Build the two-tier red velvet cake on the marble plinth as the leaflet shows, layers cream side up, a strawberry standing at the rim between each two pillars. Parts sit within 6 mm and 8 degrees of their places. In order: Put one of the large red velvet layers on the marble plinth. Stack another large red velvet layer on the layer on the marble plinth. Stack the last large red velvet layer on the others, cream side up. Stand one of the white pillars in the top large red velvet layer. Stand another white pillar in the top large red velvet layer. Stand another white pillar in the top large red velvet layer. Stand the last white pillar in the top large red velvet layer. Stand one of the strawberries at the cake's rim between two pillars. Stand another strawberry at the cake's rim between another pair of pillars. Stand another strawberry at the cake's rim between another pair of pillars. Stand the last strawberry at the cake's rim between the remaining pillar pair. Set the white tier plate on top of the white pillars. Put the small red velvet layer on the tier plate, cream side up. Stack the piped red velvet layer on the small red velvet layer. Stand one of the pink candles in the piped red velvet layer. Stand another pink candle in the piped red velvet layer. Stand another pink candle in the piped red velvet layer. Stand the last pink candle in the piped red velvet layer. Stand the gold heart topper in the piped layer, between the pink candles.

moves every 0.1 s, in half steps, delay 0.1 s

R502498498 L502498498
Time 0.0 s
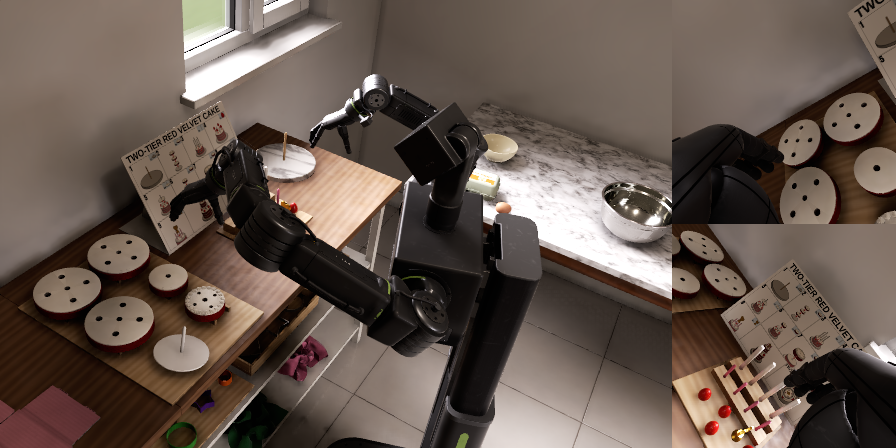C538 R525734627500600500401500517080t513490603i518589604m503590605r489590602l476588586e615724624 L452731538500600500598500483081t513510603i518411604m503410605r489410602l476412586e496678460

Rm500499500
Ri498500500m500484499r500491501l500498501
Ri496500500m500463488r500464495l502480506
Ri496500500m501452468r502446473l505455497
Ri497500500m502463463r502455456l506448474
Rm502483472l504465460
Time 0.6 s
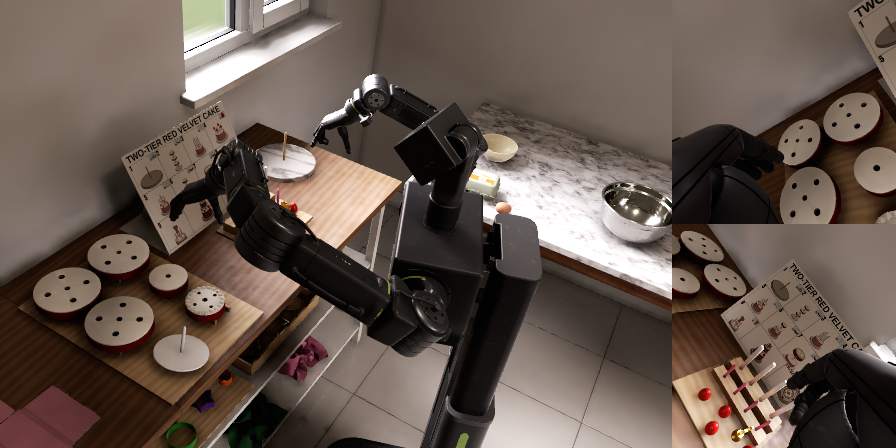C538 R525734627500600500401500517065t513490603i514589604m504546586r490544589l479556590e615724624 L452731538500600500598500483081t513510603i518411604m503410605r489410602l476412586e496678460

Rr501496480
Rm500498494l500499487
Rm500500496r500500498l501500498
Rr500501496l500501498
R500500498r500500498l501500498
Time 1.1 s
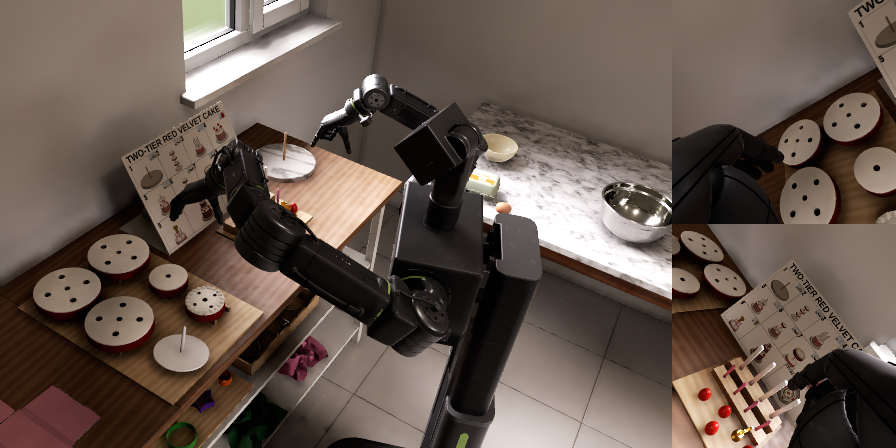C538 R525734627500600500401500517060t513489603i513589604m505536563r492533559l482532553e615724624 L452731538500600500598500483081t513510603i518411604m503410605r489410602l476412586e496678460

R498504500496500503500r500500498
R495508505494500503500r500500499l500500499e492514501
R489514510490502503500e488524502
R484518513489502506500e482532503
R478524514485502506500e478534503
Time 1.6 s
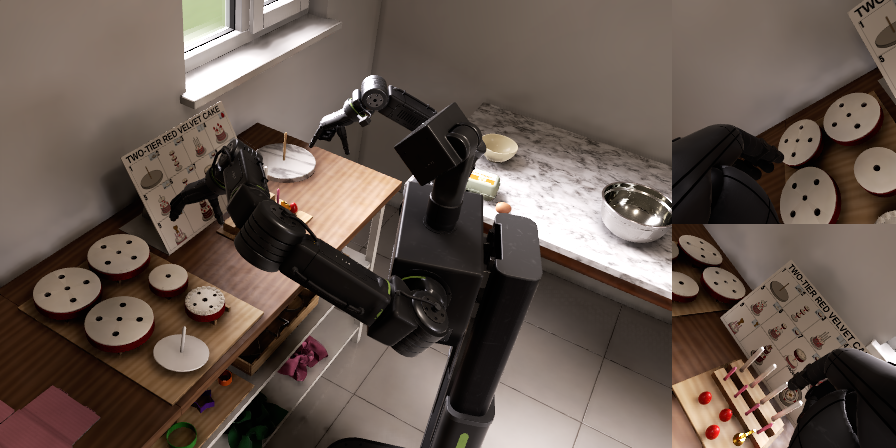C538 R524736628499600496402499518061t513489603i513589604m505537563r492534556l482532550e614725624 L452731538500600500598500483081t513510603i518411604m503410605r489410602l476412586e496678460

R472528514483500507500e474538504
R466532513481500507500e466540505
R457536511481498507500e460544504
R449540508481496507500e452546505
R438544505481494507500e444546505
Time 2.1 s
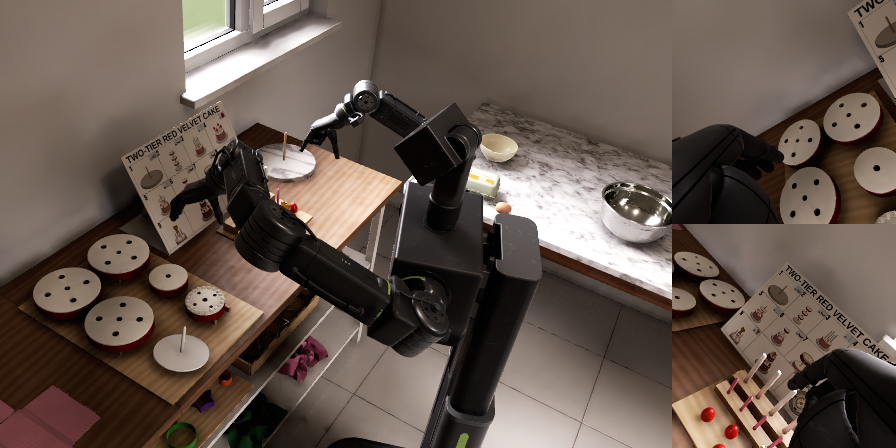C538 R517742631495599484402498518061t513489603i513589604m505537563r492534556l482533550e609733625 L452731538500600500598500483081t513510603i518411604m503410605r489410602l476412586e496678460

R429546501481494507500e436542506
R422544496483492507500e430540505
R415542489485490506500e424536504
R410538483487488506500e418526505
R406534480490488503500e412514505
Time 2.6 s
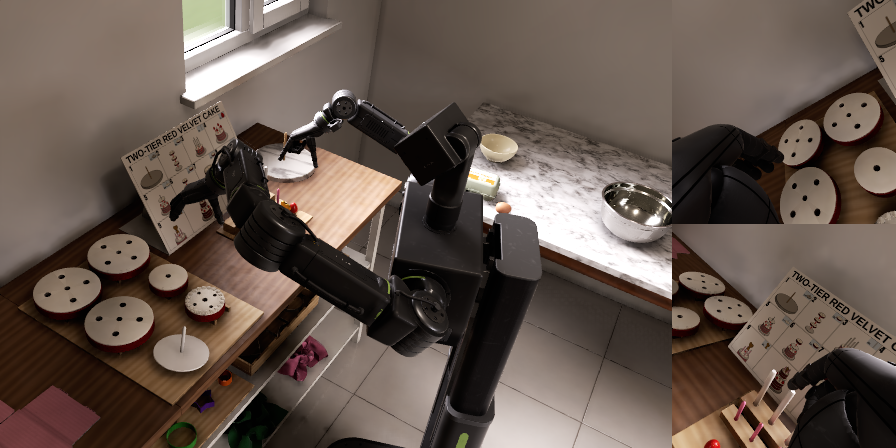C538 R502751631492596471401496513061t513489603i513589604m505537563r492534556l482533550e597741626 L452731538500600500598500483081t513510603i518411604m503410605r489410602l476412586e496678460

R404530478496488503500e410508504
R404522478500488502500e410498504
R408516480506488501500e412486503
R413506485508488501500e413476503
R418500490514490500500e419468502
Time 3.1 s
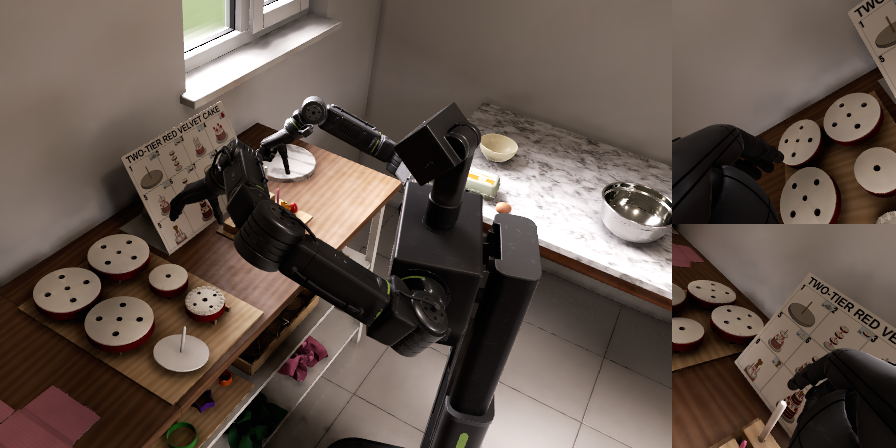C538 R484756628495595469400496504061t513489603i513589604m505537563r492534556l482533550e579741628 L452731538500600500598500483081t513510603i518411604m503410605r489410602l476412586e496678460

R425494499516492500500e425462501
R432488506520494499500e431456500
R442480515522496499500e439452499
R451476522522498499500e449448500
R460472528524500498500e457450498
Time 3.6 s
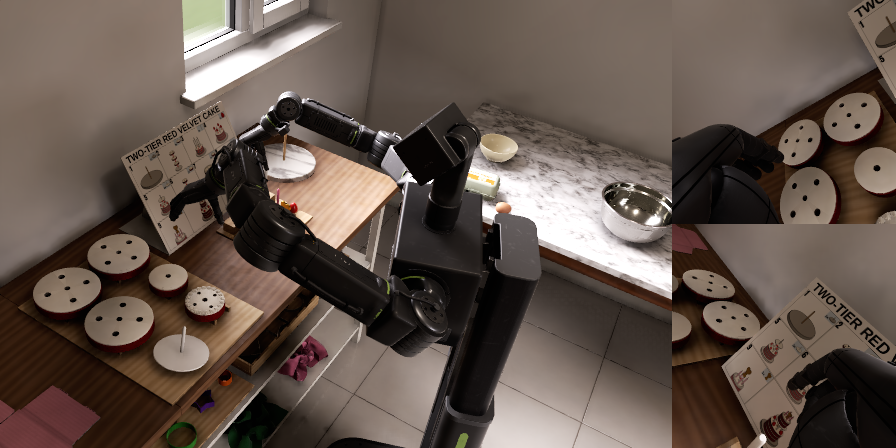C538 R469755630499598479400498498061t513489603i513589604m505537563r492534556l482533550e565734628 L452731538500600500598500483081t513510603i518411604m503410605r489410602l476412586e497678460

R469470533522502499500e465448499
R477468536522502499500e471452498
R483470535520504499500e480454499
R489472532518504501500e480466499
R492476528514504500500e486470498
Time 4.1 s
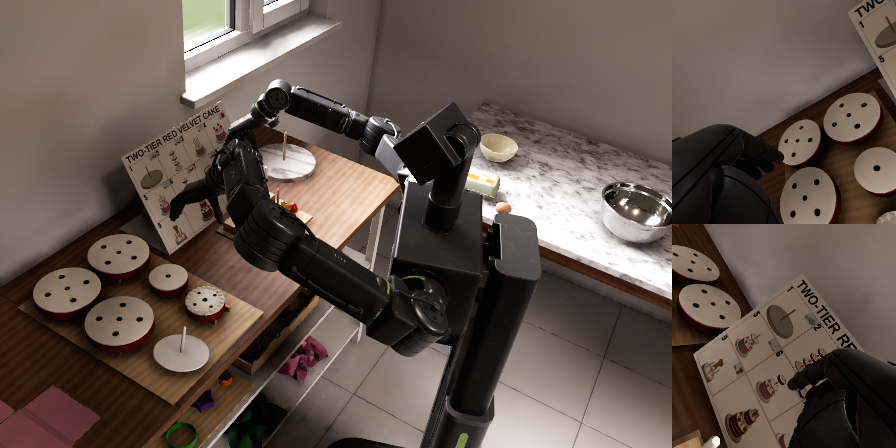C538 R464750637500600493400500499061t513489603i513589604m505537563r492534556l482533550e558724628 L452731538500600500598500483081t513510603i518411604m503410605r489410602l476412586e497677460

R495480523512502500500e488478498
R498484516508502501500e492482499
Re494490499
hold
hold
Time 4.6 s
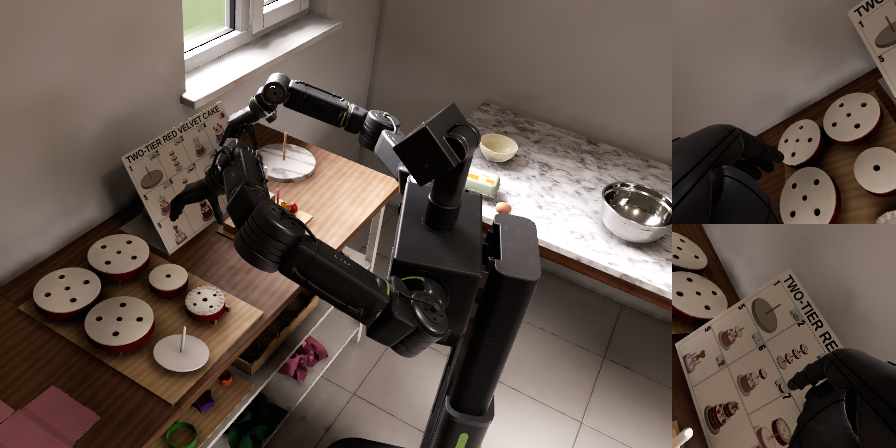C538 R463747641500600500400500500061t513489603i513589604m505537563r492534556l482533550e557720628 L452731538500600500598500483081t513510603i518411604m503410605r489410602l476412586e497678460

hold
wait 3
R503496495
R505496493
hold
hold
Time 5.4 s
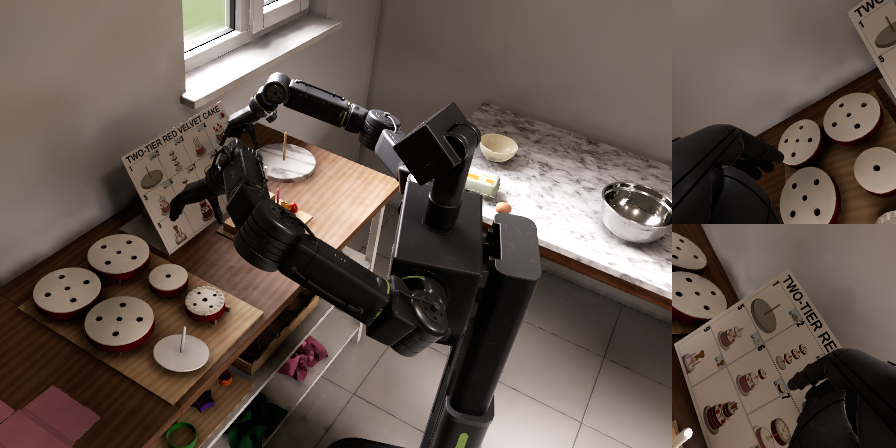C538 R463747641500600500400500500061t513489603i513589604m505537563r492534556l482533550e557719628 L452731538500600500598500483081t513510603i518411604m503410605r489410602l476412586e496677460

hold
hold
B502501504
B508503515
B515505529
L495502493 B522508544
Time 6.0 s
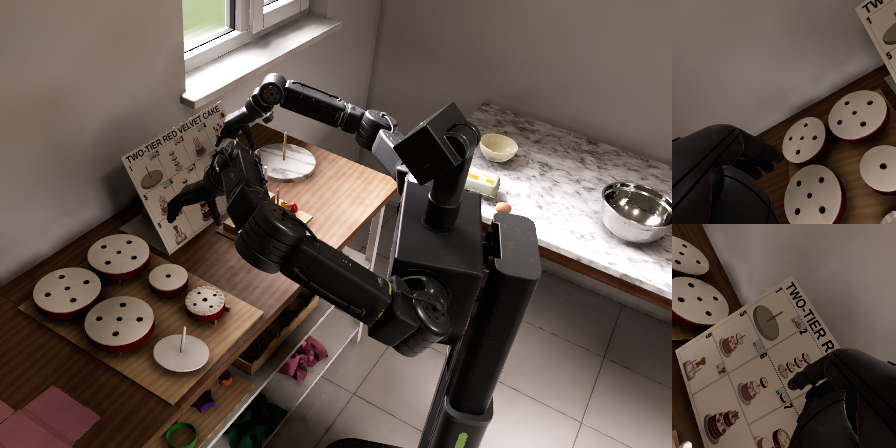C538 R458747637499600499400499498061t513489603i513589604m505537563r492534556l482533550e554719628 L450731534500600500599500485081t513510603i518411604m503410605r489410602l476412586e496678458

B529511556
B534513565
B537515572
B538516575
B538516575
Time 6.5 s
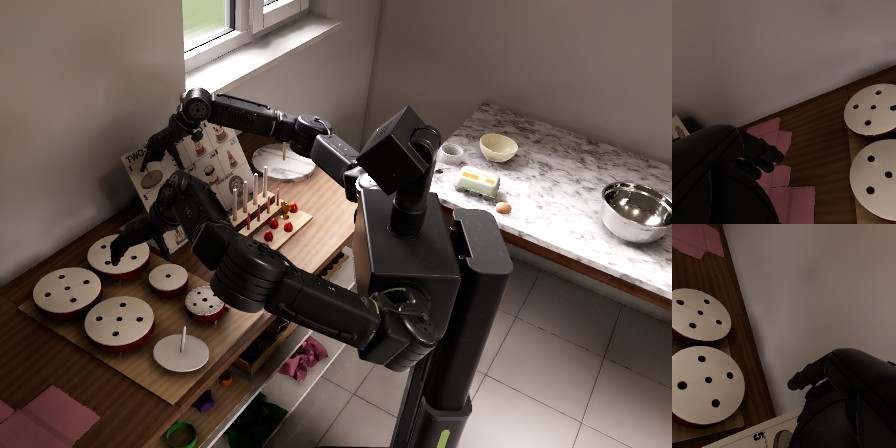C538 R412747599500600500403500475061t513489603i513589604m505537563r492534556l482533550e512719613 L428732497500600500600500508081t513510603i518411604m503410605r489410602l476412586e491678435

B536515571
B533513565
B528511555
B522508543
B515505529
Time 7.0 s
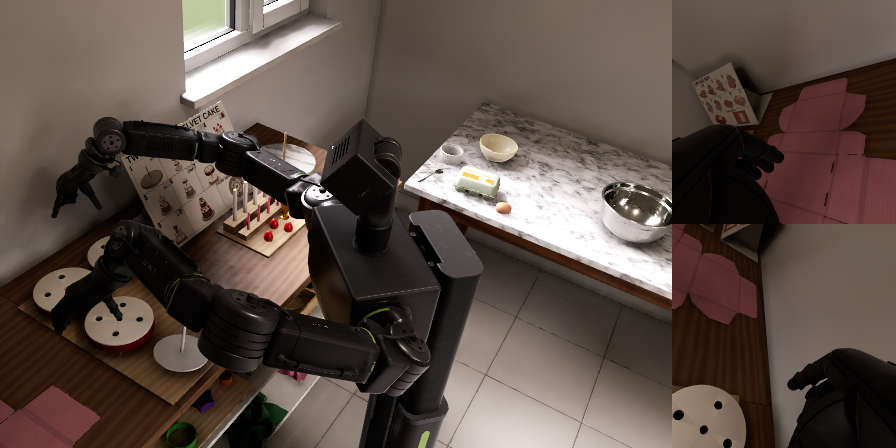C538 R376747550500600500411500454061t513489603i513589604m505537563r492534556l482533550e469719586 L415732454500600500595500531081t513510603i518411604m503410605r489410602l476412586e491677408

B507502515
hold
hold
hold
hold
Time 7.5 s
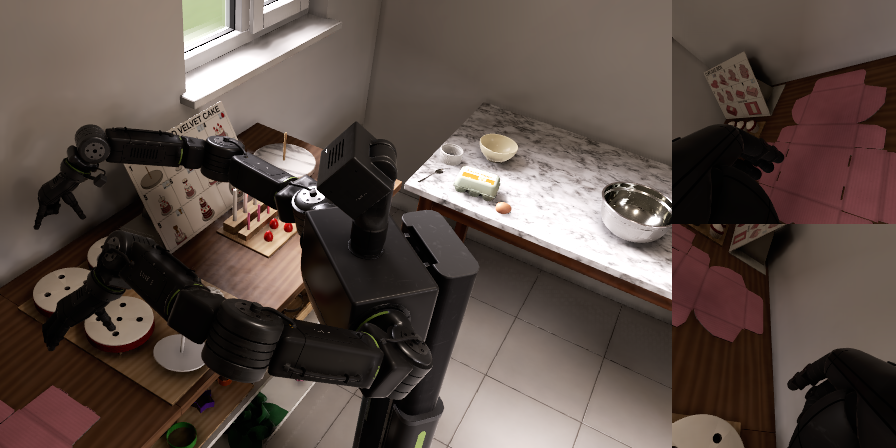C538 R373747543500600499413500450061t513489603i513589604m505537563r492534556l482533550e461719579 L415731448500600500594500534081t513510603i518411604m503410605r489410602l476412586e492677402

hold
hold
hold
hold
R502524500
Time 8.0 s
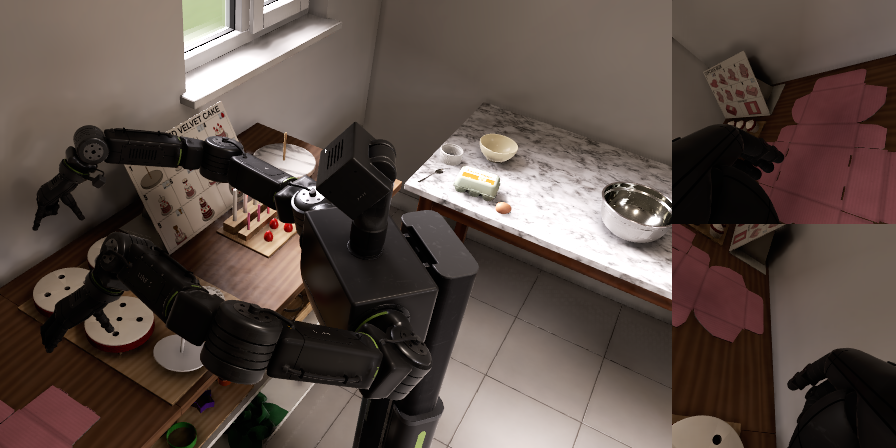C538 R372747542500600500413500450061t513489603i513589604m505537563r492534556l482533550e460719579 L415731447500600500594500535081t513510603i518411604m503410605r489410602l476412586e492677402

R500554500498498498500t500510503i500490503m500500499r500500499l500500499
R496594501495496497500t500502501i500498501r500500499l501500500
R494620503495494497500t500510502i500490502l500500499 L502500498
R495638505493494497500t500498499i500503499r500500501l500500501
R495644505493494497500m500500501
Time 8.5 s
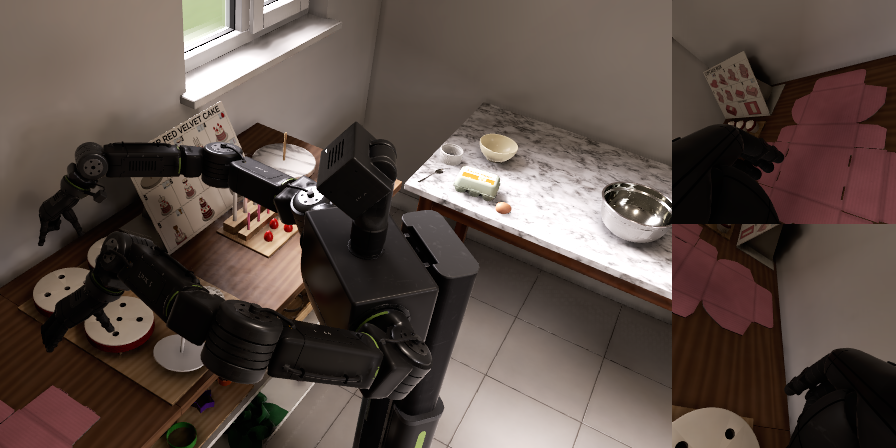C538 R371761542502600498415500448050t513496605i513580606m505537562r492534555l482533550e460723579 L415731447500600500594500534081t513510603i518411604m503410605r489410602l476412586e492677402

R495646505493494497500t500495499
R494644503495494497500
R494630503496494499500
R496606503l500500499
R500570502498498500500
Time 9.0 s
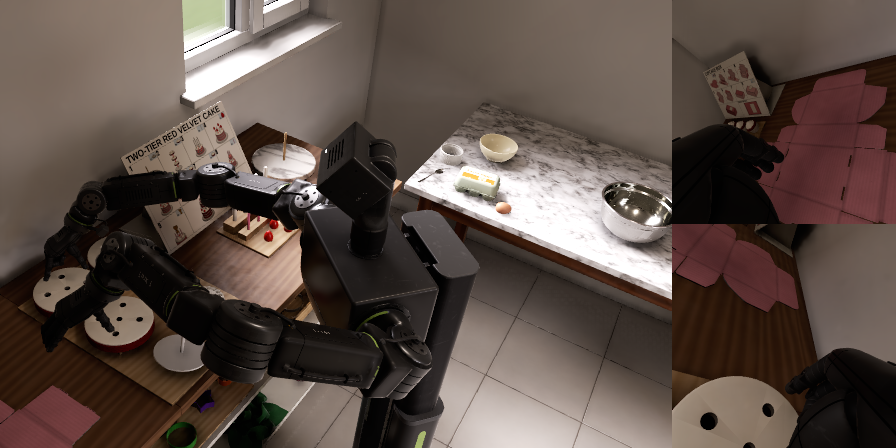C538 R369789543505600493417500444056t513492604i513584605m505537563r492534556l482533551e459734573 L415731447500600500594500534081t513510603i518411604m503410605r489410602l476412586e492677402

R502536502
hold
hold
hold
hold
R500500498502498500500
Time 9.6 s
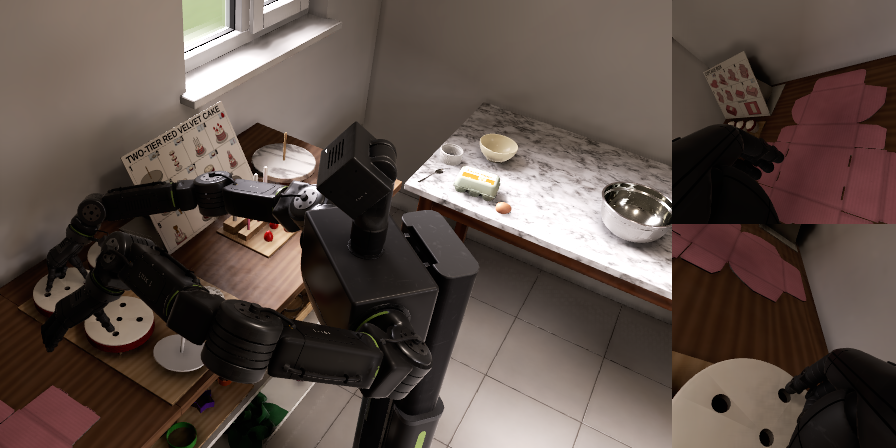C538 R369796544504600493417500444056t513492604i513585605m505537563r492534556l482533550e458738570 L415731447500600500594500534081t513510603i518411604m503410605r489410602l476412586e492677402

R497504496
R499510496
R502518498
R502522500500500500500
R504524499
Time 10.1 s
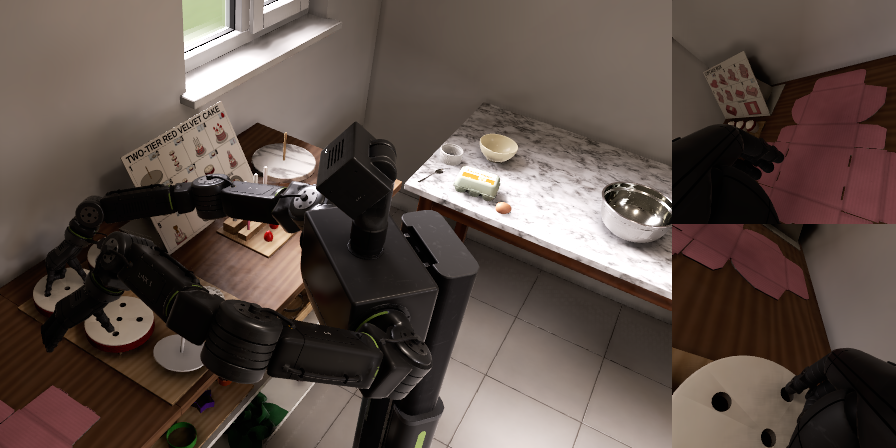C538 R368798543505600493418500443056t513492604i513585605m505537563r492534556l482533550e457739568 L415731447500600500594500534081t513510603i518411604m503410605r489410602l476412586e492677402

R504524499
R504522499
hold
Ri500501500
R504502497
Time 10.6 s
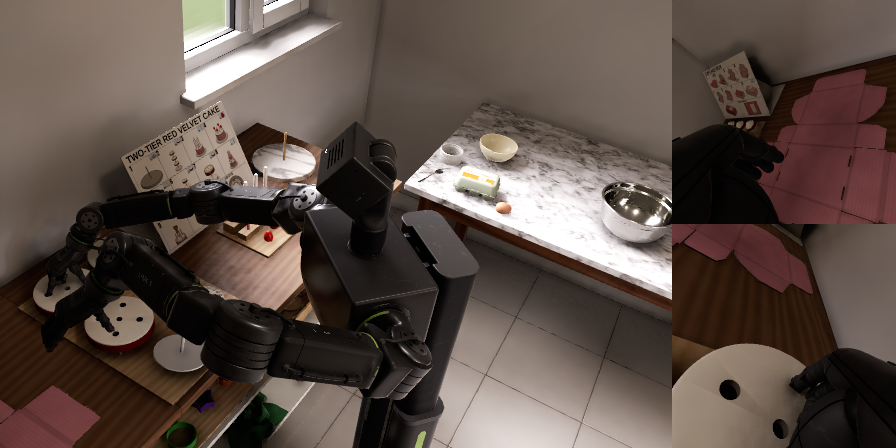C538 R368803544505600493418500443057t513492604i513586605m505537563r492534556l482533550e456741566 L415731448500600500594500534081t513510603i518411604m503410605r489410602l476412586e492677402

hold
Rt500501500
hold
Rt500504501i500496501r500500499
Rt500510502i500490502m500500498r500500498l501500499
Rt500516503i500484503m500500497r500500497l501500498
Rt501519503i501484503
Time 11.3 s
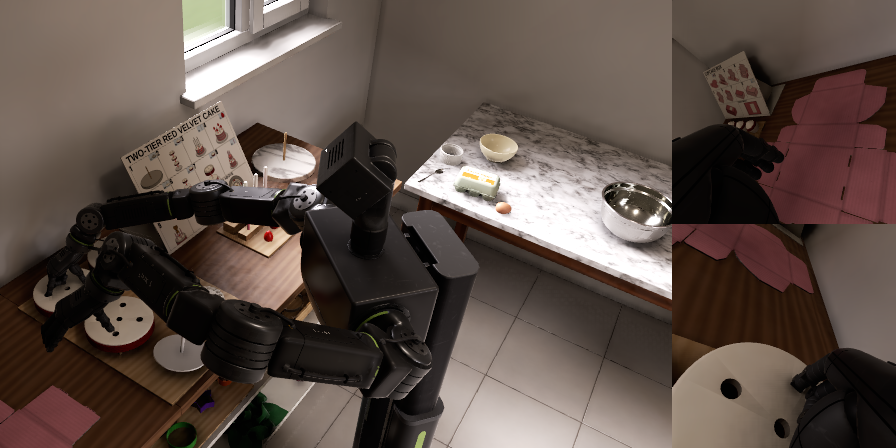C538 R368803543505600493418500443054t512493604i513584605m505537563r492534555l482533550e456742565 L415731448500600500594500534081t513510603i518411604m503410605r489410602l476412586e492678402

Rt501518502i501485502m500500497r500500497l501500498
Ri501484502m500500497l501500498
Rr500500498
Rm500500497r500500498l500500498
hold
Rm500500498r500500498l500500498
Rm500500498r500500498l500501498
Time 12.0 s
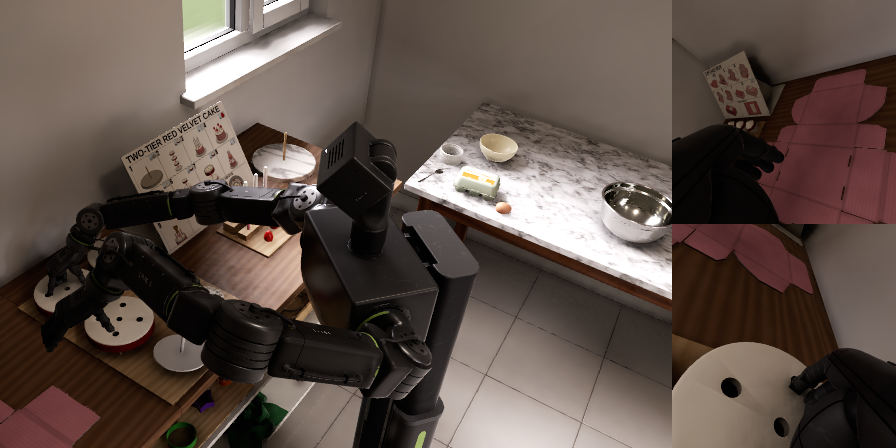C538 R368803543505600493418500443049t512497605i513581606m505537556r492533550l482533545e456742565 L415731448500600500594500534081t513510603i518411604m503410605r489410602l476412586e492678402

hold
hold
Rm500501498r500501499l500501499
hold
hold
hold
Rr499501499l500501500
hold
hold
hold
Rr500501500
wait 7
R504474497500504500500e500482510
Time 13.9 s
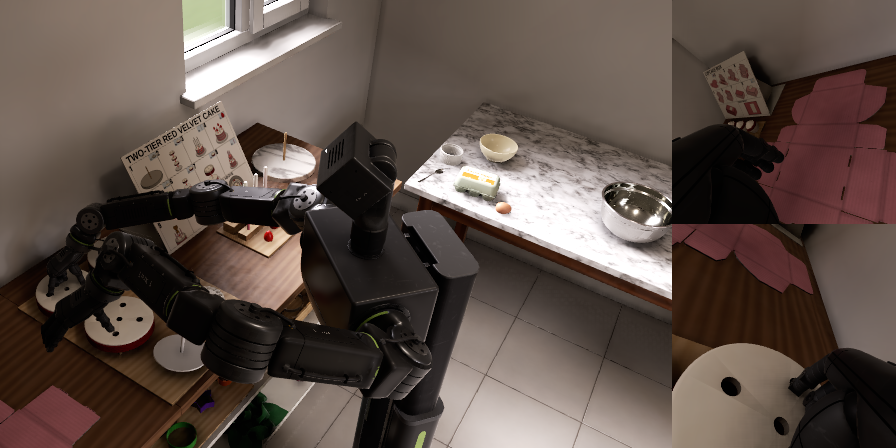C538 R368803543505600493418500443045t512501606i513579607m505538553r491536547l482535543e456742565 L415731447500600500594500534081t513510603i518411604m503410605r489410602l476412586e492677402

R507448493500508500500
R515416478500516500500
R526396460500522500500
R537388438500526500500
R546392420500528500500
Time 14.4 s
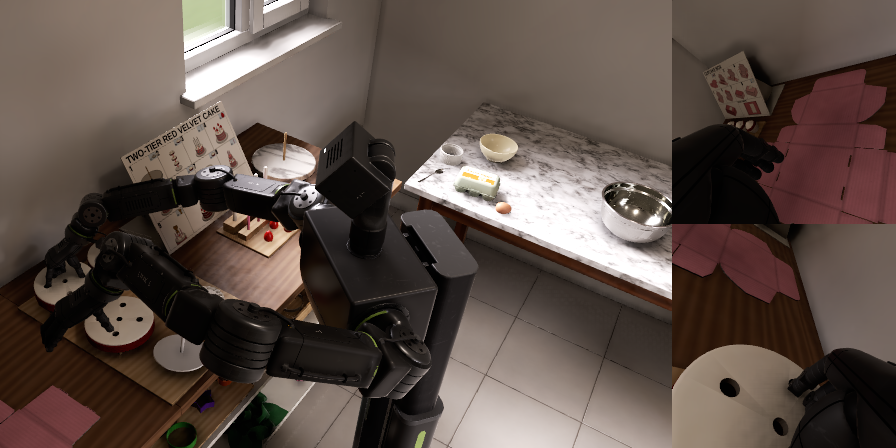C538 R370791540504600493413500450044t512501606i513578607m505538553r491536547l482535543e458736572 L415731448500600500594500534081t513510603i518411604m503410605r489410602l476412586e492677402

R553402407500530500500
R556410402498532500500
R563408411498532500500
R568402431498530500500
R569394473498530500500
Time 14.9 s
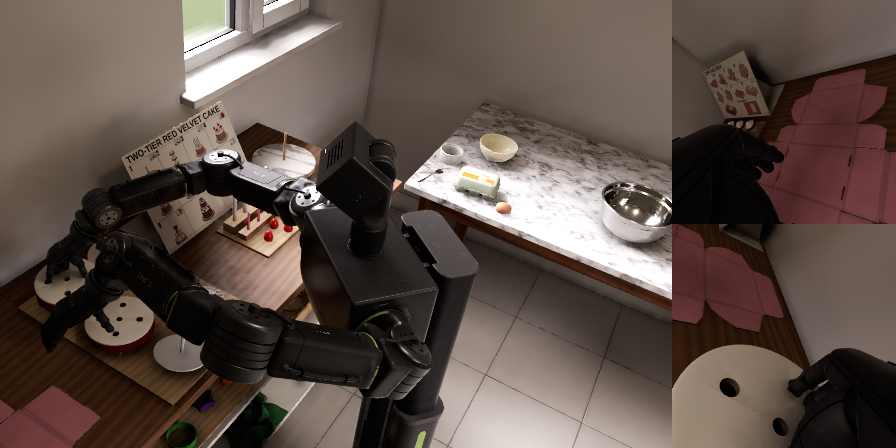C538 R380773523502600492405500469044t512501606i513577607m505538553r491536547l482535543e461728578 L415732447500600500594500534081t513510603i518411604m503410605r489410602l476412586e492677402

R568394518500530498500
R560400560500530498500
R552410587500530498500
R545424606500530498500
R539436611500530498500
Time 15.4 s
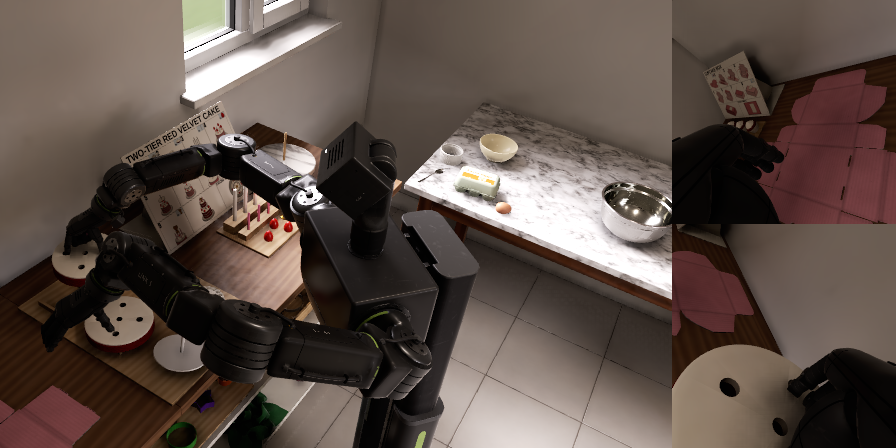C538 R391755529501600491401500489044t513501606i513577607m505538553r491536547l482535543e468721586 L415731448500600500594500534081t513510603i518411604m503410605r489410602l476412586e492677403

R533462598500526498500
R528486577500522500500
R517500548
R510502525
hold
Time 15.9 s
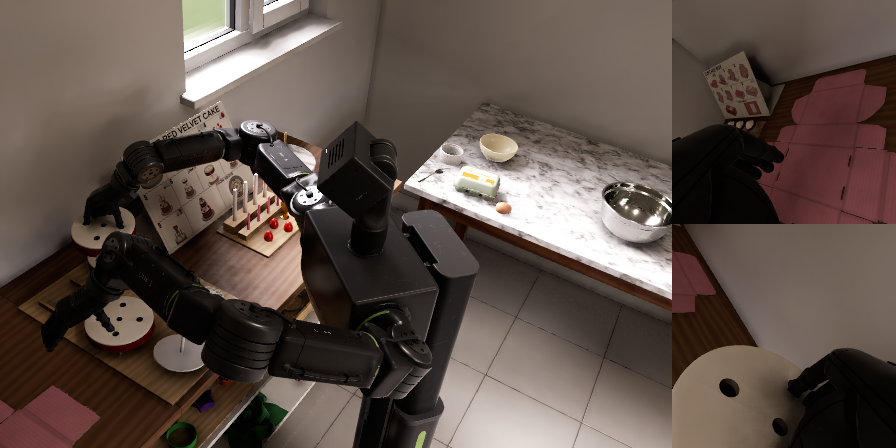C538 R396750545499600491400500505043t512501606i513577607m505538553r491536547l482535543e479716594 L415731448500600500594500534081t513510603i518411604m503410605r489410602l476412586e492678402

hold
hold
hold
B499499496
B494494485
B488488470
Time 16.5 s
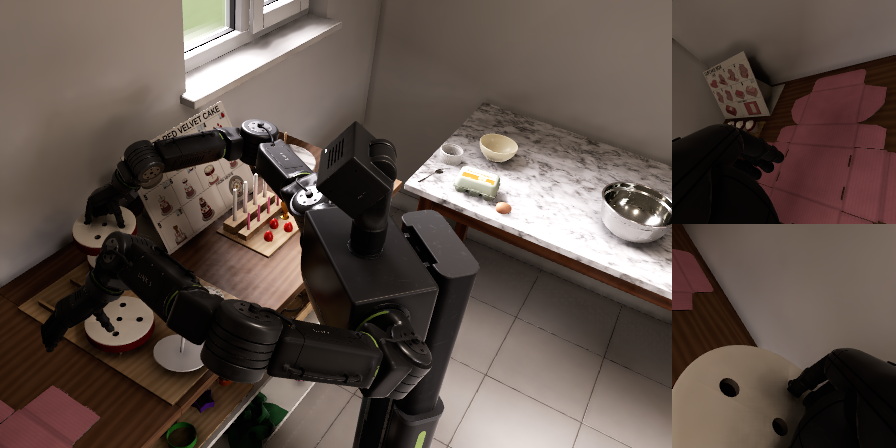C538 R397750546499600491400500506043t513502606i513577607m505538553r491536547l482535543e480716595 L415732448500600500594500534081t513510603i518411604m503410605r489410602l476412586e492677403

R507496507 B481482454
B476477441
B472474433
B471473428
B470473428
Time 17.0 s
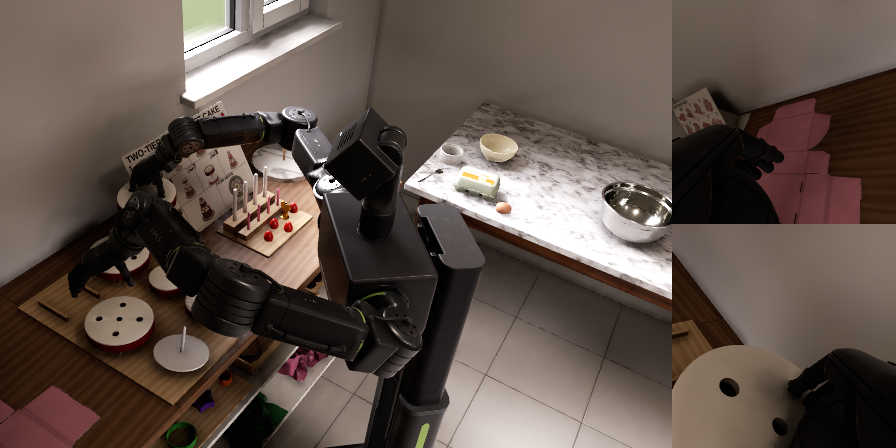C538 R416750585498600491403500523043t513502606i513577607m505538553r491536547l482535543e508715619 L417731485500600500598500517081t513510603i518411604m503410605r489410602l476412586e485677427

B472475432
B476478440
B481482451
B486487466
B493493483
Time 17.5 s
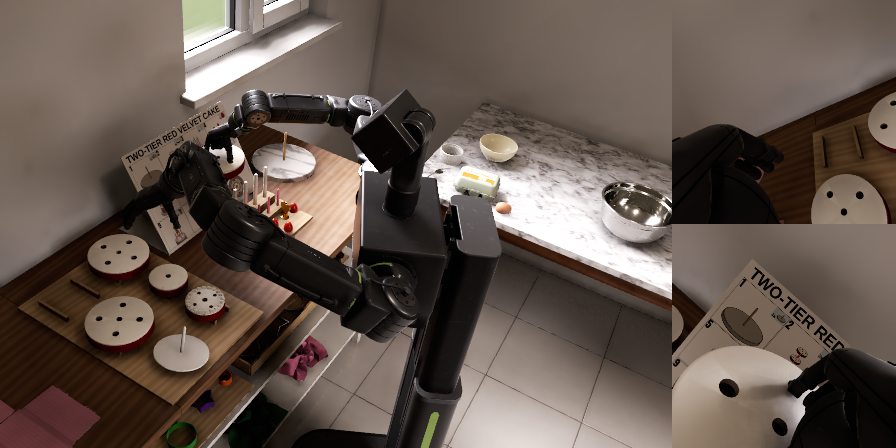C538 R453750629496600492410500544043t512502606i513576607m505538553r491536547l482535543e548716641 L431731532500600500600500494081t513510603i518411604m503410605r489410602l476412586e483678459

B499495490
B503490483
B505481467
B506471452
B507464440
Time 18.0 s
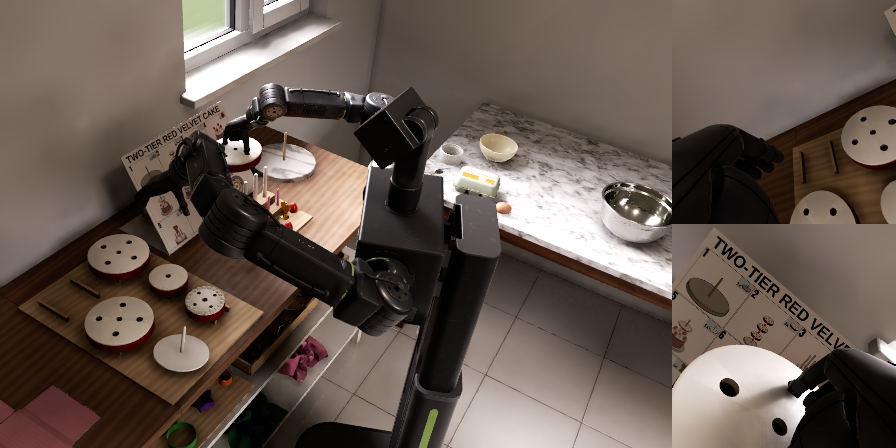C538 R462750641496600493414500551042t513502606i513576607m505538553r491536547l482535543e560716648 L432732546501600501599500487081t513510603i518411604m503410605r489410602l476412586e480678472

B507459432
B507457428
B507458428
B507461432
B506465440
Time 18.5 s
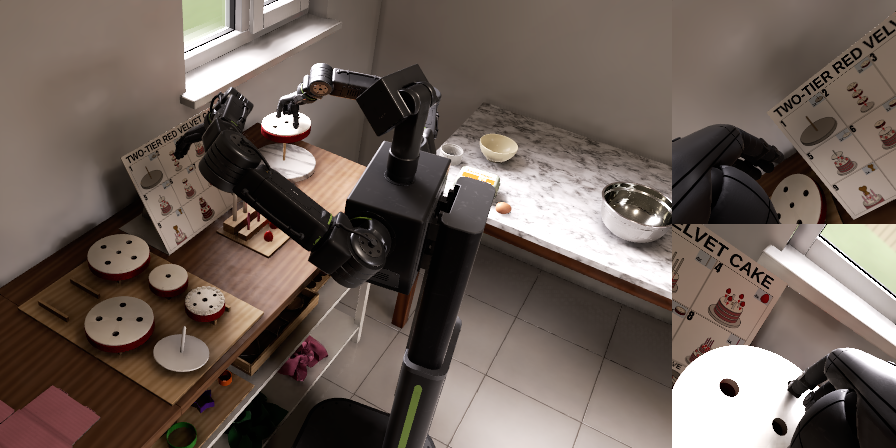C538 R498751688494600494429500570042t513502606i513576607m505538553r491536547l482535543e593716668 L446732602500600499593500463081t513510603i518411604m503410605r489410602l476412586e473677517

B505472452
B504481467
L498498490 B503490483
hold
hold
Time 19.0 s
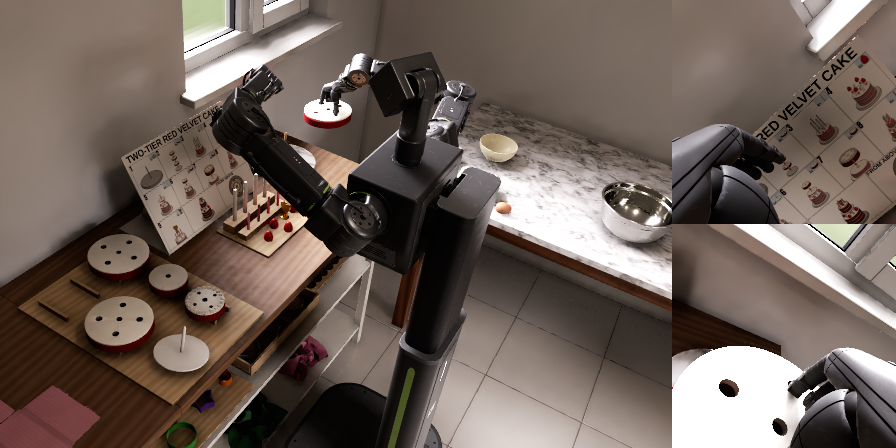C538 R525751711493600494441500581042t512502606i513576607m505538553r491536547l482535543e615716676 L460731634500600499586500449081t513510603i518411604m503410605r489410602l476412586e473677544

hold
hold
hold
hold
hold
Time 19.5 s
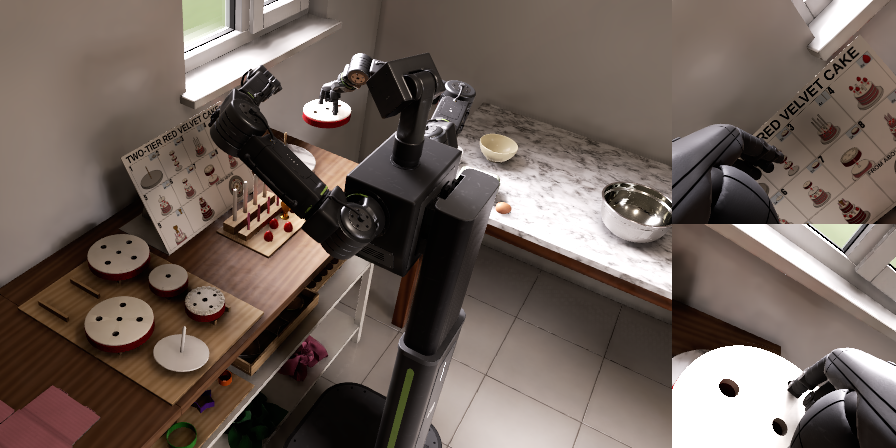C538 R524750710493600495441500580042t512502606i513576607m505538553r491536547l482535543e615716676 L460731633500600500586500449081t513510603i518411604m503410605r489410602l476412586e474677545

hold
Rt500512500
hold
hold
hold
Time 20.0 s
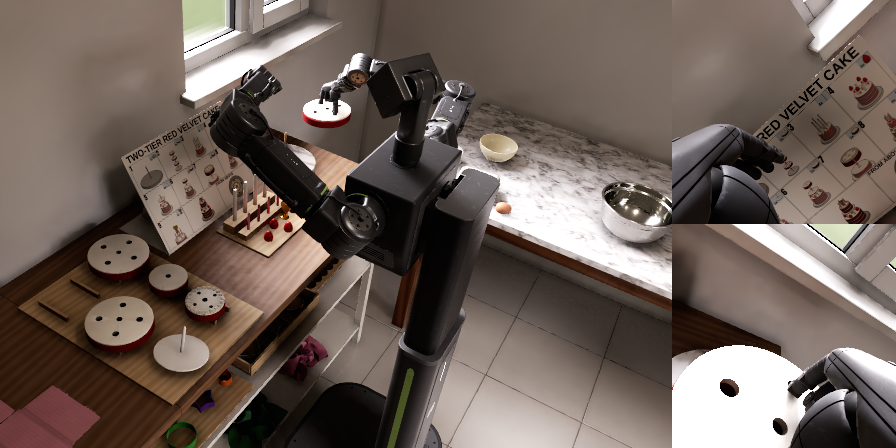C538 R524750710493600495441500580042t512503606i513576607m505538553r491536547l482535543e615716676 L459731633500600500586500449081t513510603i518411604m503410605r489410602l476412586e474677545

hold
R480504503500504500500
R460514514500508500500
R431528527500516500500
R411538538500520500500
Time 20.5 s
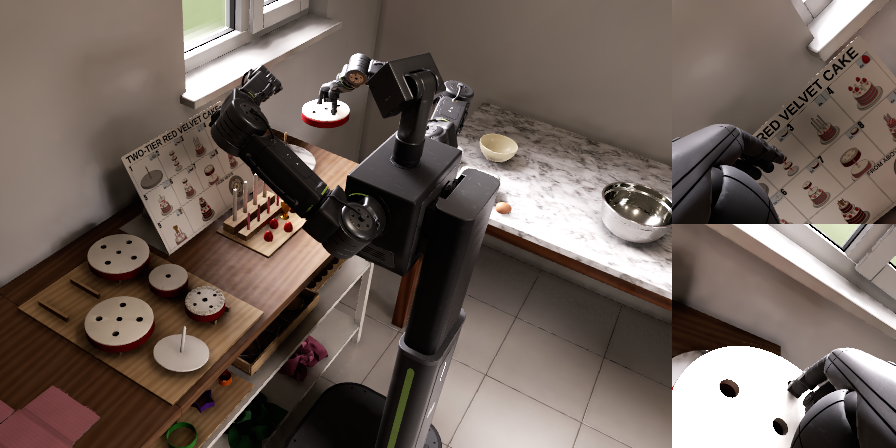C538 R522751711493600495442500581041t512503606i513576607m505538553r491536547l482535543e612717677 L460731633500600500586500449081t513510603i518411604m503410605r489410602l476412586e474677545

R397546544502524500500
R392550545502524500500
R393554543502526500500
R399560540502526500500
R420562531502522502500
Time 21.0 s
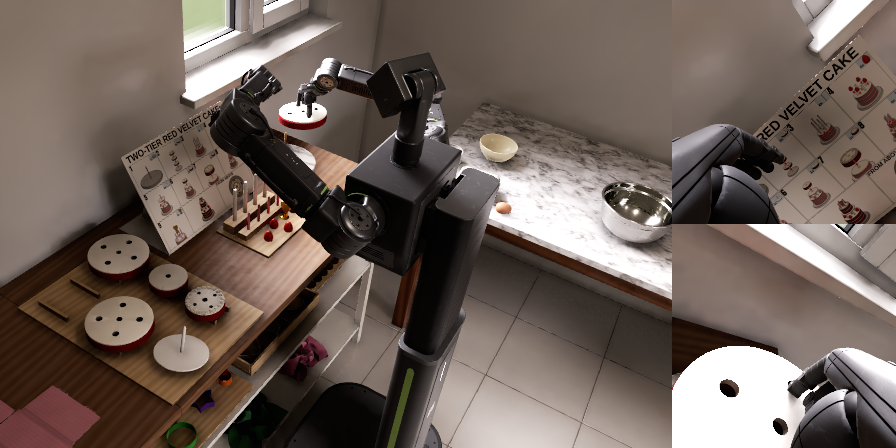C538 R503761720493600495454501589041t512503606i513576607m505538553r491536547l482535543e590725681 L459732633500600500586500449081t513510603i518411604m503410605r489410602l476412586e474677545

R443560521504518501500
R469542509504512501500
R486522502t502511500i500489500
hold
hold
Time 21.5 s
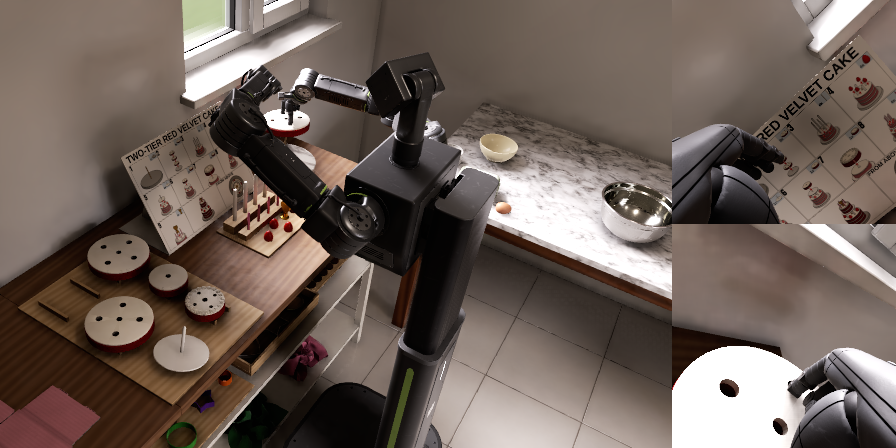C538 R491771725492600496465501594041t512503606i513576607m505538553r491536547l482535543e576730679 L459732633500600500586500449081t513510603i518411604m503410605r489410602l476412586e474677545

hold
Rt500512500i500488500
Re494494501
R504504497
R508512497
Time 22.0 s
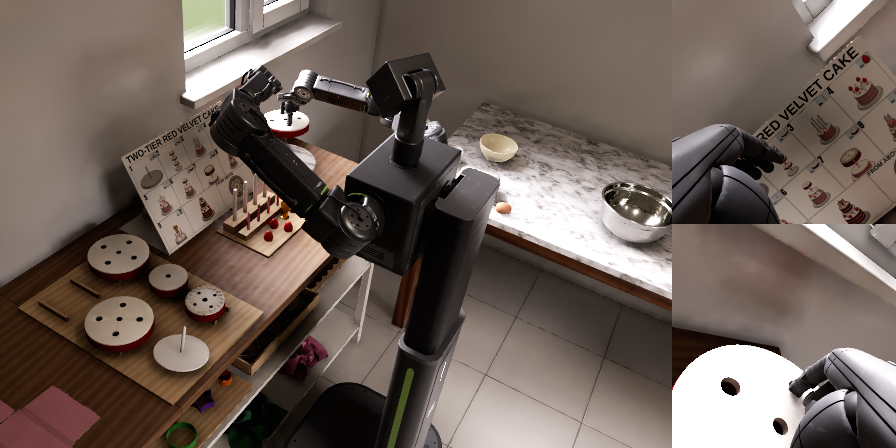C538 R491772725492600497465500594041t513503605i512575606m505538553r491536547l482535543e576731679 L459731633500600500586500449081t513510603i518411604m503410605r489410602l476412586e474677545

R508520497
R508522497
R504522497
R503520495
Rt500513500i502488500
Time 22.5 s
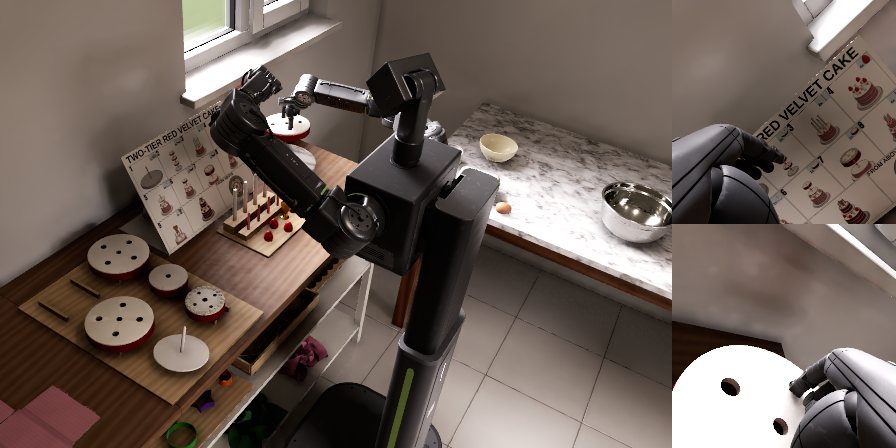C538 R492776725492600497465500594041t513503605i512575606m505538553r491536547l482535543e576731679 L459731633500600500586500449081t513510603i518411604m503410605r489410602l476412586e474677545

R501504496
hold
hold
hold
R504514497495500509500
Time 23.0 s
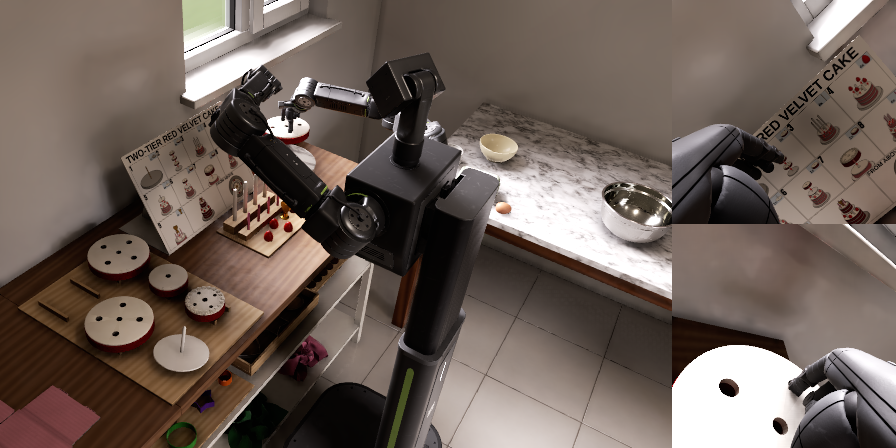C538 R492778725492600497465500594040t512504605i513575606m505538553r491536547l482535543e576732679 L459731633500600500586500449081t513510603i518411604m503410605r489410602l476412586e474677545

R504534497493502519500
R506552499490502528500
R508562497488500530500
R508564497488500530500
R506566497490500528500
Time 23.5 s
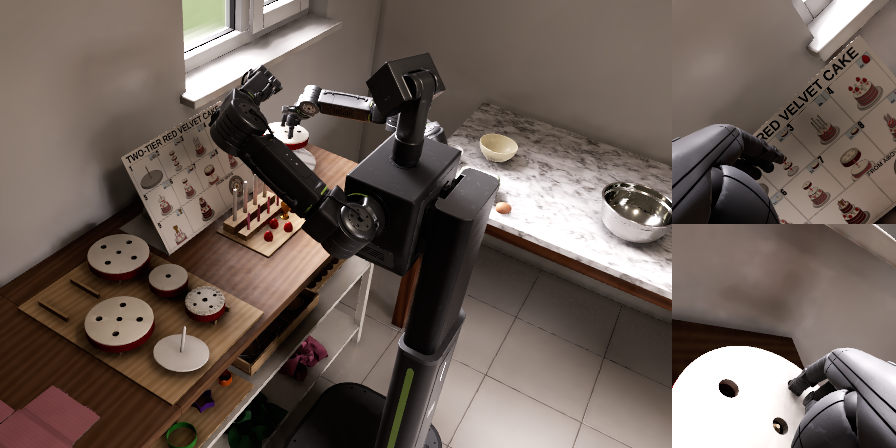C538 R492785725480598493466500594040t512504605i513575606m505538553r491536547l482535543e580736678 L460731633500600500586500449081t513510603i518411604m503410605r489410602l476412586e474677545

R504566497493500519500
R502564498
R501556496
R501548496t503514500i500488500e485516492
R501536496
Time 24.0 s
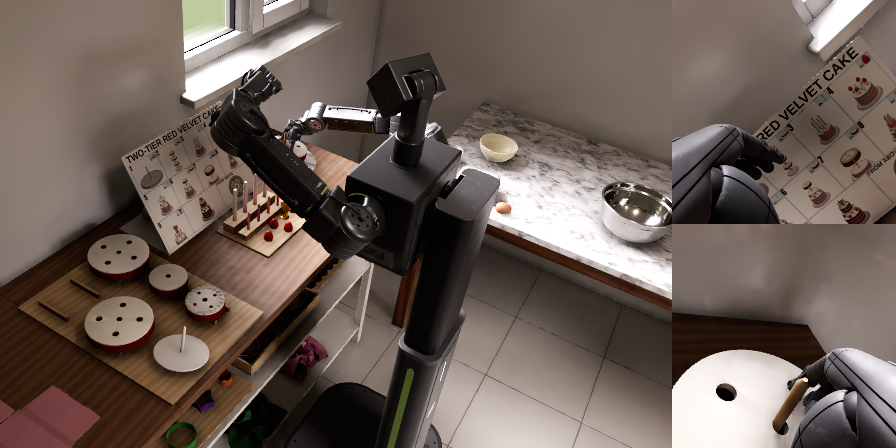C538 R492798725469594488465501594040t511504605i513575606m505538553r491536547l482535543e582741677 L460731633500600500586500449081t513510603i518411604m503410605r489410602l476412586e474677545

R502526498
hold
hold
R501500496
hold
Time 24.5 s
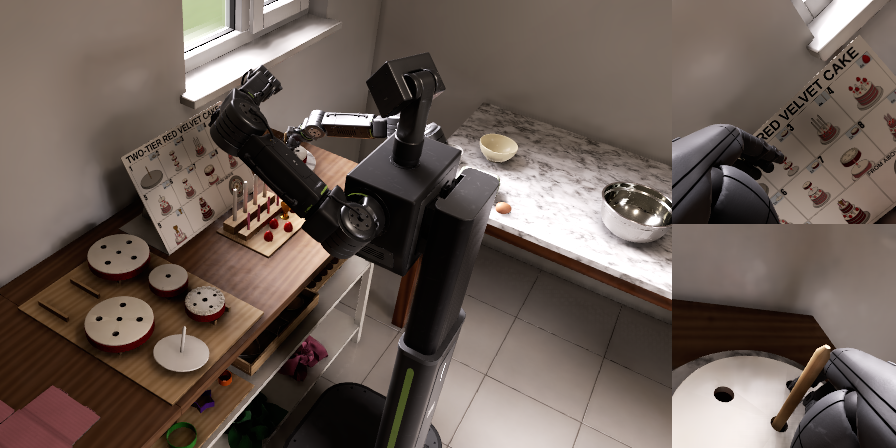C538 R492804725469594488465501594040t513504605i512576606m505538553r491536547l482535543e580743676 L459731633500600500586500449081t513510603i518411604m503410605r489410602l476412586e474677545

R501498496t500512500
hold
R501500496t500509500i501490500
R501498496t500503500i500497500
Rt500499500i500501500
R501496496t500498500i500501500
R499494496t500498500i500502500
Rt500497500i500502500
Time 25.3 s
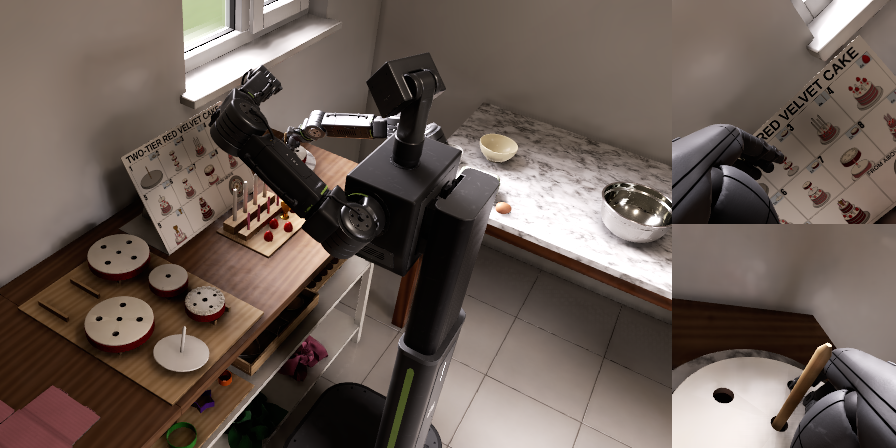C538 R492804725469594488465501594042t513503605i512578606m505538553r491536547l482535543e580743676 L459731633500600500586500449081t513510603i518411604m503410605r489410602l476412586e474677545

Rt500493500i500506500m500500501r500500501l500499501
Rt500490499i501509499m500499505r500499504l500500502
Rt500489498r500499503l500499503
Rt500494498m500500505r500499506l501497503
Rt501494498i501504499m500500505r500499504l501498504
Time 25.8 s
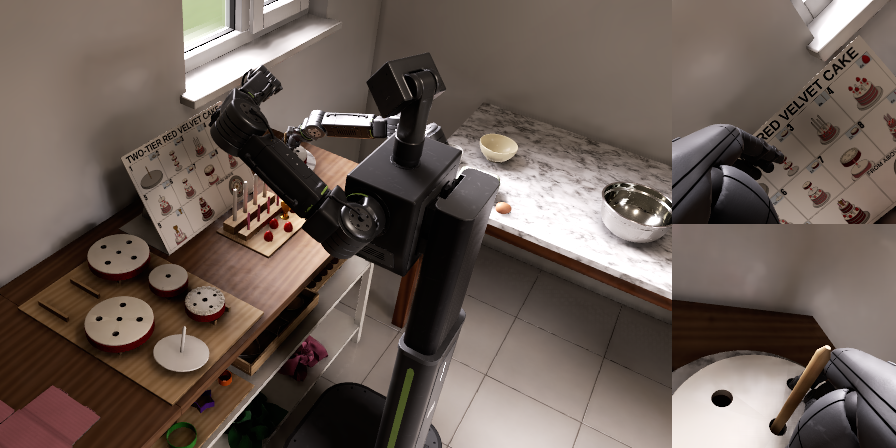C538 R492804725469594488465500594054t512494605i512585605m505537557r491535550l482535545e580743676 L460731633500600500586500449081t513510603i518411604m503410605r489410602l476412586e474677545

R501498496i501505498r500499504
Rt501495498m500499503r500500502l500500502 Li499500500m500506500r500501500
Ri501505498l500500501 Li498500500m500528495r500517501l501507503
Rm500500501l500500501 Li496500500m501547477r501544489l503531505
Rt501496499l500500501 Li496500500m502544463r502554464l506551489
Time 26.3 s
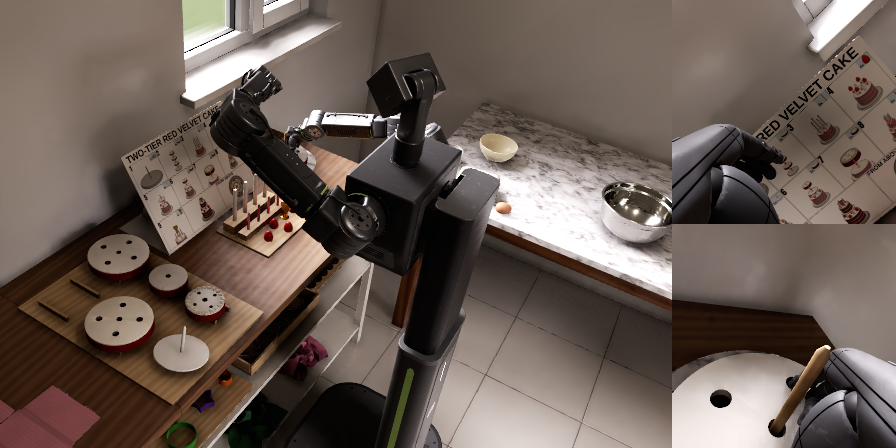C538 R492804725468594488465500594057t512491603i513586605m505536562r492534555l482533549e580743676 L460731633500600500586500449079t513510603i516411604m503427604r489419603l477416588e474677545

Lm502526466r502539456l505547465
Ri500506498 Lr501515467l503525460
Rt502498499 Lm500502493l501505474
Lm500500495r500500497
R500494498t502499499 L499500494t500498501i500502501r500499496l501500497
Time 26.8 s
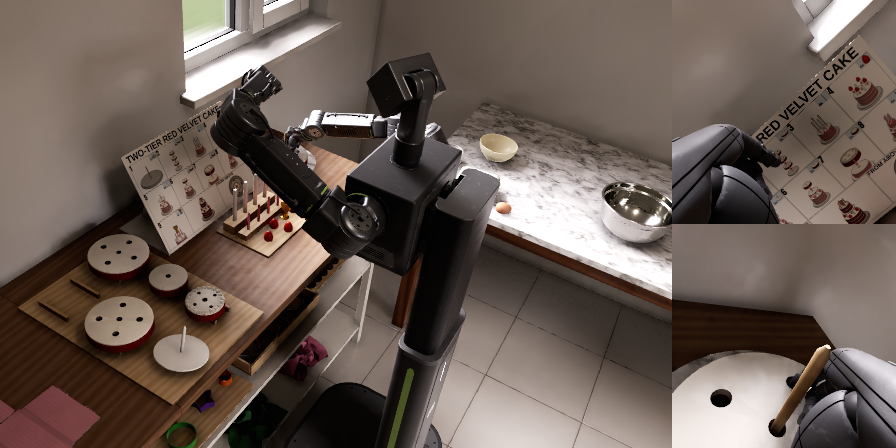C538 R492804725468594488465500594058t512491603i513587605m505537562r492534555l482533550e581743676 L460731633500600500586500449060t513511603i513412604m505464566r491467559l482468552e474677545

R500474498t503499499 L491512479t500496501i500505501m500500497
R502450498 L479526459502498500500t500487503i500513503m500500497l500500498
R506414497504498497500t502500500 L463544433502496500500t500496501i500502501m500500499l500499500
R510386497505496493500t500501501 L452558412504494499500t500501500i500496499m500500501
R512368496506494489500t498500501i500497501 L444568399502494498500m500500501l500500501e461524419
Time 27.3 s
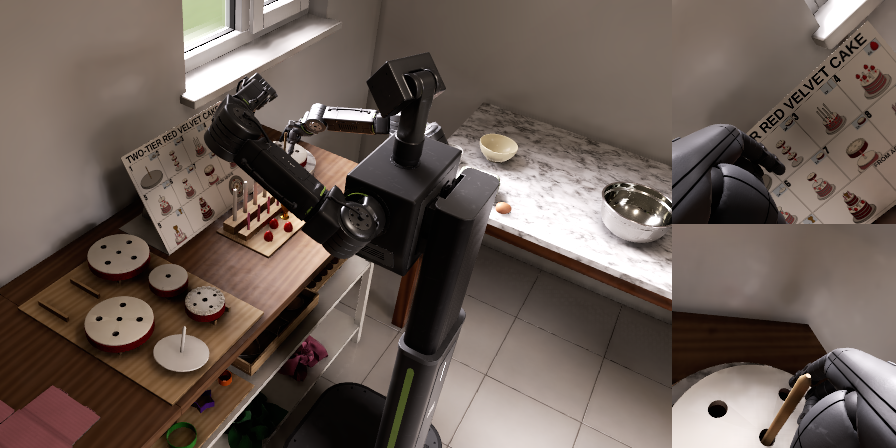C538 R492796725469594489465500594060t515492603i513591603m505537562r492534555l482533550e582741677 L456736627500600501587500450049t513503605i513420606m505463561r491466556l482467550e471678540

R516360498506494485500 L441574394502494498500
R520356499506492485500t498499500i500496501 L439574394502494498500
R522356499506492485500 L437576394502494498500
R522354499508492485500t499500500e502444512 L434576399504494497500e475540417
R522354497507492483500 L426578402504492497500
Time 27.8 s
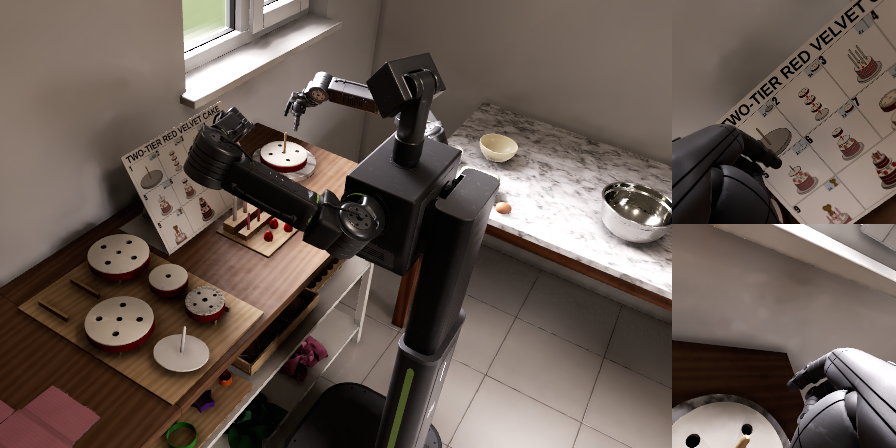C538 R496769725478597492461499592058t513491603i513587604m505537562r492534555l482533550e586731680 L443750607501600502589500454056t513507604i513414605m505463562r491466556l482467550e463684523

R522354499507492483500 L418578411
R522354497507492483500e483444505 L411578421502492500500
R522356497508490485500e483430505 L403578432502494500500e490534471
R520354499508490485500e482414503 L398578441502494500500e484572472
R522356499508492485500e484394498 L393578450504494499500
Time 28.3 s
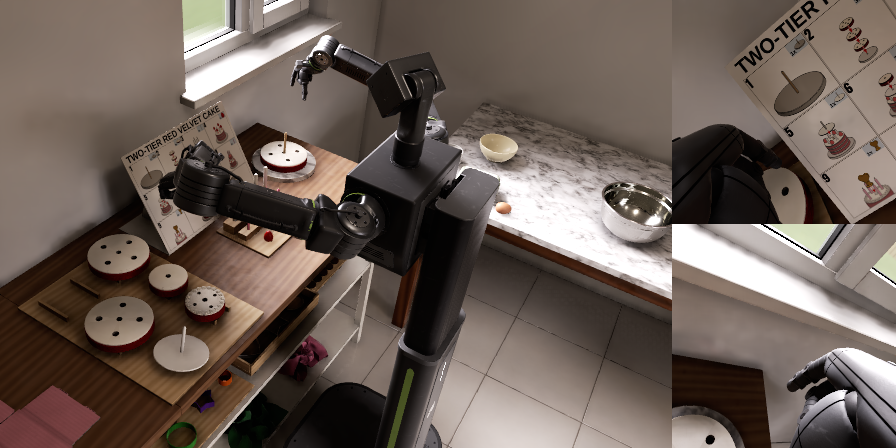C538 R500741725489599496456499590058t513491604i513587604m505537562r492534555l482533550e585720681 L426766592503600504591500458057t513507604i513414605m505463562r491466556l482467550e460693511

R522358499506492485500e488380490 L388578454504492499500
R522374497506494487500e492384485 L384576459504492501500
R520394501506496489500e491404483 L385576461504492501500
R516428502e496432484 L390578466
R510460500e493462491 L398582469504494501500
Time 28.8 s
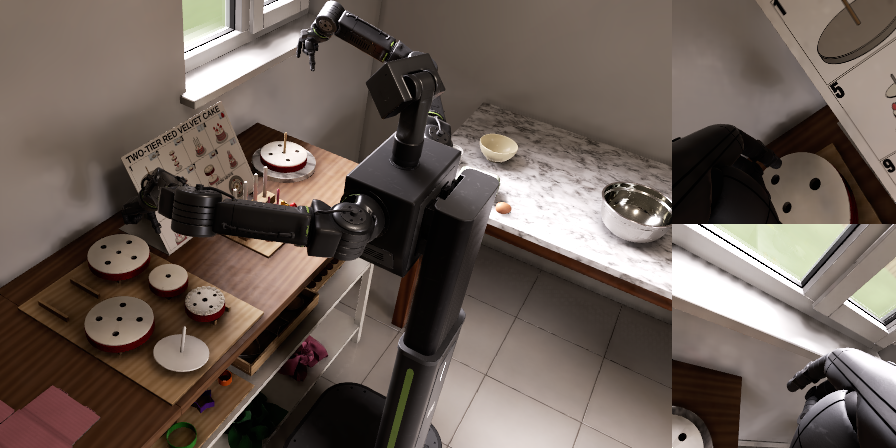C538 R504717725498600500451500587058t513491604i513587604m505537562r492534555l482533550e584699680 L404781584504600507592499462057t513508604i513414605m505463562r491466556l482467550e457706510

L417582476502494502500
L441574483502494502500
L466550489
L485526494
L498508498
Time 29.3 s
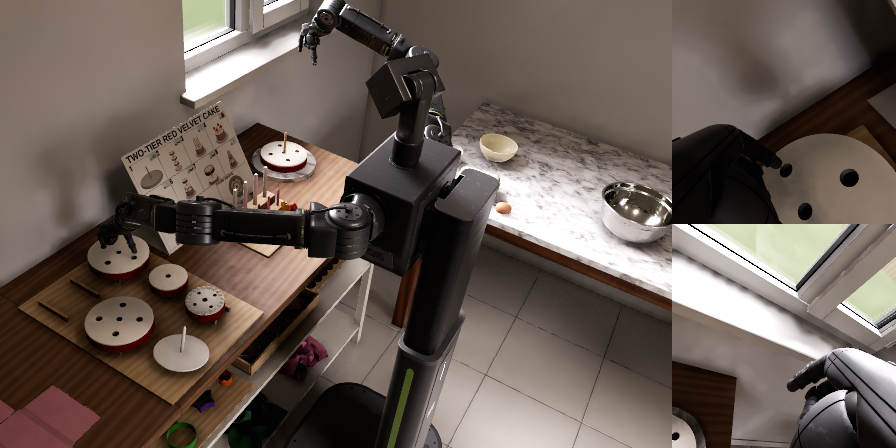C538 R504714726499600500451499587058t513491604i513587604m505537562r492534555l482533550e584694679 L390796581504600508594499465057t513508604i513414605m505463562r491466556l482467550e457719517

hold
hold
hold
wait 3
L504496497
hold
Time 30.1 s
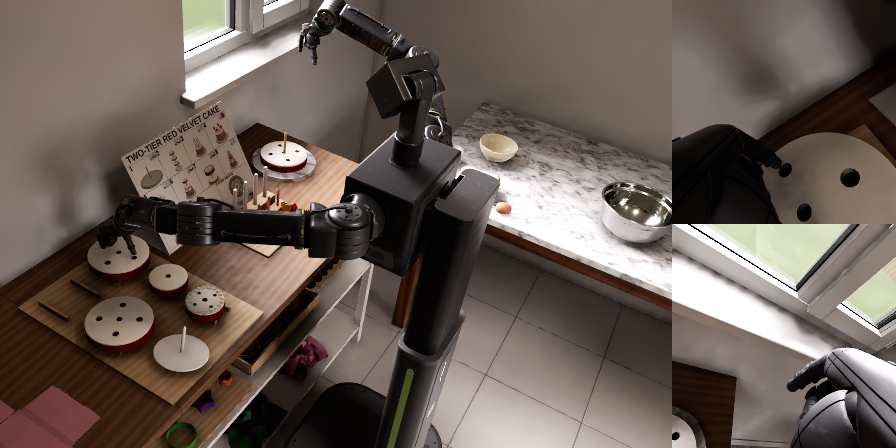C538 R505714726499600500451499587058t513491604i513587604m505537562r492534555l482533550e584694679 L390796581503600508594500465057t513508604i513414605m505463562r491466556l482467550e457720518

hold
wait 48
L502502498
L500508498
L500516498
L500520498
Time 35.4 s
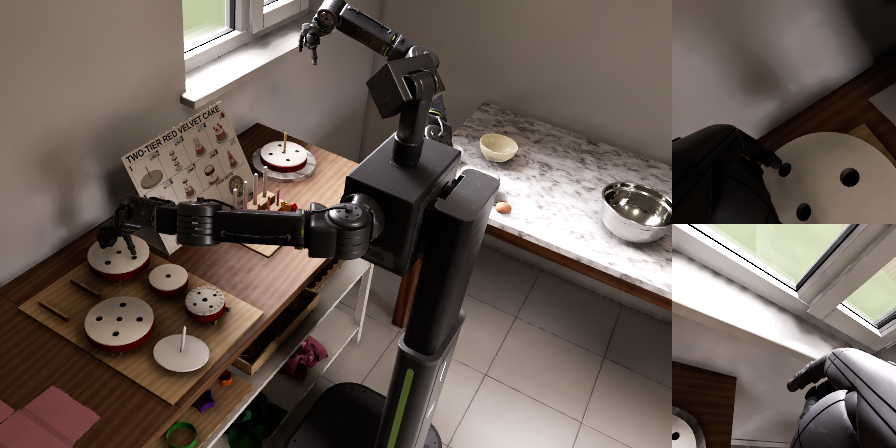C538 R505714726499600500451499587058t513491604i513587604m505537562r492534555l482533550e584694679 L390797581503600508594500465057t513508604i513414605m505463562r491466556l482467550e457721518

L502522498
L502524498
L502524498
L502522498
L504516497
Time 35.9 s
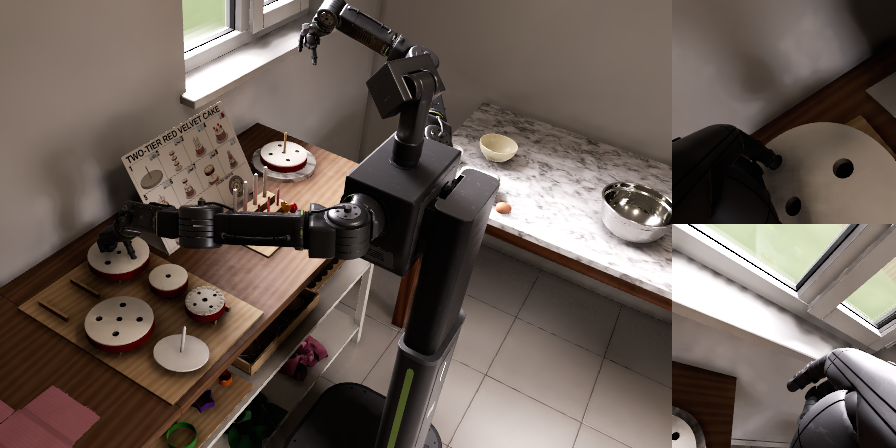C538 R505714726499600500451499587058t513491604i513587604m505537562r492534555l482533550e584694679 L390801581503600508594500465057t513508604i513414605m505463562r491466556l482467550e457724520

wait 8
Lt499500500
hold
Lt499499500
hold
hold
hold
Lt500498501i500506501
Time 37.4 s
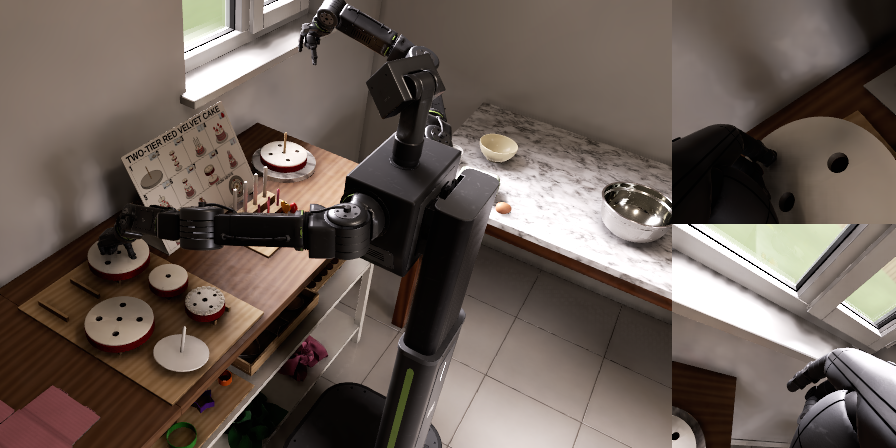C538 R505714726499600500451499587058t513491604i513587604m505537562r492534555l482533550e584694679 L390803581503600508594500465056t513507604i513414605m505463562r491466556l482467550e458726520

Li500507501
Li500505500
Lt500492502i500504501l500500499
Lt500485502i500509502m500500497r500500498l501500498
Lt500480502i500515502
Li500516502r500500497l501500498
Li500518502m500500497l501500498
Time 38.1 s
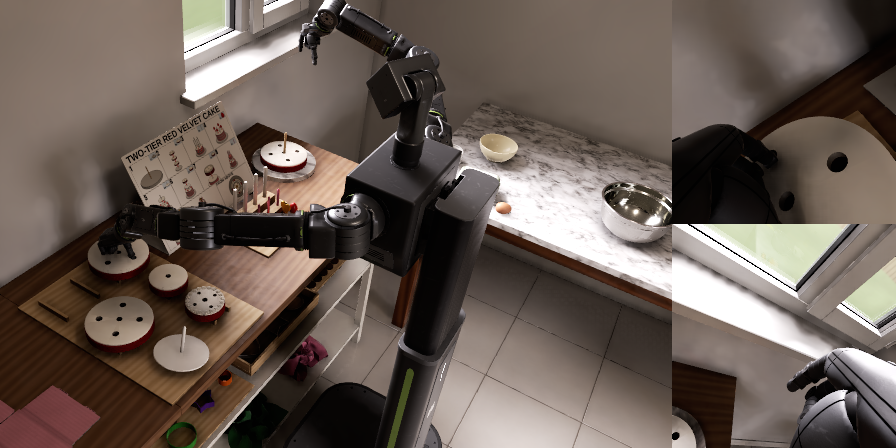C538 R505714726499600500451499587058t513491604i513587604m505537562r492534555l482533550e584694679 L390803581503600508594500465050t513503605i513418605m505463560r491466554l482467549e458726520

Lr500500498
Lm500500497r500500498l500500498
hold
Li501516502m500500498r500500498l500500498
hold
Lm500500498r500500498l500499498
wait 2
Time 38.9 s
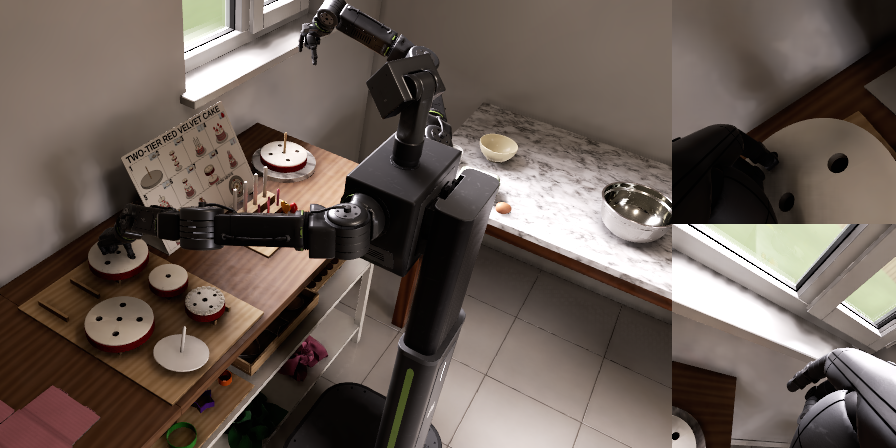C538 R505714726499600500451499587058t513491604i513587604m505537562r492534555l482533550e584694679 L390803581503600508594500465048t512502605i513420606m505463554r492467549l482466544e458725520

Lm500499498r500499498l500499499
hold
hold
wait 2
Lr500499499
hold
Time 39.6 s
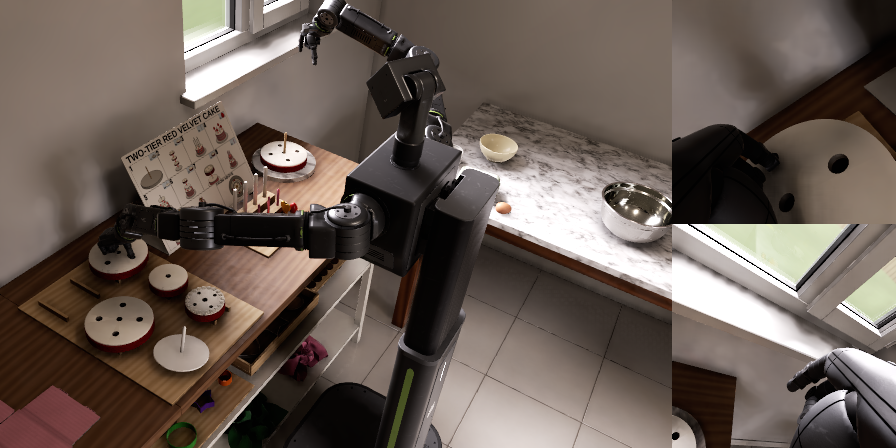C538 R505714726499600500451499587058t513491604i513587604m505537562r492534555l482533550e584694679 L390803581503600508594500465048t512502605i513421606m505462552r492466548l482465543e458725520

hold
hold
hold
hold
hold
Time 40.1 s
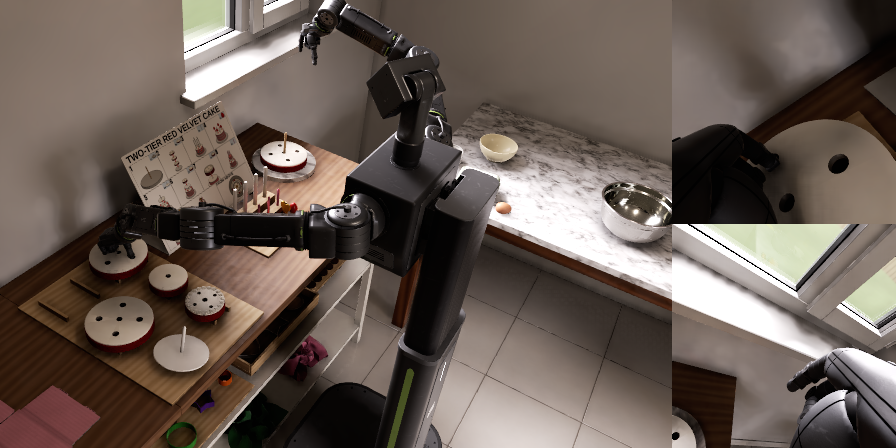C538 R505714726499600500451499587058t513491604i513587604m505537562r492534555l482533550e584694679 L390803581503600508594500465047t512501605i513422607m505462552r492465547l482465543e458726520

hold
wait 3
Lt502486501r500499500
hold
L505486495
L511462492
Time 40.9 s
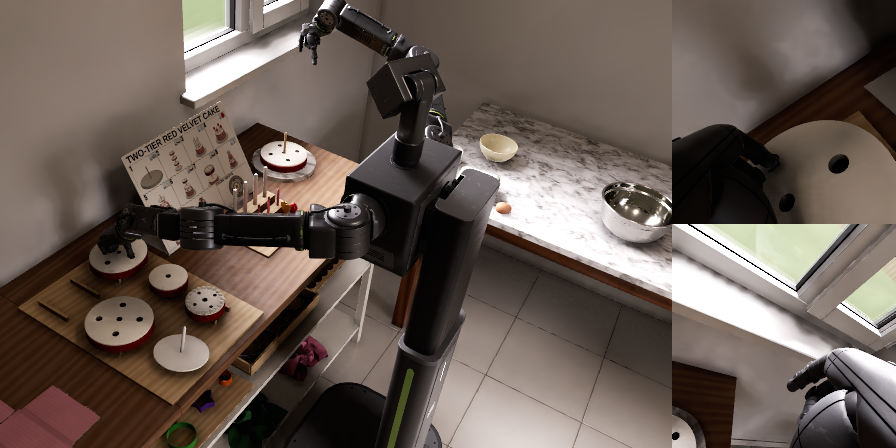C538 R505714726499600500451499587058t513491604i513587604m505537562r492534555l482533550e584694679 L390803581503600508594501465046t513500605i513422607m505462552r492464547l482465543e458725520

L526434484500502500500
Re494500501 L544408471502504500500e495424428
L564394458
L577390450502504500500
L585392447500504498500
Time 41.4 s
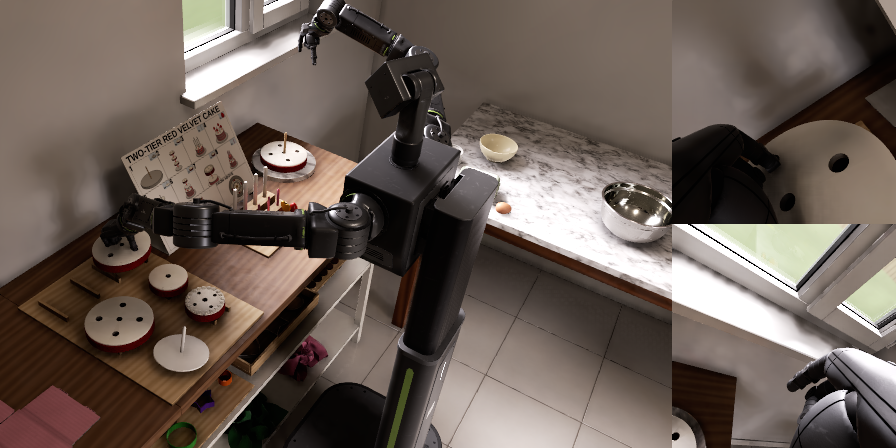C538 R504714726500600500451500587058t513491604i513587604m505537562r492534555l482533550e584694679 L394792577502600508593501464045t513500605i513423607m505462552r492464547l482465543e457715510

L587394444500506498500
L589396444e533446400
L589398444500506498500e538454405
L581406449t500487501i500512500e538466417
L570420457500504498500e536476430
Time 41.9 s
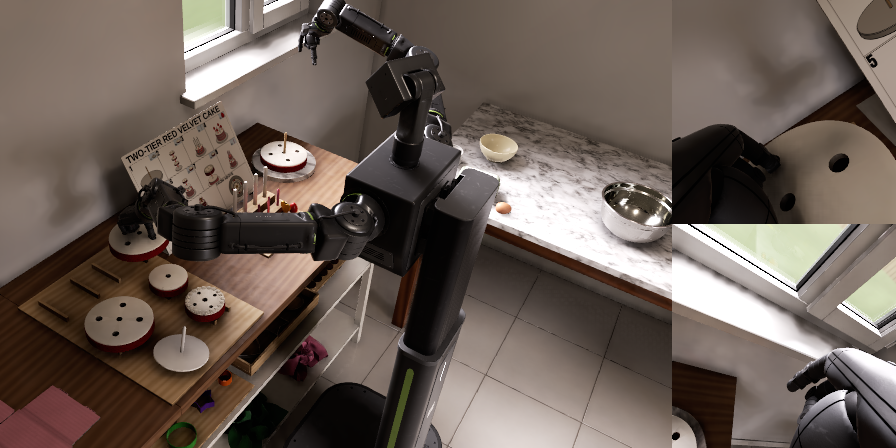C538 R504714726499600500451499587058t513491604i513587604m505537562r492534555l482533550e584695679 L410772567502600509592501462044t513499605i513423607m505462552r492464547l482465543e462703488

L552442468e525486454
L531466481t500486500e514490476
hold
hold
Li501513500
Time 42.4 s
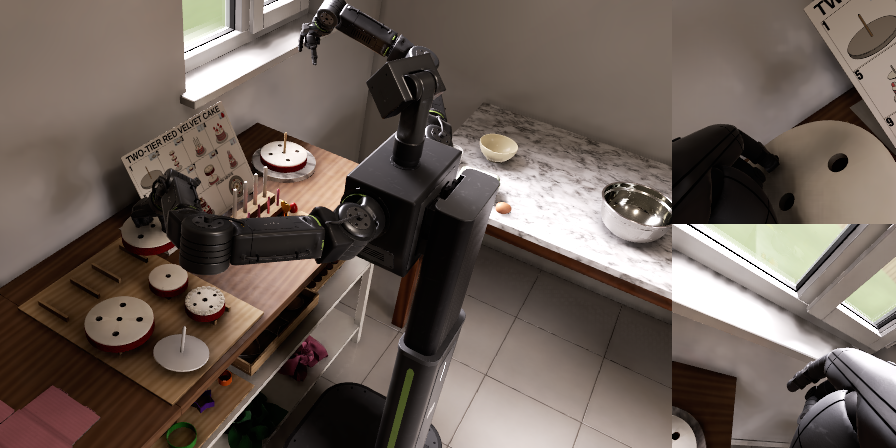C538 R504714726499600500451499587058t513491604i513587604m505537562r492534555l482533550e584695679 L420761561503600509592501460043t513498605i513424606m505462552r492464547l482465543e467700478

hold
hold
hold
Lt500486500i500513500
hold
hold
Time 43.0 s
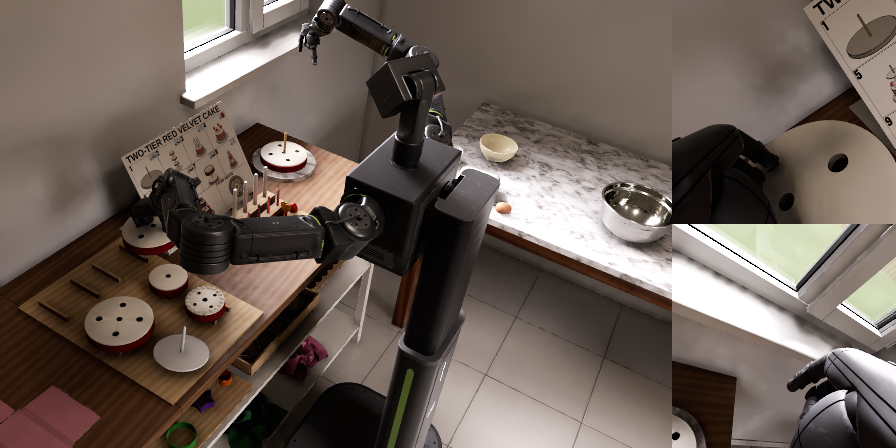C538 R504714726499600500451499587058t513491604i513587604m505537562r492534555l482533550e584695679 L420761561504600508592500460042t513498605i513424606m505462552r492464547l482465543e467700478

hold
hold
hold
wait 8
B499496494
B497488480
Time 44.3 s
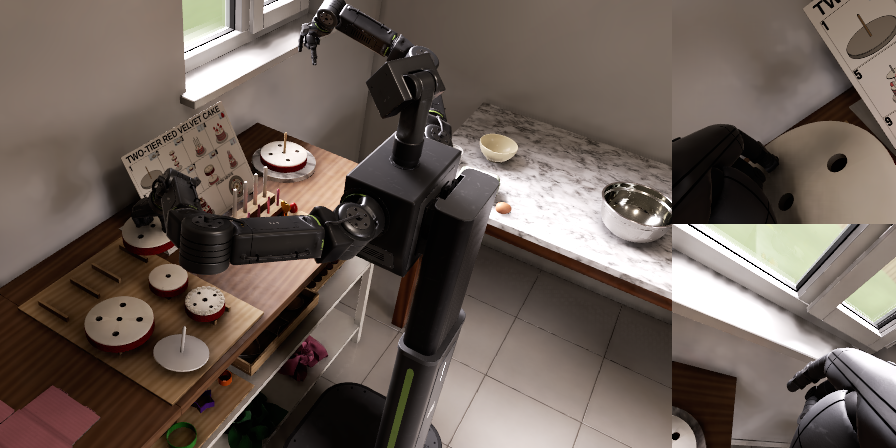C538 R505714726499600500451499587058t513491604i513587604m505537562r492534555l482533550e584695679 L420761561504600508592500460041t512497605i513425606m505462552r492464547l482465543e467700478

B494478463
B492470448
Li501514500 B490463437
B489460432
B488460433
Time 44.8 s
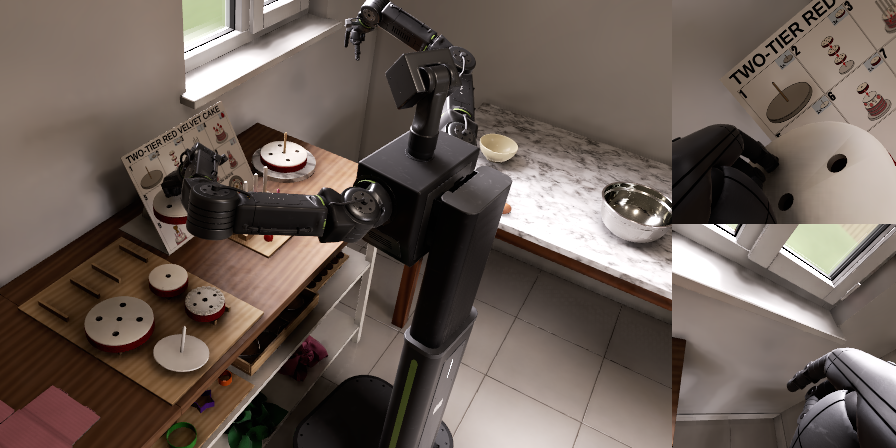C538 R546714745500600500467499594058t513491604i513587604m505537562r492534555l482533550e612695685 L435761597505600508584500445041t512497605i513425606m505462552r492464547l482465543e467700503

B490464440
B492471451
B495481466
L493500493 B497491483
B501494488
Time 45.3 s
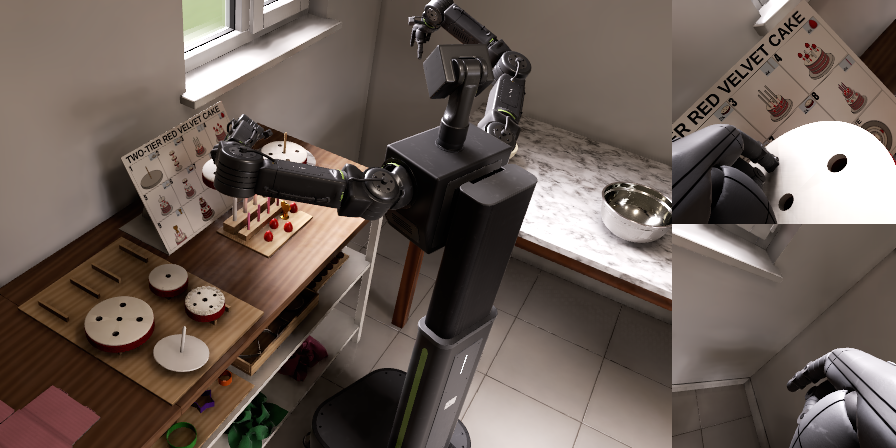C538 R594714758499600500484499599058t513491604i513587604m505537562r492534555l482533550e650695687 L458761632506600506573500431041t512497605i513425606m505462552r492464547l482465543e473700537

B506489478
B510480461
B513471446
B515466435
B516464431
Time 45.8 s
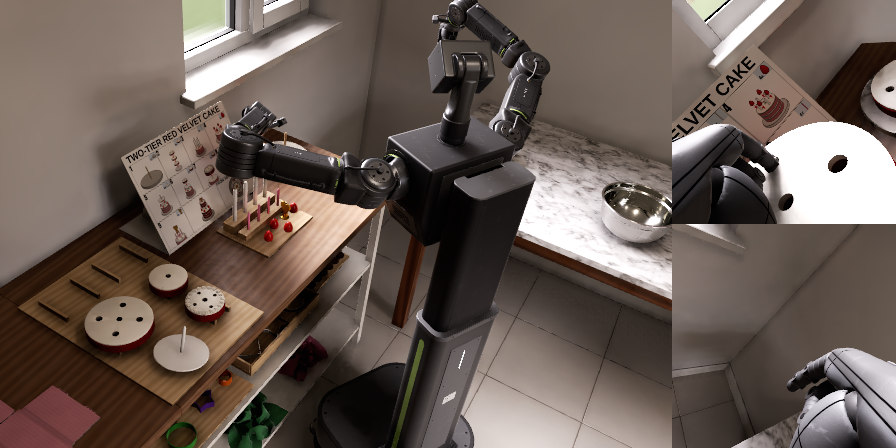C538 R621714766500600501497499600058t513491604i513587604m505537562r492534555l482533550e667695688 L470761658507600506563500422041t512497605i513425606m505462552r492464547l482465543e474700559

B515465433
B513469442
B510477454
B507485470
B503494487
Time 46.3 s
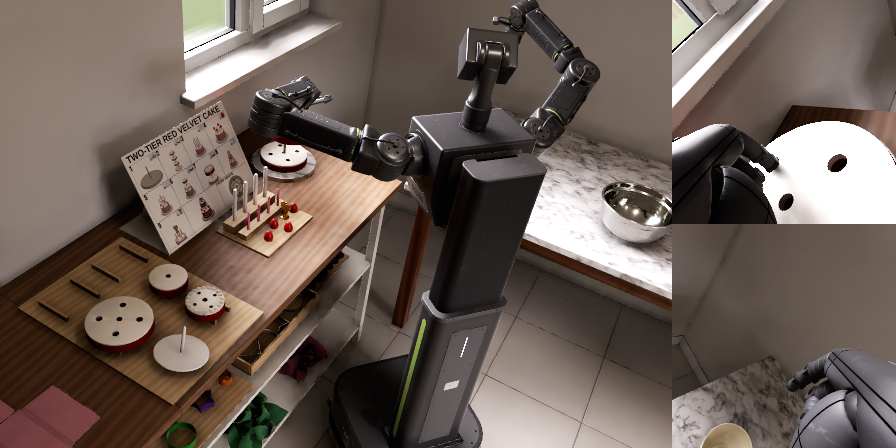C538 R672714772499600501517500598058t513491604i513587604m505537562r492534555l482533550e701695686 L502761698508600504546500411041t512496605i513425606m505462552r492464547l482465543e484700602

hold
hold
hold
hold
hold
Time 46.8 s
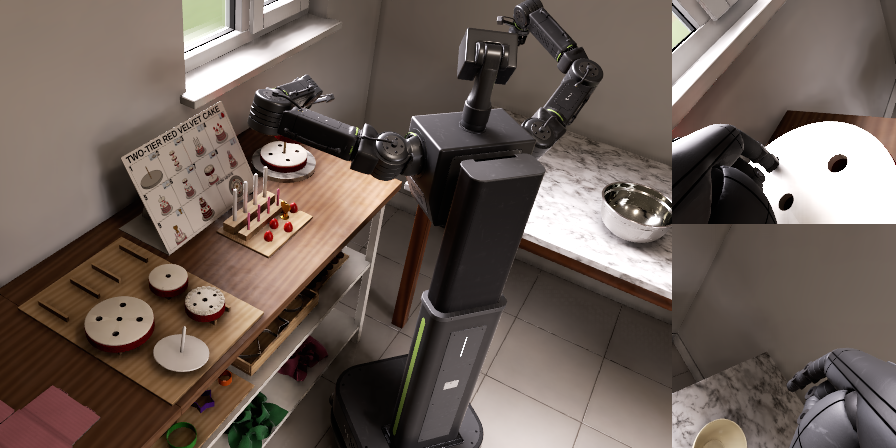C538 R673714771500600501518499598058t513491604i513587604m505537562r492534555l482533550e704695685 L502761699508600504545500411041t512496605i513425606m505462552r492464547l482465543e486700606

hold
hold
hold
hold
hold
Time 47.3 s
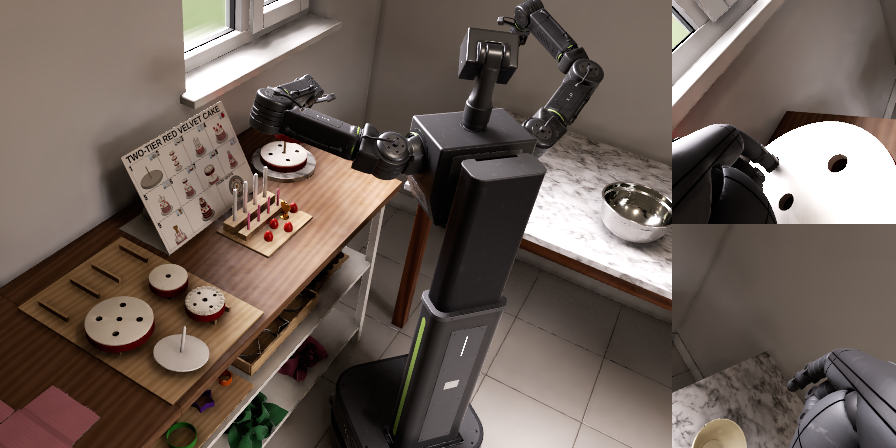C538 R673714772500600501518499598058t513491604i513587604m505537562r492534555l482533550e704695685 L503761700508600504545500411041t512496605i513425606m505462552r492464547l482465543e486700606

hold
hold
Lt502487500
hold
hold
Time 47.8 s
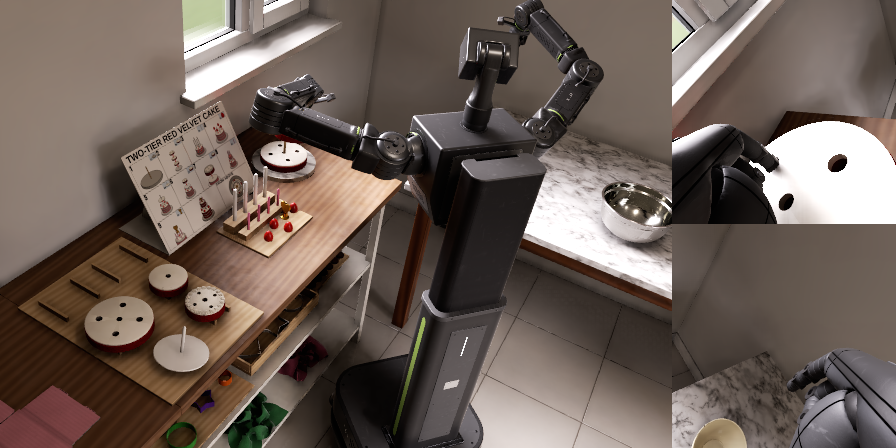C538 R673714772500600501518499598058t513491604i513587604m505537562r492534555l482533550e704695685 L503761700508600504545500411040t512496605i513425606m505462552r492464547l482465543e486700606

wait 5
Lt500487500
hold
hold
hold
hold
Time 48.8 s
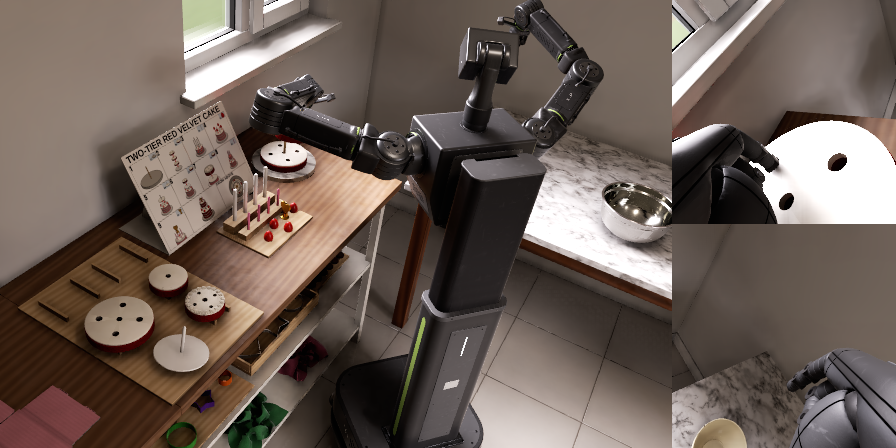C538 R673714772500600501518499598058t513491604i513587604m505537562r492534555l482533550e704695685 L503761700508600504545500411040t513496605i513425606m505462552r492464547l482465543e486700606

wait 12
Lt499487500
hold
hold
hold
hold
L493500517500502500500
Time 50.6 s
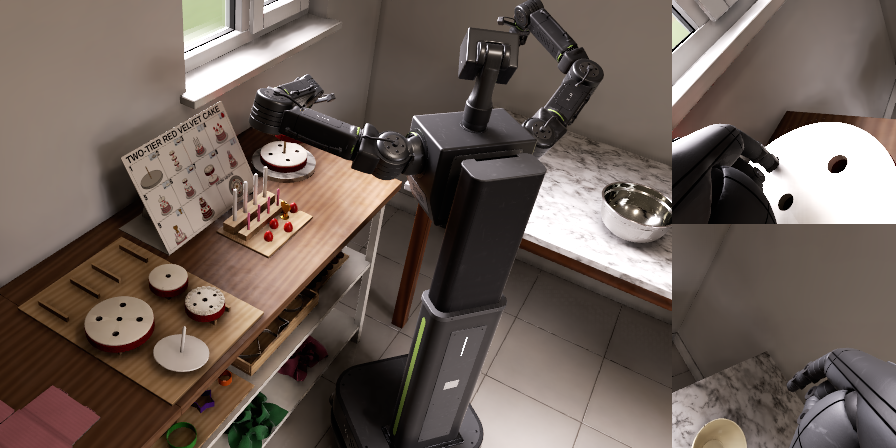C538 R673714772500600501518499598058t513491604i513587604m505537562r492534555l482533550e704695685 L503761700508600504545500411040t511496605i513425606m505462552r492464547l482465543e486700606

L481504537500504500500
L468512566500508500500
L458518585500510500500t502487500
L452524598502512502500
L452530598502512502500e533522594
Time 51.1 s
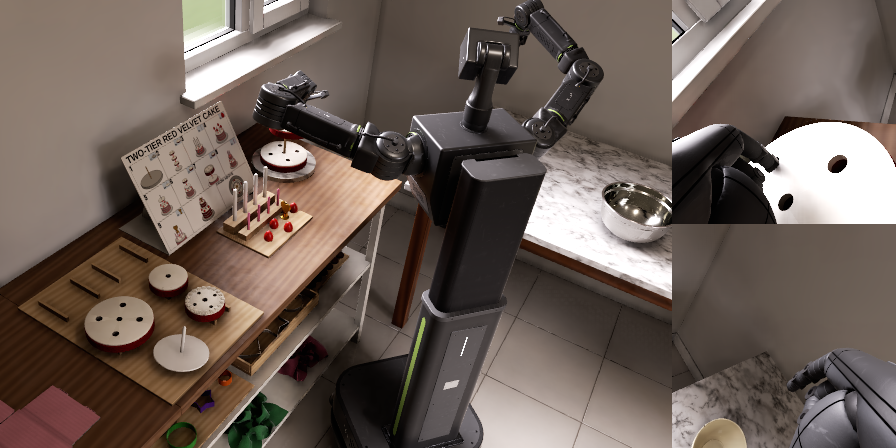C538 R673714772500600501518499598058t513491604i513587604m505537562r492534555l482533550e704695685 L498764710509600503541499409040t512496605i513425606m505462552r492464547l482465543e487700613

L462540581502510502500e531530582
R501498496 L472542557502508502500e526530565
L484532531502506502500e516526540
L492518513e510516523
Le506504511
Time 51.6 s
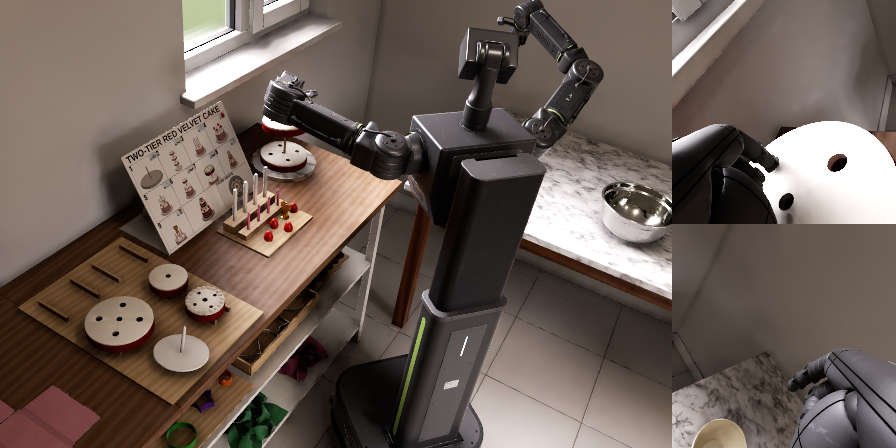C538 R673714772500600501518499598058t513491604i513587604m505537562r492534555l482533550e704695685 L491771723508600502535499406040t512496605i513425606m505462552r492464547l482465543e493705627

hold
hold
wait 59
Lt500487500
hold
hold
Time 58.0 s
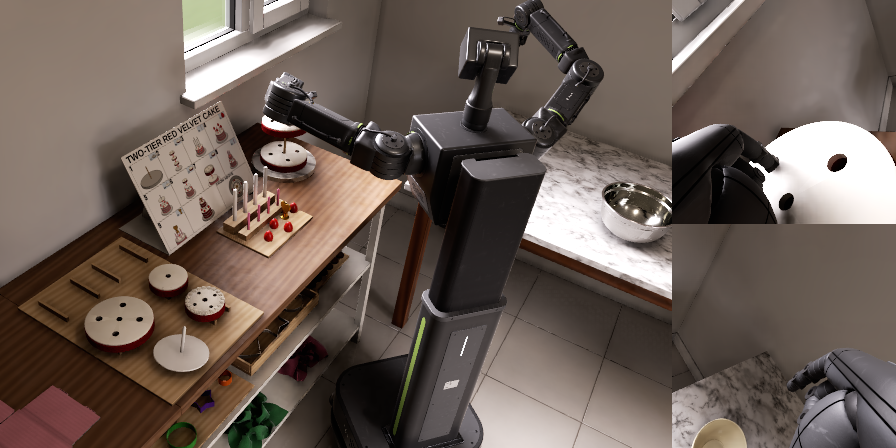C538 R673714772500600501518499598058t513491604i513587604m505537562r492534555l482533550e704694685 L491772724508600503535500406040t512496605i513425606m505462552r492464547l482465543e493705628

hold
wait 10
L502506500
L502514502500498500500
L502522502
L502524500
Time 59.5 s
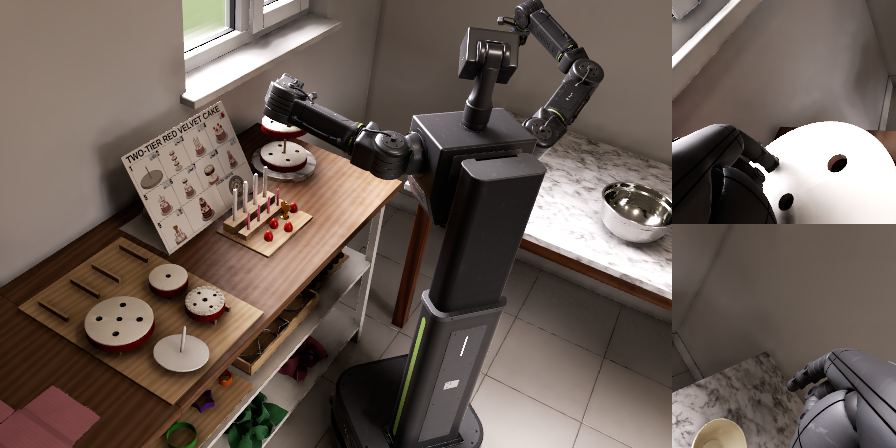C538 R673714772500600501518499598058t513491604i513587604m505537562r492534555l482533550e704694685 L491774724508600503535500406040t512496605i513425606m505462552r492464547l482465543e493706629

L502524498
L499520496
L499512496
hold
L502500498
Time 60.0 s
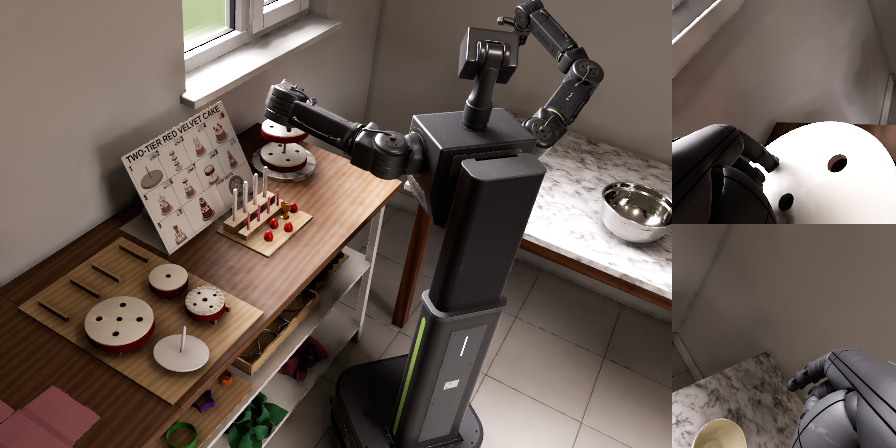C538 R673714772500600501518499598058t513491604i513587604m505537562r492534555l482533550e704694685 L491778725508600503535500406040t512496605i513425606m505462552r492464547l482465543e494708630

hold
hold
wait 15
L499514496503500495500t502487500
L499532496505500491500
L499550496506500489500
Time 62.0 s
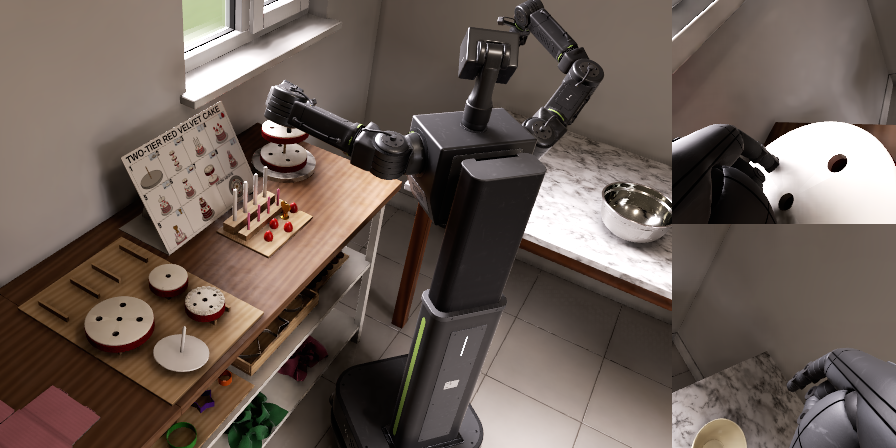C538 R673714772500600501518499598058t513491604i513587604m505537562r492534555l482533550e704694685 L491780725509600503535500406040t512496605i513425606m505462552r492464547l482465543e494709630

L497556496506500487500
L497560496506500487500
L497558496506500487500
L499552496
L501540496
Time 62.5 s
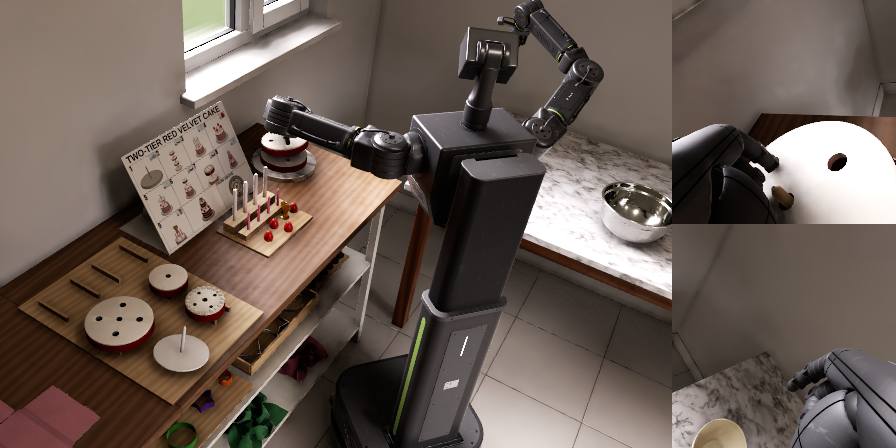C538 R673714772500600501518499598058t513491604i513587604m505537562r492534555l482533550e704694685 L491791725518598506535500406040t513496605i513425606m505462552r492464547l482465543e494717631

L501530496502498498500
L501520496
L502512498
hold
hold
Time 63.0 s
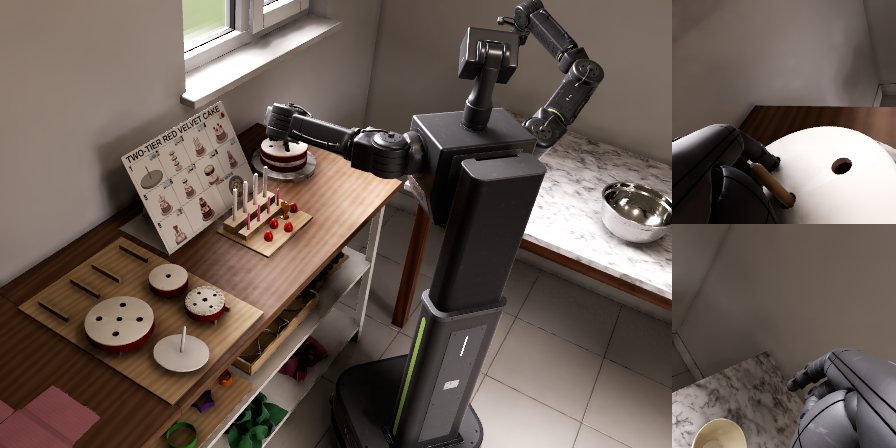C538 R673714772500600501518499598058t513491604i513587604m505537562r492534555l482533550e704694685 L491797725519598507536500407040t513496605i513425606m505462552r492464547l482465543e495722631

Lt500487500
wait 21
Lt499488500
L501500496500502500500t500494500i501506500
L501498496t500501500i500499500
hold
L501496496500502500500t500502500i500499500
Lt500502500i500498500
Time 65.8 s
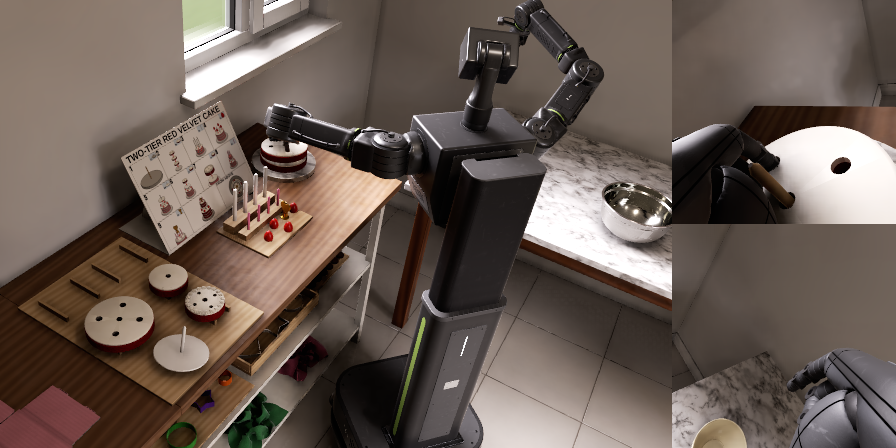C538 R673714772500600501518499598058t513491604i513587604m505537562r492534555l482533550e704694685 L491797725519598507535500406042t512498605i512424606m505462552r492464547l482465543e495722631

Lt500504500i500497500
Lt500509499i500491499m500501504r500502502l500501503
Lt500511498i500490498m500500505r500502505
Li500493499m500500505r500501504l501502503
Lt500507498m500500505r500500503l501501504
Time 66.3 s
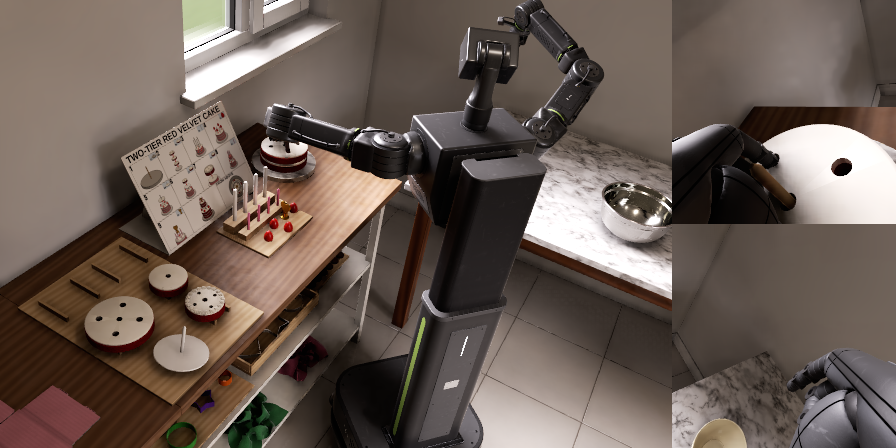C538 R673714772500600501518499598058t513491604i513587604m505537562r492534555l482533550e704694685 L491797725519598507535500406054t512505605i512414605m505463556r492466550l482466546e495722631

Lt501507498m500500504r500500502
Lt501506498m500501504
Lt501506498i501498499r500500502
Ll500500501
Li501497499r500500502
hold
Li500497499
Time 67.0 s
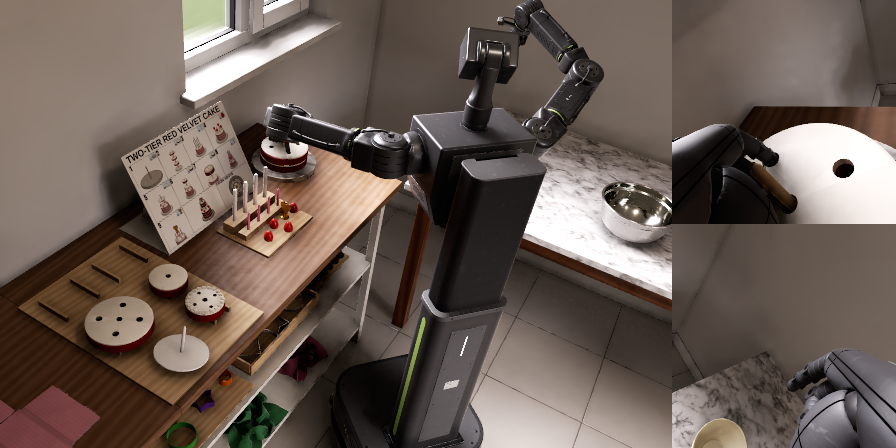C538 R673714772500600501518499598058t513491604i513587604m505537562r492534555l482533550e704694685 L491797725519598507535500406059t513510603i513414604m505464562r492466555l482467550e495722631

Lt500503498r500500501
hold
Li500499499
Lt501502499i499500500
Lt499501499i500501500
Lt499500500i500503501
Lt502500500i500503501
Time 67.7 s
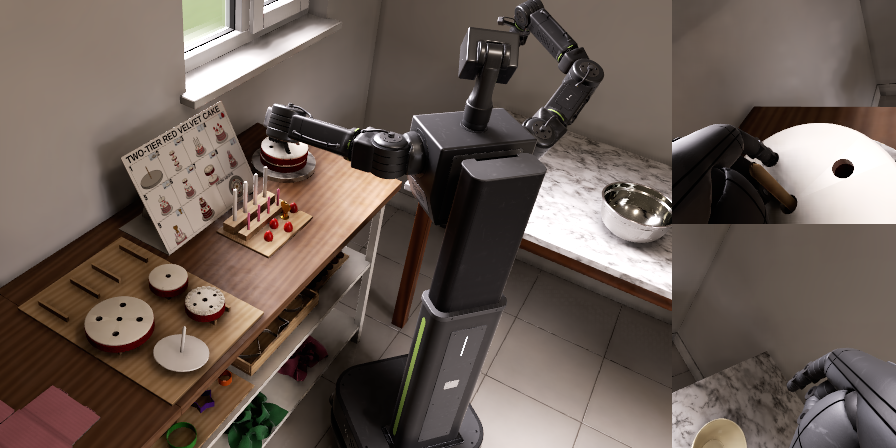C538 R673714772500600501518499598058t513491604i513587604m505537562r492534555l482533550e704694685 L491797725519598507535500406058t512510602i513415604m505464562r492466555l482467550e495722631

Lt499499500i500499501
Lt500499500i500497500
hold
L500498498t503499500
Lt503498501e503500510
Lt500496501
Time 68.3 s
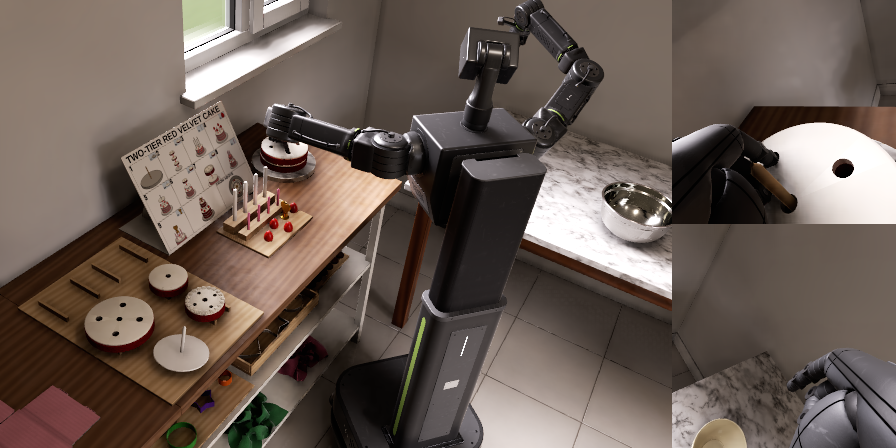C538 R673714772500600501518499598058t513491604i513587604m505537562r492534555l482533550e704694685 L491797725519598507535500406058t513509602i513413605m505464562r492466555l482467550e495722631

Lt502497501
hold
Lt499498500
Lt502498500
Lt501499500
Lt498499500
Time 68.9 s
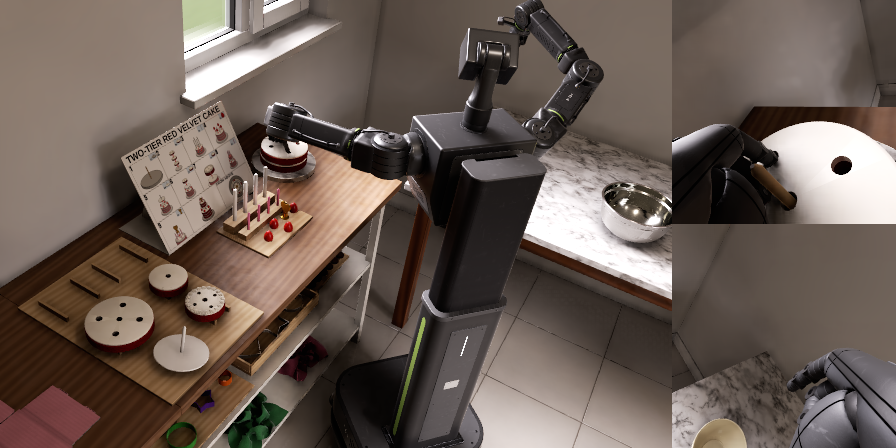C538 R673714772500600501518499598058t513491604i513587604m505537562r492534555l482533550e704695685 L491797725519598507535500406056t514506603i513413604m505464562r492466555l482467550e495721632

Lt501499500
hold
Lt498499501
Lt502500501
hold
Lt499499500
Lt500499500
Lt501499500
hold
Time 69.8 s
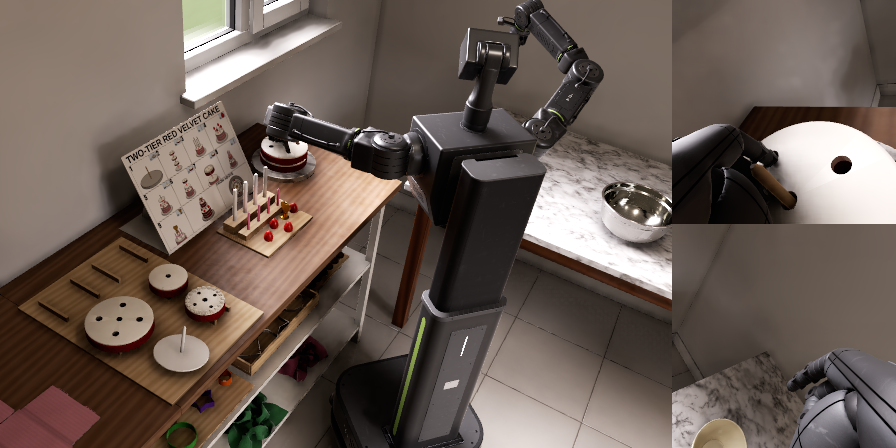C538 R673714772500600501518499598058t513491604i513587604m505537562r492534555l482533550e704695685 L491797725519598507535500406055t515506603i513413604m505464562r492466555l482467550e495721632

Lt502500500
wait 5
Lt500500499
hold
Rt500502501i500498501 L502496498t500499500
Rt500501501i500499501 L502480498t500500501
L501456496t498502502
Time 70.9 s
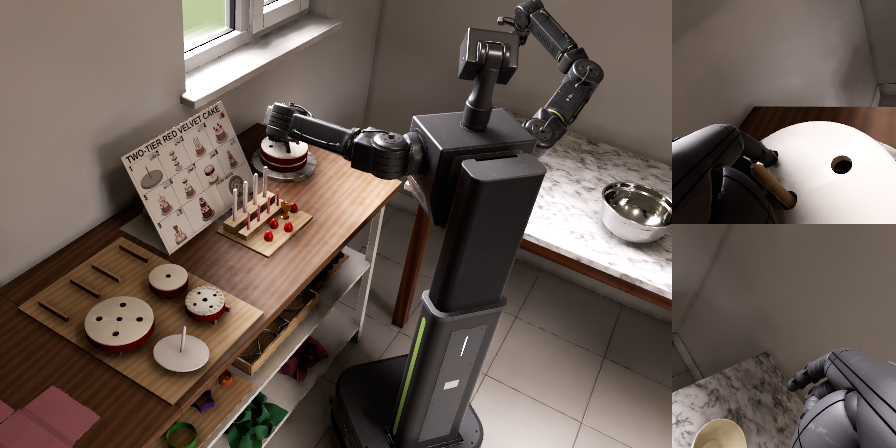C538 R673714772500600501518499598058t513492604i513587604m505537562r492534555l482533550e704695685 L491797725519598507535500406055t516506603i513413604m505464562r492466555l482467550e495721632

L501428494500504502500t498502501
L502404490501510504500t498502500
L505386481499520506500e483446468
L508370472500528510500t499501500
L509362464498536512500
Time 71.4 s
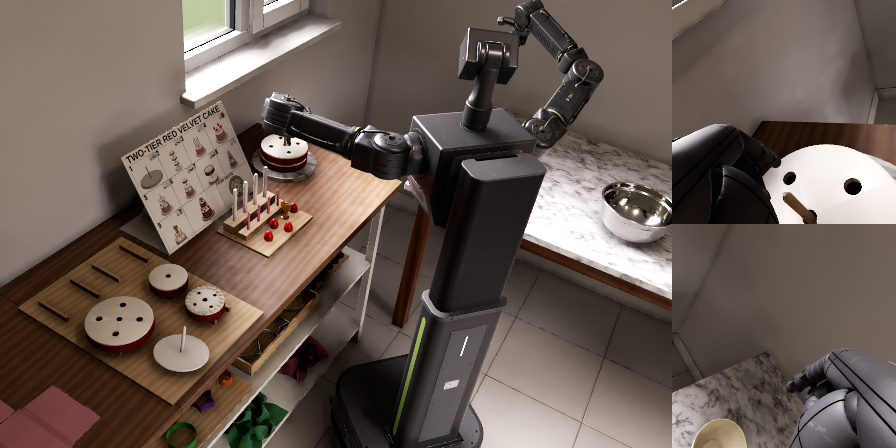C538 R673714772500600501518499598056t513492604i513586605m505537562r492534555l482533550e704695685 L491784724518598507531501405058t513508604i513413604m505464562r492466555l482467550e492715628

L510358458498538514500
L509356454498540514500
L511356452498540514500e489452455
L511358452498540514500e494450460
L511360454498540514500
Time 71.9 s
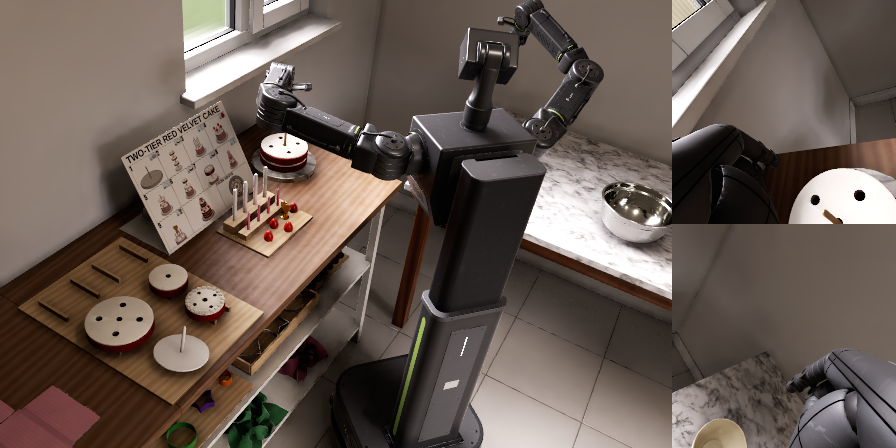C538 R673714772500600501518499598056t513493604i513586605m505537562r492534555l482533550e704695685 L492757716509600503507502400058t513509604i513413604m505464562r492466555l482467550e488704617

L510374458498536512500
L509392464498530510500
L506426473497522507500
L504456483
hold
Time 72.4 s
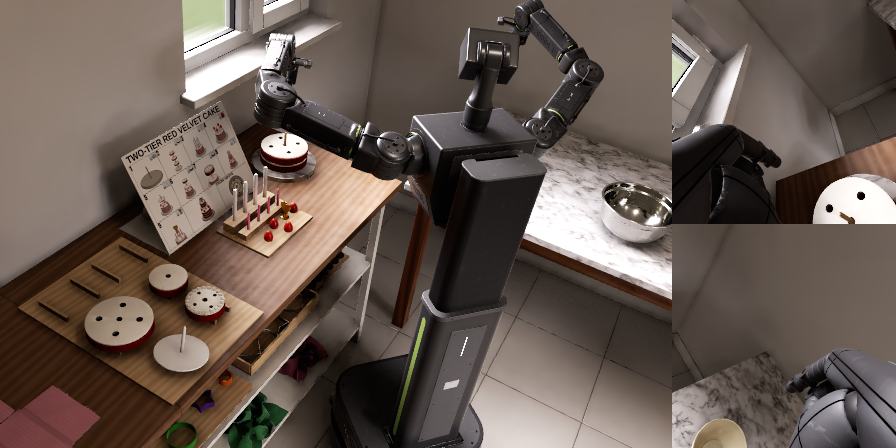C538 R673714772500600501518499598056t513492604i513586605m505537562r492534555l482533550e704695685 L494734709501600501485501401058t513509604i513413604m505464562r492466555l482467550e488697611

hold
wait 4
R502498498
R504498497
hold
hold
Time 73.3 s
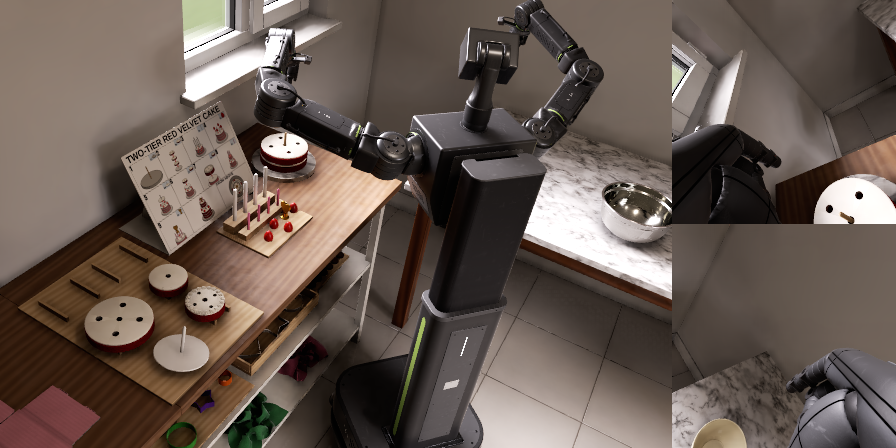C538 R673714772500600501518499598056t513493604i513586605m505537562r492534555l482533550e704695685 L494731708501600500482500402058t513509604i513413604m505464562r492466555l482467550e488697611

hold
hold
B499502505
B496507516
B492513530
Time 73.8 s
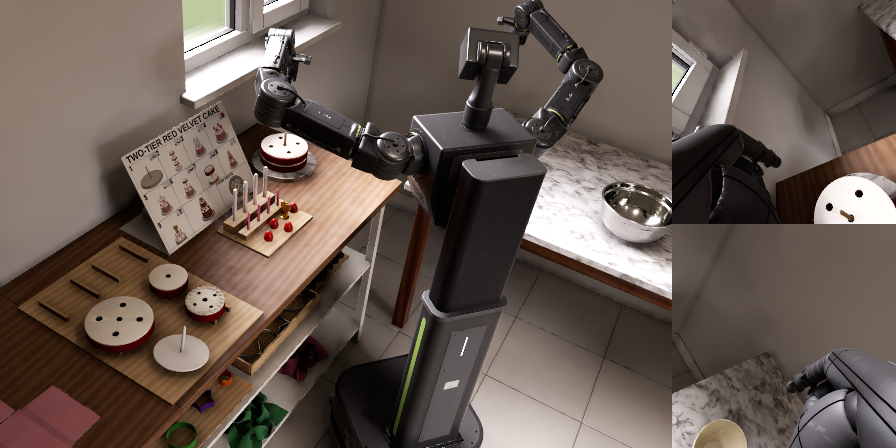C538 R672714772500600501517500598056t513493604i513586605m505537562r492534555l482533550e703695685 L493731707500600500483500401058t513509604i513413604m505464562r492466555l482467550e487697611

R493494491 B488519543
B485524554
B483528563
B481531571
B479533576
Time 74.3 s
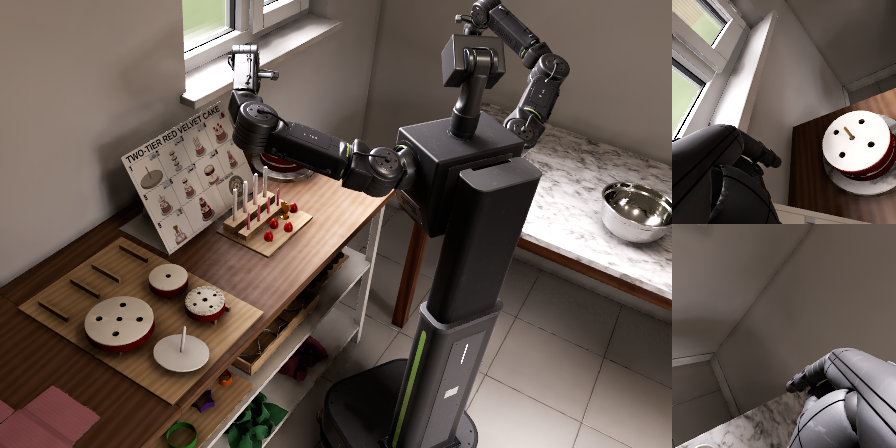C538 R629714768500600501499499600056t513493604i513586605m505537562r492534555l482533550e680695689 L465731671501600500501500400058t513509604i513413604m505464562r492466555l482467550e479697579

B478534578
B478534577
B480532574
B481530568
B484526560
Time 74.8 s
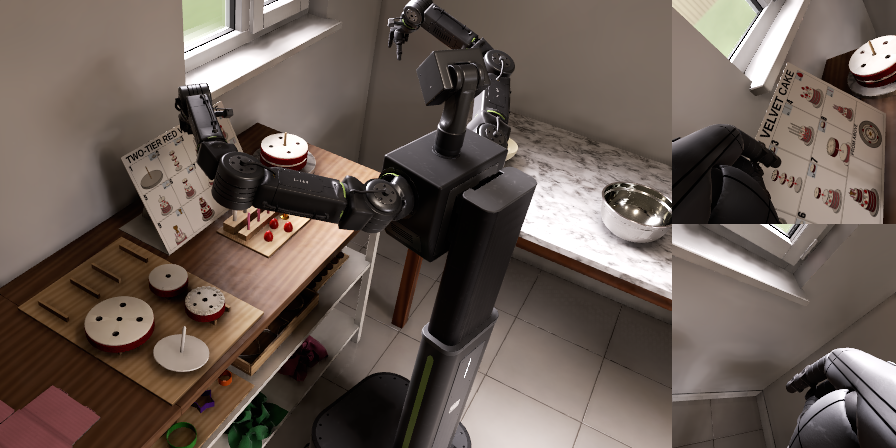C538 R569714748500600501472499596056t513493604i513586605m505537562r492534555l482533550e639695686 L438731609501600501529500404058t513509604i513413604m505464562r492466555l482467550e476697526

B486522550
B490517539
B493511525
B497505512
B501504509
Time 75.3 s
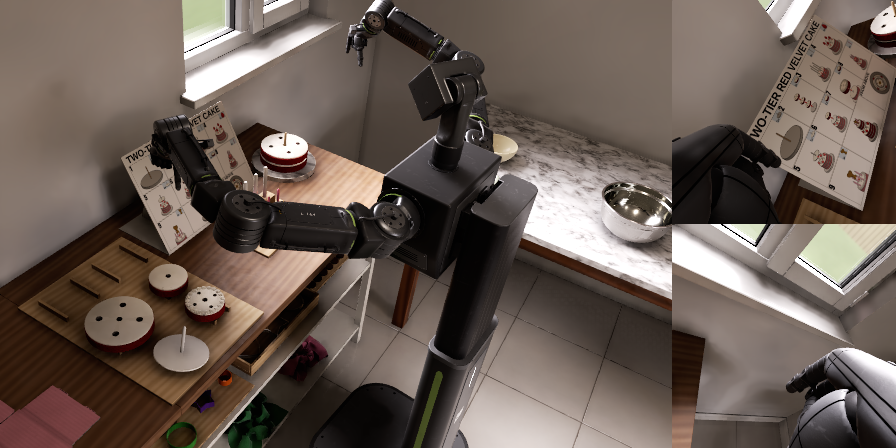C538 R540714730500600501458499591056t513492604i513586605m505537562r492534555l482533550e616695678 L430731574501600501542500409058t513509604i513413604m505464562r492466555l482467550e481697494

B504509517
B506516530
B507522544
B508528556
B510534565
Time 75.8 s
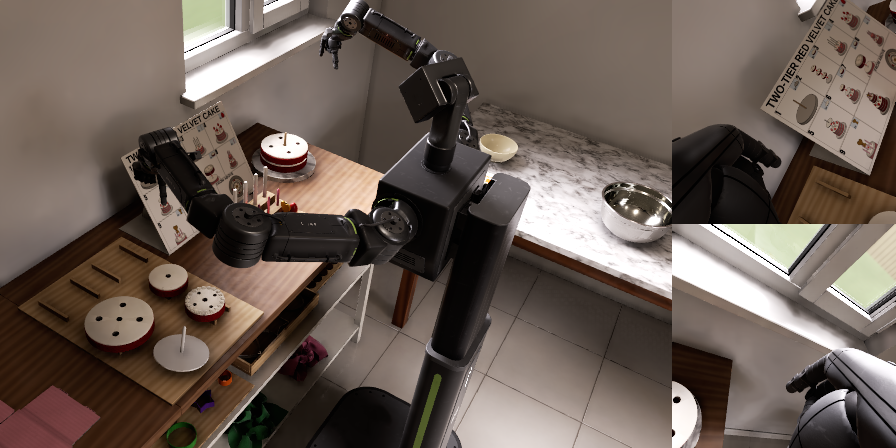C538 R516714720499600500449500586056t513493604i513586605m505537562r492534555l482533550e599695676 L423731554500600500551500414058t513509604i513413604m505464562r492466555l482467550e482697480

B511537571
B511539576
B511540578
B511539577
B510537573
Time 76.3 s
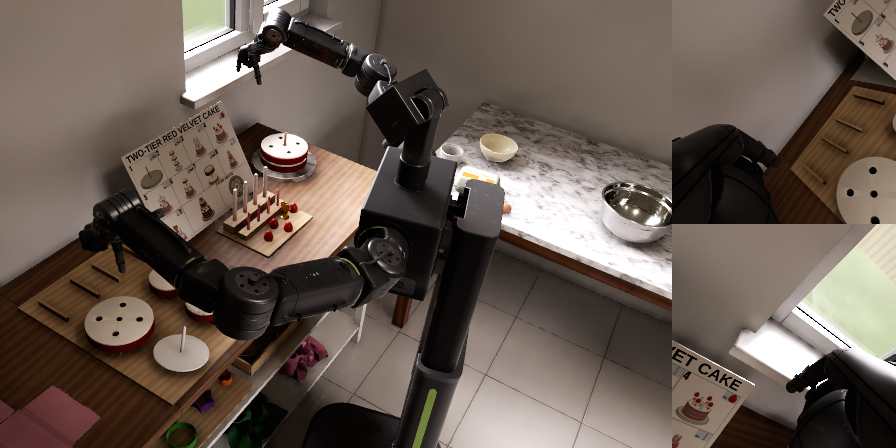C538 R458714678499600500428500569056t513493604i513586605m505537562r492534555l482533550e553695658 L413731493500600500572500431058t513509604i513413604m505464562r492466555l482467550e490697439

B510534566
B509529557
B507523546
B505517534
B503510520
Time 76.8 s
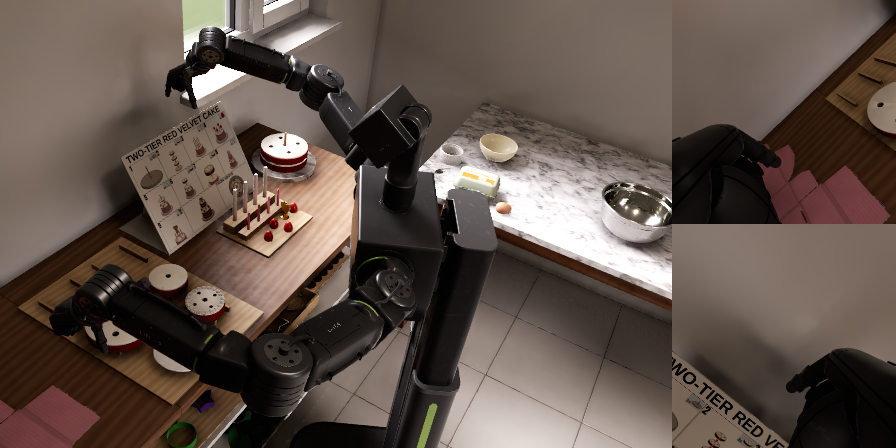C538 R423714635499600500415499553056t513493604i513586605m505537562r492534555l482533550e517695634 L417732444500600501585500448058t513509604i513413604m505464562r492466555l482467550e505697406

hold
hold
hold
hold
hold
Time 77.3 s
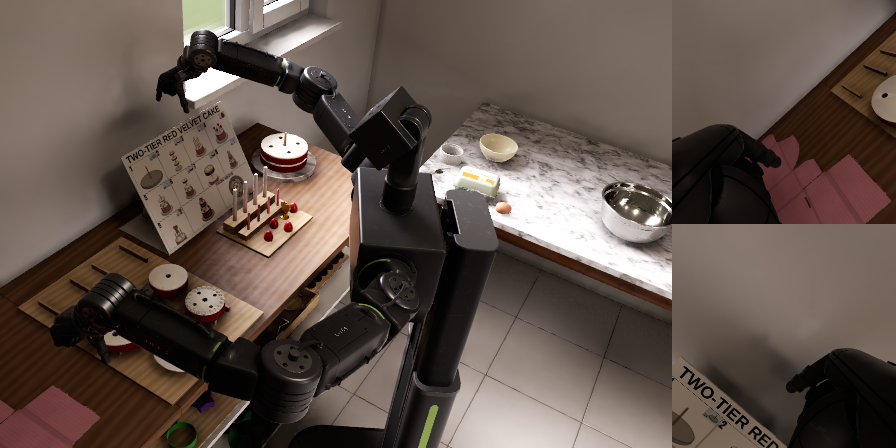C538 R420714631499600500414499551056t513493604i513586605m505537562r492534555l482533550e512695630 L419731440500600500586500450058t513509604i513413604m505464562r492466555l482467550e508697401

hold
hold
hold
hold
R501514480500496500500e500496498
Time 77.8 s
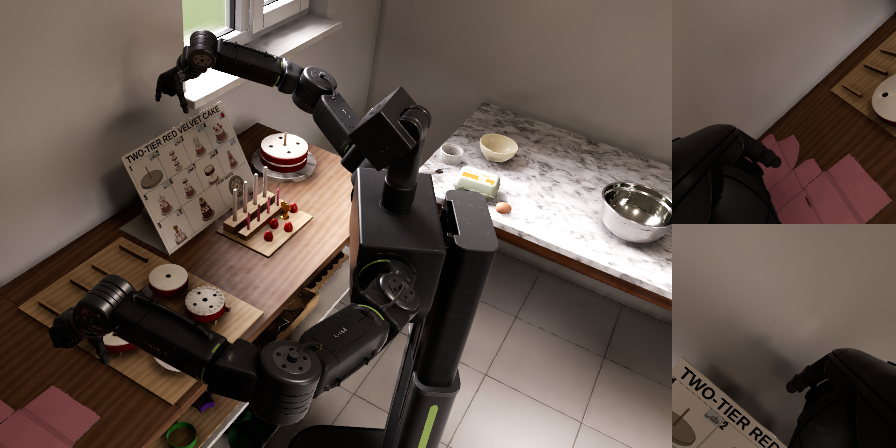C538 R420714631499600500414499551056t513493604i513586605m505537562r492534555l482533550e512695630 L419731440500600501586500450058t513509604i513413604m505464562r492466555l482467550e508697401

R497528456500494500500e499490496
R494548424498488500500e499482494
R491562404498486500500e492484489
R491574390496484501500e486494488
R491580386496482501500e475502484
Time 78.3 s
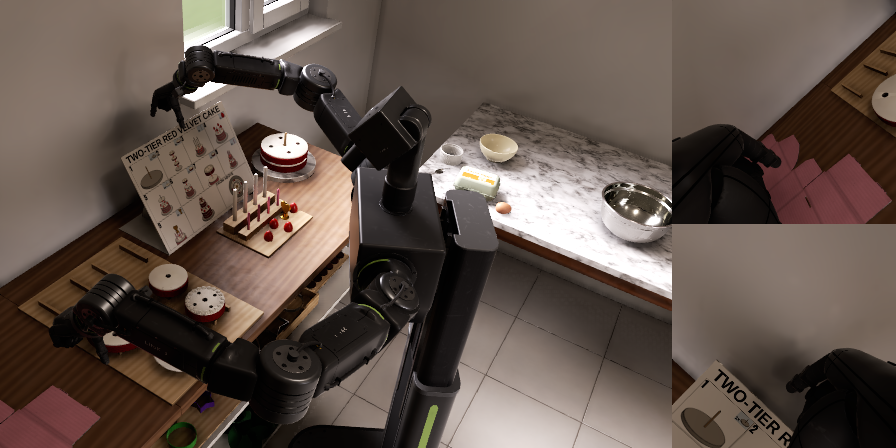C538 R418722619499600500411499545056t513493604i513586605m505537562r492534555l482533550e512693629 L419731440500600501586500450058t513509604i513413604m505464562r492466555l482467550e508697401

R490582384496482501500
R490582382496480501500
R490582382496480501500
R490582380496480501500
R490582382496482501500
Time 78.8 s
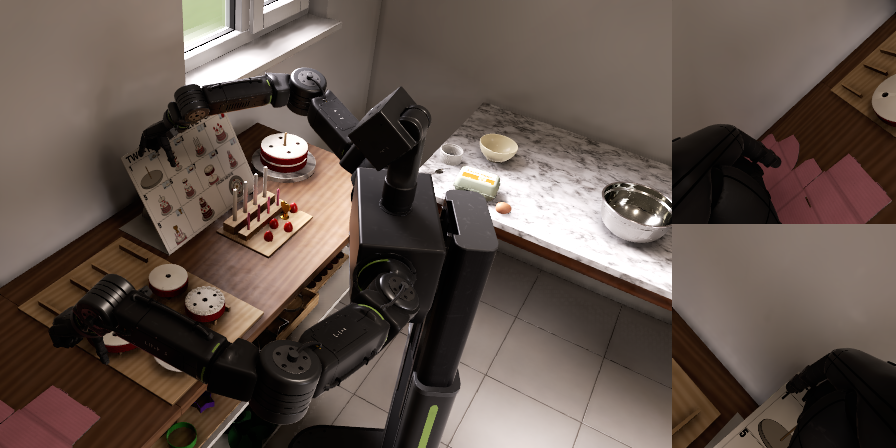C538 R415738597499600498406500534056t513493604i513586605m505537562r492534555l482533550e507694626 L419731440500600501586500450058t513509604i513413604m505464562r492466555l482467550e508697401

R490582382496482501500
R490582382496482501500
R490582382496482501500
R490582382496480501500
R490582382496480501500
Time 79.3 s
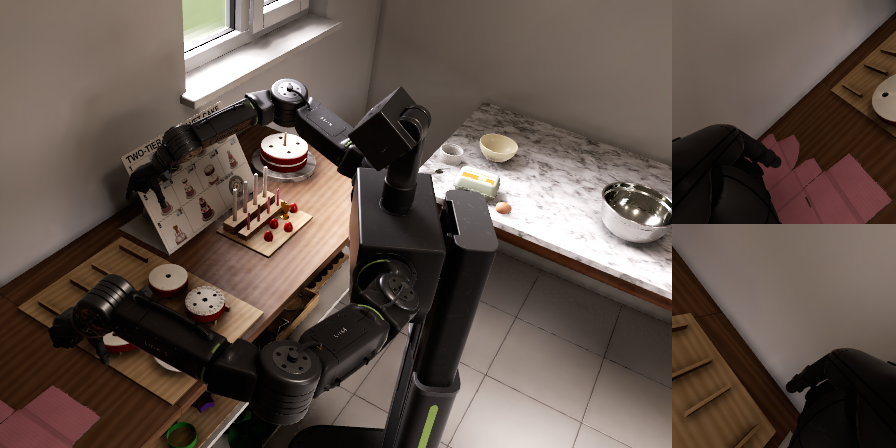C538 R412754574500600496403500522056t513493604i513586605m505537562r492534555l482533550e496699618 L419731440500600501586500450058t513509604i513413604m505464562r492466555l482467550e508697401

R490582382496480501500e445534432
R488580382496482501500e446536425
R488580382496482503500e447540419
R488580382496482503500e450546415
R490582384496482503500e456552414
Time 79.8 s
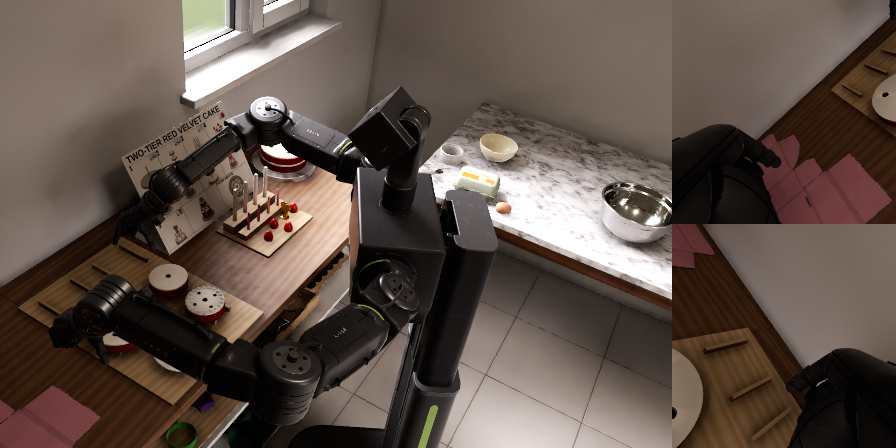C538 R409770550500600494400501510056t513493604i513586605m505537562r492534555l482533550e486706605 L419731440500600501586500450058t513509604i513413604m505464562r492466555l482467550e508697401

R490584384496482503500e460556409
R489586390496482503500e468562408
R490590396496482503500e473562405
R494586418496484503500
R495578442498486502500
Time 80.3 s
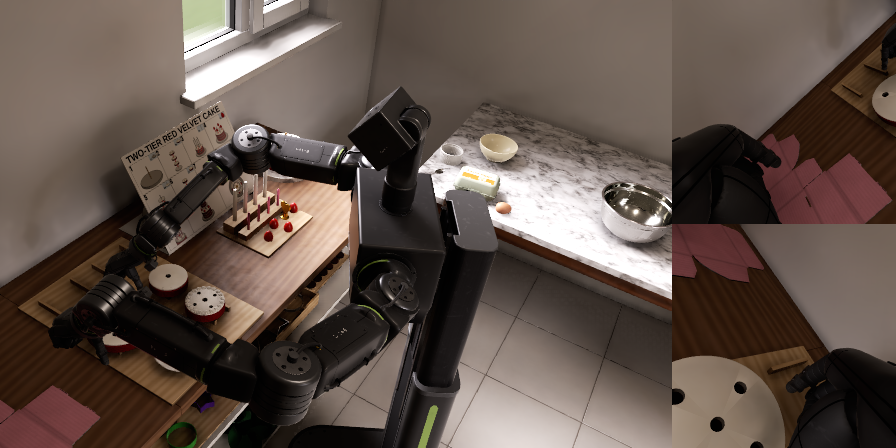C538 R407788528501600492400501497056t513493604i513586605m505537562r492534555l482533550e478716588 L419731440500600501586500450058t513509604i513413604m505464562r492466555l482467550e508696401

R497552470
hold
hold
hold
R502500502
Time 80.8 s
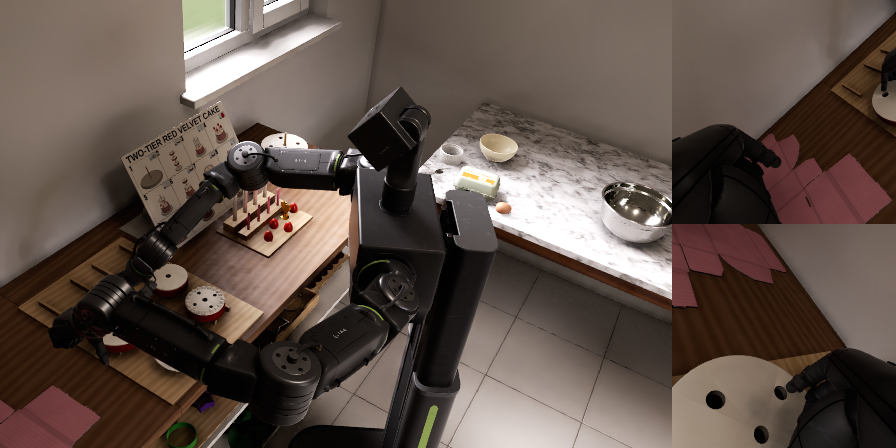C538 R406796522501600492400500492056t513493604i513586605m505537562r492534555l482533550e477723580 L419731440500600501586500450058t513509604i513413604m505464562r492466555l482467550e508697401

hold
hold
R502502500
R503506495498500500500
hold
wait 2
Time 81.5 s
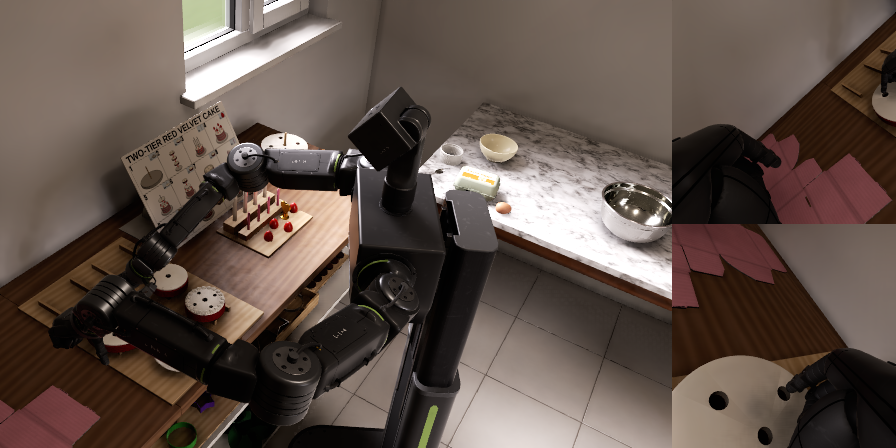C538 R406797522500600491400500492056t513493604i513586605m505537562r492534555l482533550e477724580 L419731440500600501586500450058t513509604i513413604m505464562r492466555l482467550e508697401

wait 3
R503498504
hold
hold
R503504504
R503508504
R503514504502500500500
R502516502
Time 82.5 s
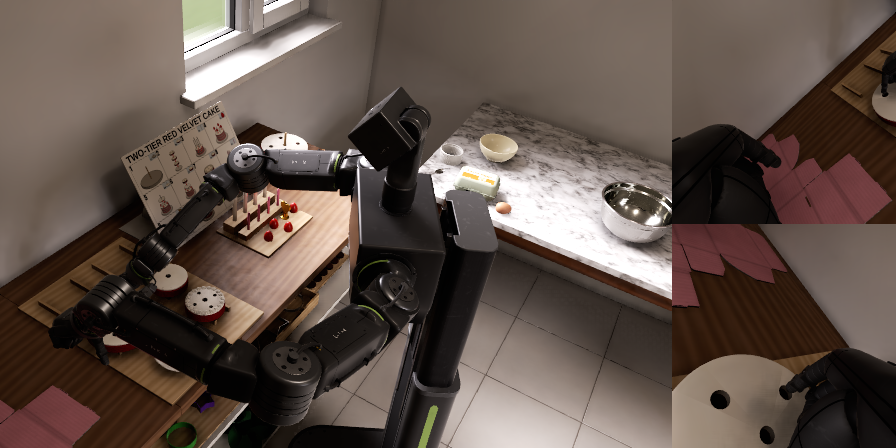C538 R406798522500600491400500492056t513493604i513586605m505537562r492534555l482533550e477725580 L419731440500600501586500450058t513509604i513413604m505464562r492466555l482467550e508697401

R502518502
R502518502
R502518502
R504518501
hold
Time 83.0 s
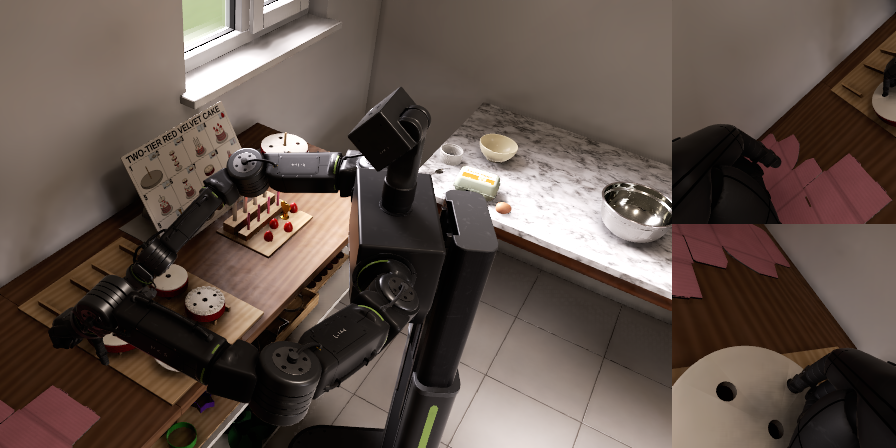C538 R406801522501600492400500492056t513493604i513586605m505537562r492534555l482533550e477727578 L419731440500600501586500450058t513509604i513413604m505464562r492466555l482467550e508697401

hold
hold
hold
Rt500506500
hold
hold
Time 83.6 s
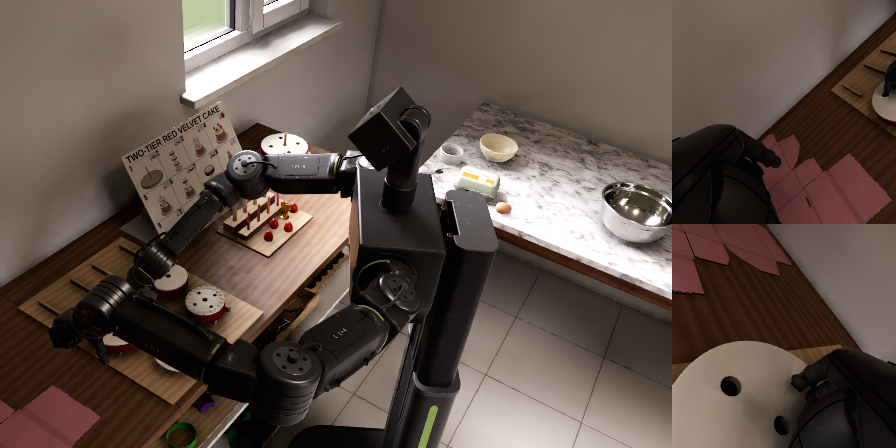C538 R406803522501600492400500492055t513494604i513587605m505537562r492534555l482533550e477728578 L419731440500600501586500450058t513509604i513413604m505464562r492466555l482467550e508697401

Rt500503501i500495501
Rt500508502i500488503m500500498r500500498l501501499
Rt500515502i500482503m500500497l501500498
Rt500517502r500500497
Rt501517501m500500497l500500498
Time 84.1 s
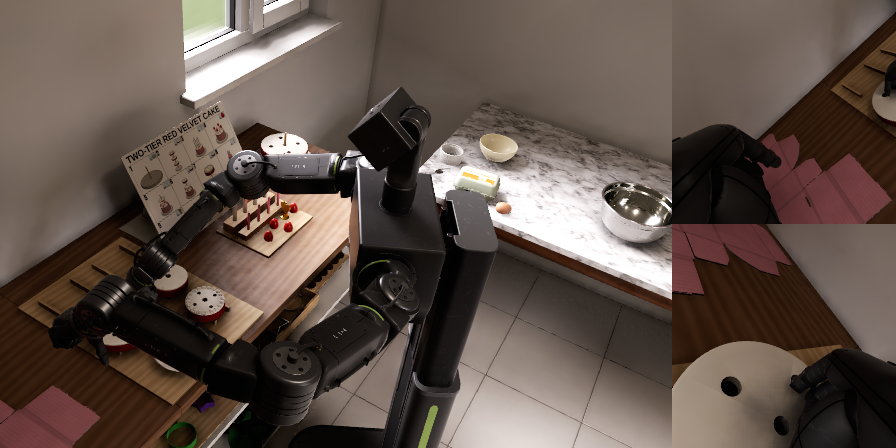C538 R406803522501600492400500493050t512497605i513583606m505537560r492534554l482533548e477728578 L419731440500600501586500450058t513509604i513413604m505464562r492466555l482467550e508697401

R503500504t501518501m500500497r500500498l500500498
Rt501517501r500500498
Ri501485502m500500497r500500498l501501498
hold
Rm500500498r500500498l500501498
Ri500486502m500500498r500500498l500500498
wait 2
Rm500501499r500501499l500501499
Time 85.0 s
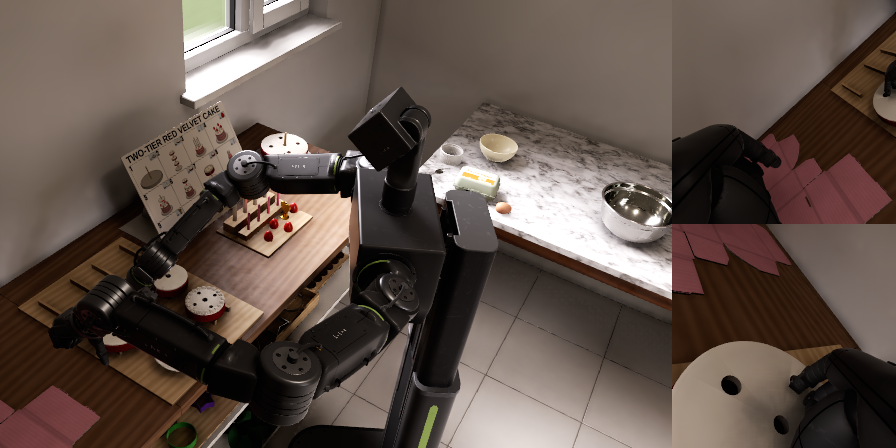C538 R406803522500600492400500492047t513500605i513581606m505537554r492534549l482534544e477728578 L419731440500600501586500450058t513509604i513413604m505464562r492466555l482467550e508697401

hold
hold
hold
Rr500501499
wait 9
R505478509500498498500
R511454521500494498500
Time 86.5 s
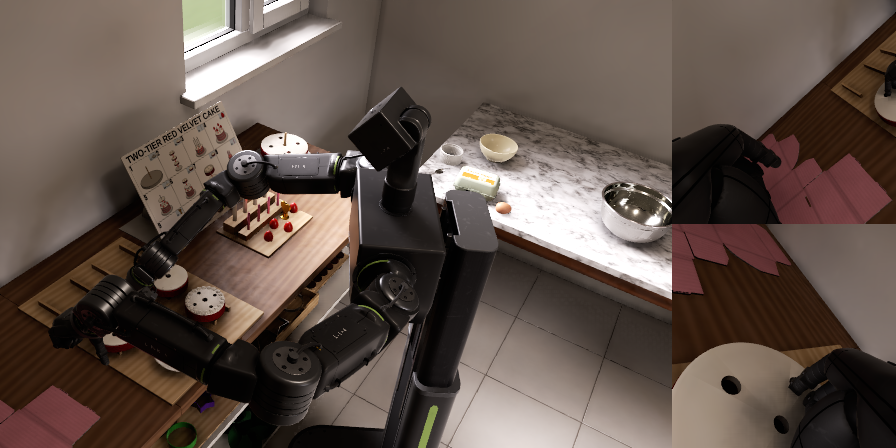C538 R406803522500600492400500492044t513502605i513580606m505538553r492536547l482535543e477728578 L419731440500600501586500450058t513509604i513413604m505464562r492466555l482467550e508697401

R521428545498486500500e507448570
R531414572498480500500e515434595
R541408595500474500500
R547410608500472500500
R550414614500472498500
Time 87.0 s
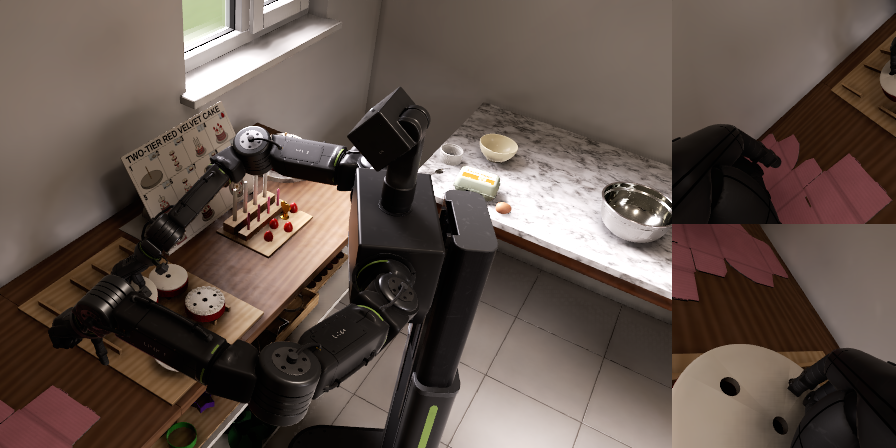C538 R410790533501600492402500482043t513502605i513579607m505538553r492536547l482535543e479719591 L419731440500600501586500450058t513509604i513413604m505464562r492466555l482467550e508697401

R550418616500472498500
R550420616500472498500e569454609
R550420616500472498500t500514500r499501500e574460600
R550422616500472500500e579468593
R550424612500472500500e579476583
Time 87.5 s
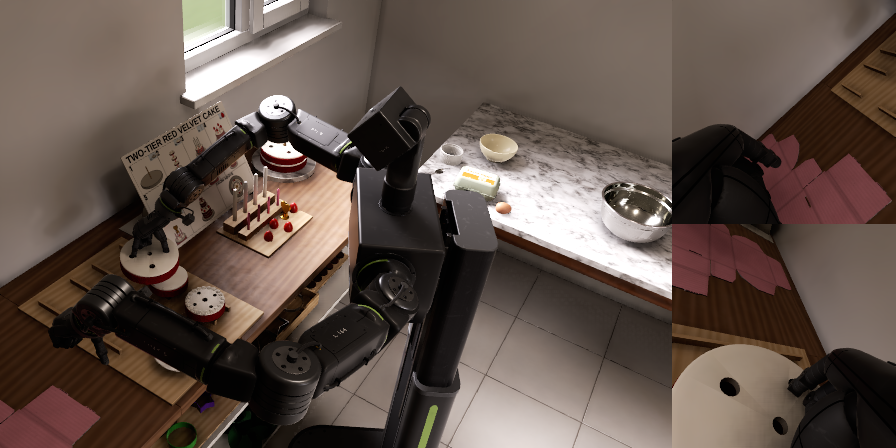C538 R420775555503600492407500464043t512503605i513578607m505538553r492536547l482535543e491709614 L419731440500600501586500450058t513509604i513413604m505464562r492466555l482467550e508697401

R544432601500474500500
R537442581498478498500
R524460553
R514476528
hold
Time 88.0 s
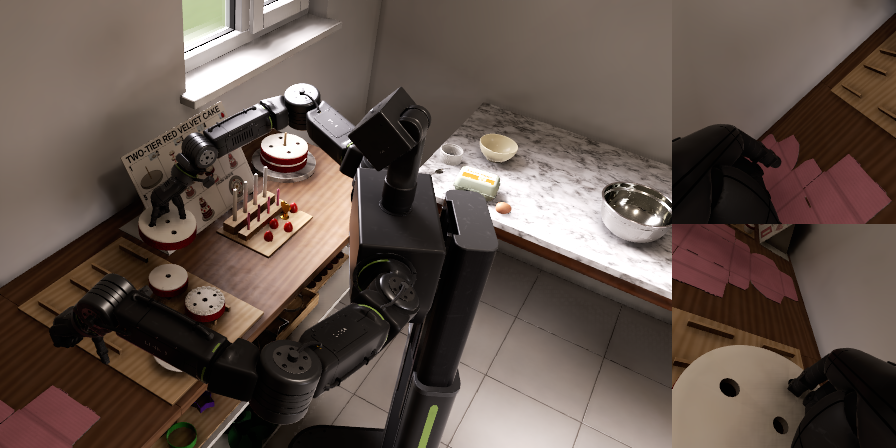C538 R427764572504600492413500451042t512503605i513578607m505538553r491536547l482535543e505706628 L419731440500600501586500450058t513509604i513413604m505464562r492466555l482467550e508697401

hold
hold
hold
hold
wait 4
B499497498
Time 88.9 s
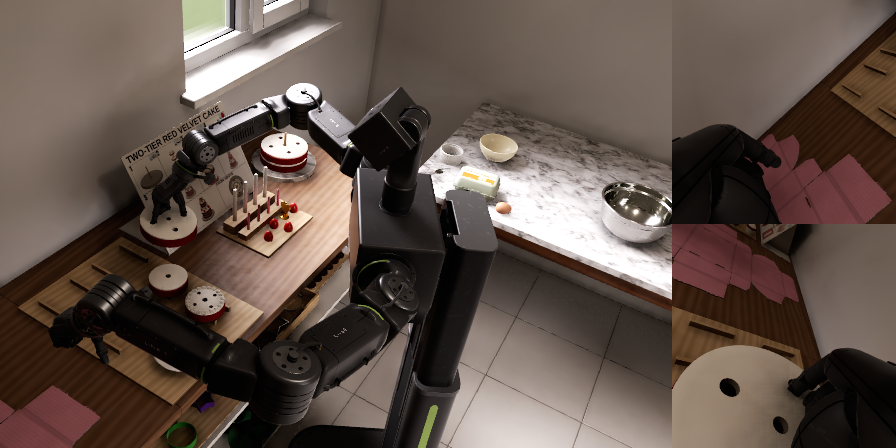C538 R427763572505600492413500450041t512504605i513578607m505538553r491536547l482535543e507706629 L419731440500600501586500450058t513509604i513413604m505464562r492466555l482467550e508697401

Rt502512500i500488501 B495487492
B489473484
B484460476
B480450470
R506498511 B478445467
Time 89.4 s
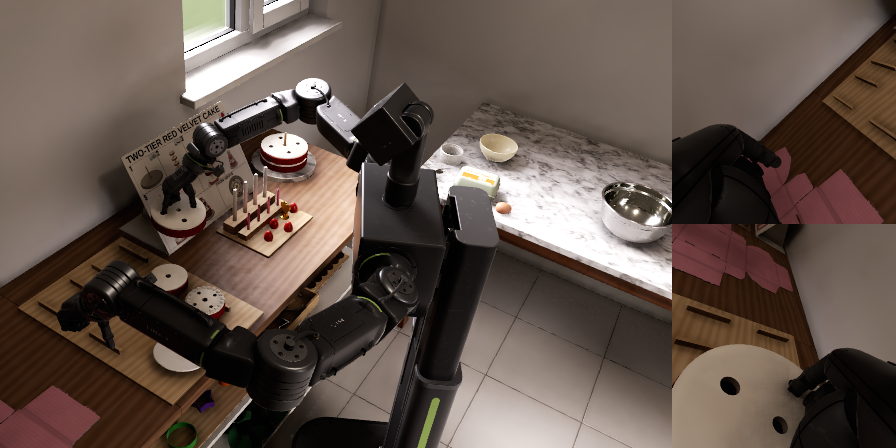C538 R433763586505600492411501454041t513504605i513577607m505538553r491536547l482535543e516706641 L419732454500600501584500446058t513509604i513413604m505464562r492466555l482467550e507697414

B477444467
B479448469
B482457473
B487469480
Rt500513500 B493482489
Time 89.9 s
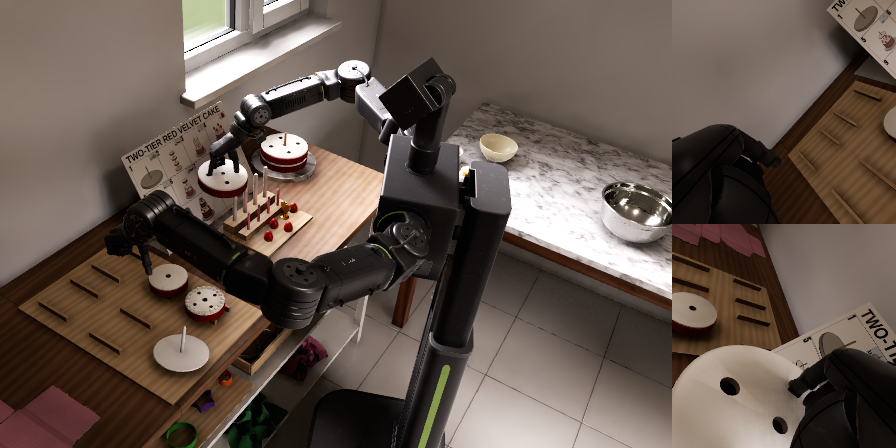C538 R455764631503600491407500464041t513504605i512577607m505538553r491536547l482535543e542706673 L426731501500600500577500437058t513509604i513413604m505464562r492466555l482467550e508697448

B497490495
R497496490502500500500 B498487492
B496474485
B493460477
B490450471
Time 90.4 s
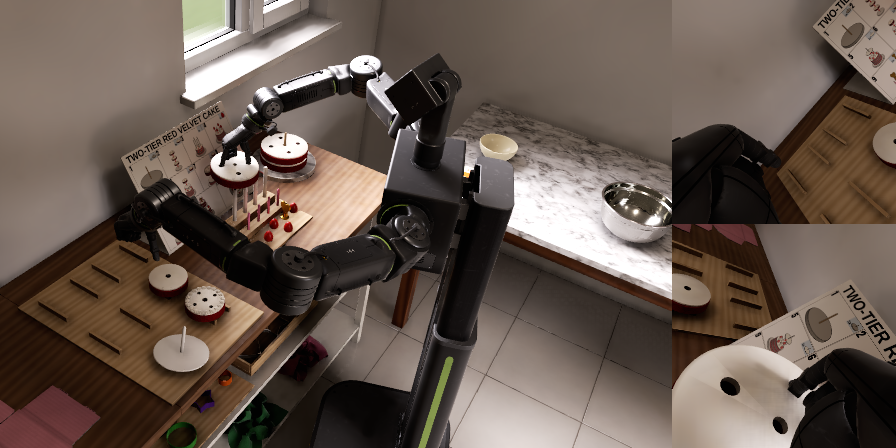C538 R461763641503600492405501468041t513504605i512577607m505538553r491536547l482535543e551706684 L427733513501600502575500434058t513509604i513413604m505464562r492466555l482467550e508697461

B488444467
B488442467
B489445468
B491452472
Rt499512500 B493463478
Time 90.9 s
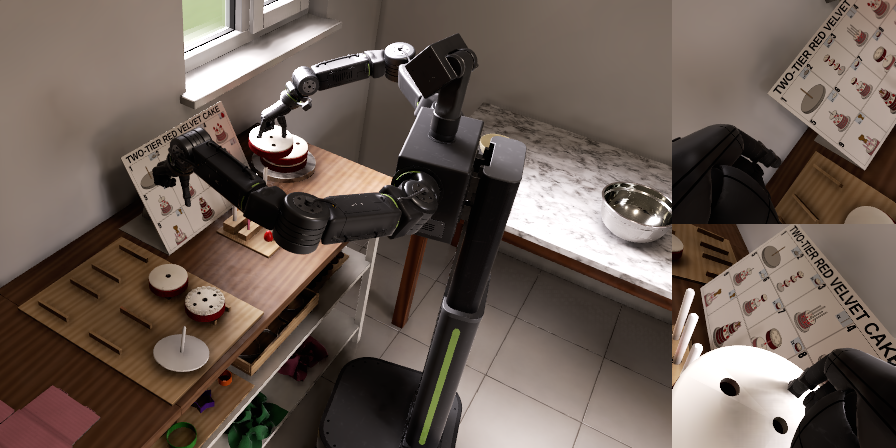C538 R485763685502600491402500479041t513504605i512577607m505538553r491536547l482535543e577706714 L437731562500600500567500426058t513509604i513413604m505464562r492466555l482467550e509697497

B495475485
hold
hold
hold
hold
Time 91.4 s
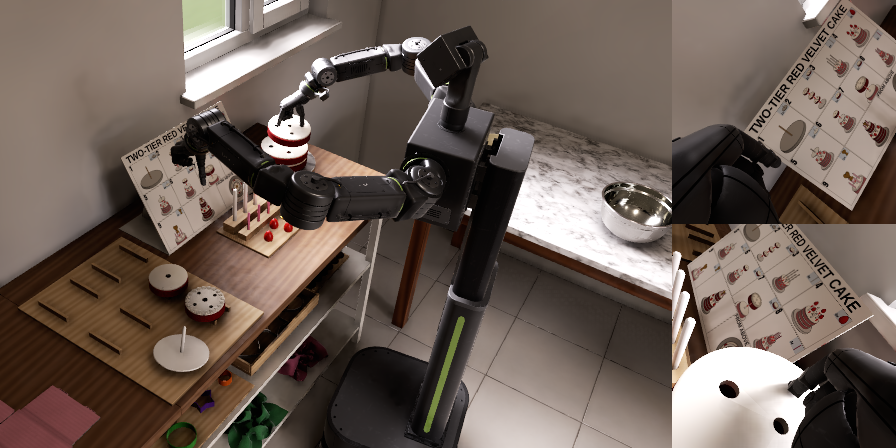C538 R495763700501600491401500484040t511504605i512577607m505538553r491536547l482535543e588706725 L441731579500600500563500423058t513509604i513413604m505464562r492466555l482467550e511697511

Rt502512500
hold
hold
hold
hold
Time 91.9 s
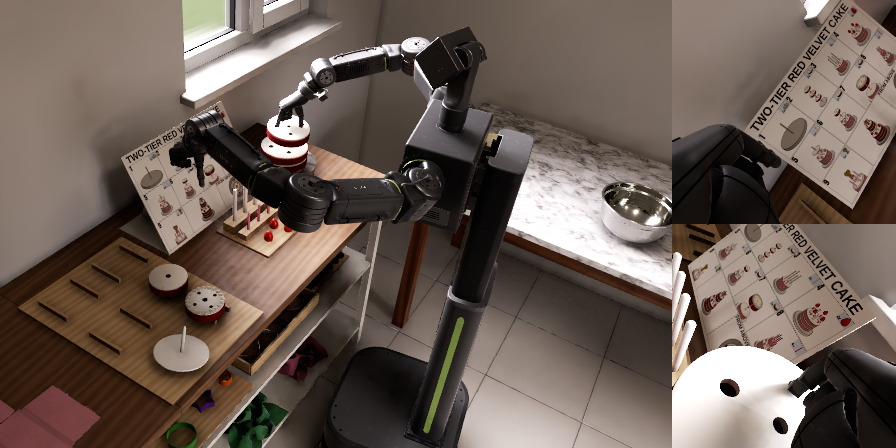C538 R495763700501600491401500484040t512504605i512577607m505538553r491536547l482535543e589706725 L441731579500600500563500423058t513509604i513413604m505464562r492466555l482467550e511697511

R498498516500496500500
R496500539500492500500
R493504570500486500500
R490508591500482502500
R487516601502478502500
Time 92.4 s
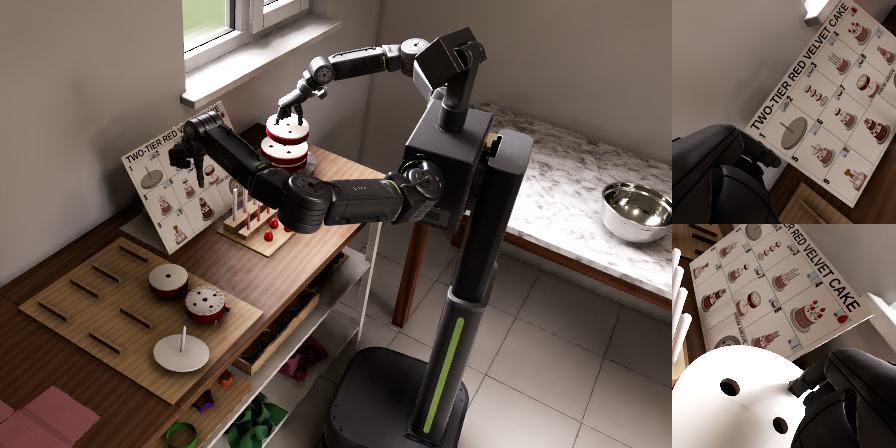C538 R494764704502600491402500480040t513504605i512577607m505538553r491536547l482535543e589707725 L441731578500600501563500423058t513509604i513413604m505464562r492466555l482467550e511697511

R485524601502478502500
R488532581502480502500
R493538558502484502500
R497530533
hold
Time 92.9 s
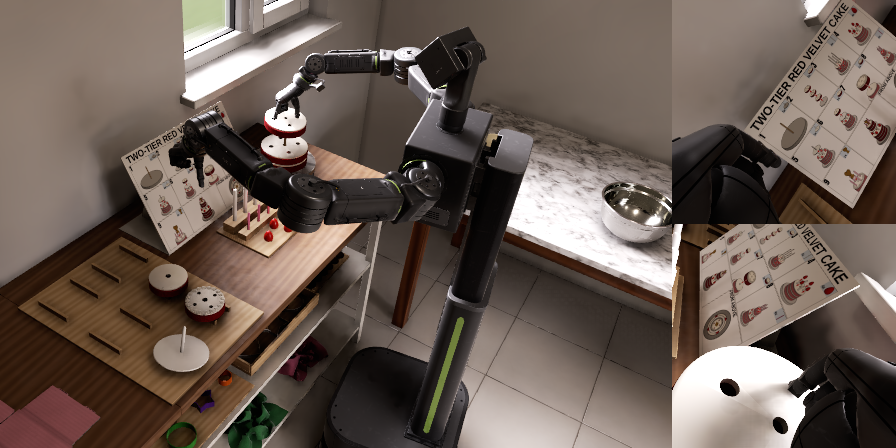C538 R491769722503600492406500467040t513504605i512577607m505538553r491536547l482535543e584714724 L441731578500600500563500423058t513509604i513413604m505464562r492466555l482467550e511697511

hold
hold
hold
hold
R504506497
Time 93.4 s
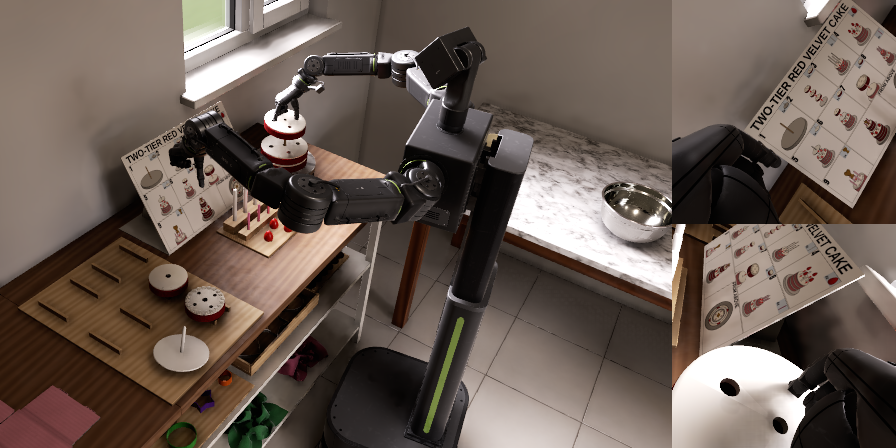C538 R491772724503600493406500465040t513505605i512577607m505538553r491536547l482535543e583716723 L441731578500600500563500423058t513509604i513413604m505464562r492466555l482467550e511697511

R506514499
R508520499500502500500
R506520499e496504499
R506520499e491504497
R504518499
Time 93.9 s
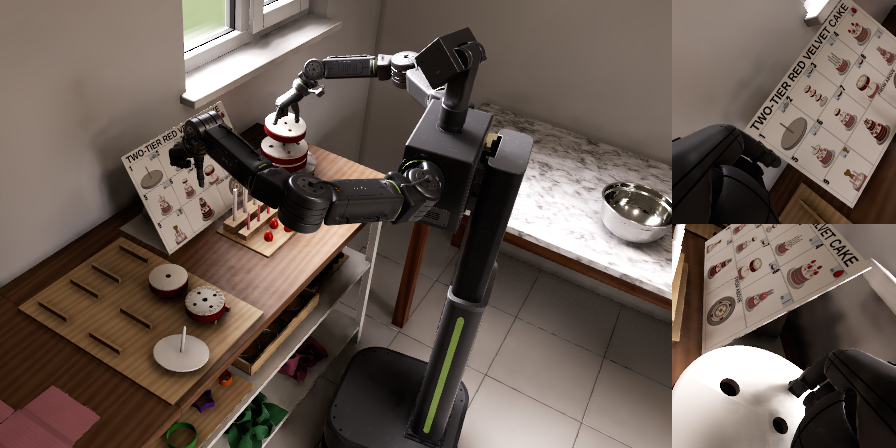C538 R492775724503600492406500466040t513505605i512577607m505538553r491536547l482535543e583717723 L441731578500600500563500423058t513509604i513413604m505464562r492466555l482467550e511697511

R504512497
hold
R502500498
Rt500512500
hold
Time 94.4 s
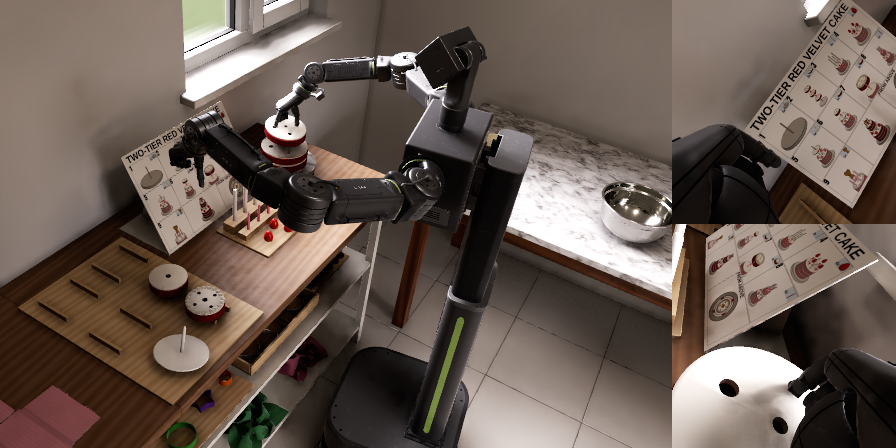C538 R492778724503600493406500466040t513504605i512577607m505538553r491536547l482535543e583718723 L441731578500600500563500423058t513509604i513413604m505464562r492466555l482467550e511697511

hold
R502518498
R502538500
R502552500
R502550500
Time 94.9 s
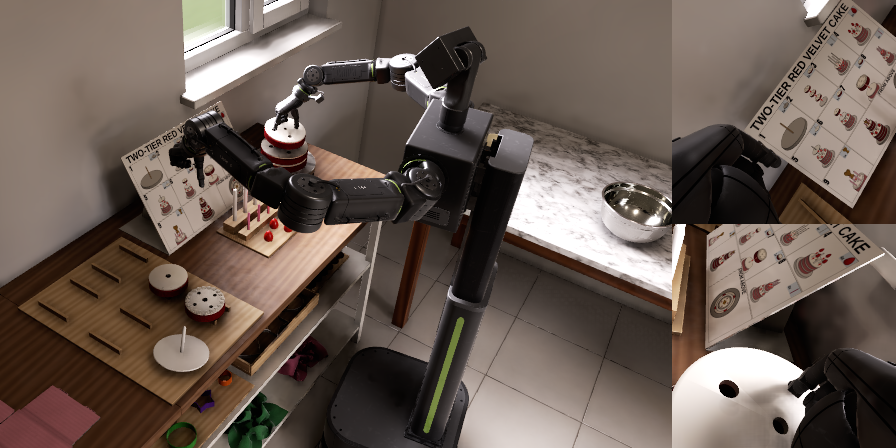C538 R491781724503600492406500466040t512505605i512577607m505538553r491536547l482535543e582719723 L441731578500600500563500423058t513509604i513413604m505464562r492466555l482467550e511697511

R502540500
R504530497
R504516497
hold
hold
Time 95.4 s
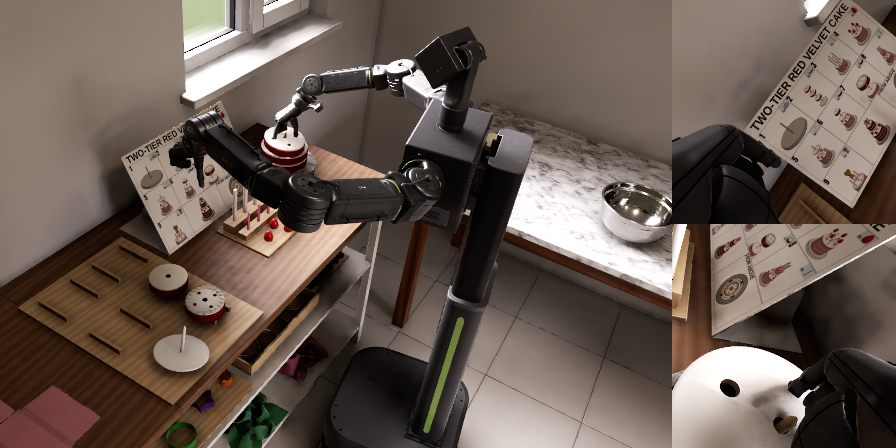C538 R492789724503600492406500466040t512505605i512577607m505538553r491536547l482535543e581723722 L441731578500600500563500423058t513509604i513413604m505464562r492466555l482467550e511697511

hold
Rt501509500i501492500
R502498500t500503500i500497500
R502496502500502500500t500499500i500501500
Rt500499500i500502500
Rt500498500i500502500
R502496500t500498501i500502500
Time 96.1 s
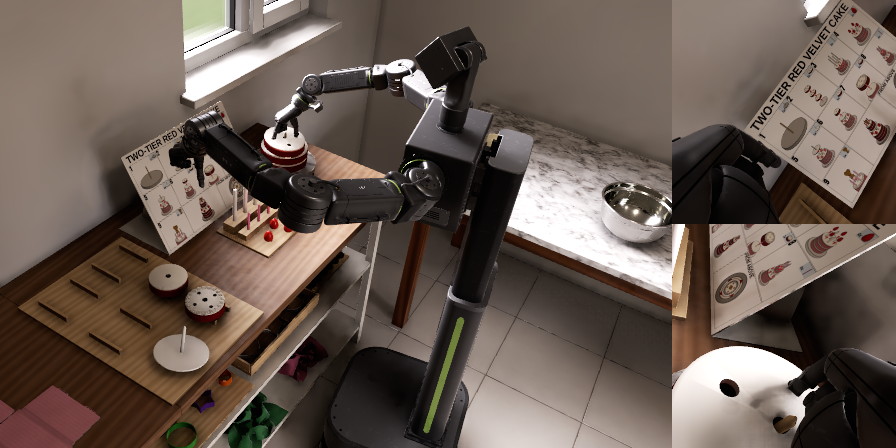C538 R492789725503600493406501466043t512503605i513579607m505538553r491536547l482535543e581723722 L441731578500600500563500423058t513509604i513413604m505464562r492466555l482467550e511697511

Rt500496500i500503499
hold
hold
Rt499497499i500499500
Rt499501501i501498501
R504498499
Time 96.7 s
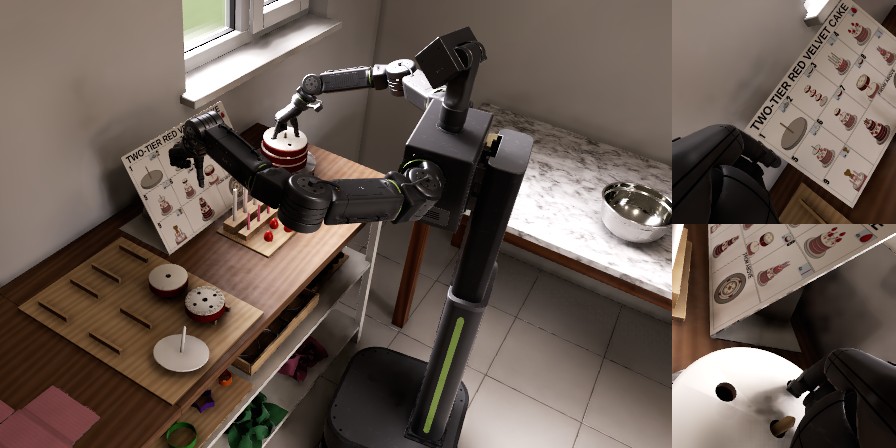C538 R491788725503600493406500467049t512497605i513580607m505538553r491536547l482535543e581723722 L441731578500600500563500423058t513509604i513413604m505464562r492466555l482467550e511697511

Rt499502501
Ri501497501
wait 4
Rt498494498i501500500
Rt498491497
Rt498488495i501499500
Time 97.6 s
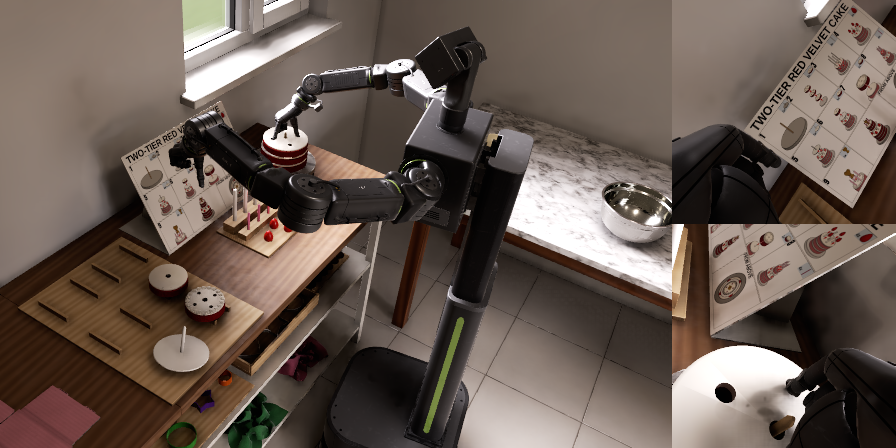C538 R492788725503600493406501467051t511495605i514579607m505538553r491536547l482535543e581723722 L441731578500600500563500423058t513509604i513413604m505464562r492466555l482467550e511697511

Rt499493497
Rt500498499i500501500
Rt498507502i499503499
Rt498509503i499506499
Rt498507502i499506498
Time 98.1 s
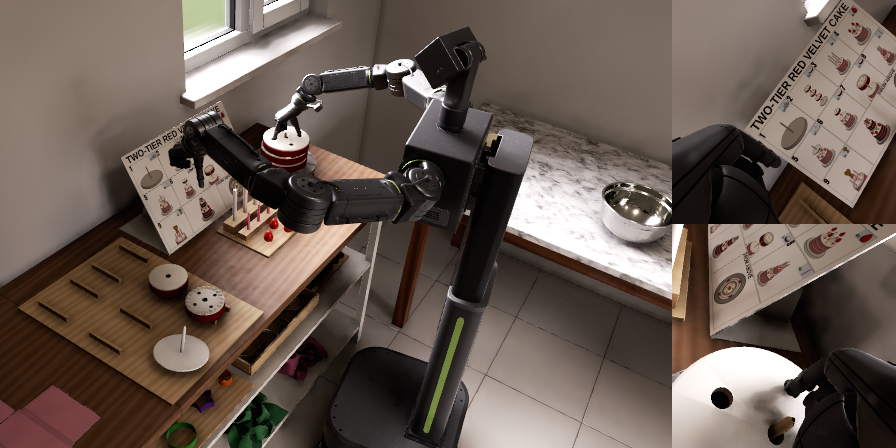C538 R491788725503600493406500467057t509488602i515578607m505538553r491536547l482535543e581723722 L441731578500600500563500423058t513509604i513413604m505464562r492466555l482467550e511697511

Rt499503501
Ri499503499
Rt500502501i499501500
Rt500502500i499500500
Rt501502500i500499500
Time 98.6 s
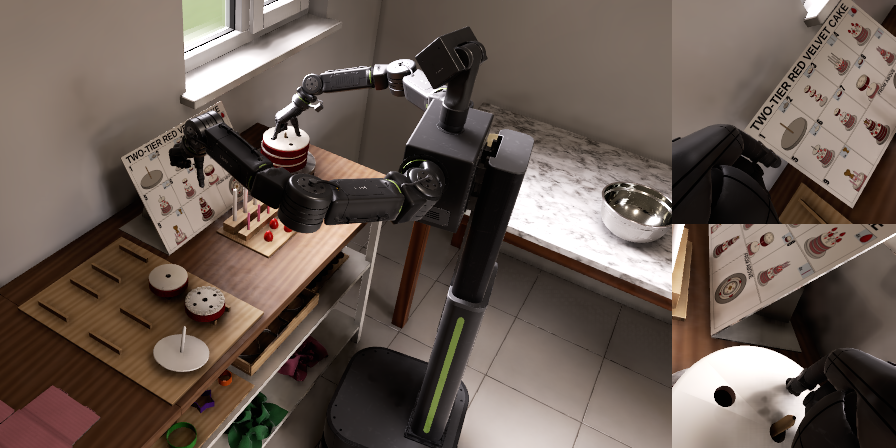C538 R492788725503600493406501467055t508491603i514581606m505538553r491536547l482535543e581723722 L441731578500600500563500423058t513509604i513413604m505464562r492466555l482467550e511697511

Rt501503501i501497501
Rt505500501i499507498m500499507r500499505l501498505
R502500498t505500501i498508497r500498505
R502502498t506500500i498508497l500499504
Rt504500500i499504498m500500504r500500502l500500502
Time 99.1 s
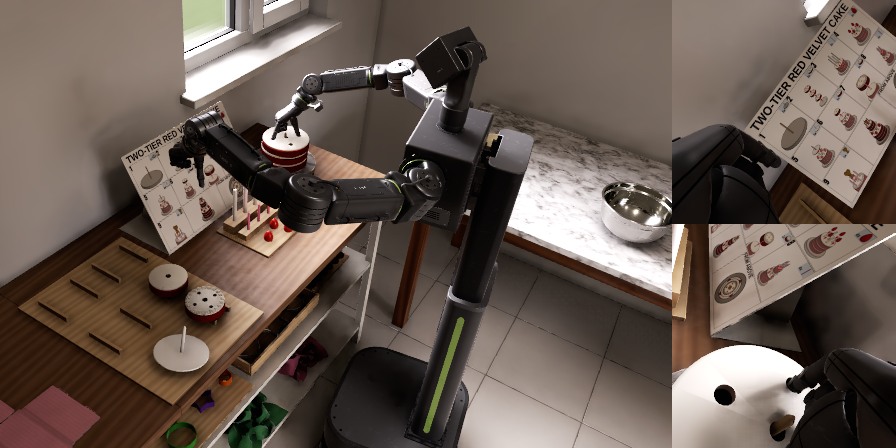C538 R492788725503600493406501467057t511491604i513585605m505537558r491535551l482533546e581723722 L441731578500600500563500423058t513509604i513413604m505464562r492466555l482467550e511697511

Rm500500503r500500502
Rt502499500i500504499l500500501
Ri500505498r500500502l500500501
Rl500500501
Rr500500501l500500501
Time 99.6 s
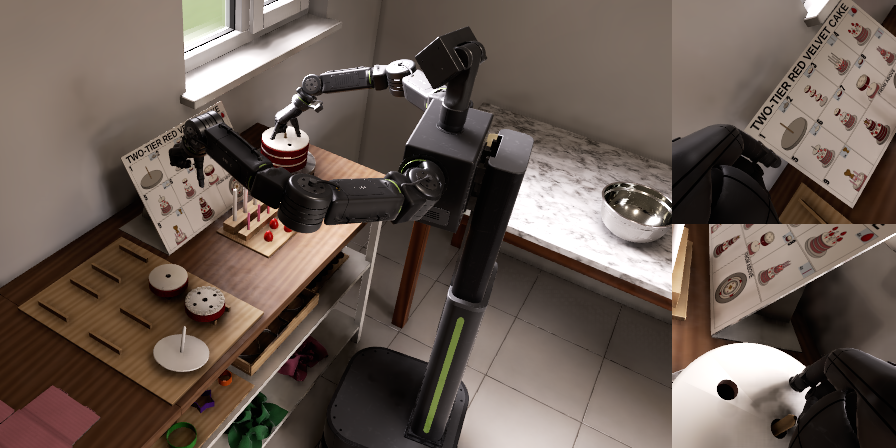C538 R492789725503600493406500466058t514491604i513587605m505537562r491535554l482533549e581723722 L441731578500600500563500423058t513509604i513413604m505464562r492466555l482467550e511697511

Rt501499500r500499501
Rt500499500
hold
Rt499499500
Ri499501500
hold
R502496500
R502480500i500500499
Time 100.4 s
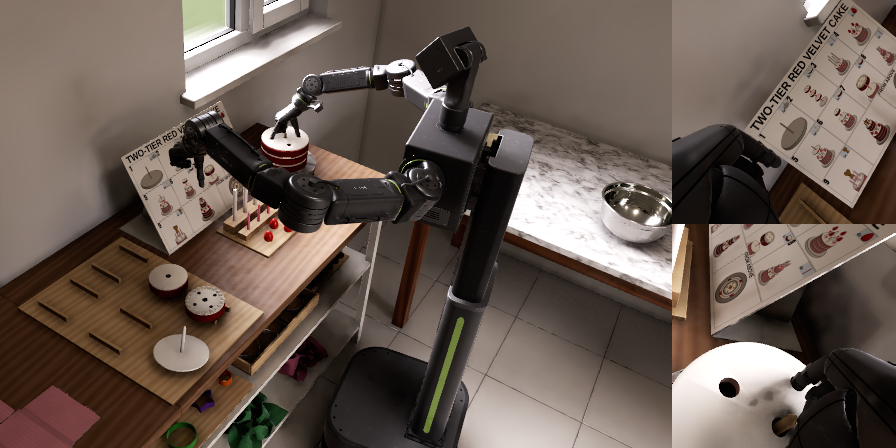C538 R492789725503600493406500467058t513491604i512588604m505537562r491534555l482533550e581723722 L441731578500600500563500423058t513509604i513413604m505464562r492466555l482467550e511697511

R501458496t499499500
R498438476500502502500e511464506
R497428452501502504500i501500501e513454508
R497442452i500499501
R499464466t500501500i500499501
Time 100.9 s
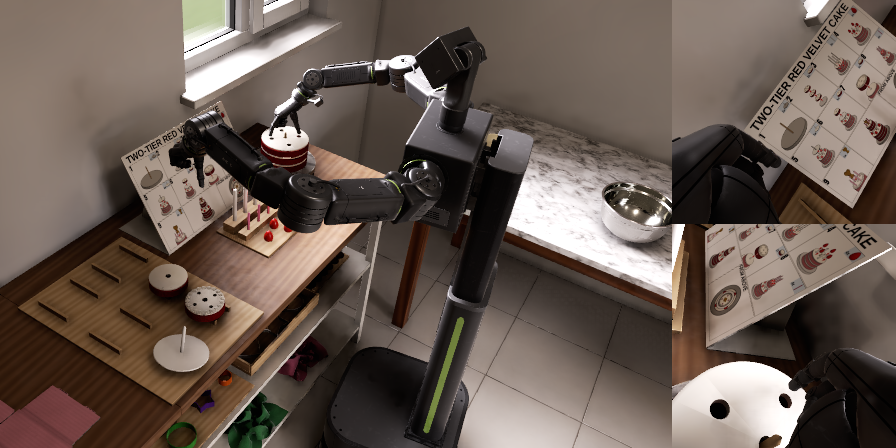C538 R491781722502600493405500467060t513490604i512589603m505537562r491534555l482533550e582719723 L441731578500600500563500423058t513509604i513413604m505464562r492466555l482467550e511697511

hold
hold
hold
hold
hold
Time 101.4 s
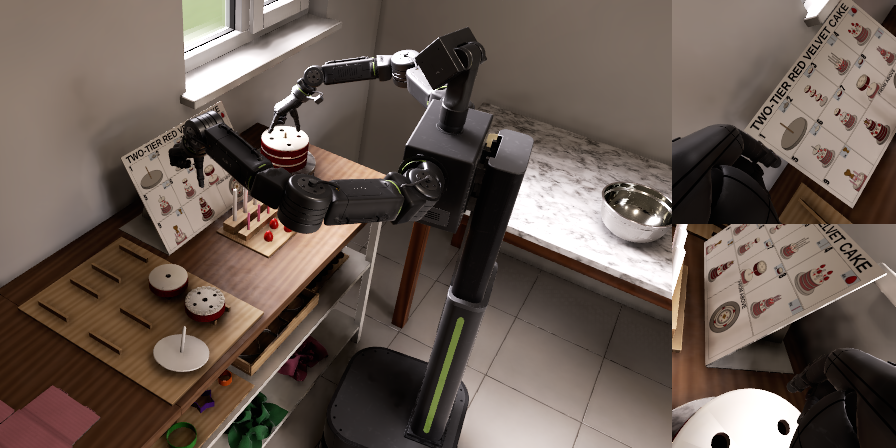C538 R490777718501600493405499468058t513491604i513587605m505537562r491534555l482533550e583716723 L441731578500600500563500423058t513509604i513413604m505464562r492466555l482467550e511697511

Ri501501500m500500503
Rt500499500i503501500m499503517
Ri506502500m499516534
Rt500498500i506502500m500542538
Rm501550526
Rm501535510
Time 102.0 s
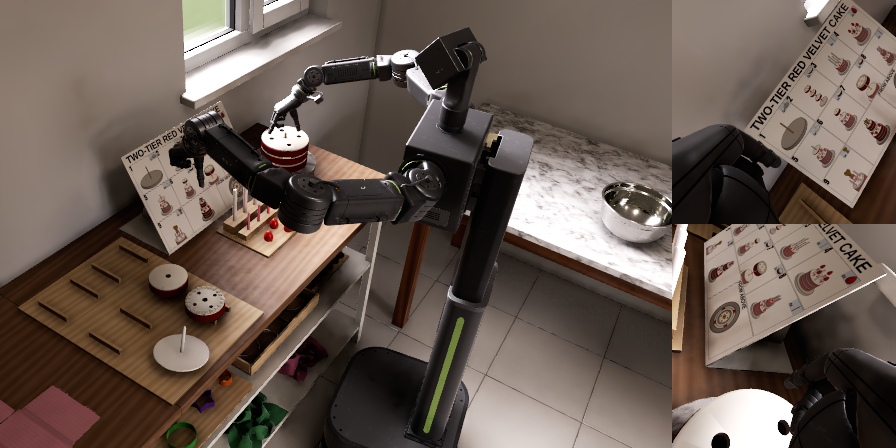C538 R490777718501600493405499468067t513490603i518589604m504551595r491534555l482533550e583716723 L441731578500600500563500423058t513509604i513413604m505464562r492466555l482467550e511697511

Rm501519501
hold
R501496496t500502501i500498501m500498500
R497488464502502502500t500507501i500492501m500490499
R490476425503504504500t500513501i500488501m500489499
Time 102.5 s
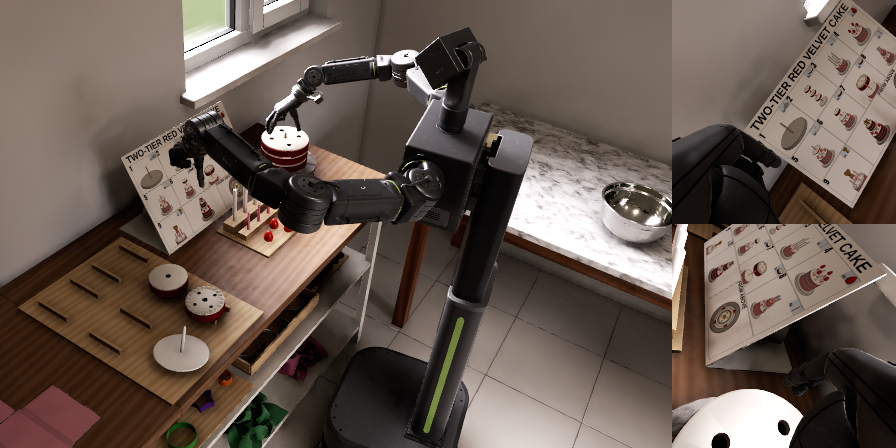C538 R490777718501600493405499468080t513490603i519589604m506589606r491534555l482533550e583716723 L441731578500600500563500423058t513509604i513413604m505464562r492466555l482467550e511697511

R485470391503506504500i501488500m500489500
R483468373503506506500i501490499m500488500e474460488
R482470367503504506500t500504499i500489500m500488500e463456481
R482470367503504506500t500503498i500488500m500488500
R482474367501504506500t500509499i500488500m500488500
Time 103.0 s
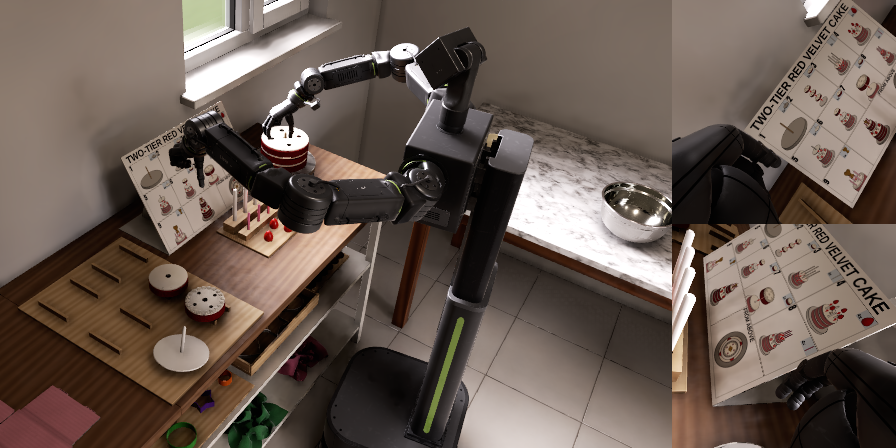C538 R487772700499600495404497471054t513504605i520571605m505570605r491534555l482533550e580710722 L441731578500600500563500423058t513509604i513413604m505464562r492466555l482467550e511697511

R482474367501504506500t500512500m500495500
R484480367501506506500t500512500i500495500m500495500
R484488369503506506500t500511500i500497500m500497500
R487504389t500502500i500497500m500496500l501500500e439492459
R489520415501504504500i500498500m500499500e450502465
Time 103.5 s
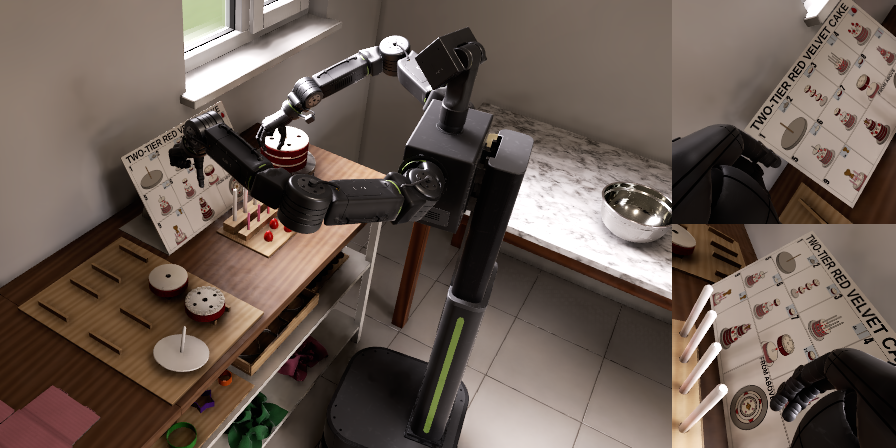C538 R483768674495600498404495474029t513517604i520559605m505559605r491534555l482533550e570703716 L441731578500600500563500423058t513509604i513413604m505464562r492466555l482467550e511697511

R494522448t500503500
R500516474t500506499i500498499m500498499
R503506491500500502500t500502500i500501500m500499500
Rt500502500i500499500m500499500
Ri500501501m500501501
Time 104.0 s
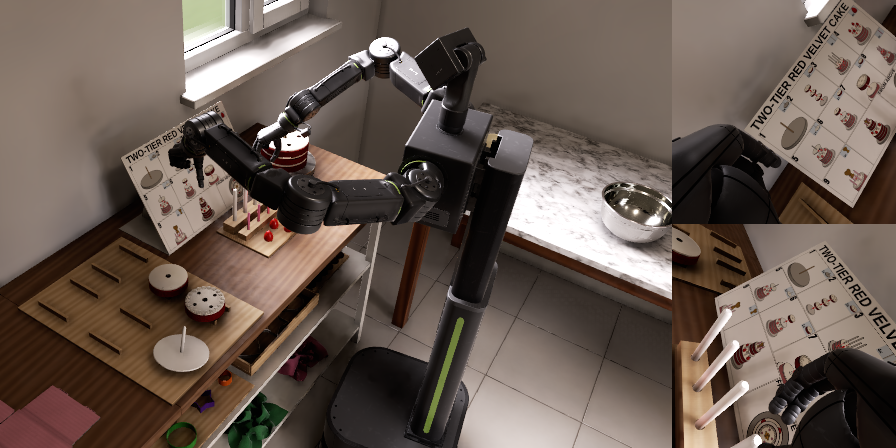C538 R480771663493600498403493476022t513522604i520556605m505556605r491534555l482533550e564704712 L441731578500600501563500423058t513509604i513413604m505464562r492466555l482467550e511697511

Rm500501500
R502500500
R502512500
R504524501
R504534501
R504536501
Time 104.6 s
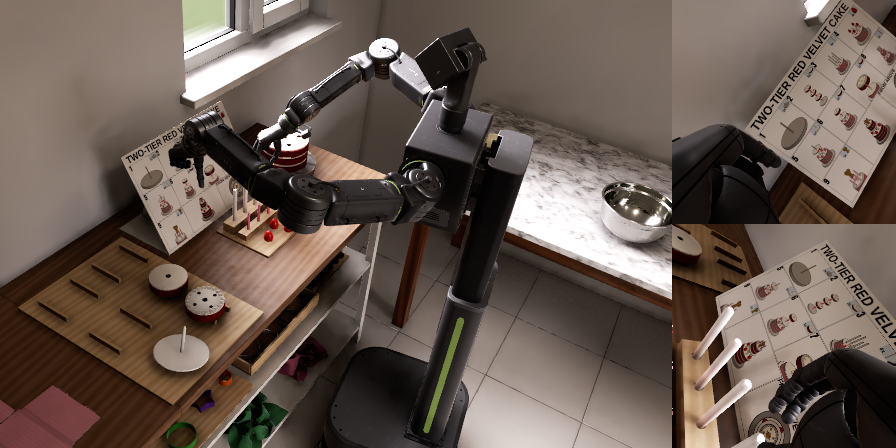C538 R481773663493600498403493475022t513522604i520557606m505557605r491534555l482533550e563705712 L441731578500600501563500423058t513509604i513413604m505464562r492466555l482467550e511697511

R504536499
R504534499
R504526499
hold
hold
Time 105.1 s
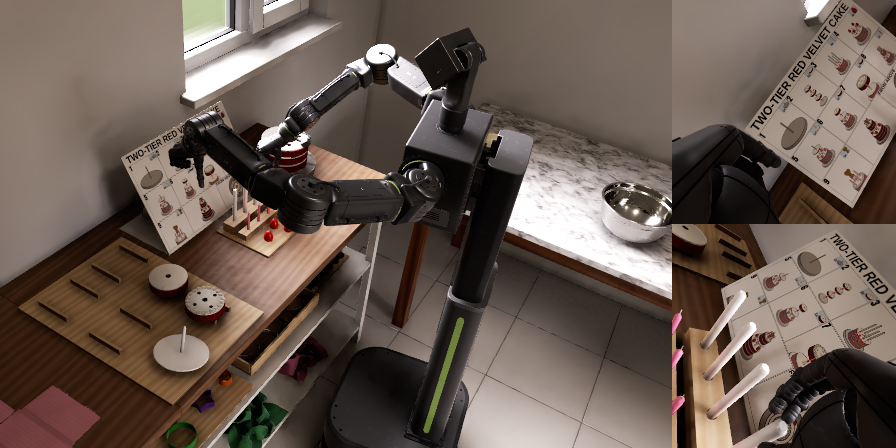C538 R481780663493600498403493475022t513522604i520557606m505557605r491534555l482533550e563709712 L441731578500600501563500423058t513509604i513413604m505464562r492466555l482467550e511697511

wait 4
R502498502
hold
hold
hold
Rt500504500i500493499m500495500
hold
Rt500504500i500494500
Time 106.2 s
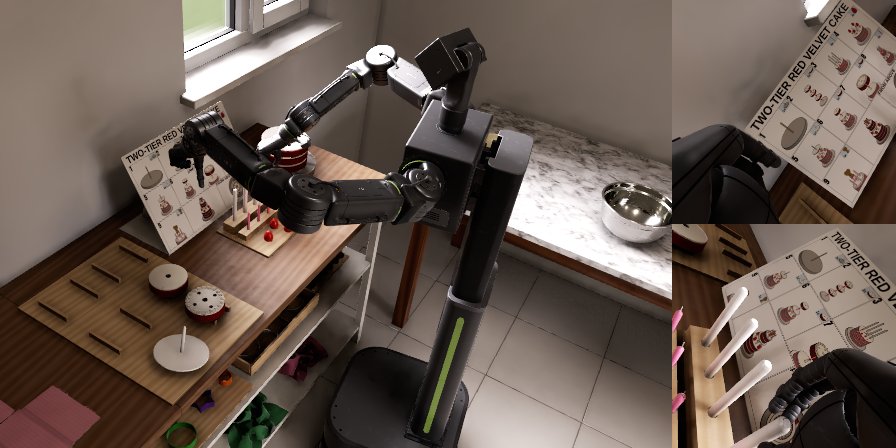C538 R481780663493600498403493475021t513523604i520556606m505557605r491534555l482533550e563710712 L441731578500600501563500423058t513509604i513413604m505464562r492466555l482467550e511697511

Rt500504500i500496500m500495500
Rt500504500i500496500m500495500
Rt500504500i500495500m500495500
Rt500504500i500495500m500495500
Rt500499500i500495500m500499500
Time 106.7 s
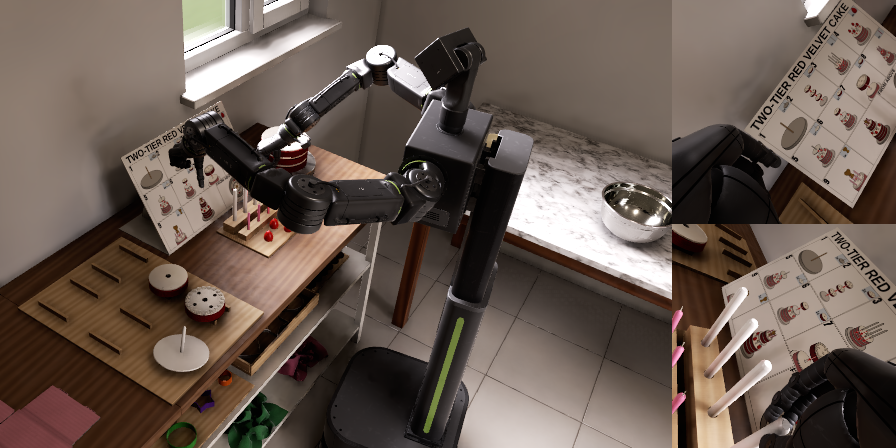C538 R481780663493600498403493475007t513528605i520547605m505549605r491534555l482533550e563710712 L441731578500600501563500423058t513509604i513413604m505464562r492466555l482467550e511697511

Rt500503499i499499499m500499499
Rt500509497i499498498m500497498r500500499l500500499
Rt501514495i498497498m499495497r500500497l500500498
Rt501511497
Rt501510497l501500498
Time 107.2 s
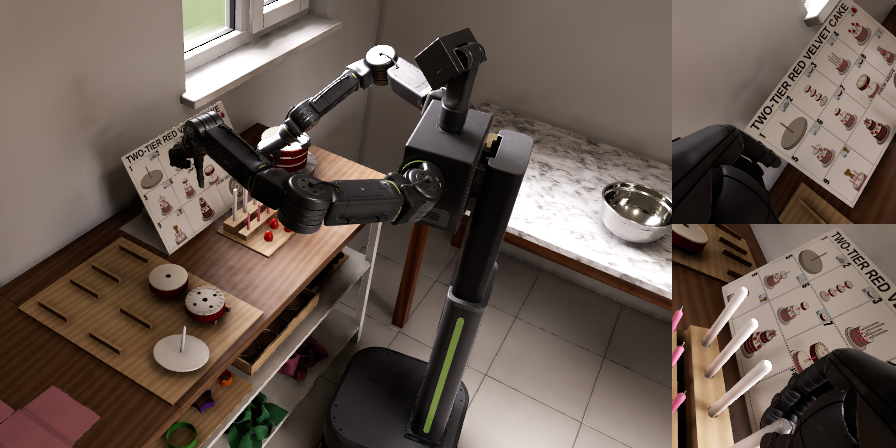C538 R481780663493600498403493475005t513530604i520546605m505548605r491534554l482533549e563710712 L441731578500600501563500423058t513509604i513413604m505464562r492466555l482467550e511697511

Ri499494498m500495498r500500498l501501498
R502490502r500500498
R502470502
R503446506t500510497r500500498l500500498
R504424516500502500500r500500498e515454506
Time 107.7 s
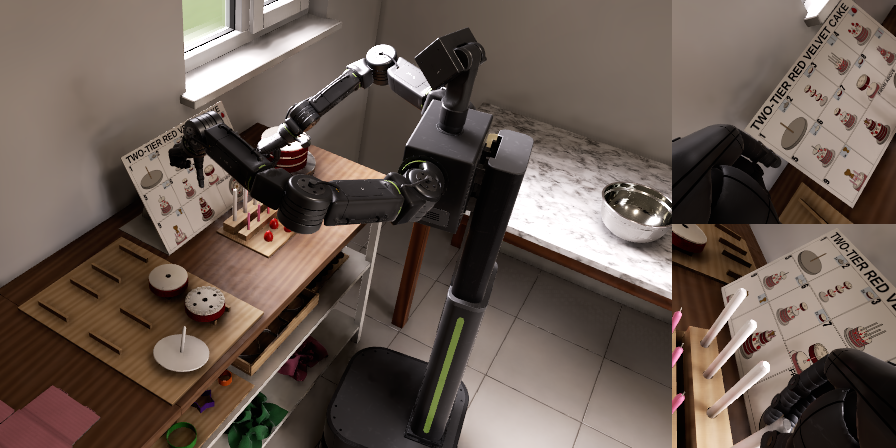C538 R481779663493600498403493475004t513530604i520546605m505548605r491534551l483534546e563709712 L441731578500600501563500423058t513509604i513413604m505464562r492466555l482467550e511697511

R506414538t500511496m500494497l500500498e526450512
R510416567500504500500t501511496r500501498e542454522
R513424595500506500500e555466530
R514432615500508500500e562478533
R515438623500508500500e564486533
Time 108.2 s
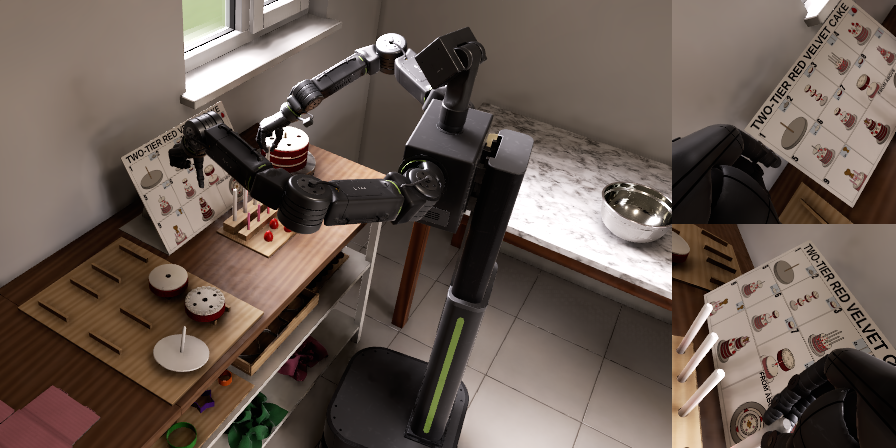C538 R482764672493600499403493477004t513530604i520546605m505548605r492534549l482534544e569701715 L441731578500600501563500423058t513509604i513413604m505464562r492466555l482467550e511697511

R515444627500508500500e559494529
R515446627500508500500r500501499l500501499
R515446627500508500500
R515446627500506500500
R515448627500508500500
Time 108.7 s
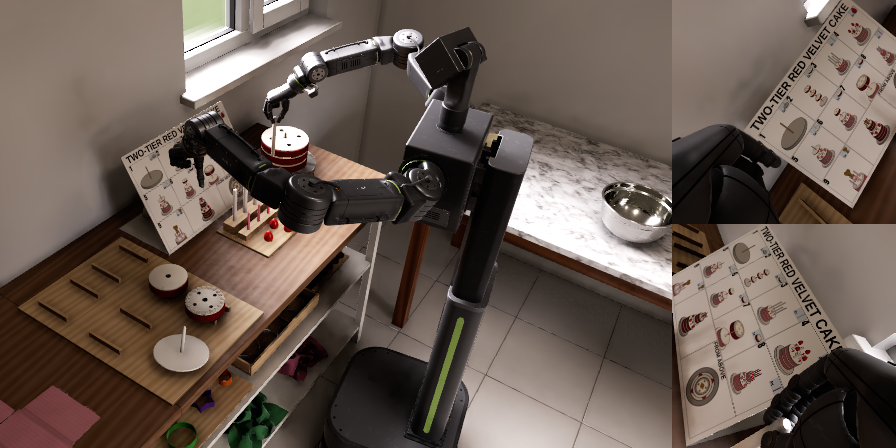C538 R484753696493600499402493483004t513530604i520546605m505548605r492535548l482535543e582699721 L441731578500600501563500423058t513509604i513413604m505464562r492466555l482467550e511697511

R516450629500508500500
R516454629500508500500e515500506
R516470629500508500500
R515496623
R512526603502506500500
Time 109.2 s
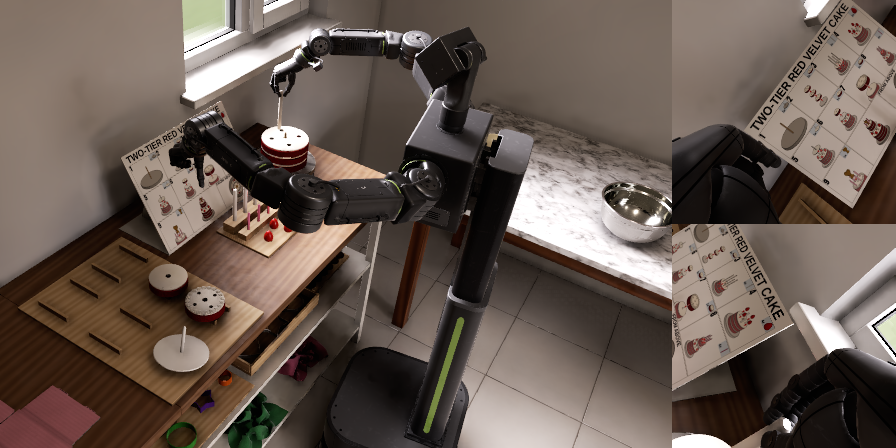C538 R487744722493600498401493488004t513530604i520546605m505548605r492535547l482535543e587701723 L441731578500600500563500423058t513509604i513413604m505464562r492466555l482467550e511697511

R509550571502506500500
R506554540
R504540516
hold
hold
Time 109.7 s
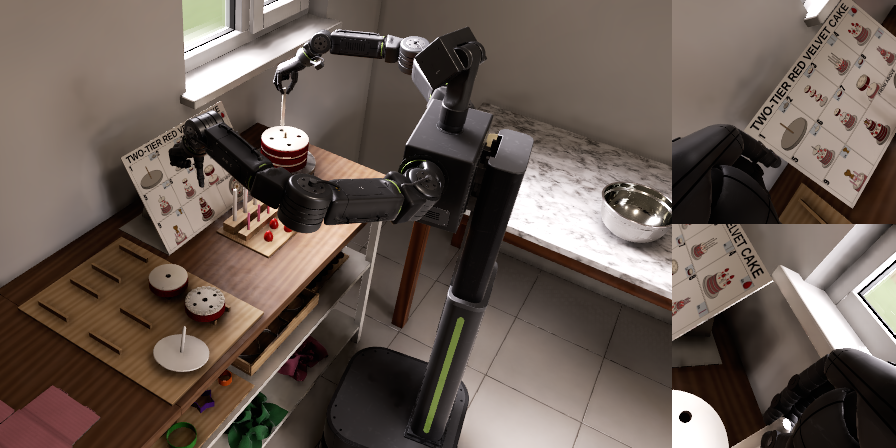C538 R488752736493600499401493491004t513530604i520546605m505548605r492535547l482535543e587706724 L441731579500600500563500423058t513509604i513413604m505464562r492466555l482467550e511697511

R504500499
hold
hold
R500508498
R497518494
R497526494
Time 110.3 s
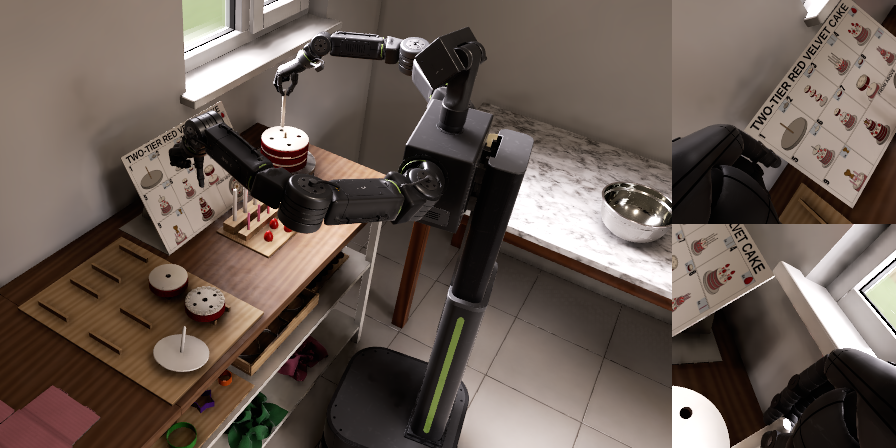C538 R489753736493600499401493491004t513530604i520546605m505548605r492535547l482535543e587706724 L441731578500600500563500423058t513509604i513413604m505464562r492466555l482467550e511697511

R499526496
R502518498
hold
hold
hold
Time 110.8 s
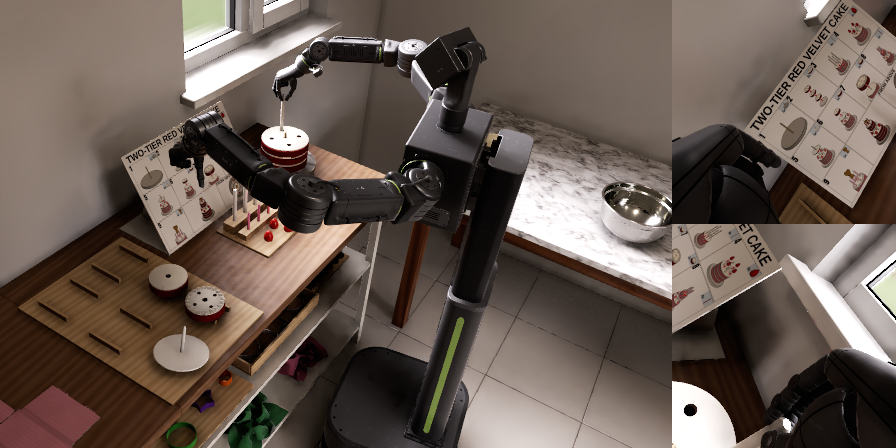C538 R488757736493600499401493491004t513530604i520546605m505548605r492535547l482535543e586708724 L441731578500600500563500423058t513509604i513413604m505464562r492466555l482467550e511697511

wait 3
R502498498
hold
hold
R502512498500502502500
R501528496
R504542497
R504544497e492514499
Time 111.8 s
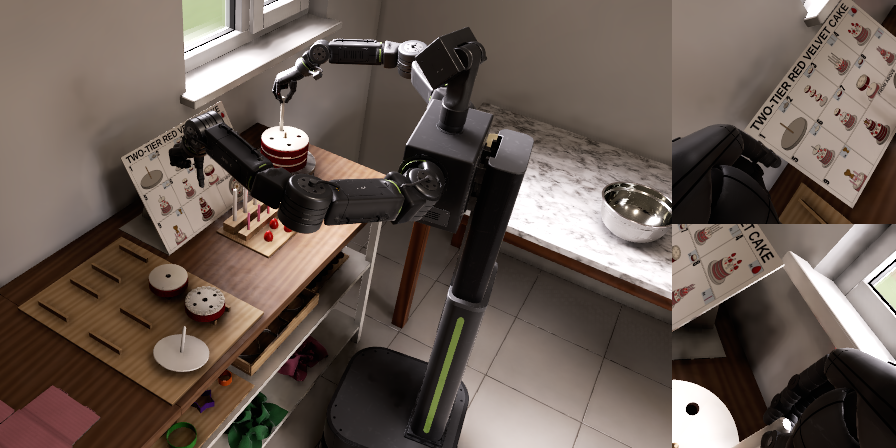C538 R488760735493600499401493492004t513530604i520546605m505548605r492535547l482535543e587709724 L441731578500600500563500423058t513509604i513413604m505464562r492466555l482467550e511697511

R504532499e490506498
Re490500498
R502506498
R502500498
hold
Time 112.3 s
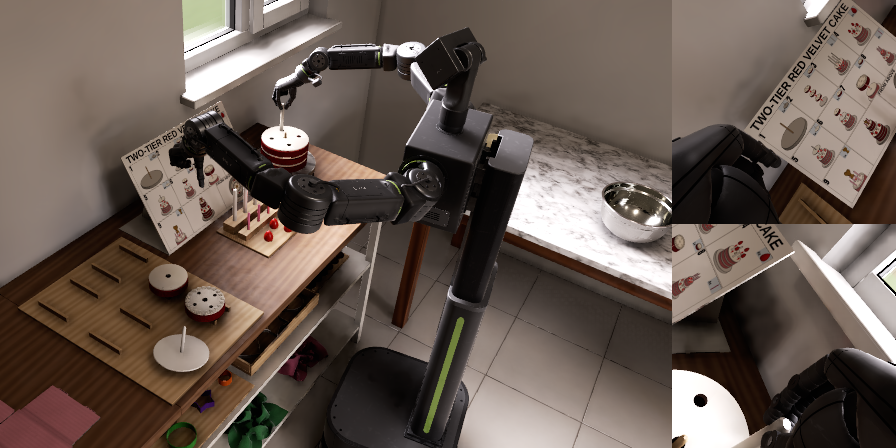C538 R488765735492600499401492492004t513530604i520546605m505548605r492535547l482535543e586710724 L441731578500600500563500423058t513509604i513413604m505464562r492466555l482467550e511697511

hold
R504520499
R504540501t500510497m500495498r500501499
R504560501
R502564500
R502556498
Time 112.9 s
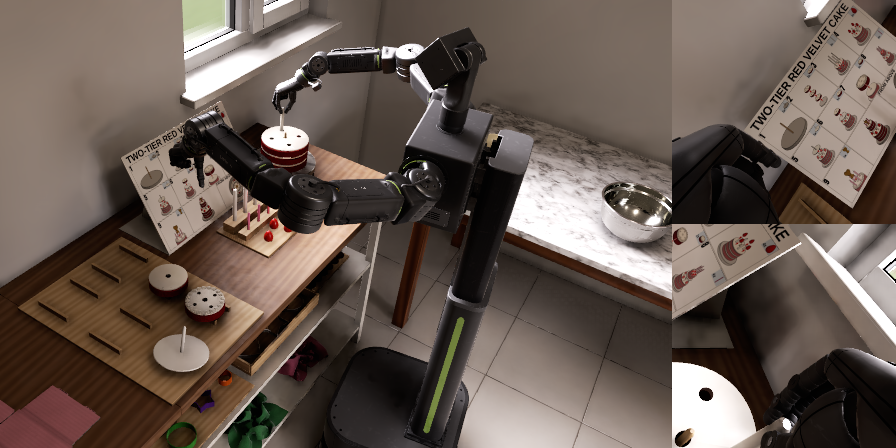C538 R488770735492600499401492492004t513530604i520545605m506548605r492536547l482535543e586712724 L441731578500600500563500423058t513509604i513413604m505464562r492466555l482467550e511697511

R502542498
hold
R502510500
hold
R504500499500500498500
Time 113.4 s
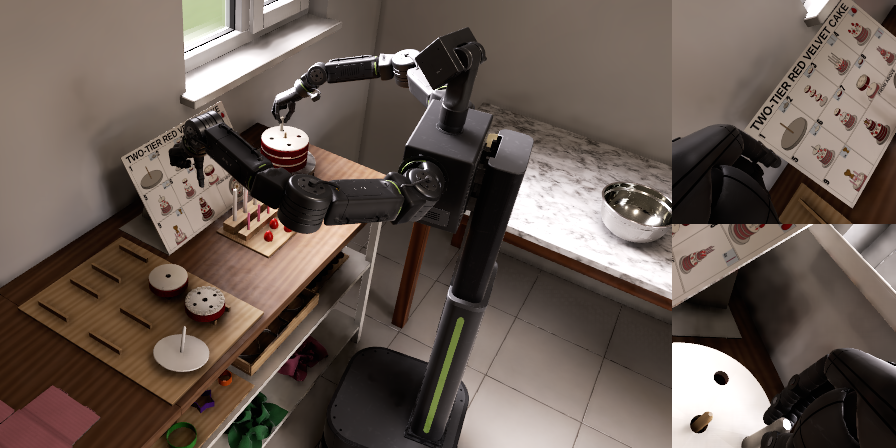C538 R488778735492600499401492492004t513530604i520545605m506548605r492536547l482535543e584716724 L441731578500600500563500423058t513509604i513413604m505464562r492466555l482467550e511697511

hold
hold
R502500498
Rt500508497i499496498m499496498
Rt500503499i500499499m500499499
Rt500499500i500501500m500501500
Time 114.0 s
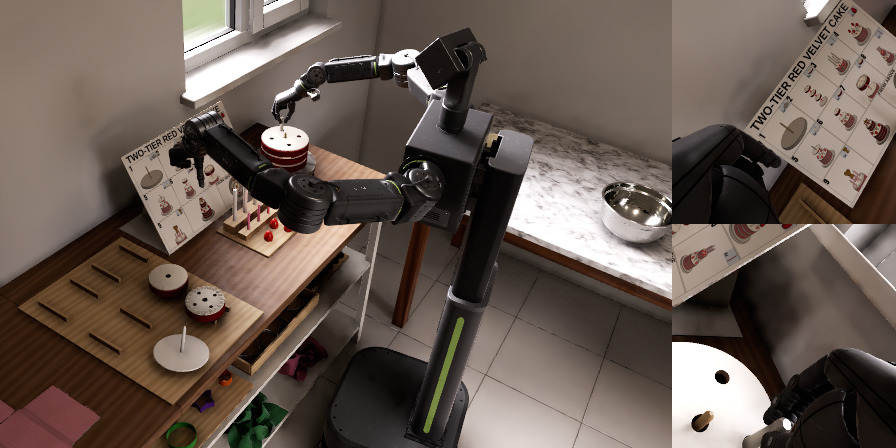C538 R488778735493600499401493492004t513530604i520545605m505548605r492536547l482535543e584716724 L441731578500600500563500423058t513509604i513413604m505464562r492466555l482467550e511697511

R502500500t500499500i500502500
Rt500498500i500502500m500502500
Rt500498500i500503500m500503500
Rt500494500i500508500m500506500r500499501l500500501
Rt500493500i500509500m500507500l501498502
Rt500495500r500498505l500499504
Rr500499503l500499503
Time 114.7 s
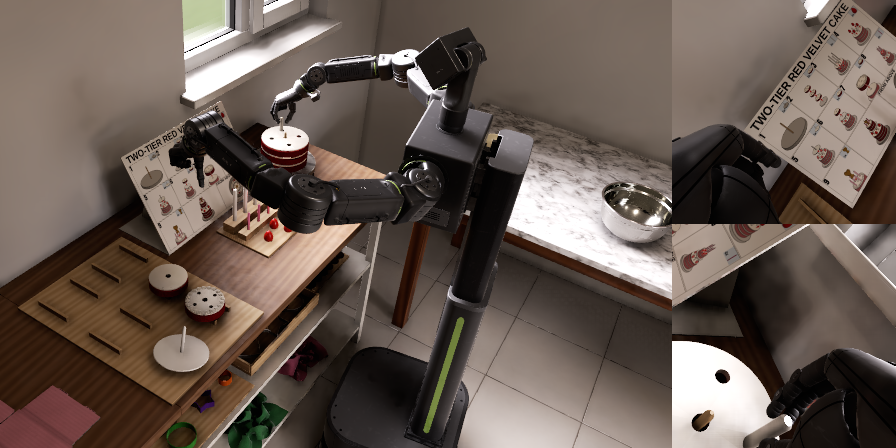C538 R488778735493600499401493492018t512524604i520553605m506554605r492535548l482534543e584716724 L441731578500600500563500423058t513509604i513413604m505464562r492466555l482467550e511697511

Rr500499503
Rr500500504l500500503
hold
Rr500500504
Rr500500502l500500501
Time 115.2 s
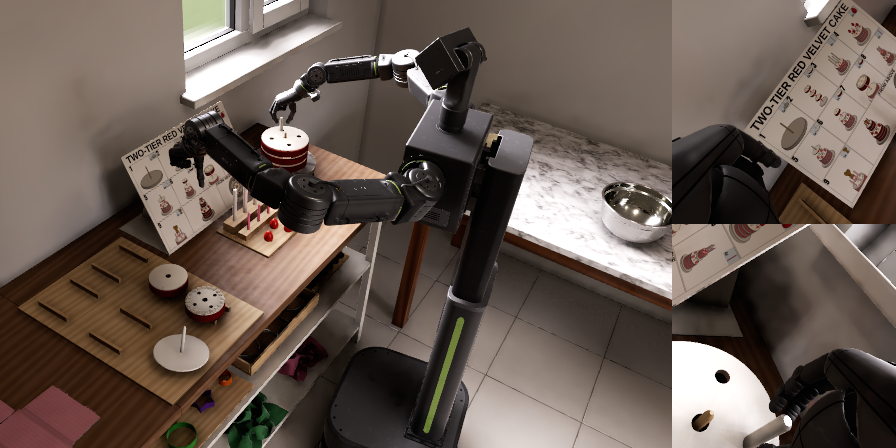C538 R488778735493600499401493492023t512521604i520557605m506557605r492534553l482533548e584716724 L441731578500600500563500423058t513509604i513413604m505464562r492466555l482467550e511697511

hold
Rl501499501
R502494498
R502474498
R501452492
R498438462500496500500
R492436424500494500500e500458498
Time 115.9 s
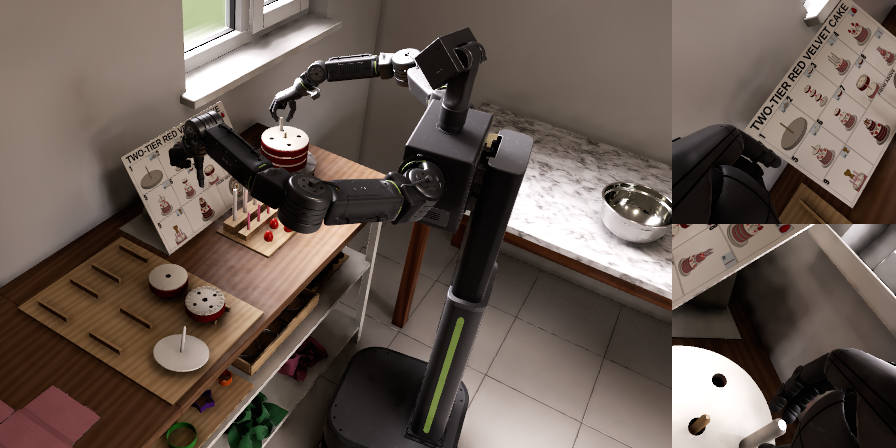C538 R488775735493600499401493492023t512521604i520557605m506557605r492534555l482532550e584715724 L441731578500600500563500423058t513509604i513413604m505464562r492466555l482467550e511697511

R487450389500492500500e489454494
R484468367500492500500
R482482355500492500500
R481492351500492500500
R481494349500492500500
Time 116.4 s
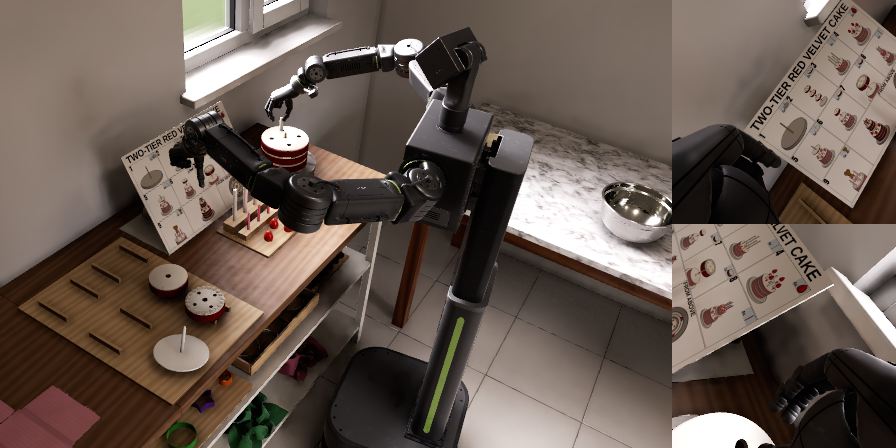C538 R485767716493600499401493487023t512521604i520557605m506557605r492534555l482532550e583707723 L441731578500600500563500423058t513509604i513413604m505464562r492466555l482467550e511697511

R481496349500492500500e443472468
R481496349500490500500e438472463
R481496349e433476458
R481498349498490500500e430480452
R481500349498492500500
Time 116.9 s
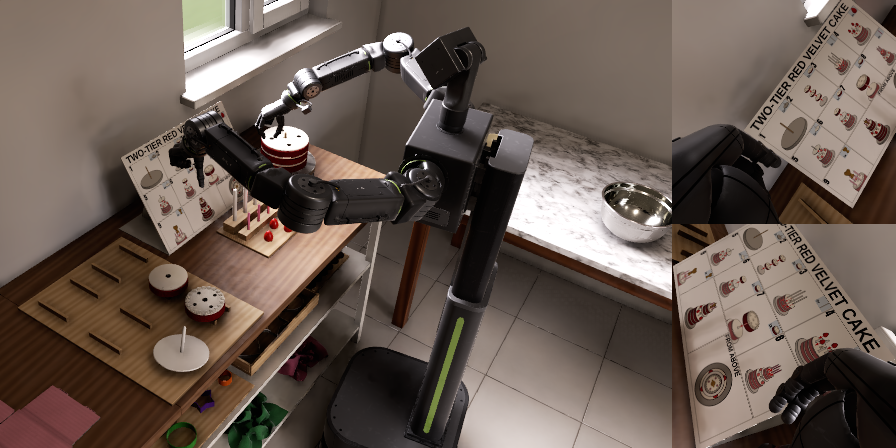C538 R480766687493600500402493482023t512521604i520557605m506557605r492534555l482532550e573701717 L441731578500600500563500423058t513509604i513413604m505464562r492466555l482467550e511697511

R483504351498490500500
R484512357500492500500
R488526380500492502500
R490536408
R496532446498496502500
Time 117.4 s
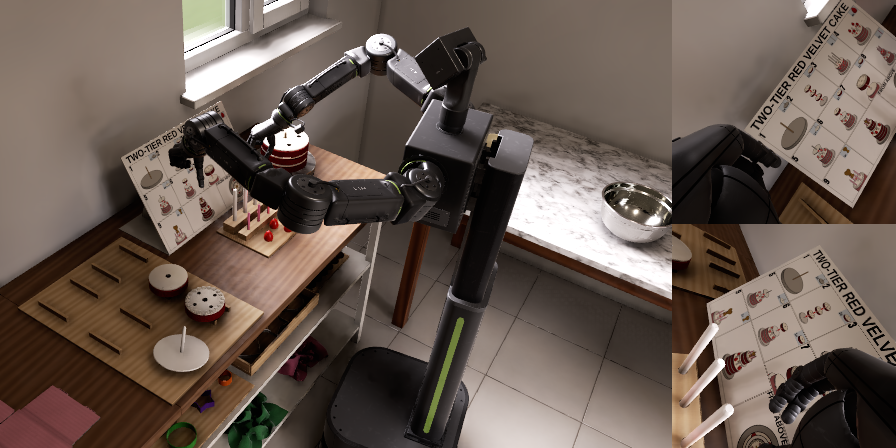C538 R476767659494600499403494476023t512521604i520557605m506557605r492534555l482532550e559700707 L441731578500600500563500423058t513509604i513413604m505464562r492466555l482467550e511697511

hold
hold
hold
R502500500500500500500
hold
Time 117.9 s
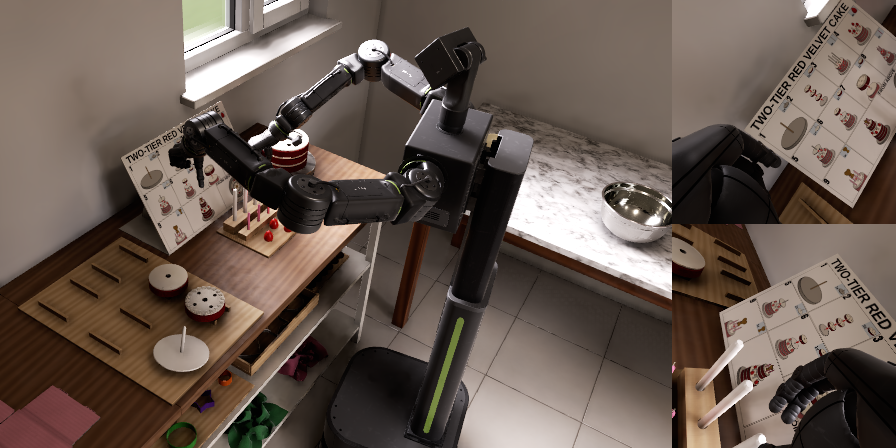C538 R475772652493600499403493475023t512521604i520557605m506557605r492534555l482532550e555703704 L441731578500600501563500423058t513509604i513413604m505464562r492466555l482467550e511697511

hold
R503510504e495500495
R503522506
R503530506
R503534504
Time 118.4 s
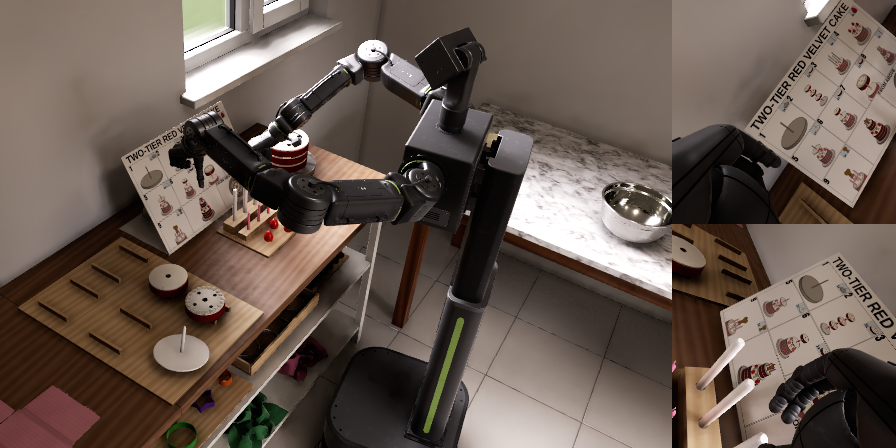C538 R474773652493600499403493475023t512521604i520557605m506557605r492534555l482532550e554703703 L441731578500600501563500423058t513509604i513413604m505464562r492466555l482467550e511697511

R502534502
R504532501
R504522501
R504514501
hold
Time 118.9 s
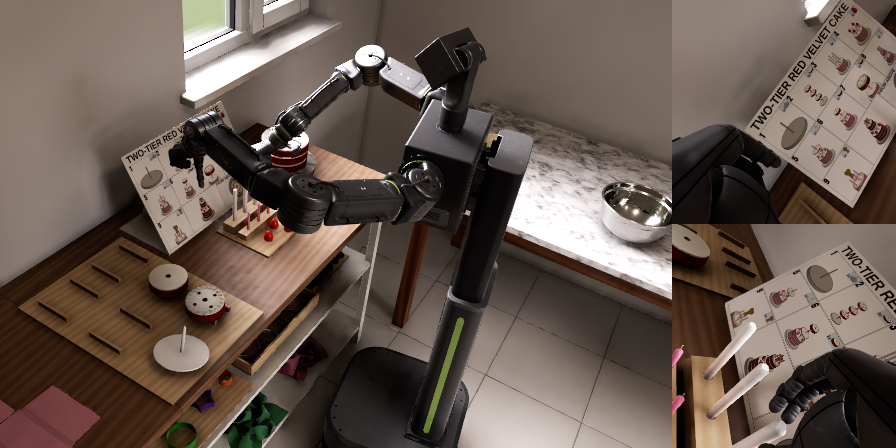C538 R474780652493600499403493475023t512521604i520557605m506557605r492534555l482532550e554707703 L441731578500600501563500423058t513509604i513413604m505464562r492466555l482467550e511697511

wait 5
R502498502
hold
hold
hold
Rt500505500i500496500m500495500
R504498501
hold
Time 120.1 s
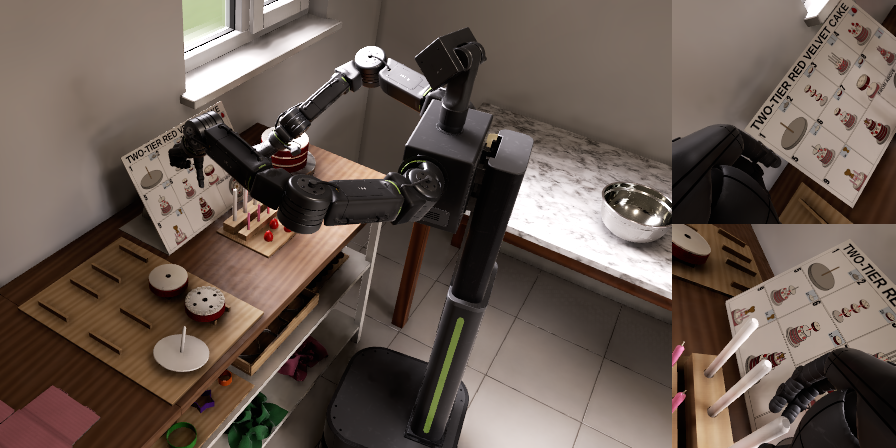C538 R474780652493600499403493475022t513522604i520556605m506557605r492534555l482532550e554708703 L441731578500600501563500423058t513509604i513413604m505464562r492466555l482467550e511697511

Rt500504500i500496500m500495500
Rt500504500i500496500m500495500
Rt500504500i500496500m500495500
Rt500504500i500496500m500495500
Rt500499500i500496500m500499500
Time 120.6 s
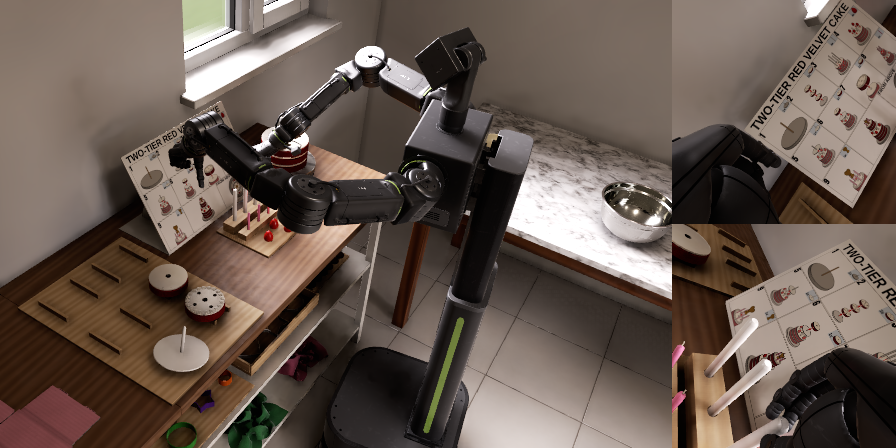C538 R474780653493600499403493475008t513528604i520550605m506549605r492534555l482532550e554708703 L441731578500600501563500423058t513509604i513413604m505464562r492466555l482467550e511697511

Rt500499500i500495500
Ri499495500
Rt500507499i499500500m500497499
Rt501512497i499499499m499495498r500500498l500500498
Rt501509498i499501499m499497499
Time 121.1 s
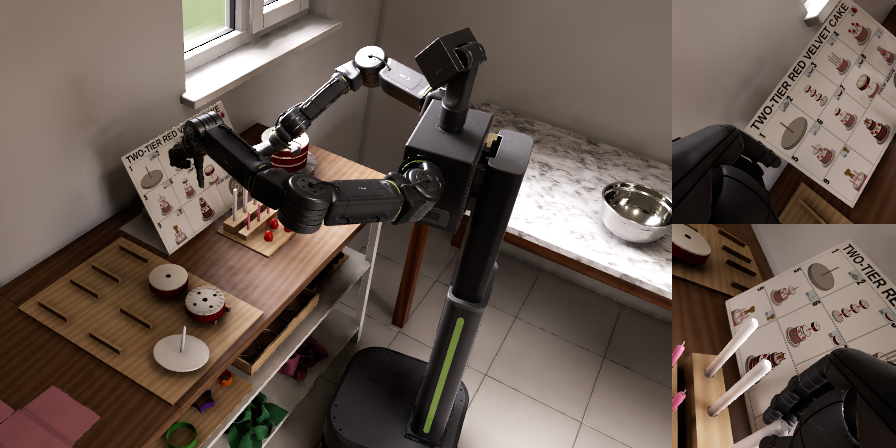C538 R474780653493600499403493475007t512527605i520546606m506548605r492534555l482532550e554708703 L441731578500600501563500423058t513509604i513413604m505464562r492466555l482467550e511697511

Ri499498499m499496499r500500497
R502488502t501507497i499496498m500495498l501500498
R502466502t500508497i499495498r500500498
R503438504498502500500r500500498l501500498
R503414508r500500498l500500498e515444504
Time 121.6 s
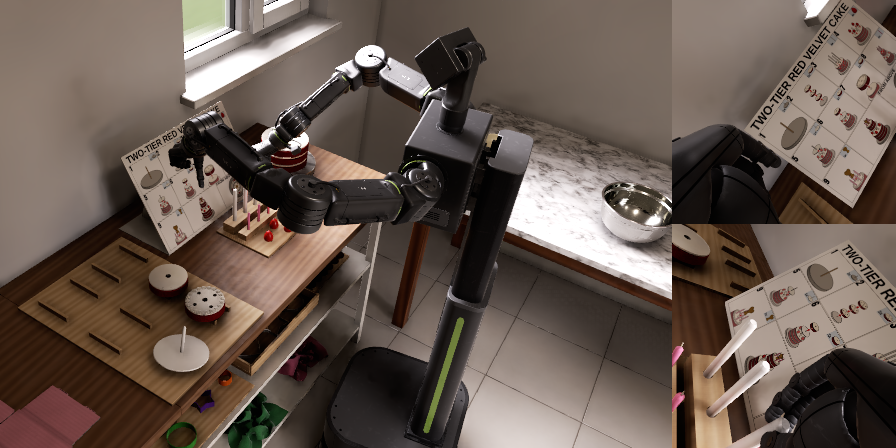C538 R474779653493600499403493475005t513530604i520547605m505547605r492534552l483533547e554707703 L441731578500600501563500423058t513509604i513413604m505464562r492466555l482467550e511697511

R506402527500504500500r500500498e526438512
R508400555500506500500r500500498l500500498
R511410587500508498500
R513426611500508498500t500510497m500495498r499501498l500501499
R515444627500508500500
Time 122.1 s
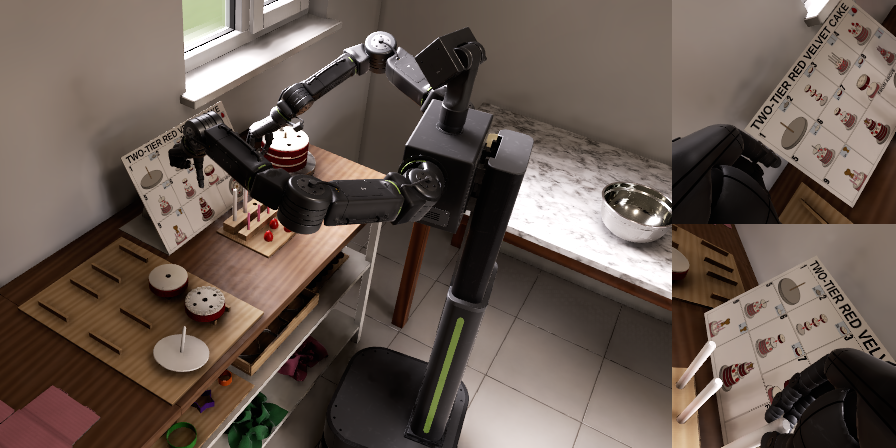C538 R475762659493600499403493478005t513530604i519547605m505547605r492534549l483533544e560697707 L441731578500600501563500423058t513509604i513413604m505464562r492466555l482467550e511697511

R517458635500508500500t500512496i499495498m500494497e564500547
R517466639500510500500r500501499l500501499e559504542
R517470639500510500500m499493497e554508536
R517472639500510500500r500501499e550514533
R515474639500508500500e545518528
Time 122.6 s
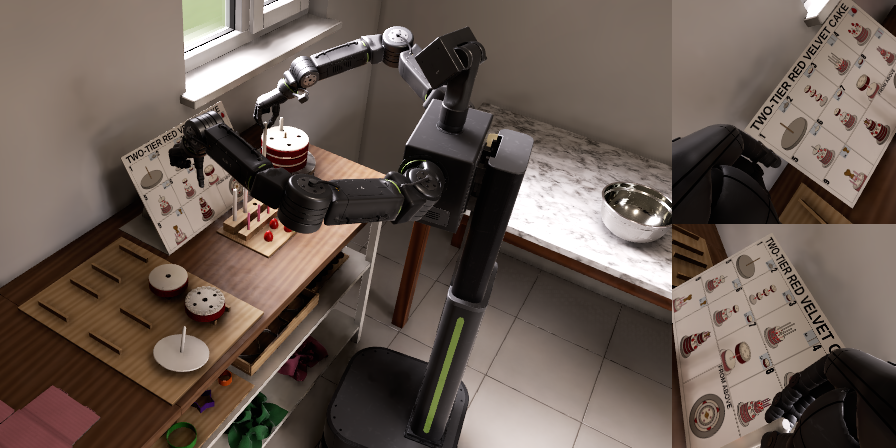C538 R478753685493600499402493484004t513530604i519547605m506547605r492535548l482534543e573696716 L441731578500600501563500423058t513509604i513413604m505464562r492466555l482467550e511697511

R515478639500508500500e536520523
R515484639502508500500
R515498625502508500500
R513516601502508500500
R510524567
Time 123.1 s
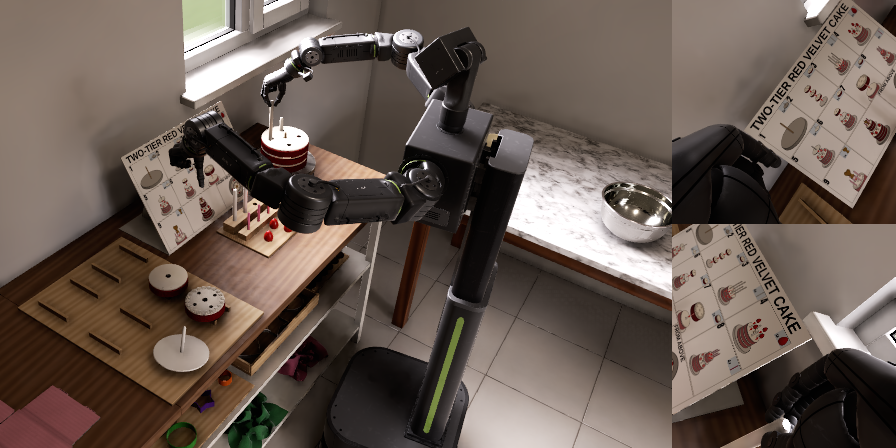C538 R481749712493600499401493489004t513530604i519547605m505547605r492536547l482534543e581700721 L441731578500600501563500423058t513509604i513413604m505464562r492466555l482467550e511697511

R508520537
hold
hold
hold
hold
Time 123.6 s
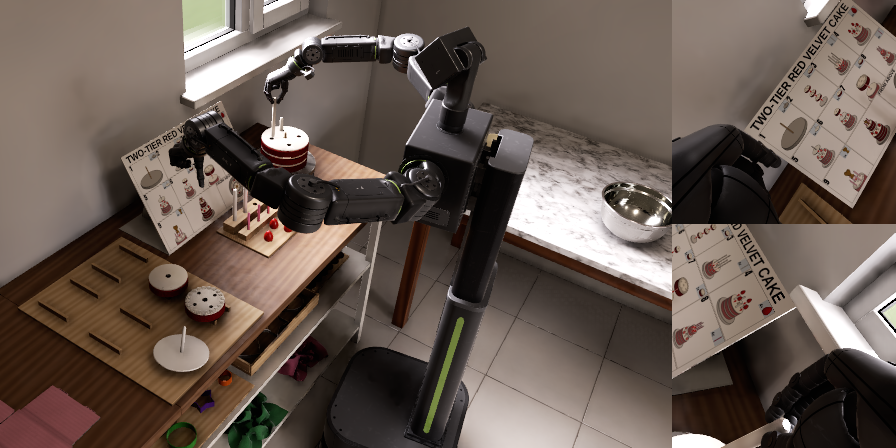C538 R482752721493600500401493491004t513530604i519547605m505547605r492536547l482534543e582703722 L441731578500600500563500423058t513509604i513413604m505464562r492466555l482467550e511697511

Rt499511497i500496499r500501499l500501500
hold
R501498496
hold
hold
hold
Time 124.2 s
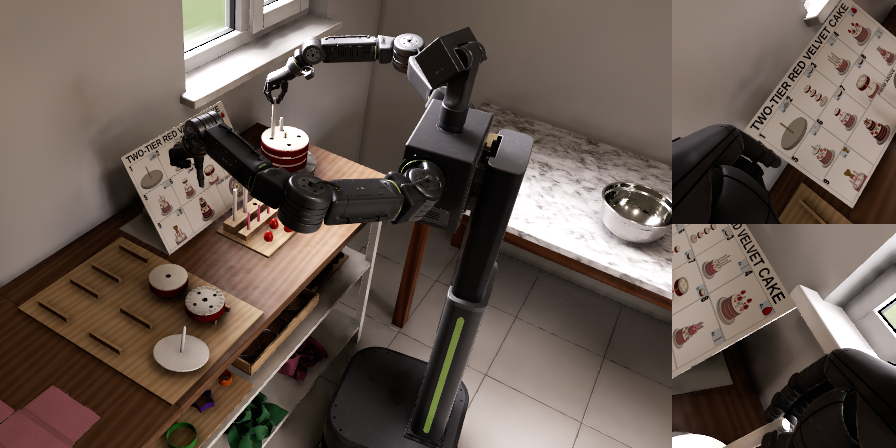C538 R482752721494600500401494491004t512530605i520547605m505547606r492536547l482535543e582703722 L441731578500600500563500423058t513509604i513413604m505464562r492466555l482467550e511697511

hold
R500506498504500499500
R496516499508500499500
R496524499
R498526498
R502518498t500511496m500492496
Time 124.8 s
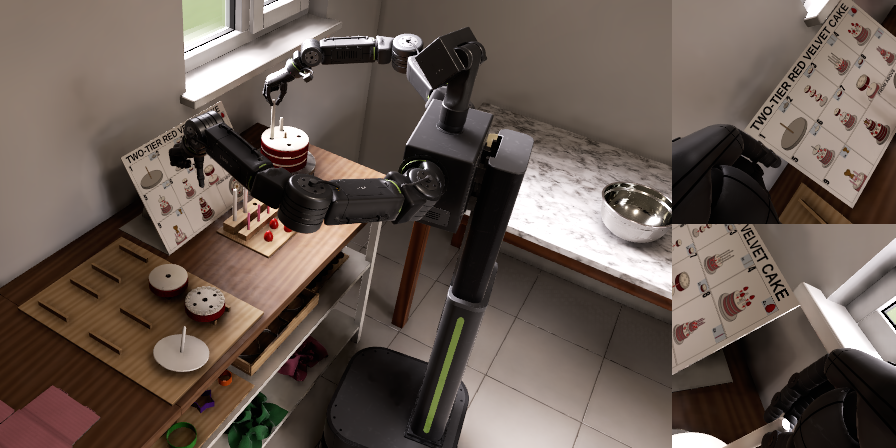C538 R481754720494600502401494491004t512530605i520547605m505547606r492536547l482535543e581703721 L441731578500600500563500423058t513509604i513413604m505464562r492466555l482467550e511697511

hold
hold
R504500499
hold
hold
R502522500
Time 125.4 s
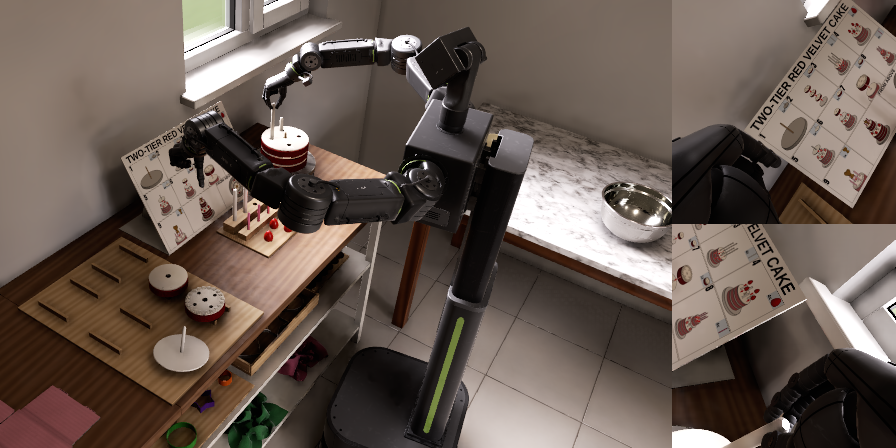C538 R481757720494600503401494491004t512530604i520547605m506547606r492536547l482535543e580704721 L441731578500600500563500423058t513509604i513413604m505464562r492466555l482467550e511697511

R502544500e491514497
R502568500e485522496
R502578500
R502582500
R502578500
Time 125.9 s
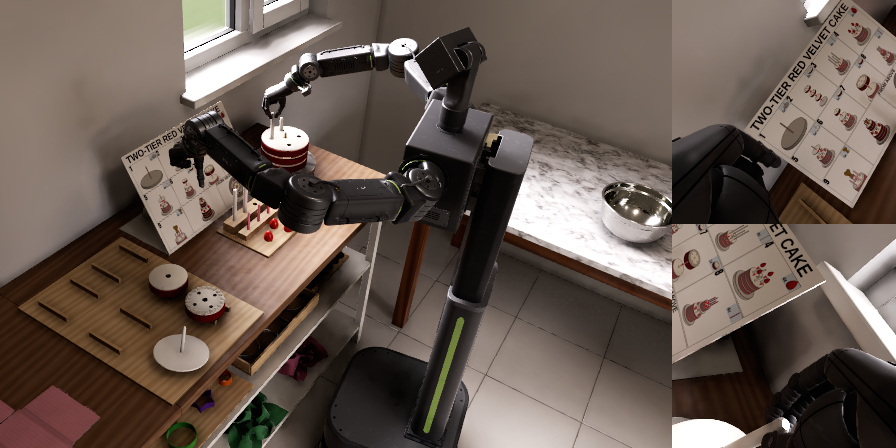C538 R481767721494600503401495491004t512530604i520547605m506547606r492536547l482535543e579707721 L441731578500600500563500423058t513509604i513413604m505464562r492466555l482467550e511697511

R504562499
R504544499
R504524497
hold
hold
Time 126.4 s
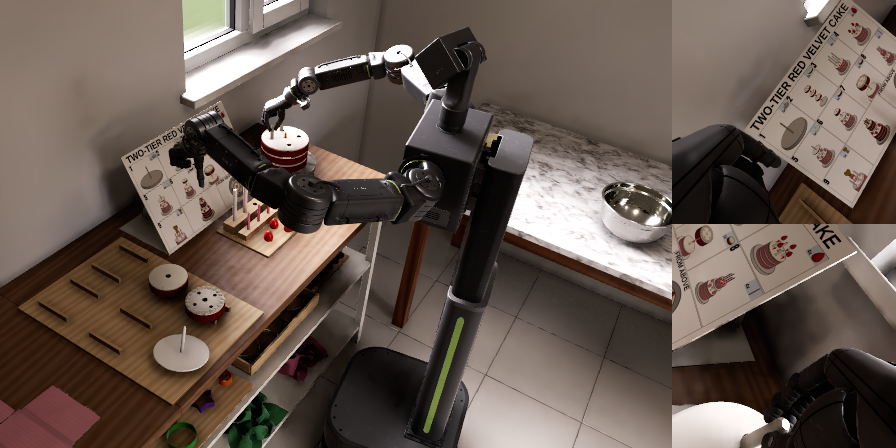C538 R481778721494600503401495491004t512530604i520547605m506547606r492536547l482535543e577712721 L441731578500600500563500423058t513509604i513413604m505464562r492466555l482467550e511697511

hold
Rt500506498i499498499m499496498
Rt500501500i500501500m500500501
Rt500499500m500501500
Rt500498500i500502500m501502500
Rt500498500i500502500m500502499
R502500500t500497500i500503500m500503500
Rt500493500i500508500m500509500r500499503l500499503
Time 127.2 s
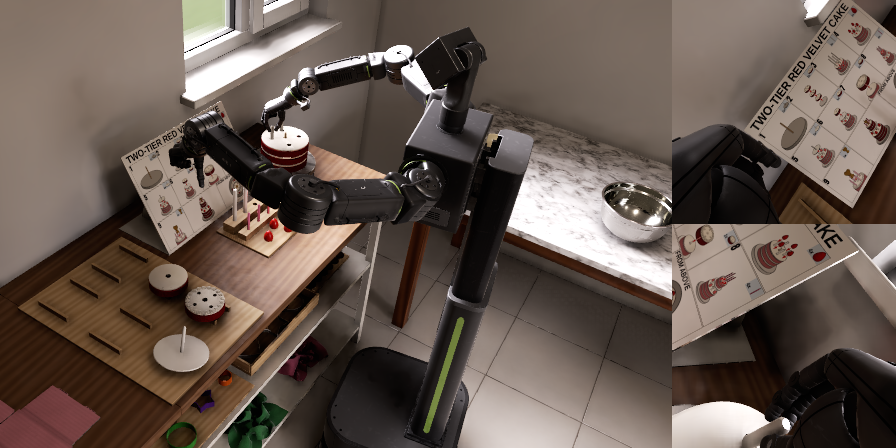C538 R481778720494600503401494491009t512527605i520549605m506549606r492536547l482535543e577712721 L441731578500600500563500423058t513509604i513413604m505464562r492466555l482467550e511697511

Rt500495500m500508500
Rr500498506l501498505
Rr500500503l500499503
Rr500501503l500500502
Rr500500502l500500501
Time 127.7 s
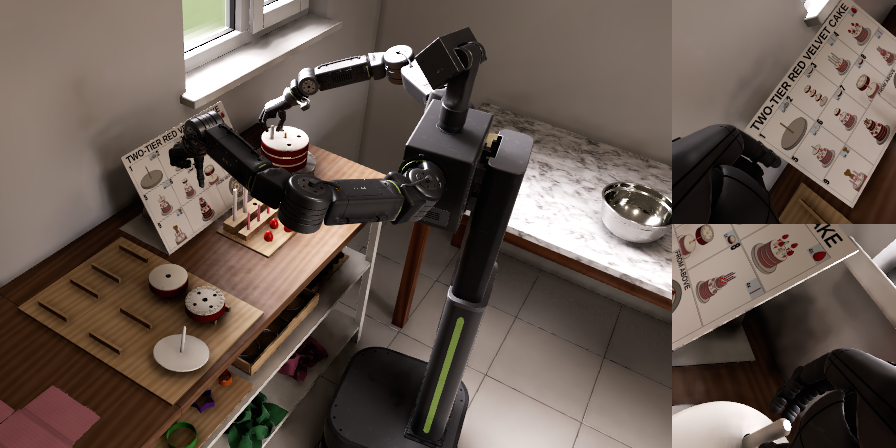C538 R481778721494600503401494491022t512522605i520556605m506557605r492535552l482533547e577712721 L441731578500600500563500423058t513509604i513413604m505464562r492466555l482467550e511697511

Rl500500501
Rl500500501
Rr500499501l500500501
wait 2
R502476500r500500501l501499501
R501454494
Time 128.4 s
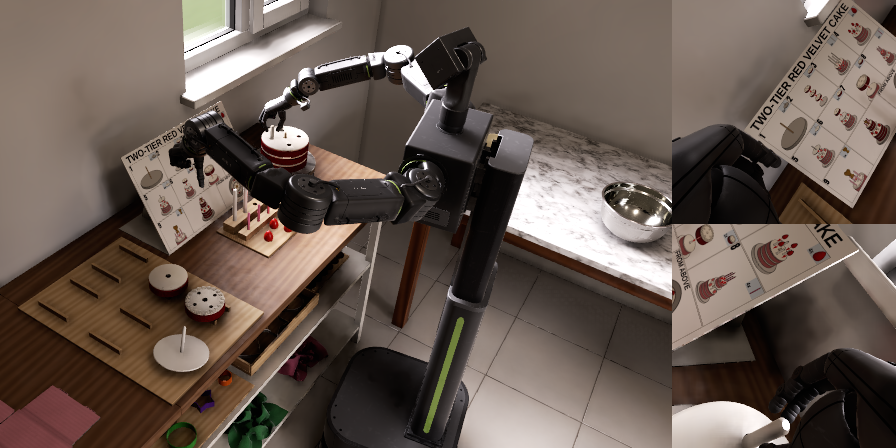C538 R481778721494600503401494491023t512522605i520557605m506557605r492534555l482533549e577712721 L441731578500600500563500423058t513509604i513413604m505464562r492466555l482467550e511697511

R499436466500498502500e500466498
R494434432500496502500e489456492
R489448399500494500500
R483466375498492500500
R481482363498492500500
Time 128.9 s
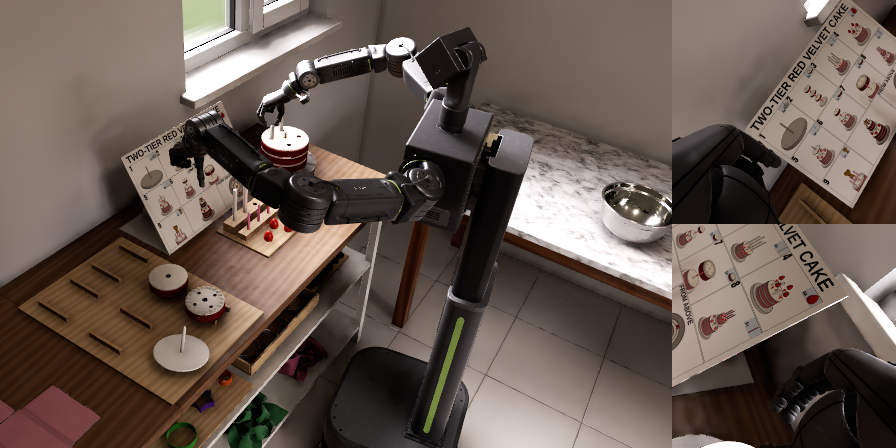C538 R479767710493600503401494489023t512522605i520557605m506557605r492534555l482532550e577706720 L441731578500600500563500423058t513509604i513413604m505464562r492466555l482467550e511697511

R482490357498492500500e448474465
R482494357498492500500e443476460
R484496355498492500500e438482455
R482496357496492501500e436488451
R482498355496490501500e435492447
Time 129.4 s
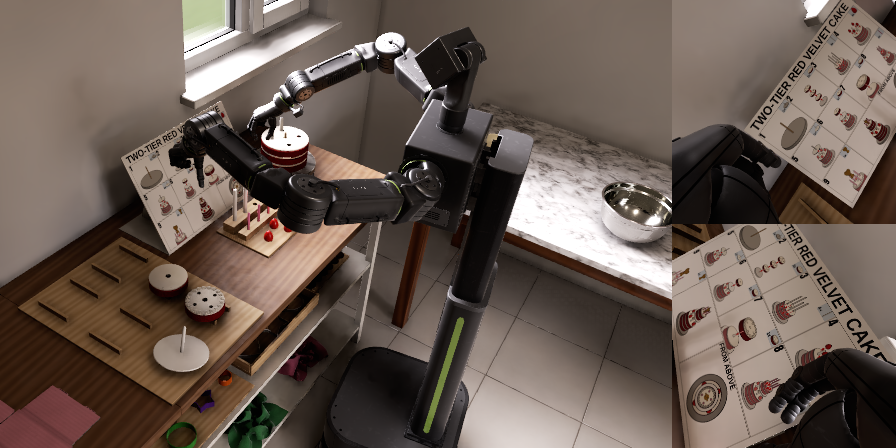C538 R474766683493600502401494484023t512522605i520557605m506557605r492534555l482532550e568701714 L441731578500600500563500423058t513509604i513413604m505464562r492466555l482467550e511697511

R482498357496490501500e434492441
R482500357498490500500
R482506359498492500500
R483512363498492500500
R487526387
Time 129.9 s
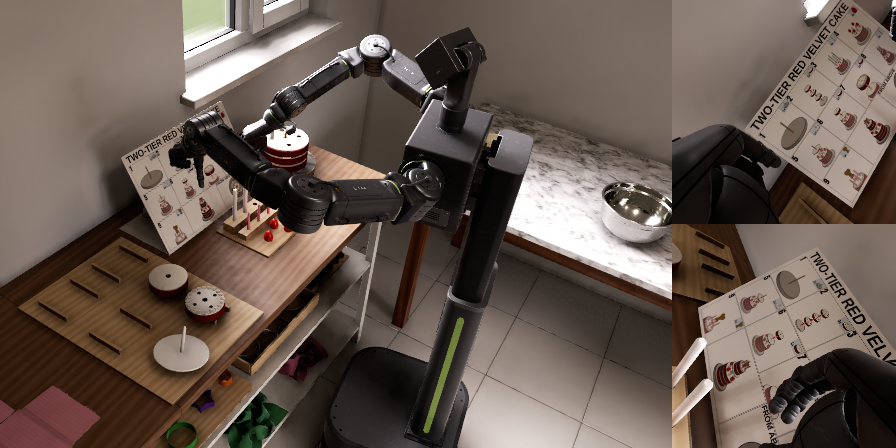C538 R470766655494600500403494478023t512522605i520557605m506557605r492534555l482532550e555699703 L441731578500600500563500423058t513509604i513413604m505464562r492466555l482467550e511697511

R491536416498494502500
R497530452498496502500
hold
R503506493
R504502499
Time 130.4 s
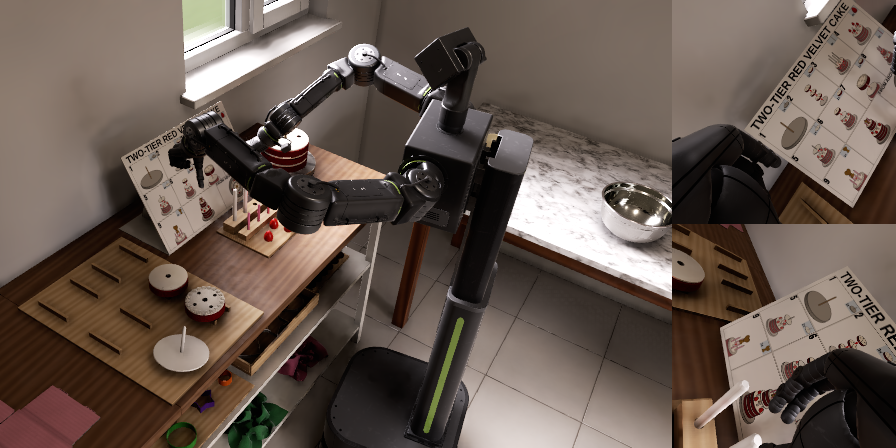C538 R468771641493600499403493475023t512522605i520557605m506557605r492534555l482532550e547703694 L441731578500600501563500423058t513509604i513413604m505464562r492466555l482467550e511697511

hold
hold
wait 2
R505498503
R505500505
hold
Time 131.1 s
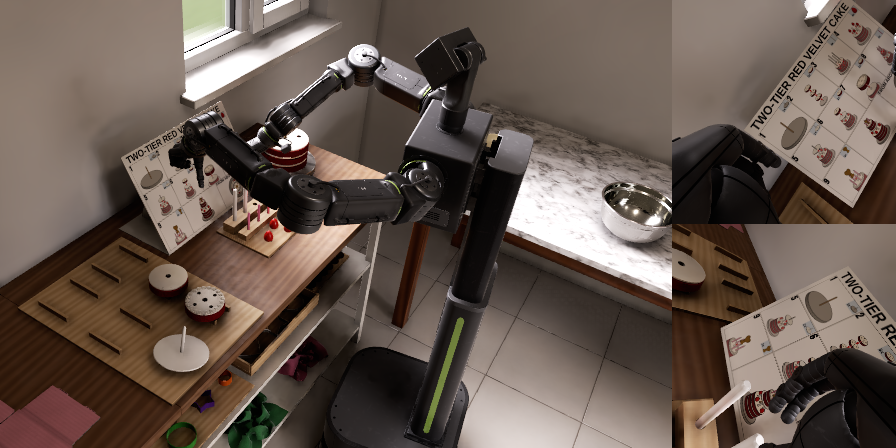C538 R468772641493600499403493475023t512522605i520557605m506557605r492534555l482532550e547704694 L441731578500600501563500423058t513509604i513413604m505464562r492466555l482467550e511697511

hold
hold
R502498502
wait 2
R504510499498500500500e495504495
R504522499
R504532499
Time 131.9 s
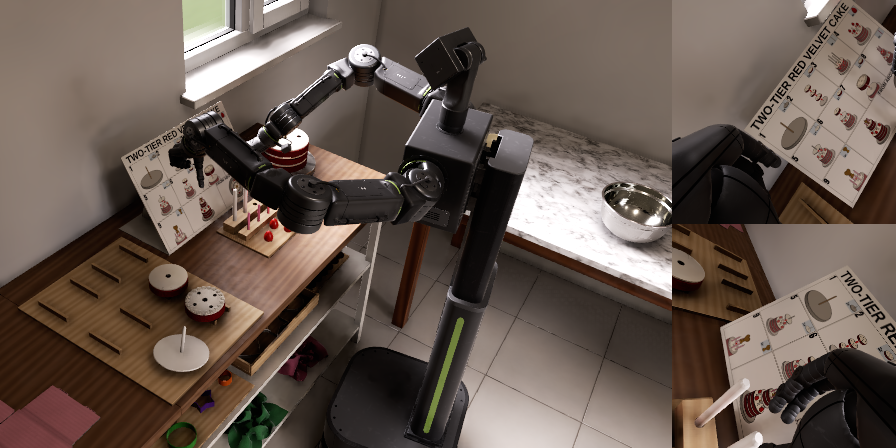C538 R468772642493600499403493475023t512522605i520557605m506557605r492534555l482532550e547704695 L441731578500600501563500423058t513509604i513413604m505464562r492466555l482467550e511697511

R504534501
R504534501
R504532501
R504522499
hold
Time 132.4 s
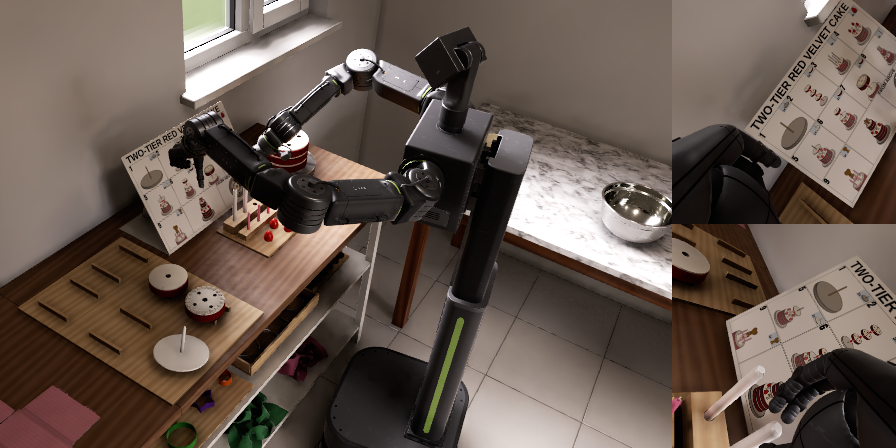C538 R468779642493600498403493475023t512522605i520557605m506557605r492534555l482532550e547708694 L441731578500600501563500423058t513509604i513413604m505464562r492466555l482467550e511697511

hold
hold
hold
Rt501506500i500496500m500494500
hold
Ri500496500
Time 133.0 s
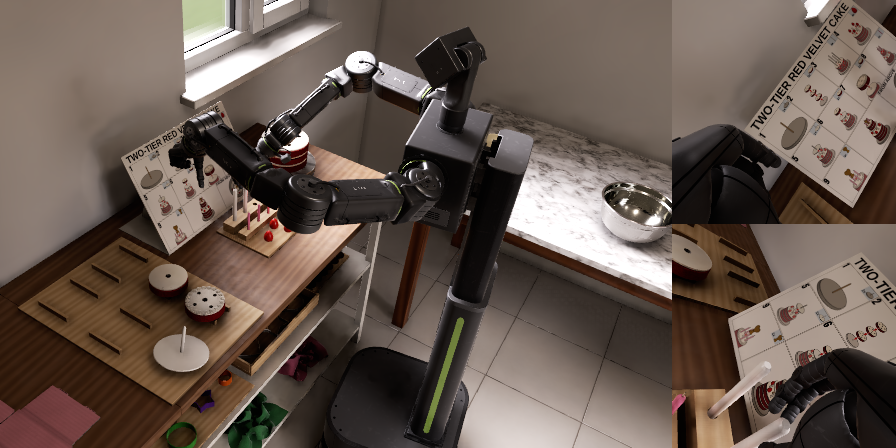C538 R468780642493600498403493475018t512524605i520555605m506555606r492534555l482532550e546709694 L441731578500600501563500423058t513509604i513413604m505464562r492466555l482467550e511697511

Rt500505500i500496501m500494500
Rt500505500i500496500m500494500
Rt500505500i500495500m500494500
Rt500500499i500493499m500499499
hold
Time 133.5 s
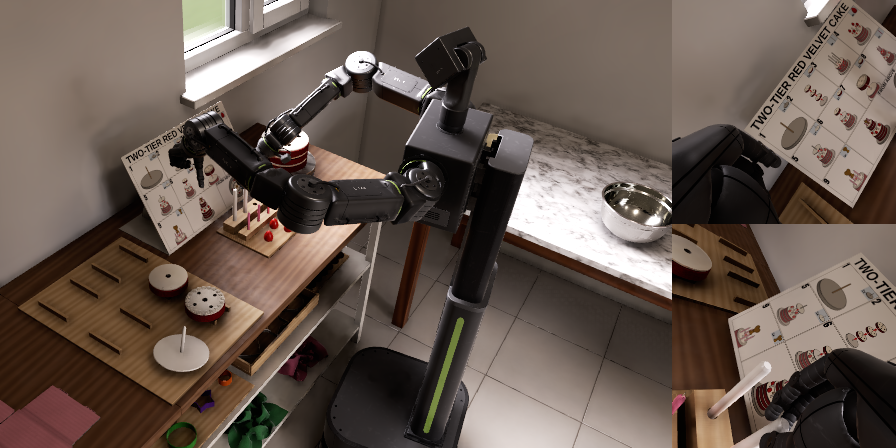C538 R468780641493600498403493475007t513529605i520549605m506549607r492534555l482532550e546709694 L441731578500600501563500423058t513509604i513413604m505464562r492466555l482467550e511697511

Ri499495500
Rt500505499i499500500m499497499
Rt501510498i499499499m499495499r500500499l500501499
Rt501512497i499498498m499495498r500500497l500500498
Rt501510497l501500498
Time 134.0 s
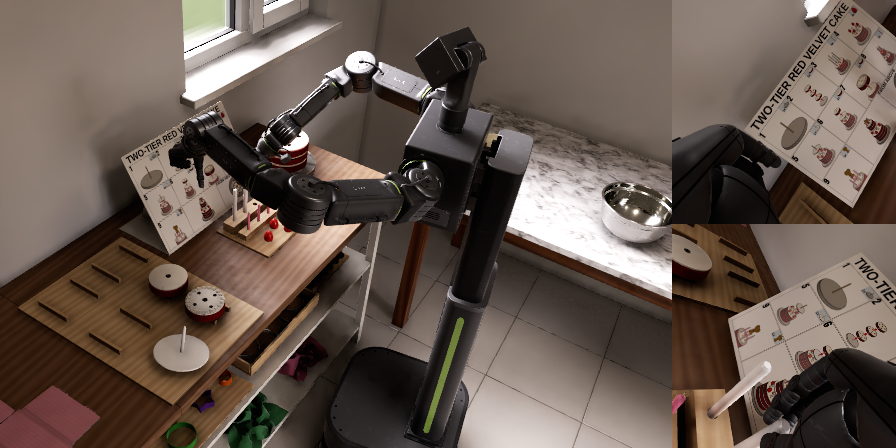C538 R468780641493600498403493475005t513530604i520546605m505548606r492534555l482533550e546709694 L441731578500600501563500423058t513509604i513413604m505464562r492466555l482467550e511697511

Ri499496498l501500498
R502486502m500495498r500500498l501500498
R502466502t500508498i499495499r500500498l500500498
R505438505r500500498l500500498e509460505
R507412509500498500500t500509497r500500498l500500498e515442508
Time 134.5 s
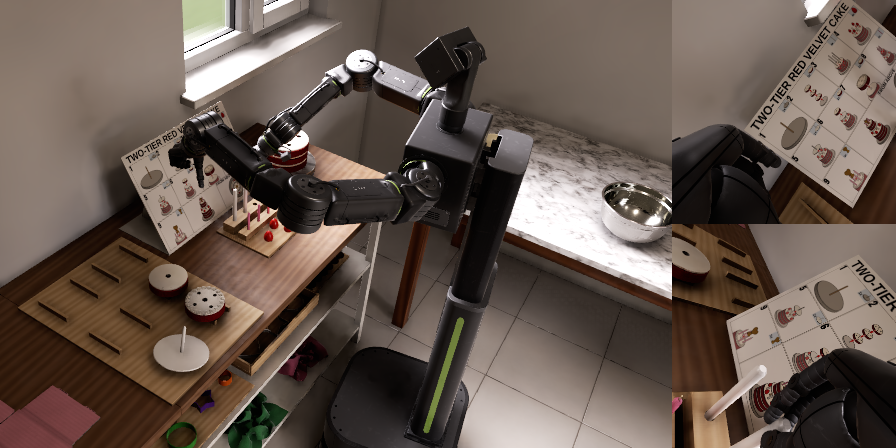C538 R468778642493600498403493475004t513530604i520546605m505548605r492534551l483533546e547708694 L441731578500600501563500423058t513509604i513413604m505464562r492466555l482467550e511697511

R515400530m500494498r500500498
R525400557500496498500i499496498r500500498l500501498
R538414587t500511496i499495497m500494497r500501498
R545432610500496500500t500512496m500493497
R552450626500496500500l500501499e585486578
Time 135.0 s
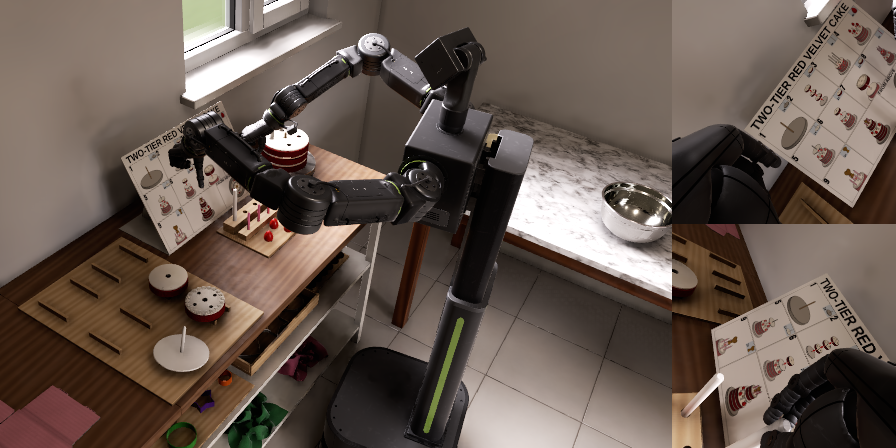C538 R471760650493600498404493474004t513530604i520545605m505548606r492534548l482534544e553697700 L441731578500600501563500423058t513509604i513413604m505464562r492466555l482467550e511697511

R555464631500496500500r499501499e588496575
R557474635500496498500i498495499e592506571
R557478635500496498500e591514565
R557480637500496498500e592520559
R555480637500496500500e589522551
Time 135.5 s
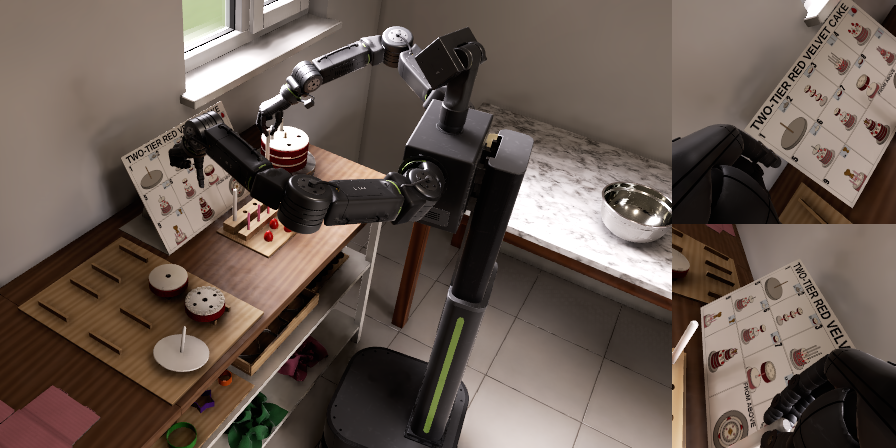C538 R482753676493600498405493471004t513530604i520546605m506548606r491535547l482535543e571696715 L441731578500600501563500423058t513509604i513413604m505464562r492466555l482467550e511697511

R557480637500496500500
R555480635500496500500
R557480635
R555482633500496498500
R555484633500496500500e555520518
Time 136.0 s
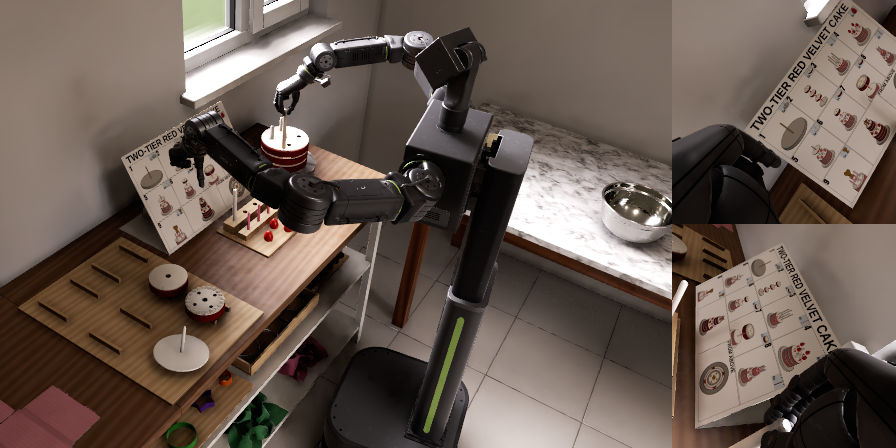C538 R492749702493600497405492469004t513530604i520546605m506548606r491535547l482535543e589701724 L441731578500600501563500423058t513509604i513413604m505464562r492466555l482467550e511697511

R555490633502496500500t499511496r500501499
R551502620502496500500
R541520595
R530526564
R517522534
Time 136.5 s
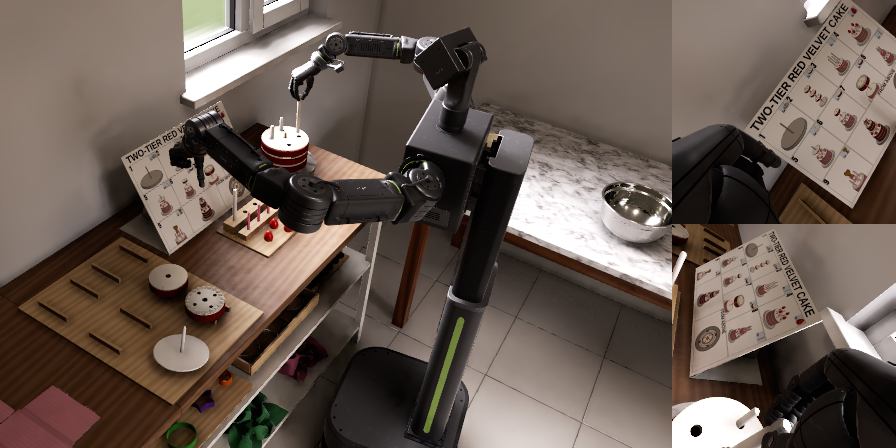C538 R502750725493600497406493466004t512530604i519545605m506548606r491536547l482535543e599705727 L441731578500600500563500423058t513509604i513413604m505464562r492466555l482467550e511697511

hold
hold
hold
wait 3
R501498496
hold
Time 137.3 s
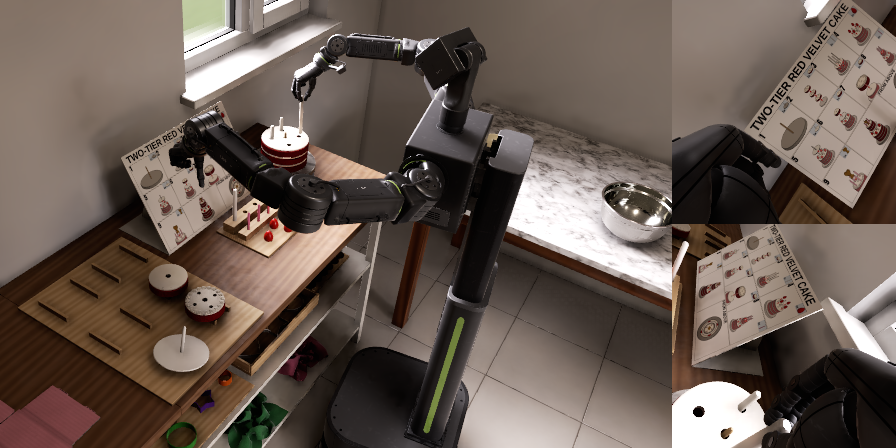C538 R503752728494600498406493466004t512530604i519545605m506548606r491536547l482535543e600707727 L441731578500600500563500423058t513509604i513413604m505464562r492466555l482467550e511697511

hold
hold
R502498498
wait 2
R502508498501498504500
R502518498503498508500
R502526498
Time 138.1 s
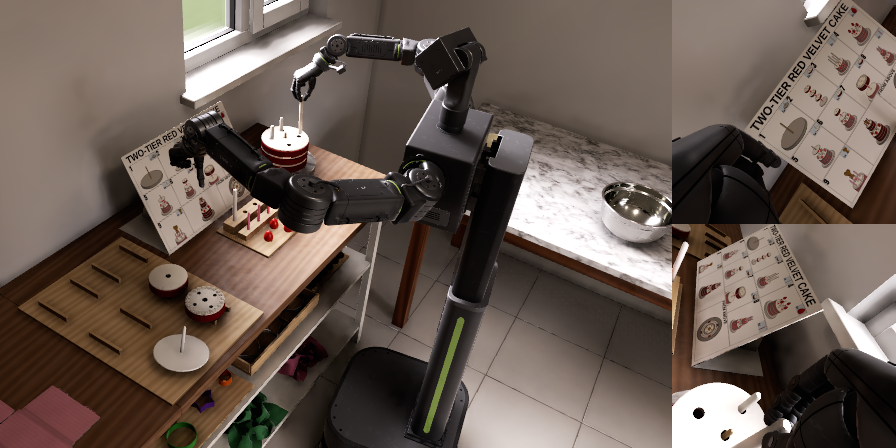C538 R503752728493600498406493466004t512530604i519545605m506548606r491536547l482535543e600707727 L441731578500600500563500423058t513509604i513413604m505464562r492466555l482467550e511697511

R504526499
R504520499
hold
hold
hold
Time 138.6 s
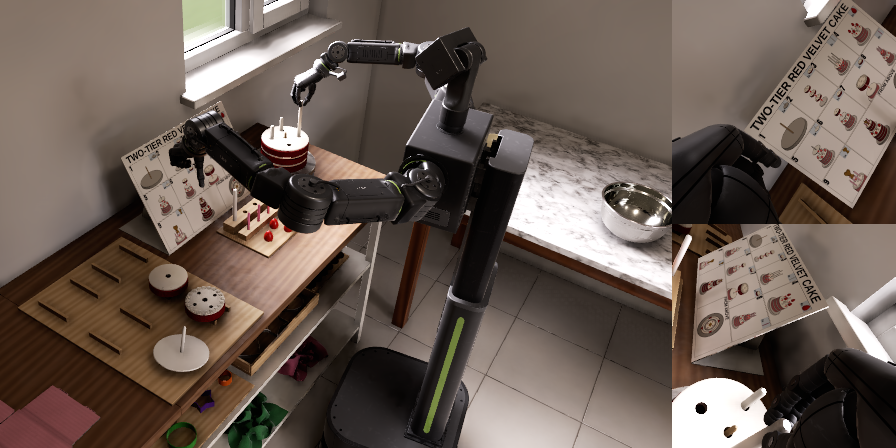C538 R503757728490600499407490465004t512530604i519545605m506548606r491536547l482535543e601709727 L441731578500600500563500423058t513509604i513413604m505464562r492466555l482467550e511697511

hold
R502512500
R502526500
R502540500
R502544500
R502532498
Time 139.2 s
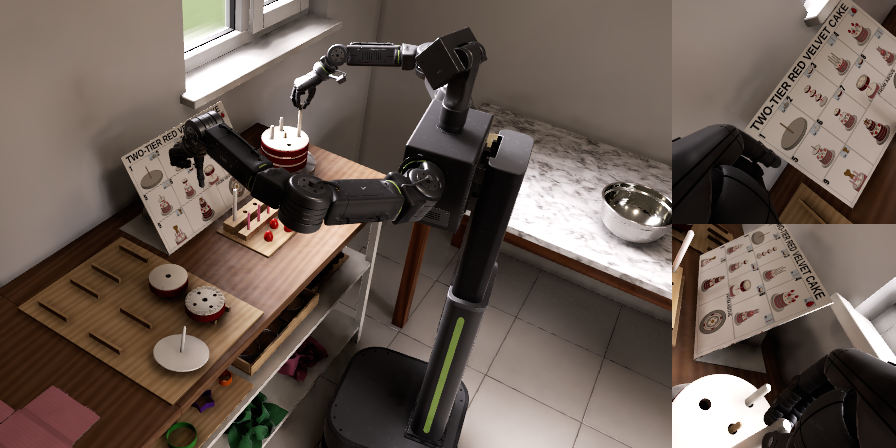C538 R503760728490600499407491465004t512530604i519545605m506548606r491536547l482535543e601710728 L441731578500600500563500423058t513509604i513413604m505464562r492466555l482467550e511697511

R504518497t501511497m499492496
hold
hold
hold
hold
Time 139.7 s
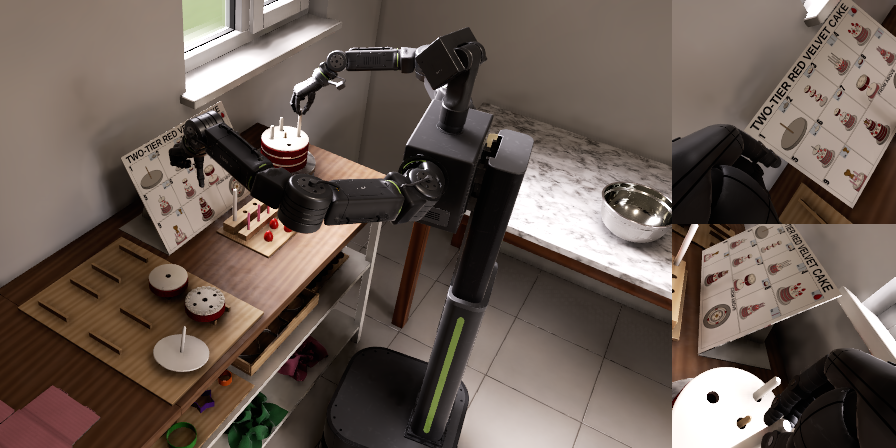C538 R503764728490600499407490465004t512530605i519545605m505548606r491536547l482535543e601712728 L441731578500600500563500423058t513509604i513413604m505464562r492466555l482467550e511697511

R502520498502500502500e496498499
R502542498505500503500
R502560498502500502500
R502566500
R502556500
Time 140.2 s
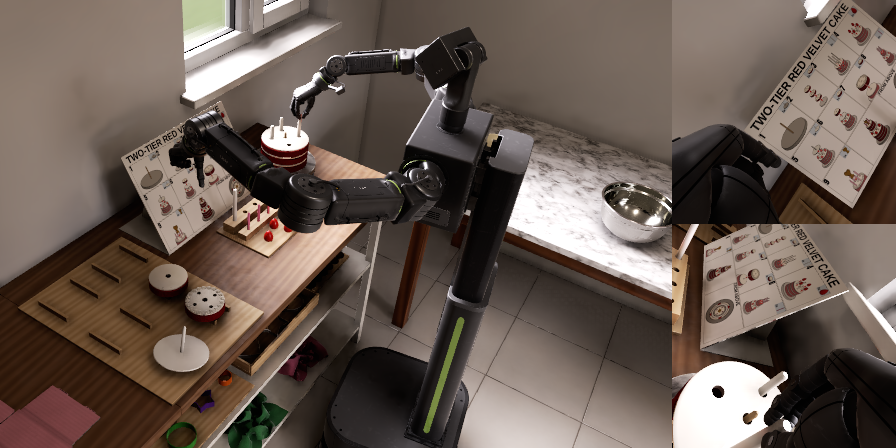C538 R503769728489599500407490465004t512530605i519545605m505548606r491536547l482535543e600712728 L441731578500600500563500423058t513509604i513413604m505464562r492466555l482467550e511697511

R502542500
hold
hold
hold
hold
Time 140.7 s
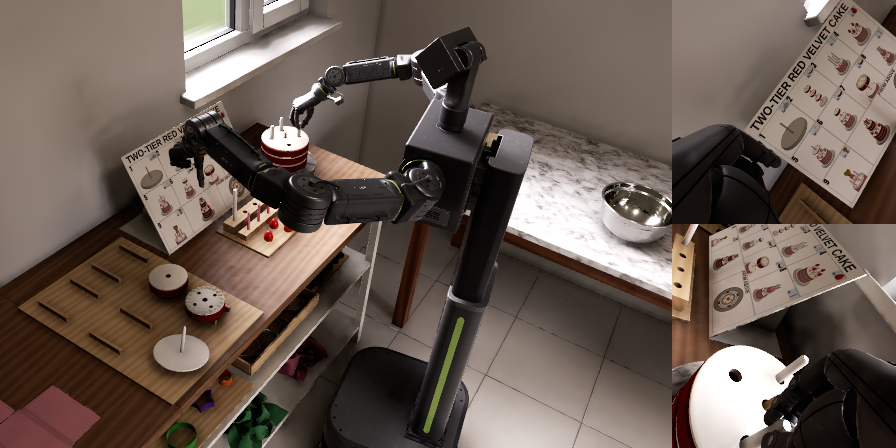C538 R503777728490599500407490465004t512530605i519545605m505548606r491536547l482535543e599715727 L441731578500600500563500423058t513509604i513413604m505464562r492466555l482467550e511697511

Rt500506498i500498499m500496498
Rt500499500i500499500m500499500
Ri500501500m500501500
Rt500499500i500502500m500502500
Rt500498500i500503500m500503500
Rt500497500i500503500m500503500
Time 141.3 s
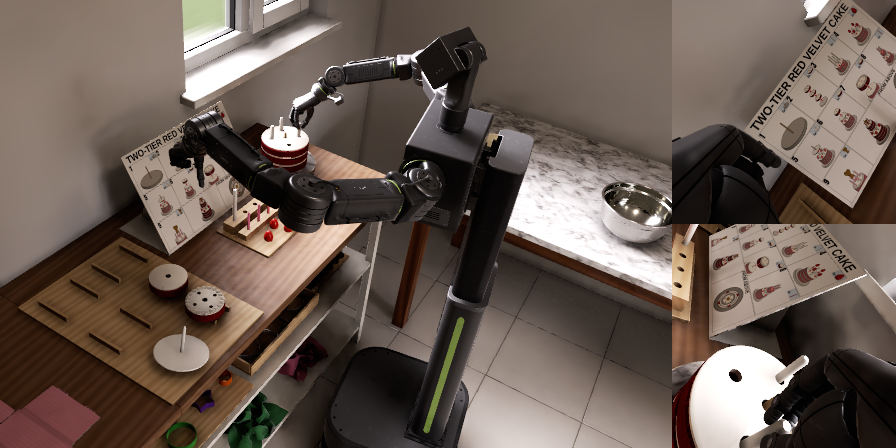C538 R503777728490599500407490465007t512528605i520546605m505549606r491536547l482535543e599715727 L441731578500600500563500423058t513509604i513413604m505464562r492466555l482467550e511697511

Rt500492500i500510500m500508500r500499503l500500502
Rt500494500l500499503
Rr500498506l500499505
hold
Rr500500503
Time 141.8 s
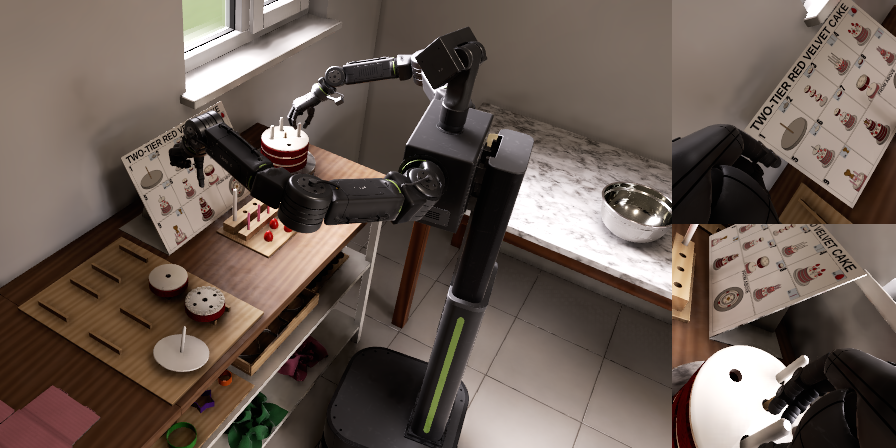C538 R503778728490599500407490465023t512521605i520556605m505557606r491535550l482534546e599715727 L441731578500600500563500423058t513509604i513413604m505464562r492466555l482467550e511697511

Rm500499500r500500502l500500501
Rm500499499r500500502l500500501
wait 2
R502476498r500500501l501500501
R499454494
R487436466500502500500
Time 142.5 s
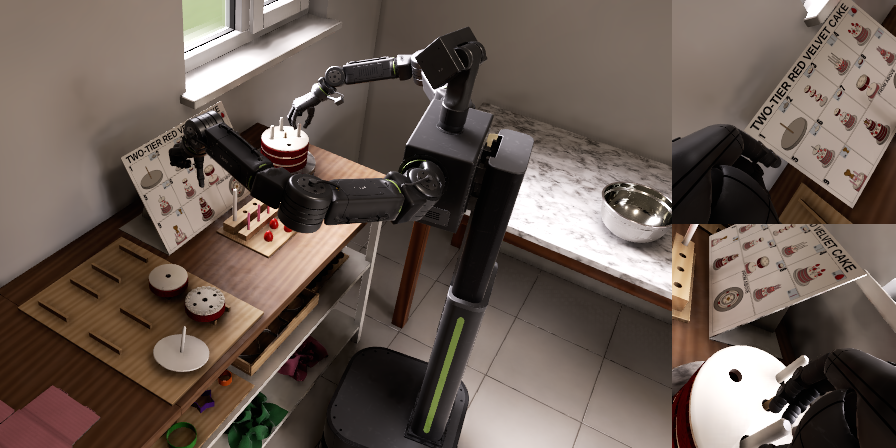C538 R503777728490599500407490465023t512521605i520557605m505557605r492534555l482534549e599715727 L441731578500600500563500423058t513509604i513413604m505464562r492466555l482467550e511697511

R474436433500504498500l500499501e479466495
R460450399e462464492
R453468378498504498500e443464486
R449482366e434466482
R447490363498504498500e423466475
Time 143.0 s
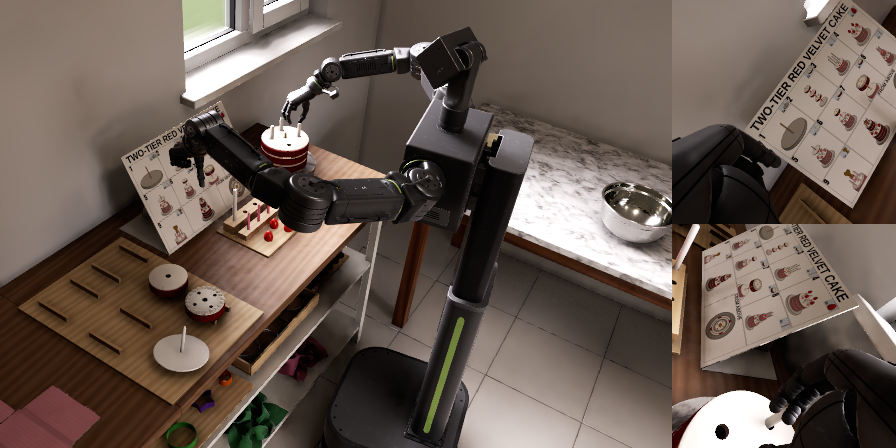C538 R497767716491600500406491467023t512521605i520557605m505557605r492534555l482533550e595709727 L441731578500600500563500423058t513509604i513413604m505464562r492466555l482467550e511697511

R447494363e414468469
R447496363e409466461
R447498363498504500500
R446496361498504500500
R448498360498504500500
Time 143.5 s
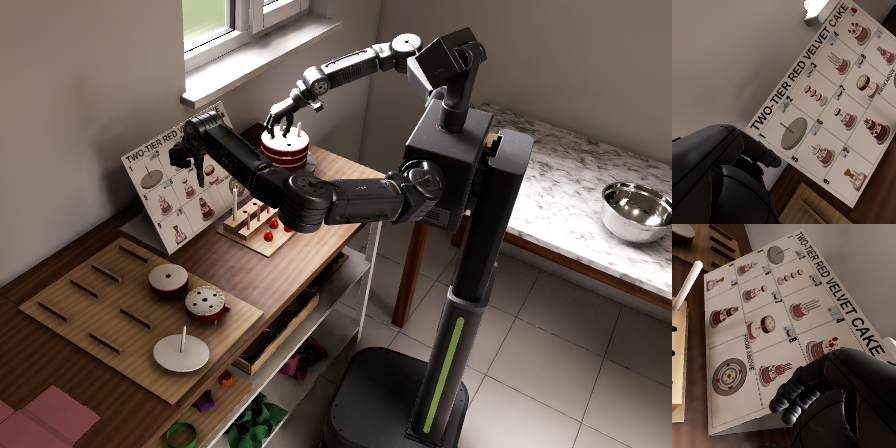C538 R486766690492600499405492469023t512521605i520557605m505557605r492534555l482533550e579702721 L441731578500600500563500423058t513509604i513413604m505464562r492466555l482467550e511697511

R448496360498504500500e403482432
R449498362498504498500
R447498363
R447498363498504500500
R447498363498504500500e413506406
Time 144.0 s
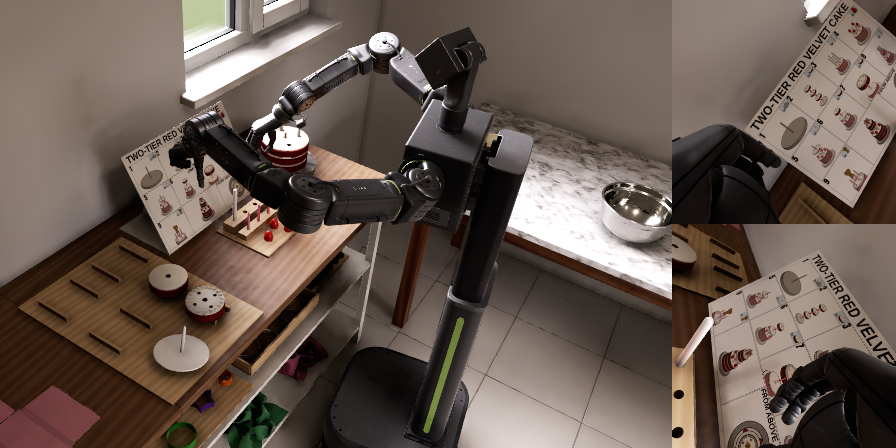C538 R475766663493600499404493472023t512521605i520557605m505557605r492534555l482533550e561699708 L441731578500600500563500423058t513509604i513413604m505464562r492466555l482467550e511697511

R449504364e418508399
R450512370498504500500
R459526391
R469534420
R485532454500502500500
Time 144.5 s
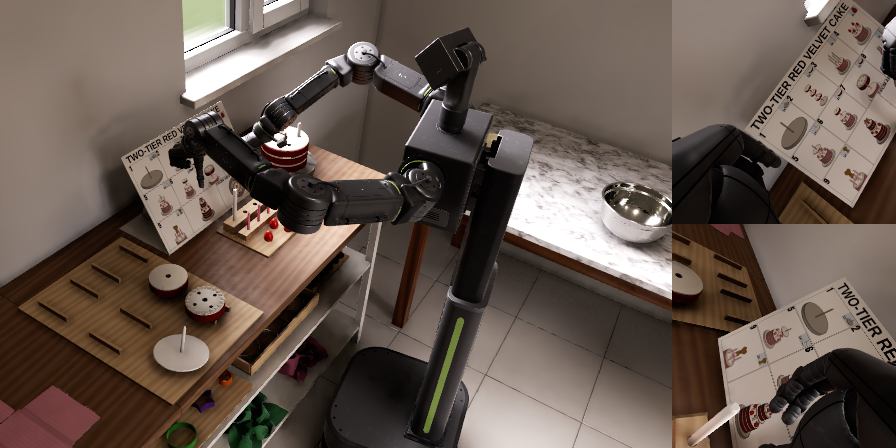C538 R464767637494600498404494474023t512521605i520557605m505557605r492534555l482533550e545701690 L441731578500600501563500423058t513509604i513413604m505464562r492466555l482467550e511697511

R495518479
hold
hold
hold
hold
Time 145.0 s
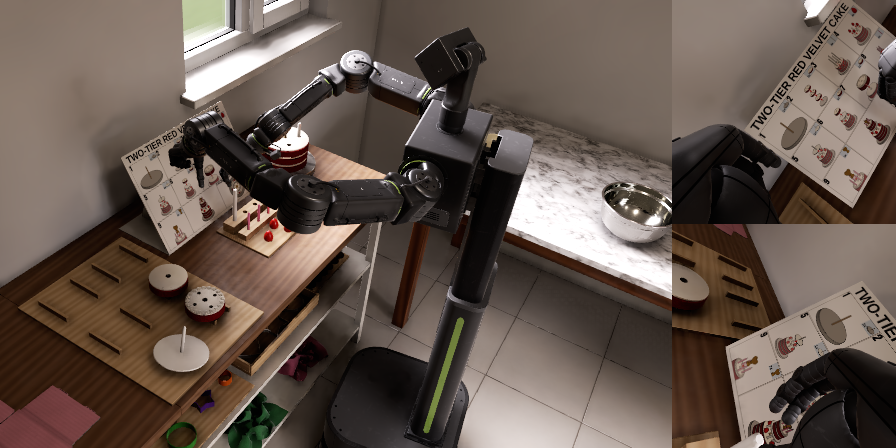C538 R462771631494600498403494475023t512521605i520557605m505557605r492534555l482533550e541704684 L441731578500600501563500423058t513509604i513413604m505464562r492466555l482467550e511697511

hold
hold
R503500506
hold
hold
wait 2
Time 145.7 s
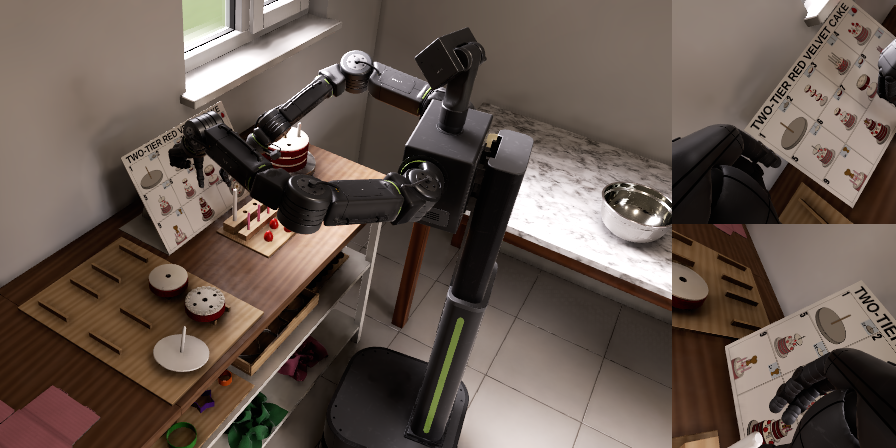C538 R461772631494600498403494475023t512521605i520557605m505557605r492534555l482533550e541705684 L441731578500600501563500423058t513509604i513413604m505464562r492466555l482467550e511697511

R504510501500500502500
R504522501
R504532499
R504536499
R504536499
R504532501e495518493
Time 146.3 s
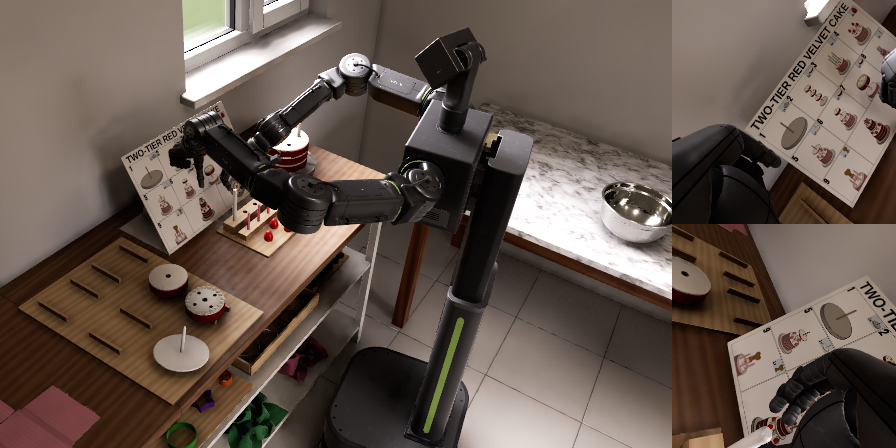C538 R461776631493600499403493475023t512521605i520557605m505557605r492534555l482533550e541707684 L441731578500600501563500423058t513509604i513413604m505464562r492466555l482467550e511697511

R504524501e497512494
hold
hold
hold
hold
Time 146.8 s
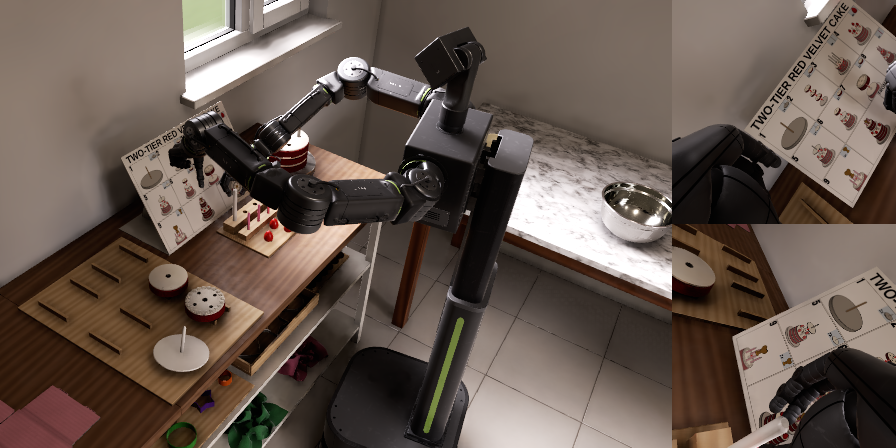C538 R462780631493600498403493475023t512521605i520557605m505557605r492534555l482533550e540709683 L441731578500600501563500423058t513509604i513413604m505464562r492466555l482467550e511697511

Rt500504500i500497500m500498500
Rt500506500i500495500m500496500
Rt500506500i500495500
Rt500506500i500495500m500496500
Rt500506500i500495500m500496500
Rt500506500i500495500m500496500
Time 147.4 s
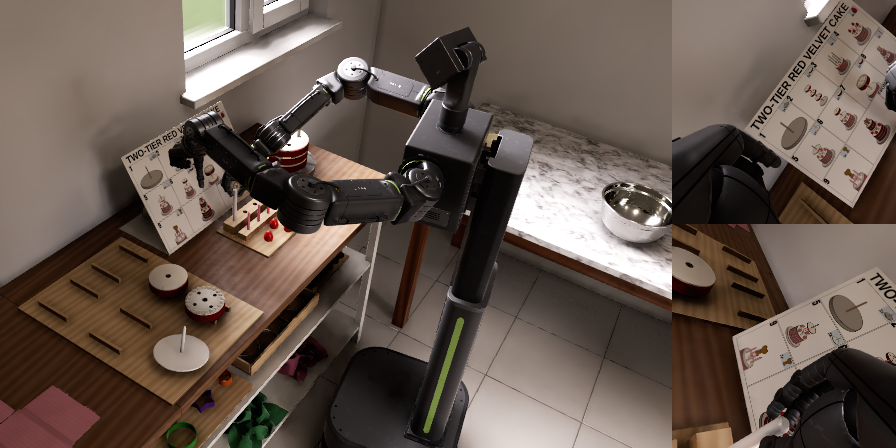C538 R462780631493600498403493475011t512528605i520551605m505552605r492534555l482533550e540709683 L441731578500600501563500423058t513509604i513413604m505464562r492466555l482467550e511697511

Rt500506500i500494500m500496501
Rt500501499i500499499m500495500
Rt501504498i500497499m500499499
Rt501509497i499496498m500498498r500500499l501500499
Rt502515495i499494498m500497497r500500497l501500498
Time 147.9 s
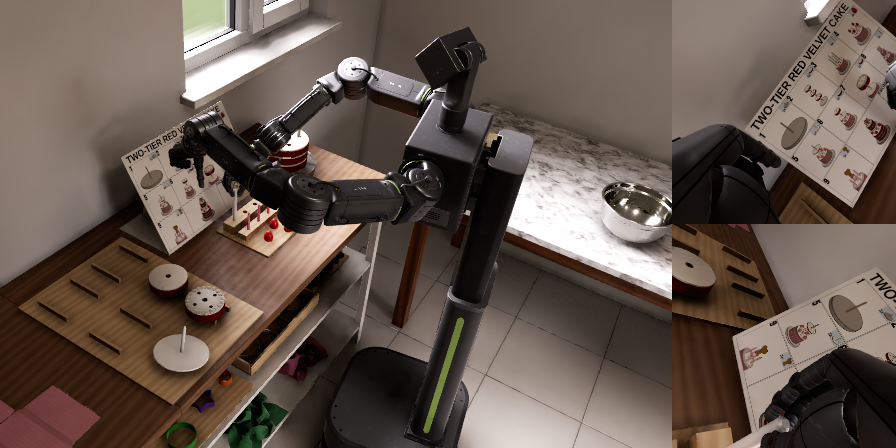C538 R462780631493600498403493475006t512530605i520548605m505549605r492534555l482533550e540709683 L441731578500600501563500423058t513509604i513413604m505464562r492466555l482467550e511697511

Rt501511497i499495499m500497499
Rm500496498l501500498
Ri498494498r500500498l501500498
R504494501r500500498
R502476502
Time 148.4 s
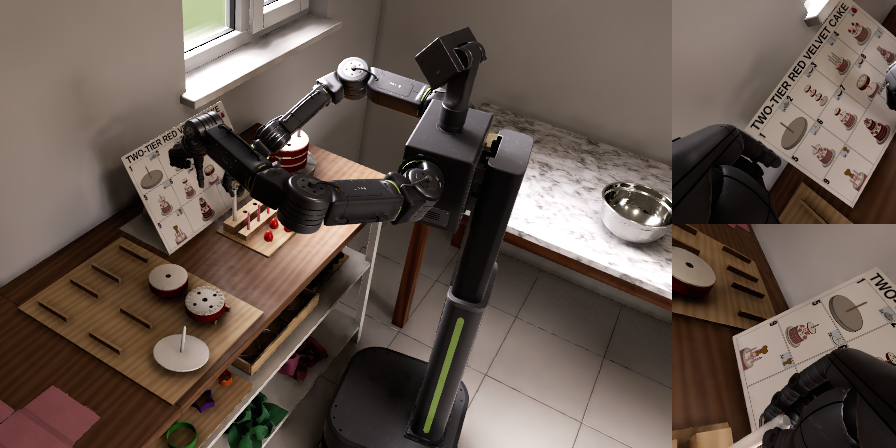C538 R462780631493600498403493475004t512532605i520548606m505549605r492534552l483533547e540709683 L441731578500600501563500423058t513509604i513413604m505464562r492466555l482467550e511697511

R505452503r500500498l500500498
R511428519t502510496r500500498
R520414539500498500500r500500498l500500498e528446538
R533418572t502511496r500500498e544450564
R544432601500496500500t502512496i499493497m500495498r500501498l500501499e561454582
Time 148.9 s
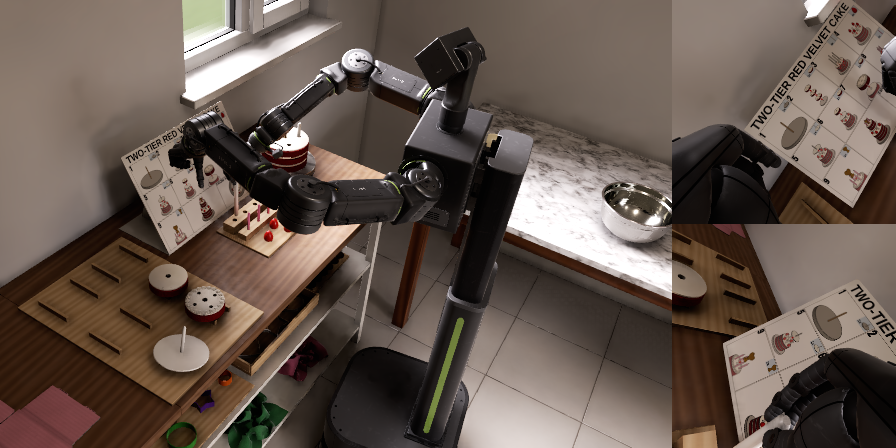C538 R463770634493600499404493475004t512532604i520548606m505549605r492534550l482533545e542704686 L441731578500600501563500423058t513509604i513413604m505464562r492466555l482467550e511697511

R553446621500496500500l500501499e573468594
R559458633500494500500e581476595
R561464636r500501499l500501499e589486594
R561466636500496498500e594490587
R561466636500496498500
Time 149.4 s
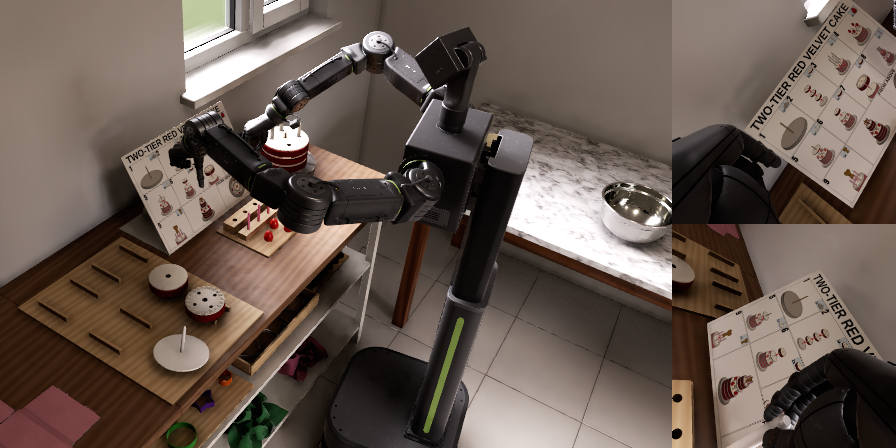C538 R473760658492600498404492472003t512532604i521548605m505549605r492535548l482534543e557697704 L441731578500600501563500423058t513509604i513413604m505464562r492466555l482467550e511697511

R561466636500496498500
R560466639500494500500
R560466639
R560468639500494500500e595520550
R561468636e589518541
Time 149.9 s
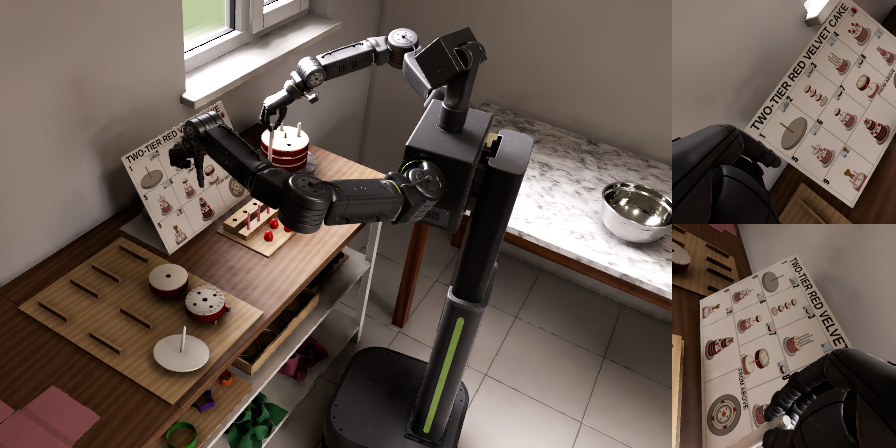C538 R484753684492600498405492469003t512532604i521548605m505549605r492535547l482534543e576698718 L441731578500600501563500423058t513509604i513413604m505464562r492466555l482467550e511697511

R561474636500496498500e578520533
R559482633500496498500e573526527
R550502614500496498500e556526520
R540518587
R524522553
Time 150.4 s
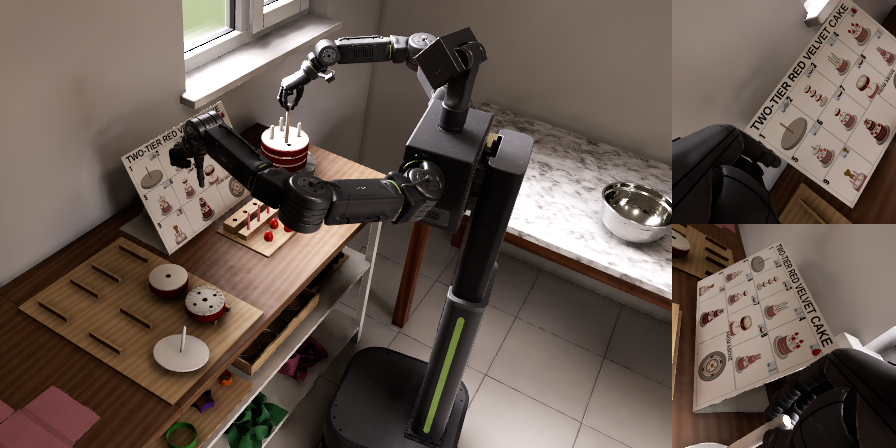C538 R495750709493600497406492466003t512532604i521548605m505549605r492535547l482534543e593703725 L441731578500600501563500423058t513509604i513413604m505464562r492466555l482467550e511697511

hold
hold
R504500501
hold
hold
hold
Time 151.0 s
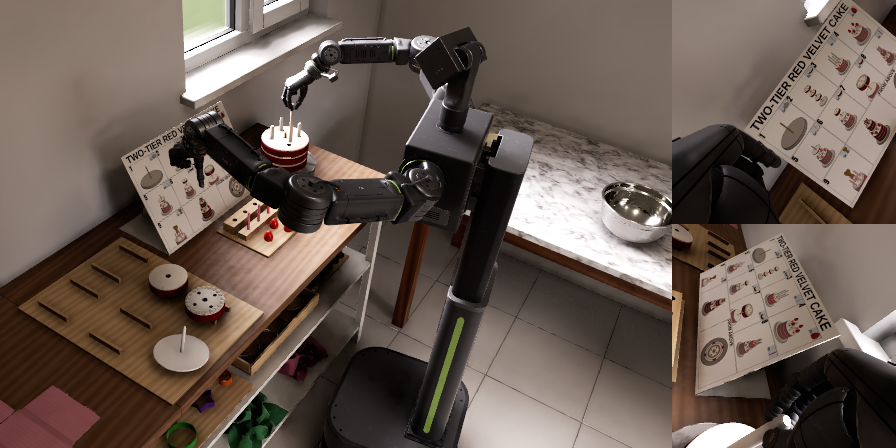C538 R497752714493600497406493466003t512532604i521548605m505549605r492535547l482534543e595705726 L441731578500600500563500423058t513509604i513413604m505464562r492466555l482467550e511697511

hold
R502498498
R501498496
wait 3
R498508500
R496518501502498500500
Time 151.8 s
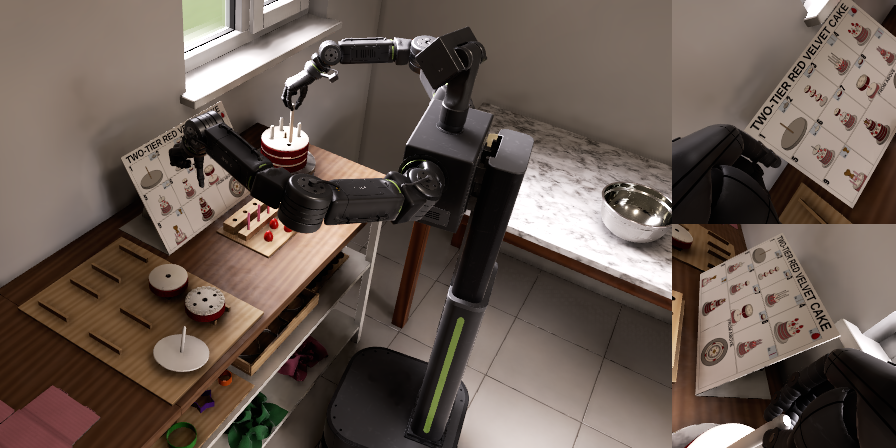C538 R497752713493600497406493466003t512532604i521548605m505549605r492535547l482534543e595705726 L441731578500600500563500423058t513509604i513413604m505464562r492466555l482467550e511697511

R496526501
R498528500
Ri498493498m500494497r499501499l500501500
R502510500
hold
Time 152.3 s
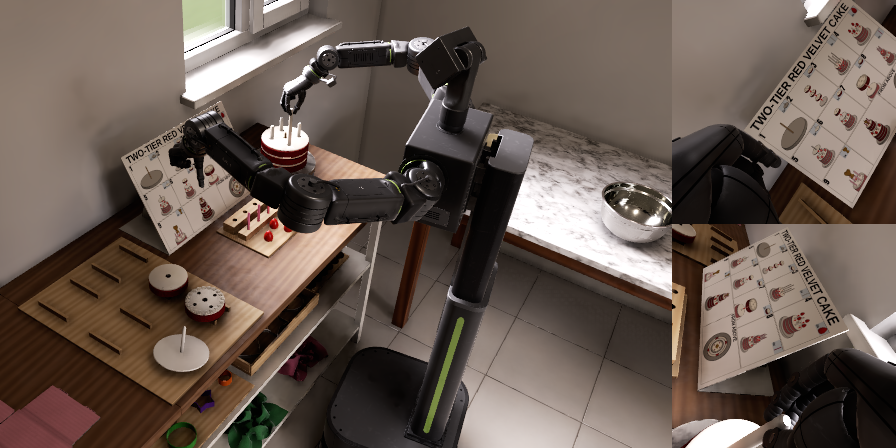C538 R496757714494600498407493465003t512532604i521548605m505549605r492536547l482535543e594706726 L441731578500600500563500423058t513509604i513413604m505464562r492466555l482467550e511697511

hold
hold
R502522500
R502544500
R504568499
R502578500
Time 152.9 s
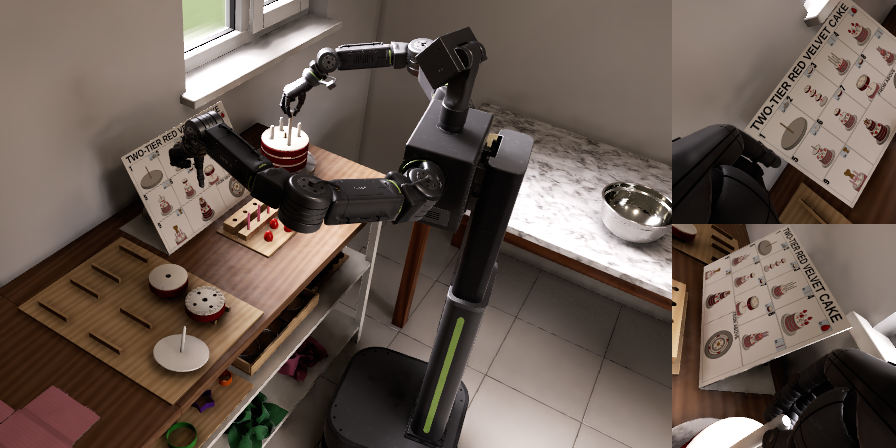C538 R496760714494600498407493465004t512532604i521548606m505549605r491536547l482535543e594707726 L441731578500600500563500423058t513509604i513413604m505464562r492466555l482467550e511697511

R504582499e488526498
R502578498e483522496
R502562498
R502542498
R502524500
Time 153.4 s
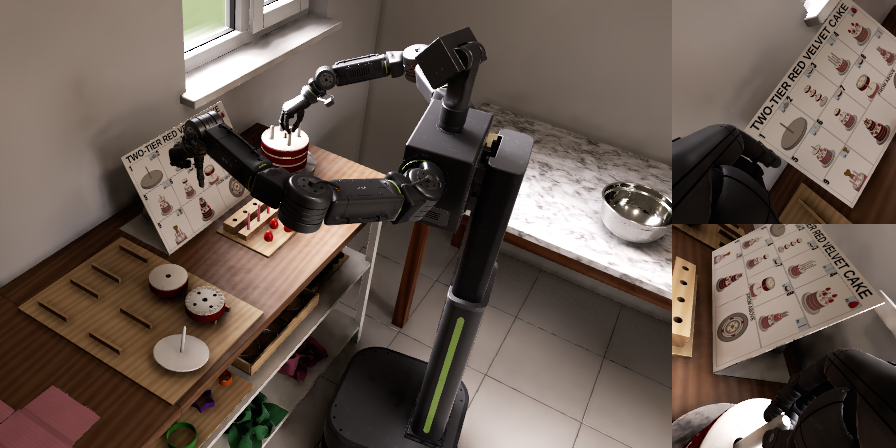C538 R496775714494600498407493465004t512532604i521548606m505549604r491536547l482535543e591712726 L441731578500600500563500423058t513509604i513413604m505464562r492466555l482467550e511697511

hold
hold
hold
hold
Rt502509497i498495498m500496498
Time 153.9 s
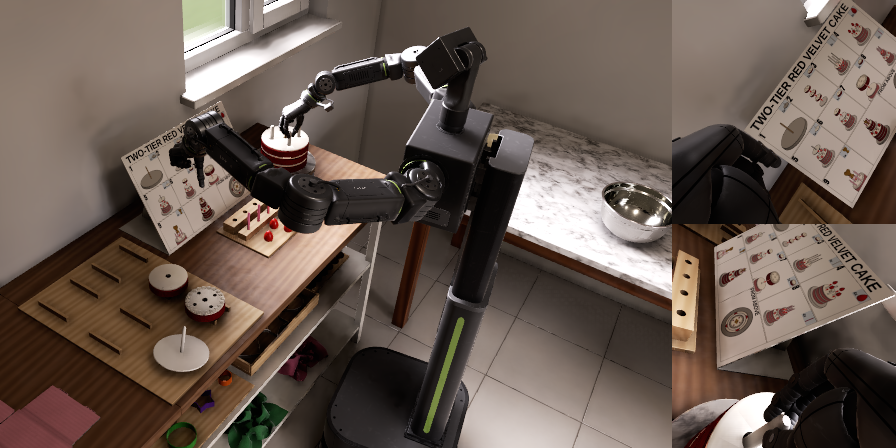C538 R496778714493600498407493465003t512532604i521547606m505549604r491536547l482535543e591713726 L441731578500600501563500423058t513509604i513413604m505464562r492466555l482467550e511697511

Rt501503499i499498499m500499499
Rt500499500i500501500m500501500
Rt500499500i500501500m500501500
Rt500498500i500502500m500502500
Rt500498500i500502500m500503500
Rt500493500i500507500m500506500r500499501l500499501
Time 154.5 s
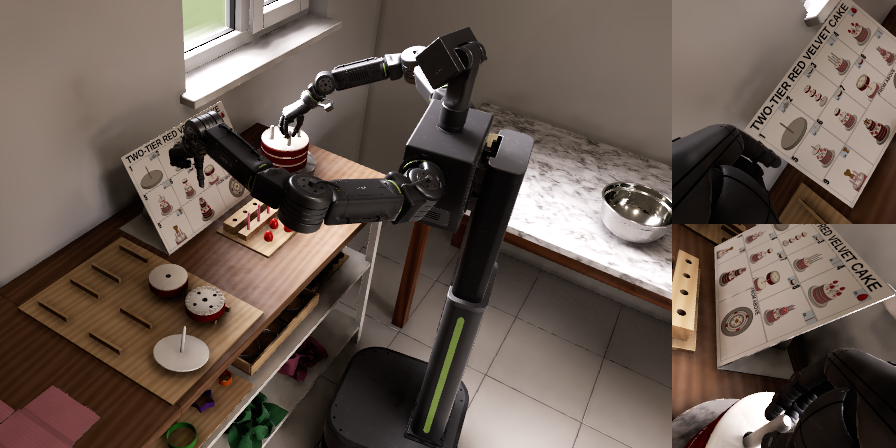C538 R496778714494600498407493465008t512529605i520550606m505551604r491536547l482535543e591713726 L441731578500600500563500423058t513509604i513413604m505464562r492466555l482467550e511697511

Rt500492500i500508500m500508501l500500502
Ri500506500m500505501r500498505l500499503
Rm500501501r500499504l501498505
Rm500499500
Rt501500500r500500502l500500502
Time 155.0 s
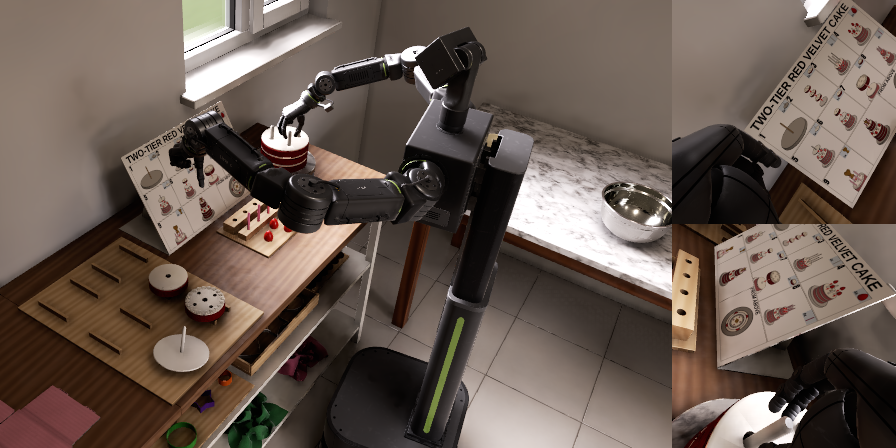C538 R496778714494600498407493465023t512522605i520557606m505558605r491534551l482533547e591713726 L441731578500600500563500423058t513509604i513413604m505464562r492466555l482467550e511697511

Rr500500502l500500501
Rl500500502
Rr500500502l501500501
Ri499500500l501500501
Rr500500502
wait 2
R504476497t500495500i500505500m500505500
R503456491t500491500i500508500m500509500
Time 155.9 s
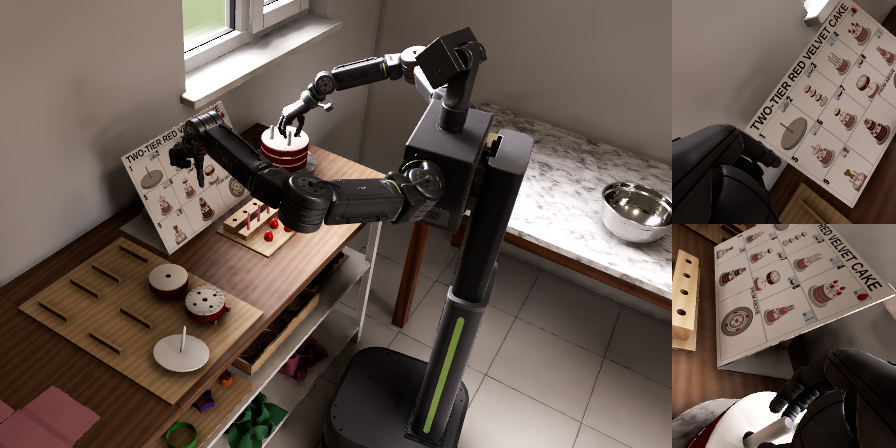C538 R496778714494600498407493465023t513522605i520557606m505557605r491534555l482533550e591713726 L441731578500600500563500423058t513509604i513413604m505464562r492466555l482467550e511697511

R500444464500502500500
R495448430
R492468396502504498500
R491490374502504498500e455462483
R489508362502504498500
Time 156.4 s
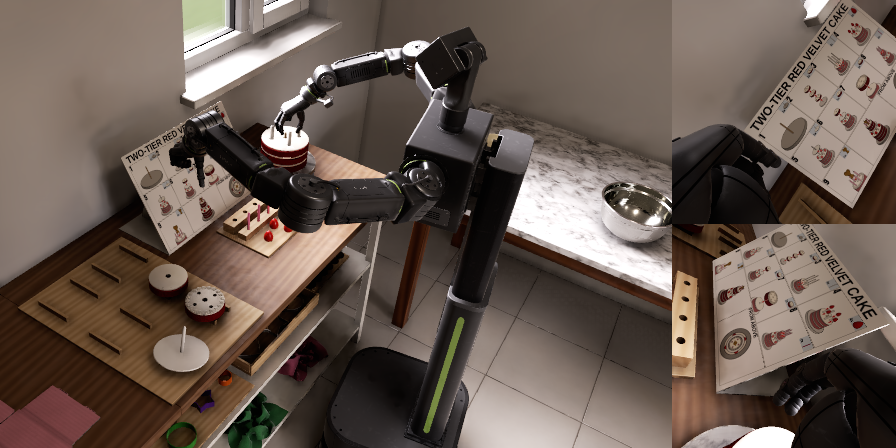C538 R495770703494600499406494467040t513513605i520565606m505566605r491534555l482533550e591709725 L441731578500600500563500423058t513509604i513413604m505464562r492466555l482467550e511697511

R490518358500504498500
R490522358500504498500
R490522358
R492524358500504498500
R490524358e414512453
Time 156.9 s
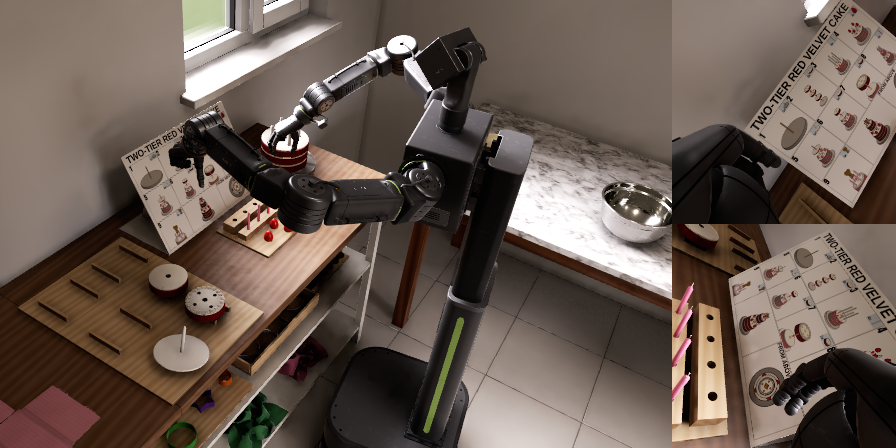C538 R492773676496600500405496469040t513513605i520565606m505566605r491534555l482533550e578704720 L441731578500600500563500423058t513509604i513413604m505464562r492466555l482467550e511697511

R490524358500504498500e411516445
R490524358498504498500e409522437
R490524358498504498500e410530431
R490526358500504498500e411534423
R491532362500504498500e414536414
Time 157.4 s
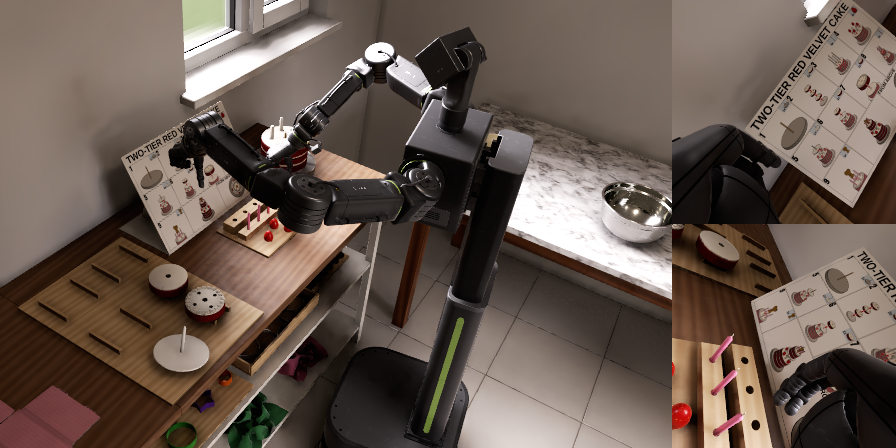C538 R489779648498600500404498471040t513513605i520565606m505566605r491534555l482533550e561708710 L441731578500600500563500423058t513509604i513413604m505464562r492466555l482467550e511697511

R492542366500504498500e419542409
R491560378500504500500e429554408 Le499500504
R494576396500504500500e442564414
R497586426500504500500e461568433
R500582458e476560451
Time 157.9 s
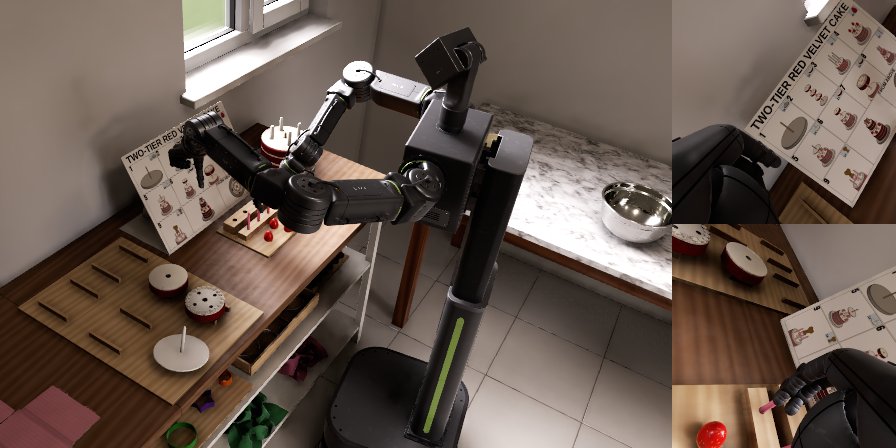C538 R487789624500600501403500474040t513513605i520565606m505566605r491534555l482533550e546716693 L441731578500600501563500423058t513509604i513413604m505464562r492466555l482467550e511697511

R501558482e490544473
hold
R504512499
hold
hold
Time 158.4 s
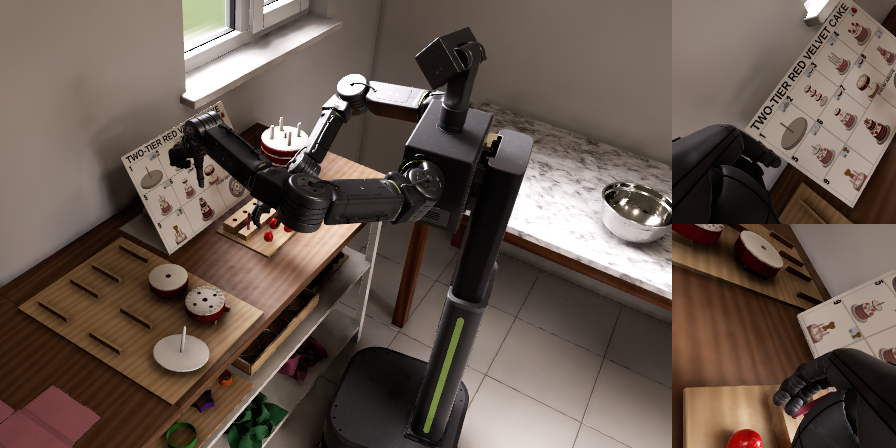C538 R486798620499600500403500475040t513513605i520565606m505566605r491534555l482533550e543724687 L441731578500600501563500423058t513509604i513413604m505464562r492466555l482467550e511696511

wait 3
R503498504
hold
R503498504
hold
hold
R508514501
R510528500500500498500
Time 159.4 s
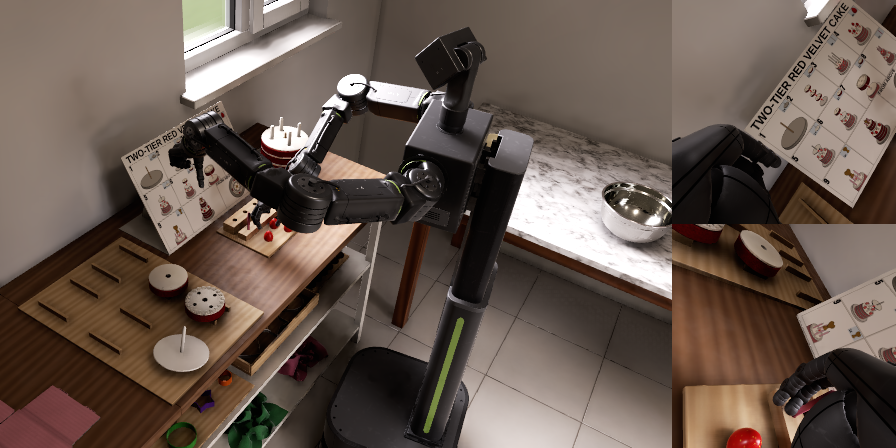C538 R486799621499600500403499475040t513513605i520565606m505566605r491534555l482533550e543724688 L441731578500600501563500423058t513509604i513413604m505464562r492466555l482467550e511696511

R510538500
R506540501
R504540501
R504538501
R504526501
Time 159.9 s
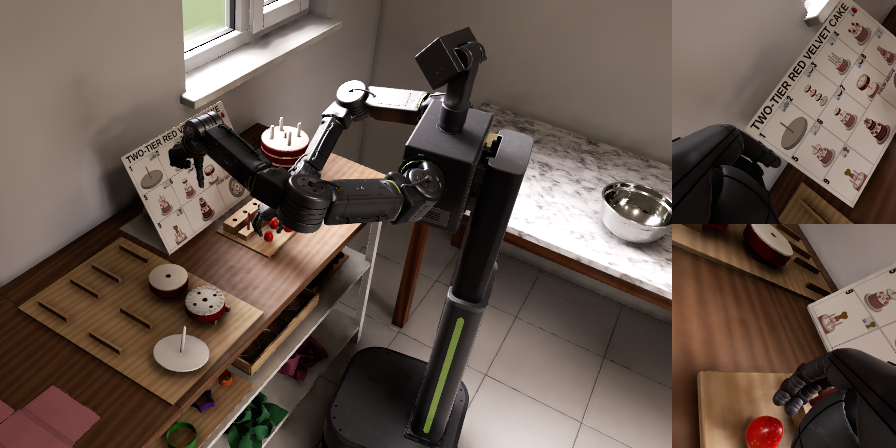C538 R488806620501600500403501475040t513513605i520565606m505566605r491534555l482533550e543729687 L441731578500600501563500423058t513509604i513413604m505464562r492466555l482467550e511696511

hold
R502504500
hold
hold
hold
Rt500504500i500497500m500497500
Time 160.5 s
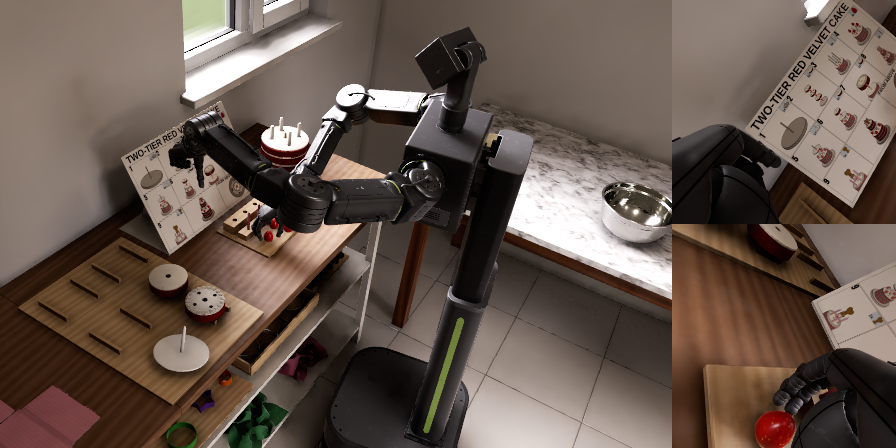C538 R488809620500600500403500475040t513513605i520565606m505566605r491534555l482533550e543731686 L441731578500600501563500423058t513509604i513413604m505464562r492466555l482467550e511696511

Rt500506500i500494500m500495500
hold
Rt500505500i500494500m500495500
Rt500504500i500494500m500495500
Rt500504500i500494500m500495500
Rt500505500i500494500m500495500
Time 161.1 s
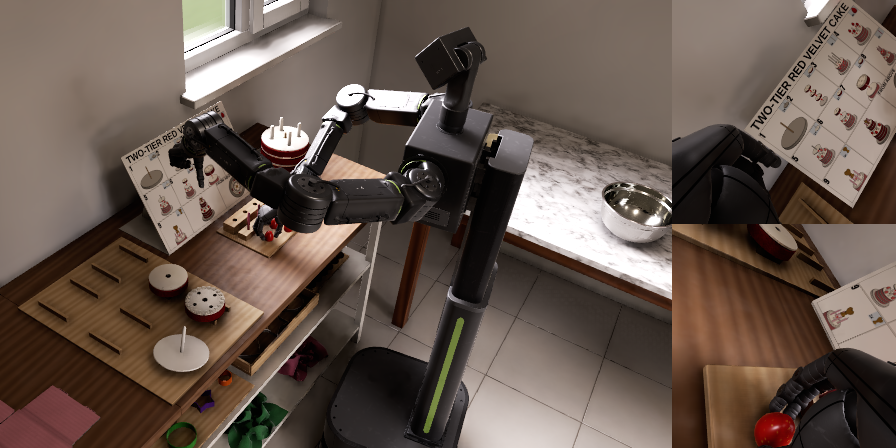C538 R488809620500600500403500475025t513520605i520556606m505558605r491534555l482533550e543731686 L441731578500600501563500423058t513509604i513413604m505464562r492466555l482467550e511696511

Rt500501500i500499500m500495500
Ri500498500m500499500
Rt500506498i500496498m500499499r500500499
Rt500508498m500499499r500500497l500500498
Ri500496499m500498499
Rm500497499
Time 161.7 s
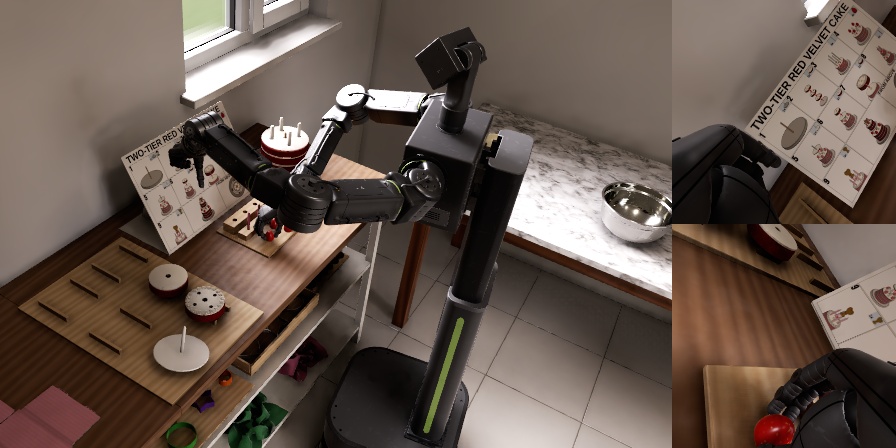C538 R488809620500600500403500475021t512521604i520554605m505556605r491534554l482533550e543731686 L441731578500600501563500423058t513509604i513413604m505464562r492466555l482467550e511696511

Rt501506499r500500498l500500498
R502494502i499496499
R503472504r500501498
R501444506500502500500l501501499e498458512
R496408515500506500500t501507499e499436520
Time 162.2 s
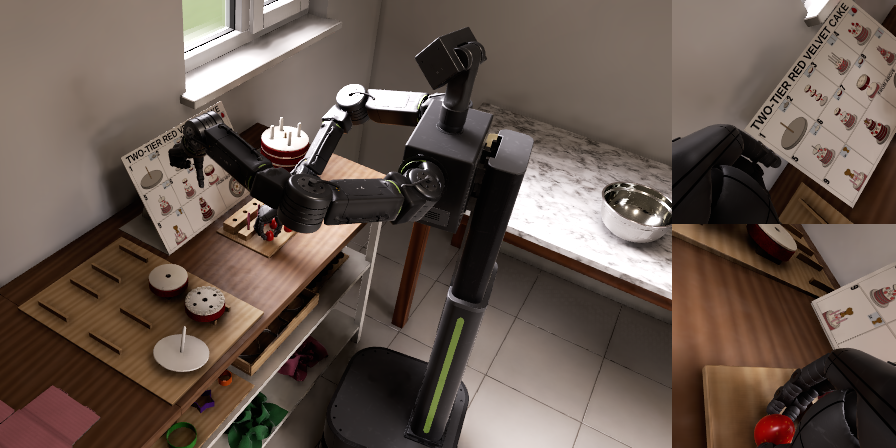C538 R488808620500600500403500475020t513522604i520553606m506556605r491534551l482533547e543731686 L441731578500600501563500423058t513509604i513413604m505464562r492466555l482467550e511696511

R490386528500510500500e505418530
R480380552500512500500r500500499l500500499e514414540
R469386576500514500500t501508498i499496499m500497499
R456406598500512500500l500500499
R449428615500512500500r500501499
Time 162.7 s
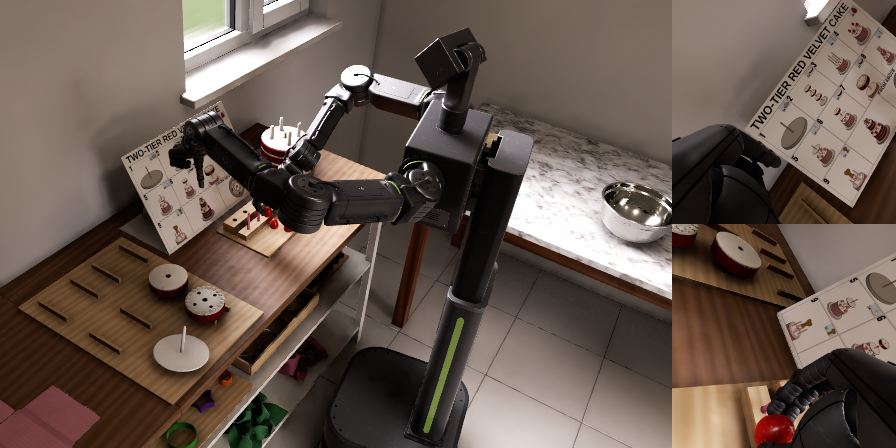C538 R485788627500600500402500481020t513522605i520553606m506555605r492535550l482534545e545717692 L441731578500600501563500423058t513509604i513413604m505464562r492466555l482467550e511697511

R442450626500512500500i499495499
R441462632500514500500e530480538
R442468636500514500500e529482534
R447470640500514500500e525488529
R455472642500514500500e527490528
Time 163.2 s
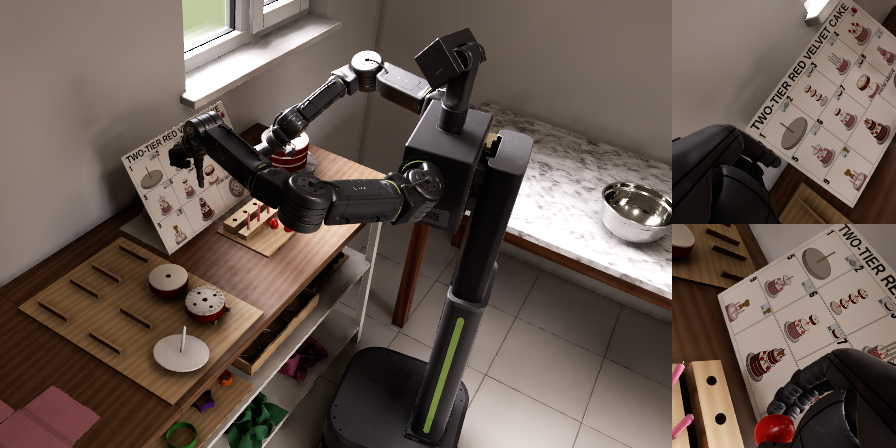C538 R474778651501600500401501489019t513522604i520553606m506555605r492535549l482534545e551710701 L441731578500600501563500423058t513509604i513413604m505464562r492466555l482467550e511697511

R464472645500514502500
R478472647500514502500
R492470649500514502500
R509472648500514500500
R521472649500512500500e545498540
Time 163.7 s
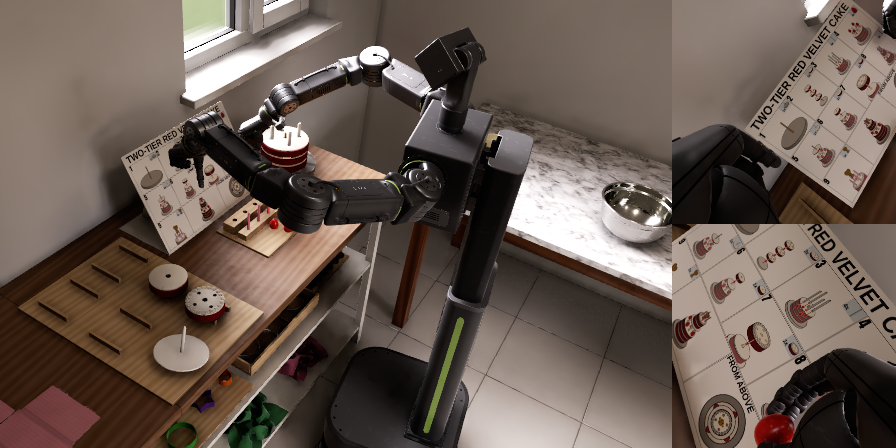C538 R467772679500600499400500499019t513522604i520553606m506555605r492535549l482534545e558709707 L441731578500600501563500423058t513509604i513413604m505464562r492466555l482467550e511697511

R529474647502512500500e550496539
R535474646502514502500e548498537
R539478646502514500500e548504533
R538486644500514500500e543508528
R537510638500514500500
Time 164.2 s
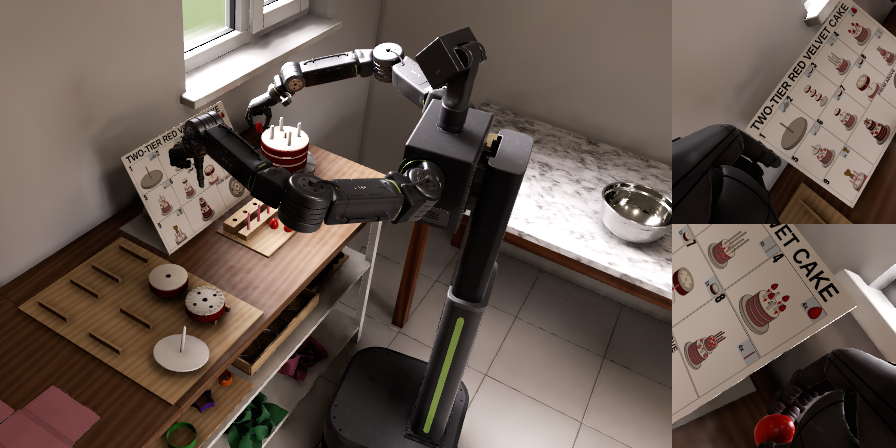C538 R472767708500600500400500507019t513522604i520553606m506555605r492535549l482534545e568709716 L441731578500600501563500423058t513509604i513413604m505464562r492466555l482467550e511696511

R536536626500512500500
R526560593500512500500
R517568558502510500500
R510554527
hold
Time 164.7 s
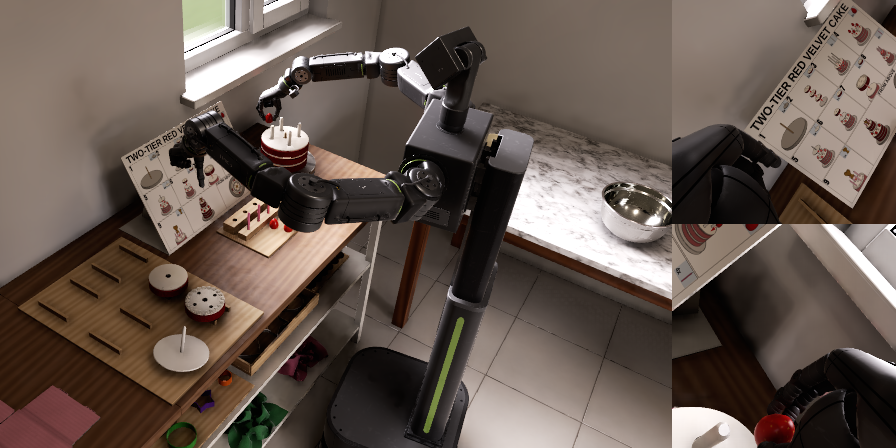C538 R477774730501600499401501515019t513522604i520553606m506555605r492535549l482534545e573714719 L441731578500600500563500423058t513509604i513413604m505464562r492466555l482467550e511696511

hold
R504502499
hold
hold
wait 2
R502498498
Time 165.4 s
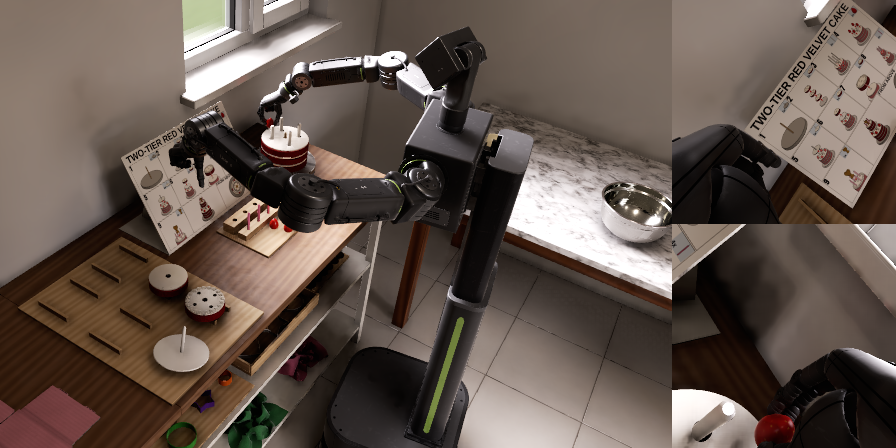C538 R478778731501600500401501517019t513522604i520553606m506555605r492535549l482534545e573716719 L441731578500600500563500423058t513509604i513413604m505464562r492466555l482467550e511696511

R501498496
hold
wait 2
R502510498
R500522498
R500530498
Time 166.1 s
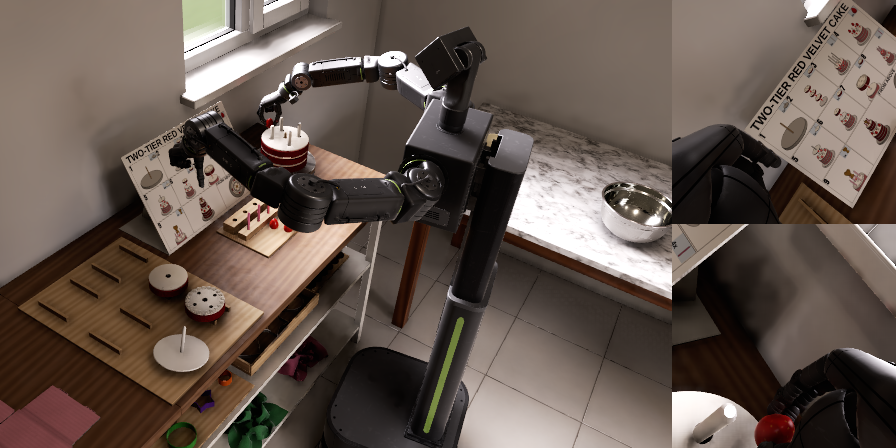C538 R478779731501600500401501517019t513522604i520553606m506555605r492535549l482534545e573716718 L441731578500600500563500423058t513509604i513413604m505464562r492466555l482467550e511696511

R500528498
R500518498
R502510498
hold
hold
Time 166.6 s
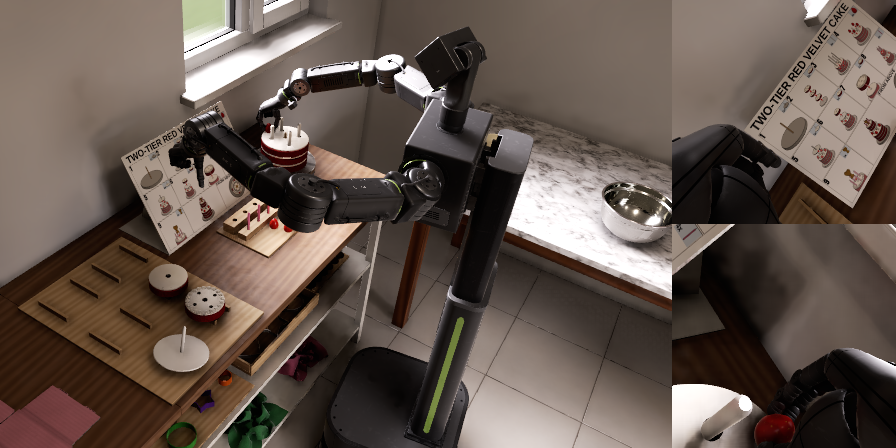C538 R477783731501600500401501517019t513522604i520553606m506555605r492535549l482534545e571719718 L441731578500600500563500423058t513509604i513413604m505464562r492466555l482467550e511696511

hold
hold
hold
Rt501505499i500496499
Rt500502500i500499500m500499500
Rt500499500i500501500m500501500
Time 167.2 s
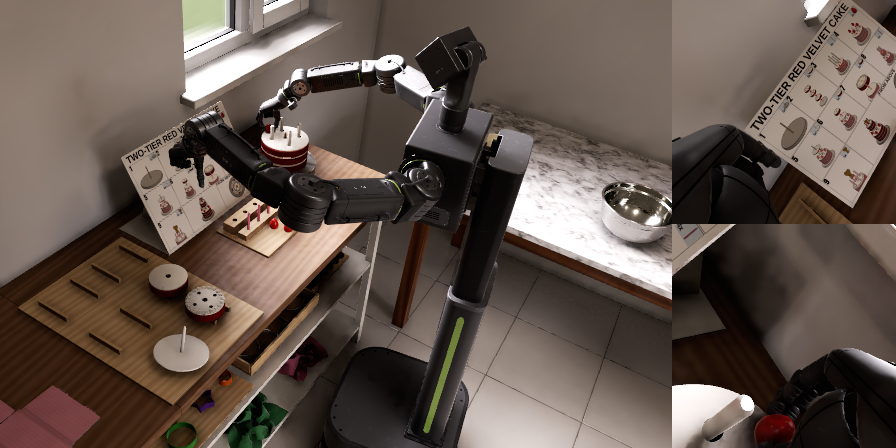C538 R477784731501600500401501517019t513522604i520553606m506555605r492535549l482534545e571719718 L441731578500600500563500423058t513509604i513413604m505464562r492466555l482467550e511696511

Rt500499500i500502500m500502500
Rt500498500i500502500m500502500
Rt500498500i500503500m500503500
Rt500494500i499507500m500506500r500500501l500500501
Rt500493500i500510500m500507500r500498503
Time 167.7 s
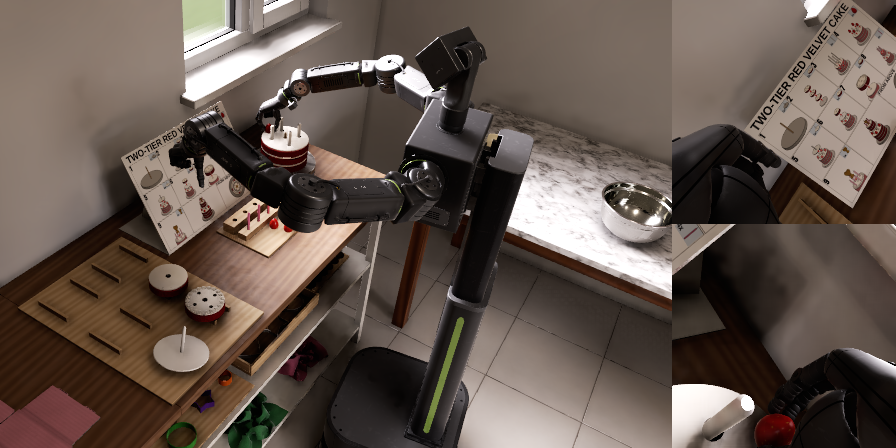C538 R477784731501600500401501517025t513519605i520556606m506558605r492535549l482534545e571719718 L441731578500600500563500423058t513509604i513413604m505464562r492466555l482467550e511696511

Rt500495500i500508500l500500502
Rt500498500i500504499r500499503l500500502
Rr500499502
Rr500500502l500500501
Rr500500502l500500501
Rl500500501
hold
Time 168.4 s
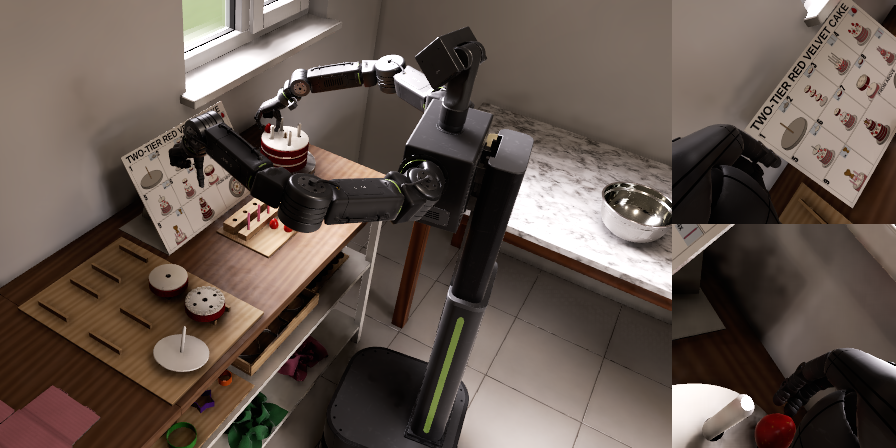C538 R477784731501600500401501517038t513514605i520565605m506565605r492534555l481534548e571719718 L441731578500600500563500423058t513509604i513413604m505464562r492466555l482467550e511696511

Rr500500501l501499502
hold
Rl500499501
hold
R504494499
R504476499l501500500
R503452495500498502500e503474504
R509426476500488502500
R515414451498478500500
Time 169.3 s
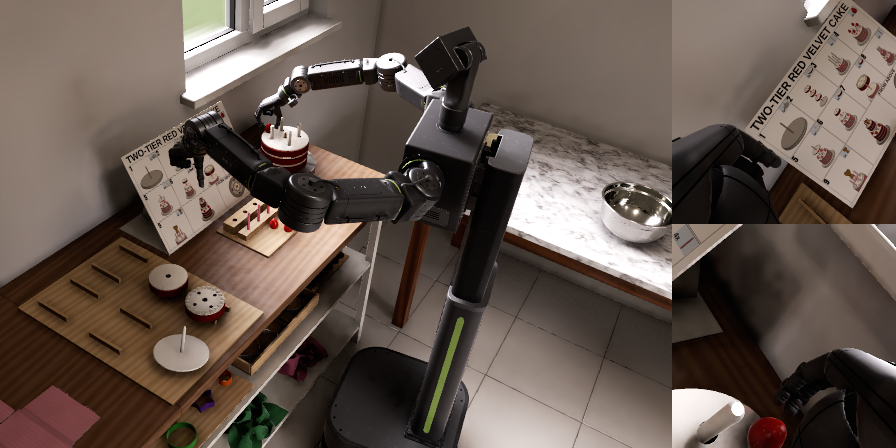C538 R477780731500600500401500516038t513514605i520565605m506565605r492533555l482533550e572718718 L441731578500600500563500423058t513509604i513413604m505464562r492466555l482467550e511696511

R524428419498468500500
R530454392500464500500
R535484373500462500500
R536502365500462500500e509494505
R538514363498462498500e504496501
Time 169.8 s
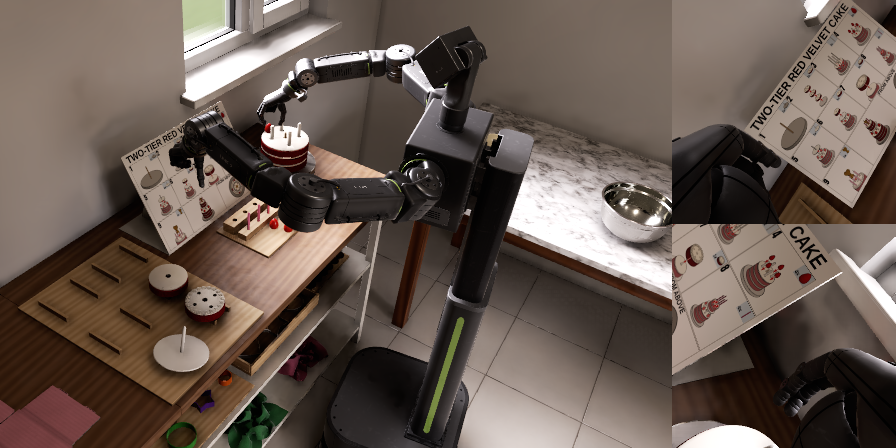C538 R481769713500600501400500495038t513514605i520565605m506565605r492533555l482533550e578711721 L441731578500600500563500423058t513509604i513413604m505464562r492466555l482467550e511696511

R537520361498462498500e493500497
R537522361498462498500e487502494
R537524361498462500500e480504491
R537524361498460500500
R538524363498462500500
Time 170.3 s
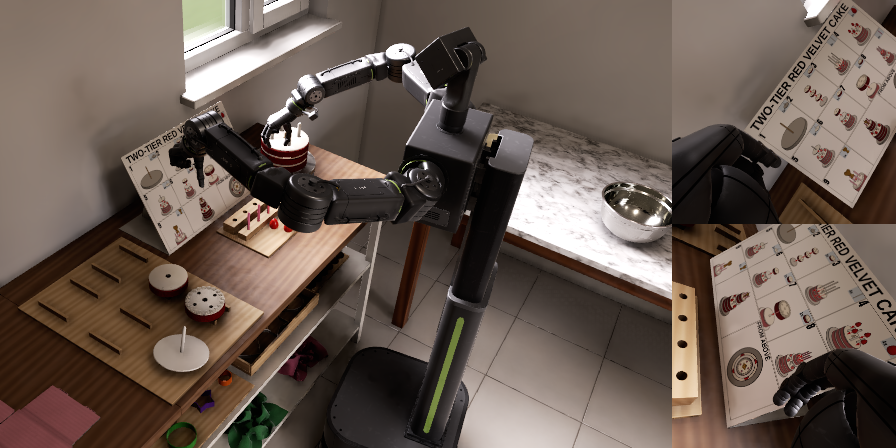C538 R488773687500600500404500471038t513514605i520565605m506565605r492533555l482533550e578711721 L441731578500600500563500423058t513509604i513413604m505464562r492466555l482467550e511696511

R538524363498462500500
R538524363498462500500
R538526363498462500500e451510471
R538526363500462500500
R538532367500462500500
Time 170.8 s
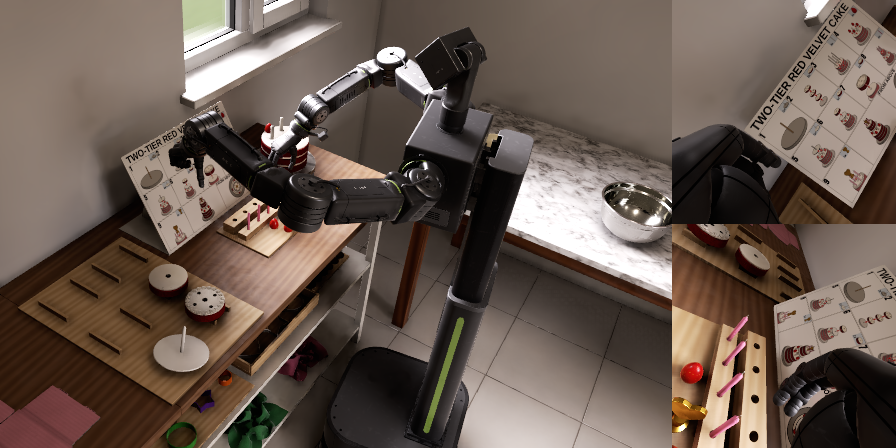C538 R494778660499600500415499447038t513514605i520565605m506565605r492533555l482533550e571713718 L441731578500600500563500423058t513509604i513413604m505464562r492466555l482467550e511696511

R537542371500462500500
R533560384498462500500
R529576400498464500500
R522584430498468500500
R514580457498474500500e469540466
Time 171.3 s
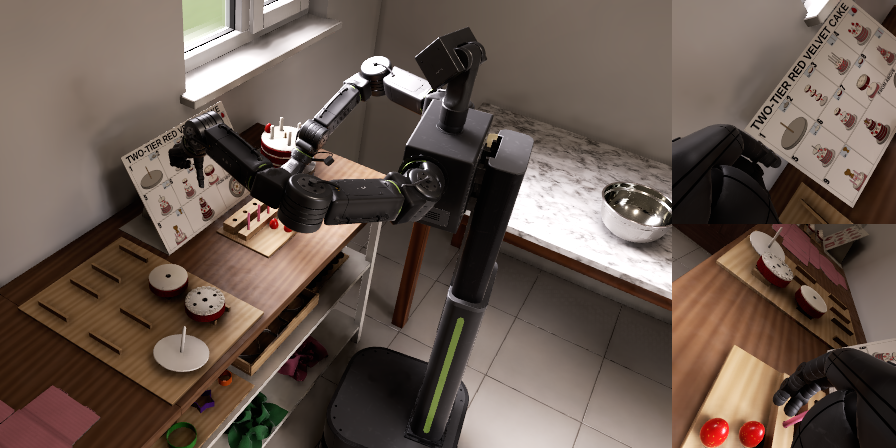C538 R499789637500600500431500428038t513514605i520565605m506565605r492533555l482533550e560718710 L441731578500600501563500423058t513509604i513413604m505464562r492466555l482467550e511696511

R507558481500482500500
R505532493
hold
hold
hold
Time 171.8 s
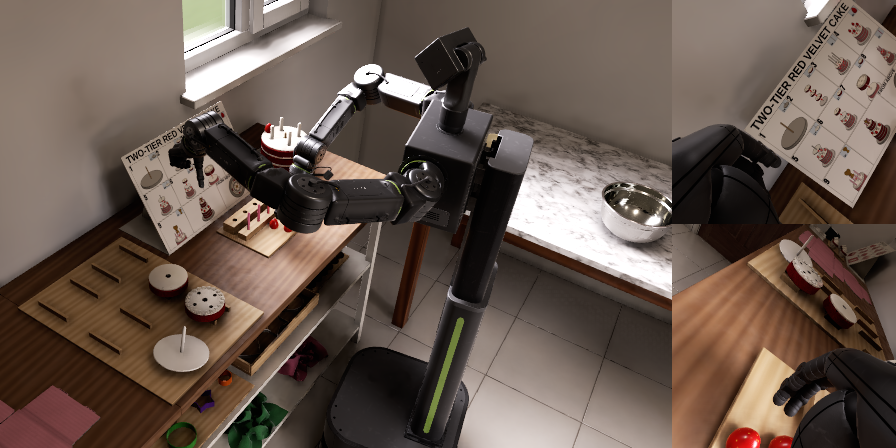C538 R500798633500600500439500421038t513514605i520565605m506565605r492533555l482533550e556723705 L441731578500600501563500423058t513509604i513413604m505464562r492466555l482467550e511697511

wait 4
R505498503
hold
hold
R502500502
hold
hold
R506514499
R508528499
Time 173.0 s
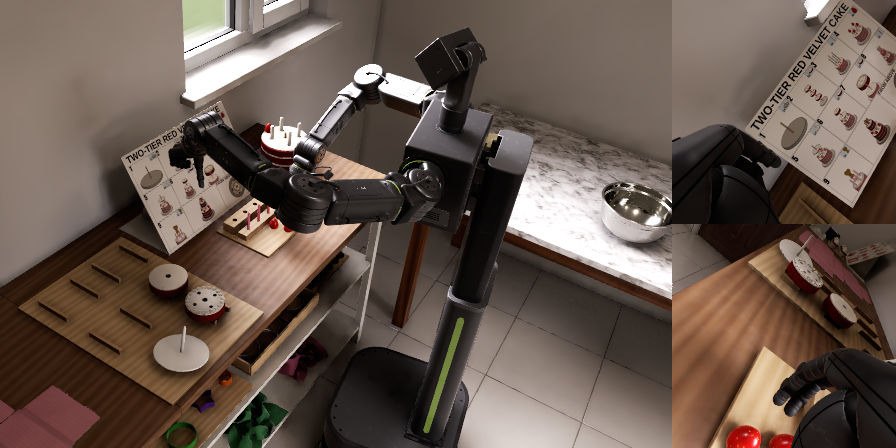C538 R500798633500600500439500421038t513514605i520565605m506565605r492533555l482533550e556723705 L441731578500600501563500423058t513509604i513413604m505464562r492466555l482467550e511697511

R508540499
R508542499
R506542499
R504540499
R502528500
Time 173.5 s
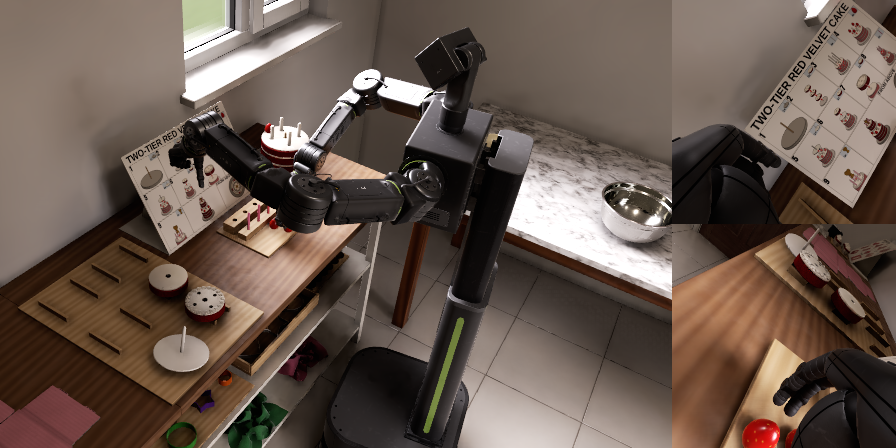C538 R501805633500600500439500421038t513514605i520565605m506565605r492533555l482533550e556728704 L441731578500600501563500423058t513509604i513413604m505464562r492466555l482467550e511697511

hold
hold
hold
hold
Rt500503500i500498500m500497500
Rt500506500i500496500m500495500
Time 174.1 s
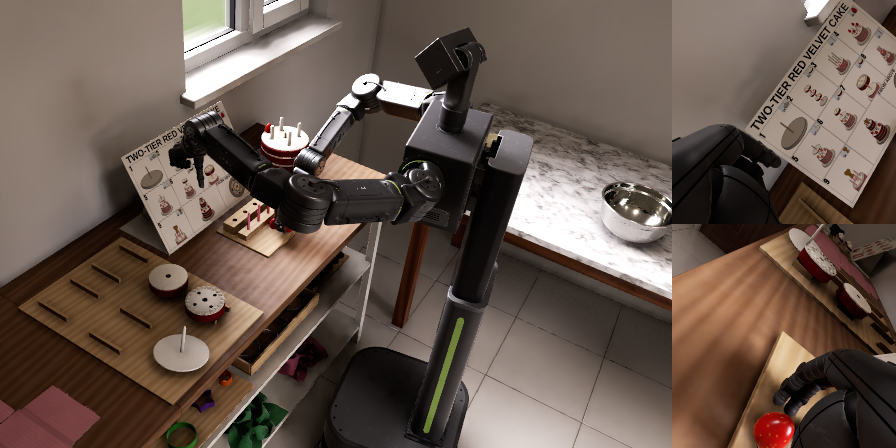C538 R501809633500600500439500421038t513514605i520565605m506565605r492533555l482533550e556730703 L441731578500600501563500423058t513509604i513413604m505464562r492466555l482467550e511697511

Ri500496500m500495500
Rt500505500i500496500m500495500
Rt500505500i500496500m500495500
Rt500505500i500496500m500495500
Rt500505500i500496500m500495500
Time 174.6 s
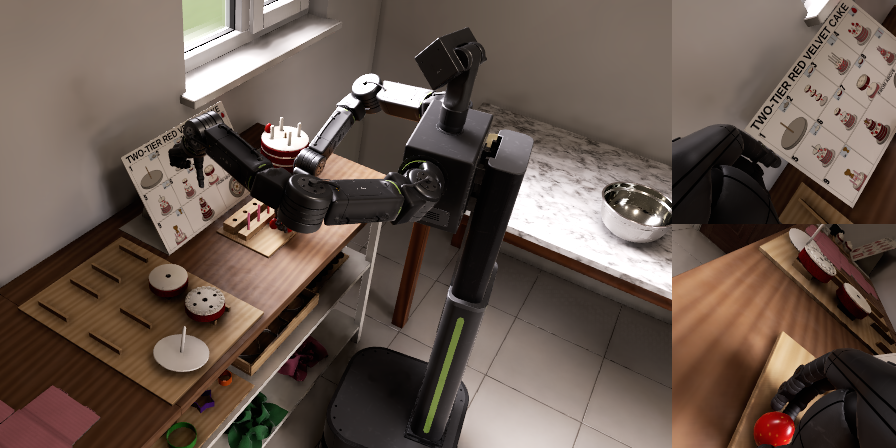C538 R501809633500600500439500421024t513521605i520559605m506557605r492533555l482533550e556730703 L441731578500600501563500423058t513509604i513413604m505464562r492466555l482467550e511697511

Rt500500499i500496501m499500500
Ri500496500
Ri500495500m500500499
Rt500507499i500499499m500496499
Rt501509499r500500498l500500498
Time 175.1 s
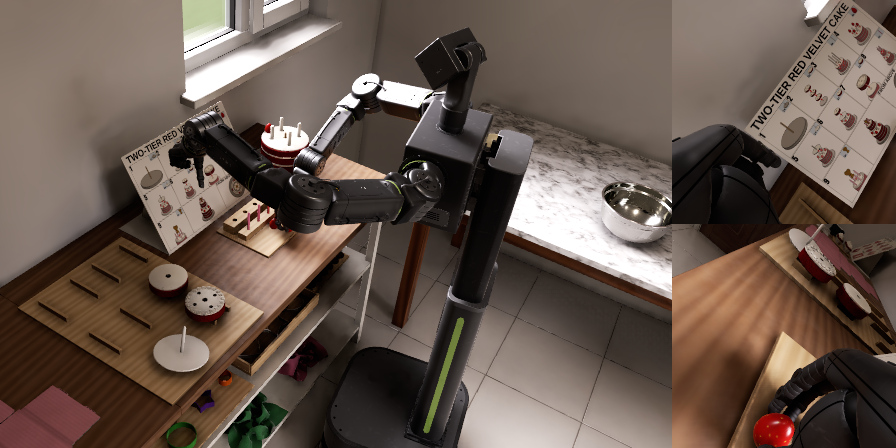C538 R501809633500600500439500421023t513520604i520554606m505557605r492533555l482533550e556730703 L441731578500600501563500423058t513509604i513413604m505464562r492466555l482467550e511697511

hold
Rt501506499i500498499r500500497l500500498
Rt500505499l500500498
Rm500496499
R504496501
R504474501500502500500t500506499i499498500r500501499l500501499
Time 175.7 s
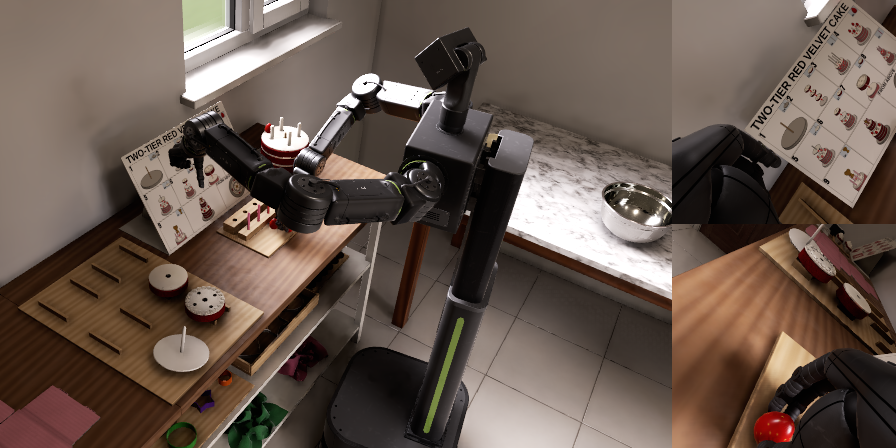C538 R501809633500600500439500421020t513523605i520556605m505556606r492533552l482533547e556730703 L441731578500600501563500423058t513509604i513413604m505464562r492466555l482467550e511697511

R505446503500506500500
R505412509498514500500r500501499
R509386519498520500500m500496498r500501499e523440533
R514372536500526500500t500507498i500497499r500501498l500500499e537432543
R518372554500528500500m500495498e550426549 Le497498505
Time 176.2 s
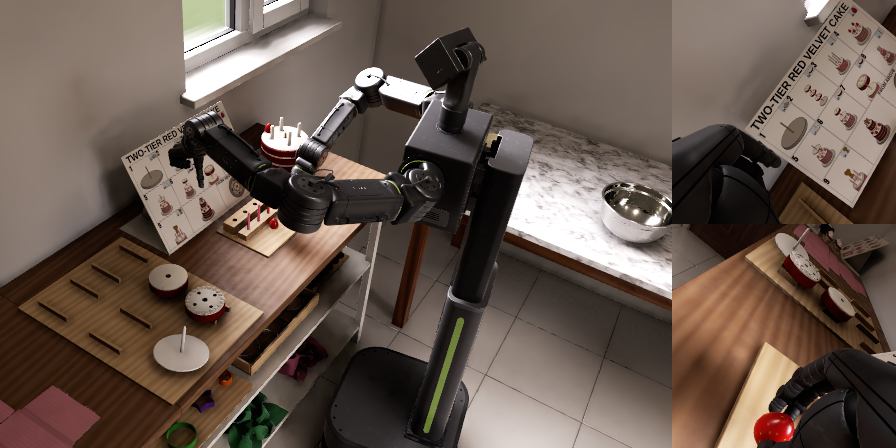C538 R501798634500600500434499425020t513523605i520556605m505556606r492534551l482534546e558725707 L441731578500600501563500423058t513509604i513413604m505464562r492466555l482467550e511697511

R525380573500528500500
R528392591500530498500
R532404604500530498500l500500499
R536414614500530498500
R539422620500528498500
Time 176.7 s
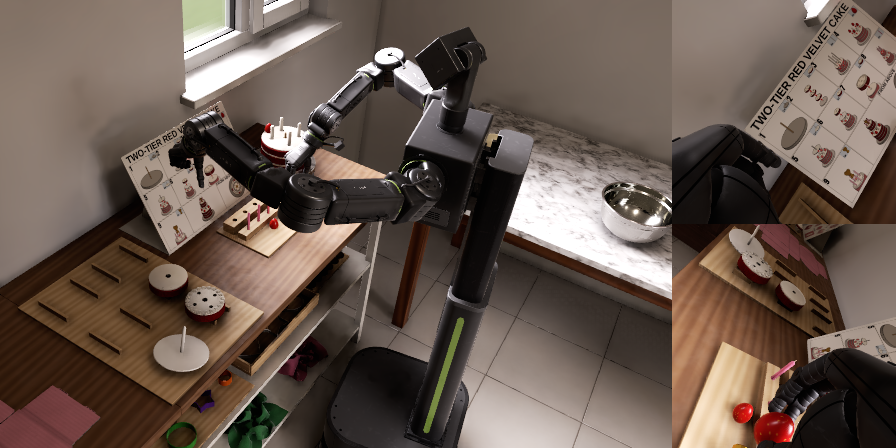C538 R505775648499600500421499439019t513523604i520555605m505555605r492535550l482534545e571712718 L441731578500600501563500423058t513509604i513413604m505464562r492466555l482467550e511696511

R537424622500528498500e612468542
R535426622500528498500
R531426623500530500500
R523424624500530500500
R515424625500530500500
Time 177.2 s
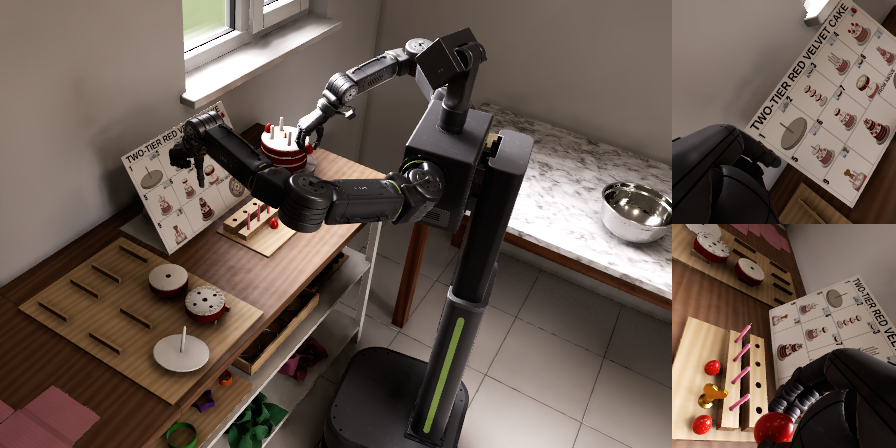C538 R512760671499600499410499455019t513523604i520555605m505555605r492535549l482534544e593707726 L441731578500600501563500423058t513509604i513413604m505464562r492466555l482467550e511697511

R503424625500530498500
R493422625502528498500
R483422624502528498500
R474424623502530500500e504478497
R468424620500530500500
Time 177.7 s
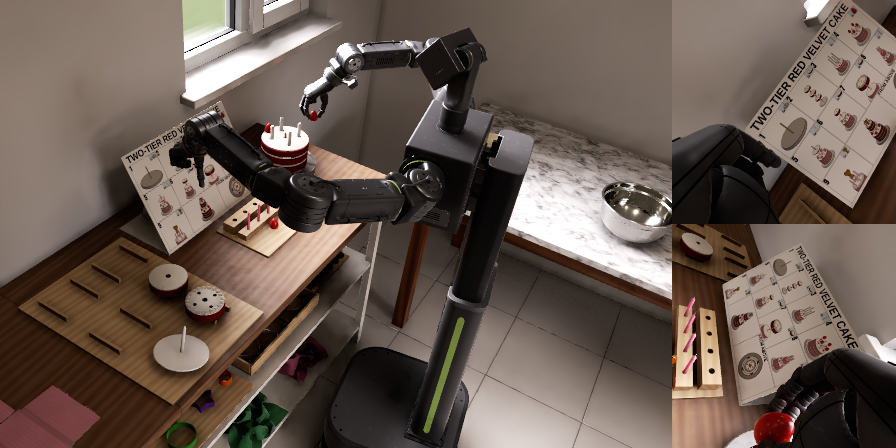C538 R513745696500600499403500474019t513523604i520555605m505555605r492535549l482534544e605706727 L441731578500600500563500423058t513509604i513413604m505464562r492466555l482467550e511697511

R462424619500530500500
R460426619500530500500
R456430622502530500500
R456448624502530500500
R456476622502530500500
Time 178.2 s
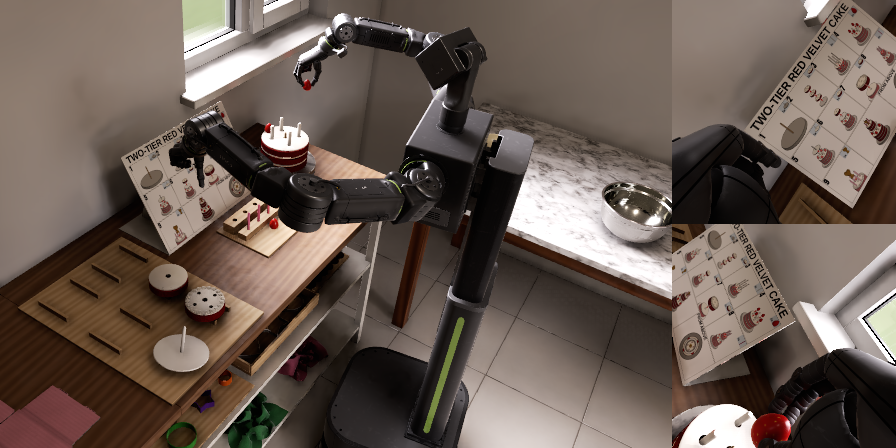C538 R506731719500600499400500494017t513525604i520554605m505555605r492535549l482534544e602701727 L441731578500600500563500423058t513509604i513413604m505464562r492466555l482467550e511696511

R463526605502530502500
R472574579502530502500e473516498
R483614549502530502500e488524502
R494634525502530502500e495530505
R500644510502530502500
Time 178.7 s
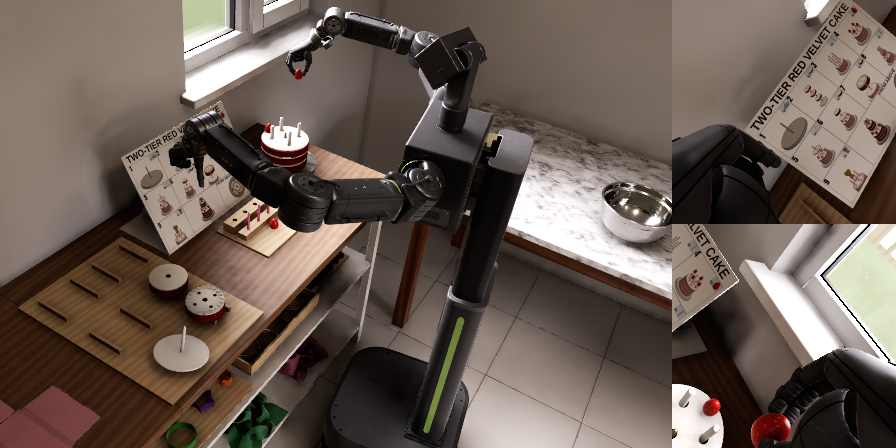C538 R498736738500600499401500513017t513525604i520554605m505555605r492535549l482534544e595702726 L441731578500600500563500423058t513509604i513413604m505464562r492466555l482467550e511696511

R502646502502530500500
R502646498502528500500
R504642497500528500500t499505499r500500499
R504626497500524502500
R504604497500520502500
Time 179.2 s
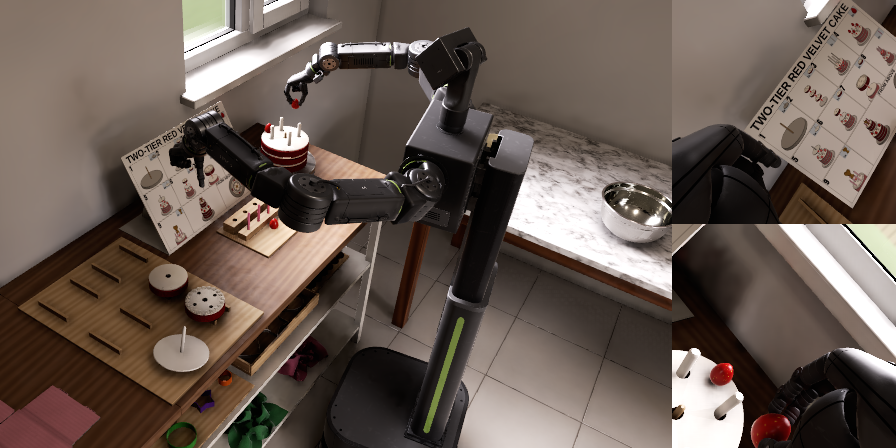C538 R498764739500600500406501533017t513525604i520554605m505555605r492535549l482534544e594709726 L441731578500600500563500423058t513509604i513413604m505464562r492466555l482467550e511696511

R504566497500514502500
hold
R502512498
hold
hold
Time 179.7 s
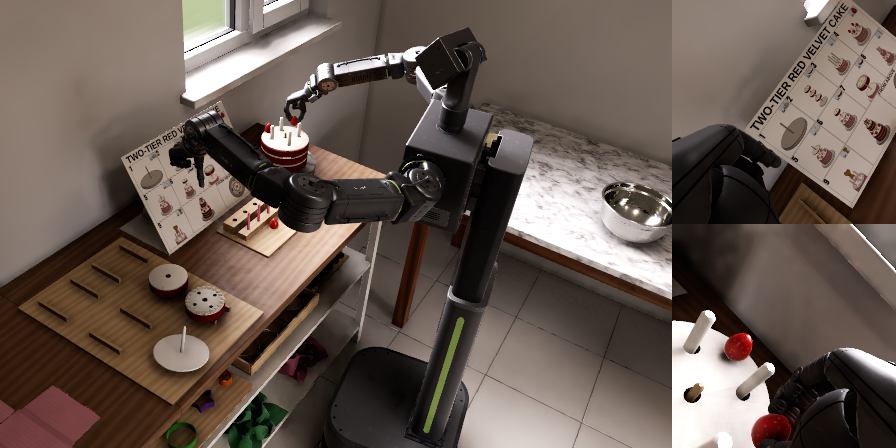C538 R498778739500600499409500542017t512524604i520554605m505555605r492535549l482534544e592714726 L441731578500600500563500423058t513509604i513413604m505464562r492466555l482467550e511696511

hold
R502510500
R502520500
R502526500e488506498
R502526500e488504498
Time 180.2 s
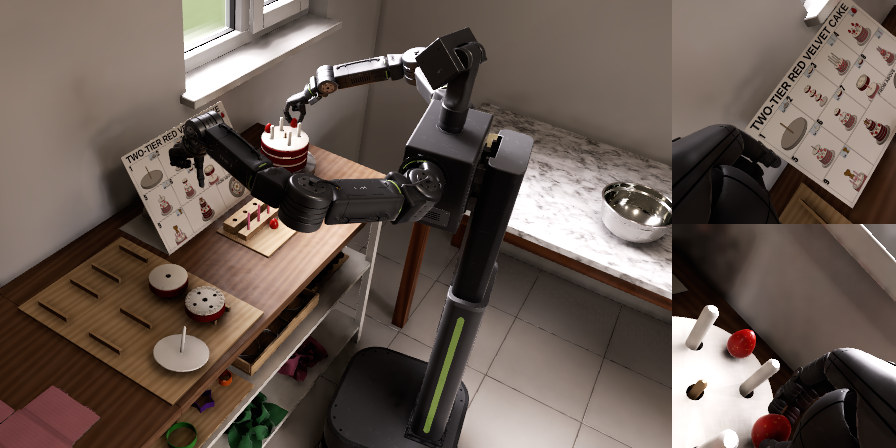C538 R498780739500600500409500542017t512524604i520554605m505555605r492535549l482534544e592714726 L441731578500600500563500423058t513509604i513413604m505464562r492466555l482467550e511696511

hold
R504510497
hold
hold
hold
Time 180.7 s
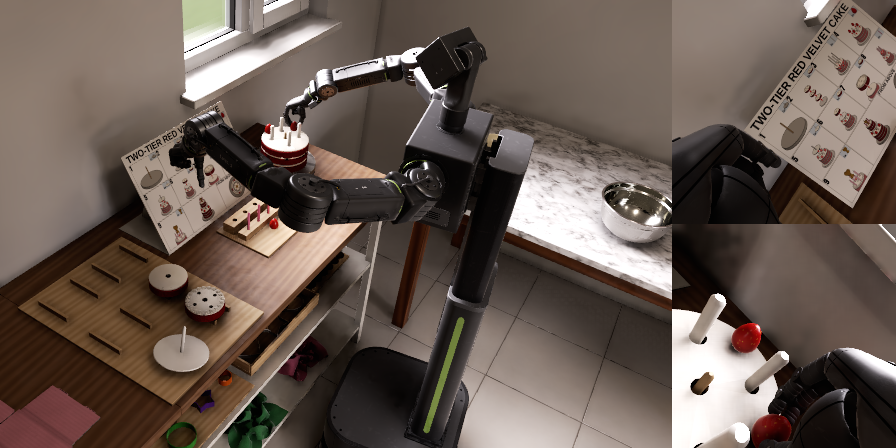C538 R498783739499600500409500542017t512524604i520554605m505555605r492535549l482534544e591715726 L441731578500600501563500423058t513509604i513413604m505464562r492466555l482467550e511696511

hold
hold
Rt501505499m500495498
Rt501504499m500496498
Rt500502500i500499500m500499500
Rt499500500i500501500m500501500
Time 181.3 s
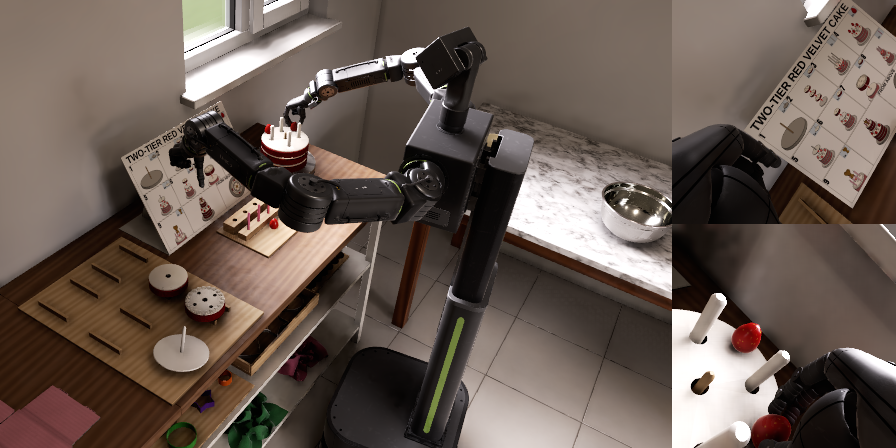C538 R498783739499600500409500542017t513524604i520554605m505554605r492535549l482534544e591715726 L441731578500600500563500423058t513509604i513413604m505464562r492466555l482467550e511696511

Rt500499500i500502500m500502500
Rt500498500i500503500m500503500
Rt500497500i500503500m500503500
Rt500494500i500505500m500505500r500500501l500500501
Rt500492500i500507501m500507501
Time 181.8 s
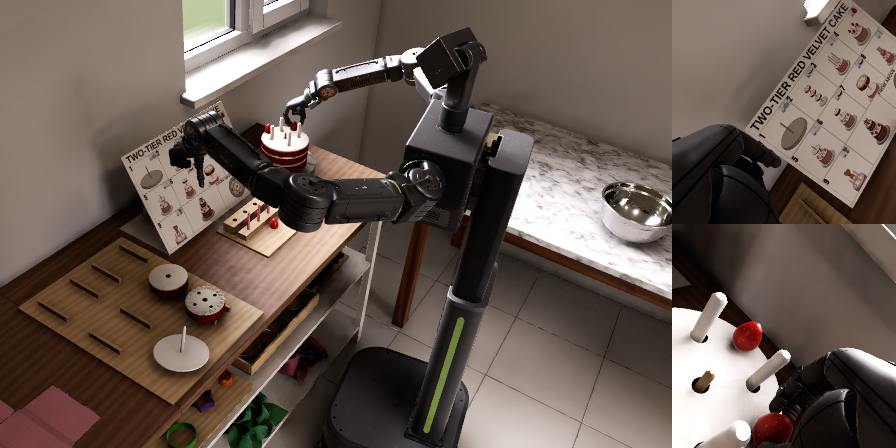C538 R498783739500600500409500542022t512522604i520556605m505557605r492535549l482534544e591715726 L441731578500600500563500423058t513509604i513413604m505464562r492466555l482467550e511696511

Rt500494500r500500502l501498503
Ri500504500m500504500r500498503l501498503
Ri500502500r500498503
Rr500498503
Rr500500502l500500501
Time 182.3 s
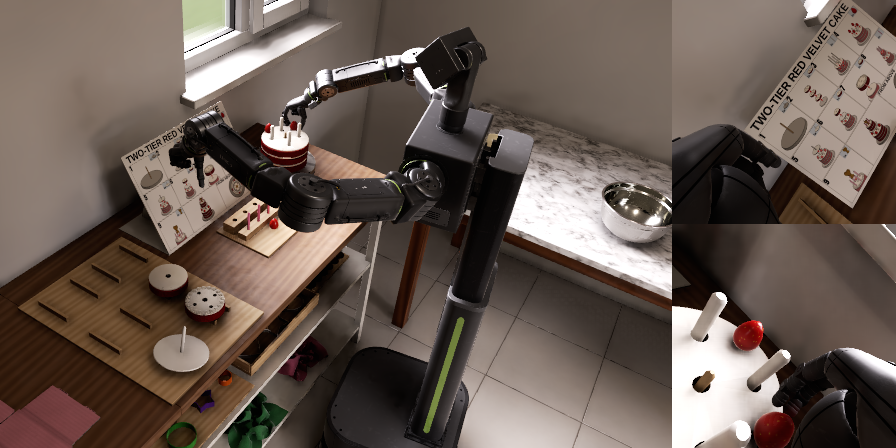C538 R498783739500600500409500542037t512515604i520564605m505564605r492534552l482532547e591715726 L441731578500600500563500423058t513509604i513413604m505464562r492466555l482467550e511696511

Rl500500501
Rr500500501l500500501
Rr500500501l500500501
hold
hold
Rr499501501l500501501
hold
R502498498
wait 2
Lm500500501
Li502499500m500500509
Lt500501500i504499500m499492526
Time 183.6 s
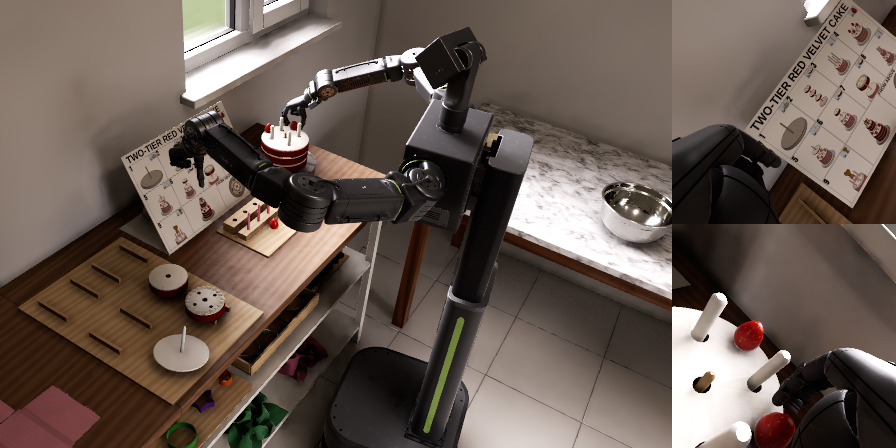C538 R498783739500600500409500542037t512514604i520564605m505565605r491534555l482533550e591715726 L441731578500600500563500423058t513509604i513413604m505464563r492466555l482467550e511696511

Li506498500m499468540
Lt500502500i505499500m500454534
hold
Lm501474503
Lm501486499
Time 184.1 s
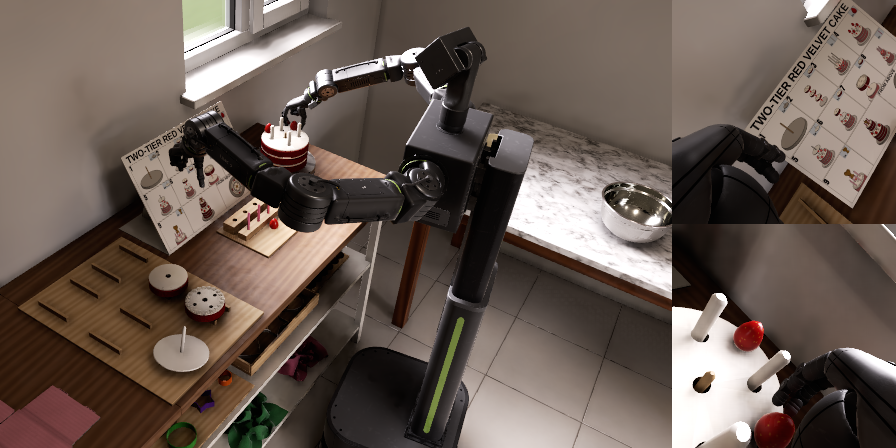C538 R498783739500600500409500542037t512514604i520564605m505565605r491534555l482533550e591715726 L441731578500600500563500423081t512511603i519411604m505421606r492466555l482467550e511696511

hold
R502488498 L509506505500502500500t500494501i500505501m500507500
R502468498 L519520519500510500500t500488501i500510501m500512500
R504438497500492500500 L534540537500518500500t500484501i500512500m500512500
R504410497500480500500 L551560557500526500500t500486501i500511500m500511500
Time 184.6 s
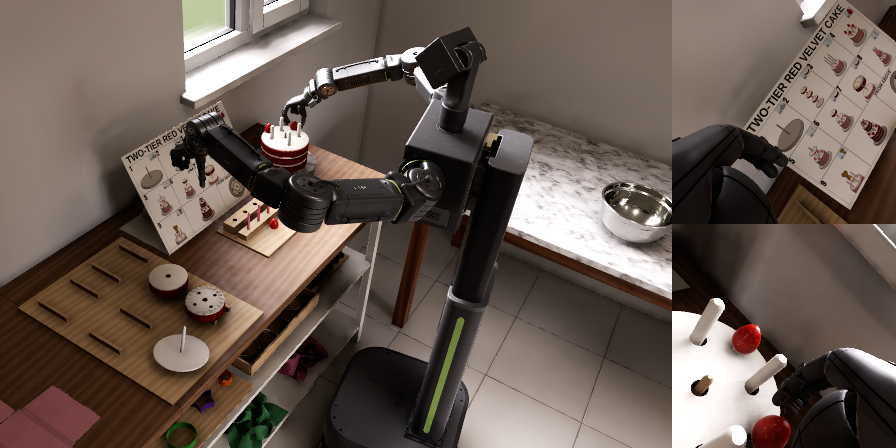C538 R498781739500600500409500542037t512514604i520564605m505565605r491534555l482533550e591714726 L442733580500600500561500421070t513502604i520419606m505421605r492466555l482467550e511697511

R506388497500466500500 L564574571500532500500t500487500i500511500m500512500
R508378497500458500500 L571582580500536500500t500493500i500507500
R509372495500454500500 L574586584500538500500t500495500m500505500
R509370493500452500500e506468499 L574588584502538500500t500501500m500501500
R509370493500452500500e499464496 L574588584502538500500t500495500i500502500m500502500r500500499
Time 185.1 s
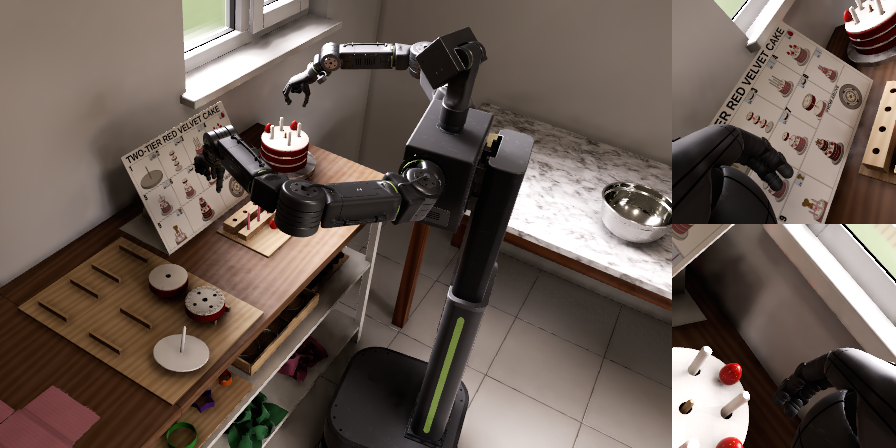C538 R499759739500600500402500520037t512514604i520564605m505565605r491534555l482533550e596709727 L454748594500600500543500410044t513488605i519431605m505433605r492466555l482467550e508701513

R509370493500452500500 L574590584502540500500t500499500m500501500r499500500
R509376493500454500500 L574588584502540500500t500497500m500502500e471528549
R509392495500460500500 L574588584502538500500t500501500i500502500m501500500
R507416495500468500500 L574588584500538500500m500499500
R505448495 L573588582500538500500m500499500
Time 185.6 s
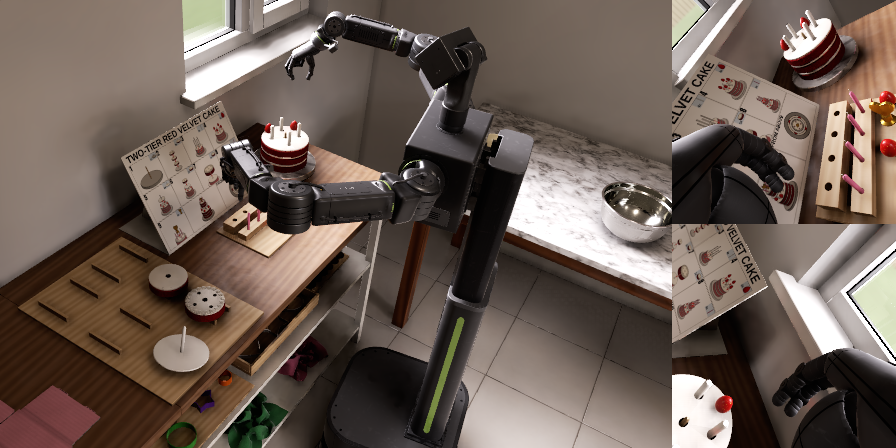C538 R500736738500600500401500490037t512514604i520564605m505565605r491534555l482533550e596703726 L468765611500600500517500402040t513486605i519433605m505435605r491466555l482467550e503707521

L573590582500538500500
L573590582502538500500
L571592580502538500500e478554582
L568594577502538500500e483558586
L561592568502536500500
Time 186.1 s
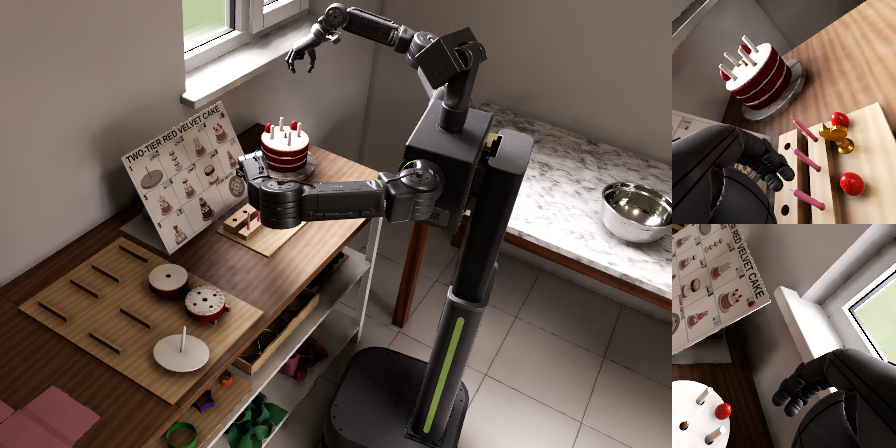C538 R501732738500600500401500484037t512514604i520564605m505565605r491534555l482533550e594702725 L482783627500600500491500400041t513487605i519434605m505434605r491466555l482467550e498716535

L548588551502532502500
L531570532502524502500
L517544516
hold
L504506499500502500500
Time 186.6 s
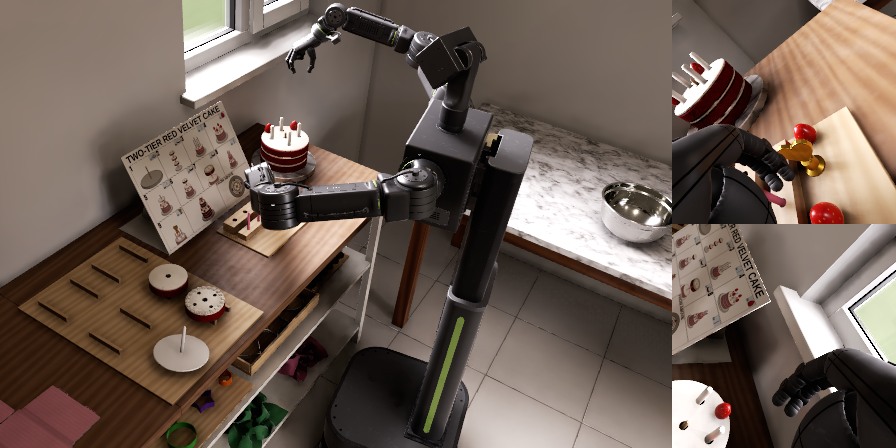C538 R501732738500600500401500484037t512514604i520564605m505565605r491534555l482533550e594701725 L489798636500600500474500403041t513487605i519434605m505434605r491466555l482467550e497727546

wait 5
R501498496 L501498496
hold
R501498496
hold
hold
L503514495
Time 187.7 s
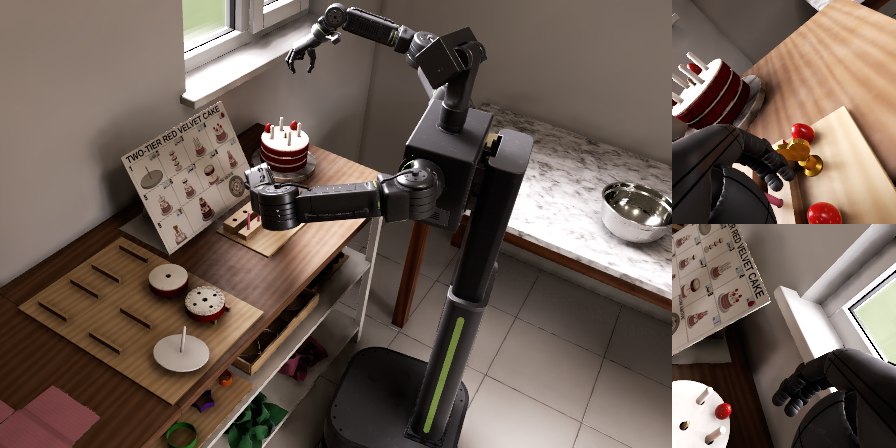C538 R501732738500600500401500484037t512514604i520564605m505565605r491534555l482533550e594702725 L489798636500600500473500404041t513487605i519434605m505434605r491466555l482467550e497727547

L505528493
L505538493
L503540493500500502500
L501540496
L502538498
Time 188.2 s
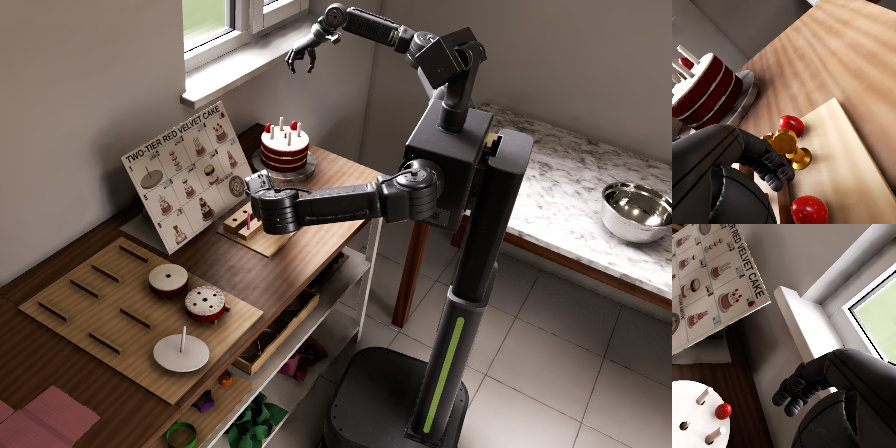C538 R501732738500600500401500484037t512514604i520564605m505565605r491534555l482533550e594702725 L490804635500600500473500404041t513487605i519434605m505434605r491466555l482467550e498730547

L502528498e502512512
Le501506508
hold
L502500498
hold
hold
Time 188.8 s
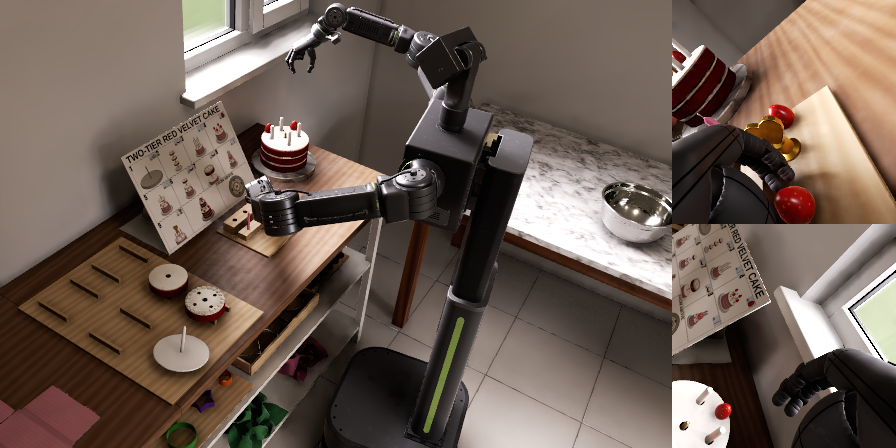C538 R501732738500600500401500484037t512514604i520564605m505565605r491534555l482533550e594701725 L490809635500600500473500404041t513487605i519434605m505434605r491466555l482467550e498733548

Lt500495500i500505500m500505500
hold
Lt500495500i500505500m500505500
Lt500495500i500505500m500505500
Lt500496500i500505500m500505500
Lt500496500i500505500m500505500
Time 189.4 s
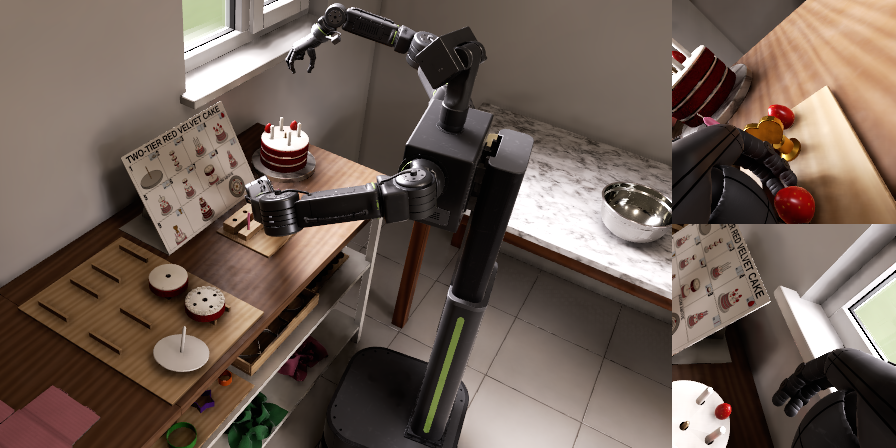C538 R501732738500600500401500484037t512514604i520564605m505565605r491534555l482533550e594701725 L490809635500600500473500404028t513481605i519441605m505441605r491466555l482467550e498733548

Lt500495500i500505500m500505500
Lt500495500i500505500m500505500
Lt500499500i500501500m500501500
Lt500494498i500503499m500502499r501500499
Lt500492497m500503498r500500497l500500498
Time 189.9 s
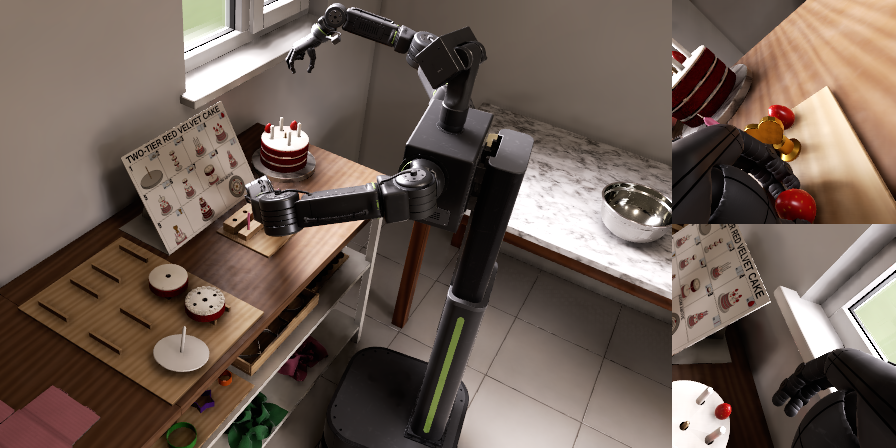C538 R501732738500600500401500484037t512514604i520564605m505565605r491534555l482533550e594701725 L490809635500600500473500404022t513479605i520445606m505445606r491466555l482467550e498733548

Lt500490498i500505499m500505499l501500498
Lm500505499
Lt501492499r500500498l501500498
Lm500504498r500500498
hold
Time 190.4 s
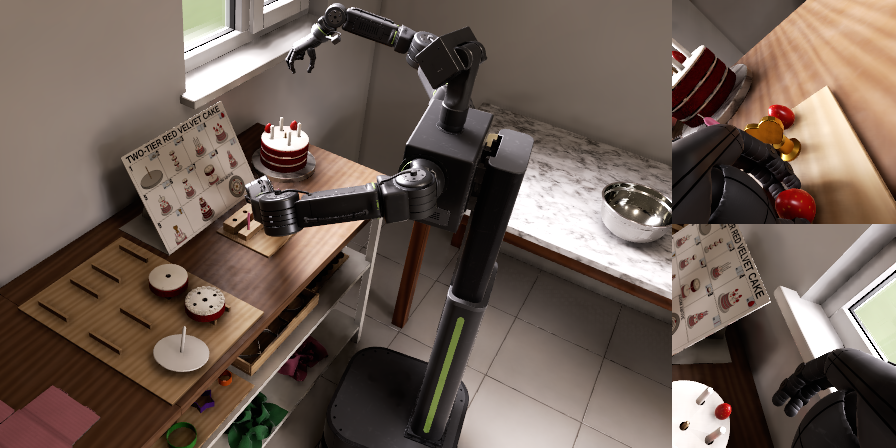C538 R501732738500600500401500484037t512514604i520564605m505565605r491534555l482533550e594701725 L490809635500600500473500404020t513478605i520446606m505446606r491466552l483467547e498733548

L502488498500496500500r500499498l500499498
L502470498500490500500
L502452498500480500500
L502442498500468500500
L500438498500460500500
L500438498500456500500e493426493
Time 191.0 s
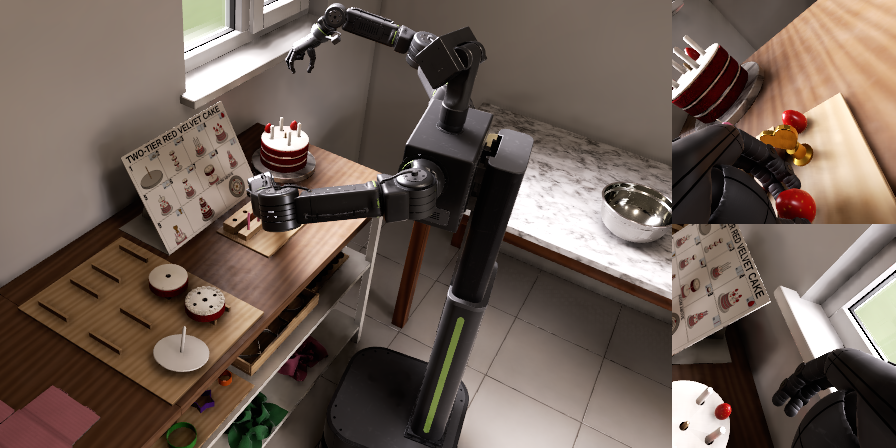C538 R501732738500600500401500484037t512514604i520564605m505565605r491534555l482533550e594701725 L490803635499600500482500402020t513478605i520446606m506446605r492465550l482466545e497728547

L500438498500454500500e495428495
L500438498500452498500e497436496
L498438500500452498500
L496438501502452498500
L494438501502452500500
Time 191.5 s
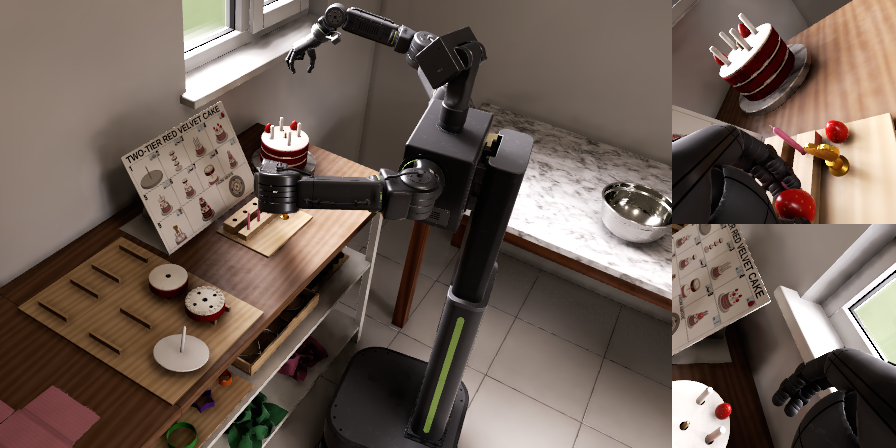C538 R501732738500600500401500484037t512514604i520564605m505565605r491534555l482533550e594701725 L489791635500600499513499401020t513478605i520446606m506446605r492465550l482466545e496715545

L492438501502450500500
L490440502500450502500
L486440504500452500500t502492498i499504499r500499499l500499499
L484442504500452500500
L481442507500452500500e499476520
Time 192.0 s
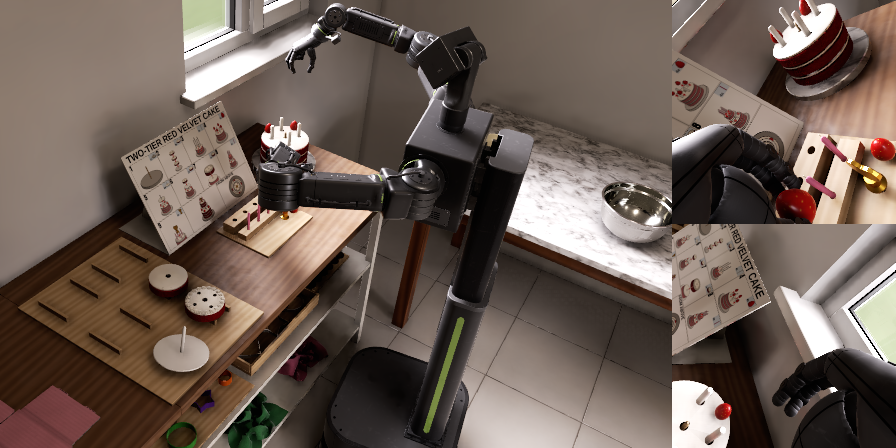C538 R501732737500600500401500484037t512514604i520564605m505565605r491534555l482533550e594701725 L487780636500600500544500410020t513478605i520446606m506446605r492465550l482466545e497711543

L477446510500452500500e500472526
L471450510500452502500
L466456513500452502500
L460462514500454502500t500494499m500502500
L463472512500462500500r500500501l500501501
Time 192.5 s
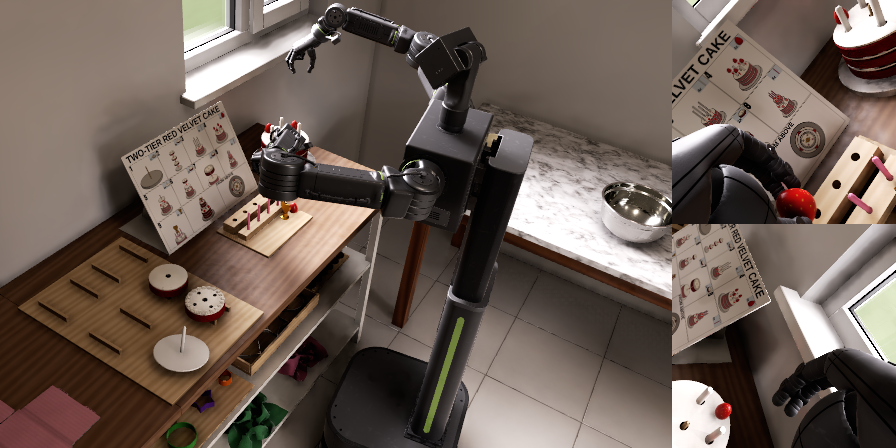C538 R501732738500600500401500484037t512514604i520564605m505565605r491534555l482533550e594702725 L482769638500600500571500429020t514478605i520446606m506446605r492464549l482465544e497706548

L477484508500474500500t500493499
Li499503499r500501501
hold
hold
hold
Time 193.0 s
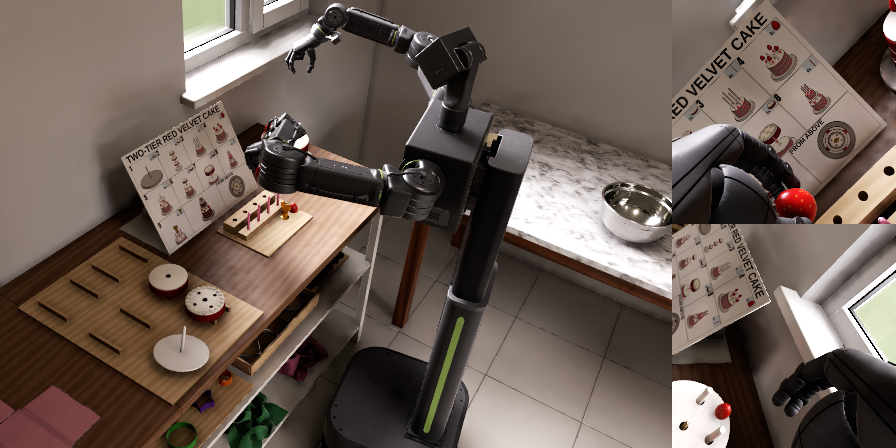C538 R501732738500600500401500484037t512514604i520564605m505565605r491534555l482533550e594702725 L477766640500600500582499443020t514478605i520445606m506445606r492465550l482466545e497705552

B500500499
B500498490
B500494475
L502498500i500504499m500503498 B500489458
R507500503500500500500 Lt500493498 B500485444
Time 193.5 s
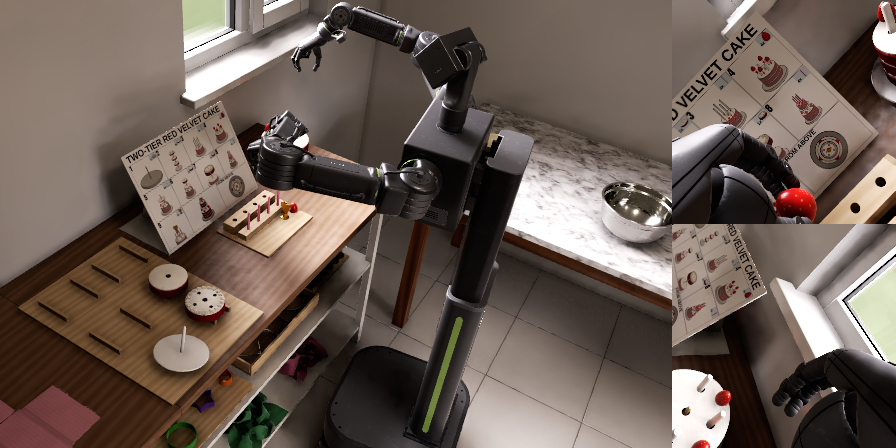C538 R507731743500600500401500488037t512514604i520564605m505565605r491534555l482533550e599702727 L480766647500600500579500439020t514478605i520445606m506445606r492465550l482466545e496705557

R507500505 B499483435
B499483432
B499484435
B500486444
B500490458
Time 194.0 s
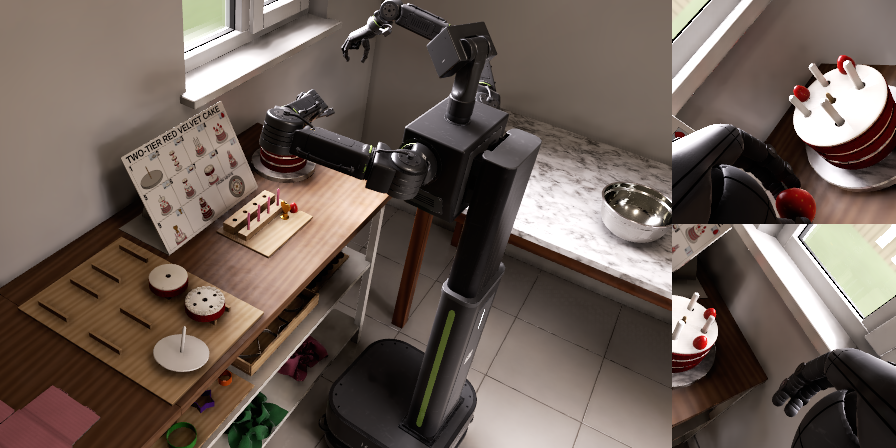C538 R549732771500600500401500511037t512514604i520564605m505565605r491534555l482533550e632702733 L500766684500600499563500422020t513478605i520445606m506445605r492465550l482466545e493705590

B500494475
hold
hold
hold
hold
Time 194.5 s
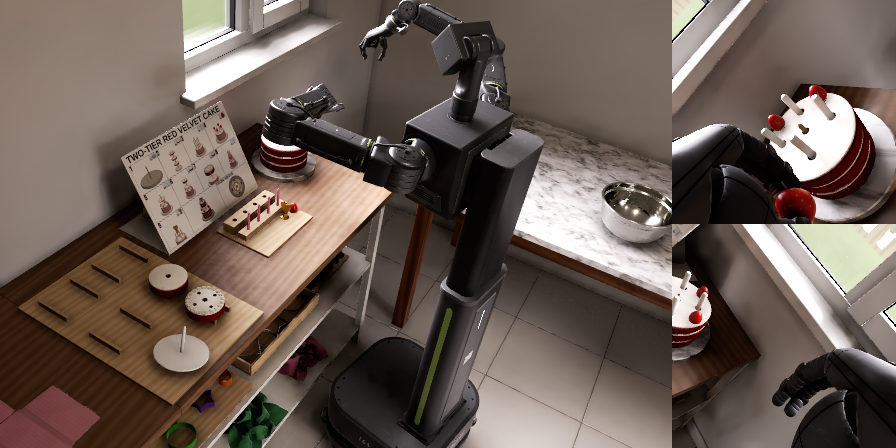C538 R560732776500600500402500517037t512514604i520564605m505565605r491534555l482533550e644701733 L505766692500600500558500419020t513478605i520445606m506445605r492465550l482466545e494705602

hold
L484504517500488500500
L460510532500474500500
L441518548500460500500
L430522557500452500500i499505498
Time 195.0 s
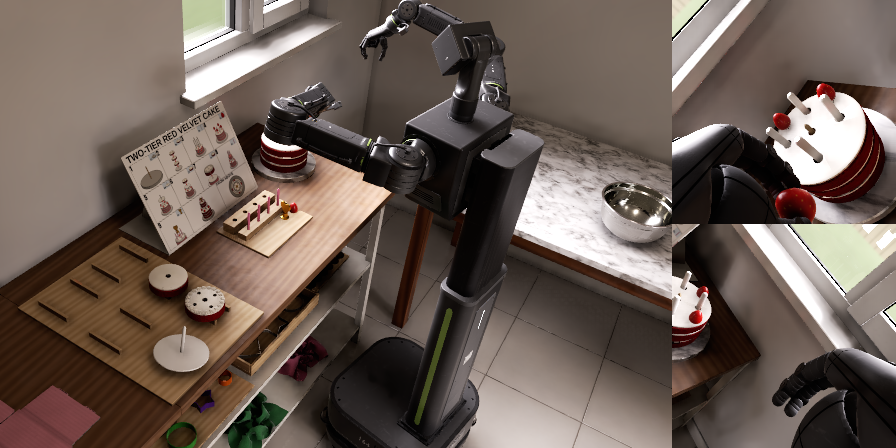C538 R560732776500600500402500517037t512514604i520564605m505565605r491534555l482533550e644702733 L502767695500600499564499423020t513478605i520445606m506445605r492465550l482466545e495706604

R499498496 L427528564500448502500t501492498m499504499r500499499e539526583
L427534564500448502500i499505499
L437542554503450504500l501499499
L449548540503456504500m500503499
L469538523503468504500
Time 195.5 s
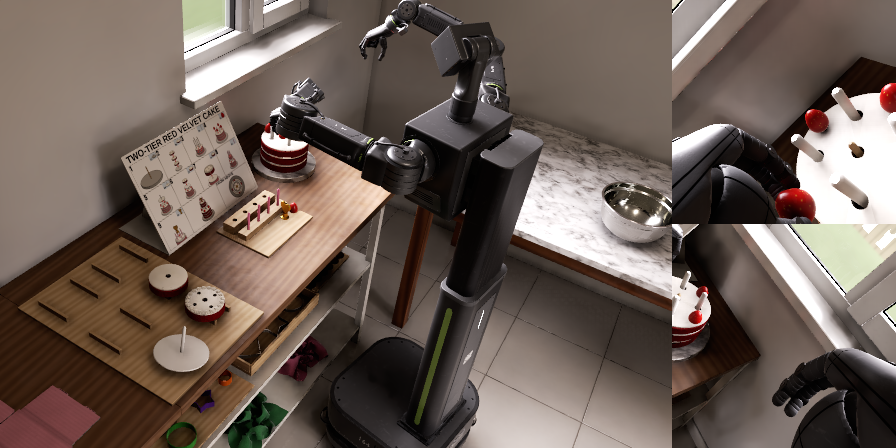C538 R560732776500600500402500518037t512514604i520564605m505565605r491534555l482533550e644702733 L489774707501600499586499449020t514478605i520446606m505446605r492465549l482466545e502711619

L483524511
hold
Lt500494499i499504499m500502500
Lr500500501l500501501
Lm500502499r500501501
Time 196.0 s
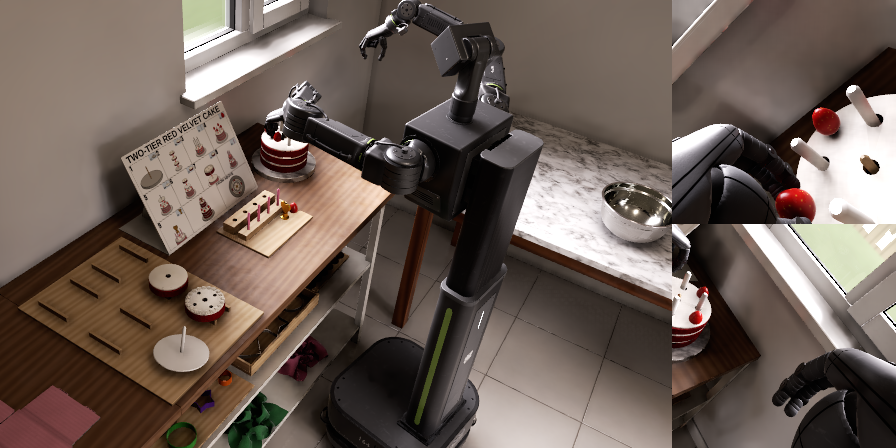C538 R560732776500600500402500517037t512514604i520564605m505565605r491534555l482533550e644702733 L486778710500600500591500458020t513478605i520446606m505446606r492464549l482465544e506716625

L500500498
L498510498
L494522499
L494530499
L496530499
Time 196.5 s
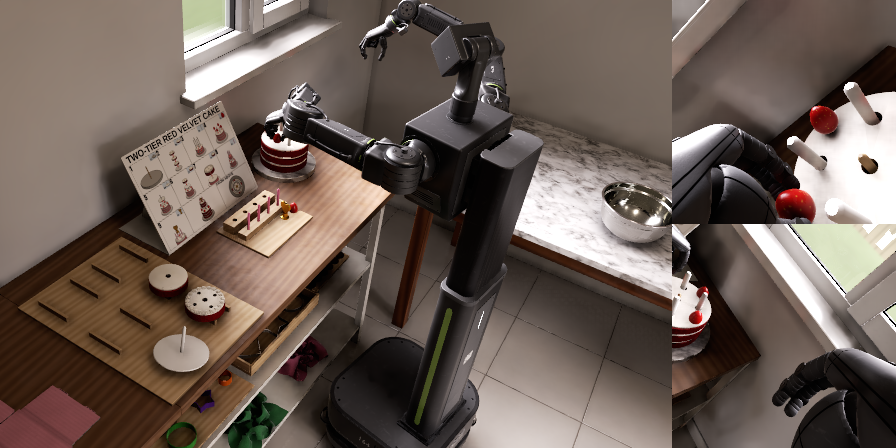C538 R560732776500600500402500517037t512514604i520564605m505565605r491534555l482533550e644702733 L485780710500600500591500458020t513478605i519446606m505446605r492465550l482466545e506717625

hold
L499510496
hold
L501500496
hold
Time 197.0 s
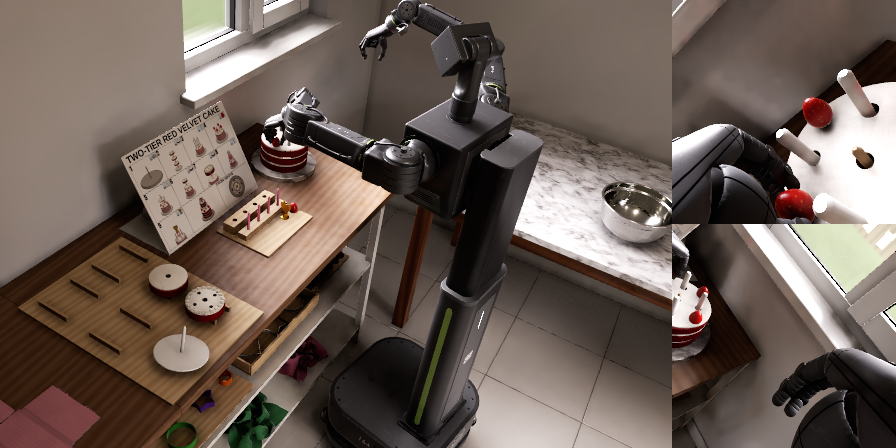C538 R560732776500600500402500517037t512514604i520564605m505565605r491534555l482533550e644702733 L485783710500600500591500458020t513478605i519446606m505446605r492465550l482466545e507719626

hold
Lt500497500i500502500m500501500
Lt501500500i500501500m500501500
Lt500501500i500499500m500499500
Lt500502500i500498500m500498500
Lt500502500i500497500m500497500
Lt500503500i500497500m500497500
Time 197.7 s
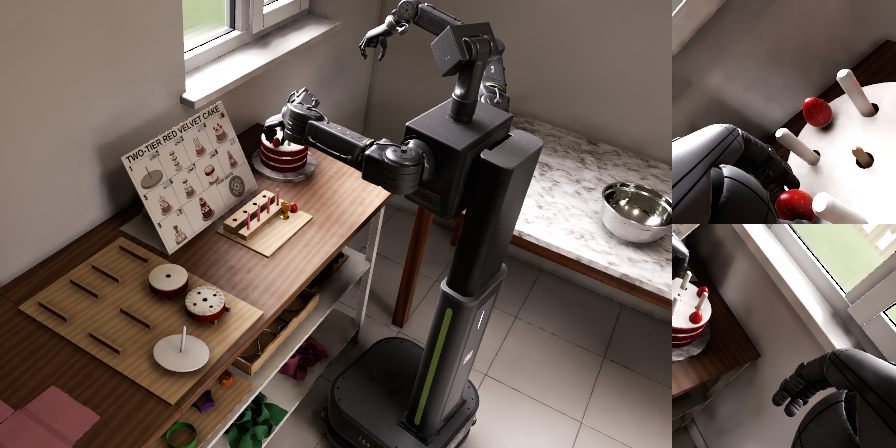C538 R560732776500600500402500517037t512514604i520564605m505565605r491534555l482533550e644702733 L485783710500600500591500458023t513480605i520444606m505445605r492465550l482466545e507719626

Lt500507500i500491500m500492500r500500502l500500501
Lt500505500r500500503l500500502
Li500495500l500500503
Lt500501499i500499499
Lr500500502
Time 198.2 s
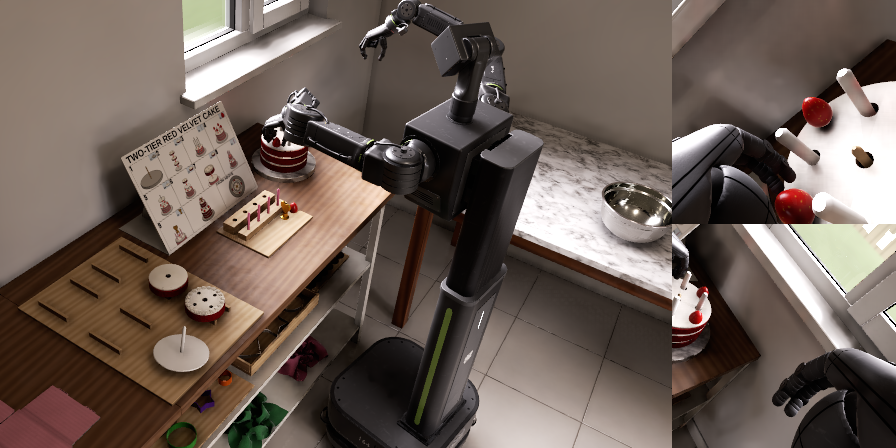C538 R560732776500600500402500517037t512514604i520564605m505565605r491534555l482533550e644702733 L485783710500600500591500458038t513486605i520435606m505436606r492465553l482467548e507719626

Ll500500501
Ll500500501
Lr500500501
Lr500501501
hold
Ll501501501
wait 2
L499474496
L498450490500502500500
Re496500501 L487424470500512500500e472452462
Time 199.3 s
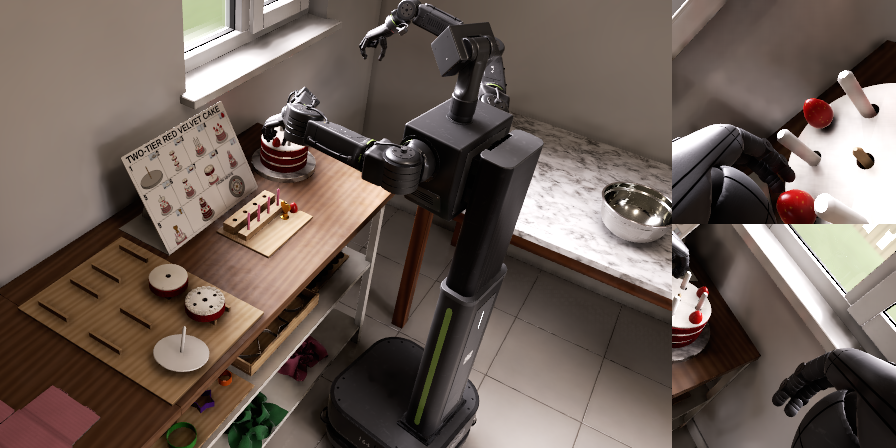C538 R560732776500600500402500517037t512514604i520564605m505565605r491534555l482533550e644702733 L485782710500600500591500458038t513486604i520436605m505436606r492466555l482467550e507719626

L473412443500522498500e455438430
L459408417500532498500e442438398
L450412398500536498500
L447418389500538500500
L444424385500538500500
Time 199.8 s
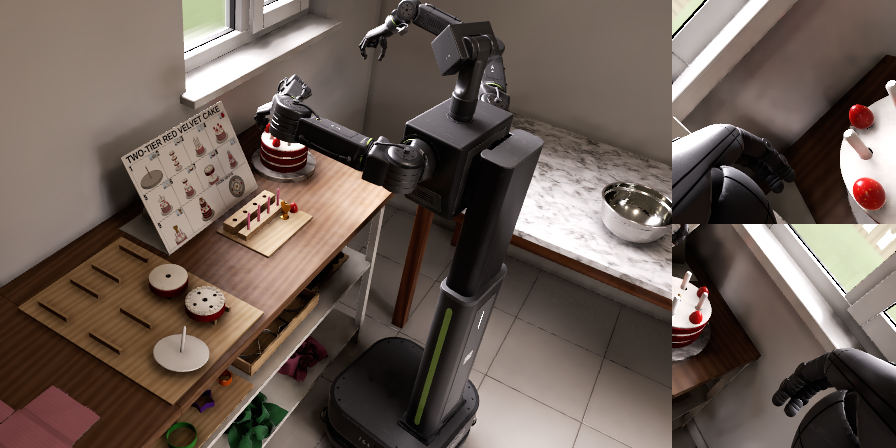C538 R560732776500600500402500517037t512514604i520564605m505565605r491534555l482533550e644702733 L478766698500600500583500444038t513486604i520436605m505436606r492466555l482467550e498708612

L444428383500538498500
L444428383500540498500e478476368
L443428381500540498500
L441426382500540500500
L441426382500538500500
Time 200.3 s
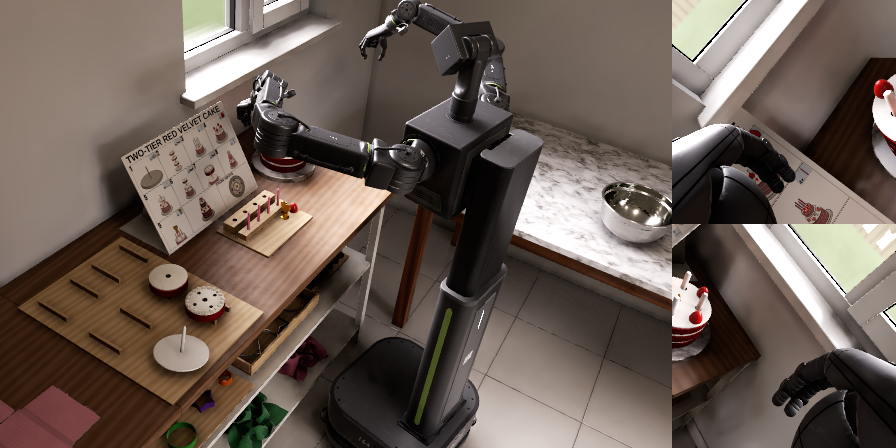C538 R560732776500600500402500517037t512514604i520564605m505565605r491534555l482533550e644702733 L467752676500600500565500424038t513486604i520436605m505436606r492466555l482467550e491703585

L442428383500538500500
L442428383500538498500
L444432387500538498500
L452438398500534498500e511498442
L461448415500528500500e510496458
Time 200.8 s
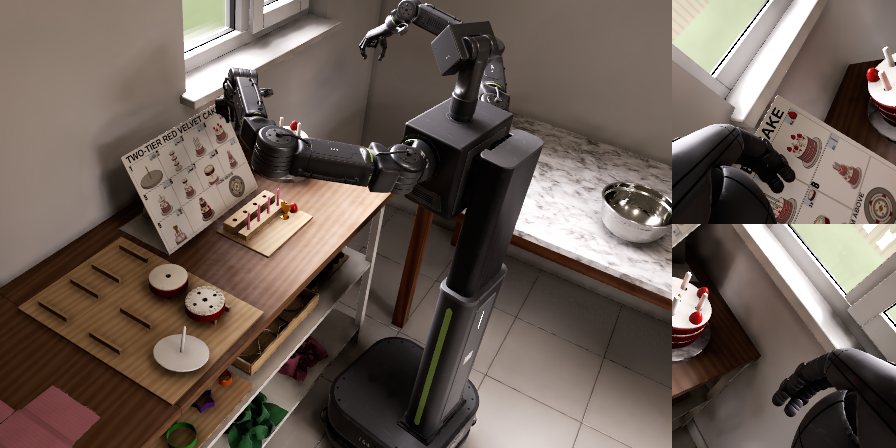C538 R560732776500600500402500517037t512514604i520564605m505565605r491534555l482533550e644702733 L455738654500600500544500410038t513486604i520436605m505436606r492466555l482467550e492703565

L473464443500518500500
hold
hold
hold
hold
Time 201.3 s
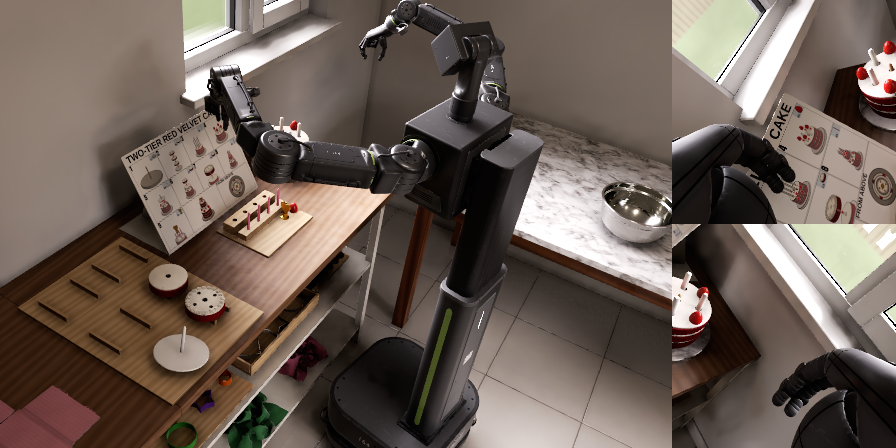C538 R560732776500600500402500517037t512514604i520564605m505565605r491534555l482533550e644702733 L451733646500600500535500406038t513486604i520436605m505436606r492466555l482467550e493702559

hold
hold
hold
L504500499
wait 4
B500502501
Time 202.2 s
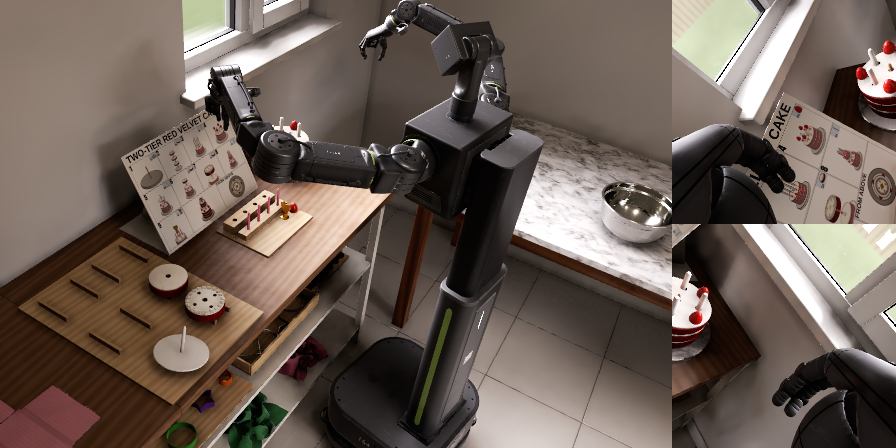C538 R560732776500600500402500517037t512514604i520564605m505565605r491534555l482533550e644702733 L451733646500600500535500406038t513486604i520436605m505436606r492466555l482467550e493702559

B499508504
B498517508
B496527512
B495536516
B494543520
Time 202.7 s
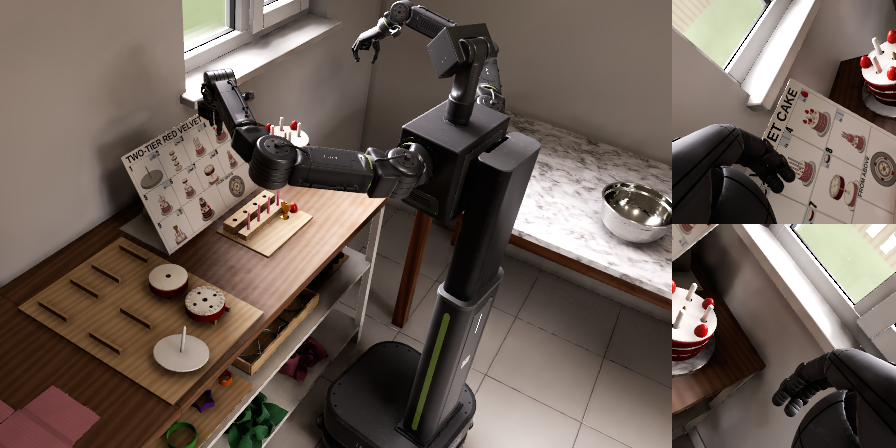C538 R551732768500600500401500515037t512514604i520564605m505565605r491534555l482533550e638702728 L446733635500600499537499407038t513486604i520436605m505436606r492466555l482467550e491702551

B493550524
B492556527
B491561529
B491565530
B490568532
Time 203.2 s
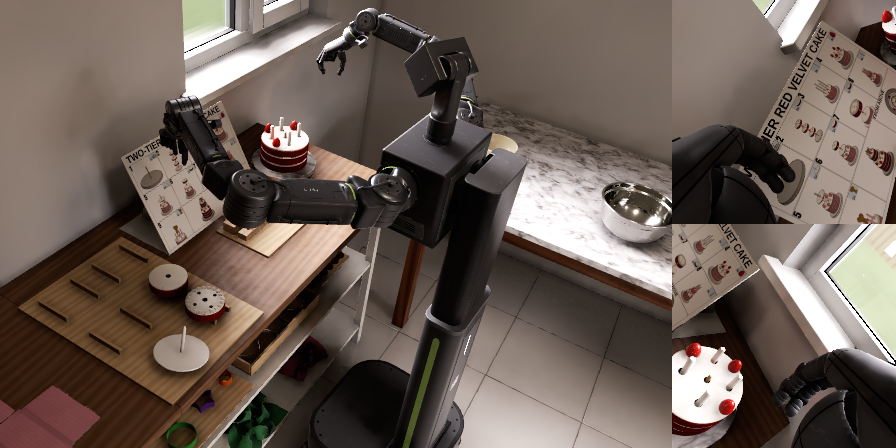C538 R521732736500600500400500505037t512514604i520564605m505565605r491534555l482533550e613702707 L429733594500600500546500411038t513486604i520436605m505436606r492466555l482467550e482702517

B490569532
B490568532
B490566531
B490563530
B491559528
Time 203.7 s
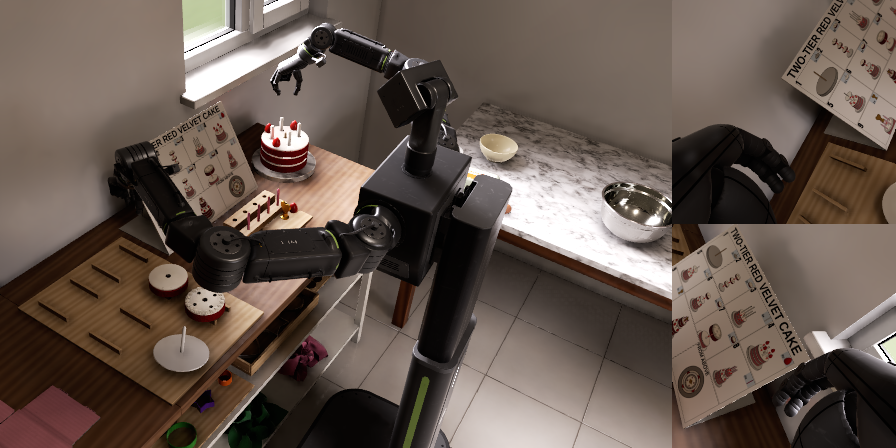C538 R489731693500600500400500494037t512514604i520564605m505565605r491534555l482533550e583702675 L413733541500600500556500417038t513486604i520436605m505436606r492466555l482467550e475702471

B492554526
B493548523
B495540519
B496532515
B497523511
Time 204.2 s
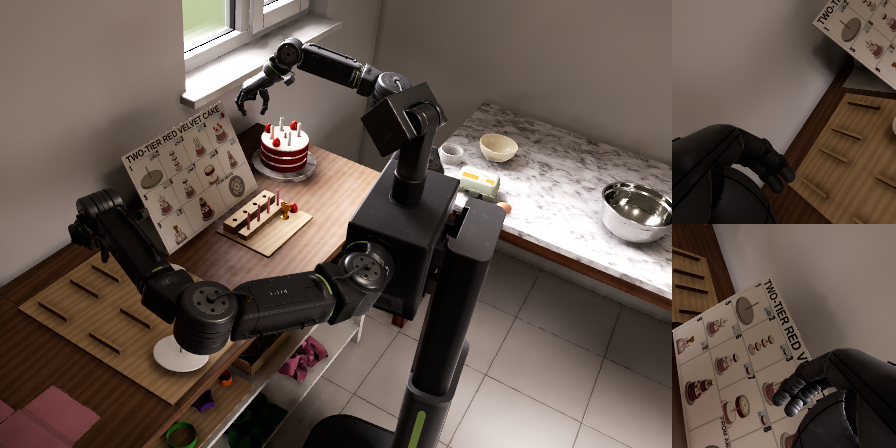C538 R469731659500600500401500486037t512514604i520564605m505565605r491534555l482533550e563702648 L406733502500600500563500422038t513486604i520436605m505436606r492466555l482467550e474702436

B498514506
hold
hold
hold
hold
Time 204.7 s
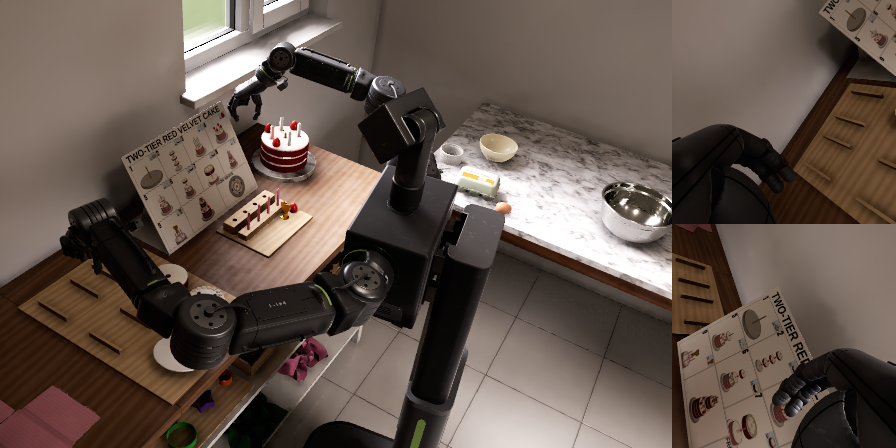C538 R466732654500600500401500484037t512514604i520564605m505565605r491534555l482533550e559702642 L406733496500600500564500423038t513486604i520436605m505436606r492466555l482467550e474702428

hold
hold
hold
hold
hold
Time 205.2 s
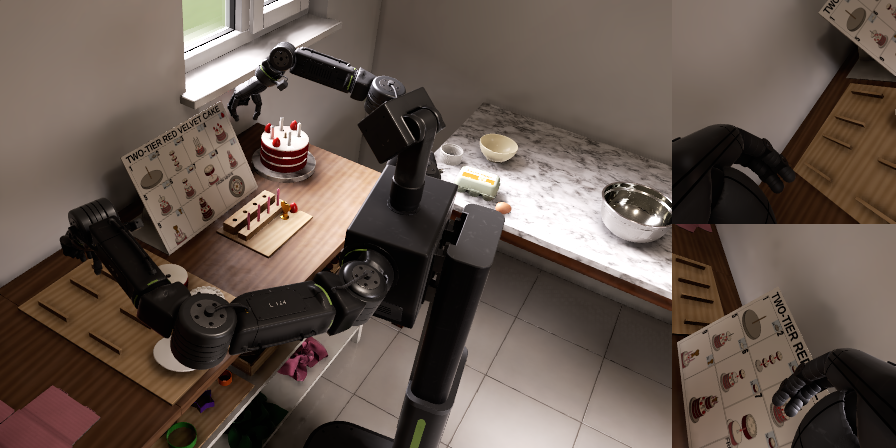C538 R466731654500600500401500484037t512514604i520564605m505565605r491534555l482533550e559702642 L406733495500600500564500423038t513486604i520436605m505436606r492466555l482467550e474702428

R514516502498514502500
R527534502495528505500
R537550502493540507500
R543556504491546507500
R543560504489548508500
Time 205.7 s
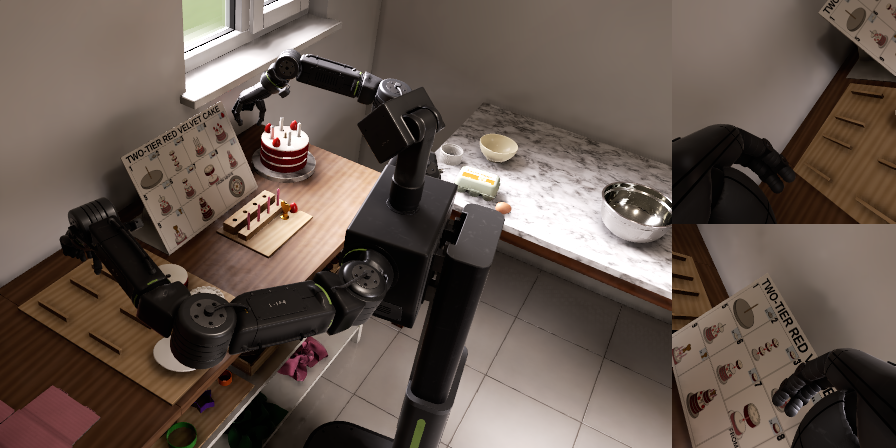C538 R469737654498600498400498498037t512514604i520564605m505565605r491534555l482533550e564704643 L406733495500600500564500423038t513486604i520436605m505436606r492466555l482467550e474702428

R543562504489548508500
R543562502489548508500
R543562502491548509500
R545560501491548509500
R545562501491548509500
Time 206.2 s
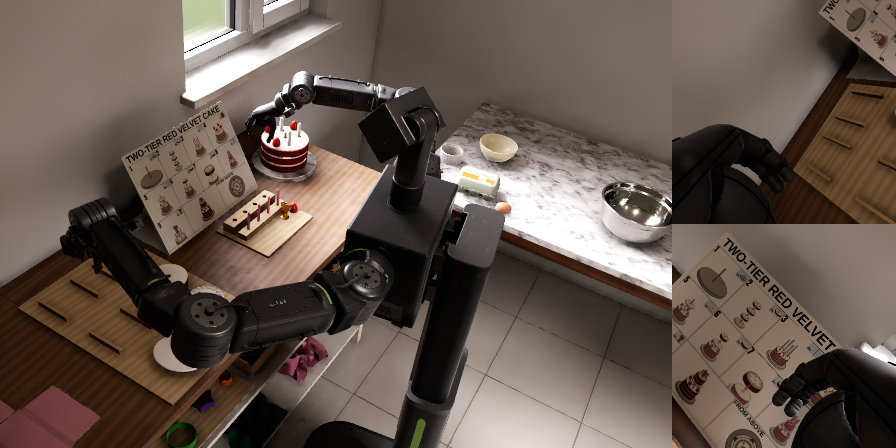C538 R477749655491599493405493531037t512514604i520564605m505565605r491534555l482533550e577709644 L406733496500600500564500423038t513486604i520436605m505436606r492466555l482467550e474702428

R545560501489548508500
R543562504489548508500
R543562504489548508500
R543562502489548508500
R543560502491550507500
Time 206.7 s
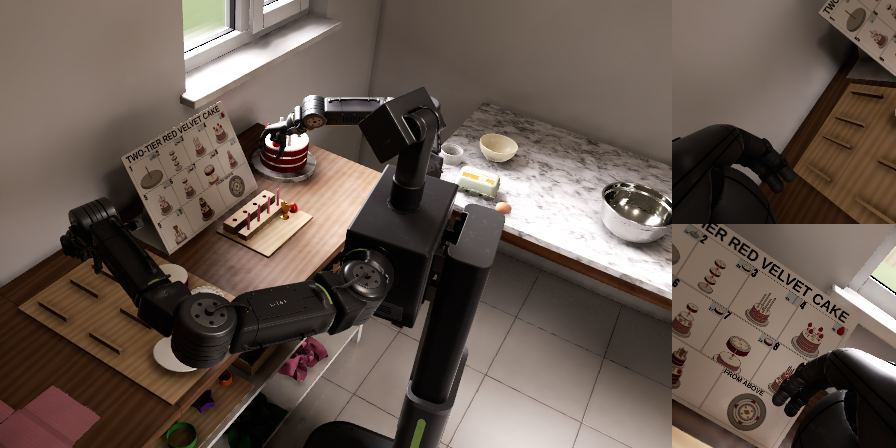C538 R485761656483598491421491561037t512514604i520564605m505565605r491534555l482533550e586714644 L406733496500600500564500423038t513486604i520436605m505436606r492466555l482467550e474702428

R543560502491550509500
R543562502491550509500
R543562502491548509500
R543562502491548507500
R541562502489548508500
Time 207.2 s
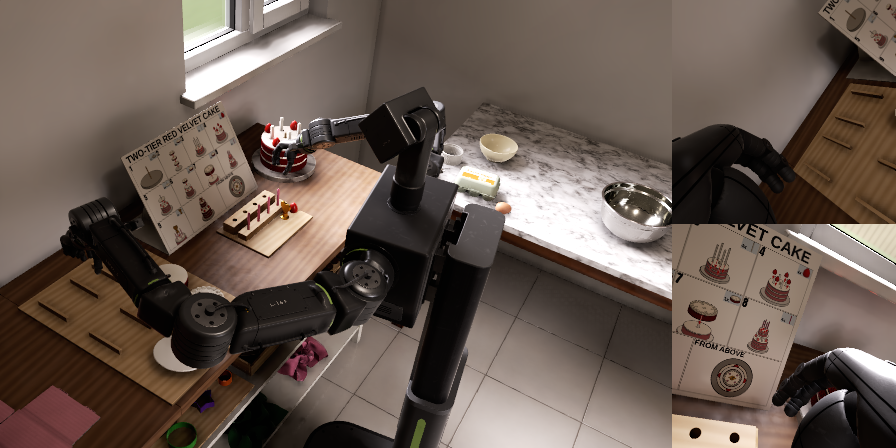C538 R493774656474596492446492584037t512514604i520564605m505565605r491534555l482533550e591716643 L406733496500600500564500423038t513486604i520436605m505436606r492466555l482467550e474702428

R541562502489550508500
R541564502491550507500
R538564500491550507500
R535566501491548507500
R528566500491548507500e467508507
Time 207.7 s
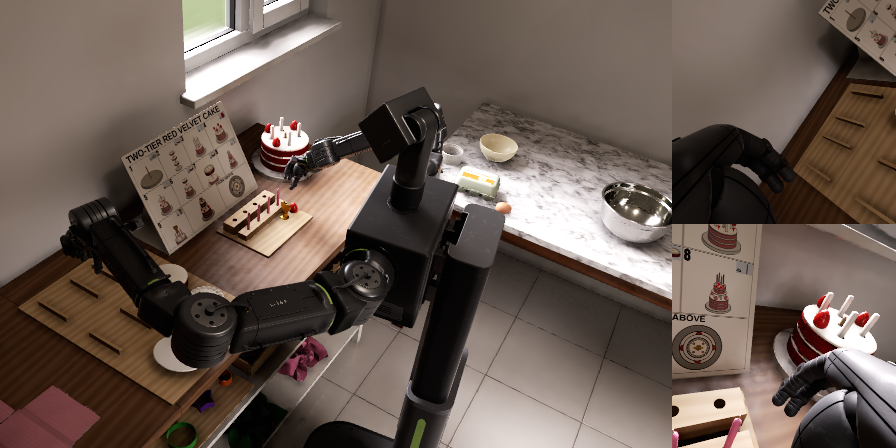C538 R500786657467594496477496597037t512514604i520564605m505565605r491534555l482533550e591718643 L406733496500600500564500423038t513486604i520436605m505436606r492466555l482467550e474702428

R522562501493544507500e460508506
R516546500495532505500e466504505
hold
hold
hold
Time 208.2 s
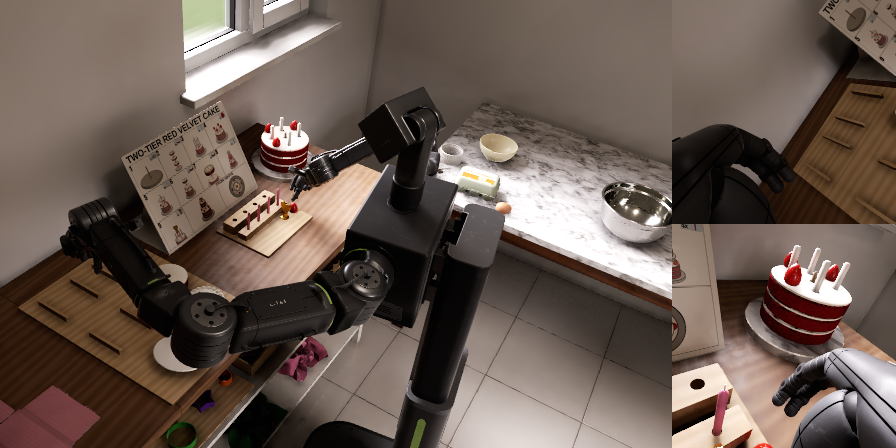C538 R503796657463593500500500600037t512514604i520564605m505565605r491534555l482533550e586720644 L406733496500600500564500423038t513486604i520436605m505436606r492466555l482467550e474702428

R502500498500502500500
hold
hold
hold
R502498500
hold
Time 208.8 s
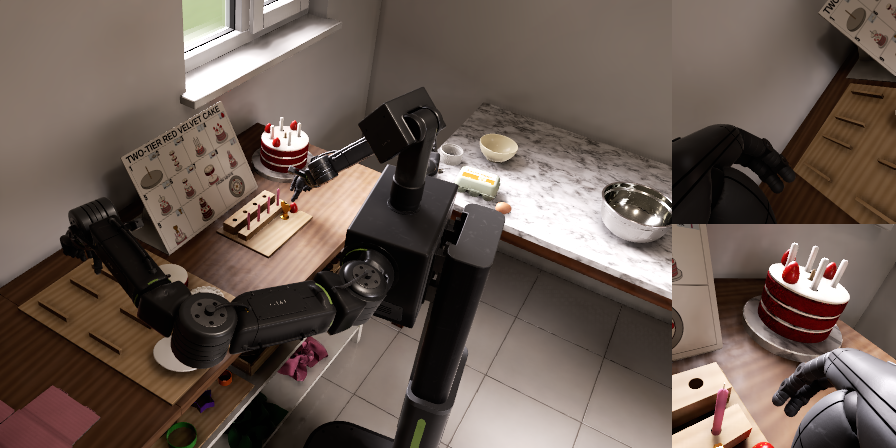C538 R503796657463593500501500600037t512514604i520564605m505565605r491534555l482533550e585720644 L406733496500600500564500423038t513486604i520436605m505436606r492466555l482467550e474702428

R504504499
R506516497
R506530497
R506540497
R504542497
R504540497
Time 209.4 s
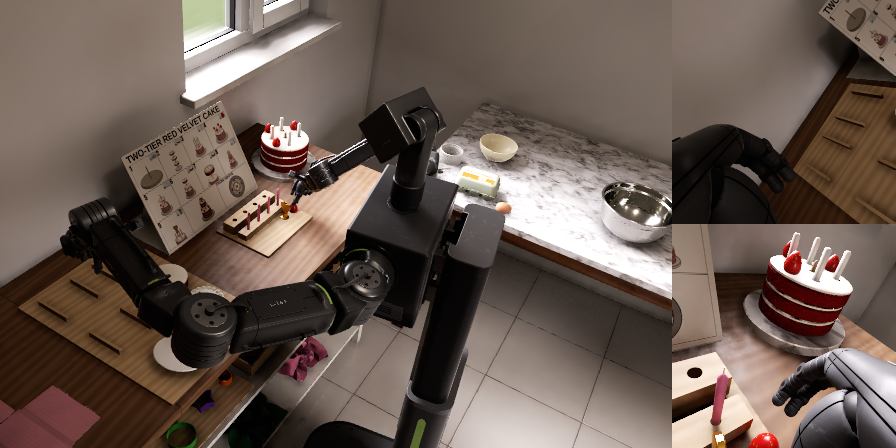C538 R504801657463593500501500600037t512514604i520564605m505565605r491534555l482533550e584720644 L406733496500600500564500423038t513486604i520436605m505436606r492466555l482467550e474702428

R502536498
R502534498
R502528500
hold
hold
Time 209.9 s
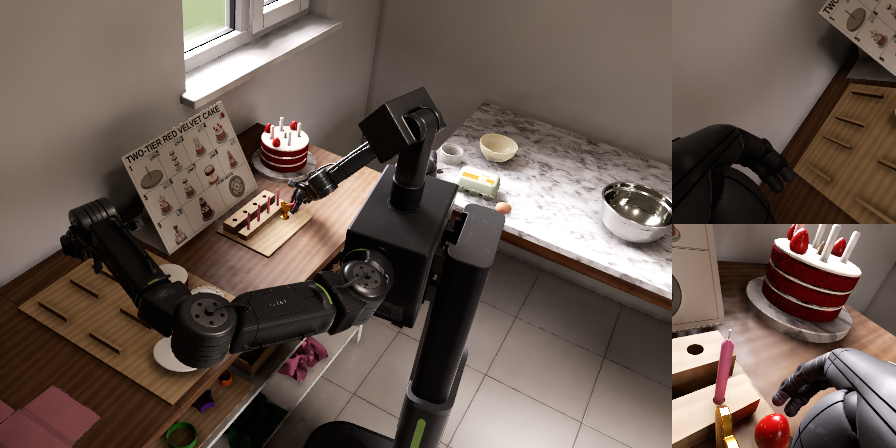C538 R504808657463593500501500600037t512514604i520564605m505565605r491534555l482533550e580723644 L406733496500600500564500423038t513486604i520436605m505436606r492466555l482467550e474702428

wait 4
R502500500
hold
R500500500
hold
hold
R502498500
hold
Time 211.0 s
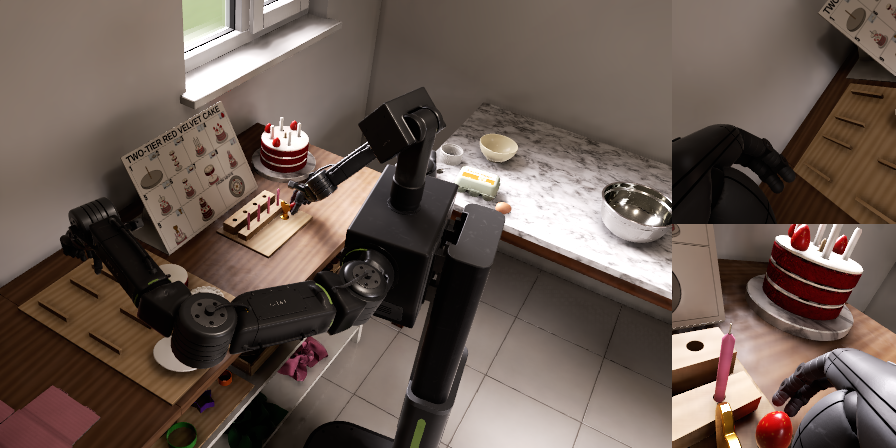C538 R504809657463593500501500600037t512514604i520564605m505565605r491534555l482533550e579723644 L406733496500600500564500423038t513486604i520436605m505436606r492466555l482467550e474702428

hold
Rt500505500i500495500m500495500
hold
Rt500505500i500495500
Rt500504500i500495500m500495500
Rt500504500i500495500
Rt500504500i500495500m500495500
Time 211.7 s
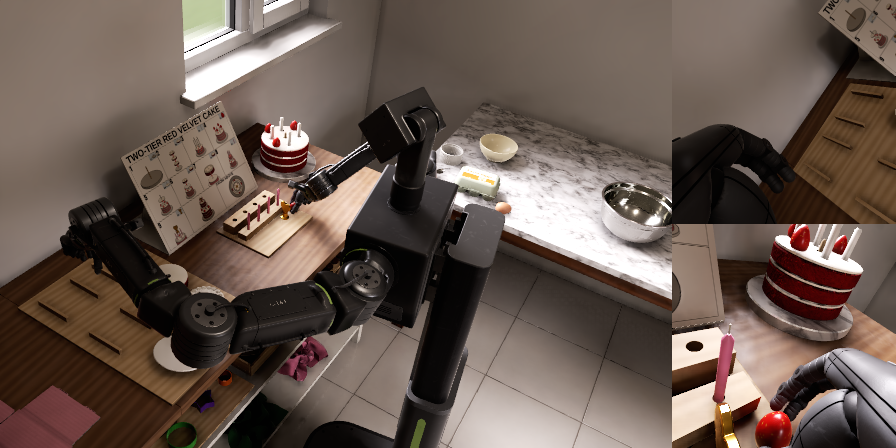C538 R504809657463593500501500600027t512519605i520559605m505559605r491534555l482533550e579723644 L406733496500600500564500423038t513486604i520436605m505436606r492466555l482467550e474702428

Rt501500500i500495500m500501500
Rt500499500i500494500m500501500
Rt500505499i500498499m500498499
Rt500508498r500500498l500500498
hold
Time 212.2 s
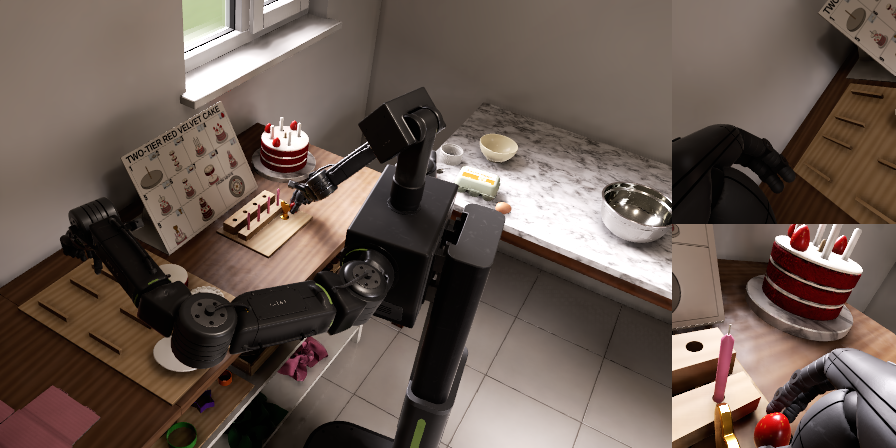C538 R504809657463593500501500600023t513519605i520553606m505558605r491534555l482533550e579723644 L406733496500600500564500423038t513486604i520436605m505436606r492466555l482467550e474702428

Rt501506499m500497500r500500497l501500498
Ri499497499l501501498
Rr500500498
R502488502m500497499r500501498
R503466506
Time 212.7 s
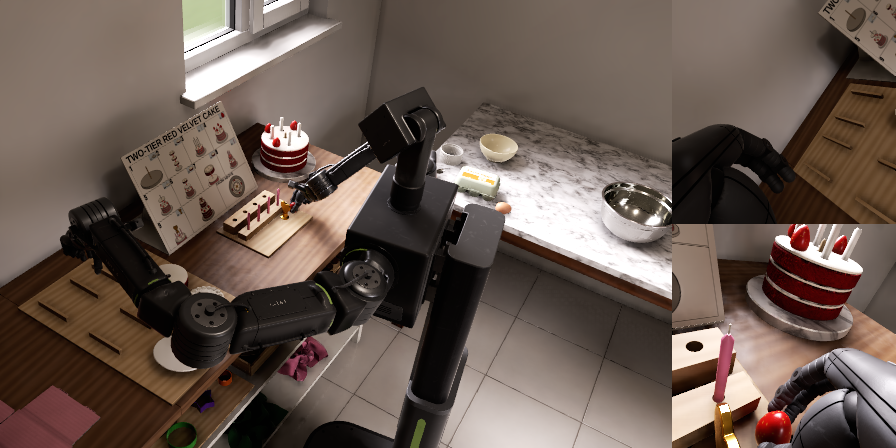C538 R504809657463593500501500600021t513522604i520554605m505556605r491534552l482534547e579723644 L406733496500600500564500423038t513486604i520436605m505436606r492466555l482467550e474702428

R502446524
R504430552
R504426580
R505426600
R505432611
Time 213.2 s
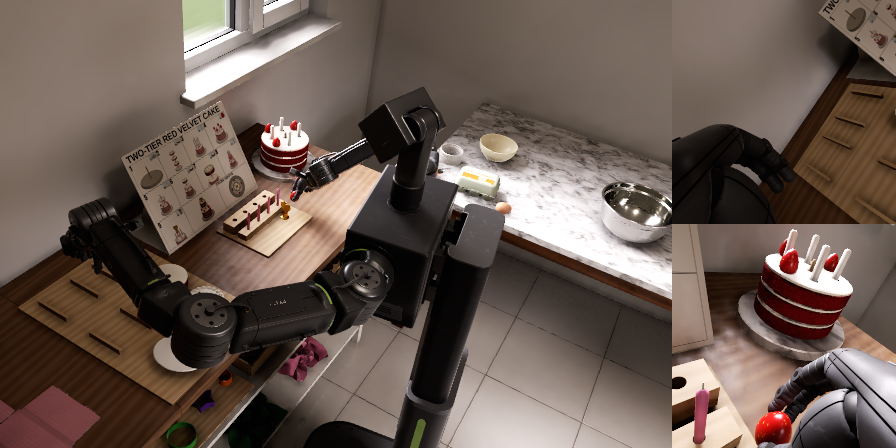C538 R504799664463593500501500600021t513522604i520554605m505556605r491535551l482534547e585720644 L406733496500600500564500423038t513486604i520436605m505436606r492466555l482467550e474702428

R506434616500502502500
R506438620
R506438620
R506438620
R506440620502502500500t500506499m500497499r500500499l500500499
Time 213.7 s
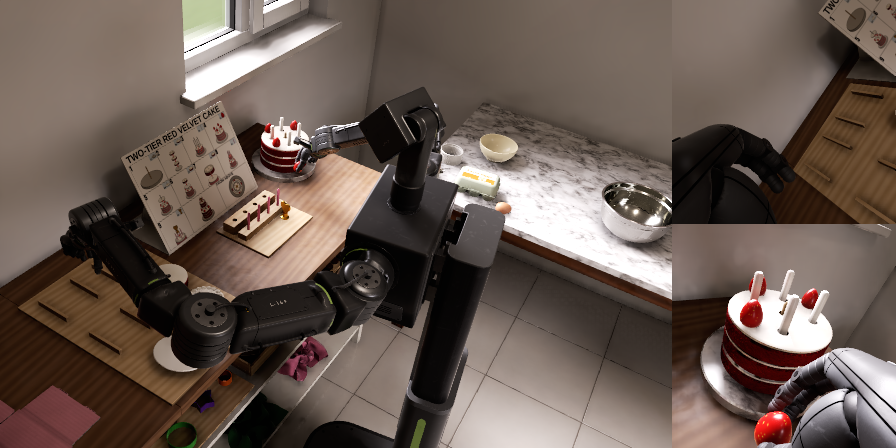C538 R505787686463593500501501600021t513522604i520554605m505556605r491535551l482534547e589718643 L406733496500600500564500423038t513486604i520436605m505436606r492466555l482467550e474702428

R506444620t500507499e462488506
R506448620502504500500m500496499r500500498l500500498e449488508
R506464608e440492507
R506486590e440498503
R505502562502502502500t500507498
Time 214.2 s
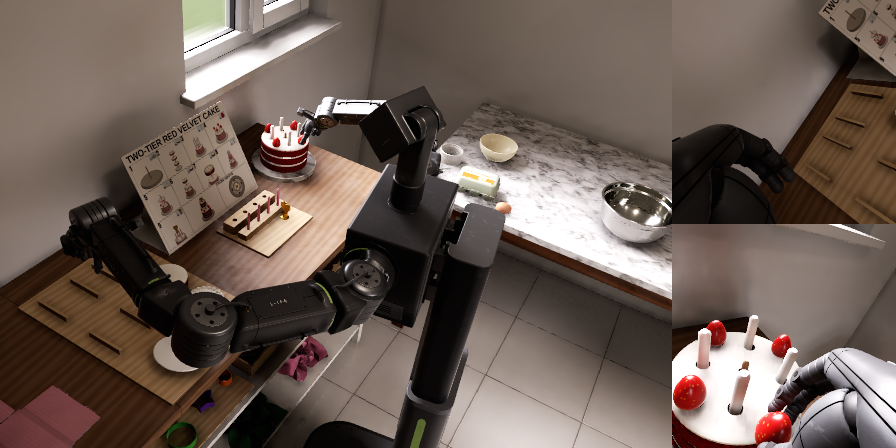C538 R506777710463593500502501600020t513522605i520554605m506556605r491535550l482534545e582716644 L406733496500600500564500423038t513486604i520436605m505436606r492466555l482467550e474702428

R503506534
hold
Rt500506499r500501500
Rt500504499i500498500m500497498
Rr500500501l500500501
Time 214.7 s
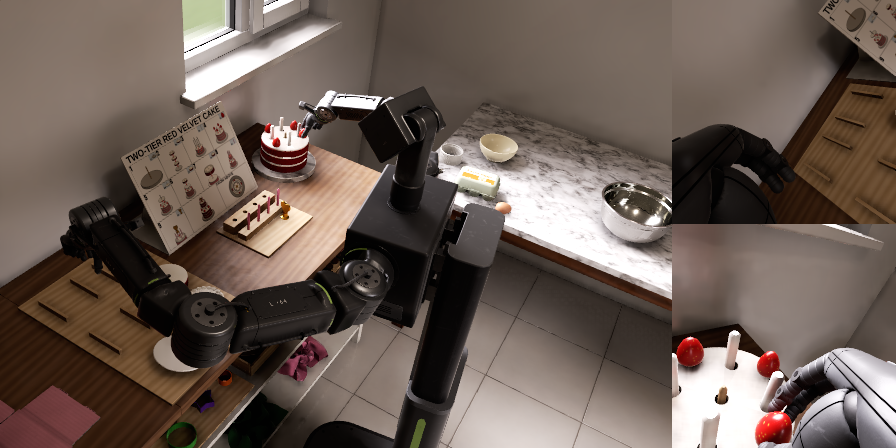C538 R507778718462593501503501600020t512522604i520554605m506556605r492535549l482534545e576717644 L406733496500600500564500423038t513486604i520436605m505436606r492466555l482467550e474702428

hold
Rt501505499
hold
R501500496
hold
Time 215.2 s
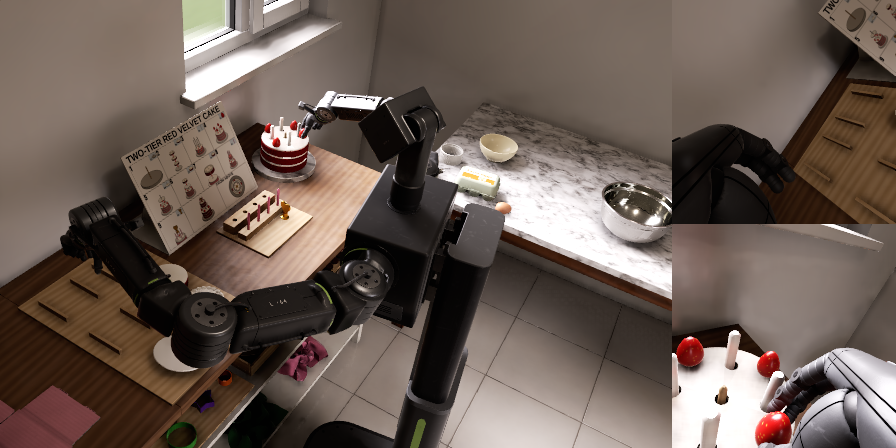C538 R507778718462593501503500600021t513521604i520554605m506556605r492535550l482534545e576717644 L406733496500600500564500423038t513486604i520436605m505436606r492466555l482467550e474702428

hold
hold
R502510498
R501520496
R501528496
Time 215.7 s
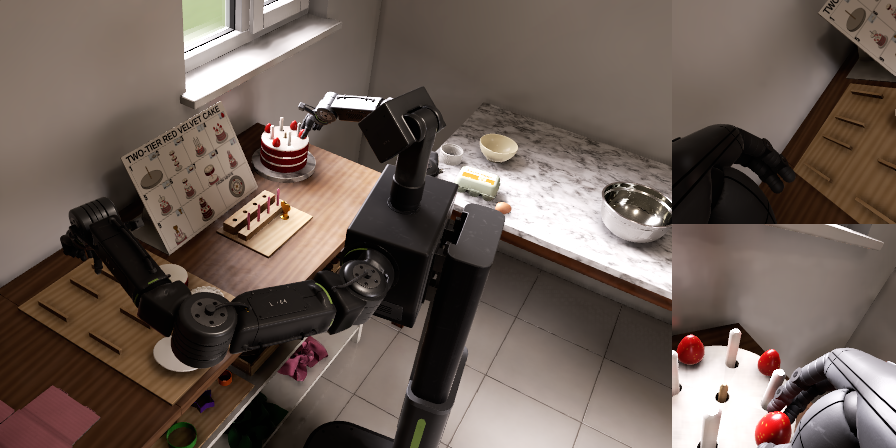C538 R507779718462593501503500600021t513521604i520554605m506556604r492535550l482534545e576717644 L406733496500600500564500423038t513486604i520436605m505436606r492466555l482467550e474702428

R502526498
R502518498
hold
hold
hold
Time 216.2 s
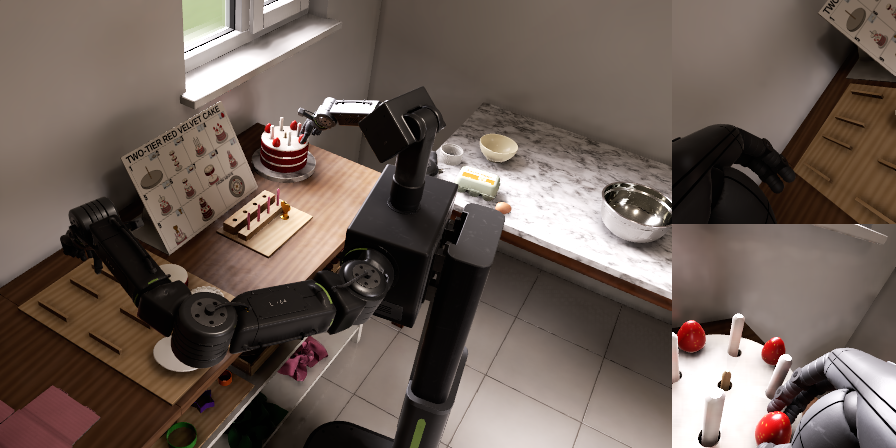C538 R507783718462593501503500600021t513521604i520554605m506556604r492535550l482534545e575718644 L406733496500600500564500423038t513486604i520436605m505436606r492466555l482467550e474702428

hold
Rt500503500i500499500m500499500
Rt501500500i500499500m500499500
Rt500499500i500501500m500501500
Rt500498500i500502500m500502500
Rt500498500i500503500m500503500
Rt500497500i500504500m500503500
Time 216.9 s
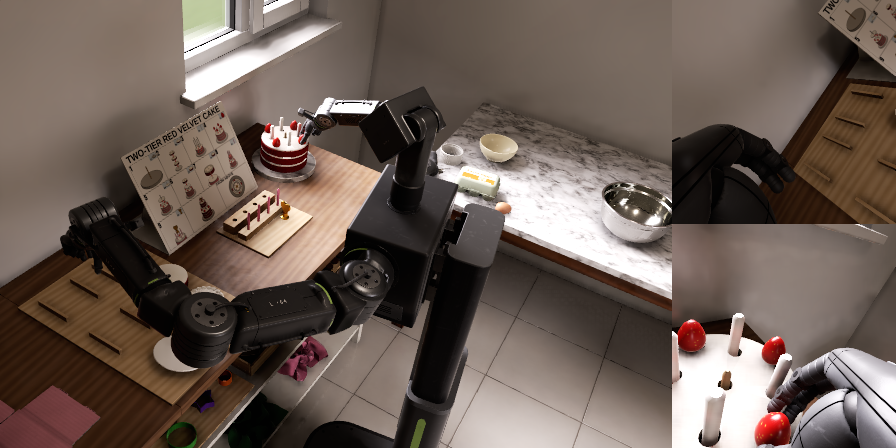C538 R507783718462593501503500600024t513520605i520555605m506557605r492535550l482534545e575718644 L406733496500600500564500423038t513486604i520436605m505436606r492466555l482467550e474702428

Rt500494500i500509500m500507500r500500502l500500501
Rt500495500m500505500r500499504
Rr500499504l500500501
Rl500500501
Rr500500502l500500501
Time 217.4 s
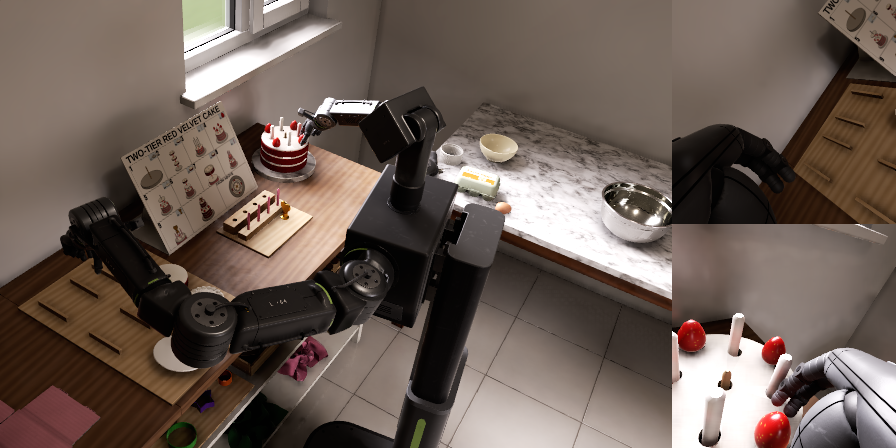C538 R507783718462593501503500600037t513514605i520564606m506564605r492534553l481534546e575718644 L406733496500600500564500423038t513486604i520436605m505436606r492466555l482467550e474702428

Rm500501501l500500501
Rl500500501
Rm500501500l500500501
Rl501499503
Rl501499502
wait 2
R502474498t500506500i499494500m500495500
R501448496
R498422488502496500500i500494500
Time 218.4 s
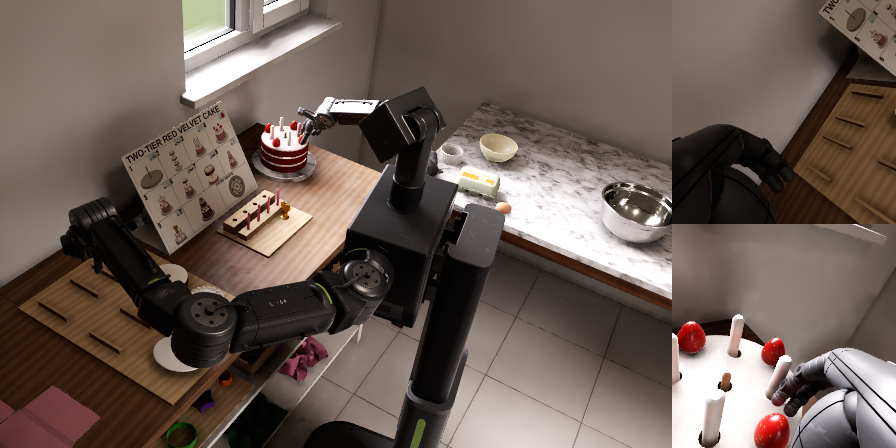C538 R507782718462593501503500600034t513516605i520562606m506563605r492534555l482533550e575718644 L406733496500600500564500423038t513486604i520436605m505436606r492466555l482467550e474702428

R496412472502490500500t500505500i500496500m500495500
R484424438504478499500t500504499i500497499m499498499
R475448401506466499500t500502500i500498500m500498500
R466472374508458497500t500502500i500498500m500499500
R462488358510454497500t500506499i500497500m500497500r500500498l500500499
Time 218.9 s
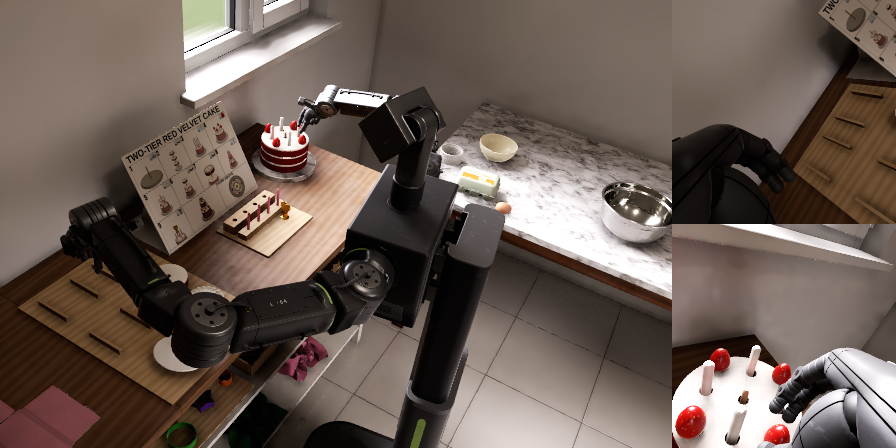C538 R504769708463593499492498600023t513522604i520557605m505558605r492534555l482533550e583715644 L406733496500600500564500423038t513486604i520436605m505436606r492466555l482467550e474702428

R461498352510452497500t500501500i500499500m499500500r500499500l500500501
R461502350508450499500t500499500i500501500m500500501r500500501
R461504350508450499500r500500501l500500501
R461506350508450499500
R461506350508452497500
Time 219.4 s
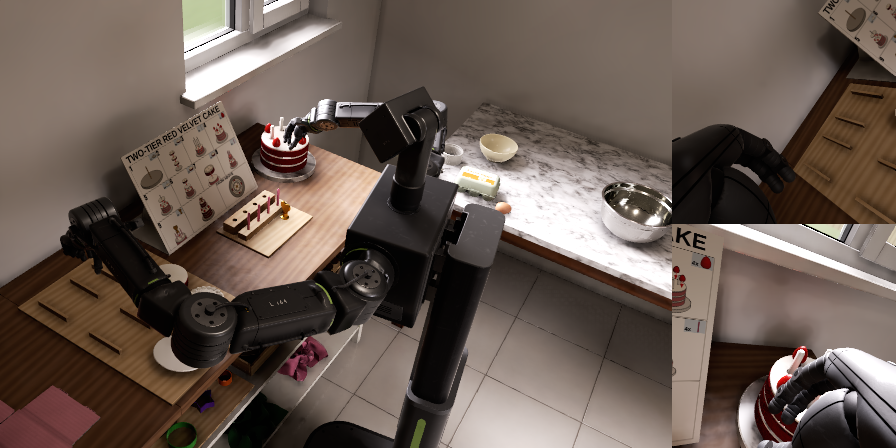C538 R496768680466594495461491592021t513523604i520556605m505557606r492534556l482533551e592716642 L406733496500600500564500423038t513486604i520436605m505436606r492466555l482467550e474702428

R461506348508452497500m500500499
R461506348506450497500
R461508348506450497500
R461508350508450497500e463492508 Le500500502
R461508350508452497500
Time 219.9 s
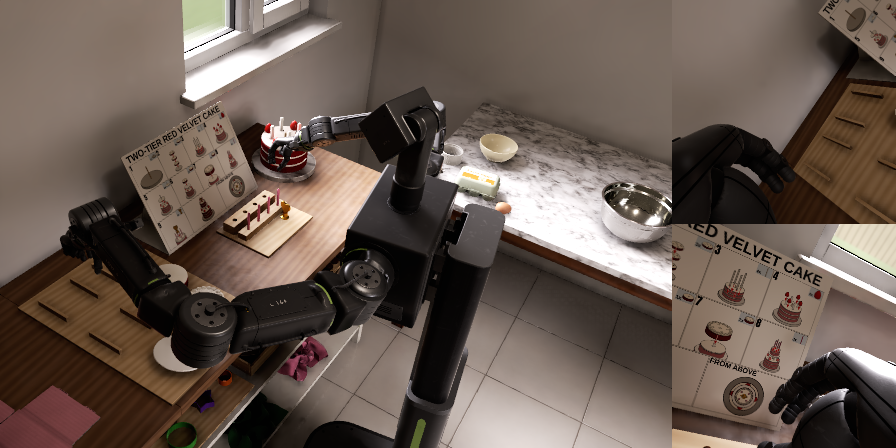C538 R488770652471595490434487574022t513522604i520556605m505557605r492534556l482533550e591716643 L406733496500600500564500423038t513486604i520436605m505436606r492466555l482467550e474702428

R461506350508452497500
R463506350508452497500
R463506350508450497500
R463506350508452499500e413490503 Le498502502
R461506350508452499500e400488497
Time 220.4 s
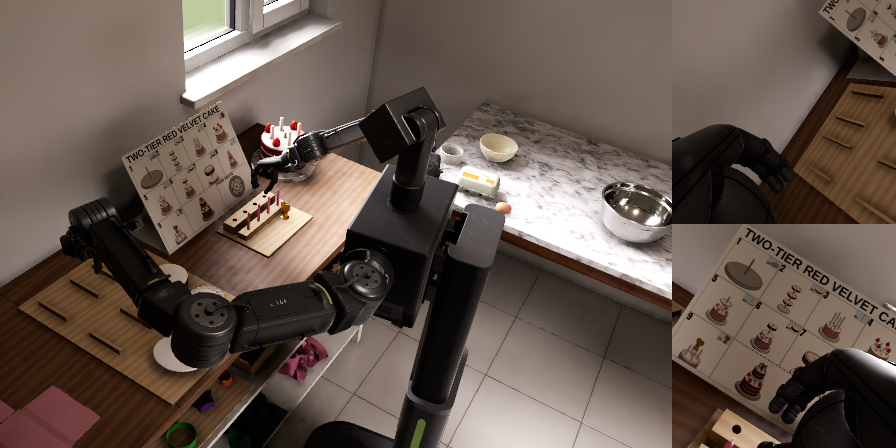C538 R479771623477596487414485548022t513522604i520556605m505557605r492534556l482533550e580715644 L406733496500600500564500423038t513486604i520436605m505436606r492466555l482467550e474702428

R461504352508452499500e398488493
R461504352508452497500e386488485
R463506352508452497500e383492477
R463504352508452497500e378492468
R463506352508452499500e377490460
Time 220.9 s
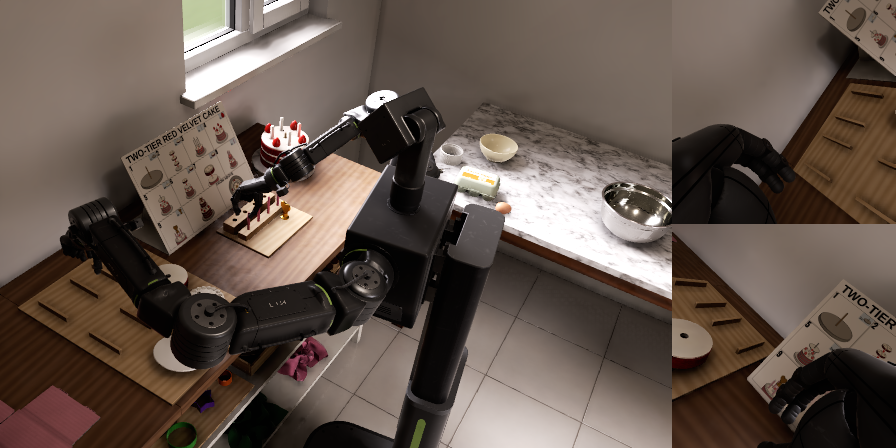C538 R471772594483598487403485518022t513522604i520556605m505557605r492534556l482533550e560713643 L406733495500600500564500423038t513486604i520436605m505436606r492466555l482467550e474702428

R461504352508452499500
R461506352508452499500
R461506354510452498500
R463504352510452498500e383486423
R463504352508452499500e385482410
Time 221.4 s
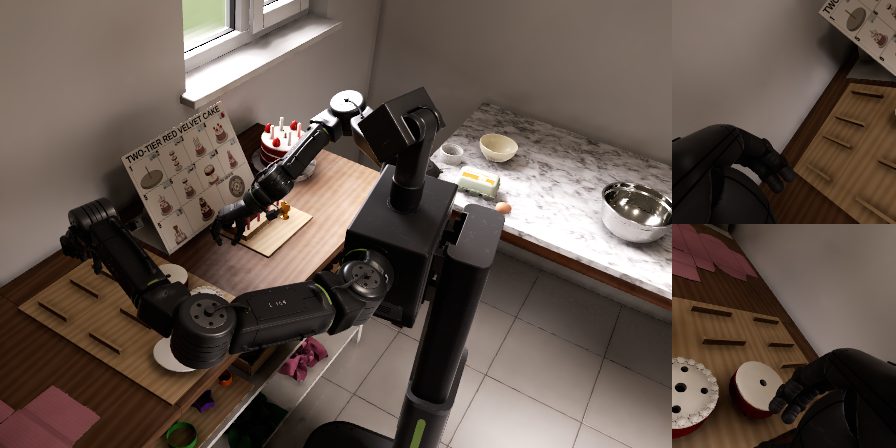C538 R463774566489599489402487485022t513522604i520556605m505557605r492534556l482533550e536711634 L406733495500600500564500423038t513486604i520436605m505436606r492466555l482467550e474702428

R463504352508454499500e392480401
R461504352508454499500e398478392
R461504354508454499500
R461502354508454499500
R461504354508452499500
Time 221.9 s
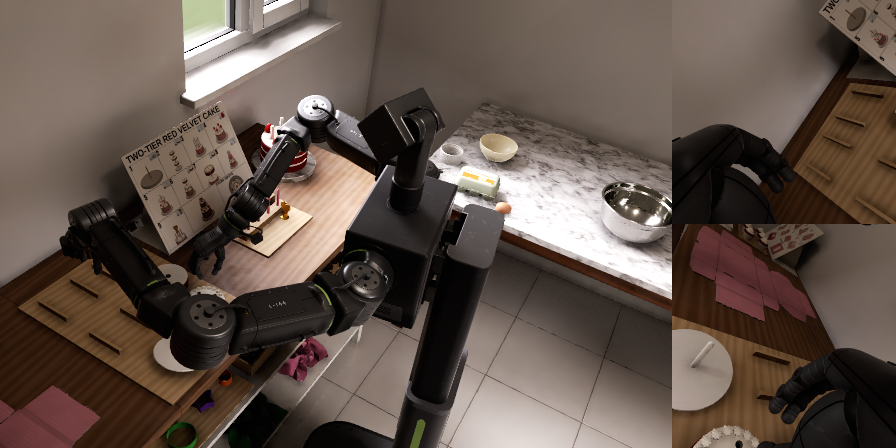C538 R455775537494600492412491454022t513522604i520556605m505557605r492534556l482533550e515707615 L406733495500600500564500423038t513486604i520436605m505436606r492466555l482467550e474702428

R461510354508452499500
R462516360508454501500
R468528384506460501500e456542387
R476538413504468501500e472568421
R488532449500478502500e485566458
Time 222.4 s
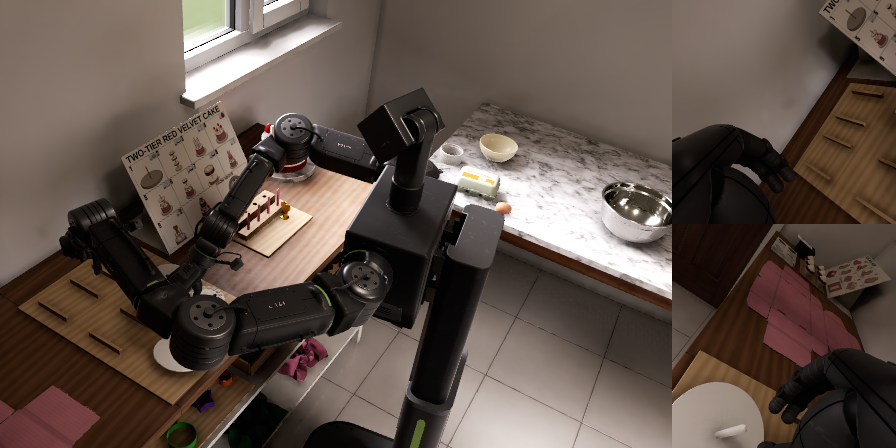C538 R447779510498600497430497429022t513522604i520556605m505557605r492534556l482533550e502707590 L405733495500600500564500423038t513486604i520436605m505436606r492466555l482467550e474702428

Re493544481
R499508496
hold
R502500500500500500500
hold
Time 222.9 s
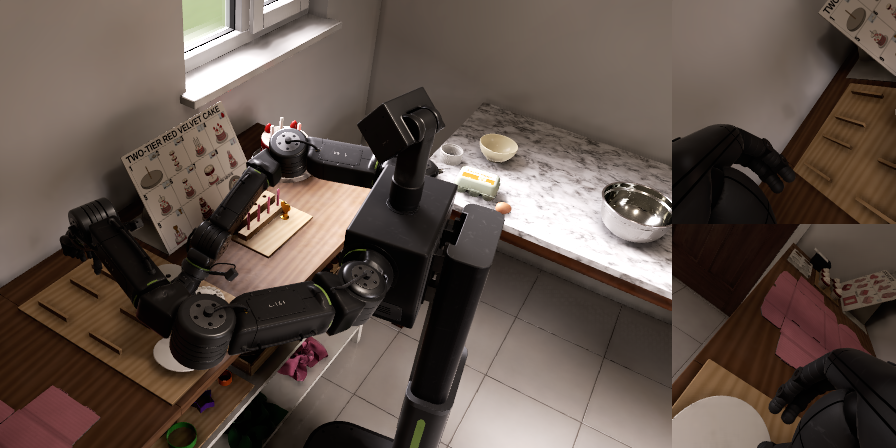C538 R446783506498600497435496424022t513522604i520556605m505557605r492534556l482533550e500714585 L406733495500600500564500423038t513486604i520436605m505436606r492466555l482467550e474702428

hold
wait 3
R505498503
R505498507
hold
hold
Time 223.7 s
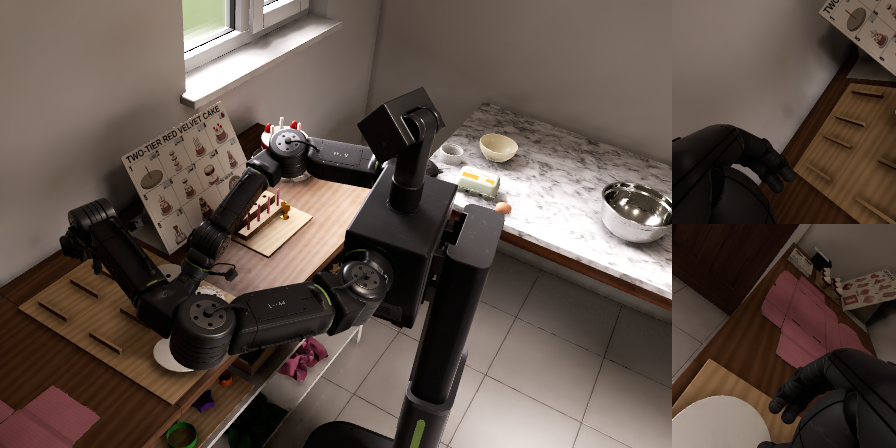C538 R446783506498600497435497424022t513522604i520556605m505557605r492534556l482533550e500715585 L406733495500600500564500423038t513486604i520436605m505436606r492466555l482467550e474702428

hold
hold
R507506509489502508500
R513514518478502514500
R516522524472500516500
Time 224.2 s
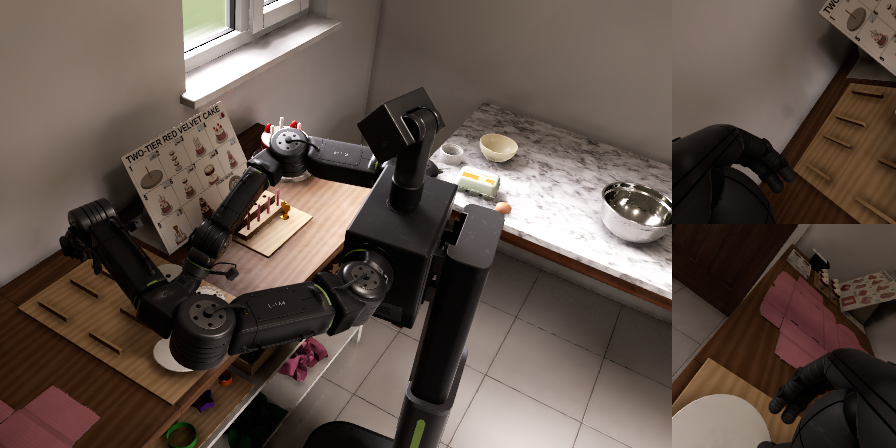C538 R446783507496600495435494424022t513522604i520556605m505557605r492534556l482533550e500715586 L406733495500600500564500423038t513486604i520436605m505436606r492466555l482467550e474702428

R517526522472500514500
R512530512
R507534503489500506500
R504534497
R501532496
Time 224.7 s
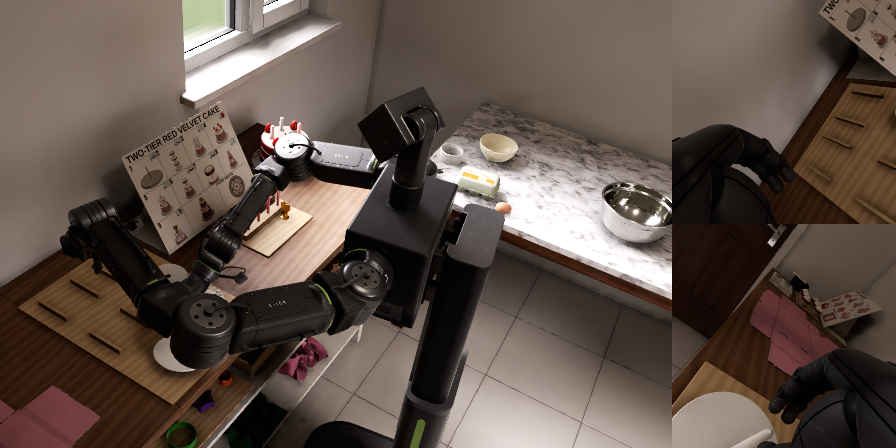C538 R448789509488598481436478426022t513522604i520556605m505557605r492534556l482533550e503724595 L406733495500600500564500423038t513486604i520436605m505436606r492466555l482467550e474702428

R502524498
hold
hold
hold
hold
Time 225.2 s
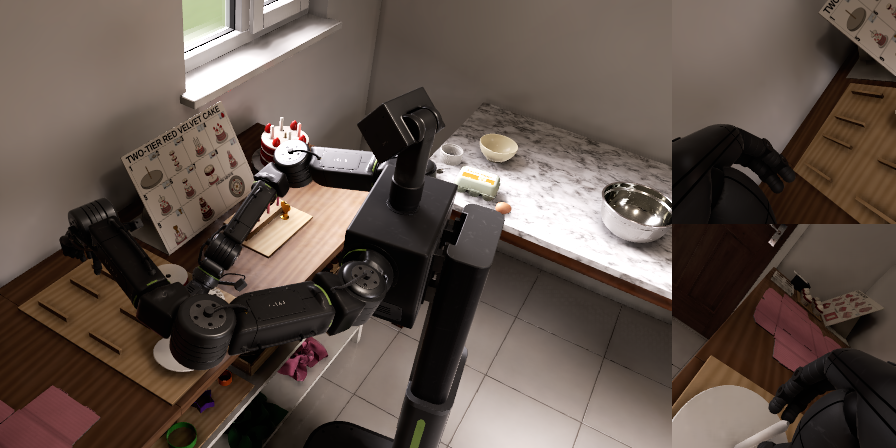C538 R447793509488597481436478426022t513522604i520556605m505557605r492534556l482533550e504728594 L406733495500600500564500423038t513486604i520436605m505436606r492466555l482467550e474702428

Rt500503500i500497500m500498500
Rt500505500i500495500m500496500
Ri500495500
Rt500504500i500495500m500496500
Rt500504500i500495500m500496500
Rt500504500i500495500m500496500
Rt499504500i500494500m500496500
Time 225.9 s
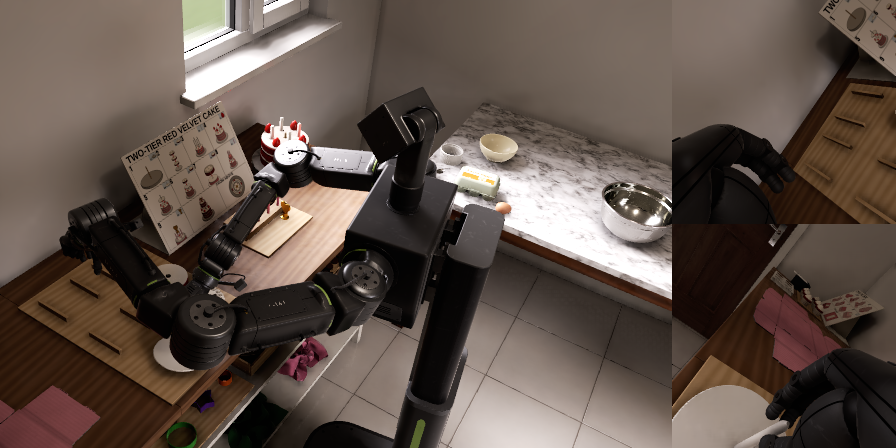C538 R447793509488597481436478426010t513528605i520550606m505552605r492534556l482533550e504728594 L406733495500600500564500423038t513486604i520436605m505436606r492466555l482467550e474702428

Rt499504500i500494500m500496500
Rt500505500i500495500m500496501
Rt500502500m500495500
Rt500503499i499497499m500499499l500500499
Rt500504498r500500498l500500498
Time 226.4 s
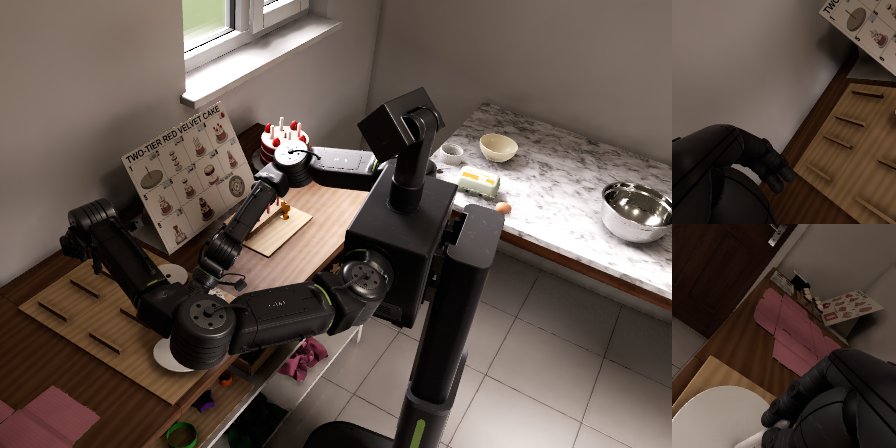C538 R447792509488597481436478426001t513532605i520543606m506547606r492534556l482533550e504728594 L406733495500600500564500423038t513486604i520436605m505436606r492466555l482467550e474702428

Ri499499499
R504498499r500500498l501500498
hold
hold
hold
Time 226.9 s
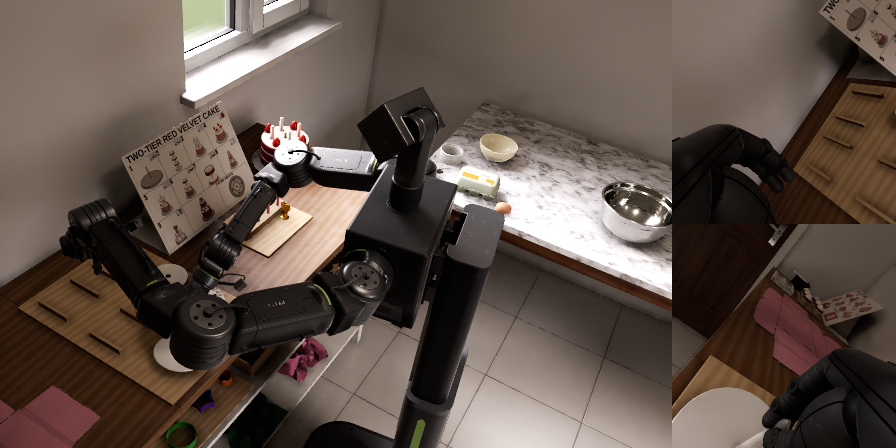C538 R447793508488597481436478426001t512533604i520543605m506548605r492534553l482533548e504728594 L406733495500600500564500423038t513486604i520436605m505436606r492466555l482467550e474702428

Rt501502500m500498499r500501499
R502494502
R502472502500502500500
R505444503500506500500
R506410513500514498500e501446522
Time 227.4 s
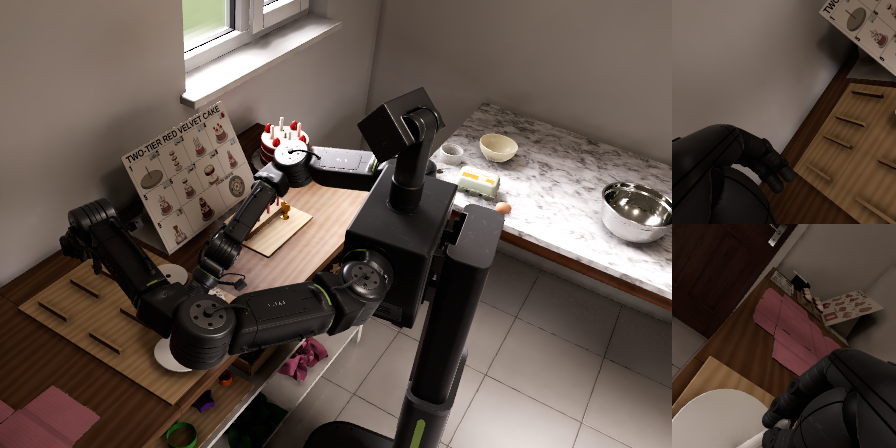C538 R447792508488597481436478426001t512532605i520543605m506548605r492534553l482533548e504727594 L406733495500600500564500423038t513486604i520436605m505436606r492466555l482467550e474702428

R510386529501522496500
R515382556501528496500
R521390582501530496500
R525416609501532496500
R528442627501532496500
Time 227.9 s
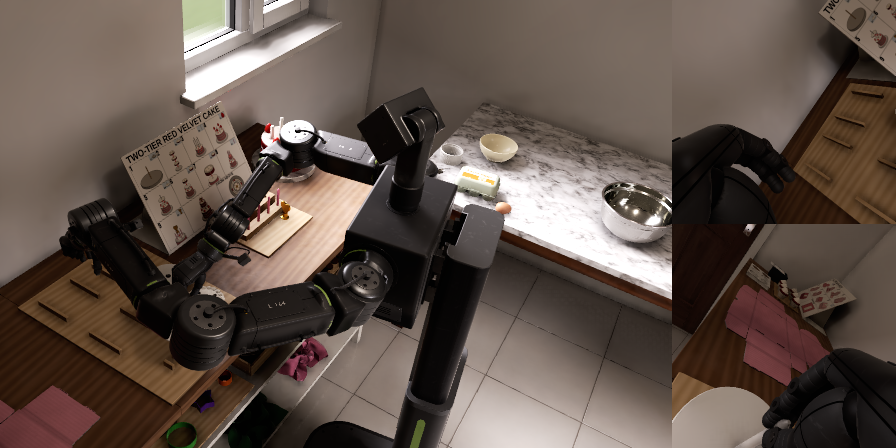C538 R449772515487598483426479436001t513532605i520543605m506548605r492534552l482533548e506716602 L406733495500600500564500423038t513486604i520436605m505436606r492466555l482467550e474702428

R529464639501532496500e570472599
R530478643501532494500
R531484647501532494500
R531488647503532493500
R531488647503532493500e588486575
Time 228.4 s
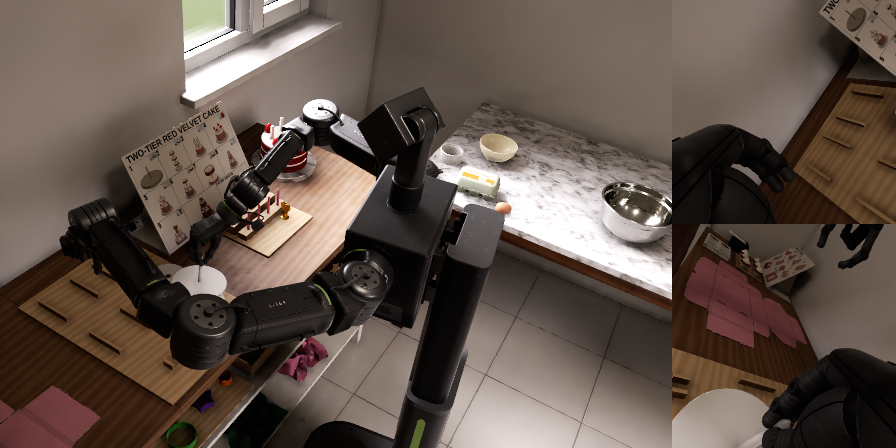C538 R454764541487598486413482454001t513532605i520543605m506548605r492534552l482533548e520711621 L406733495500600500564500423038t513486604i520436605m505436606r492466555l482467550e474702428

R531488647503532495500e594484571
R531488649501532496500e599486566
R531490649501532494500e595490554
R531488649501532494500e596490548
R531490647503532493500
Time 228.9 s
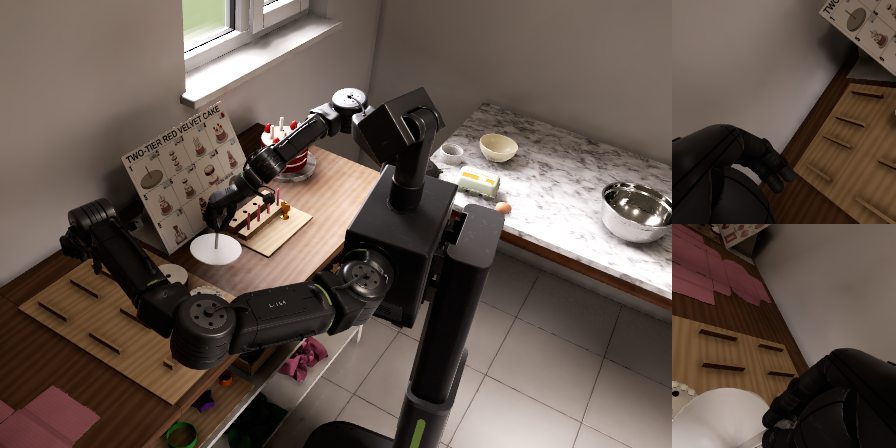C538 R459762570487599490405485473001t513532605i520543605m506548605r492534552l482533548e538709635 L406733495500600500564500423038t513486604i520436605m505436606r492466555l482467550e474702428

R529488647503532495500
R529488647503532495500t500503499i500499500
R529490647501532496500
R529492647501532496500
R528496645501532496500e571500513
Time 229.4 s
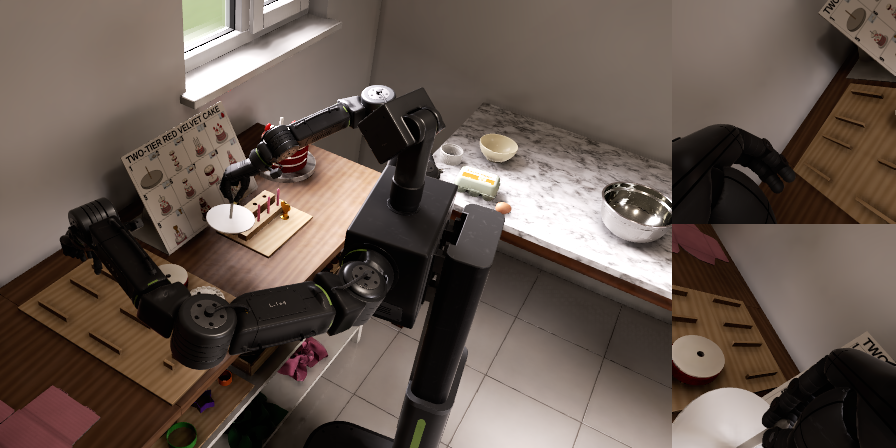C538 R465760599488599494401488494001t512532605i520544606m506548605r492534552l482533548e557709642 L406733495500600500564500423038t513486604i520436605m505436606r492466555l482467550e474702428

R527502639503532495500
R522518616503528495500
R518530588503522495500
R510530553502514498500
hold
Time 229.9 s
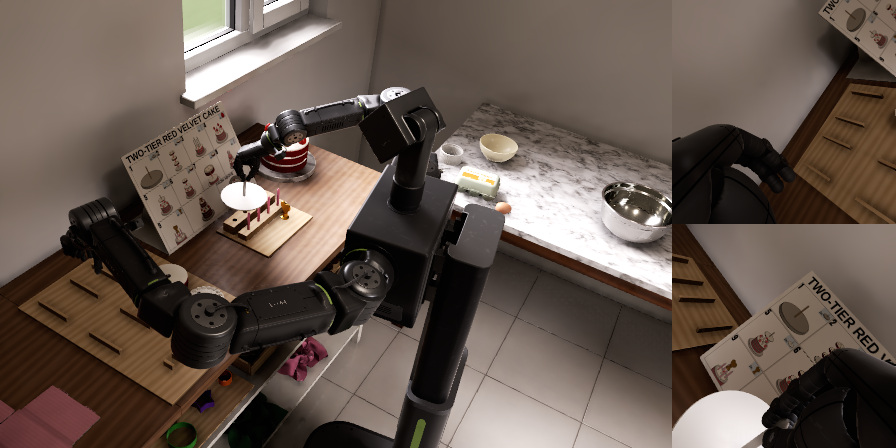C538 R470762624490599497401491513001t512532605i520543606m506548605r492534552l482533548e569710644 L406733496500600500564500423038t513486604i520436605m505436606r492466555l482467550e474702428

hold
R504500501502502500500
hold
hold
B500499500
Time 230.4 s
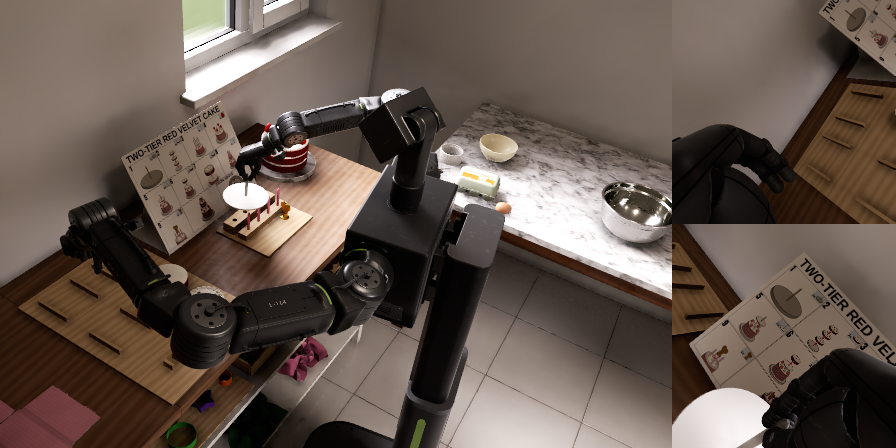C538 R470764627491600498402492517001t512532605i520543606m506548605r492534552l482533548e570711644 L406733496500600500564500423038t513486604i520436605m505436606r492466555l482467550e474702428

B501493500
B502481501
R503500504498500500500 B502467501
B503455501
B504447501
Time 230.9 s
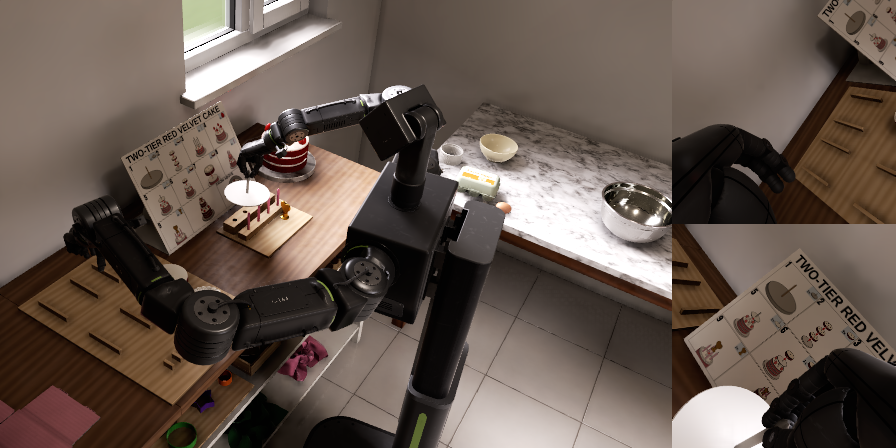C538 R472764633491600498402492517001t512532605i520543606m506548605r492534552l482533548e571711651 L407733500501600501564500423038t513486604i520436605m505436606r492466555l482467550e476702435

R505500505 B505442501
B504441502
B504445502
B504452501
B503462500
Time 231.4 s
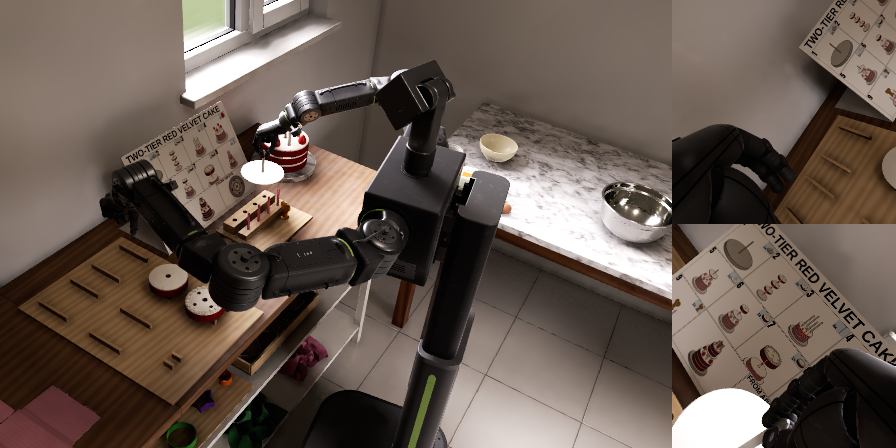C538 R480764662491600497402492516001t512532605i520543606m506548605r492534552l482533548e579711679 L416733530500600500564499423038t513486604i520436605m505436606r492466555l482467550e485702462

B502474501
B501488501
hold
hold
hold
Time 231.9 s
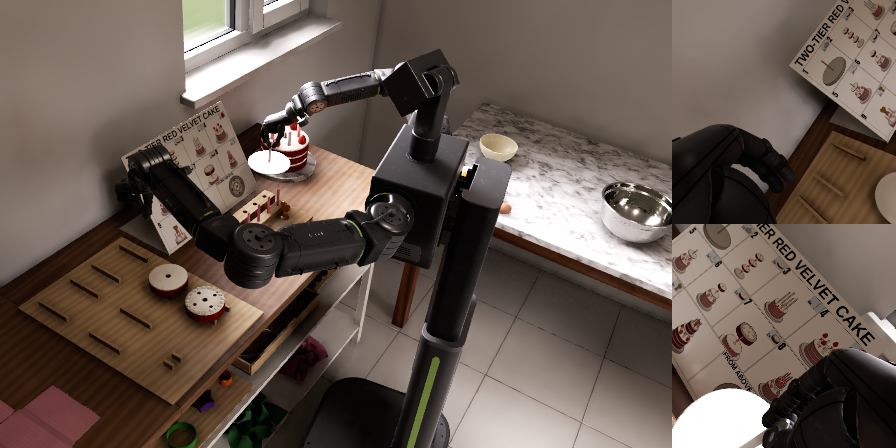C538 R483764673491600497402492516001t512532605i520543606m506548605r492534552l482533548e582711690 L419733541500600500564500424038t513486604i520436605m505436606r492466555l482467550e488702473

hold
hold
hold
hold
hold
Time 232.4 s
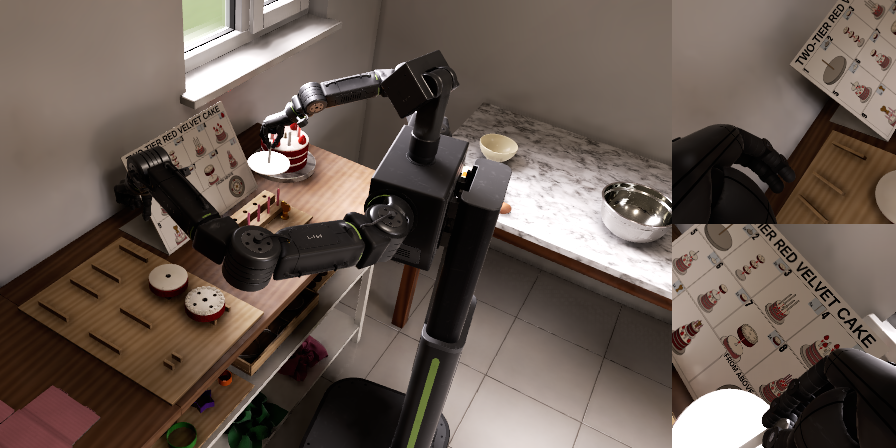C538 R483764673491600497402492516001t512532605i520543606m506548605r492534552l482533548e582711690 L419733541500600500564500424038t513486604i520436605m505436606r492466555l482467550e488702473

R502474500500504500500 L517506516502502500500
R503450506500510500500 L532514538502506502500
R506424527502516498500 L553526567504510501500
R510414549501522496500 L568534585505514503500
R514420579501524496500 L578538597507516503500
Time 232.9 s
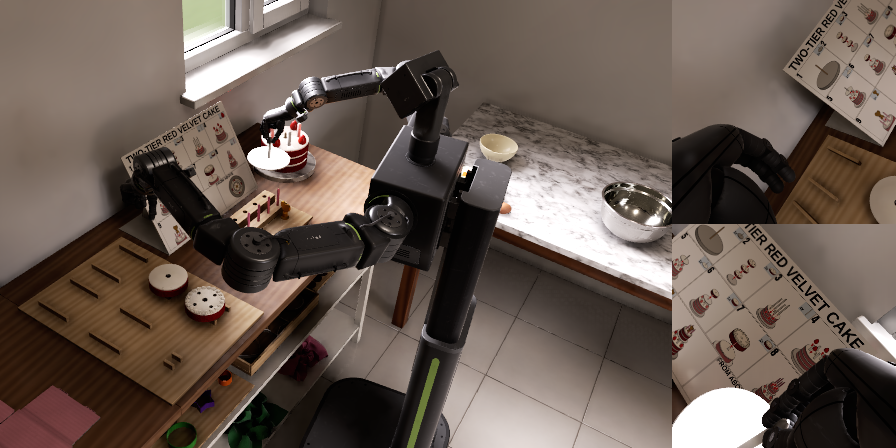C538 R483758674491600498402492520001t512532605i520543606m506548605r492534552l482533548e582710690 L423735545500600501563501422038t513486604i520436605m505436606r492466555l482467550e488703473

R520436602501526496500 L583540603509518503500e485508521
R522460620501526496500 L585542606509518503500e482506527
R524478628501528496500 L585542608509518503500e481502531
R524490632502528498500 L585544606509518503500
R525498634504528497500 L585544606508518501500
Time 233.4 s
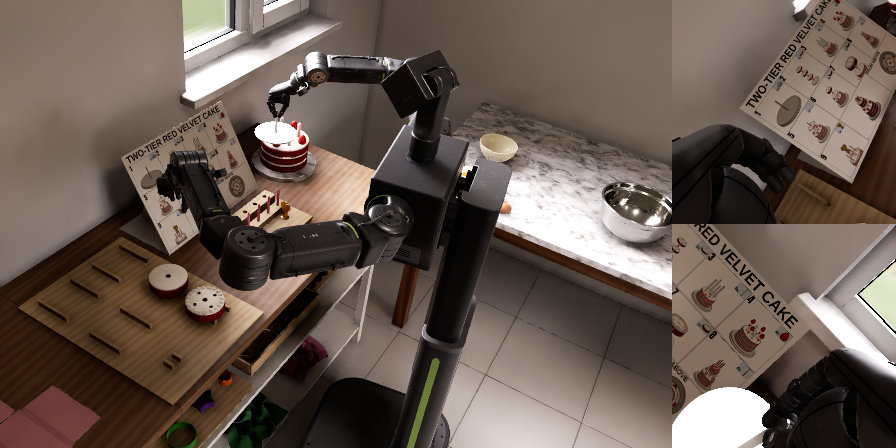C538 R486747693494600499407495536001t512532605i520543606m506548605r492534552l482533548e586708690 L438743565498600505554506416038t513486604i520436605m505436606r492466555l482467550e486704476

R524508632504526497500 L585544604508518501500
R523516624503526495500e488502500 L585542604509516503500
R520528602504524497500e486502500 L585542604509516503500
R513536575504520497500e482504501 L585542604509518503500
R509530543e488502500 L585542604509518503500
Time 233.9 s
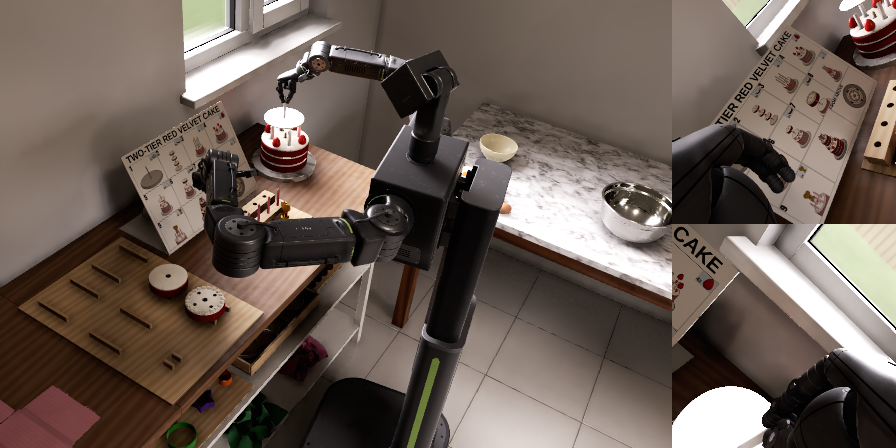C538 R491749718496600501415497552001t512532605i520543606m506548605r492534552l482533548e586708690 L454751586497599510544510411038t513486604i520436605m505436606r492466555l482467550e480706487

L583542605509518503500
L583544605509518503500
R502500498 L585542604509518503500e481532600
L585542604509516503500e485536601
L585542604509516503500e490534605
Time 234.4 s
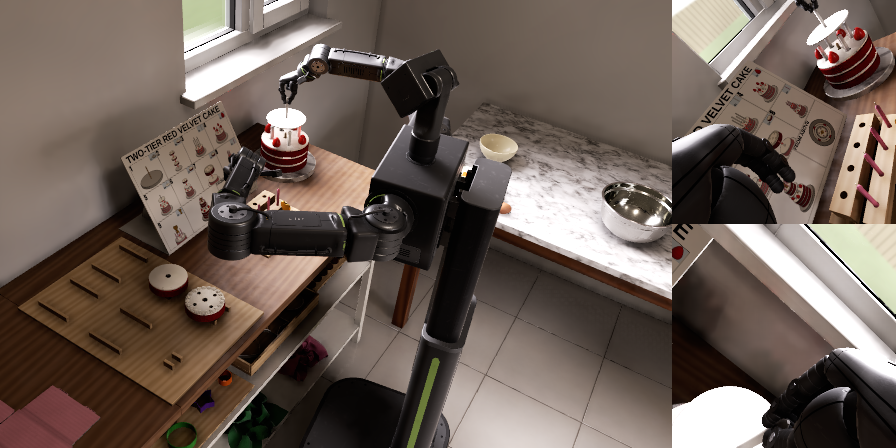C538 R492753724497600502418496557001t512532605i520543606m506548605r492534552l482533548e585709690 L470760607497599515532515407038t513486604i520436605m505436606r492466555l482467550e475711504

L583544605509516503500
L583544605509518503500
L583542603509518503500
L583544603509518505500
L580550601509516505500
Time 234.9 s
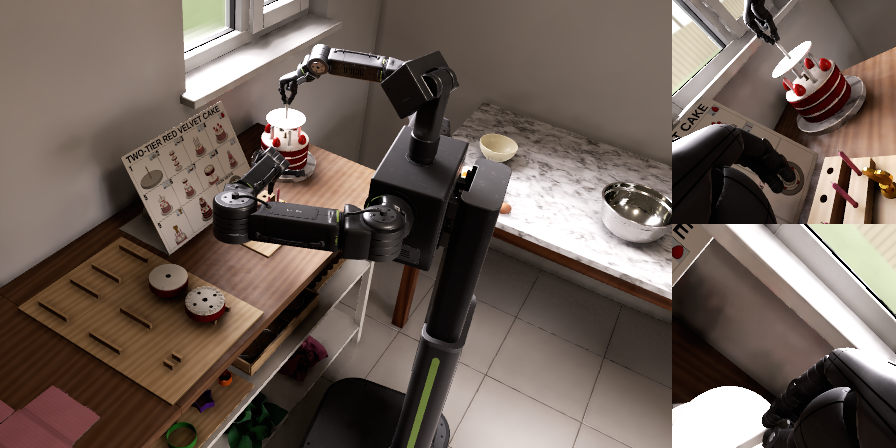C538 R492753724497600502418496557001t512532605i520543606m506548605r492534552l482533548e585709690 L486769628497598520521520404038t513486604i520436605m505436606r492466555l482467550e475719524

L575556596509516505500e534556602
L560560576507514503500e532550580
L545560554507512503500e529548558
L527544528e519534531
hold
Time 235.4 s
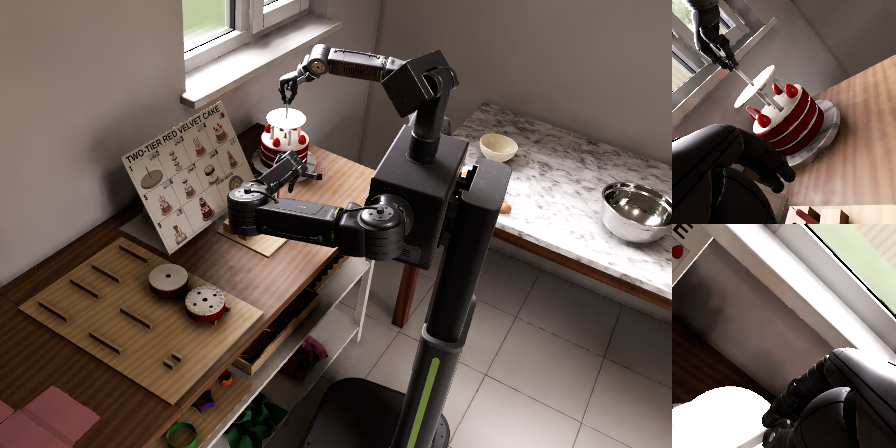C538 R492753724497600502418496557001t512532605i520543606m506548605r492534552l482533548e585709690 L500780646498597524510525404038t513486604i520436605m505436606r492466555l482467550e481729542

R501496496
hold
hold
hold
hold
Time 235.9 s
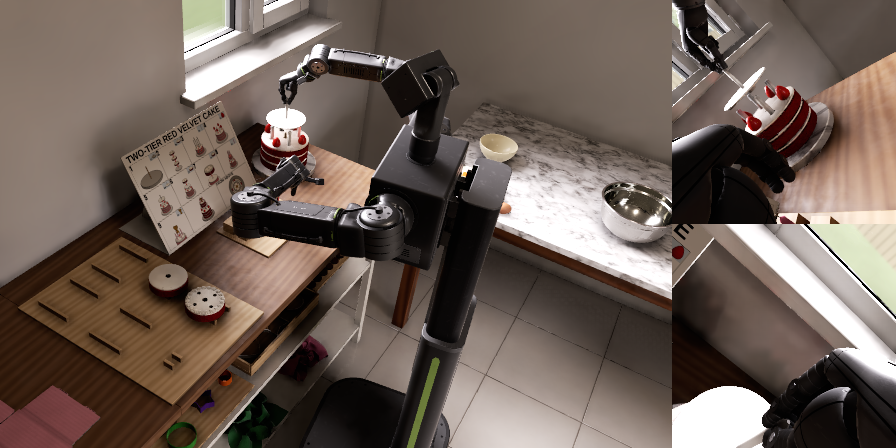C538 R492753724497600502418496557001t512532605i520543606m506548605r492534552l482533548e585709690 L502783648498597526509526404038t513486604i520436605m505436606r492466555l482467550e482732544

hold
R501496494 L499498496
R501496492
L499498496
hold
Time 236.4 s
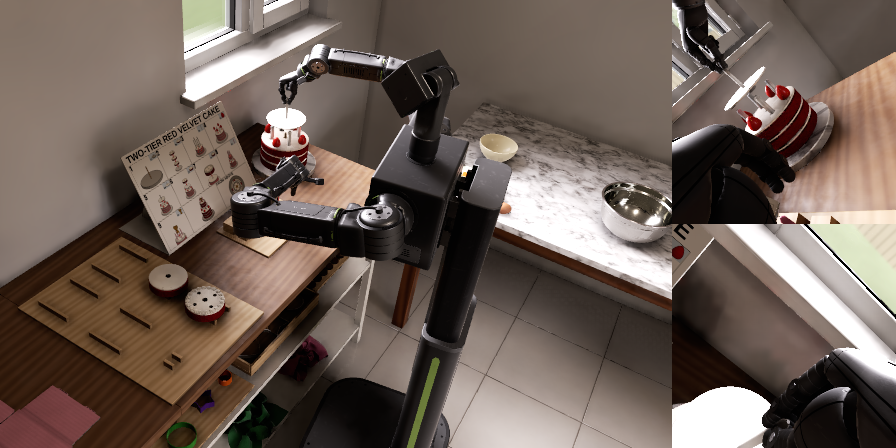C538 R492753724497600502418496557001t512532605i520543606m506548605r492534552l482533548e585709690 L502783648498597526509526404038t513486604i520436605m505436606r492466555l482467550e482732543

hold
R504504499498510502500
R504512501496516503500
R504518501496516503500
R504518501
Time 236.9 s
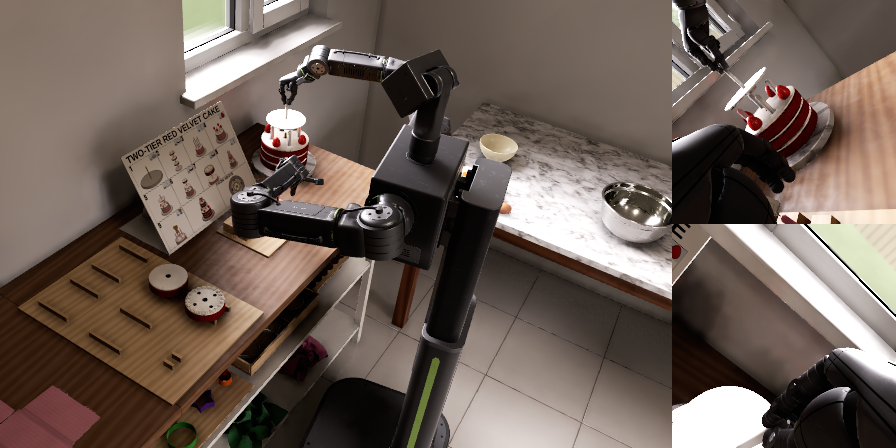C538 R492754724496600501420496560001t512532605i520543606m506548605r492534552l482533548e585709690 L501783648498597526509526404038t513486604i520436605m505436606r492466555l482467550e482731543

R504518499
R504518497
hold
hold
hold
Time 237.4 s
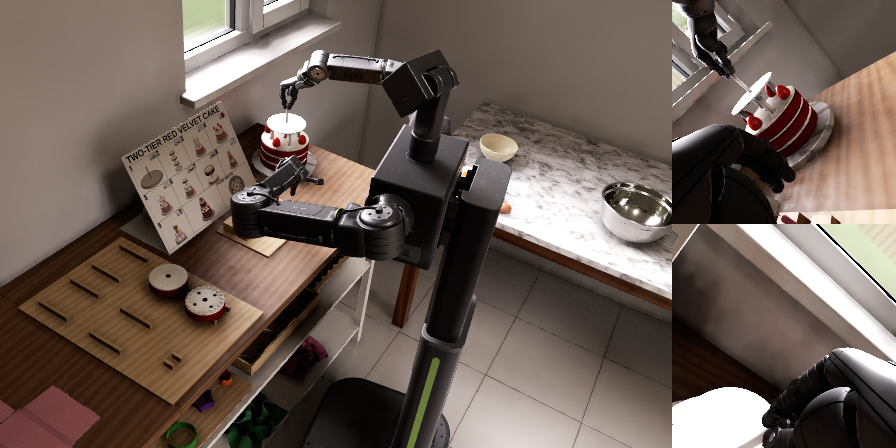C538 R492758724496600501422496563001t512532605i520543606m506548605r492534552l482533548e585710690 L501783648498597526509526404038t513486604i520436605m505436606r492466555l483467550e482731543

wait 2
Rt500501500m500499500
Rt500499500i500501500m500499500
Rm500501500
Rt500498500i500502500m500502500
Rt500498500i500503500m500503500
Rt500497500i500504500m500504500
Rt500492500i500512500m500508500r500500501l500500501
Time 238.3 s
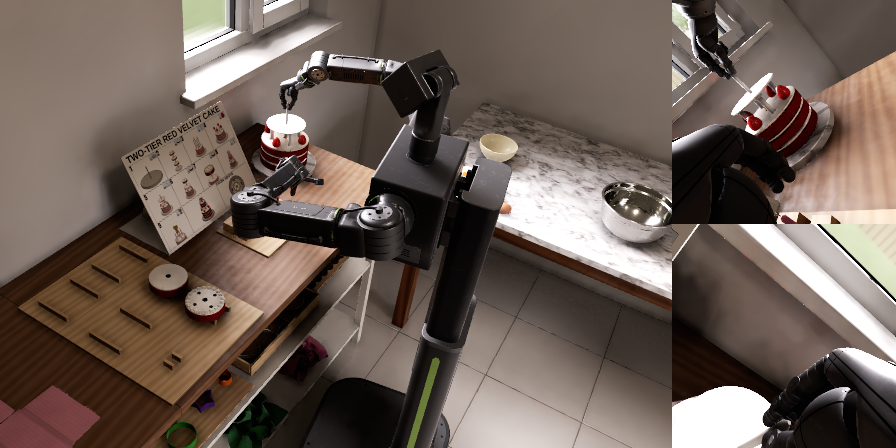C538 R492758724496600501422496563004t512530605i520545606m506550605r492534552l482533548e585710690 L501783648498597526509526404038t513486604i520436605m505436606r492466555l482467550e482731543

Rr500500502
Rm500504500
Rl500500501
Rr500500501l500500501
Rl500500501
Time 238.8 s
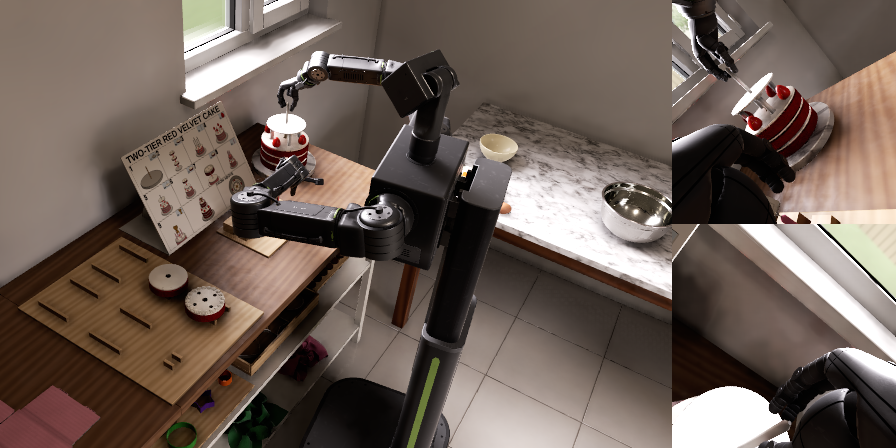C538 R492758724496600501422496563022t512523605i520557606m506557605r492534555l482533549e585710690 L501783648498597526509526404038t513486604i520436605m505436606r492466555l482467550e482731543

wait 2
R501474496t500495500i500505500m500504500 L484500476501492496500t500505500i500495500m500495499
R498454490t500489500i500510500m500510500 L466502453503486491500
R486446462498500502500t500487500i500512500m500512500 L443504422502476488500m500495500
R472456425494498503500 L428504400504468483500
R459480393490494503500 L418506385505462481500e482520381
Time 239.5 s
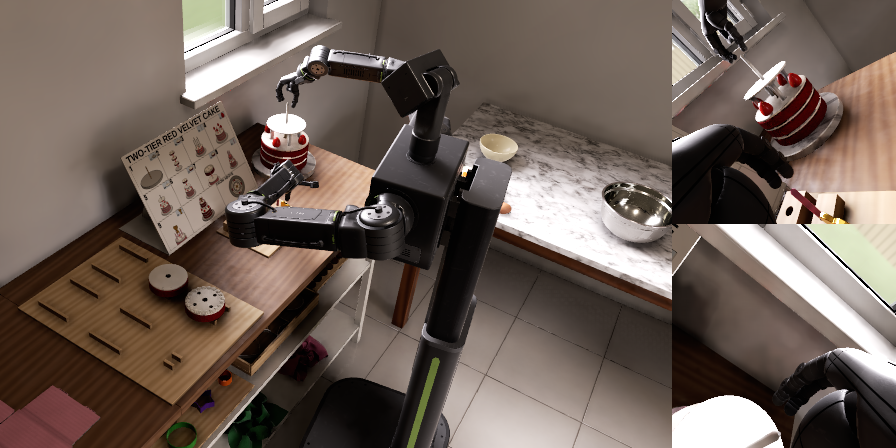C538 R491753722495600500422496563042t512512605i520567606m506567605r492534555l482533550e585709690 L496783641500596527517526405048t513491604i520431605m505431605r492466555l482467550e480733537

R453502376488492504500e469490497 L413508380505460479500
R451522368488492504500e461492496 L412508378505460479500
R451530368486492504500 L413506380503460479500
R451536366486492504500 L412506378503460479500
R449538366486492504500 L411506378503460479500
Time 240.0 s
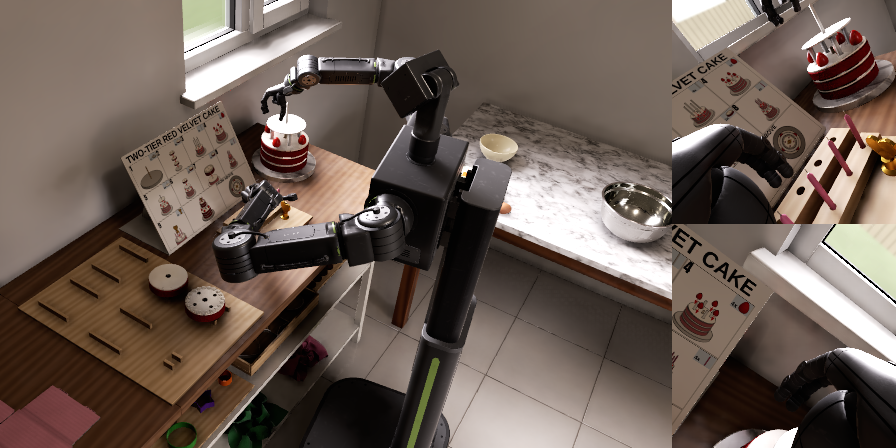C538 R481754698493599493420498560048t512509605i520569606m506570605r492534555l482533550e580708690 L479785618505595531546525414048t513491604i520431605m505430605r492466555l482467550e477737513

R449538364486492504500 L410508376505460479500
R449538364486492504500e431500484 L411508378505460481500
R449536364487492506500 L412508378505460481500
R449536366487492506500 L412508378505460481500e527480413
R449536366489492506500 L412506378505460479500
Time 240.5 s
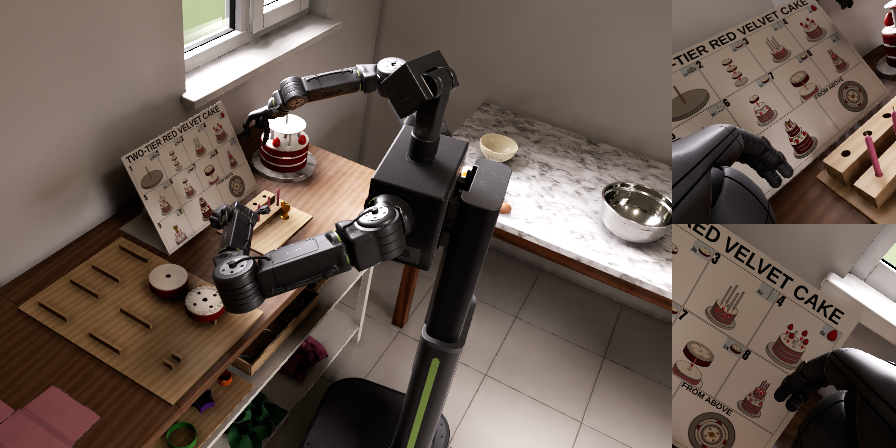C538 R470762672490598484417501555048t512509605i520569606m506570605r492534555l482533550e568708688 L461786595510593535570519431048t513491604i520431605m505430605r492466555l482467550e481736491

R449538366489492506500 L411506378505460479500
R449538364487492506500 L411506378503460479500
R449538366486492504500e414520456 L411506378503460479500
R449538366486492504500e412522451 L412506378503460479500e523476452
R449538366486492504500e413526445 L414508378505458479500e520478460
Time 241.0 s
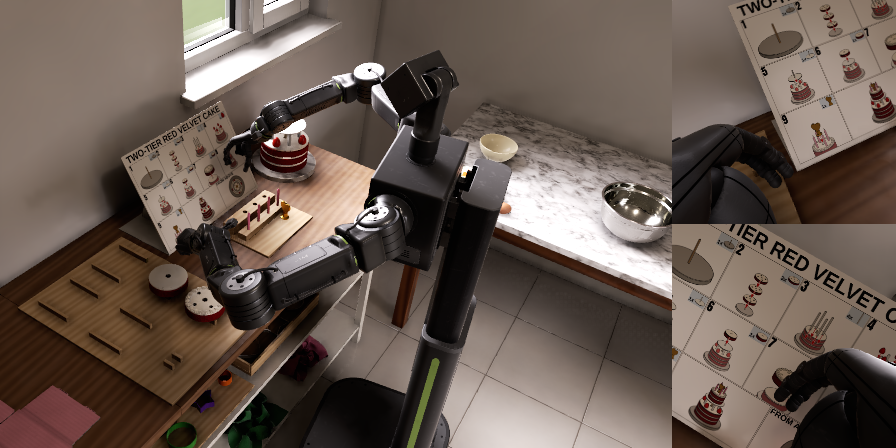C538 R459769646488596475414503551048t512509605i520569606m506570605r492534555l482533550e552711682 L443788572513590541588509453048t513491604i520431605m505430605r492466555l483467550e487732477

R451536366487492506500e416530438 L415514380505458481500e518480469
R451536366487492506500e417536432 L418522385505460481500
R449536368489492506500e422538429 L433534405504466483500
R449538368489492506500e425540422 L449540429502472486500
R449540368487494506500e428540416 L471534458501480492500
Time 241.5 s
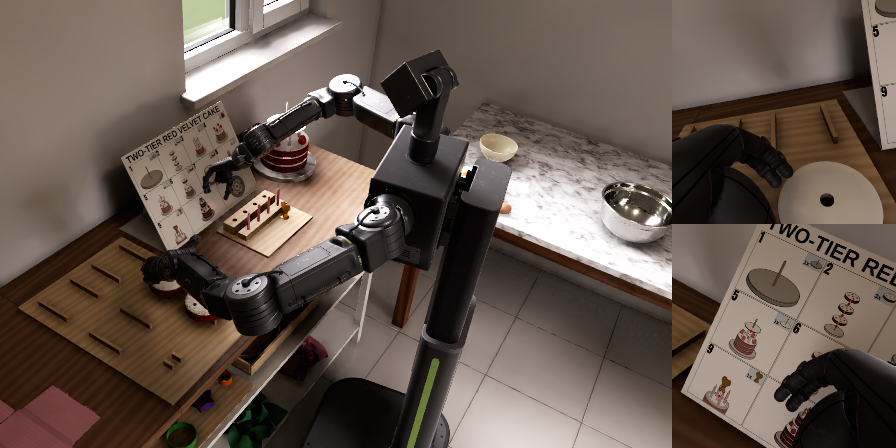C538 R448777620488594467411504546048t512509605i520569606m506570605r492534555l482533550e535716670 L427792550513587548597498477048t513491604i520431605m505430605r492466555l482467550e490728470

R449536368487494506500
R450538370487494506500 L497508492
R452538370487492506500
R452544372489492506500e451550390
R453552380489494506500e458550385
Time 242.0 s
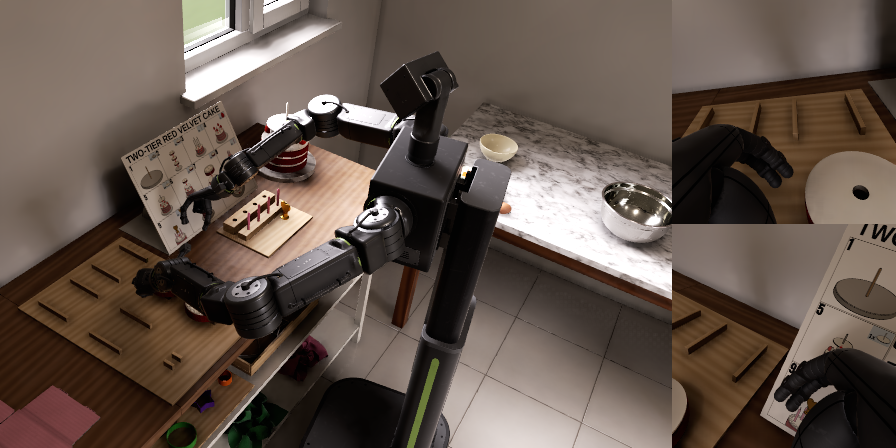C538 R438785593487590458409506541048t512509605i520569606m506570605r492534555l482533550e522725653 L423796546512587549599495484048t513491604i520431605m505430605r492466555l482467550e490730470

R463558403489494506500
R473558429491496505500
R486542460 L505498503
hold
R499508496
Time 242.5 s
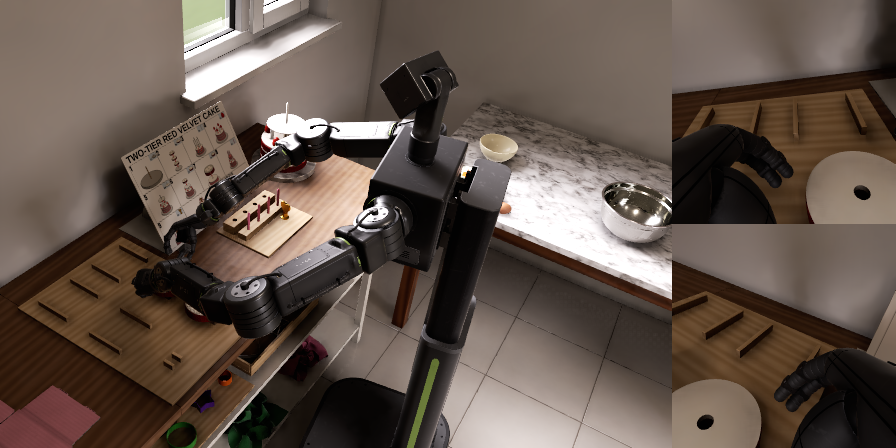C538 R431795577487587453407506537048t512509605i520569606m506570605r492534555l482533550e516734635 L423796546512587549599495484048t513491604i520431605m505430605r492466555l482467550e490730470

hold
R502500502500500502500
hold
hold
hold
hold
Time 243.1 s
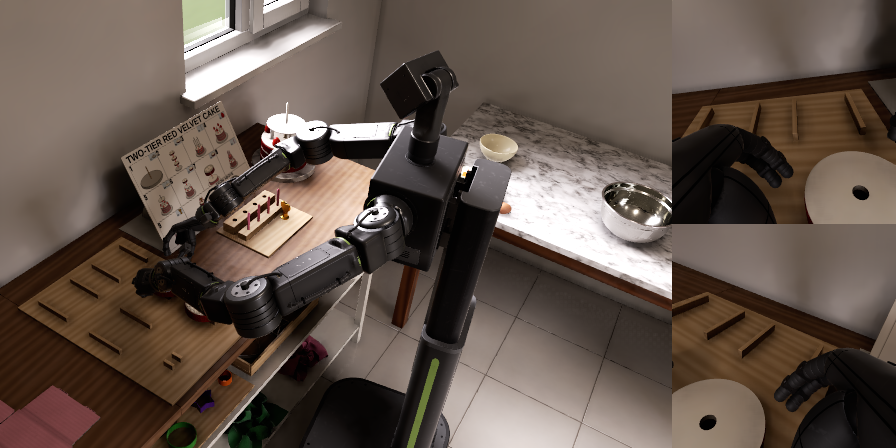C538 R431796576485587453407505537048t512509605i520569606m506570605r492534555l482533550e516735634 L423796546512587549599495484048t513491604i520431605m505430605r492466555l483467550e490730470

hold
R505498503 L505498503
R505498507 L505496505
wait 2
L505498503
hold
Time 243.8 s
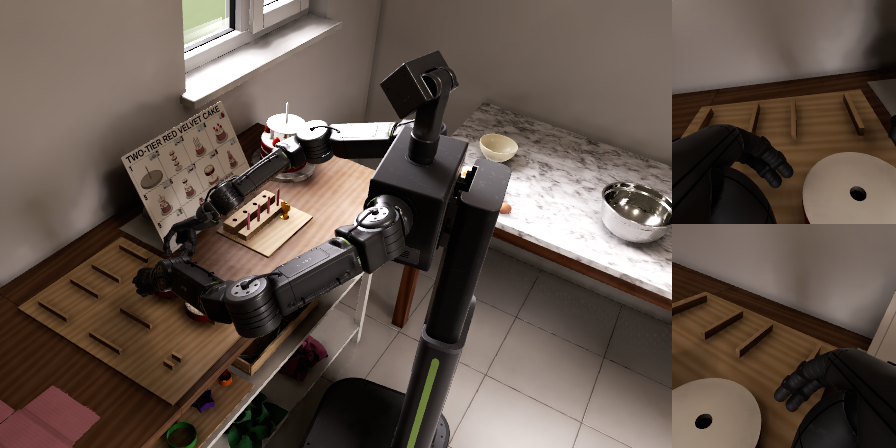C538 R431796577485587453407505537048t512509605i520569606m506570605r492534555l482533550e516735634 L424795547512587549599495484048t513491604i520431605m505430605r492466555l482467550e490730471

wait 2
R504512499 L500510500
R506524497498498500500 L498522500
R506534497 L498532500
R504534499 L500536500
R504534501500500500500 L500538500
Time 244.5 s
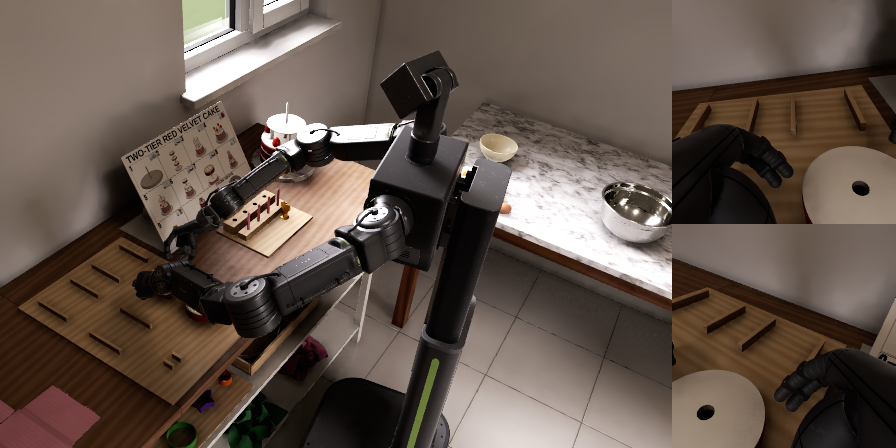C538 R431799577486587452407505536048t512509605i520569606m506570605r492534555l482533550e517737633 L423799547512587549599495484048t513491604i520431605m505430605r492466555l482467550e490731472

R504532499 L502534502
R501522492 L505524509
R500512484 L509512519
R497504480 L508504523
R497500482e500514476 L509500521
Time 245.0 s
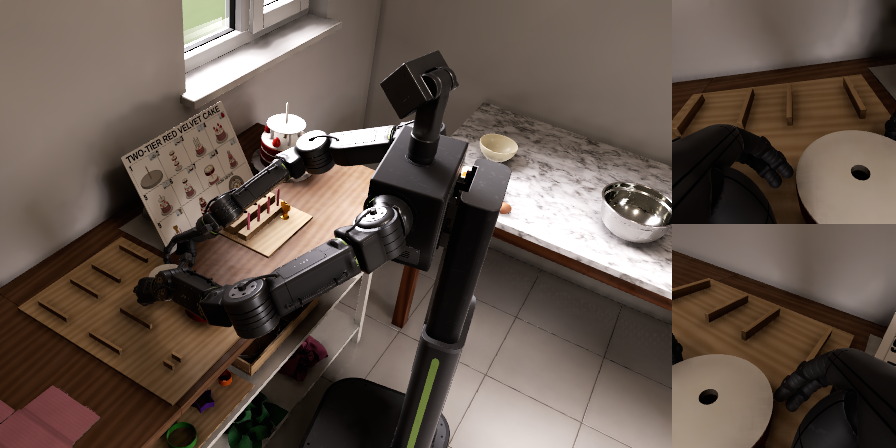C538 R431805575486587452407505536048t512509605i520569606m506570605r492534555l482533550e517741630 L423805548512587549599495484048t513491604i520431605m505430605r492466555l482467550e489734474

R500498484e501516478 L507498519
R500498488t501500500e503518481 L509498517
R502498488e501516482 L509498517
R502498488e501516482 Li502500501
R502498488t504501500 L506498515t503499501
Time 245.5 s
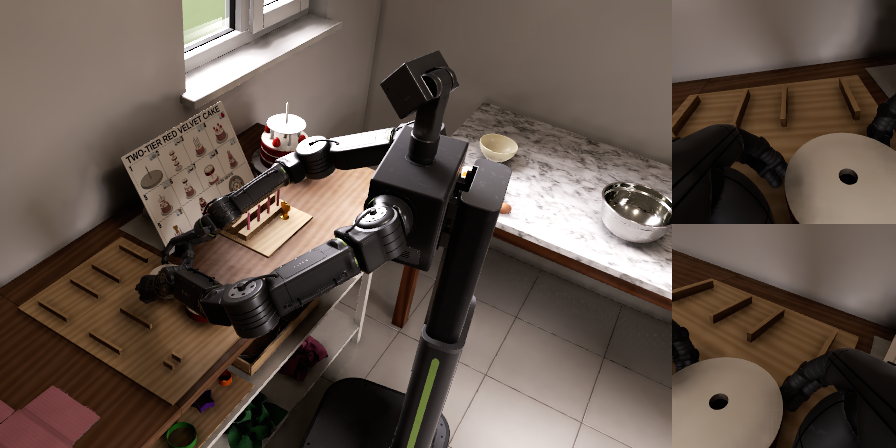C538 R430805573486587452407505537049t510509604i519570605m506570605r492534555l482533550e517743627 L424805550512587548599495484049t510491604i518430605m505430605r492466555l482467550e489735475

Rt505501500i502499500
Rt506501500 Lt505499501i503502500
Rt507500500i503498500 L506500511500502500500i503503500
Lt504496500i502501500m500502500
Rt508500501 Lt503491499i501503500m500505499r500500498l500500498
R503494493 L505494509t503487499i500505500m500506499
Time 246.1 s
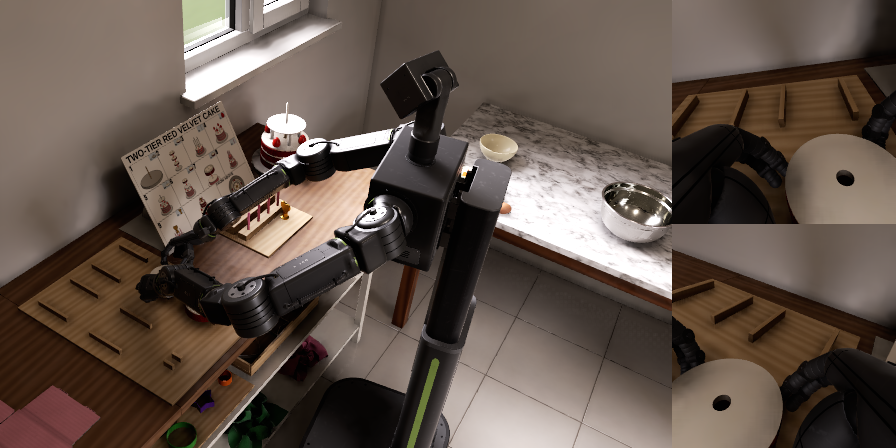C538 R430805573486587453407505537048t510509604i519570605m506570605r492534555l482533550e518744626 L424805551512587548599495484049t510491604i519429605m505430605r492466555l482467550e488735475

R504474497t508500501e501502504 L506476513t503491499i500504500m500503499r500500497
R505450507e502494524 L506450523t504496500i501503500m500499500l501500498
R507424533498500500500i502498500 L507424547500502500500t505499500i501502500r500500498
R509408561498502500500t506500500 L509408573500504500500t505501501m500497501r500500498l500500498
R511402583 L511400597t505502501r500499499l500499499
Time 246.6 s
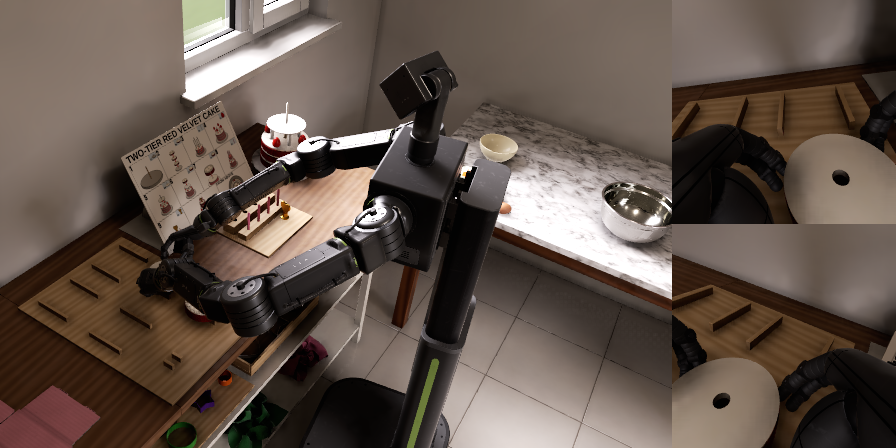C538 R430799574486587453407505537048t513509605i520570605m506570605r492534555l482533550e518744630 L424799553512587548599495484043t508486604i518427605m505434605r492467552l483467547e488733475

R511402597498502500500 L513400611502504500500i502501500e463470552
R510404604500502500500t505501500 L512402616502504500500t505502500m500499500l500499501
R510406608e525448583 L512404620r500500501
R510406608500502500500i501500500e528446579 L512406620500504500500r500500502l500500502
R513406609e532448574 L512406620500504500500t505502501
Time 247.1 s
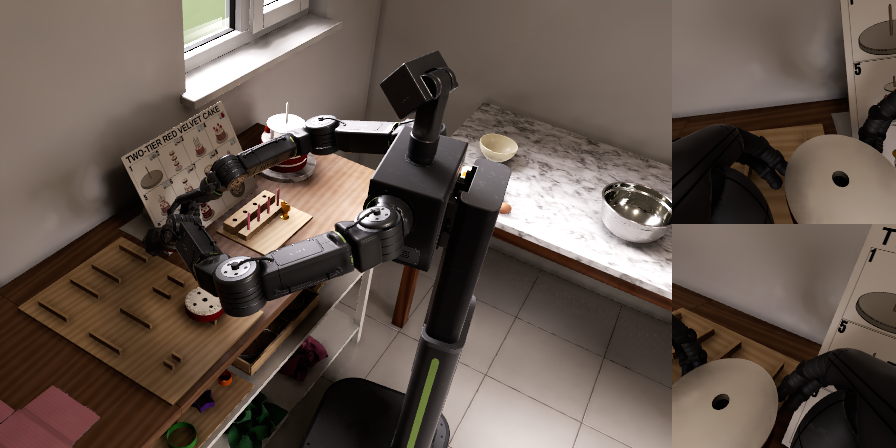C538 R431781593484587453408505539048t513509605i521569605m506570605r492534555l482533550e522735648 L425781572514587548598495482046t508488604i519427605m505432605r492466552l482466547e482728483

R513406609498502500500t504501500e533450568 L512406620500504500500m500499500
R511406612498502500500 L513406622
R511406610 L513406622502504502500
R511408612500502500500i500500501 L512404620502504502500t504501500i501500500r500500501
R511406610500502500500 L514406619l500501501
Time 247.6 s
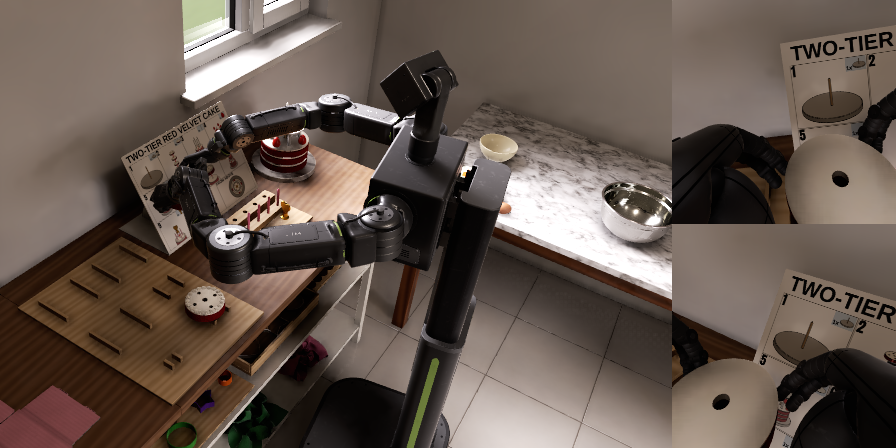C538 R433764615484587453409505541047t513510605i521569605m506570605r492534555l482533550e529726662 L426764594515587547598494480048t509489604i519428605m505431605r492466553l482466548e476722500

R511408610500504500500 L514406617500504500500
R511408610t503500500 L514406617500504500500
R512410605t503499500e524460525 L513408613500504500500e508450618
R510420594500502500500i500500499e517462520 L511418601
R510432575 L511432583502504502500
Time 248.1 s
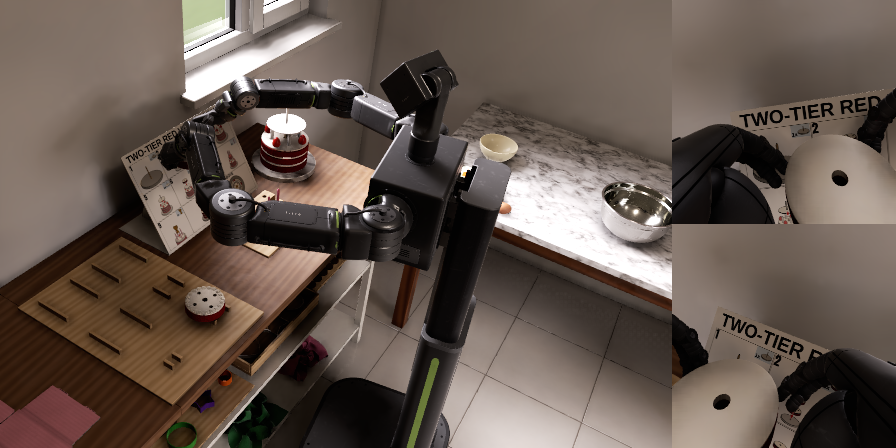C538 R435747637483587453410505542047t513509604i520569606m506570605r492534555l482533550e536718670 L428746616516587547597494478049t509490604i519427605m505431605r492466554l482467549e474714520

R507454547 L510454555
R505474521 L508474529t503500500i501501500
R503488504 L506488511
Ll500500499
hold
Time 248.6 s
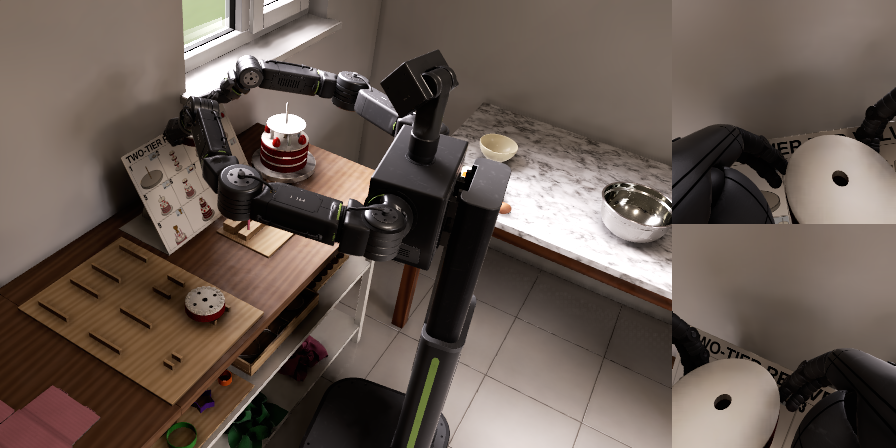C538 R436738648483587453410505543048t513509604i520570605m506570605r492534555l482533550e538714672 L429738627517587547597494476049t509490604i519427605m505431605r492466554l482467549e476709532

R501496496
B500499499
L506498501500500500500 B500493492
Ll500500501 B500481479
B499468464
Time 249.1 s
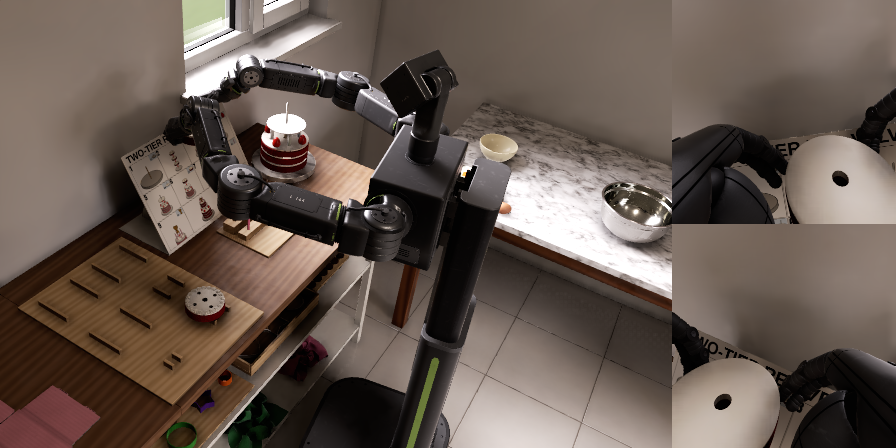C538 R436738649482587454410505544048t513509604i520570605m506570605r492534555l482533550e539714674 L429738629517586547597495476049t509490604i519427605m505431605r492466554l482467548e477708534

B497457451
Ri501500501 B496448441
B496444436
Rt503501500 B497444436
B497447440
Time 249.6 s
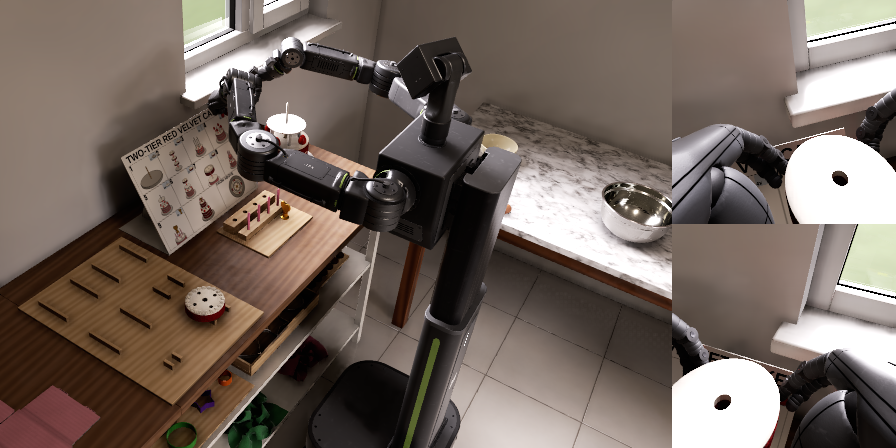C538 R466738696474587457420505559048t513509604i520570606m506570605r492534555l482533550e571714701 L455738677525587543591494459049t509490604i519427605m505431605r492466554l482467549e484708574

B497454448
B498465460
Rt503500500i501499499 B499478474
hold
hold
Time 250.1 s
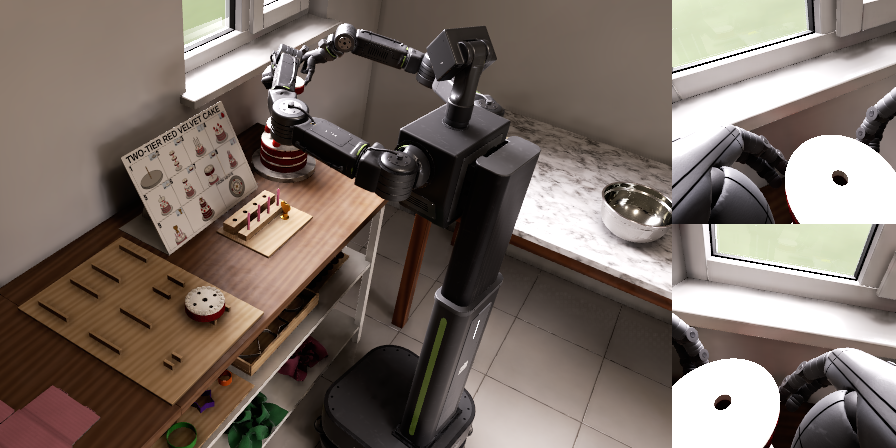C538 R501738734467586462431505572048t513509604i520570606m506570605r492534555l482533550e604714720 L487737717531587538583495444049t509490604i519427605m505431605r492466554l482467549e497708610

hold
hold
hold
hold
hold
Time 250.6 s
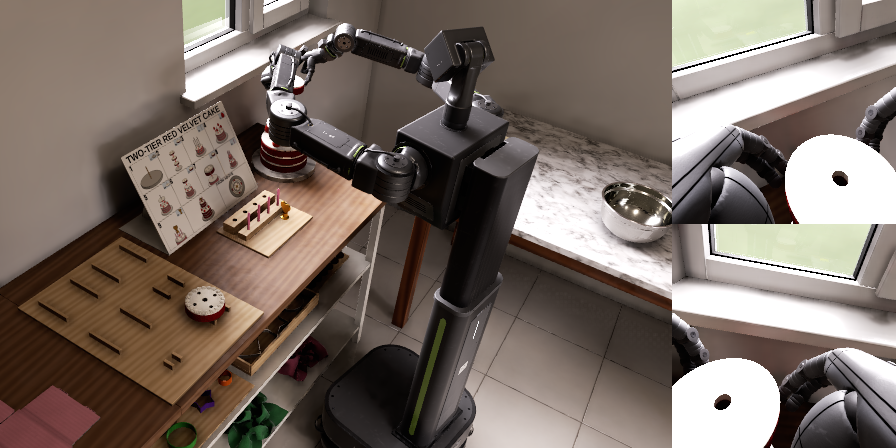C538 R500738733467587463431505572048t512509604i520570605m506570605r492534555l482533550e605714720 L486738716532587538583494444049t509490604i519427605m505431605r492466554l482467549e497708611

Ri501499501
Rt503501501
hold
hold
hold
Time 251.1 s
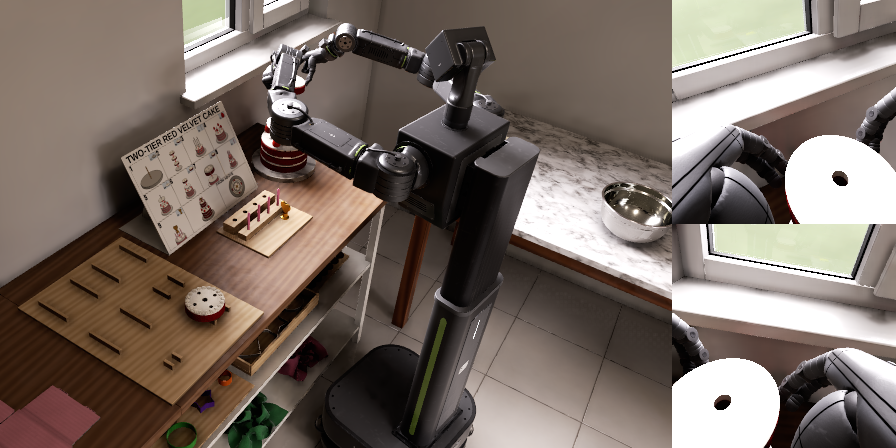C538 R500738734467587462431505572048t512509605i520570606m506570605r492534555l482533550e605714720 L486738717532587538583494444049t509490604i519427605m505431605r492466554l482467549e498708611

hold
R499500492t501503500i500499500m499498500 L504500497
R495512493t501509499i500496499m499495499r500500499l500500499 L502514498
R491528493t501514498i499493499m499493499r500500498l500500498 L497530496500500500500
R489542494500498500500t502512498i500494499m500495499l501500498 L495544497500498500500
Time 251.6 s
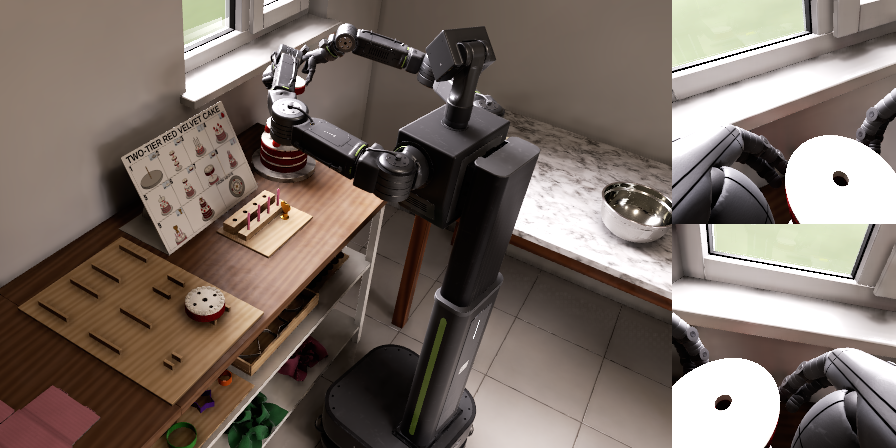C538 R500739734467587462431505572046t511510605i520570606m505568605r492534555l482533550e605714720 L487738717532587538583495444049t509490604i519427605m505431605r492466554l482467549e497709611

R489546494t502509499i500492500m500496500r500500498l501500498 L493546497
R491536493t503505500i500493500r500500498l501500498 L498534498
Rt503502500i500494500m500500501r500500498 L500520498
Rt503501500r500500498l500500498
Rt503501500i501496500m500502500l500501499 Lt503500501
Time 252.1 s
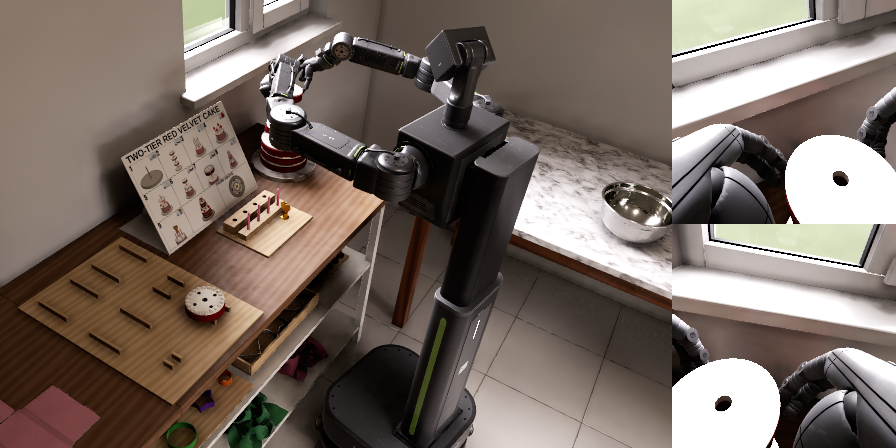C538 R498746734468587462430505572038t509514604i519568605m505562605r492534552l483533547e603718720 L485746717531587538583494445049t510490604i519427605m505431605r492466554l482467549e497713610

Rt503501500i501497500l500501500
Rt503501500r500500501l500500501
R501500494t504500500m500501500r500500502l500500502 Lt503496500i501503501m500502500r500500499l501499499
R501508492l500499502 L508508497t503495500r499500498l501499498
R502518490502500498500r500500502 L509520495502500498500t503493499i500504500m500503499
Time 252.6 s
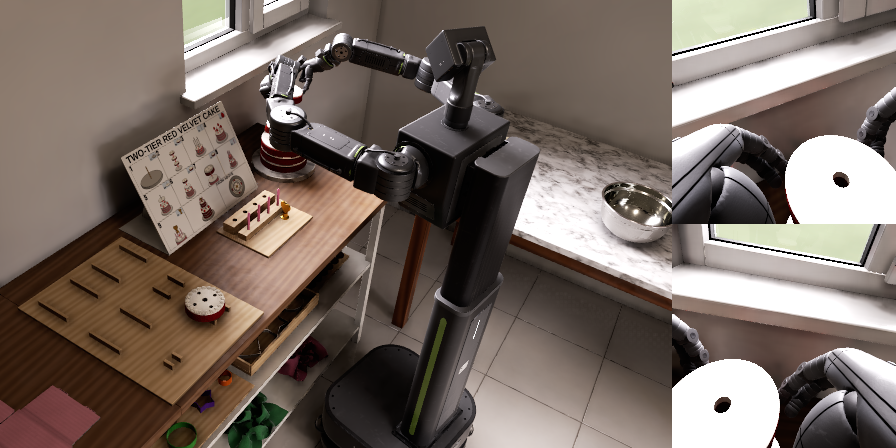C538 R498746734468587462430505572040t509513604i519568606m505564605r492534551l482534546e603718720 L485746717531587538583494445049t510490604i519427605m505431605r492466554l482467549e497713610

R502524490 L507528495t503494500r500500498l500500498
R502528490i501498500l500500501 L506530497t503497500i501504500r500500498l500500498
R501532492 L504534497t503499500i501503500m500499500
R501538494 L504538497t503500500
R499554494r500500501 L506552499i501502500m500498501l500500501
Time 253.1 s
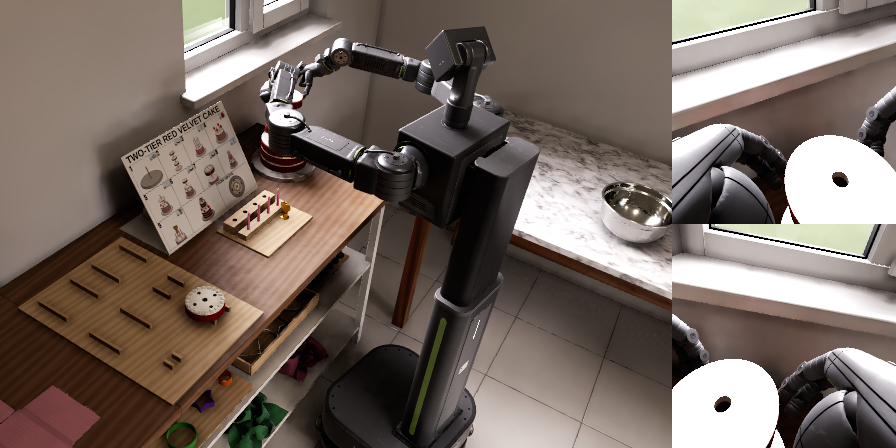C538 R499751733469587463431505572041t510512604i519567606m505564605r492534553l482533548e604720720 L485751716532586539583494445046t509489604i519427605m505434604r492466551l482466546e497716610

R499566494 L506568499t503500500r500500501e507532503
R499576494 L506576499r500500502l500500502e507534507
R501574492 L504574497m500499500
R501560492 L504560497t503500501i501501500
R501542492 L506542497r500500501
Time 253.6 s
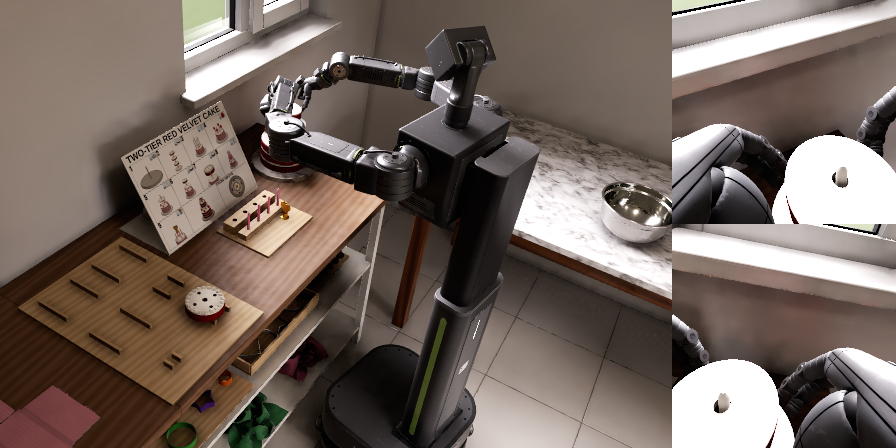C538 R498764733469587463430506572041t510512604i520567606m505564605r492534554l482533549e604726719 L485763716532586539583494445048t509490604i519427605m505432605r492466552l482467547e497721610

R501522494e493504497 Ll501500501
Re493500497 L506510499
Lt504497500i501503501m500501500
Lt504495500m500502500r500500498l500500499
Ll500500498
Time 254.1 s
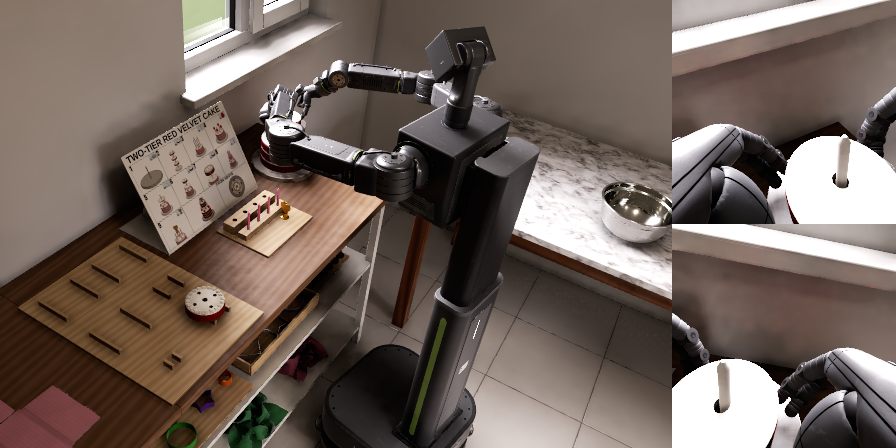C538 R499769733469587463430505572041t510512604i520567606m505564605r492534554l482533549e604728719 L485769716532586539583494445049t509490605i519427605m505431605r492466553l482467549e497724610

Li501504500
L504498497t503497500r500499498l500500498
R504498497 L501498494t503498500i501503500
R507498503 L496498488t503499500m500499500
R511498508 L493498483t503500500i500502500r500500501l500500501
R514498512 L489498479
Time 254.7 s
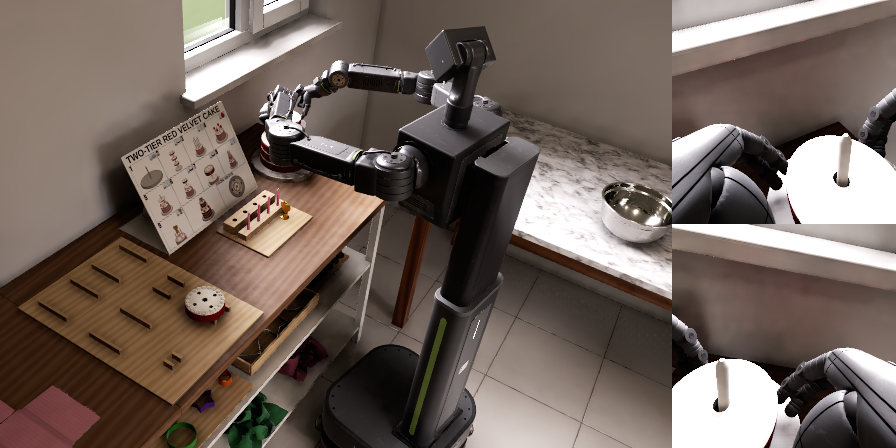C538 R499769733469587463430505572041t511512604i520567606m505564605r492534554l482533549e604728719 L485769716532586539583494445047t510489604i520427606m505433605r492465550l482467546e497724609

R517496516t501498501i500503500m500505501 L487496480i500502500r500501502
R514494514i500502500m500504501r500500501l500500501 L487496480t501501500l501500501
R512494510t500497500i500504500m500505500 Lt500503500m500499500r500501504l501501503
Rt500498500 L496496488i500501500
Rm500501500 Lt500502500m500499500r500500502
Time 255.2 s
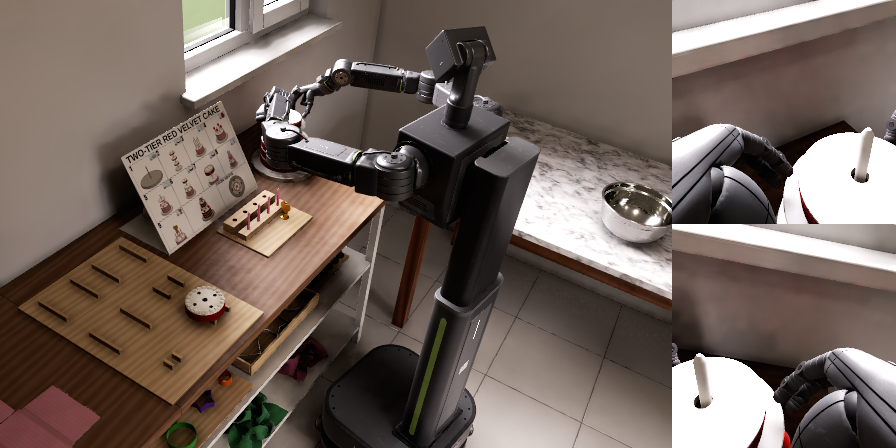C538 R501769736468587463430505572045t513510605i520568606m505568606r492534555l482533549e606728720 L483769713532586539583494445046t513489604i520430606m505432605r492466553l482467548e495724606

Lm500499500r500500501l500500501
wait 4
R499498494 L499498494
hold
hold
hold
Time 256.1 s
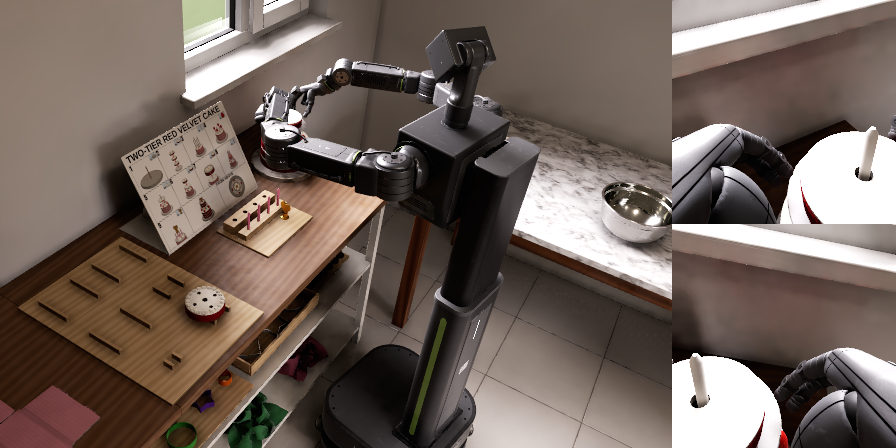C538 R501769736469587463430506572048t513509605i520570606m505569605r492534555l482533550e606728720 L482769712532586539583494445048t512491604i520430606m505430605r492467556l482467550e495724606

R501498496
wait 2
R501472496 L498478490
R505446491 L494462477
R516422471500498500500 L483464444502498500500
R532416443 L476484409e462490413
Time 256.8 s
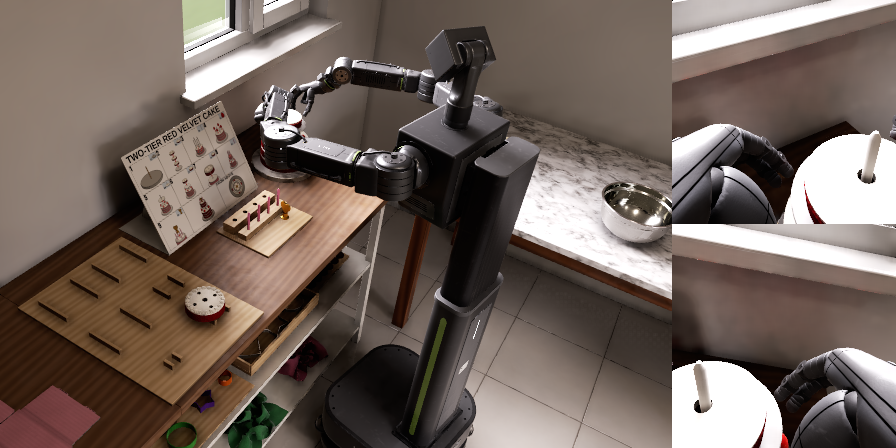C538 R501766736469587463430506572048t513509605i520570606m505569606r492534555l482533550e606727720 L482766711532586539583494445048t512491604i520430606m505430605r492467556l482467550e494723604

R549440410500496500500 L466508382500496500500
R558472388e561484517 L462526368
R555504370498496500500 L461538366500496500500
R542524362498496500500 L462546368
R513534358498494500500 L462554370500496500500
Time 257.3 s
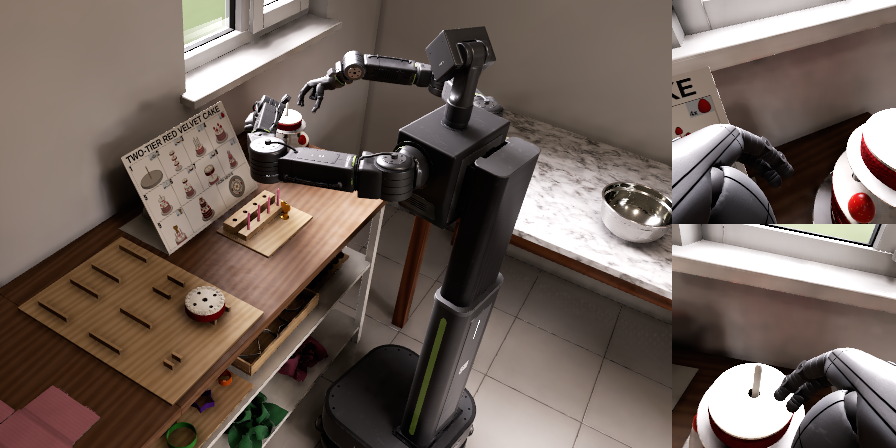C538 R509756720469587463430505571048t513509605i520570606m505569606r492534555l482533550e616722723 L475767691531586540585495447048t512491604i520430606m505430605r492467556l482467550e487723584

R485538361 L463558378
R457540365 L470564399
R438546374498496500500e408530468 L481562428498498500500e504516447
R435564391 L489546457
R442582412498496502500
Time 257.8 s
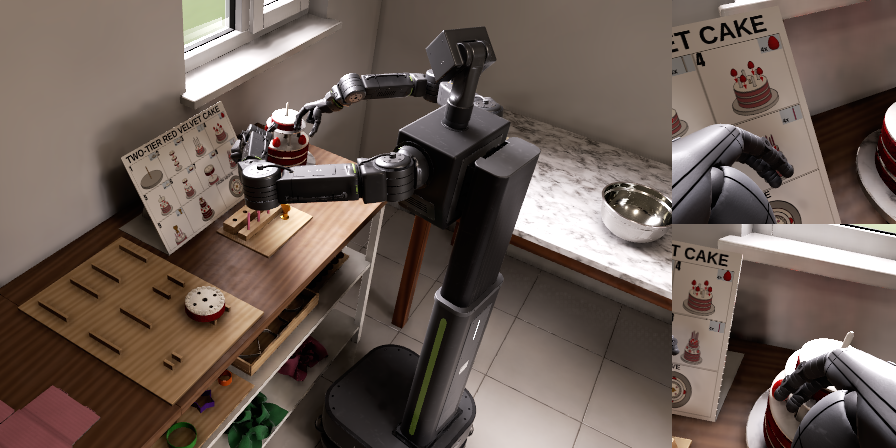C538 R506764694470587462428505569048t513509605i520570606m505569606r492534555l482533550e608727721 L468778669530586541586495449048t512491604i520430606m505430605r492467556l482467550e486728565

R460592439
R478588465500498502500
R493564483
hold
hold
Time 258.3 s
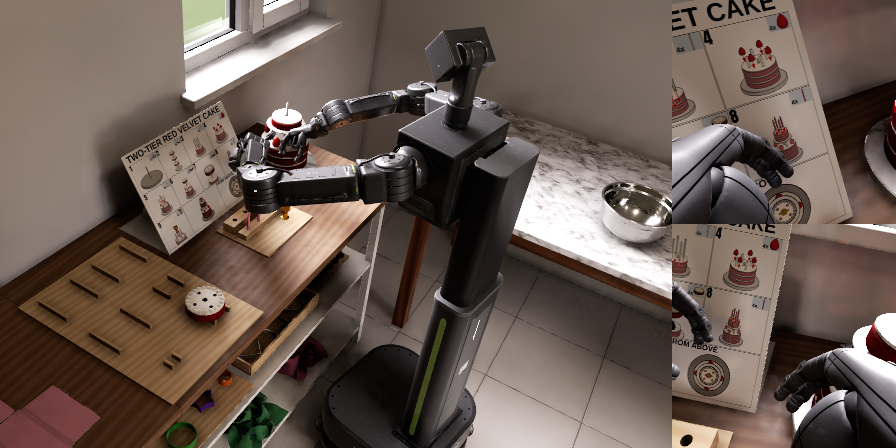C538 R497779682470587461426505568048t513509605i520570606m505569606r492534555l482533550e598737714 L467782667529586541586495449048t512491604i520430606m505430605r492467556l482467550e486728563

hold
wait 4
R502498502 L504498501
hold
hold
hold
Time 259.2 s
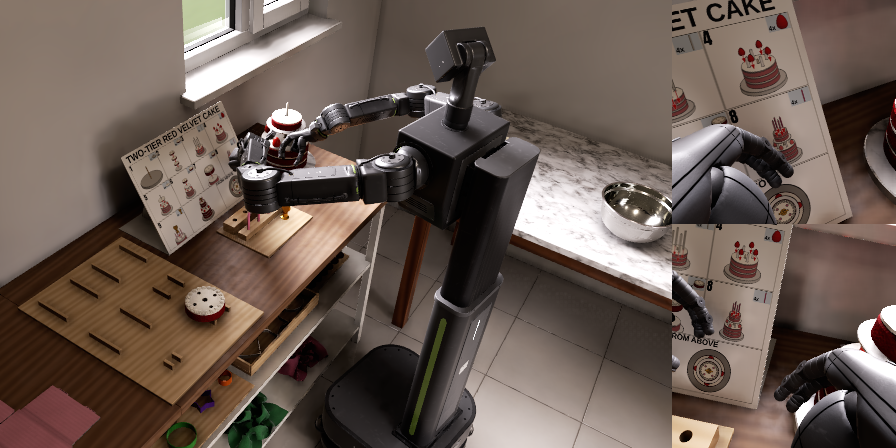C538 R497781682470587461426505568048t513509605i520570606m505569606r492534555l482533550e598738714 L467782667529587541586495449048t512491604i520430606m505430605r492467556l482467550e486728563

hold
B499501503
B498506513
L502498500 B495512527
B492519542
B489524554
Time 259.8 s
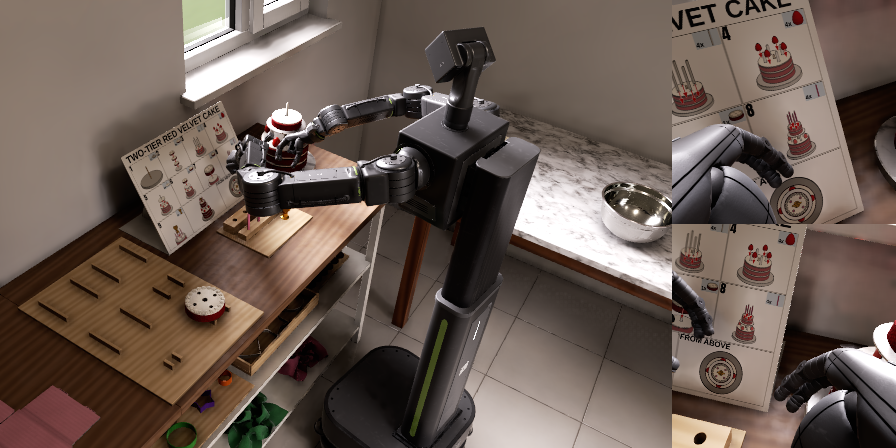C538 R494781677471587459424505565048t513509605i520570606m505569606r492534555l482533550e593738711 L465782660527587541588495452048t512491604i520430606m505430605r492467556l482467550e486728556

B487529564
B485531571
B484533575
B484533576
R504498501 B484533573
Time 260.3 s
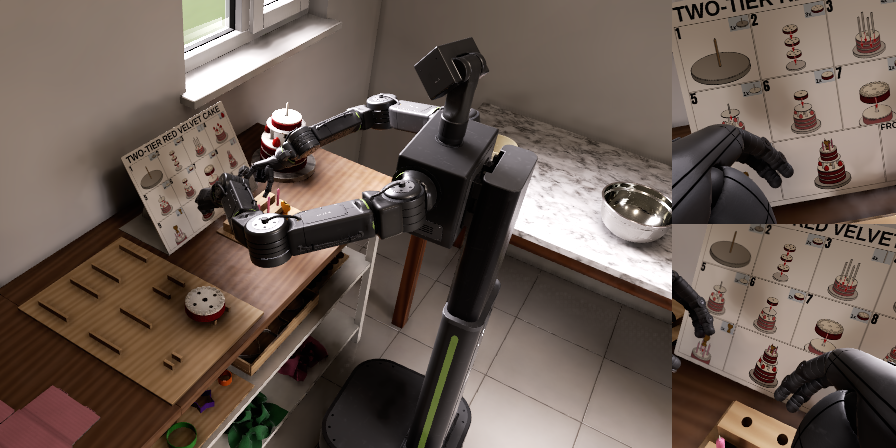C538 R474781630481587454411505545048t513509605i520570606m505569606r492534555l482533550e563738688 L450782608517586547596495474048t512491604i520430606m505430605r492467556l482467550e496728513

B485530568
B487527560
L505498503500500500500 B490522550
B493516537
B496510523
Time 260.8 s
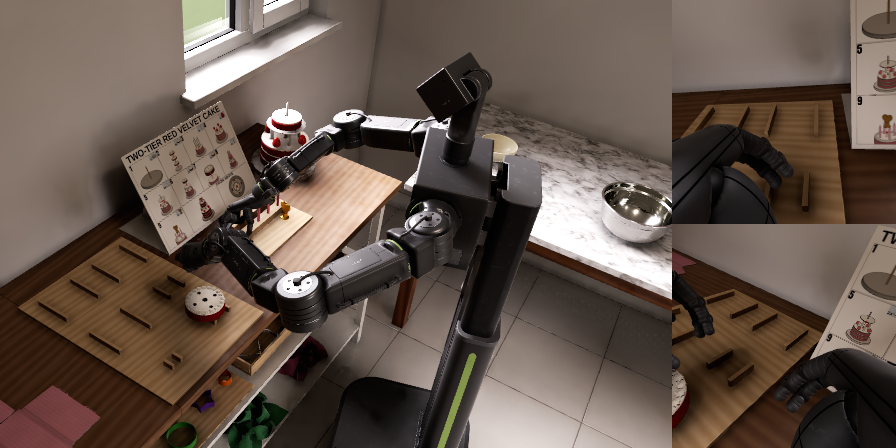C538 R467781582493587451403505523048t513509605i520570606m505569606r492534555l482533550e540738659 L448782554506586550600495497048t512491604i520430606m505430605r492467556l482467550e515728473

hold
hold
hold
hold
L504498497
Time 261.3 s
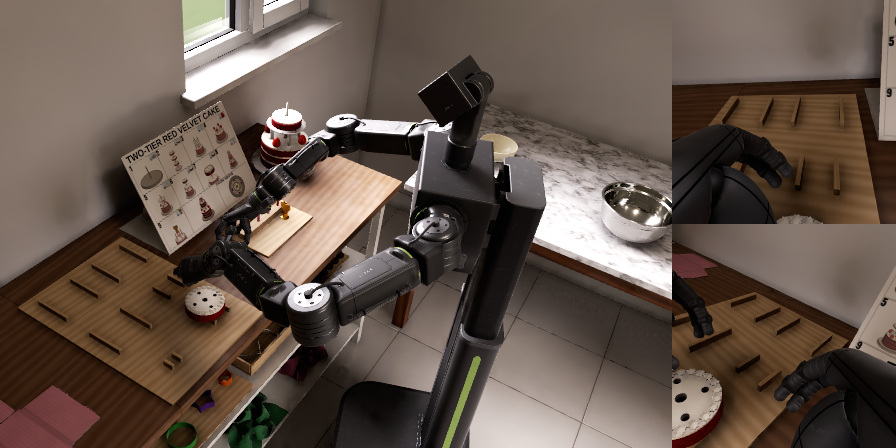C538 R467781574495587451402505519048t513509605i520570606m505569606r492534555l482533550e536738653 L449782546504586550600495501048t512491604i520430606m505430605r492467556l482467550e519728466

hold
hold
hold
R490512485 L506512485
R475526467 L510526462
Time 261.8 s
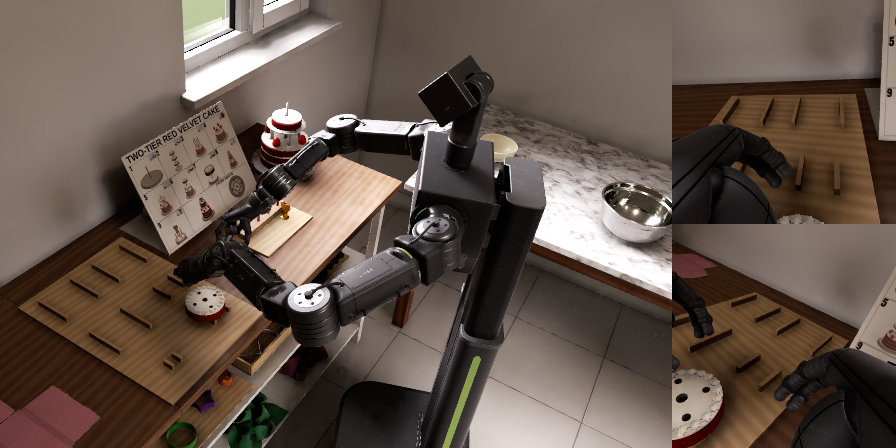C538 R467781574495587451402505519048t513509605i520570606m505569606r492534555l482533550e536738653 L449782545504586550600495501048t512491604i520430606m505430605r492467556l482467550e519728466

R457546444500498500500 L514544435500498500500
R447558429 L518554418
R447560429 L518556416
R454552438 L515548429498498500500
R470534460 L511532454
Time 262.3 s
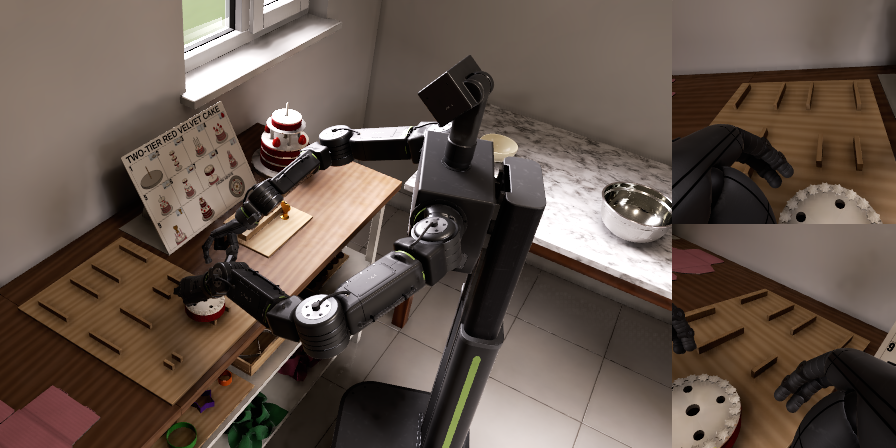C538 R459790564496587451402506518048t513509605i520570606m505569606r492534555l482533550e531742640 L451790534504586550600495502048t512491604i520430606m505430605r492467556l482467550e524730460

hold
R495506495498500502500
L504500499
hold
hold
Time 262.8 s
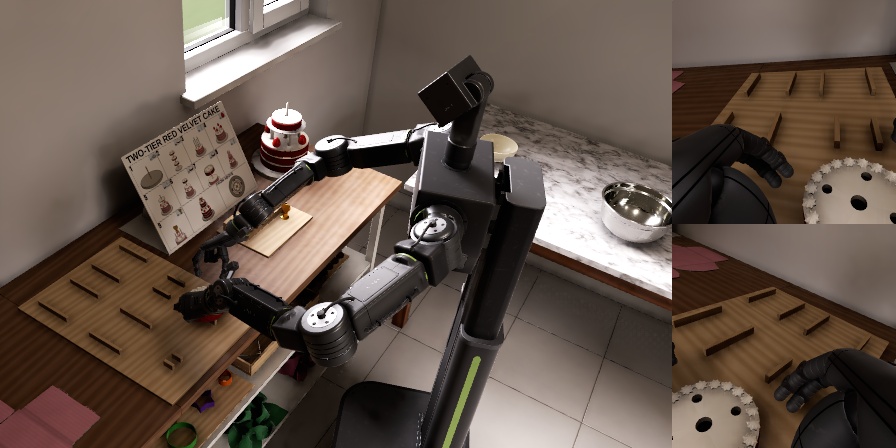C538 R454794559495587450402505518048t513509605i520570606m505569606r492534555l482533550e530744633 L452794528503587550600495503048t512491604i520430606m505430605r492467556l482467550e527731458

R504514497 L504514497
R505528495e500508486 L504528497
R506538497 L504540497
R504542497 L504542499
R504542501 L504542499
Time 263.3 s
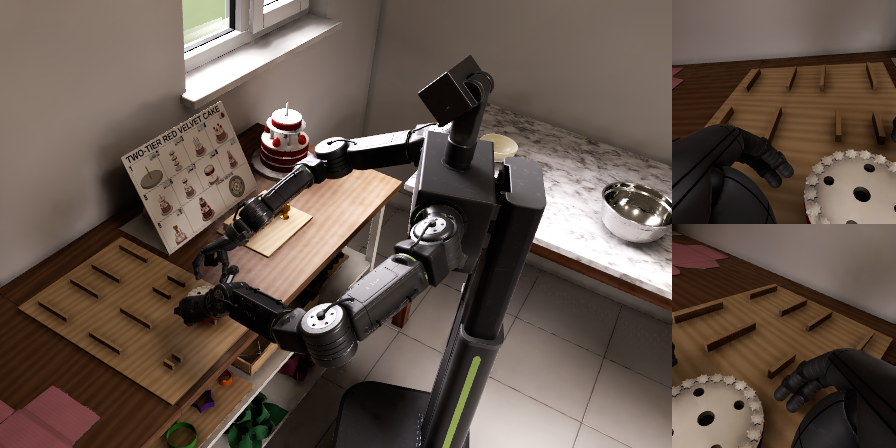C538 R455797558495586450402505518048t513509605i520570606m505569606r492534555l482533550e530745632 L452797527503587550600495503048t512491604i520430606m505430605r492467556l482467550e527733458

R504540499 L504540501
R503528493 L504528512
R502516484 L505516519
R501504480 L504504524
R501500482 L503500522e488502514
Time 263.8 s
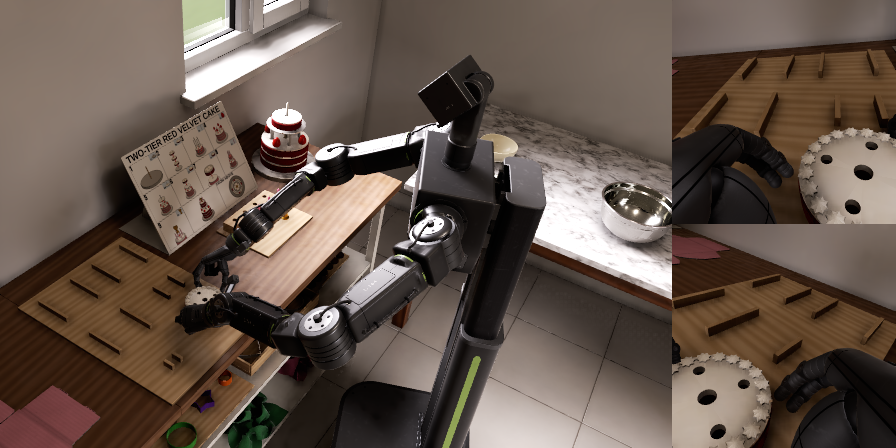C538 R455804557495586450402505518048t513509605i520570606m505569606r492534555l482533550e531749629 L452805528503587550600495503048t512491604i520430606m505430605r492467556l482467550e526736460

R502498486 L503498520
R502498488 L503498518
R502498488500500500500i500499500 L505498517
R502498488 L504498516t503500500
Rt503500500 Lt504500500
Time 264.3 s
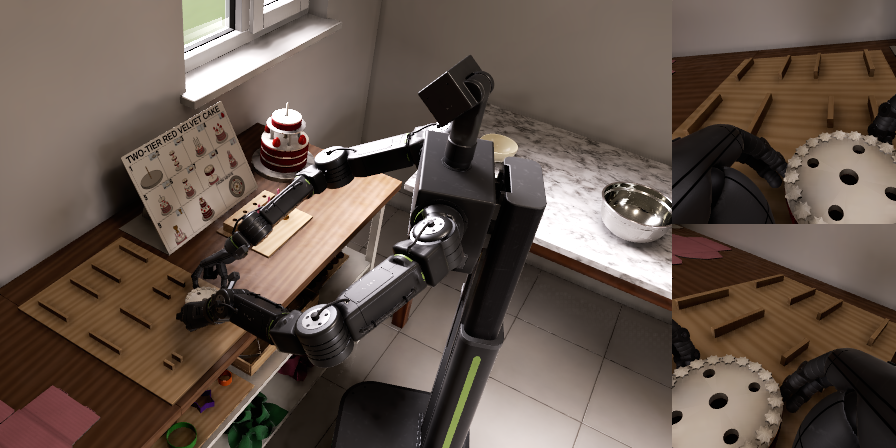C538 R454805555495587450402505519048t510509604i519571605m505569606r492534555l482533550e530749626 L452805531503587549600495503049t510491604i518430605m505430605r492467556l482467550e525737462

Rt504500500i502498500 Lt505500501i502502500
R505498491t505501500 L504500512t506500501
Rt506501500 Li503502500
Ri502499500 Lt507499500
Rt507500501i503499500 Lt507499500i503502500
R505494495t507500501 L504494512t507499500i503502500
R504474499t508500501 L504474516t507500500
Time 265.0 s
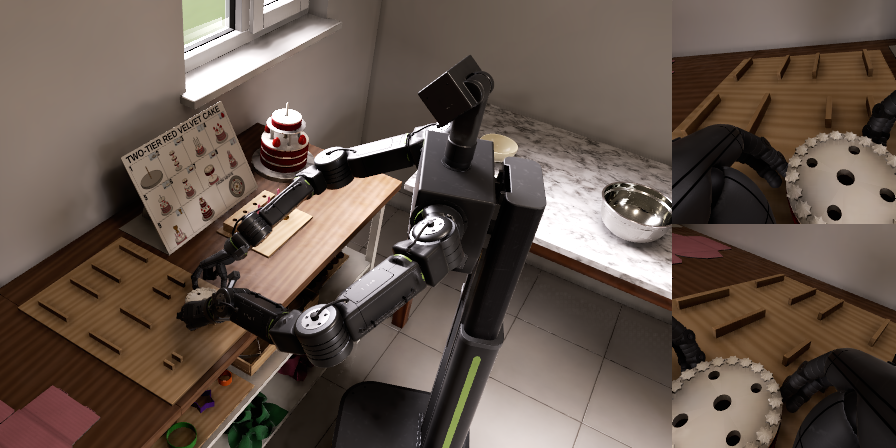C538 R454805554495587451402505519047t510509604i519570605m505569606r492534555l482533550e530749625 L453805531503587549600495503048t511491604i519430605m505430605r492467556l482467550e525737462

R505452509 L504450526t507500500
R506428538e494462552 L506428552
R506416568t508500500i502499500 L508416582t508500501
R506414594 L510414608
R508416608 L509414622e454482554
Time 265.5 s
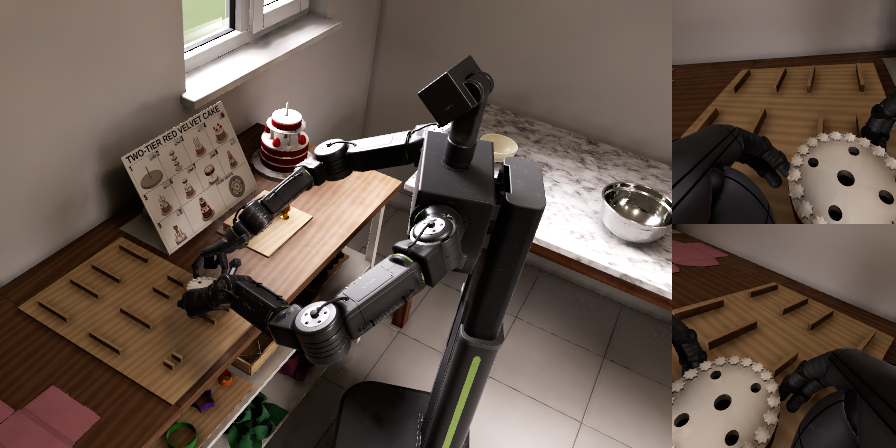C538 R454796559495587451402505519047t512509605i520569605m505569606r492534555l482533550e530745633 L453796537503587549600495503048t512491604i521431605m505430605r492467556l482467550e524734462

R507420614 L510418628i501500500e449482564
R508422616 L510420630e447480575
R508422618 L510420630e448482583
R508422618i500499501 L512420632t507501500e449482591
R508422620 L512422632e452480596
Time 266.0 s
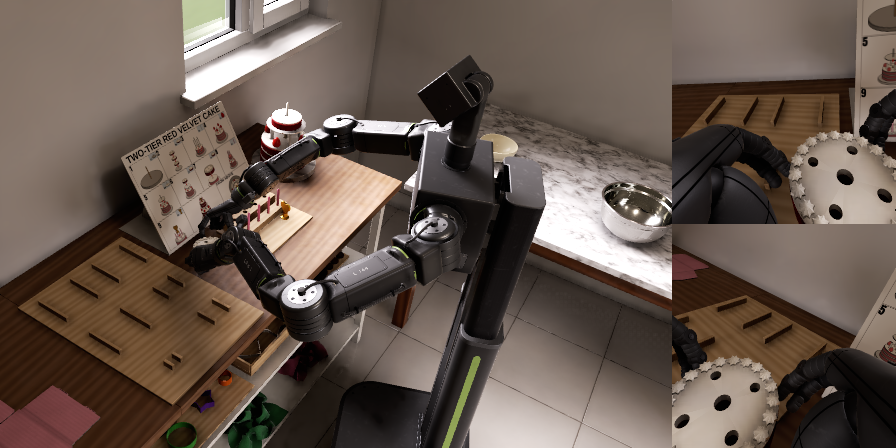C538 R455781582495587451402505519047t512510604i521569605m505569606r492534555l482533550e535736652 L454781559503587549600495503047t513490605i521431605m505430605r492467556l482467550e515731474

R508424620t508499500 L512422632e455474602
R508422620 L510422632i500501500e460472607
R508424620i500500499 L512422630t506501499i500500501e464466611
R508422620 L512422630
R508424618i500501500 L511422628
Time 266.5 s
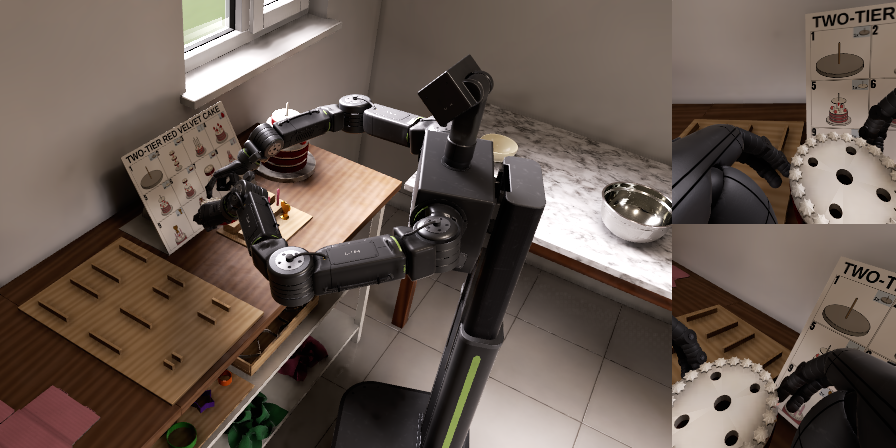C538 R456767606495587450402505518047t513509604i520568606m505569606r492534555l482533550e544727667 L455767584503587549600495503048t513491605i520431605m505430605r492467556l482467550e507726492

R508422618i500501500 L511422628i500501499
R508422618500498500500e538468535 L511422628i500501499
R508422618t506500500e533466529 L511422628502498502500t506501501
R507424614 L513426623
R505432600 L513432609
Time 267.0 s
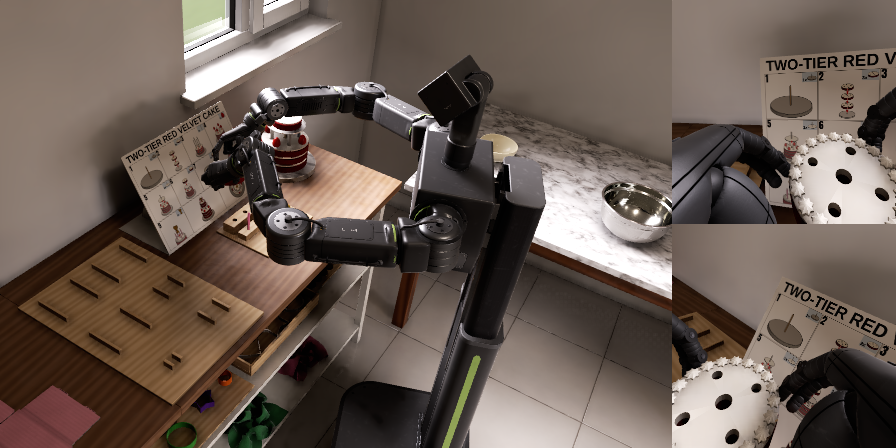C538 R458753630496587450402505518048t513509604i520570605m505569606r492534555l482533550e553721676 L456752608503587549600495503049t513491604i520430605m505430605r492467556l482467550e504719515

R506444582 L512444589e519456600
R504462552 L509462559t505500500
R504478524
Ri501500500
hold
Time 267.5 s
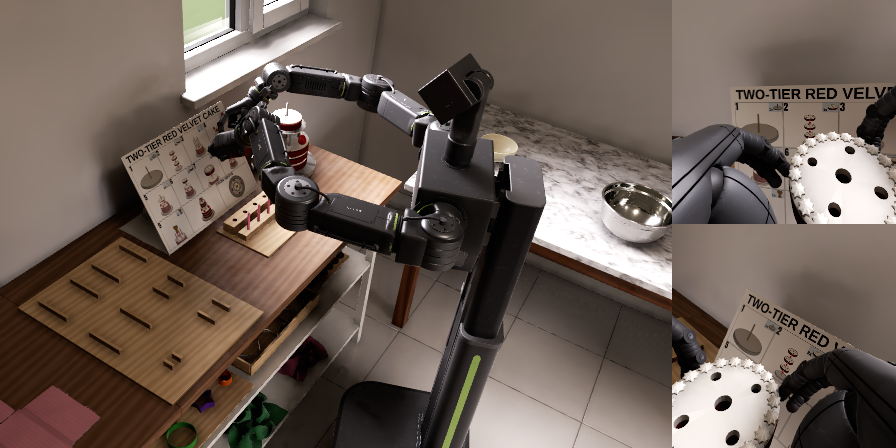C538 R459743646496587450402505517048t513509604i520570605m505569606r492534555l482533550e557717678 L458743624503587549600495503049t513491604i520430605m505430605r492467556l482467550e507712531

hold
Rt506500501
Lt505500501
B500499499
Ri500499500 Li501501501 B501498497
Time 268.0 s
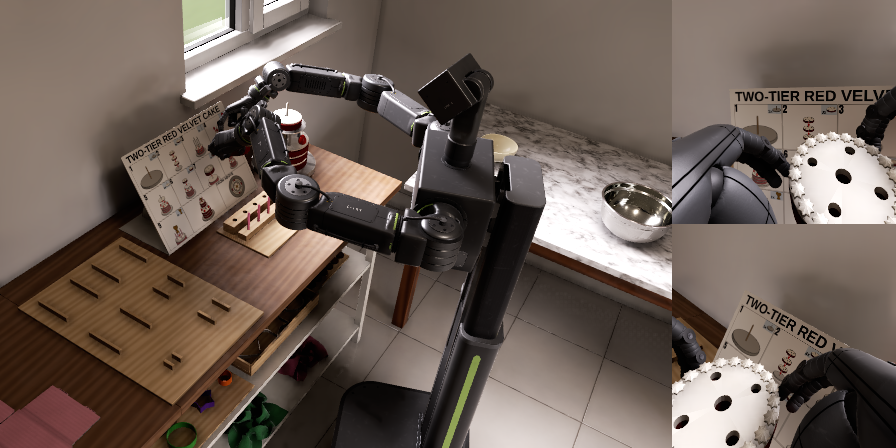C538 R458743646496587450402505517048t513509605i520570605m505569606r492534555l482533550e557717678 L458742625502587550600495504049t513492604i520430605m505430605r492467556l482467550e507712532

Lt505499500 B502496495
Rt504499500m500499500 Lt503500500i500502500m500501500 B503495493
Rt502505499i500496500m500497499 Lt501494500i500504500m500504500r500500499l500500499 B503494491
Rt501510499i499494500m500494499r500500497l500500498 Lt501489499i499507499m500506499r500500497l500500498 B503492489
Rt502512499i499493500m500494499l501500498 Lt501488499m500506499l501500498 B504491488
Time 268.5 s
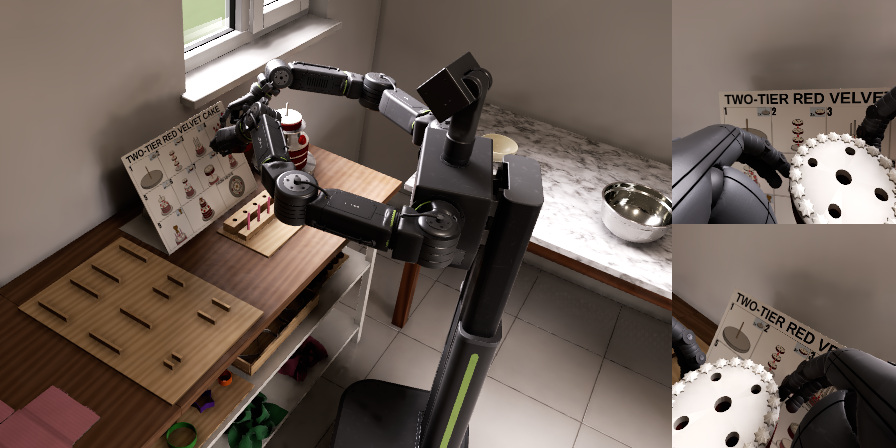C538 R460743652495587450402505519047t512509605i520569605m505569605r492534555l482533550e558717681 L458742630503587550600495502048t512491605i520430606m505431605r492467555l482467550e506712536

Rt502507500i500495500m500498500 Lt502491499i500508499l501500498 B504491487
Ri500494500m500498500r499500498l501501498 Lt502495499i501507499m500501500r500500498l501500498 B504491487
Rt503503500m501500500r499500498l500500498 Lt502498500i501505500m500499501r500500498l500500498 B504490487
Rt503502500i500495500 Lt502500500m500498501r500500498 B505491487
Rt503502500m500501500r500501499l500500499 Lt502501500i501503500r500499499l500499499 B505491487
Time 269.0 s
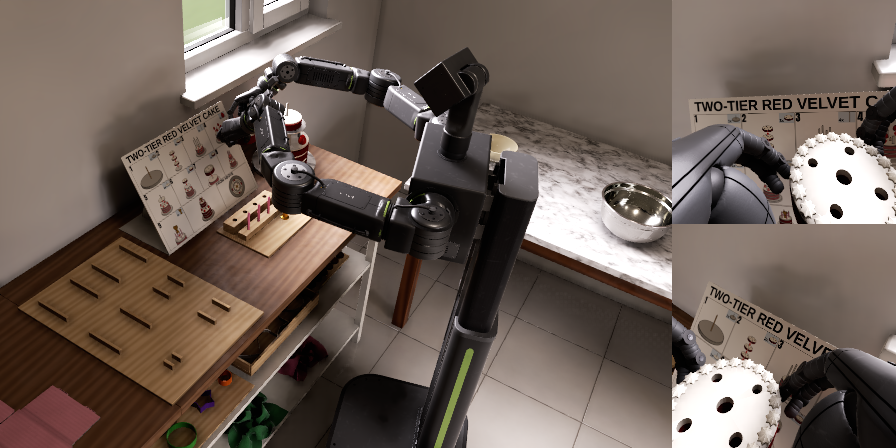C538 R463743663492587451403505524042t509512604i519569606m505563605r492534551l482534547e563717689 L461742642506587550600495497040t511486604i519432605m505437604r492467552l483467547e504712546

Rt503501500i501496500r500501500 Lt502501500m500498500l500499500 B504492488
Ri501497500m500502501r500500501l500500501 Lt502501500i501502500r500499501l500499501 B503493490
Rr500500502l500500502 B502494492
Rt504502500 Lr499500502l500500502 B502495494
Rr500500502 Lt502500500 B502497496
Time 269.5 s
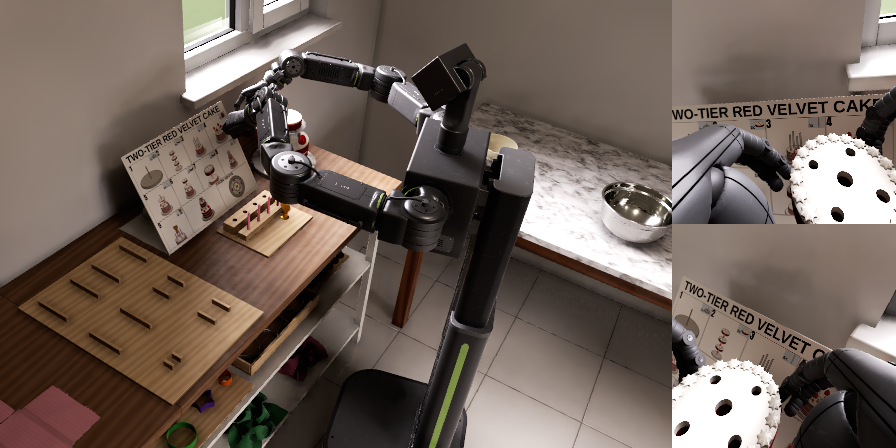C538 R466743673490587451404505528044t509510604i520569606m506565605r492534551l482533547e567717695 L463743652508587549600495493043t510489604i519433605m505434605r492466552l482466547e502712554

Rl501500501 Lm500499500 B501498497
Lt502501500i500501500r500500501 B502495492
Rt503502501 B507484478
Rr500500501 Ll500501501 B513471460
Rl500500501 Lr500500501 B517460446
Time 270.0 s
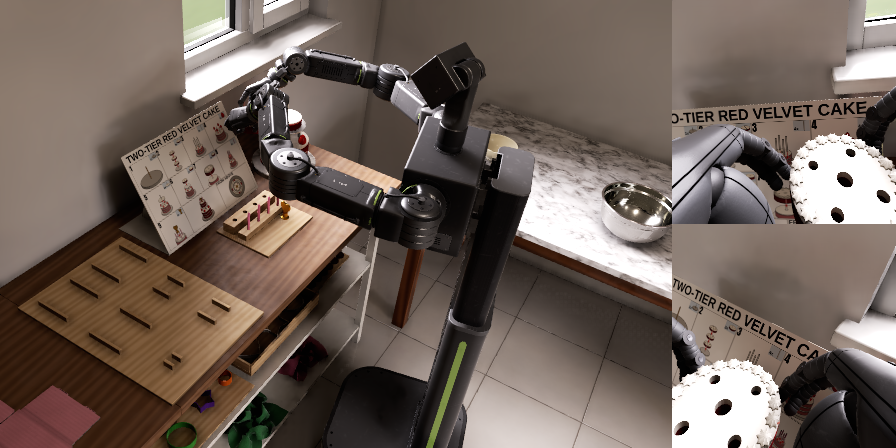C538 R469742680489587452405505531045t509509604i520569606m506565606r492534553l482533548e571717700 L465742659509586550599495490045t510490604i519433605m505433605r491466553l482466548e501712562

Rt504502500 B518456439
B517458442
B514466453
B509479470
hold
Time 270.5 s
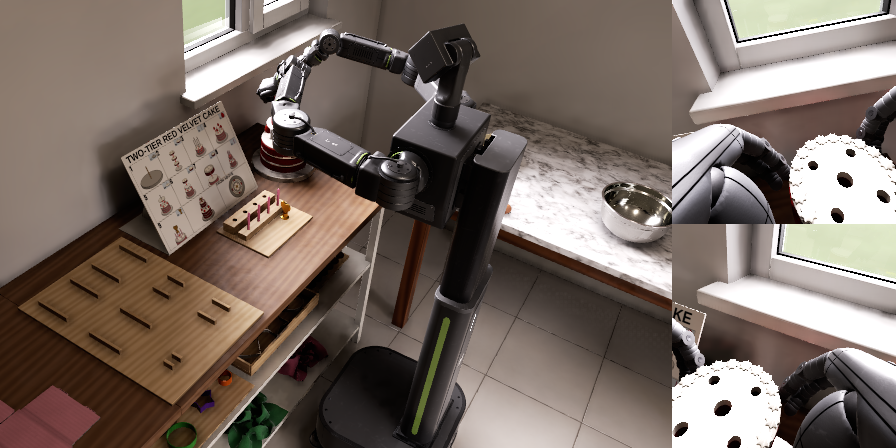C538 R492744731479586454413505549045t509509604i520568606m506565606r492534554l482533549e595717726 L484743710519587545595495471045t510490604i519433605m505433605r491466554l482467549e500712604

hold
hold
hold
hold
hold
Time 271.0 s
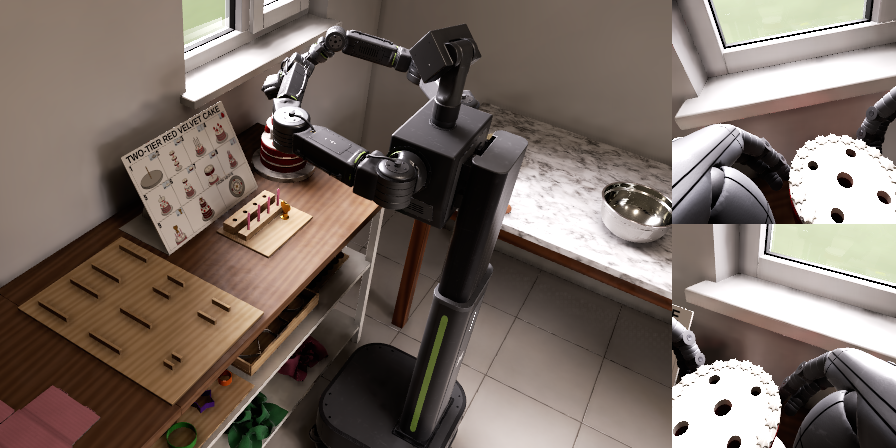C538 R494743731479587455414505551045t509509604i520568606m506565606r492534554l482533549e598717728 L486742711520586546595495469045t510490604i519433605m505433605r491466554l482467549e500712608

hold
hold
hold
hold
hold
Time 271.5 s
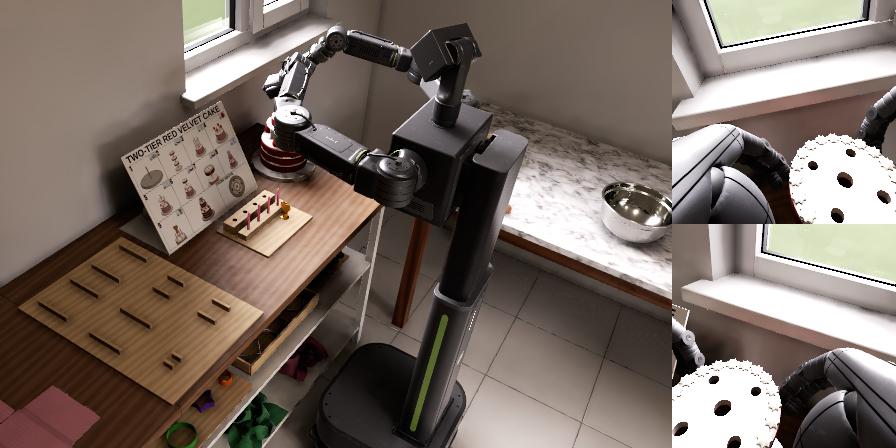C538 R495743732479587455414505551045t509509604i520568606m506565606r492534554l482533549e598717728 L486742712520587546595495469045t510490604i519433605m505433605r491466554l482467549e500712608

hold
hold
R504510499 L505510505500502500500
R505522507500502500500 L506522513
R505524509 L506524515
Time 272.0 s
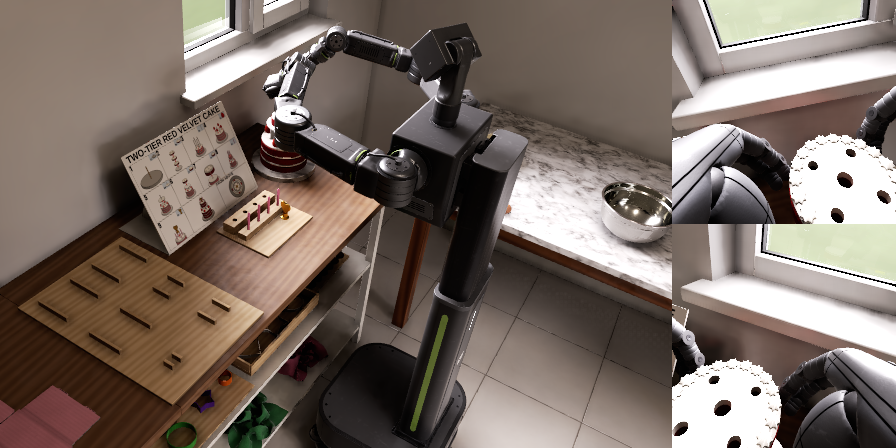C538 R495743733479587455414505551045t509509604i520568606m506565606r492534554l482533549e598717728 L487743713520587546595495469045t510490604i519433605m505433605r491466554l482467549e500712608

hold
L505506503
hold
hold
R501506492502502500500 L504510497504504497500
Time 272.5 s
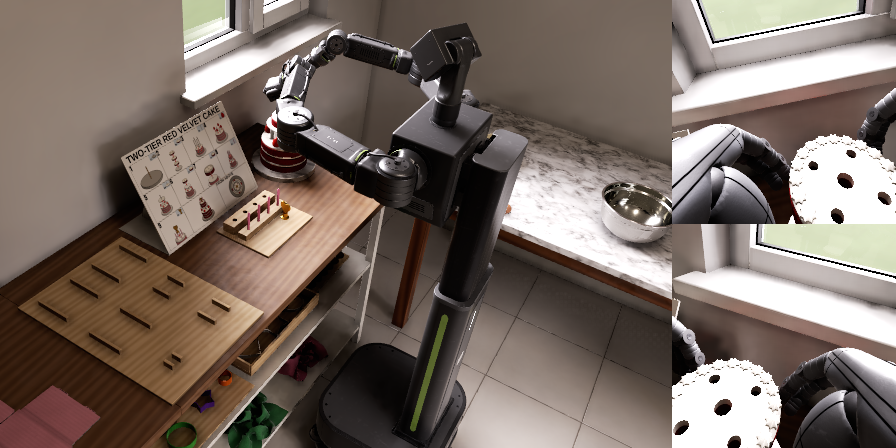C538 R495747735478587455414505552045t509509604i520568606m506565606r492534554l482533549e599718728 L487746715520587545595495468045t510490604i519433605m505433605r491466554l482467549e502713610

R503516491504504497500 L504522497506506497500
R503524491504504497500 L502530498
R503526491 L502530498
R501530492502502500500 L502532498
R501534492 L504536497
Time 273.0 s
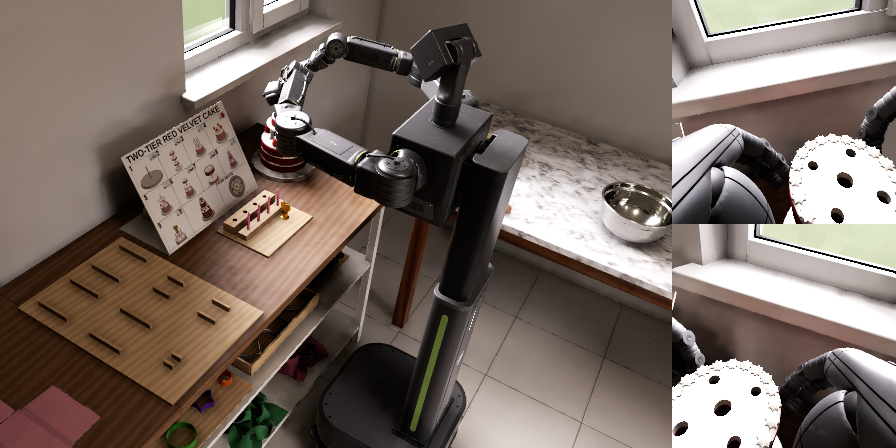C538 R496750734479588457416505553046t509509604i520568606m506565606r492534554l482533549e599719728 L487750715522586547594495466045t510490604i519433605m505433605r491466554l482467549e501716609

R501546492 L504546499
R501554492 L504554499
R499552494 L504550499
R499538494 L504538497
R499522492 L504522497
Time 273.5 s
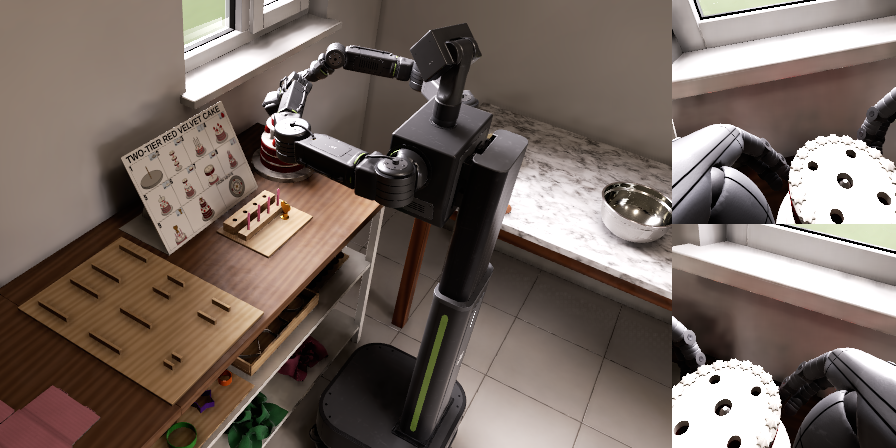C538 R496759734478588458416505554046t509509604i520568606m506565606r492534554l482533549e600723728 L487759715522586547594495466045t510490604i519433605m505433605r491466554l482467549e501721609

L504510497
R501502492
hold
hold
R502498500 L501500494
R505498505 L498500488
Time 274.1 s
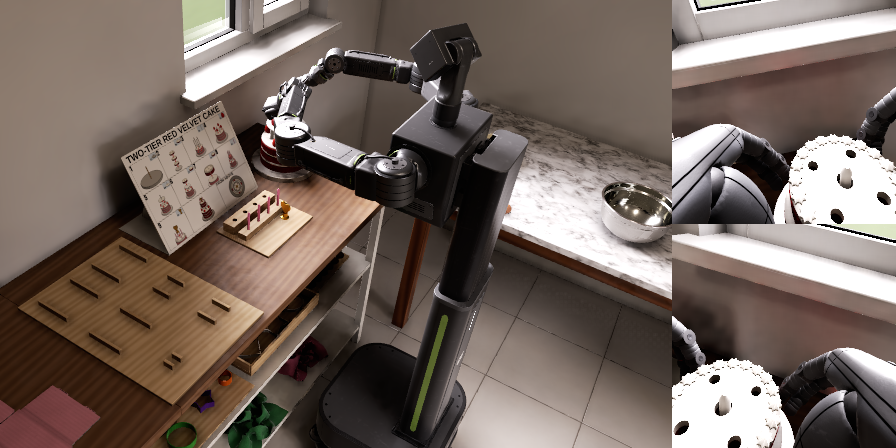C538 R496762734478588458416505554046t509509604i520568606m506565606r492534554l482533549e600724728 L487762715522586547594495466045t510490604i519433605m505433605r491466554l482467549e501723609

R508496511 L495498481e490496489
R510496515 L492498477e488492488
R511494517t501501500i500502500m500504500 L492496475i501498500m500498500e487496482
R511494517t500499500r500500501l500500501 L490494475t501501500m500497500r500500501l501500501e487496484
R508494511i500503500
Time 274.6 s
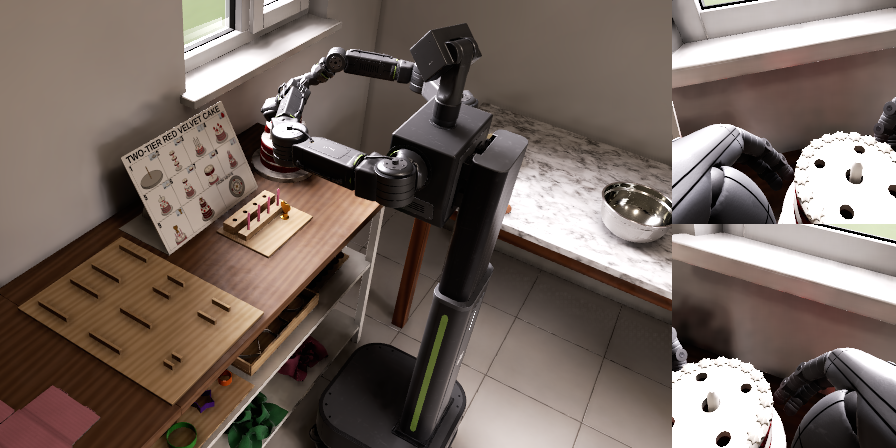C538 R497762737478588457416505554043t513510605i520566606m506566606r492534554l482533549e600724728 L486762712522585547594495466045t512490604i519433605m505433605r491466554l482467549e499722606

L496496488
Li500499500
hold
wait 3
R501498496 L501498494
R501498494 L501498492
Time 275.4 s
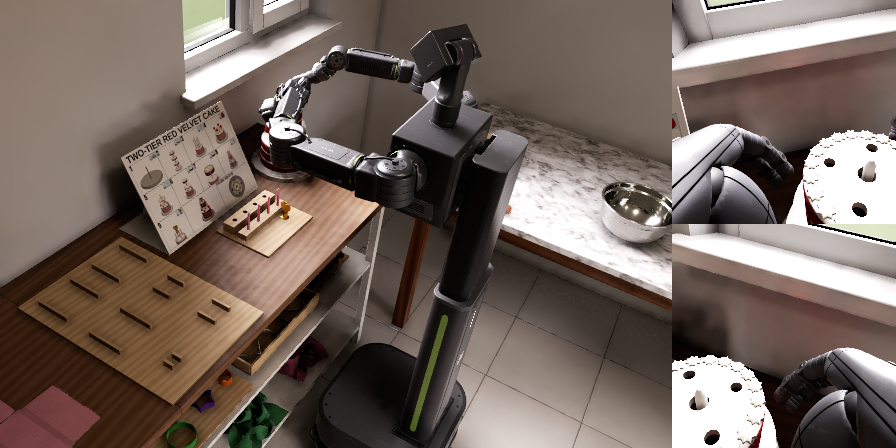C538 R498761739478588457416505554047t513509605i520569606m506569606r492534555l482533550e601724728 L485761710522585547594495465048t513491604i520431605m505430605r492466555l482467550e498722605

hold
hold
hold
hold
R501476496t500505500i500495500m500495500e494482501 L494478485498504500500
R501450494t500511500i500489500m500489500e492478501 L487458470496508503500
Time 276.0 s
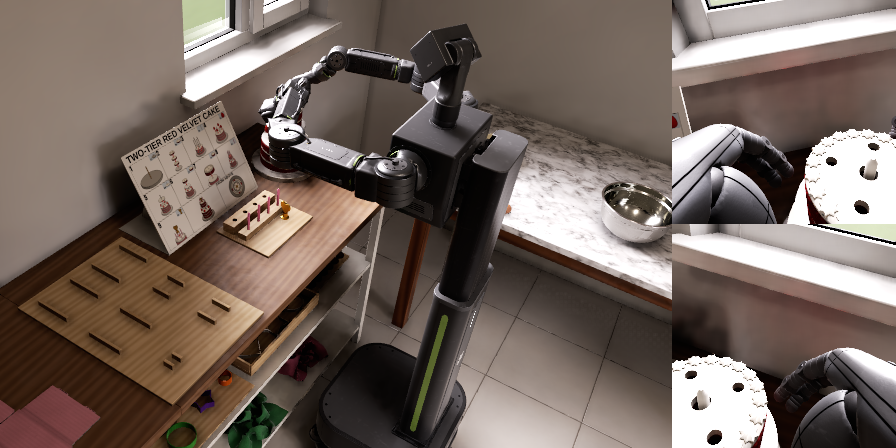C538 R498761738478588457416505554047t513509605i520569606m506569606r492534555l482533550e601724728 L485761710522585547594495465048t513491604i520431605m505430605r492466555l482467550e498722604

R498414488506494499500t500512500i500488500m500488500e490466500 L472444437493514507500
R496392474512488500500t500502500i500499500m500499500e486460500 L460444409490520512500
R493396444516484500500t501507499i499496499m499496499r500500499l500500499e484456500 L446450387488524514500
R489416413518482499500t500503500i500497500m500497500r500499500l500499500 L440458374486526514500
R487460387518482499500t500504499i500495499m500496499 L440460370484526515500
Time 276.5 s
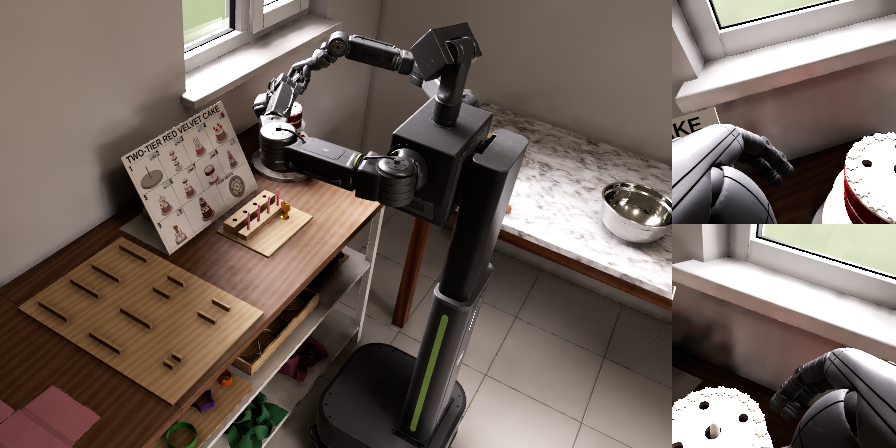C538 R497747735480590461413503550029t513519605i520561606m506561605r492534555l482533550e600718728 L479753698522589541590498457049t513491604i520430605m505430605r492466555l482467550e491717593

R485498375518480499500t500507498i500494499m500495498r500500499l501500499 L439464368484526513500
R484532369516480500500t500501500i500499500m500499500r500500501l501500500 L439466368484526513500e479476390
R484550369516480500500t500505499i500498500m500497500r500500499l500500499 L439468368484526515500
R484558369516480500500t500497501i500502501m500501501r500500501l500500501 L439468366486526514500
R486560369518480501500 L439468366486526514500
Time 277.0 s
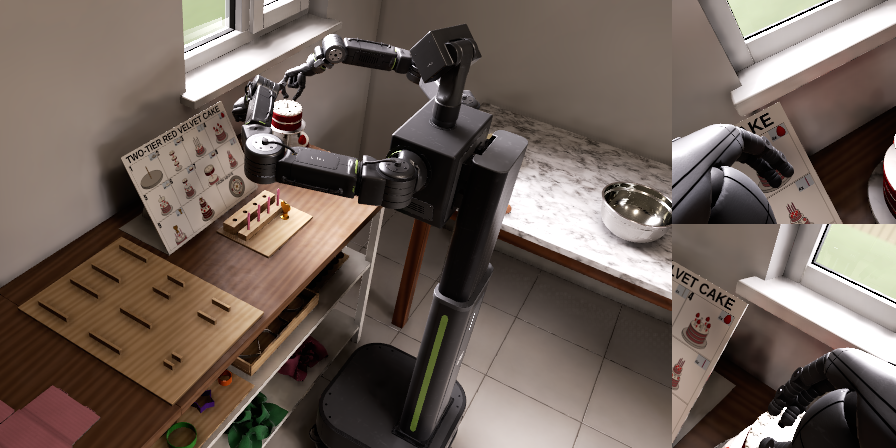C538 R494746713485594470408498539017t513525604i520554605m505555605r492534555l482533549e596716728 L466747673519594528582501443049t513491604i520430605m505430605r492466555l482467550e485713571

R486560369518480501500 L439466366486526514500
R486560369518480501500 L439468368484526515500
R486562369516482500500 L439468368484526515500e511486415
R486562371516482500500 L440468370484526513500e516486419
R486562371516482500500 L440468370484526515500
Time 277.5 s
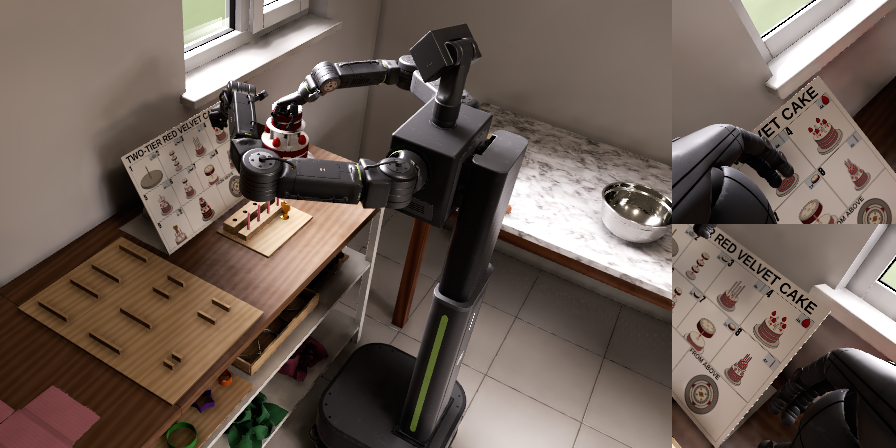C538 R490758688489597480404494526020t513523604i520556606m505555605r492534555l482533550e586721724 L454741647513598516571503429049t513491604i520430605m505430605r492466555l482467550e485711551

R486562371518480501500e420528452 L442468369484526515500
R486562371518480501500e419528446 L442468369484526515500
R487564373518480501500e418528438 L442468373486526514500
R487568377516480502500e421530433 L450472388488522512500
R488572384516482502500e429534432 L459478407489518510500
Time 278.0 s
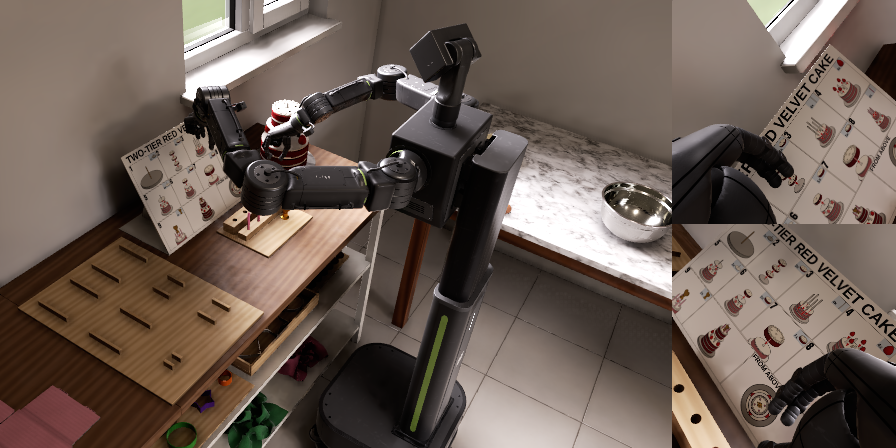C538 R487771663491599491401492513020t513523604i520556606m505555605r492534555l482533550e571726715 L441735622505600505557501418049t513491604i520430605m505430605r492466555l482467550e489708537

R492572408514484500500e444538438 L474484439493512507500
R496568436512486500500e460538449
R500548464
hold
L504498501498500500500
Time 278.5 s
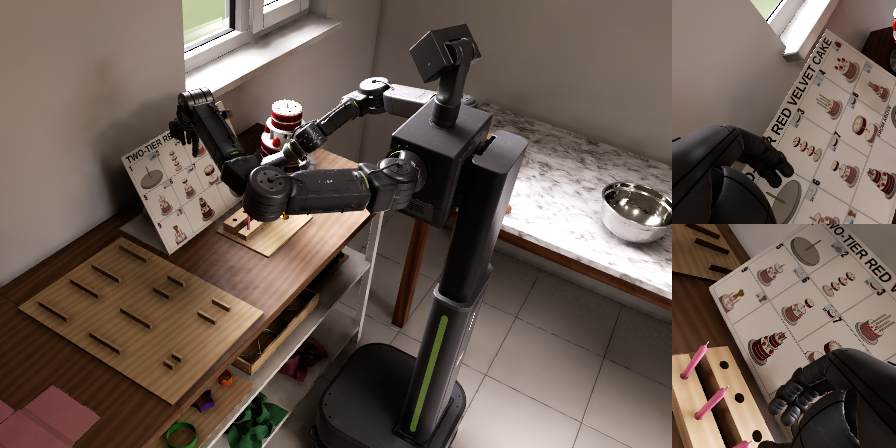C538 R484785646492600499400492501020t513523604i520556606m505555605r492534555l482533550e560733704 L435732609500600501550500413049t513491604i520430605m505430605r492466555l482467550e491708533

hold
hold
hold
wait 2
R503498506 L505498505
hold
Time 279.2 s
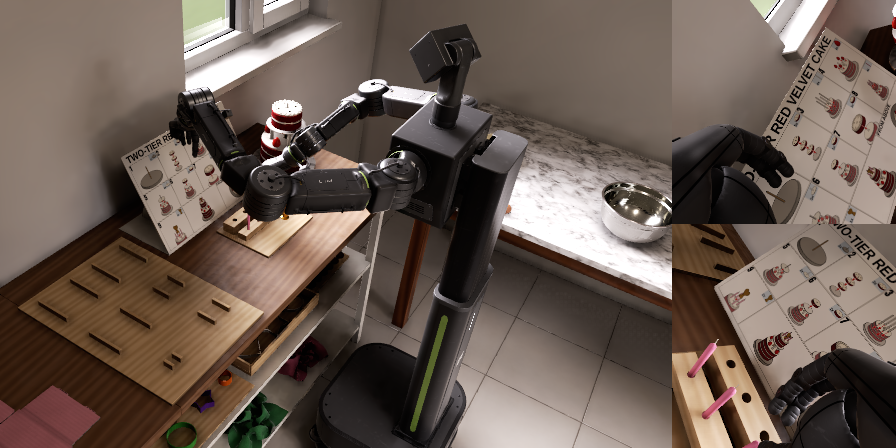C538 R484786646492600500400492500020t513523604i520556606m505555605r492534555l482533550e560733704 L435732609500600500550500413049t513491604i520430605m505430605r492466555l482467550e491708533

L505498505
hold
hold
R504500501
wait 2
R504510501
R508524501502500502500
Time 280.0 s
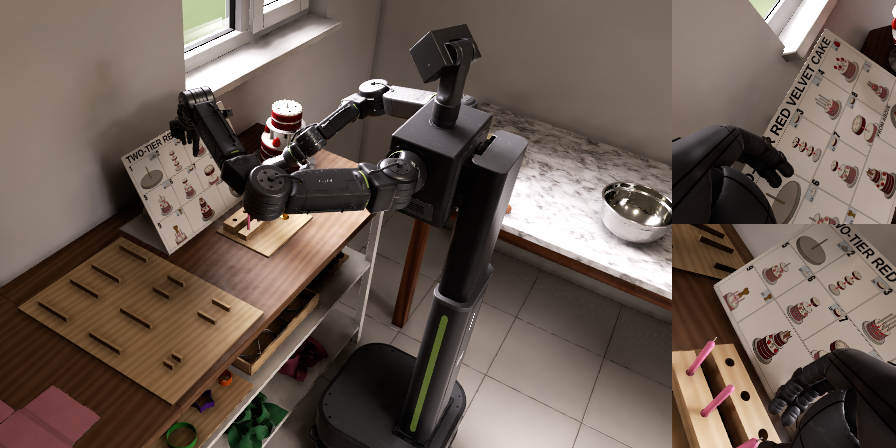C538 R484786646492600500400492500020t513523604i520556606m505555605r492534555l482533550e560733704 L435732610500600500550500413049t513491604i520430605m505430605r492466555l482467550e490708533

R508538499
R508542499
R504544499
R504542499
R502534502
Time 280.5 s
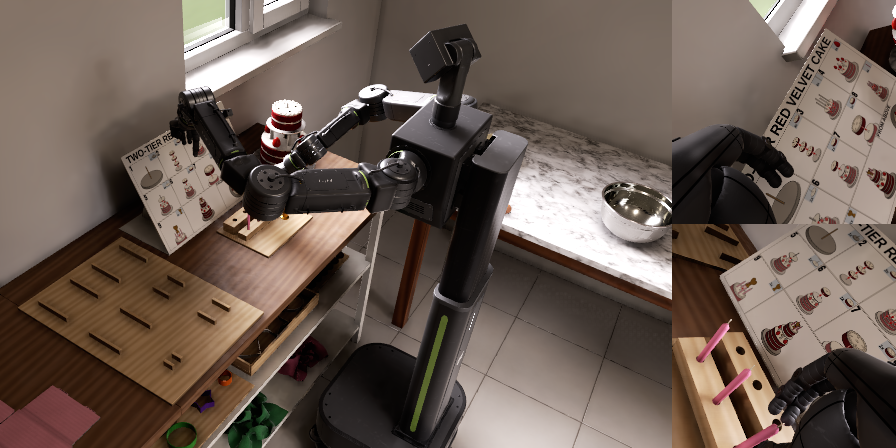C538 R485793646491600501400491500020t513523604i520556606m505555605r492534555l482533550e561737703 L435732610500600500550500413049t513491604i520430605m505430605r492466555l482467550e490708533

hold
hold
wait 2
Rt500501500i500498499m500499500
Rt500505500i500494499m500496500
Ri500495500
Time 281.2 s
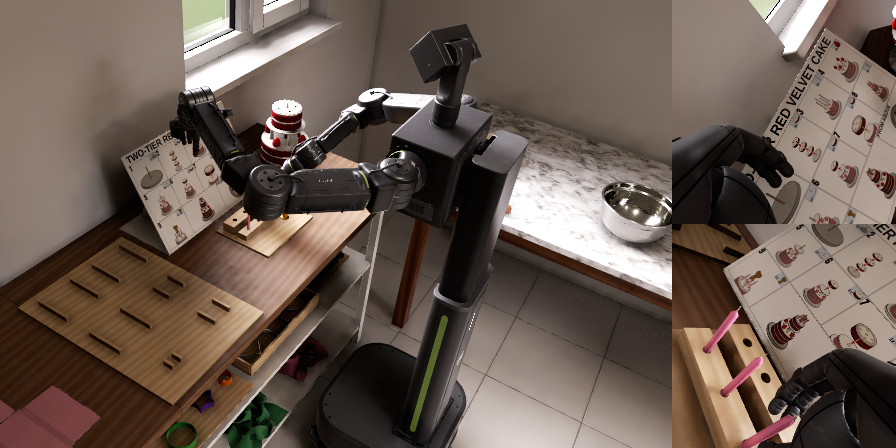C538 R485797646491600501400491500020t513523604i520555605m505555605r492534555l482533550e561740703 L435732610500600500550500413049t513491604i520430605m505430605r492466555l482467550e490708533

Rm500496500
Rt500504500i500496500m500495500
Ri500495500
Rt500503500i500495500m500495500
Rt500504500i500495500m500495500
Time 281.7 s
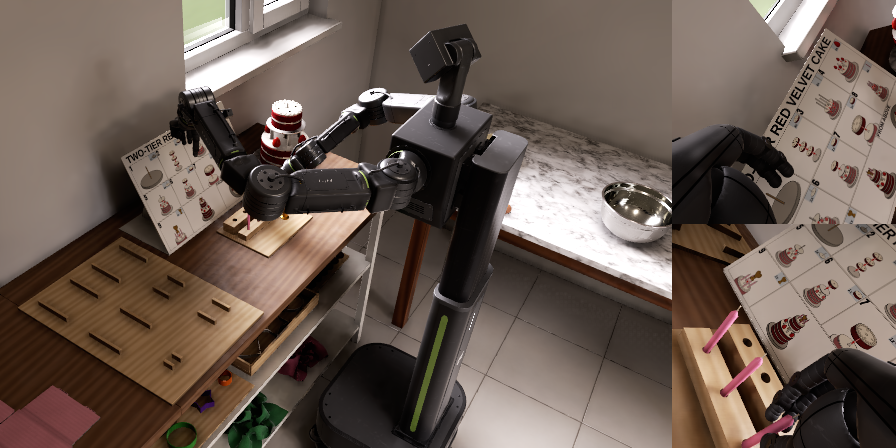C538 R485797646491600501400491500007t513529604i520548605m505549605r492534555l482533550e561740703 L435732610500600500550500413049t513491604i520430605m505430605r492466555l482467550e490708533

Ri500495500m500495500
Rt500501500i500497500m500497500
Rt500502499i499499499m500500499r500500499l500500499
Rr500500498l500500498
Rt500505499i500498499m500498499
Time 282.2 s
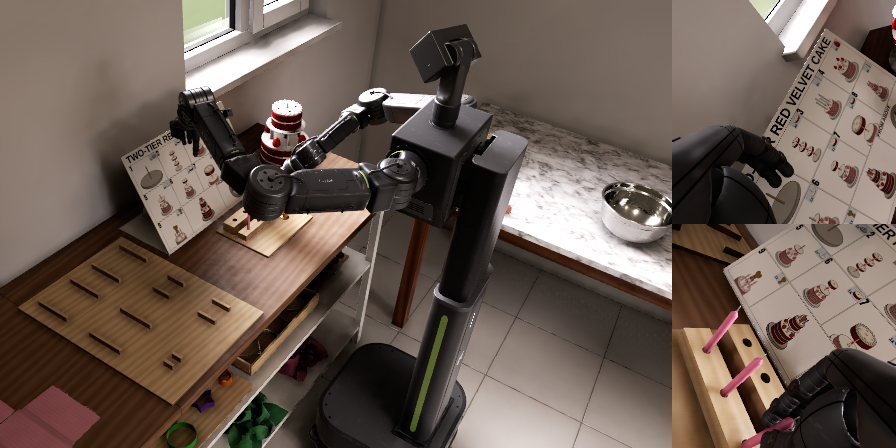C538 R485797646491600501400491500001t513530605i520543606m505545606r492534555l482533550e561740703 L435732610500600500550500413049t513491604i520430605m505430605r492466555l482467550e490708533

Rr500500498
hold
R504482499
R504462499e495476505
R503432504e494458511
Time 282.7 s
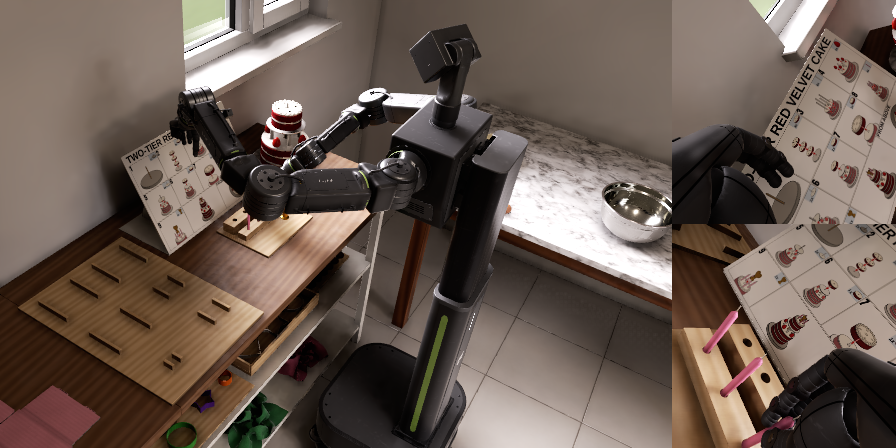C538 R485797646491600501400491500000t513531605i521543605m506545606r492534553l482533548e561740703 L435732610500600500550500413049t513491604i520430605m505430605r492466555l482467550e490708533

R503410508e495444517
R504394526e504436528
R505386548500502500500e516434536
R505388574e534432549
R506394592e542436550
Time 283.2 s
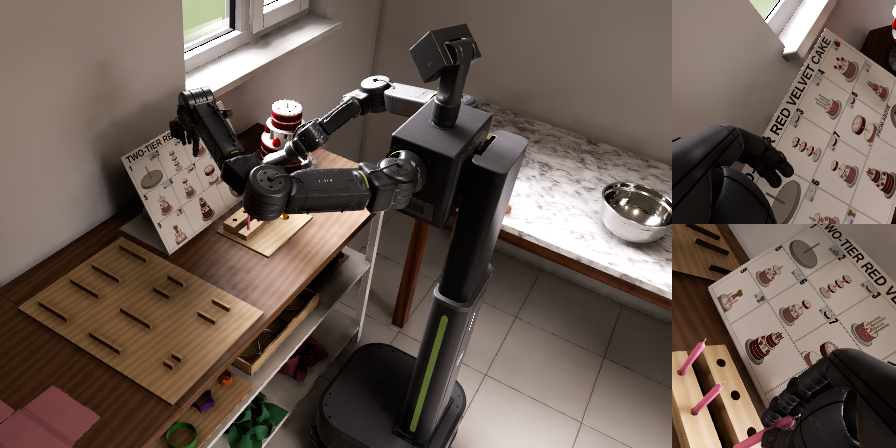C538 R485780649491600501400491501000t513532605i521543605m506545606r492534553l482533548e562730707 L435732610500600500550500413049t513491604i520430605m505430605r492466555l482467550e491708533

R506406606e555442554
R507414614e560450551
R508420620e562454547
R509424622500502500500e561458543
R509424624
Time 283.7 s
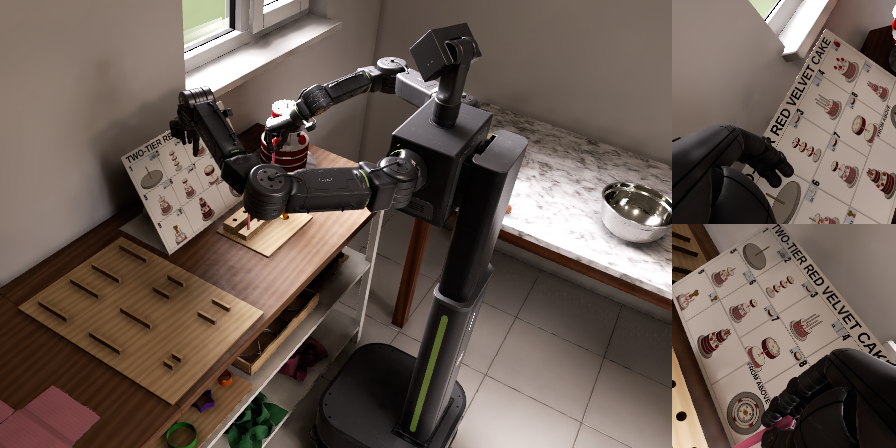C538 R486762669491600501400491501000t513532605i521543605m506545606r492534553l482533548e572719717 L435732610500600500550500413049t513491604i520430605m505430605r492466555l482467550e491708533

R507424624
R507424624
R509426624500502500500
R509424622
R509426622
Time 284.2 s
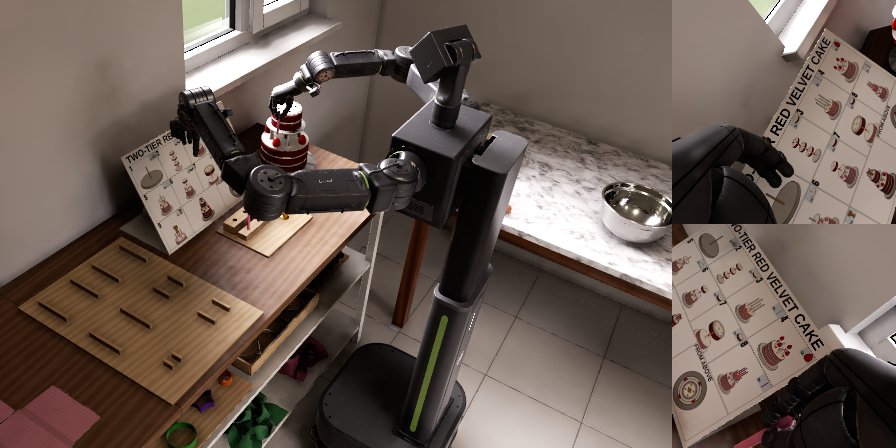C538 R487747693491600501400491502000t513532605i521543605m506545606r492534553l482533548e584712723 L435732610500600500550500413049t513491604i520430605m505430605r492466555l482467550e491708533

R507426624e521472507
R507430626
R507450626500502500500
R509476624
R509512600
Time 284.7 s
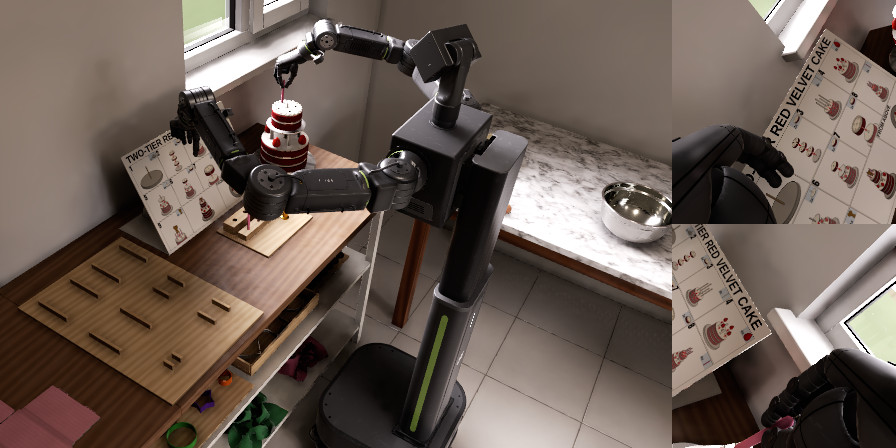C538 R488734718491600500400491503000t513532605i521543605m506545606r492534553l482533548e589708725 L435732610500600500550500413049t513491604i520430605m505430605r492466555l482467550e491708533

R506542568
R505548536
hold
hold
hold
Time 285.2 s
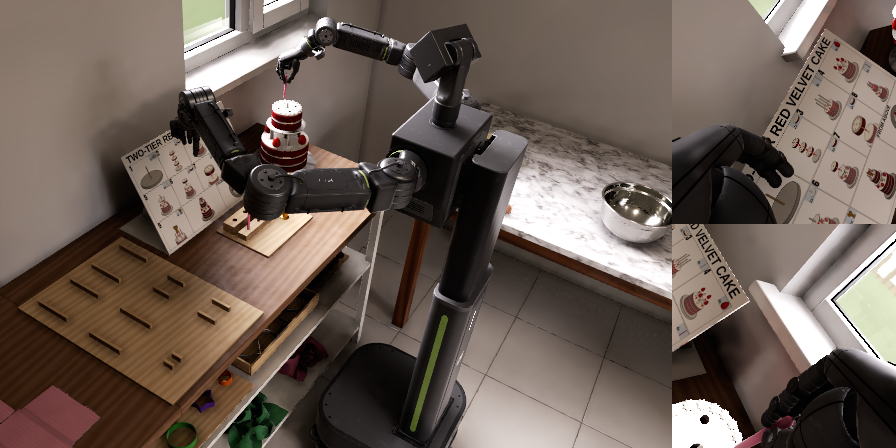C538 R489739732491600500400491503000t513532605i521543605m506545606r492534553l482533548e590711726 L435732610500600500550500413049t513491604i520430605m505430605r492466555l482467550e491708533

R502500498502502500500
R502500498
hold
hold
R502506498498500498500
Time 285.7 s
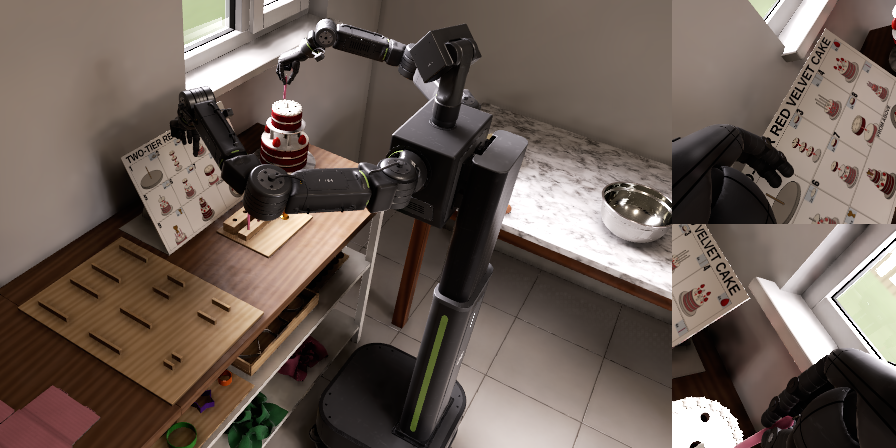C538 R489740732491600501400491504000t513532605i521543605m506545606r492534553l482533548e590711726 L435732610500600500550500413049t513491604i520430605m505430605r492466555l482467550e491708533

R502514498497500494500
R502522498
R502526498
R502526498
R502526498
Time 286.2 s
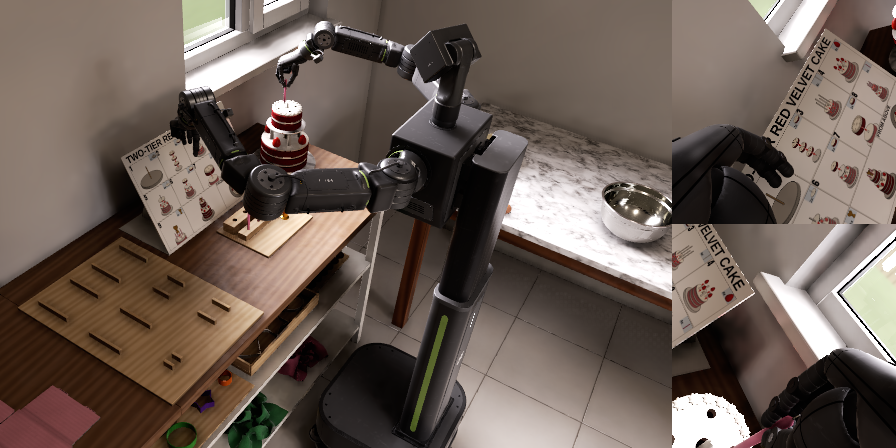C538 R489743731494600500400494504000t513532605i521543605m506545606r492534553l482533548e589712725 L435732610500600500550500413049t513491604i520430605m505430605r492466555l482467550e491708533

R504528499
R504532499
R502530500
R502524500
R502516500t501504499m499497499l500501499
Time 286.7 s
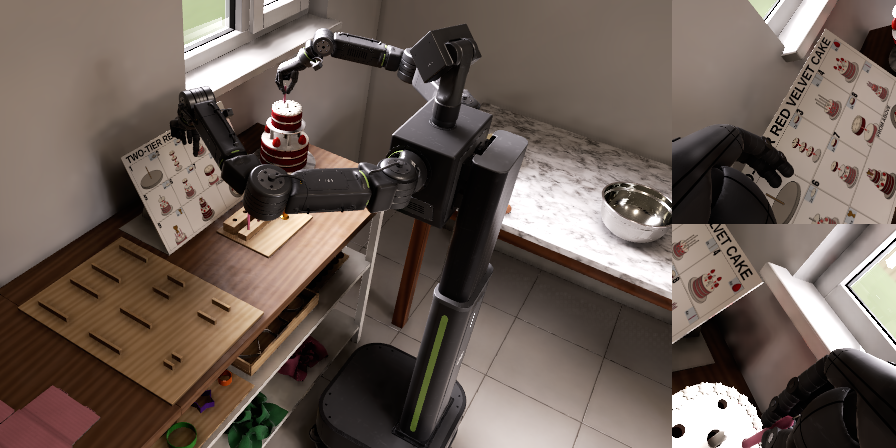C538 R489749731494600500400494504000t513532605i521543605m506545606r492534553l482533548e589715726 L435732610500600500550500413049t513491604i520430605m505430605r492466555l482467550e491708533

hold
hold
hold
hold
hold
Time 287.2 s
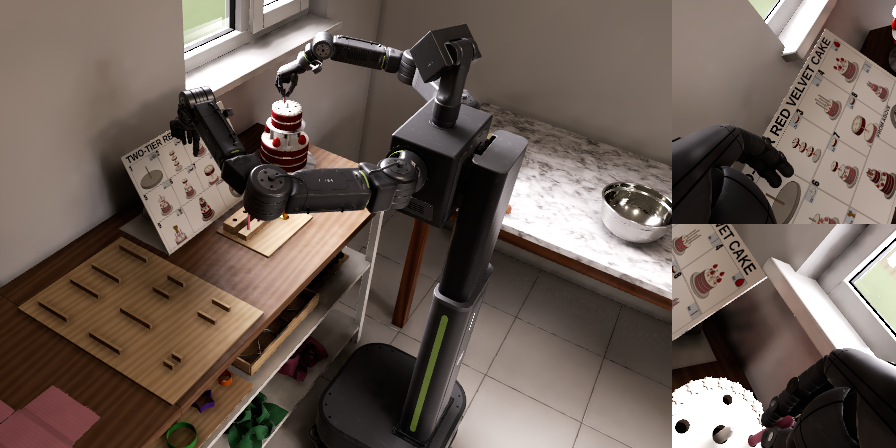C538 R489751731494600500400494504000t513532605i521543605m505544605r492534553l482534547e589716726 L435732610500600500550500413049t513491604i520430605m505430605r492466555l482467550e491708533

R502500498
Re494494499
hold
R504498497
hold
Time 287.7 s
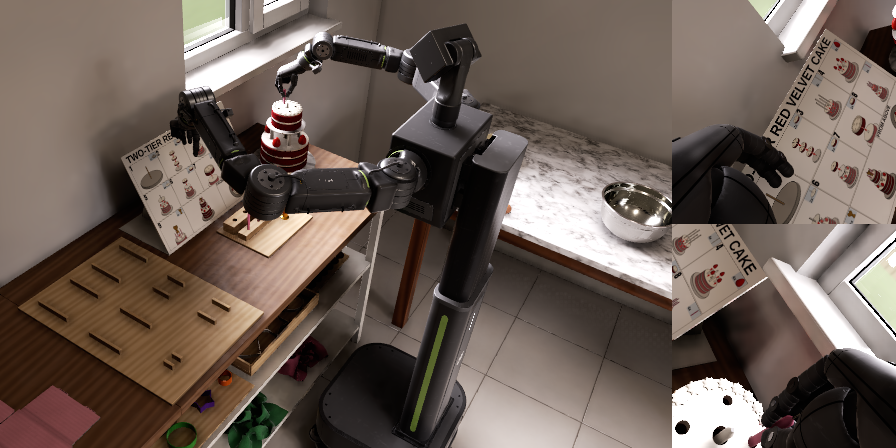C538 R489751731494600500400494504000t514532605i521543605m505544605r492534553l482534547e589715726 L435732610500600500550500413049t513491604i520430605m505430605r492466555l482467550e491708533

hold
hold
Rt499503499m500499499
Rt499500499i499501500m501502499l501499501
Rt499496500i500507500m501507500r500500502l500500501
Rt500493500i501511500m500510500l500500501
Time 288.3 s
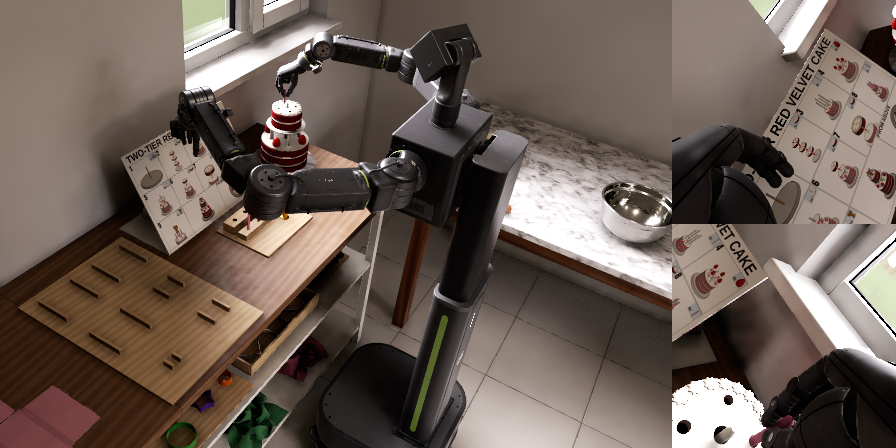C538 R489751731494600500400494504000t513532605i521543605m505544605r492534553l482534547e589715726 L435732610500600500550500413049t513491604i520430605m505430605r492466555l482467550e491708533

Rt500493500i501510499m500509500l500500501
Ri500508500m500507500r500500501l500500501
Ri499503500m500503500r500500501
Rm500500501
Ri499499500m500499500
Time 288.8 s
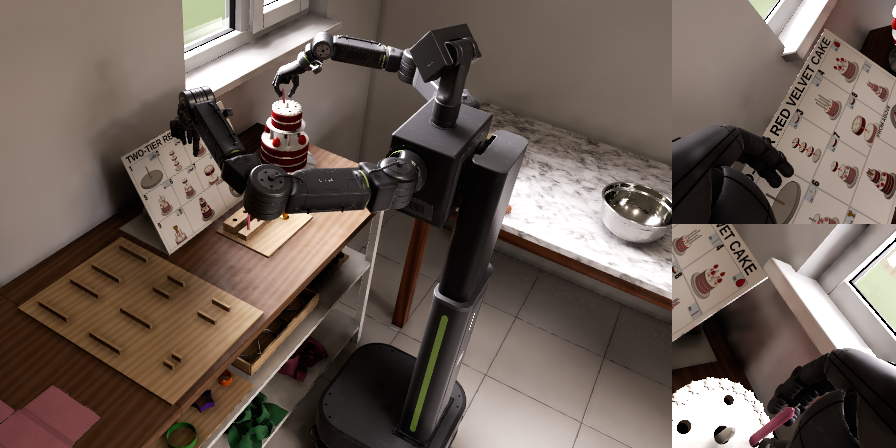C538 R489751731494600500400494504018t513525604i521556605m505556605r492534555l482533549e589715726 L435732610500600500550500413049t513491604i520430605m505430605r492466555l482467550e491708533

Rm500499500
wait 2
R502476500
R501454494
R499446466500498500500
R496456434500496500500
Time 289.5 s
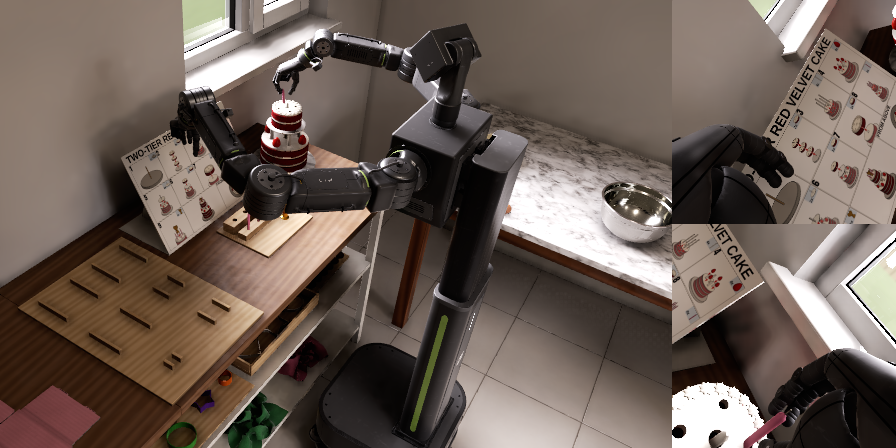C538 R489747731494600500400494504018t513524604i520555605m505555605r492534555l482533549e589714726 L435732610500600500550500413049t513491604i520430605m505430605r492466555l482467550e491708533

R493488400500494500500
R492516380500494502500e485500494
R490540368500494502500e476510491
R491550364500492502500e470514488
R491556362e461516484
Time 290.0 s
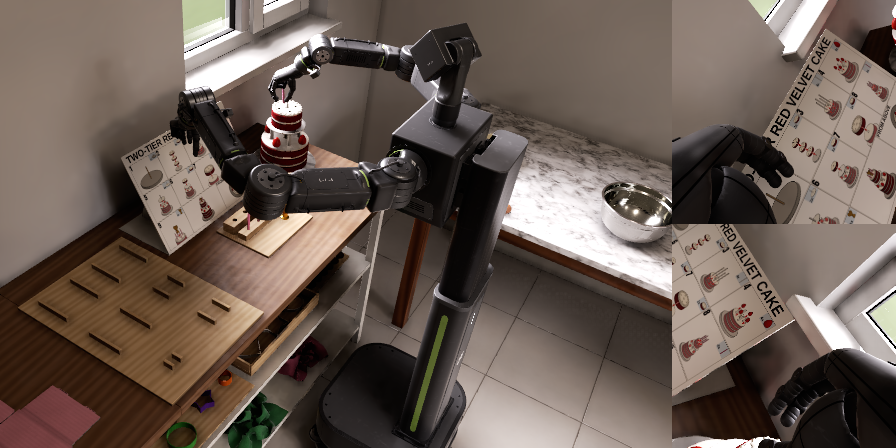C538 R487747711493600500400493501018t513524604i520555605m505555605r492534555l482533549e587712725 L435732610500600500550500413049t513491604i520430605m505430605r492466555l482467550e491708533

R491556362498492500500
R491558362498492500500
R491558362498492500500
R491558364498494502500
R491558364498494502500
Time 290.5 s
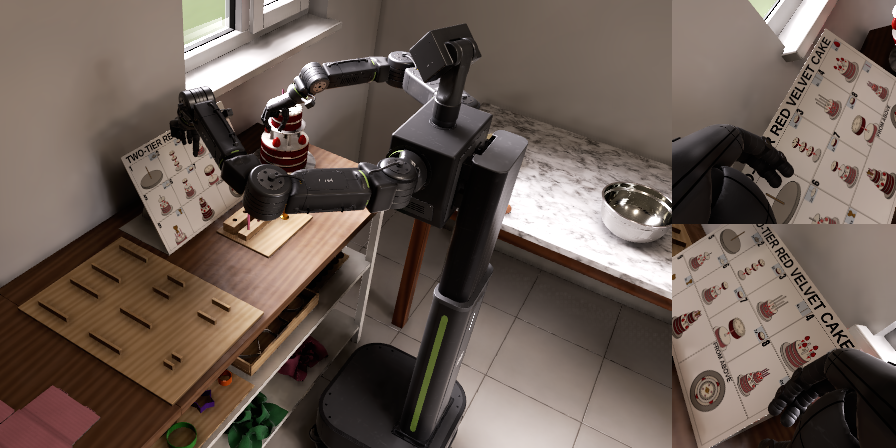C538 R484759684493600500400493496018t513524604i520555605m505555605r492534555l482533549e579716721 L435732610500600500550500413049t513491604i520430605m505430605r492466555l482467550e491708533

R491556364500494502500e432530452
R491556364500492502500e431530446
R491556364500492502500
R491560364
R492564368498494502500
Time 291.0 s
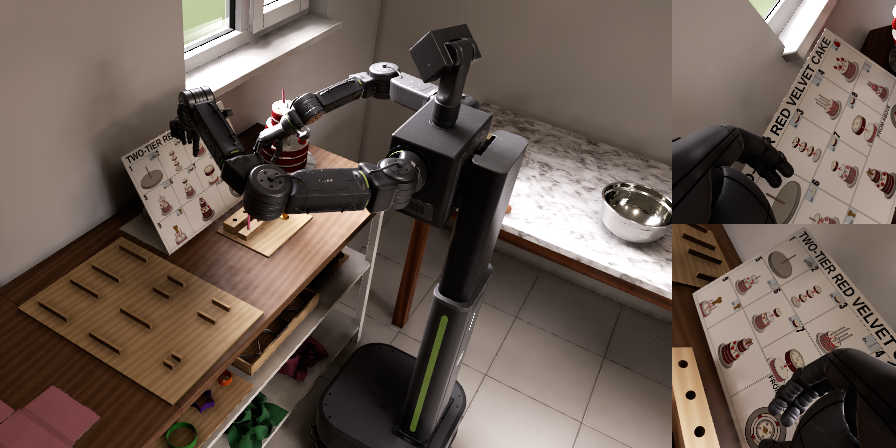C538 R481770658493600500401493492018t513524604i520555605m505555605r492534555l482533549e566722712 L435732610500600500550500413049t513491604i520430605m505430605r492466555l482467550e491708533

R493570376498494502500
R495570400498494502500
R497566428500494502500e470540448
R500548460
hold
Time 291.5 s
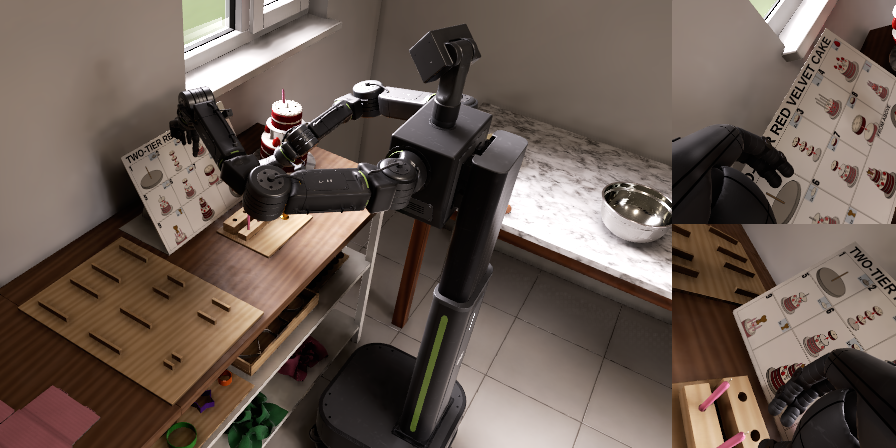C538 R479784637492600499401492488018t513524604i520555605m505555605r492534555l482533549e555732699 L435732610500600500550500413049t513491604i520430605m505430605r492466555l482467550e491708533

hold
hold
hold
hold
R500514500
R500530500
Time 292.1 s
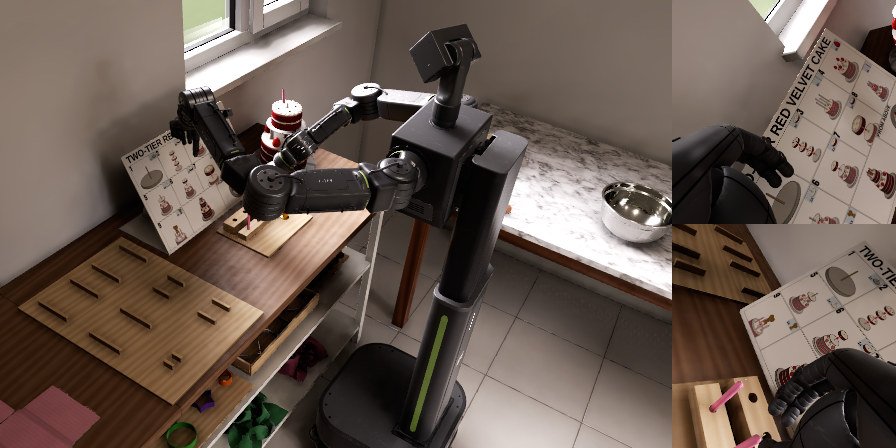C538 R479786635492600499401492487018t513524604i520555605m505555605r492534555l482533549e554734697 L435732610500600500550500413049t513491604i520430605m505430605r492466555l482467550e491708533

R500540500
R502544502498500502500
R502542502
R502540502
R502528502
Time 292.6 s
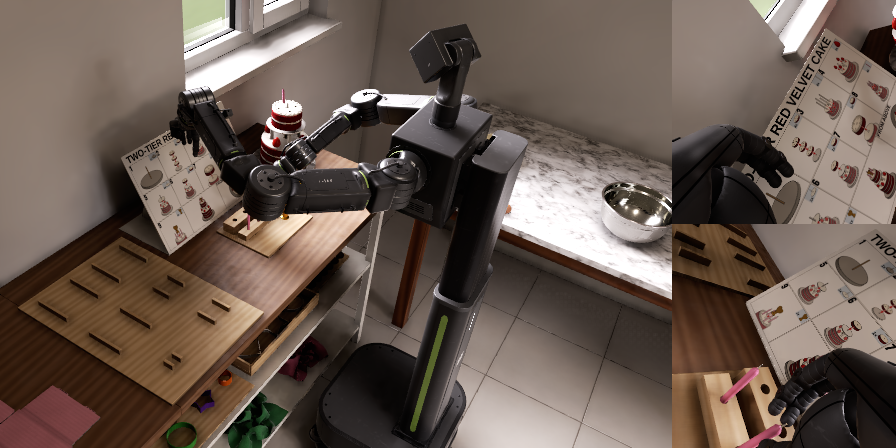C538 R478794635491600499401491487018t513524604i520555605m505555605r492534555l482533549e555738696 L435732610500600500550500413049t513491604i520430605m505430605r492466555l482467550e490708533

hold
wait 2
R504500499
hold
Rt500502500i500498500m500497500l501499501
Rt500504500i500496500m500495500
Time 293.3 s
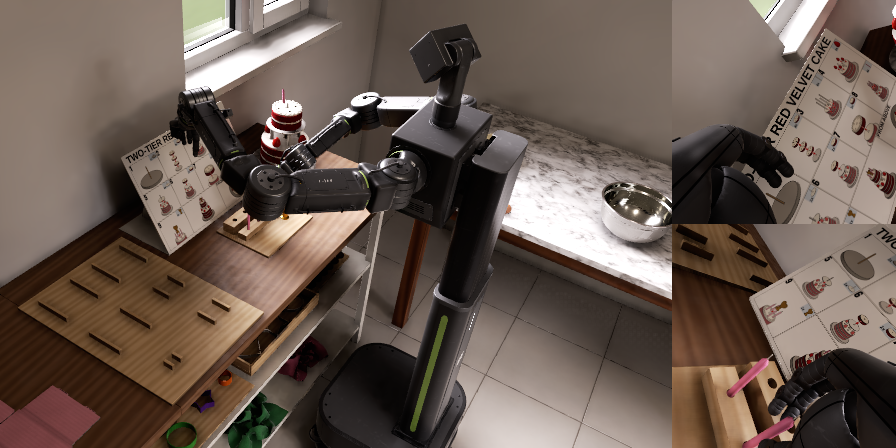C538 R479797635491600498401491487018t513524604i520555605m505555605r492534555l482533549e555741695 L435732610500600500550500413049t513491604i520430605m505430605r492466555l482467550e490708533

Ri500496500
Rt500504500i500496500m500495500
Rt500504500i500496500m500495500
R502498502i500496500m500495500
Rt500504500i500495500m500495500
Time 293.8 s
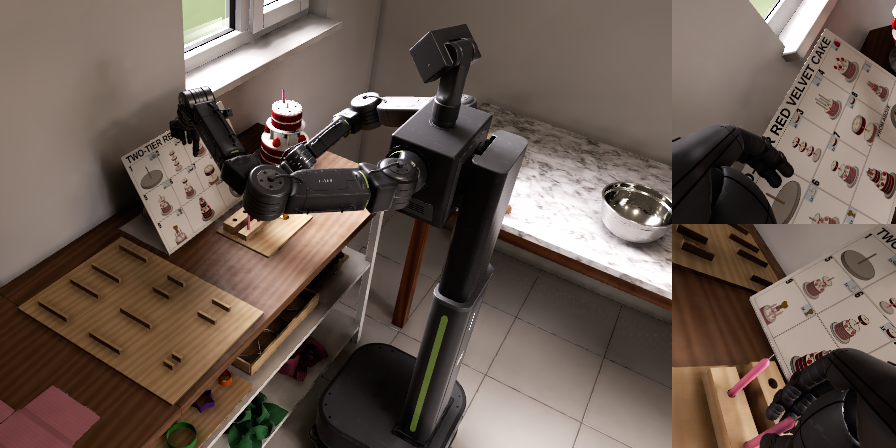C538 R479797635491600498401491487007t513529604i520550605m505548605r492534555l482533550e555741695 L435732610500600500550500413049t513491604i520430605m505430605r492466555l482467550e490708533

Rt500504500i500495500m500495500
Rt499499500i500495500m500500499
Rt500503499i500499499m500498498
Rr500500498l500501499
Rt500505499m500497500l500500498
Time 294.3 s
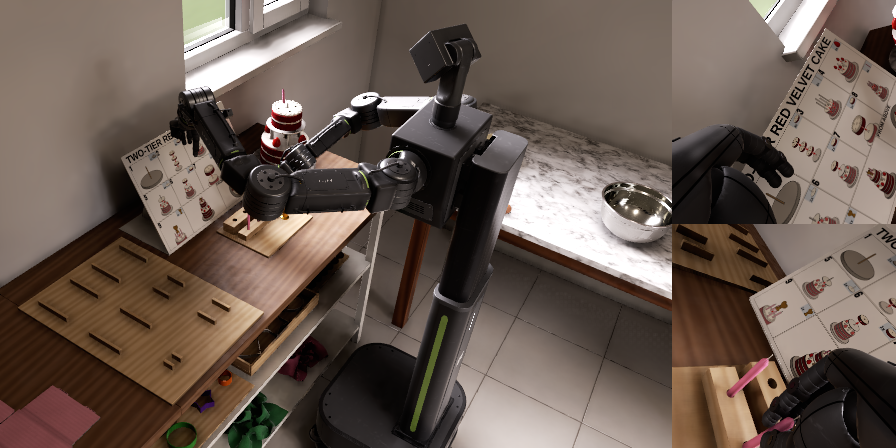C538 R478797635491600498401491487002t513530605i520543605m505545605r492534555l482533550e555740695 L435732610500600500550500413049t513491604i520430605m505430605r492466555l482467550e491708533

Ri500499500r500500498
Rl500500498
R504494499i499498500m499496498r500501499
R502476500
R503450504e493468507
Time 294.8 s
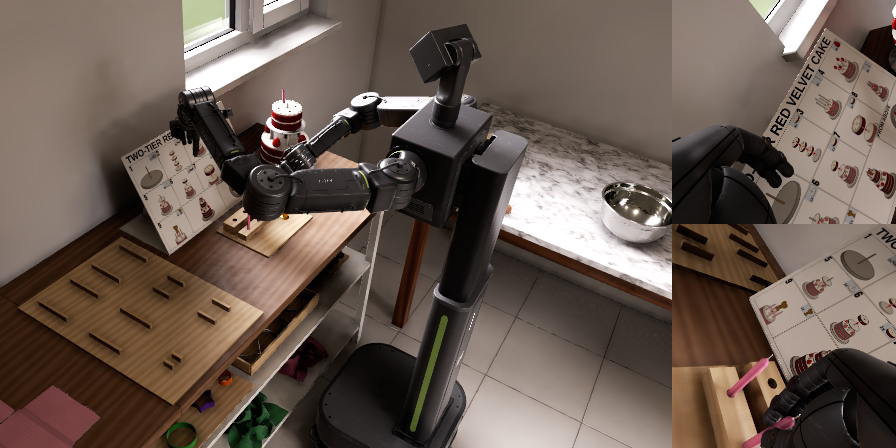C538 R479797635491600498401491487001t513531605i520544605m506545606r492534553l482533548e555740695 L435732610500600500550500413049t513491604i520430605m505430605r492466555l482467550e490708533

R496424515e495450517
R491406534
R479404562500502500500
R469408590
R462414609
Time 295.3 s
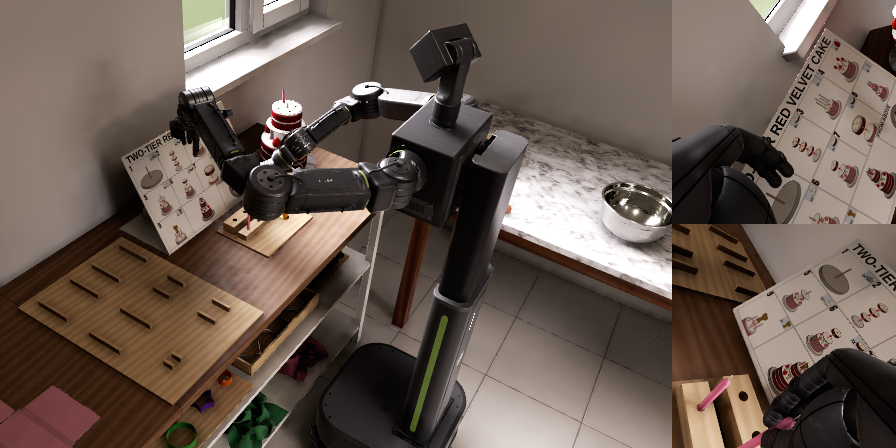C538 R477784639491600499401491488000t513531605i519544605m505544606r492535553l482533547e555732699 L435732610500600500550500413049t513491604i520430605m505430605r492466555l482467550e491708533

R458420620
R459424626500502500500
R461426627
R469424628
R482424630e527460530
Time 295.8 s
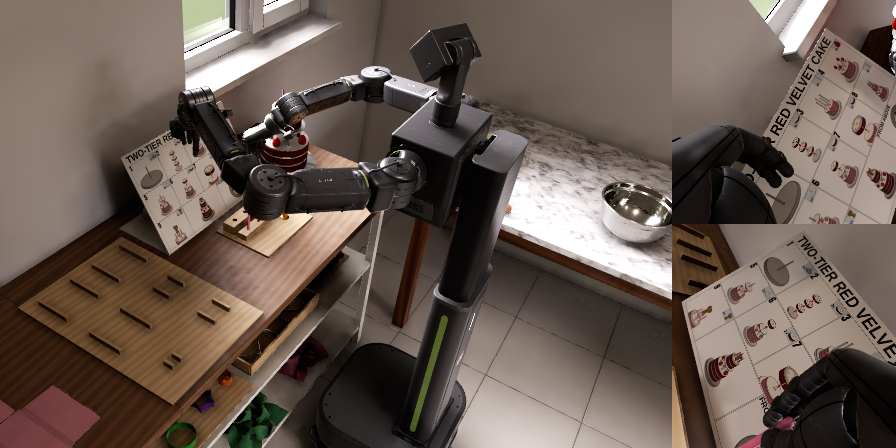C538 R469768662491600498401491489000t513531605i519544605m505544606r492535553l482533547e560723706 L435732610500600500550500413049t513491604i520430605m505430605r492466555l482467550e491708533

R498422630e531458534
R514422631500502502500t499504499m500498500
R530424629
R544424627
R555426621502502500500
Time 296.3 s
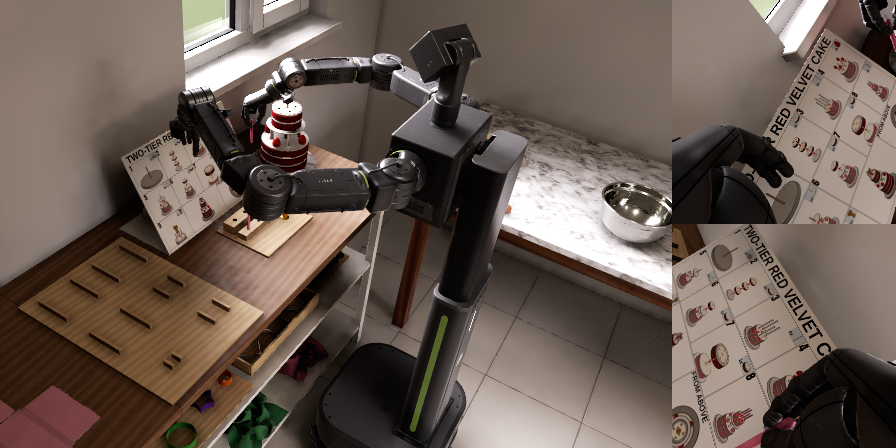C538 R468754687491600498401491489000t513531605i519544605m505545606r492535553l482533547e567715714 L435732610500600500550500413049t513491604i520430605m505430605r492466555l482467550e491708533

R563428620
R569434619
R569442617e564482533
R560466600500502500500i500499500m500497498e553490526
R547492580e537496519
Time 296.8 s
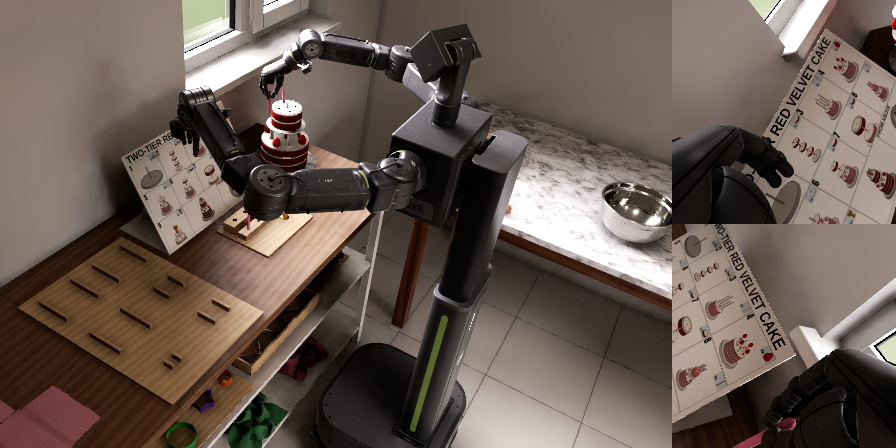C538 R480740711491600499401491490000t513531605i519544605m505545607r492535553l482533547e580711722 L435732610500600500550500413049t513491604i520430605m505430605r492466555l482467550e491708533

R530504550e524506511
Re511504504
hold
R504500501
hold
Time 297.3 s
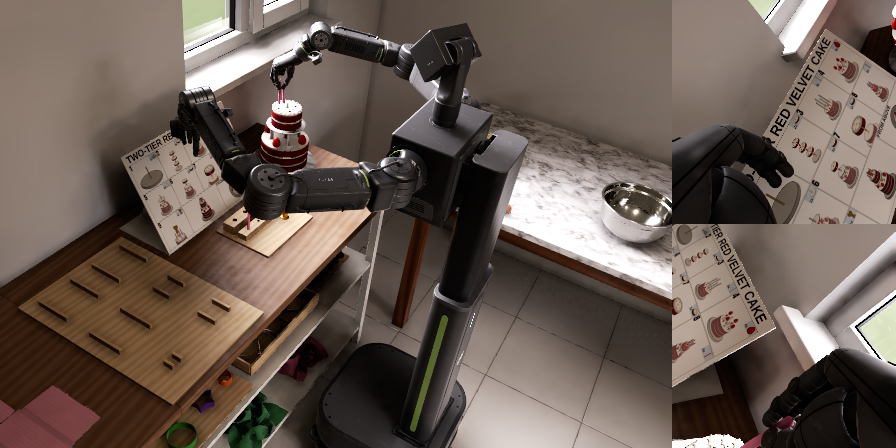C538 R485739721491600499401491491000t513531605i520544606m505544606r492535553l482533547e586711724 L435732610500600500550500413049t513491604i520430605m505430605r492466555l482467550e491708533

hold
R502506500495500497500
R500514502491500495500
R500522500
R500524500
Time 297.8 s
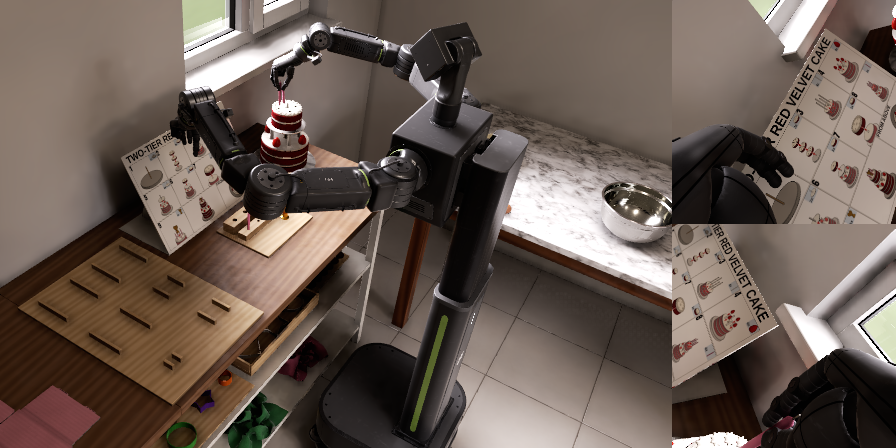C538 R485741721492600497401492491000t513531605i520544606m505544606r492535553l482533547e586711724 L435732610500600500550500413049t513491604i520430605m505430605r492466555l482467550e491708533

R502526500
R502526500
R504530499
R502532500
R504530499
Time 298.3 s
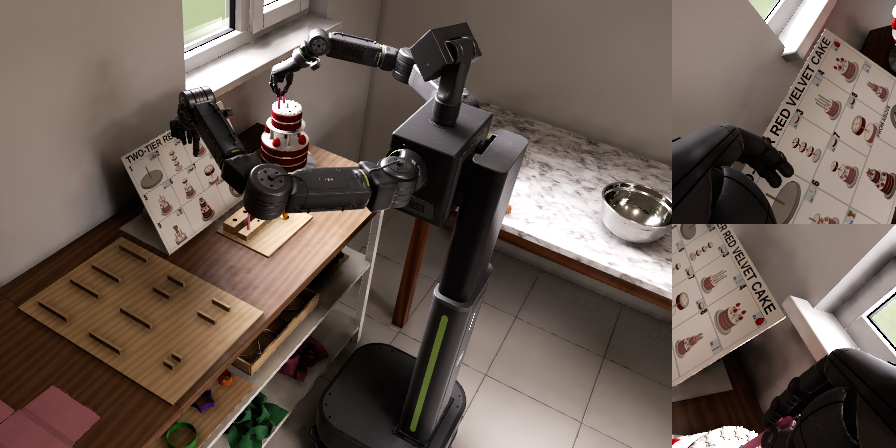C538 R485746722493600495401492491000t513531605i520544606m505544606r492535553l482533547e585714724 L435732610500600500550500413049t513491604i520430605m505430605r492466555l482467550e491708533

R502526500
hold
hold
R504502497
hold
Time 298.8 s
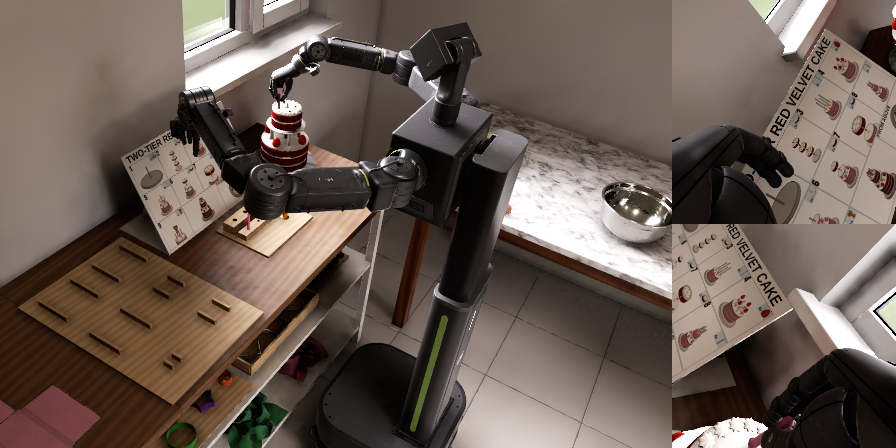C538 R485750722493600495401492491000t513531605i520544606m505544606r492535553l482533547e586716724 L435732610500600500550500413049t513491604i520430605m505430605r492466555l482467550e491708533

hold
hold
Rt499503499i500500499m500498499
Rt500501500i500500499m500499500
Rt500499500i500501500m500501500
Rt500499500i500501501m500501500
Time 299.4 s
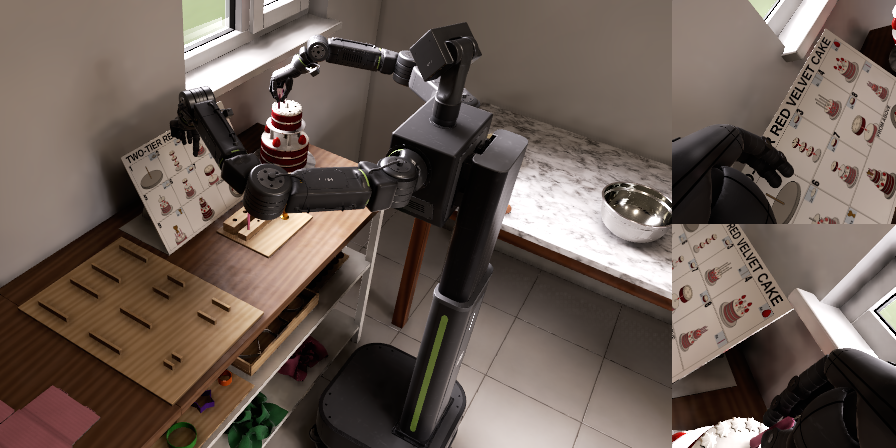C538 R485751721493600495401492491001t513531605i520544605m505545606r492535553l482533547e586716724 L435732610500600500550500413049t513491604i520430605m505430605r492466555l482467550e491708533

Rt500498500i500502501m500502500
Rt500497500i500503500m500503500
Rt500494500i500507500m500507500
Rt500494500i500509500m500509500r500500501l500500501
Rt500496500i500507500m500507500r500500502
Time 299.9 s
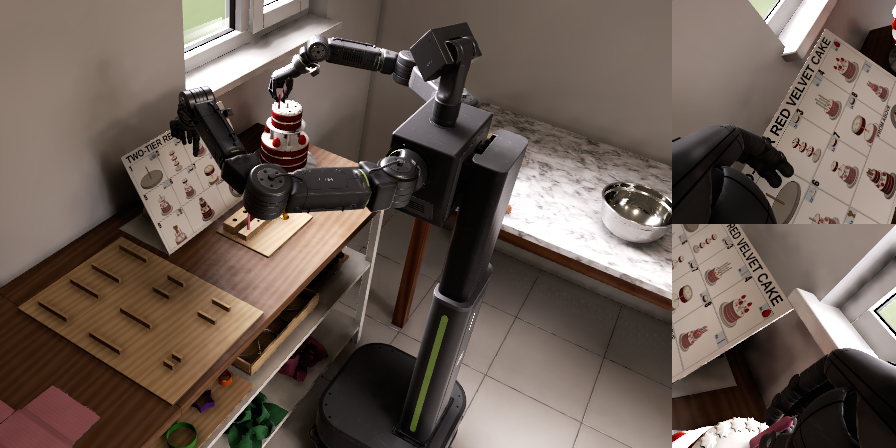C538 R485751721493600495401492491008t513528605i520548606m505548606r492535553l482533547e586716724 L435732610500600500550500413049t513491604i520430605m505430605r492466555l482467550e491708533

Rm500503499
Rl500500501
Rr500499501l500500501
Rl500500501
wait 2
R502476500l501500501
R501454494
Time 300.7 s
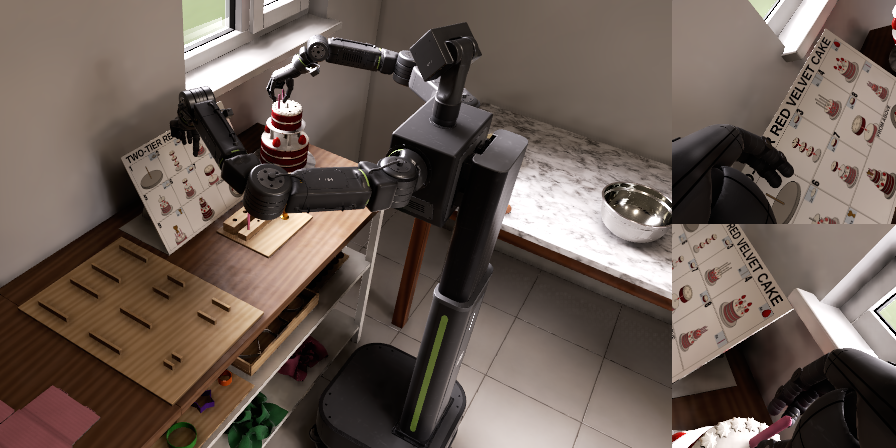C538 R485751721493600495401493491018t513524605i520555606m505554605r492534555l482533549e586716724 L435732610500600500550500413049t513491604i520430605m505430605r492466555l482467550e491708533

R499446466500498502500
R496458432500496502500
R490488398502494500500e480488491 Le499502504
R487516378502494500500e474498488
R486538367502494500500e469504484
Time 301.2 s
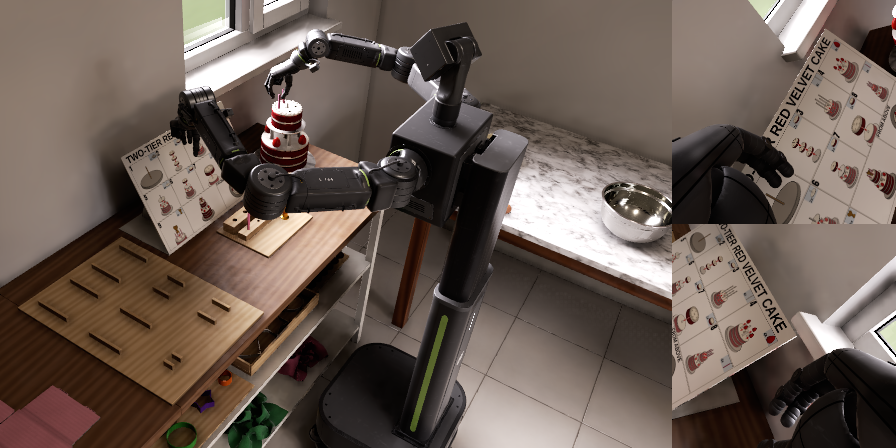C538 R484744711493600496401492489018t513524605i520555606m505554605r492533555l483533550e584713724 L435732610500600500550500413049t513491604i520430605m505430605r492466555l482467550e491708533

R487550362500494502500e459512482
R487556360500492502500
R489558360
R489558360500492500500
R487556362500494502500
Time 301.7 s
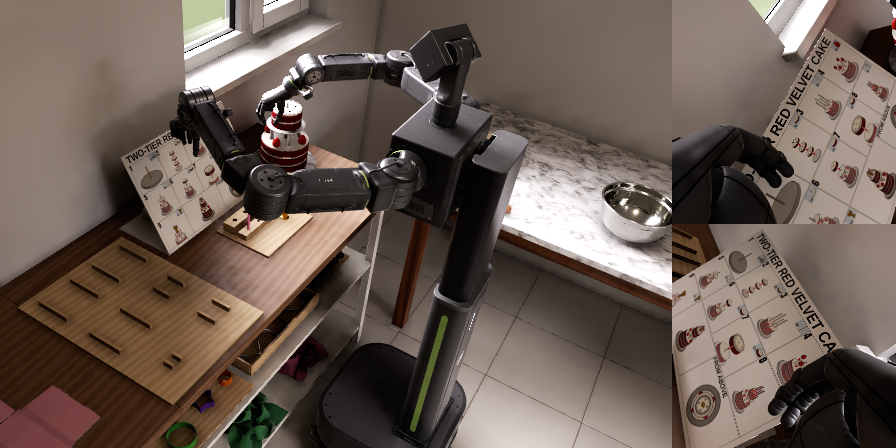C538 R480754685492600497401492485018t513524605i520555606m505554605r492533555l483533550e577715720 L435732610500600500550500413049t513491604i520430605m505430605r492466555l482467550e491708533

R487558362500492502500
R487558362e433528446
R487558362500492502500e432528440
R489556362e431530432
R489558362502492502500e434534427
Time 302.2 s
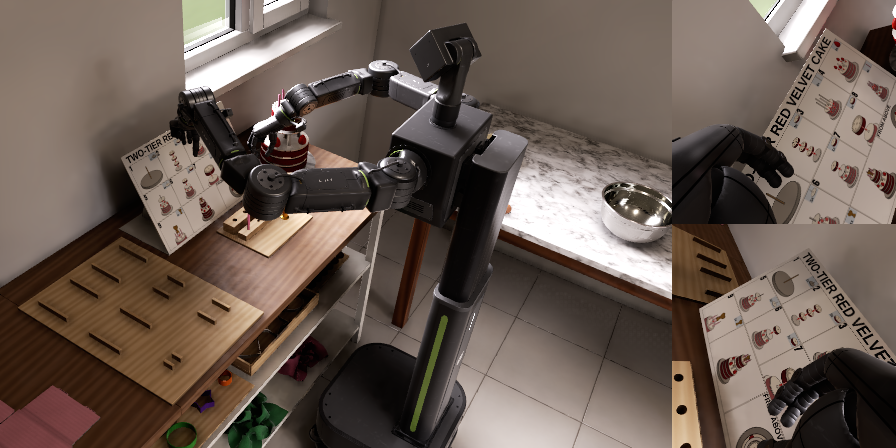C538 R477766658492600497402491481018t513524605i520555606m505554605r492533555l483533550e564720711 L435732610500600500550500413049t513491604i520430605m505430605r492466555l482467550e491708533

R489560364e437538421
R488564366502494502500e438542410
R489568374500494502500e446548409
R490570398500494502500e460546421
R495566426500494502500
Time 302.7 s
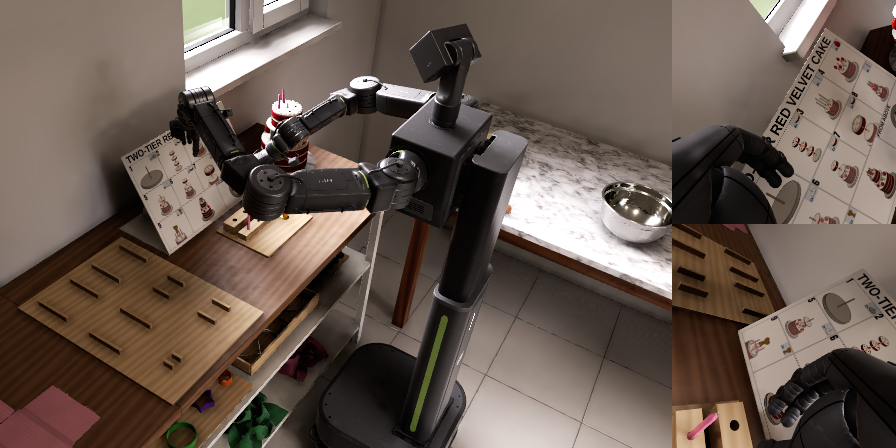C538 R473778632492600498403492476018t513524605i520555606m505555605r492533555l483533550e552728696 L435732610500600500550500413049t513491604i520430605m505430605r492466555l482467550e491708533

R500550458
hold
hold
hold
hold
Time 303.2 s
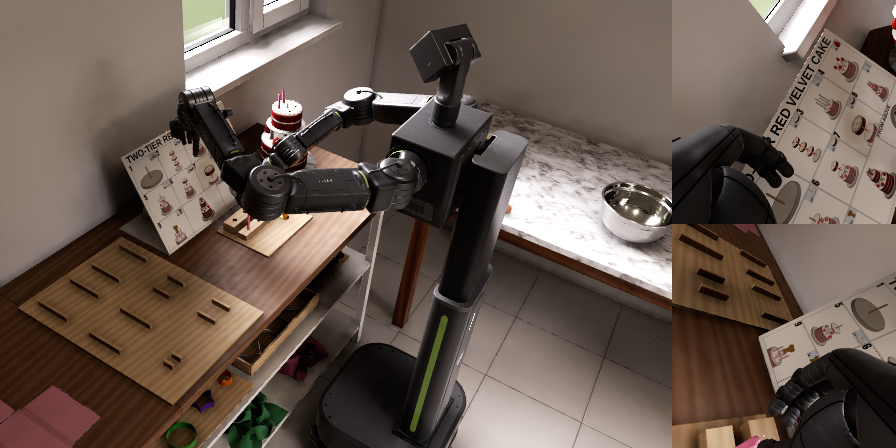C538 R472786625491600498404491474018t513524605i520555606m505555605r492533555l483533550e548733688 L435732610500600500550500413049t513491604i520430605m505430605r492466555l482467550e490708533

L504498499
R502500502
R502514502
R500528502
R502538502
R502542502498502500500
R502542502
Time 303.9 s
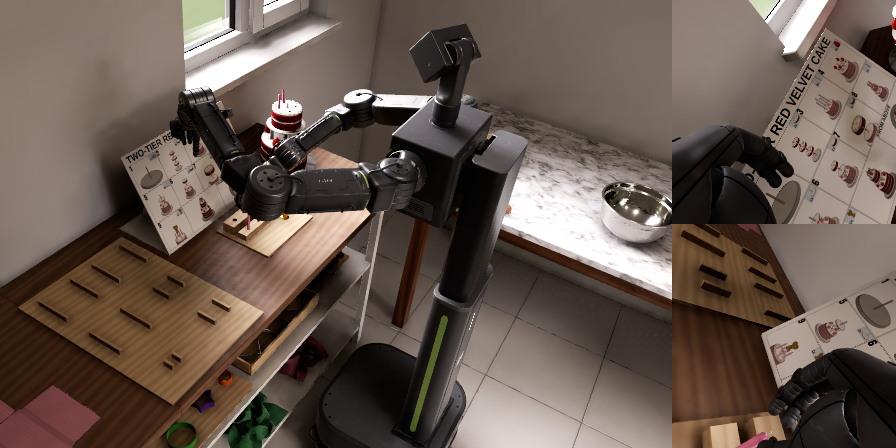C538 R472790625491600498404491474018t513524605i520555606m505555605r492533555l483533550e549735687 L435732610500600500550500413049t513491604i520430605m505430605r492466555l482467550e491708533

R504540501
R502530502500500500500
hold
hold
hold
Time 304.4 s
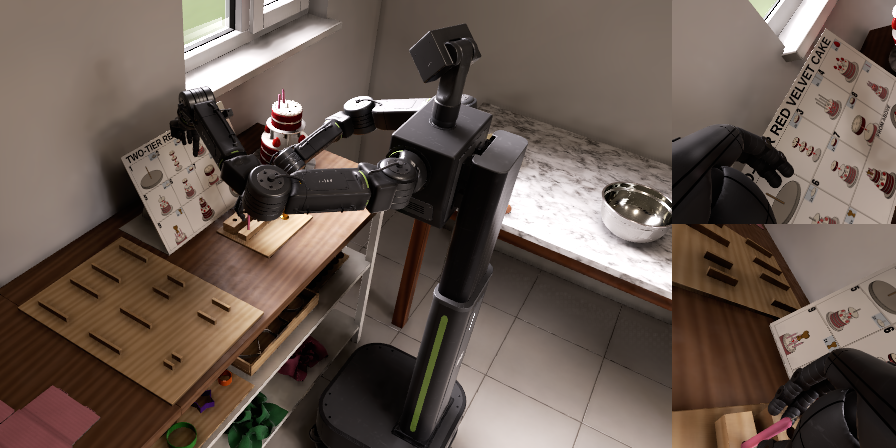C538 R472797625492600497404491475018t513524605i520555606m505555605r492533555l483533550e550740686 L435732610500600500550500413049t513491604i520430605m505430605r492466555l482467550e491708533

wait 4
R504496501
hold
hold
hold
Rt500505500i500496500m500498500
Rt500507500i500494500m500495500
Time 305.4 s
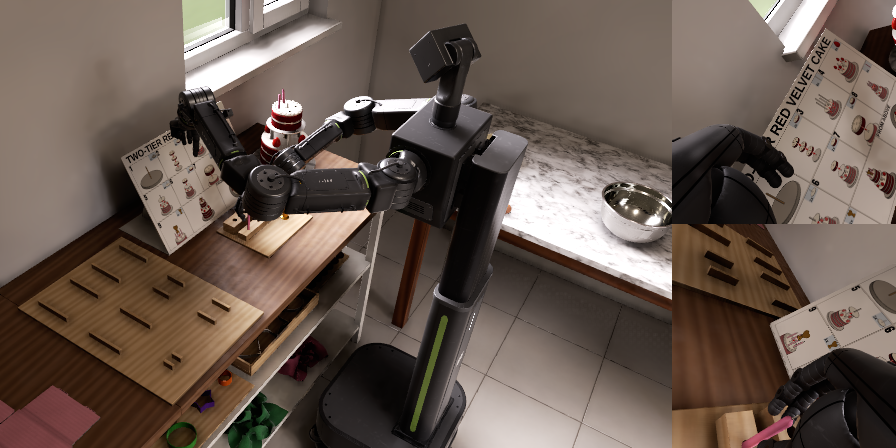C538 R472797625492600498404491475018t513524605i520555606m505554605r492533555l483533550e550740686 L435732610500600500550500413049t513491604i520430605m505430605r492466555l482467550e491708533

hold
Rt500507499i500494499m500495500
Rt500506499i500494499m500495500
Rt500506500i500495500m500495500
Rt500503500i500496500m500495500
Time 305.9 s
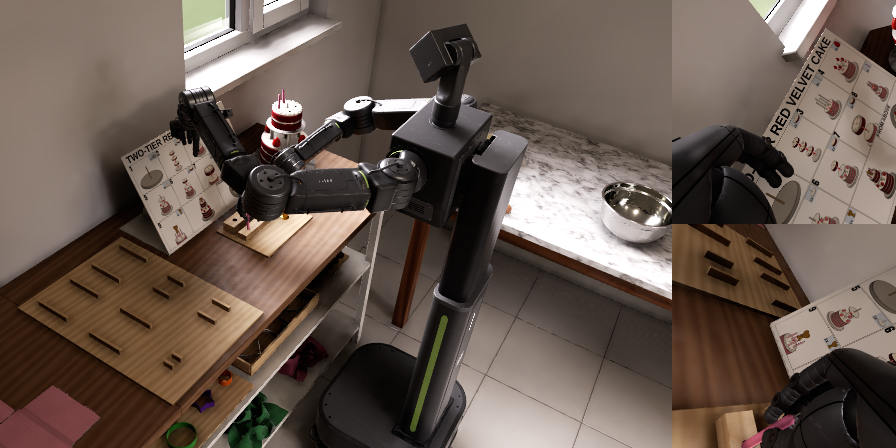C538 R472797625492600498404491475002t513533605i520546605m505548605r492533555l483533550e550740686 L435732610500600500550500413049t513491604i520430605m505430605r492466555l482467550e491708533

Rt500501499i500498500m500499499
R502500502t500503498i499500499m500499499r500500499l500500499
Rr500501498l500500498
Rt500505499i499499500m500498500
Ri500498500m500497499
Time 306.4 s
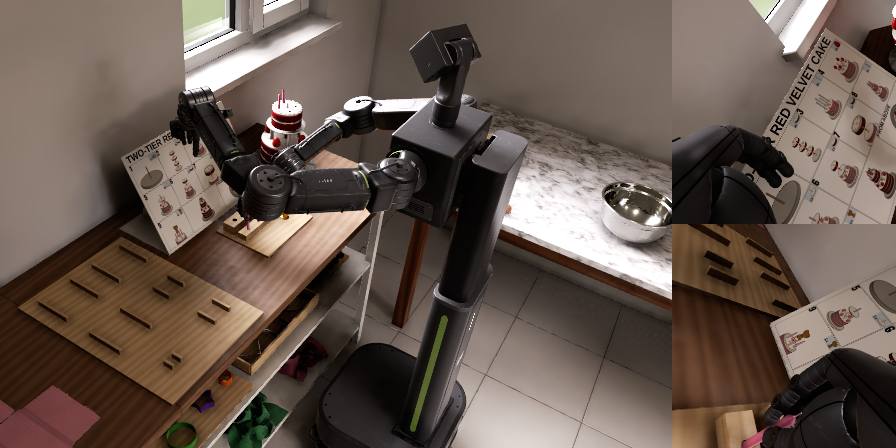C538 R472797625492600497404491475001t513533604i520546605m505547605r492534554l482533549e550740686 L435732610500600500550500413049t513491604i520430605m505430605r492466555l482467550e491708533

R504494501
R504476501
R505452503e493470509
R506426513e495454521
R510410529
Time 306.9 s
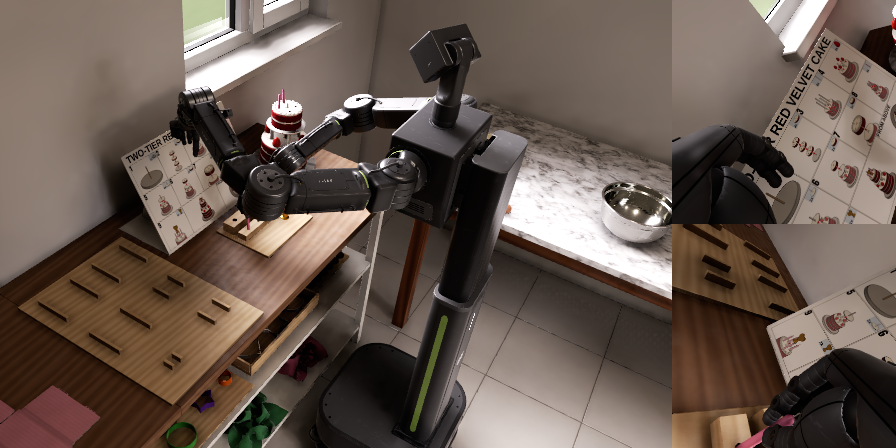C538 R472793625492600497404491475000t513534605i520545606m505546606r492534553l482533548e549738687 L435732610500600500550500413049t513491604i520430605m505430605r492466555l482467550e491708533

R517404558
R525406585
R531412609500500500500
R533420620e558448588
R533424624e563450583
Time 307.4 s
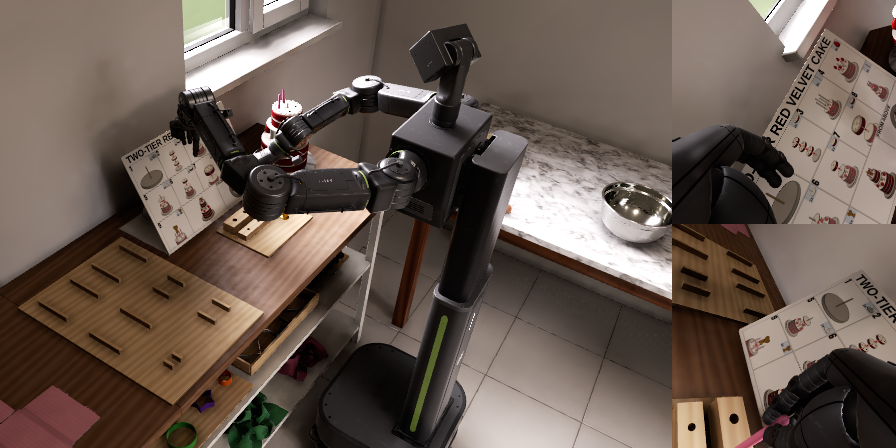C538 R476775639491600497404491475000t513534605i520546606m505545605r492534553l482533548e554728698 L435732610500600500550500413049t513491604i520430605m505430605r492466555l482467550e491708533

R534426626500502500500e569450579
R536426626
R536426626
R536428626
R534428628
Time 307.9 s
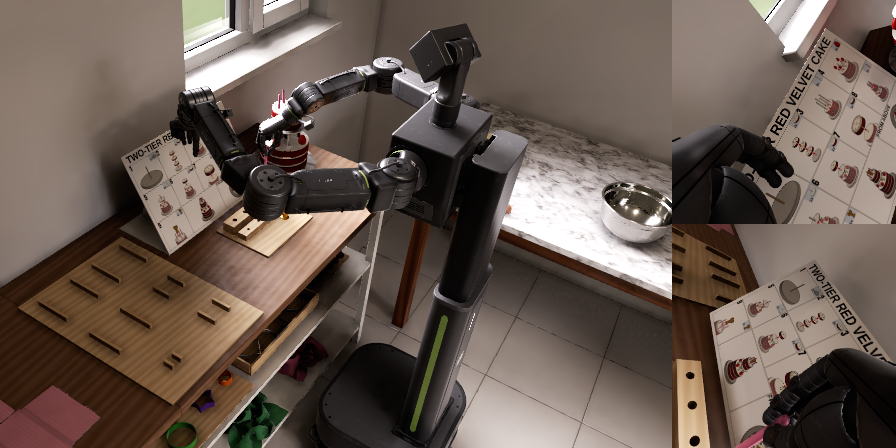C538 R482761663491600498403490476000t513534605i520546606m505545605r492534553l482533548e568719714 L435732610500600500550500413049t513491604i520430605m505430605r492466555l482467550e491708533

R534426628
R536426628
R536426626500502498500e563470531
R536428626e563470527
R534428626
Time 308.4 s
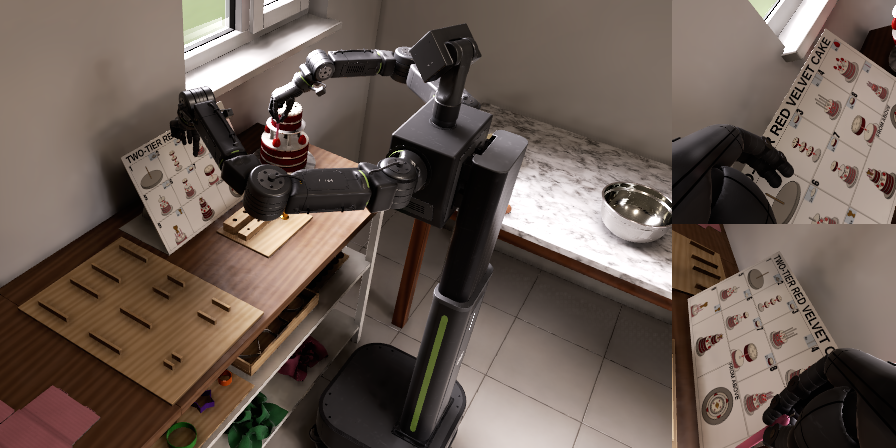C538 R489747688491600498403491476000t513534605i520546606m505545605r492534553l482533548e583713723 L435732610500600500550500413049t513491604i520430605m505430605r492466555l482467550e491708533

R534428626
R534430626
R536436626
R536458628
R535486622
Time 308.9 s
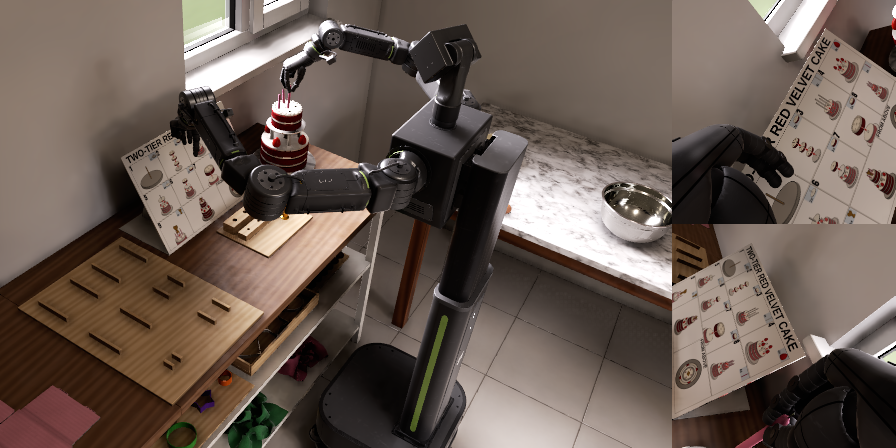C538 R495734712492600497403491477000t513534605i520546606m505545605r492534553l482533548e593709726 L435732610500600500550500413049t513491604i520430605m505430605r492466555l482467550e491708533

R526524593502502500500e523512507
R517548558
R508546527
R505528509
R502512502
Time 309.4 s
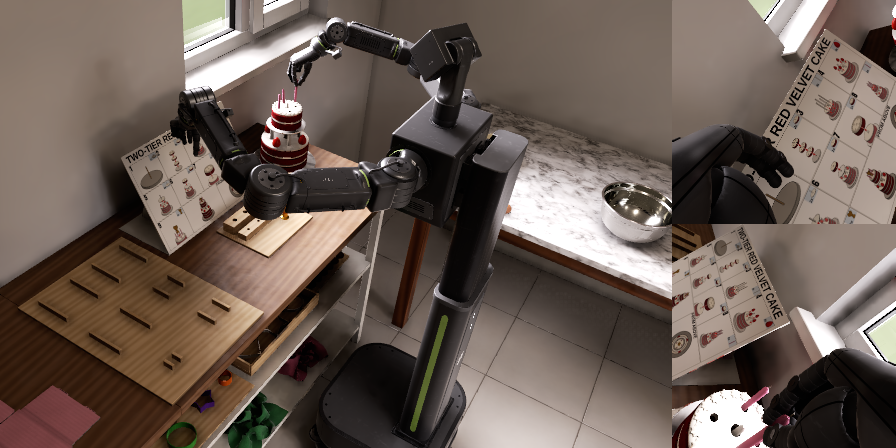C538 R499739727492600498403491477000t513534605i520546606m505545605r492534553l482533548e597711728 L435732610500600500550500413049t513491604i520430605m505430605r492466555l482467550e491708533

hold
hold
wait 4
R501498496
hold
hold
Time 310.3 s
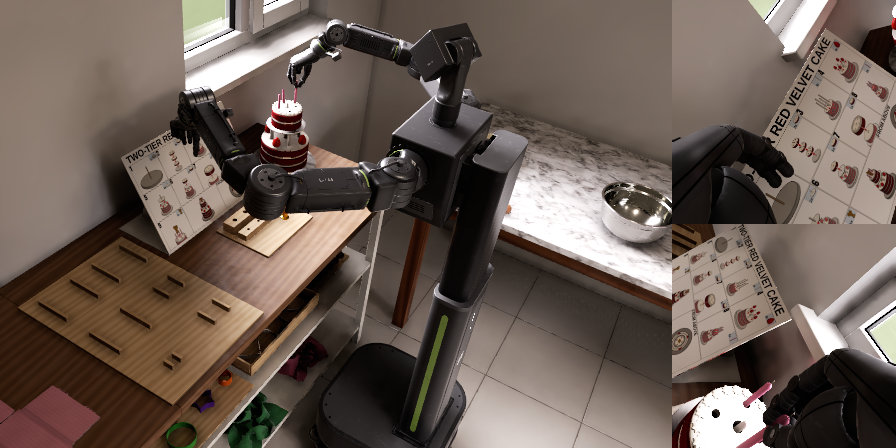C538 R499740727492600498403492477000t513534605i520546606m505545605r492534553l482533548e597712728 L435732610500600500550500413049t513491604i520430605m505430605r492466555l482467550e491708533

hold
hold
R504506501495500497500
R505514503491500491500
R502522502
R502524502
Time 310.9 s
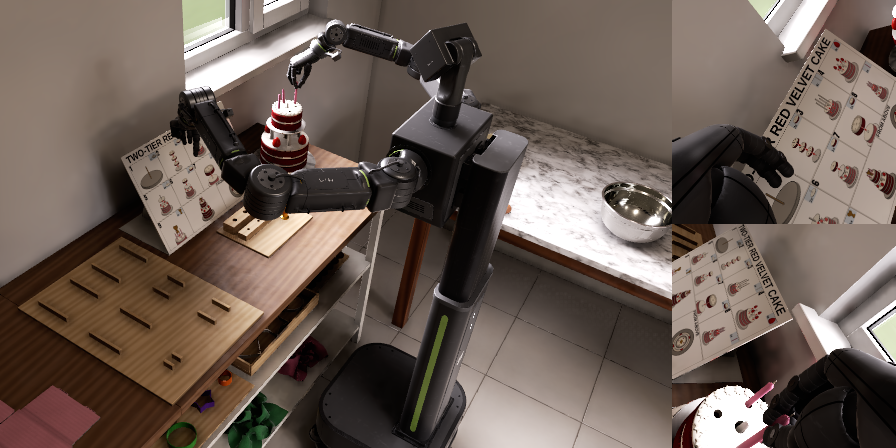C538 R499740727493600496403493477000t513534605i520546606m505545605r492534553l482533548e597712728 L435732610500600500550500413049t513491604i520430605m505430605r492466555l482467550e491708533

R502524500
R504524499
R504528499
R502530500
R502530498
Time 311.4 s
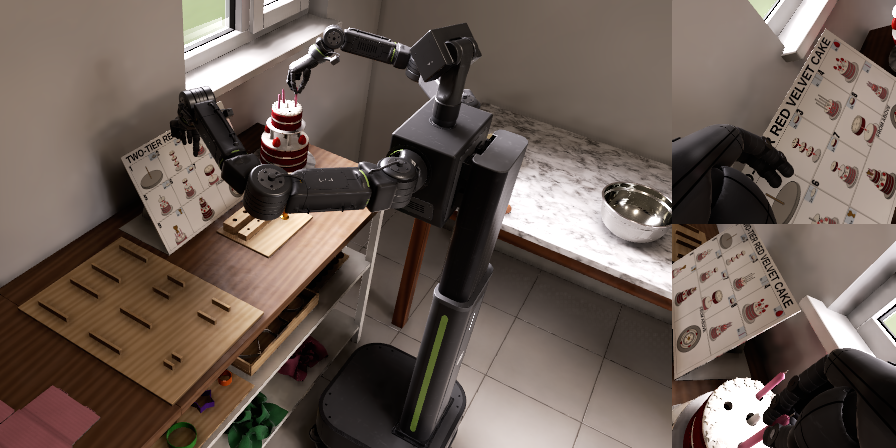C538 R499745727496600494403494478000t513534605i520546606m505545605r492534553l482533548e596714728 L435732610500600500550500413049t513491604i520430605m505430605r492466555l482467550e491708533

R502524498
hold
hold
R504504499
hold
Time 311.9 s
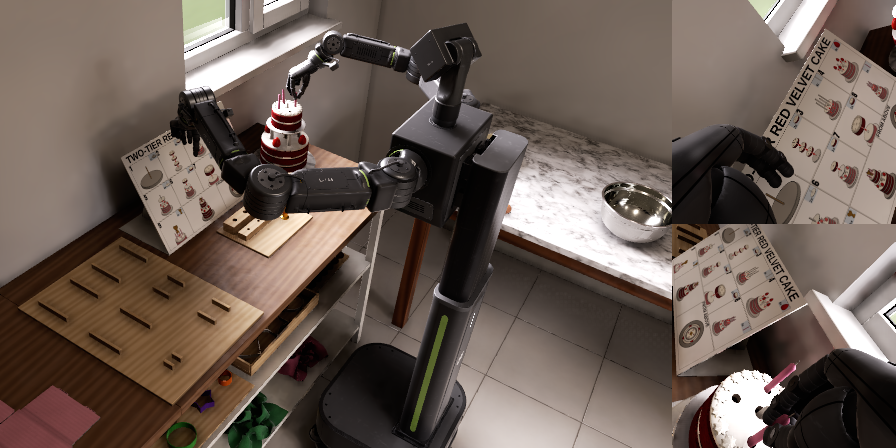C538 R499750727496600494403494478000t513534605i520546606m505545605r492534553l482533548e596716728 L435732610500600500550500413049t513491604i520430605m505430605r492466555l482467550e491708533

R502502500
hold
hold
hold
hold
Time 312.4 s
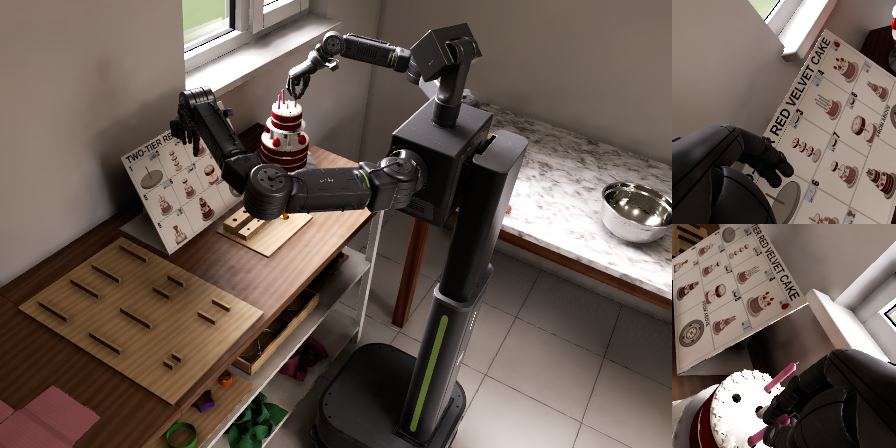C538 R499750727496600494403494478000t513534605i520546606m505545605r492534553l482533548e596716728 L435732610500600500550500413049t513491604i520430605m505430605r492466555l482467550e491708533

Rt500502499r500500499l500500499
Rt500499499i499501499m500502500l500500499
Rt500493500i500506500m500507501r500500501l500500501
Rt500490500i501508500m500509501
Ri500508500m500509501
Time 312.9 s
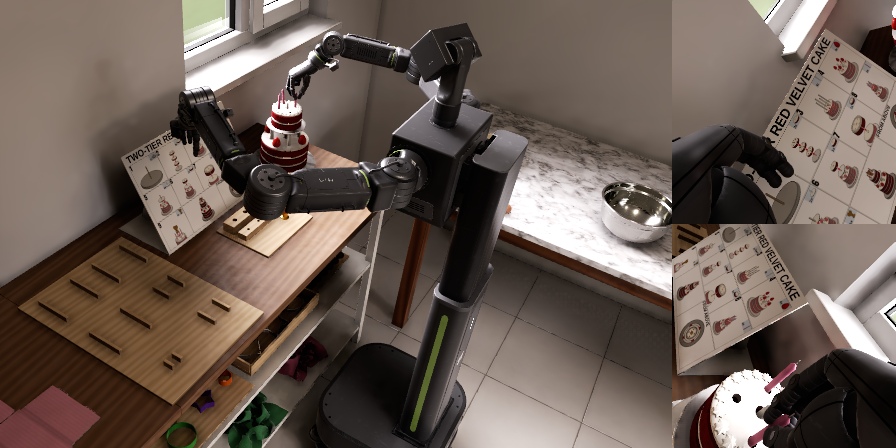C538 R499750727496600494403494478001t513533604i520547605m505546605r492534553l482533548e596716728 L435732610500600500550500413049t513491604i520430605m505430605r492466555l482467550e491708533

Ri499506499m501507500r500500502l500500501
Rm501505500l500500501
Ri499501500m500502500
Ri500499500m500499500
hold
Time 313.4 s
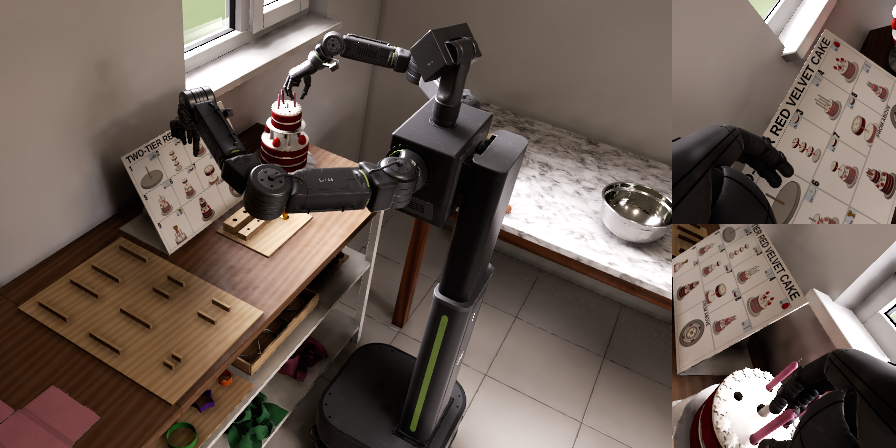C538 R499750727496600494403494478019t513524604i520556605m506557605r492534556l482533550e596716728 L435732610500600500550500413049t513491604i520430605m505430605r492466555l482467550e491708533

hold
hold
R502476500
R501456494
R498456462
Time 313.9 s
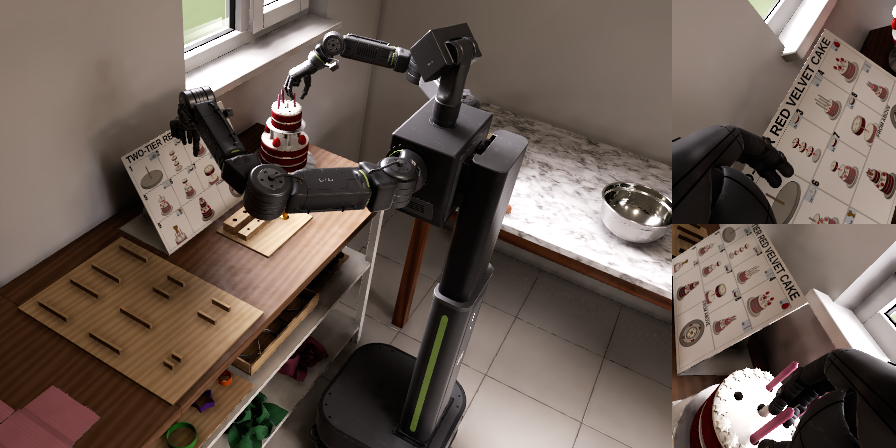C538 R499750728496600494403494478018t513524604i520555605m506555605r492534556l482533550e596716728 L435732610500600500550500413049t513491604i520430605m505430605r492466555l482467550e491708533

R495476426e494484499 Le499502504
R492508396500498502500e496494499
R492538380
R491556374502498502500
R492566372502498502500
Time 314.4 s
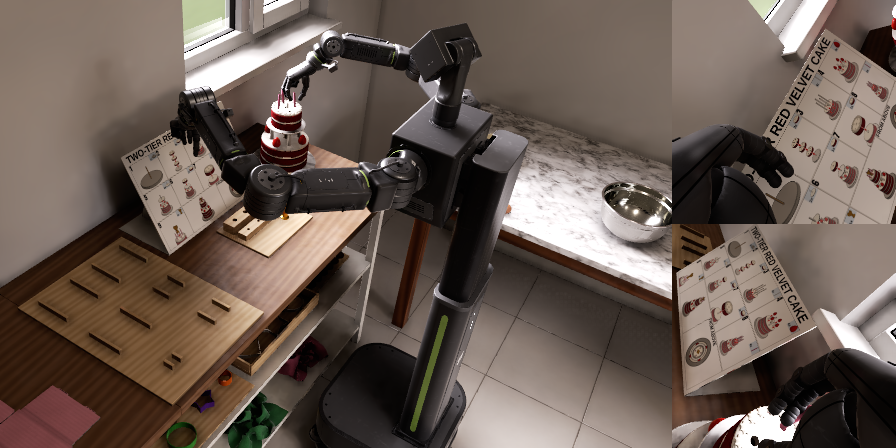C538 R497747714495600494403494477018t513524604i520555605m506555605r492534556l482533550e596714728 L435732610500600500550500413049t513491604i520430605m505430605r492466555l482467550e491708533

R492570370
R492572370501498504500
R492572370e451526481
R490572372501498504500
R490572372
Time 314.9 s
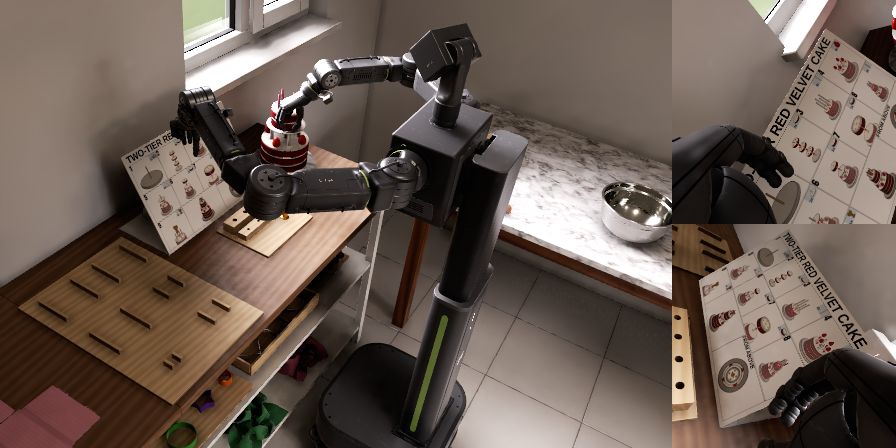C538 R495761690494600496403493476018t513524604i520555605m506555605r492534556l482533550e589718726 L435732610500600500550500413049t513491604i520430605m505430605r492466555l482467550e491708533

R493574374500498502500
R491576376501498504500
R494580384
R496580408
R498574434500498502500e462546465
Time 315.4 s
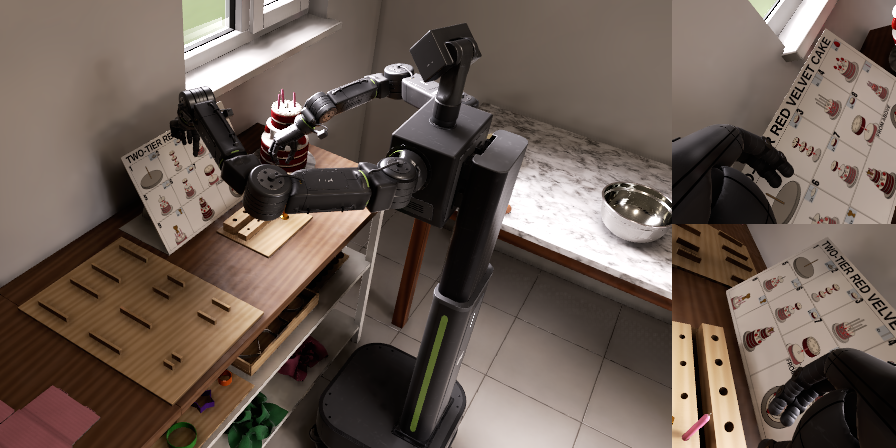C538 R492776665493600497403492475018t513524604i520555605m506555605r492534556l482533550e577727719 L435732610500600500550500413049t513491604i520430605m505430605r492466555l482467550e491708533

R500552462
hold
R503510493500500502500
hold
hold
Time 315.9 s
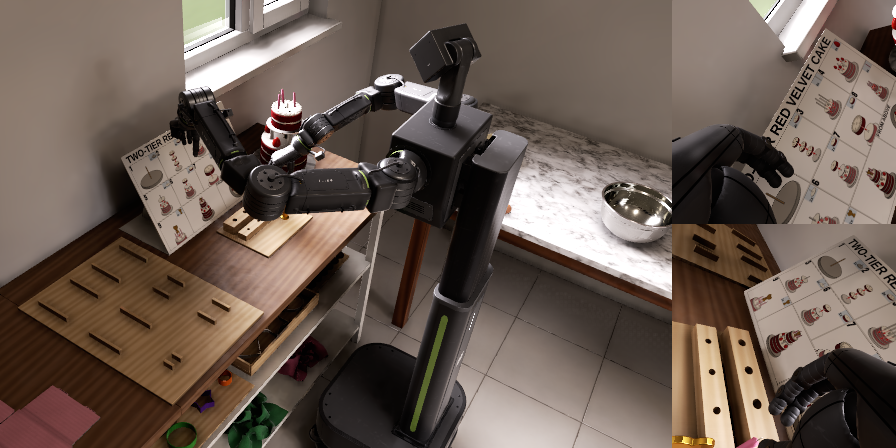C538 R491785657492600497404492475018t513524604i520555605m506555605r492534556l482533550e572733715 L435732610500600500550500413049t513491604i520430605m505430605r492466555l482467550e491708533

hold
R502514502
R502530502502500500500
R502542502
R504546501
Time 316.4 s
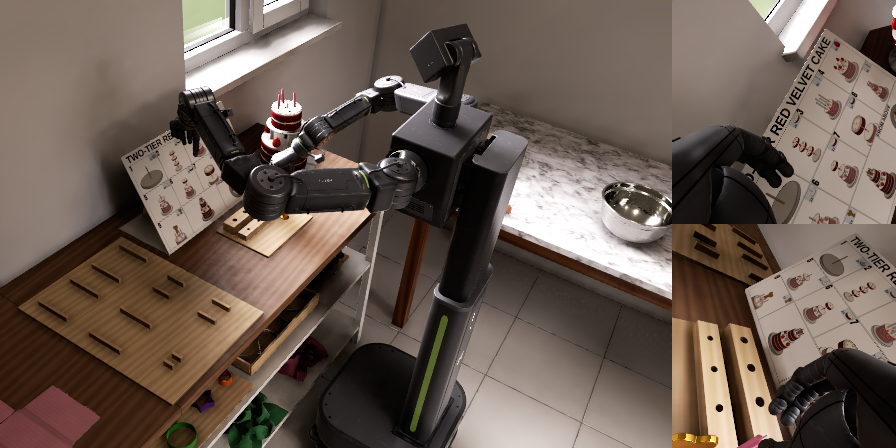C538 R491788657492600498404491475018t513524604i520555605m506555605r492534556l482533550e573734714 L435732610500600500550500413049t513491604i520430605m505430605r492466555l482467550e491708533

R504546501
R504542501
R502530502
hold
hold
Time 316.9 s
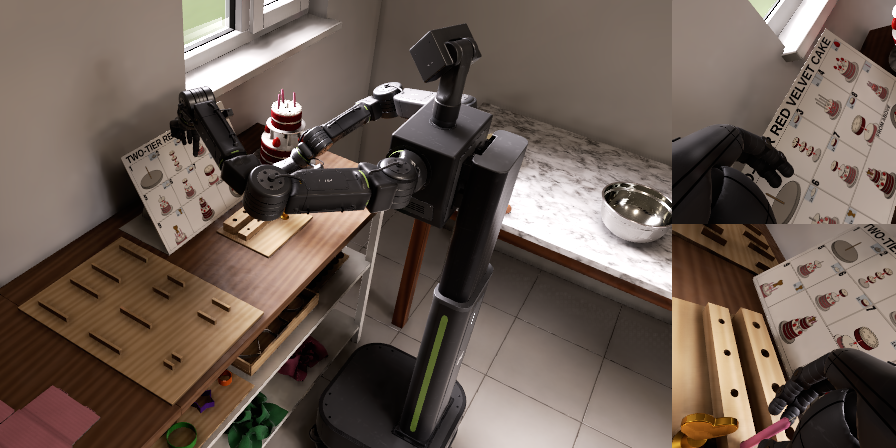C538 R491796657492600498404492475018t513524604i520555605m506555605r492534556l482533550e573739713 L435732610500600500550500413049t513491604i520430605m505430605r492466555l482467550e491708533

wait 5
R504498501
hold
hold
hold
Rt500502500i500499500m500497500
Rt500504500i500497500m500495500
Rt500504500
Rt500504500i500497500m500495500
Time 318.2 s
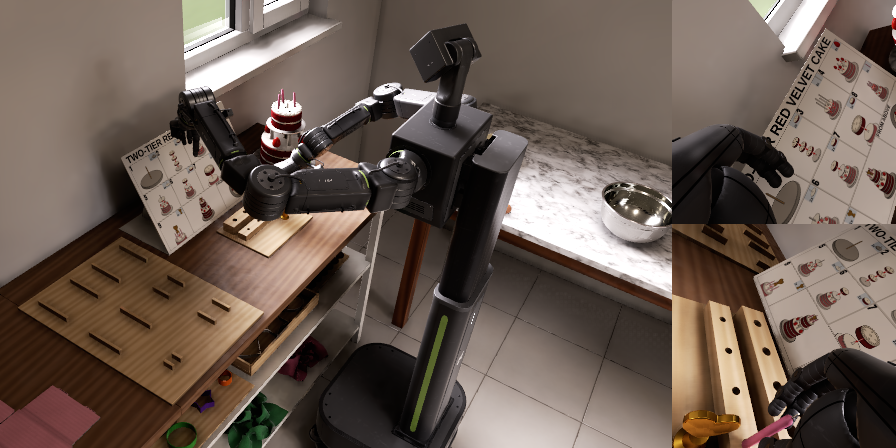C538 R491797657492600498404492475013t513526604i520553605m506552605r492534556l482533550e573739713 L435732610500600500550500413049t513491604i520430605m505430605r492466555l482467550e491708533

Rt500504500i500496500m500495500
Rt500504500m500495500
Rt499504500i500496500m500495500
Rt499504500i500496500m500495500
Rt500504500i500496500
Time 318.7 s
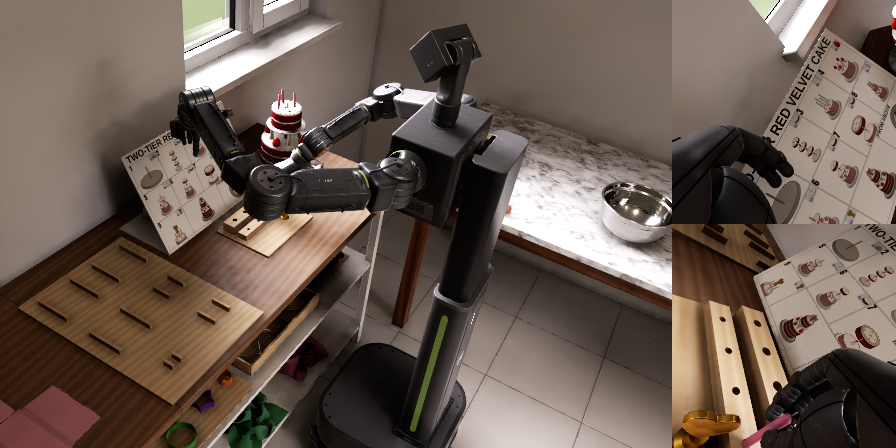C538 R491797657492600498404492475002t513532605i520548605m506545605r492534556l482533550e573739713 L435732610500600500550500413049t513491604i520430605m505430605r492466555l482467550e491708533

Rt500499500
Rt500504499i500500499r500500499
Rr500500498l500500499
Rt500506498i499499499m500498499l500500498
Ri499497500r500500498
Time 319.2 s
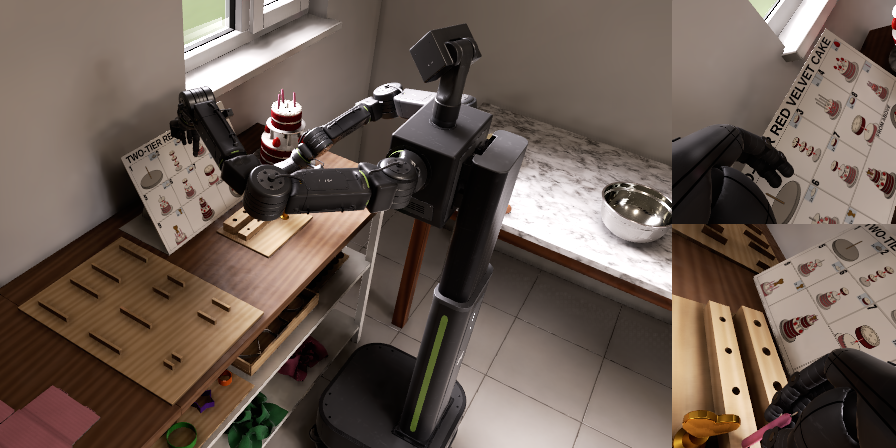C538 R491797657492600498404492475000t513533605i520548605m506543606r492534554l482533549e573739713 L435732610500600500550500413049t513491604i520430605m505430605r492466555l482467550e491708533

hold
hold
R502496502
R502478502
R502454502
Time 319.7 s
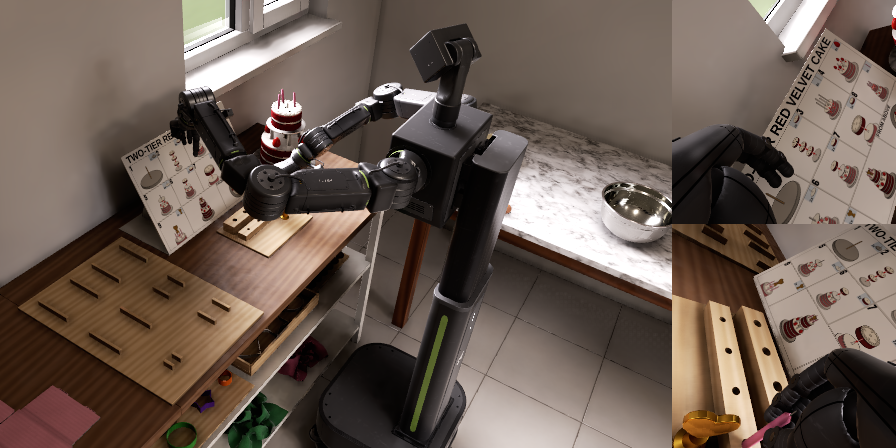C538 R491797657492600498404492475000t512533604i520548606m506542605r492534553l482533548e573739713 L435732610500600500550500413049t513491604i520430605m505430605r492466555l482467550e491708533

R502426502
R505406503e498448516
R504388514e501434520
R504378524e508422525
R504374542500500500500
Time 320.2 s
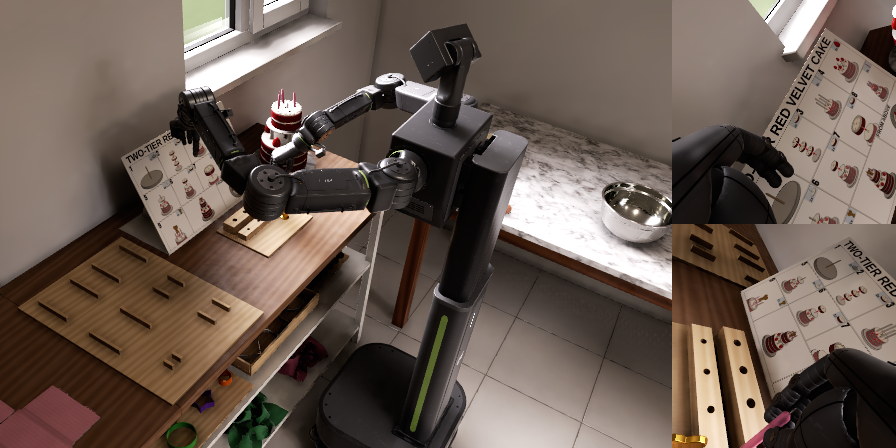C538 R491781658492600498404491475000t512533604i520548606m506542605r492534553l482533548e573732715 L435732610500600500550500413049t513491604i520430605m505430605r492466555l482467550e491708533

R507378560
R508388580500502500500
R509400596
R508414608t501503500
R508424616
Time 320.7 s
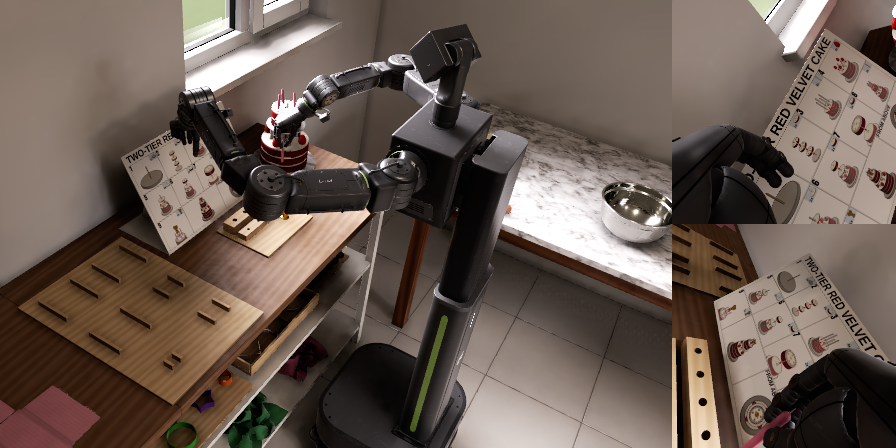C538 R492759672491600498403491476000t512533604i520548606m506542605r492534553l482533548e579719721 L435732610500600500550500413049t513491604i520430605m505430605r492466555l482467550e491708533

R508428620
R509432622
R509432622500502500500e541474514
R509436624
R509440624
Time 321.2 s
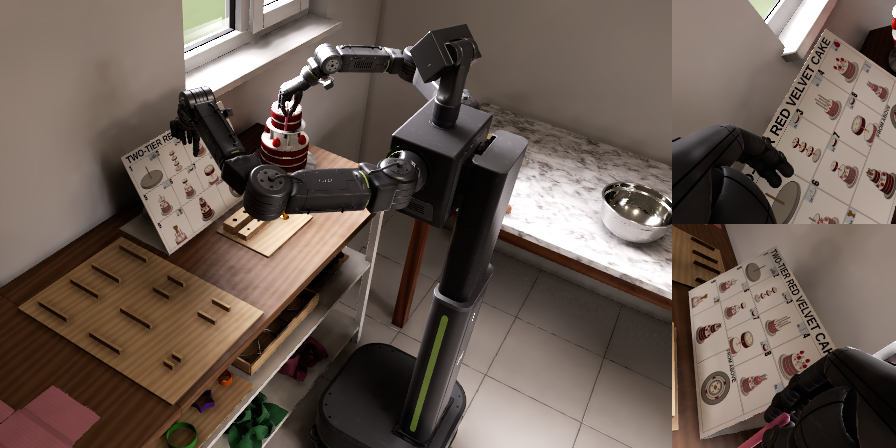C538 R494745695492600498403492476000t513533605i520548606m506542605r492534553l482533548e589713726 L435732610500600500550500413049t513491604i520430605m505430605r492466555l482467550e491708533

R509448622m499500500
R508472604
R506496580
R506508550
R504508526
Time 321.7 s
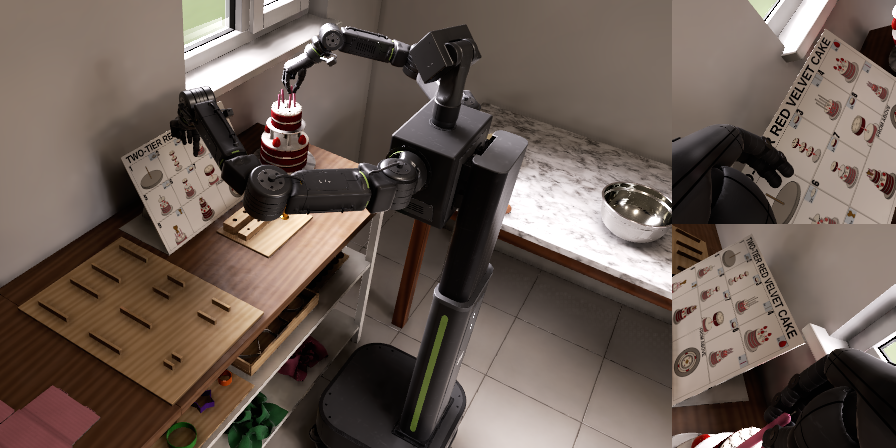C538 R495739716492600498403492476000t512533605i520548606m505542605r492534553l482533548e593711727 L435732610500600500550500413049t513491604i520430605m505430605r492466555l482467550e491708533

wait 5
R502498498
hold
hold
R500506498493502497500
R498514498489502494500
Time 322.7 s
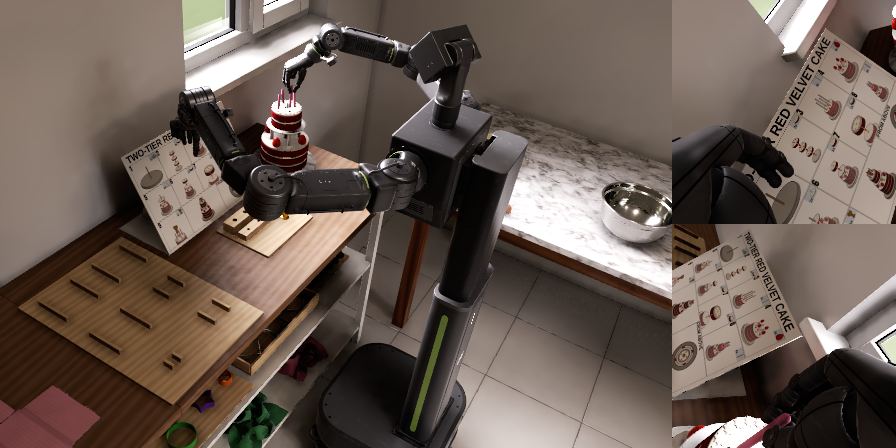C538 R495740718492600498403492476000t512533605i520548606m505542605r492534553l482533548e594712727 L435732610500600500550500413049t513491604i520430605m505430605r492466555l482467550e491708533

R498522500489500492500
R500524500
R502524500
R502526498498500500500
R502528500
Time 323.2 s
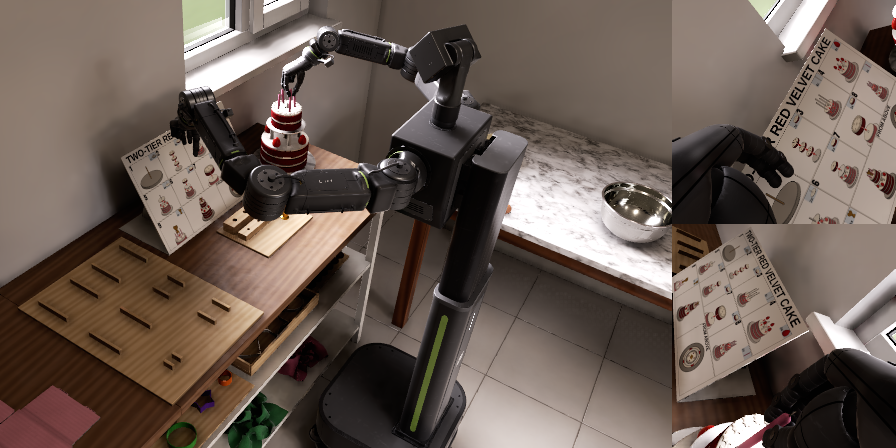C538 R494744718496600493403494477000t512533605i520548606m505542605r492534553l482533548e592714727 L435732610500600500550500413049t513491604i520430605m505430605r492466555l482467550e491708533

R502530500e500508500
R502528500
R504526497
hold
hold
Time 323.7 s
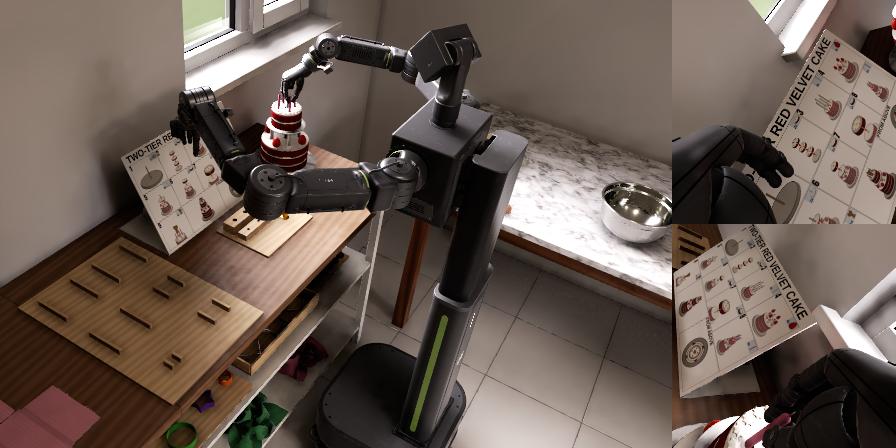C538 R494749718495600492403494477000t512533605i520548606m505542605r492534553l482533548e593716727 L435732610500600500550500413049t513491604i520430605m505430605r492466555l482467550e491708533

R502502500
hold
hold
hold
Rt500503499
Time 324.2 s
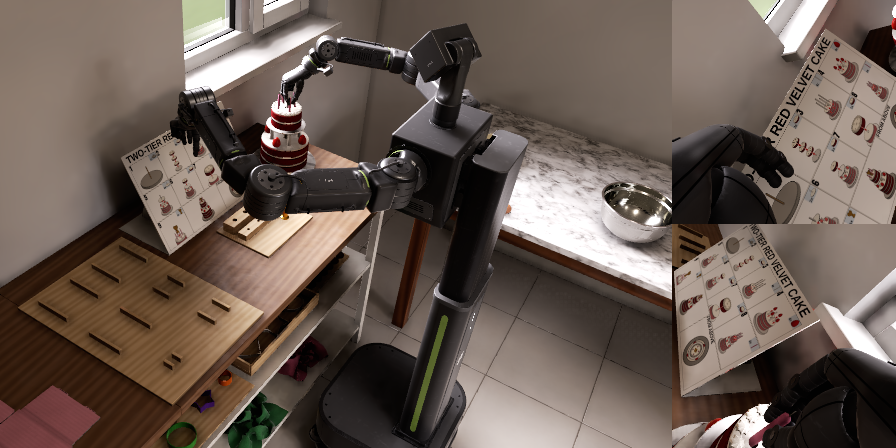C538 R494750718495600492403494477000t512533605i520548606m505542605r492534553l482533548e593716727 L435732610500600500550500413049t513491604i520430605m505430605r492466555l482467550e491708533

Rt500501500i500499500
Rt500499500i500501500m500501500
Rt500498500i500501500m500502500
Rt500498500i500502500m500503500
Rt500497500i500503500m500503500
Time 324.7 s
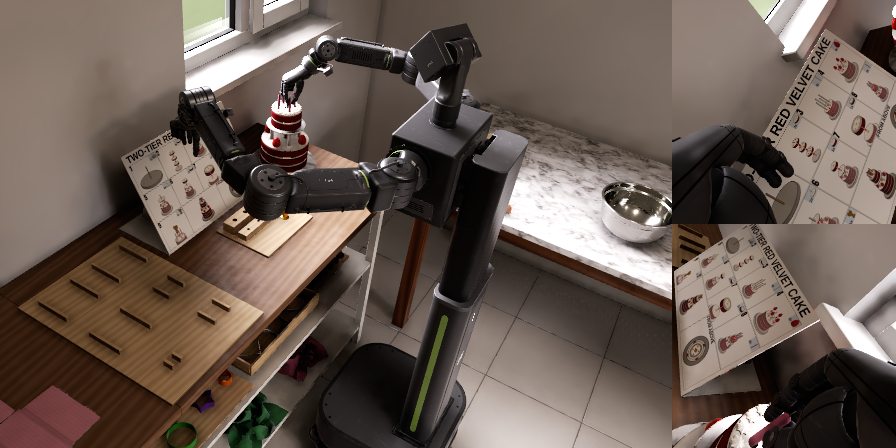C538 R494750718495600492403494477001t512532605i520549606m505542605r492534553l482533548e593716727 L435732610500600500550500413049t513491604i520430605m505430605r492466555l482467550e491708533

Rt500494500i500506500m500508500
Rt501492499i500508499m500510500r500500501l500500501
Rt501494499i500506499m500509500r500500502
Ri500502500
Rt500499500i500499500l500500501
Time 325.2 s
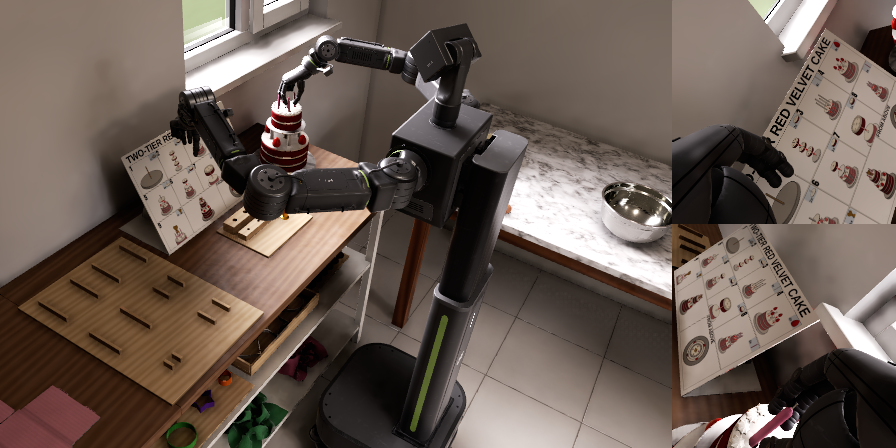C538 R494750718495600492403494477017t513525604i520556605m505553605r492534554l482533549e593716727 L435732610500600500550500413049t513491604i520430605m505430605r492466555l482467550e491708533

Ri500498500
hold
Ri500499500
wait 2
R504474499t500498500i500502500m501502500
R503456493
R504460461500492500500
R507484424502484502500m500501500
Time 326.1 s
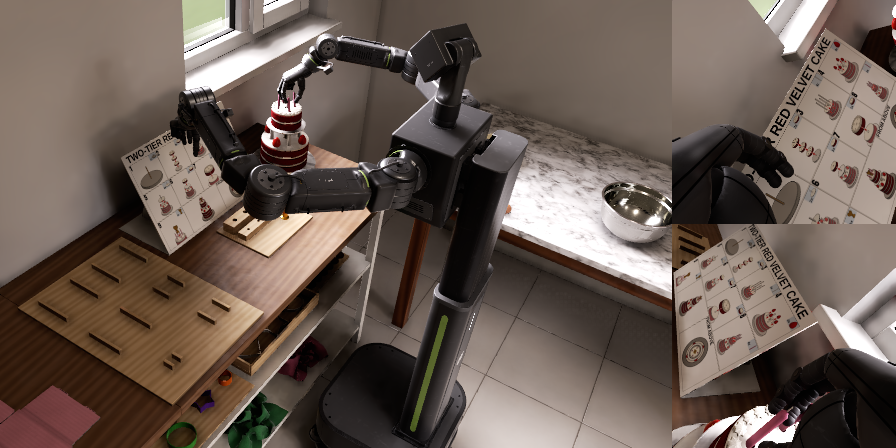C538 R494748718495600492403494477021t513522604i520556605m505556605r492534555l482533549e593715727 L435732610500600500550500413049t513491604i520430605m505430605r492466555l482467550e491708533

R508522394502476502500
R510550381503474504500e487520496
R511570377501472504500e485530494
R511578375501472504500e483532493
R511584375501472504500e472534488
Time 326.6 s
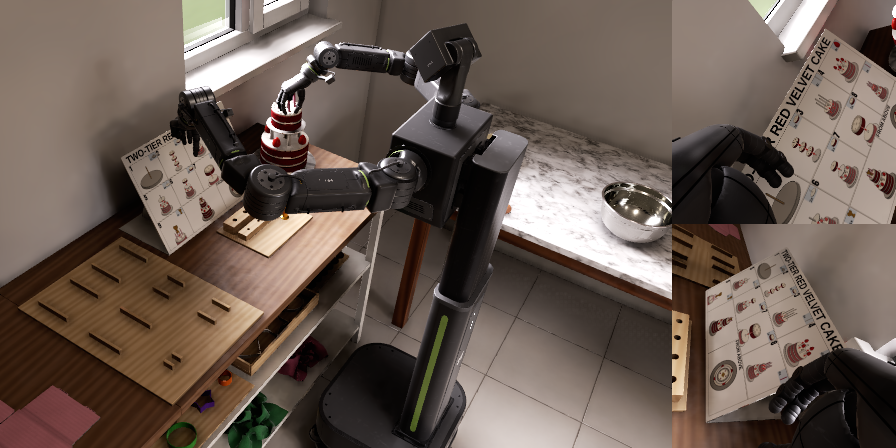C538 R495751700495600493407493464022t513522604i520557605m505557605r492534555l482533549e591717726 L435732610500600500550500413049t513491604i520430605m505430605r492466555l482467550e491708533

R511584375501472504500
R511584375500470502500
R511584375500470502500
R511584375501472504500
R511586377501472504500
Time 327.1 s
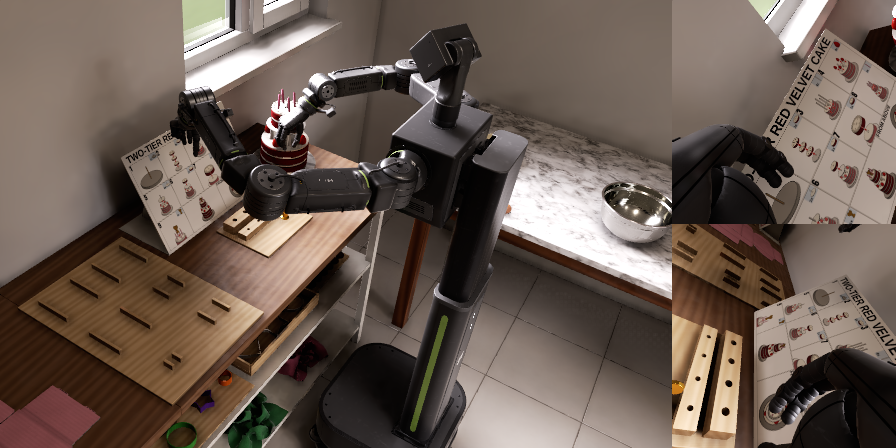C538 R496768676494600493416492447022t513522604i520557605m505557605r492534555l482533549e585724723 L435732610500600500550500413049t513491604i520430605m505430605r492466555l482467550e491708533

R512588381501472504500
R511590389501472504500e449550459
R510588409501476504500e458546462
R508580436501480504500
R506554463500486502500
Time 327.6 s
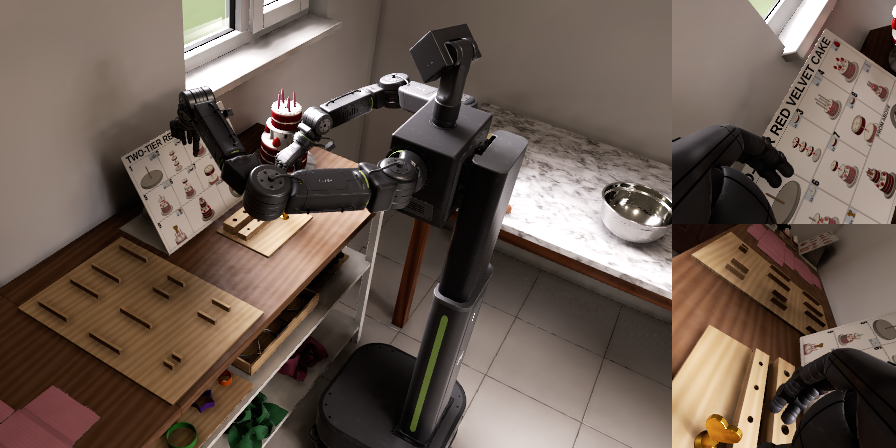C538 R497786653494600493427491432022t513522604i520557605m505557605r492534555l482533549e576733717 L435732610500600500550500413049t513491604i520430605m505430605r492466555l482467550e491708533

R505530483
hold
hold
hold
hold
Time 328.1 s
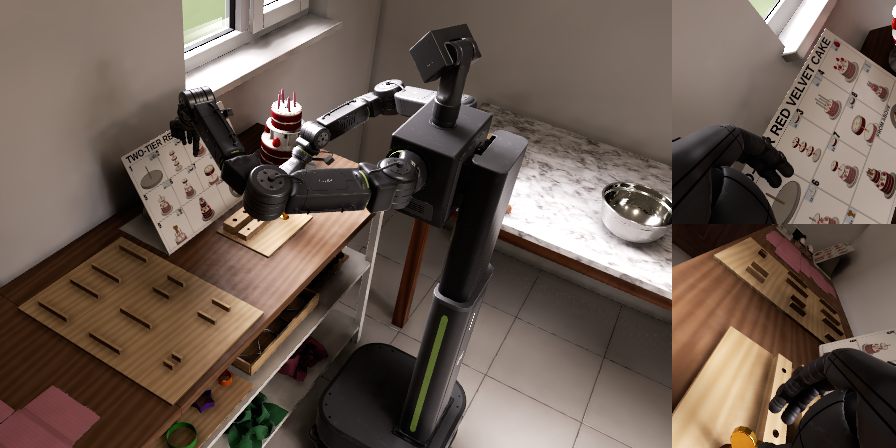C538 R498793648493600493432490428022t513522604i520557605m505557605r492534555l482533549e573737714 L435732610500600500550500413049t513491604i520430605m505430605r492466555l482467550e491708533

hold
hold
R502498502
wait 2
R502510502498502502500
R503524504
R505534503
R504536501500502500500
R504536499
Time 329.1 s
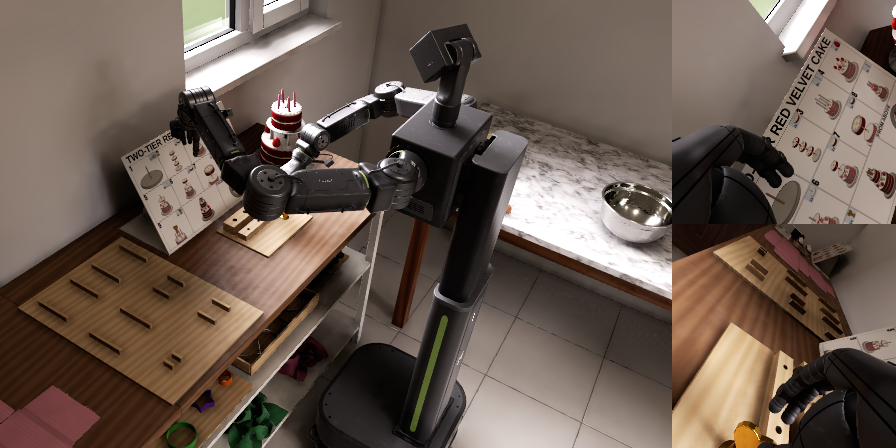C538 R498796649492599492431489428022t513522604i520557605m505557605r492534555l482533549e574739714 L435732610500600500550500413049t513491604i520430605m505430605r492466555l482467550e491708533

R502532500
R502524502
hold
hold
R504500499
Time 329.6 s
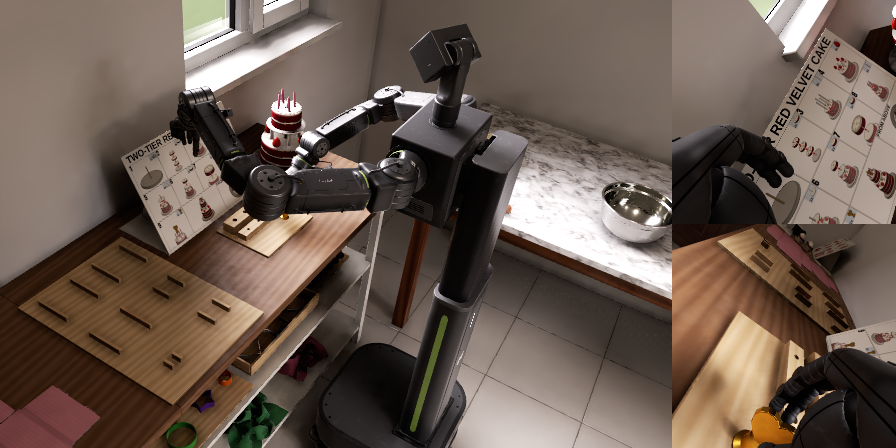C538 R498802649493599492431490429022t513522604i520557605m505557605r492534555l482533549e574742713 L435732610500600500550500413049t513491604i520430605m505430605r492466555l482467550e491708533

hold
hold
Rt500503500i500497500m500497500
Rt500505500i500495500m500495500
Ri500495500
Rt500504500i500495500m500495500
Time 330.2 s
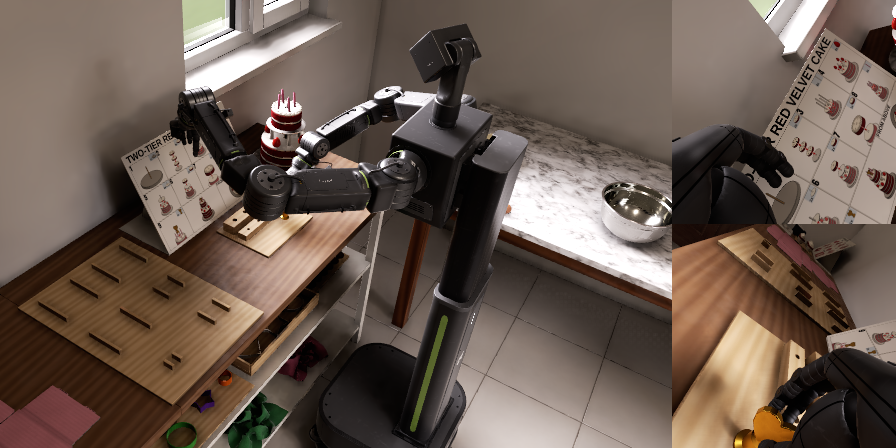C538 R498802649493599492431489429016t513525604i520554605m505554605r492534555l482533549e574742713 L435732610500600500550500413049t513491604i520430605m505430605r492466555l482467550e491708533

Rt500504500i500495500m500495500
Rt500504500i500495500m500495500
Rt500504500i500495500m500495500
Rt500504500i500494500m500495500
Ri500494500m500495500
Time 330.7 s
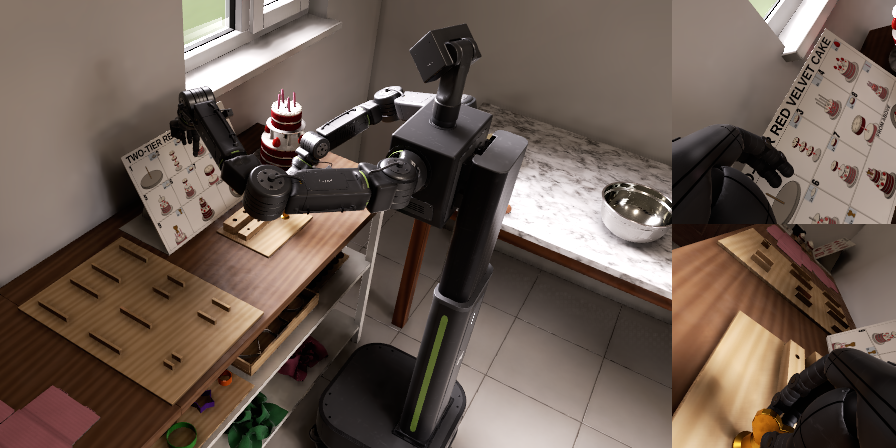C538 R498802649493599492431489429004t513530605i520547606m506547605r492534555l482533549e574742713 L435732610500600500550500413049t513491604i520430605m505430605r492466555l482467550e491708533

Rt500503499i499498499m500499499
Rt501509497i498497498m499498498r500500498l501500499
Ri498498498l501500498
Rt502512496i500497498m499495498r499500498
Rt502511497r499500498l500500498
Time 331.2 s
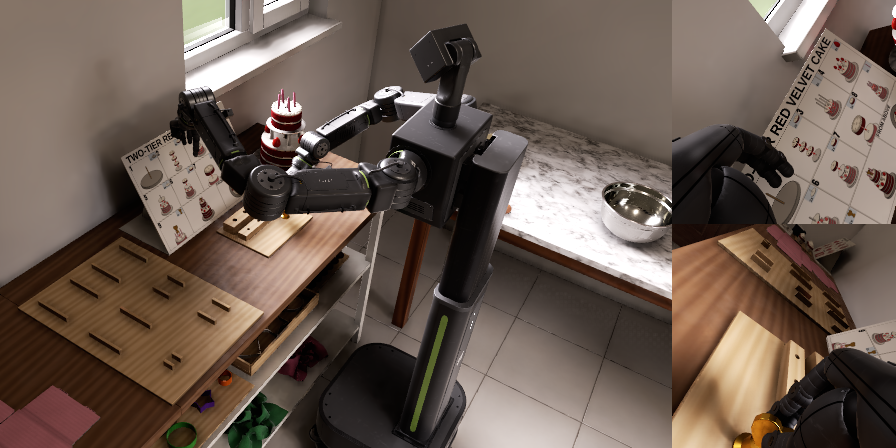C538 R498802649493599492431489429002t512530605i519544606m505546605r492534553l482533548e574742713 L435732610500600500550500413049t513491604i520430605m505430605r492466555l482467550e491708533

hold
Rr500500498l500500498
R502496500
R502474502500504500500i499498499r500500498l501501498
R500448502500510500500
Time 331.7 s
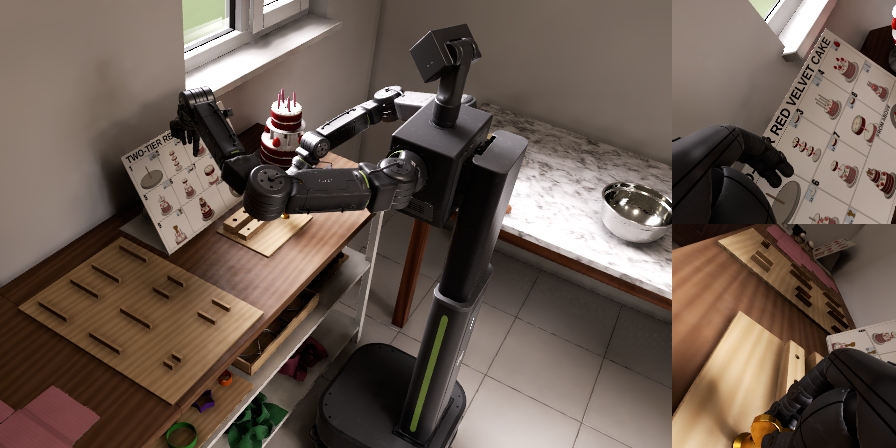C538 R498801649493599492431490429002t512530605i520543606m505545605r492534551l482533546e574742713 L435732610500600500550500413049t513491604i520430605m505430605r492466555l482467550e491708533

R497414509500520500500
R494392515500530500500r500501498l500501499
R484378529500536500500e503442522
R476376544500540500500
R465382560500540500500
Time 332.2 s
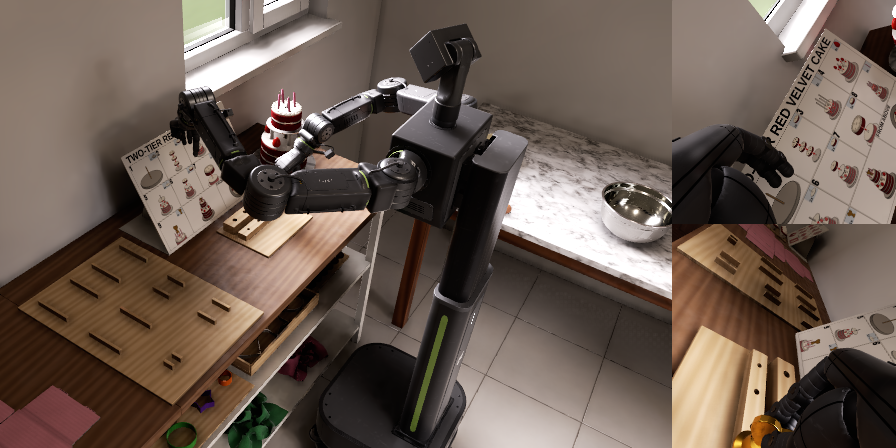C538 R496784652492599494420490441002t512529605i520543606m505545605r492535549l482535544e575736716 L435732610500600500550500413049t513491604i520430605m505430605r492466555l482467550e491708533

R457392573500540500500
R450404585500540500500
R446412593500542502500
R446418599500542502500
R451420605500542502500
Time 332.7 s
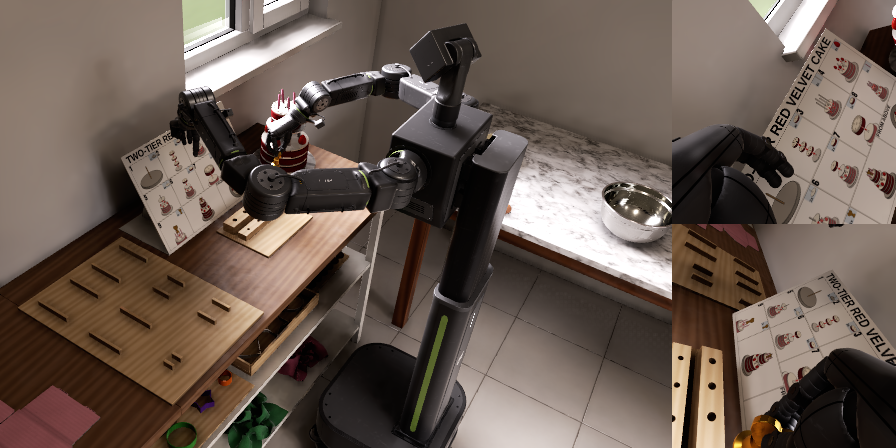C538 R487764667490599496407490465002t512529605i520543606m505545605r492535548l482535544e575725718 L435732610500600500550500413049t513491604i520430605m505430605r492466555l482467550e491708533

R462420609500542500500
R473420611500542500500
R489420615500542502500e518454513
R504422617500542502500
R522422616500542502500
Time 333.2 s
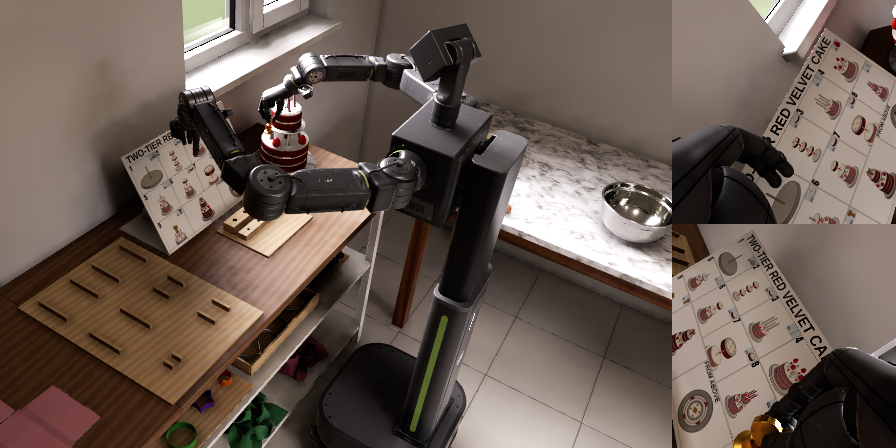C538 R480749689489599499401489493002t512529605i520543606m505545605r492535548l482535544e577718720 L435732610500600500550500413049t513491604i520430605m505430605r492466555l482467550e491708533

R534424614500540500500
R542426613502540500500
R548434614502540500500
R550458614502542500500
R549488608500540500500
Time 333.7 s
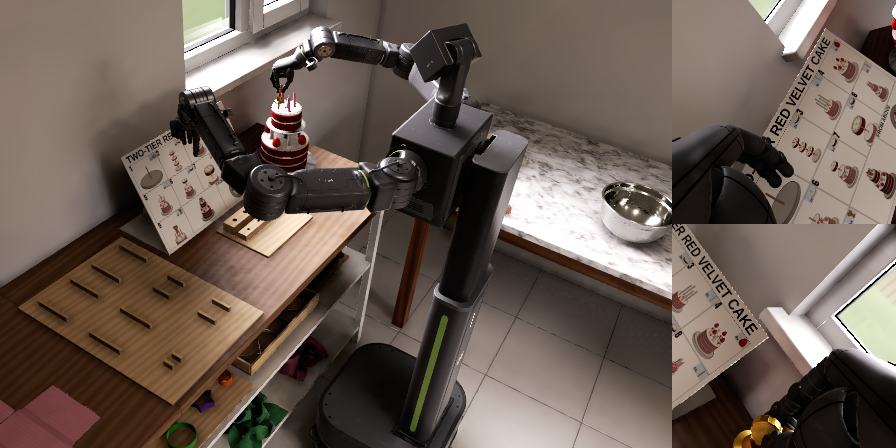C538 R487735711489599502403489520002t512529605i520543606m505545605r492535548l482535544e585710724 L435732610500600500550500413049t513491604i520430605m505430605r492466555l482467550e491708533

R539522581500536500500e536502513
R524546551500530500500e519510507
R512544523e507514503
Rt503512497m500496499r500501500e498512500
hold
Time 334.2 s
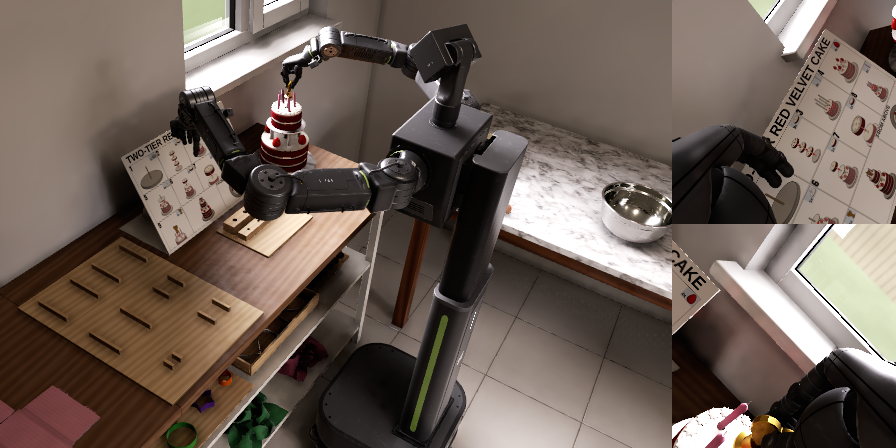C538 R492739724490599504409489540002t512529605i520543606m505545605r492535548l482535544e592711726 L435732610500600500550500413049t513491604i520430605m505430605r492466555l482467550e491708533

R504504499
hold
hold
R498504500500514490500
R492508501502526484500e455478483
R490514500501528482500e453476481
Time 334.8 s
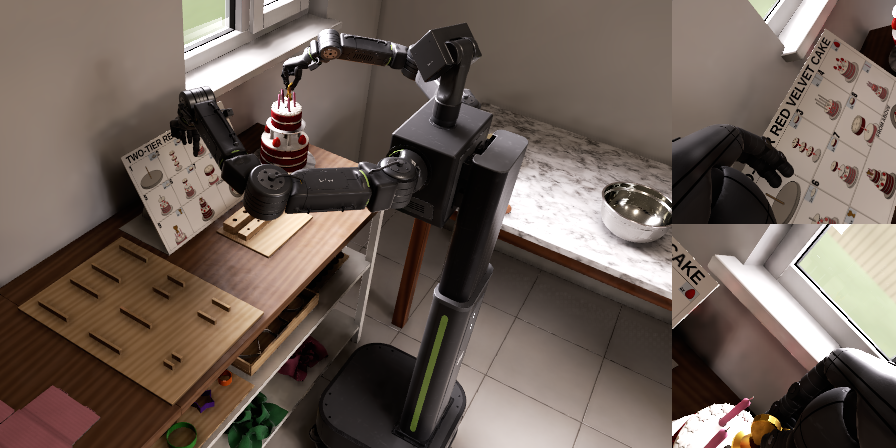C538 R493741725491599504410490542002t512530605i520543606m505545606r492536548l482535544e592712726 L435732610500600500550500413049t513491604i520430605m505430605r492466555l482467550e491708533

R494518499500522486500e465480485
R498520498e480488491
R502522502e489498496
R504524501e496506499
R504522499e494512499
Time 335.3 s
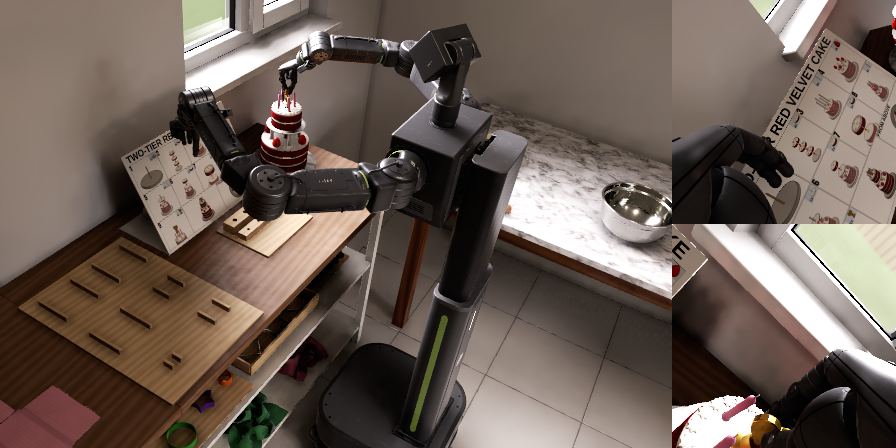C538 R491744725500600504415498553002t512530605i520543606m505545606r492536548l482535544e586708724 L435732610500600500550500413049t513491604i520430605m505430605r492466555l482467550e491708533

R504518499
hold
R502502500
hold
hold
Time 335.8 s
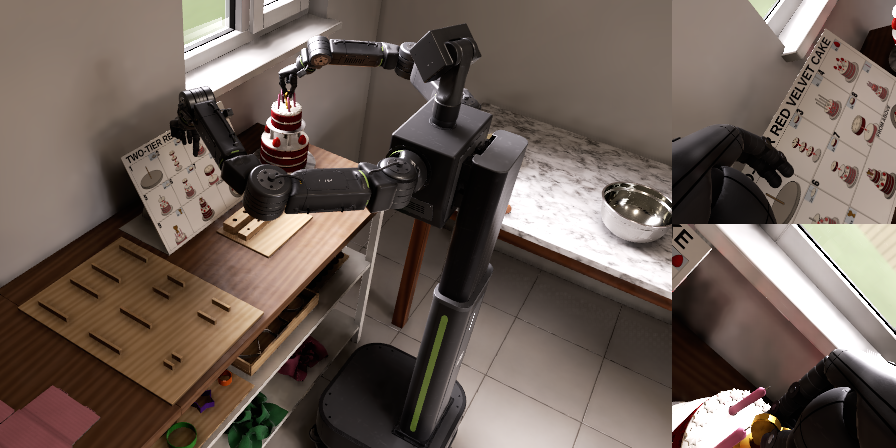C538 R491748725500600504416498554002t512530605i520544606m505545606r492536548l482535544e586710724 L435732610500600500550500413049t513491604i520430605m505430605r492466555l482467550e491708533

Rt502509497m500496498
Rt501503499i500499499m500499499
Rt500499500i500501500m500501500
Rt500499500m500502500
Rt500499500i500503501m500503500
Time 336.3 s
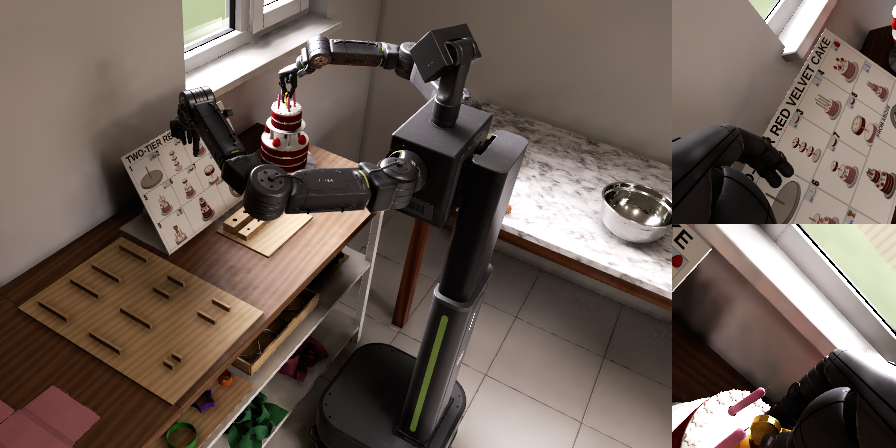C538 R491748725500600504416498554003t512528605i520543606m505545606r492536548l482535544e586710724 L435732610500600500550500413049t513491604i520430605m505430605r492466555l482467550e491708533

Rt500499500i500505501m500503500
Rt501496499i500509500m500506500r500500501l500500501
Rt501493499i500514500m500510500
Rt501496499r500497503l501498503
Rt500499500i500506499m500504500r500498503
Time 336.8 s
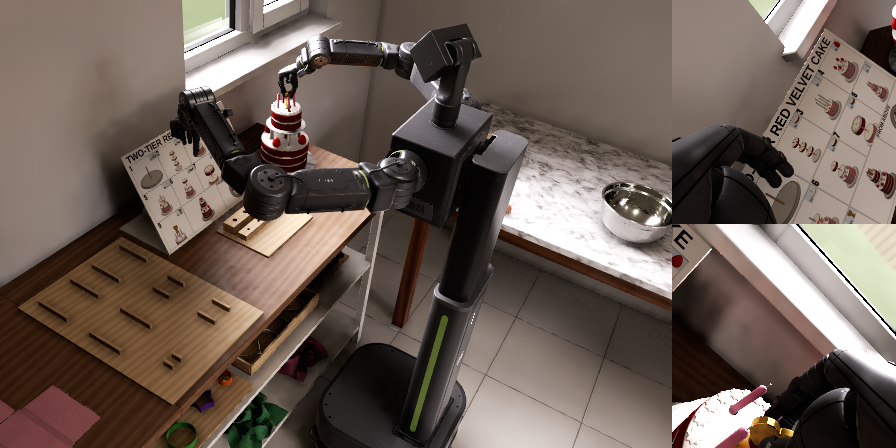C538 R491747725500600505416498554014t513524605i519550606m505552606r492536549l482535545e586710724 L435732610500600500550500413049t513491604i520430605m505430605r492466555l482467550e491708533

Ri500500499m500499500r500499502l500499502
Rr500500502l500500501
Rt500501500l500500501
Rr500500502l500500501
Rr500500502l500500501
Rl500500501
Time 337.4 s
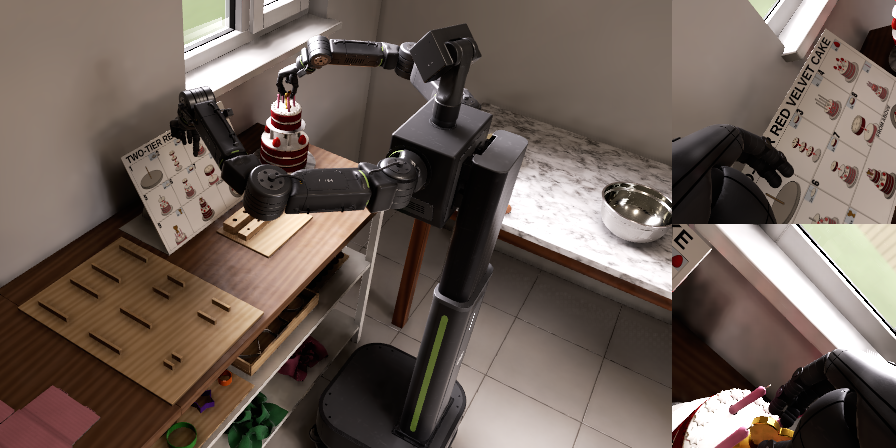C538 R491748725500600504416498554019t513523605i520555605m505554606r492534554l482533548e586710724 L435732610500600500550500413049t513491604i520430605m505430605r492466555l482467550e491708533

Rr500500502l500500501
Rl500500501
Rl500500501
R502496500t500498500i500502500m500503500
R502478500t500492500i500507500m500508500
R506456497t500487500i500513500m500514500e497470496
R523434494t500486500i500513500m500514500e514450500
R549424488e537432504
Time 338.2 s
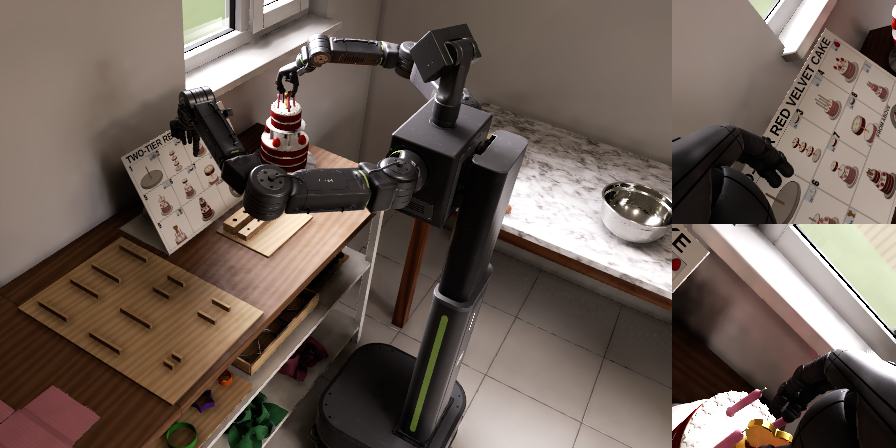C538 R491745725500600504416498553031t513517605i520561605m505562606r492534556l482533550e586709724 L435732610500600500550500413049t513491604i520430605m505430605r492466555l482467550e491708533

R580430484e571430511
R608444479500500500500e593434514
R626460477e609446514
R630472476e615460511
R618480478e600474505
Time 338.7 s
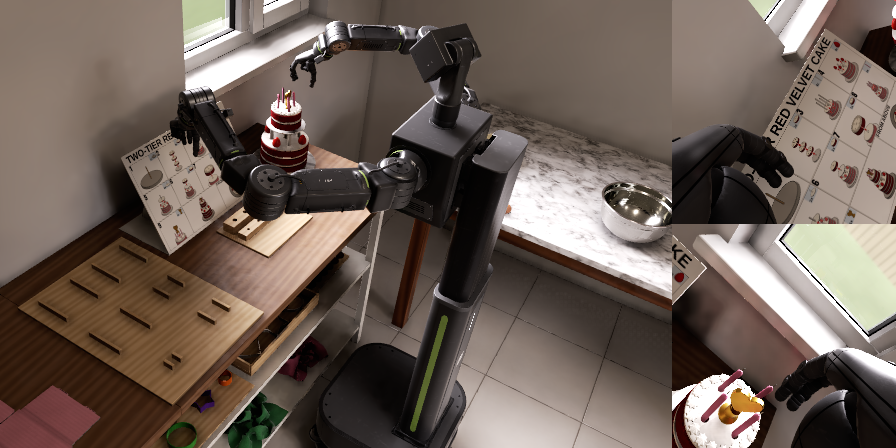C538 R505733722499600506415496553050t513508605i520570605m505571606r492534556l482533550e600696726 L435732610500600500550500413049t513491604i520430605m505430605r492466555l482467550e491708533

R598486481e583484501
R565490486e553490500
hold
hold
hold
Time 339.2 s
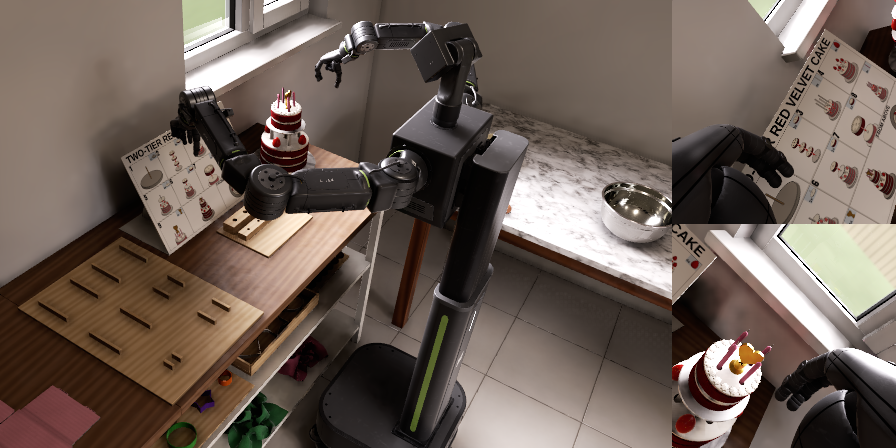C538 R523730718499600505415497553050t513507605i520570605m505571606r492534556l482533550e615692727 L435732610500600500550500413049t513491604i520430605m505430605r492466555l482467550e490708533

R504500499
hold
R500500502t500497500i500504500m500503500
R484504513494492501500t500491500i500510500m500509500
R462510526488482502500t500486500i500515500m500514500
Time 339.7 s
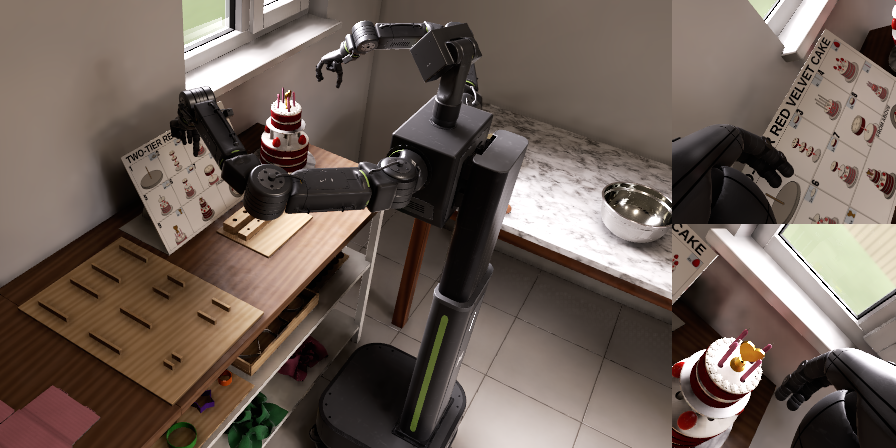C538 R523730718500600505415498553053t513506605i520572605m505572606r492534556l482533550e616692727 L435732610500600500550500413049t513491604i520430605m505430605r492466555l482467550e491708533

R438518542483472505500t500485498i500515499m500516499
R421522555479466505500
R412526562475462508500
R411530564475460508500
R411536564475460510500
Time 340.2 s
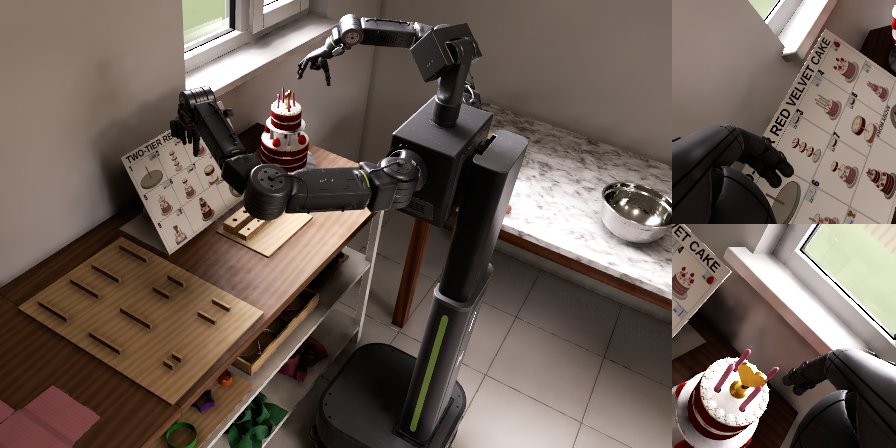C538 R510734727499600491406503535080t512490603i520589604m505590605r492534556l482533550e609695727 L435732610500600500550500413049t513491604i520430605m505430605r492466555l482467550e490708533

R414546562475460510500e399546487
R421562555476460512500e392560482
R434576546475460510500e385570473
R455584533477464510500e398574471
R472582518479468509500e416570468
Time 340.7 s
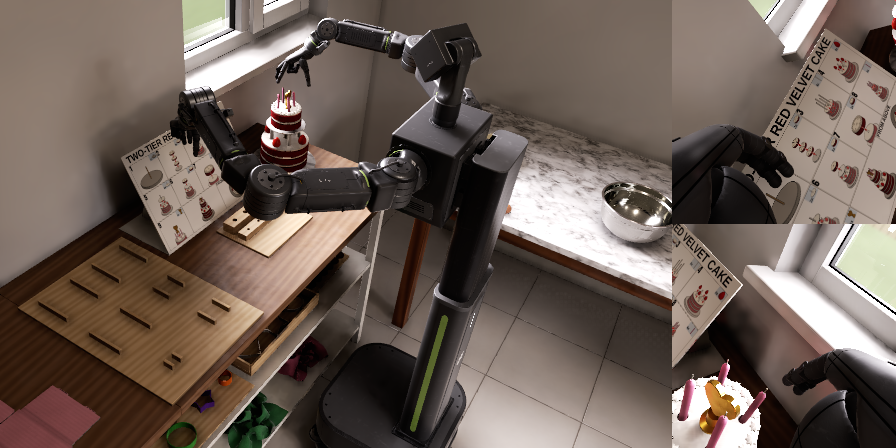C538 R494745738500596473400502508080t513490603i520589604m505590605r492534556l482533550e590704725 L435732610500600500550500413049t513491604i520430605m505430605r492466555l482467550e491708533

R489560508485478508500e444550476
R498534500
hold
hold
hold
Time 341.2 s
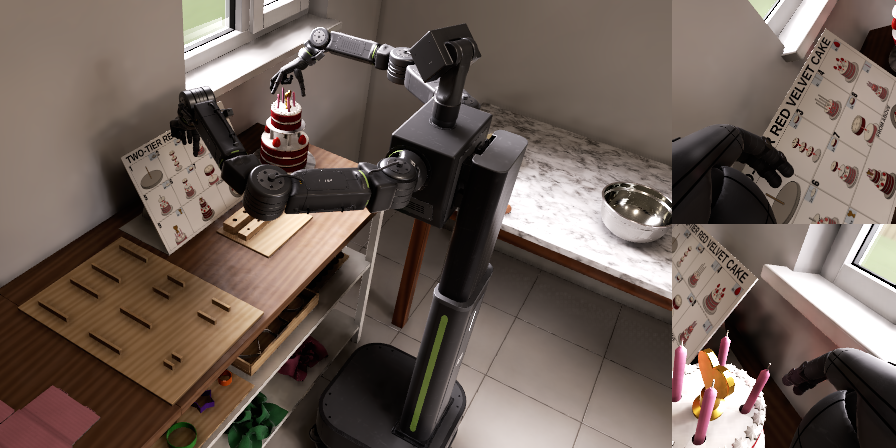C538 R491754739500594465400498496080t513490603i520589604m505590605r492534556l482533550e580713722 L435732610500600500550500413049t513491604i520430605m505430605r492466555l482467550e491708533

hold
hold
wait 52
R500510490
R500522484
R499534478
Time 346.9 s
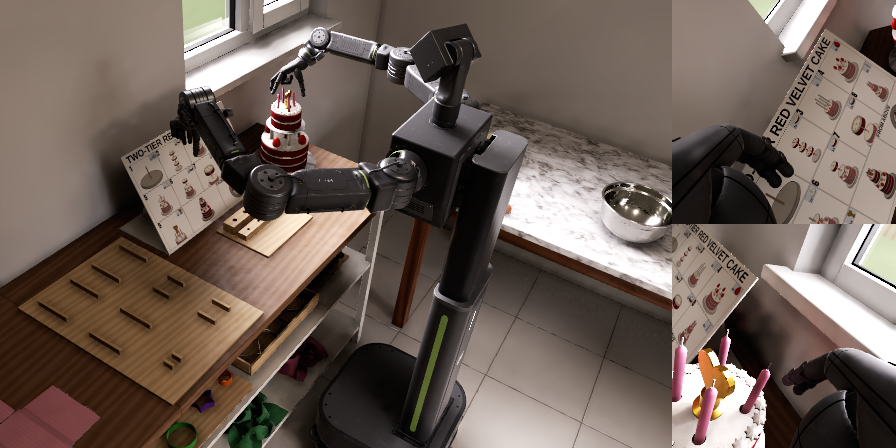C538 R491754739500594466400498496080t513490603i520589604m505590605r492534556l482533550e580714722 L435732610500600500550500413049t513491604i520430605m505430605r492466555l482467550e491708533

R499538478
R499536478
R499532480
R504520483
R509512491
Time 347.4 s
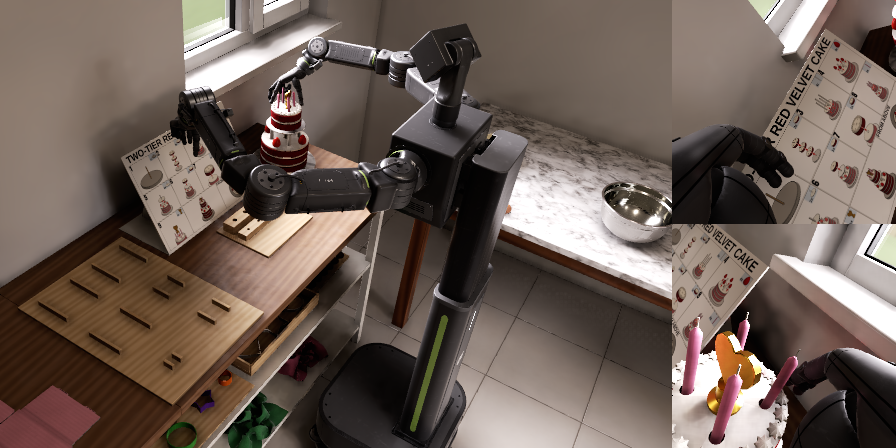C538 R490761735500594466400498496080t513490603i520589604m505590605r492534556l482533550e581717722 L435732610500600500550500413049t513491604i520430605m505430605r492466555l482467550e491708533

R513504494
R514500498
R514498498
hold
hold
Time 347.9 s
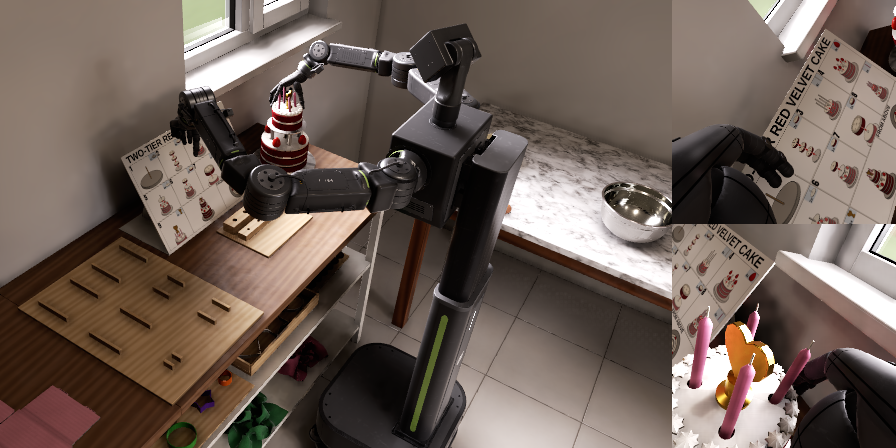C538 R492763734500594466400498496080t513490603i520589604m505590605r492534556l482533550e584717723 L435732610500600500550500413049t513491604i520430605m505430605r492466555l482467550e491708533

R506498497
hold
hold
hold
hold
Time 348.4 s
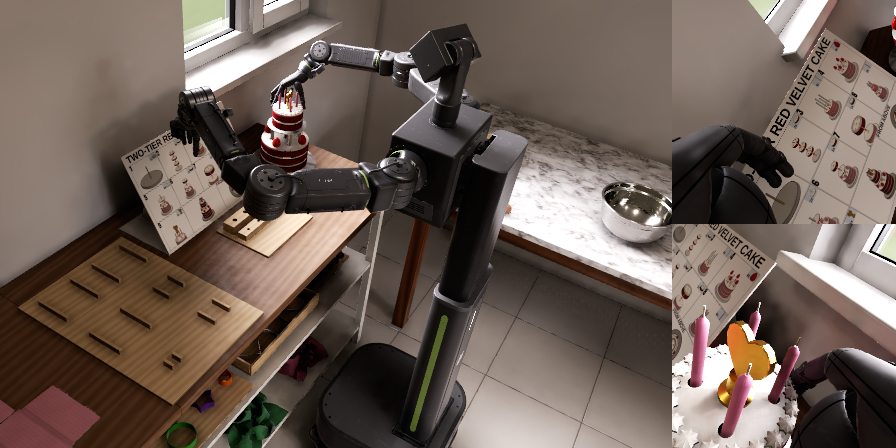C538 R492763734500594466400498496080t513490603i520589604m505590605r492534556l482533550e584717724 L435732610500600500550500413049t513491604i520430605m505430605r492466555l482467550e491708533

hold
hold
hold
hold
hold
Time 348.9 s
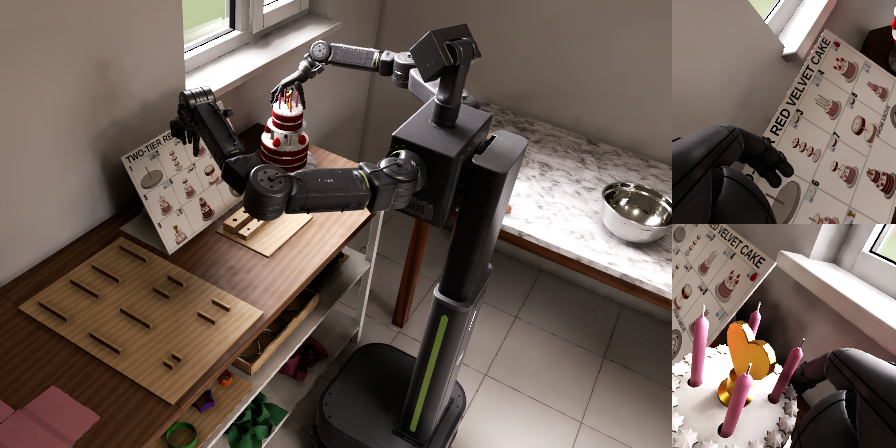C538 R492763734500594466400498496080t513490603i520589604m505590605r492534556l482533550e584717724 L435732610500600500550500413049t513491604i520430605m505430605r492466555l482467550e491708533

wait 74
R502498500
R500498500
R498498498
R496498499
hold
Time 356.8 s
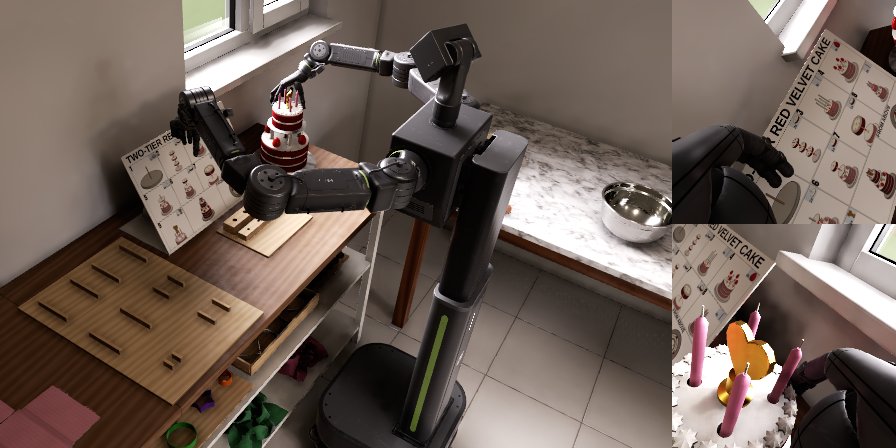C538 R492763734500594466400498496080t513490603i520589604m505590605r492534556l482533550e584717724 L435732610500600500550500413049t513491604i520430605m505430605r492466555l482467550e491708533

hold
hold
hold
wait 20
R501494508
R503486518
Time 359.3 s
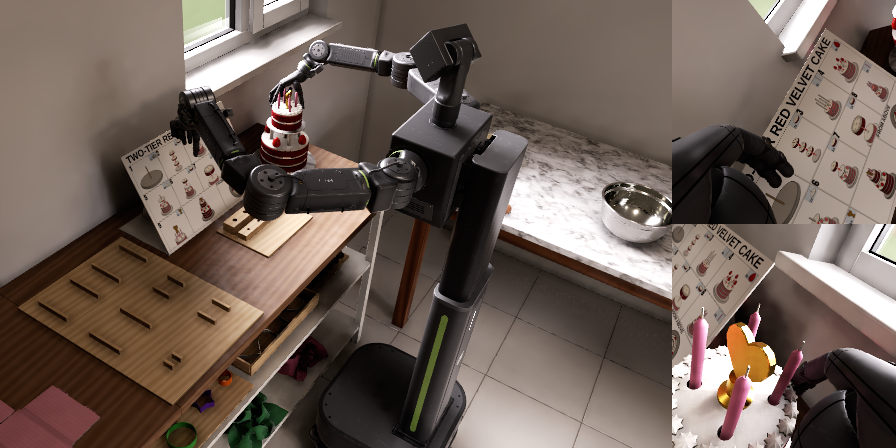C538 R491763734500594466400498496080t513490603i520589604m505590605r492534556l482533550e583717723 L435732610500600500550500413049t513491604i520430605m505430605r492466555l482467550e491708533

R505474530
R508462539502502500500
R519450548508508499500
R533440554516514498500
R547432558524522496500e550448521
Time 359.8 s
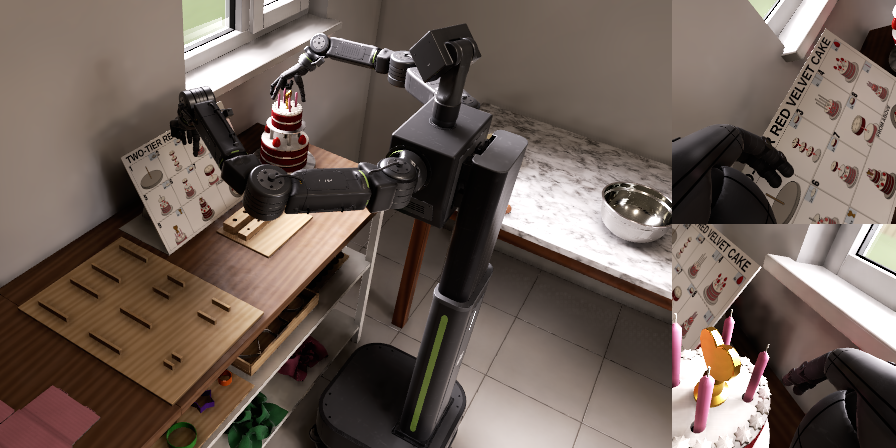C538 R492758740500594466400498497080t513490603i520589604m505590605r492534556l482533550e581716722 L435732610500600500550500413049t513491604i520430605m505430605r492466555l482467550e491708533

R557428558528528496500
R557432554528528496500
R552440547524524496500
R535460531516516498500
hold
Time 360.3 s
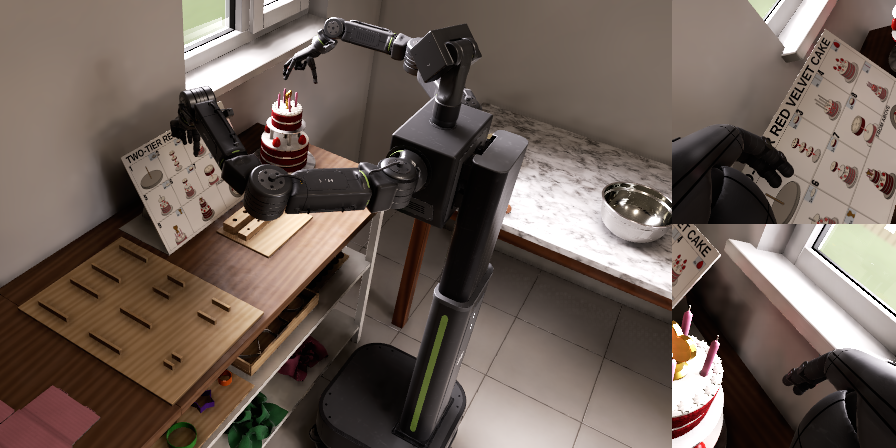C538 R501745752498598483401500513080t513490603i520589604m505590605r492534556l482533550e593706726 L436732610500600500550500413049t513491604i520430605m505430605r492466555l482467550e491708533

R509490505504504499500
hold
hold
R502498498
hold
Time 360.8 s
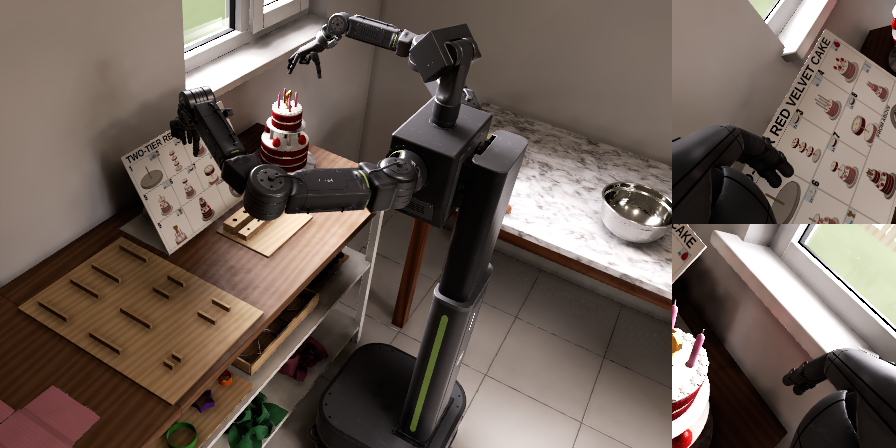C538 R504743754498599487401500517080t513490603i520589604m505590605r492534556l482533550e596704727 L435732610500600500550500413049t513491604i520430605m505430605r492466555l482467550e491708533

hold
hold
hold
hold
hold
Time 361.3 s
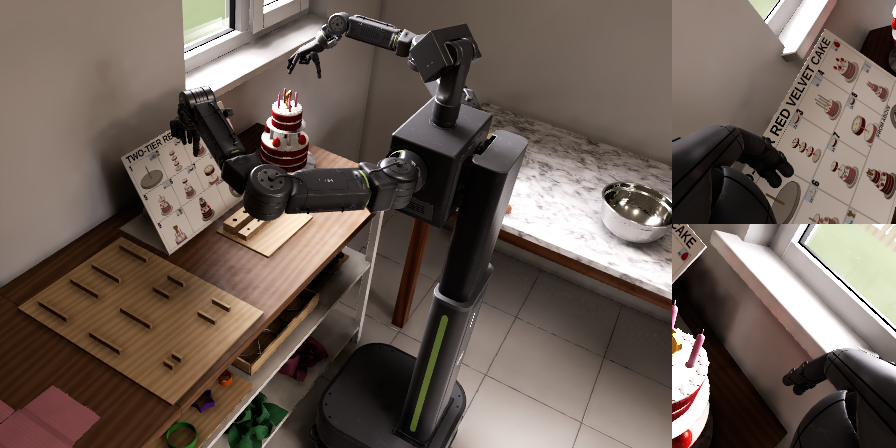C538 R503743754498599487401500517080t513490603i520589604m505590605r492534556l482533550e595704727 L435732610500600500550500413049t513491604i520430605m505430605r492466555l482467550e491708533

hold
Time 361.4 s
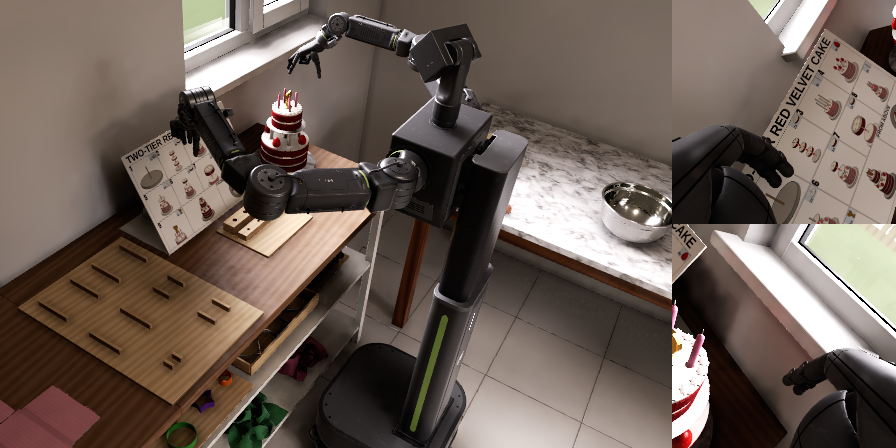C538 R503743754498599487401500517080t513490603i520589604m505590605r492534556l482533550e595704727 L435732610500600500550500413049t513491604i520430605m505430605r492466555l482467550e491708533

hold
hold
hold
hold
hold
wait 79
done
